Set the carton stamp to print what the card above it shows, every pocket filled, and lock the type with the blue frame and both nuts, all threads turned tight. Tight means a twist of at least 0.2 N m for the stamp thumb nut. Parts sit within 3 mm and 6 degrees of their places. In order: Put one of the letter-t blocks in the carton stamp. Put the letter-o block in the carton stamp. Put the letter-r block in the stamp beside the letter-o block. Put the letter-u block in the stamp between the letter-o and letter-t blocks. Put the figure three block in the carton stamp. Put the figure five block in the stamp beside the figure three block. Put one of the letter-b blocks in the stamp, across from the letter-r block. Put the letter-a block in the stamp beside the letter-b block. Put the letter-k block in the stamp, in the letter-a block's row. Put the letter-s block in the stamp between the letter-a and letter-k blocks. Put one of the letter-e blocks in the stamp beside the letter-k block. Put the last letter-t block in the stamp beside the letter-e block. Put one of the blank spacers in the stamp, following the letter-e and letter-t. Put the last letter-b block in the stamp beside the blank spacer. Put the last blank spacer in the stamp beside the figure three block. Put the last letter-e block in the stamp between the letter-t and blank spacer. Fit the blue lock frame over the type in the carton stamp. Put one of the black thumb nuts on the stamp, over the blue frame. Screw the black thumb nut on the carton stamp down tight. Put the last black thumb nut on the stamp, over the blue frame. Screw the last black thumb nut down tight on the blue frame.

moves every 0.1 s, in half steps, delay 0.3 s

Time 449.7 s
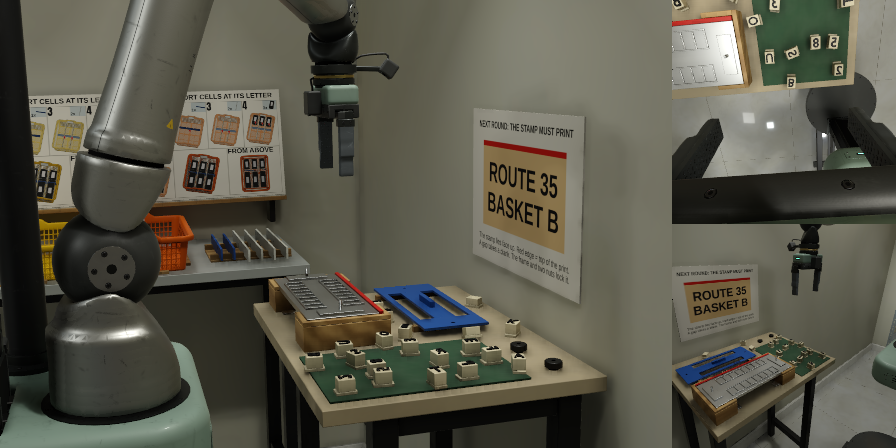C511 R503545571500600500525500403110e464466492

hold
B500500503
B502500512
B503500524
B505500536
B506500547
B507499556
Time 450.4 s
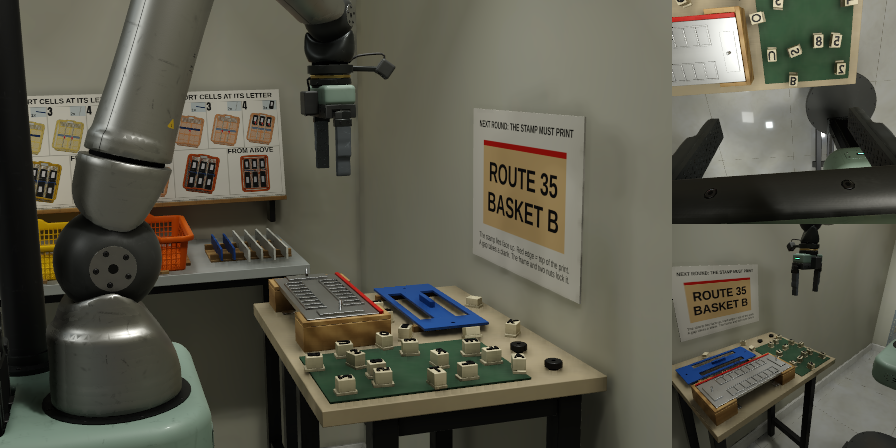C511 R500545574500600500528500404110e464466493

B508499563
B509499569
B510498573
B510497574
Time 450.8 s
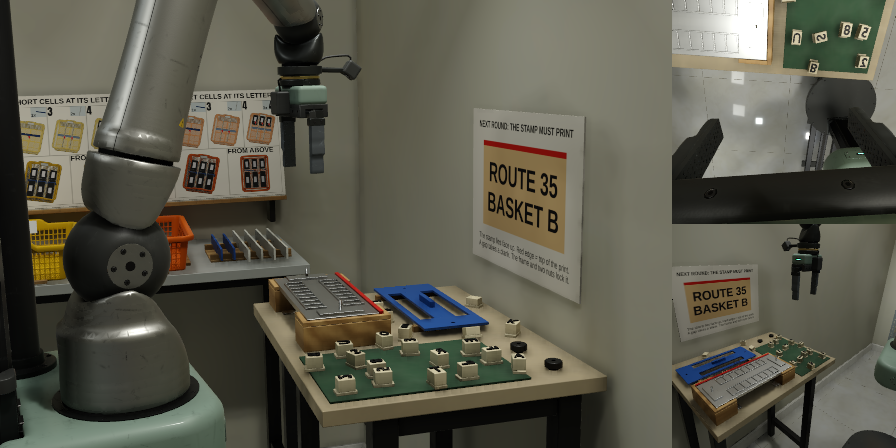C511 R485544585500600500544500410110e463466500

B510496574
B509497572
B508497568
B507496563
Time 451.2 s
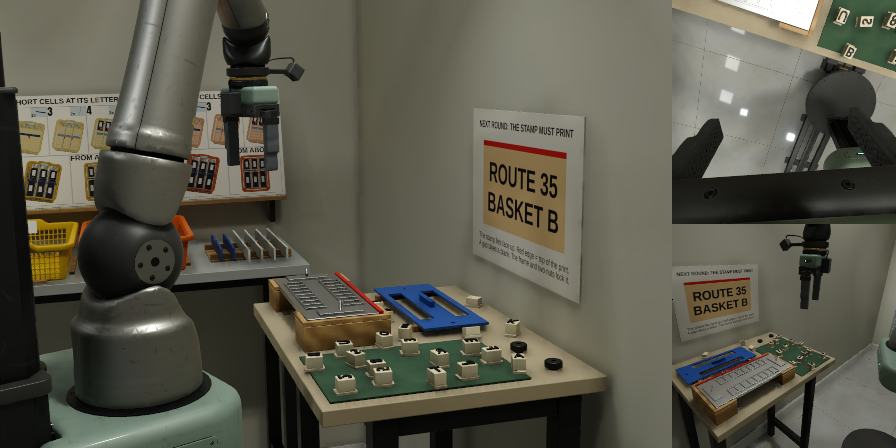C511 R462544596500600500564500423110e461466507

B506496555
B505496545
B504497535
B503498524
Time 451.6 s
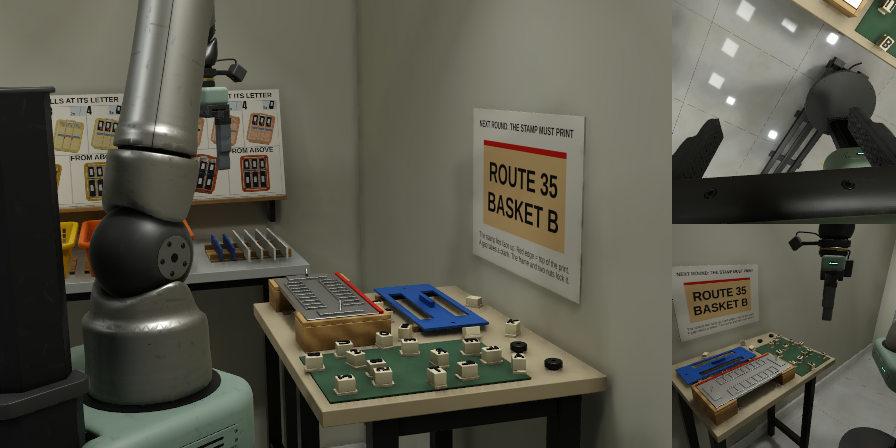C511 R442544599500600500578500437110e458466513

B501499511
hold
hold
R510506495500504500460 B500500500
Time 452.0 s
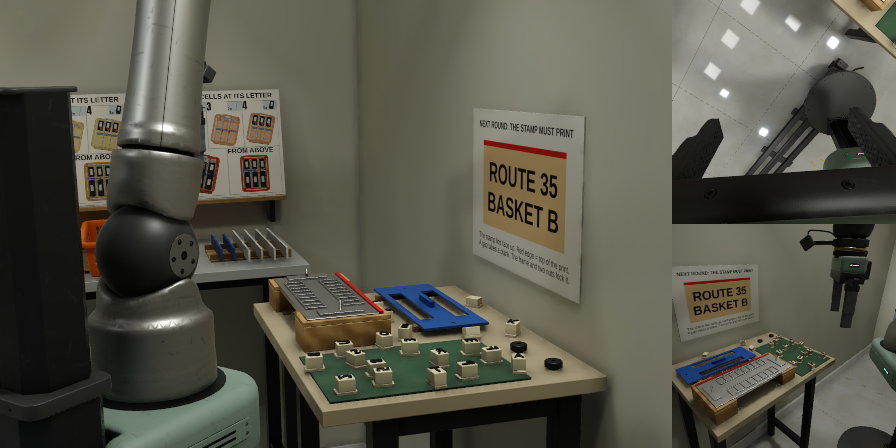C511 R434544599500600500582500443110e457466514

R520512489500508500460
R536520483500510500460
R551530475500514500464
R567540465500514500500
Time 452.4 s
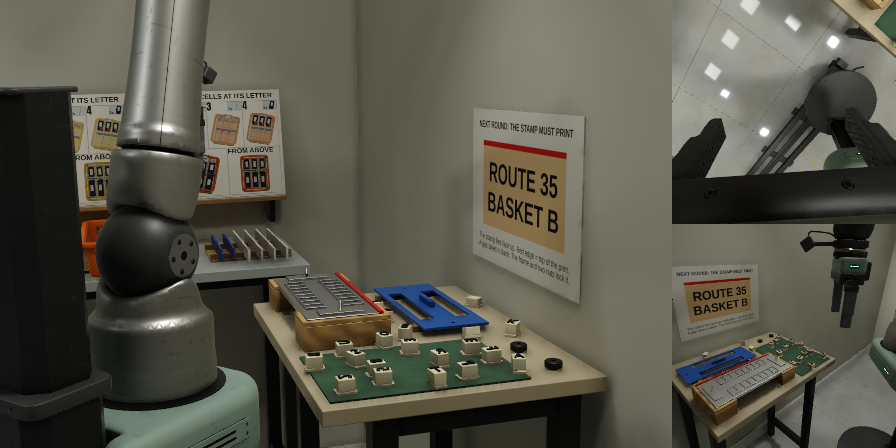C511 R436546598500600500580500441074e457466513

R578548459500514500500
R586552455500516500500
R590554454500514500500
R593554453500514500500
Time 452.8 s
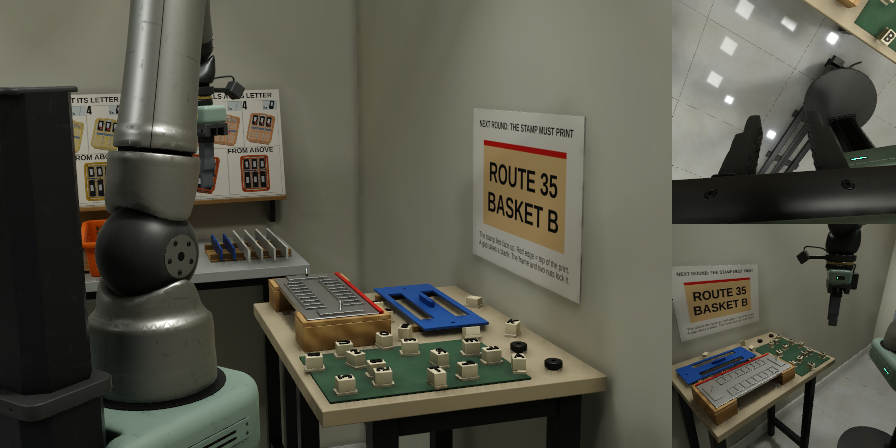C511 R450555591500600500574500432038e456464506

R593554453500516500500
R591556452498516499500
R590556454498514499500
R590556454500514500500
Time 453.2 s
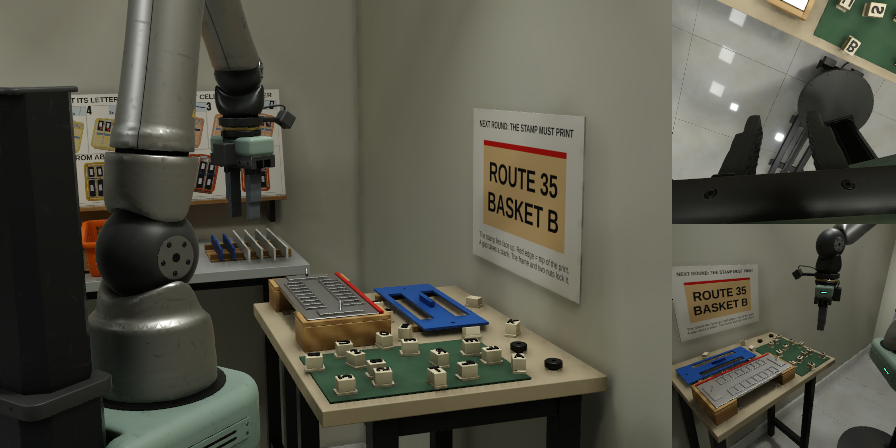C511 R471567580499600500565501424038e458463503

R591556452500514500500
R591554452501514498500
R592556455500514497500
R590556454498514499500
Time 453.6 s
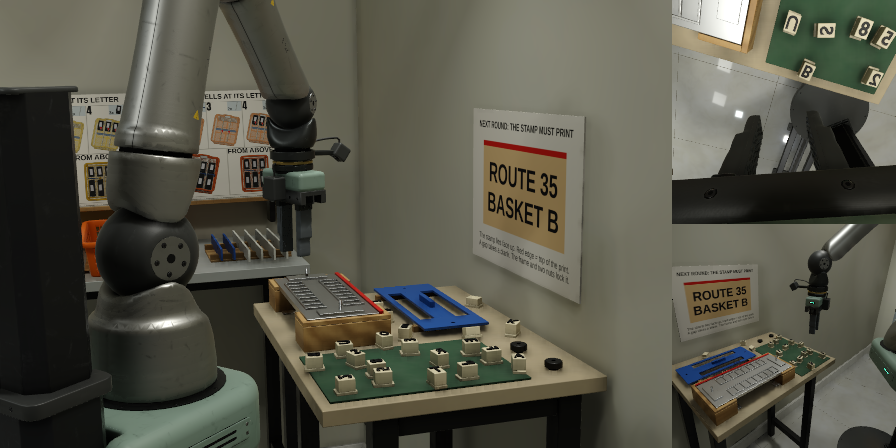C511 R491580570499600500556500417038e465465504

R590556454500516500500e564522508
R590556454500516500500e570524505
R590556454500514500500
R585556457500514497500
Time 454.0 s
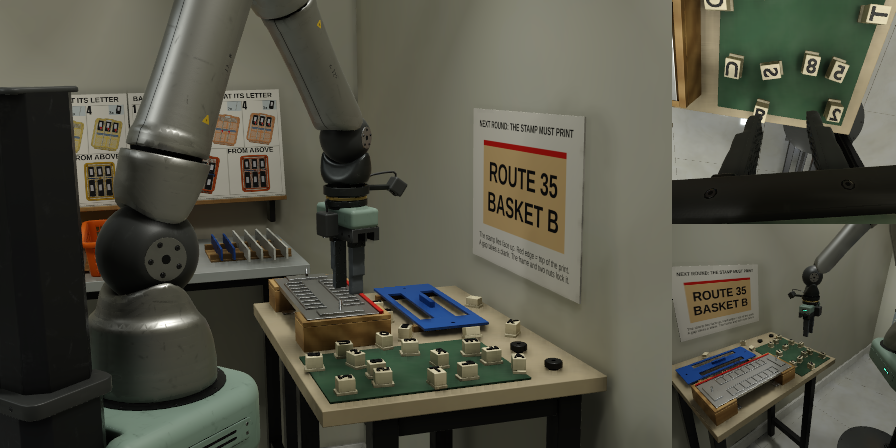C511 R511592559499600500546500411038e477468506

R576552460500514497500
R563542470500514500500
R549534477500512500500
R531524482501508498500
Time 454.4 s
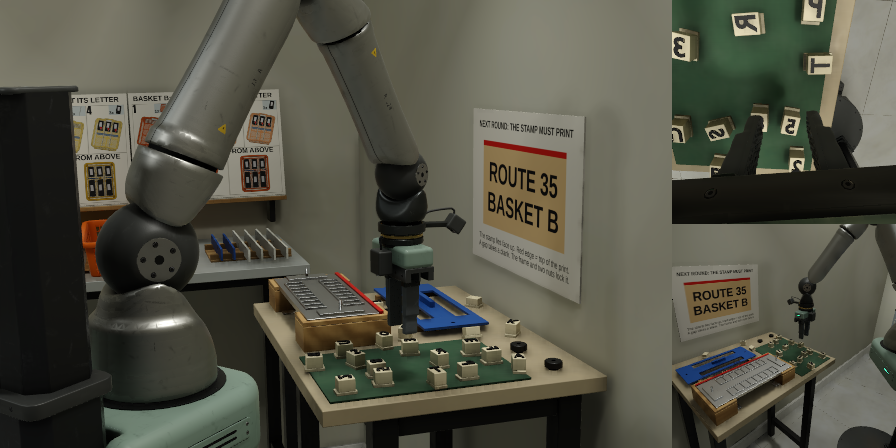C511 R530605549500600500536500407038e492475508

R516516490500506497500
R508508497
R502502501500500500500
hold
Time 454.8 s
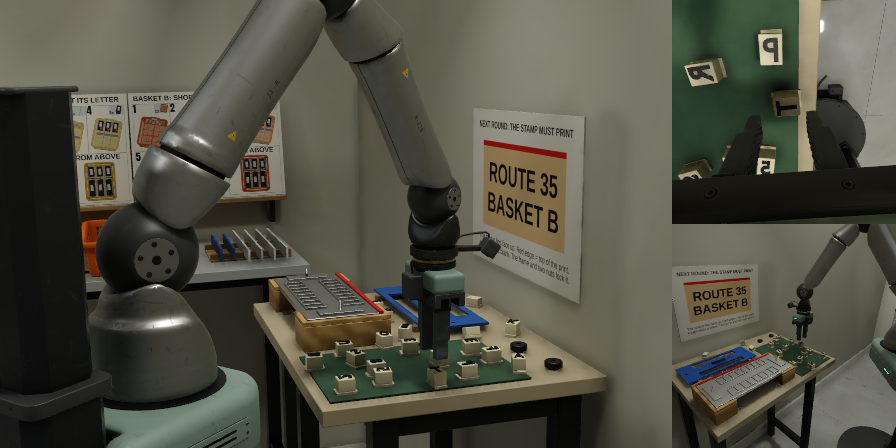C511 R538611545500600500529500404038e499479508

hold
hold
hold
R500512500500498500500
R500524500
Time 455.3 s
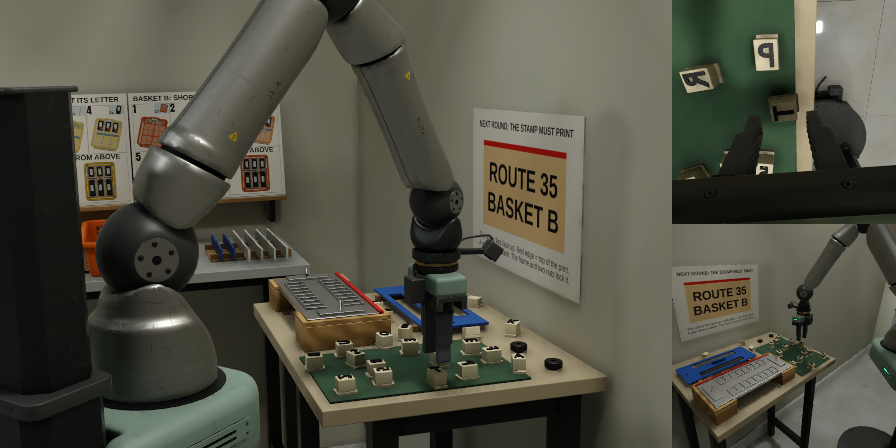C511 R538611545500600500529500404038e499479508

R500530500500498500500
R500532500
R500526500
R500518500
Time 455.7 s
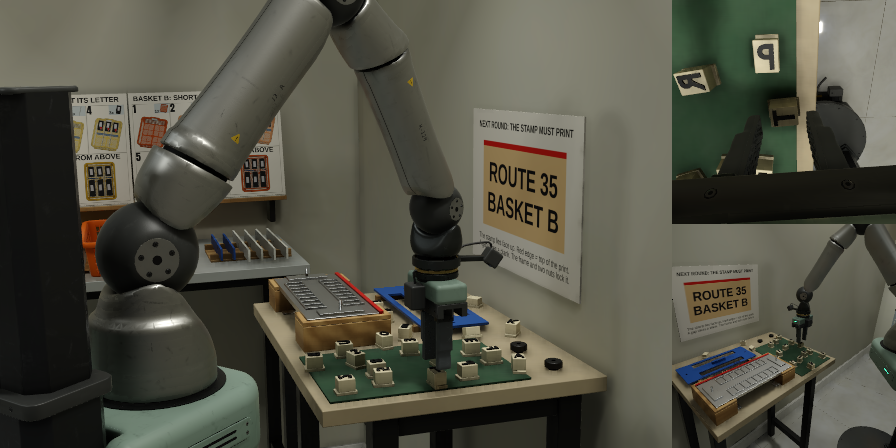C511 R538615545500600500531500405038e501482510

R500508500
hold
hold
R500500500500500500462
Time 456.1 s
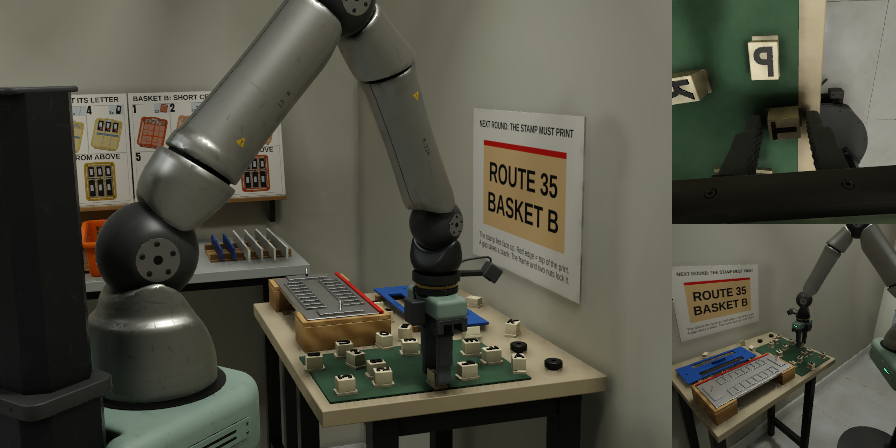C511 R538620545500600500531500405038e504484512

hold
hold
hold
hold
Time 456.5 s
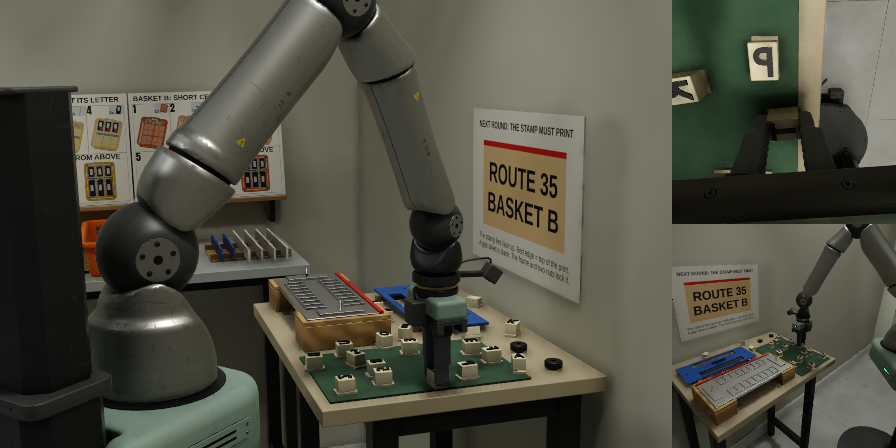C511 R538620545500600500531500405025e504484512

hold
R499488502
R498476506500502500500
R489470528500514500500
R480468554500528500500
R470468577499542502500
R464470593500552500500
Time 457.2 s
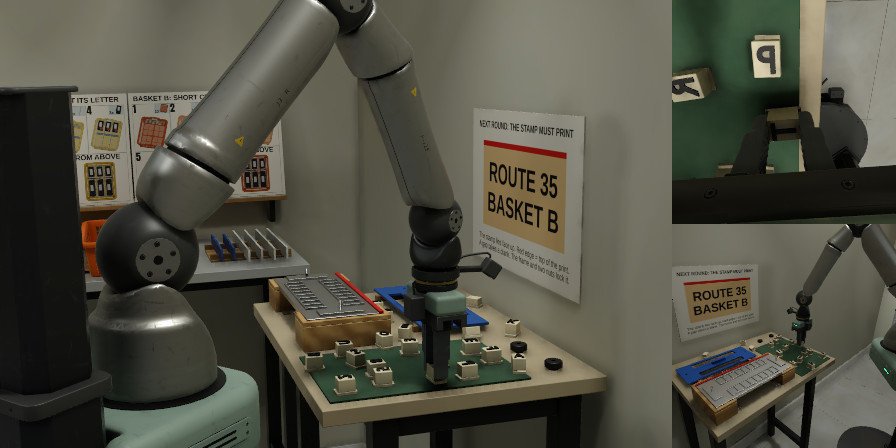C511 R538616546500600500528500404025e500482512

R458472607500556500500e461502554
R456474612500556500500e463508555
R457476614500556500500e460512558
R455476614500558500500e461516561
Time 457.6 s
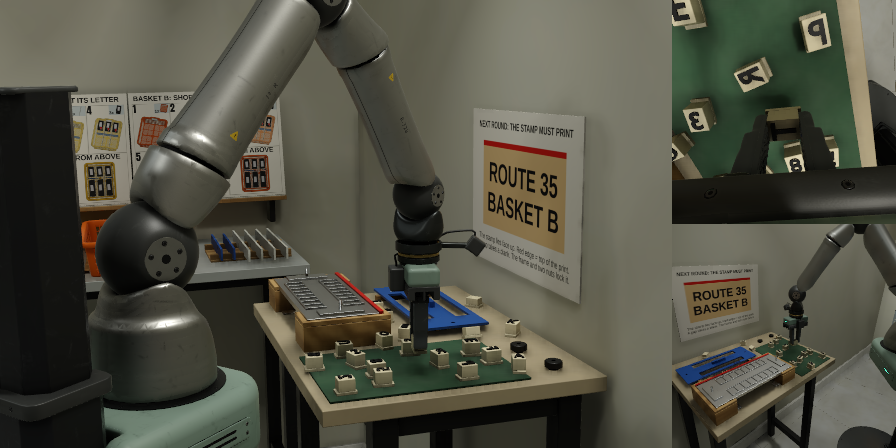C511 R531609565500600500494500400025e492481523

R455478614500558500500e461520561
R457480614501558498500e461526561
R456482615501558498500e462532562
R456484612500556500500e465538562
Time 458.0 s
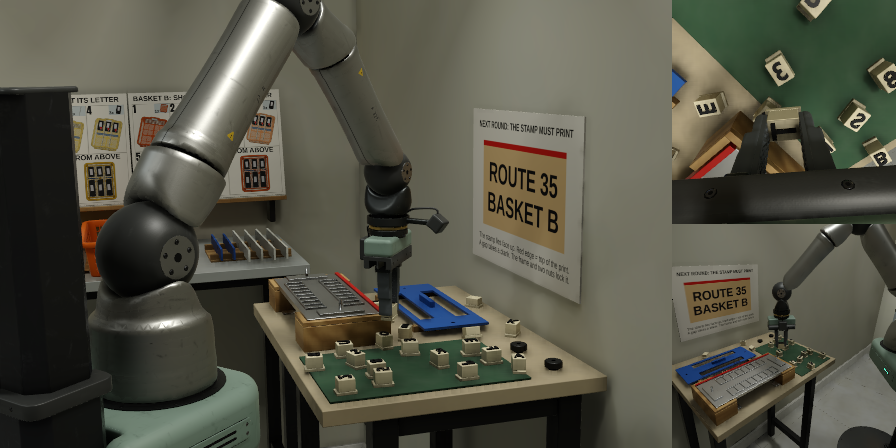C511 R521604590499600499452499412025e483485537

R460488605500556500500e466540558
R462490594501556498500e468540552
R470494575501548498500
R477498557500536500500
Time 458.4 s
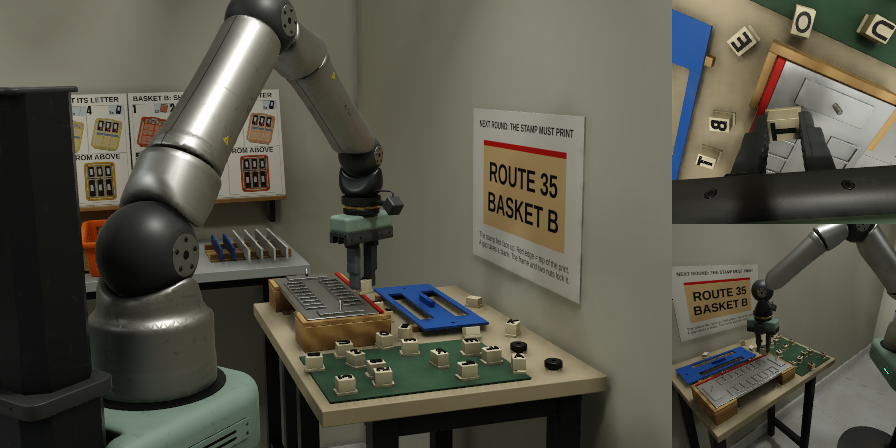C511 R511600616499600499419499442025e475493551

R487502536502524501500
R494504519501512498500
R498502509501506498500
R499500502500502500500
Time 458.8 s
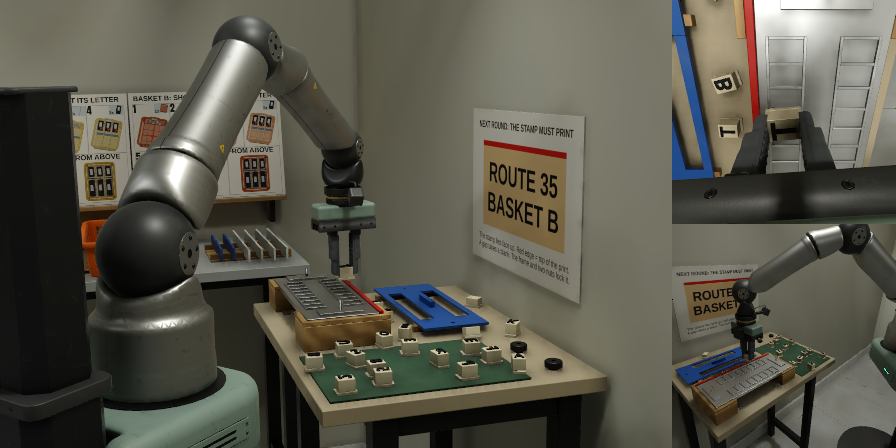C511 R505599631500600499404499472025e471500558

hold
R500500500
R499502502
R500510500
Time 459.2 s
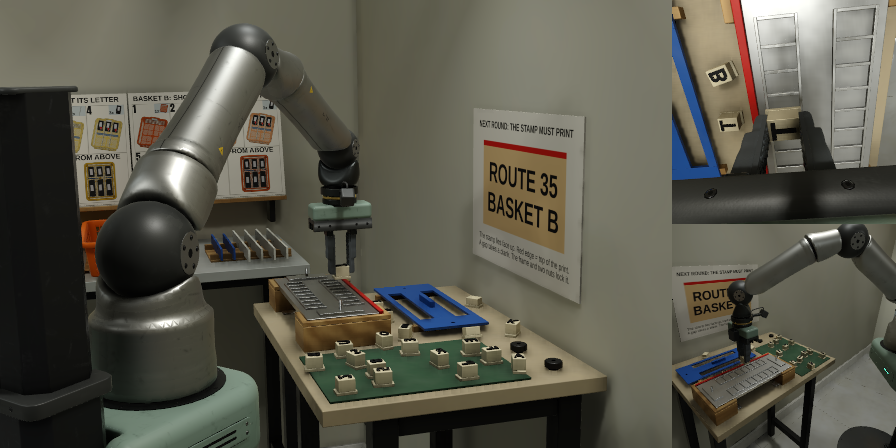C511 R505599633500600500403500476025e470501559

R500518500501500498500
R500524500
R500524500
R500522500
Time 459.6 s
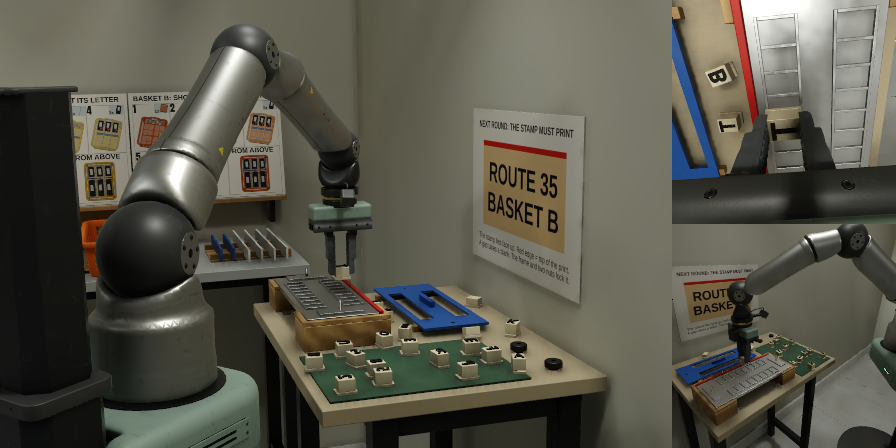C511 R505601633500600500403500475025e470502560

R500516500
R500512500
R500510500
R500506500
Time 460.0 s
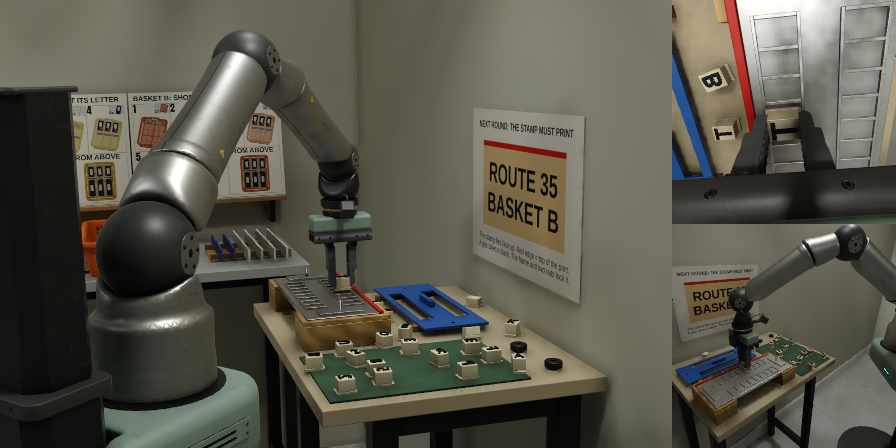C511 R504606633501600500403501475025e471504561

hold
hold
R500502500500500500511
hold
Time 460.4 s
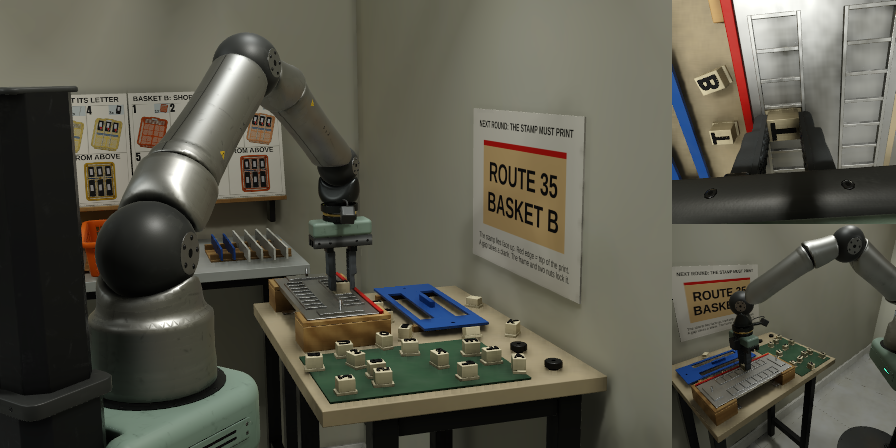C511 R504607633501600500403501475025e471504561

hold
hold
R500494500
R500482500
R501464498500498500500
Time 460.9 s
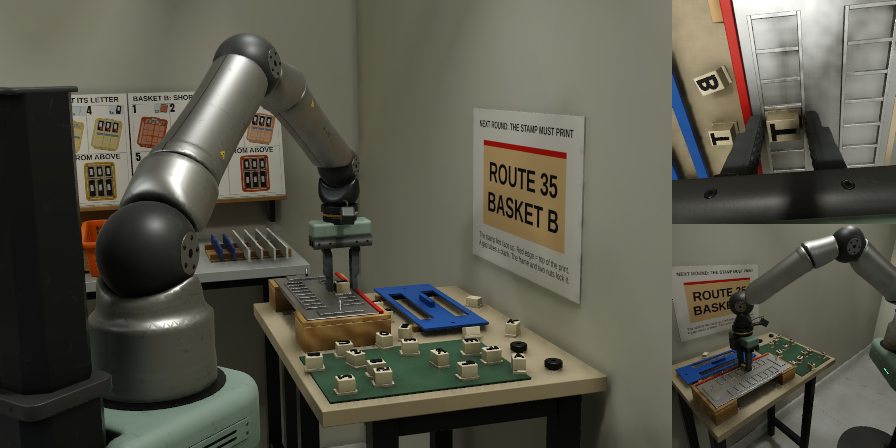C511 R504607633501600500403501475036e471504561

R503444497
R510430479500496500500
R519426453500494500500
R530442425499494502496
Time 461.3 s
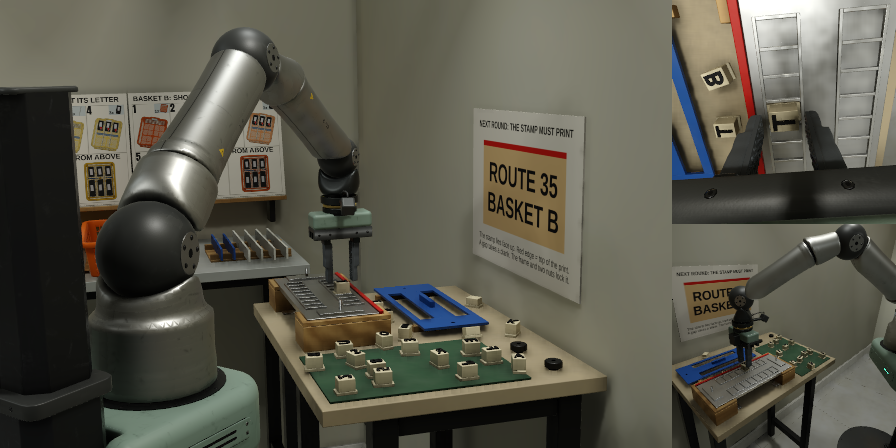C511 R505599633501600500403501475036e470501559

R540474402499494502500
R545508393500492500500
R543532395500492500500
R540554408499494502500
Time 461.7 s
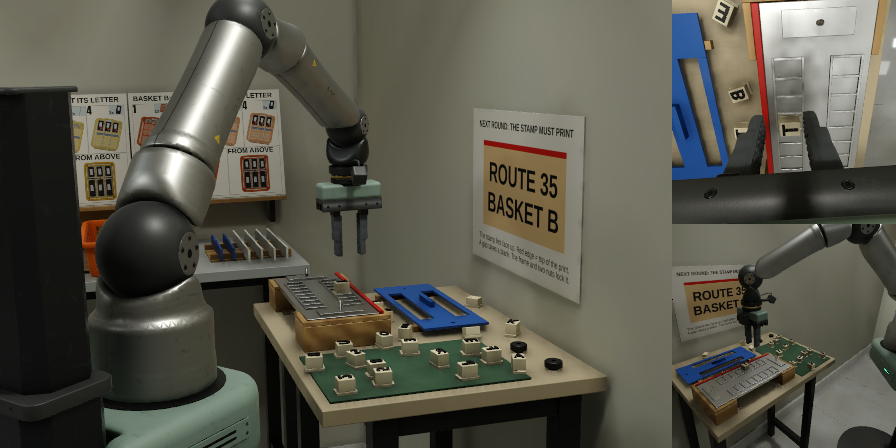C511 R511588617500600500405500470032e471488547

R533568422499494502500
R523570443498494499500
R514564465498494499500
R507552482500496500500
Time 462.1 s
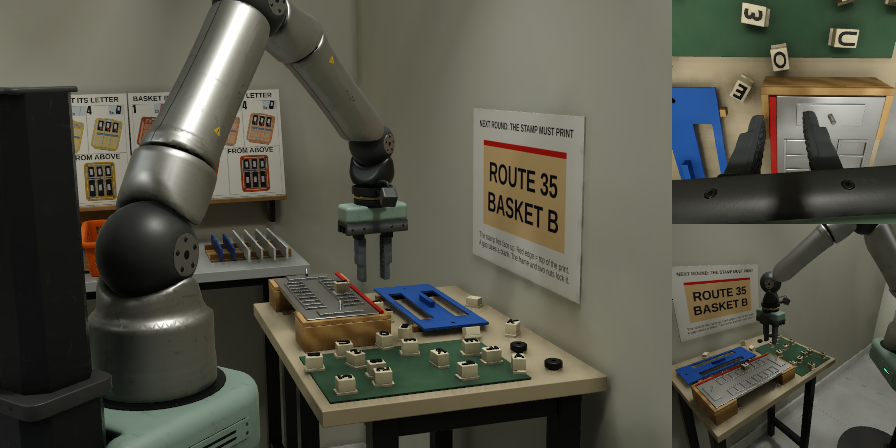C511 R520599596500600501406500465032e476484540

R502534491500496500500
R500518497e513508503
hold
R502502501
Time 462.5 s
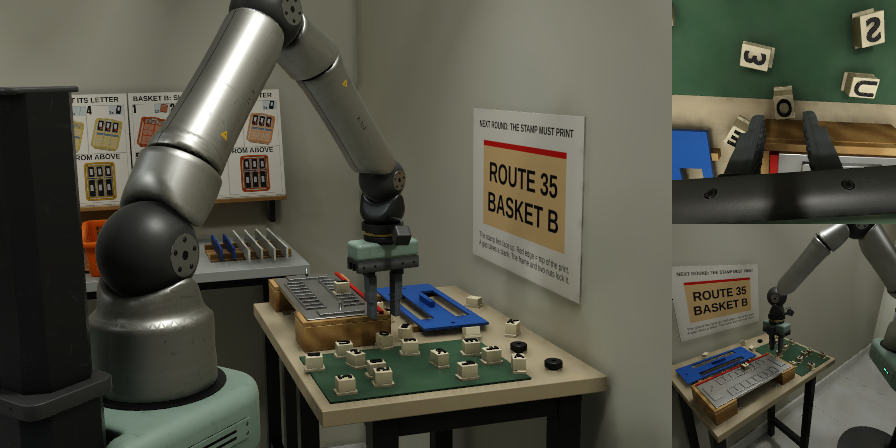C511 R522610591500600500408500461032e480487542

hold
hold
hold
R500512500
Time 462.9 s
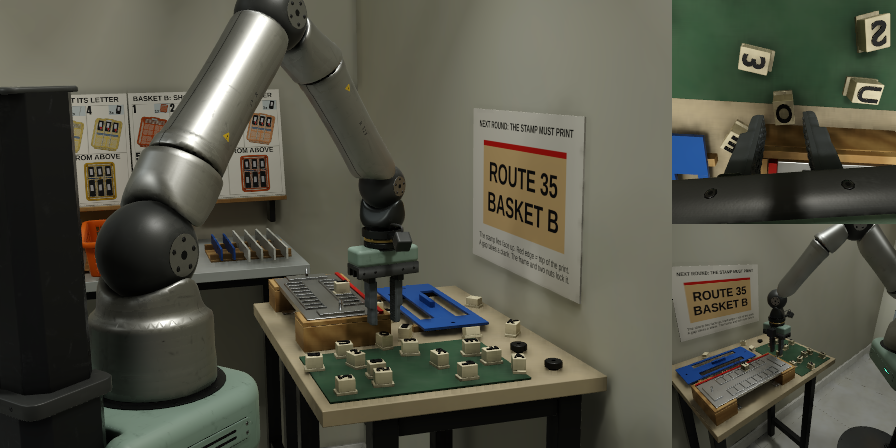C511 R522611591500600500408500461032e481488542

R500526500
R500532500
R500532500
R500526500
R500518500
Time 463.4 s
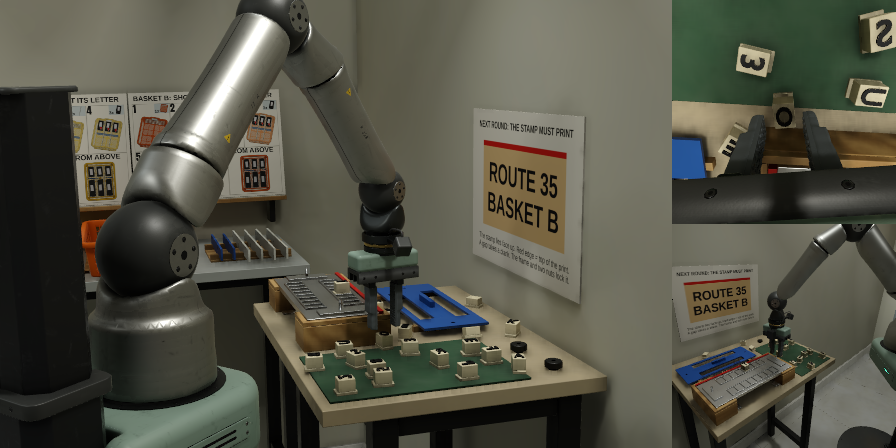C511 R522615591500600500408500461032e483490544

R500508500
hold
hold
R500500500500500500468
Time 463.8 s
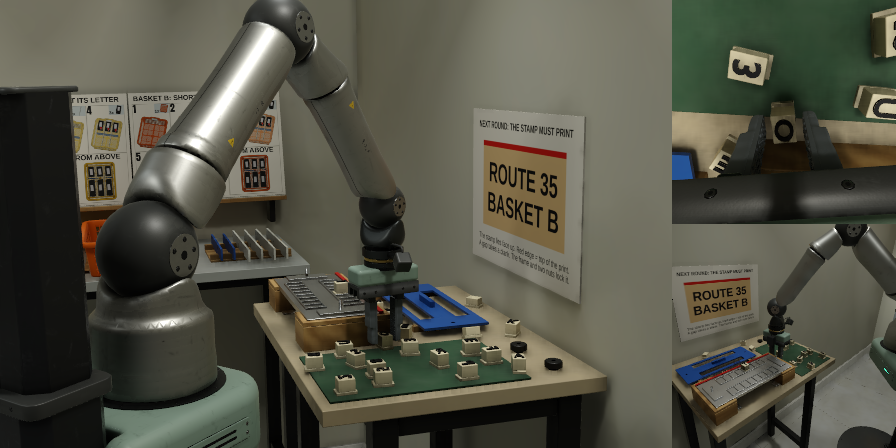C511 R522620591500600500408500461032e484493546

hold
hold
hold
hold
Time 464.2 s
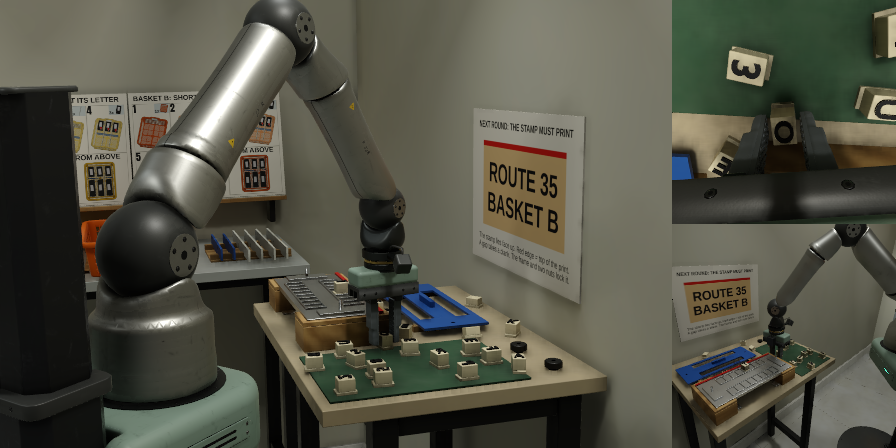C511 R522620591500600500408500461019e484493546

hold
R500490500
R500478500
R500464500
R500450500500498500500
R500434500499480502500
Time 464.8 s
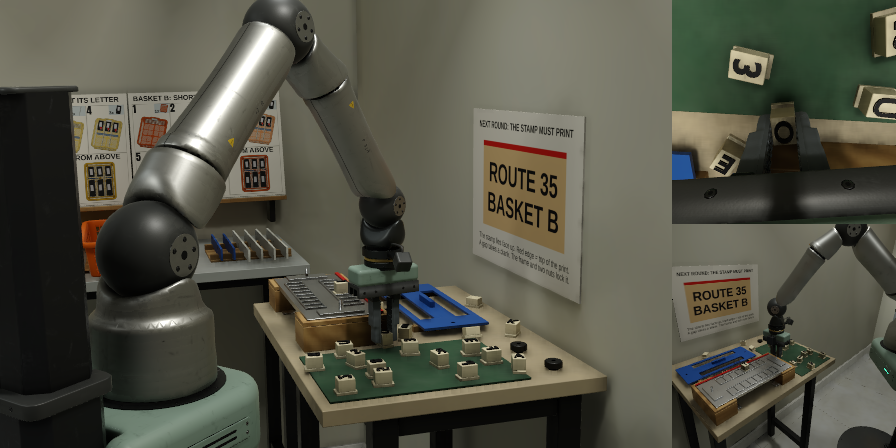C511 R522618591500600500408500461019e483491545

R496426507499458502500
R484438534500438500500
R472456560500424500500
R463476576500416500500
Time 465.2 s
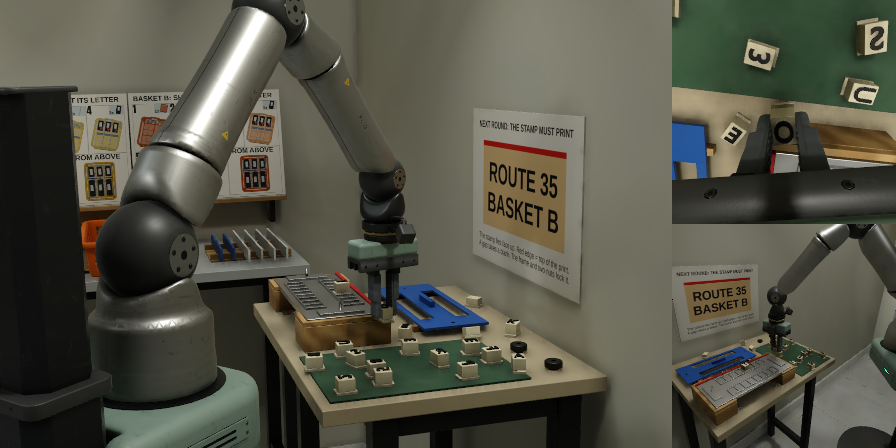C511 R521604592500600500416500447019e480485539

R462488581500416500500
R463496576500416500500
R468502568502418501500e519530524
R476508553502430501500e520528520
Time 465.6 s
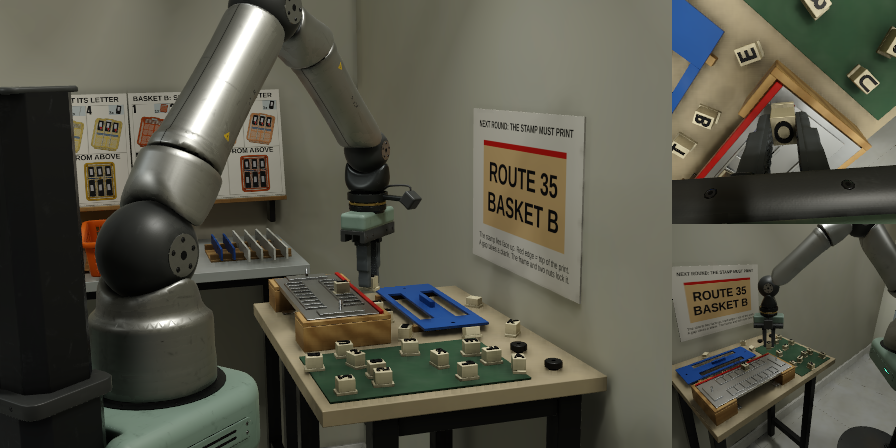C511 R514597607500600500463500407019e480487541

R482510540500446500500e513524519
R486508525500466500500
R495508512500482500500
hold
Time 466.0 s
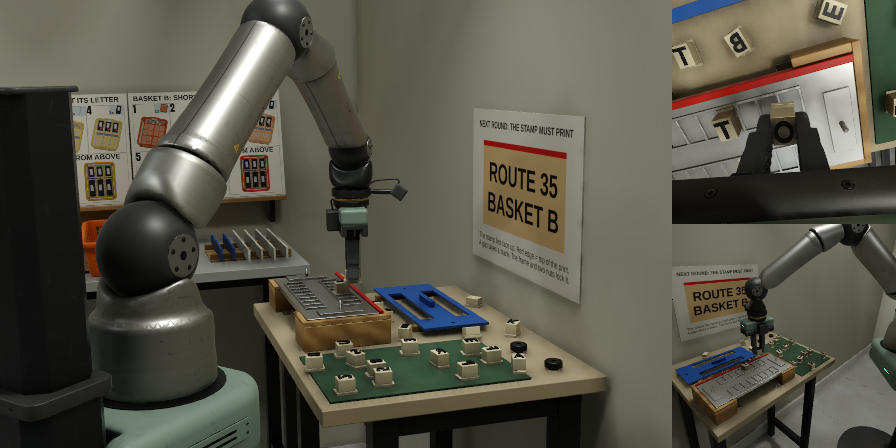C511 R508598620500600500516500401019e484493546

R499502502502498501500
hold
hold
R500510500
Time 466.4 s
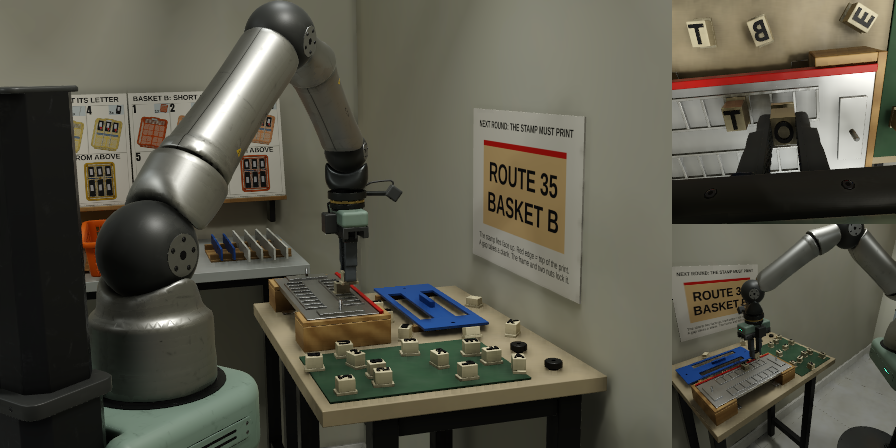C511 R507600621499600500525500403019e484494547

R500520500
R500526500
R500524500
R500520500
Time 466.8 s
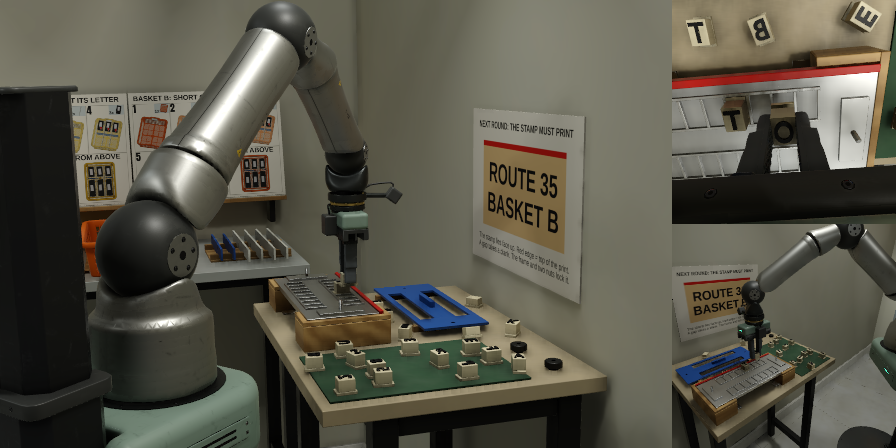C511 R507602621499600500525500403019e485495548

R500516500
R500514500
R500510500
R500508500
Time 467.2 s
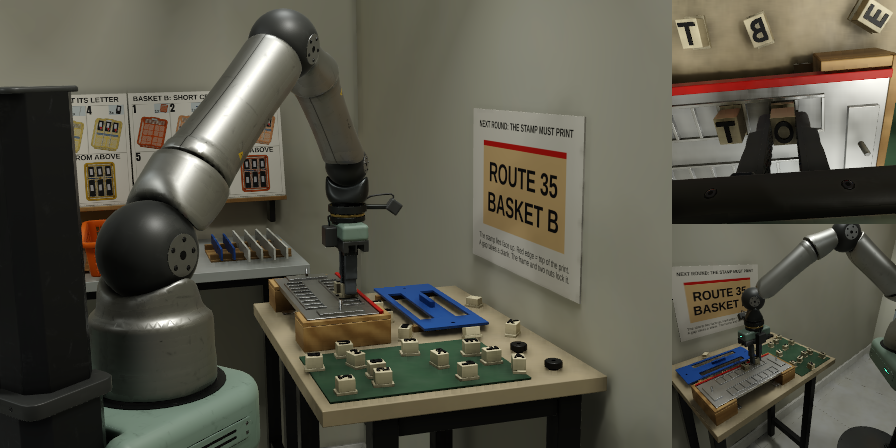C511 R507606621499600500525500403019e485497550

hold
hold
R500504500500500500510
R500504500500500500509
hold
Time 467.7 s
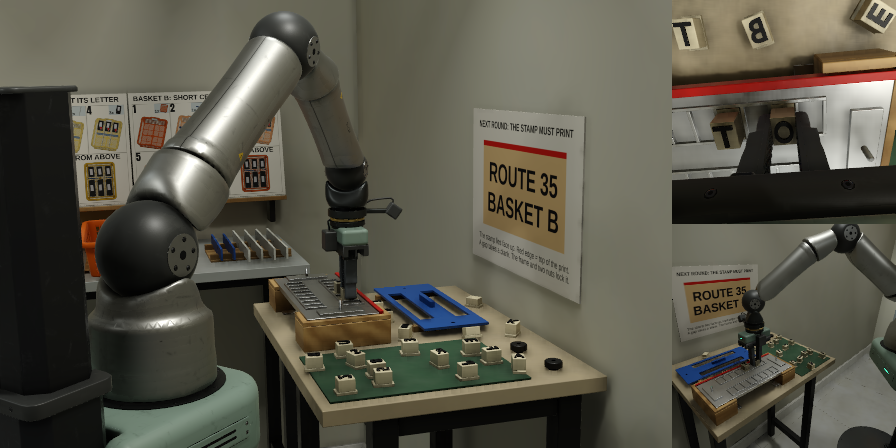C511 R507607621500600500525500403019e485498550

R500498500
R500492500
R500482500
R503468497
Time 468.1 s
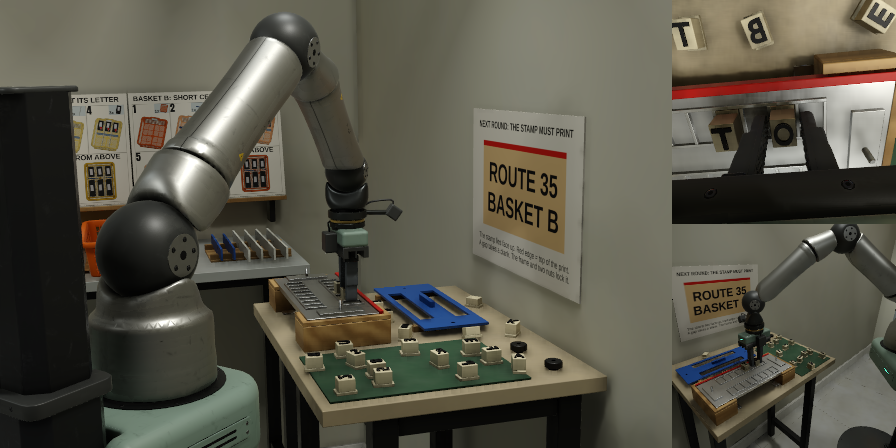C511 R507608621500600500525500403028e485498550

R505456491500498500500
R518456470
R537470442500496500500
R551486423500494500510
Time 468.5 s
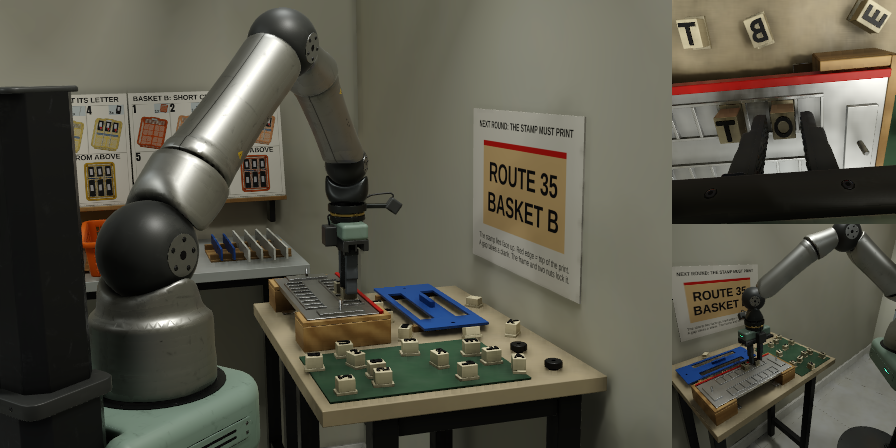C511 R508603621500600500525500403028e484494547

R556502414500494500500
R557512409
R557518409498496499500
R557522412498494499500
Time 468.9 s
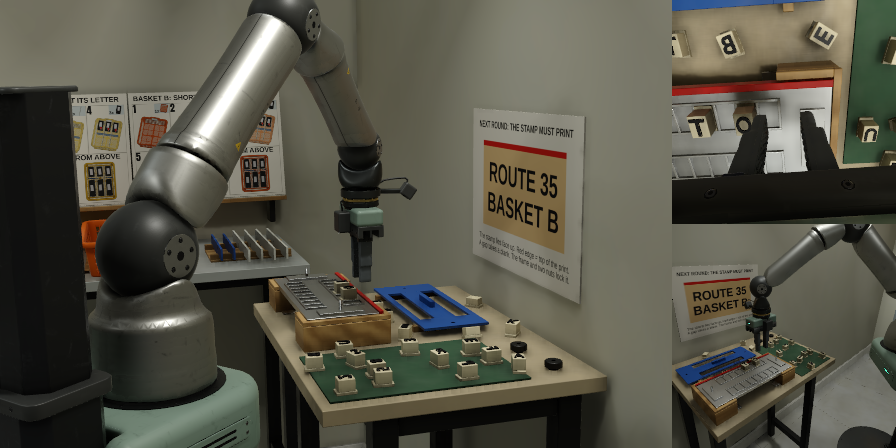C511 R516597607500600501528501404038e488487537

R556526414500494500500e535496456
R555528415499496502500
R550530421499496502500
R541530435500494500500
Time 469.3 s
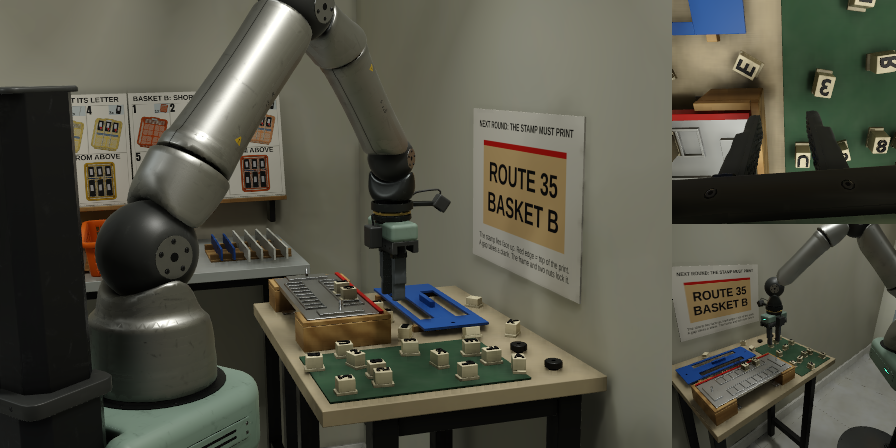C511 R529602587500600500532500405038e494484527

R533526447
R524520463498496499500
R514516478
R506510490
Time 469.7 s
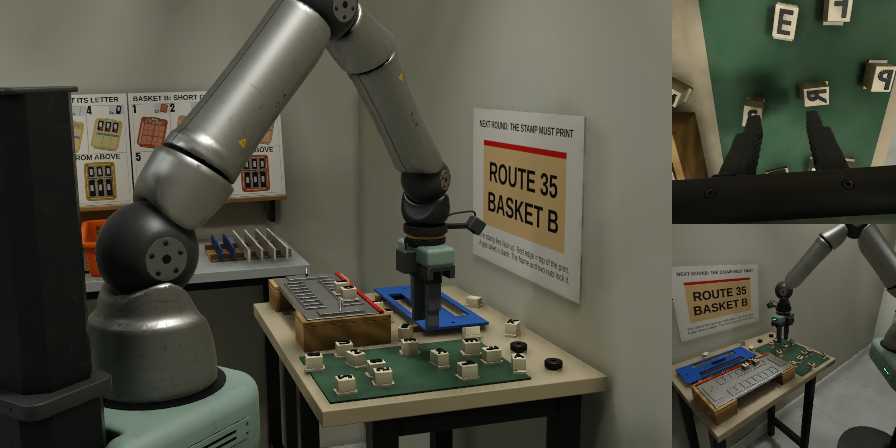C511 R539608570500600500536501407038e500485520

hold
R501500498
hold
hold
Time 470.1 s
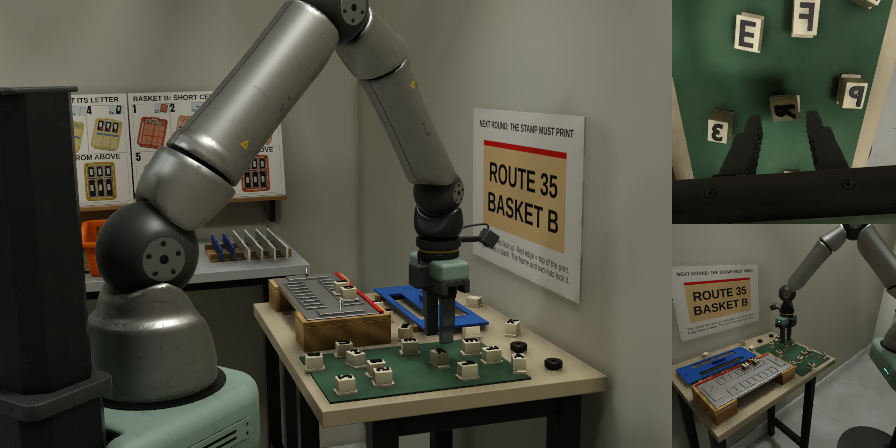C511 R542611566500600500537500407038e502486520

R500514500
R500526500500502500500
R500532500
R499532502
R499526502
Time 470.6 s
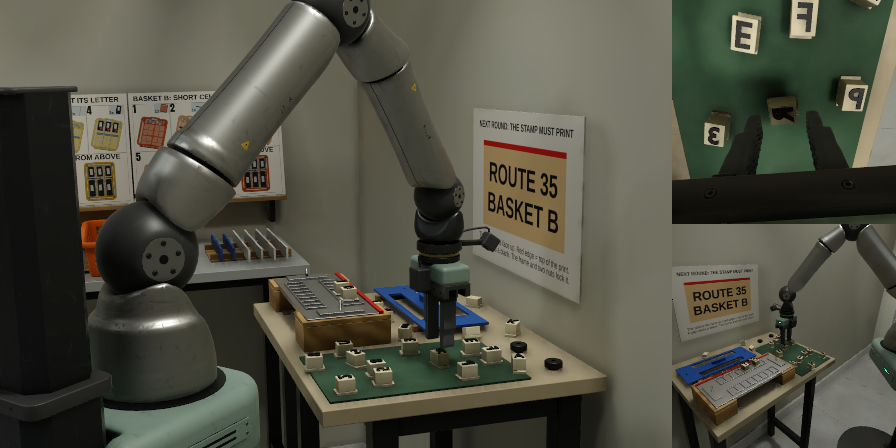C511 R542614566500600500536500407038e503488521

R500518500
hold
hold
R500500500500500500462
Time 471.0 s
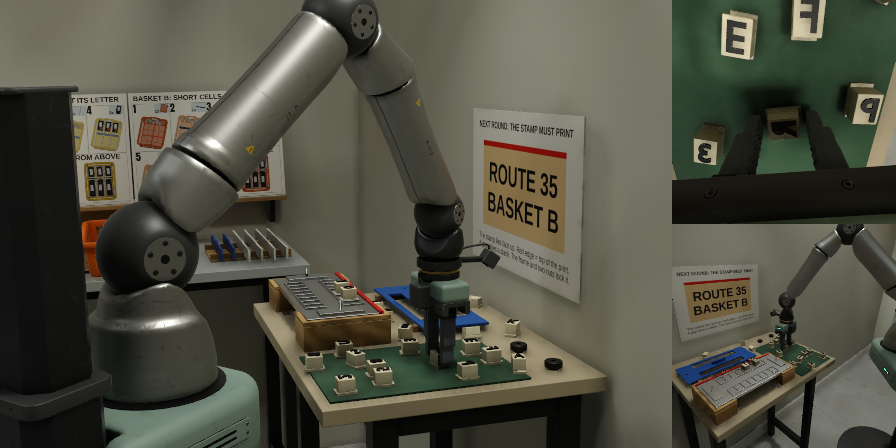C511 R542620566500600500536500407038e505491523

hold
hold
hold
hold
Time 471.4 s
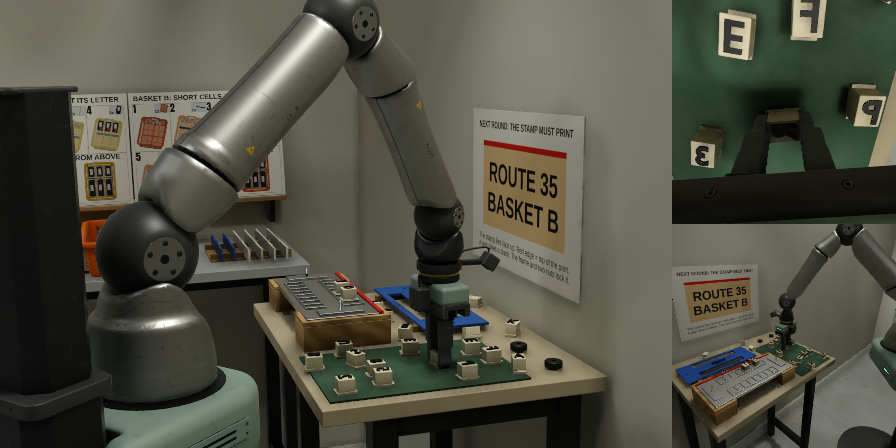C511 R542620566500600500536500407025e505491523

hold
R500488500
R498476506500504500500
R487468521500520500500
R474464539500538500500
R459460560500558500500
R447460576500574500500
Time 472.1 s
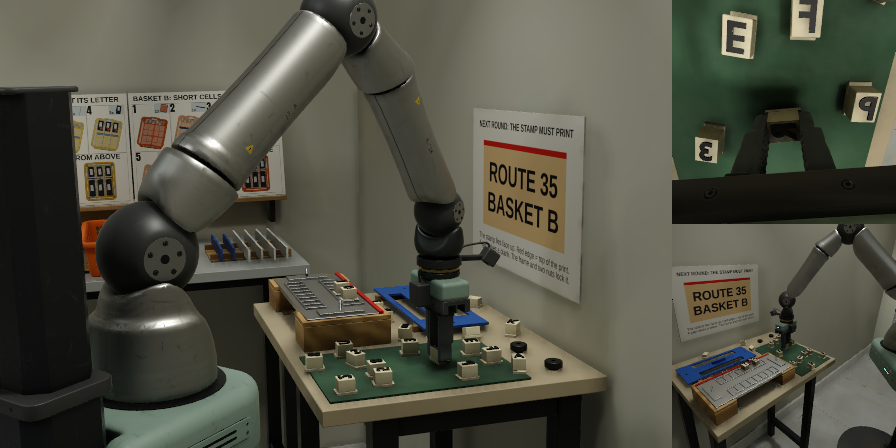C511 R541617567500600500533500406025e502488523

R442464585500580500500
R439466590500582500500e445498545
R437470591500582500500
R440472591500582500500
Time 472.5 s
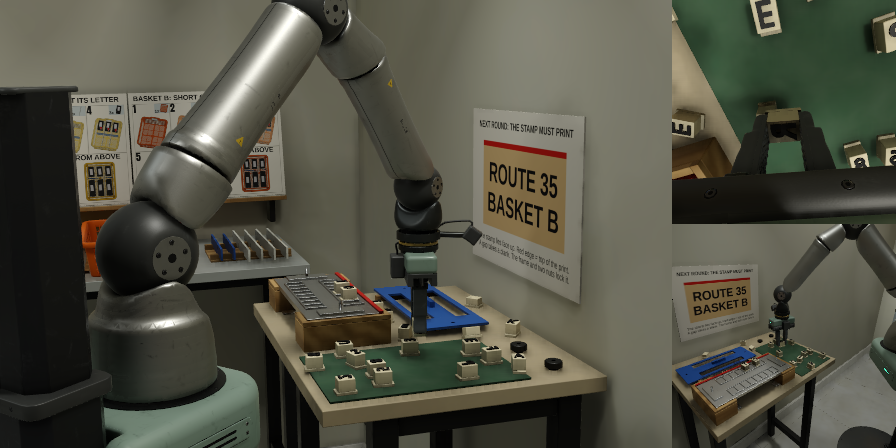C511 R532608581500600500485500401025e490486533

R442478585500582500500
R447482576501580498500
R458488561501568498500
R468494546502552501500
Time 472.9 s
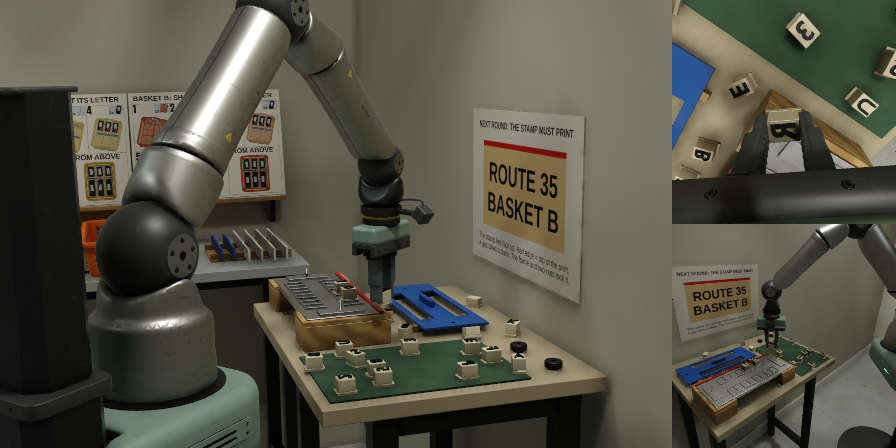C511 R518601602500600500429500430025e478487543

R481500531502534501500
R490504515500518500500
R496504505500508500500
R502500501
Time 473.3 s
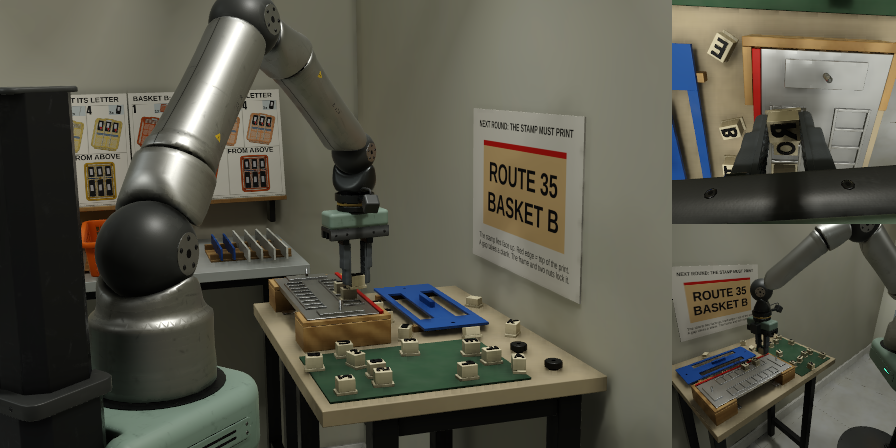C511 R510599614500600500405500470025e471490550

hold
R500500500
R500502500
R500510500
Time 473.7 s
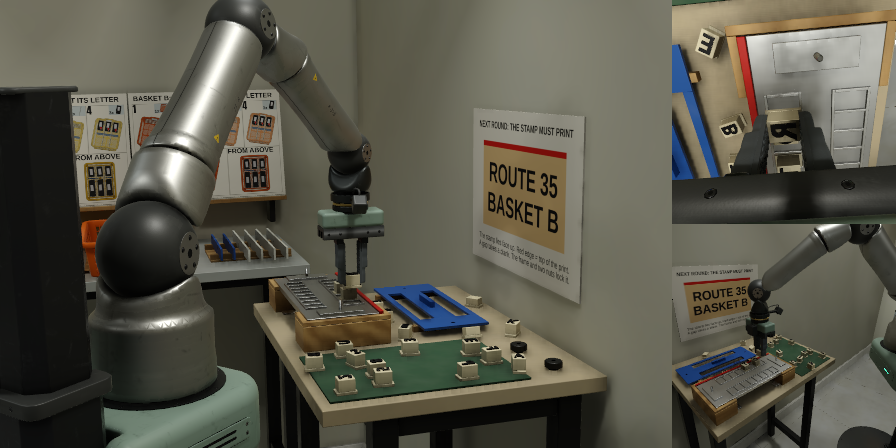C511 R509600616500600500403500475025e470491551

R500520500
R500524500
R501524498
R501520498
R500516500
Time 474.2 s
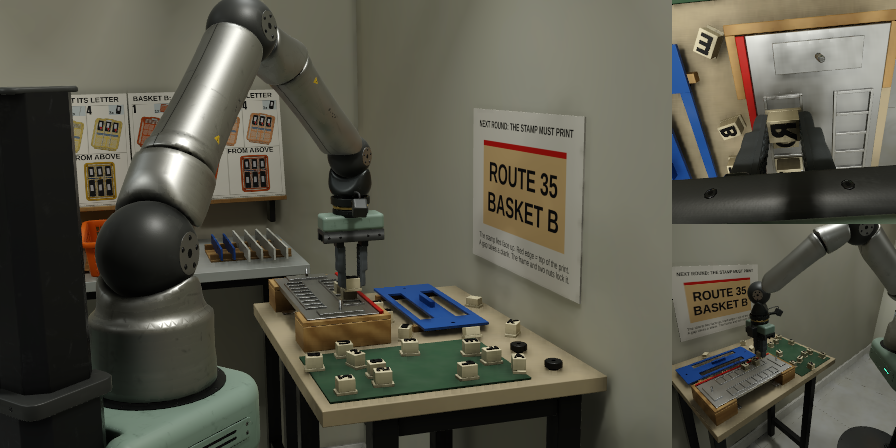C511 R509603616500600500403500475025e471493552

R499512502
R500510500
R500506500
hold
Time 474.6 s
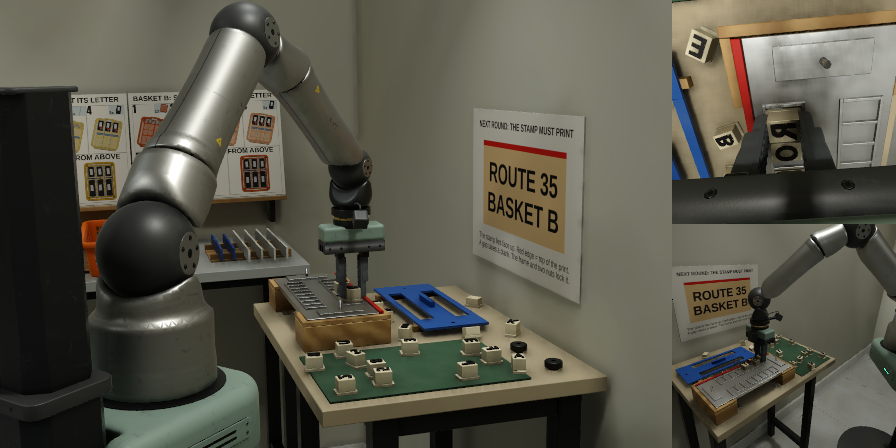C511 R509607615500600500403500475025e471494553

hold
R500502500500500500511
hold
hold
hold
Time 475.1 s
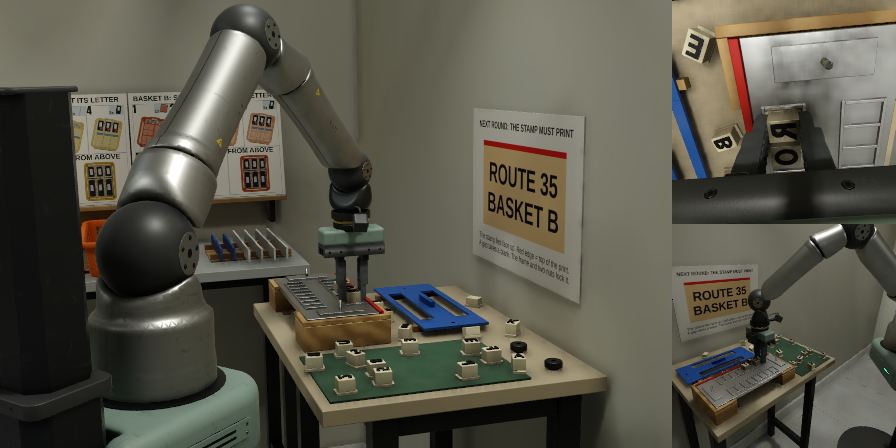C511 R509607616500600500403500475025e471495554

R500494500
R500484500
R500470500
R500454500
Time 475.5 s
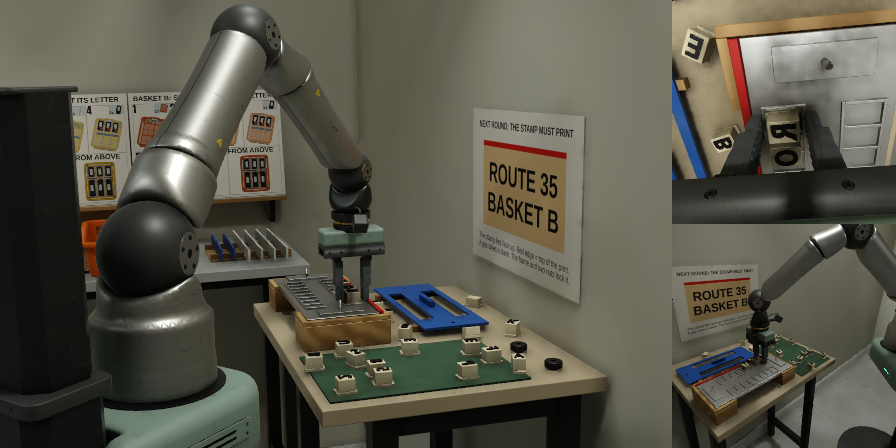C511 R509607616500600500403500475036e471494553

R497456479
R493476444500502500500
R491500418
R490520407500502500500
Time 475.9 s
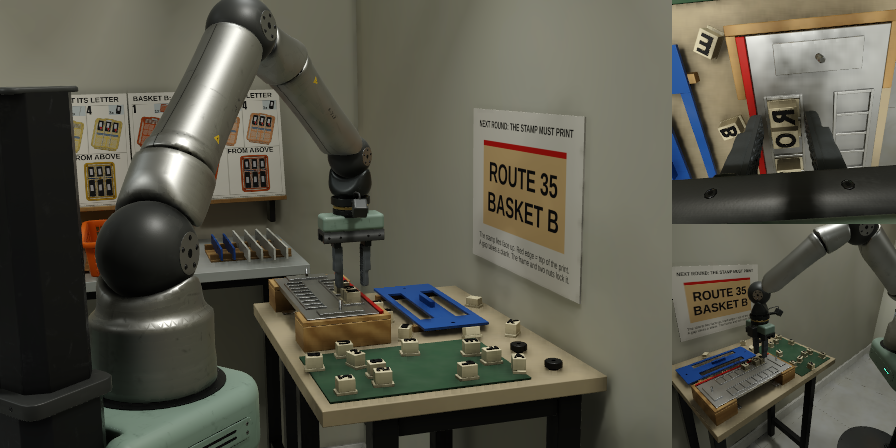C511 R509599614500600501403500475036e470490549

R489534409498502499503
R489538414498504499500
R492536427
R493532444499502502500e516494485
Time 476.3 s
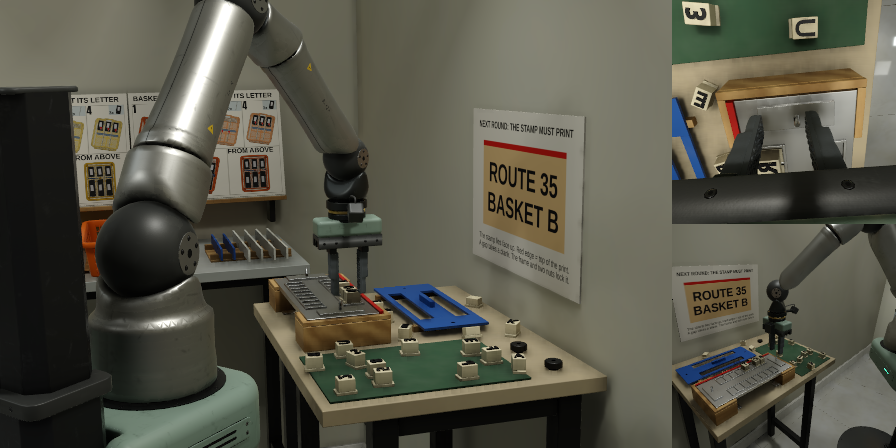C511 R506602594500600501403501477039e468482540

R496526462e515500492
R498518477
R498512490
R500506497500502500500
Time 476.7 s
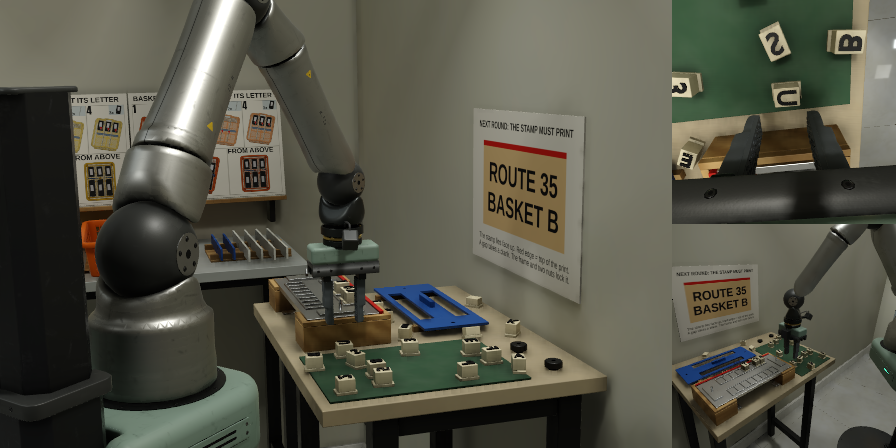C511 R505610581500600500402500479039e470480537

hold
hold
hold
R499512502500498500500
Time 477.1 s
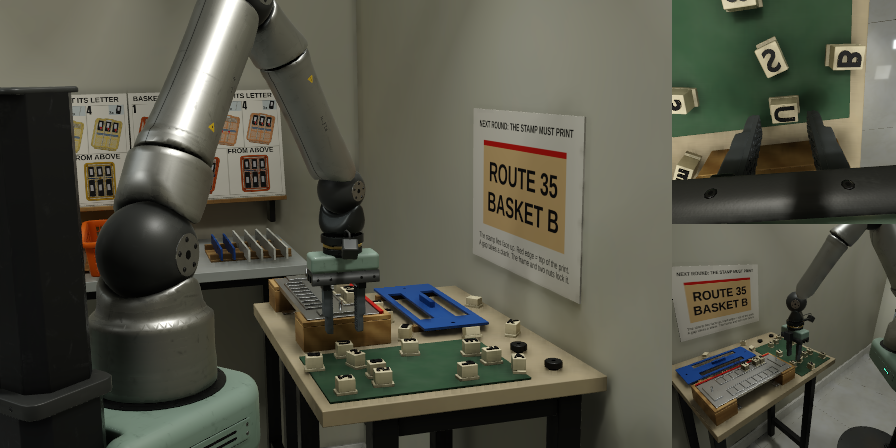C511 R505611580500600500402500479039e471480537

R499526502
R500534500
R500532500
R500526500
R500516500
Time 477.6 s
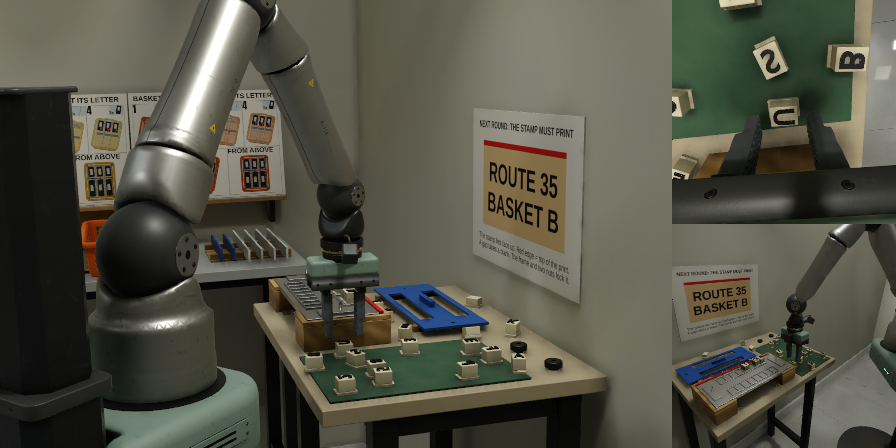C511 R505615580500600500402500478039e472483540

R500508500
hold
hold
R500500500500500500461
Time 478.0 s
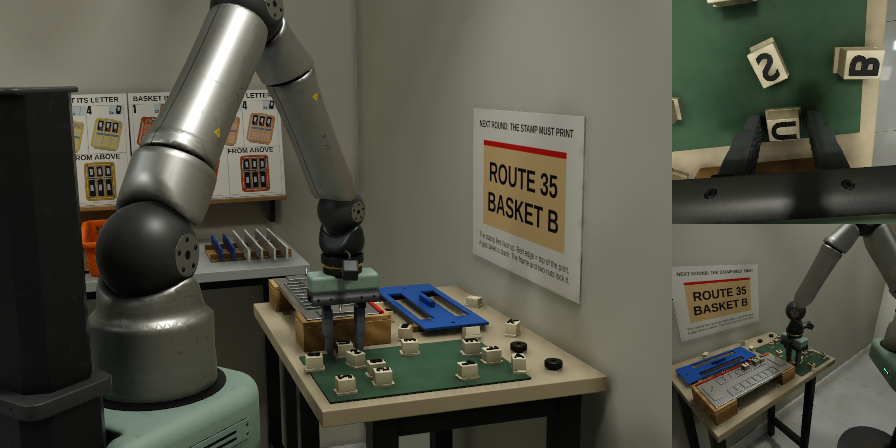C511 R504620580500600500402500478039e474485542

hold
hold
hold
hold
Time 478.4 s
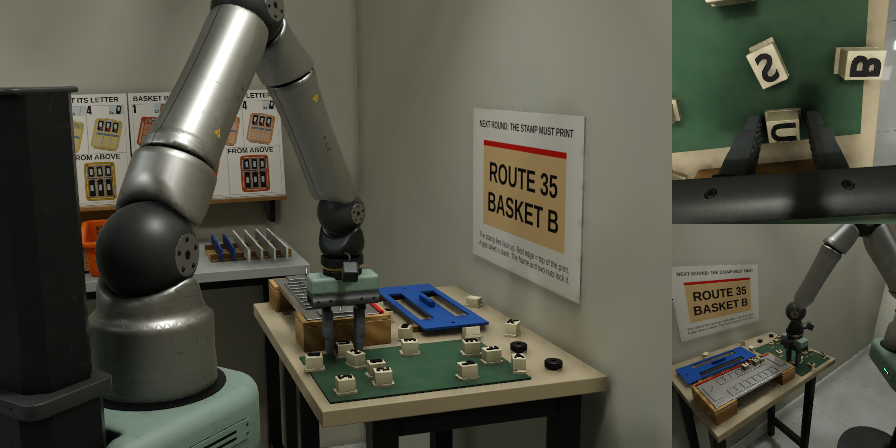C511 R504620580500600500402500478025e474485543

hold
R500492500
R500484500500496500500
R500474500500476500500
R500466503500454500500
R501454511500430500500
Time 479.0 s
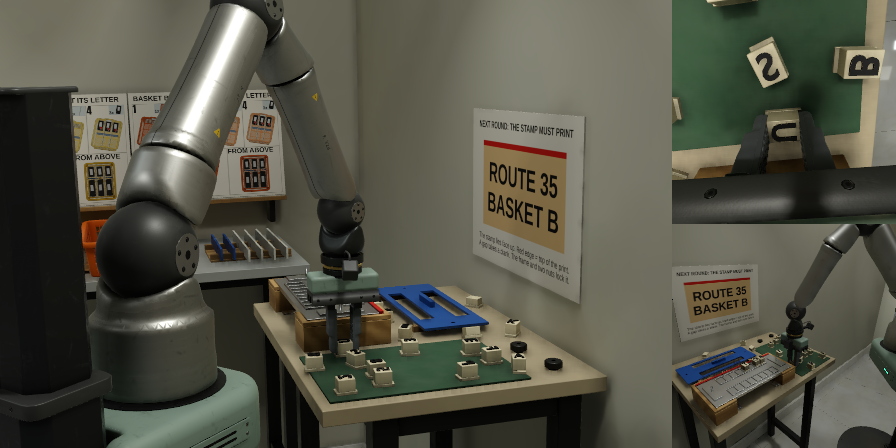C511 R504618580500600500403500477025e473484541

R500448521500410500500
R501448533500404500500
R500452543499402502500
R502460552499402502500
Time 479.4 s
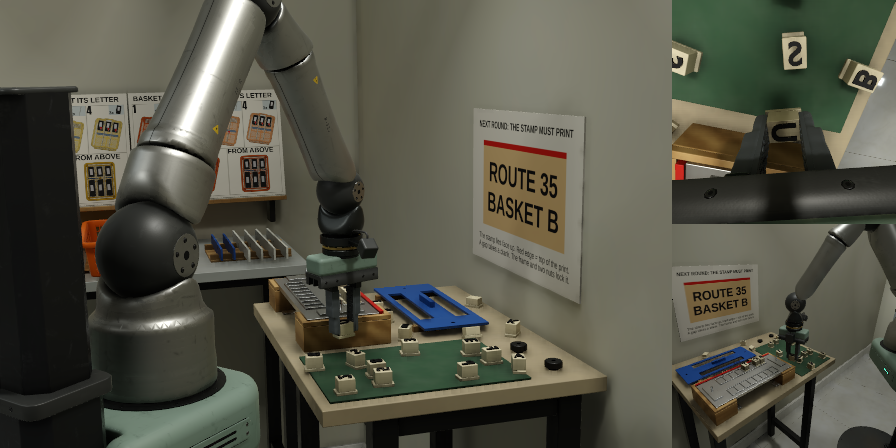C511 R505609583500600500427501431025e474480535

R503470558500402500500e528510501
R502478562500402500500e533518507
R500482564500402500500
R502490565500402500500
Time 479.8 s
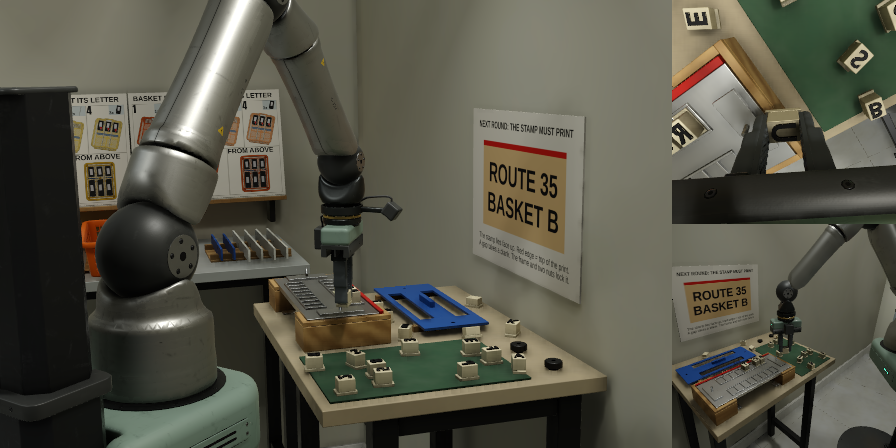C511 R505600594500600500495500400025e478480533

R501494567502402501500
R502498568502404501500
R501500567500404500500
R500506561500402500500
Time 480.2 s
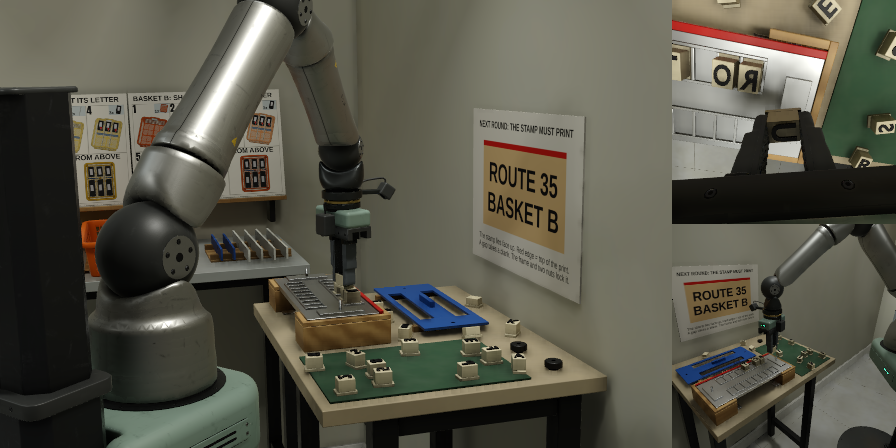C511 R505597608500600500566500425025e485486537

R501508554503404500500
R503510542503418500500
R502510531500438500500
R500508518500460500500
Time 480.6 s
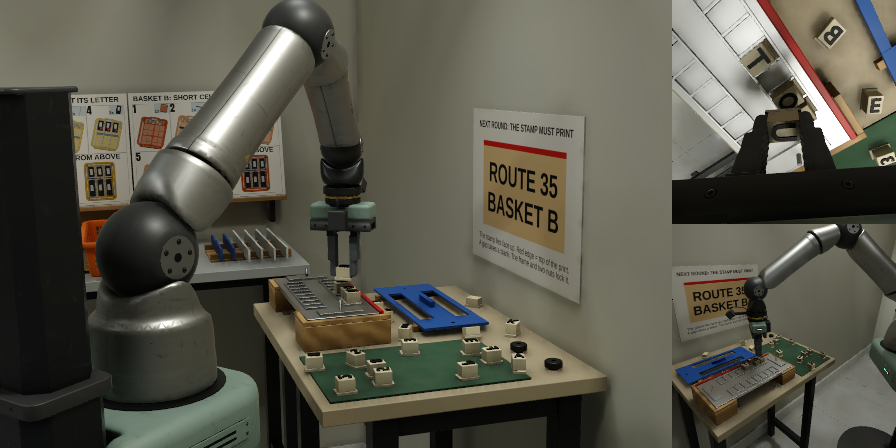C511 R506598622500600500599500489025e492496544

R501506508501478498500e511512502
R499504502
R500502500500498500500
hold
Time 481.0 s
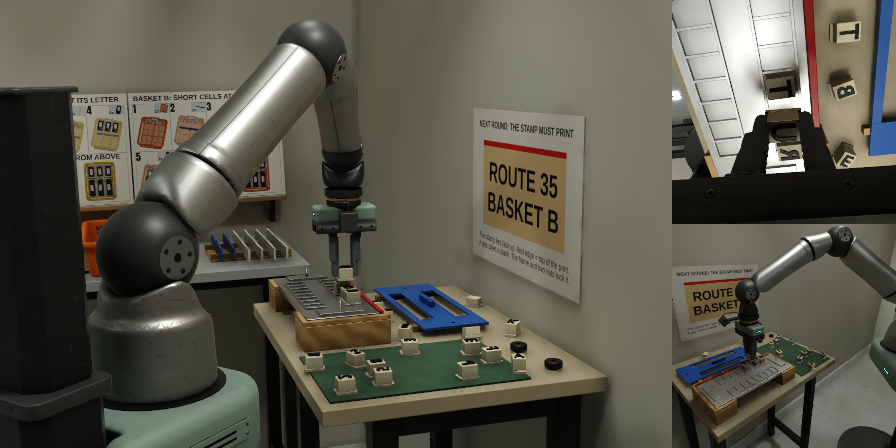C511 R506599627500600500597500524025e495501546

hold
R500510500
R498520499498500499500
R500524500
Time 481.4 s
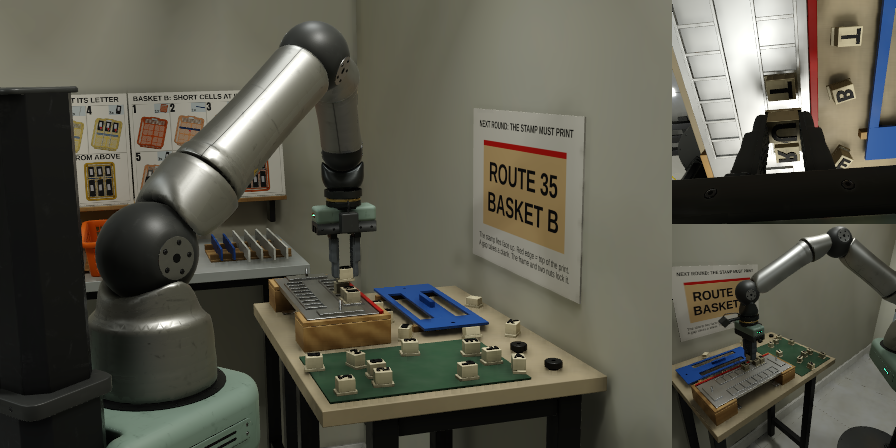C511 R506599627500600500597500525025e496501546

R499524502
R500520500
R500516500
R500512500
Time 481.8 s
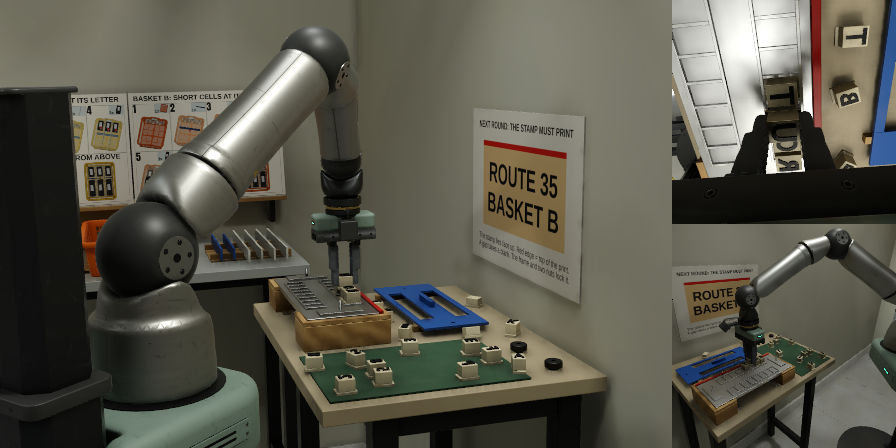C511 R506604627501600500597499525025e496504548

R500510500
R500506500
hold
hold
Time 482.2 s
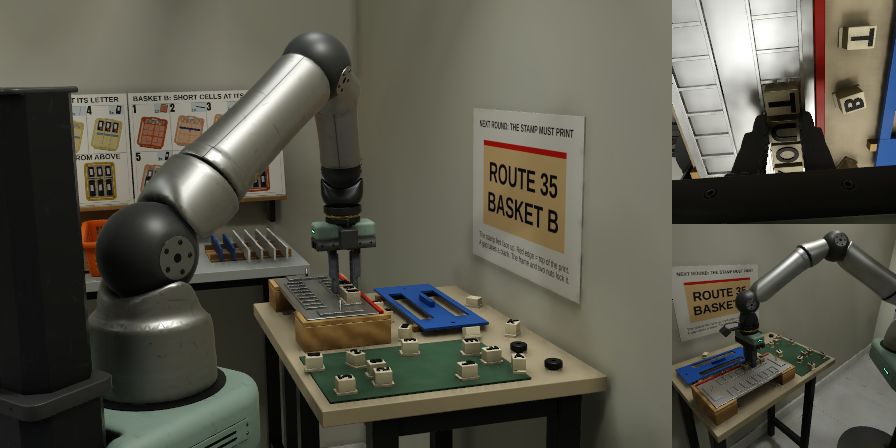C511 R506607627501600499597499525025e496505549

R500502500500500500511
hold
hold
hold
R502492501
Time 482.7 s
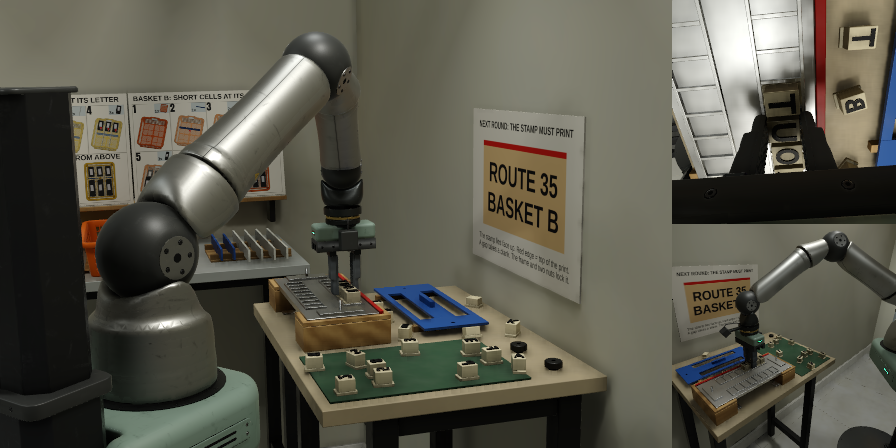C511 R506608627501600500597500525036e496505549

R502482501
R501468498
R500450497
R511454478
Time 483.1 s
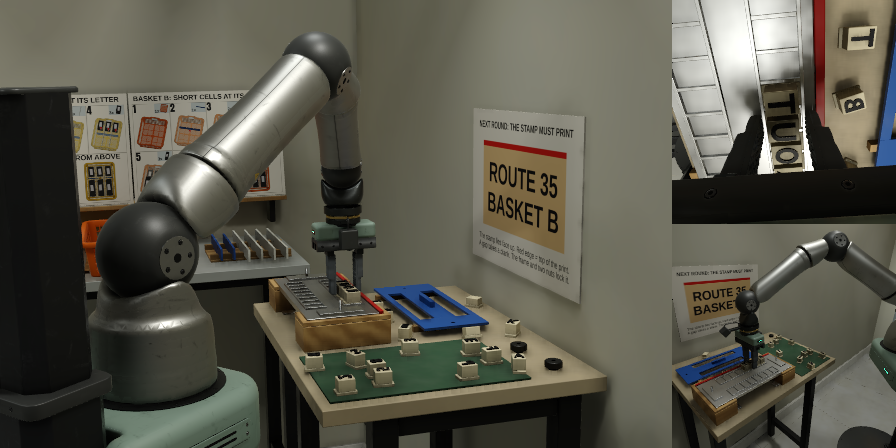C511 R506606627501600500597499525036e496504548

R533476444500504500500
R548498417500506500500
R551514410500508500500
R553524408500510500503
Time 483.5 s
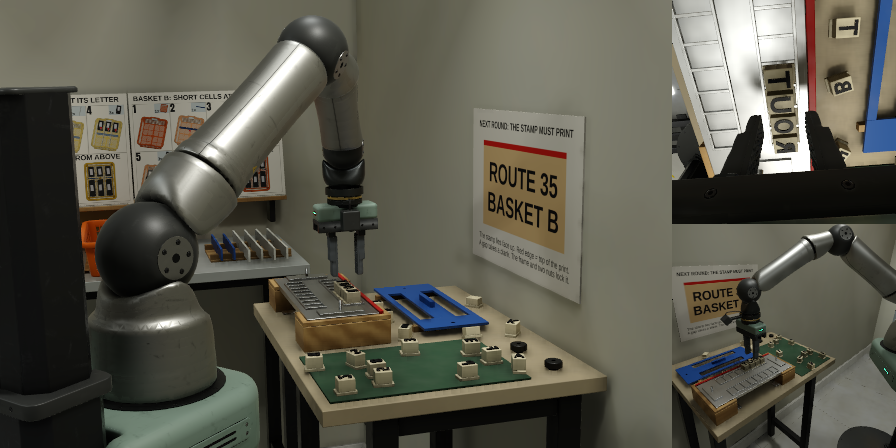C511 R509598621501600500597499524036e496497542

R554528407499510502500
R550528411500508503500e527486450
R545530417500508500500e526492454
R540530429500510500500e520496464
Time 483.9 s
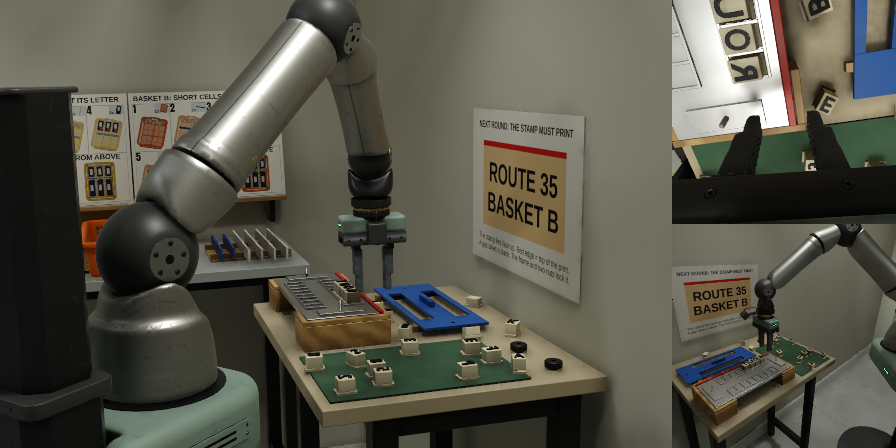C511 R521602600501600500599499517039e501491529

R530528447500508500500
R523522461500506500500
R512516476500504500500
R505510488
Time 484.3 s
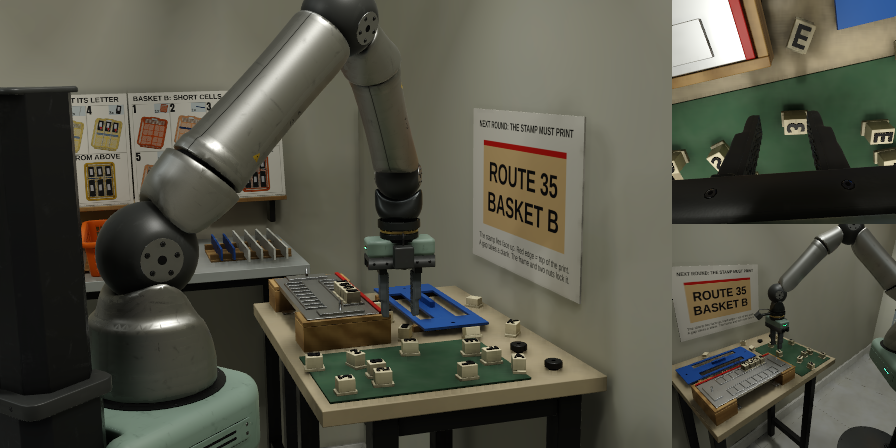C511 R530609584500600500599500510039e505490521

hold
R501502498
hold
hold
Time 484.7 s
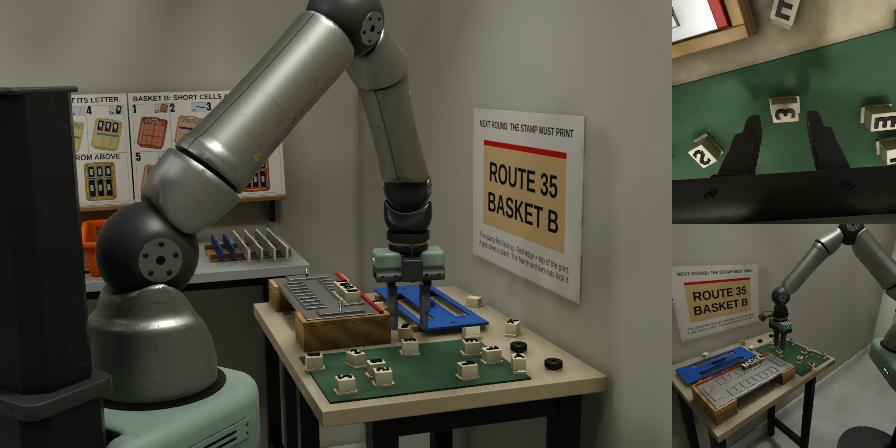C511 R531611581500600501600500509039e506490520

R500512500500502500500
R500526500
R500532500
R500532500
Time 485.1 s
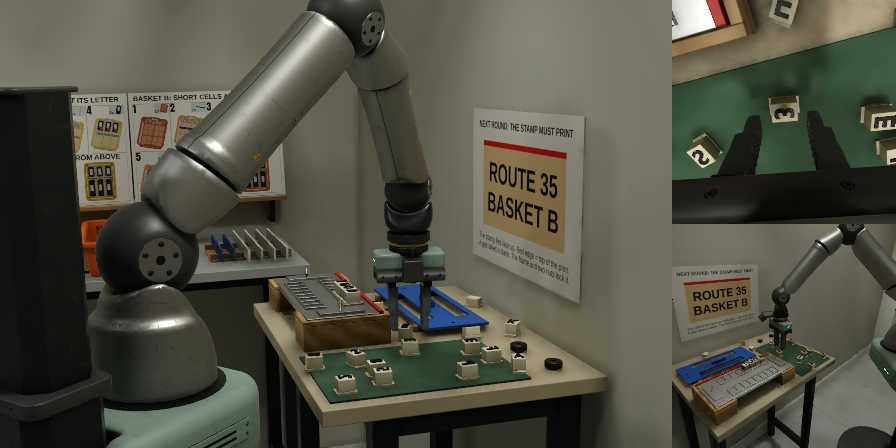C511 R532612581500600500600500508039e507491520

R500526500
R502518501
hold
R500502500
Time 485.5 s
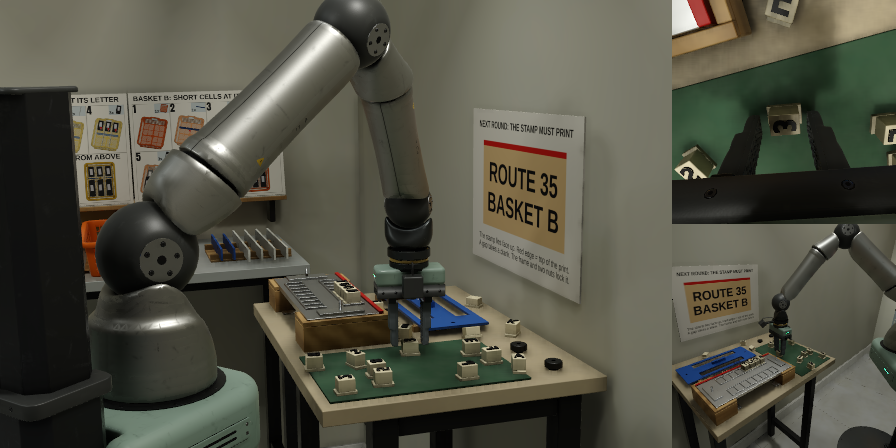C511 R532619581500600500600500508039e509494523

R500500500500500500461
hold
hold
hold
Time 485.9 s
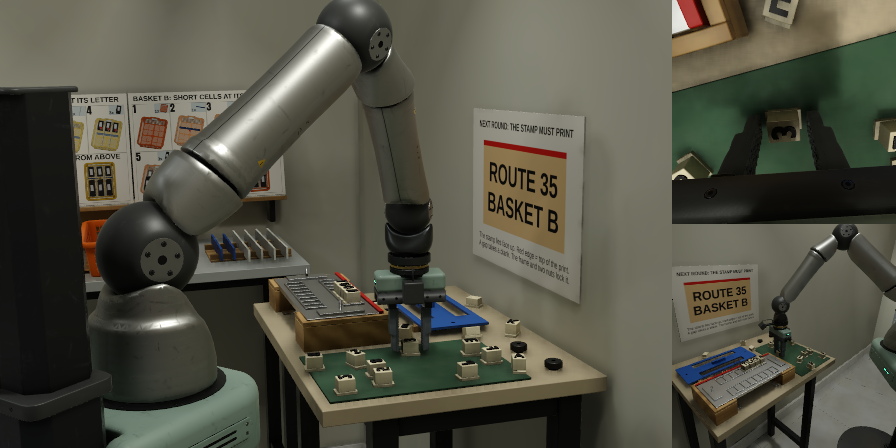C511 R532620581500600500600500508037e509495524

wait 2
R498488499
R499474502
R496458507
R493446518499496502500
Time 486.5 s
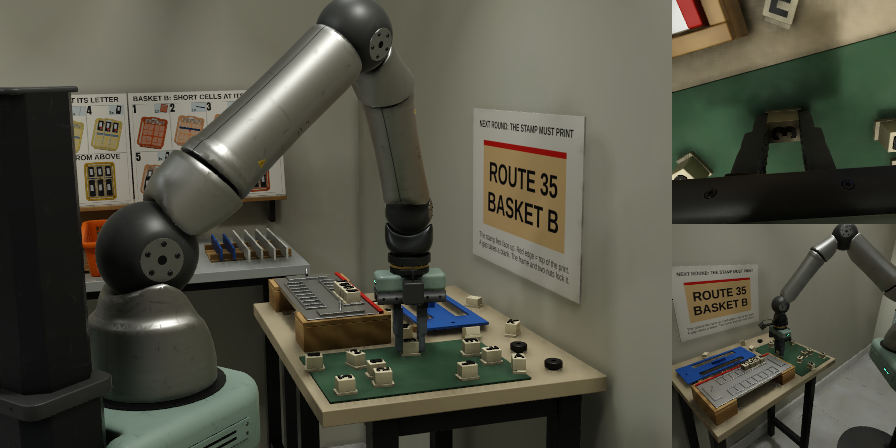C511 R532619581500600500600500508025e509494523

R482440540499494502500
R472440563500494500500
R462450581500494500500
R457462590500494500500
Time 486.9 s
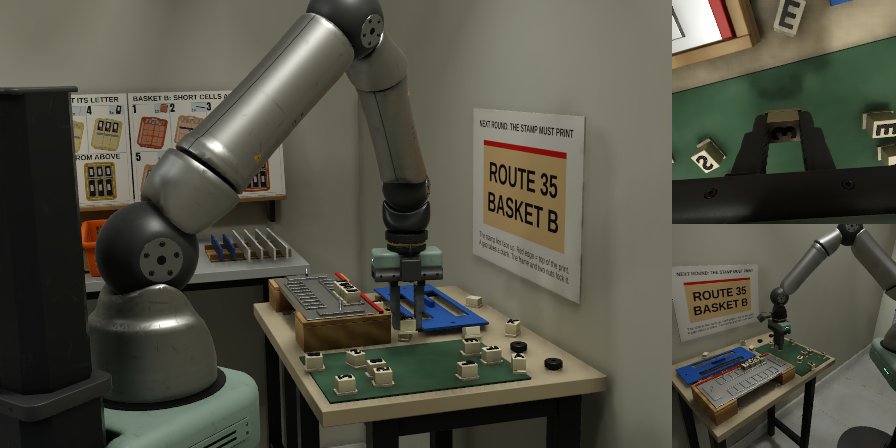C511 R530608586500600500599500510025e505490522

R456474597500494500500
R453480600500494500500e489532556
R453486600501494498500
R455492601501494498500
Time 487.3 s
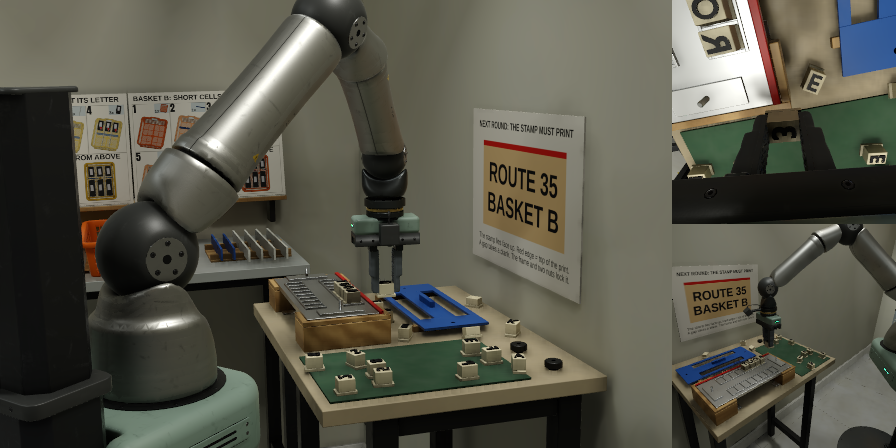C511 R521599605500600500599500515025e500492531

R453498600500494500500
R455502598500494500500
R458504591503494500500
R462508581503494500500
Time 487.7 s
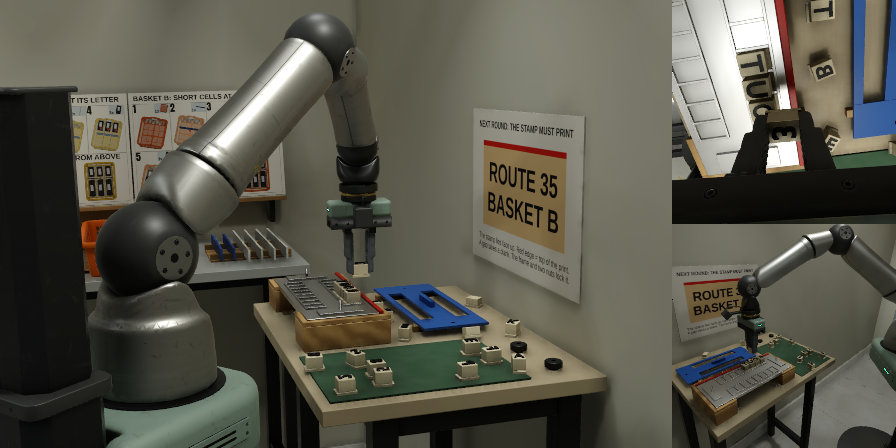C511 R510596628500600499598500519025e496502546

R471510565
R477510549500496500500
R487508531
R494508516
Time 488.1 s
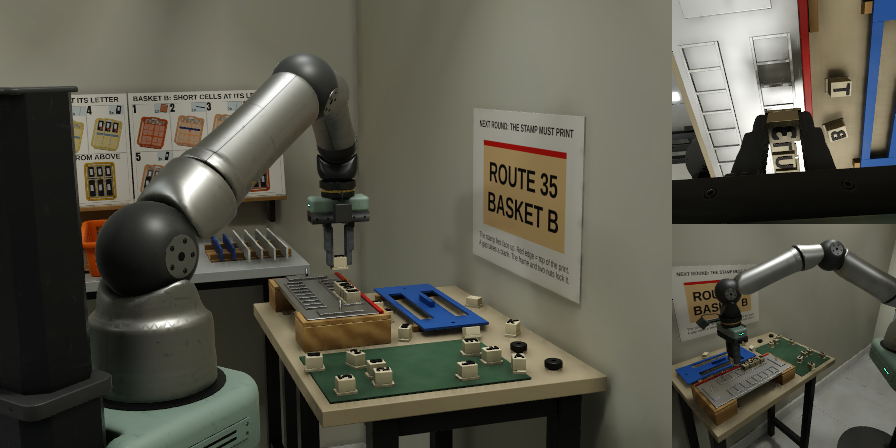C511 R502598646500600500597500523025e490515560

R498504506
hold
hold
R500510500
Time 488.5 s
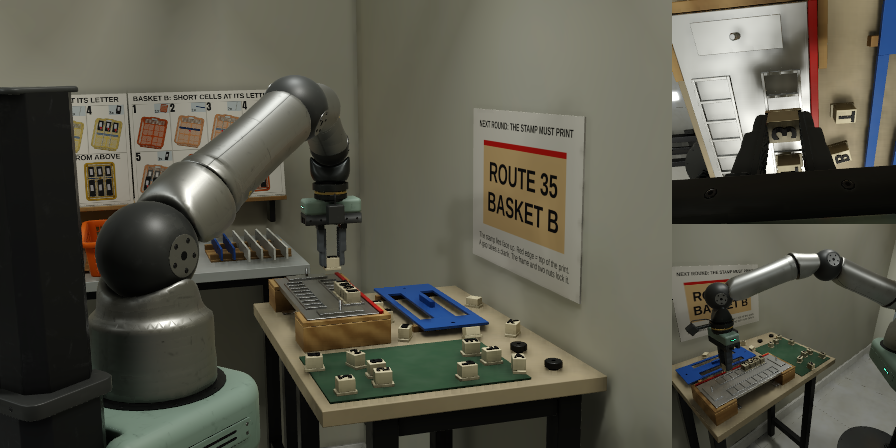C511 R500600650500600500597500525025e488520563

R500520500
R500526500
R501524498501500498500
R501520498
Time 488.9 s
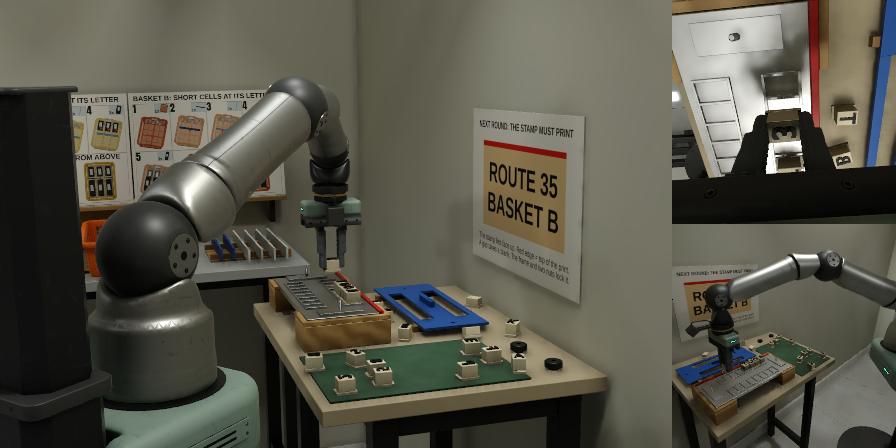C511 R500602650500600500597500525025e488521564

R500516500
R500514500
R500510500
hold
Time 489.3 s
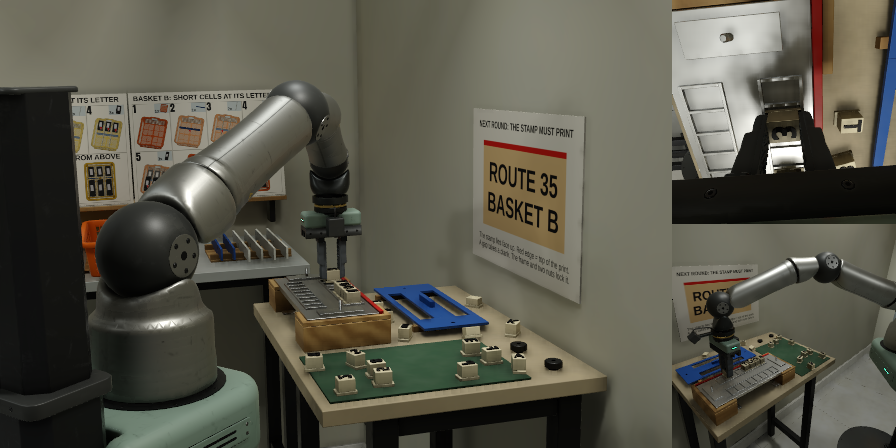C511 R500606650500600501597500525025e488522564

R500502500
hold
hold
R500502500500500500511
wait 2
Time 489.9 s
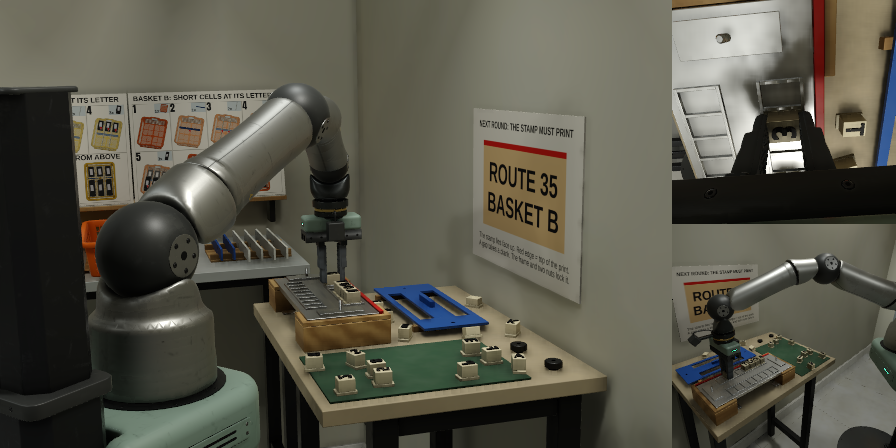C511 R500607650500600501597500525025e488523564

hold
R500492500
R500480500
R501468493
R504456480
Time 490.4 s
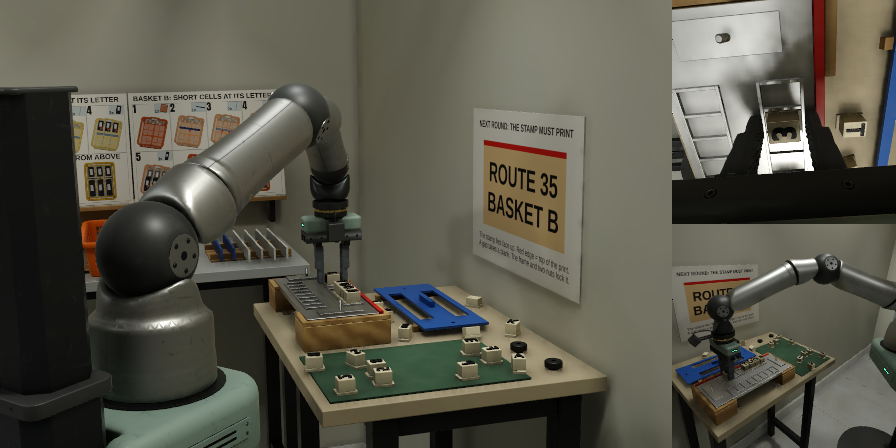C511 R500608650500600500597500525036e488522564

R509456453500502500500
R515470418498504499500e528420434
R521486394500504500503
R521496384499504502500
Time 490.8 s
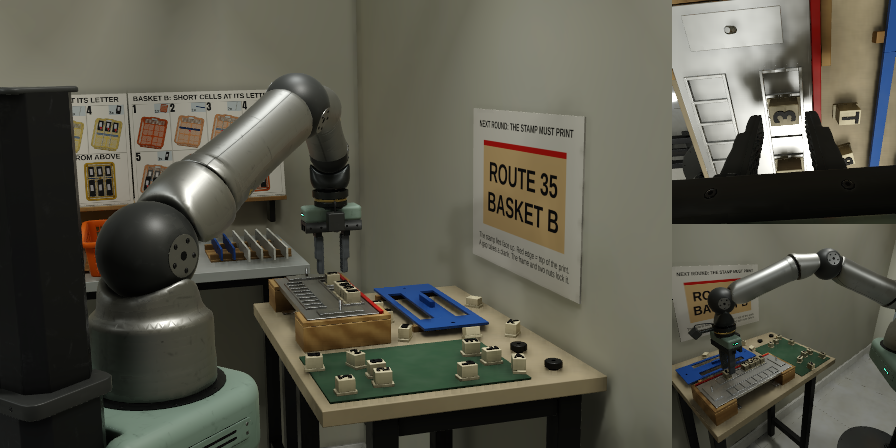C511 R501600647500600501597500524036e490513559

R521504378499504502500
R522508379
R524512378499504502500
R521514381
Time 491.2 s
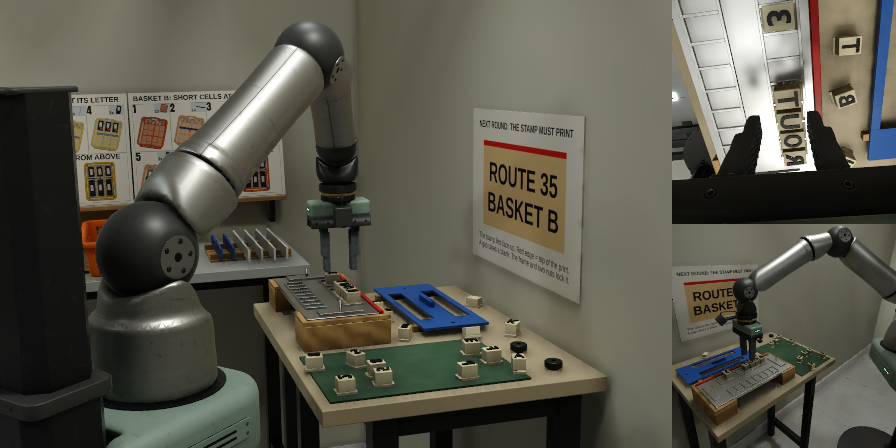C511 R505597623501600500598499521039e495495541

R521516381499504502500
R522518379500504500500
R522520379498504499500
R523522382497504500500
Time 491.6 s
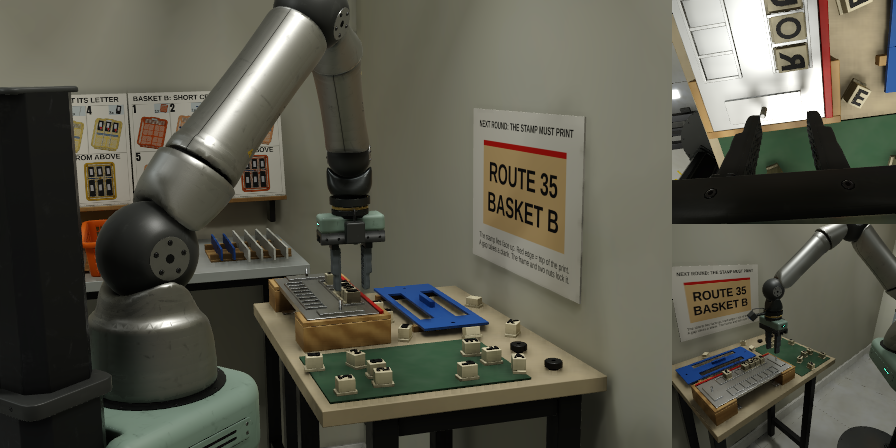C511 R510600596500600501598500519039e495484524

R521524386499504502500e504482443
R521524394500504500500e506486447
R517522407
R513518427499502502500
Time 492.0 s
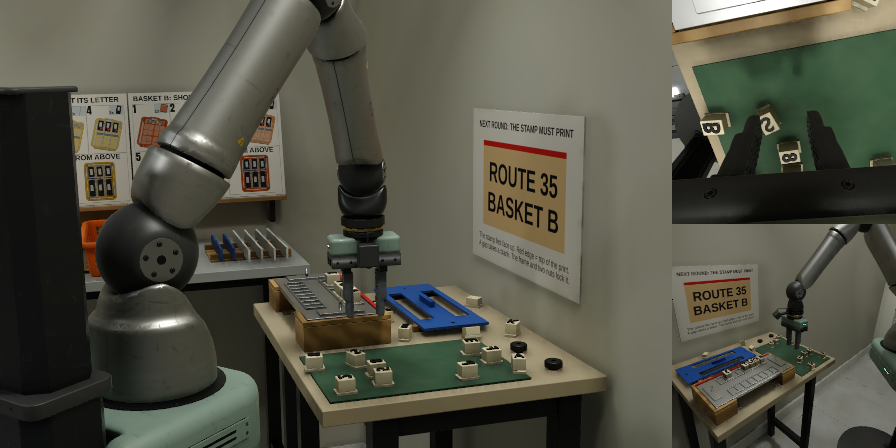C511 R514605569500600500599500515039e495478511

R510516448499504502500
R506514468
R502510483
hold
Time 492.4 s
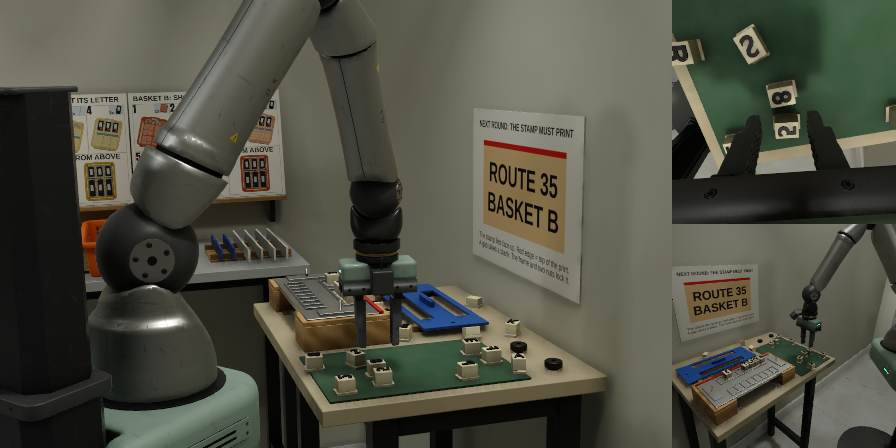C511 R518609550500600500599500513039e496476503

hold
hold
hold
R500512500500502500500
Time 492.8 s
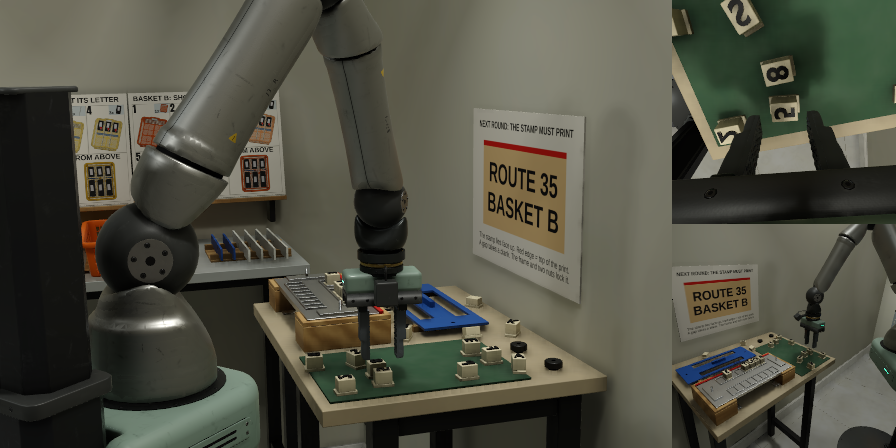C511 R518611547500600500599500512039e496476503

R500526500500504500500
R500532500
R500532500
R500526500
R502518501
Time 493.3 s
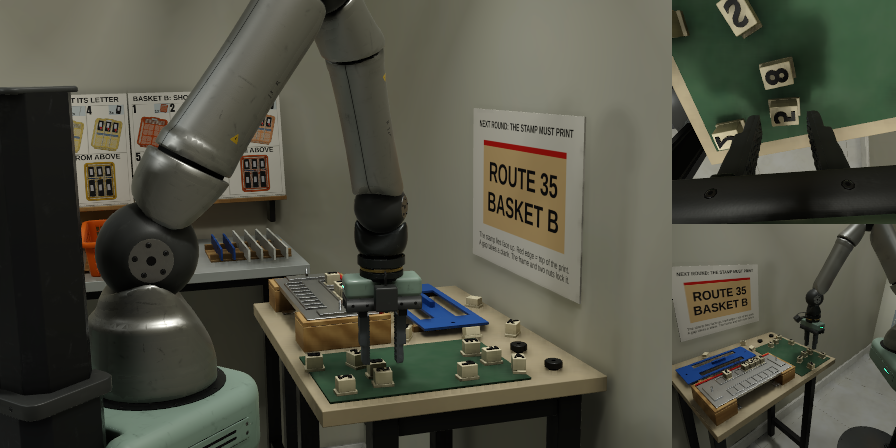C511 R518615547500600500599500510039e499479506

hold
R500502500
R500500500501500498461
hold
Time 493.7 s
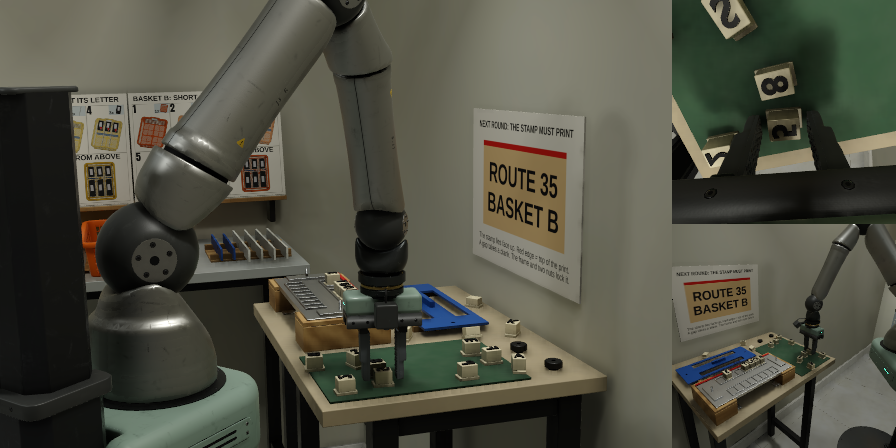C511 R518620547500600500599500511039e501481509

hold
hold
hold
hold
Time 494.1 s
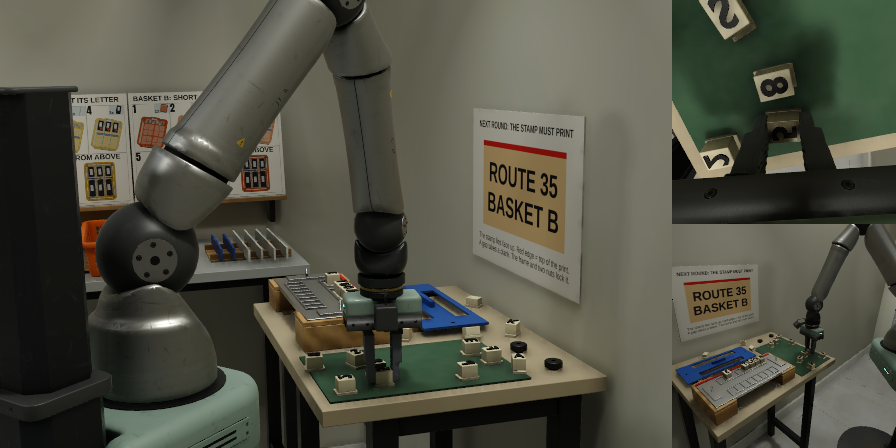C511 R518620547500600501599500511025e501481509

R500488500
R499474502
R497462513
R494456532499498502500
R488460563499496502500
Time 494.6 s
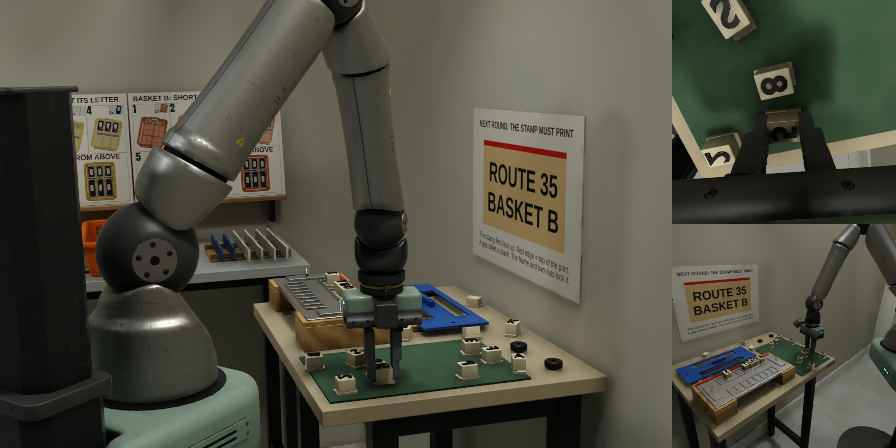C511 R518617547500600501599500510025e499479507

R483466591500496500500
R479470606500496500500
R478472611500496500500
R479476614500496500500
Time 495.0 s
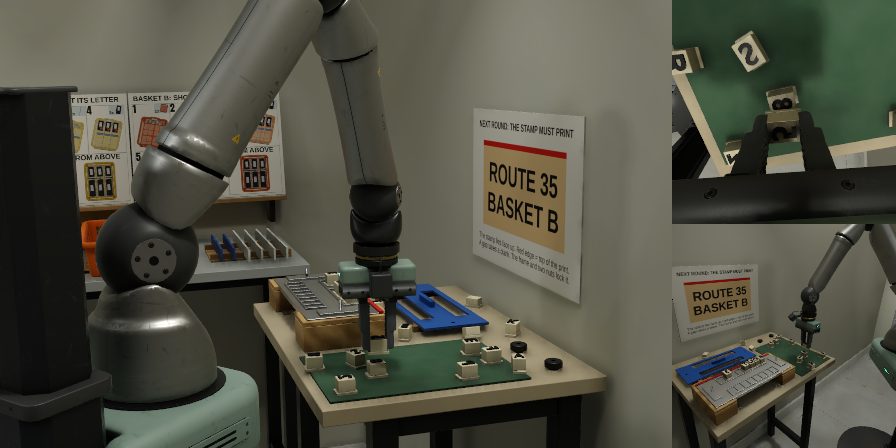C511 R516608560500600500599500513025e495478509

R479478616501496498500
R480480615503496500500
R479482614502496501500
R479482614500496500500
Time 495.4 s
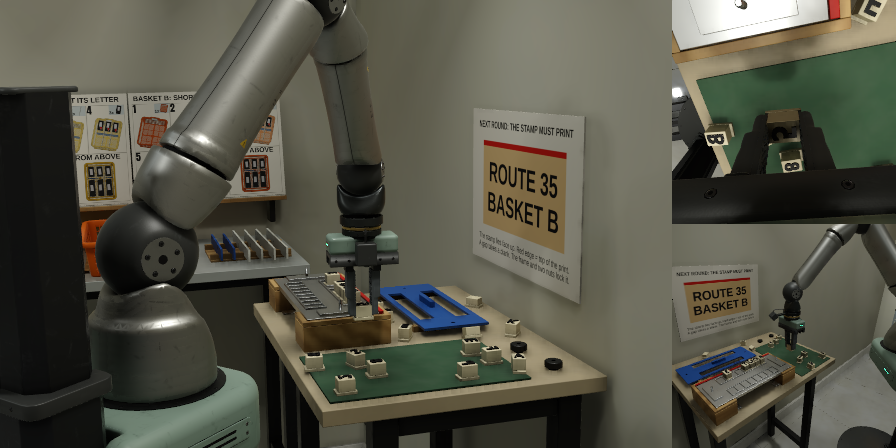C511 R511603586500600500599500516025e495482521

R477484615501496498500e502546565
R477486615501496498500
R480488615500496500500
R479490616502496501500
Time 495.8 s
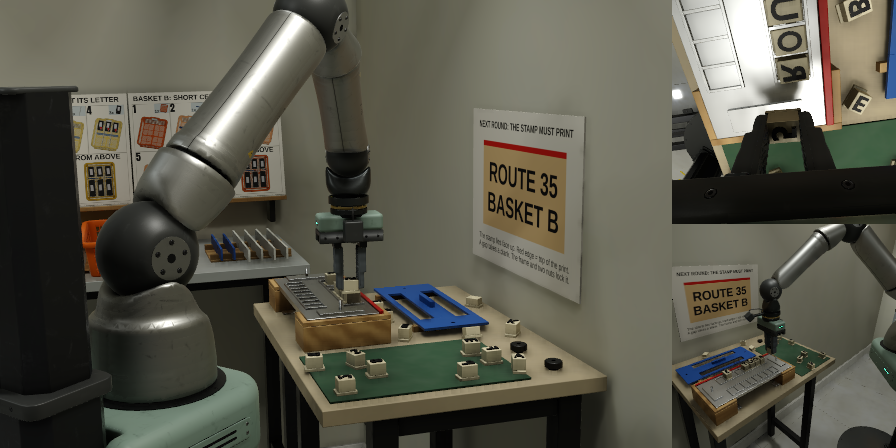C511 R506598611500600500598500519025e496491536

R479494614503496500500
R481498605501496498500
R483502596501496498500
R487508576501496498500
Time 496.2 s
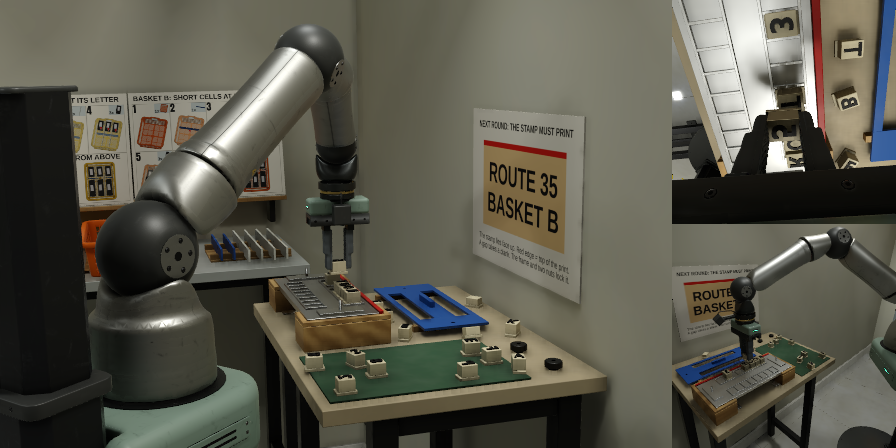C511 R502596637499600500598501522025e492506553

R491514556
R495514533503498500500
R498512514
R500506503
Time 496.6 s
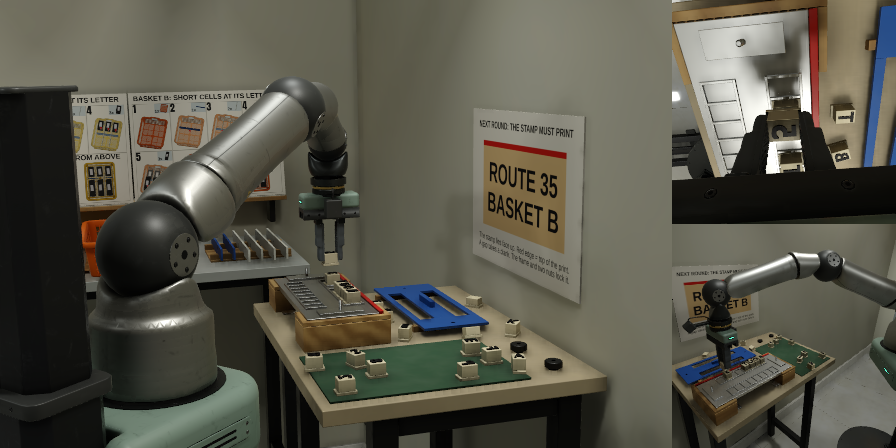C511 R499598654500600500597500524025e485524566

hold
R500500500
hold
hold
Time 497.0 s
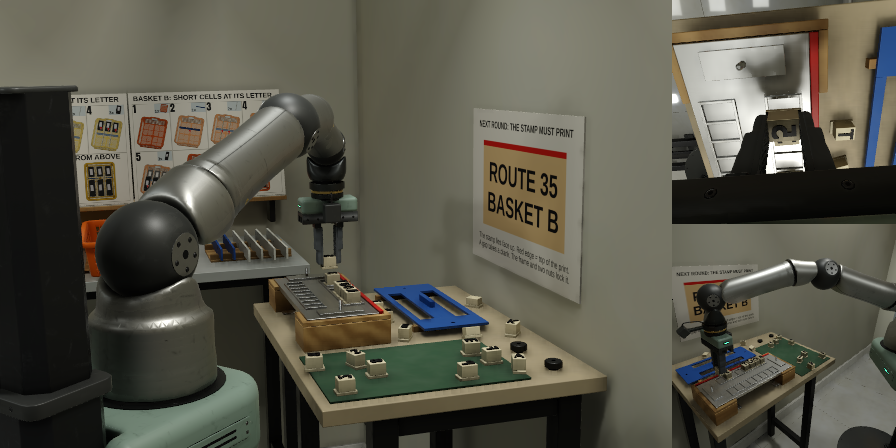C511 R499600656500600501597500525025e485526568

hold
R500508500502500501500
R501516498504500501500
R501520498
R500522500
R500522500
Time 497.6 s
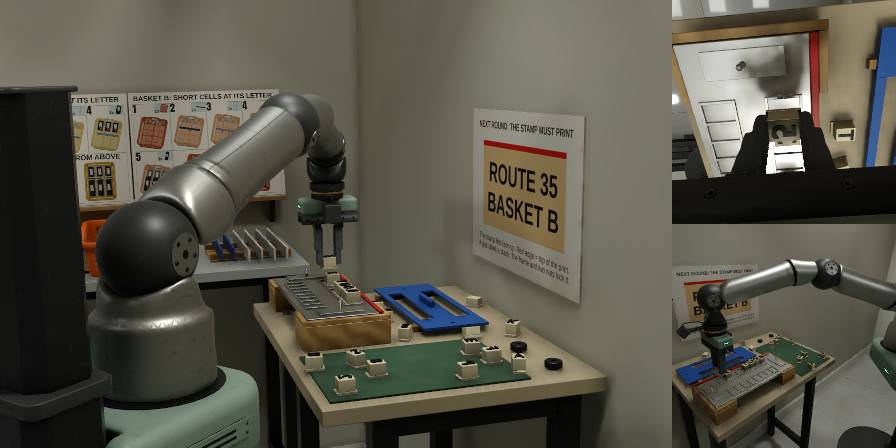C511 R498601656499600502597500525025e486526567

R500516500
R500512500
R500512500
hold
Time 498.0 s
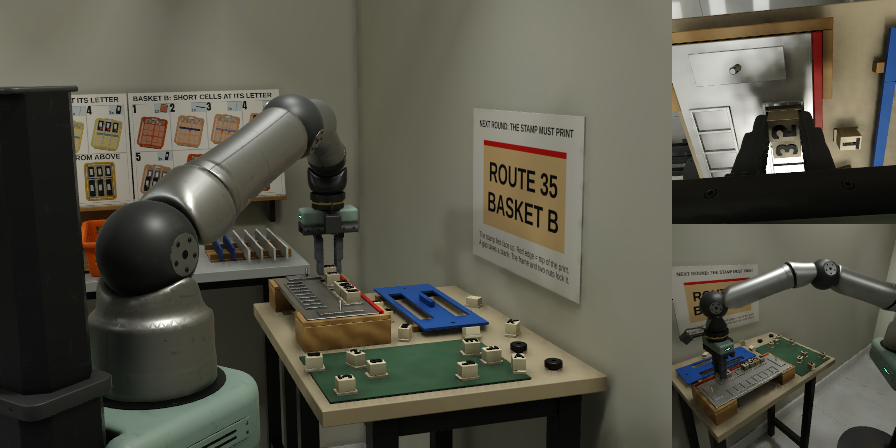C511 R499605656499600503597500525025e486527567

hold
R500502500
hold
R500502500500500500511
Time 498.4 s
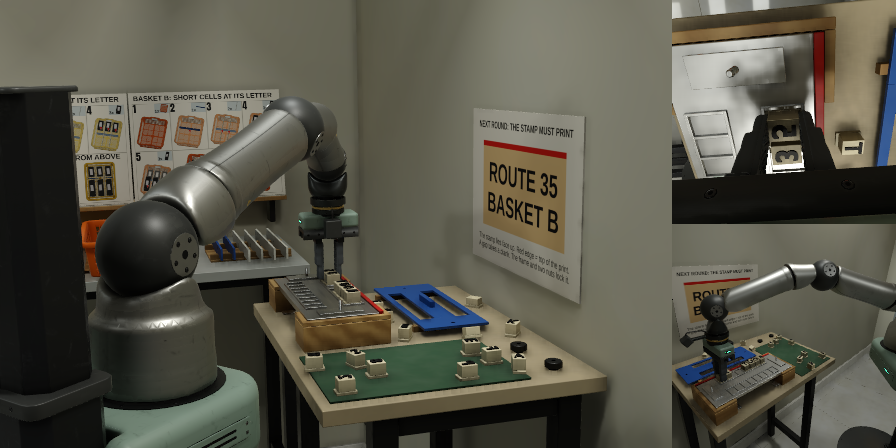C511 R499607656499600503597500525025e486527567

hold
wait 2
R500494500
R500482500
R500466500
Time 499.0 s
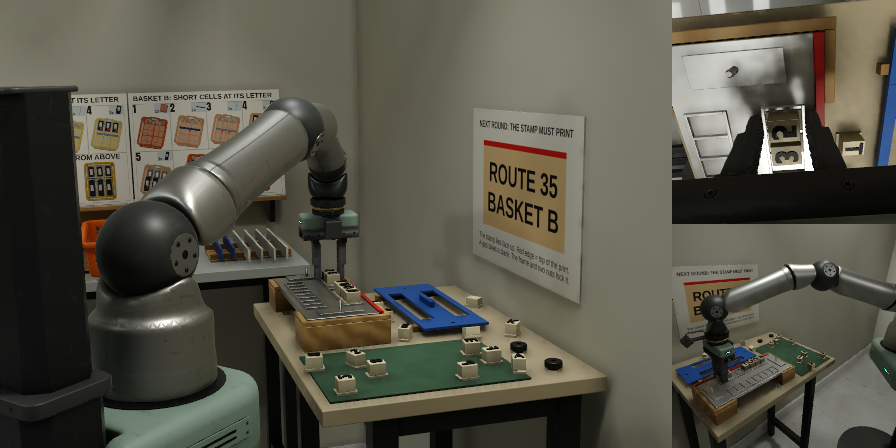C511 R499607656499600503597500525036e486528567

R500450497500502500500
R498450475
R497468434498502499500
R496484404497504500503e531404427
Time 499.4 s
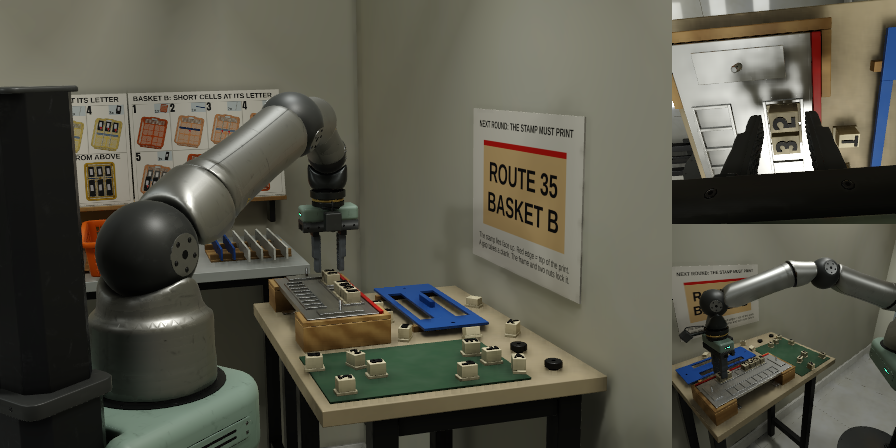C511 R498600656499600503597500524036e486524566

R493494391499504502500
R493502388499504502500
R492506387
R493508388497504500500
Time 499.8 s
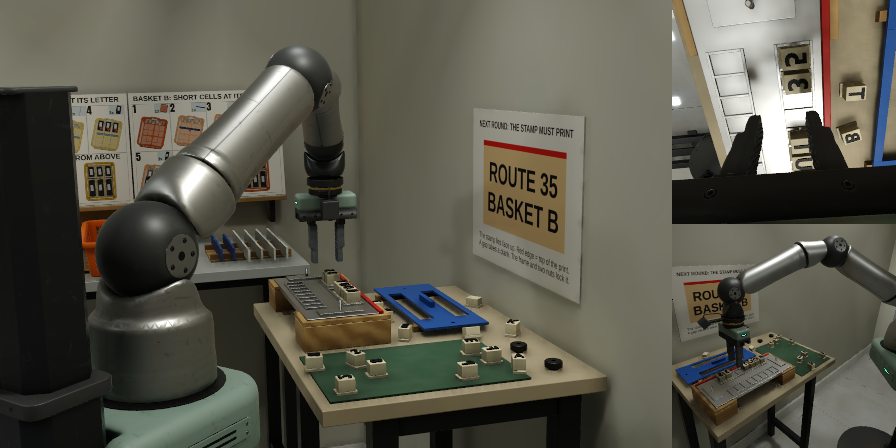C511 R497596637500600502598500522039e491504552

R493510388
R493514388500504500500
R493516388
R492518390497502500500
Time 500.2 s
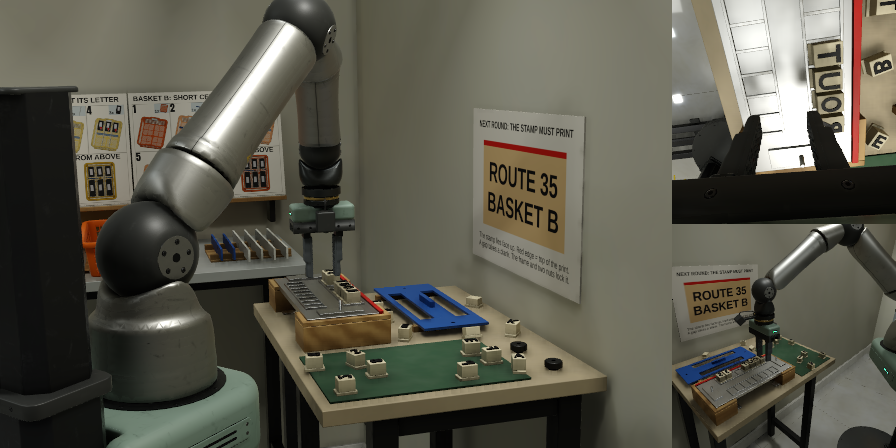C511 R496598612500600502598500519039e491488536

R493520391497504500500
R495524395497504500500
R494526403497504500500
R495528420
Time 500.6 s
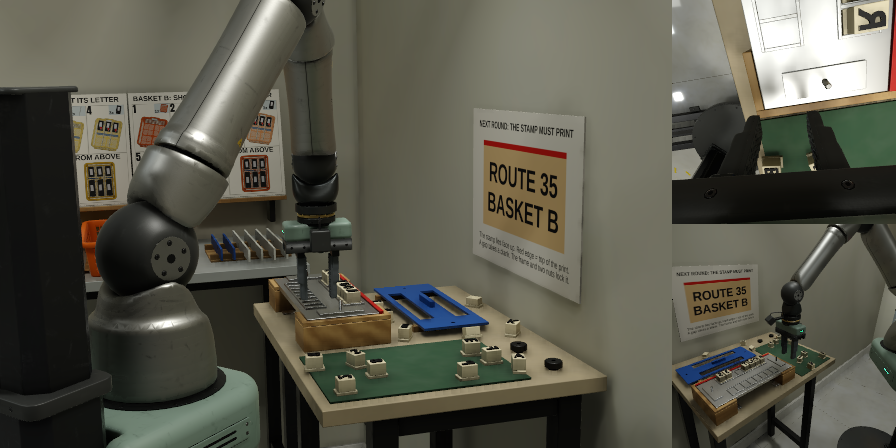C511 R494602587500600502599499517039e487478523

R497528436499502502500e504496483
R497526458499502502500e508502494
R498522477e506504505
R499514492498502499500e505504507
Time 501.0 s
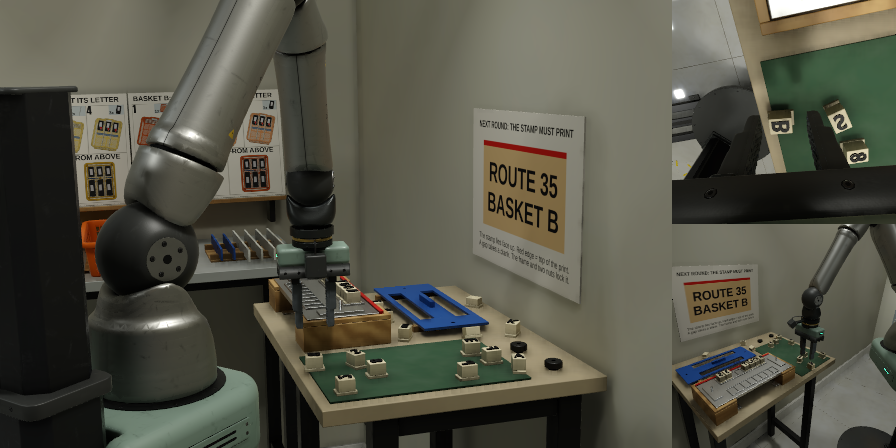C511 R493608569500600501599500514039e486475517

Re503502503
R500500500500500500500
R500500500
hold
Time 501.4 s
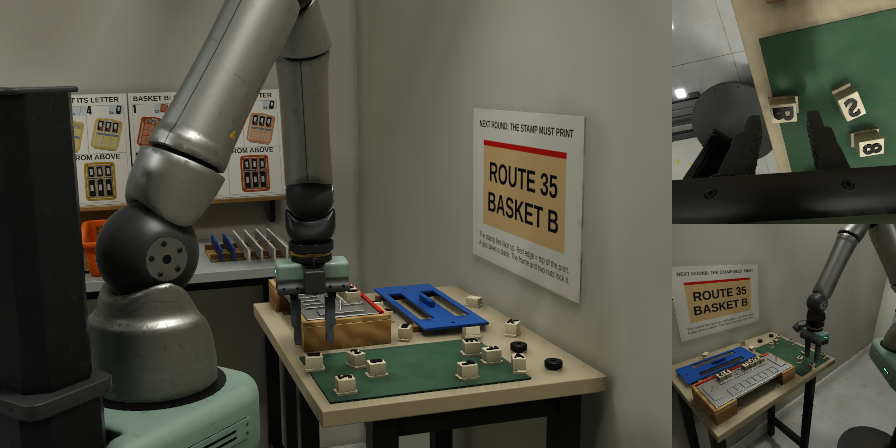C511 R492611565500600500599500513039e487476518

R500508500
R500520500500498500500
R500528500
R500532500
R500530500
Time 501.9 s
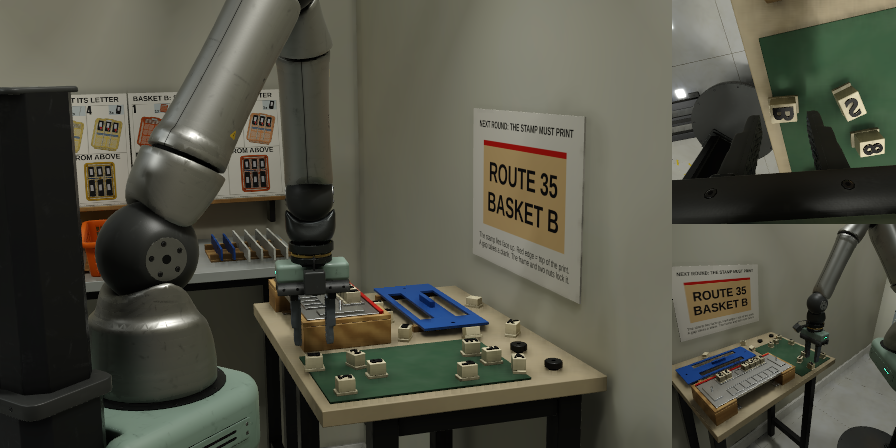C511 R493612565500600500599500513039e488477519

R500522500
R500512500
hold
hold
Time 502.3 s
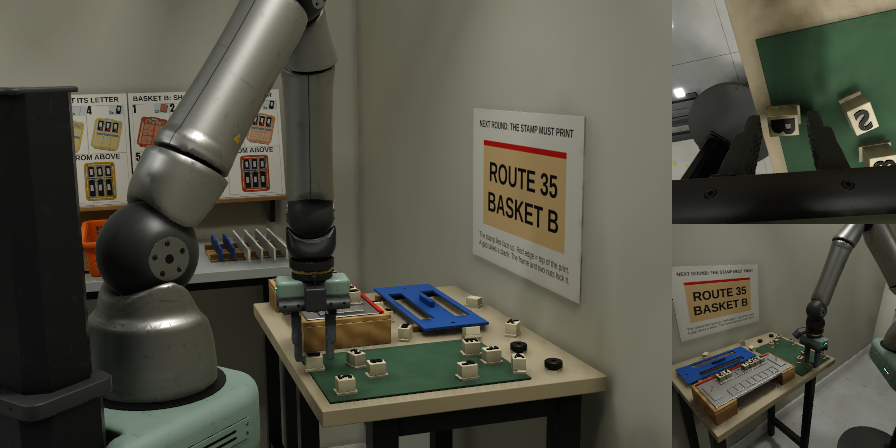C511 R492619565500600500599500514039e490480524

R500500500500500500461
hold
hold
hold
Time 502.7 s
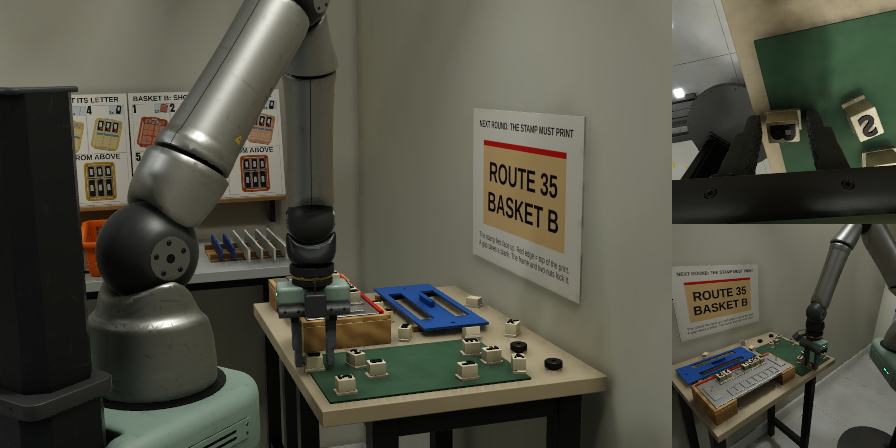C511 R493620565500600500599500514038e490481525

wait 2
R500492500
R499484502500504500500
R499478507500524500500
R500472516500550500500
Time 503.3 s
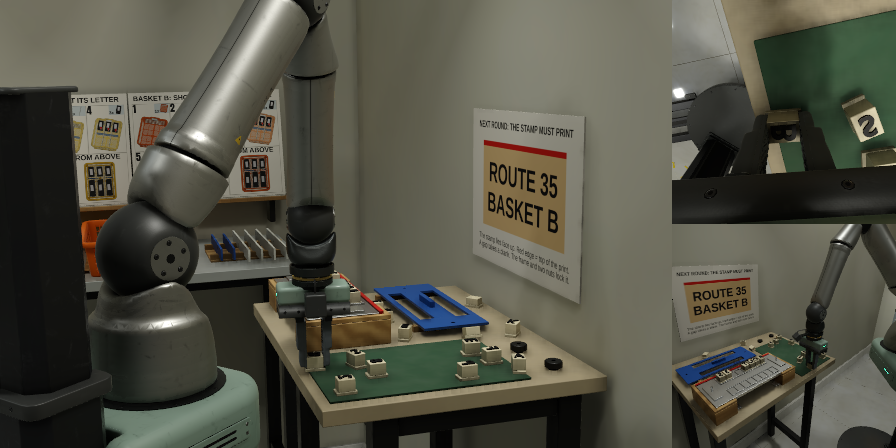C511 R493619565500600500599500514025e490480524

R499468531500578500500
R501468545500598500500
R500470555500604500500
R497470558500606500500
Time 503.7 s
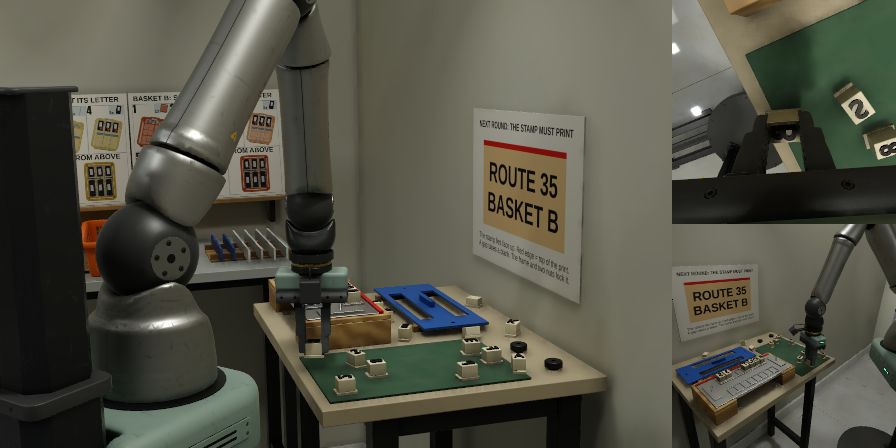C511 R492613569500600500597500476025e484477523

R497472561500606500500
R500476561500606500500
R500478561500606500500
R499478562500606500500e474512533
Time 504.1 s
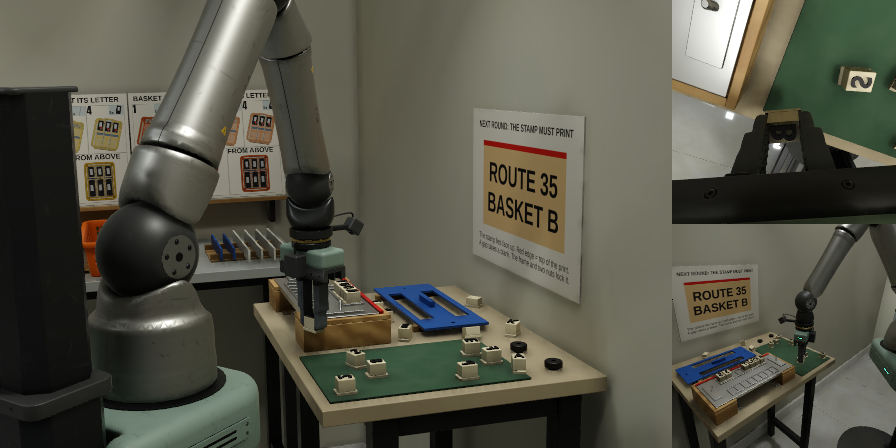C511 R492607582500600500549500413025e476477529

R498480564501606498500e474514533
R499482562501606498500
R500484558500606500500
R500488552500604500500
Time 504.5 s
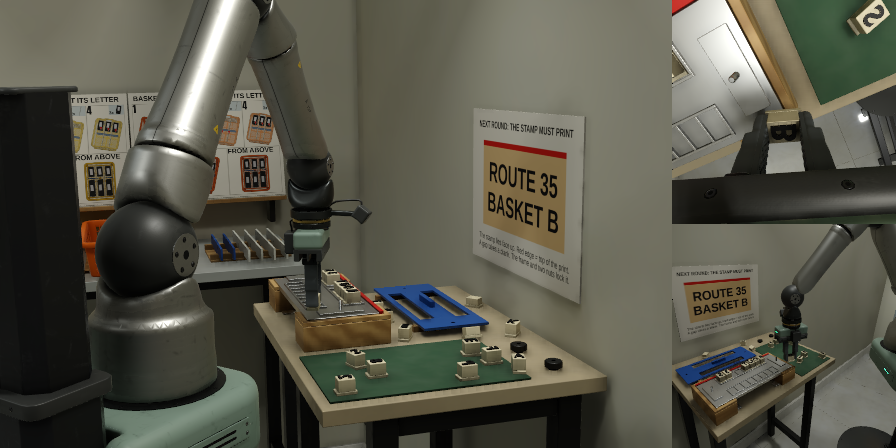C511 R492602596500600500469500405025e469479537

R500494543501588498500
R500498534501568498500
R500500521500544500500
R499504510500524500500
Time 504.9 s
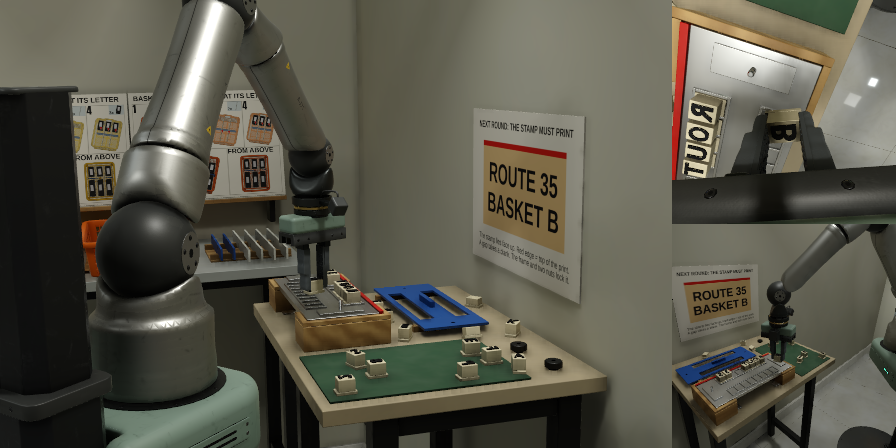C511 R492599608500600500411500453025e462483544

hold
R500500500500502500500
hold
hold
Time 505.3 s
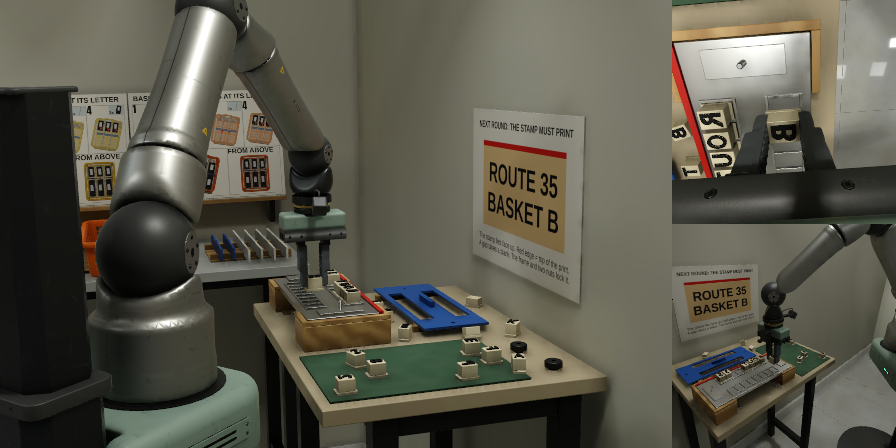C511 R492600611500600500403500475025e461485547

R500510500501500498500
R500522500
R500526500
R500524500
R500520500
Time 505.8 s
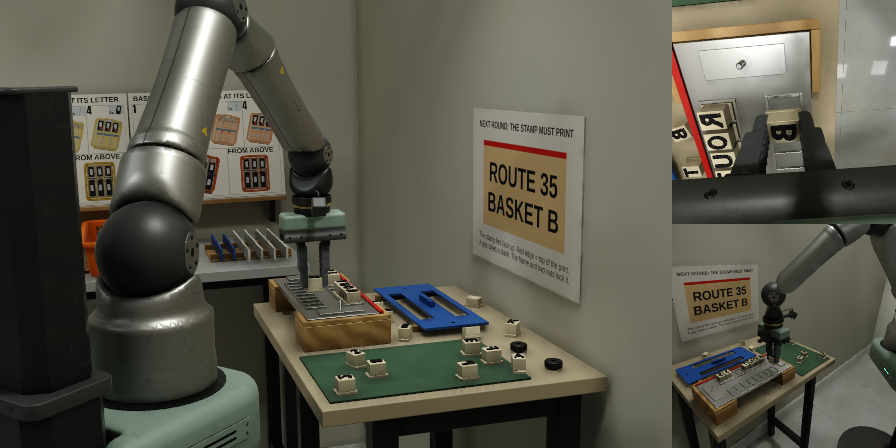C511 R492601611501600500403501475025e461486548

R500516500
R500512500
R500510500
R500506500
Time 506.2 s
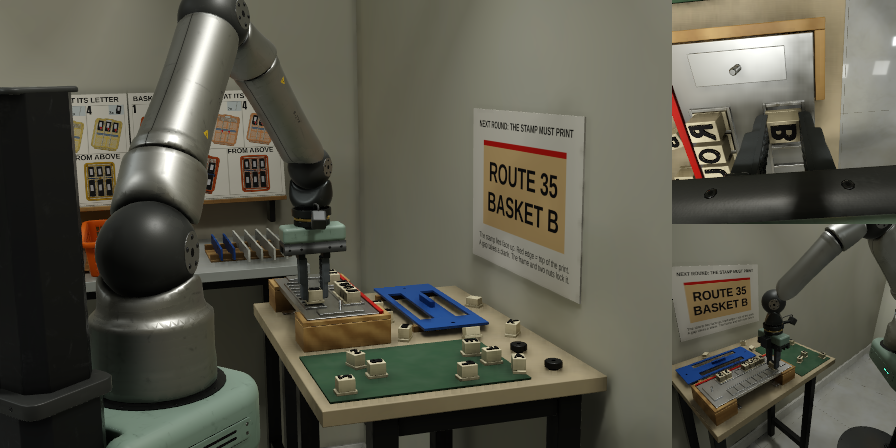C511 R492606611501600500403501475025e461488550

hold
hold
R500502500500500500511
hold
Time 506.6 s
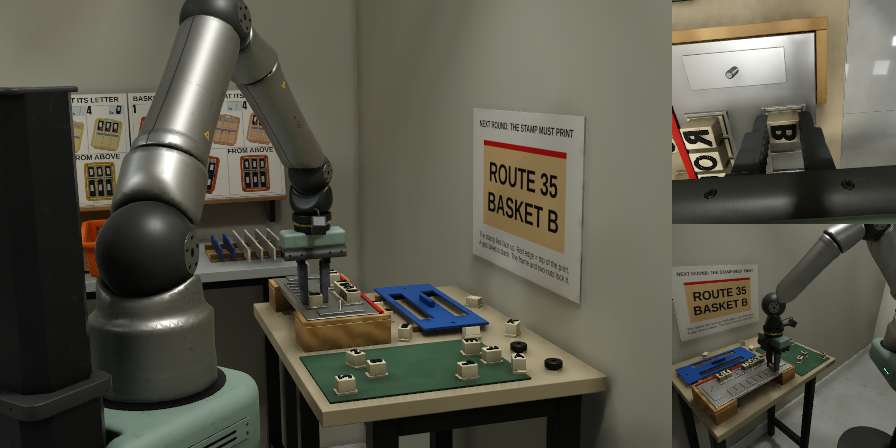C511 R492607611501600500403501475025e461489550

hold
hold
R500494500
R500482500
R500464500
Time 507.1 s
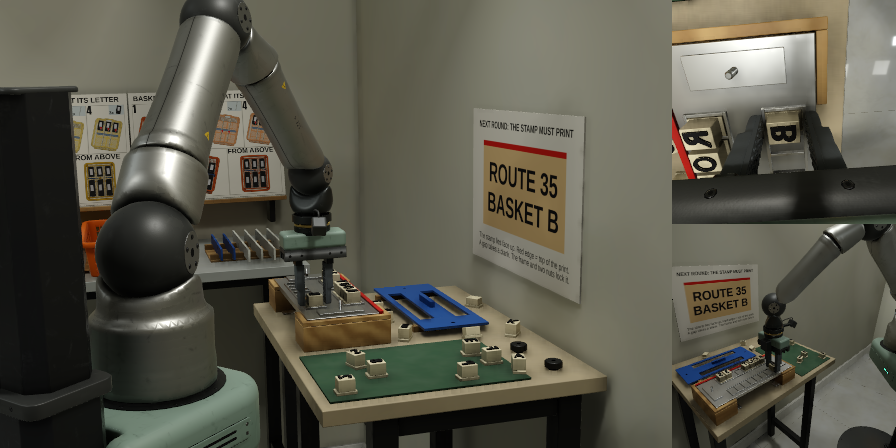C511 R492608611501600500403501475036e461489551

R500446500
R516440490500496500500
R543452471500486500500
R572474454500474500500
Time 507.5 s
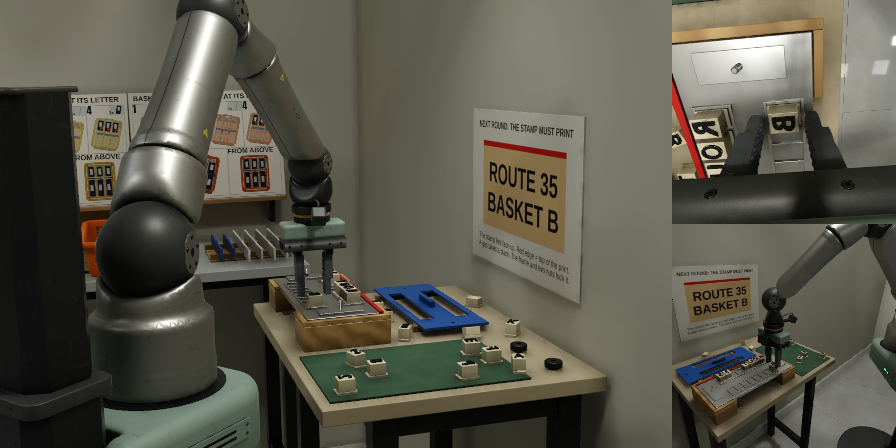C511 R492600611501600501403501475036e460485547

R591496441500464500500
R599510437498458499503
R600516436497458500500e566502475
R599520435499458502500e569506475
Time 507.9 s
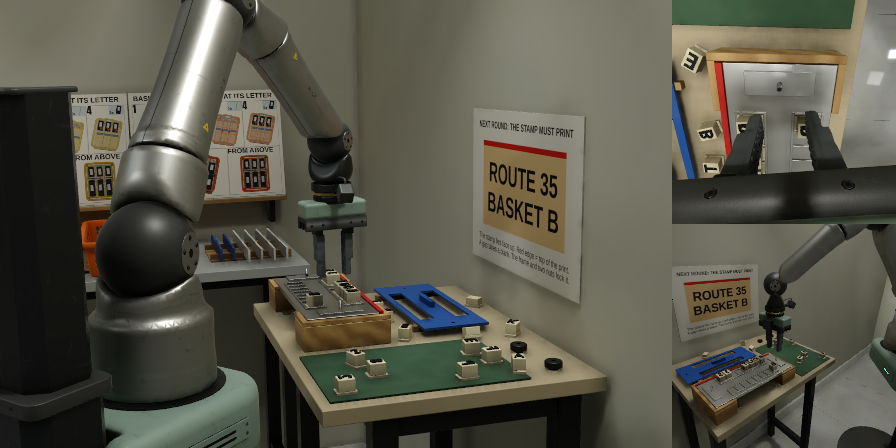C511 R507594602501600501410501457036e467481540

R602522434500458500500e563510475
R599522437500458500500
R599524437500458500500
R599526435500458500500
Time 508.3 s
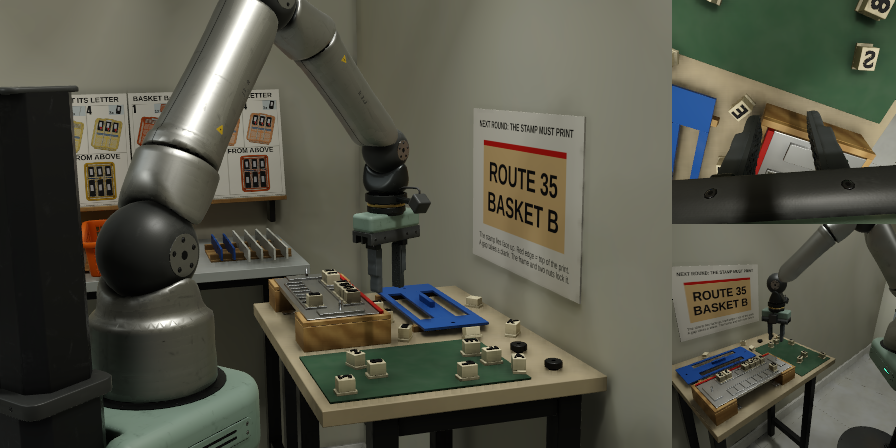C511 R529598587501600500428500430039e482482534

R597526436500458500500
R596526438500458500500
R589528442500458500500
R576526449500460500500
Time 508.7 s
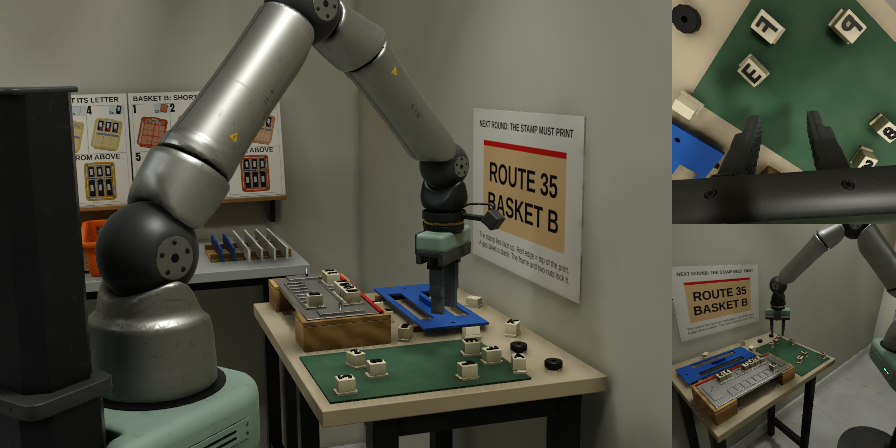C511 R551603572500600500455500411039e496487528

R561522460500464500500
R543516474500472500500
R527514484500480500500
R513510490501488498500
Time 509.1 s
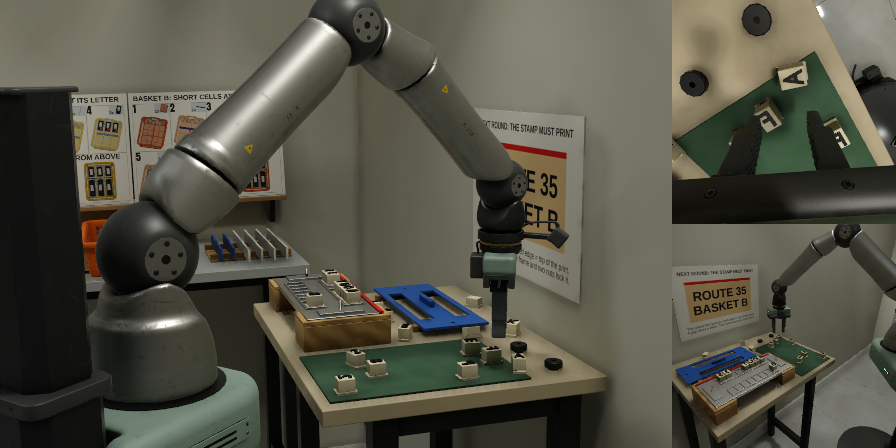C511 R568609561499600500484500401039e509494522

hold
hold
hold
hold
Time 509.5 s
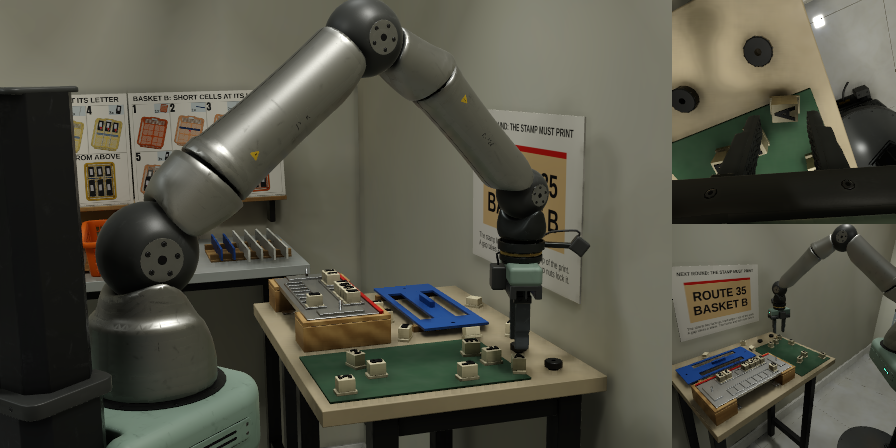C511 R572611558500600501494501400039e512496521

R498514499500506500500
R498526499500510500500
R500532500
R500532500500502500500
R500528500
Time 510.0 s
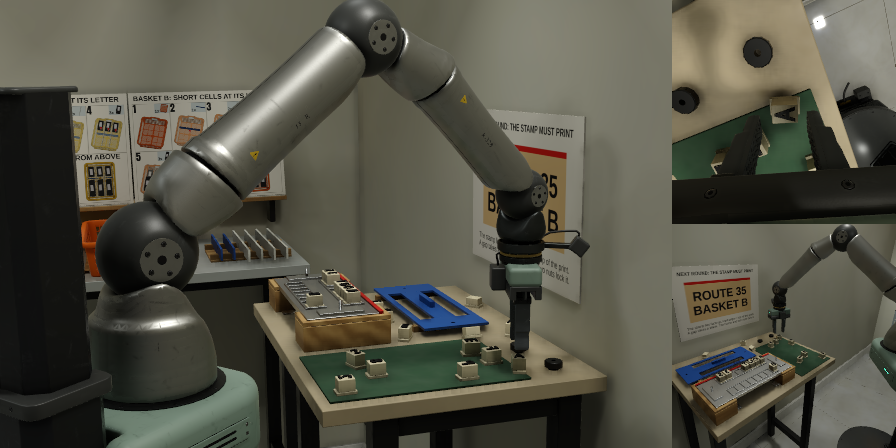C511 R572613558500600500491500400039e513497522

R500518500
R500508500
R500502500
hold
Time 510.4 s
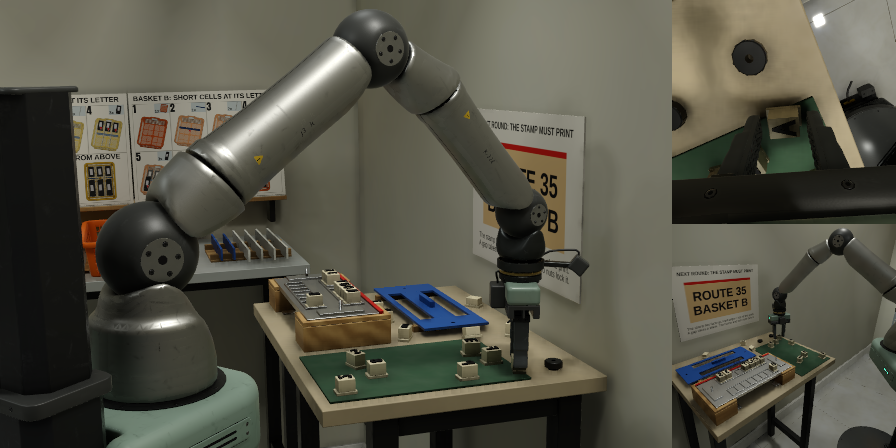C511 R572620558500600500489500401039e515500523

R500500500500500500461
hold
hold
hold
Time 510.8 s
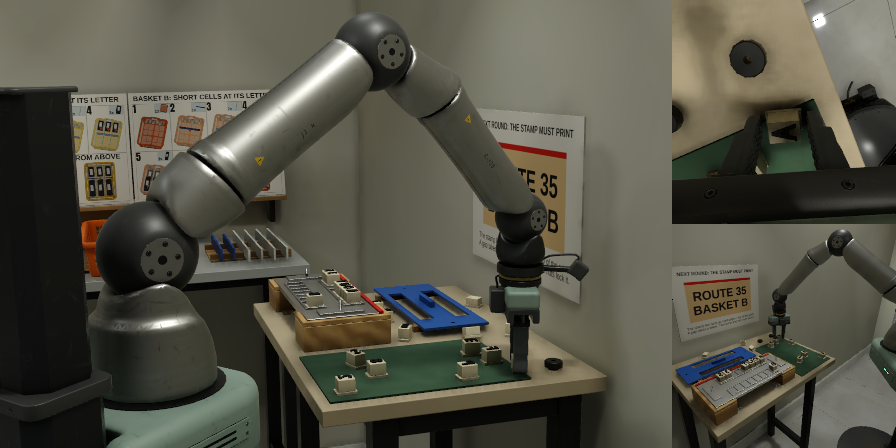C511 R572620558500600500489500401034e515501523

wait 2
R500488500
R497474500500502500500
R488462508500510500500
R473458519499518502500
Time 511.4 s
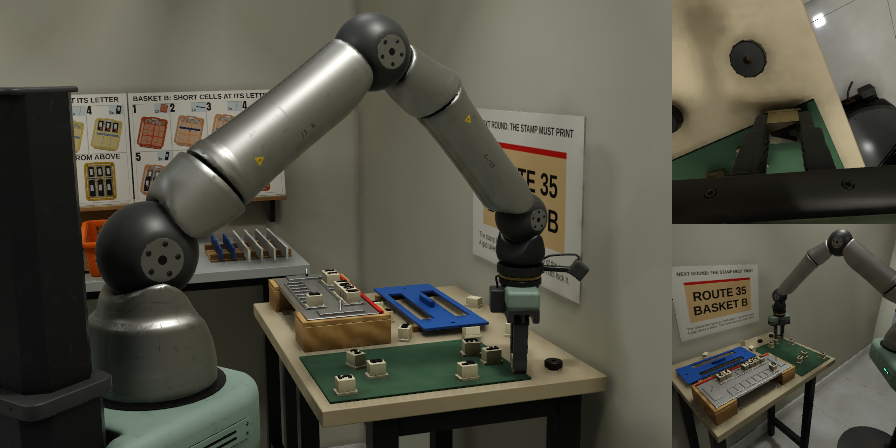C511 R572619558500600500489500401025e514500523

R446460538497526500500e457468516
R425468554498534499500
R411474563500538500500
R407478568500538500500
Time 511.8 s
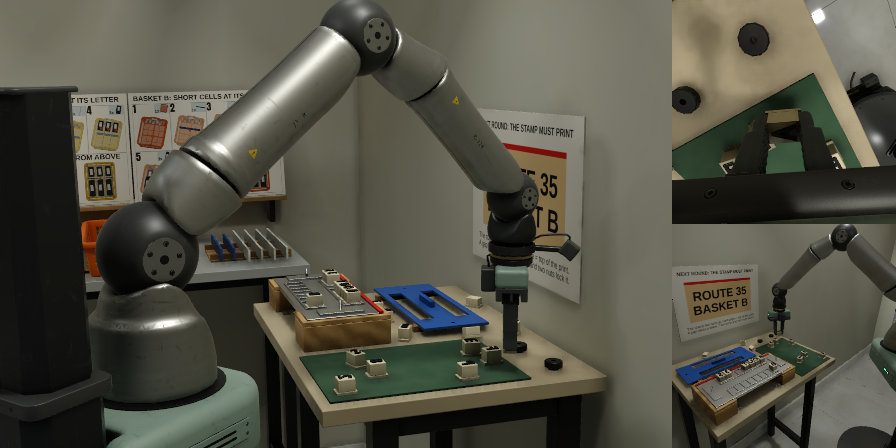C511 R565611563500600500476500403025e508494524

R404480568500536500500
R404482568500536500500
R404482568499536502500
R404484568500536503500
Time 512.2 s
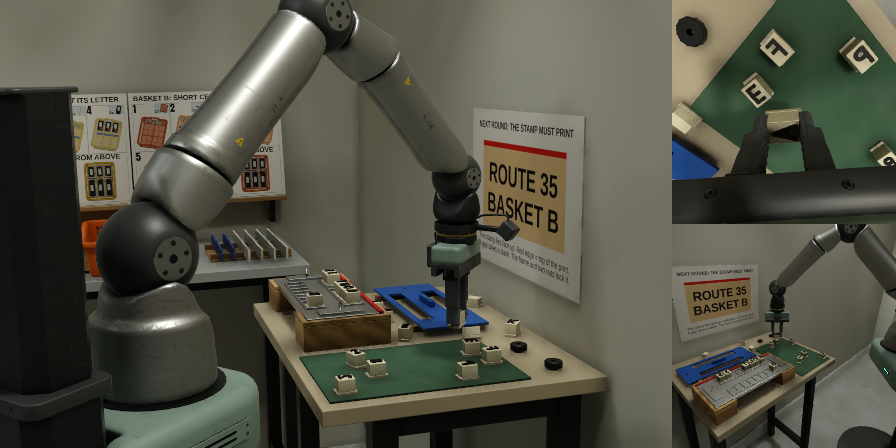C511 R545605578501600500449500414025e493487532

R404486568500538500500
R404486568500538500500
R403488570500536500500
R406490567500536500500
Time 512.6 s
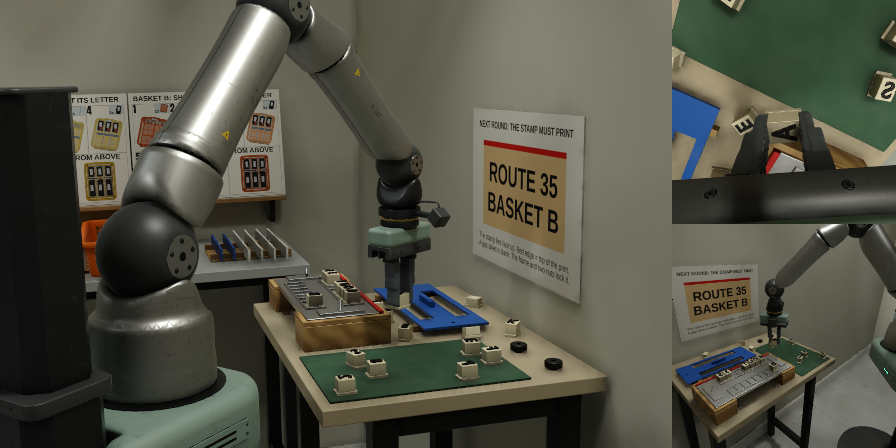C511 R523602593500600500426500432025e479485540

R412492562500538500500
R422494557501536498500e458506522
R437498546501530498500e466508518
R452502535502524501500
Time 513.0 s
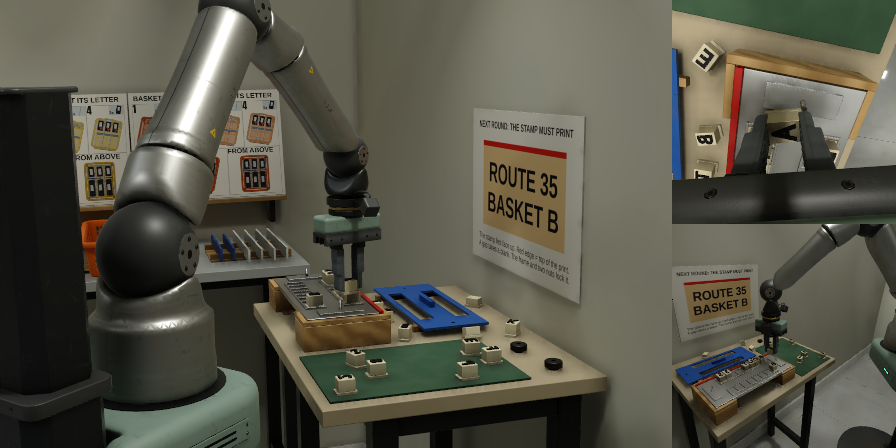C511 R502599608500600500410500456025e466486546

R469504521502516501500
R485502511500508500500
R493502505500504500500
R499502502
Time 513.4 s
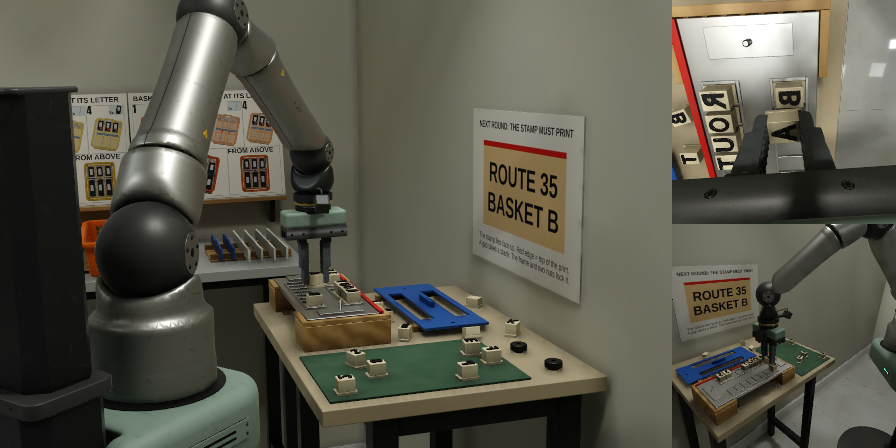C511 R491599616500600500404500473025e460488550

hold
hold
R500510500
R501520498
R501526498
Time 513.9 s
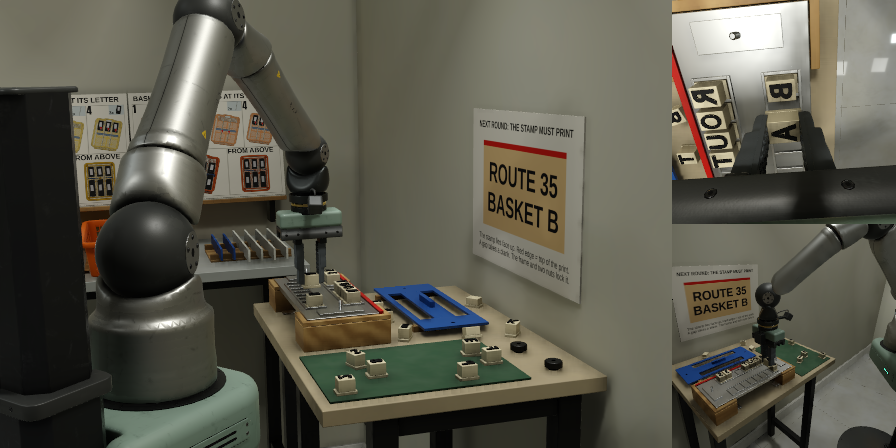C511 R490600617500600500403500475025e459488550

R502524501
R500520500
R500516500
R500512500
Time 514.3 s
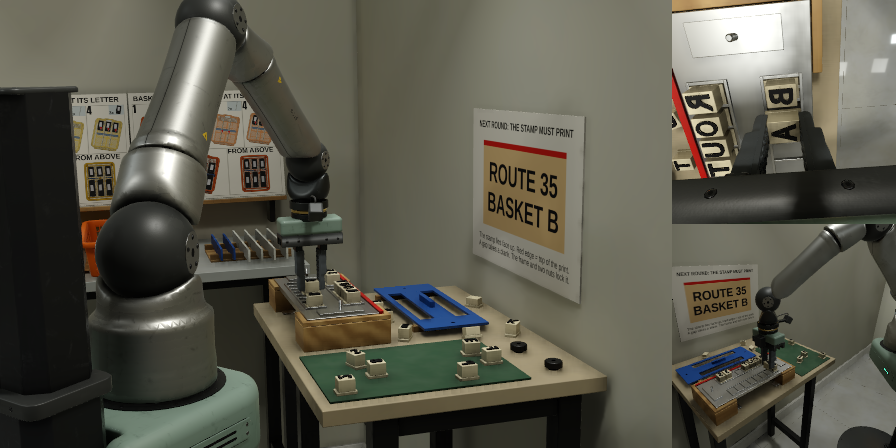C511 R491604617500600500403500475025e460490552

R500510500
hold
hold
R500504500497500500511
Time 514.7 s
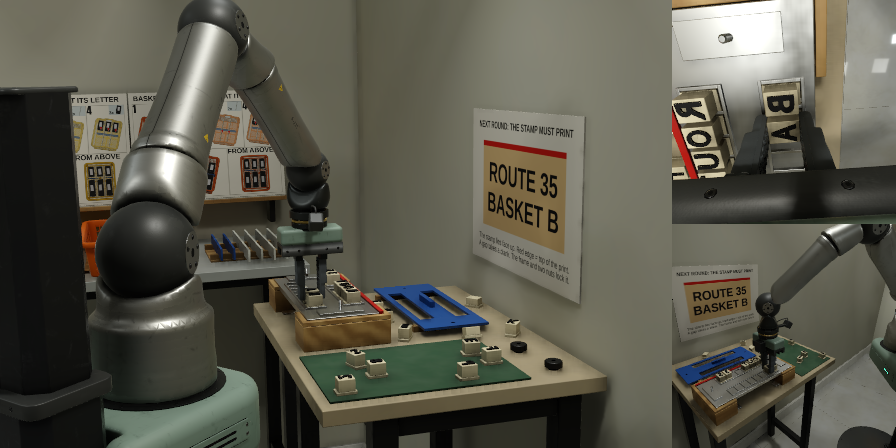C511 R491607617500600500403500475025e460491553

hold
R500500500500500500500
hold
R500494500
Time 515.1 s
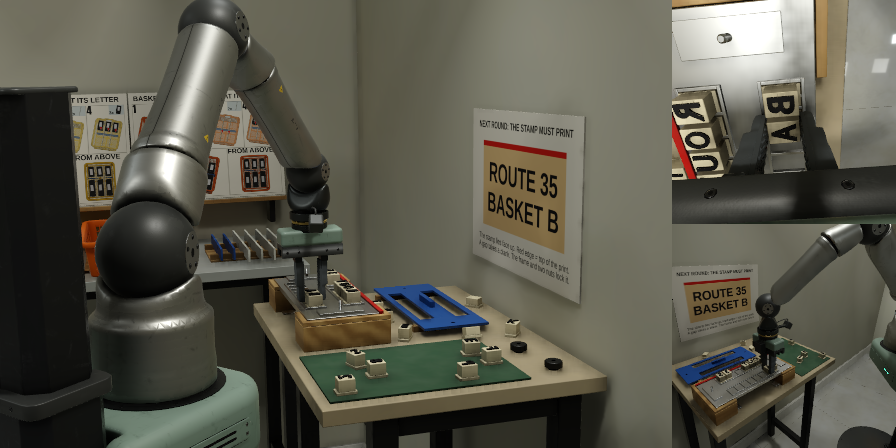C511 R491608617500600499403500475036e460492554

R500484500
R500466500
R502450501
R514444499498496499500
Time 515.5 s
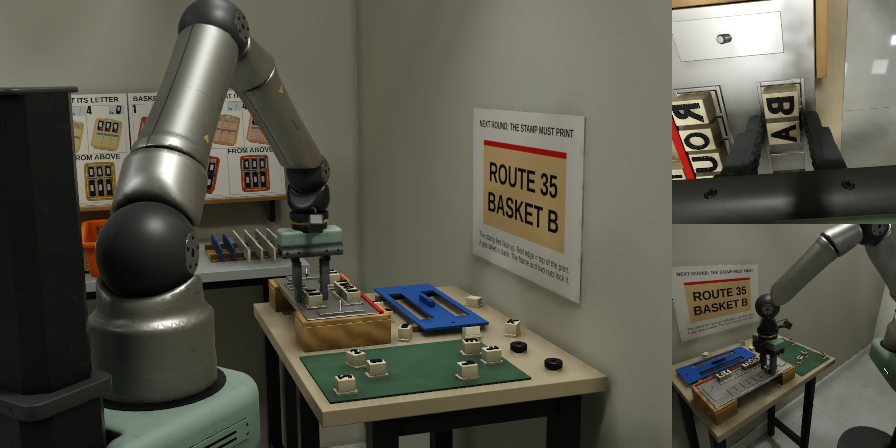C511 R491607617500600500403500475036e460491553

R541448496498490496500
R572470493497484495500
R597494491495476493500
R608512491494472492503
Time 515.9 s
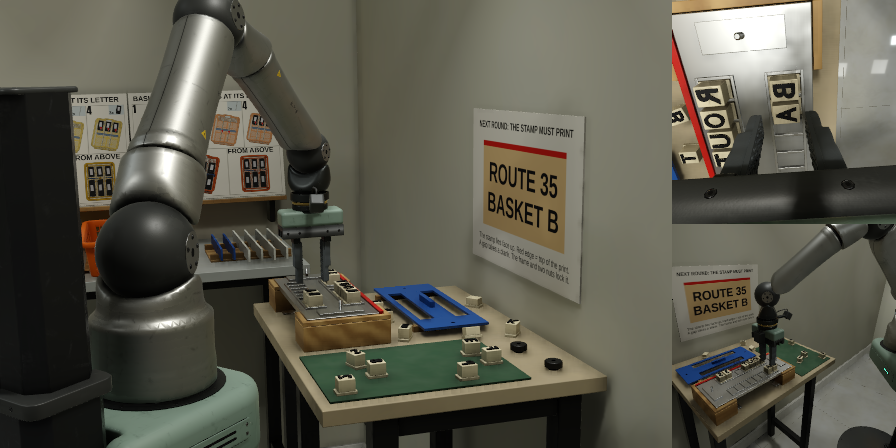C511 R493596617501600499404501473036e460487549

R610518489494472492500
R610522489494472492500
R610524489494472492500
R608524491492472493500
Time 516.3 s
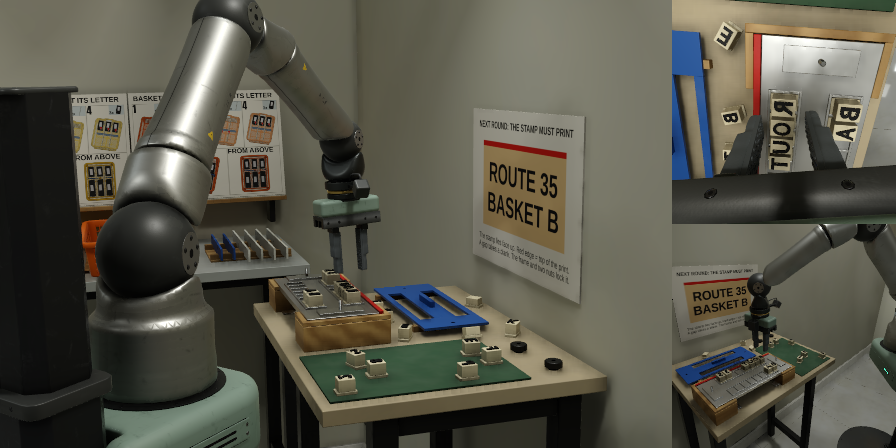C511 R515595615507600496411505455039e470492551

R608526491492474493500
R607528489492474493500
R607526489491472492500
R606526491491472492500
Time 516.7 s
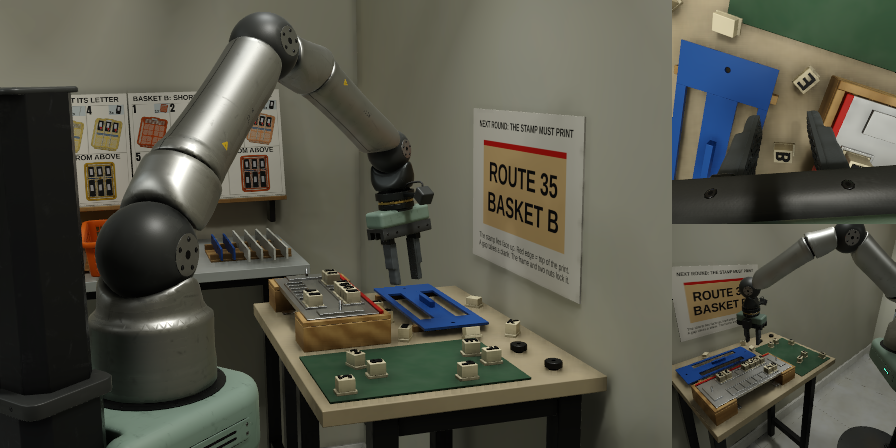C511 R539600612513599493423505437039e483502554

R599528490492472493500
R584526491492474493500
R567522492490476494500
R546518495491482495500
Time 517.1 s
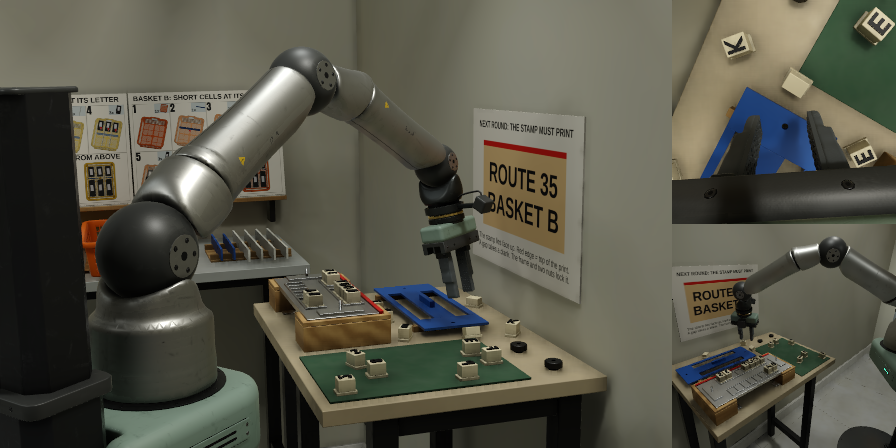C511 R563606610520597489438504421039e496515556

R530514496495488496500
R515508497498492499500
hold
hold
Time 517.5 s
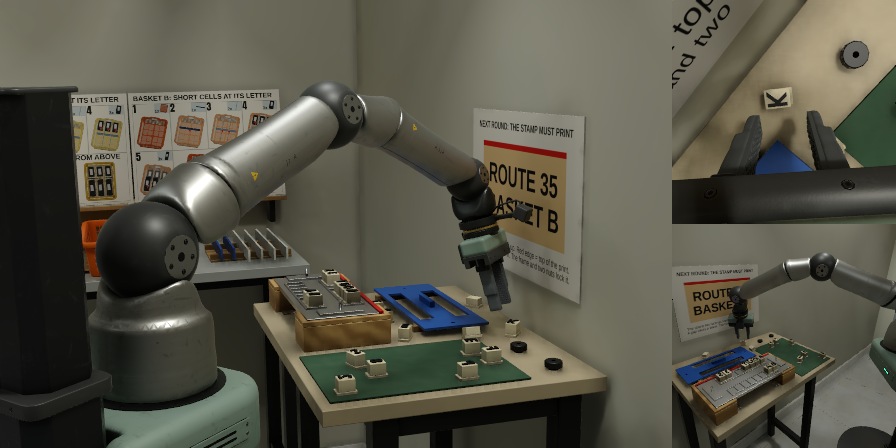C511 R577611608525596486452500412039e501524556

hold
hold
R503512500500502500500
R508526499501504498500
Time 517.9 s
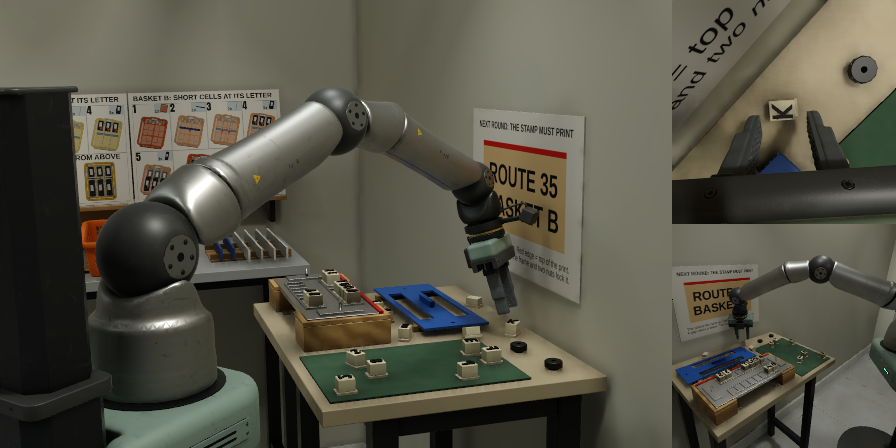C511 R578612607526596486454500411039e502524556

R511532496500504500500
R507530495
R505524497
R504518498
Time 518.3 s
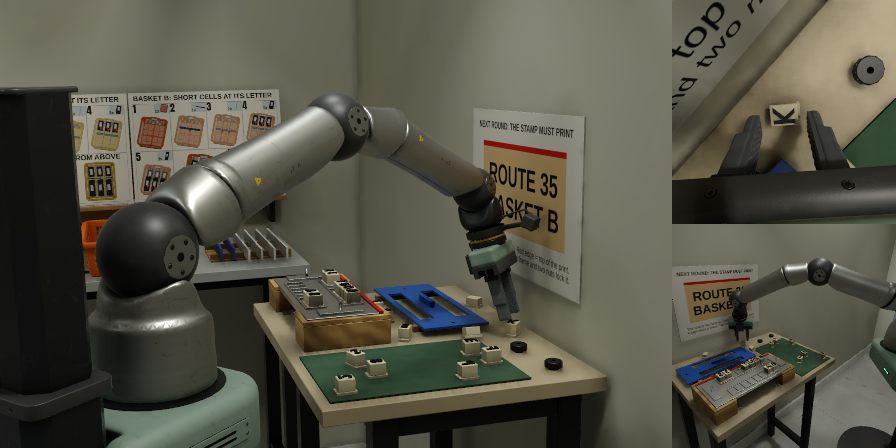C511 R579616607525596486452500412039e503528557

R503510500
hold
hold
R500500500501500498461
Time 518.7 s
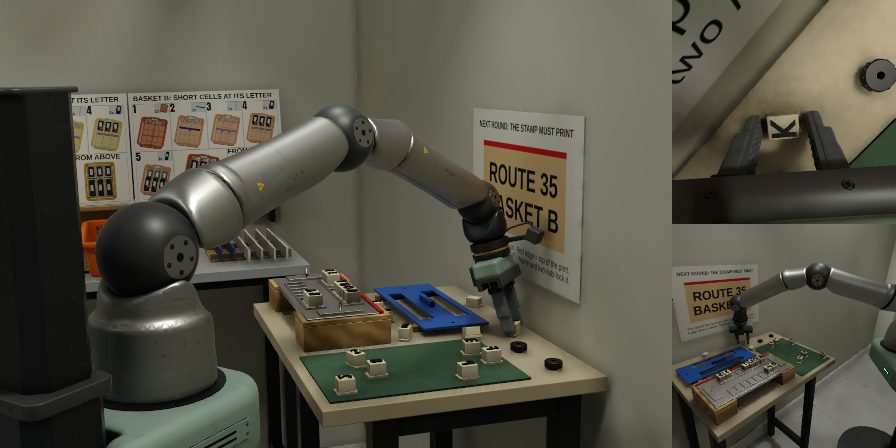C511 R580621607525596486452500412039e504531557

hold
hold
hold
hold
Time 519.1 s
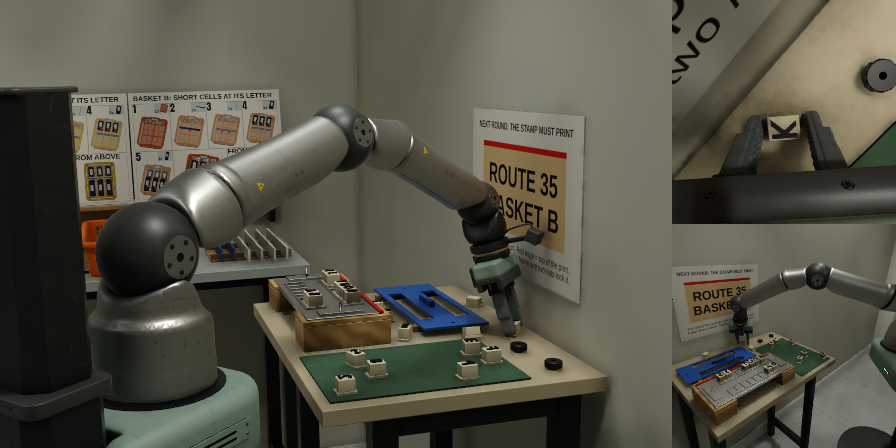C511 R580621607526596486452501412025e504530557

hold
R500488500
R494476500499498502500
R476470506498484506500
R455468512498466509500e488446487
R430464516497448513500e481428479
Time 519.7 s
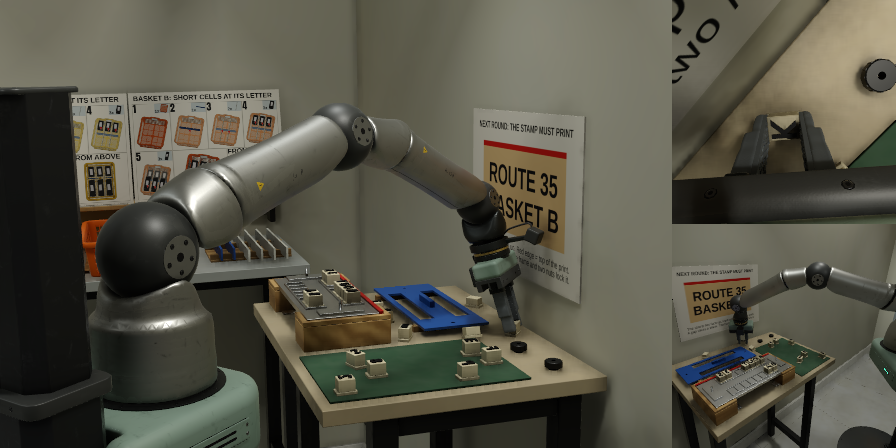C511 R580619607526596486452500412025e504528557

R412466519497436516500
R401468523500430516500
R397468525501428514500
R394468525500428513500
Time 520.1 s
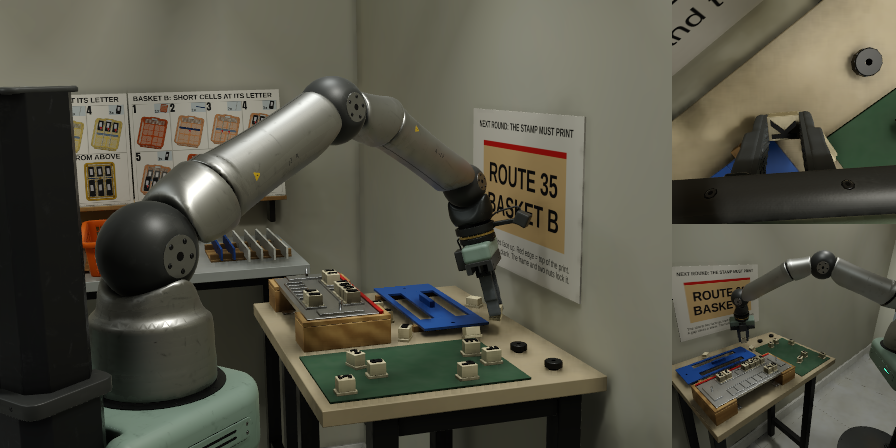C511 R568611610522597492482496402025e499514553

R393472526501428511500
R394474525503430508500
R394476525506430505500
R393478524506428505500
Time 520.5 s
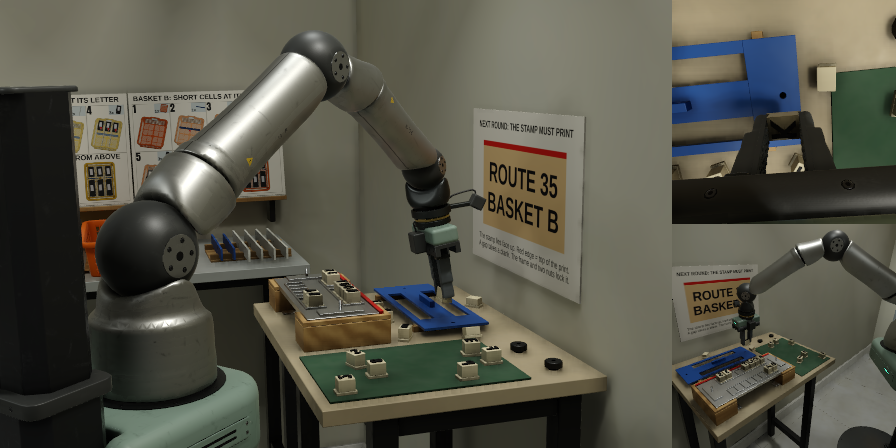C511 R545605615514599502537497407025e494500547

R393478524507428504500
R394482525510430501500
R393486526511428499500
R400490524513428498500e504490483
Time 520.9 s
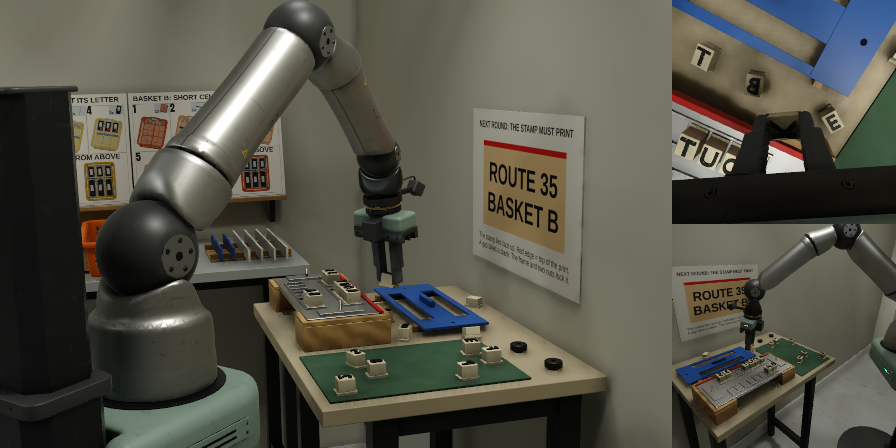C511 R521599621506599512581502441025e490492541

R412496519514432496500
R430504516513442498500
R446510514511456496500
R469514508507472498500
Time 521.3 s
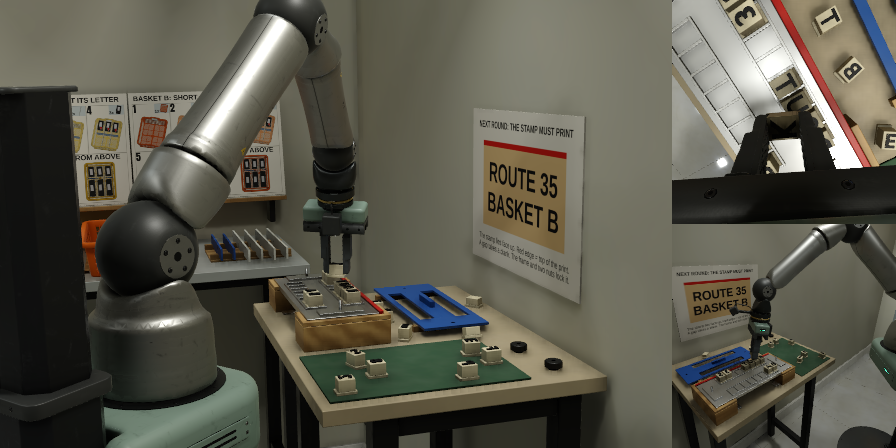C511 R497596626498597522600503493025e489489538

R487512502504484498500
hold
hold
hold
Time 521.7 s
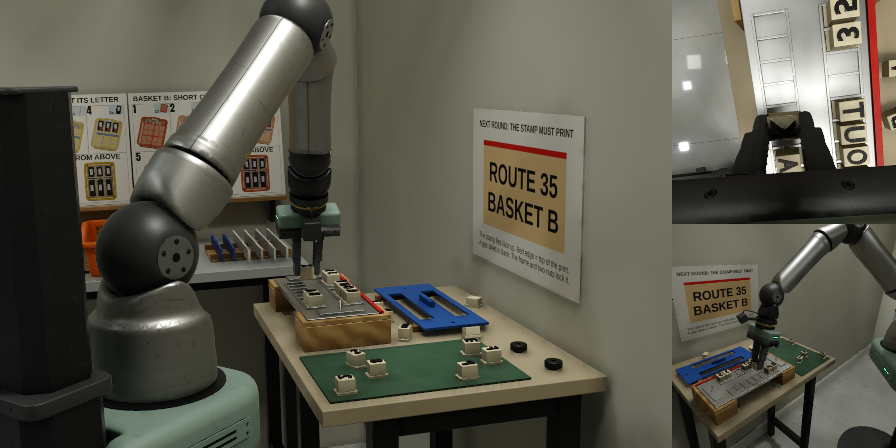C511 R488599629493596528597500523025e491491539

R500510500
R500520500
R500526500
R500524500
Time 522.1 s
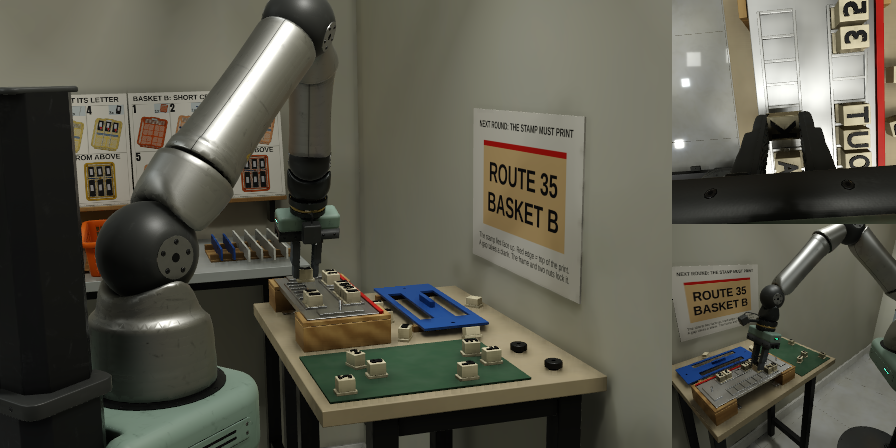C511 R488599629493596528597500525025e491491539

R500520500
R500516500
R500514500
R500510500
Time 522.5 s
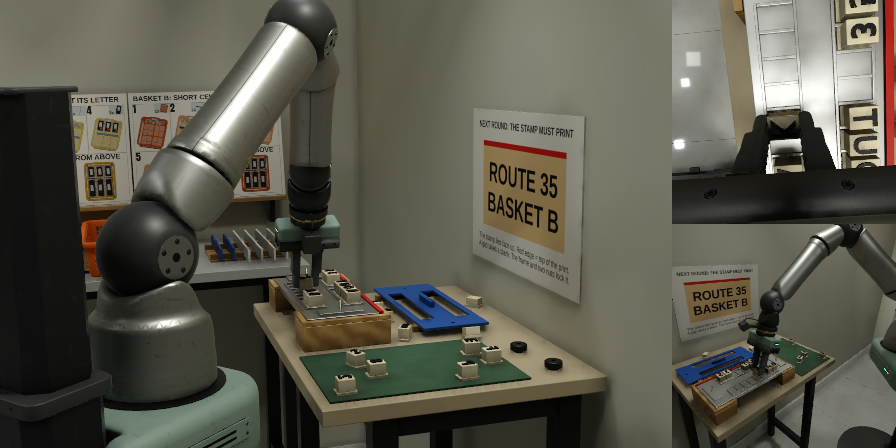C511 R487605629493596528597500525025e492493541

hold
hold
R500502500500500500511
hold
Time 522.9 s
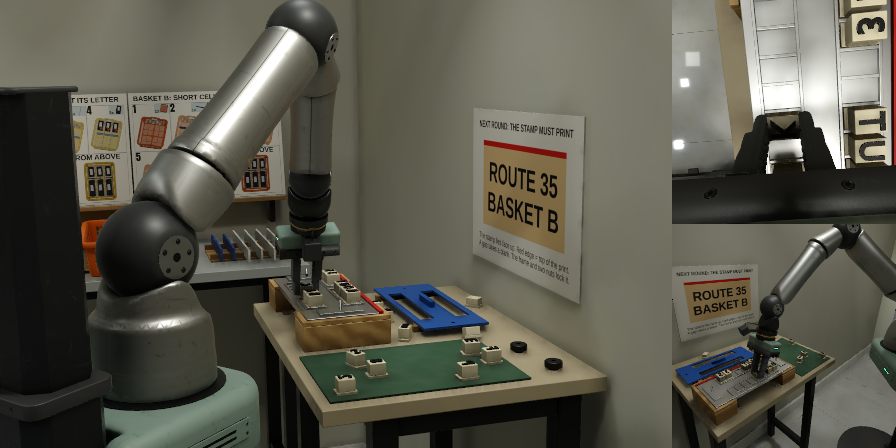C511 R487607629493596528597500525025e492494542

hold
hold
R500494500
R500482500
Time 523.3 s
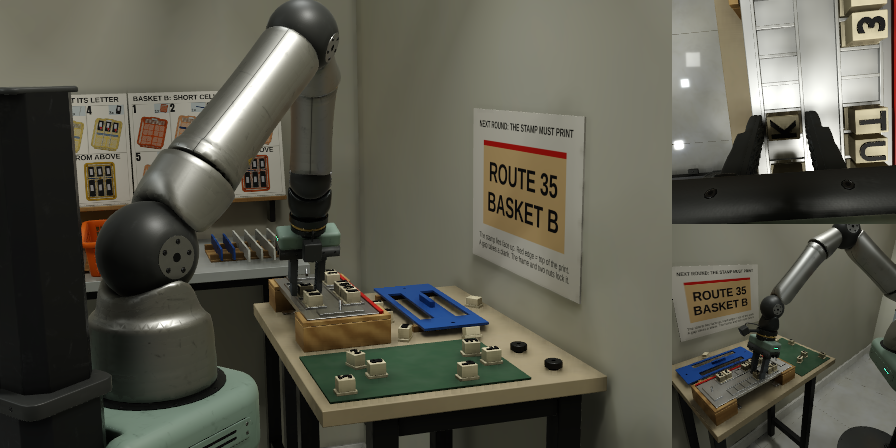C511 R487607629493596528597500525036e492494542

R502470491499506502500
R509460474493520505500
R520466446489534506500
R531482415487546510500
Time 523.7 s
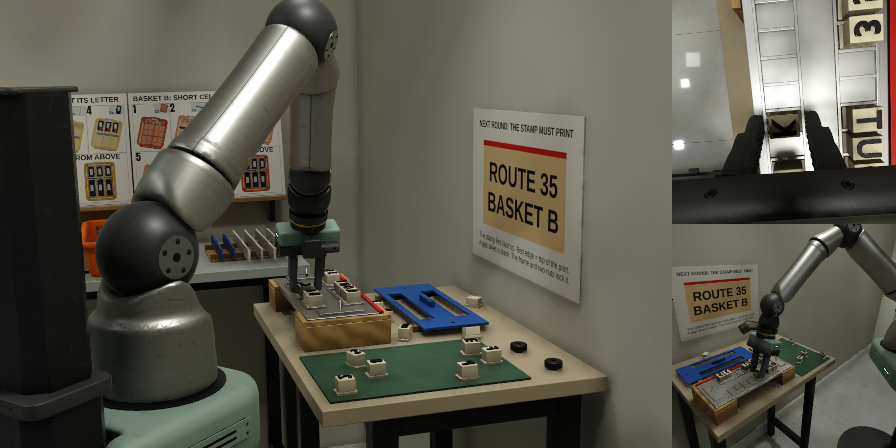C511 R488604628493596528597501523036e491492540

R538494395484554510503
R543504386482556508500
R542512383483556507500
R544516382485558505500
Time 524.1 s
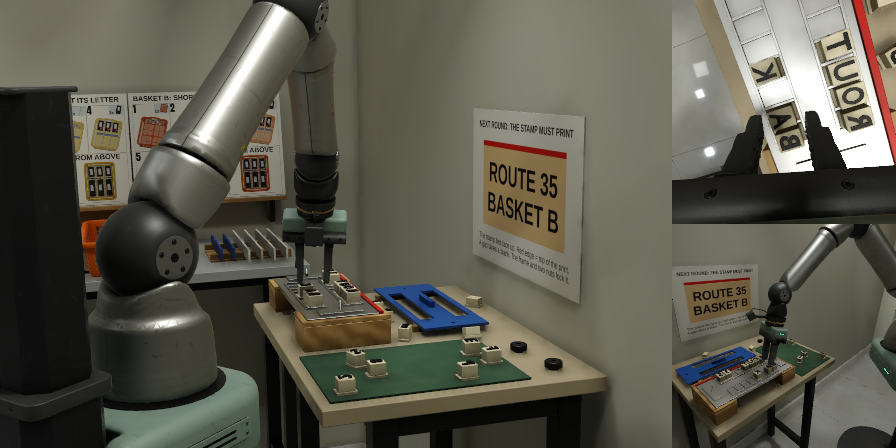C511 R494599611495598521599508488039e488483530

R540520386483558504500
R538526395485556503500
R533532412486554501500
R525534432487550500500
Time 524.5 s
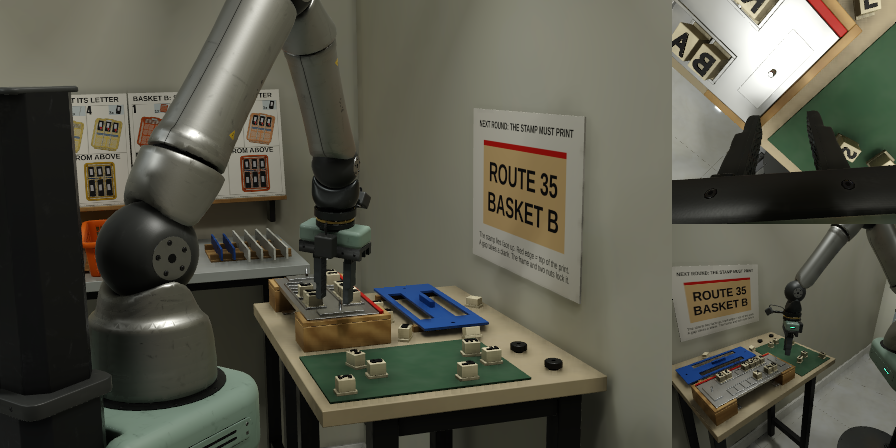C511 R503602585497599510584508446039e484476522

R515530455489540498500
R508524478491526498500
R504516490496514499500
R501508496498506499500
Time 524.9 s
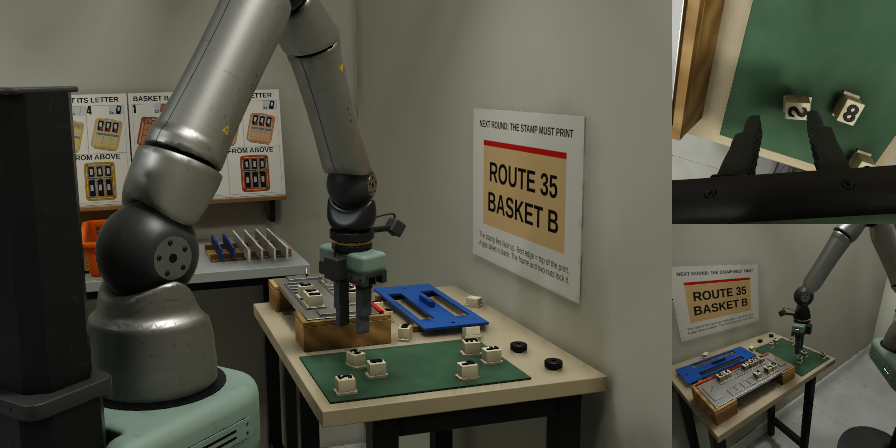C511 R509609569500600502558502418039e484476522

hold
hold
hold
R499512502
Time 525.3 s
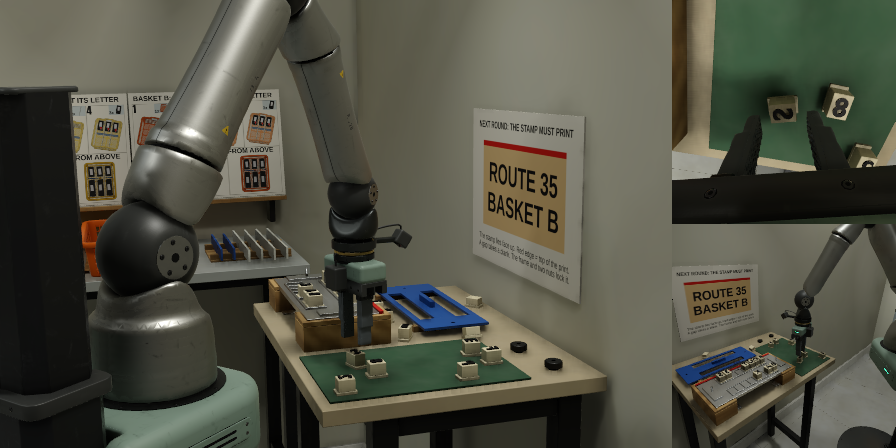C511 R509611568500600500552500414039e484477524

R499526502500498500500
R500534503
R500532500
R500526500
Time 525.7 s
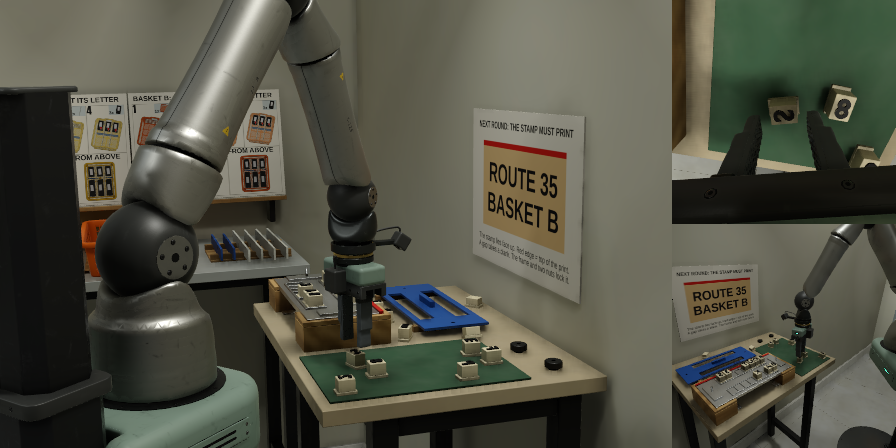C511 R509614568500600500552500415039e485479526

R500518500
R500508500
hold
hold
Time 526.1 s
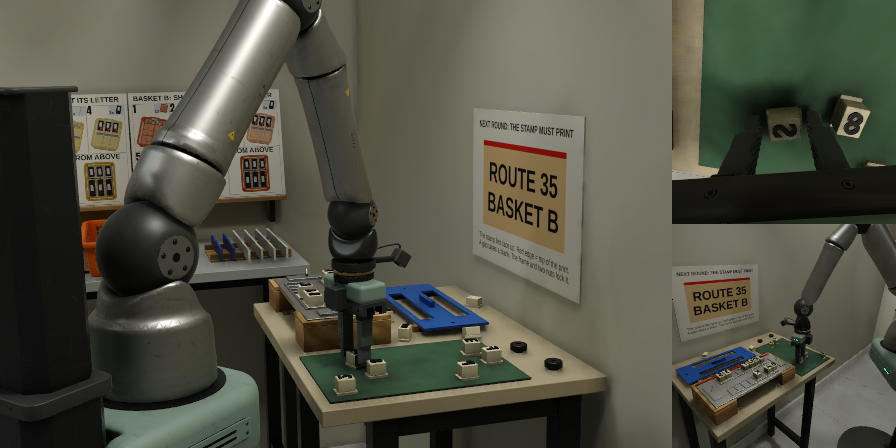C511 R509620568500600500553500415039e487482530

R500500500500500500461
hold
hold
hold
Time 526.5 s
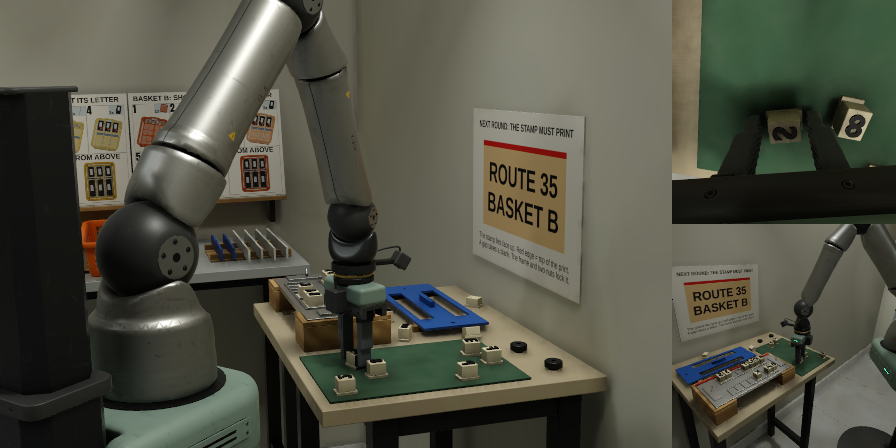C511 R509620568500600500553500415025e487482530

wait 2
R500488500
R500474503500498500500
R494458516500486500500
R487448534500470500500e491482474
R479442558500454500500e492488482
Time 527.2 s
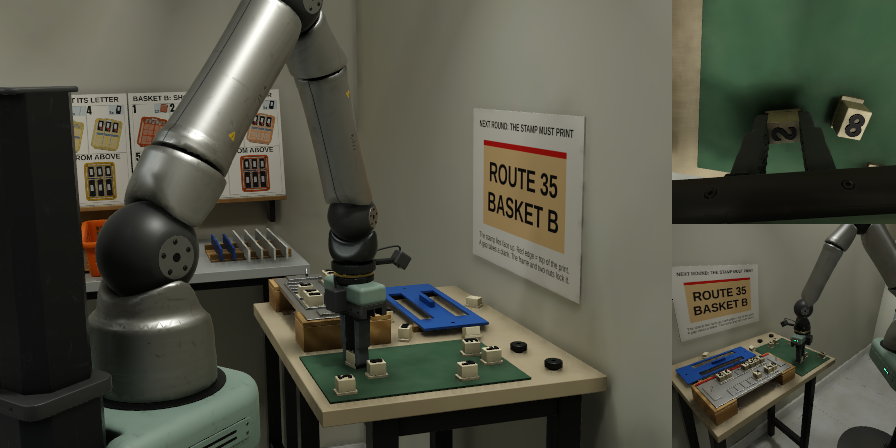C511 R509618568500600500553500415025e486481528

R472444581500444503500e492496501
R465450596499440502500e493506518
R461456604500440500500
R458466609502440501500
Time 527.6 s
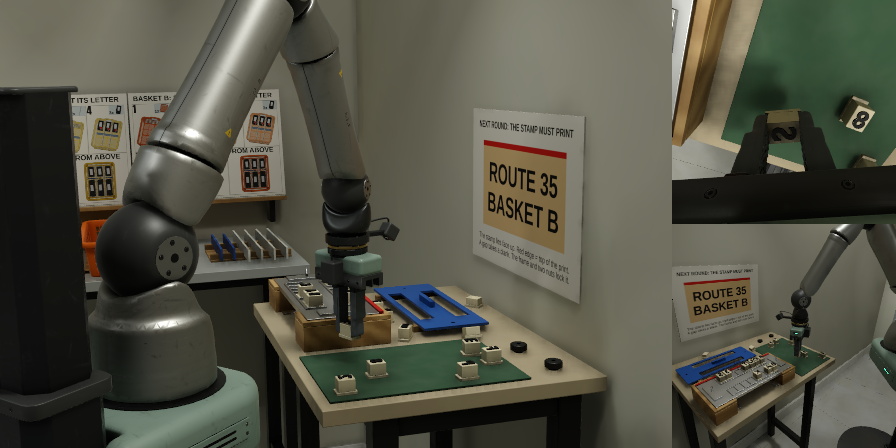C511 R505607578500600500574500433025e483478525

R460474611502438501500
R462484602501438498500
R466492592501442498500
R473506574503450500500
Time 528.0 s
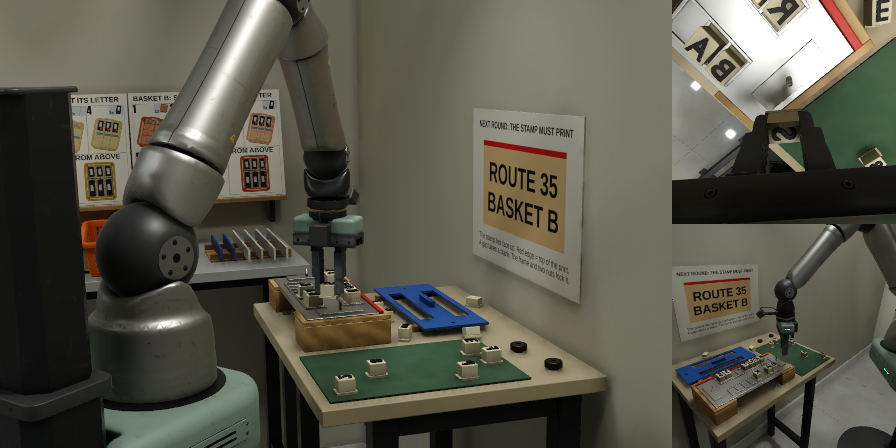C511 R497598602499600500597501474025e484483534

R481516552502462501500
R489518528500476500500
R495516512501486498500
hold
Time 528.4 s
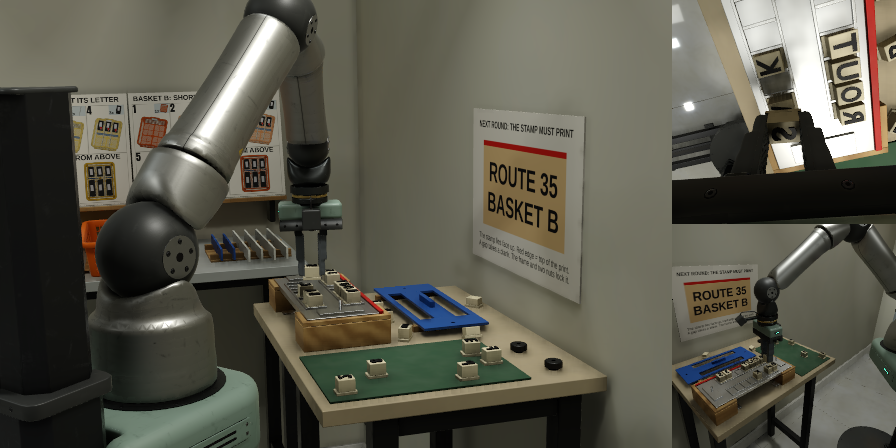C511 R490597620500600500599500516025e486492544

hold
hold
R501510498
R500520500498500499500
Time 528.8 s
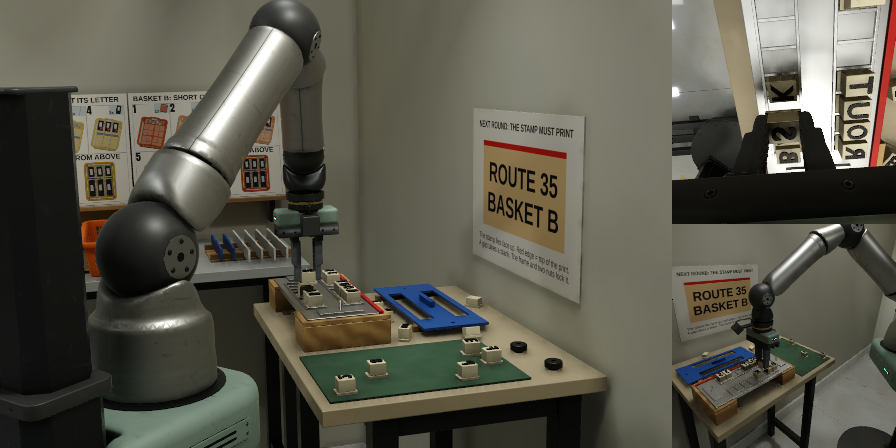C511 R489600623500600501597500525025e486494545

R500526500
R500524500
R500520500
R500516500
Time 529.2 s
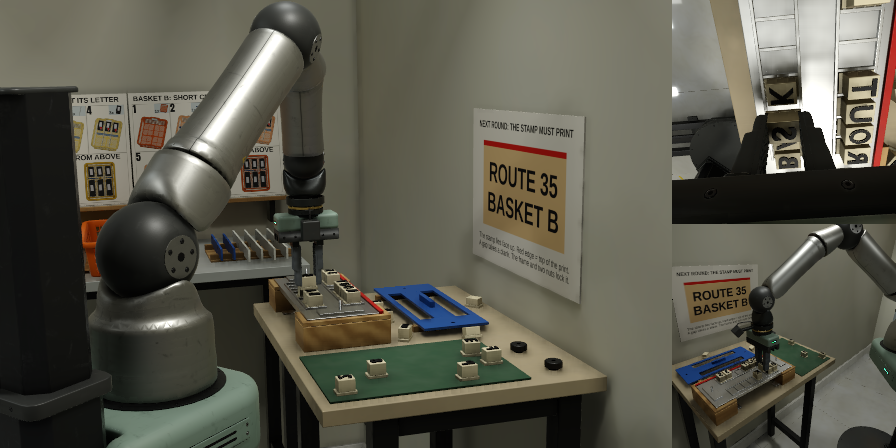C511 R489603623501600500597499525025e486495547

R500514500
R500510500
R500506500
hold
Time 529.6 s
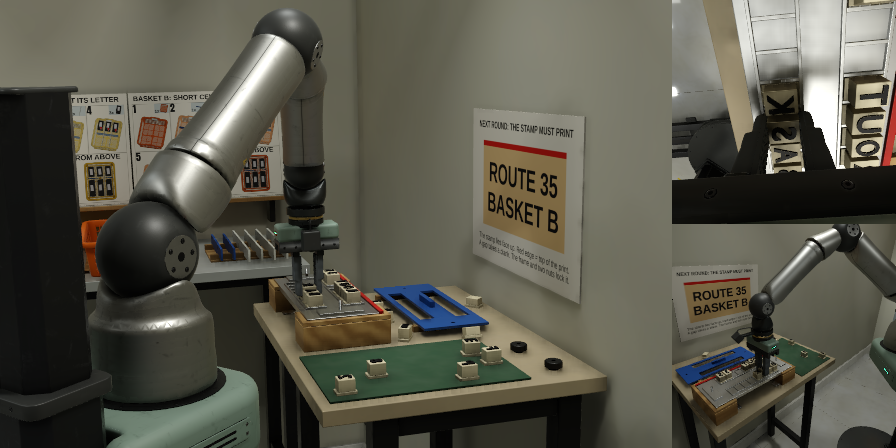C511 R489607623501600500597499525025e487497548

hold
R500502500500500500511
hold
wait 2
R500494500
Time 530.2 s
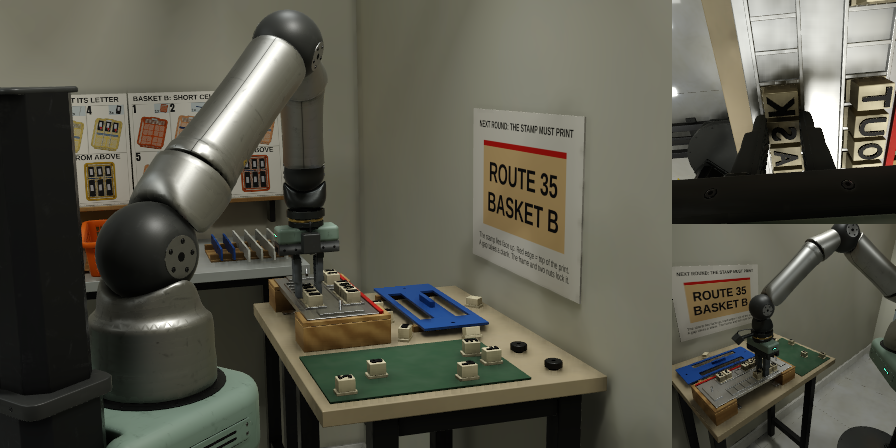C511 R489608623501600500597499525036e487497549

R500482500
R500464500
R500446500
R516442490
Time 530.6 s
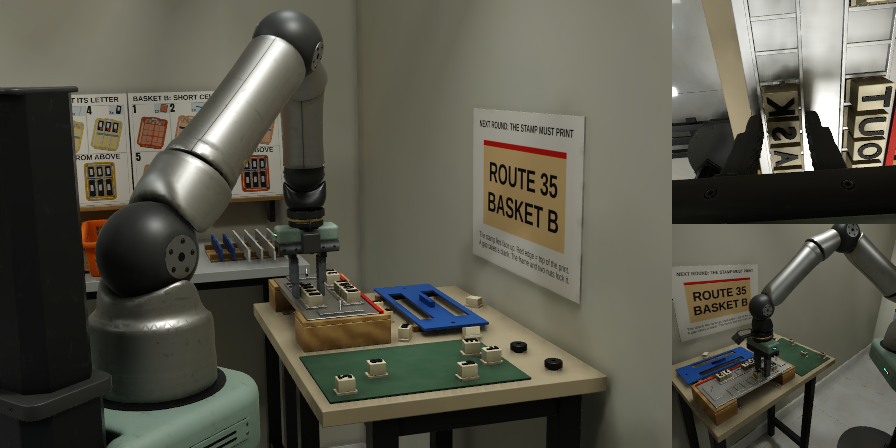C511 R489606623501600500597499525036e486496548

R543452471500502500500
R570474455500504500500
R588498444500506500500e539488455
R597514436500506500503
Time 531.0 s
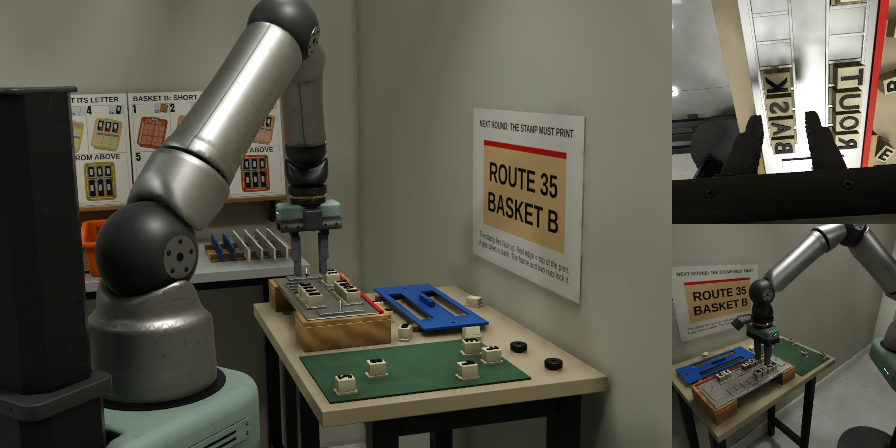C511 R494595620501600500597499524036e486491542

R599522435499504502500
R597524436500504500500
R599526437500506500500
R597528436500506500500
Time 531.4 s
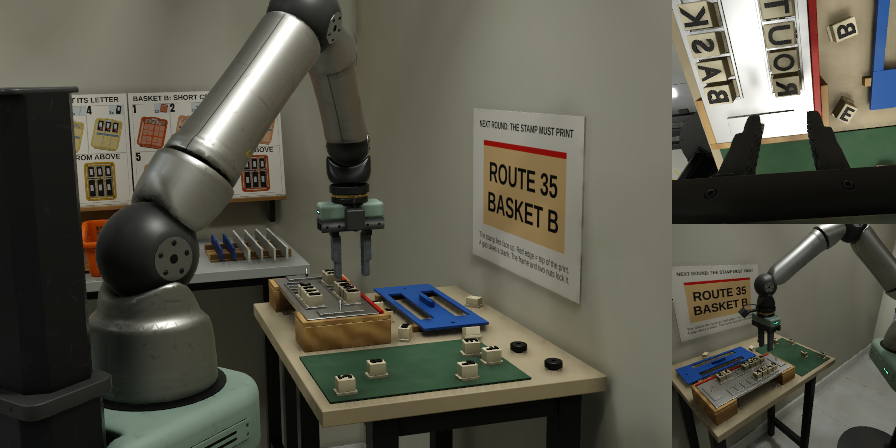C511 R514596606500600500598499521039e495489532

R597532436500506500500
R592530439500506500500
R588528444500506500500
R576528452500506500500
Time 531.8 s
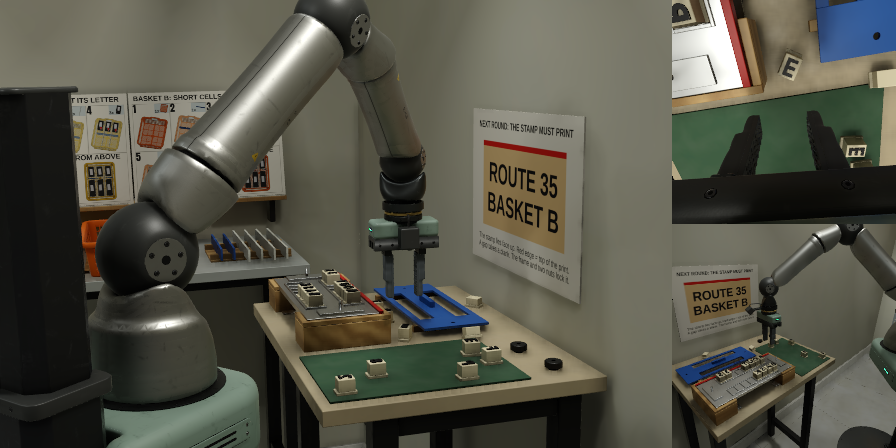C511 R536603592500600500599500516039e505492525

R561526460
R542520473500504500500
R526516483
R512510492
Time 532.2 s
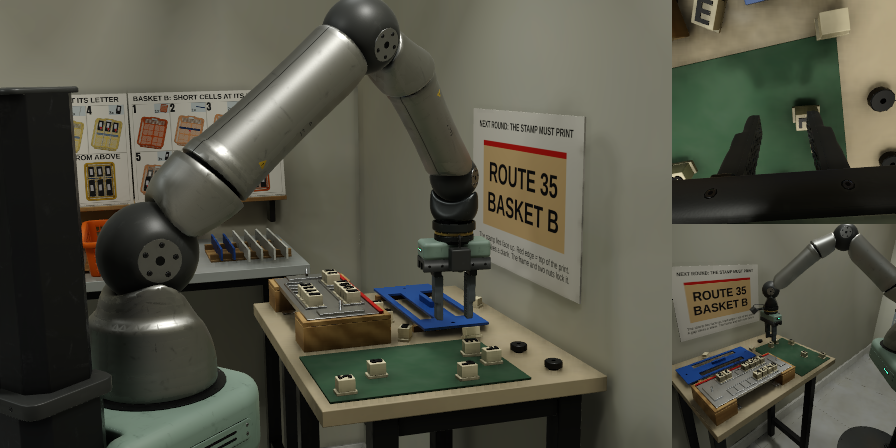C511 R553609581500600500599500512039e513496520

hold
R500500500
hold
hold
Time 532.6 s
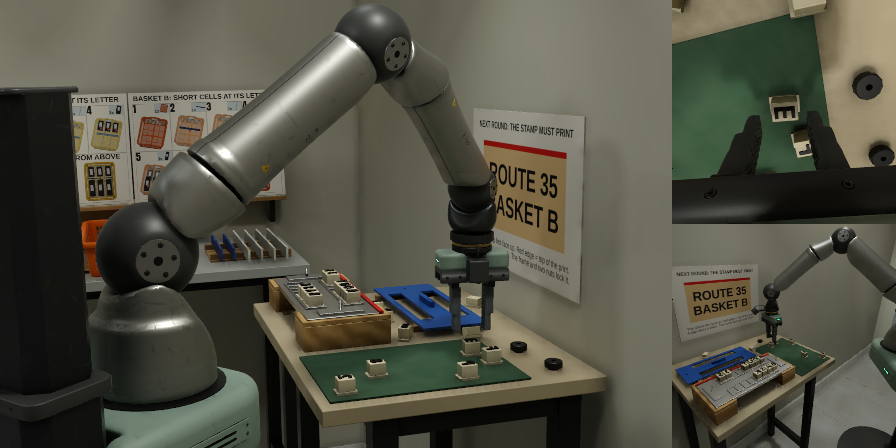C511 R557611578500600500599500511039e515498519

hold
hold
hold
R499500502
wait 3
R502512501
R502526501
R500534503e515520507
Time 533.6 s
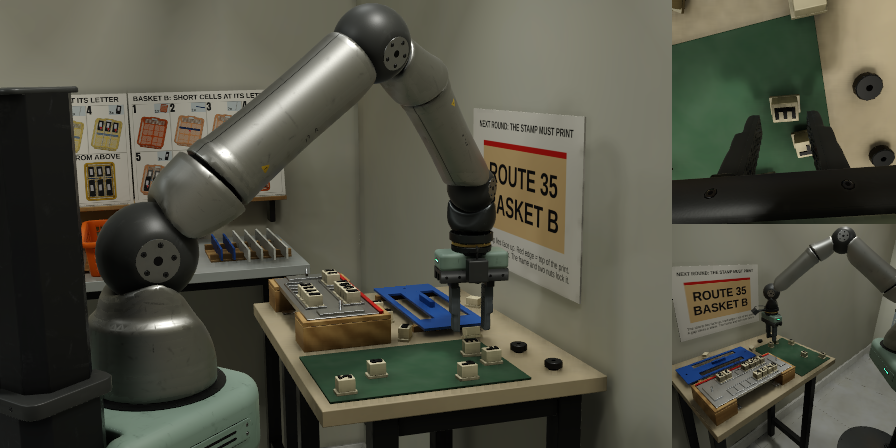C511 R556611578500600500599500511039e515498519

R499534502e513520506
R500526500e508514507
R500518500e506510505
Re503504503
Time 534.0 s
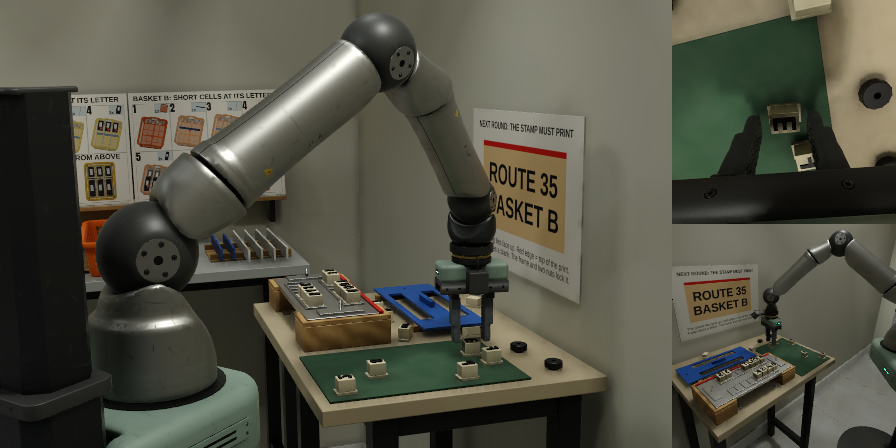C511 R557618579500600500599500511039e517502521

hold
R500500500498500499461
hold
R500500500500500500500
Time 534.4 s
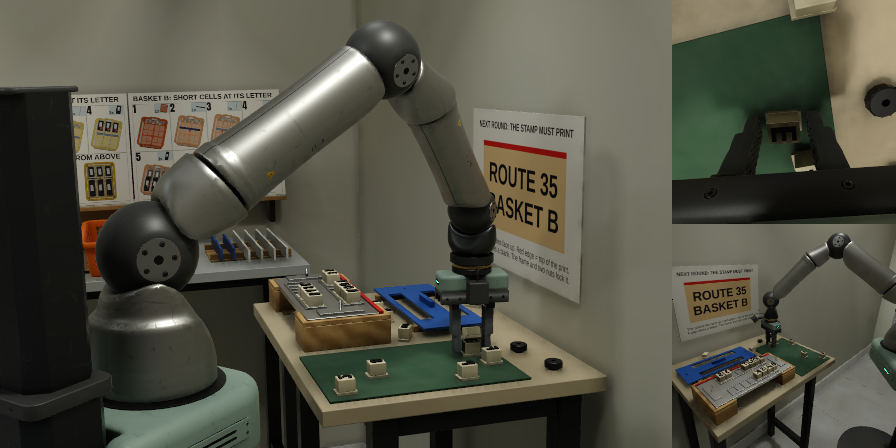C511 R557620579500600500599500511039e518503521

hold
hold
hold
R500488500
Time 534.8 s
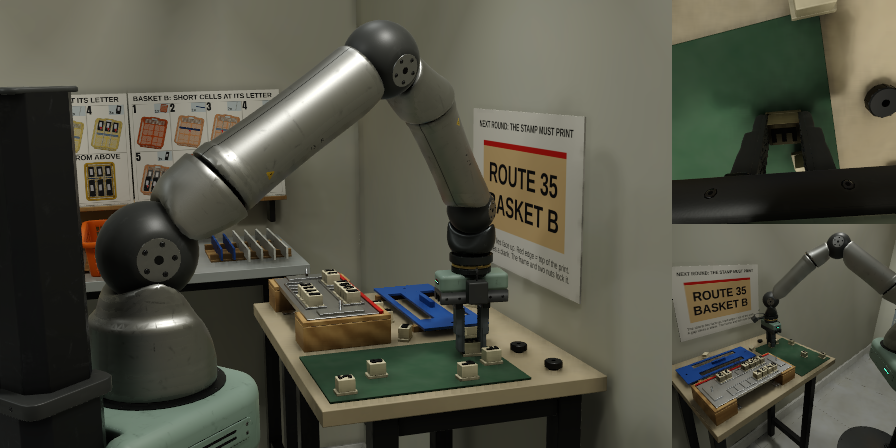C511 R557620579500600500599500511025e518503522

R496474502500504500500
R481460513500526500500
R465452528500550500500
R445452545500576500500
R426454558500596500500
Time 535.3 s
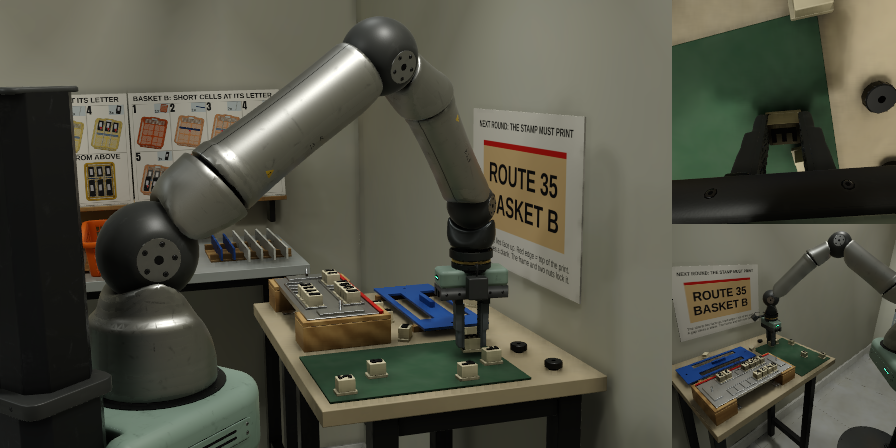C511 R556616579500600500600500507025e515500522

R413458567499604502500
R407462571499606502500
R405468574500606500500e427484548
R403472575500606500500e428490546
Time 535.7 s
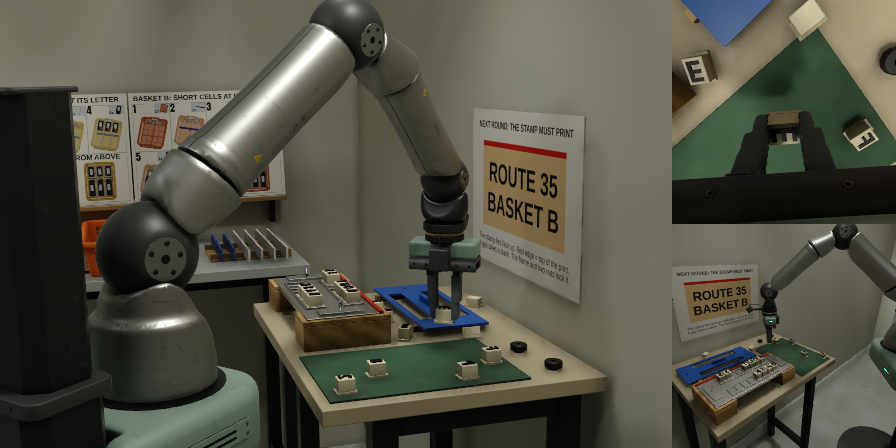C511 R542606590500600500585500447025e500492531

R405478574500606500500e427496548
R405480576500604500500
R403484575500604500500
R403490575500606500500
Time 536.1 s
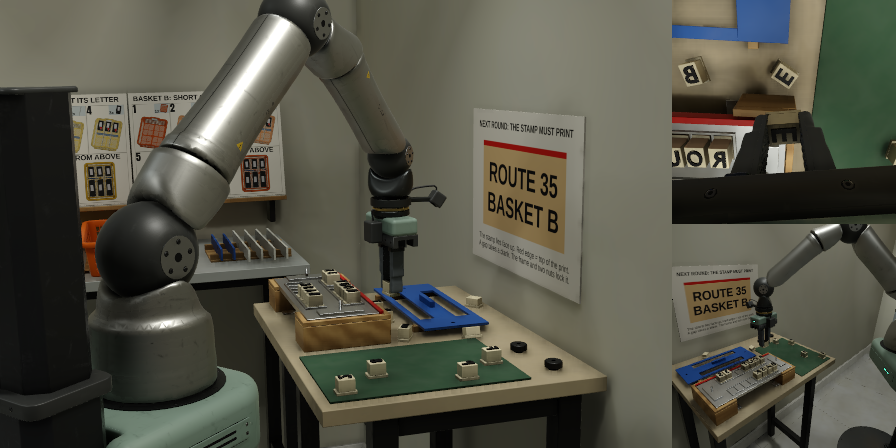C511 R521599607500600500518500402025e484489542

R410496570501608498500
R422502562501604498500
R438510550500588500500
R453516536500568500500
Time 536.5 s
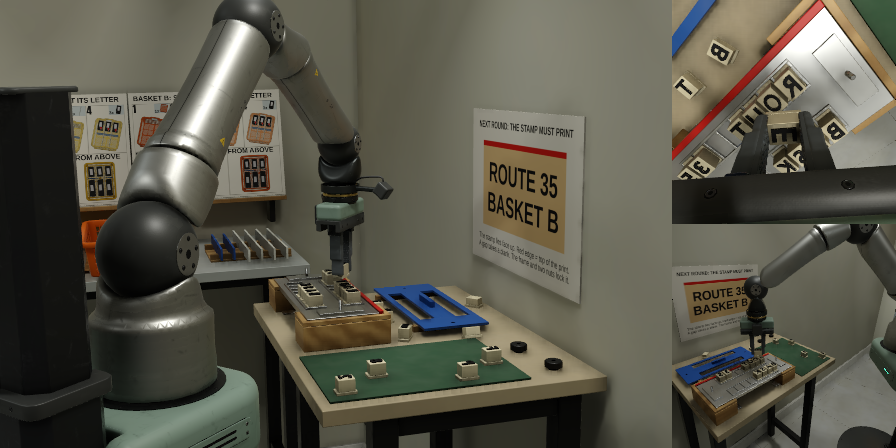C511 R499596624500600500441499419025e467493553

R475516520500544500500
R489512506500524500500
R499508502
hold
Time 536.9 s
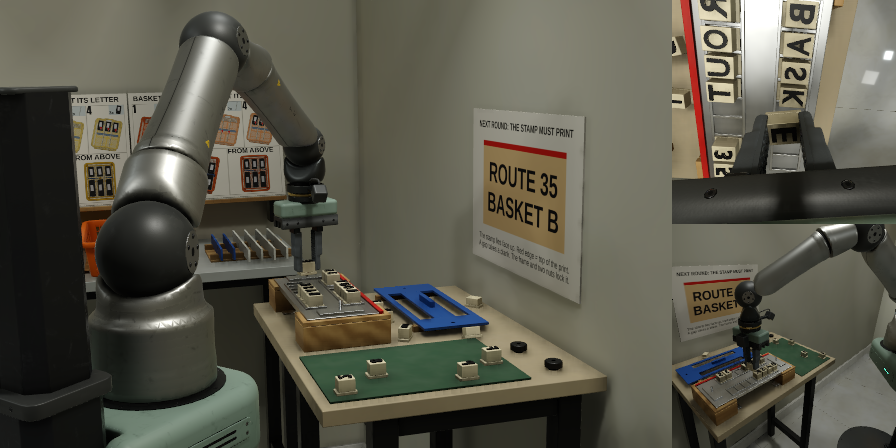C511 R487598634500600500405500468025e458498560

hold
hold
hold
R500510500500502500500
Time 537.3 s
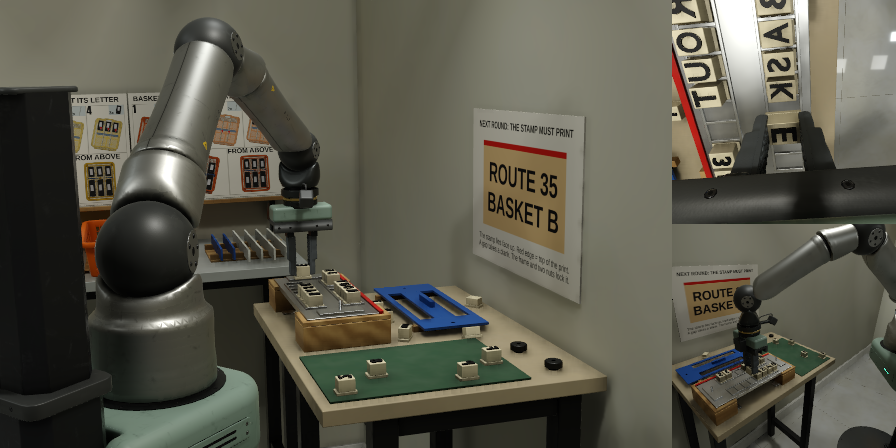C511 R486600634500600500403500475025e457498560

R500520500
R500526500
R498524499
R500520500
R500516500
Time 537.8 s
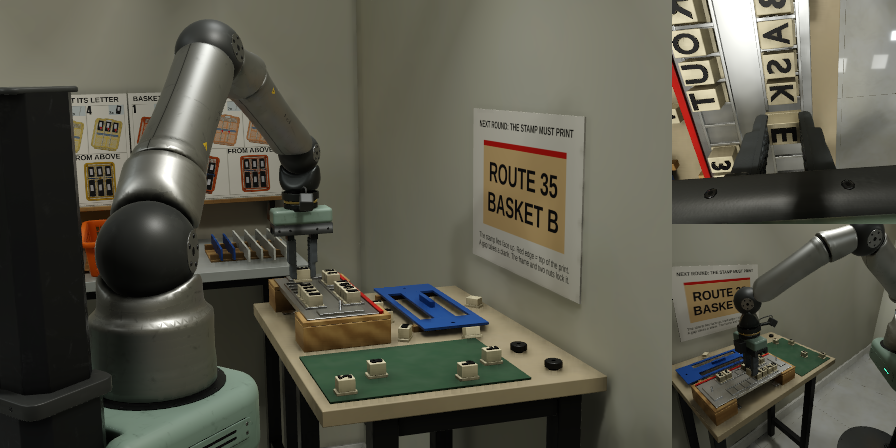C511 R486602634500600500403500476025e457500561

R500514500
R500510500
R500508500
hold
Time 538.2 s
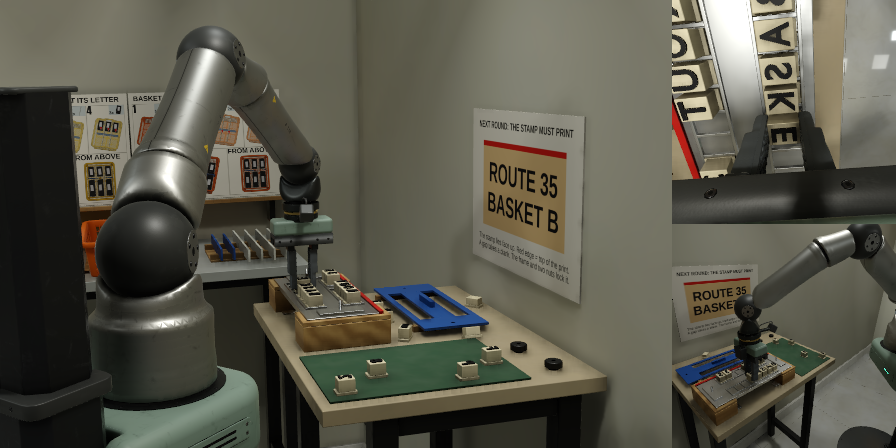C511 R486607634500600499403500476025e458502562

hold
R500498500
R500494500
R499496502
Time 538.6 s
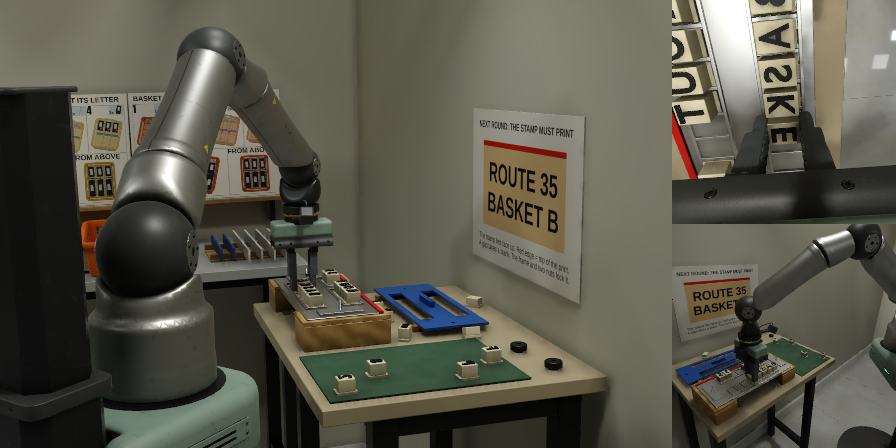C511 R486608634500600499403500476025e458502562

hold
hold
R499500502502500501500
hold
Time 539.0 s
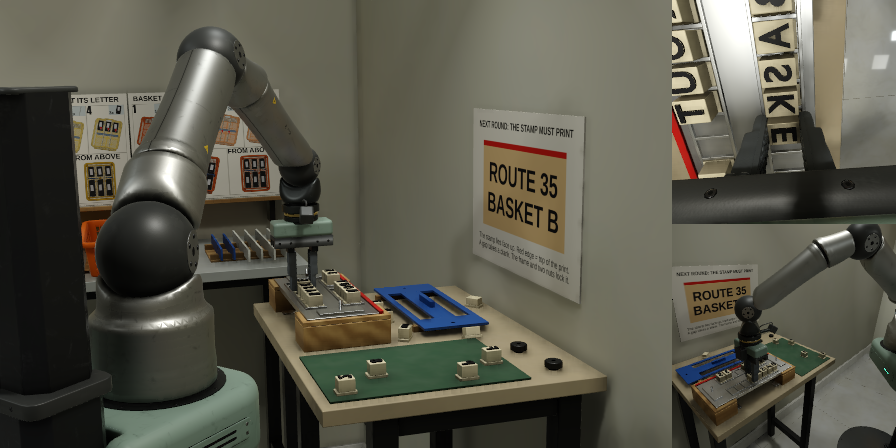C511 R486607634500600499403500476025e458502562

R498500499
hold
R501500498
hold
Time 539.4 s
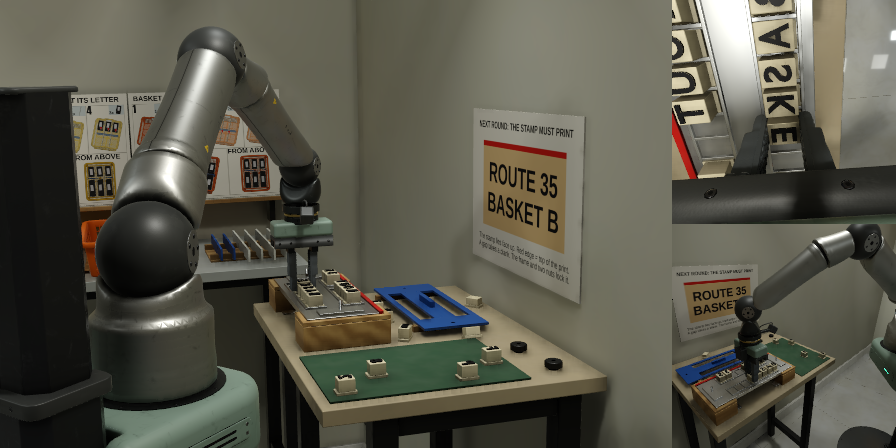C511 R486607634500600500403499475025e458501562

R503500500
R502500501
R502502501
R500502503
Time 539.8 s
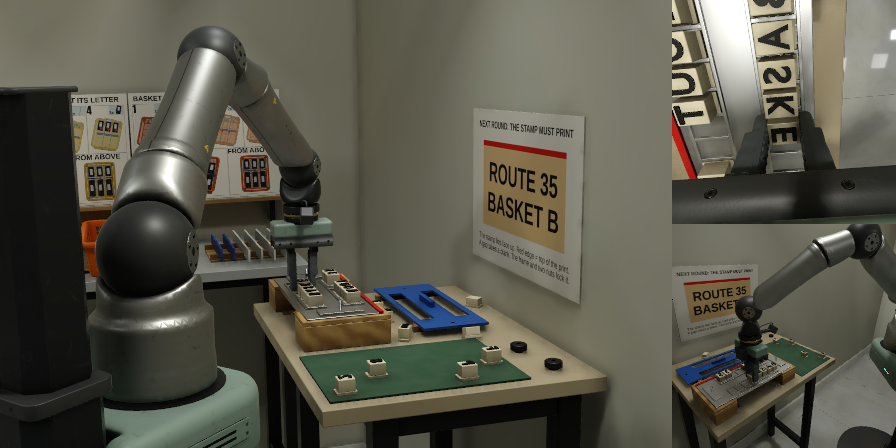C511 R486607634499600500403499475025e458501562

hold
hold
R499500502500500500500
hold
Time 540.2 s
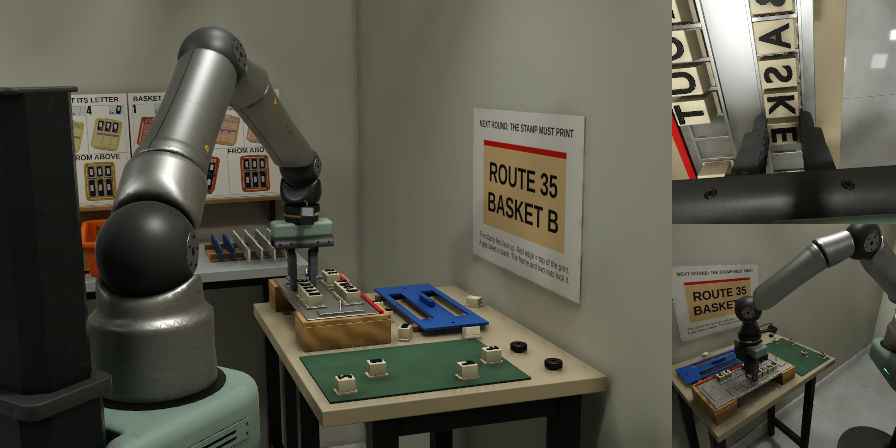C511 R486607634499600500403499475025e458502562

R500502500
hold
R500504500
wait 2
R500502500500500500511
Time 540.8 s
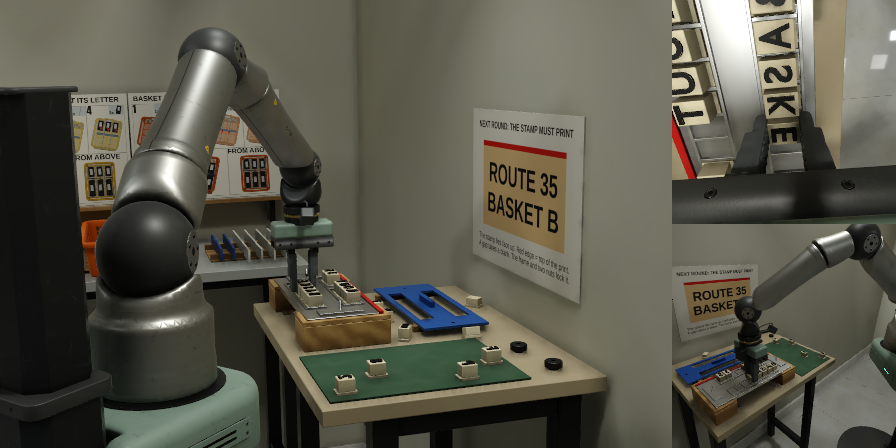C511 R486608634499600500403499475025e458502562

hold
hold
hold
R500494500
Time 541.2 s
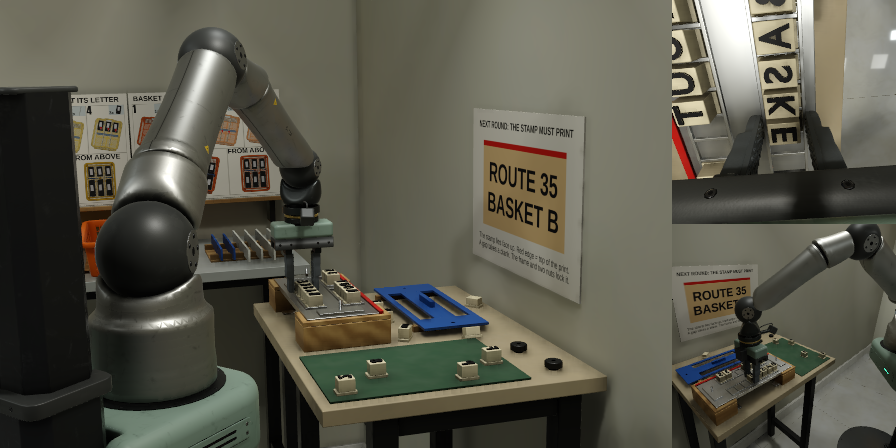C511 R486608634499600500403499475036e458502562

R500484500
R500468500
R500452500
R513442506
R538438514
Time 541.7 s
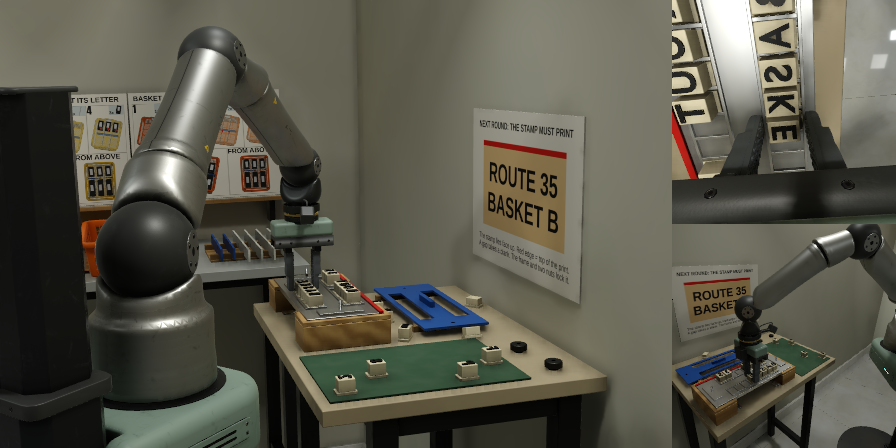C511 R486605634499600500403499475036e458500561

R565452522
R586480529
R593510536500500500503
R592532534
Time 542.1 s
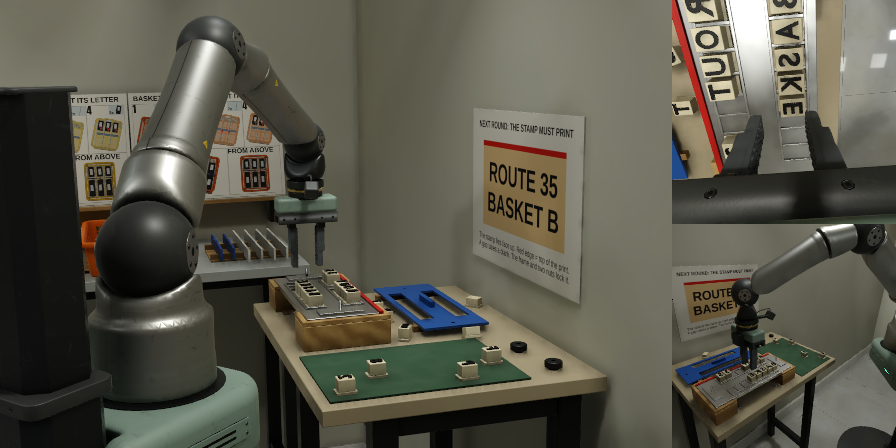C511 R492592636499600500403500475036e461499560

R581550528
R567562523
R547564516501500498500
R526558509
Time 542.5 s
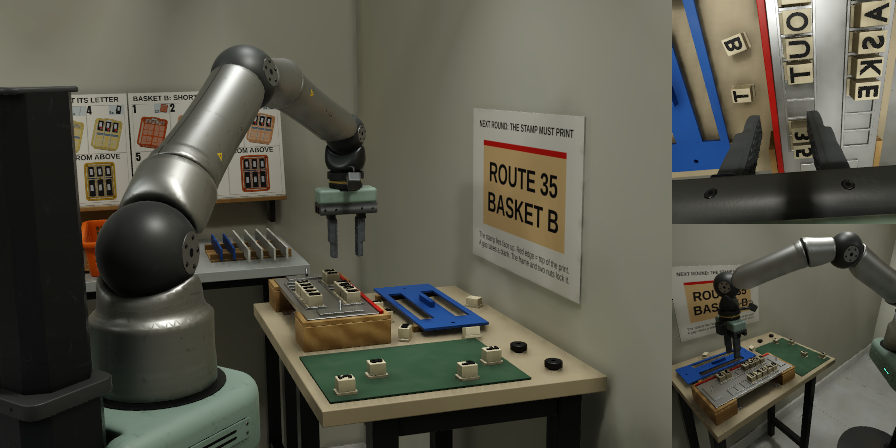C511 R512596643499600499403499475039e474515567

R513546506
R505532504
R502516501
hold
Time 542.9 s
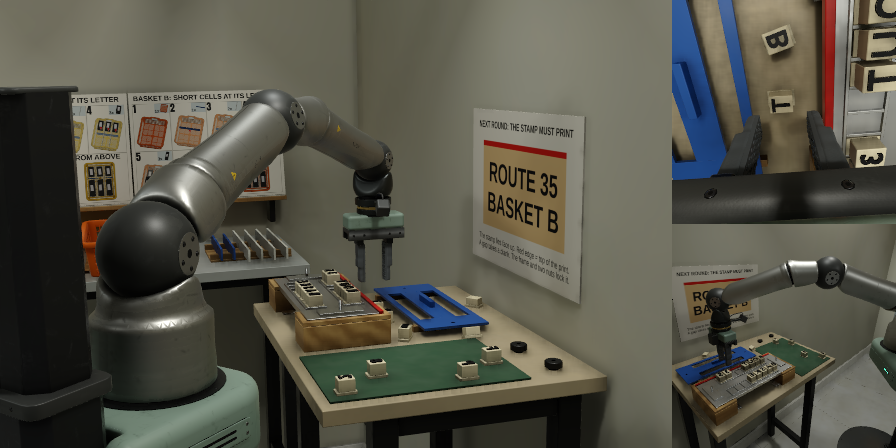C511 R521609646500600500403500475039e479528570

hold
hold
R498514499500504500500
R497528497500506500500
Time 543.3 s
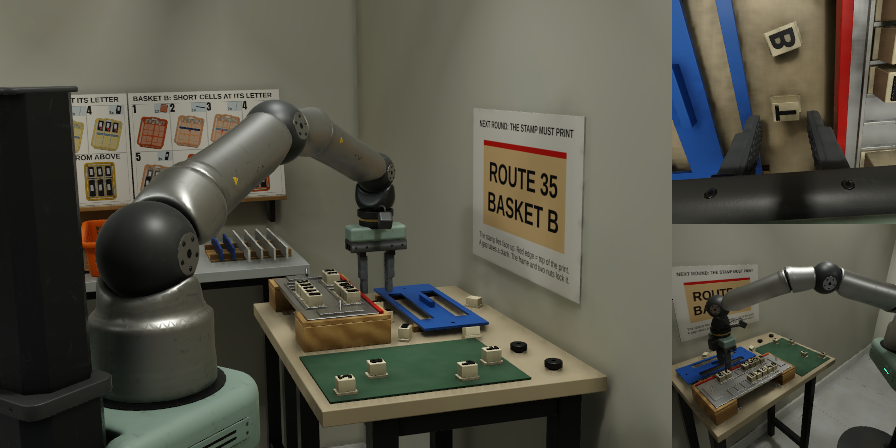C511 R522612647500600500403500475039e480529570

R497534500500504500500
R499530502
R500524500
R500518500
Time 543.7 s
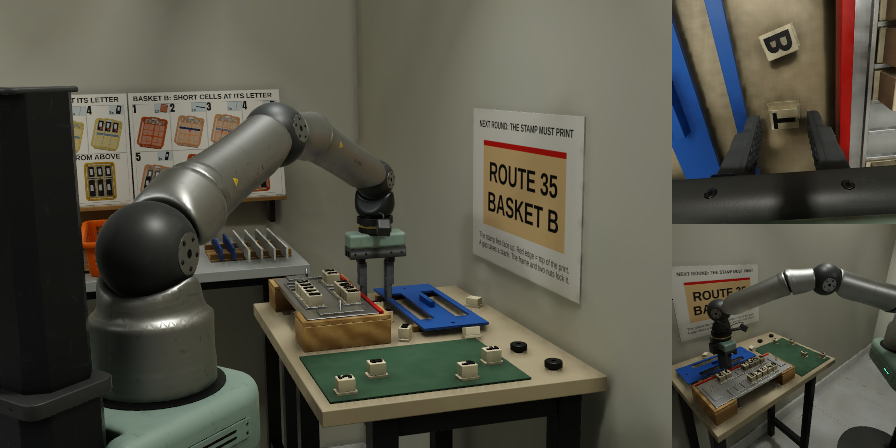C511 R521617646500600500402500478039e480531571

hold
R500502500
R500500500500500500461
hold
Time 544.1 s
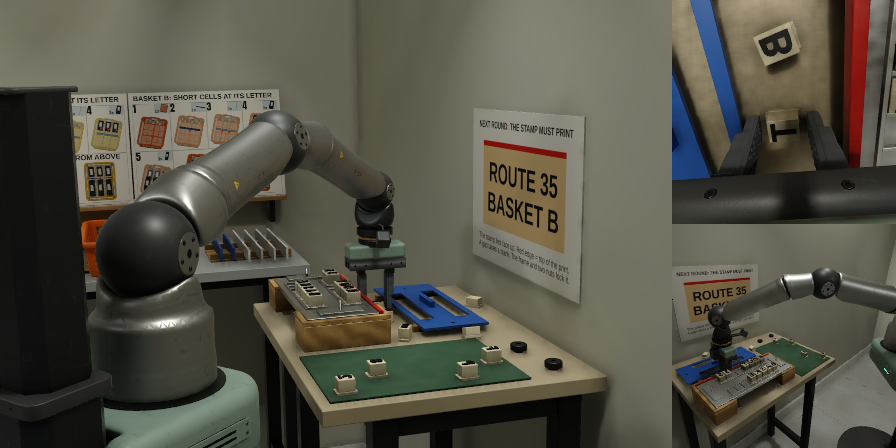C511 R521621646500600500402500478039e480533572

hold
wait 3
R500488500
R500474500
R500454500
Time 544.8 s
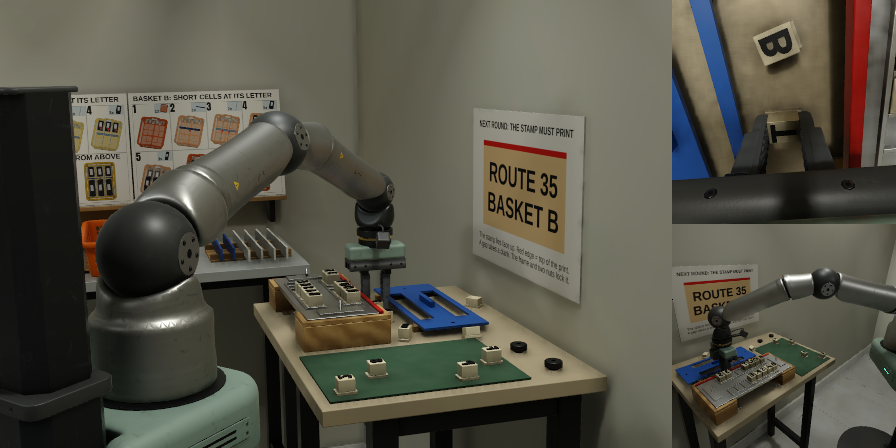C511 R521621646500600500402500478025e480533572

R496440499
R473428495
R447426491
R420440486500498500500e453420478
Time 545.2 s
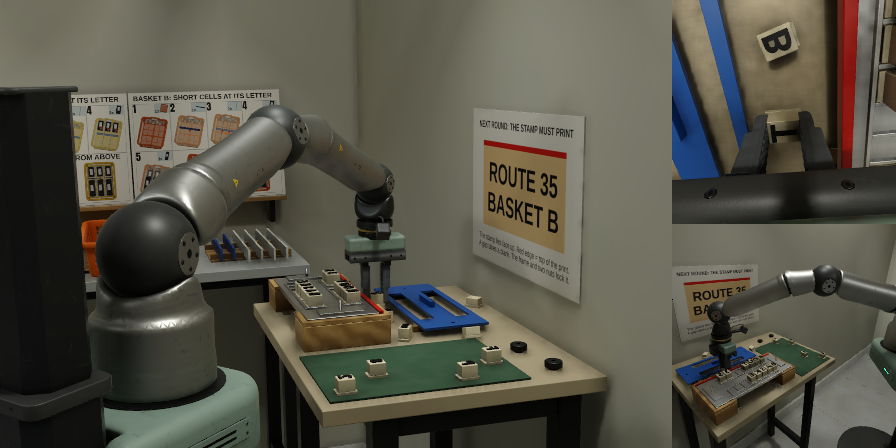C511 R521614646500600500402500478025e479527570

R401462483
R398480483498498499500
R405492484497496500500
R425500486
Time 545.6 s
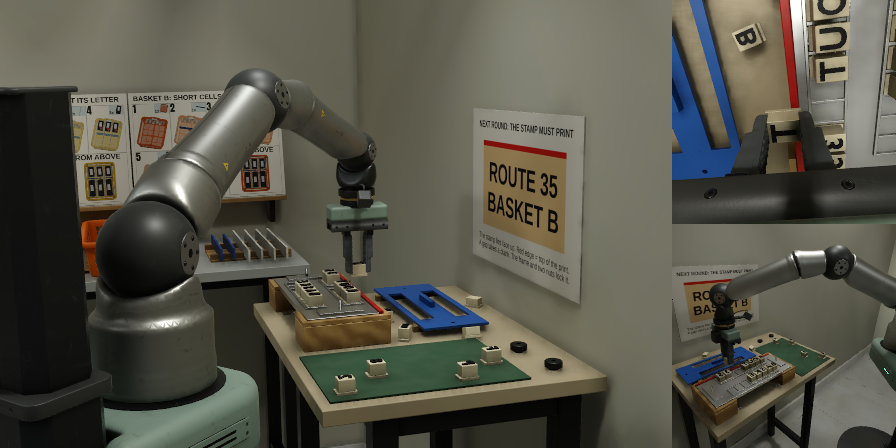C511 R507600644500600501403500477025e468510566

R445506490
R466510494
R483508498
R494504500
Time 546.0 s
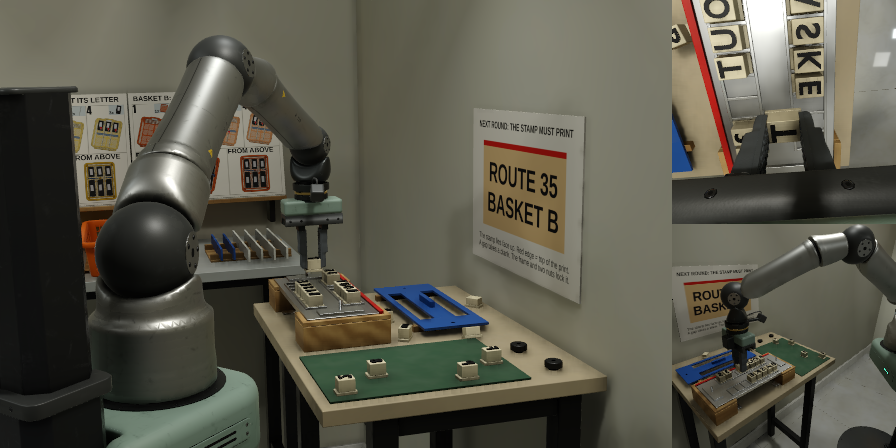C511 R488598641500600500403500476025e459503563

hold
hold
hold
R500510500
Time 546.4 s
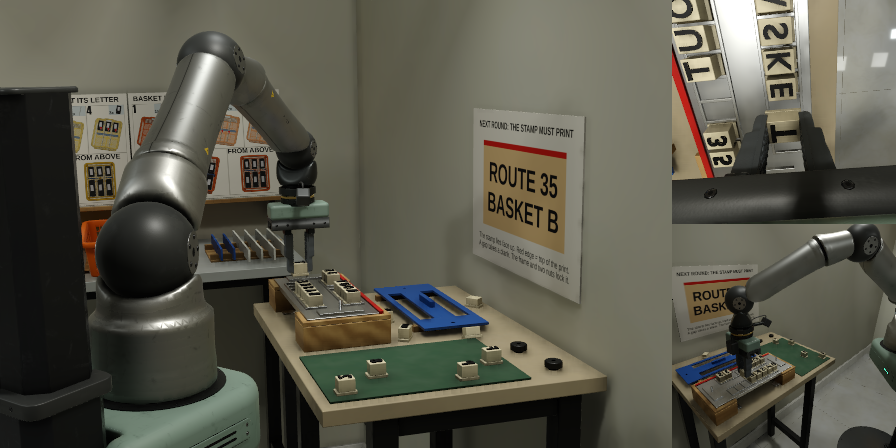C511 R485600641500600499403500476025e457503563

R501520498501500498500
R501524498
R498524499
R500522500
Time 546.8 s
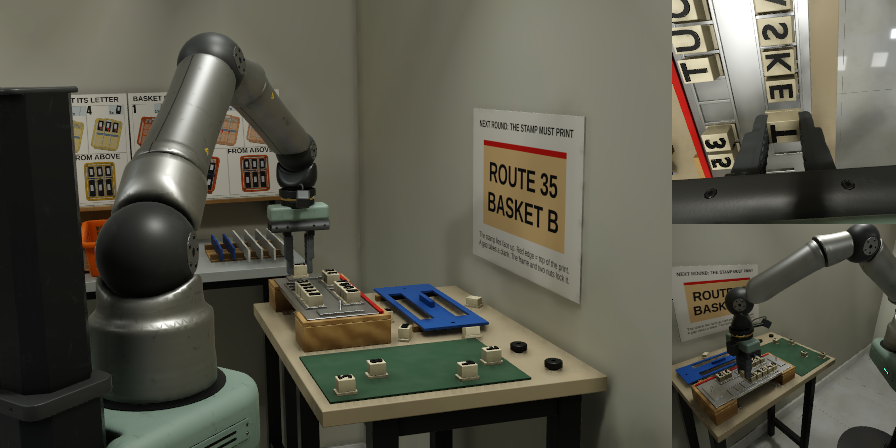C511 R485602641500600500403500476025e457504564

R500516500
R500512500
R500510500
hold
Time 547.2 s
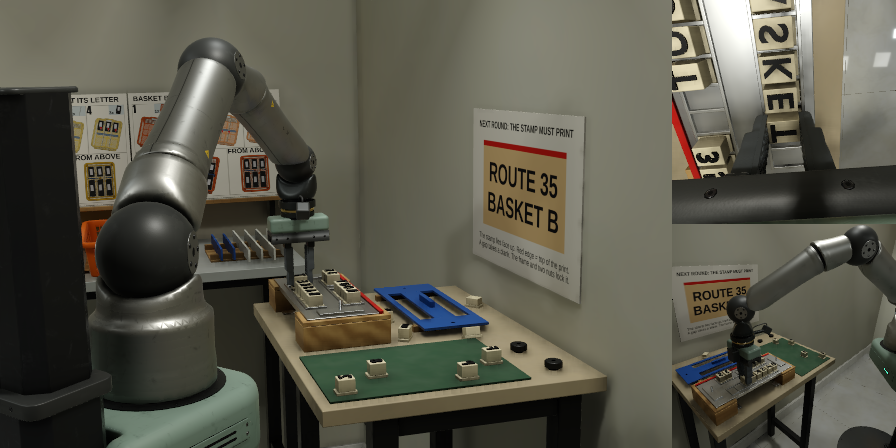C511 R485607640500600500403500476025e457506565

hold
R500502500500500500511
hold
hold
hold
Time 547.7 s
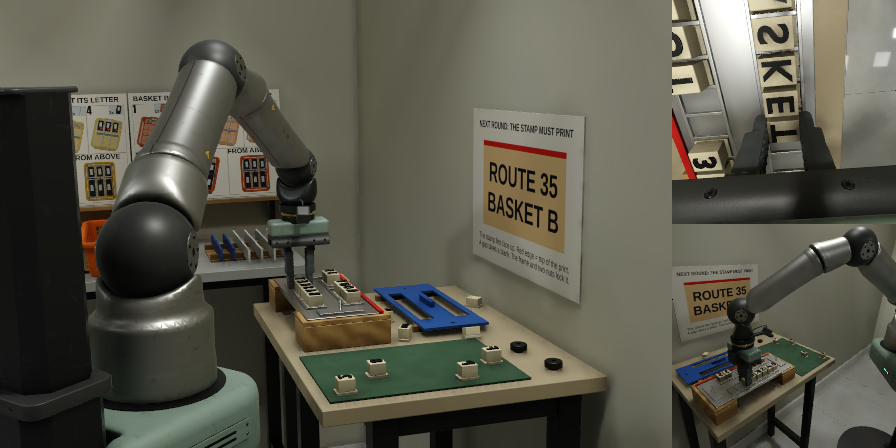C511 R485608640500600500403500476025e458506565

R500494500
R500482500
R500462500
R500444500
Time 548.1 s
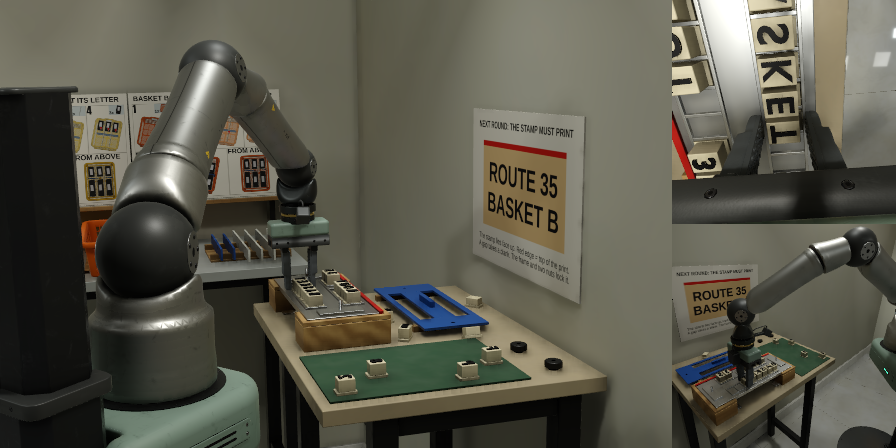C511 R485608640500600500403500476036e458506565

R518442492
R550454479497500500500
R581476464493500499500
R599500456493500499500
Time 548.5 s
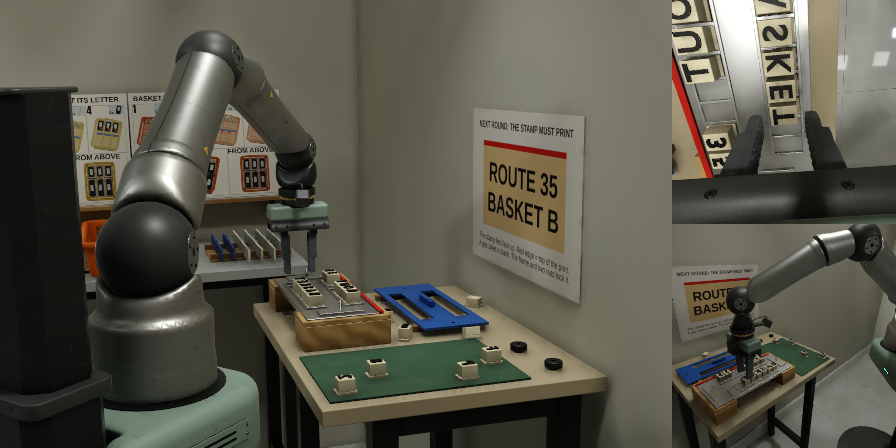C511 R486597640500600500403501476036e457501562

R608516451493502499503
R613524449490502499500
R611526451491502498500
R608528451491502498500
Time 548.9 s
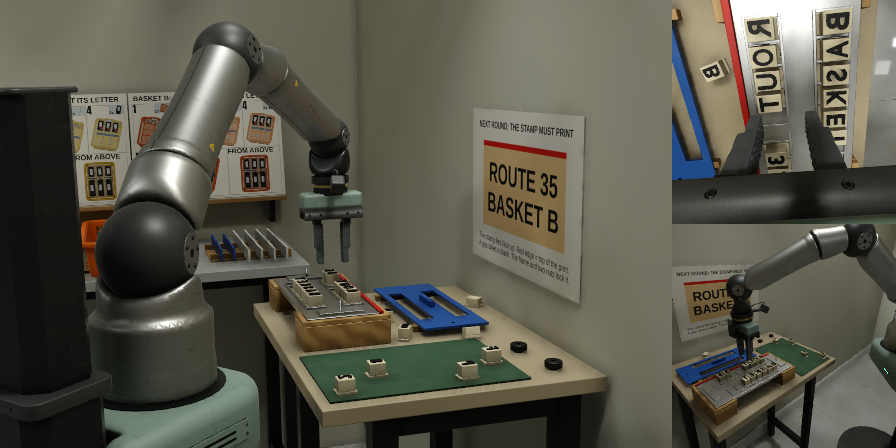C511 R507595630501600495403500476039e467501560

R608528451491502498500
R608532451491502498500
R604532453491500498500
R597530455491500498500
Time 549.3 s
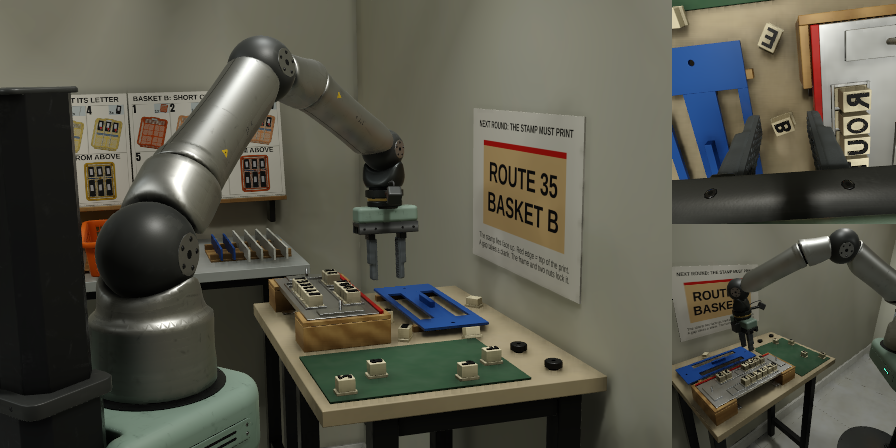C511 R531601619502599488403499478039e479507560

R585528460493502499500
R567526468493502499500
R547522477494500498500
R527516487497500497500
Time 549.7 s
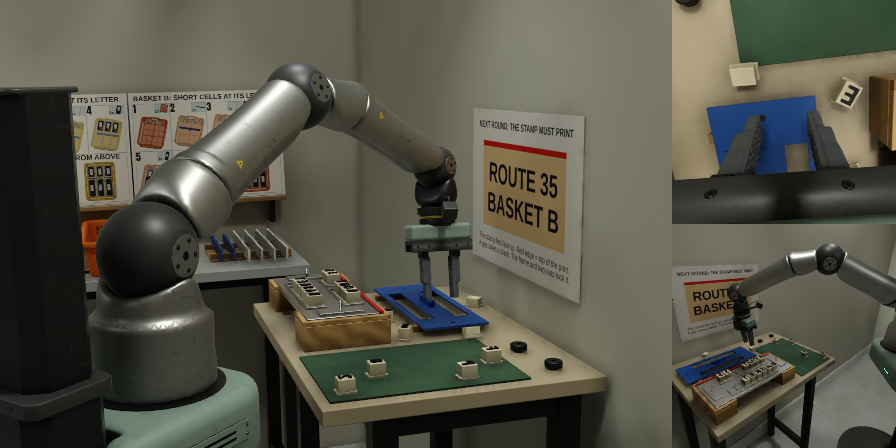C511 R553608609502598482402498479039e492518560

R515508492
hold
hold
hold
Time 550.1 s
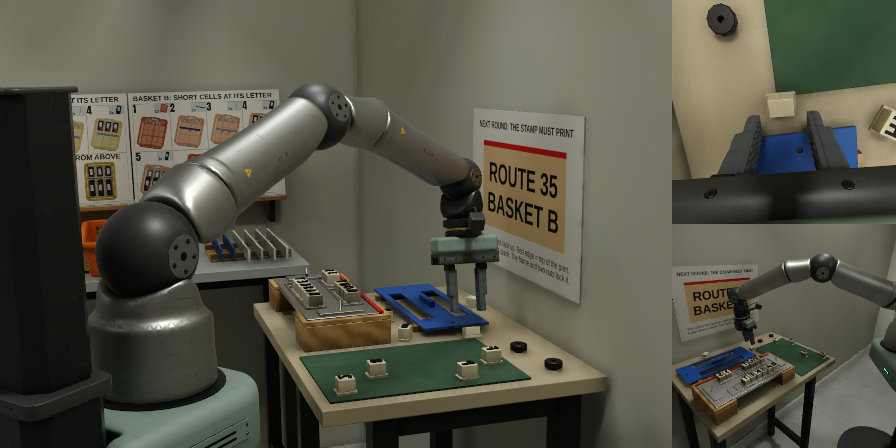C511 R560612605503598479402499479039e496523560

R500514497494500498500
R500526494491502495500
R500532494
R502530491
R504526493
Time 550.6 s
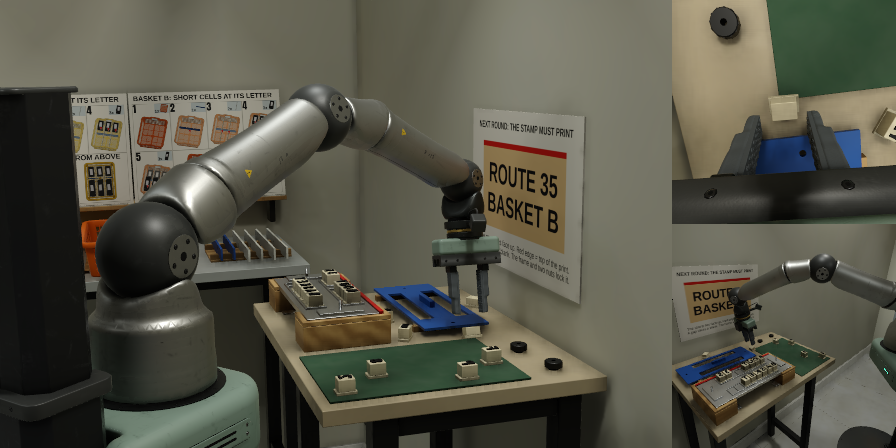C511 R560614604505597476402499479039e496525561

R501518496
hold
R500502500
R500500500500500500461
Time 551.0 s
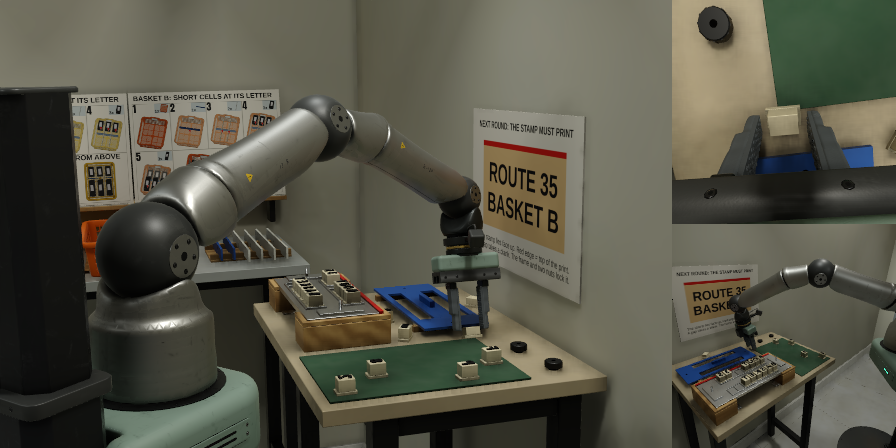C511 R561620603505597475402500480039e496527562

hold
hold
hold
hold
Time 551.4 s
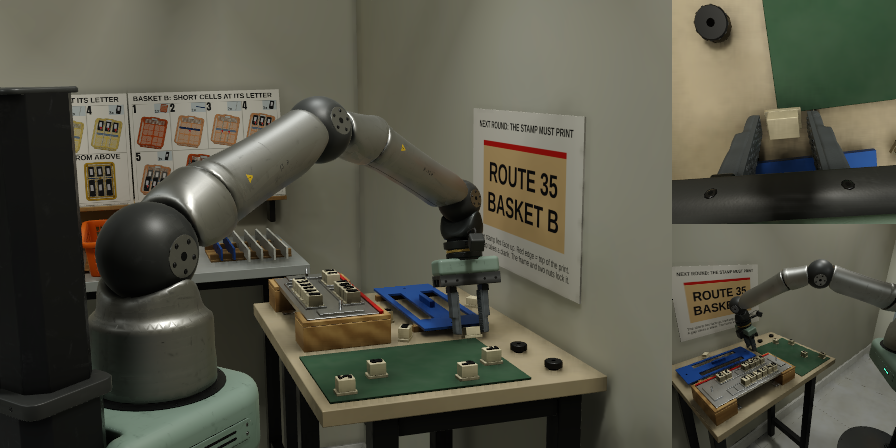C511 R561621603505597475402500480025e496527562

hold
R500488500e502490494
R497474503e500484494
R482462511503500500500e487470497
R460454521504498501500
R437450533506498502500
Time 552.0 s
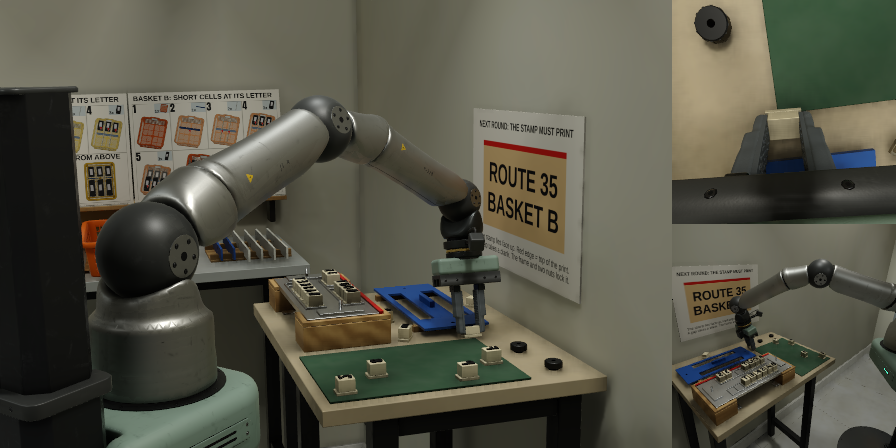C511 R561619603505597475402500480025e496526561

R418452546506500502500
R406458554509498502500
R399462556509498502500
R396468556509500502500
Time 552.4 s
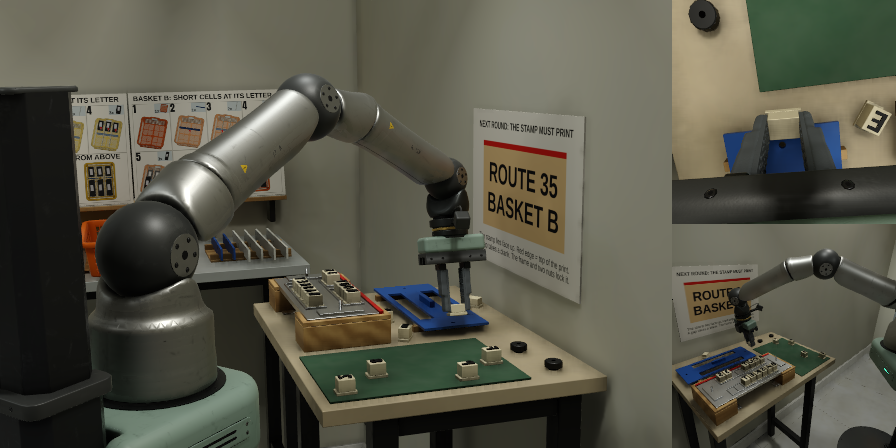C511 R550609609505598479402500479025e488515561

R395472557507498504500
R395476557509498505500
R394480559510498504500
R392484558509498502500
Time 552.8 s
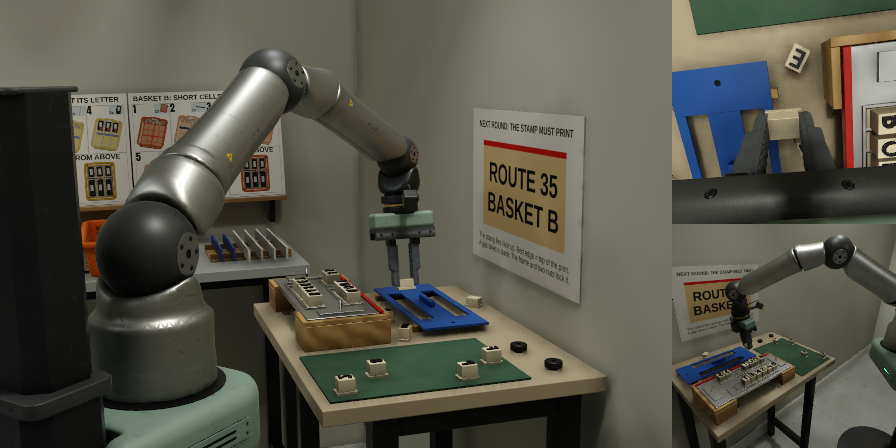C511 R527601622504599486402500478025e475508562

R394488559509500502500
R402494555509500502500
R411502548509498502500
R430508538509498502500
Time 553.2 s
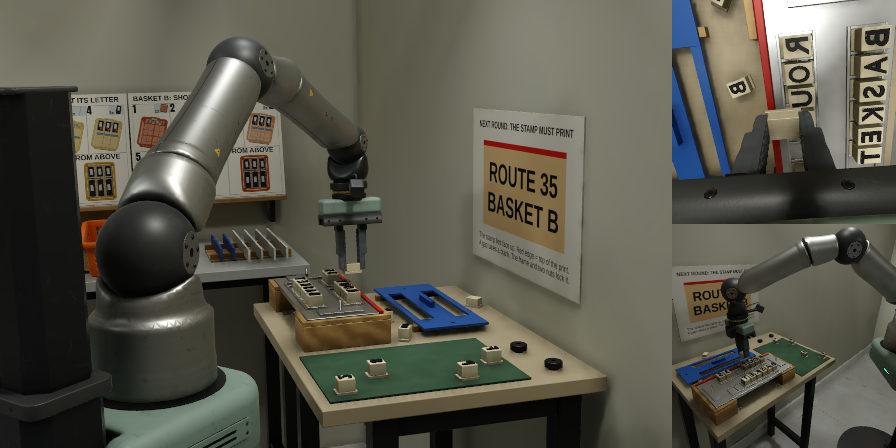C511 R503596635502600492403500477025e464505564

R450514528507498501500
R472516518504500501500
R488514508
R497508500502500501500
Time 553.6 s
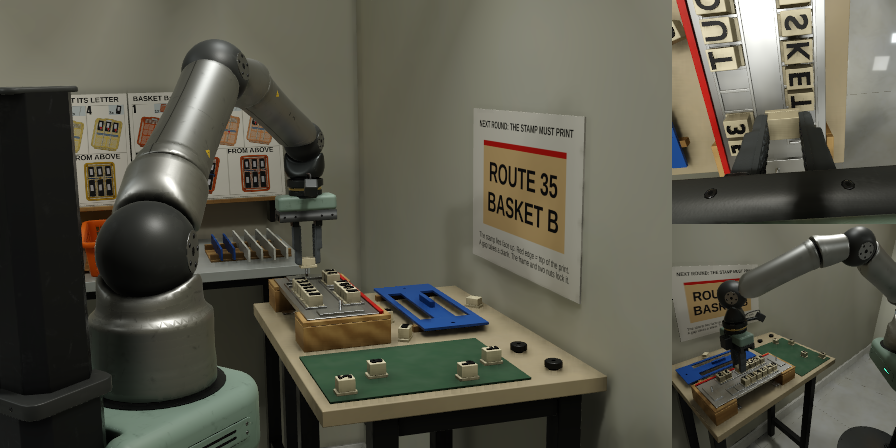C511 R486597645501600499403500476025e457507566

hold
hold
R502500501
R502502501
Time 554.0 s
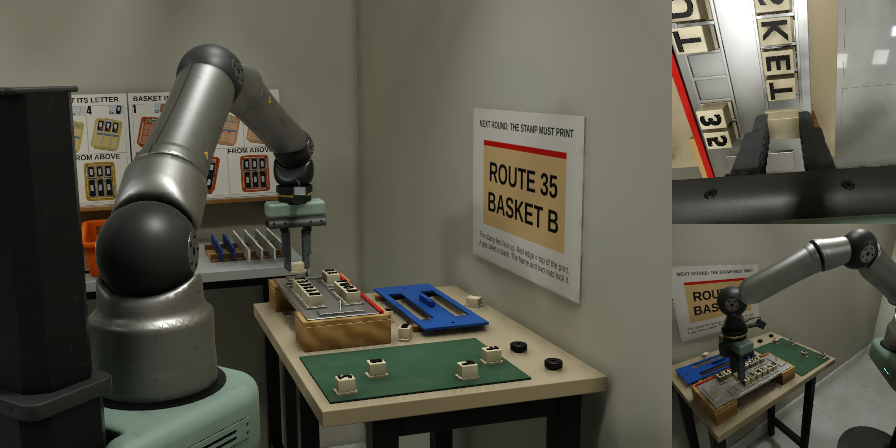C511 R483600646500600500403500476025e456507566

R500510500502500501500
R500520500504500501500
R500524500
R500524500
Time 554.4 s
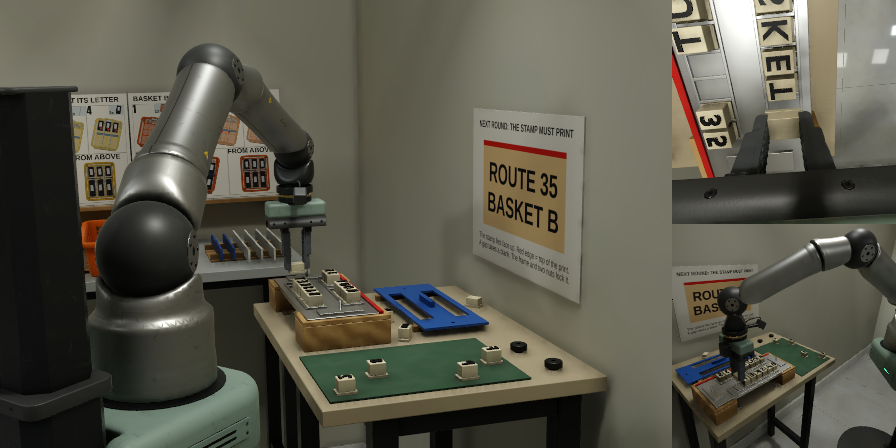C511 R483600646500600501403500476025e457508566

R500520500
R500516500
R500514500
R500510500
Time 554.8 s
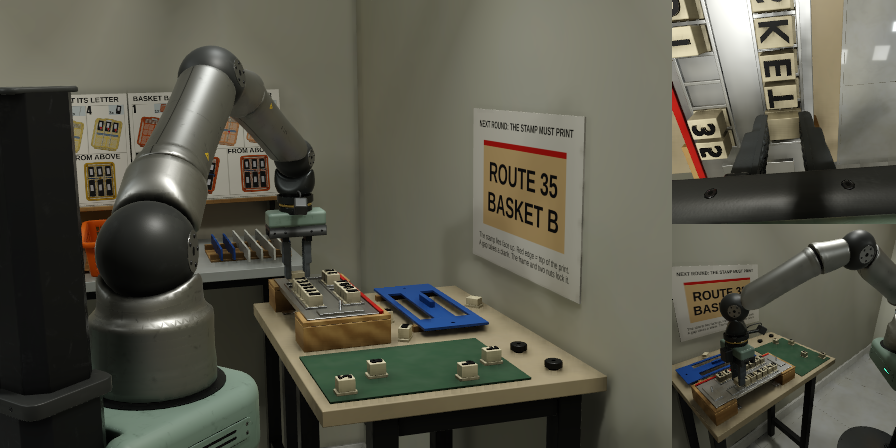C511 R483605646499600502403500476025e457509567

R500508500
hold
hold
R500502500500500500511
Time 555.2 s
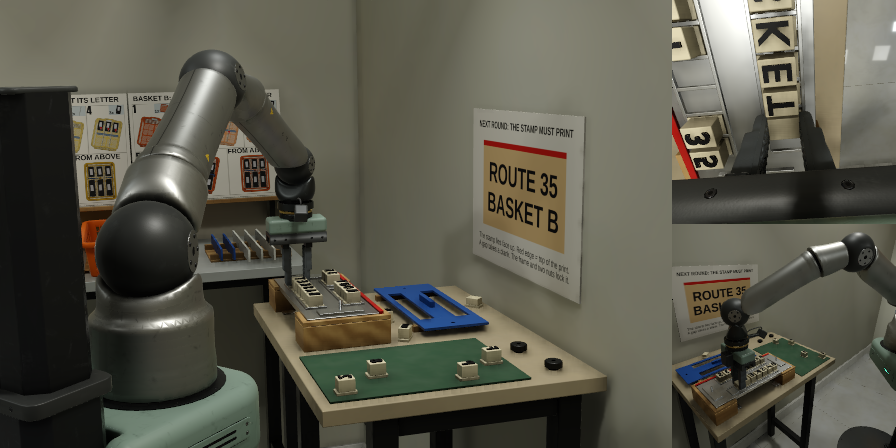C511 R483608646499600502403500476025e457510568

hold
hold
hold
R500494500
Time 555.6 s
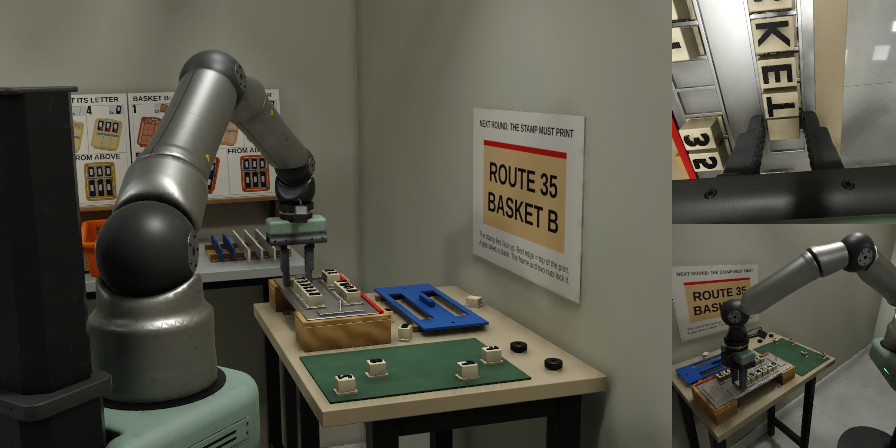C511 R483608646499600502403500476036e457510568

R500482500
R500462500
R500442500e506476484
R514430496500498500500e513470479
R537424487500494500500
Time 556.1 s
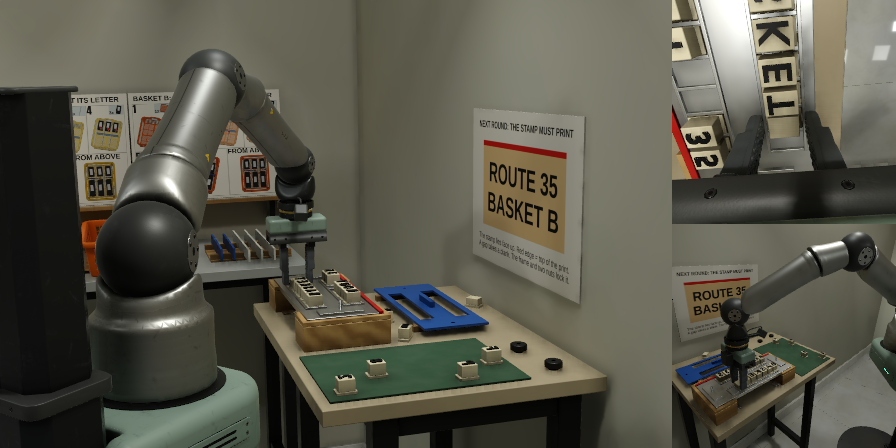C511 R483605646499600502403500476036e457508567

R566442475499490502500
R595478463497488500500
R609514459498486499497
R608538461498486499500
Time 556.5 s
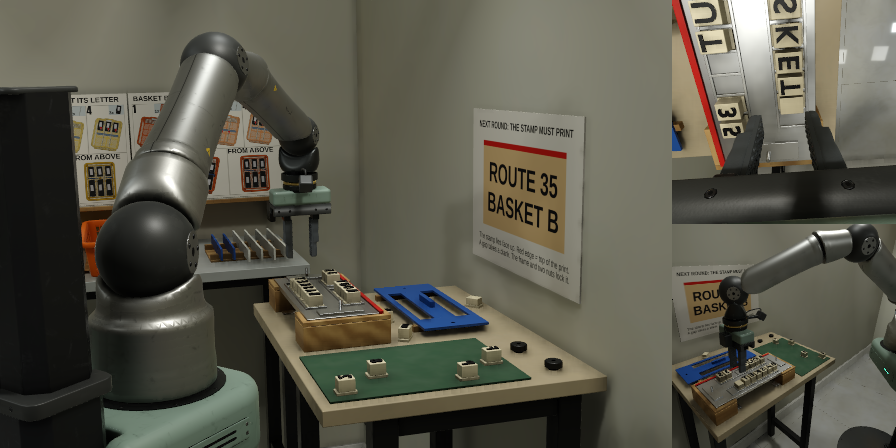C511 R489589644499600503404500472036e462501561

R598556463498486499500
R581568470498486499500
R559570477498486499500
R537566487500488500500
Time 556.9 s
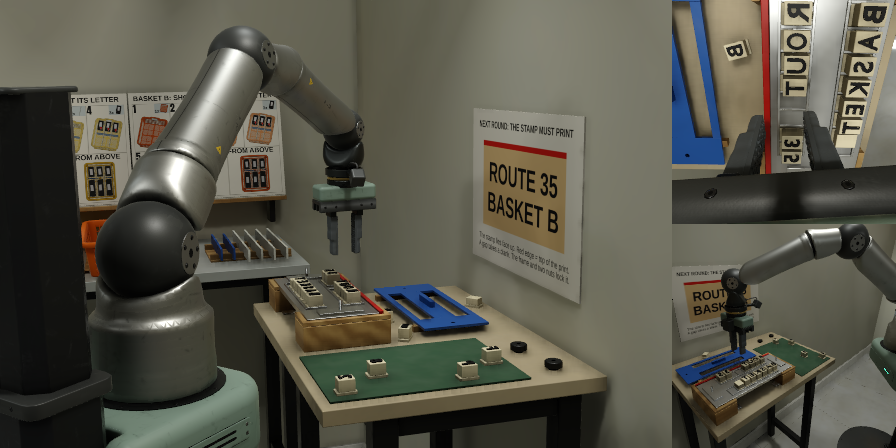C511 R512594635499600501407500463033e474504560

R519552493500490500500
R508534497
R501518498501498498500
hold
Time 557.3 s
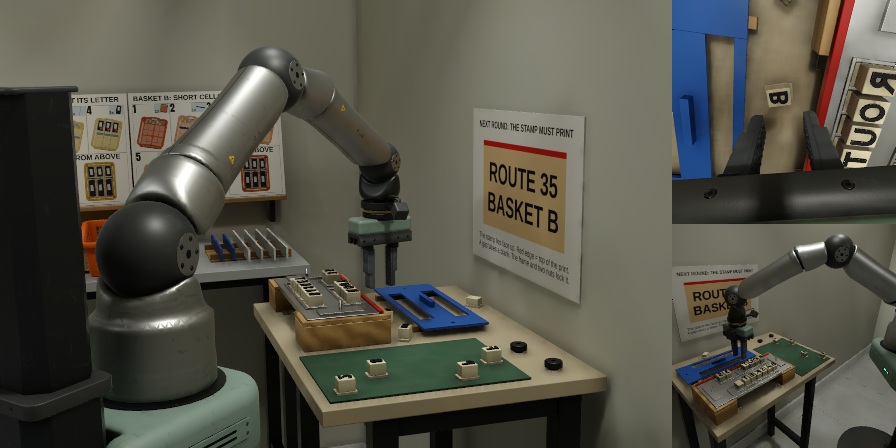C511 R524609631499600500412499453033e481511562

hold
hold
hold
R500514500
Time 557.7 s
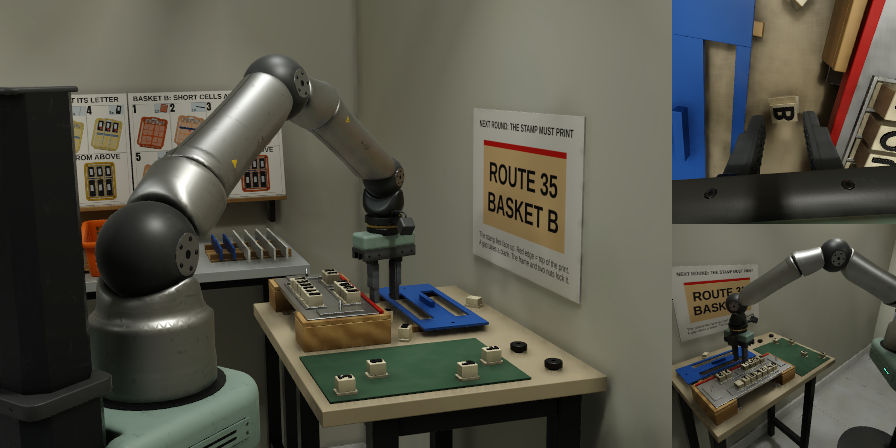C511 R524612630500600500412500452033e481512562

R500528500
R500534500
R500530500
R500526500
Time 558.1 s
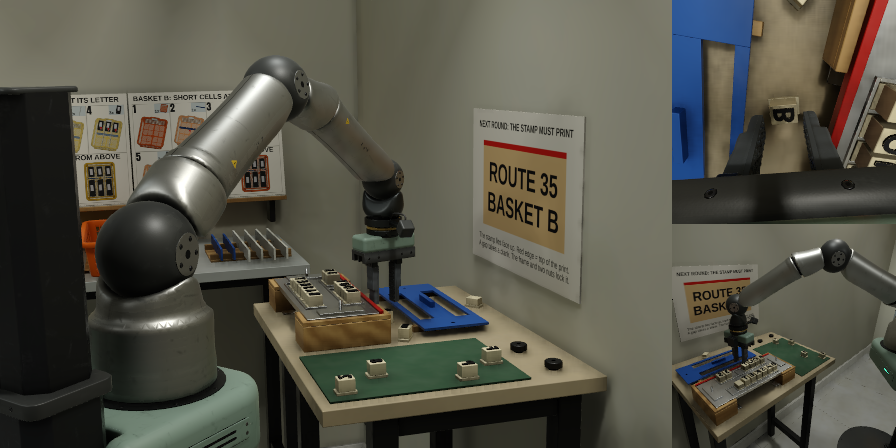C511 R524615630500600500412500452033e481513563

R500518500
R500508500
hold
R500500500500500500467
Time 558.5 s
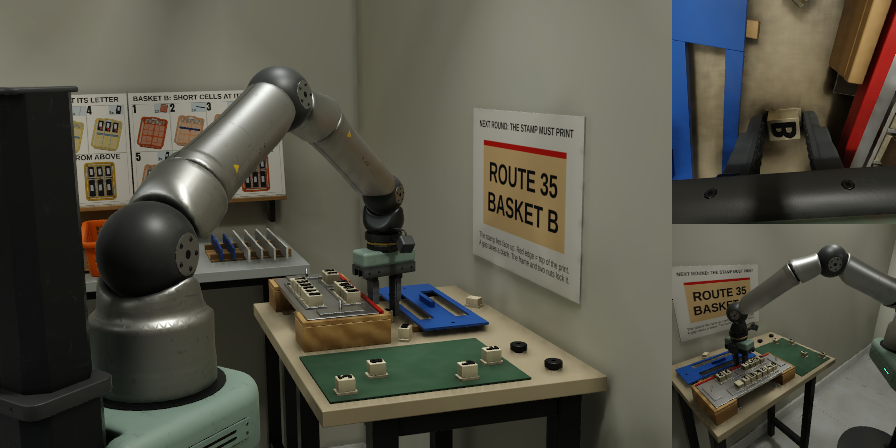C511 R524621630500600500412500452033e482517564

hold
hold
hold
hold
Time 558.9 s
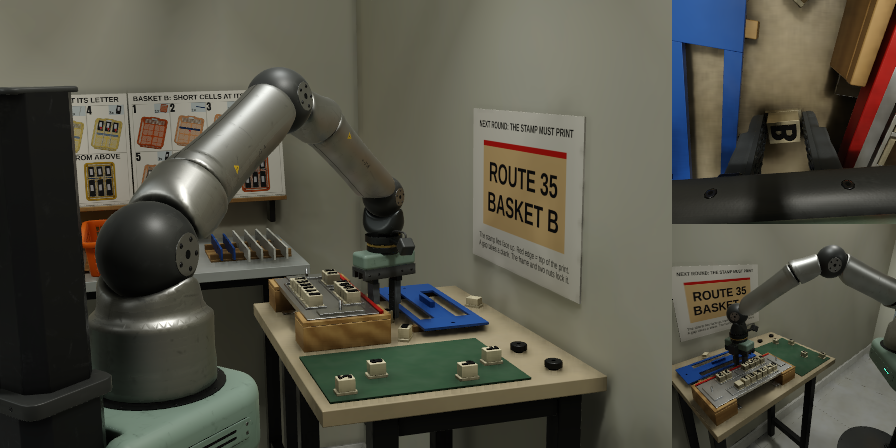C511 R524621630500600500412500452025e482517565

hold
R500488500
R500474500
R500454500
R497440503
R485424508498504499500
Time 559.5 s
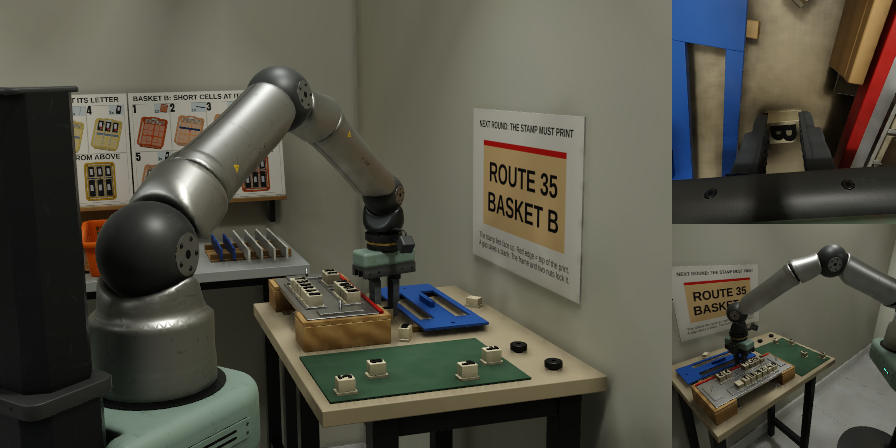C511 R524618630500600501412500452025e482515564

R468422515498508499500
R439442531500512500500
R410468546499514502500
R396486550499514502500
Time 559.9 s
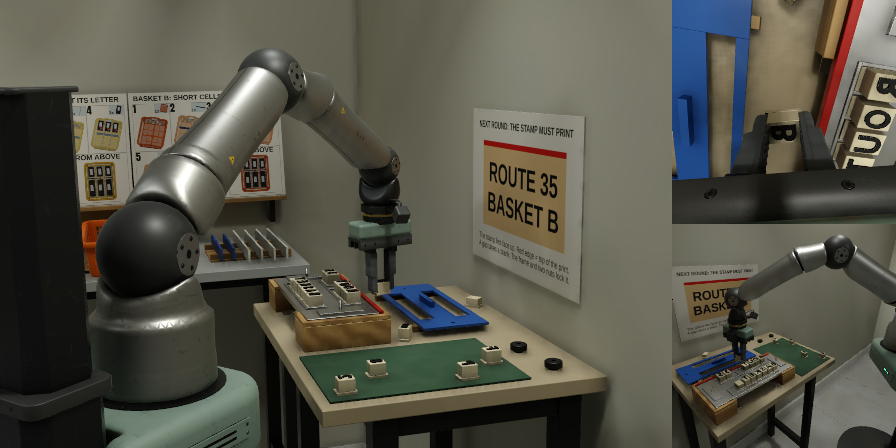C511 R521603632501600500411501454025e477508561

R396492550500514500500
R407496547500514500500
R415500543502514501500
R432504533502514501500
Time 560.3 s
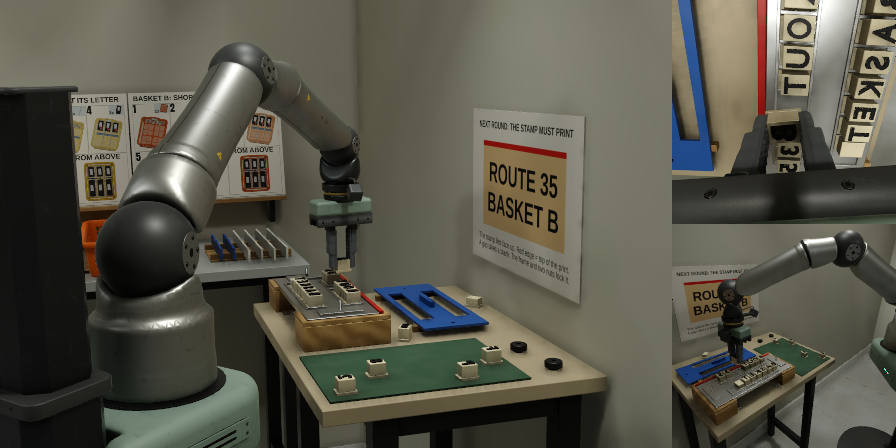C511 R499598643500600500406500465025e465508565

R449508525500510500500
R470510516500506500500
R485508508
R495504503
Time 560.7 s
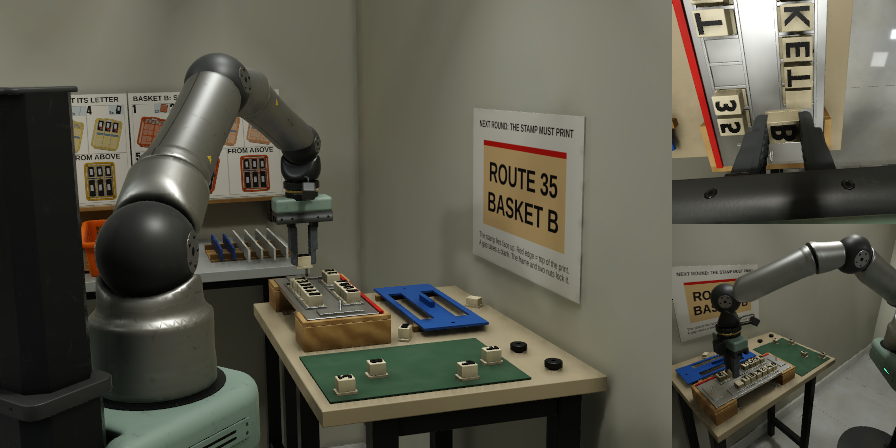C511 R484599651500600500403500474025e458512569

hold
hold
hold
hold
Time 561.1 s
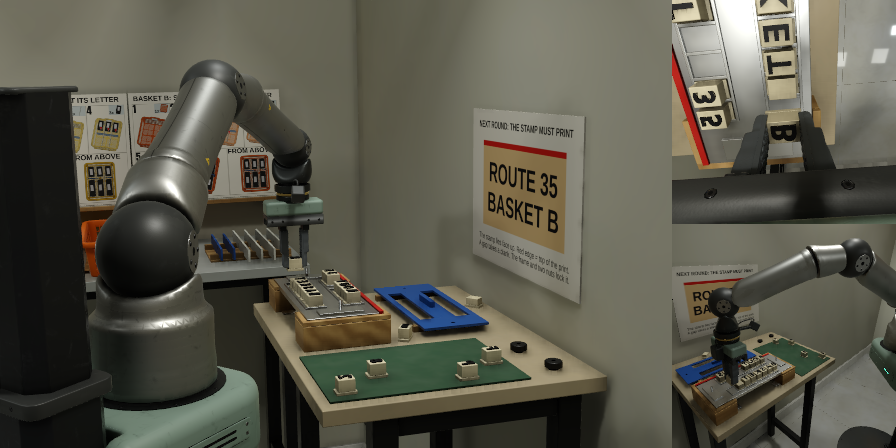C511 R482600652500600500403500475025e457513569

R500510500501500498500
R500520500
R500524500
R500524500
R500522500
R500518500
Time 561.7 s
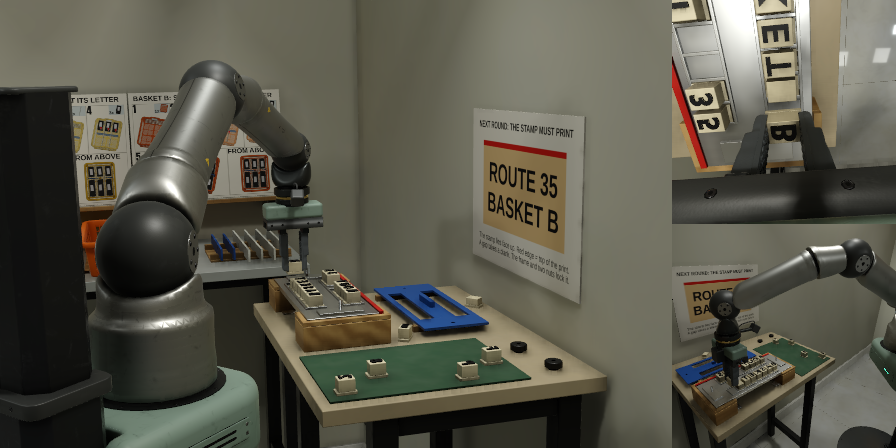C511 R482603652500600501403501475025e456514570

R500512500
R500508500
R500508500
hold
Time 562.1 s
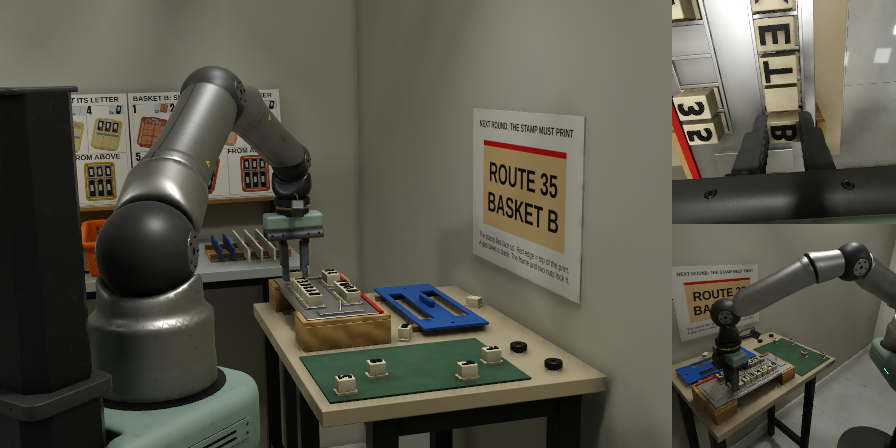C511 R482607652500600501403501475025e456516571

hold
R500504500498500499511
hold
hold
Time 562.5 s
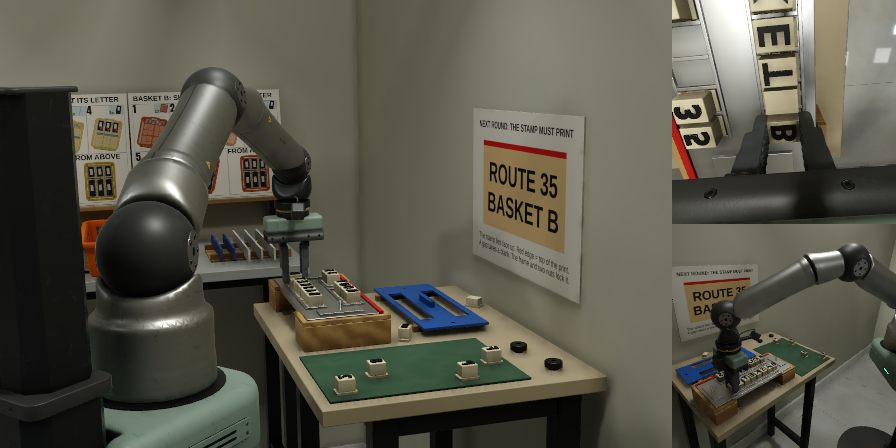C511 R482608652500600501403500475025e457516571

hold
R500492500
R500480500
R500462500
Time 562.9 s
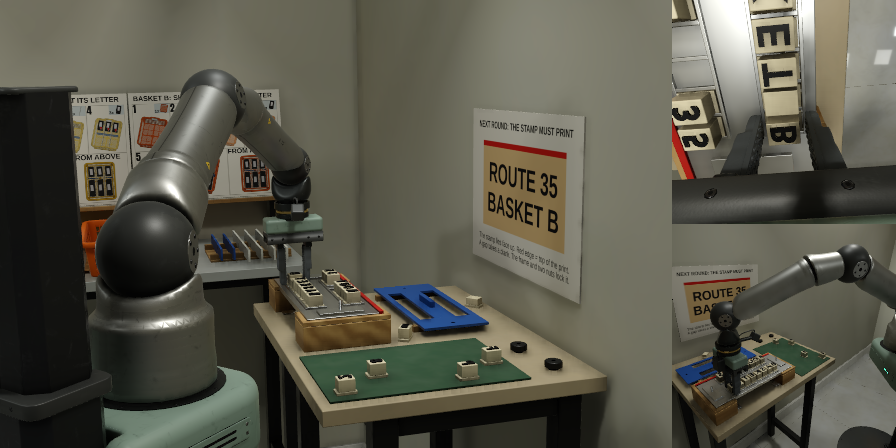C511 R482608652501600500403501475036e456517571

R500444500
R521442500501490498500
R558454500507470495500
R592480497508448491500e553484485
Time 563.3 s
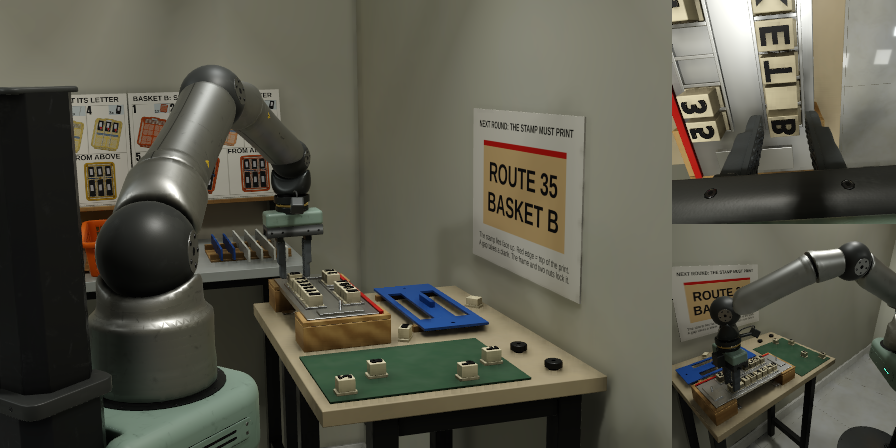C511 R482602652501600500403501475036e456513569

R613504497509428487500
R623518498510418482503
R623524498508416478500
R623526498505414476500
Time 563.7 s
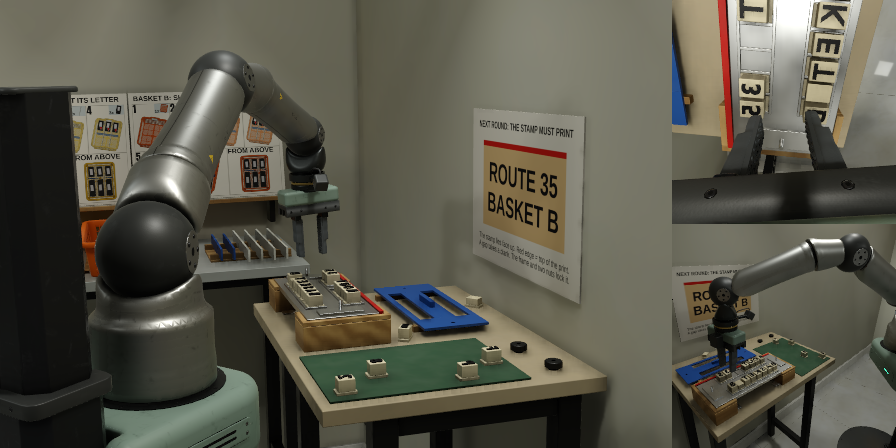C511 R497594652505600506415508447036e466510566

R625528499504414474500
R625530499504416471500
R622530500502418467500
R616532500499418465500
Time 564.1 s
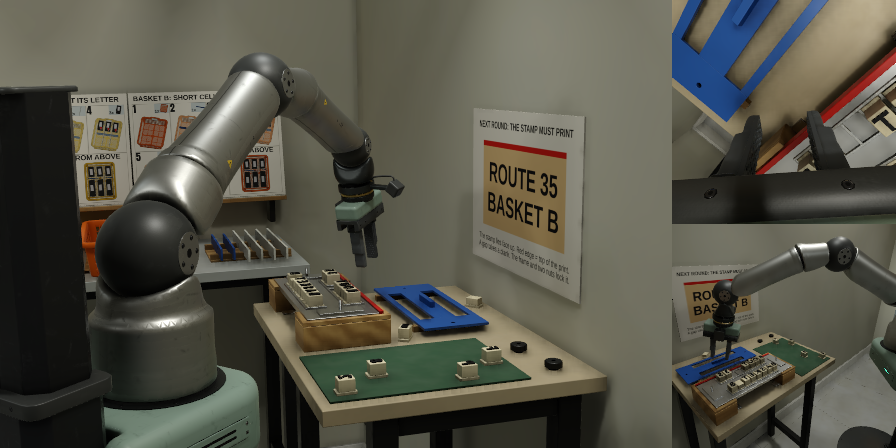C511 R524600651514597517467521408039e482513563

R611530500497420463500
R597528501496424462500
R577522503494432464500
R554518505495446469500
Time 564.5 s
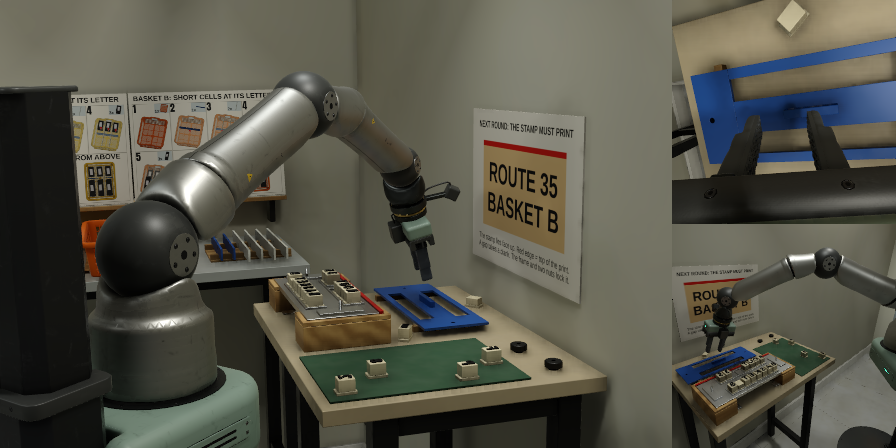C511 R551607651523593530534521408039e497522559

R533514505497464479500
R516508503498480487500
R504504501
hold
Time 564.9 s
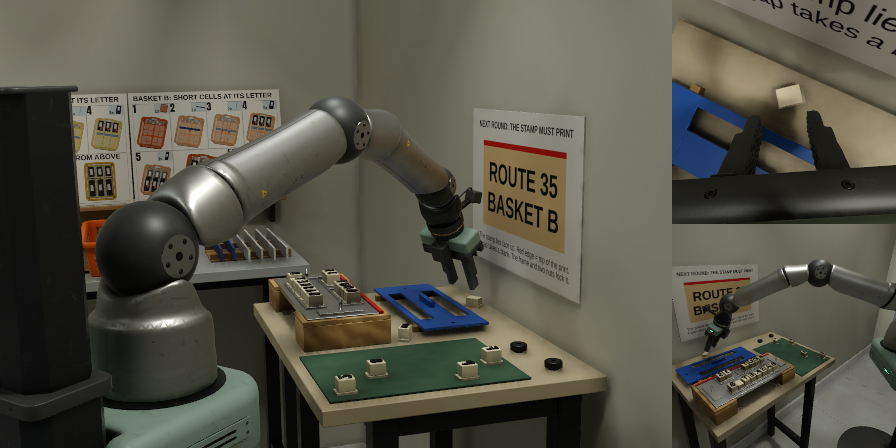C511 R567611651530587538575503434039e504529557

hold
hold
R503512505500498500500
R508524512
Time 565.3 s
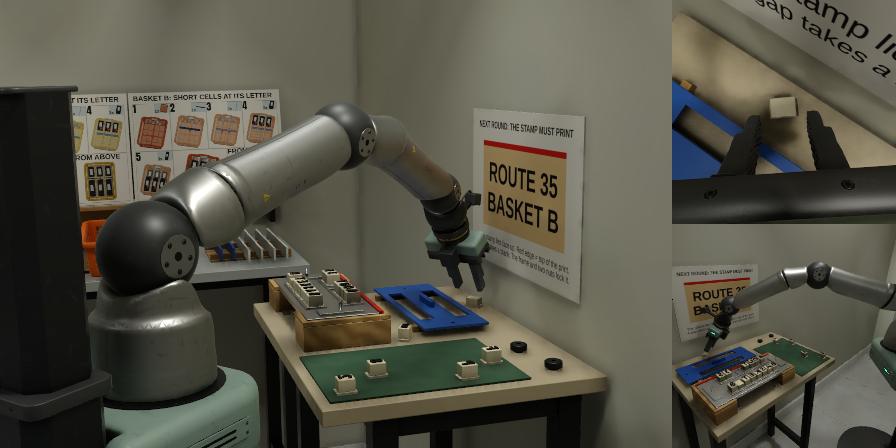C511 R568612651531587540579500439039e505530557

R510530513
R508526515
R506522511
R505518507
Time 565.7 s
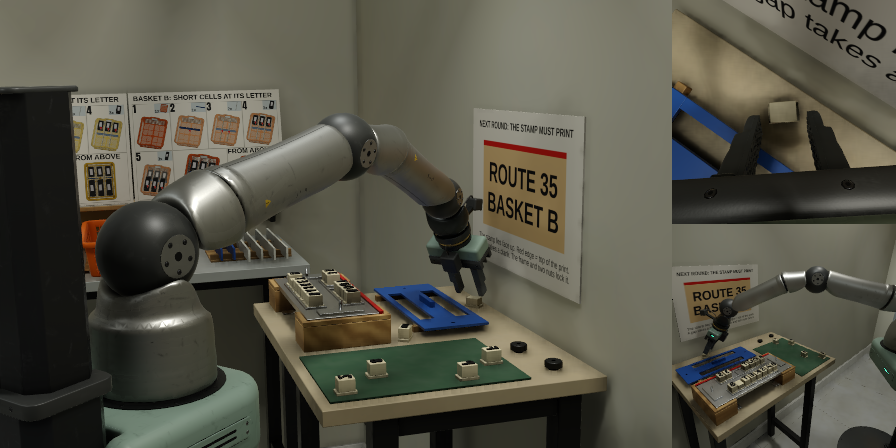C511 R569616653530587540580500439039e505536558

hold
hold
R500500500500500500461
hold
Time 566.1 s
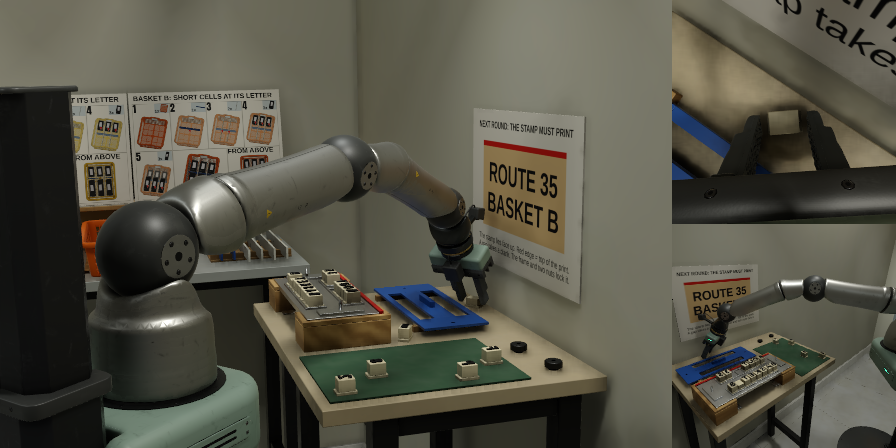C511 R571620655530587540580500439039e506542559

hold
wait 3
R500490500
R497478500500498500500
R479468497499492502500
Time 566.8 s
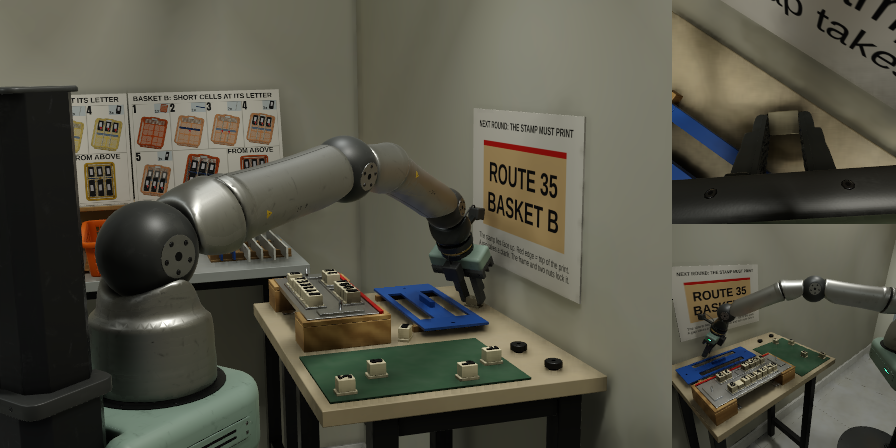C511 R571620655531587540580500439025e506542559

R456466493496484502500
R433462489496474502500
R412464485495466503500
R401466483495462503500
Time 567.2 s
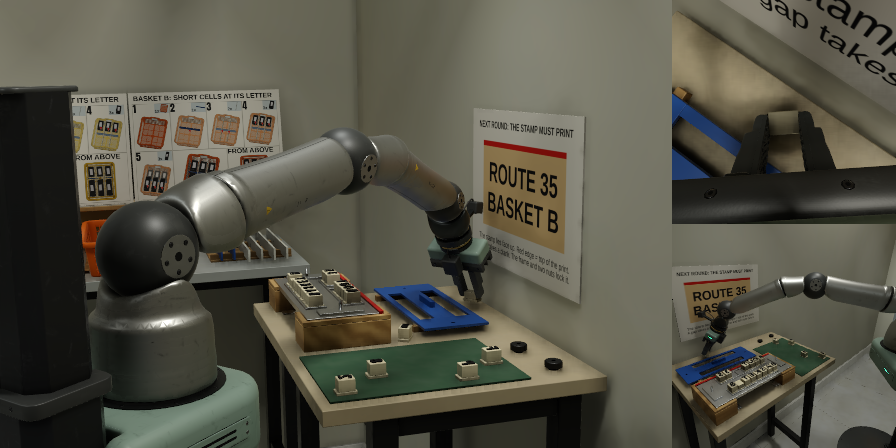C511 R567615655528587540582500443025e505533558

R395468484497462503500
R395470484499462502500
R392472484499462502500
R392474484500464503500e500456466
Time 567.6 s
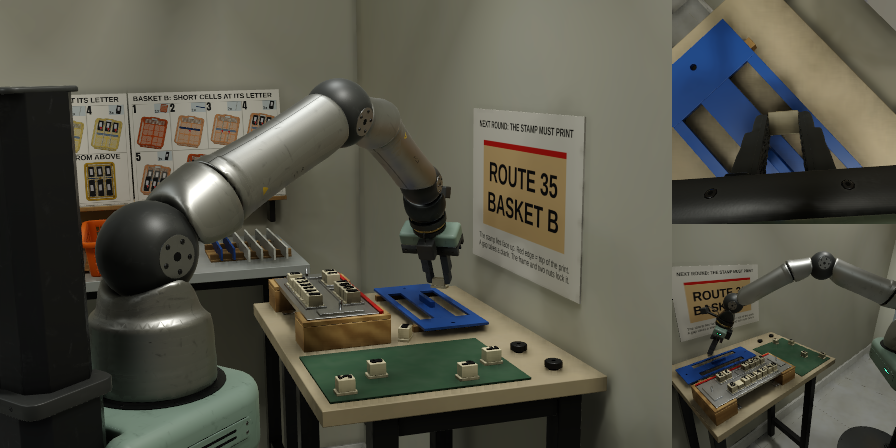C511 R547607652516589543594499466025e503515551

R392476484502462501500
R400480485503462503500
R410484488504464501500
R430490490504470501500
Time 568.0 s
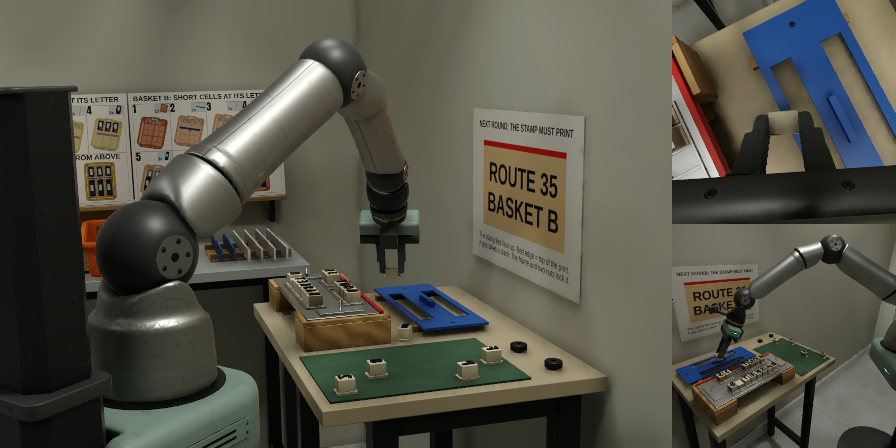C511 R524601648503589546600500494025e502504543

R444494491504476501500
R466500494503484503500
R484504497502492501500
R493504499
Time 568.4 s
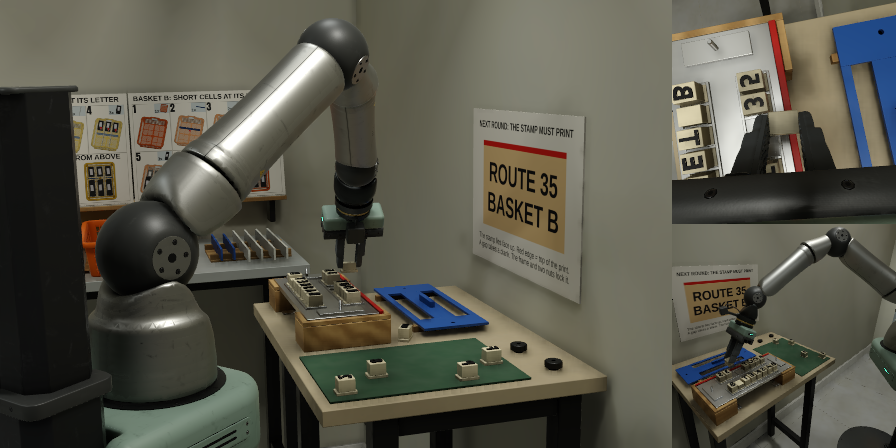C511 R505598645491587548598500519025e503501539

hold
hold
hold
R502510501
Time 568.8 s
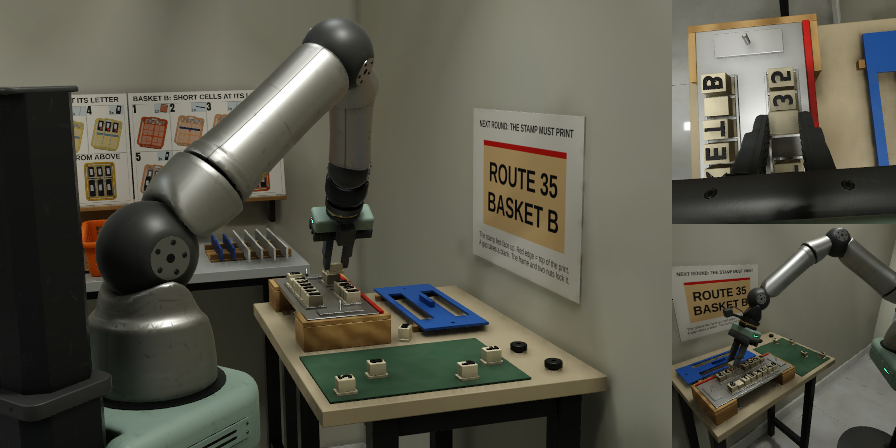C511 R501598645488586549597500525025e504501539

R502520501
R500524500
R500524500
R500522500
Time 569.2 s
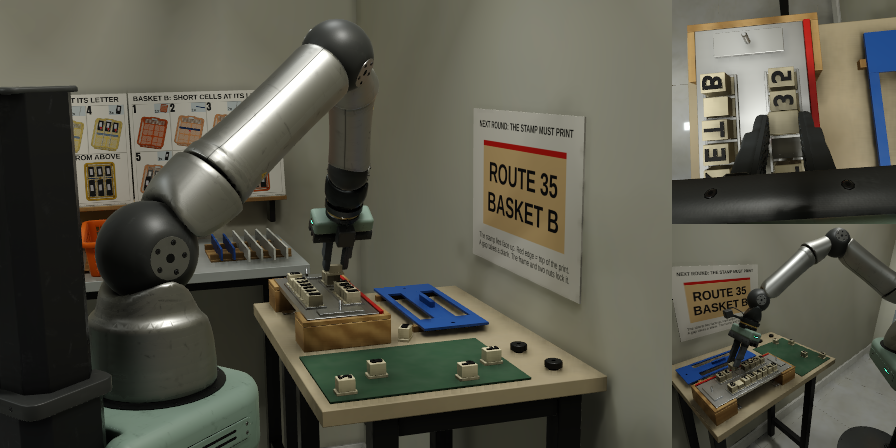C511 R502600645488586549597500524025e504502539

R500516500
R500512500
R500512500
hold
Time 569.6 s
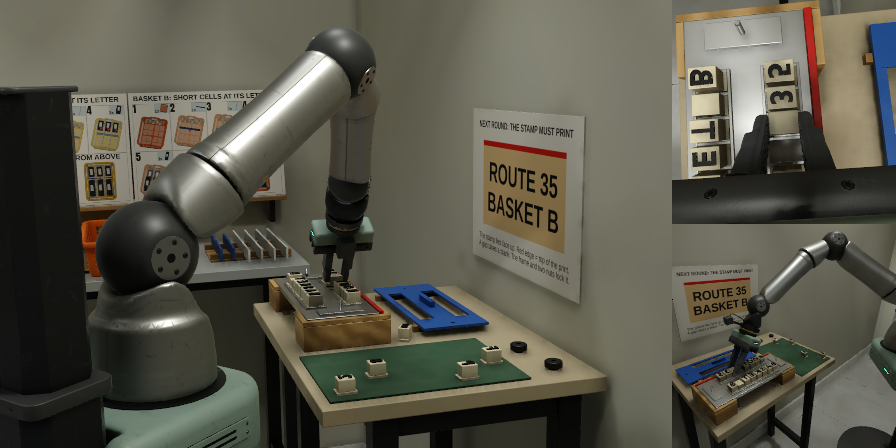C511 R502605645488586549597500524025e505504541

hold
R499506502500500500511
hold
hold
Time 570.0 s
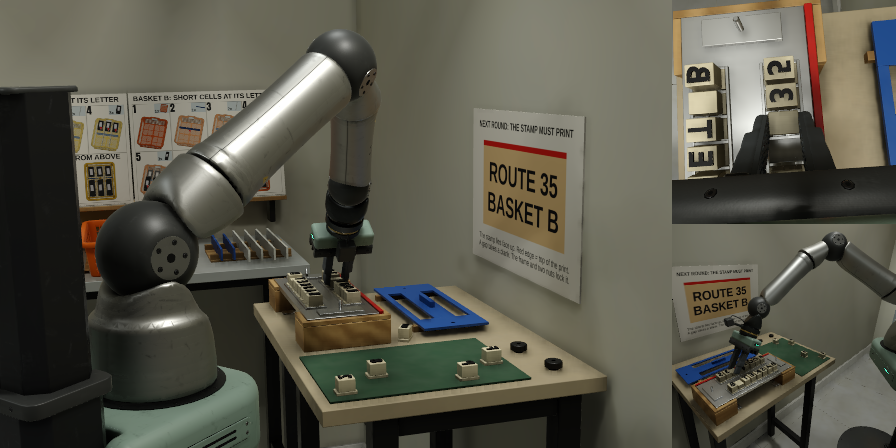C511 R502606645488586549597500525025e505505541

hold
R500494500
R500484500
R504472495496510505500
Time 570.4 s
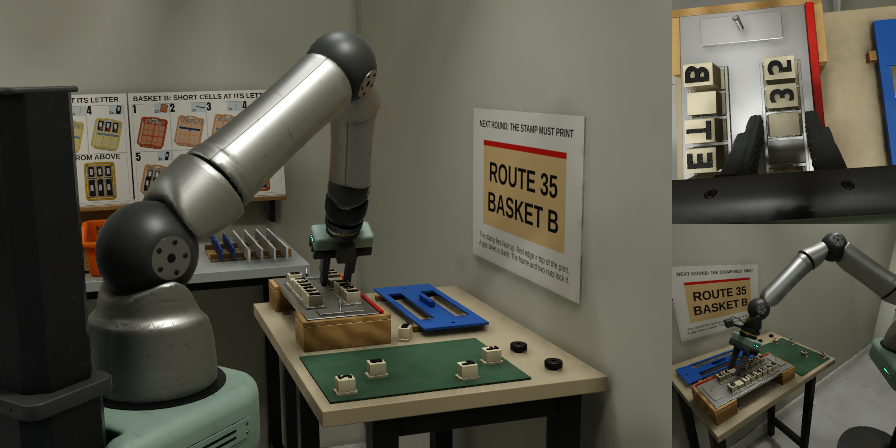C511 R501607645488586549597500525036e505505541

R510462488487530512500
R523466470479552521500
R540480445472574529500
R556496426468586531503
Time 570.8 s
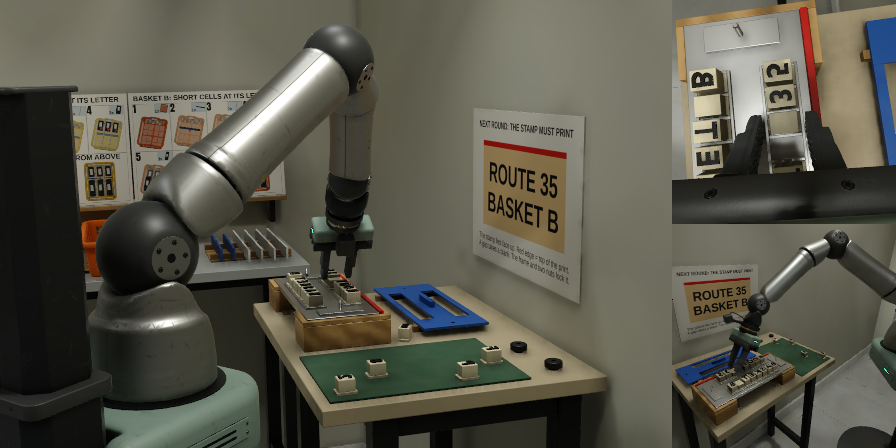C511 R503601644489588546599505514036e502501540

R559506422468590528500
R564516420469592524500
R562522419472592521500
R559526422473594516500e489498506
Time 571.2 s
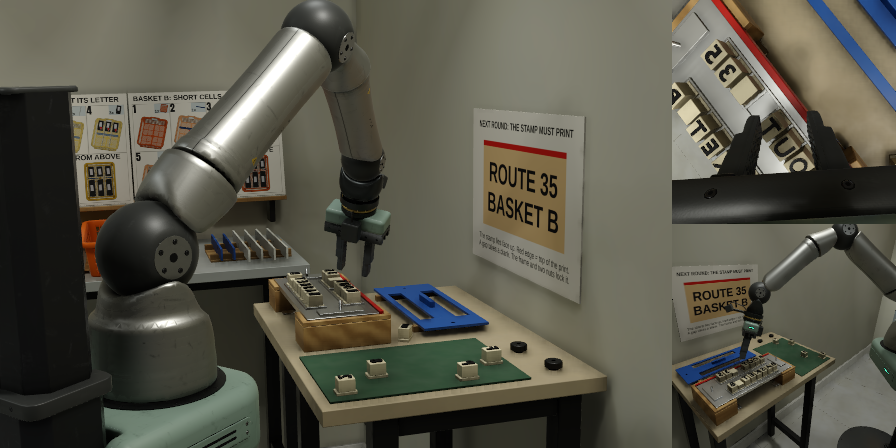C511 R514599629493595531584523450039e496494538

R553532429472594511500e487508518
R545536441474590506500
R532536457476584503500
R521530473482568500500
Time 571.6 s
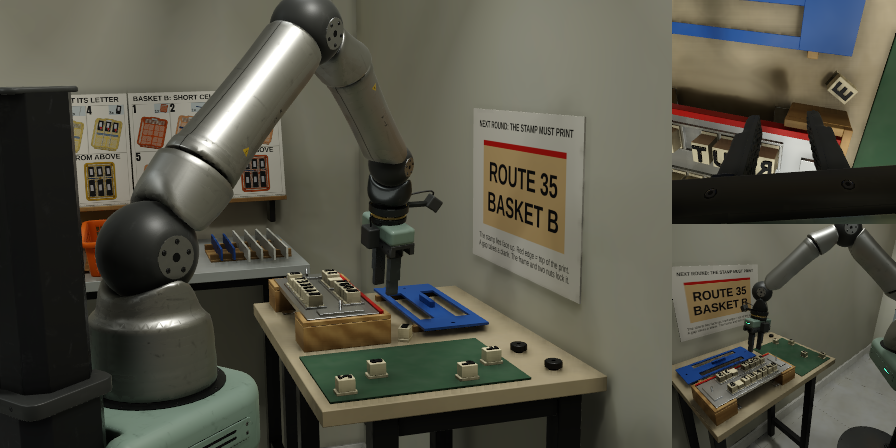C511 R527605611497599514525515404039e493493540

R510524488489546498500
R505514494494526498500
hold
hold
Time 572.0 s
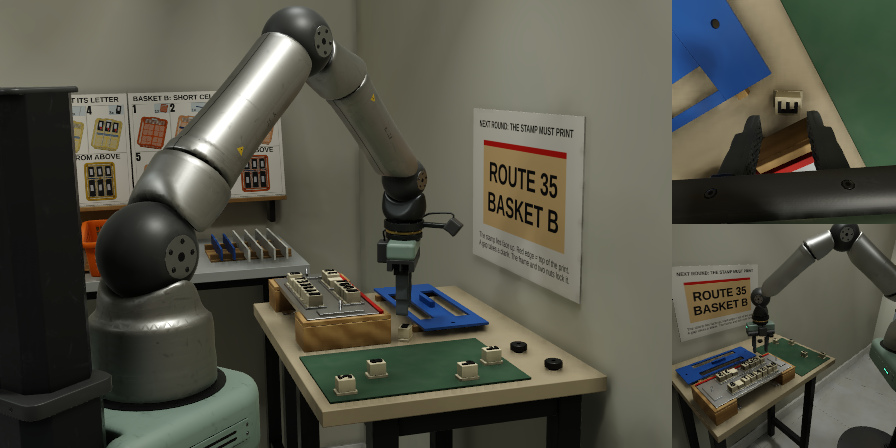C511 R532612605499600501473501404039e489497547

hold
R497514500
R498528499
R500534500
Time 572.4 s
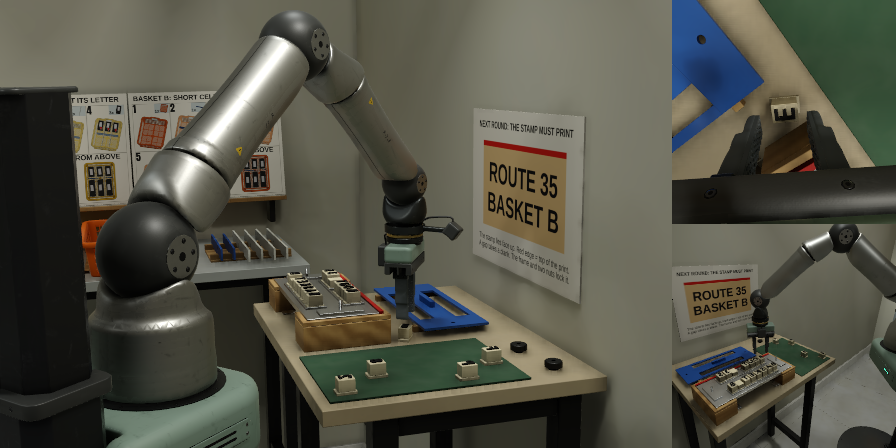C511 R532612604500600500469500405039e489498547

R500532500
R500526500
R500518500
hold
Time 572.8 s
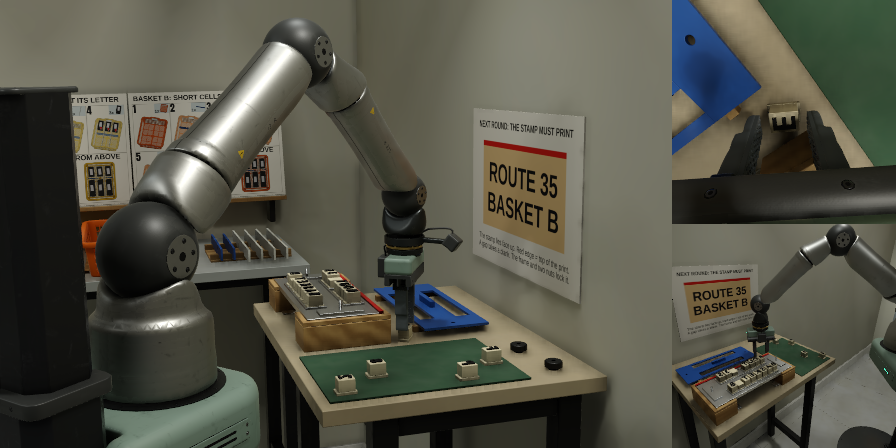C511 R532619604500600500470500405039e490501550

hold
R500500500500498500461
hold
hold
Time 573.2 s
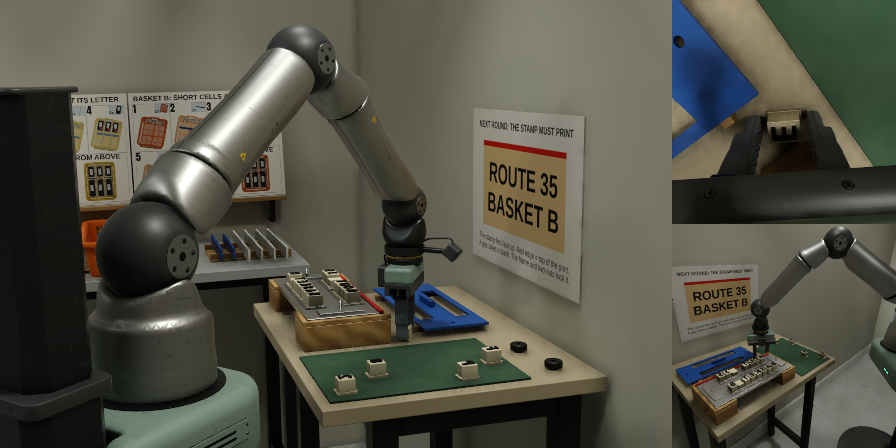C511 R532621604500600500470500405039e491502550

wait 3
R500490500
R499478502500498500500
R493464508500476500500
R486452517500450500500
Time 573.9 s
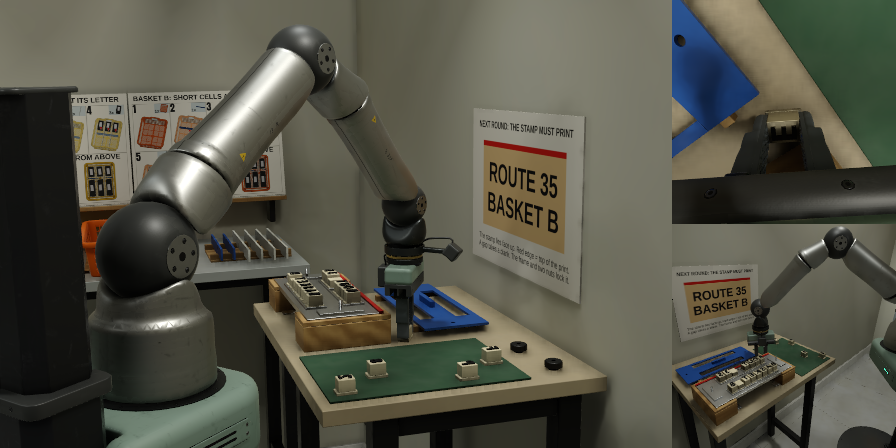C511 R532621604500600500471500404025e491502550

R475442532500426500500
R461440548500406500500
R449444559498398499500
R444452565498398499500
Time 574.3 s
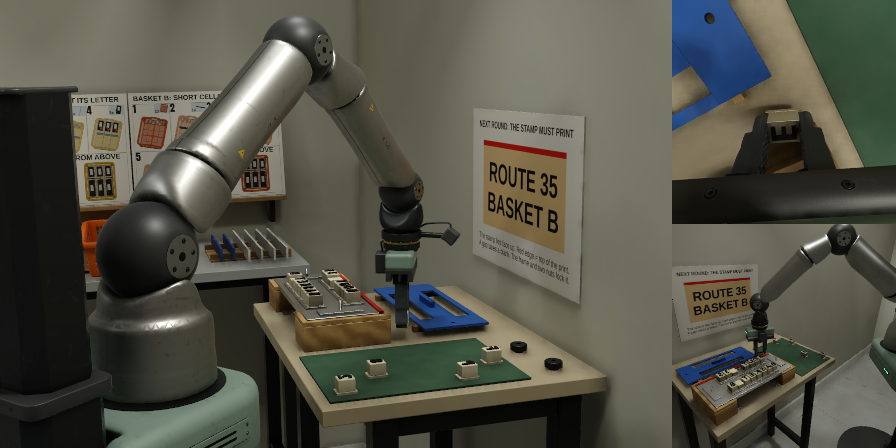C511 R529612607500600500497500400025e489497547

R441460571499398502500
R440468572499398502500
R441480568500398500500
R448490561502400501500
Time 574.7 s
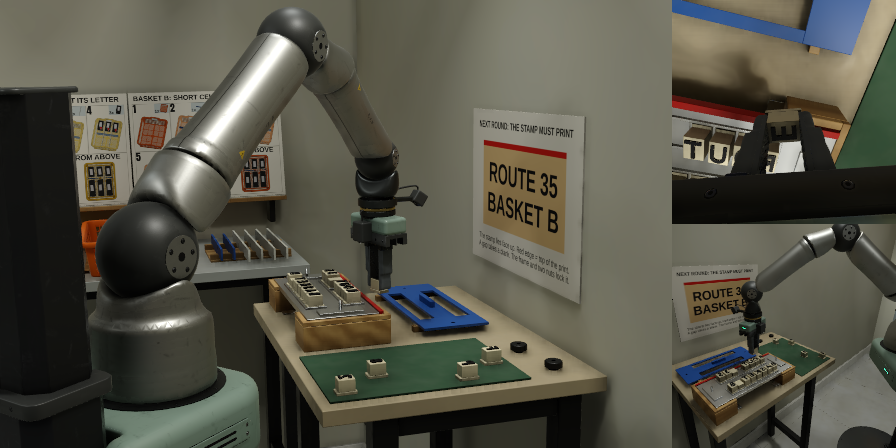C511 R518600621500600500569500427025e488498548

R459504547502416501500
R473516535500434500500
R484518518500458500500e509522511
R493514508503478500500
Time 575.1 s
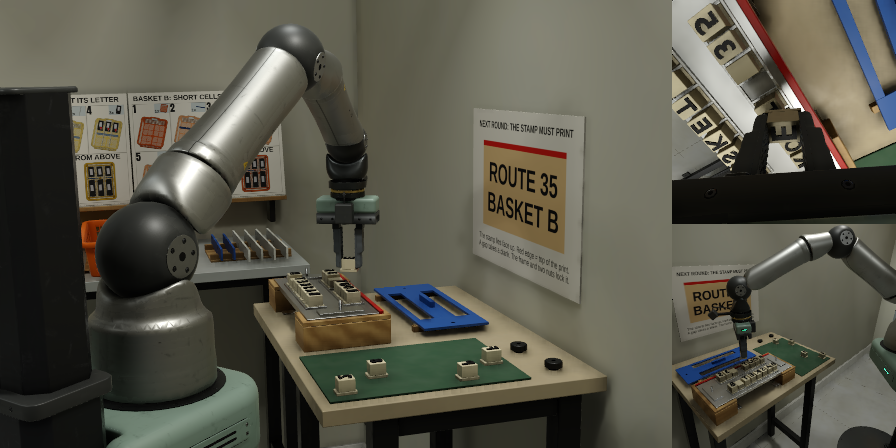C511 R506596635500600500600500496025e488505554

R500506500503490500500
R500502500500498500500
hold
hold
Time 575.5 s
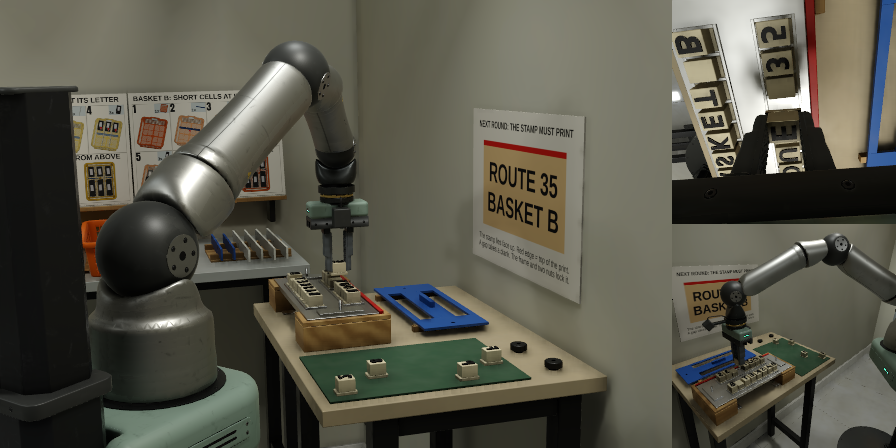C511 R503600639500600500597500524025e489507556

R500510500
R500520500
R500524500
R500524500
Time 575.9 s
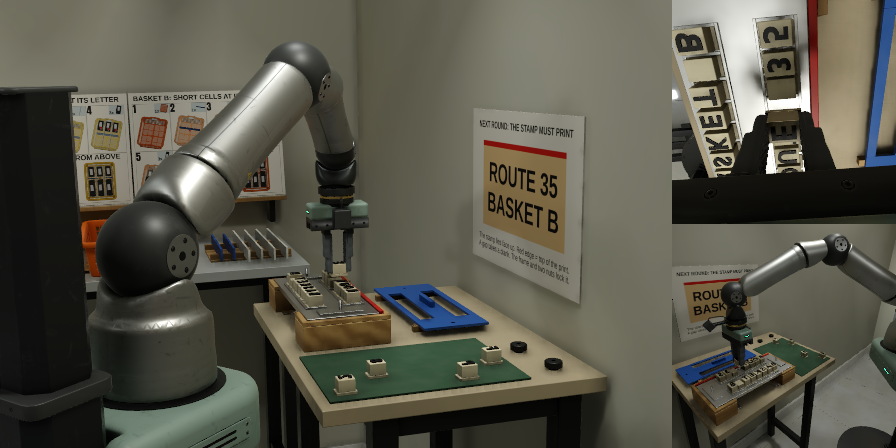C511 R503600639500600500597500524025e489508556

R500522500
R500516500
R500512500
R500510500
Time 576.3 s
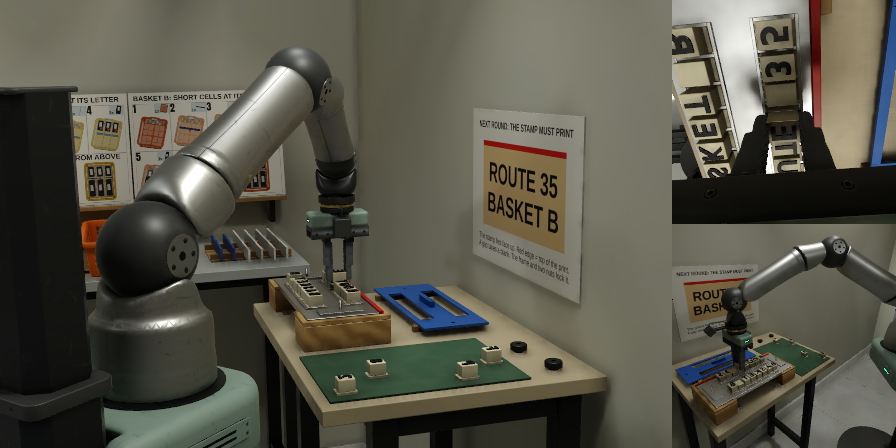C511 R503605639500600500597500524025e490510557

hold
hold
R500502500500500497511
hold
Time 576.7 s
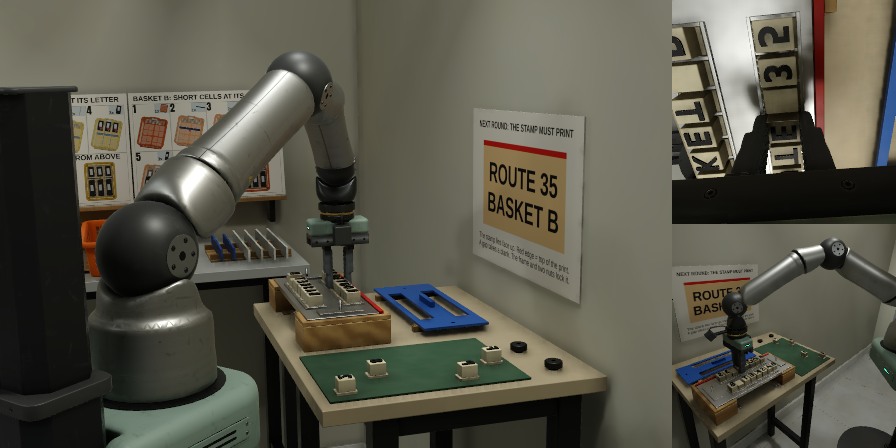C511 R503607639500600500597500524025e490511558

R500502500500500500500
R500500500
R500498500
R500488500
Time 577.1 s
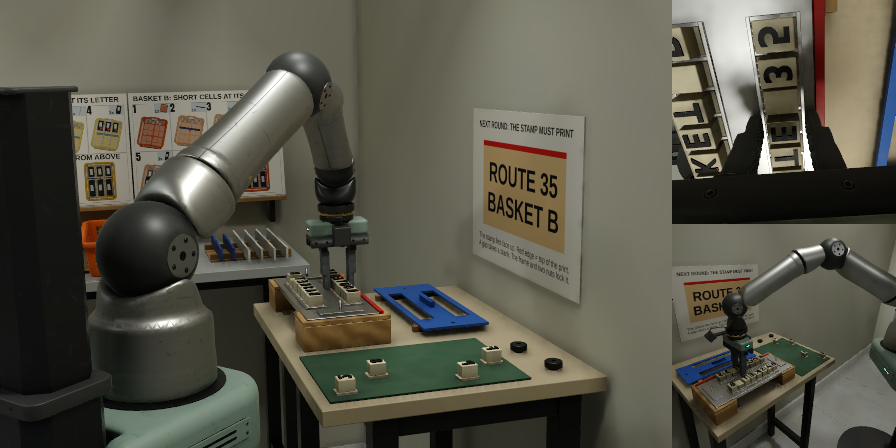C511 R503608639501600500597499525036e489511558

R500472500
R500452500
R502434501
R511420502502500501500
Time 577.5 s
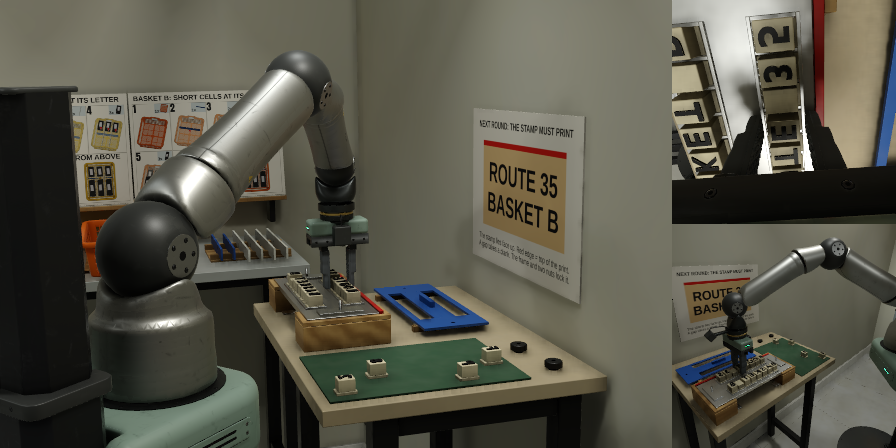C511 R503606639501600500597499524036e489510557

R529418504504500501500
R564460508506500502500
R602510514506500502494
R618542517506500502500
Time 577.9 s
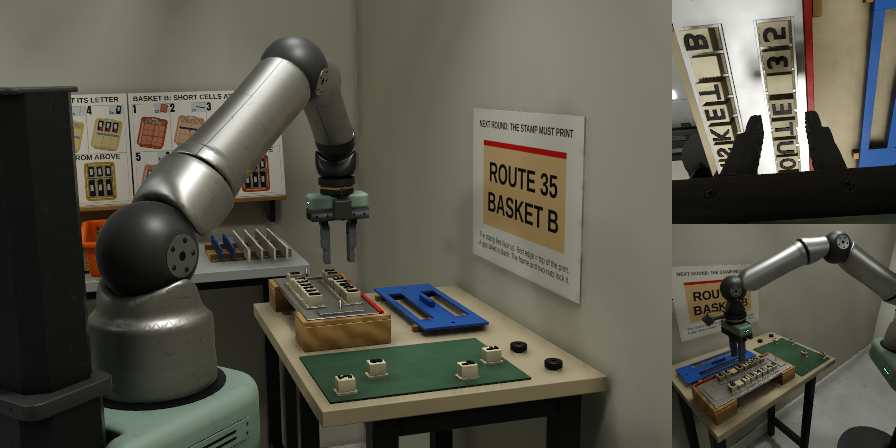C511 R505590639500600501597499524036e489504553

R612550514507500501500
R600556515509500502500
R588558515509500502500
R568556513507500501500
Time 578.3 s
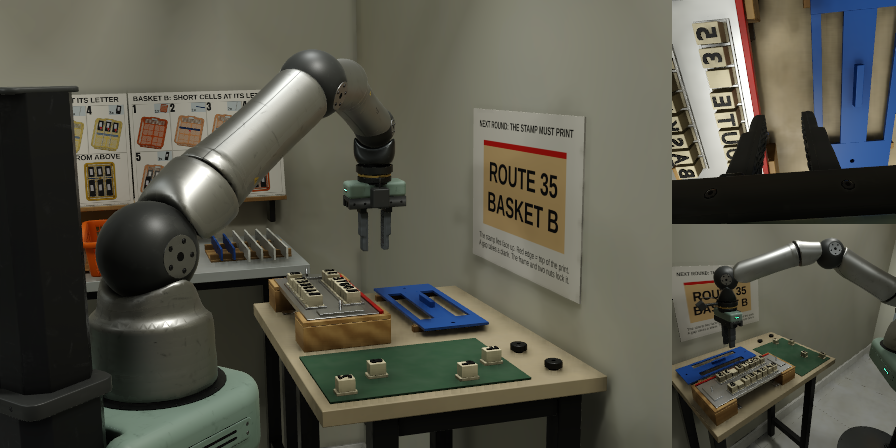C511 R527592642498600506597500525030e499518556

R546550511506500500500
R525538508506500500500
R510524506
R502512504
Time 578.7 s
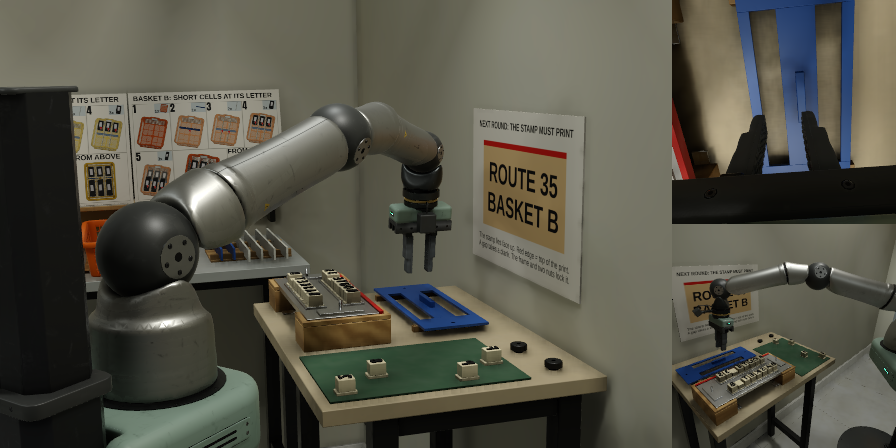C511 R544605644497599511597500525030e504536559

hold
hold
hold
R499512502
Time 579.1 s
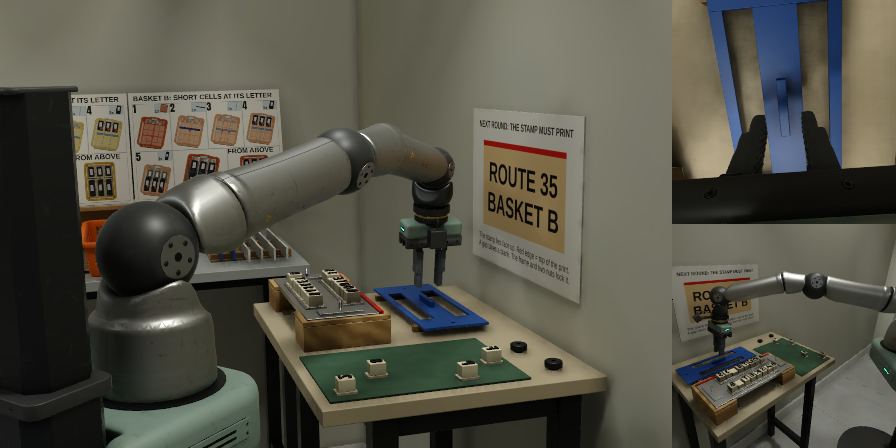C511 R546609646497599513597500525030e504539560

R499524504
R499532504
R499532504
R500526503
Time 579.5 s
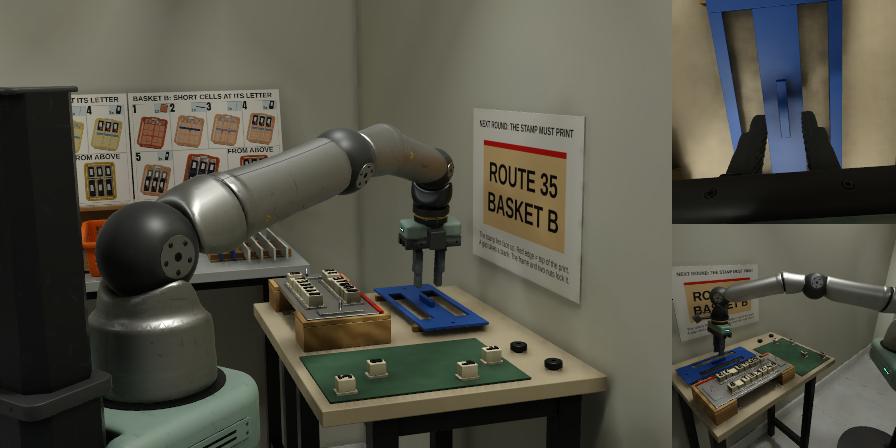C511 R546611646497599513597500525030e504541560

R499520502
hold
R500502500
hold
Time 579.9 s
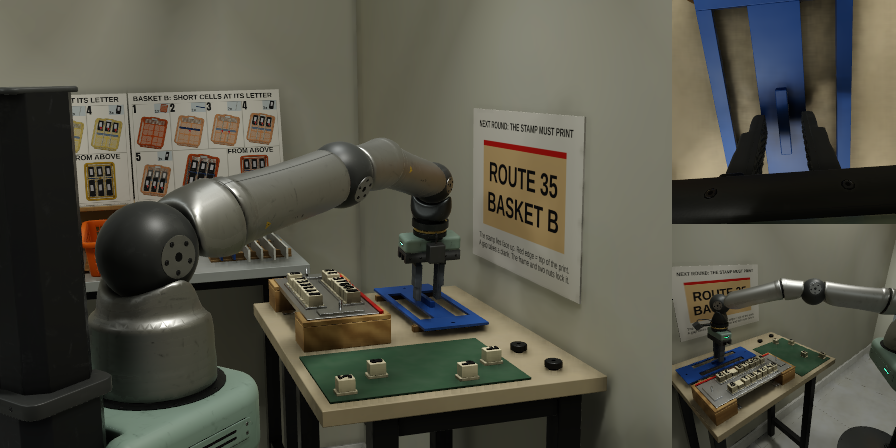C511 R546617647497599513597500525030e504545561

R500500500500500500470
hold
hold
hold
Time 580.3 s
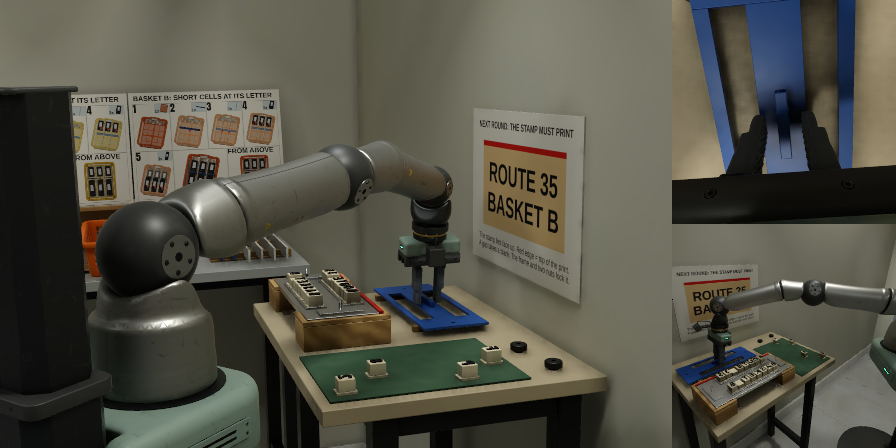C511 R546618647497599513597500525030e504545561

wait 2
R500490500
R497476500
R487456497
R472444492
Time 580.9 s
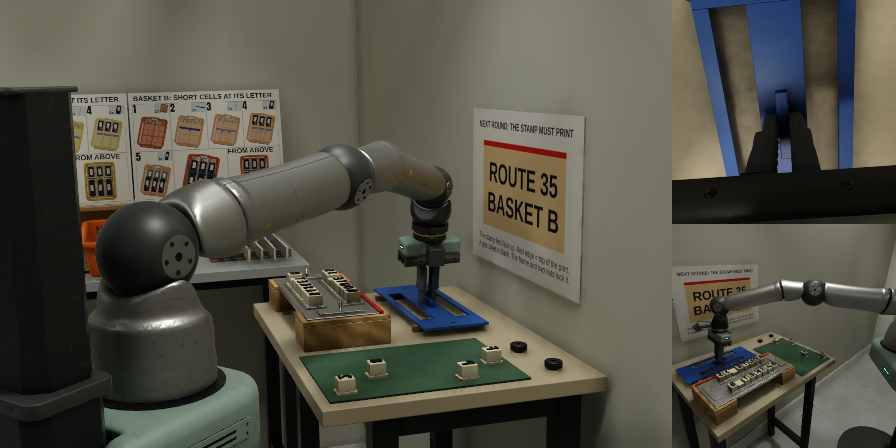C511 R546618647497599513597500525010e504545561

R449438485
R426440481e493394465
R409446477e483398464
R402454473e471404467
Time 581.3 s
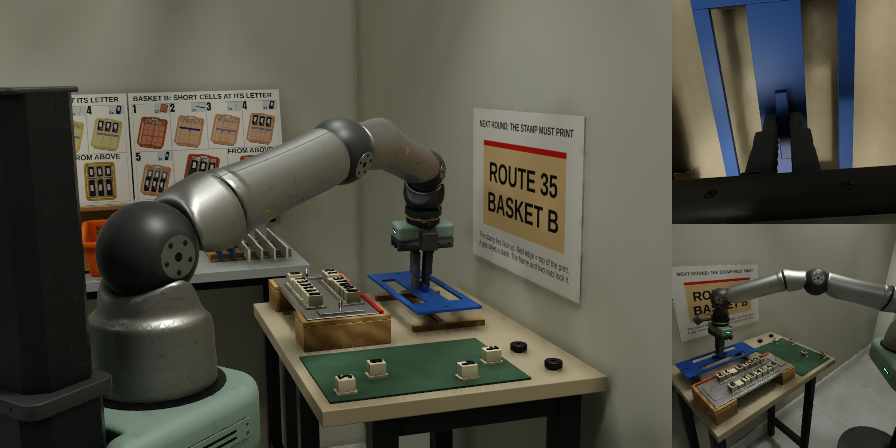C511 R540607645497599513597499524010e503529557

R396462474e464414471
R396472474e461428477
R403484475e460442482
R413494475
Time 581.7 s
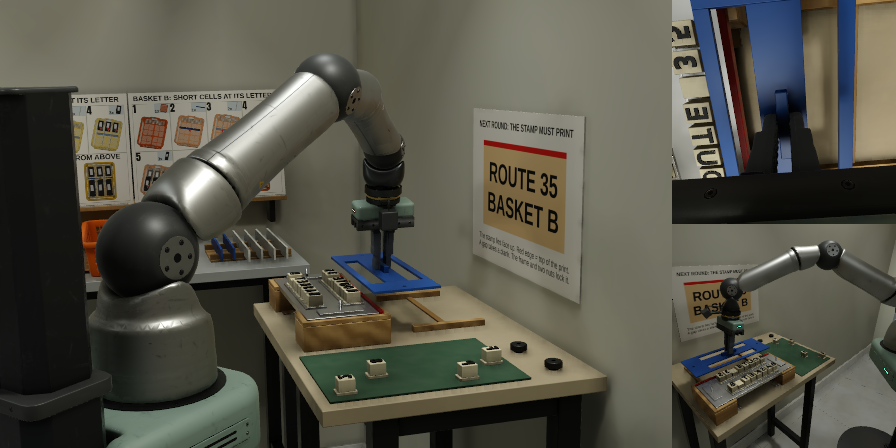C511 R518597640497599514597499524010e498508550

R432506481
R452514488
R474516493
R491512498
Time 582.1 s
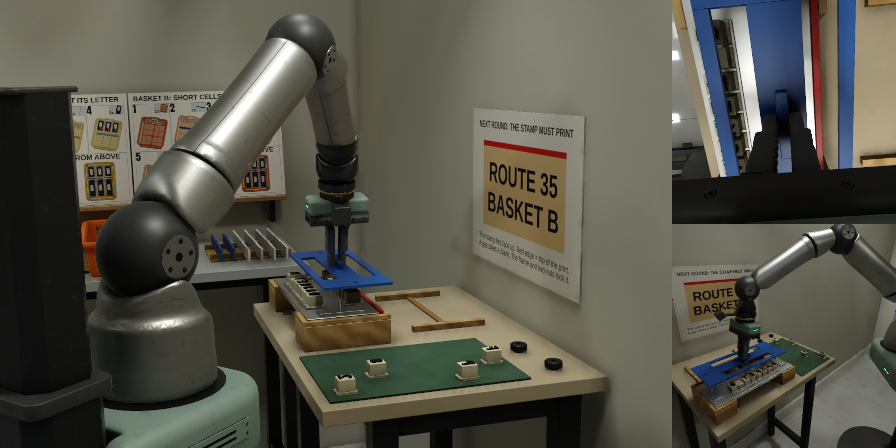C511 R499596635497599514597499524010e490497547

R497506500
hold
hold
hold
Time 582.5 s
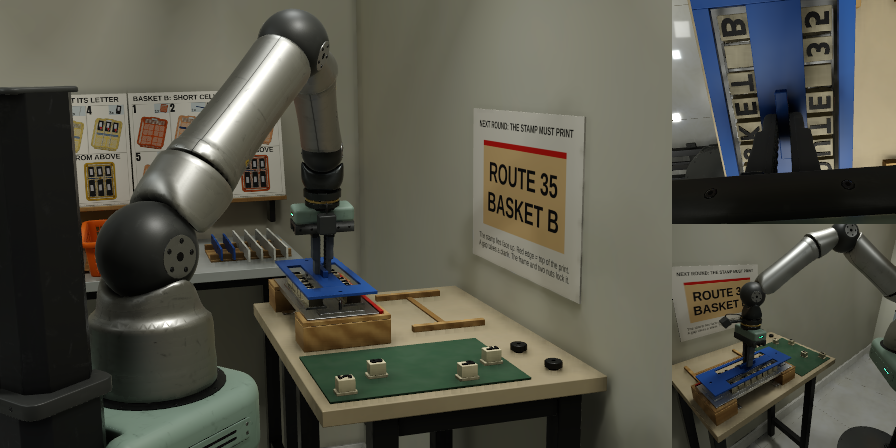C511 R495599634497599513597500524010e489497547

R501502498
R501506498
R500508500
R500508500
R500508500
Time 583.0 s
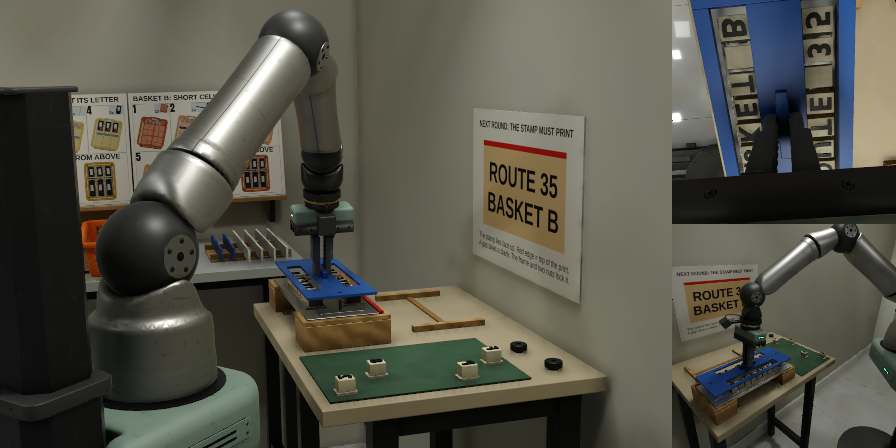C511 R495600634497599513597500525010e489498548

R500506500
R500504500
hold
hold
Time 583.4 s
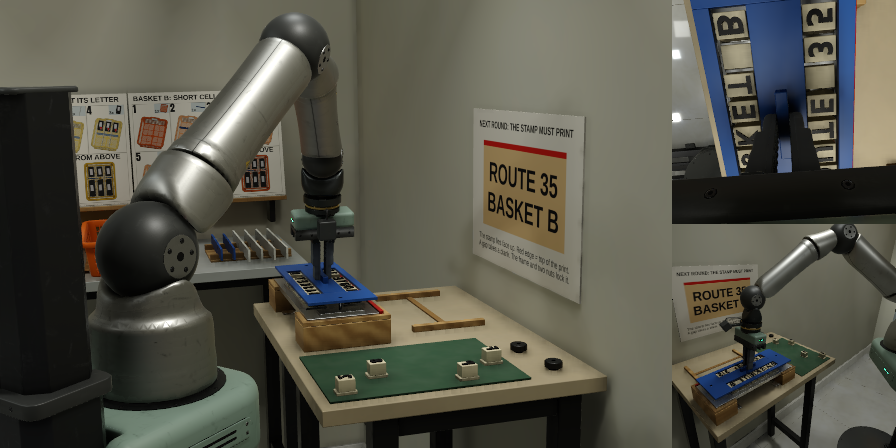C511 R495602634497599513597500525010e489499548

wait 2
R500504500
R500510500
R500512500
R498510499
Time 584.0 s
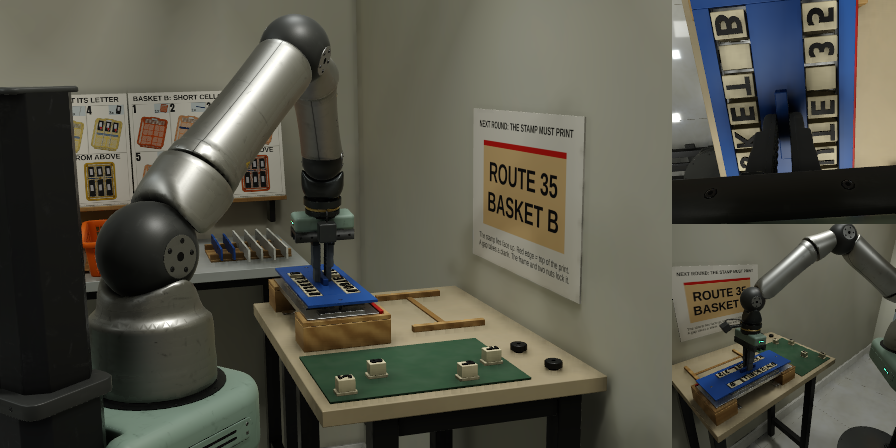C511 R495603634497599513597500525010e489499549

R500506500
R500502500
hold
R500500500
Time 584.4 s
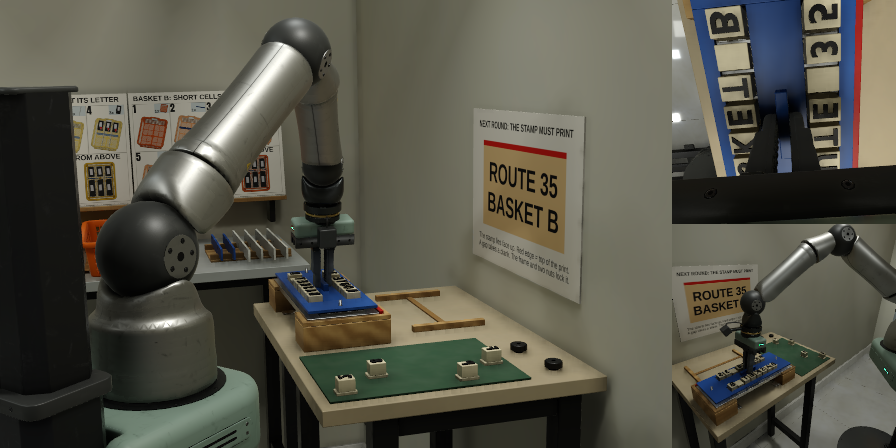C511 R495606634497599513597500525010e489500550

hold
hold
R500502500500500500510
R500502500500500500507
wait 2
R500494500
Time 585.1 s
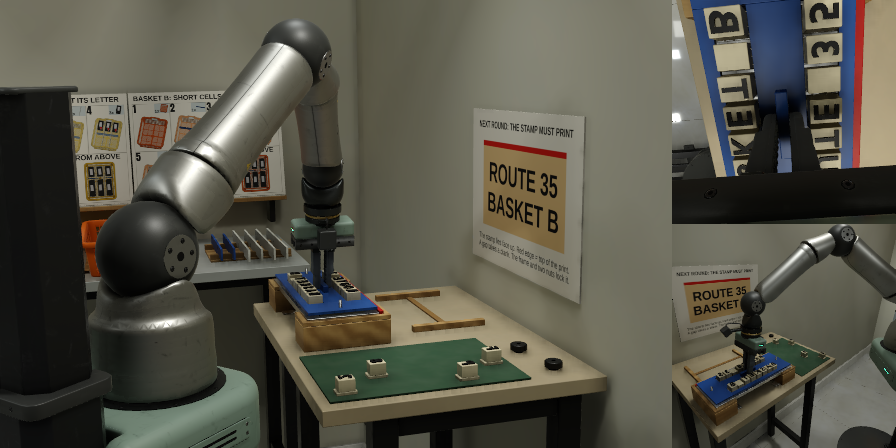C511 R495606634497599513597500525019e489500550

R500484500
R508474494500504500500
R522468487499508502500
R543474474497514500500
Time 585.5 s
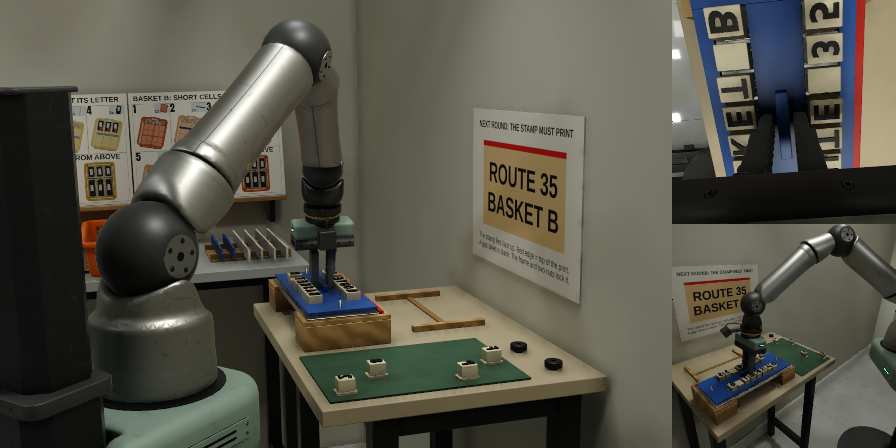C511 R495605634497599513597500525017e489500549

R569488459497520500500
R585500447496522502521
R594508443496522502500
R595510445496522502500
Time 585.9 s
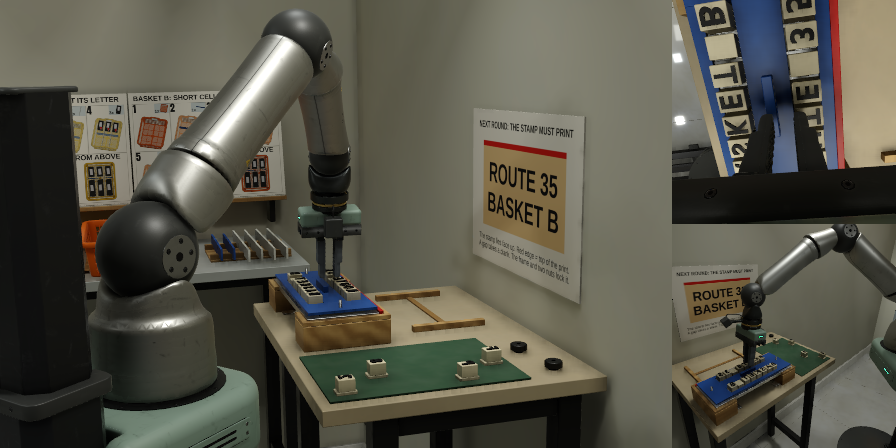C511 R502599630498599512599500516017e491496544

R594512443496524502500
R594514443497524500500
R594516443497524500500
R595516445497522500500
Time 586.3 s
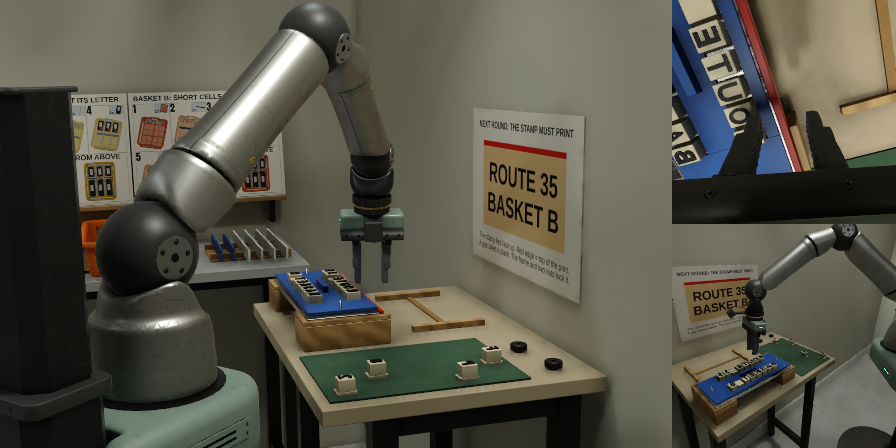C511 R523601617498600510600502499038e499496538

R594518443497522500500
R594518443497524500500
R594520443496524499500e541528480
R590520448496522499500
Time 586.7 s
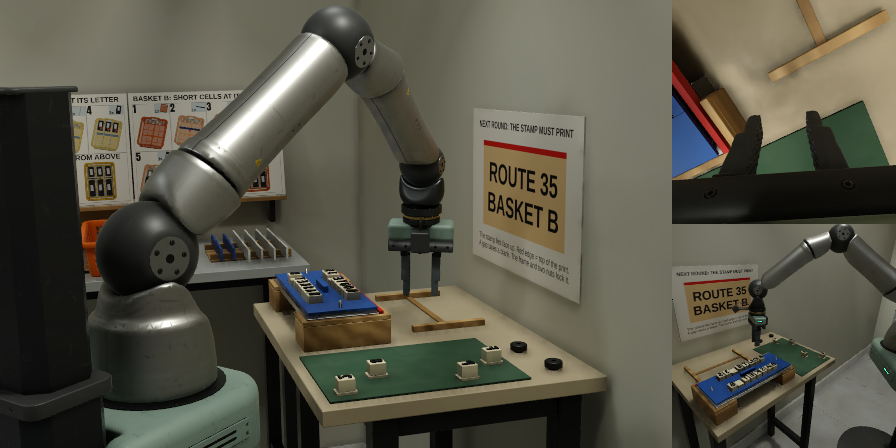C511 R544605604499600508598502481038e507499533

R584520448497522500500
R573520458498522499500
R558518466498520499500
R539514476498516499500
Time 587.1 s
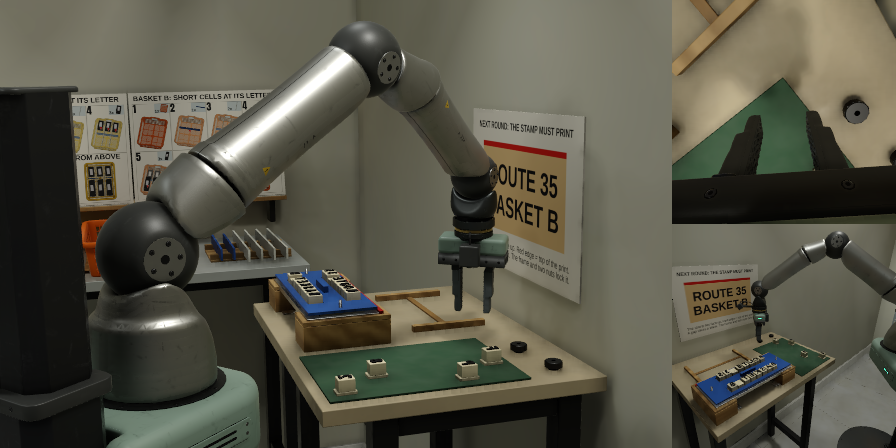C511 R565609592500600505593501463038e515505528

R526512485498512499500
R514508493
R505504497498502499500
hold
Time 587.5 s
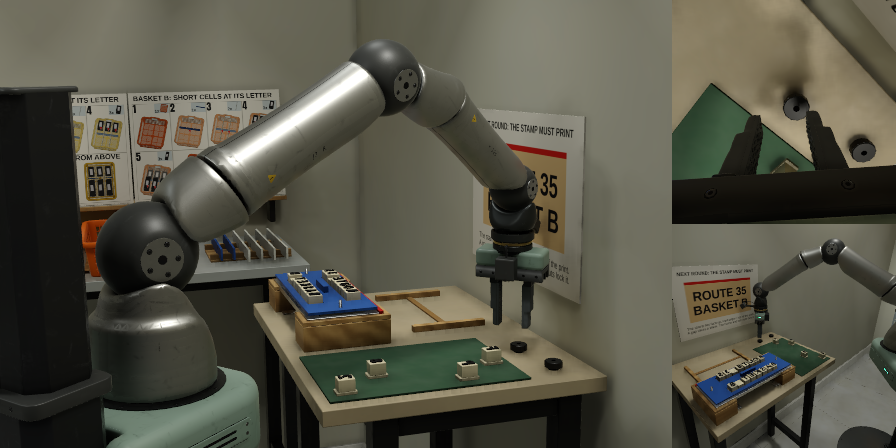C511 R576613585501600504587501451038e519510528

hold
R500512500
R502526501
R500534503
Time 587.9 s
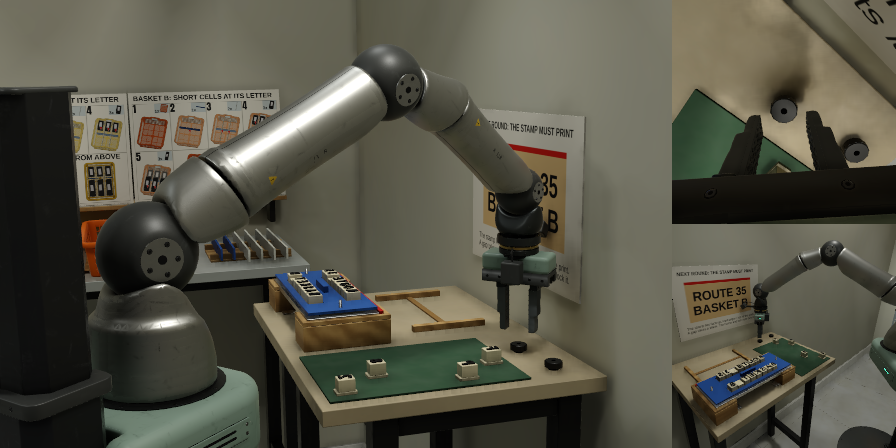C511 R577614584502600503586500449038e519510528

R499532502
R500526500
R500518500
hold
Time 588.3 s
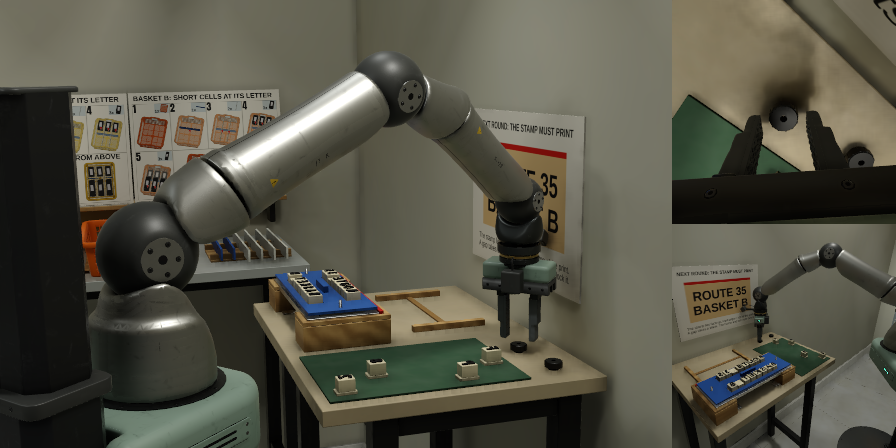C511 R577619584502600503586500449038e521514529

R499502502
R500500500500500500462
R500500500
hold
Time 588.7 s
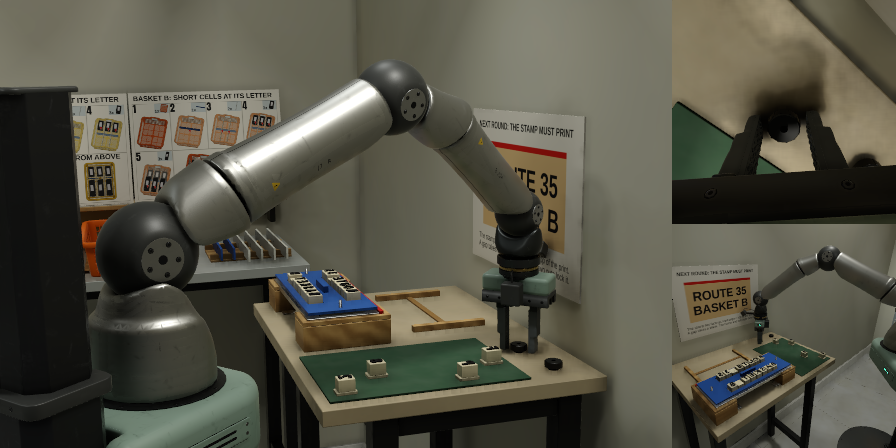C511 R577623584502600503586500449038e521515530

hold
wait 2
R499488502
R495476506
R477470520500498500500
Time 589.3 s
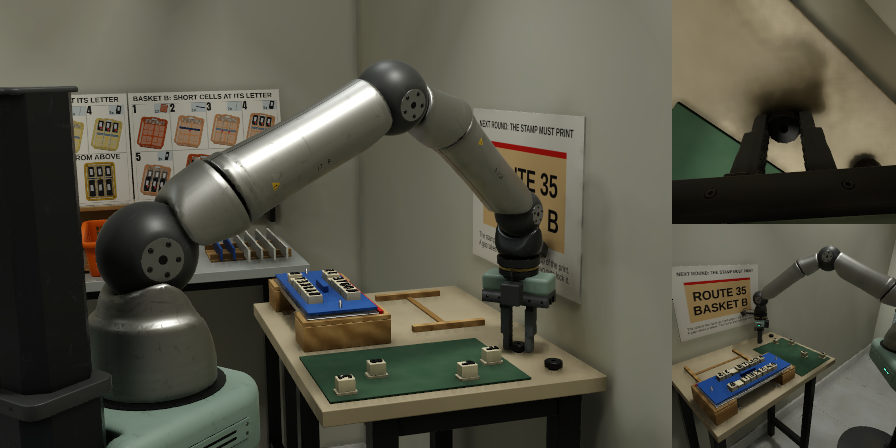C511 R578623584502600503586500449026e521515530

R457470537500496500500
R438470557500494500500
R423470568499492502500
R416470576500490500500
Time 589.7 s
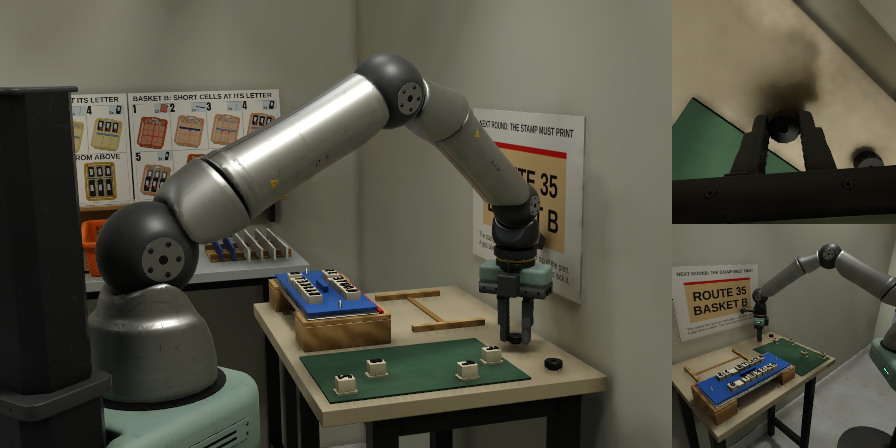C511 R574617588502600503586500450026e518511531

R411472579500490500500
R409474580500492500500
R409476580500492500500
R409476580502490501500
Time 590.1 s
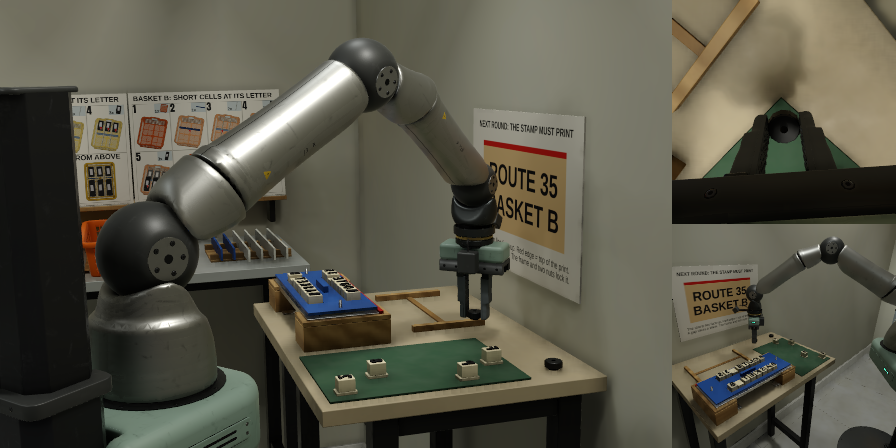C511 R557611603502600503590500456026e508507539

R408476582502490501500
R408478582500492500500
R408478582500492500500
R409480580500490500500
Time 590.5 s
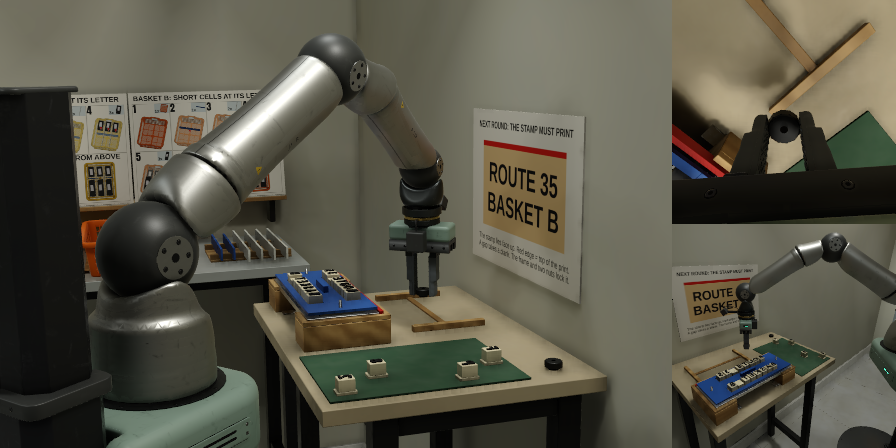C511 R536605622501600504592500462026e498506548

R408480582500490500500e459532544
R408482582500492500500
R412484580500492500500
R416486576502492501500
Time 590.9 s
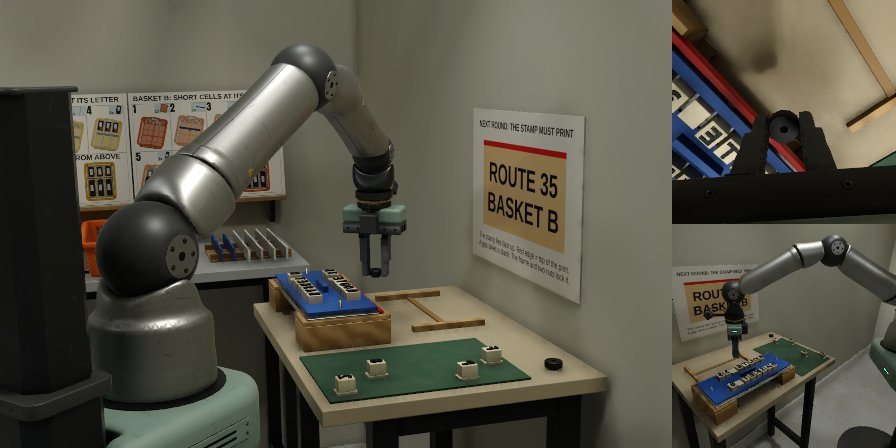C511 R516600640501600503595500469026e488511559

R424488567502492501500
R440492554500492500500
R453498542500494500500
R472502526
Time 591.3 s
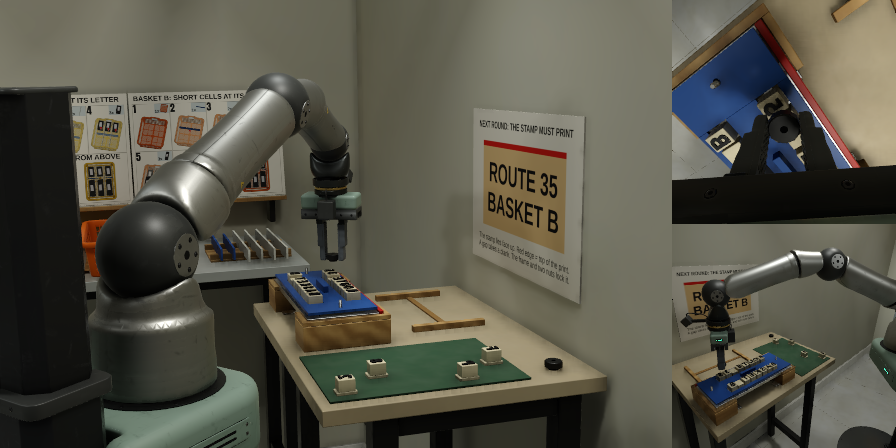C511 R496596658500600503597500475026e477524569

R485502514501498498500
R495502506
hold
hold
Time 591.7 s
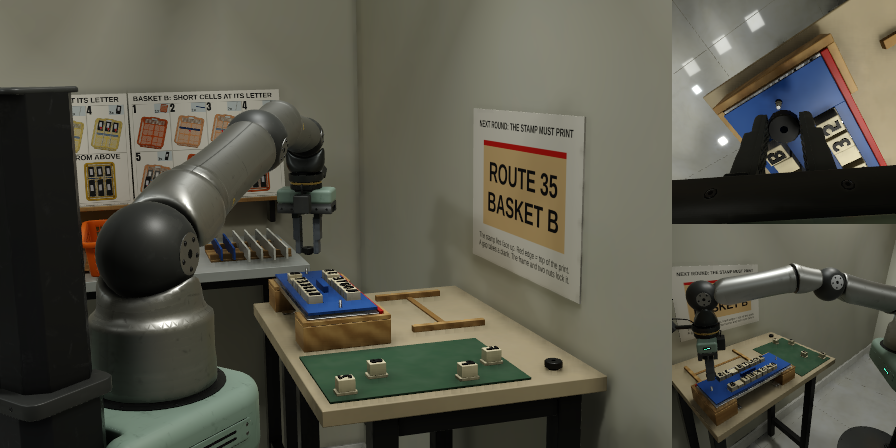C511 R488596665501600503598500478026e471534575

R500500500
R500502500
R500512500
R500520500
R500524500
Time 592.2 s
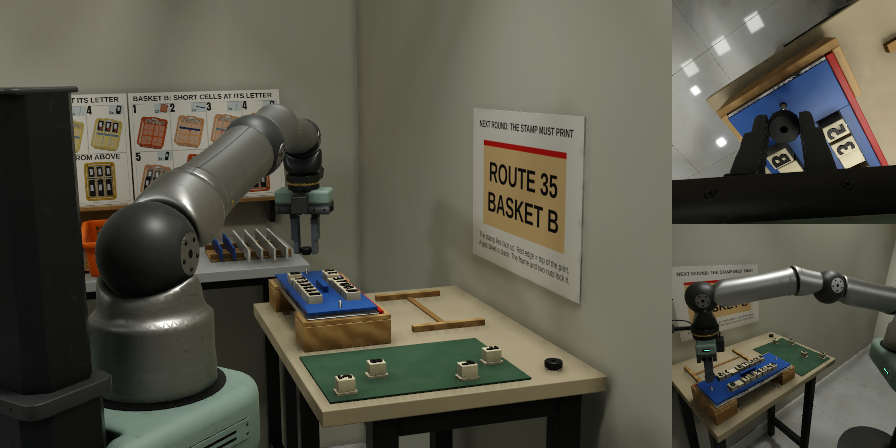C511 R487596666501600504598500479026e471534575

R500524500
R500518500
R500512500
R500508500
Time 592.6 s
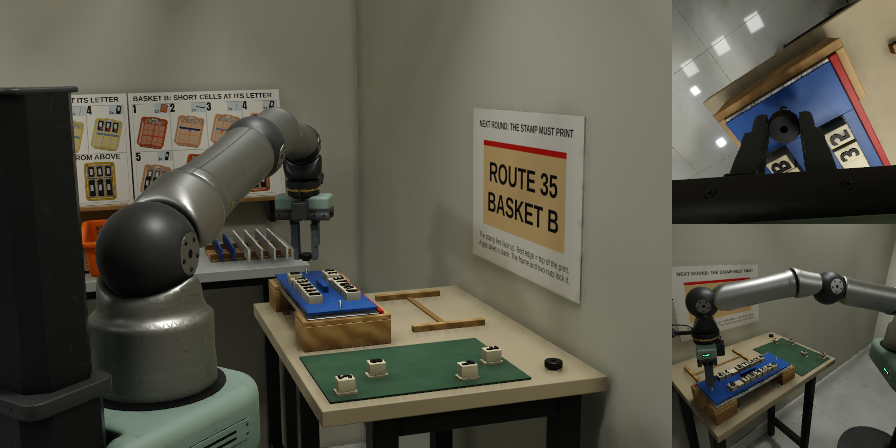C511 R487601666501600504598500479026e471536575

R500508500
hold
hold
hold
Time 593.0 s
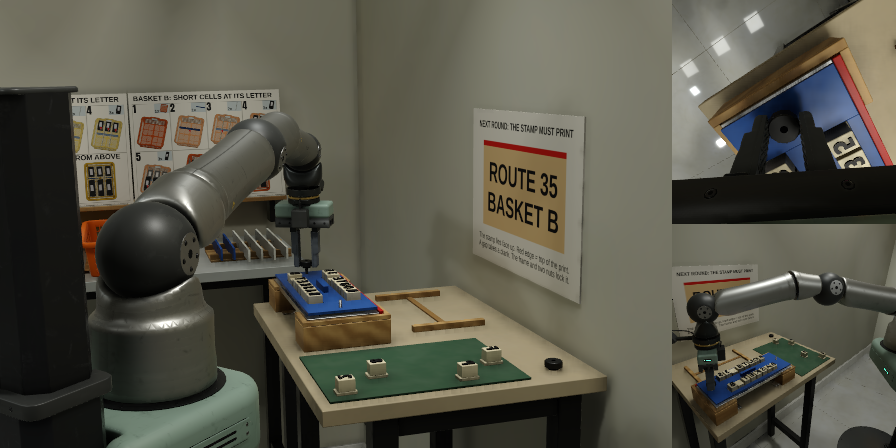C511 R487604666501600504598500479026e471536575

R500504500
R500508500
R500508500
R500506500500504500500
R500502500500530503500
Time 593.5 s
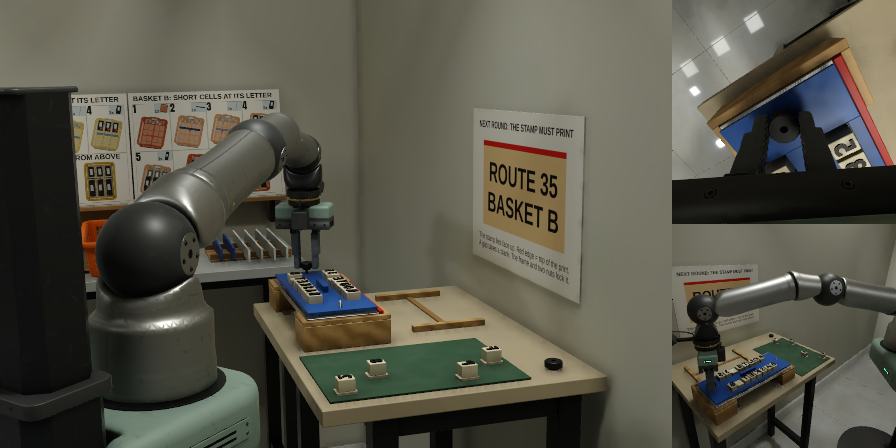C511 R487604666501600504598500479026e471536575

R500500500500560503500
R500500500500582503500
R500500500502594504500
R500500500500598506500
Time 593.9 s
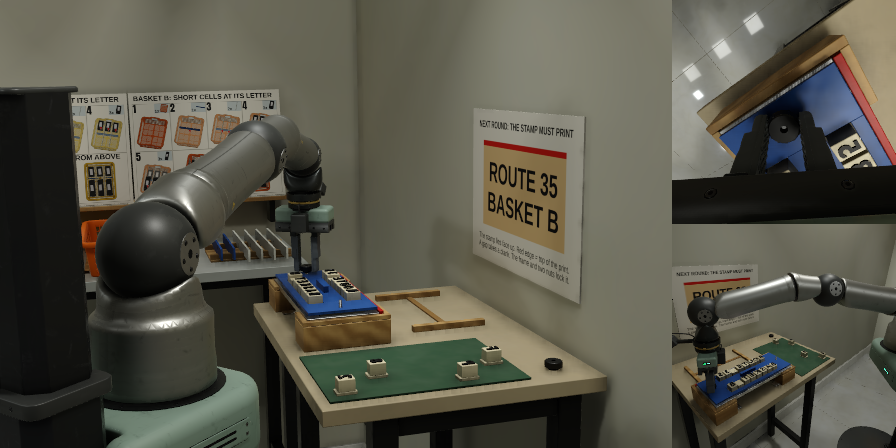C511 R487605666501600504593501463026e471537575

R500500500500598506500
R500500500502598504500
R500500500502600504500
R500500500502600504500
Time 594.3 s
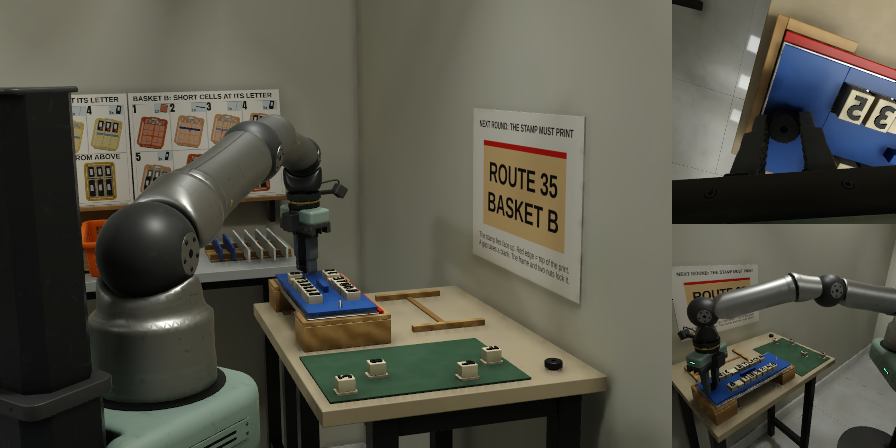C511 R487605666501600503545502411026e469538576

R500500500502600504500
R500500500503598503500
R500500500503598503500
R500500500502600504500
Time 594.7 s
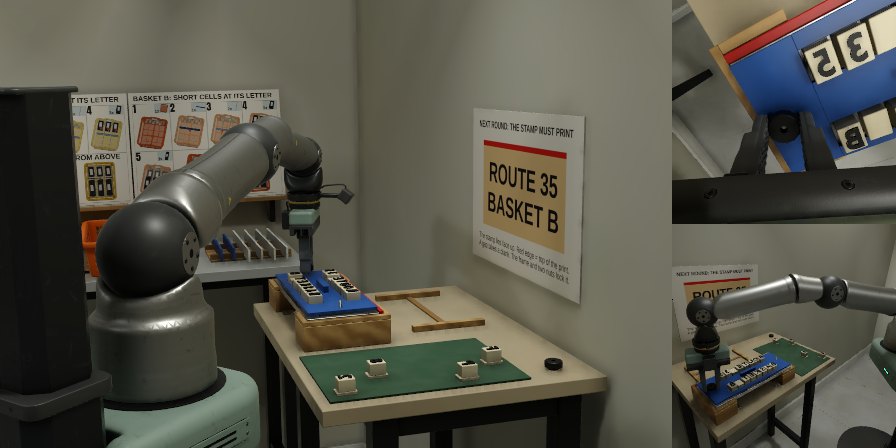C511 R487605666500600503470503405026e468537576

R500500500500596503500
R500500500500582503500
R500500500500562503500
R500500500499534502500
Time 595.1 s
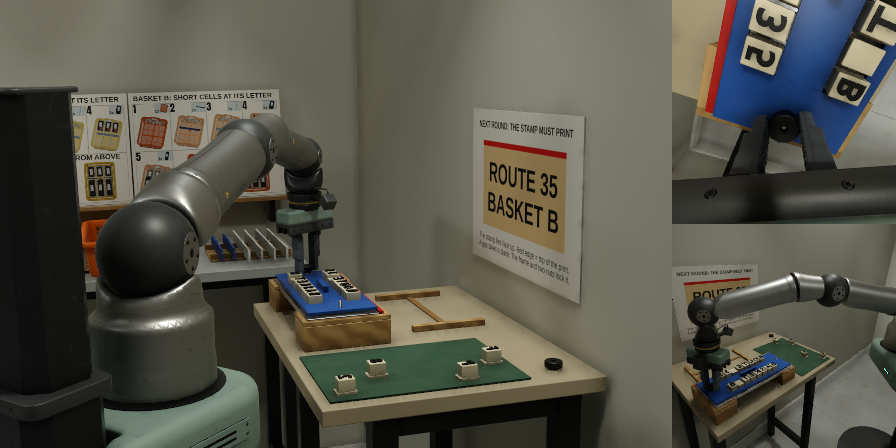C511 R487605666500600504412502453026e467536576

R500500500500512500500
hold
hold
R500500500500500500510
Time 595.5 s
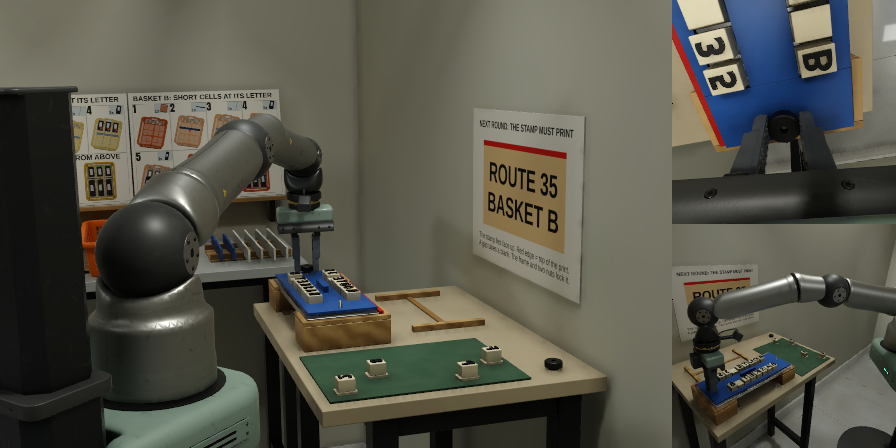C511 R487605666501600503401501489026e466536576

hold
hold
hold
R500500500500494500500
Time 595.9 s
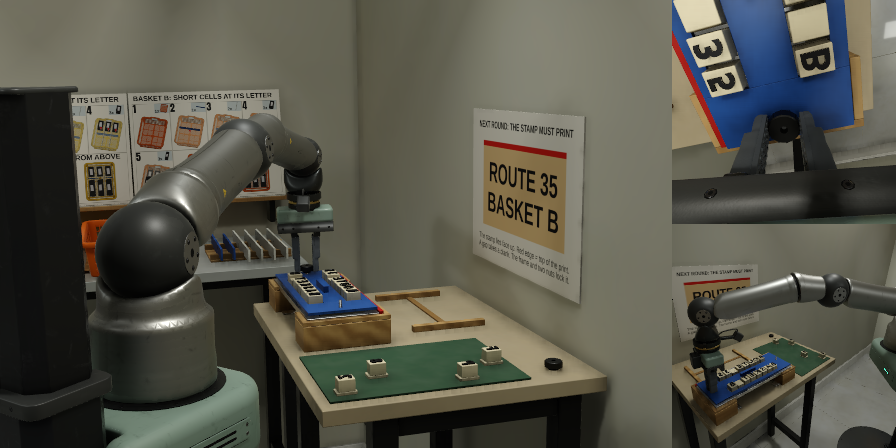C511 R487605666501600504401501490036e466536576

R500500500498466499500
R500500500498436499500
R500502500498414499500
R500500500500400497500
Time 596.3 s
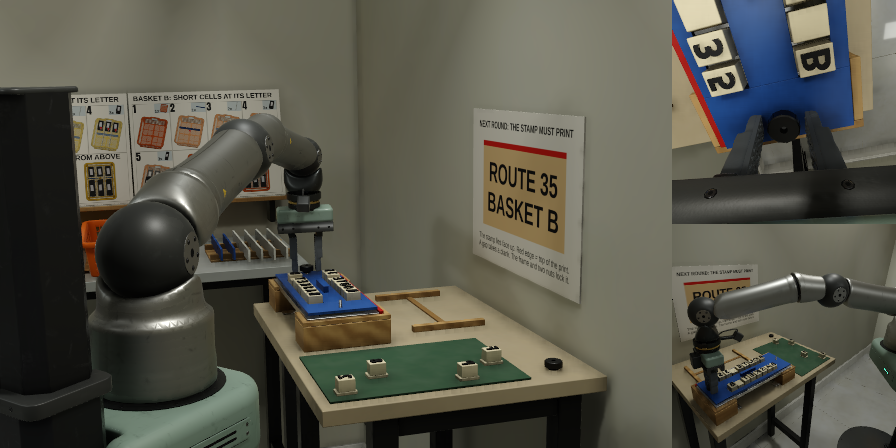C511 R487605666501600504401501484036e466537576

R500502500500394497500
R500500500500394497500
R502500501500392497500
R500500500498392496500
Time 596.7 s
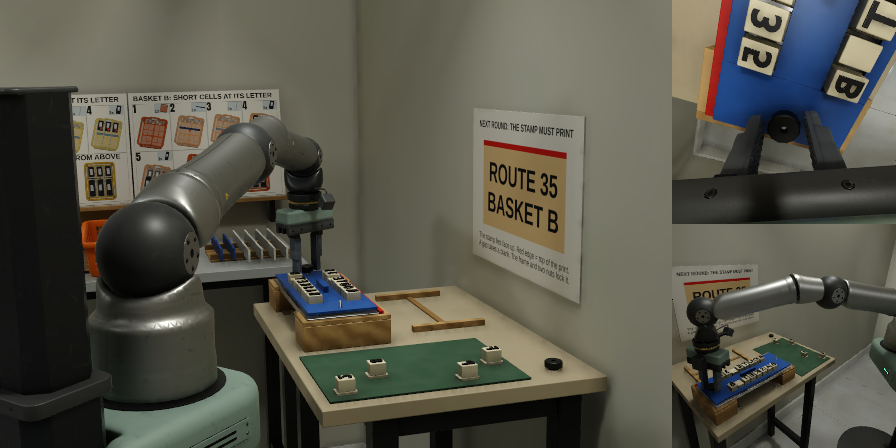C511 R487606666500600503434502425036e467537576

R500500500498394496500
R498500499500394497500
R500500500500394497500
R500500500500394497500
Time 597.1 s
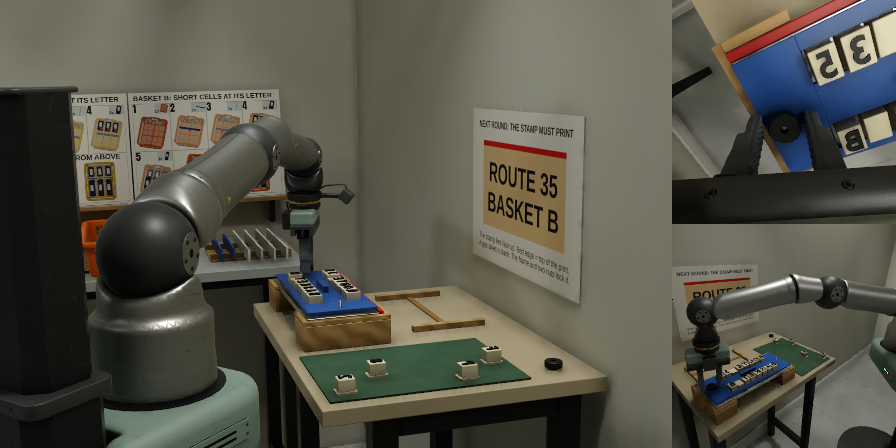C511 R487606666501600503511503401036e469538576

R500502500500394497500
R500500500500394497500
R500500500498394496500
R500500500498392496500
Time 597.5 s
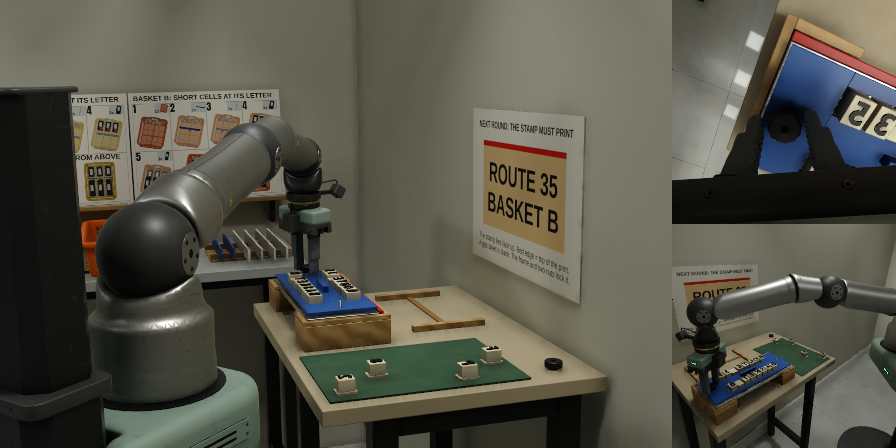C511 R487606666501600503581501441036e470537576

R500500500500392497500
R500500500500394497500
R500500500500394497500
R500500500498394496500
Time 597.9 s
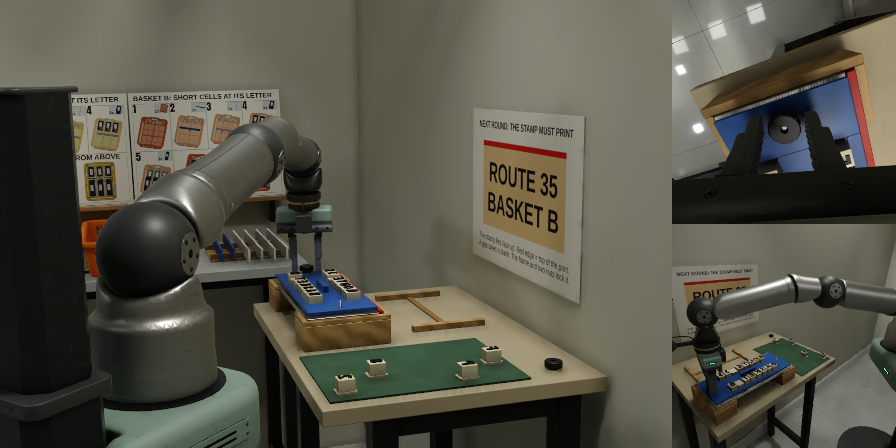C511 R487606666501600503598499520036e471538575

R500500500498394496500
R500500500500394497500e513504500
R500500500500392497500
R500500500500396497500
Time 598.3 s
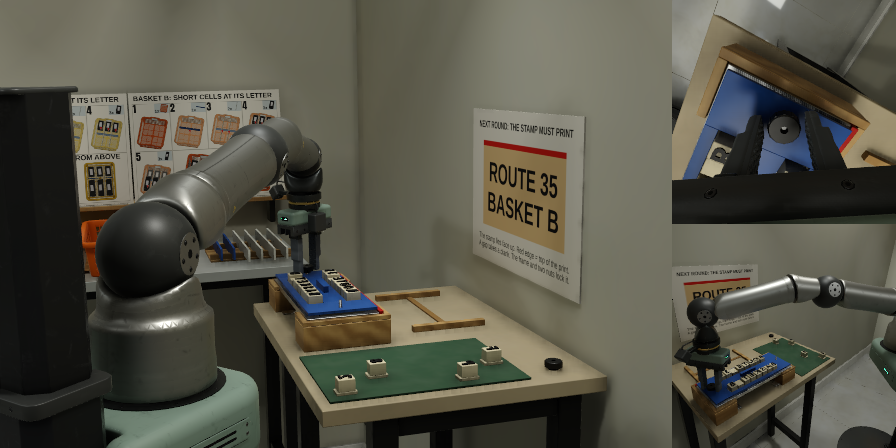C511 R487606666501600503552497586036e472539575

R497500500500412497500
R502500501498434499464
R502500501500462500500
hold
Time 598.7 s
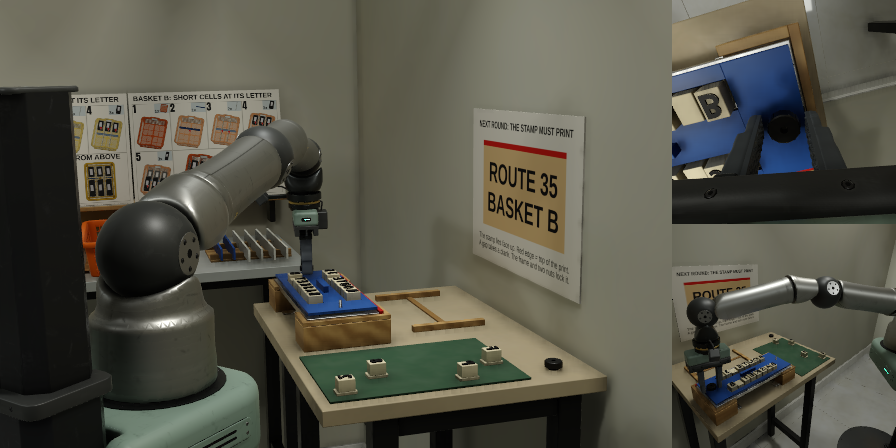C511 R487606666501600503474497597036e474539575

hold
hold
hold
R500502500500534500500
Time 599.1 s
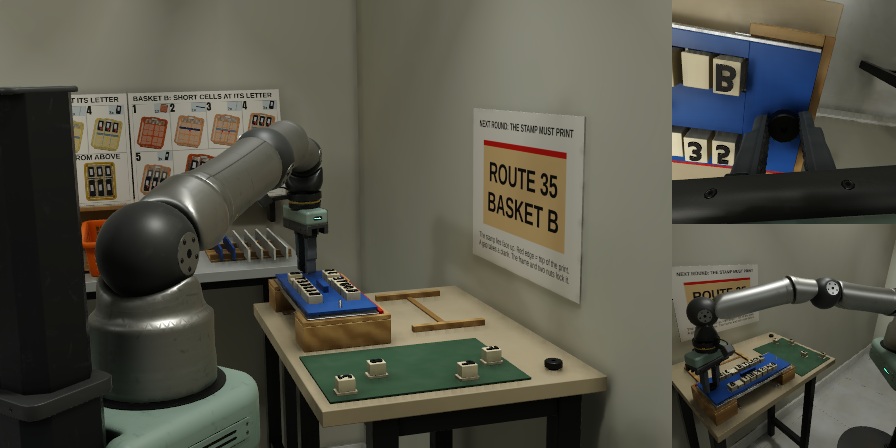C511 R487605666500600503452498588025e474539575

R500502500500568503500
R500502500500588503500
R500502500500600503500
R500502500500604503500
R500502500500606503500
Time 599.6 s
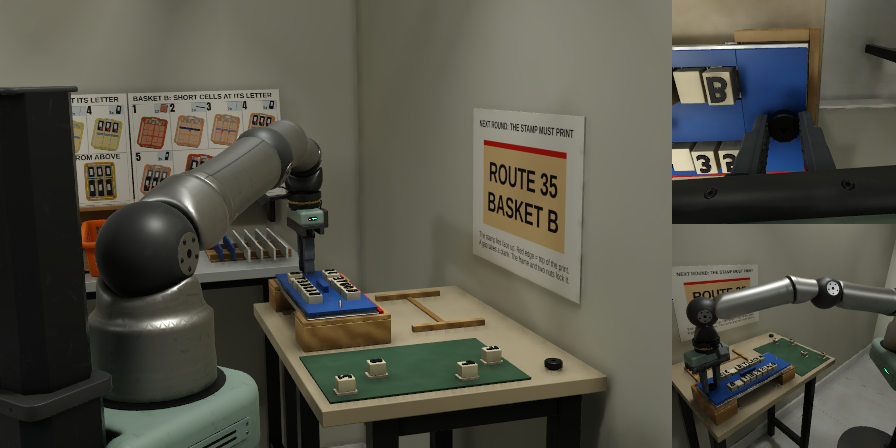C511 R487605666500600503485497599025e473539575

R500502500500606503500
R500502500500606503500
R500500500500606503500
R500500500500604503500
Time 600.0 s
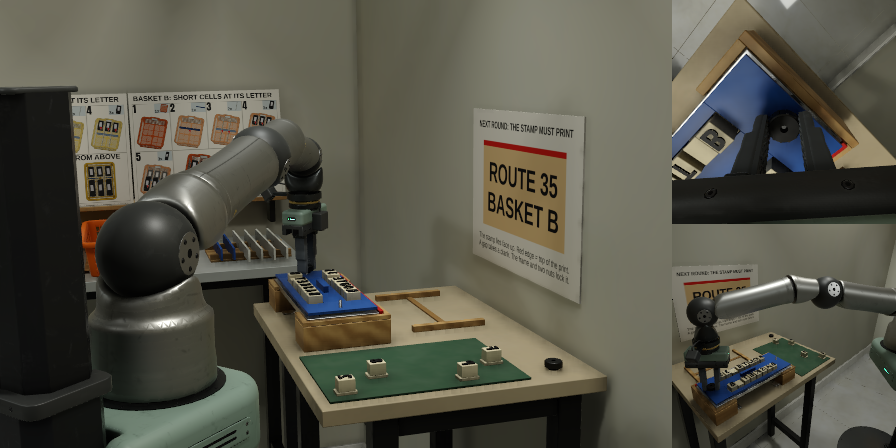C511 R487606666500600503561497579025e472538575

R500500500500606503500
R500500500500606503500
R500500500500606503500
R500500500502606504500
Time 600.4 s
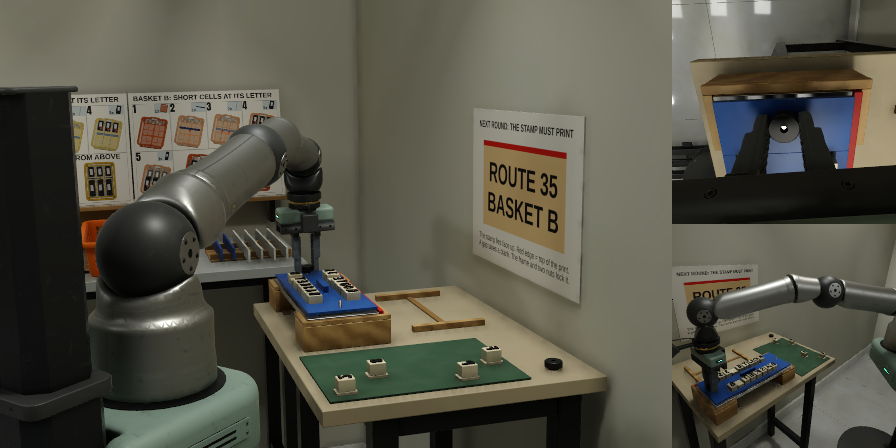C511 R487606666501600503600499509024e471538576

R500500500502606504500
R500500500502606504500
R500500500502606504500
R500500500502606504500
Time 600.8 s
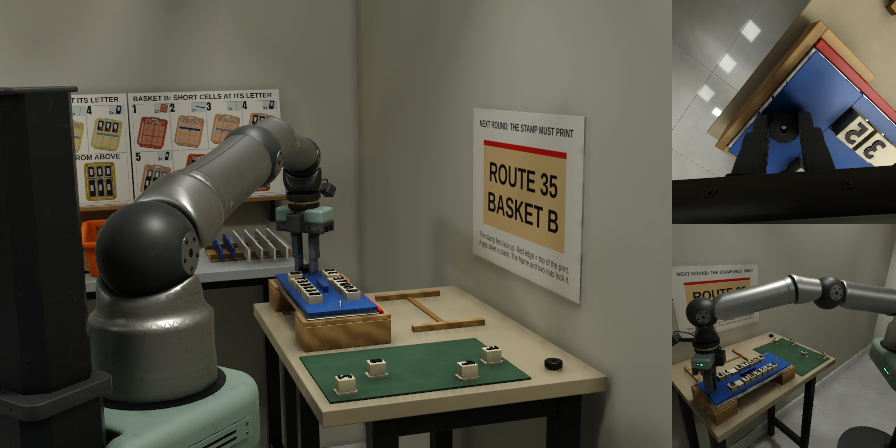C511 R487606666501600502575500433024e469538576

R500500500502606504500
R500500500503606503500
R500500500503606503500
R500500500503606503500
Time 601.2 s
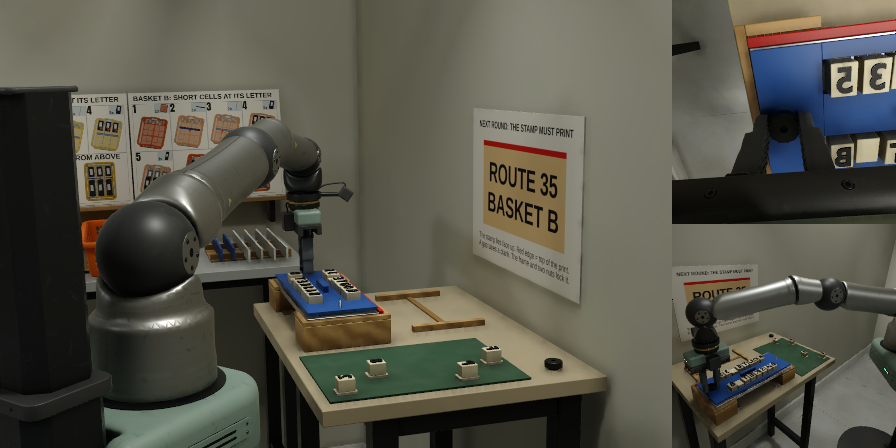C511 R487606666501600502502502400024e468539577

R500500500502606504500
R500500500500602503500
R500500500500588503500
R500500500500566503500
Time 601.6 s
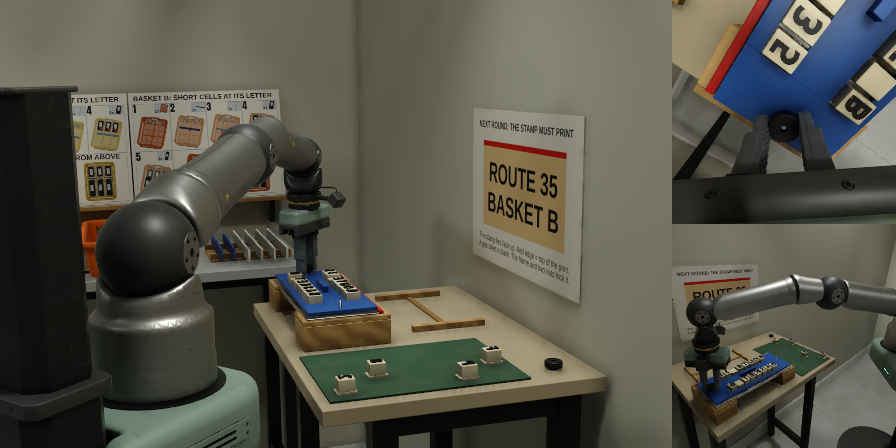C511 R487606666501600503428502431024e467538576

R500500500502536501500
R500500500502512501500
hold
hold
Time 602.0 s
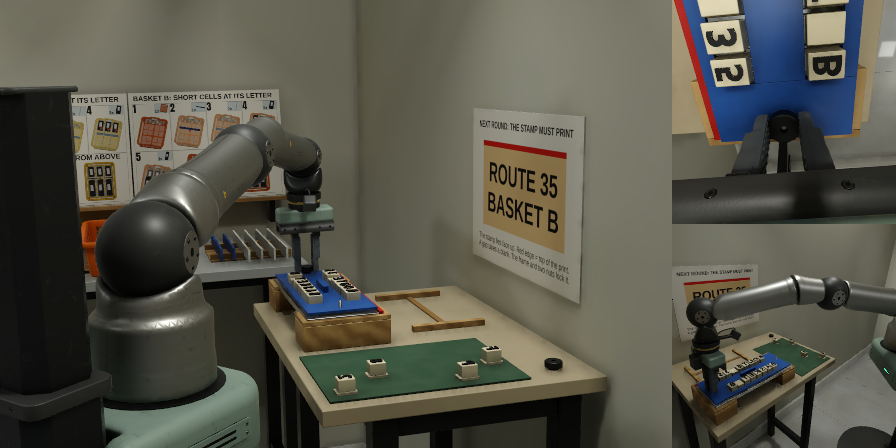C511 R487606666501600503402501483024e466537577

R500500500500500500512
hold
hold
hold
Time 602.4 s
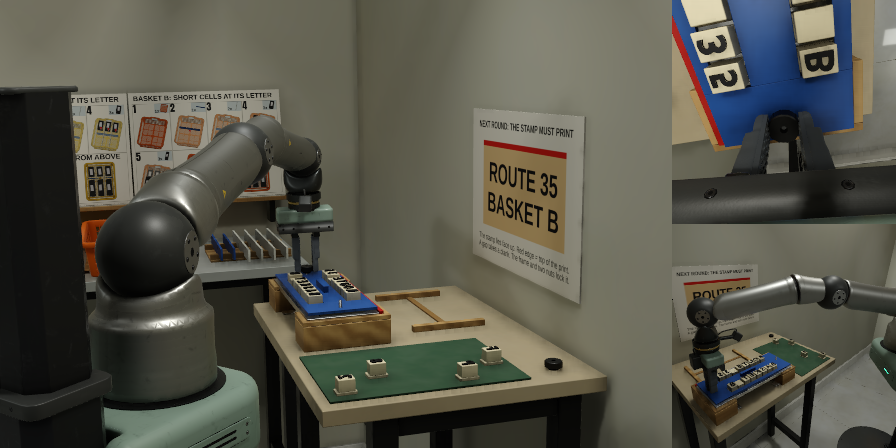C511 R487606666501600503401502485029e466537577

R500500500500482500500
R500500500500450500500
R500500500498422499500e513506498
R500500500500404497500
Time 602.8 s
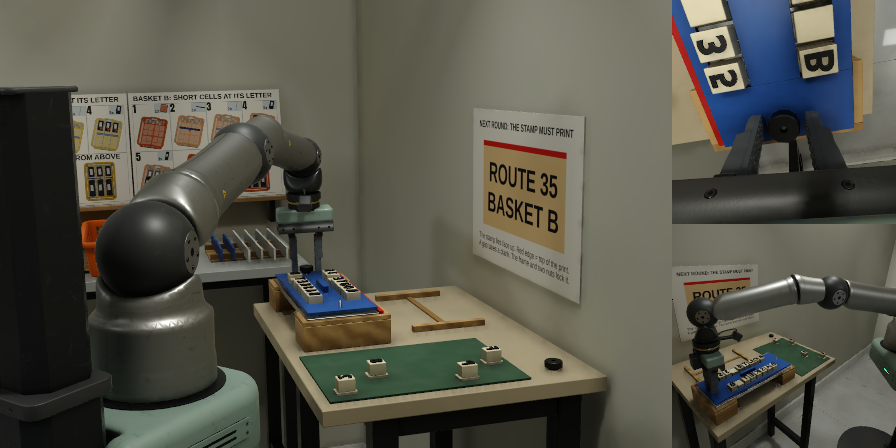C511 R487606666501600503402502479036e466537577

R500502500500396497500
R500500500500394497500
R500500500498394499500
R500500500500394497500
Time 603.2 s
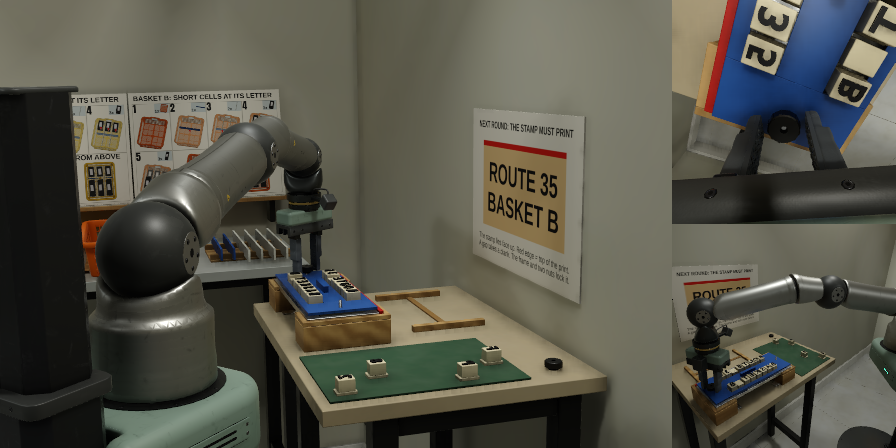C511 R487606666501600503439503421036e468537576

R500502500500392497500
R500500500500392497500
R500500500500394497500
R500498500498394496500
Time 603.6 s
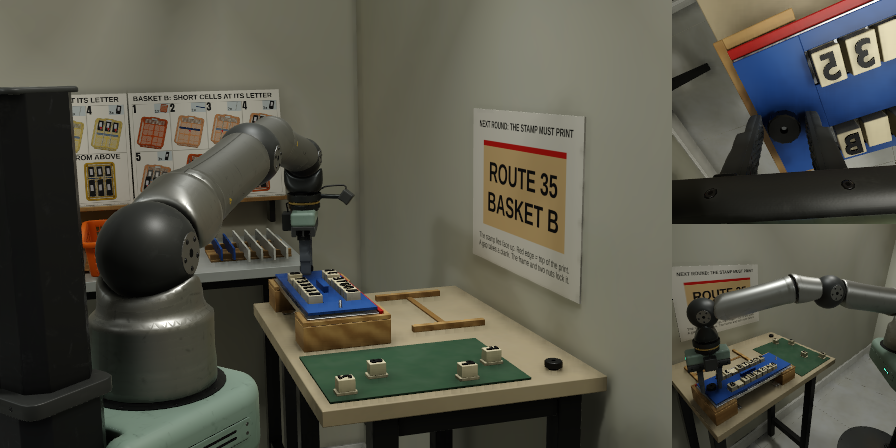C511 R487606666500600503517503401036e469538576

R500500500498392496500
R500502500500392497500
R500498500500392497500
R500498500500394497500
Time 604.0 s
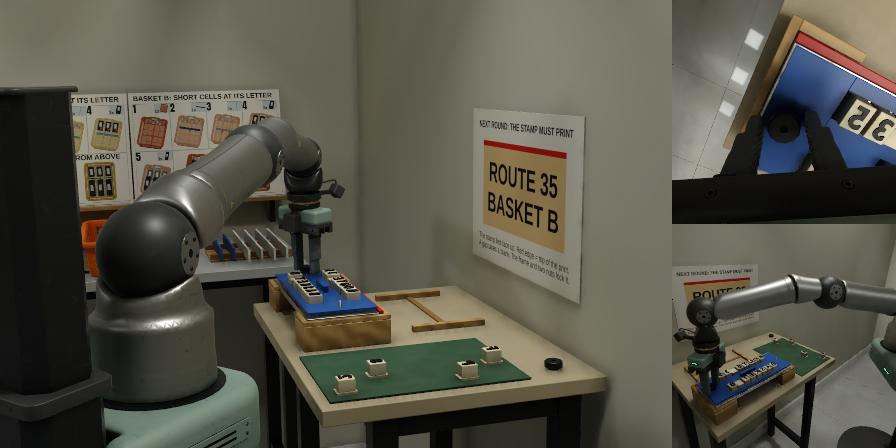C511 R487606666501600503584501446036e470539576

R500502500500394497500
R501500498500392497500
R500500500498392496500
R500500500498394496500
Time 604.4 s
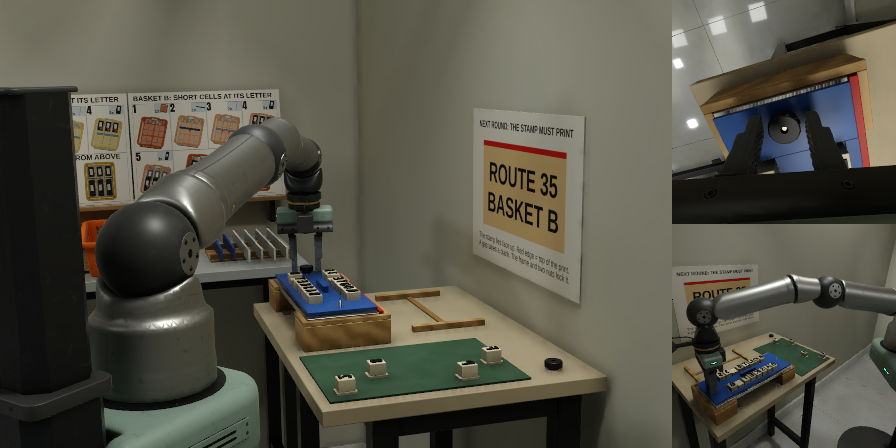C511 R487606666500600503597499526036e472538575

R497500500500394497500
R500500500500392497500
R500500500500402497500
R500500500498422499500
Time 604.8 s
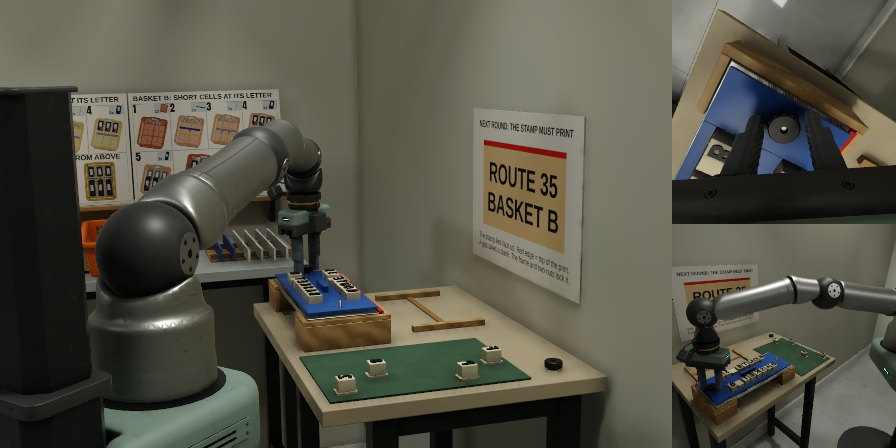C511 R487606666500600503546497589036e473539575

R500500500498448499464
R499502502500476500500
hold
hold
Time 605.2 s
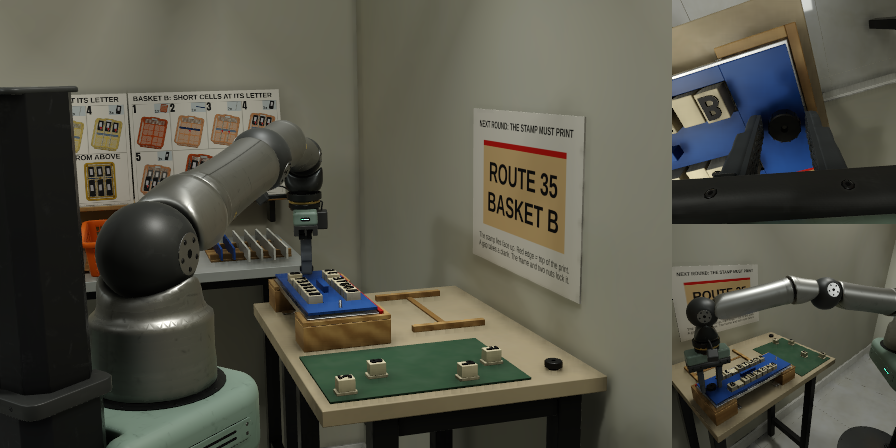C511 R487606666500600502487498599036e473540575

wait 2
R502500501502532501500
R502500501502564501500
R502500501502582501500
R503500500502594501500
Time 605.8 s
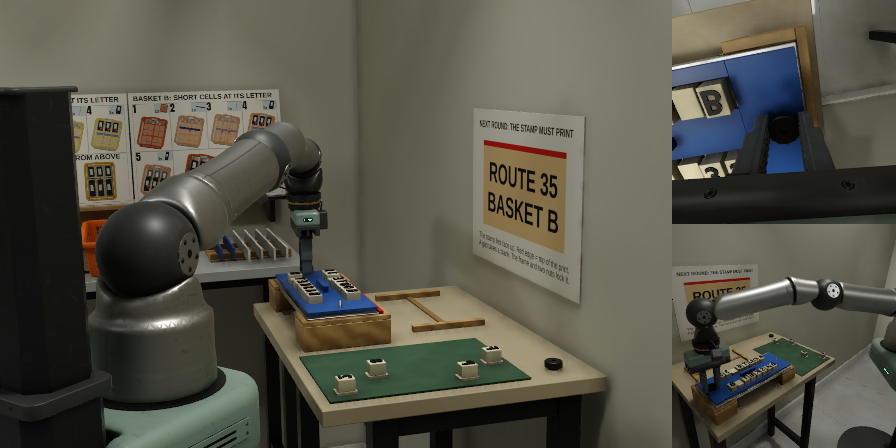C511 R487606666500600502488498599024e473540575

R501500498502598501500
R501500498502600504500
R501500498502600504500
R501498498500600503500
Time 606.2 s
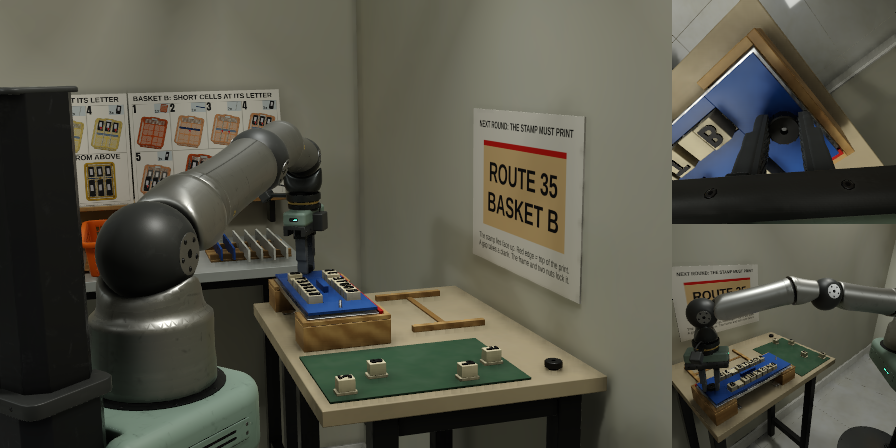C511 R487606666501600502552498586024e472539576

R501498498500598503500
R501498498500598503500
R500498497499600504500
R500498497500600506500
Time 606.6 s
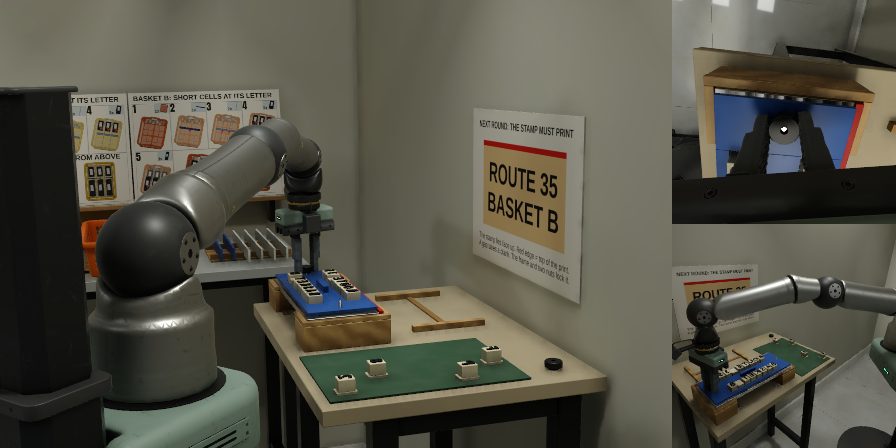C511 R487606666501600503597498526024e471538576

R498498499502598504500e506496500
R498498499500598503500
R498498499502600504500
R498498499502600504500
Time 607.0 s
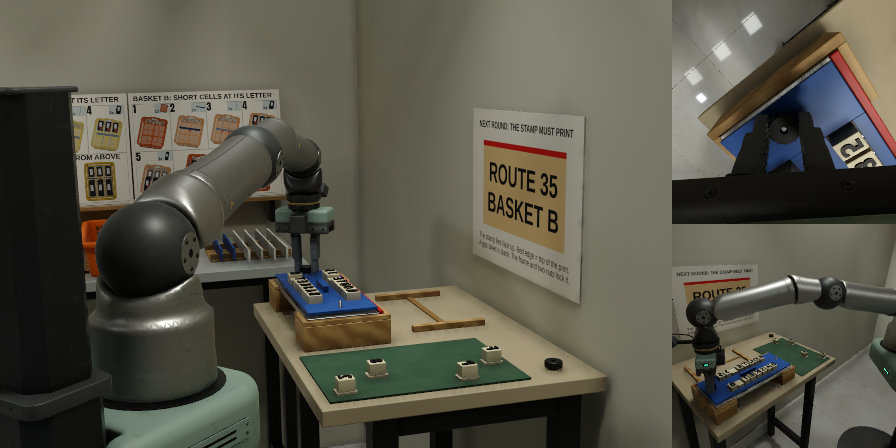C511 R487606666501600503587500451024e470538576

R498498499502600504500
R500498500502600504500
R499498502503598505500
R499498502502598504500
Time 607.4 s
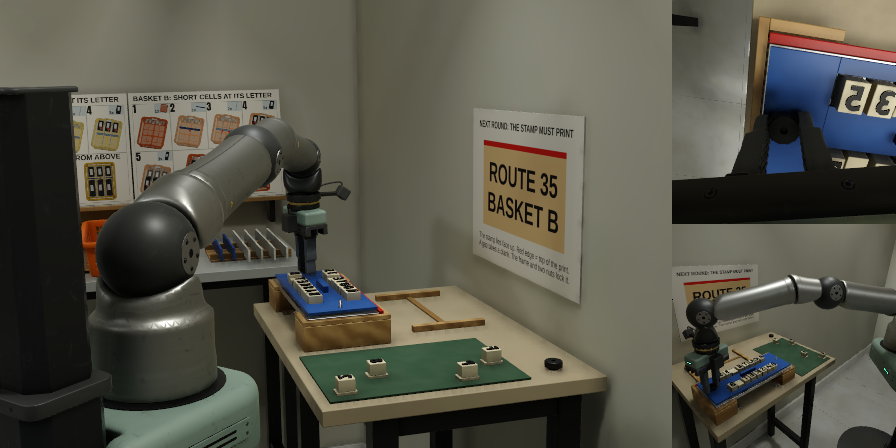C511 R487606666502600502529501404024e469539576

R499498502503600503500
R499498502503600503500
R500498503503598503500
R500498503503596503500
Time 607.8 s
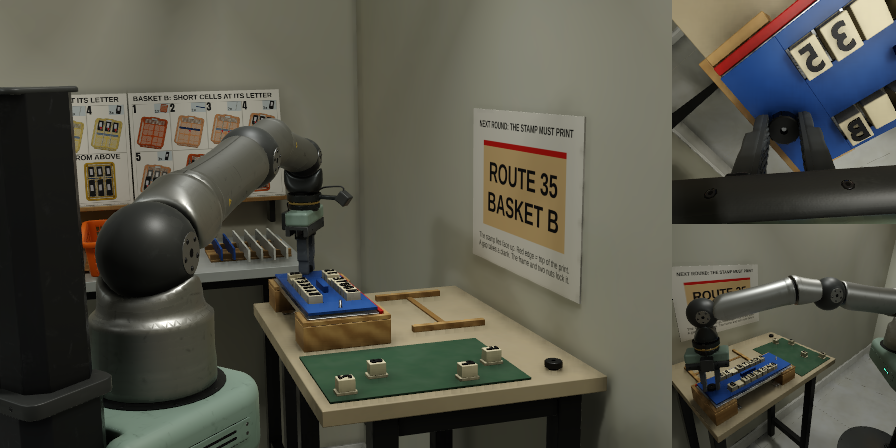C511 R487606666501600502454502411024e468538576

R500498503502582501500
R500498503502562501500
R500498503502534501500
hold
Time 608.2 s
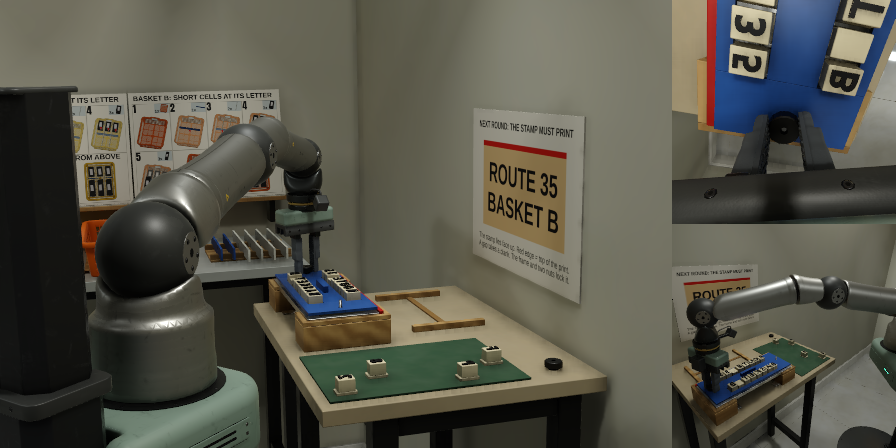C511 R487606666501600502406502466024e467538577

R500498503502502501500
R500498503502500501500
R500498503502498501512
hold
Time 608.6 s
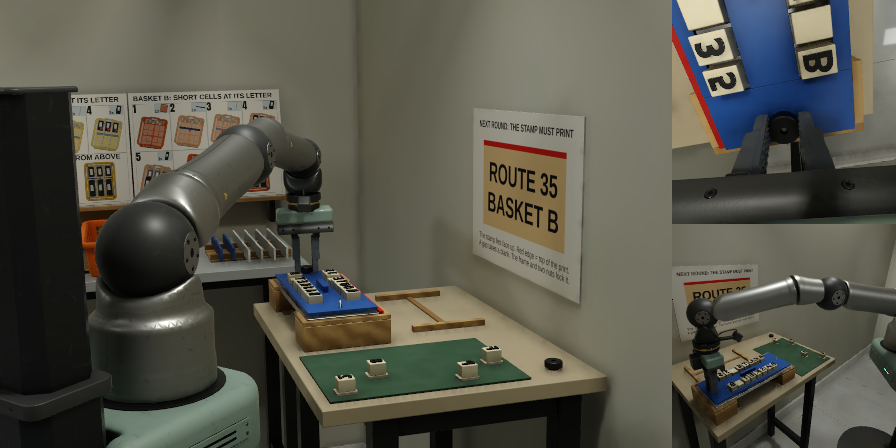C511 R487606666501600502401501487024e466538577

hold
hold
R500500500500494500500
R500500500500466500500
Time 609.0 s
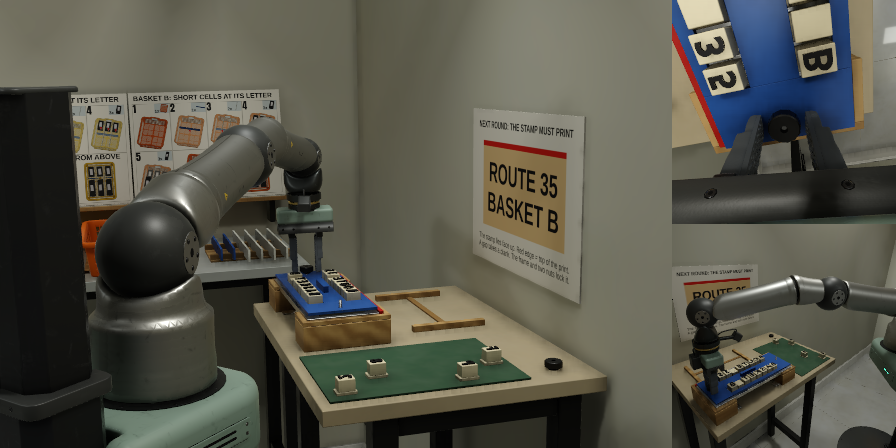C511 R487606666501600503401501487036e467538577

R498502499498436499500
R500502500500412497500
R500500500500398497500
R501500498500394497500
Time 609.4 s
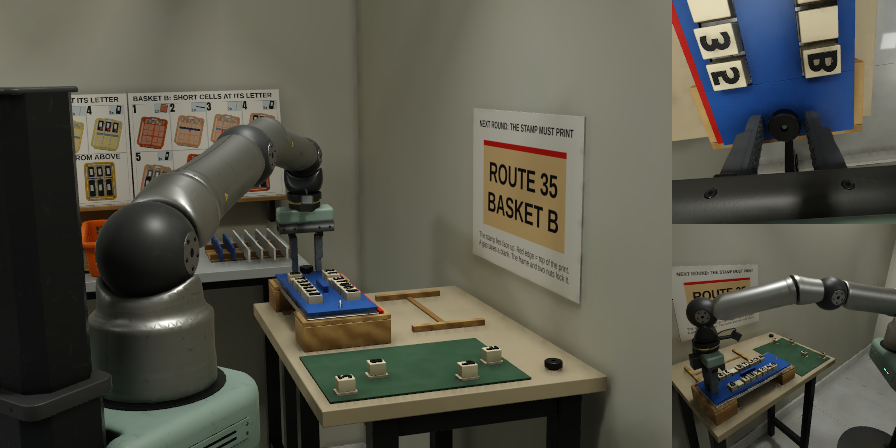C511 R487606666500600503405501469036e467539577

R500502500500394497500
R500500500500394497500
R500500500500392497500
R500500500500392497500
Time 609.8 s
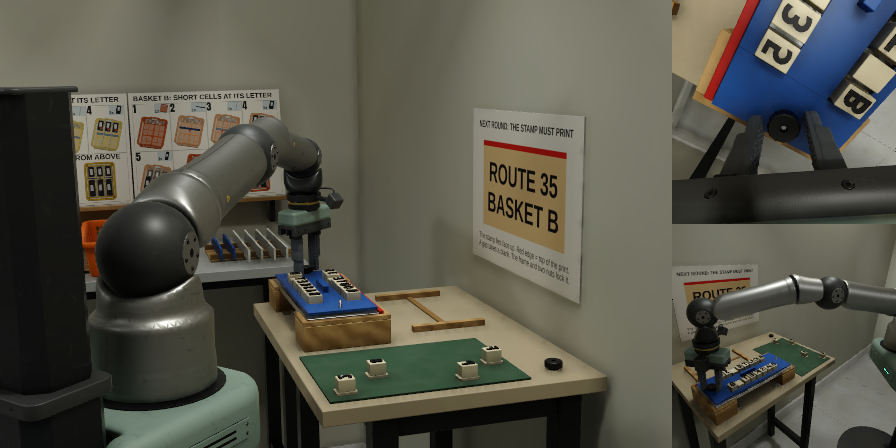C511 R487606666501600503454503411036e468538576

R500500500500392497500
R500500500498394496500
R500500500498394496500
R500500500498392499500
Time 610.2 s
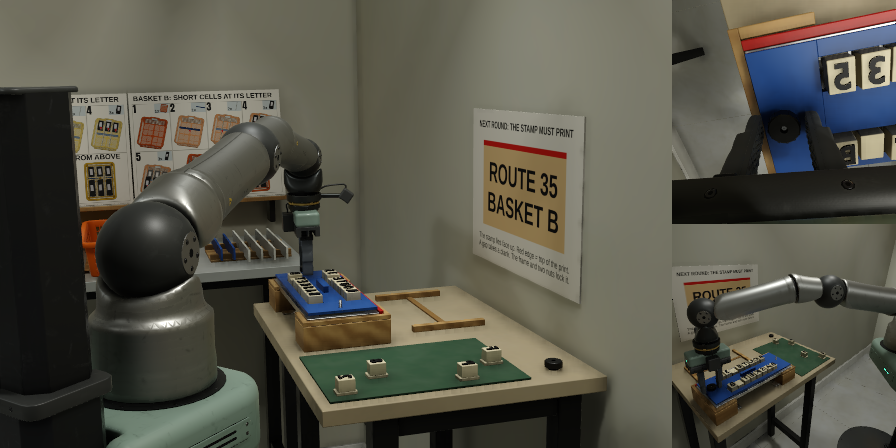C511 R487606666501600503535503406036e470537576

R500500500498392499500
R500500500500394497500
R500500500501394496500
R501498498500392497500
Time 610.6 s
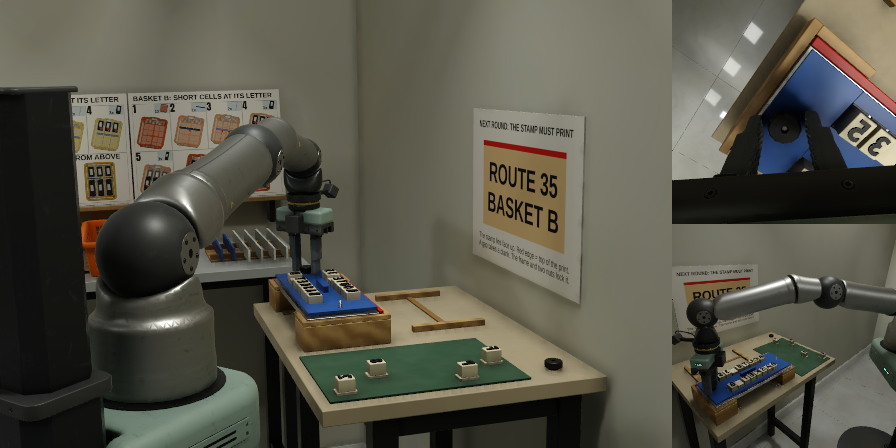C511 R487606666500600503593501463036e471539576

R500500500498392496500
R500500500498392496500
R498500499500394497500
R500500500500394497500
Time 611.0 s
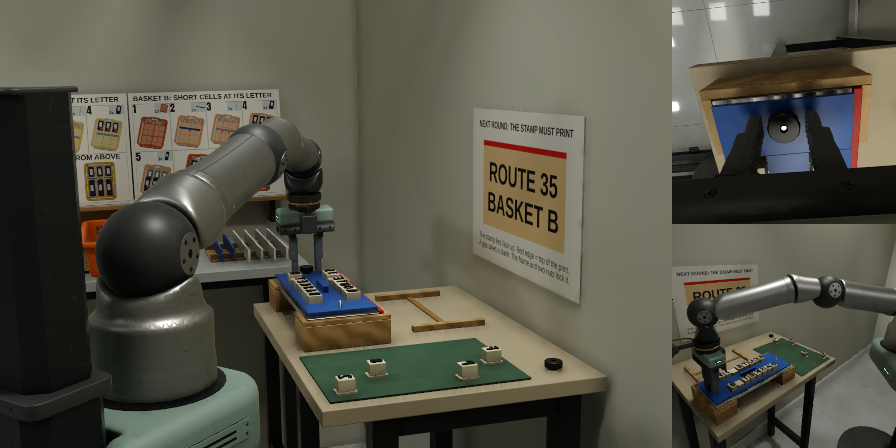C511 R487606666500600503590498544036e472539576

R500500500500396497500
R500500500500410497500
R502500501498432499464
R502500501500464500500
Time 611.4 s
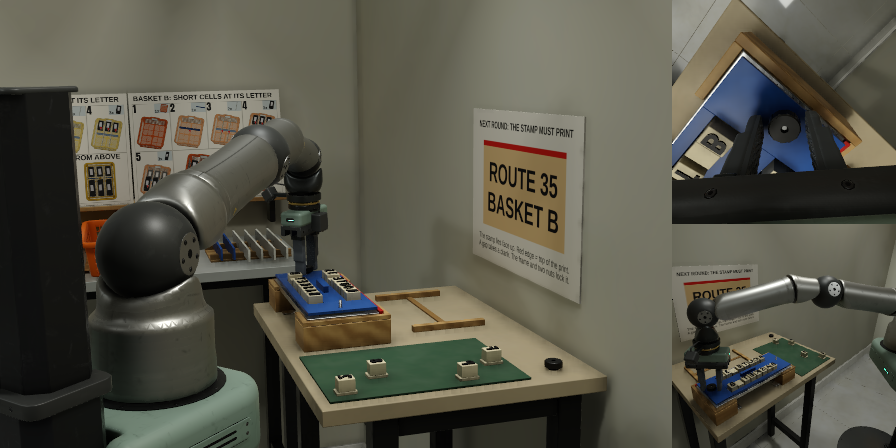C511 R487606666501600503529497596036e473539575

R499502502500490500500
hold
hold
hold
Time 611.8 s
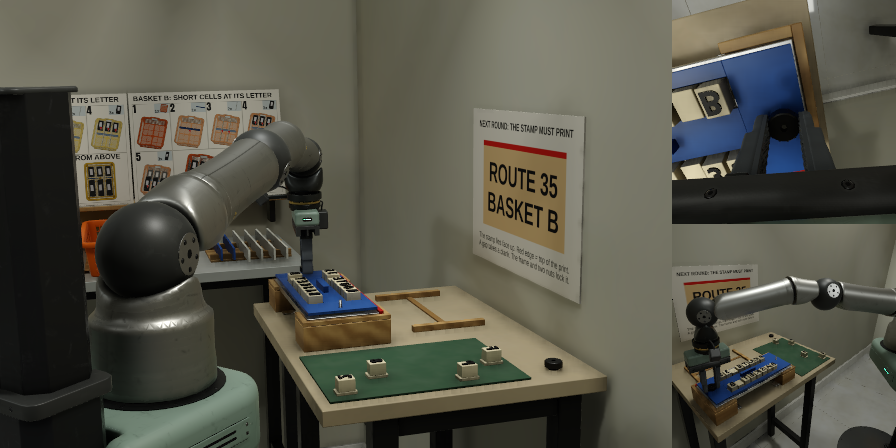C511 R487606666500600502487498599024e473540575

R499502502502532501500
R499502502502568501500
R499502502502590501500
R499502502502602504500
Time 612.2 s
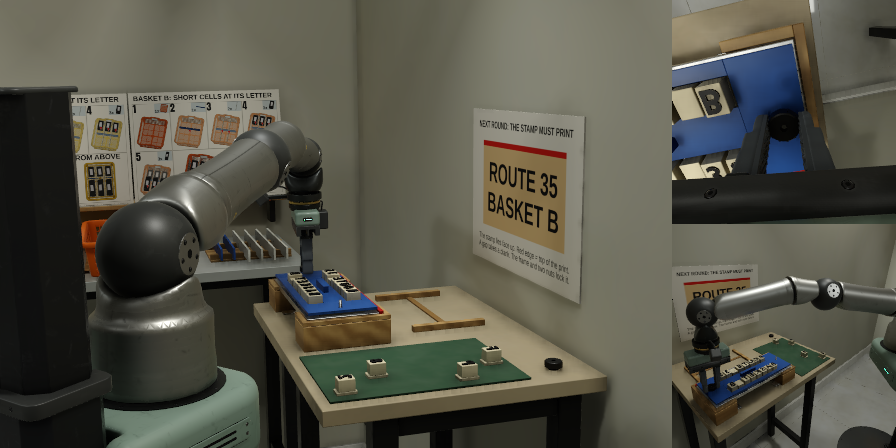C511 R487606666501600502497498600024e473540575

R499502502502606504500
R499502502502608504500
R499502502502606504500e506498500
R499502502502606504500
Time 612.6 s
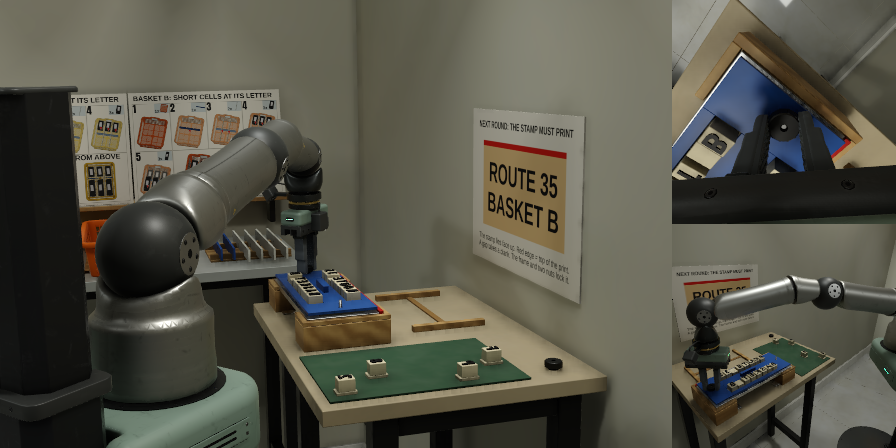C511 R487606666501600502567498575024e472539576

R499502502502608504500
R500502503502608504500
R500502503502606504500
R500502503502606504500
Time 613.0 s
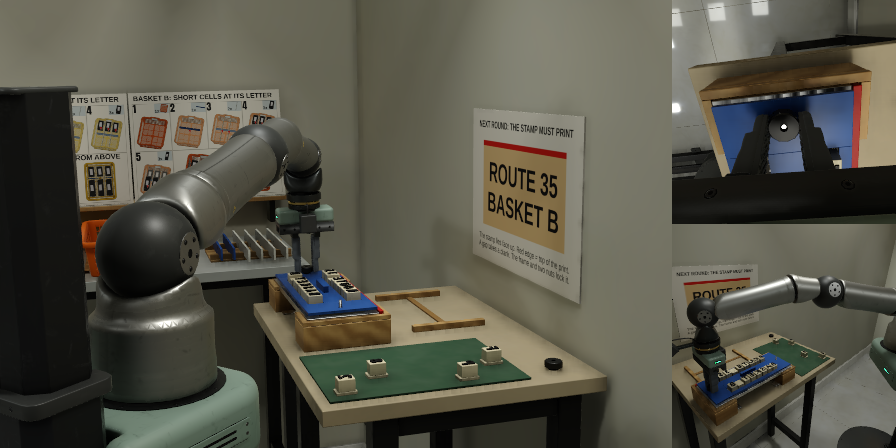C511 R487606666501600503600499501024e471538575

R500502503502608504500
R500502503502608504500
R502502501502608504500
R502502501505608504500
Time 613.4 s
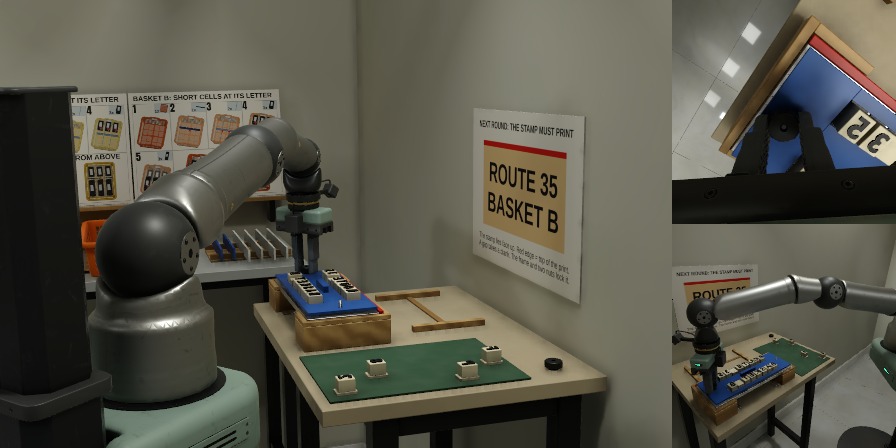C511 R487606666501600502568501427024e470539576

R502500501503608503500
R502500501502606504500
R502500501502606504500
R502500501502608504500
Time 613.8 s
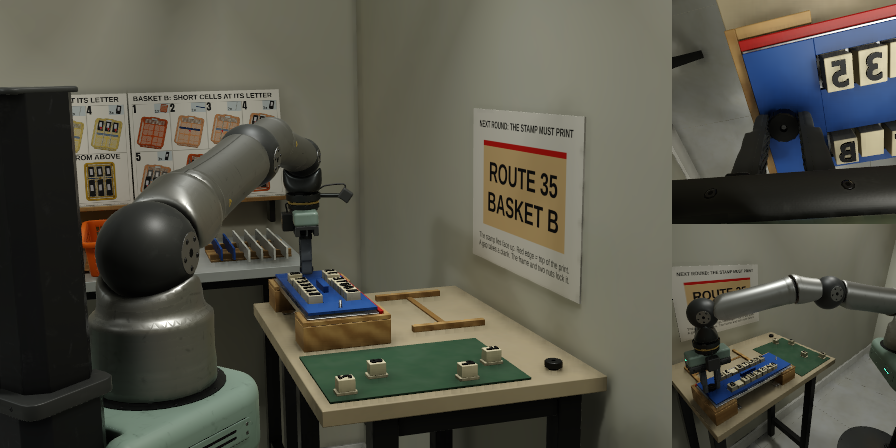C511 R487606666501600502491502400024e468538576

R502500501502608501500
R500500500502604501500
R500500500500590503500
R501500498500568503500
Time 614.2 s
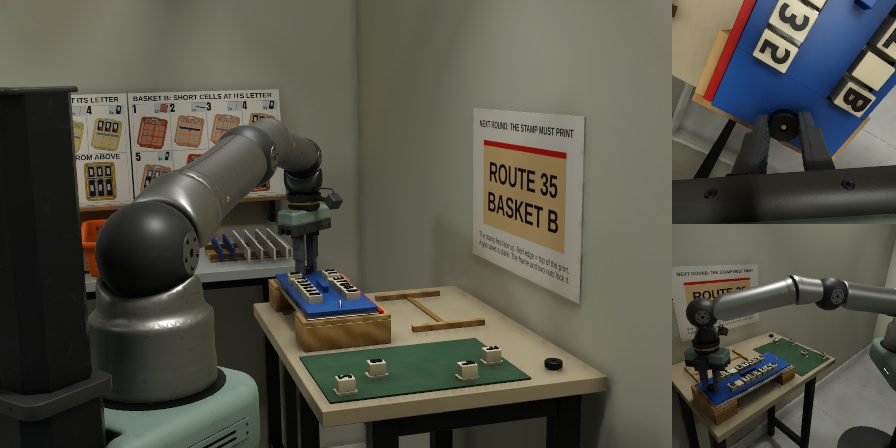C511 R487606666501600502421502439024e467539577

R500500500502538501500
hold
hold
R500500500500500500512
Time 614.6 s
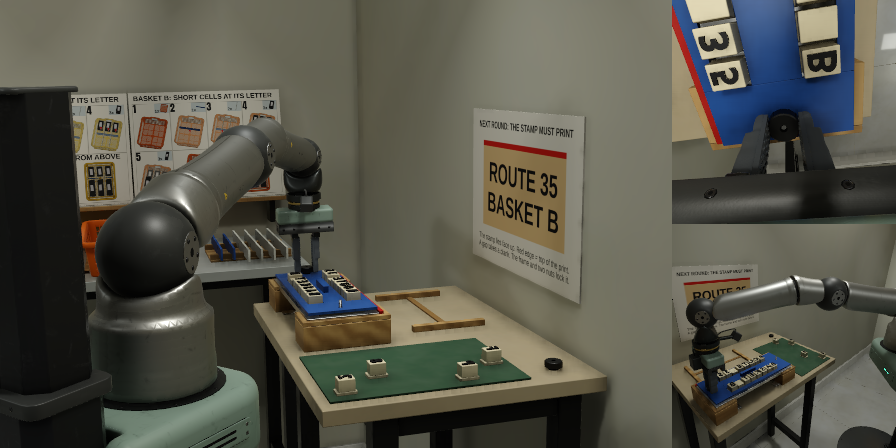C511 R487606666501600503401501487024e466538577

hold
hold
hold
R500500500500494500500
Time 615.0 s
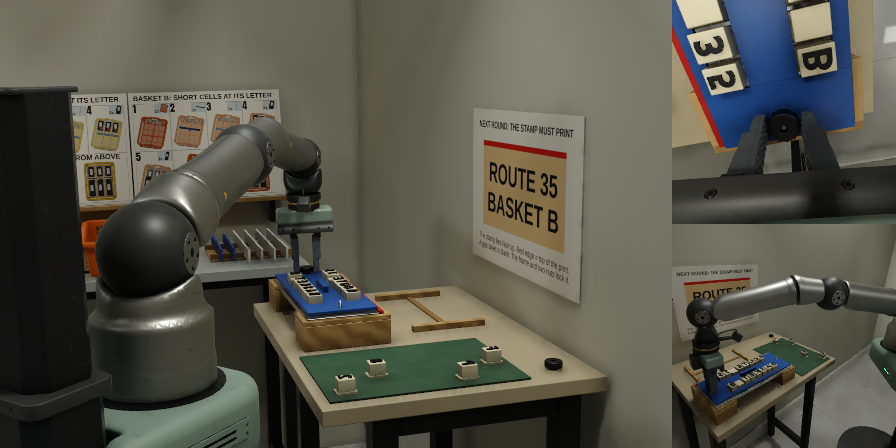C511 R487606666501600503401501487036e466538577

R500500500500466500500
R500502500500434500500
R500502500500412497500
R500502500500400497500
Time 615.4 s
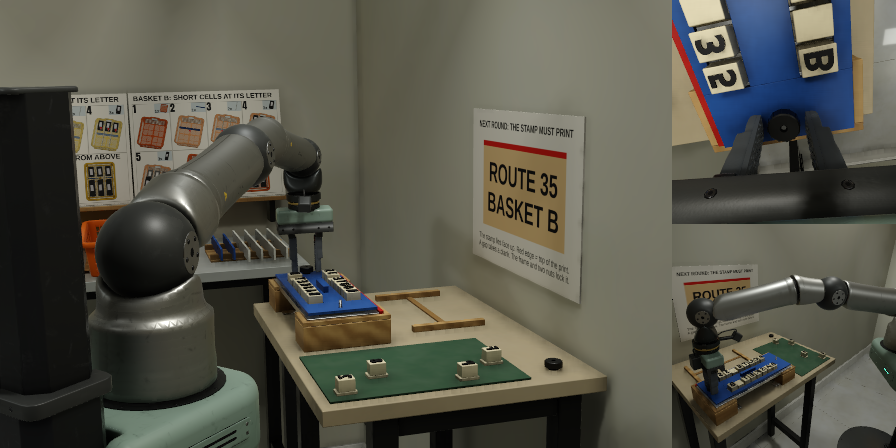C511 R487606666501600503403501476036e467538577

R500500500500394497500
R501500498500392497500
R500498500500394497500
R500500500500394497500
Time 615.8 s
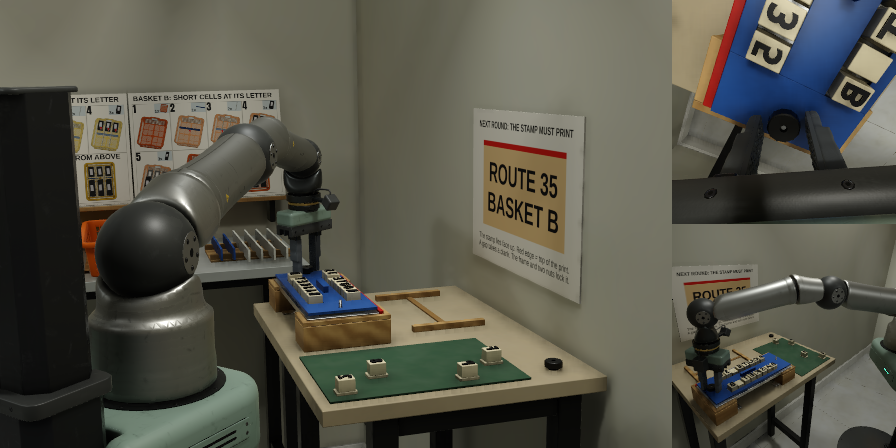C511 R487606666501600503445503416036e468538576

R500502500498392496500
R500500500498392496500
R500500500498394499500
R500500500498394499500
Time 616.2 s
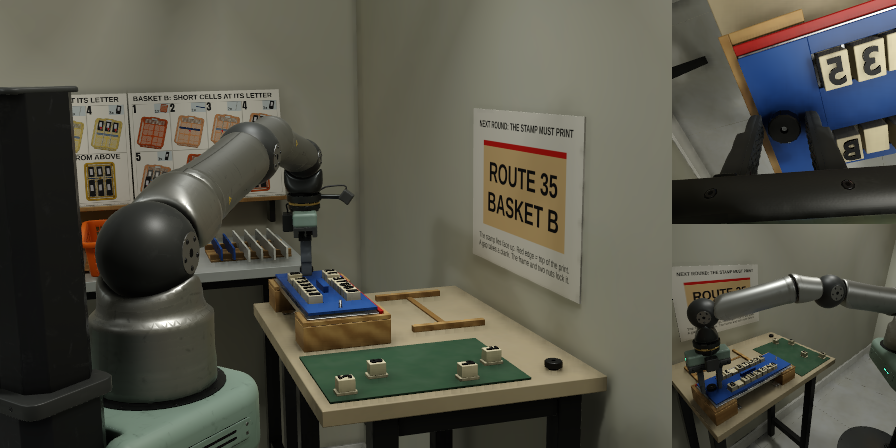C511 R487606666501600503525503403036e469538576

R500500500500392497500
R500498500500392497500
R500498500500392497500
R500502500500392497500
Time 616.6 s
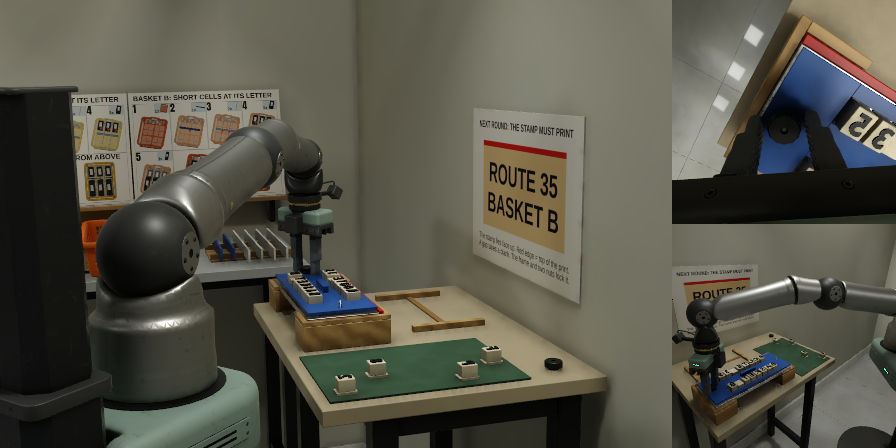C511 R487606666500600503588501453036e470539576

R500500500500394497500
R501500498500394497500
R500500500500392497500
R500498500500392497500
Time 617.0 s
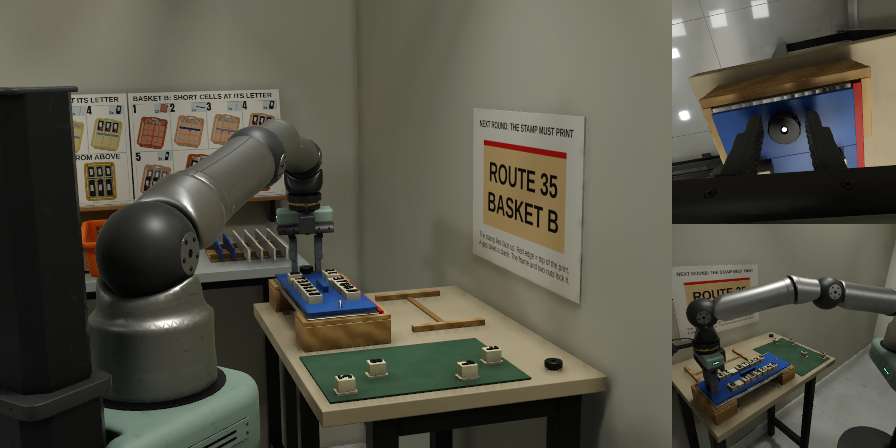C511 R487606666500600503594499534036e471539576

R500500500500394497500
R500502500500396497500
R500502500500412497500
R500500500500432497464
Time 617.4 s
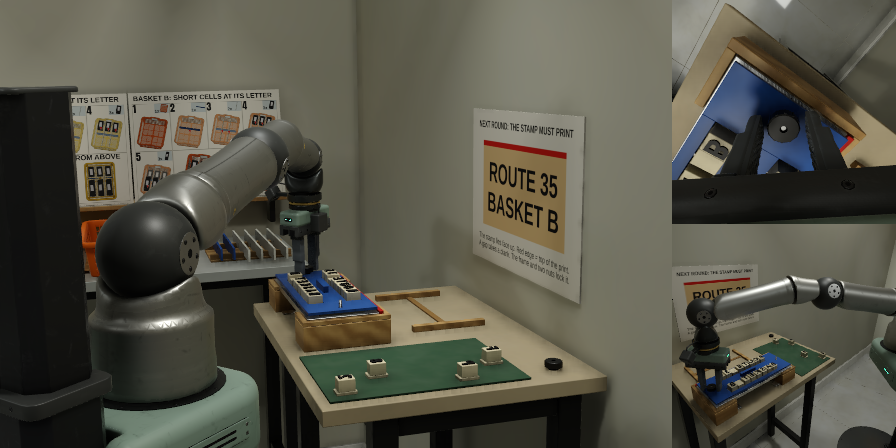C511 R487606666500600502538498592036e472539575

R500500500501462498500
hold
hold
hold
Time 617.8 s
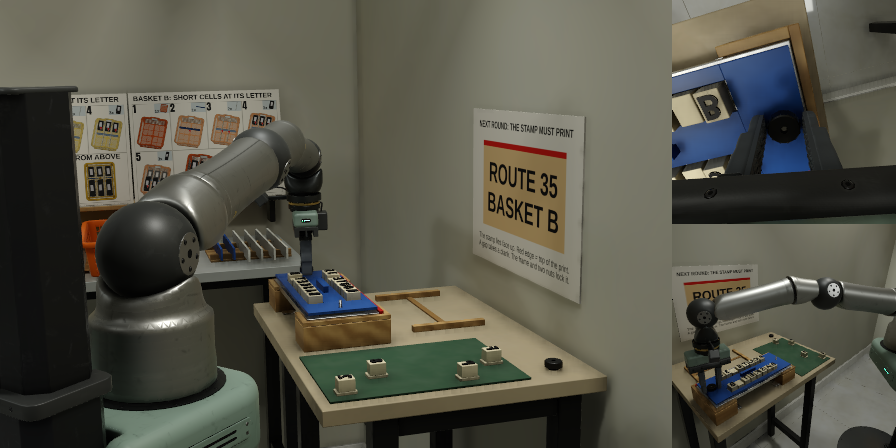C511 R487606666500600503487498599024e473539575

hold
R500500500500534500500e506506500
R502500501502568501500
R500500500500590503500
R500500500500602503500
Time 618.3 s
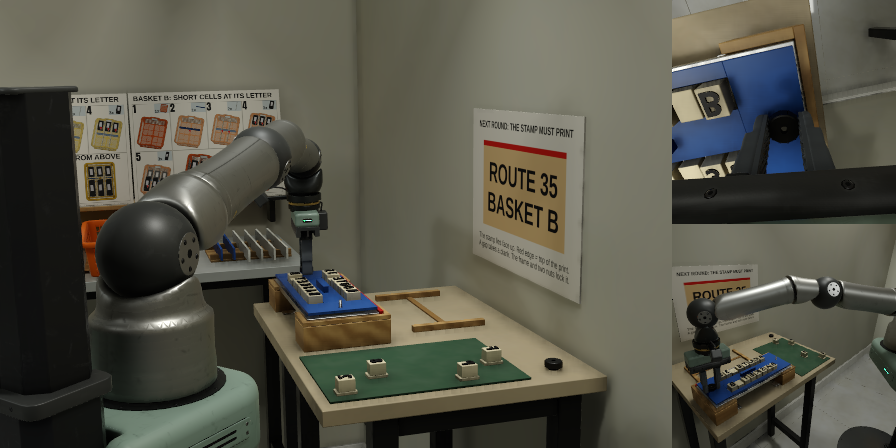C511 R487606666501600502497498600024e473540575

R500500500502606504500
R500500500502608504500
R500500500500608503500
R500500500500606503500
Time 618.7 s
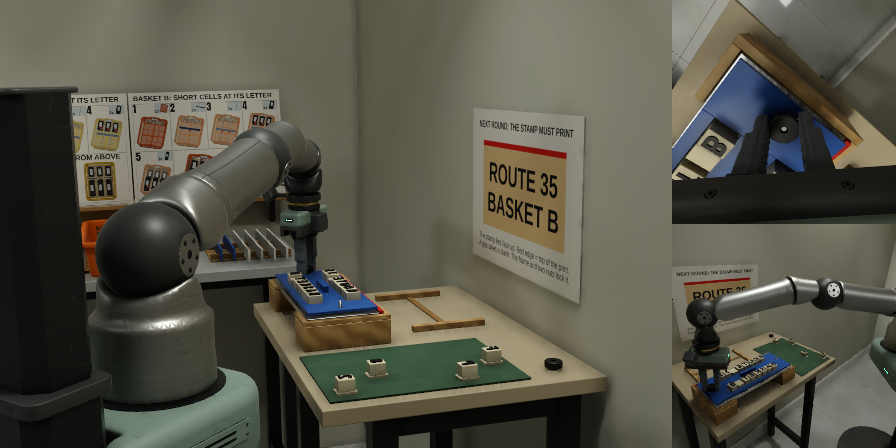C511 R487606666501600503566498575024e473539575

R500500500502606504500
R500500500502608504500
R500500500500608506500
R500500500500608506500
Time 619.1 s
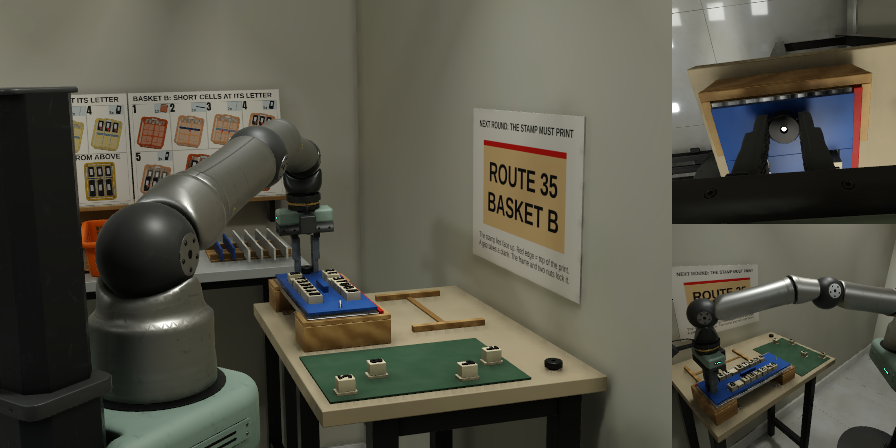C511 R487606666501600503600499501024e471538575

R500500500502608504500
R500500500502606504500
R500500500502606504500
R500500500502608504500
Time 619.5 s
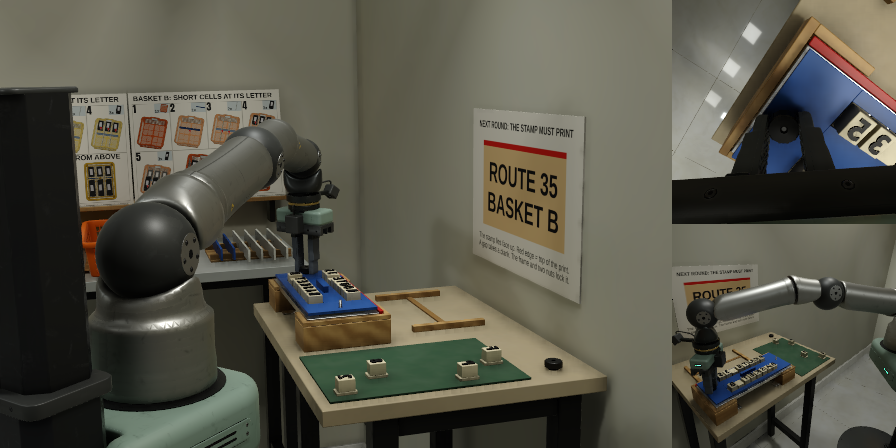C511 R487606666501600502568501427024e470539576

R500500500502608504500
R500500500502608504500
R500500500503608503500
R500500500503608503500
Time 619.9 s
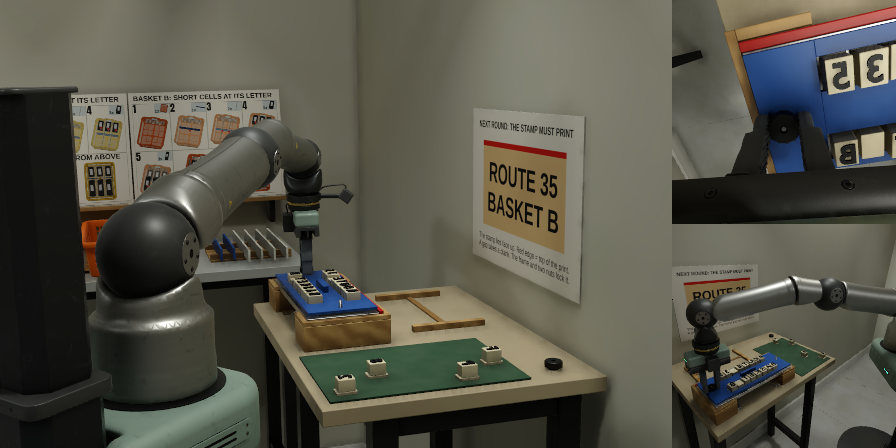C511 R487606666501600502492502400024e468539576

R500498500502606504500
R500498500500604503500
R500498500500588503500
R500498500500568503500
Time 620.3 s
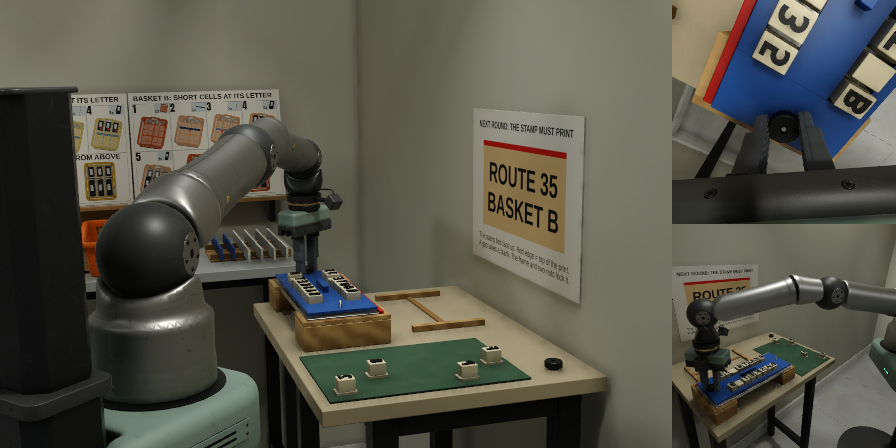C511 R487606666501600503421502439024e467538576

R500498500502538501500
R500498500502512501500
hold
hold
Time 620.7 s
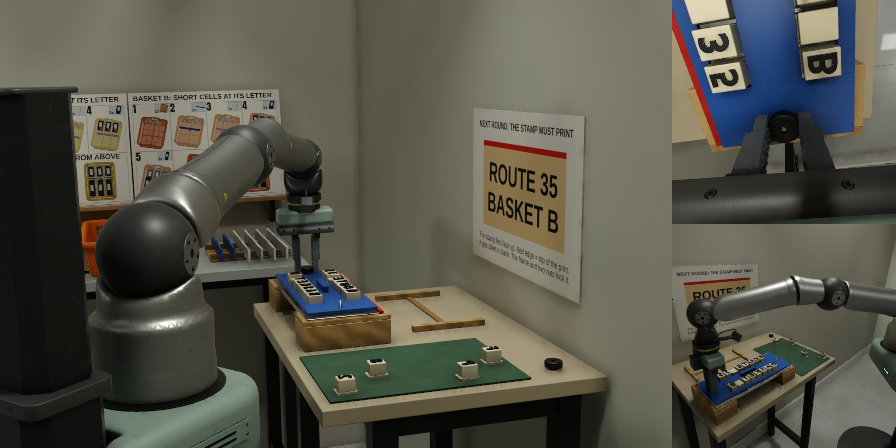C511 R487606666501600503401501486024e466538577

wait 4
R500498500500500500512
hold
R500498500
hold
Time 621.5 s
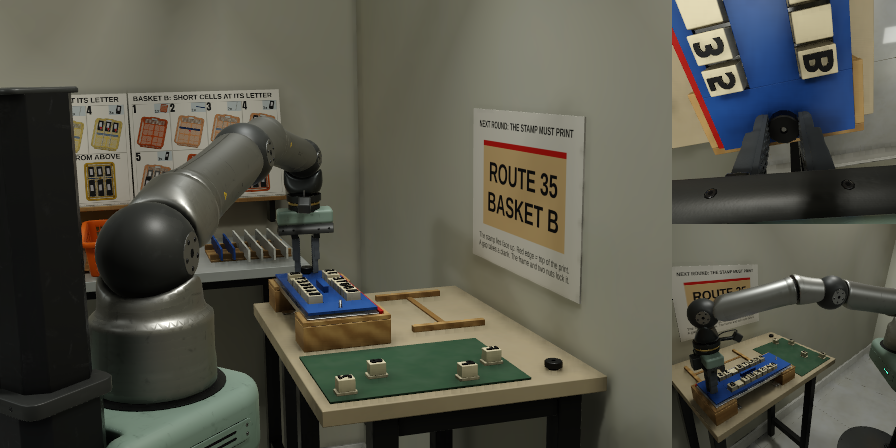C511 R487606666501600503401501487032e466538577

R500502500500482500500
R500502500500450500500
R500500500498422499500
R500500500500404497500
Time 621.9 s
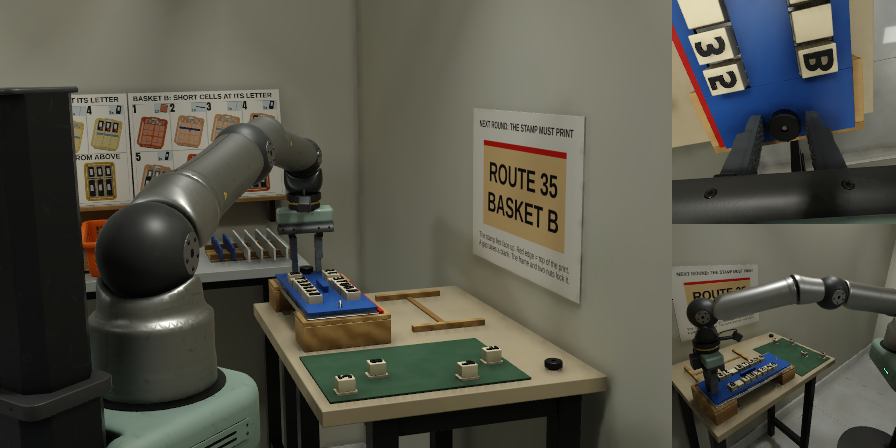C511 R487606666501600503402501481036e466538576

R500502500500396497500
R500500500500394497500
R500502500500392497500
R501500498500392497500
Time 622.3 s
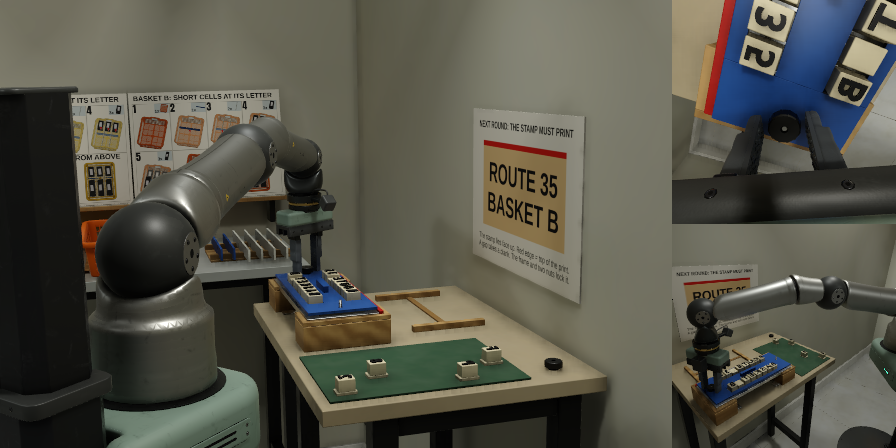C511 R487606666501600503437503423036e467538576

R500498500500394497500
R499498502500394497500
R498500499498392496500
R501502498498392496500
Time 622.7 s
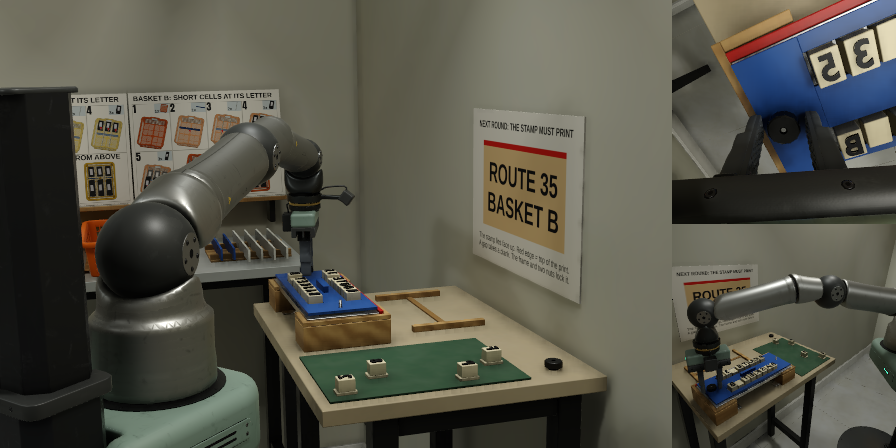C511 R487606666500600503515503401036e469537576

R500500500500394497500
R500500500500394497500
R500500500500392497500
R500500500497392497500
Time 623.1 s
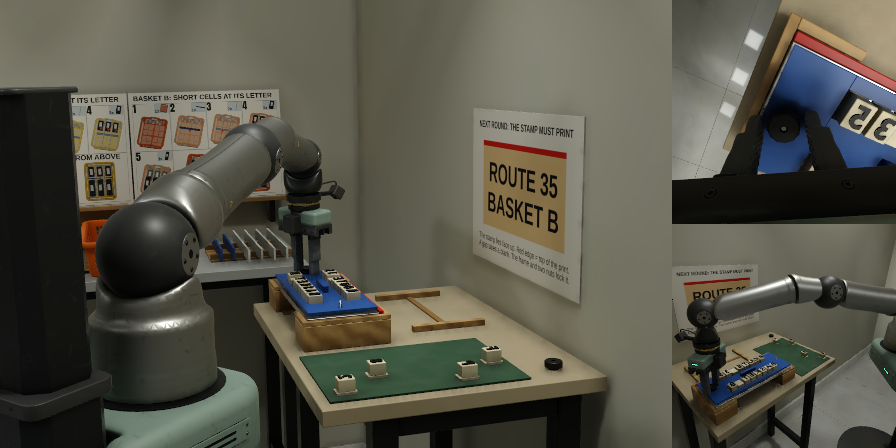C511 R487606666501600503583501444036e470537576

R500500500498394496500
R500500500500394497500
R501498498500392497500
R500502500500392497500
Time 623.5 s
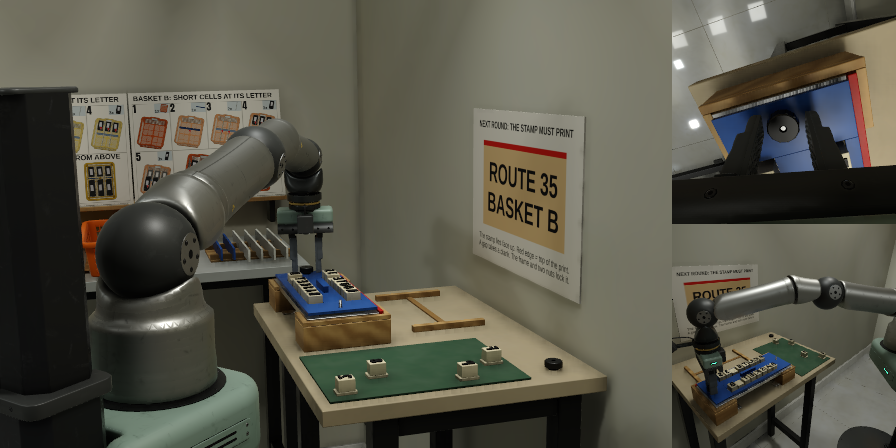C511 R487606666501600503597499524036e471539576

R497500500500392497500e513504500
R500498500500394497500
R503500500500404497500
R500502500500420497500
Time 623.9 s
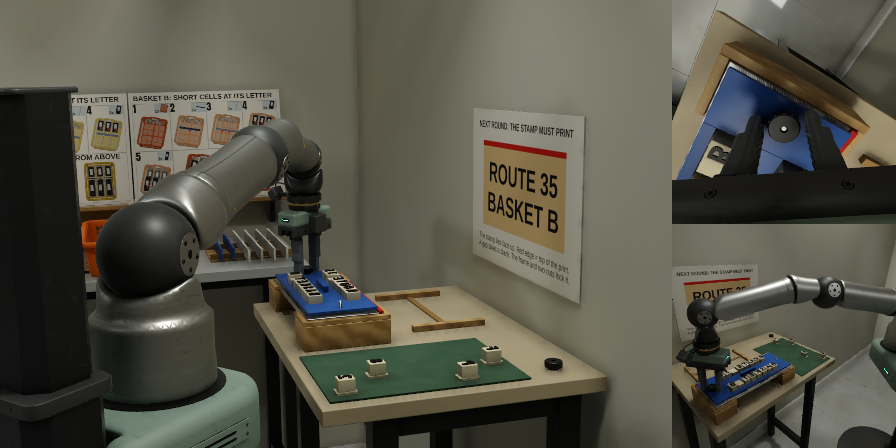C511 R487606666500600503547497588036e473539575

R500500500498448499464
R500500500500478500500
hold
R499500502500500500500
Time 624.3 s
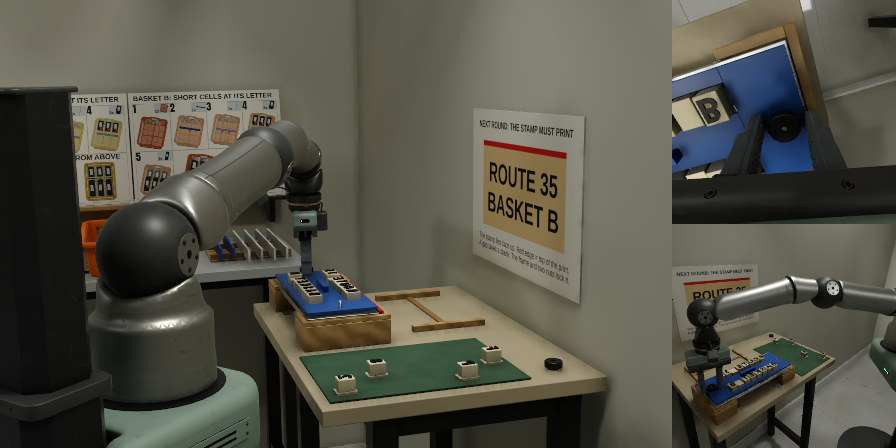C511 R487606666501600502489498599025e474540575

hold
hold
R499500502502530501500
R499500502502564501500
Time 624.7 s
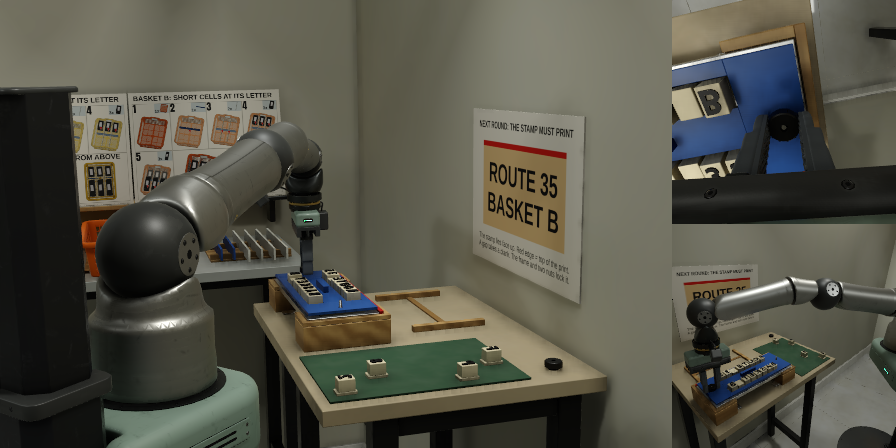C511 R487606666500600502487498599024e474540575

R499500502502582501500
R499500502502592504500
R499500502502598504500
R499500502502598504500
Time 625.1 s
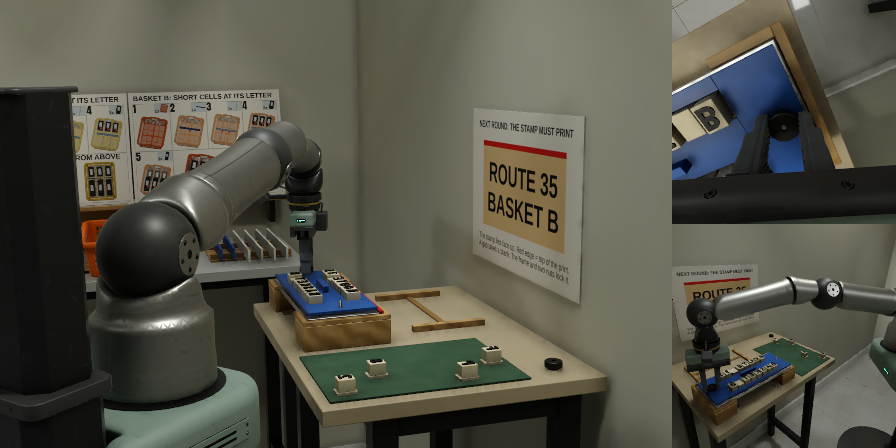C511 R487606666501600502527498596024e473539575

R499500502500598503500
R499500502500598503500
R500500503502598504500
R500500503502598504500
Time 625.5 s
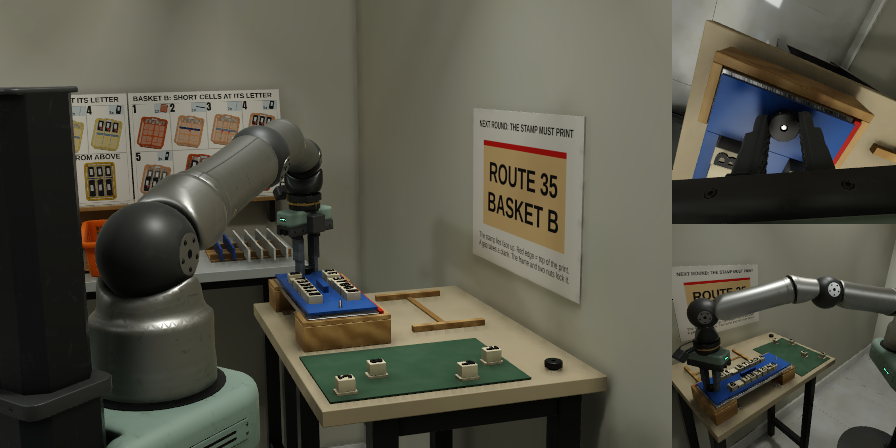C511 R487606665501600502586498552024e472539575

R500500503503598503500
R500500503503598503500
R500500503502598504500
R500500503502598504500
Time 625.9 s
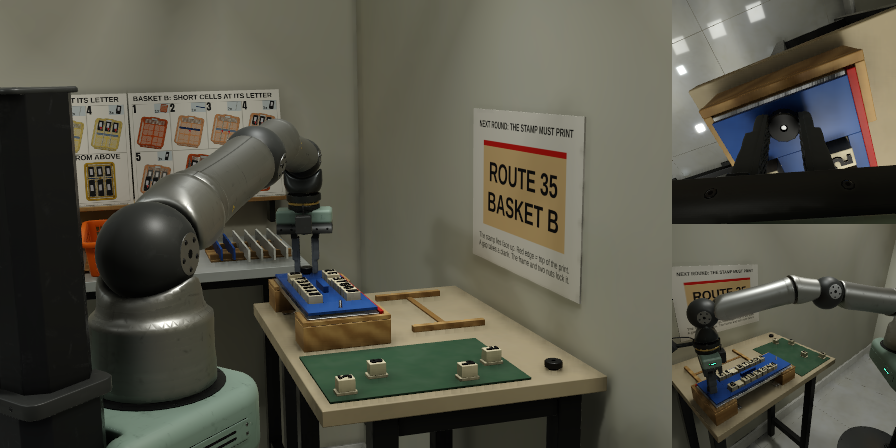C511 R487606665501600502598499478024e471538576

R502500501502598504500
R502500501502598504500
R502500501503598503500
R502500501503598503500
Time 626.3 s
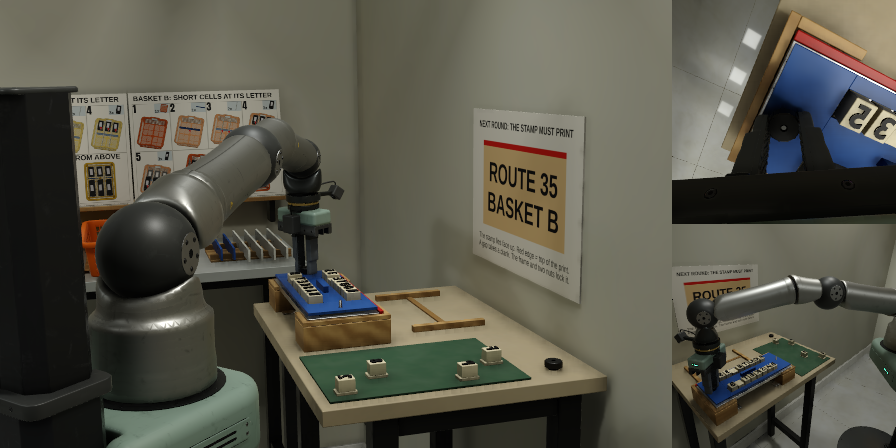C511 R487606666501600502556501417024e469539576

R502500501503590503500
R503498500503576503500
R503498500502556501500
R503498500502538501500
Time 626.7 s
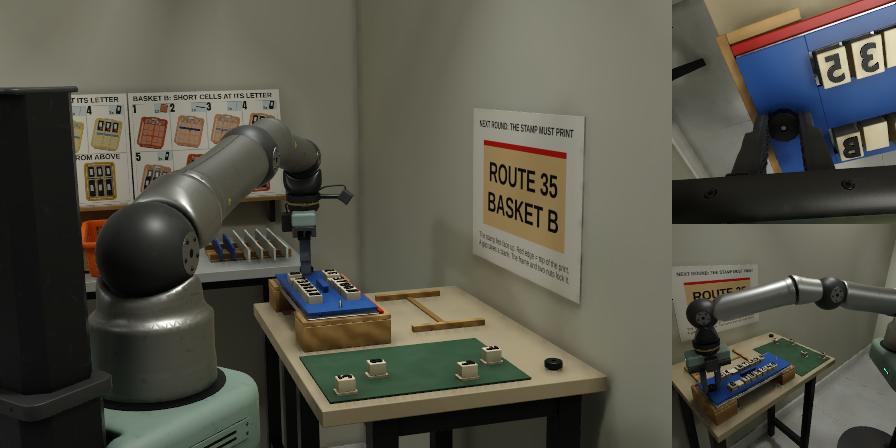C511 R487606666501600502487502401024e468538576

R503498500500520500500
R503500500500508500500
R500498500
hold
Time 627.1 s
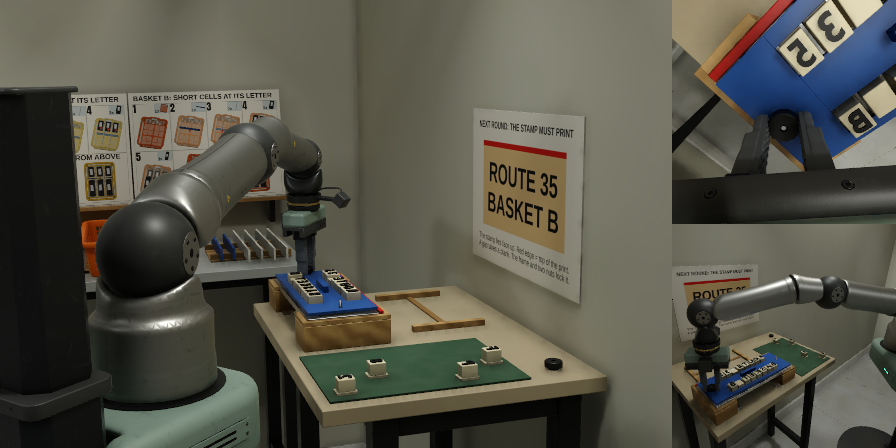C511 R487606666500600502459502409024e468538576

R500500500500504500514
hold
hold
hold
R500498500
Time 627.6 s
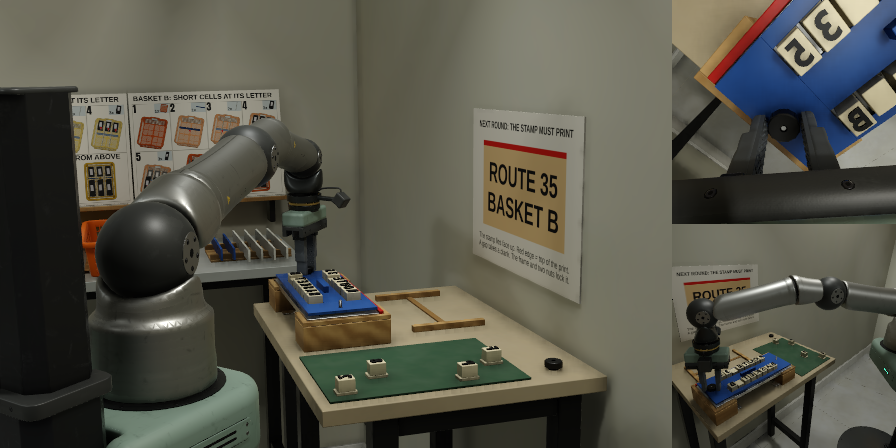C511 R487606666501600502458502409038e468538576

R500488500
R503476497500498500500
R513470485500494500500
R529472470500490500500e525430474
R550480448500484500500
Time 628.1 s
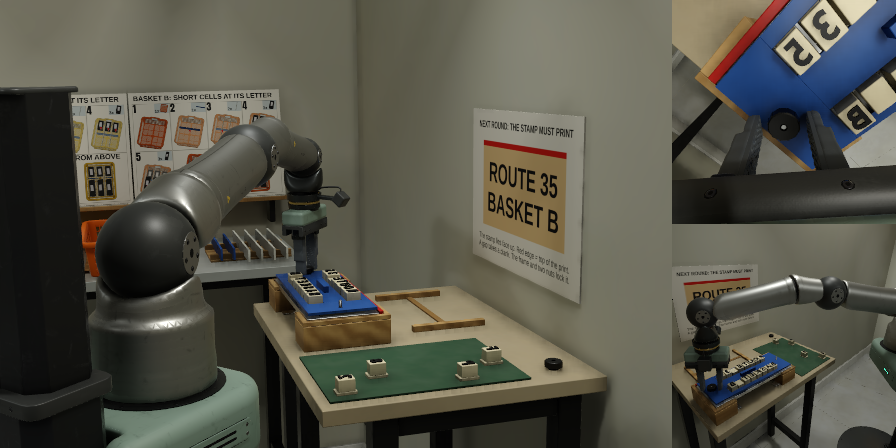C511 R487604666501600502457502410038e468537576

R569492430500480500500
R578498419500480500500
R583502416498480499500
R583506416497480500500
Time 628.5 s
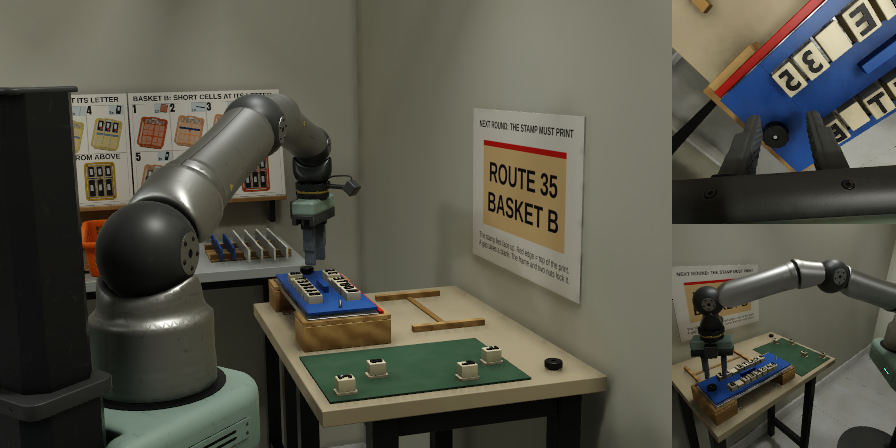C511 R496600657501600503466503406038e475519568

R582508415499478502500
R582508415500478500500
R583508416498480499500
R582510417498480499500
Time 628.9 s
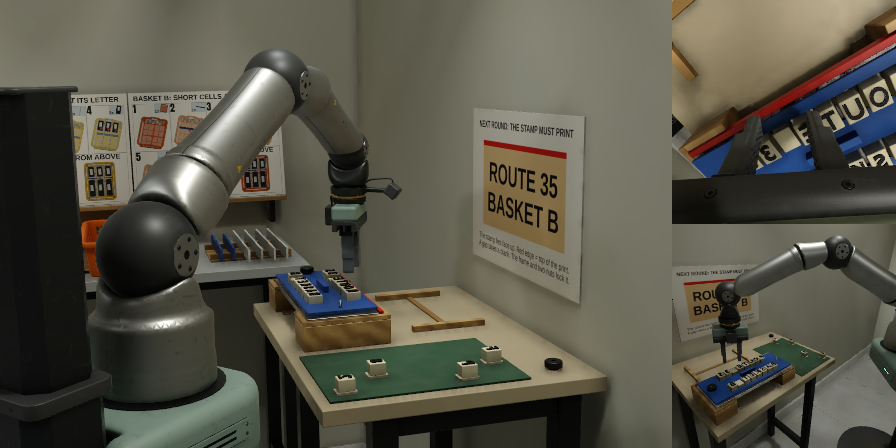C511 R514600638500600502482502402038e485506557

R583510416499480502500
R583510416499480502500
R582512417498480499500e549492450
R580512416498480499500
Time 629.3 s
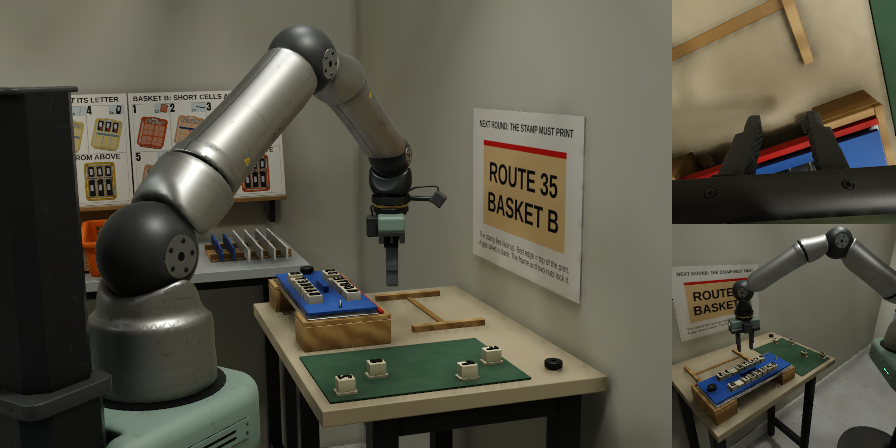C511 R532602619500600502498502400038e495501546

R583514416500480500500
R582514417500478500500
R582514417498478499500
R582516417498480499500
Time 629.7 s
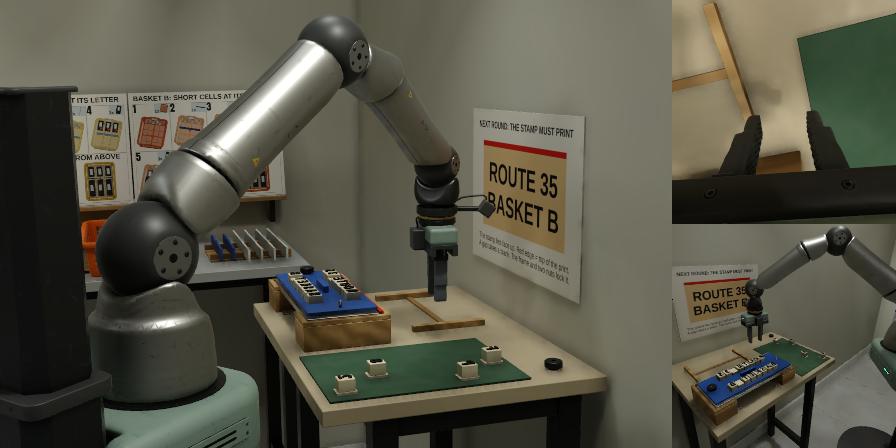C511 R551605600500600501514501401038e506500535

R582516417499480502500
R576516421499480502500
R570516428498480499500
R557514441498480499500
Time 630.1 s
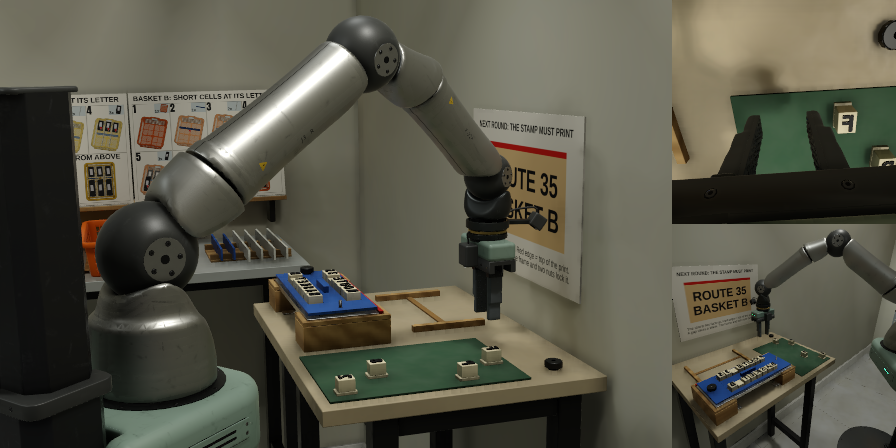C511 R569609581500600501531501405038e516503525

R545512454500484500500
R530512471500488500500
R517510483500492500500
R507504492
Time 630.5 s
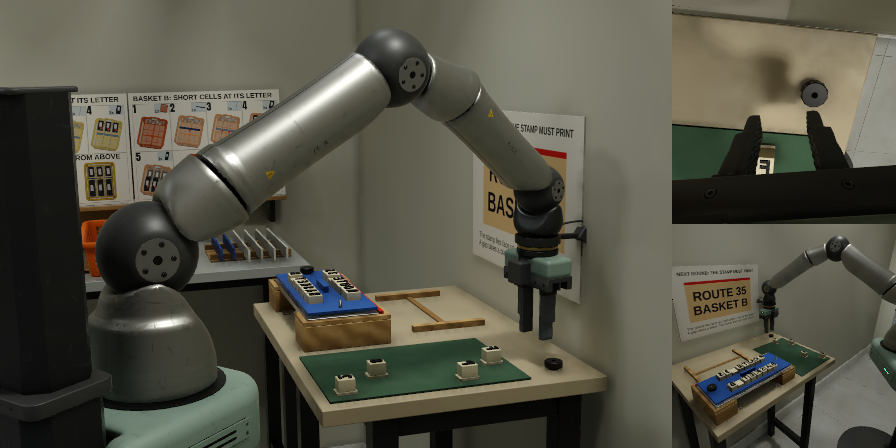C511 R583612566500600500545500411038e523507517

hold
hold
hold
hold
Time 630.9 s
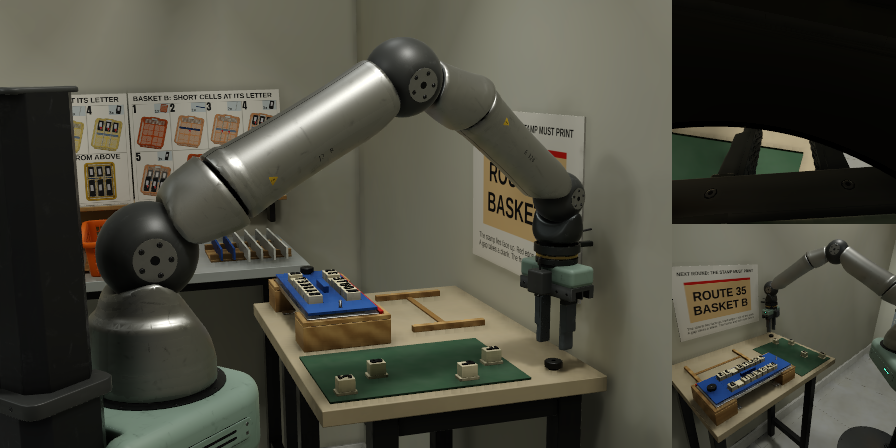C511 R587613562499600500549501413038e524509516

R499502502
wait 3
R500514500
R500526500
R500532500e511518499
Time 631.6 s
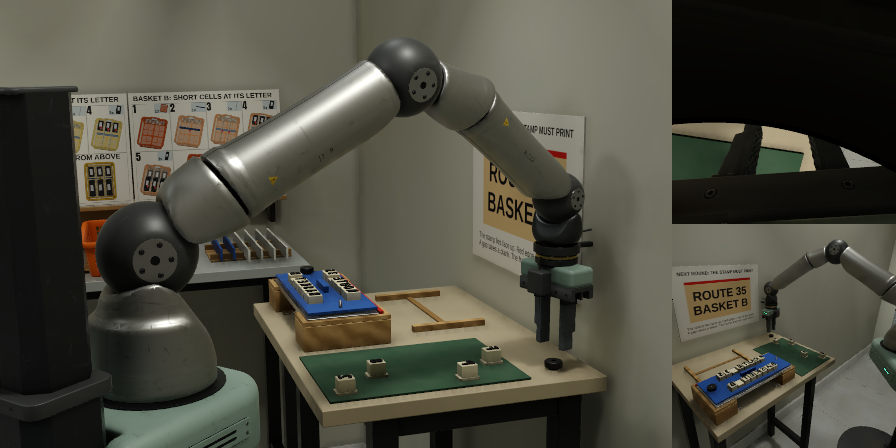C511 R586614563500600500549500413038e524509516

R500532500
R501526498
R500518500
R500508500
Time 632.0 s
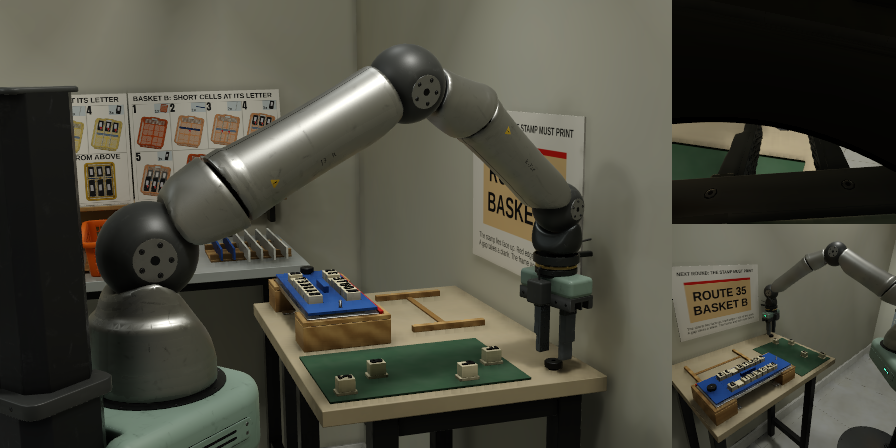C511 R586619563499600500549500413038e526512516

hold
hold
R500500500500500500462
hold
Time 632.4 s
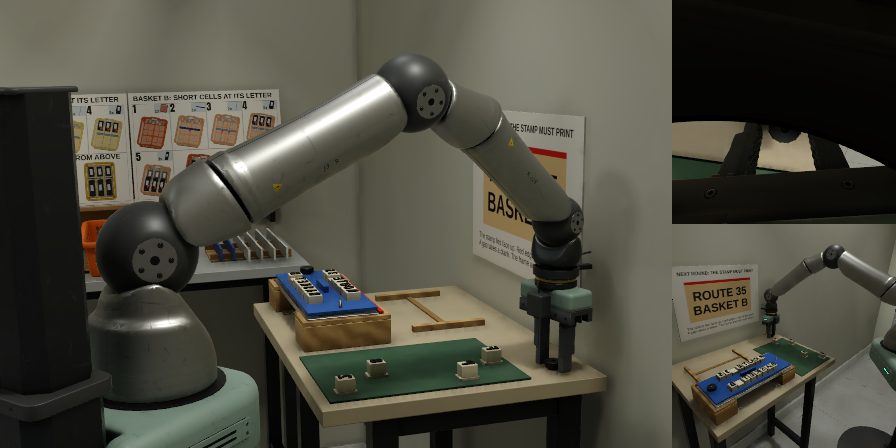C511 R586623563500600500549500413038e527514517

hold
hold
hold
hold
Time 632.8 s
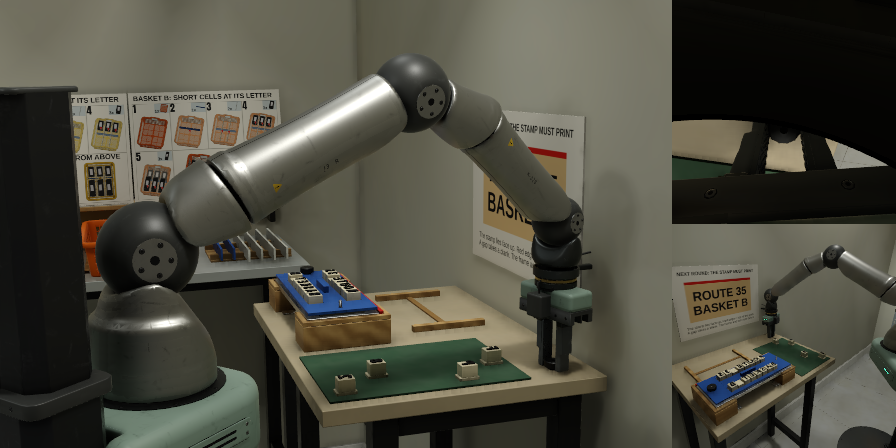C511 R586623563500600500549500413026e527514517

R500490500
R496478502500496500500
R481470510500474500500
R460468519500450500500
R438466529500424500500
R422466536500402500500
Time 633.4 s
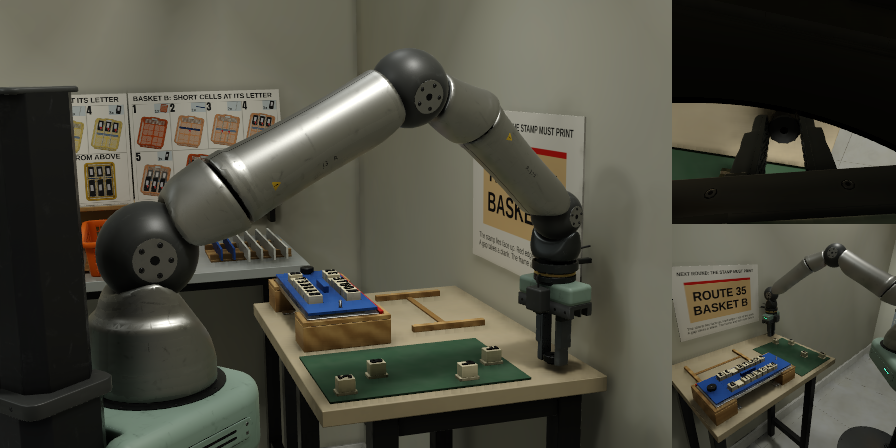C511 R584619564500600500557501418026e525511516

R412468540500396500500
R408468542500394500500e479466487
R405470542500394500500e484472488
R405472542500396500500e484476494
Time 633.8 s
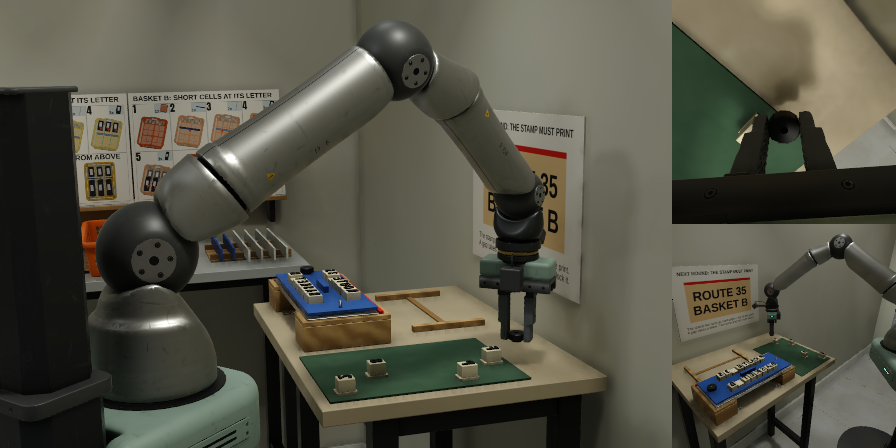C511 R568611571500600500596500473026e520501514

R405474545499396502500e486482498
R405474545499394502500e486488501
R405476542500394500500e489490504
R404478544500394500500
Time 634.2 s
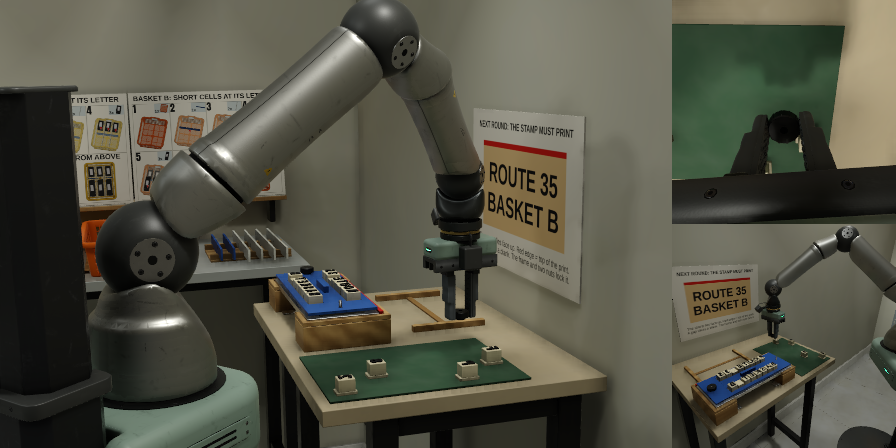C511 R547605581500600500585500552026e516496513

R405478545502394501500
R405480542500394503500
R412482540500394500500
R422488536500398500500
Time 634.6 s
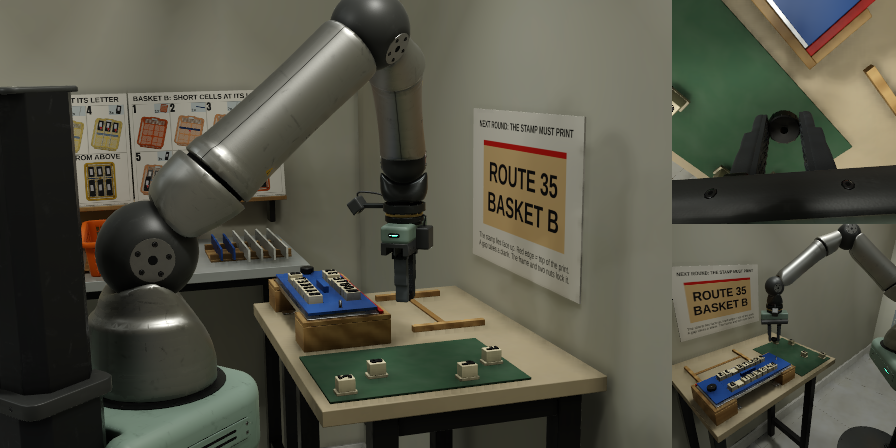C511 R525600591500600500519500598026e514494514

R437492530500414500500e510520516
R452494522500434500500
R470500514499456502500
R483504507502476501500
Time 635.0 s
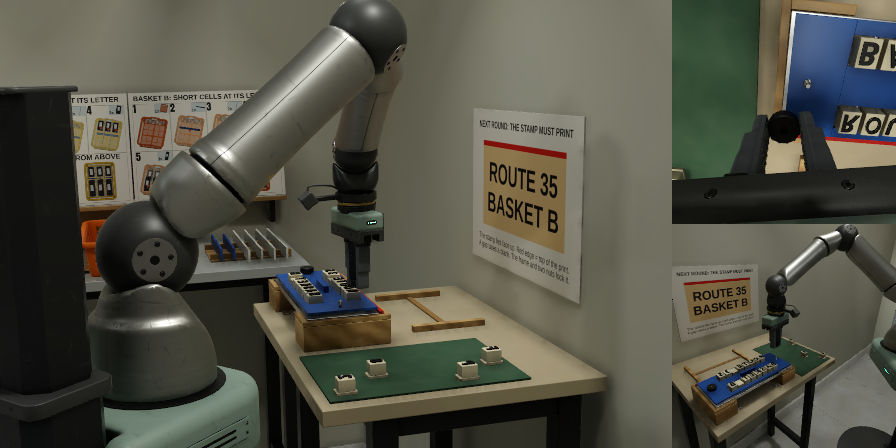C511 R508596599501600500445500584026e514497519

R495502503
R499500502500498500500
hold
hold
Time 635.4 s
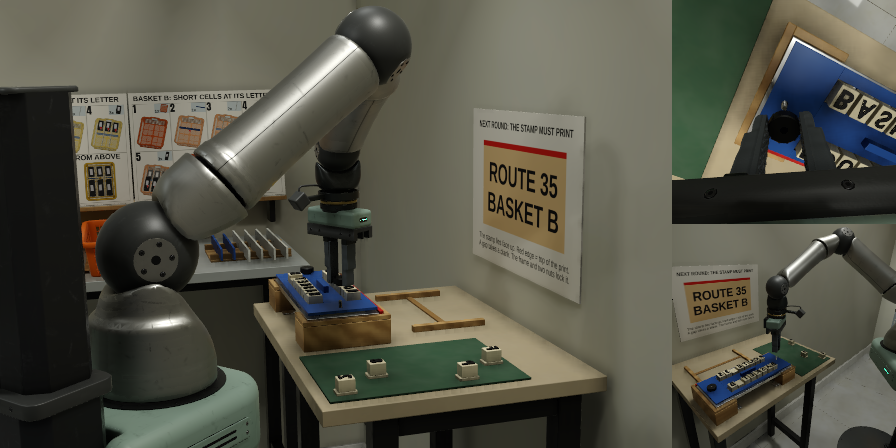C511 R504596601500600501428500570026e515499520

hold
hold
R500510497
R500520497
R500526500
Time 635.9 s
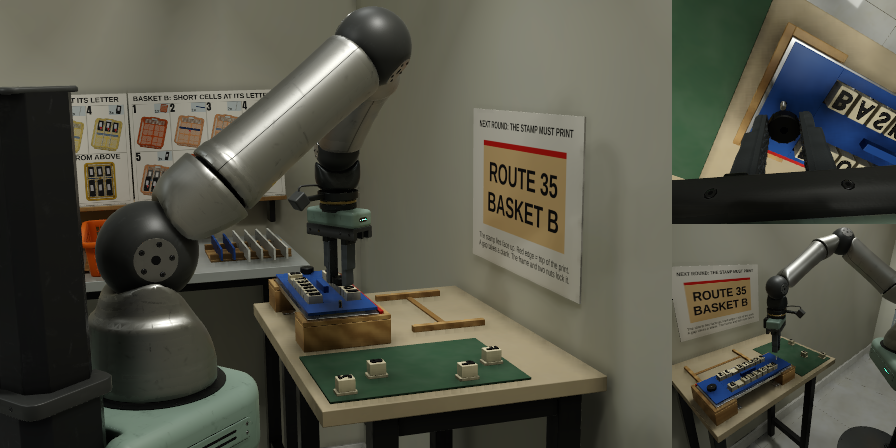C511 R504597602500600500428500569026e515499521

R500524500
R498518499
R500514500
R500510500
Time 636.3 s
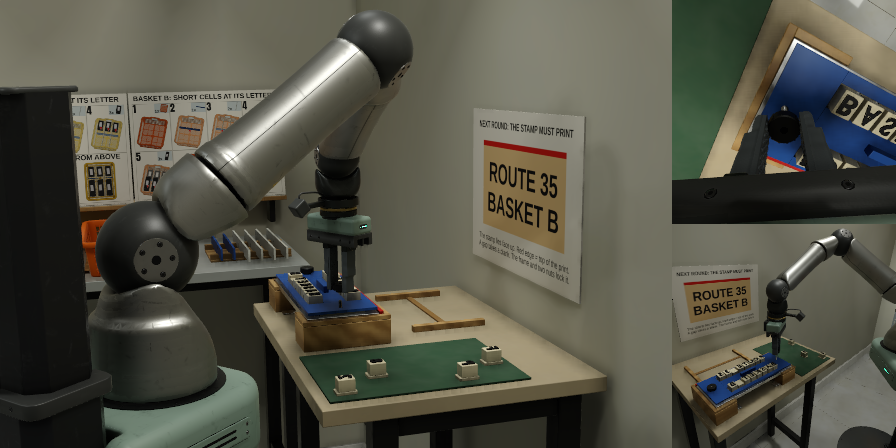C511 R504601601500600500428500569026e516501522

R500506500
R500504500
hold
hold
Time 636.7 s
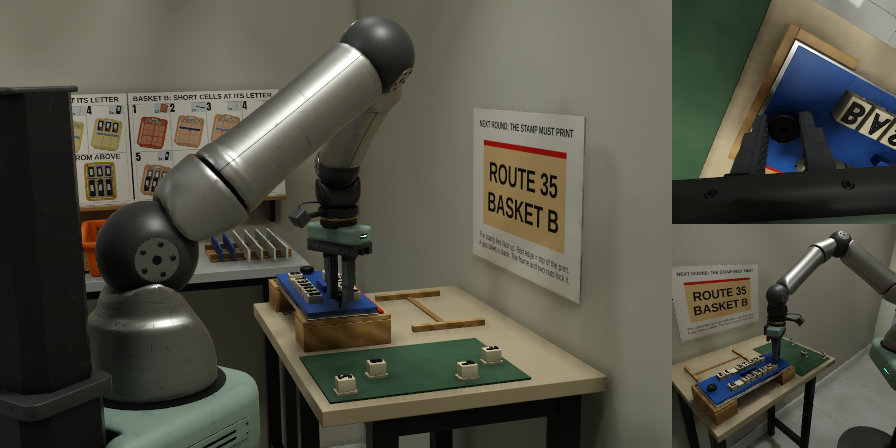C511 R504604601500600500428500569026e516502523

hold
R500504500
R500506500
R500506500
R500506500500506500500
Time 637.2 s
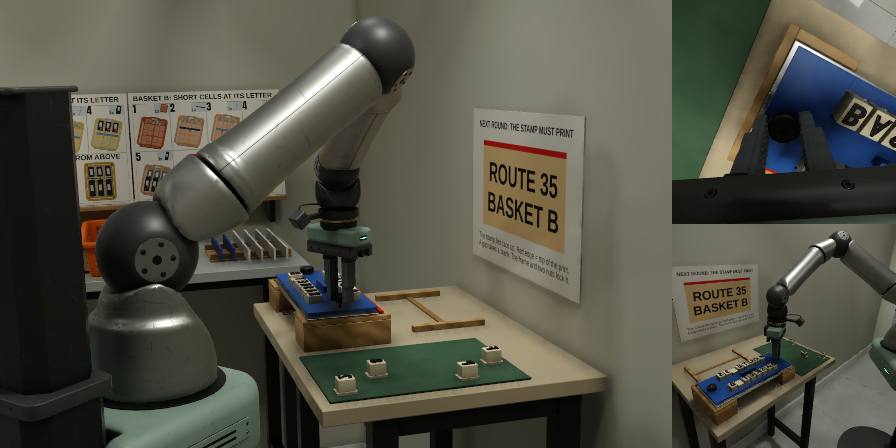C511 R504604601500600500428500569026e516502523

R500504500500534500500
R500502500500564500500
R500502500500586500500e478482510
R500502500500600500500
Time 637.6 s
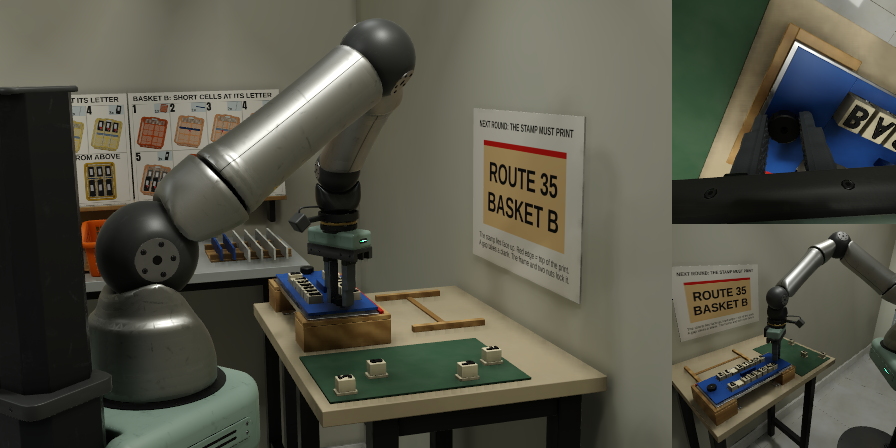C511 R503606601500600500432500573026e515502524

R500502500500606500500
R500502500500608500500
R500502500500606500500
R500502500500606500500
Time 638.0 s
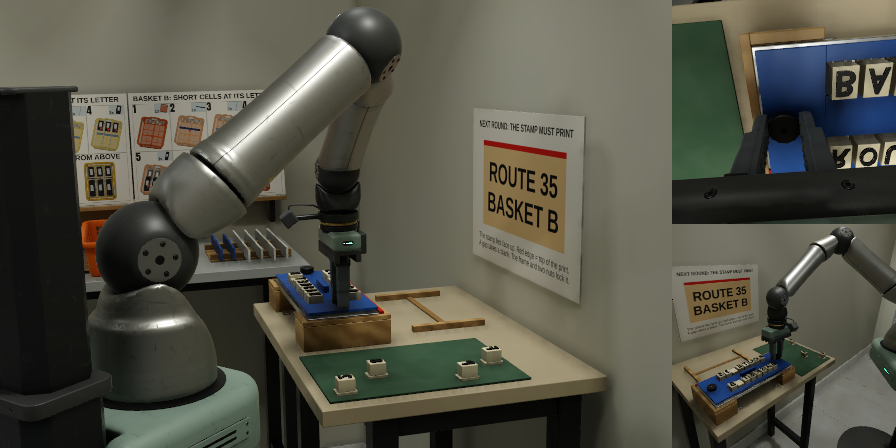C511 R503606601500600500495500600026e509496526

R500502500500606500500e470484514
R500502500500606500500
R500502500500606500500
R500502500500608500500
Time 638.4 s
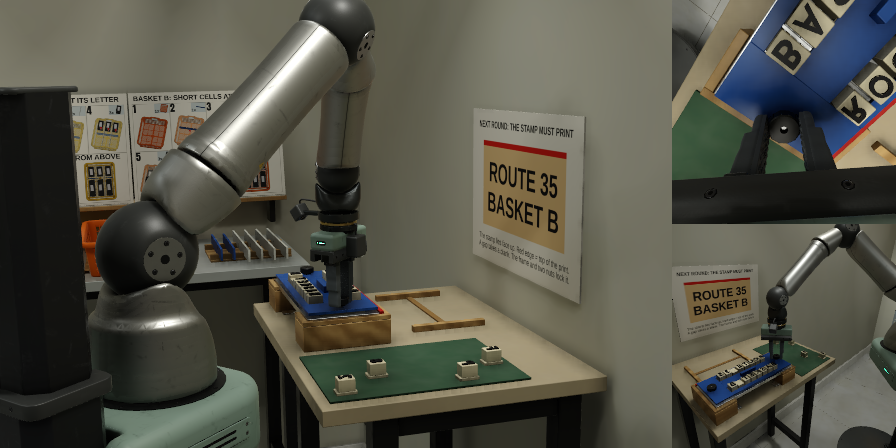C511 R503606601500600500570500571026e501491530

R500502500500608500500
R500502500499606502500
R498500499500606500500
R498500499500606500500
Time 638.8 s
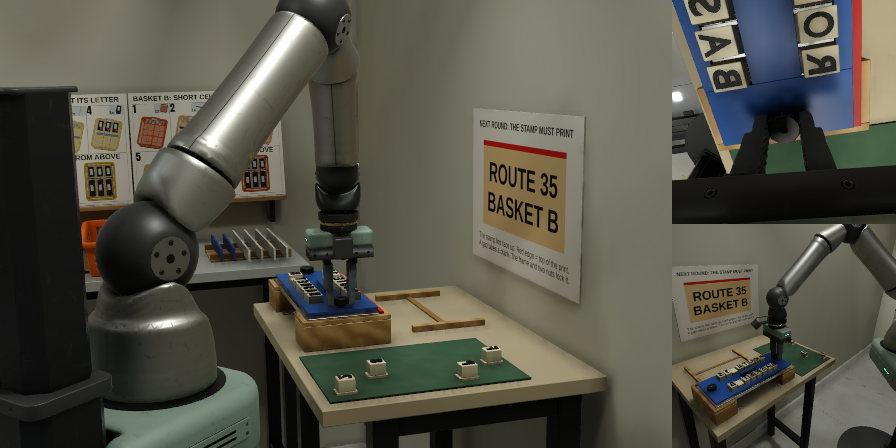C511 R504606601500600501600500496026e493488533

R498500499499606502500e473494513
R498500499499606502500
R498500499500606500500
R498500499500606500500
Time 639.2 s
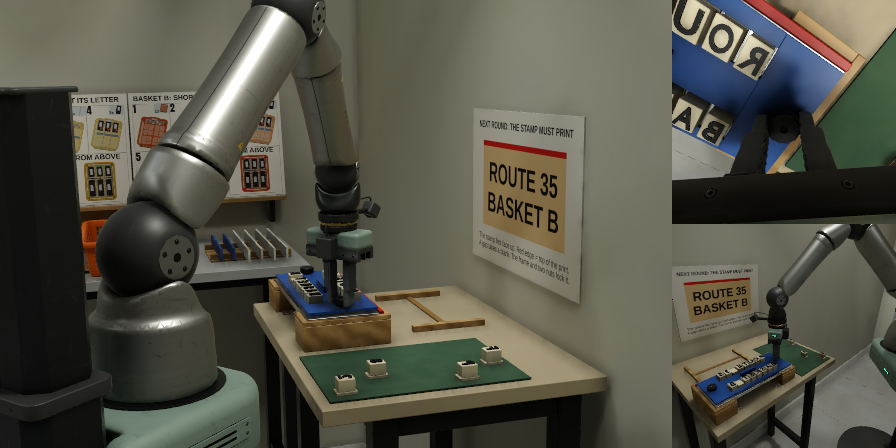C511 R504606601500600500565500424026e486486537

R498500499500608500500
R500500500500606500500
R500500500500606500500e475500513
R499500502500604500500
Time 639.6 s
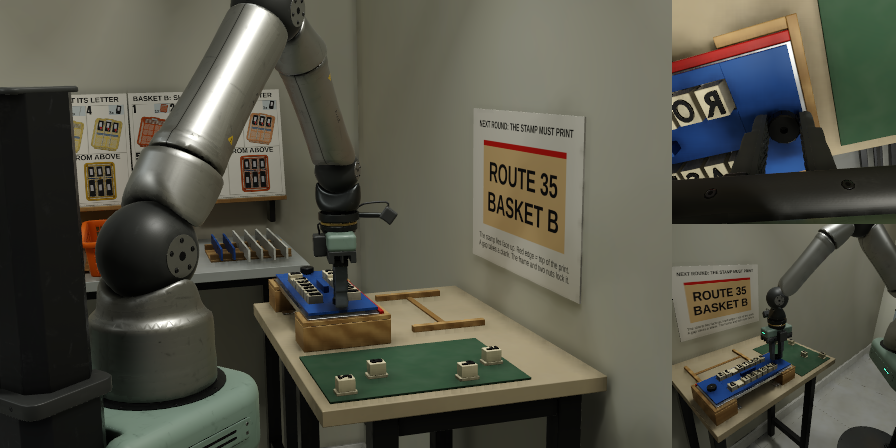C511 R504606601500600500487500401026e478485540

R499500502500588500500
R499500502500566500500
R499500502500536500500
hold
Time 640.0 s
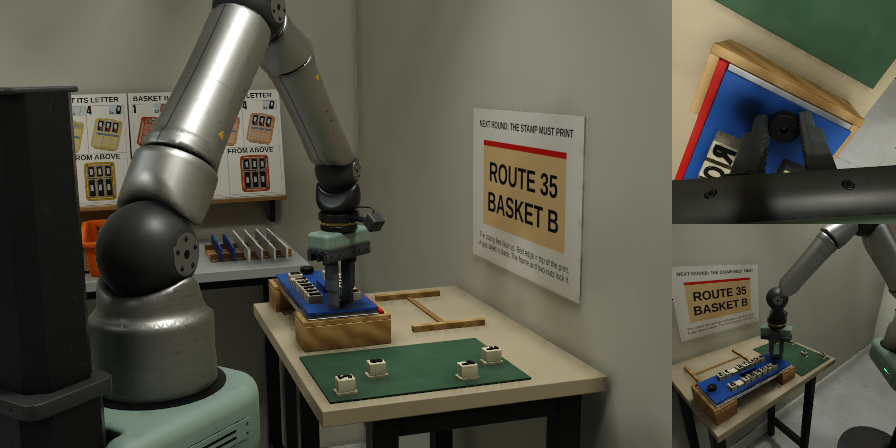C511 R504606601500600500420500440026e472485543

hold
R500500500500500500510
hold
R500500500500494500500
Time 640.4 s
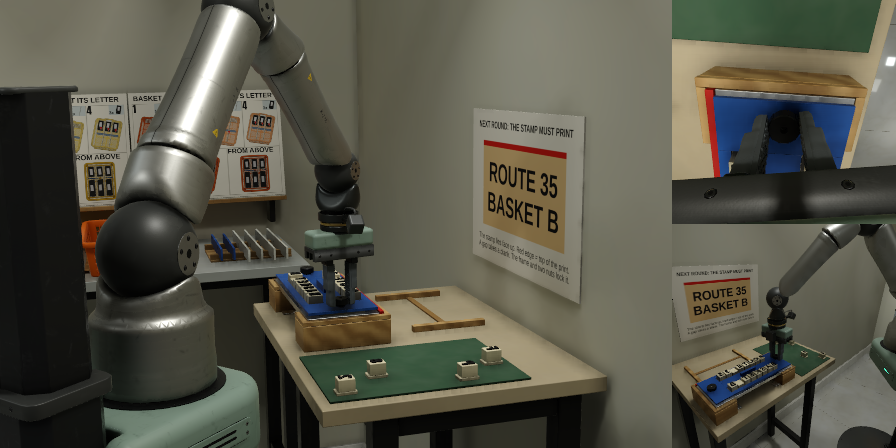C511 R504606601500600500408500461026e470485544

R500500500500466500500
R500500500500434500500
R500500500499412502500
R500502500499400502500
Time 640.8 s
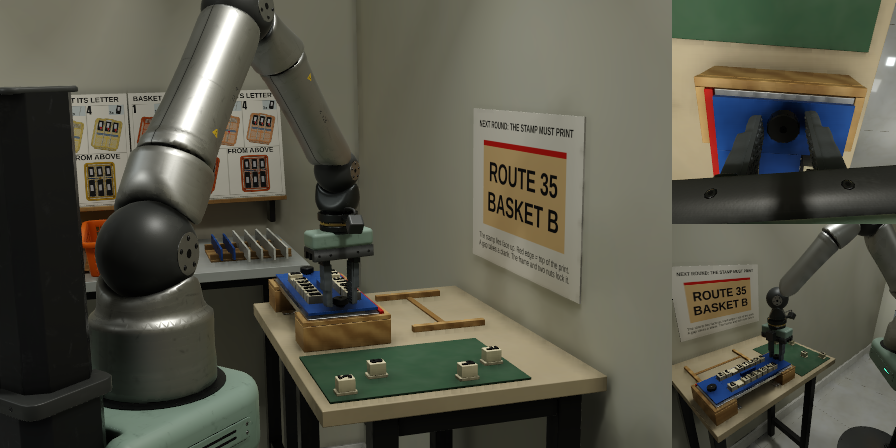C511 R503606601500600500410500456036e471485544

R500502500500394500500
R500500500500394500500
R500498500502394501500e540504481
R500500500502394501500
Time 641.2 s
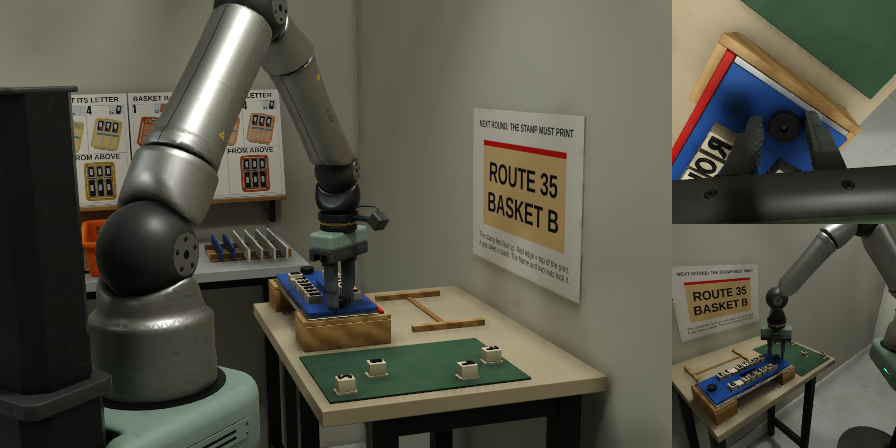C511 R504606601500600500460500408036e477485541

R501500498500394500500
R499500502498394499500
R500500500500394500500
R500502500500394500500
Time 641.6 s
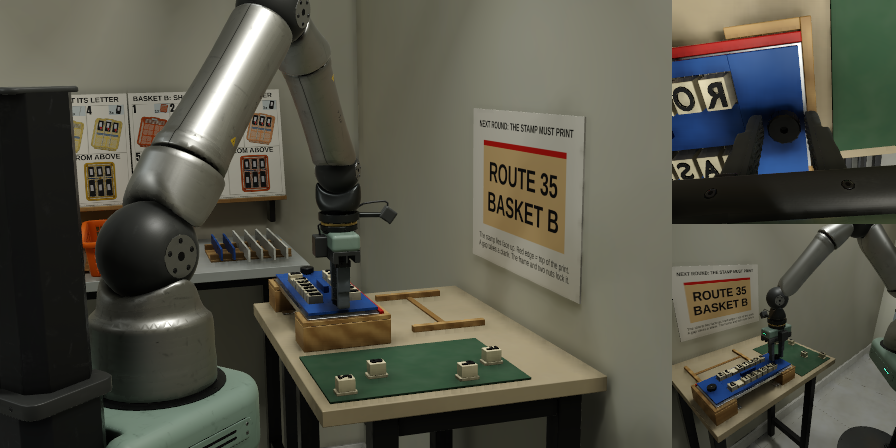C511 R504606601500600501541501409036e485486537

R500500500500394500500e541514483
R500500500500394500500
R501500498500394500500
R500500500500394500500
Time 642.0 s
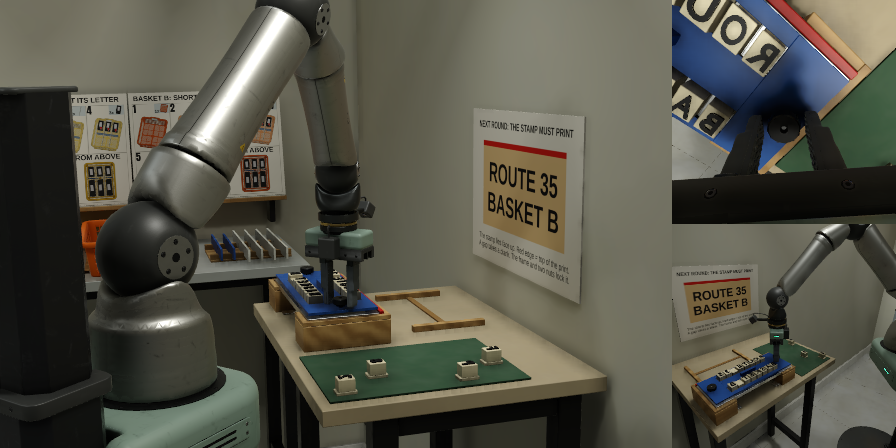C511 R503606601500600500595500468036e493488533

R500502500500394500500
R500500500500394500500
R500500500500394500500
R502500501500394500500e540524484
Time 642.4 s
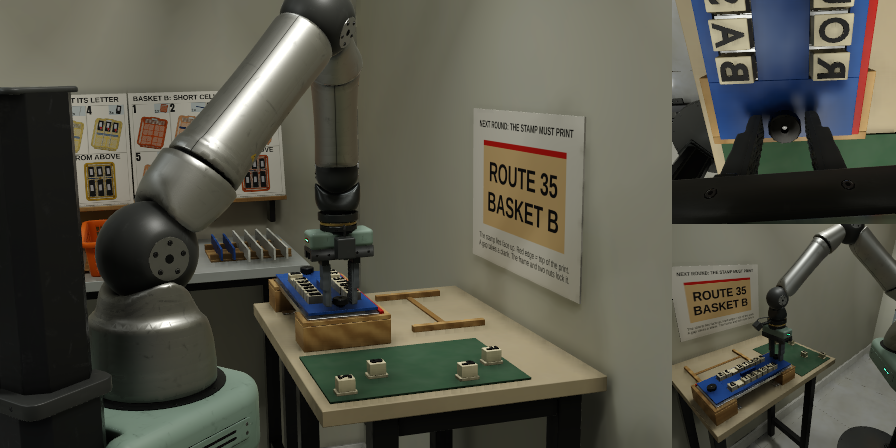C511 R504606601500600500588500548036e501491530

R500500500500394500500
R500500500500394500500
R500502500500394500500
R500502500500396500500
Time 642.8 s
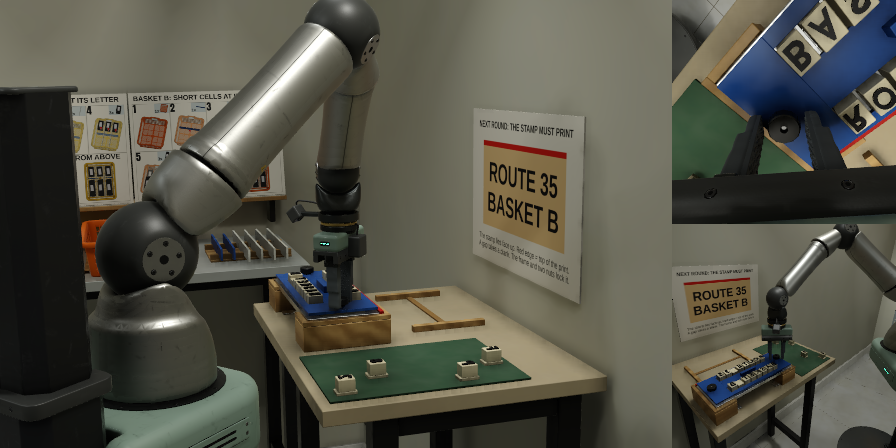C511 R504606601500600500524500597036e509496527

R500500500500412500500e529526488
R500500500500434500464
R500500500500464500500
R498500499500488500500
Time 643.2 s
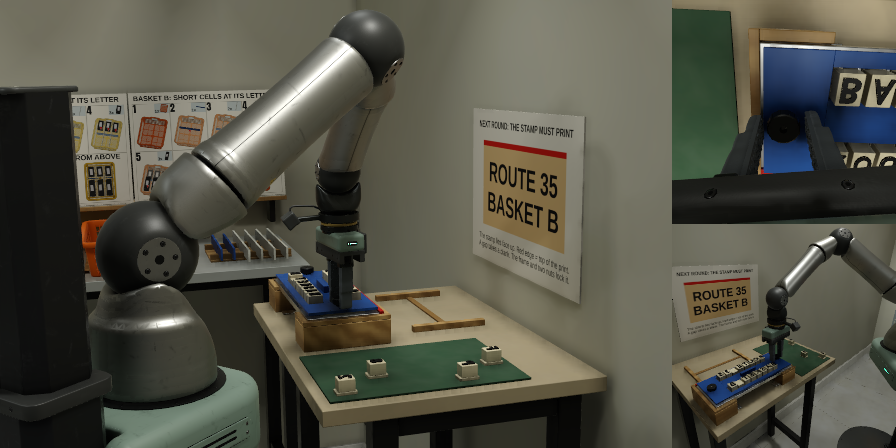C511 R504606601500600500447500585036e515502524

hold
hold
hold
R498500499500532500500
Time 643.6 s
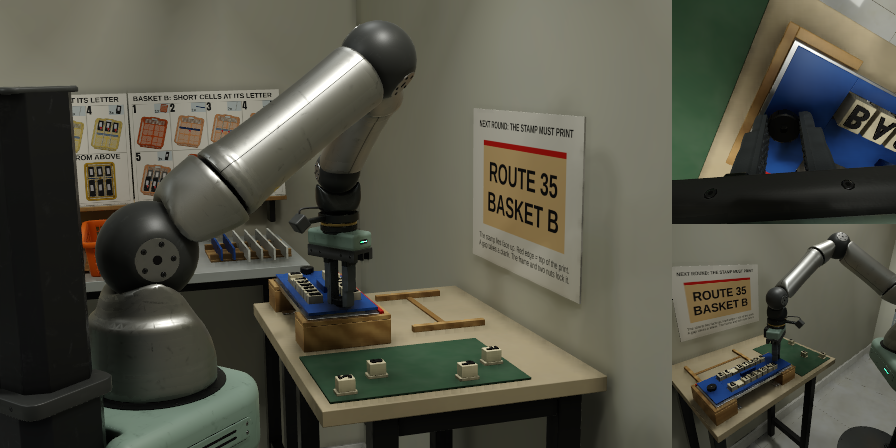C511 R504606601500600500428500569025e517503523

R498500499500566500500
R498500499500588500500
R498500499500600500500e472478511
R497500500500602500500
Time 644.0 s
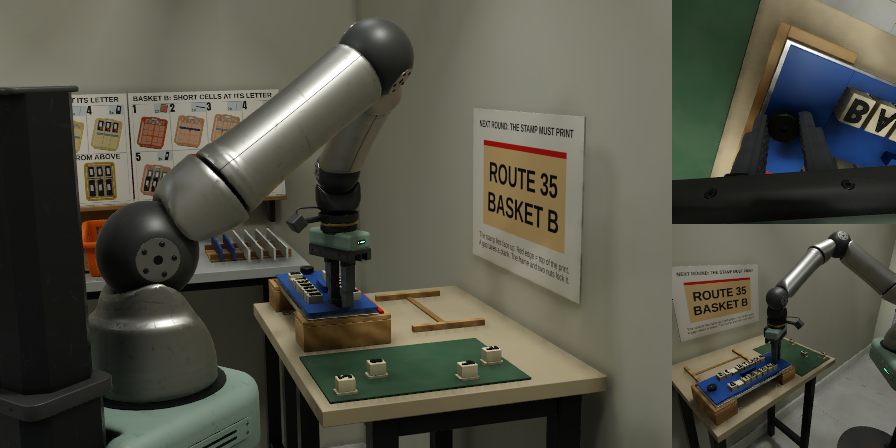C511 R504606601500600500447500585025e515501524

R497500500500604500500
R499500502500604500500
R499500502500604500500
R499500502500604500500
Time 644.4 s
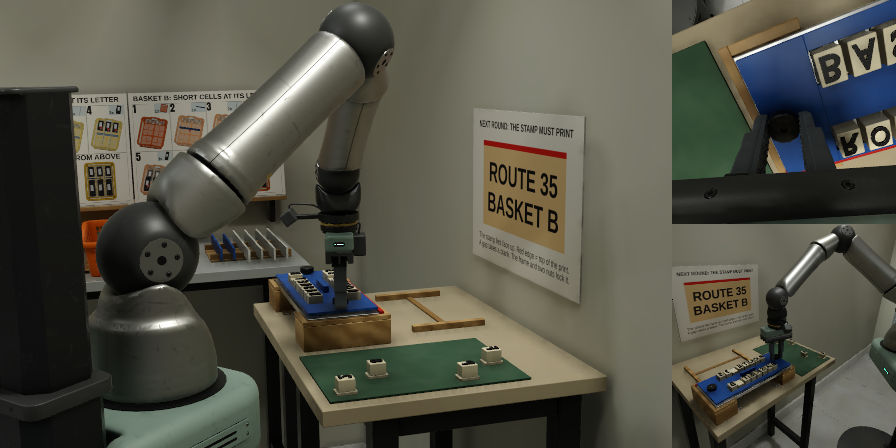C511 R504606601500600500522500598025e508496527

R499500502500602500500
R499500502500602500500e471484512
R499500502500604500500
R499500502500604500500
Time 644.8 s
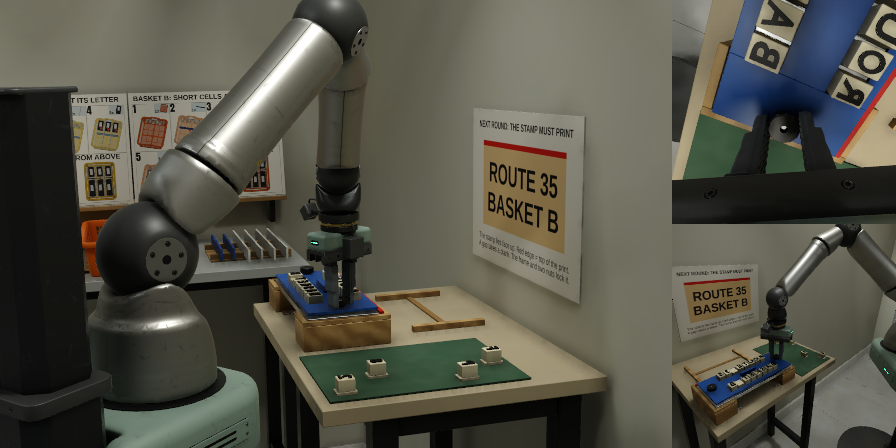C511 R504606601500600500585500552025e500491531

R499500502500602500500
R500500503500602500500
R500500503500602500500
R500500503500604500500
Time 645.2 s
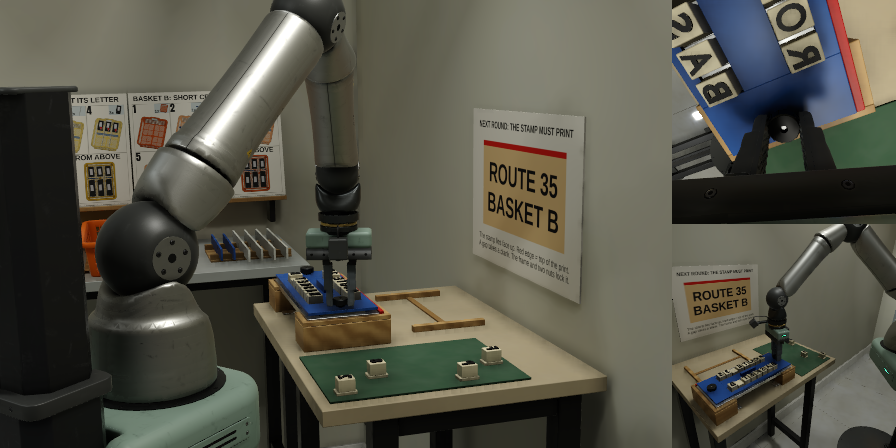C511 R503606601500600500597500475025e492488534

R502500501500604500500e471492512
R502500501501602498500
R502500501500602500500
R502498501500602500500
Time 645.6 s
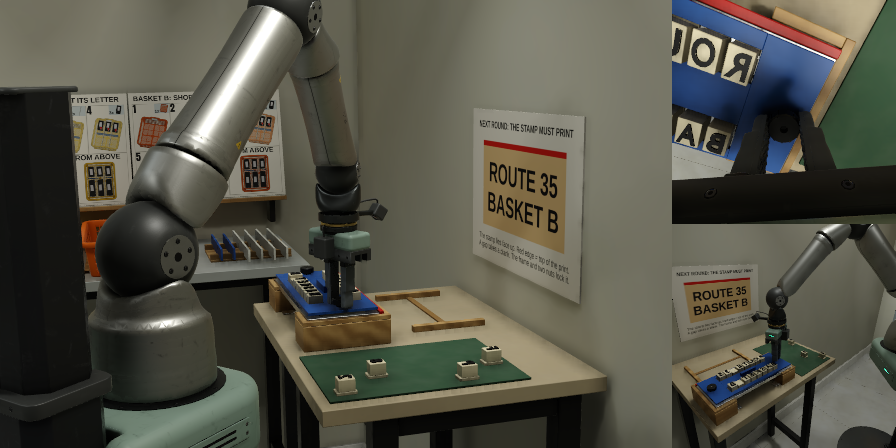C511 R503606601499600500549500413025e485486537

R502498501500604500500
R500498500498604499500e471498512
R500498500498602499500
R500498500500602500500
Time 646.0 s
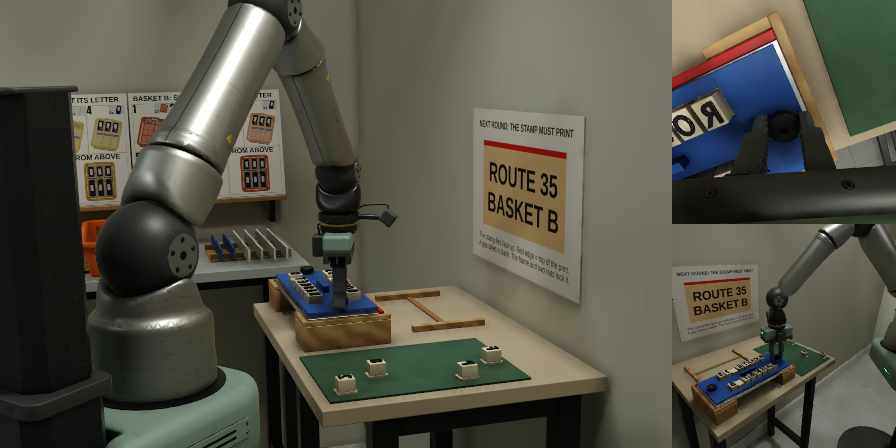C511 R503606601499600500472500404025e478485541

R500498500500602500500
R500498500500602500500
R500498500500600500500
R500498500500586500500
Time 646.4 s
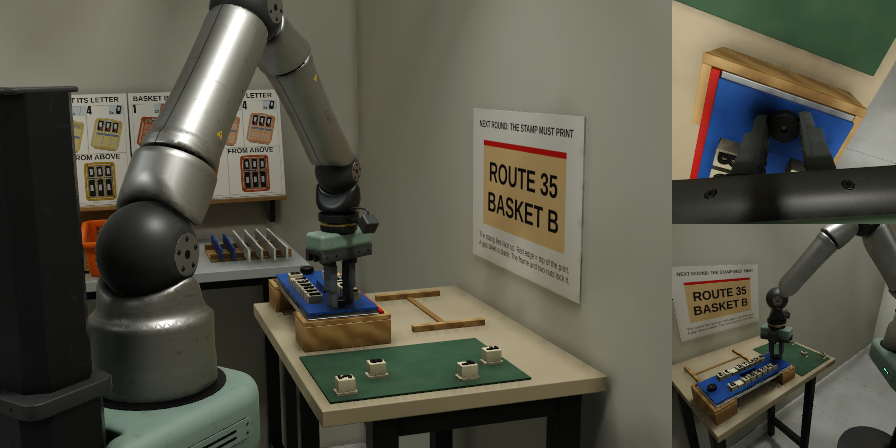C511 R503606601500600500412500453025e471485544

R500498500500564500500
R500498500500534500500
R500498500500512500500
hold
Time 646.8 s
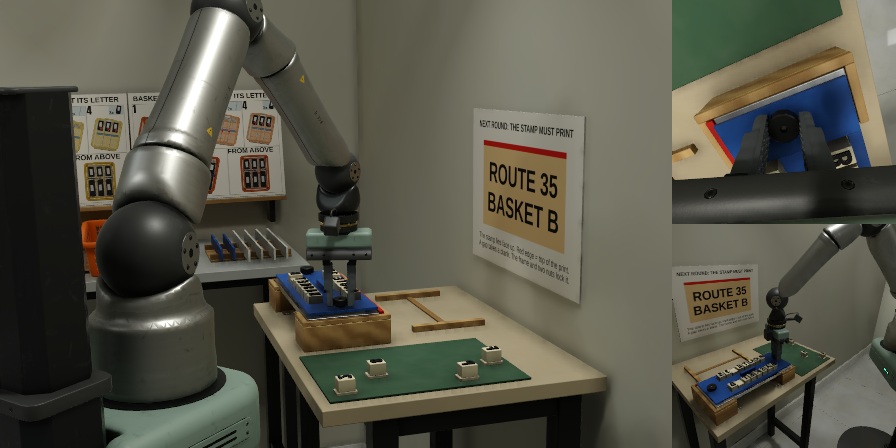C511 R504606601500600500401500516025e465486547

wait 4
R498496499
hold
hold
R500496497500500500511
hold
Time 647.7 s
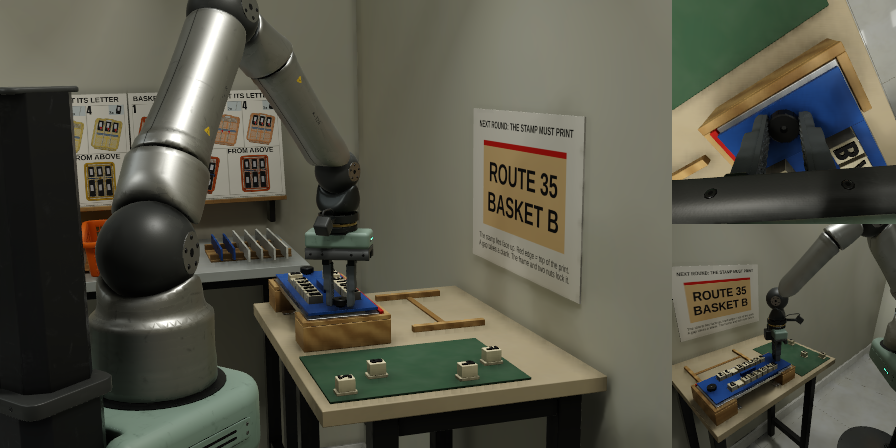C511 R504606601500600501402500522025e464486547

hold
R500500500
R500502500499482502500
R500502500500450500500
R502502501500424500500
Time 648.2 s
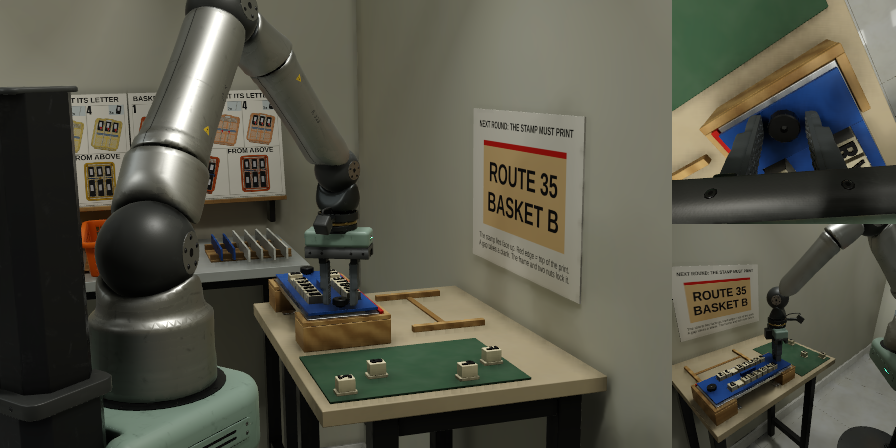C511 R504605601500600501402500522036e464486547

R500500500500406500500e534496485
R500500500500396500500
R500500500500394500500
R499500502500394500500
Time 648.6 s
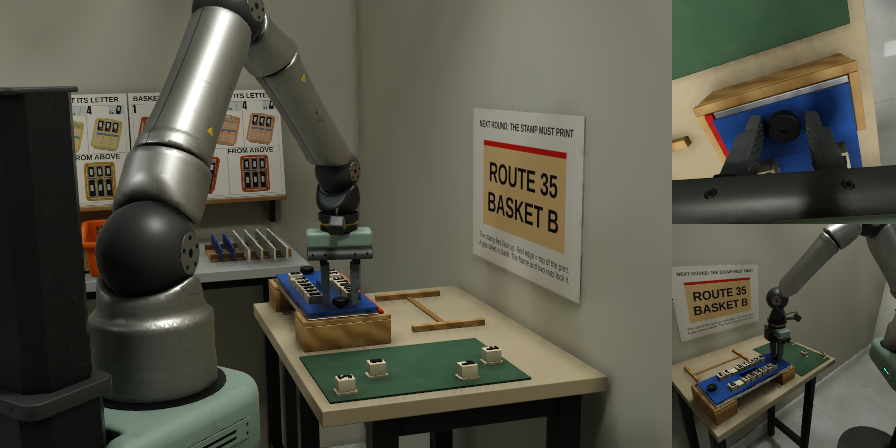C511 R504606601500600500403500478036e470485544

R500500500500394500500
R501500498500396500500
R500500500500396500500e540504481
R500500500500394500500
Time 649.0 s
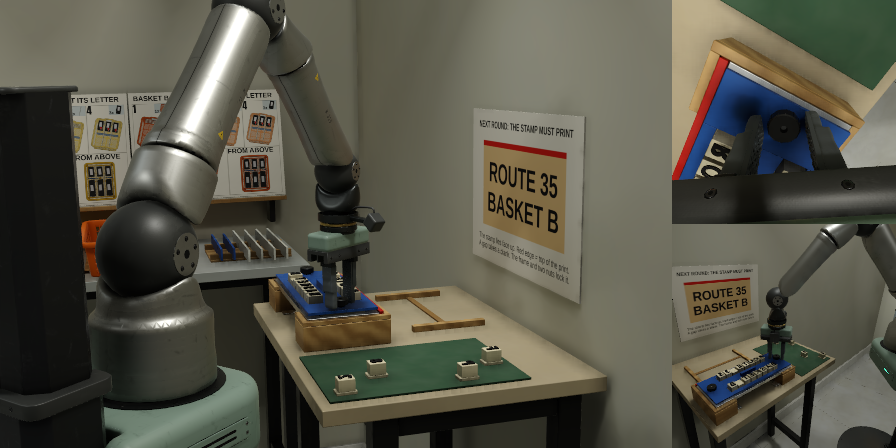C511 R503606601500600500450500413036e476485541

R500500500500394500500
R500500500499394502500
R500500500499394502500
R500500500500394500500
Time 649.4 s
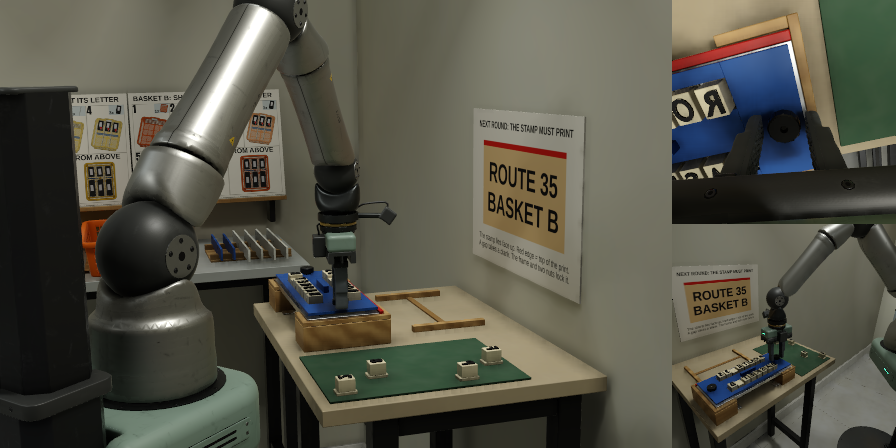C511 R504606601501600500529500404036e484486537

R500500500500396500500
R500500500500396500500
R500500500500394500500
R500500500500394500500e541516483
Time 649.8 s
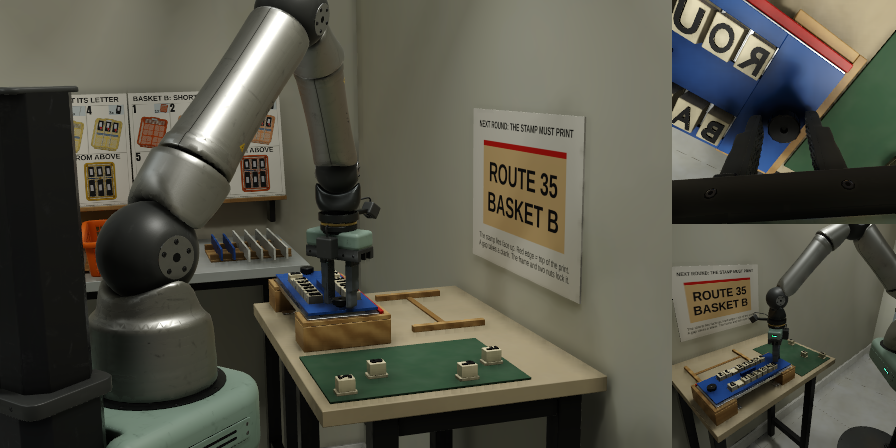C511 R503606601500600500590500457036e491487534

R500500500500394500500
R500502500500394500500
R500500500500396500500
R500500500500396500500
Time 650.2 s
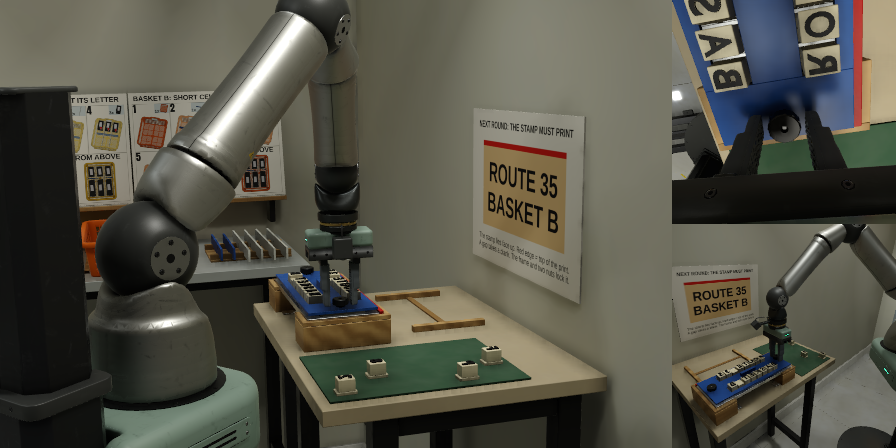C511 R504606601500600500593500537036e500491530

R500500500500394500500
R500502500500394500500e540528484
R501500498500394500500
R500500500500394500500
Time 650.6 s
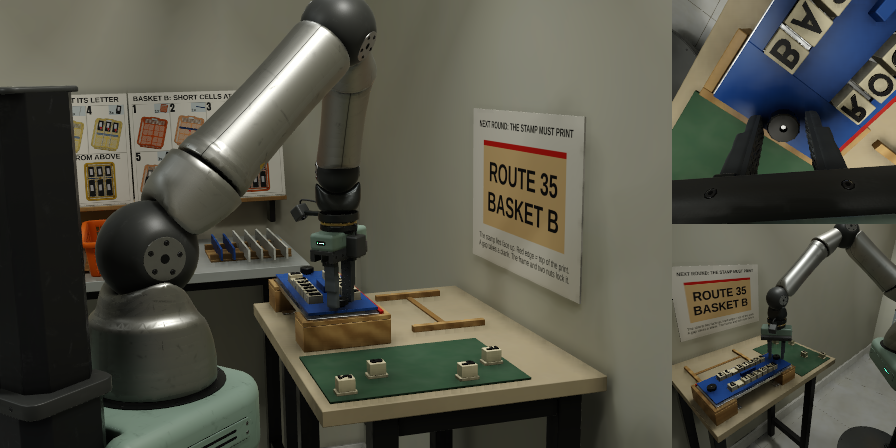C511 R503606601500600500537500593036e507495527

R499500502500396500500
R500502500500406500500
R501500498500422500500e526526488
R500500500500448500464
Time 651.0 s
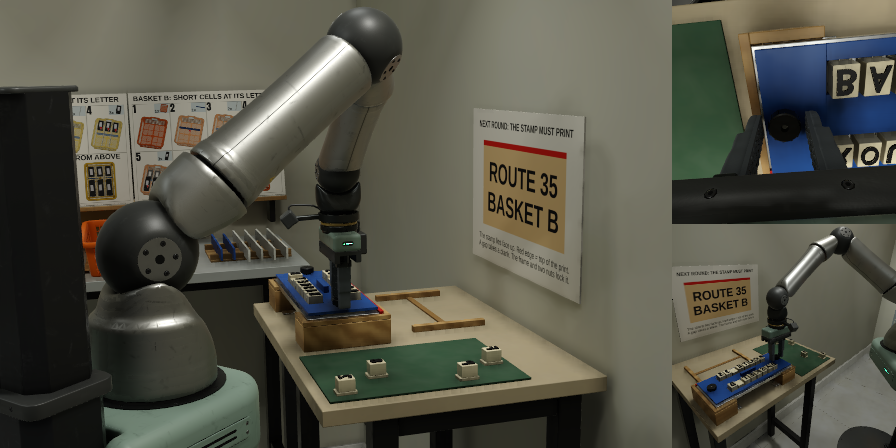C511 R503606601500600500457500590036e515501524

R500500500500478500500
hold
R500500500500500500500
hold
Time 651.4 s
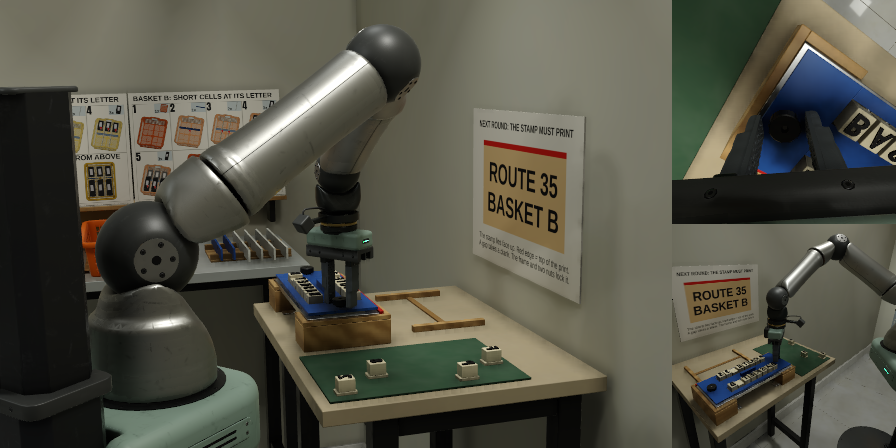C511 R504606601500600500418500558036e518505523

hold
hold
hold
hold
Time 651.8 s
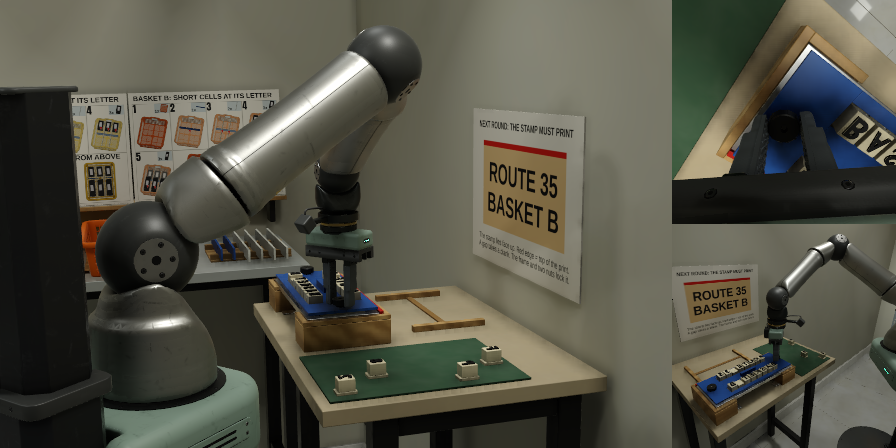C511 R504606601500600500418500557026e518505523

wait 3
R500502500
hold
hold
R500502500500532500500
R500502500500568500500
R500502500500590500500
R500502500500600500500
R500502500500606500500e471476512
R500502500500606500500
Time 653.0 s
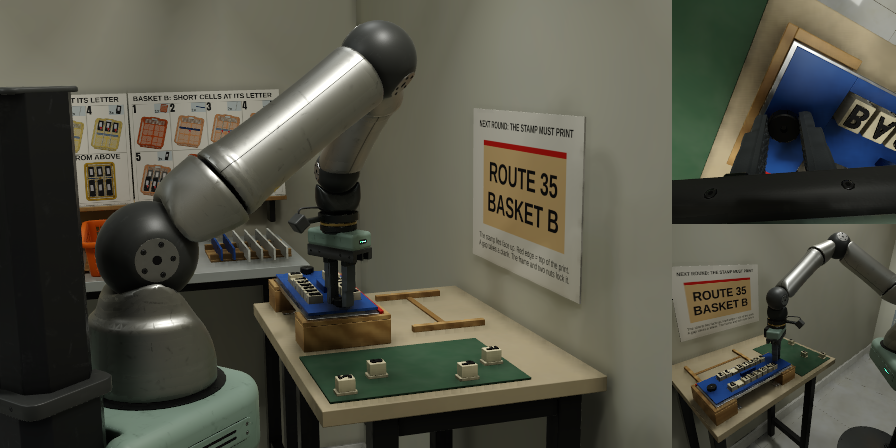C511 R504606601500600500442500582026e514501524

R500502500500606500500
R500502500500606500500
R500502500500606500500
R500502500500606500500
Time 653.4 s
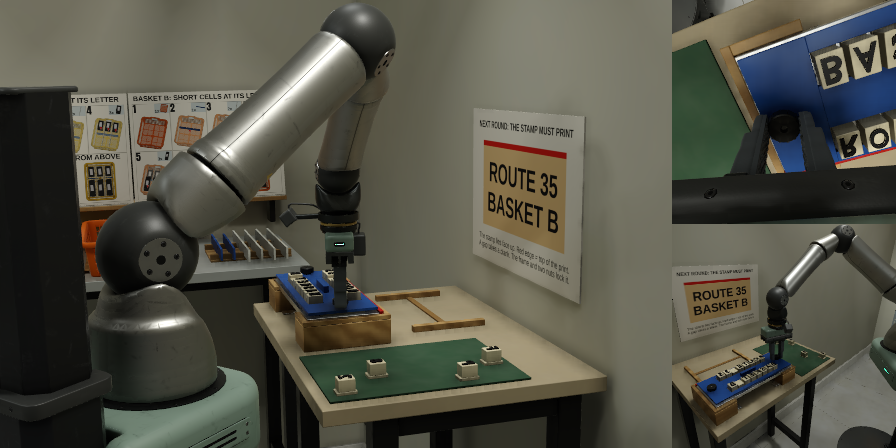C511 R504606601500600500520500598026e507495527

R500502500500606500500e468486515
R500502500500606500500
R500502500500606500500
R500502500500606500500
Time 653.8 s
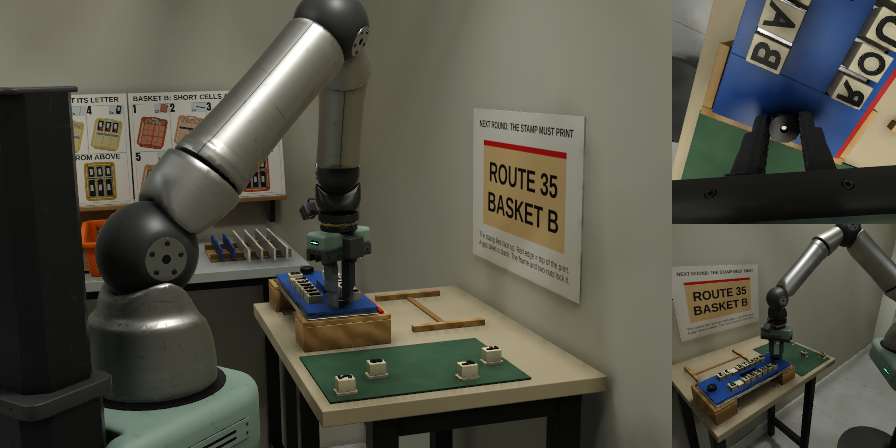C511 R504606601500600501586500552025e499491530

R500502500499606502500
R500502500499606502500
R500502500500606500500
R500502500500606500500e471494515
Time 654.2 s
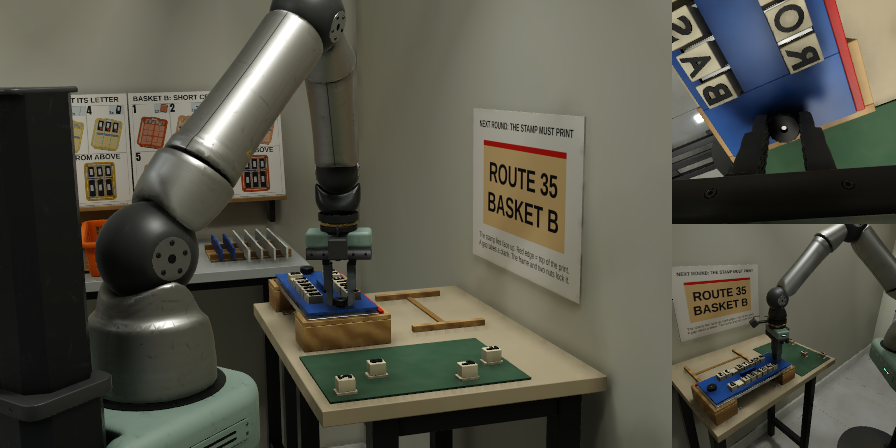C511 R504606601500600501596500472025e491488534

R500502500500606500500
R500502500500606500500
R500502500500606500500
R500502500499606502500
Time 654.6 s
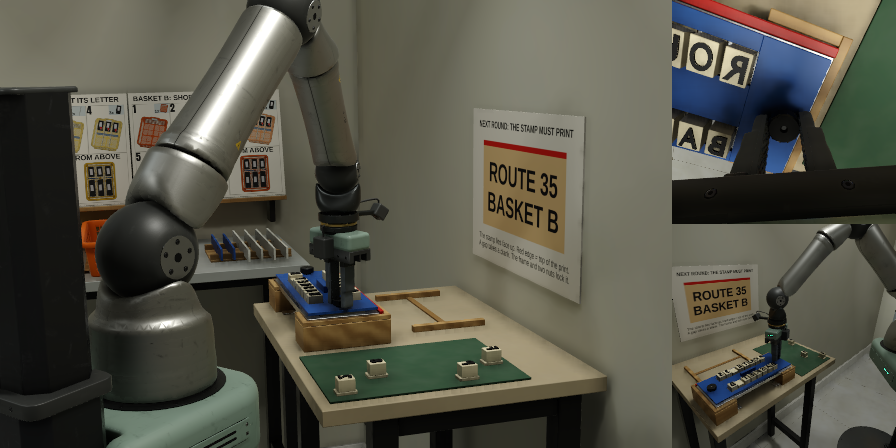C511 R504606601500600501545501411025e484486537

R500502500499606502500
R500502500498606499500
R500502500498606499500e471500515
R500502500500606500500
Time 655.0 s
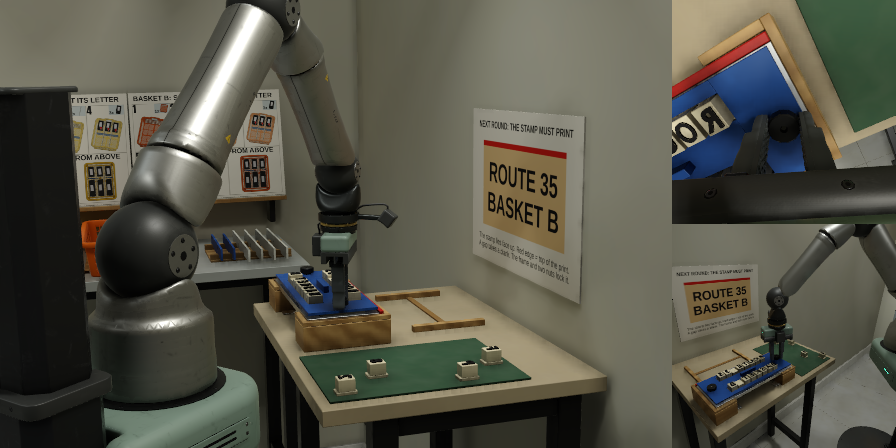C511 R504606601499600500464500407025e477485541

R500502500500606500500
R500502500498602499500
R500500500500588500500
R500500500500568500500
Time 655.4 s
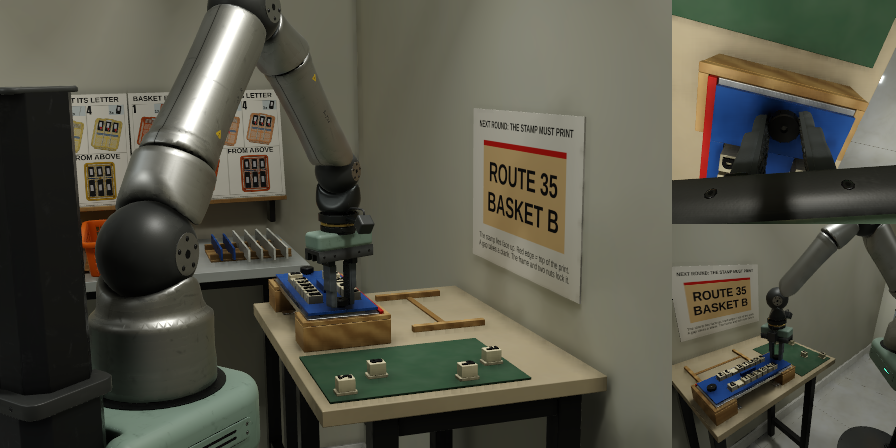C511 R504606601500600501407500463025e470485545

R500500500500536500500
R500500500500510500500
hold
hold
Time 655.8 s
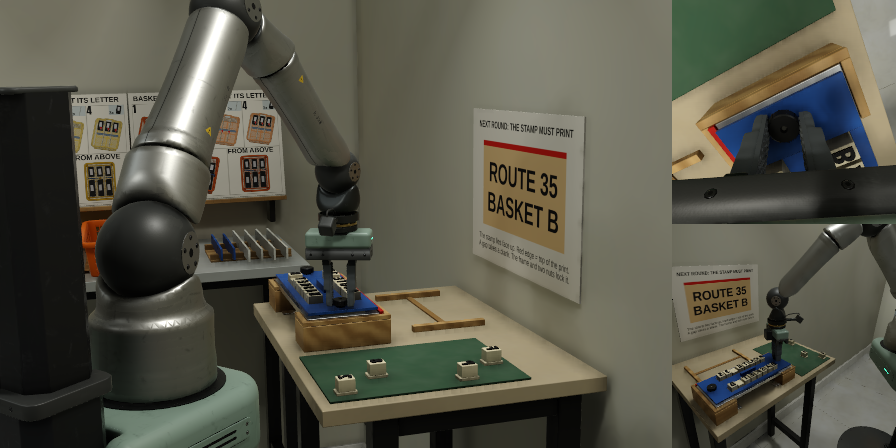C511 R504606601500600500402500522025e465486547

R500500500500500500511
hold
hold
hold
R500502500500482500500
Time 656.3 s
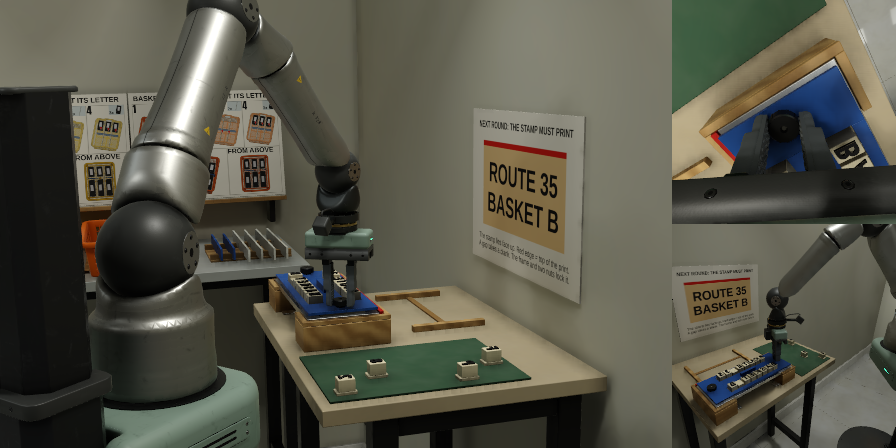C511 R504606601500600500403500524036e465486547

R500502500500450500500
R500500500500424500500
R501500498500406500500e534496485
R500500500500396500500
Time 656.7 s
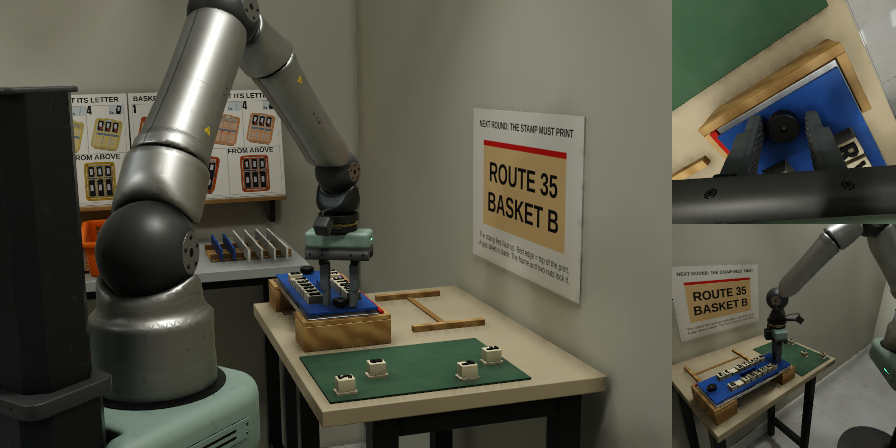C511 R504606601500600500401500513036e466486546

R500500500500394500500
R499500502500394500500
R500500500500394500500
R500500500500394500500
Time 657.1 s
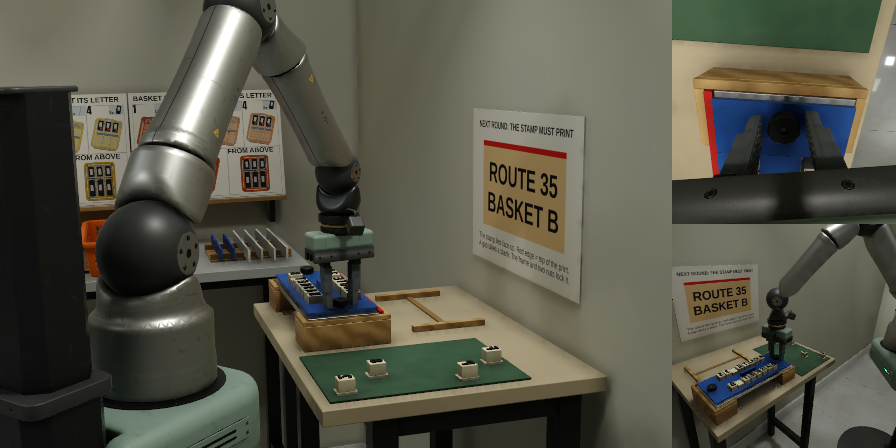C511 R504606601500600500418500442036e473485543

R500500500500394500500e540504481
R500500500500394500500
R501500498500394500500
R500500500499394502500
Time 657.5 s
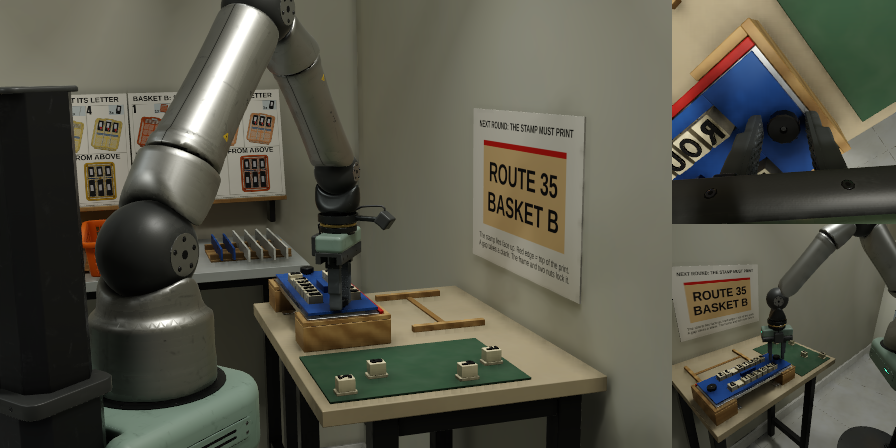C511 R503606601500600500487500401036e481485539

R500502500499394502500
R500502500500394500500
R500500500500394500500
R500500500500394500500
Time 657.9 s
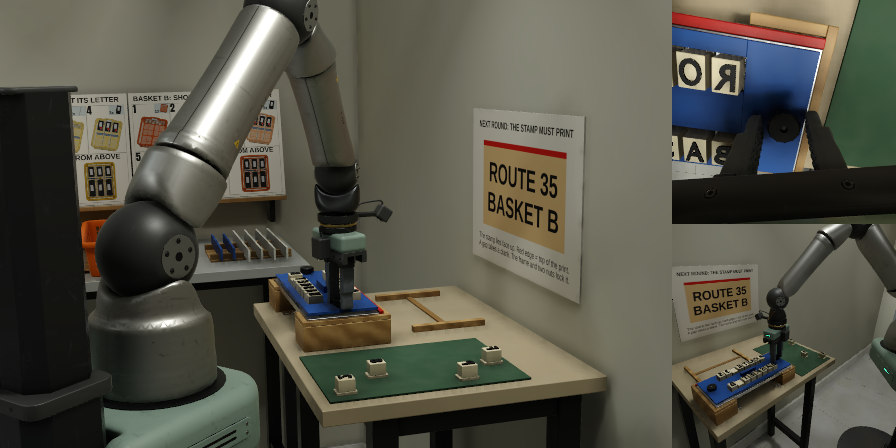C511 R504606601500600500564500424036e488487536

R500500500500394500500e540514481
R500500500500394500500
R501500498500394500500
R500500500500394500500
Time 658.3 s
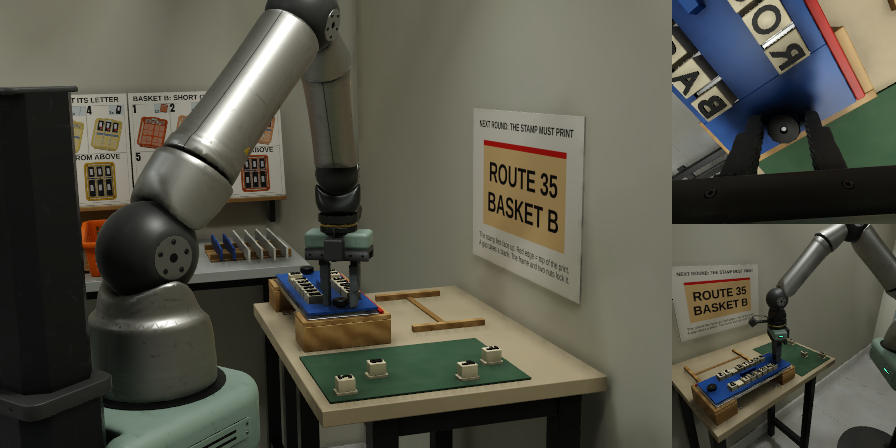C511 R503606601500600500600500496036e496489532

R500500500500394500500
R500500500500394500500
R500500500500394500500e540526484
R500502500500404500500
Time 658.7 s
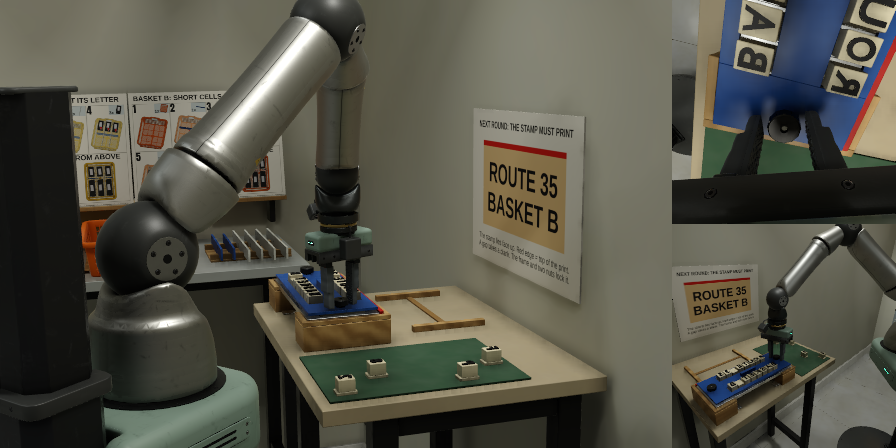C511 R504606601500600500570500571036e504493529

R500502500500422500500
R499500502500446500464
hold
R500500500500496500500
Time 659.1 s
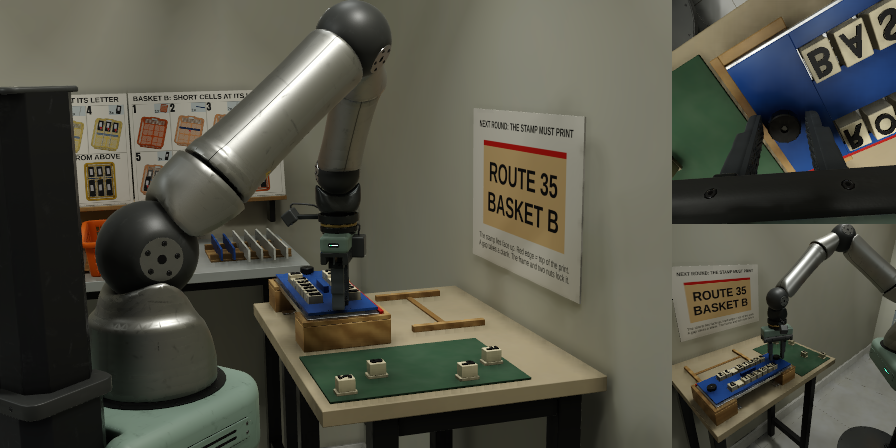C511 R504606601500600500502500600036e511498526

hold
hold
hold
R500500500500534500500
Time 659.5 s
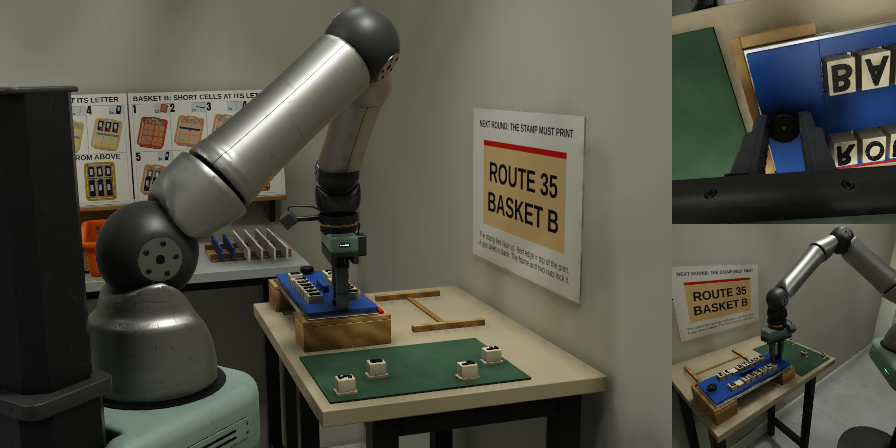C511 R504606601500600500485500599025e512499526

R500500500500568500500
R500500500500588500500
R500500500500600500500e471482512
R500500500500606500500
R500500500500606500500
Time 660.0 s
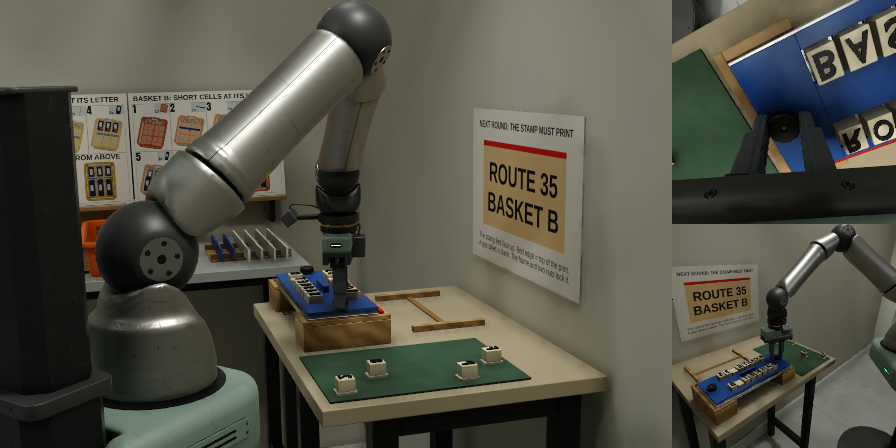C511 R504606601500600500529500596025e507495527

R500500500500606500500
R500500500500606500500
R500500500500606500500
R500500500500606500500
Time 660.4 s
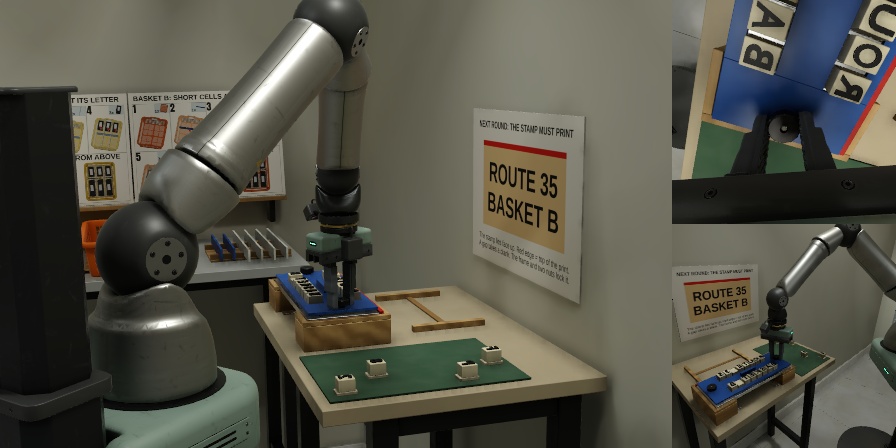C511 R504606601500600500590500544025e500491531

R500500500500606500500e470490514
R500500500500606500500
R500500500500606500500
R500500500500606500500
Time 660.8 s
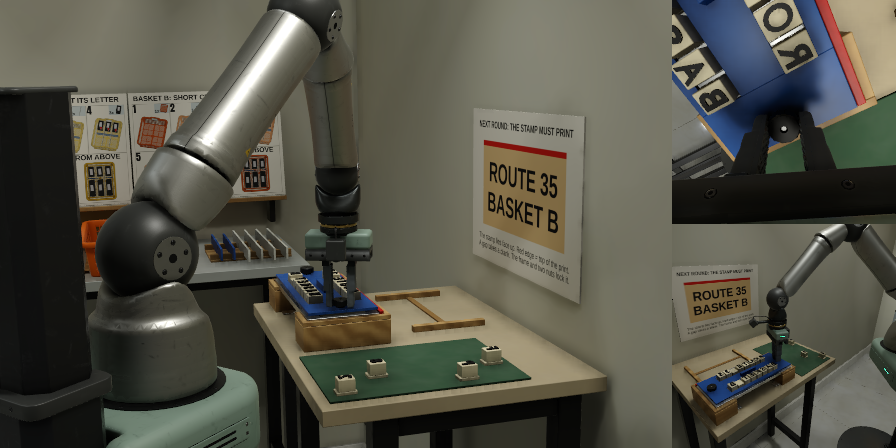C511 R503606601500600500593500464025e492488534

R500500500500606500500
R500500500500606500500
R500500500500606500500
R500500500500604500500e474498512
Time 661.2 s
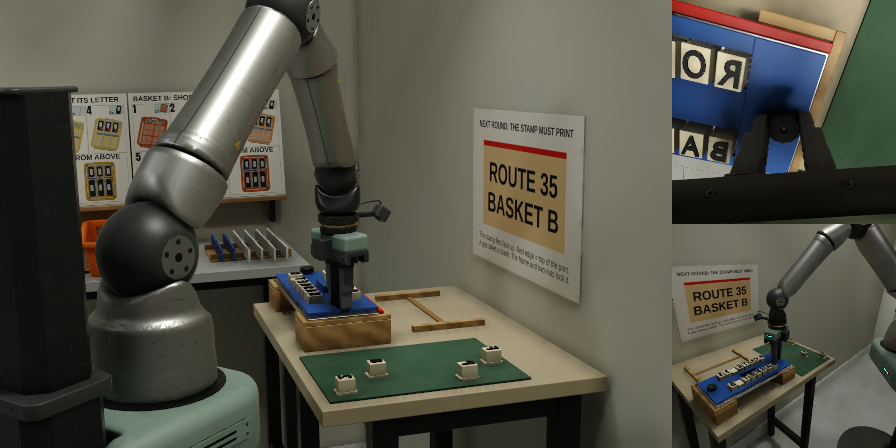C511 R503606601500600500537500407025e484486538

R501500498500606500500
R501500498500606500500
R501500498500606500500
R501500498500606500500
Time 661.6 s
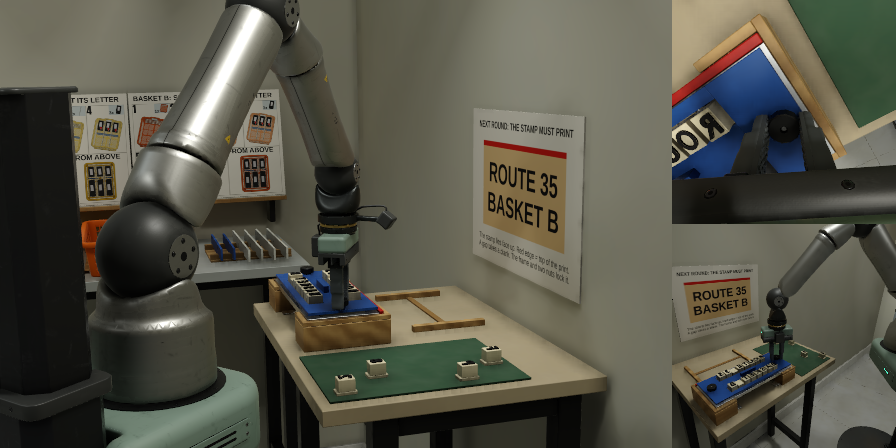C511 R503606601500600500457500410025e477485541

R501500498499606502500
R501498498497602500500
R501498498498588499500
R501498498500568500500
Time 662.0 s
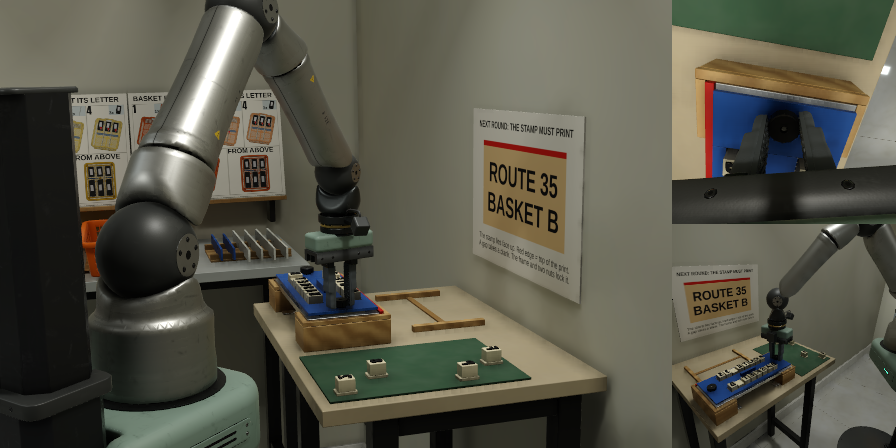C511 R503606601500600501404500470025e470486544

R500498500500536500500
hold
hold
R501498498498500499500
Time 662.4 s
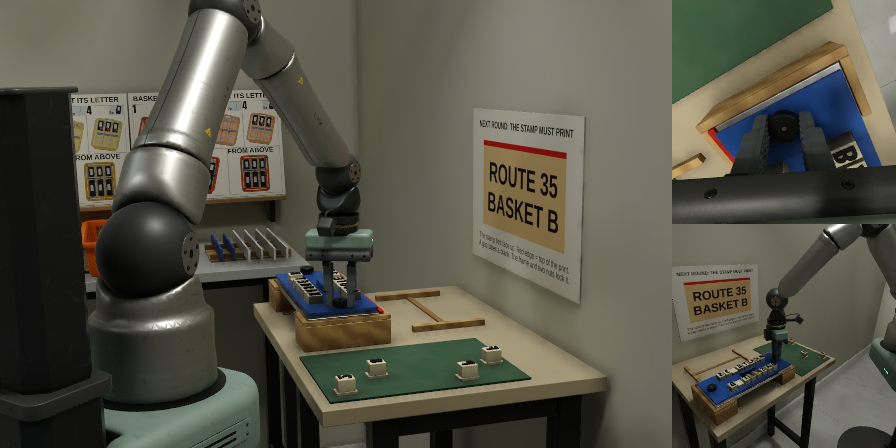C511 R504606601500600500402500521025e465486547

hold
R500498500500500500511
hold
hold
hold
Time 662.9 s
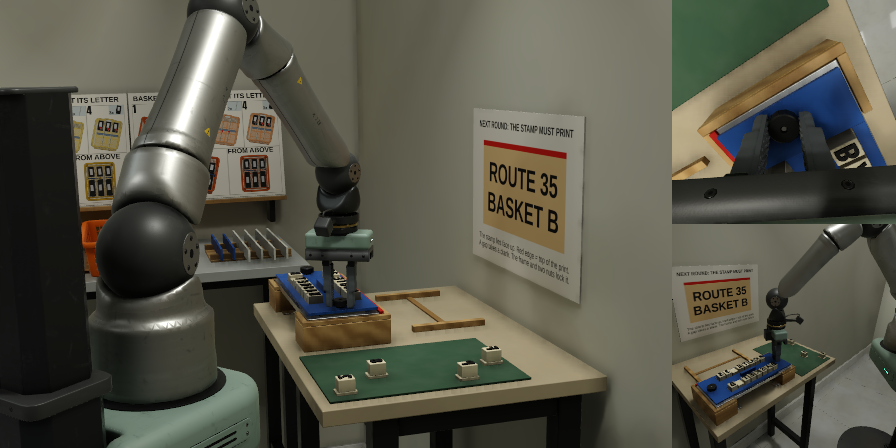C511 R504606601500600500402500522025e465486547

hold
hold
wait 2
R498502499500482500500e512498495
R498502499500450500500
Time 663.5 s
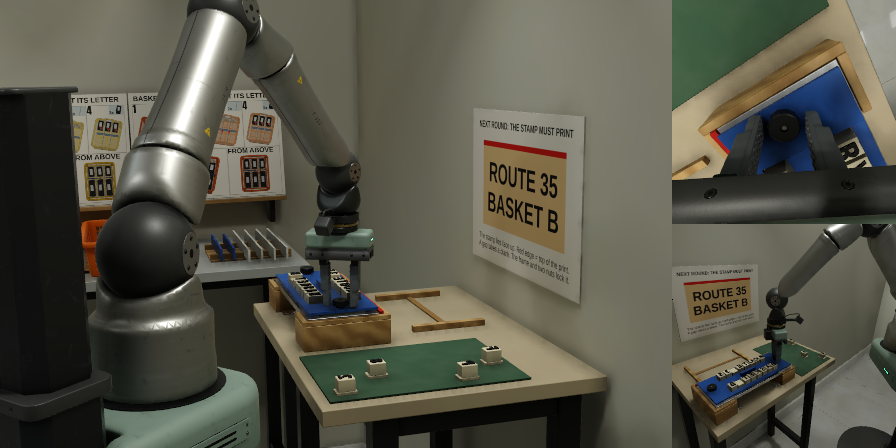C511 R504606601500600500402500521036e465486547

R501500498500424500500
R500500500500406500500
R500500500500396500500
R500500500500392500500
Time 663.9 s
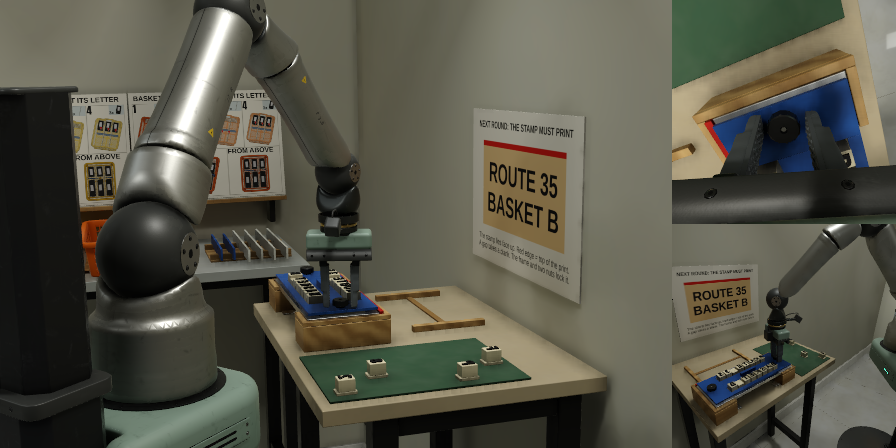C511 R503606601500600500401500487036e468486545

R500500500500394500500
R502500501500394500500
R500500500500394500500e540502481
R500500500500394500500
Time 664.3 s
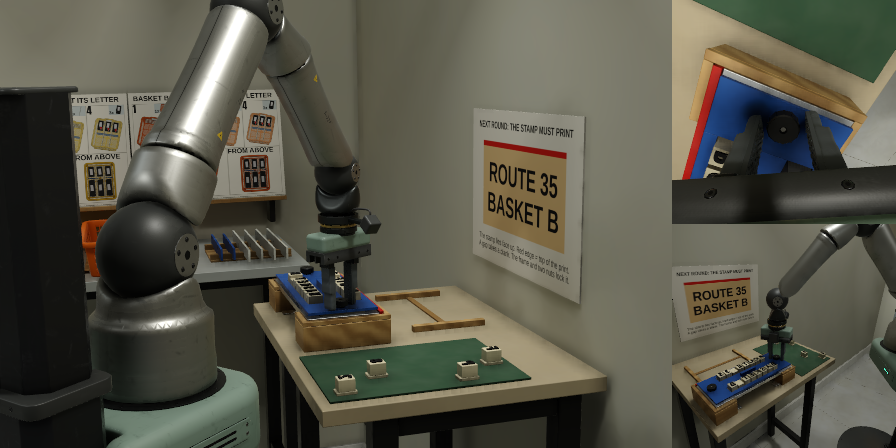C511 R503607601500600500442500419036e475485542

R500500500502394501500
R500500500499394502500
R501500498500394500500
R500502500500394500500
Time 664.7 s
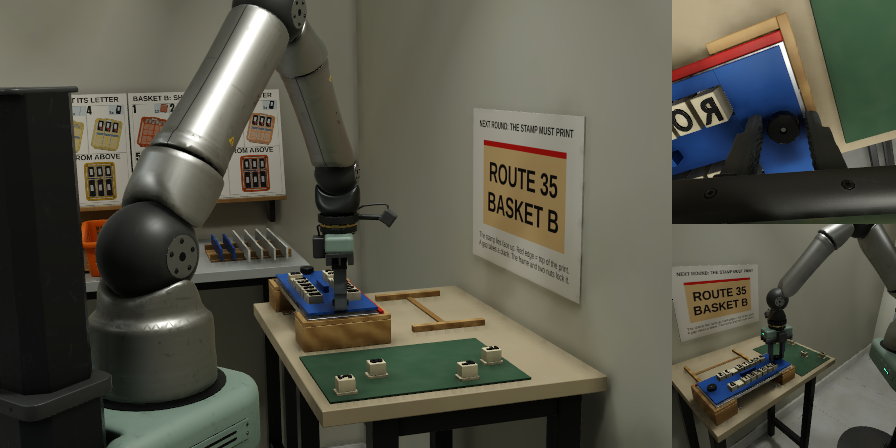C511 R503606601500600501521501402036e483486538

R500500500500394500500
R499500502500394500500
R500500500500394500500e540514484
R500500500500394500500
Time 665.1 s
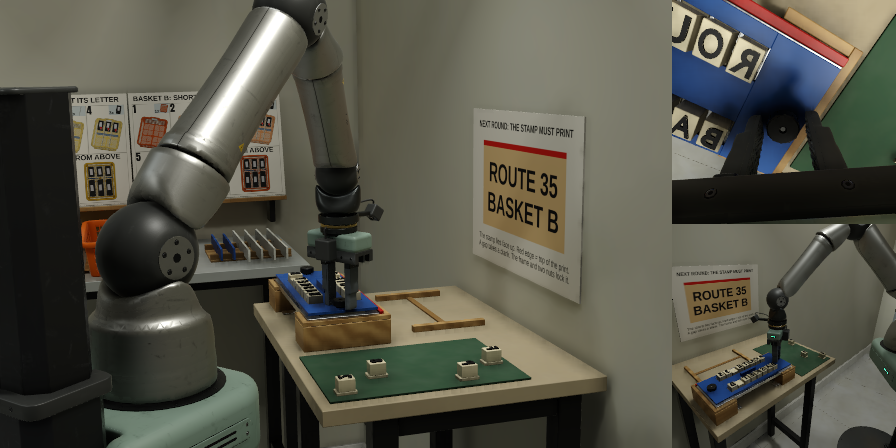C511 R504607601500600500586500449036e490487535

R500500500500394500500
R498502499500394500500
R500500500500392500500
R500500500500392500500e540522484
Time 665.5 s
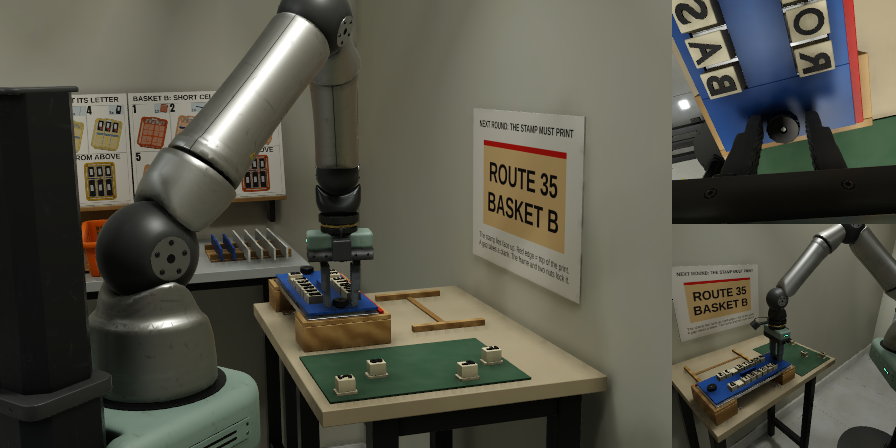C511 R503606601500600500596500529036e498490531

R500500500500394500500
R501500498500394500500
R500500500500404500500
R500502500500422500500
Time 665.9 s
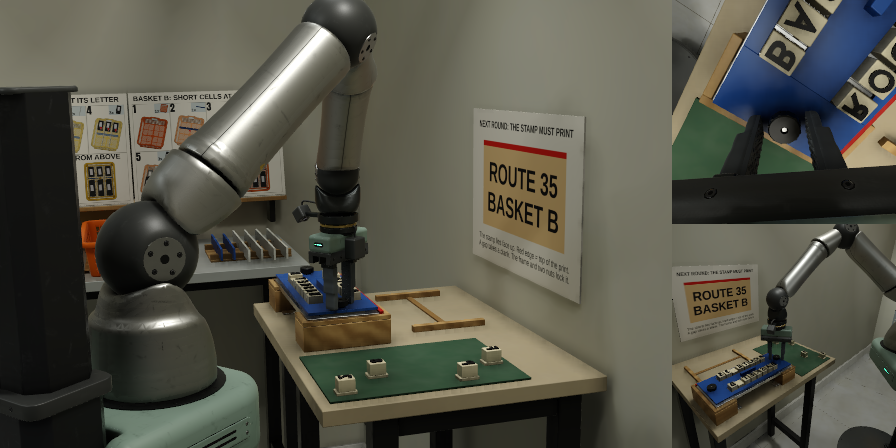C511 R504607601500600500543500590036e507495528

R500502500500448500464
R500500500500478500500
R500500500500496500500
hold
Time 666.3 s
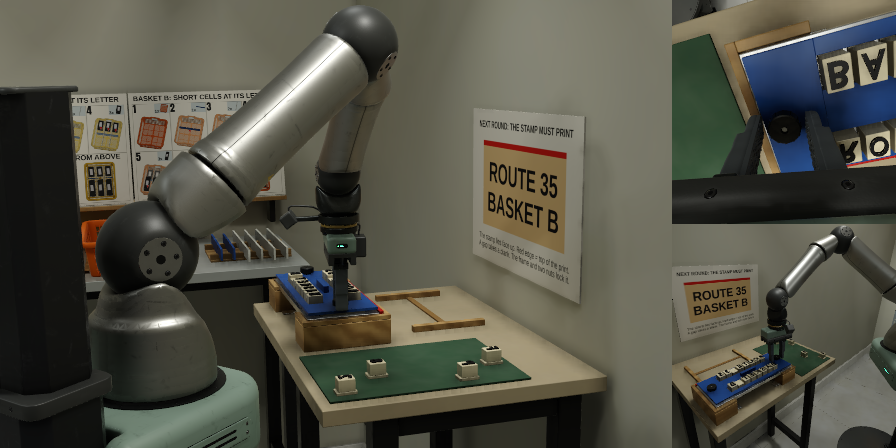C511 R504607601500600500484500599026e512499526

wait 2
R500500500500532500500e494496500
R500500500500566500500
R500500500500586500500
R500500500500598500500
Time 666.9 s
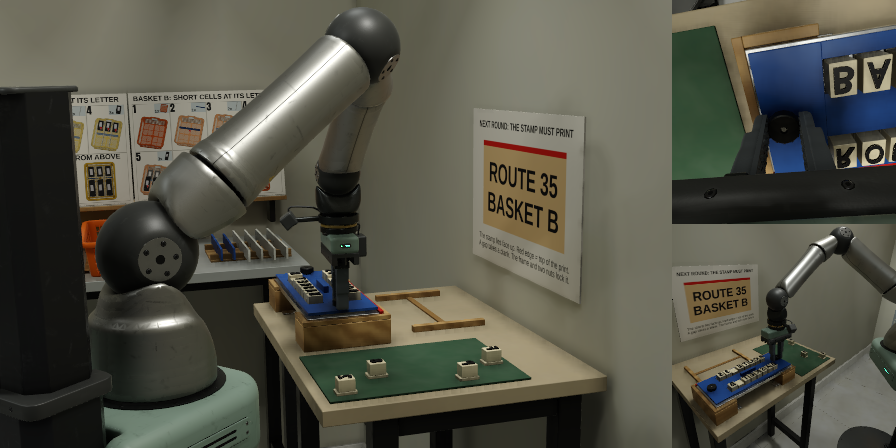C511 R504607601500600500486500599025e511498526

R500500500500602500500
R500500500500604500500
R500500500498604499500e470482514
R500500500498602499500
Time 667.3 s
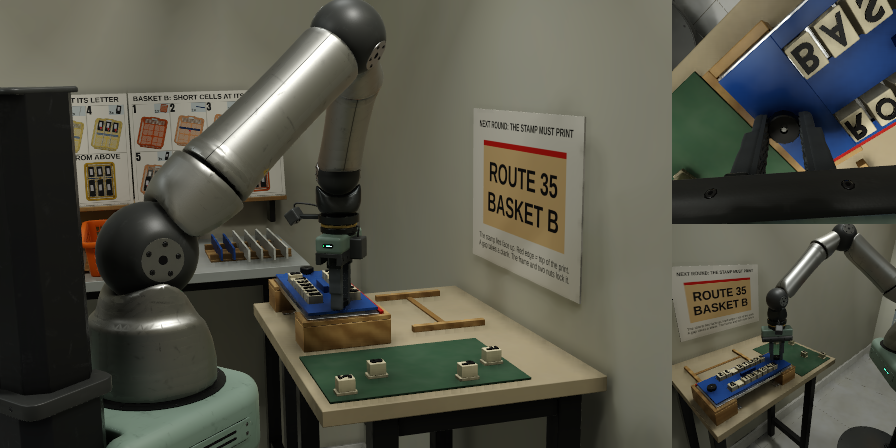C511 R504607601500600500552500585025e504494529

R500498500500602500500
R500498500500604500500
R500498500500602500500
R500498500500602500500
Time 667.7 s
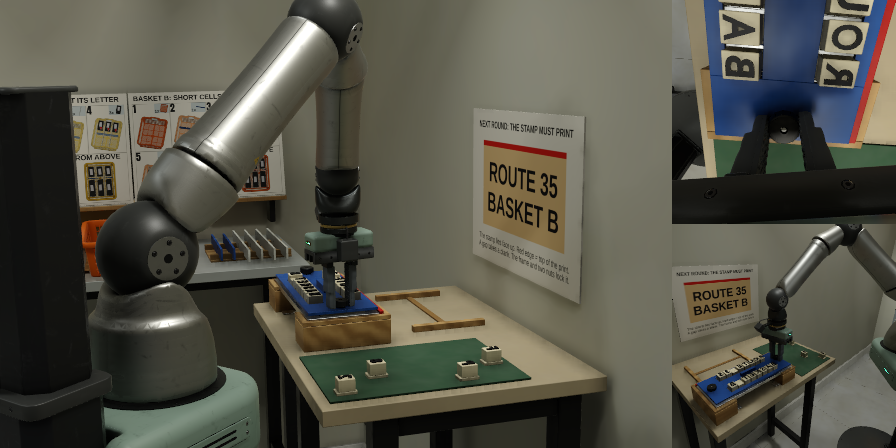C511 R504607601500600500598500522025e497490532

R500498500500604500500
R500498500500604500500
R500498500500602500500e471494512
R500498500500602500500
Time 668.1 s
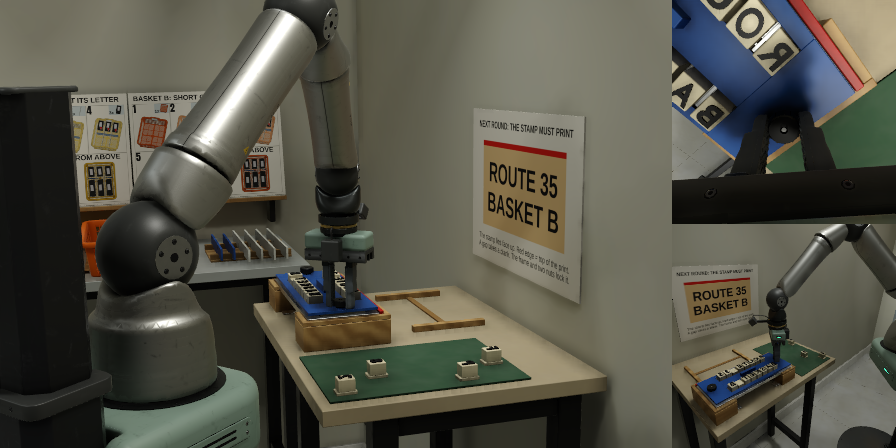C511 R504607601500600500583500445025e489487536

R500498500500602500500
R500498500500602500500
R500498500500592500500
R500498500500580500500
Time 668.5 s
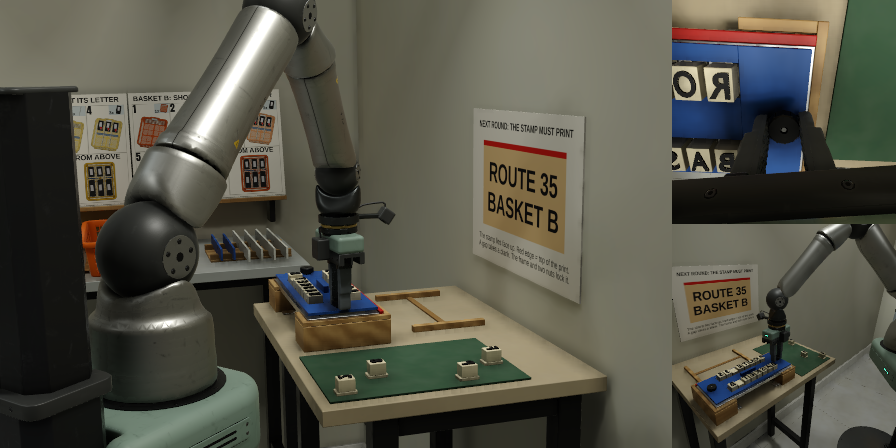C511 R503607601500600500518500402025e482486539

R500498500500558500500
R500498500500536500500
R500498500500520500500
hold
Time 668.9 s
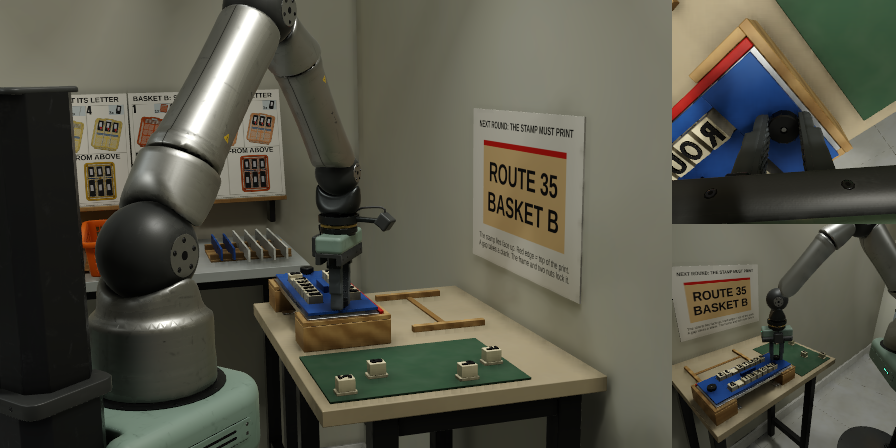C511 R503607601500600500454500411024e476485542

hold
hold
hold
hold
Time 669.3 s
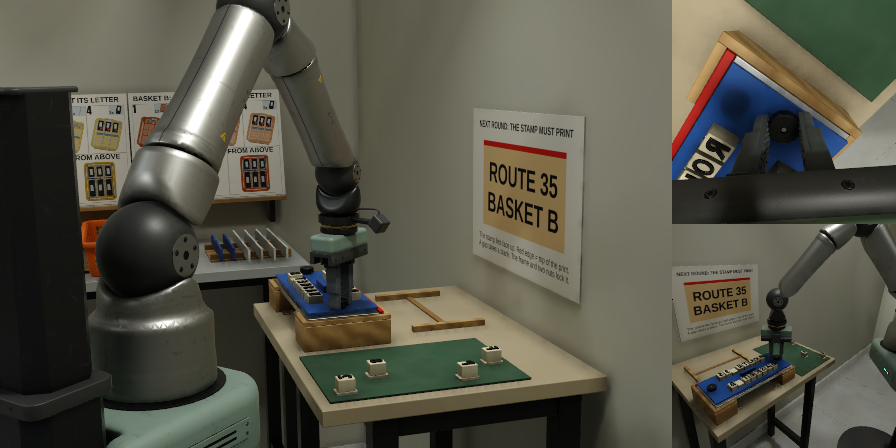C511 R503607601500600500443500417024e476485542

R500496500
hold
hold
R500496500500512500500
R500496500500522500500
R500496500500520500500
R500496500500514500500
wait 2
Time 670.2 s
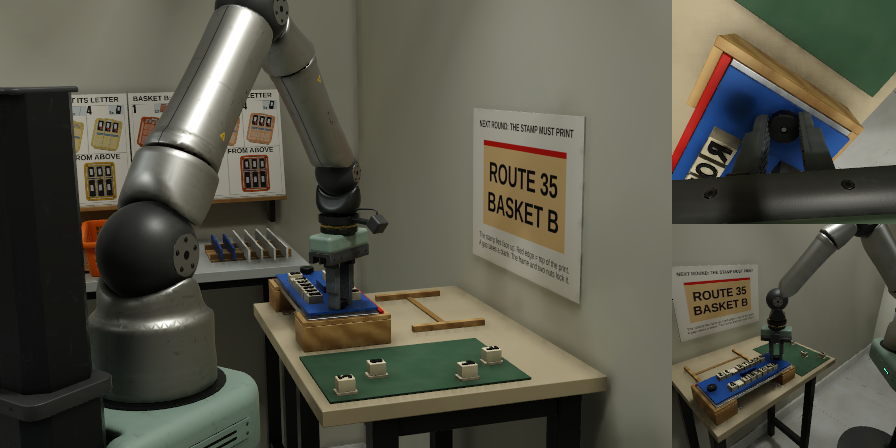C511 R503607601500600500436500423024e475485542

hold
hold
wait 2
R500494500
hold
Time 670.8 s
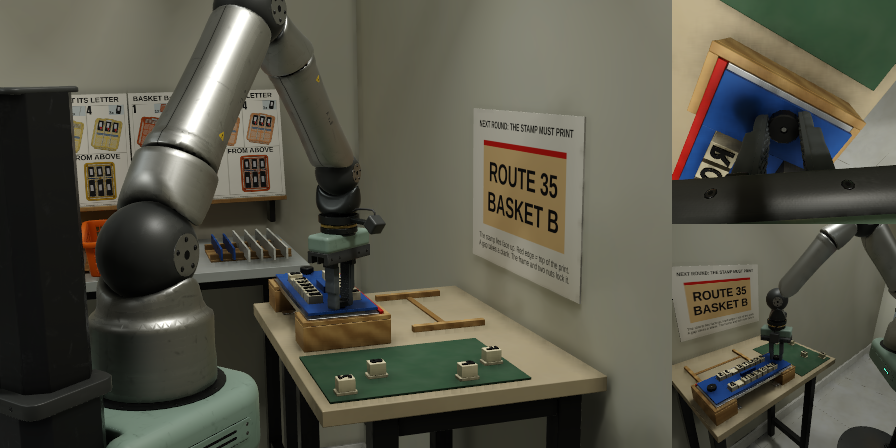C511 R503607601500600500433500426024e474485543

hold
R500494500500514500500
R500494500500522500500e498498499
R500494500500520500500
R501494498500516500500
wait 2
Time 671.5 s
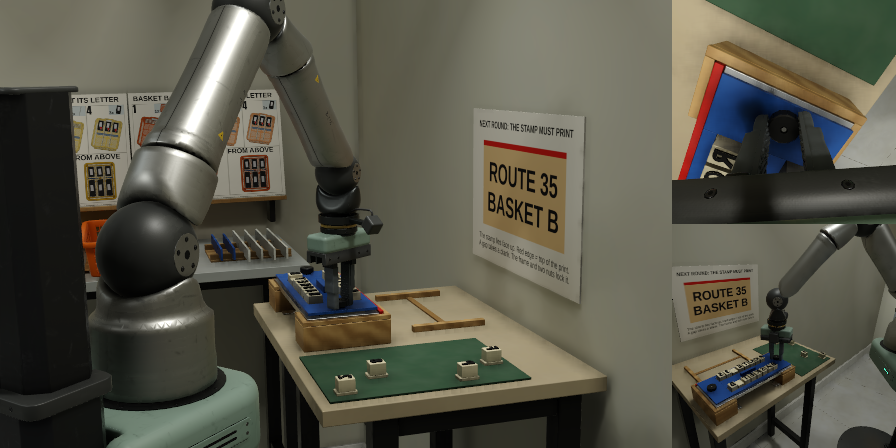C511 R503607601500600500427500432024e474485543

R501494498500504500514
hold
R500498500
hold
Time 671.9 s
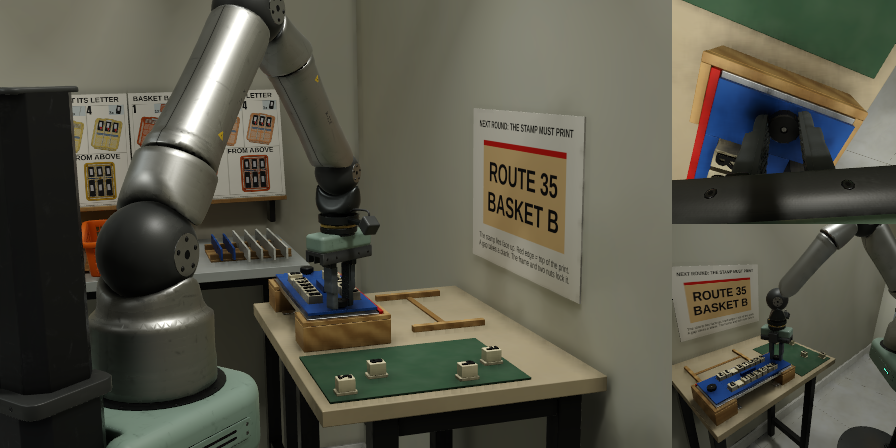C511 R503607601500600500424500435025e474485543

R498500499
R498490499
R500478500
R500462500
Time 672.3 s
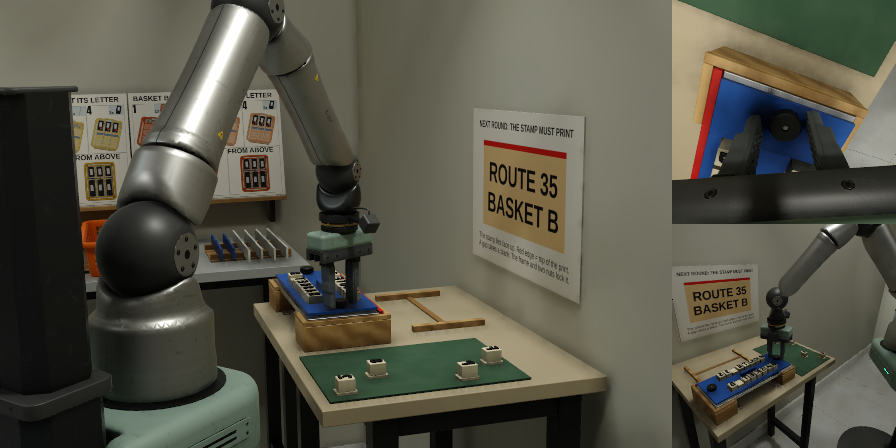C511 R504606601500600500423500436038e474485542

R500446500
R500428500
R498414499498500499522
R498410499
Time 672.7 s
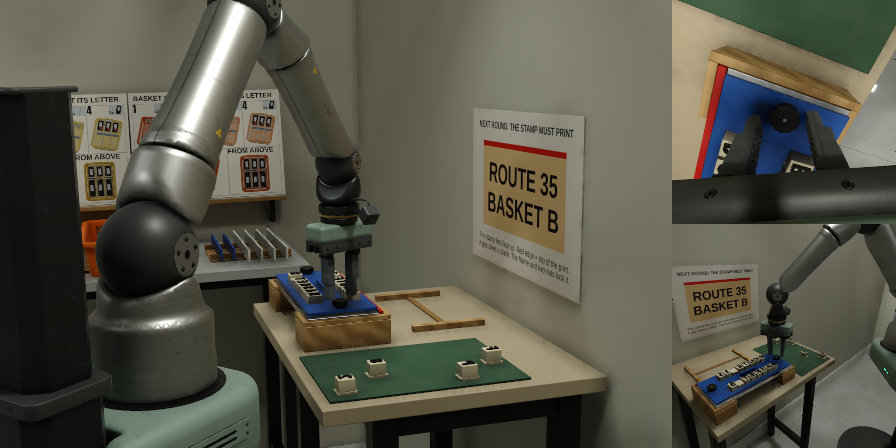C511 R504599601500600501423500436038e472481539

R500414500
R501428498
R500444500
R502464501
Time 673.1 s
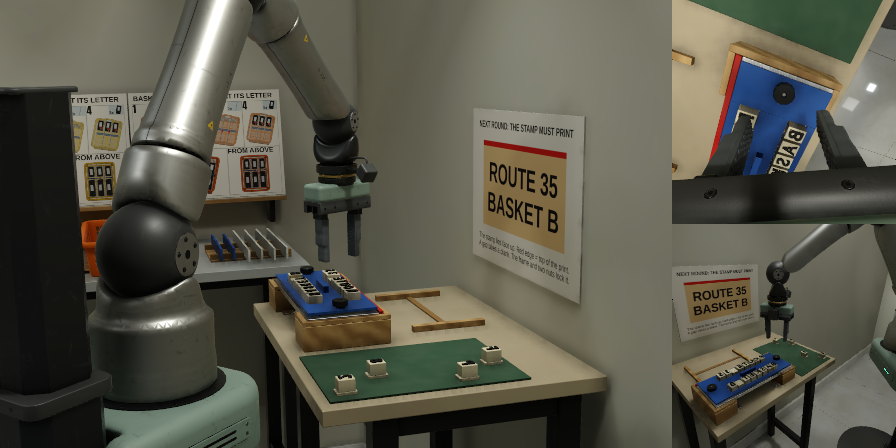C511 R503580601500600500423500436060e467475531

R500478500
R500490500
hold
hold
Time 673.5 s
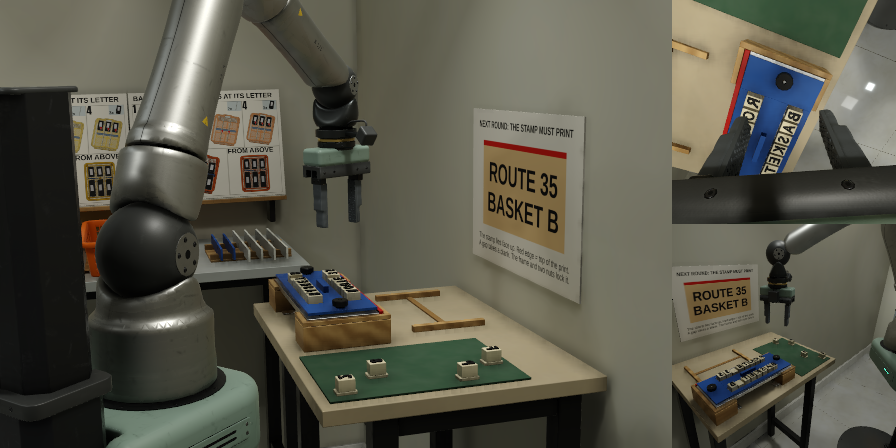C511 R504569601500600500423500436060e466473527

hold
hold
hold
R500502500
hold
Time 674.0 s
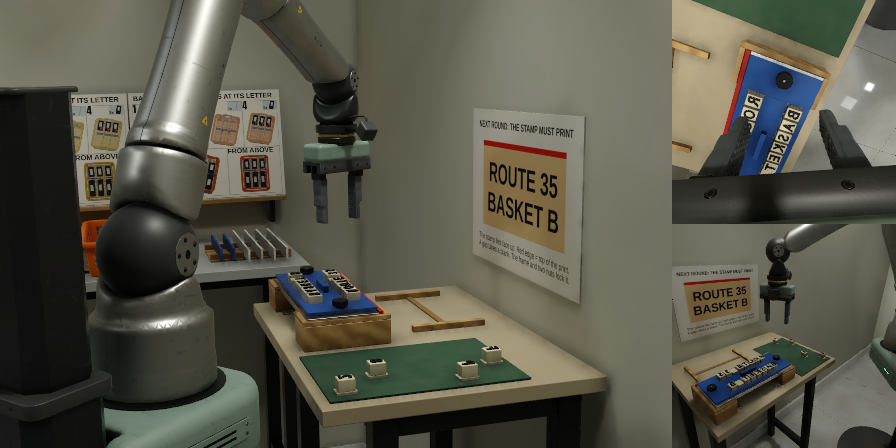C511 R504569601500600500423500436060e466473527

R500502500
hold
hold
hold
hold
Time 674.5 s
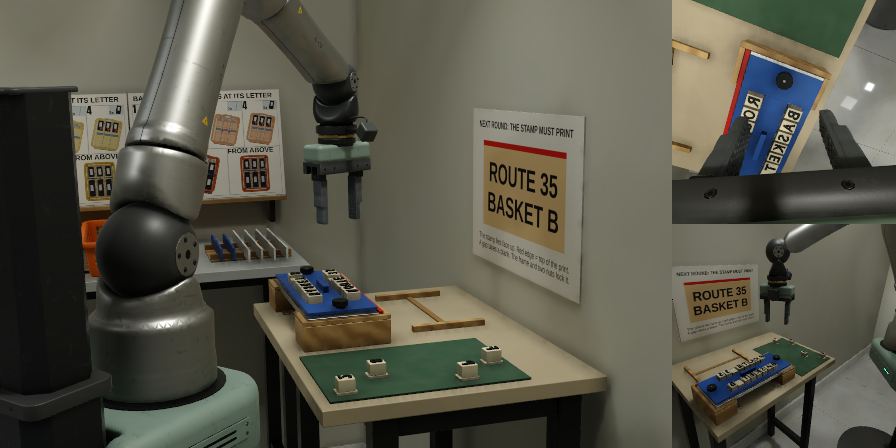C511 R504569601500600500423500436060e466473528

hold
hold
hold
hold
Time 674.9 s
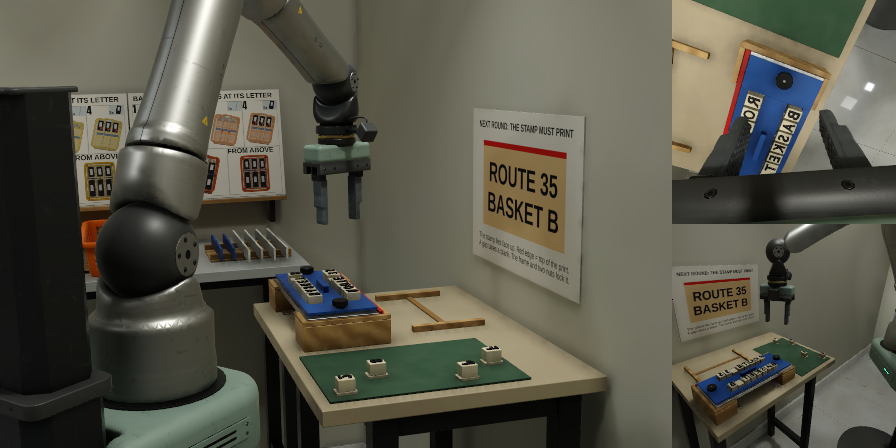C511 R504569601500600500423500436060e466473528

hold
hold
hold
hold
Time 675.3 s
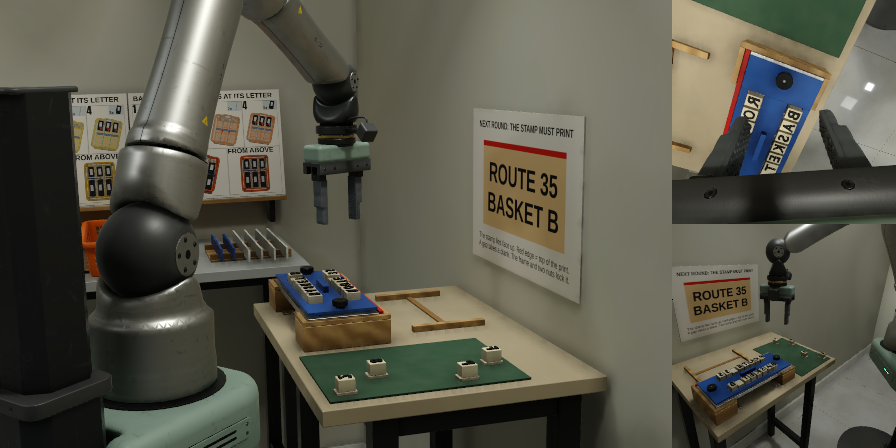C511 R504569601500600500423500436060e466473528

done
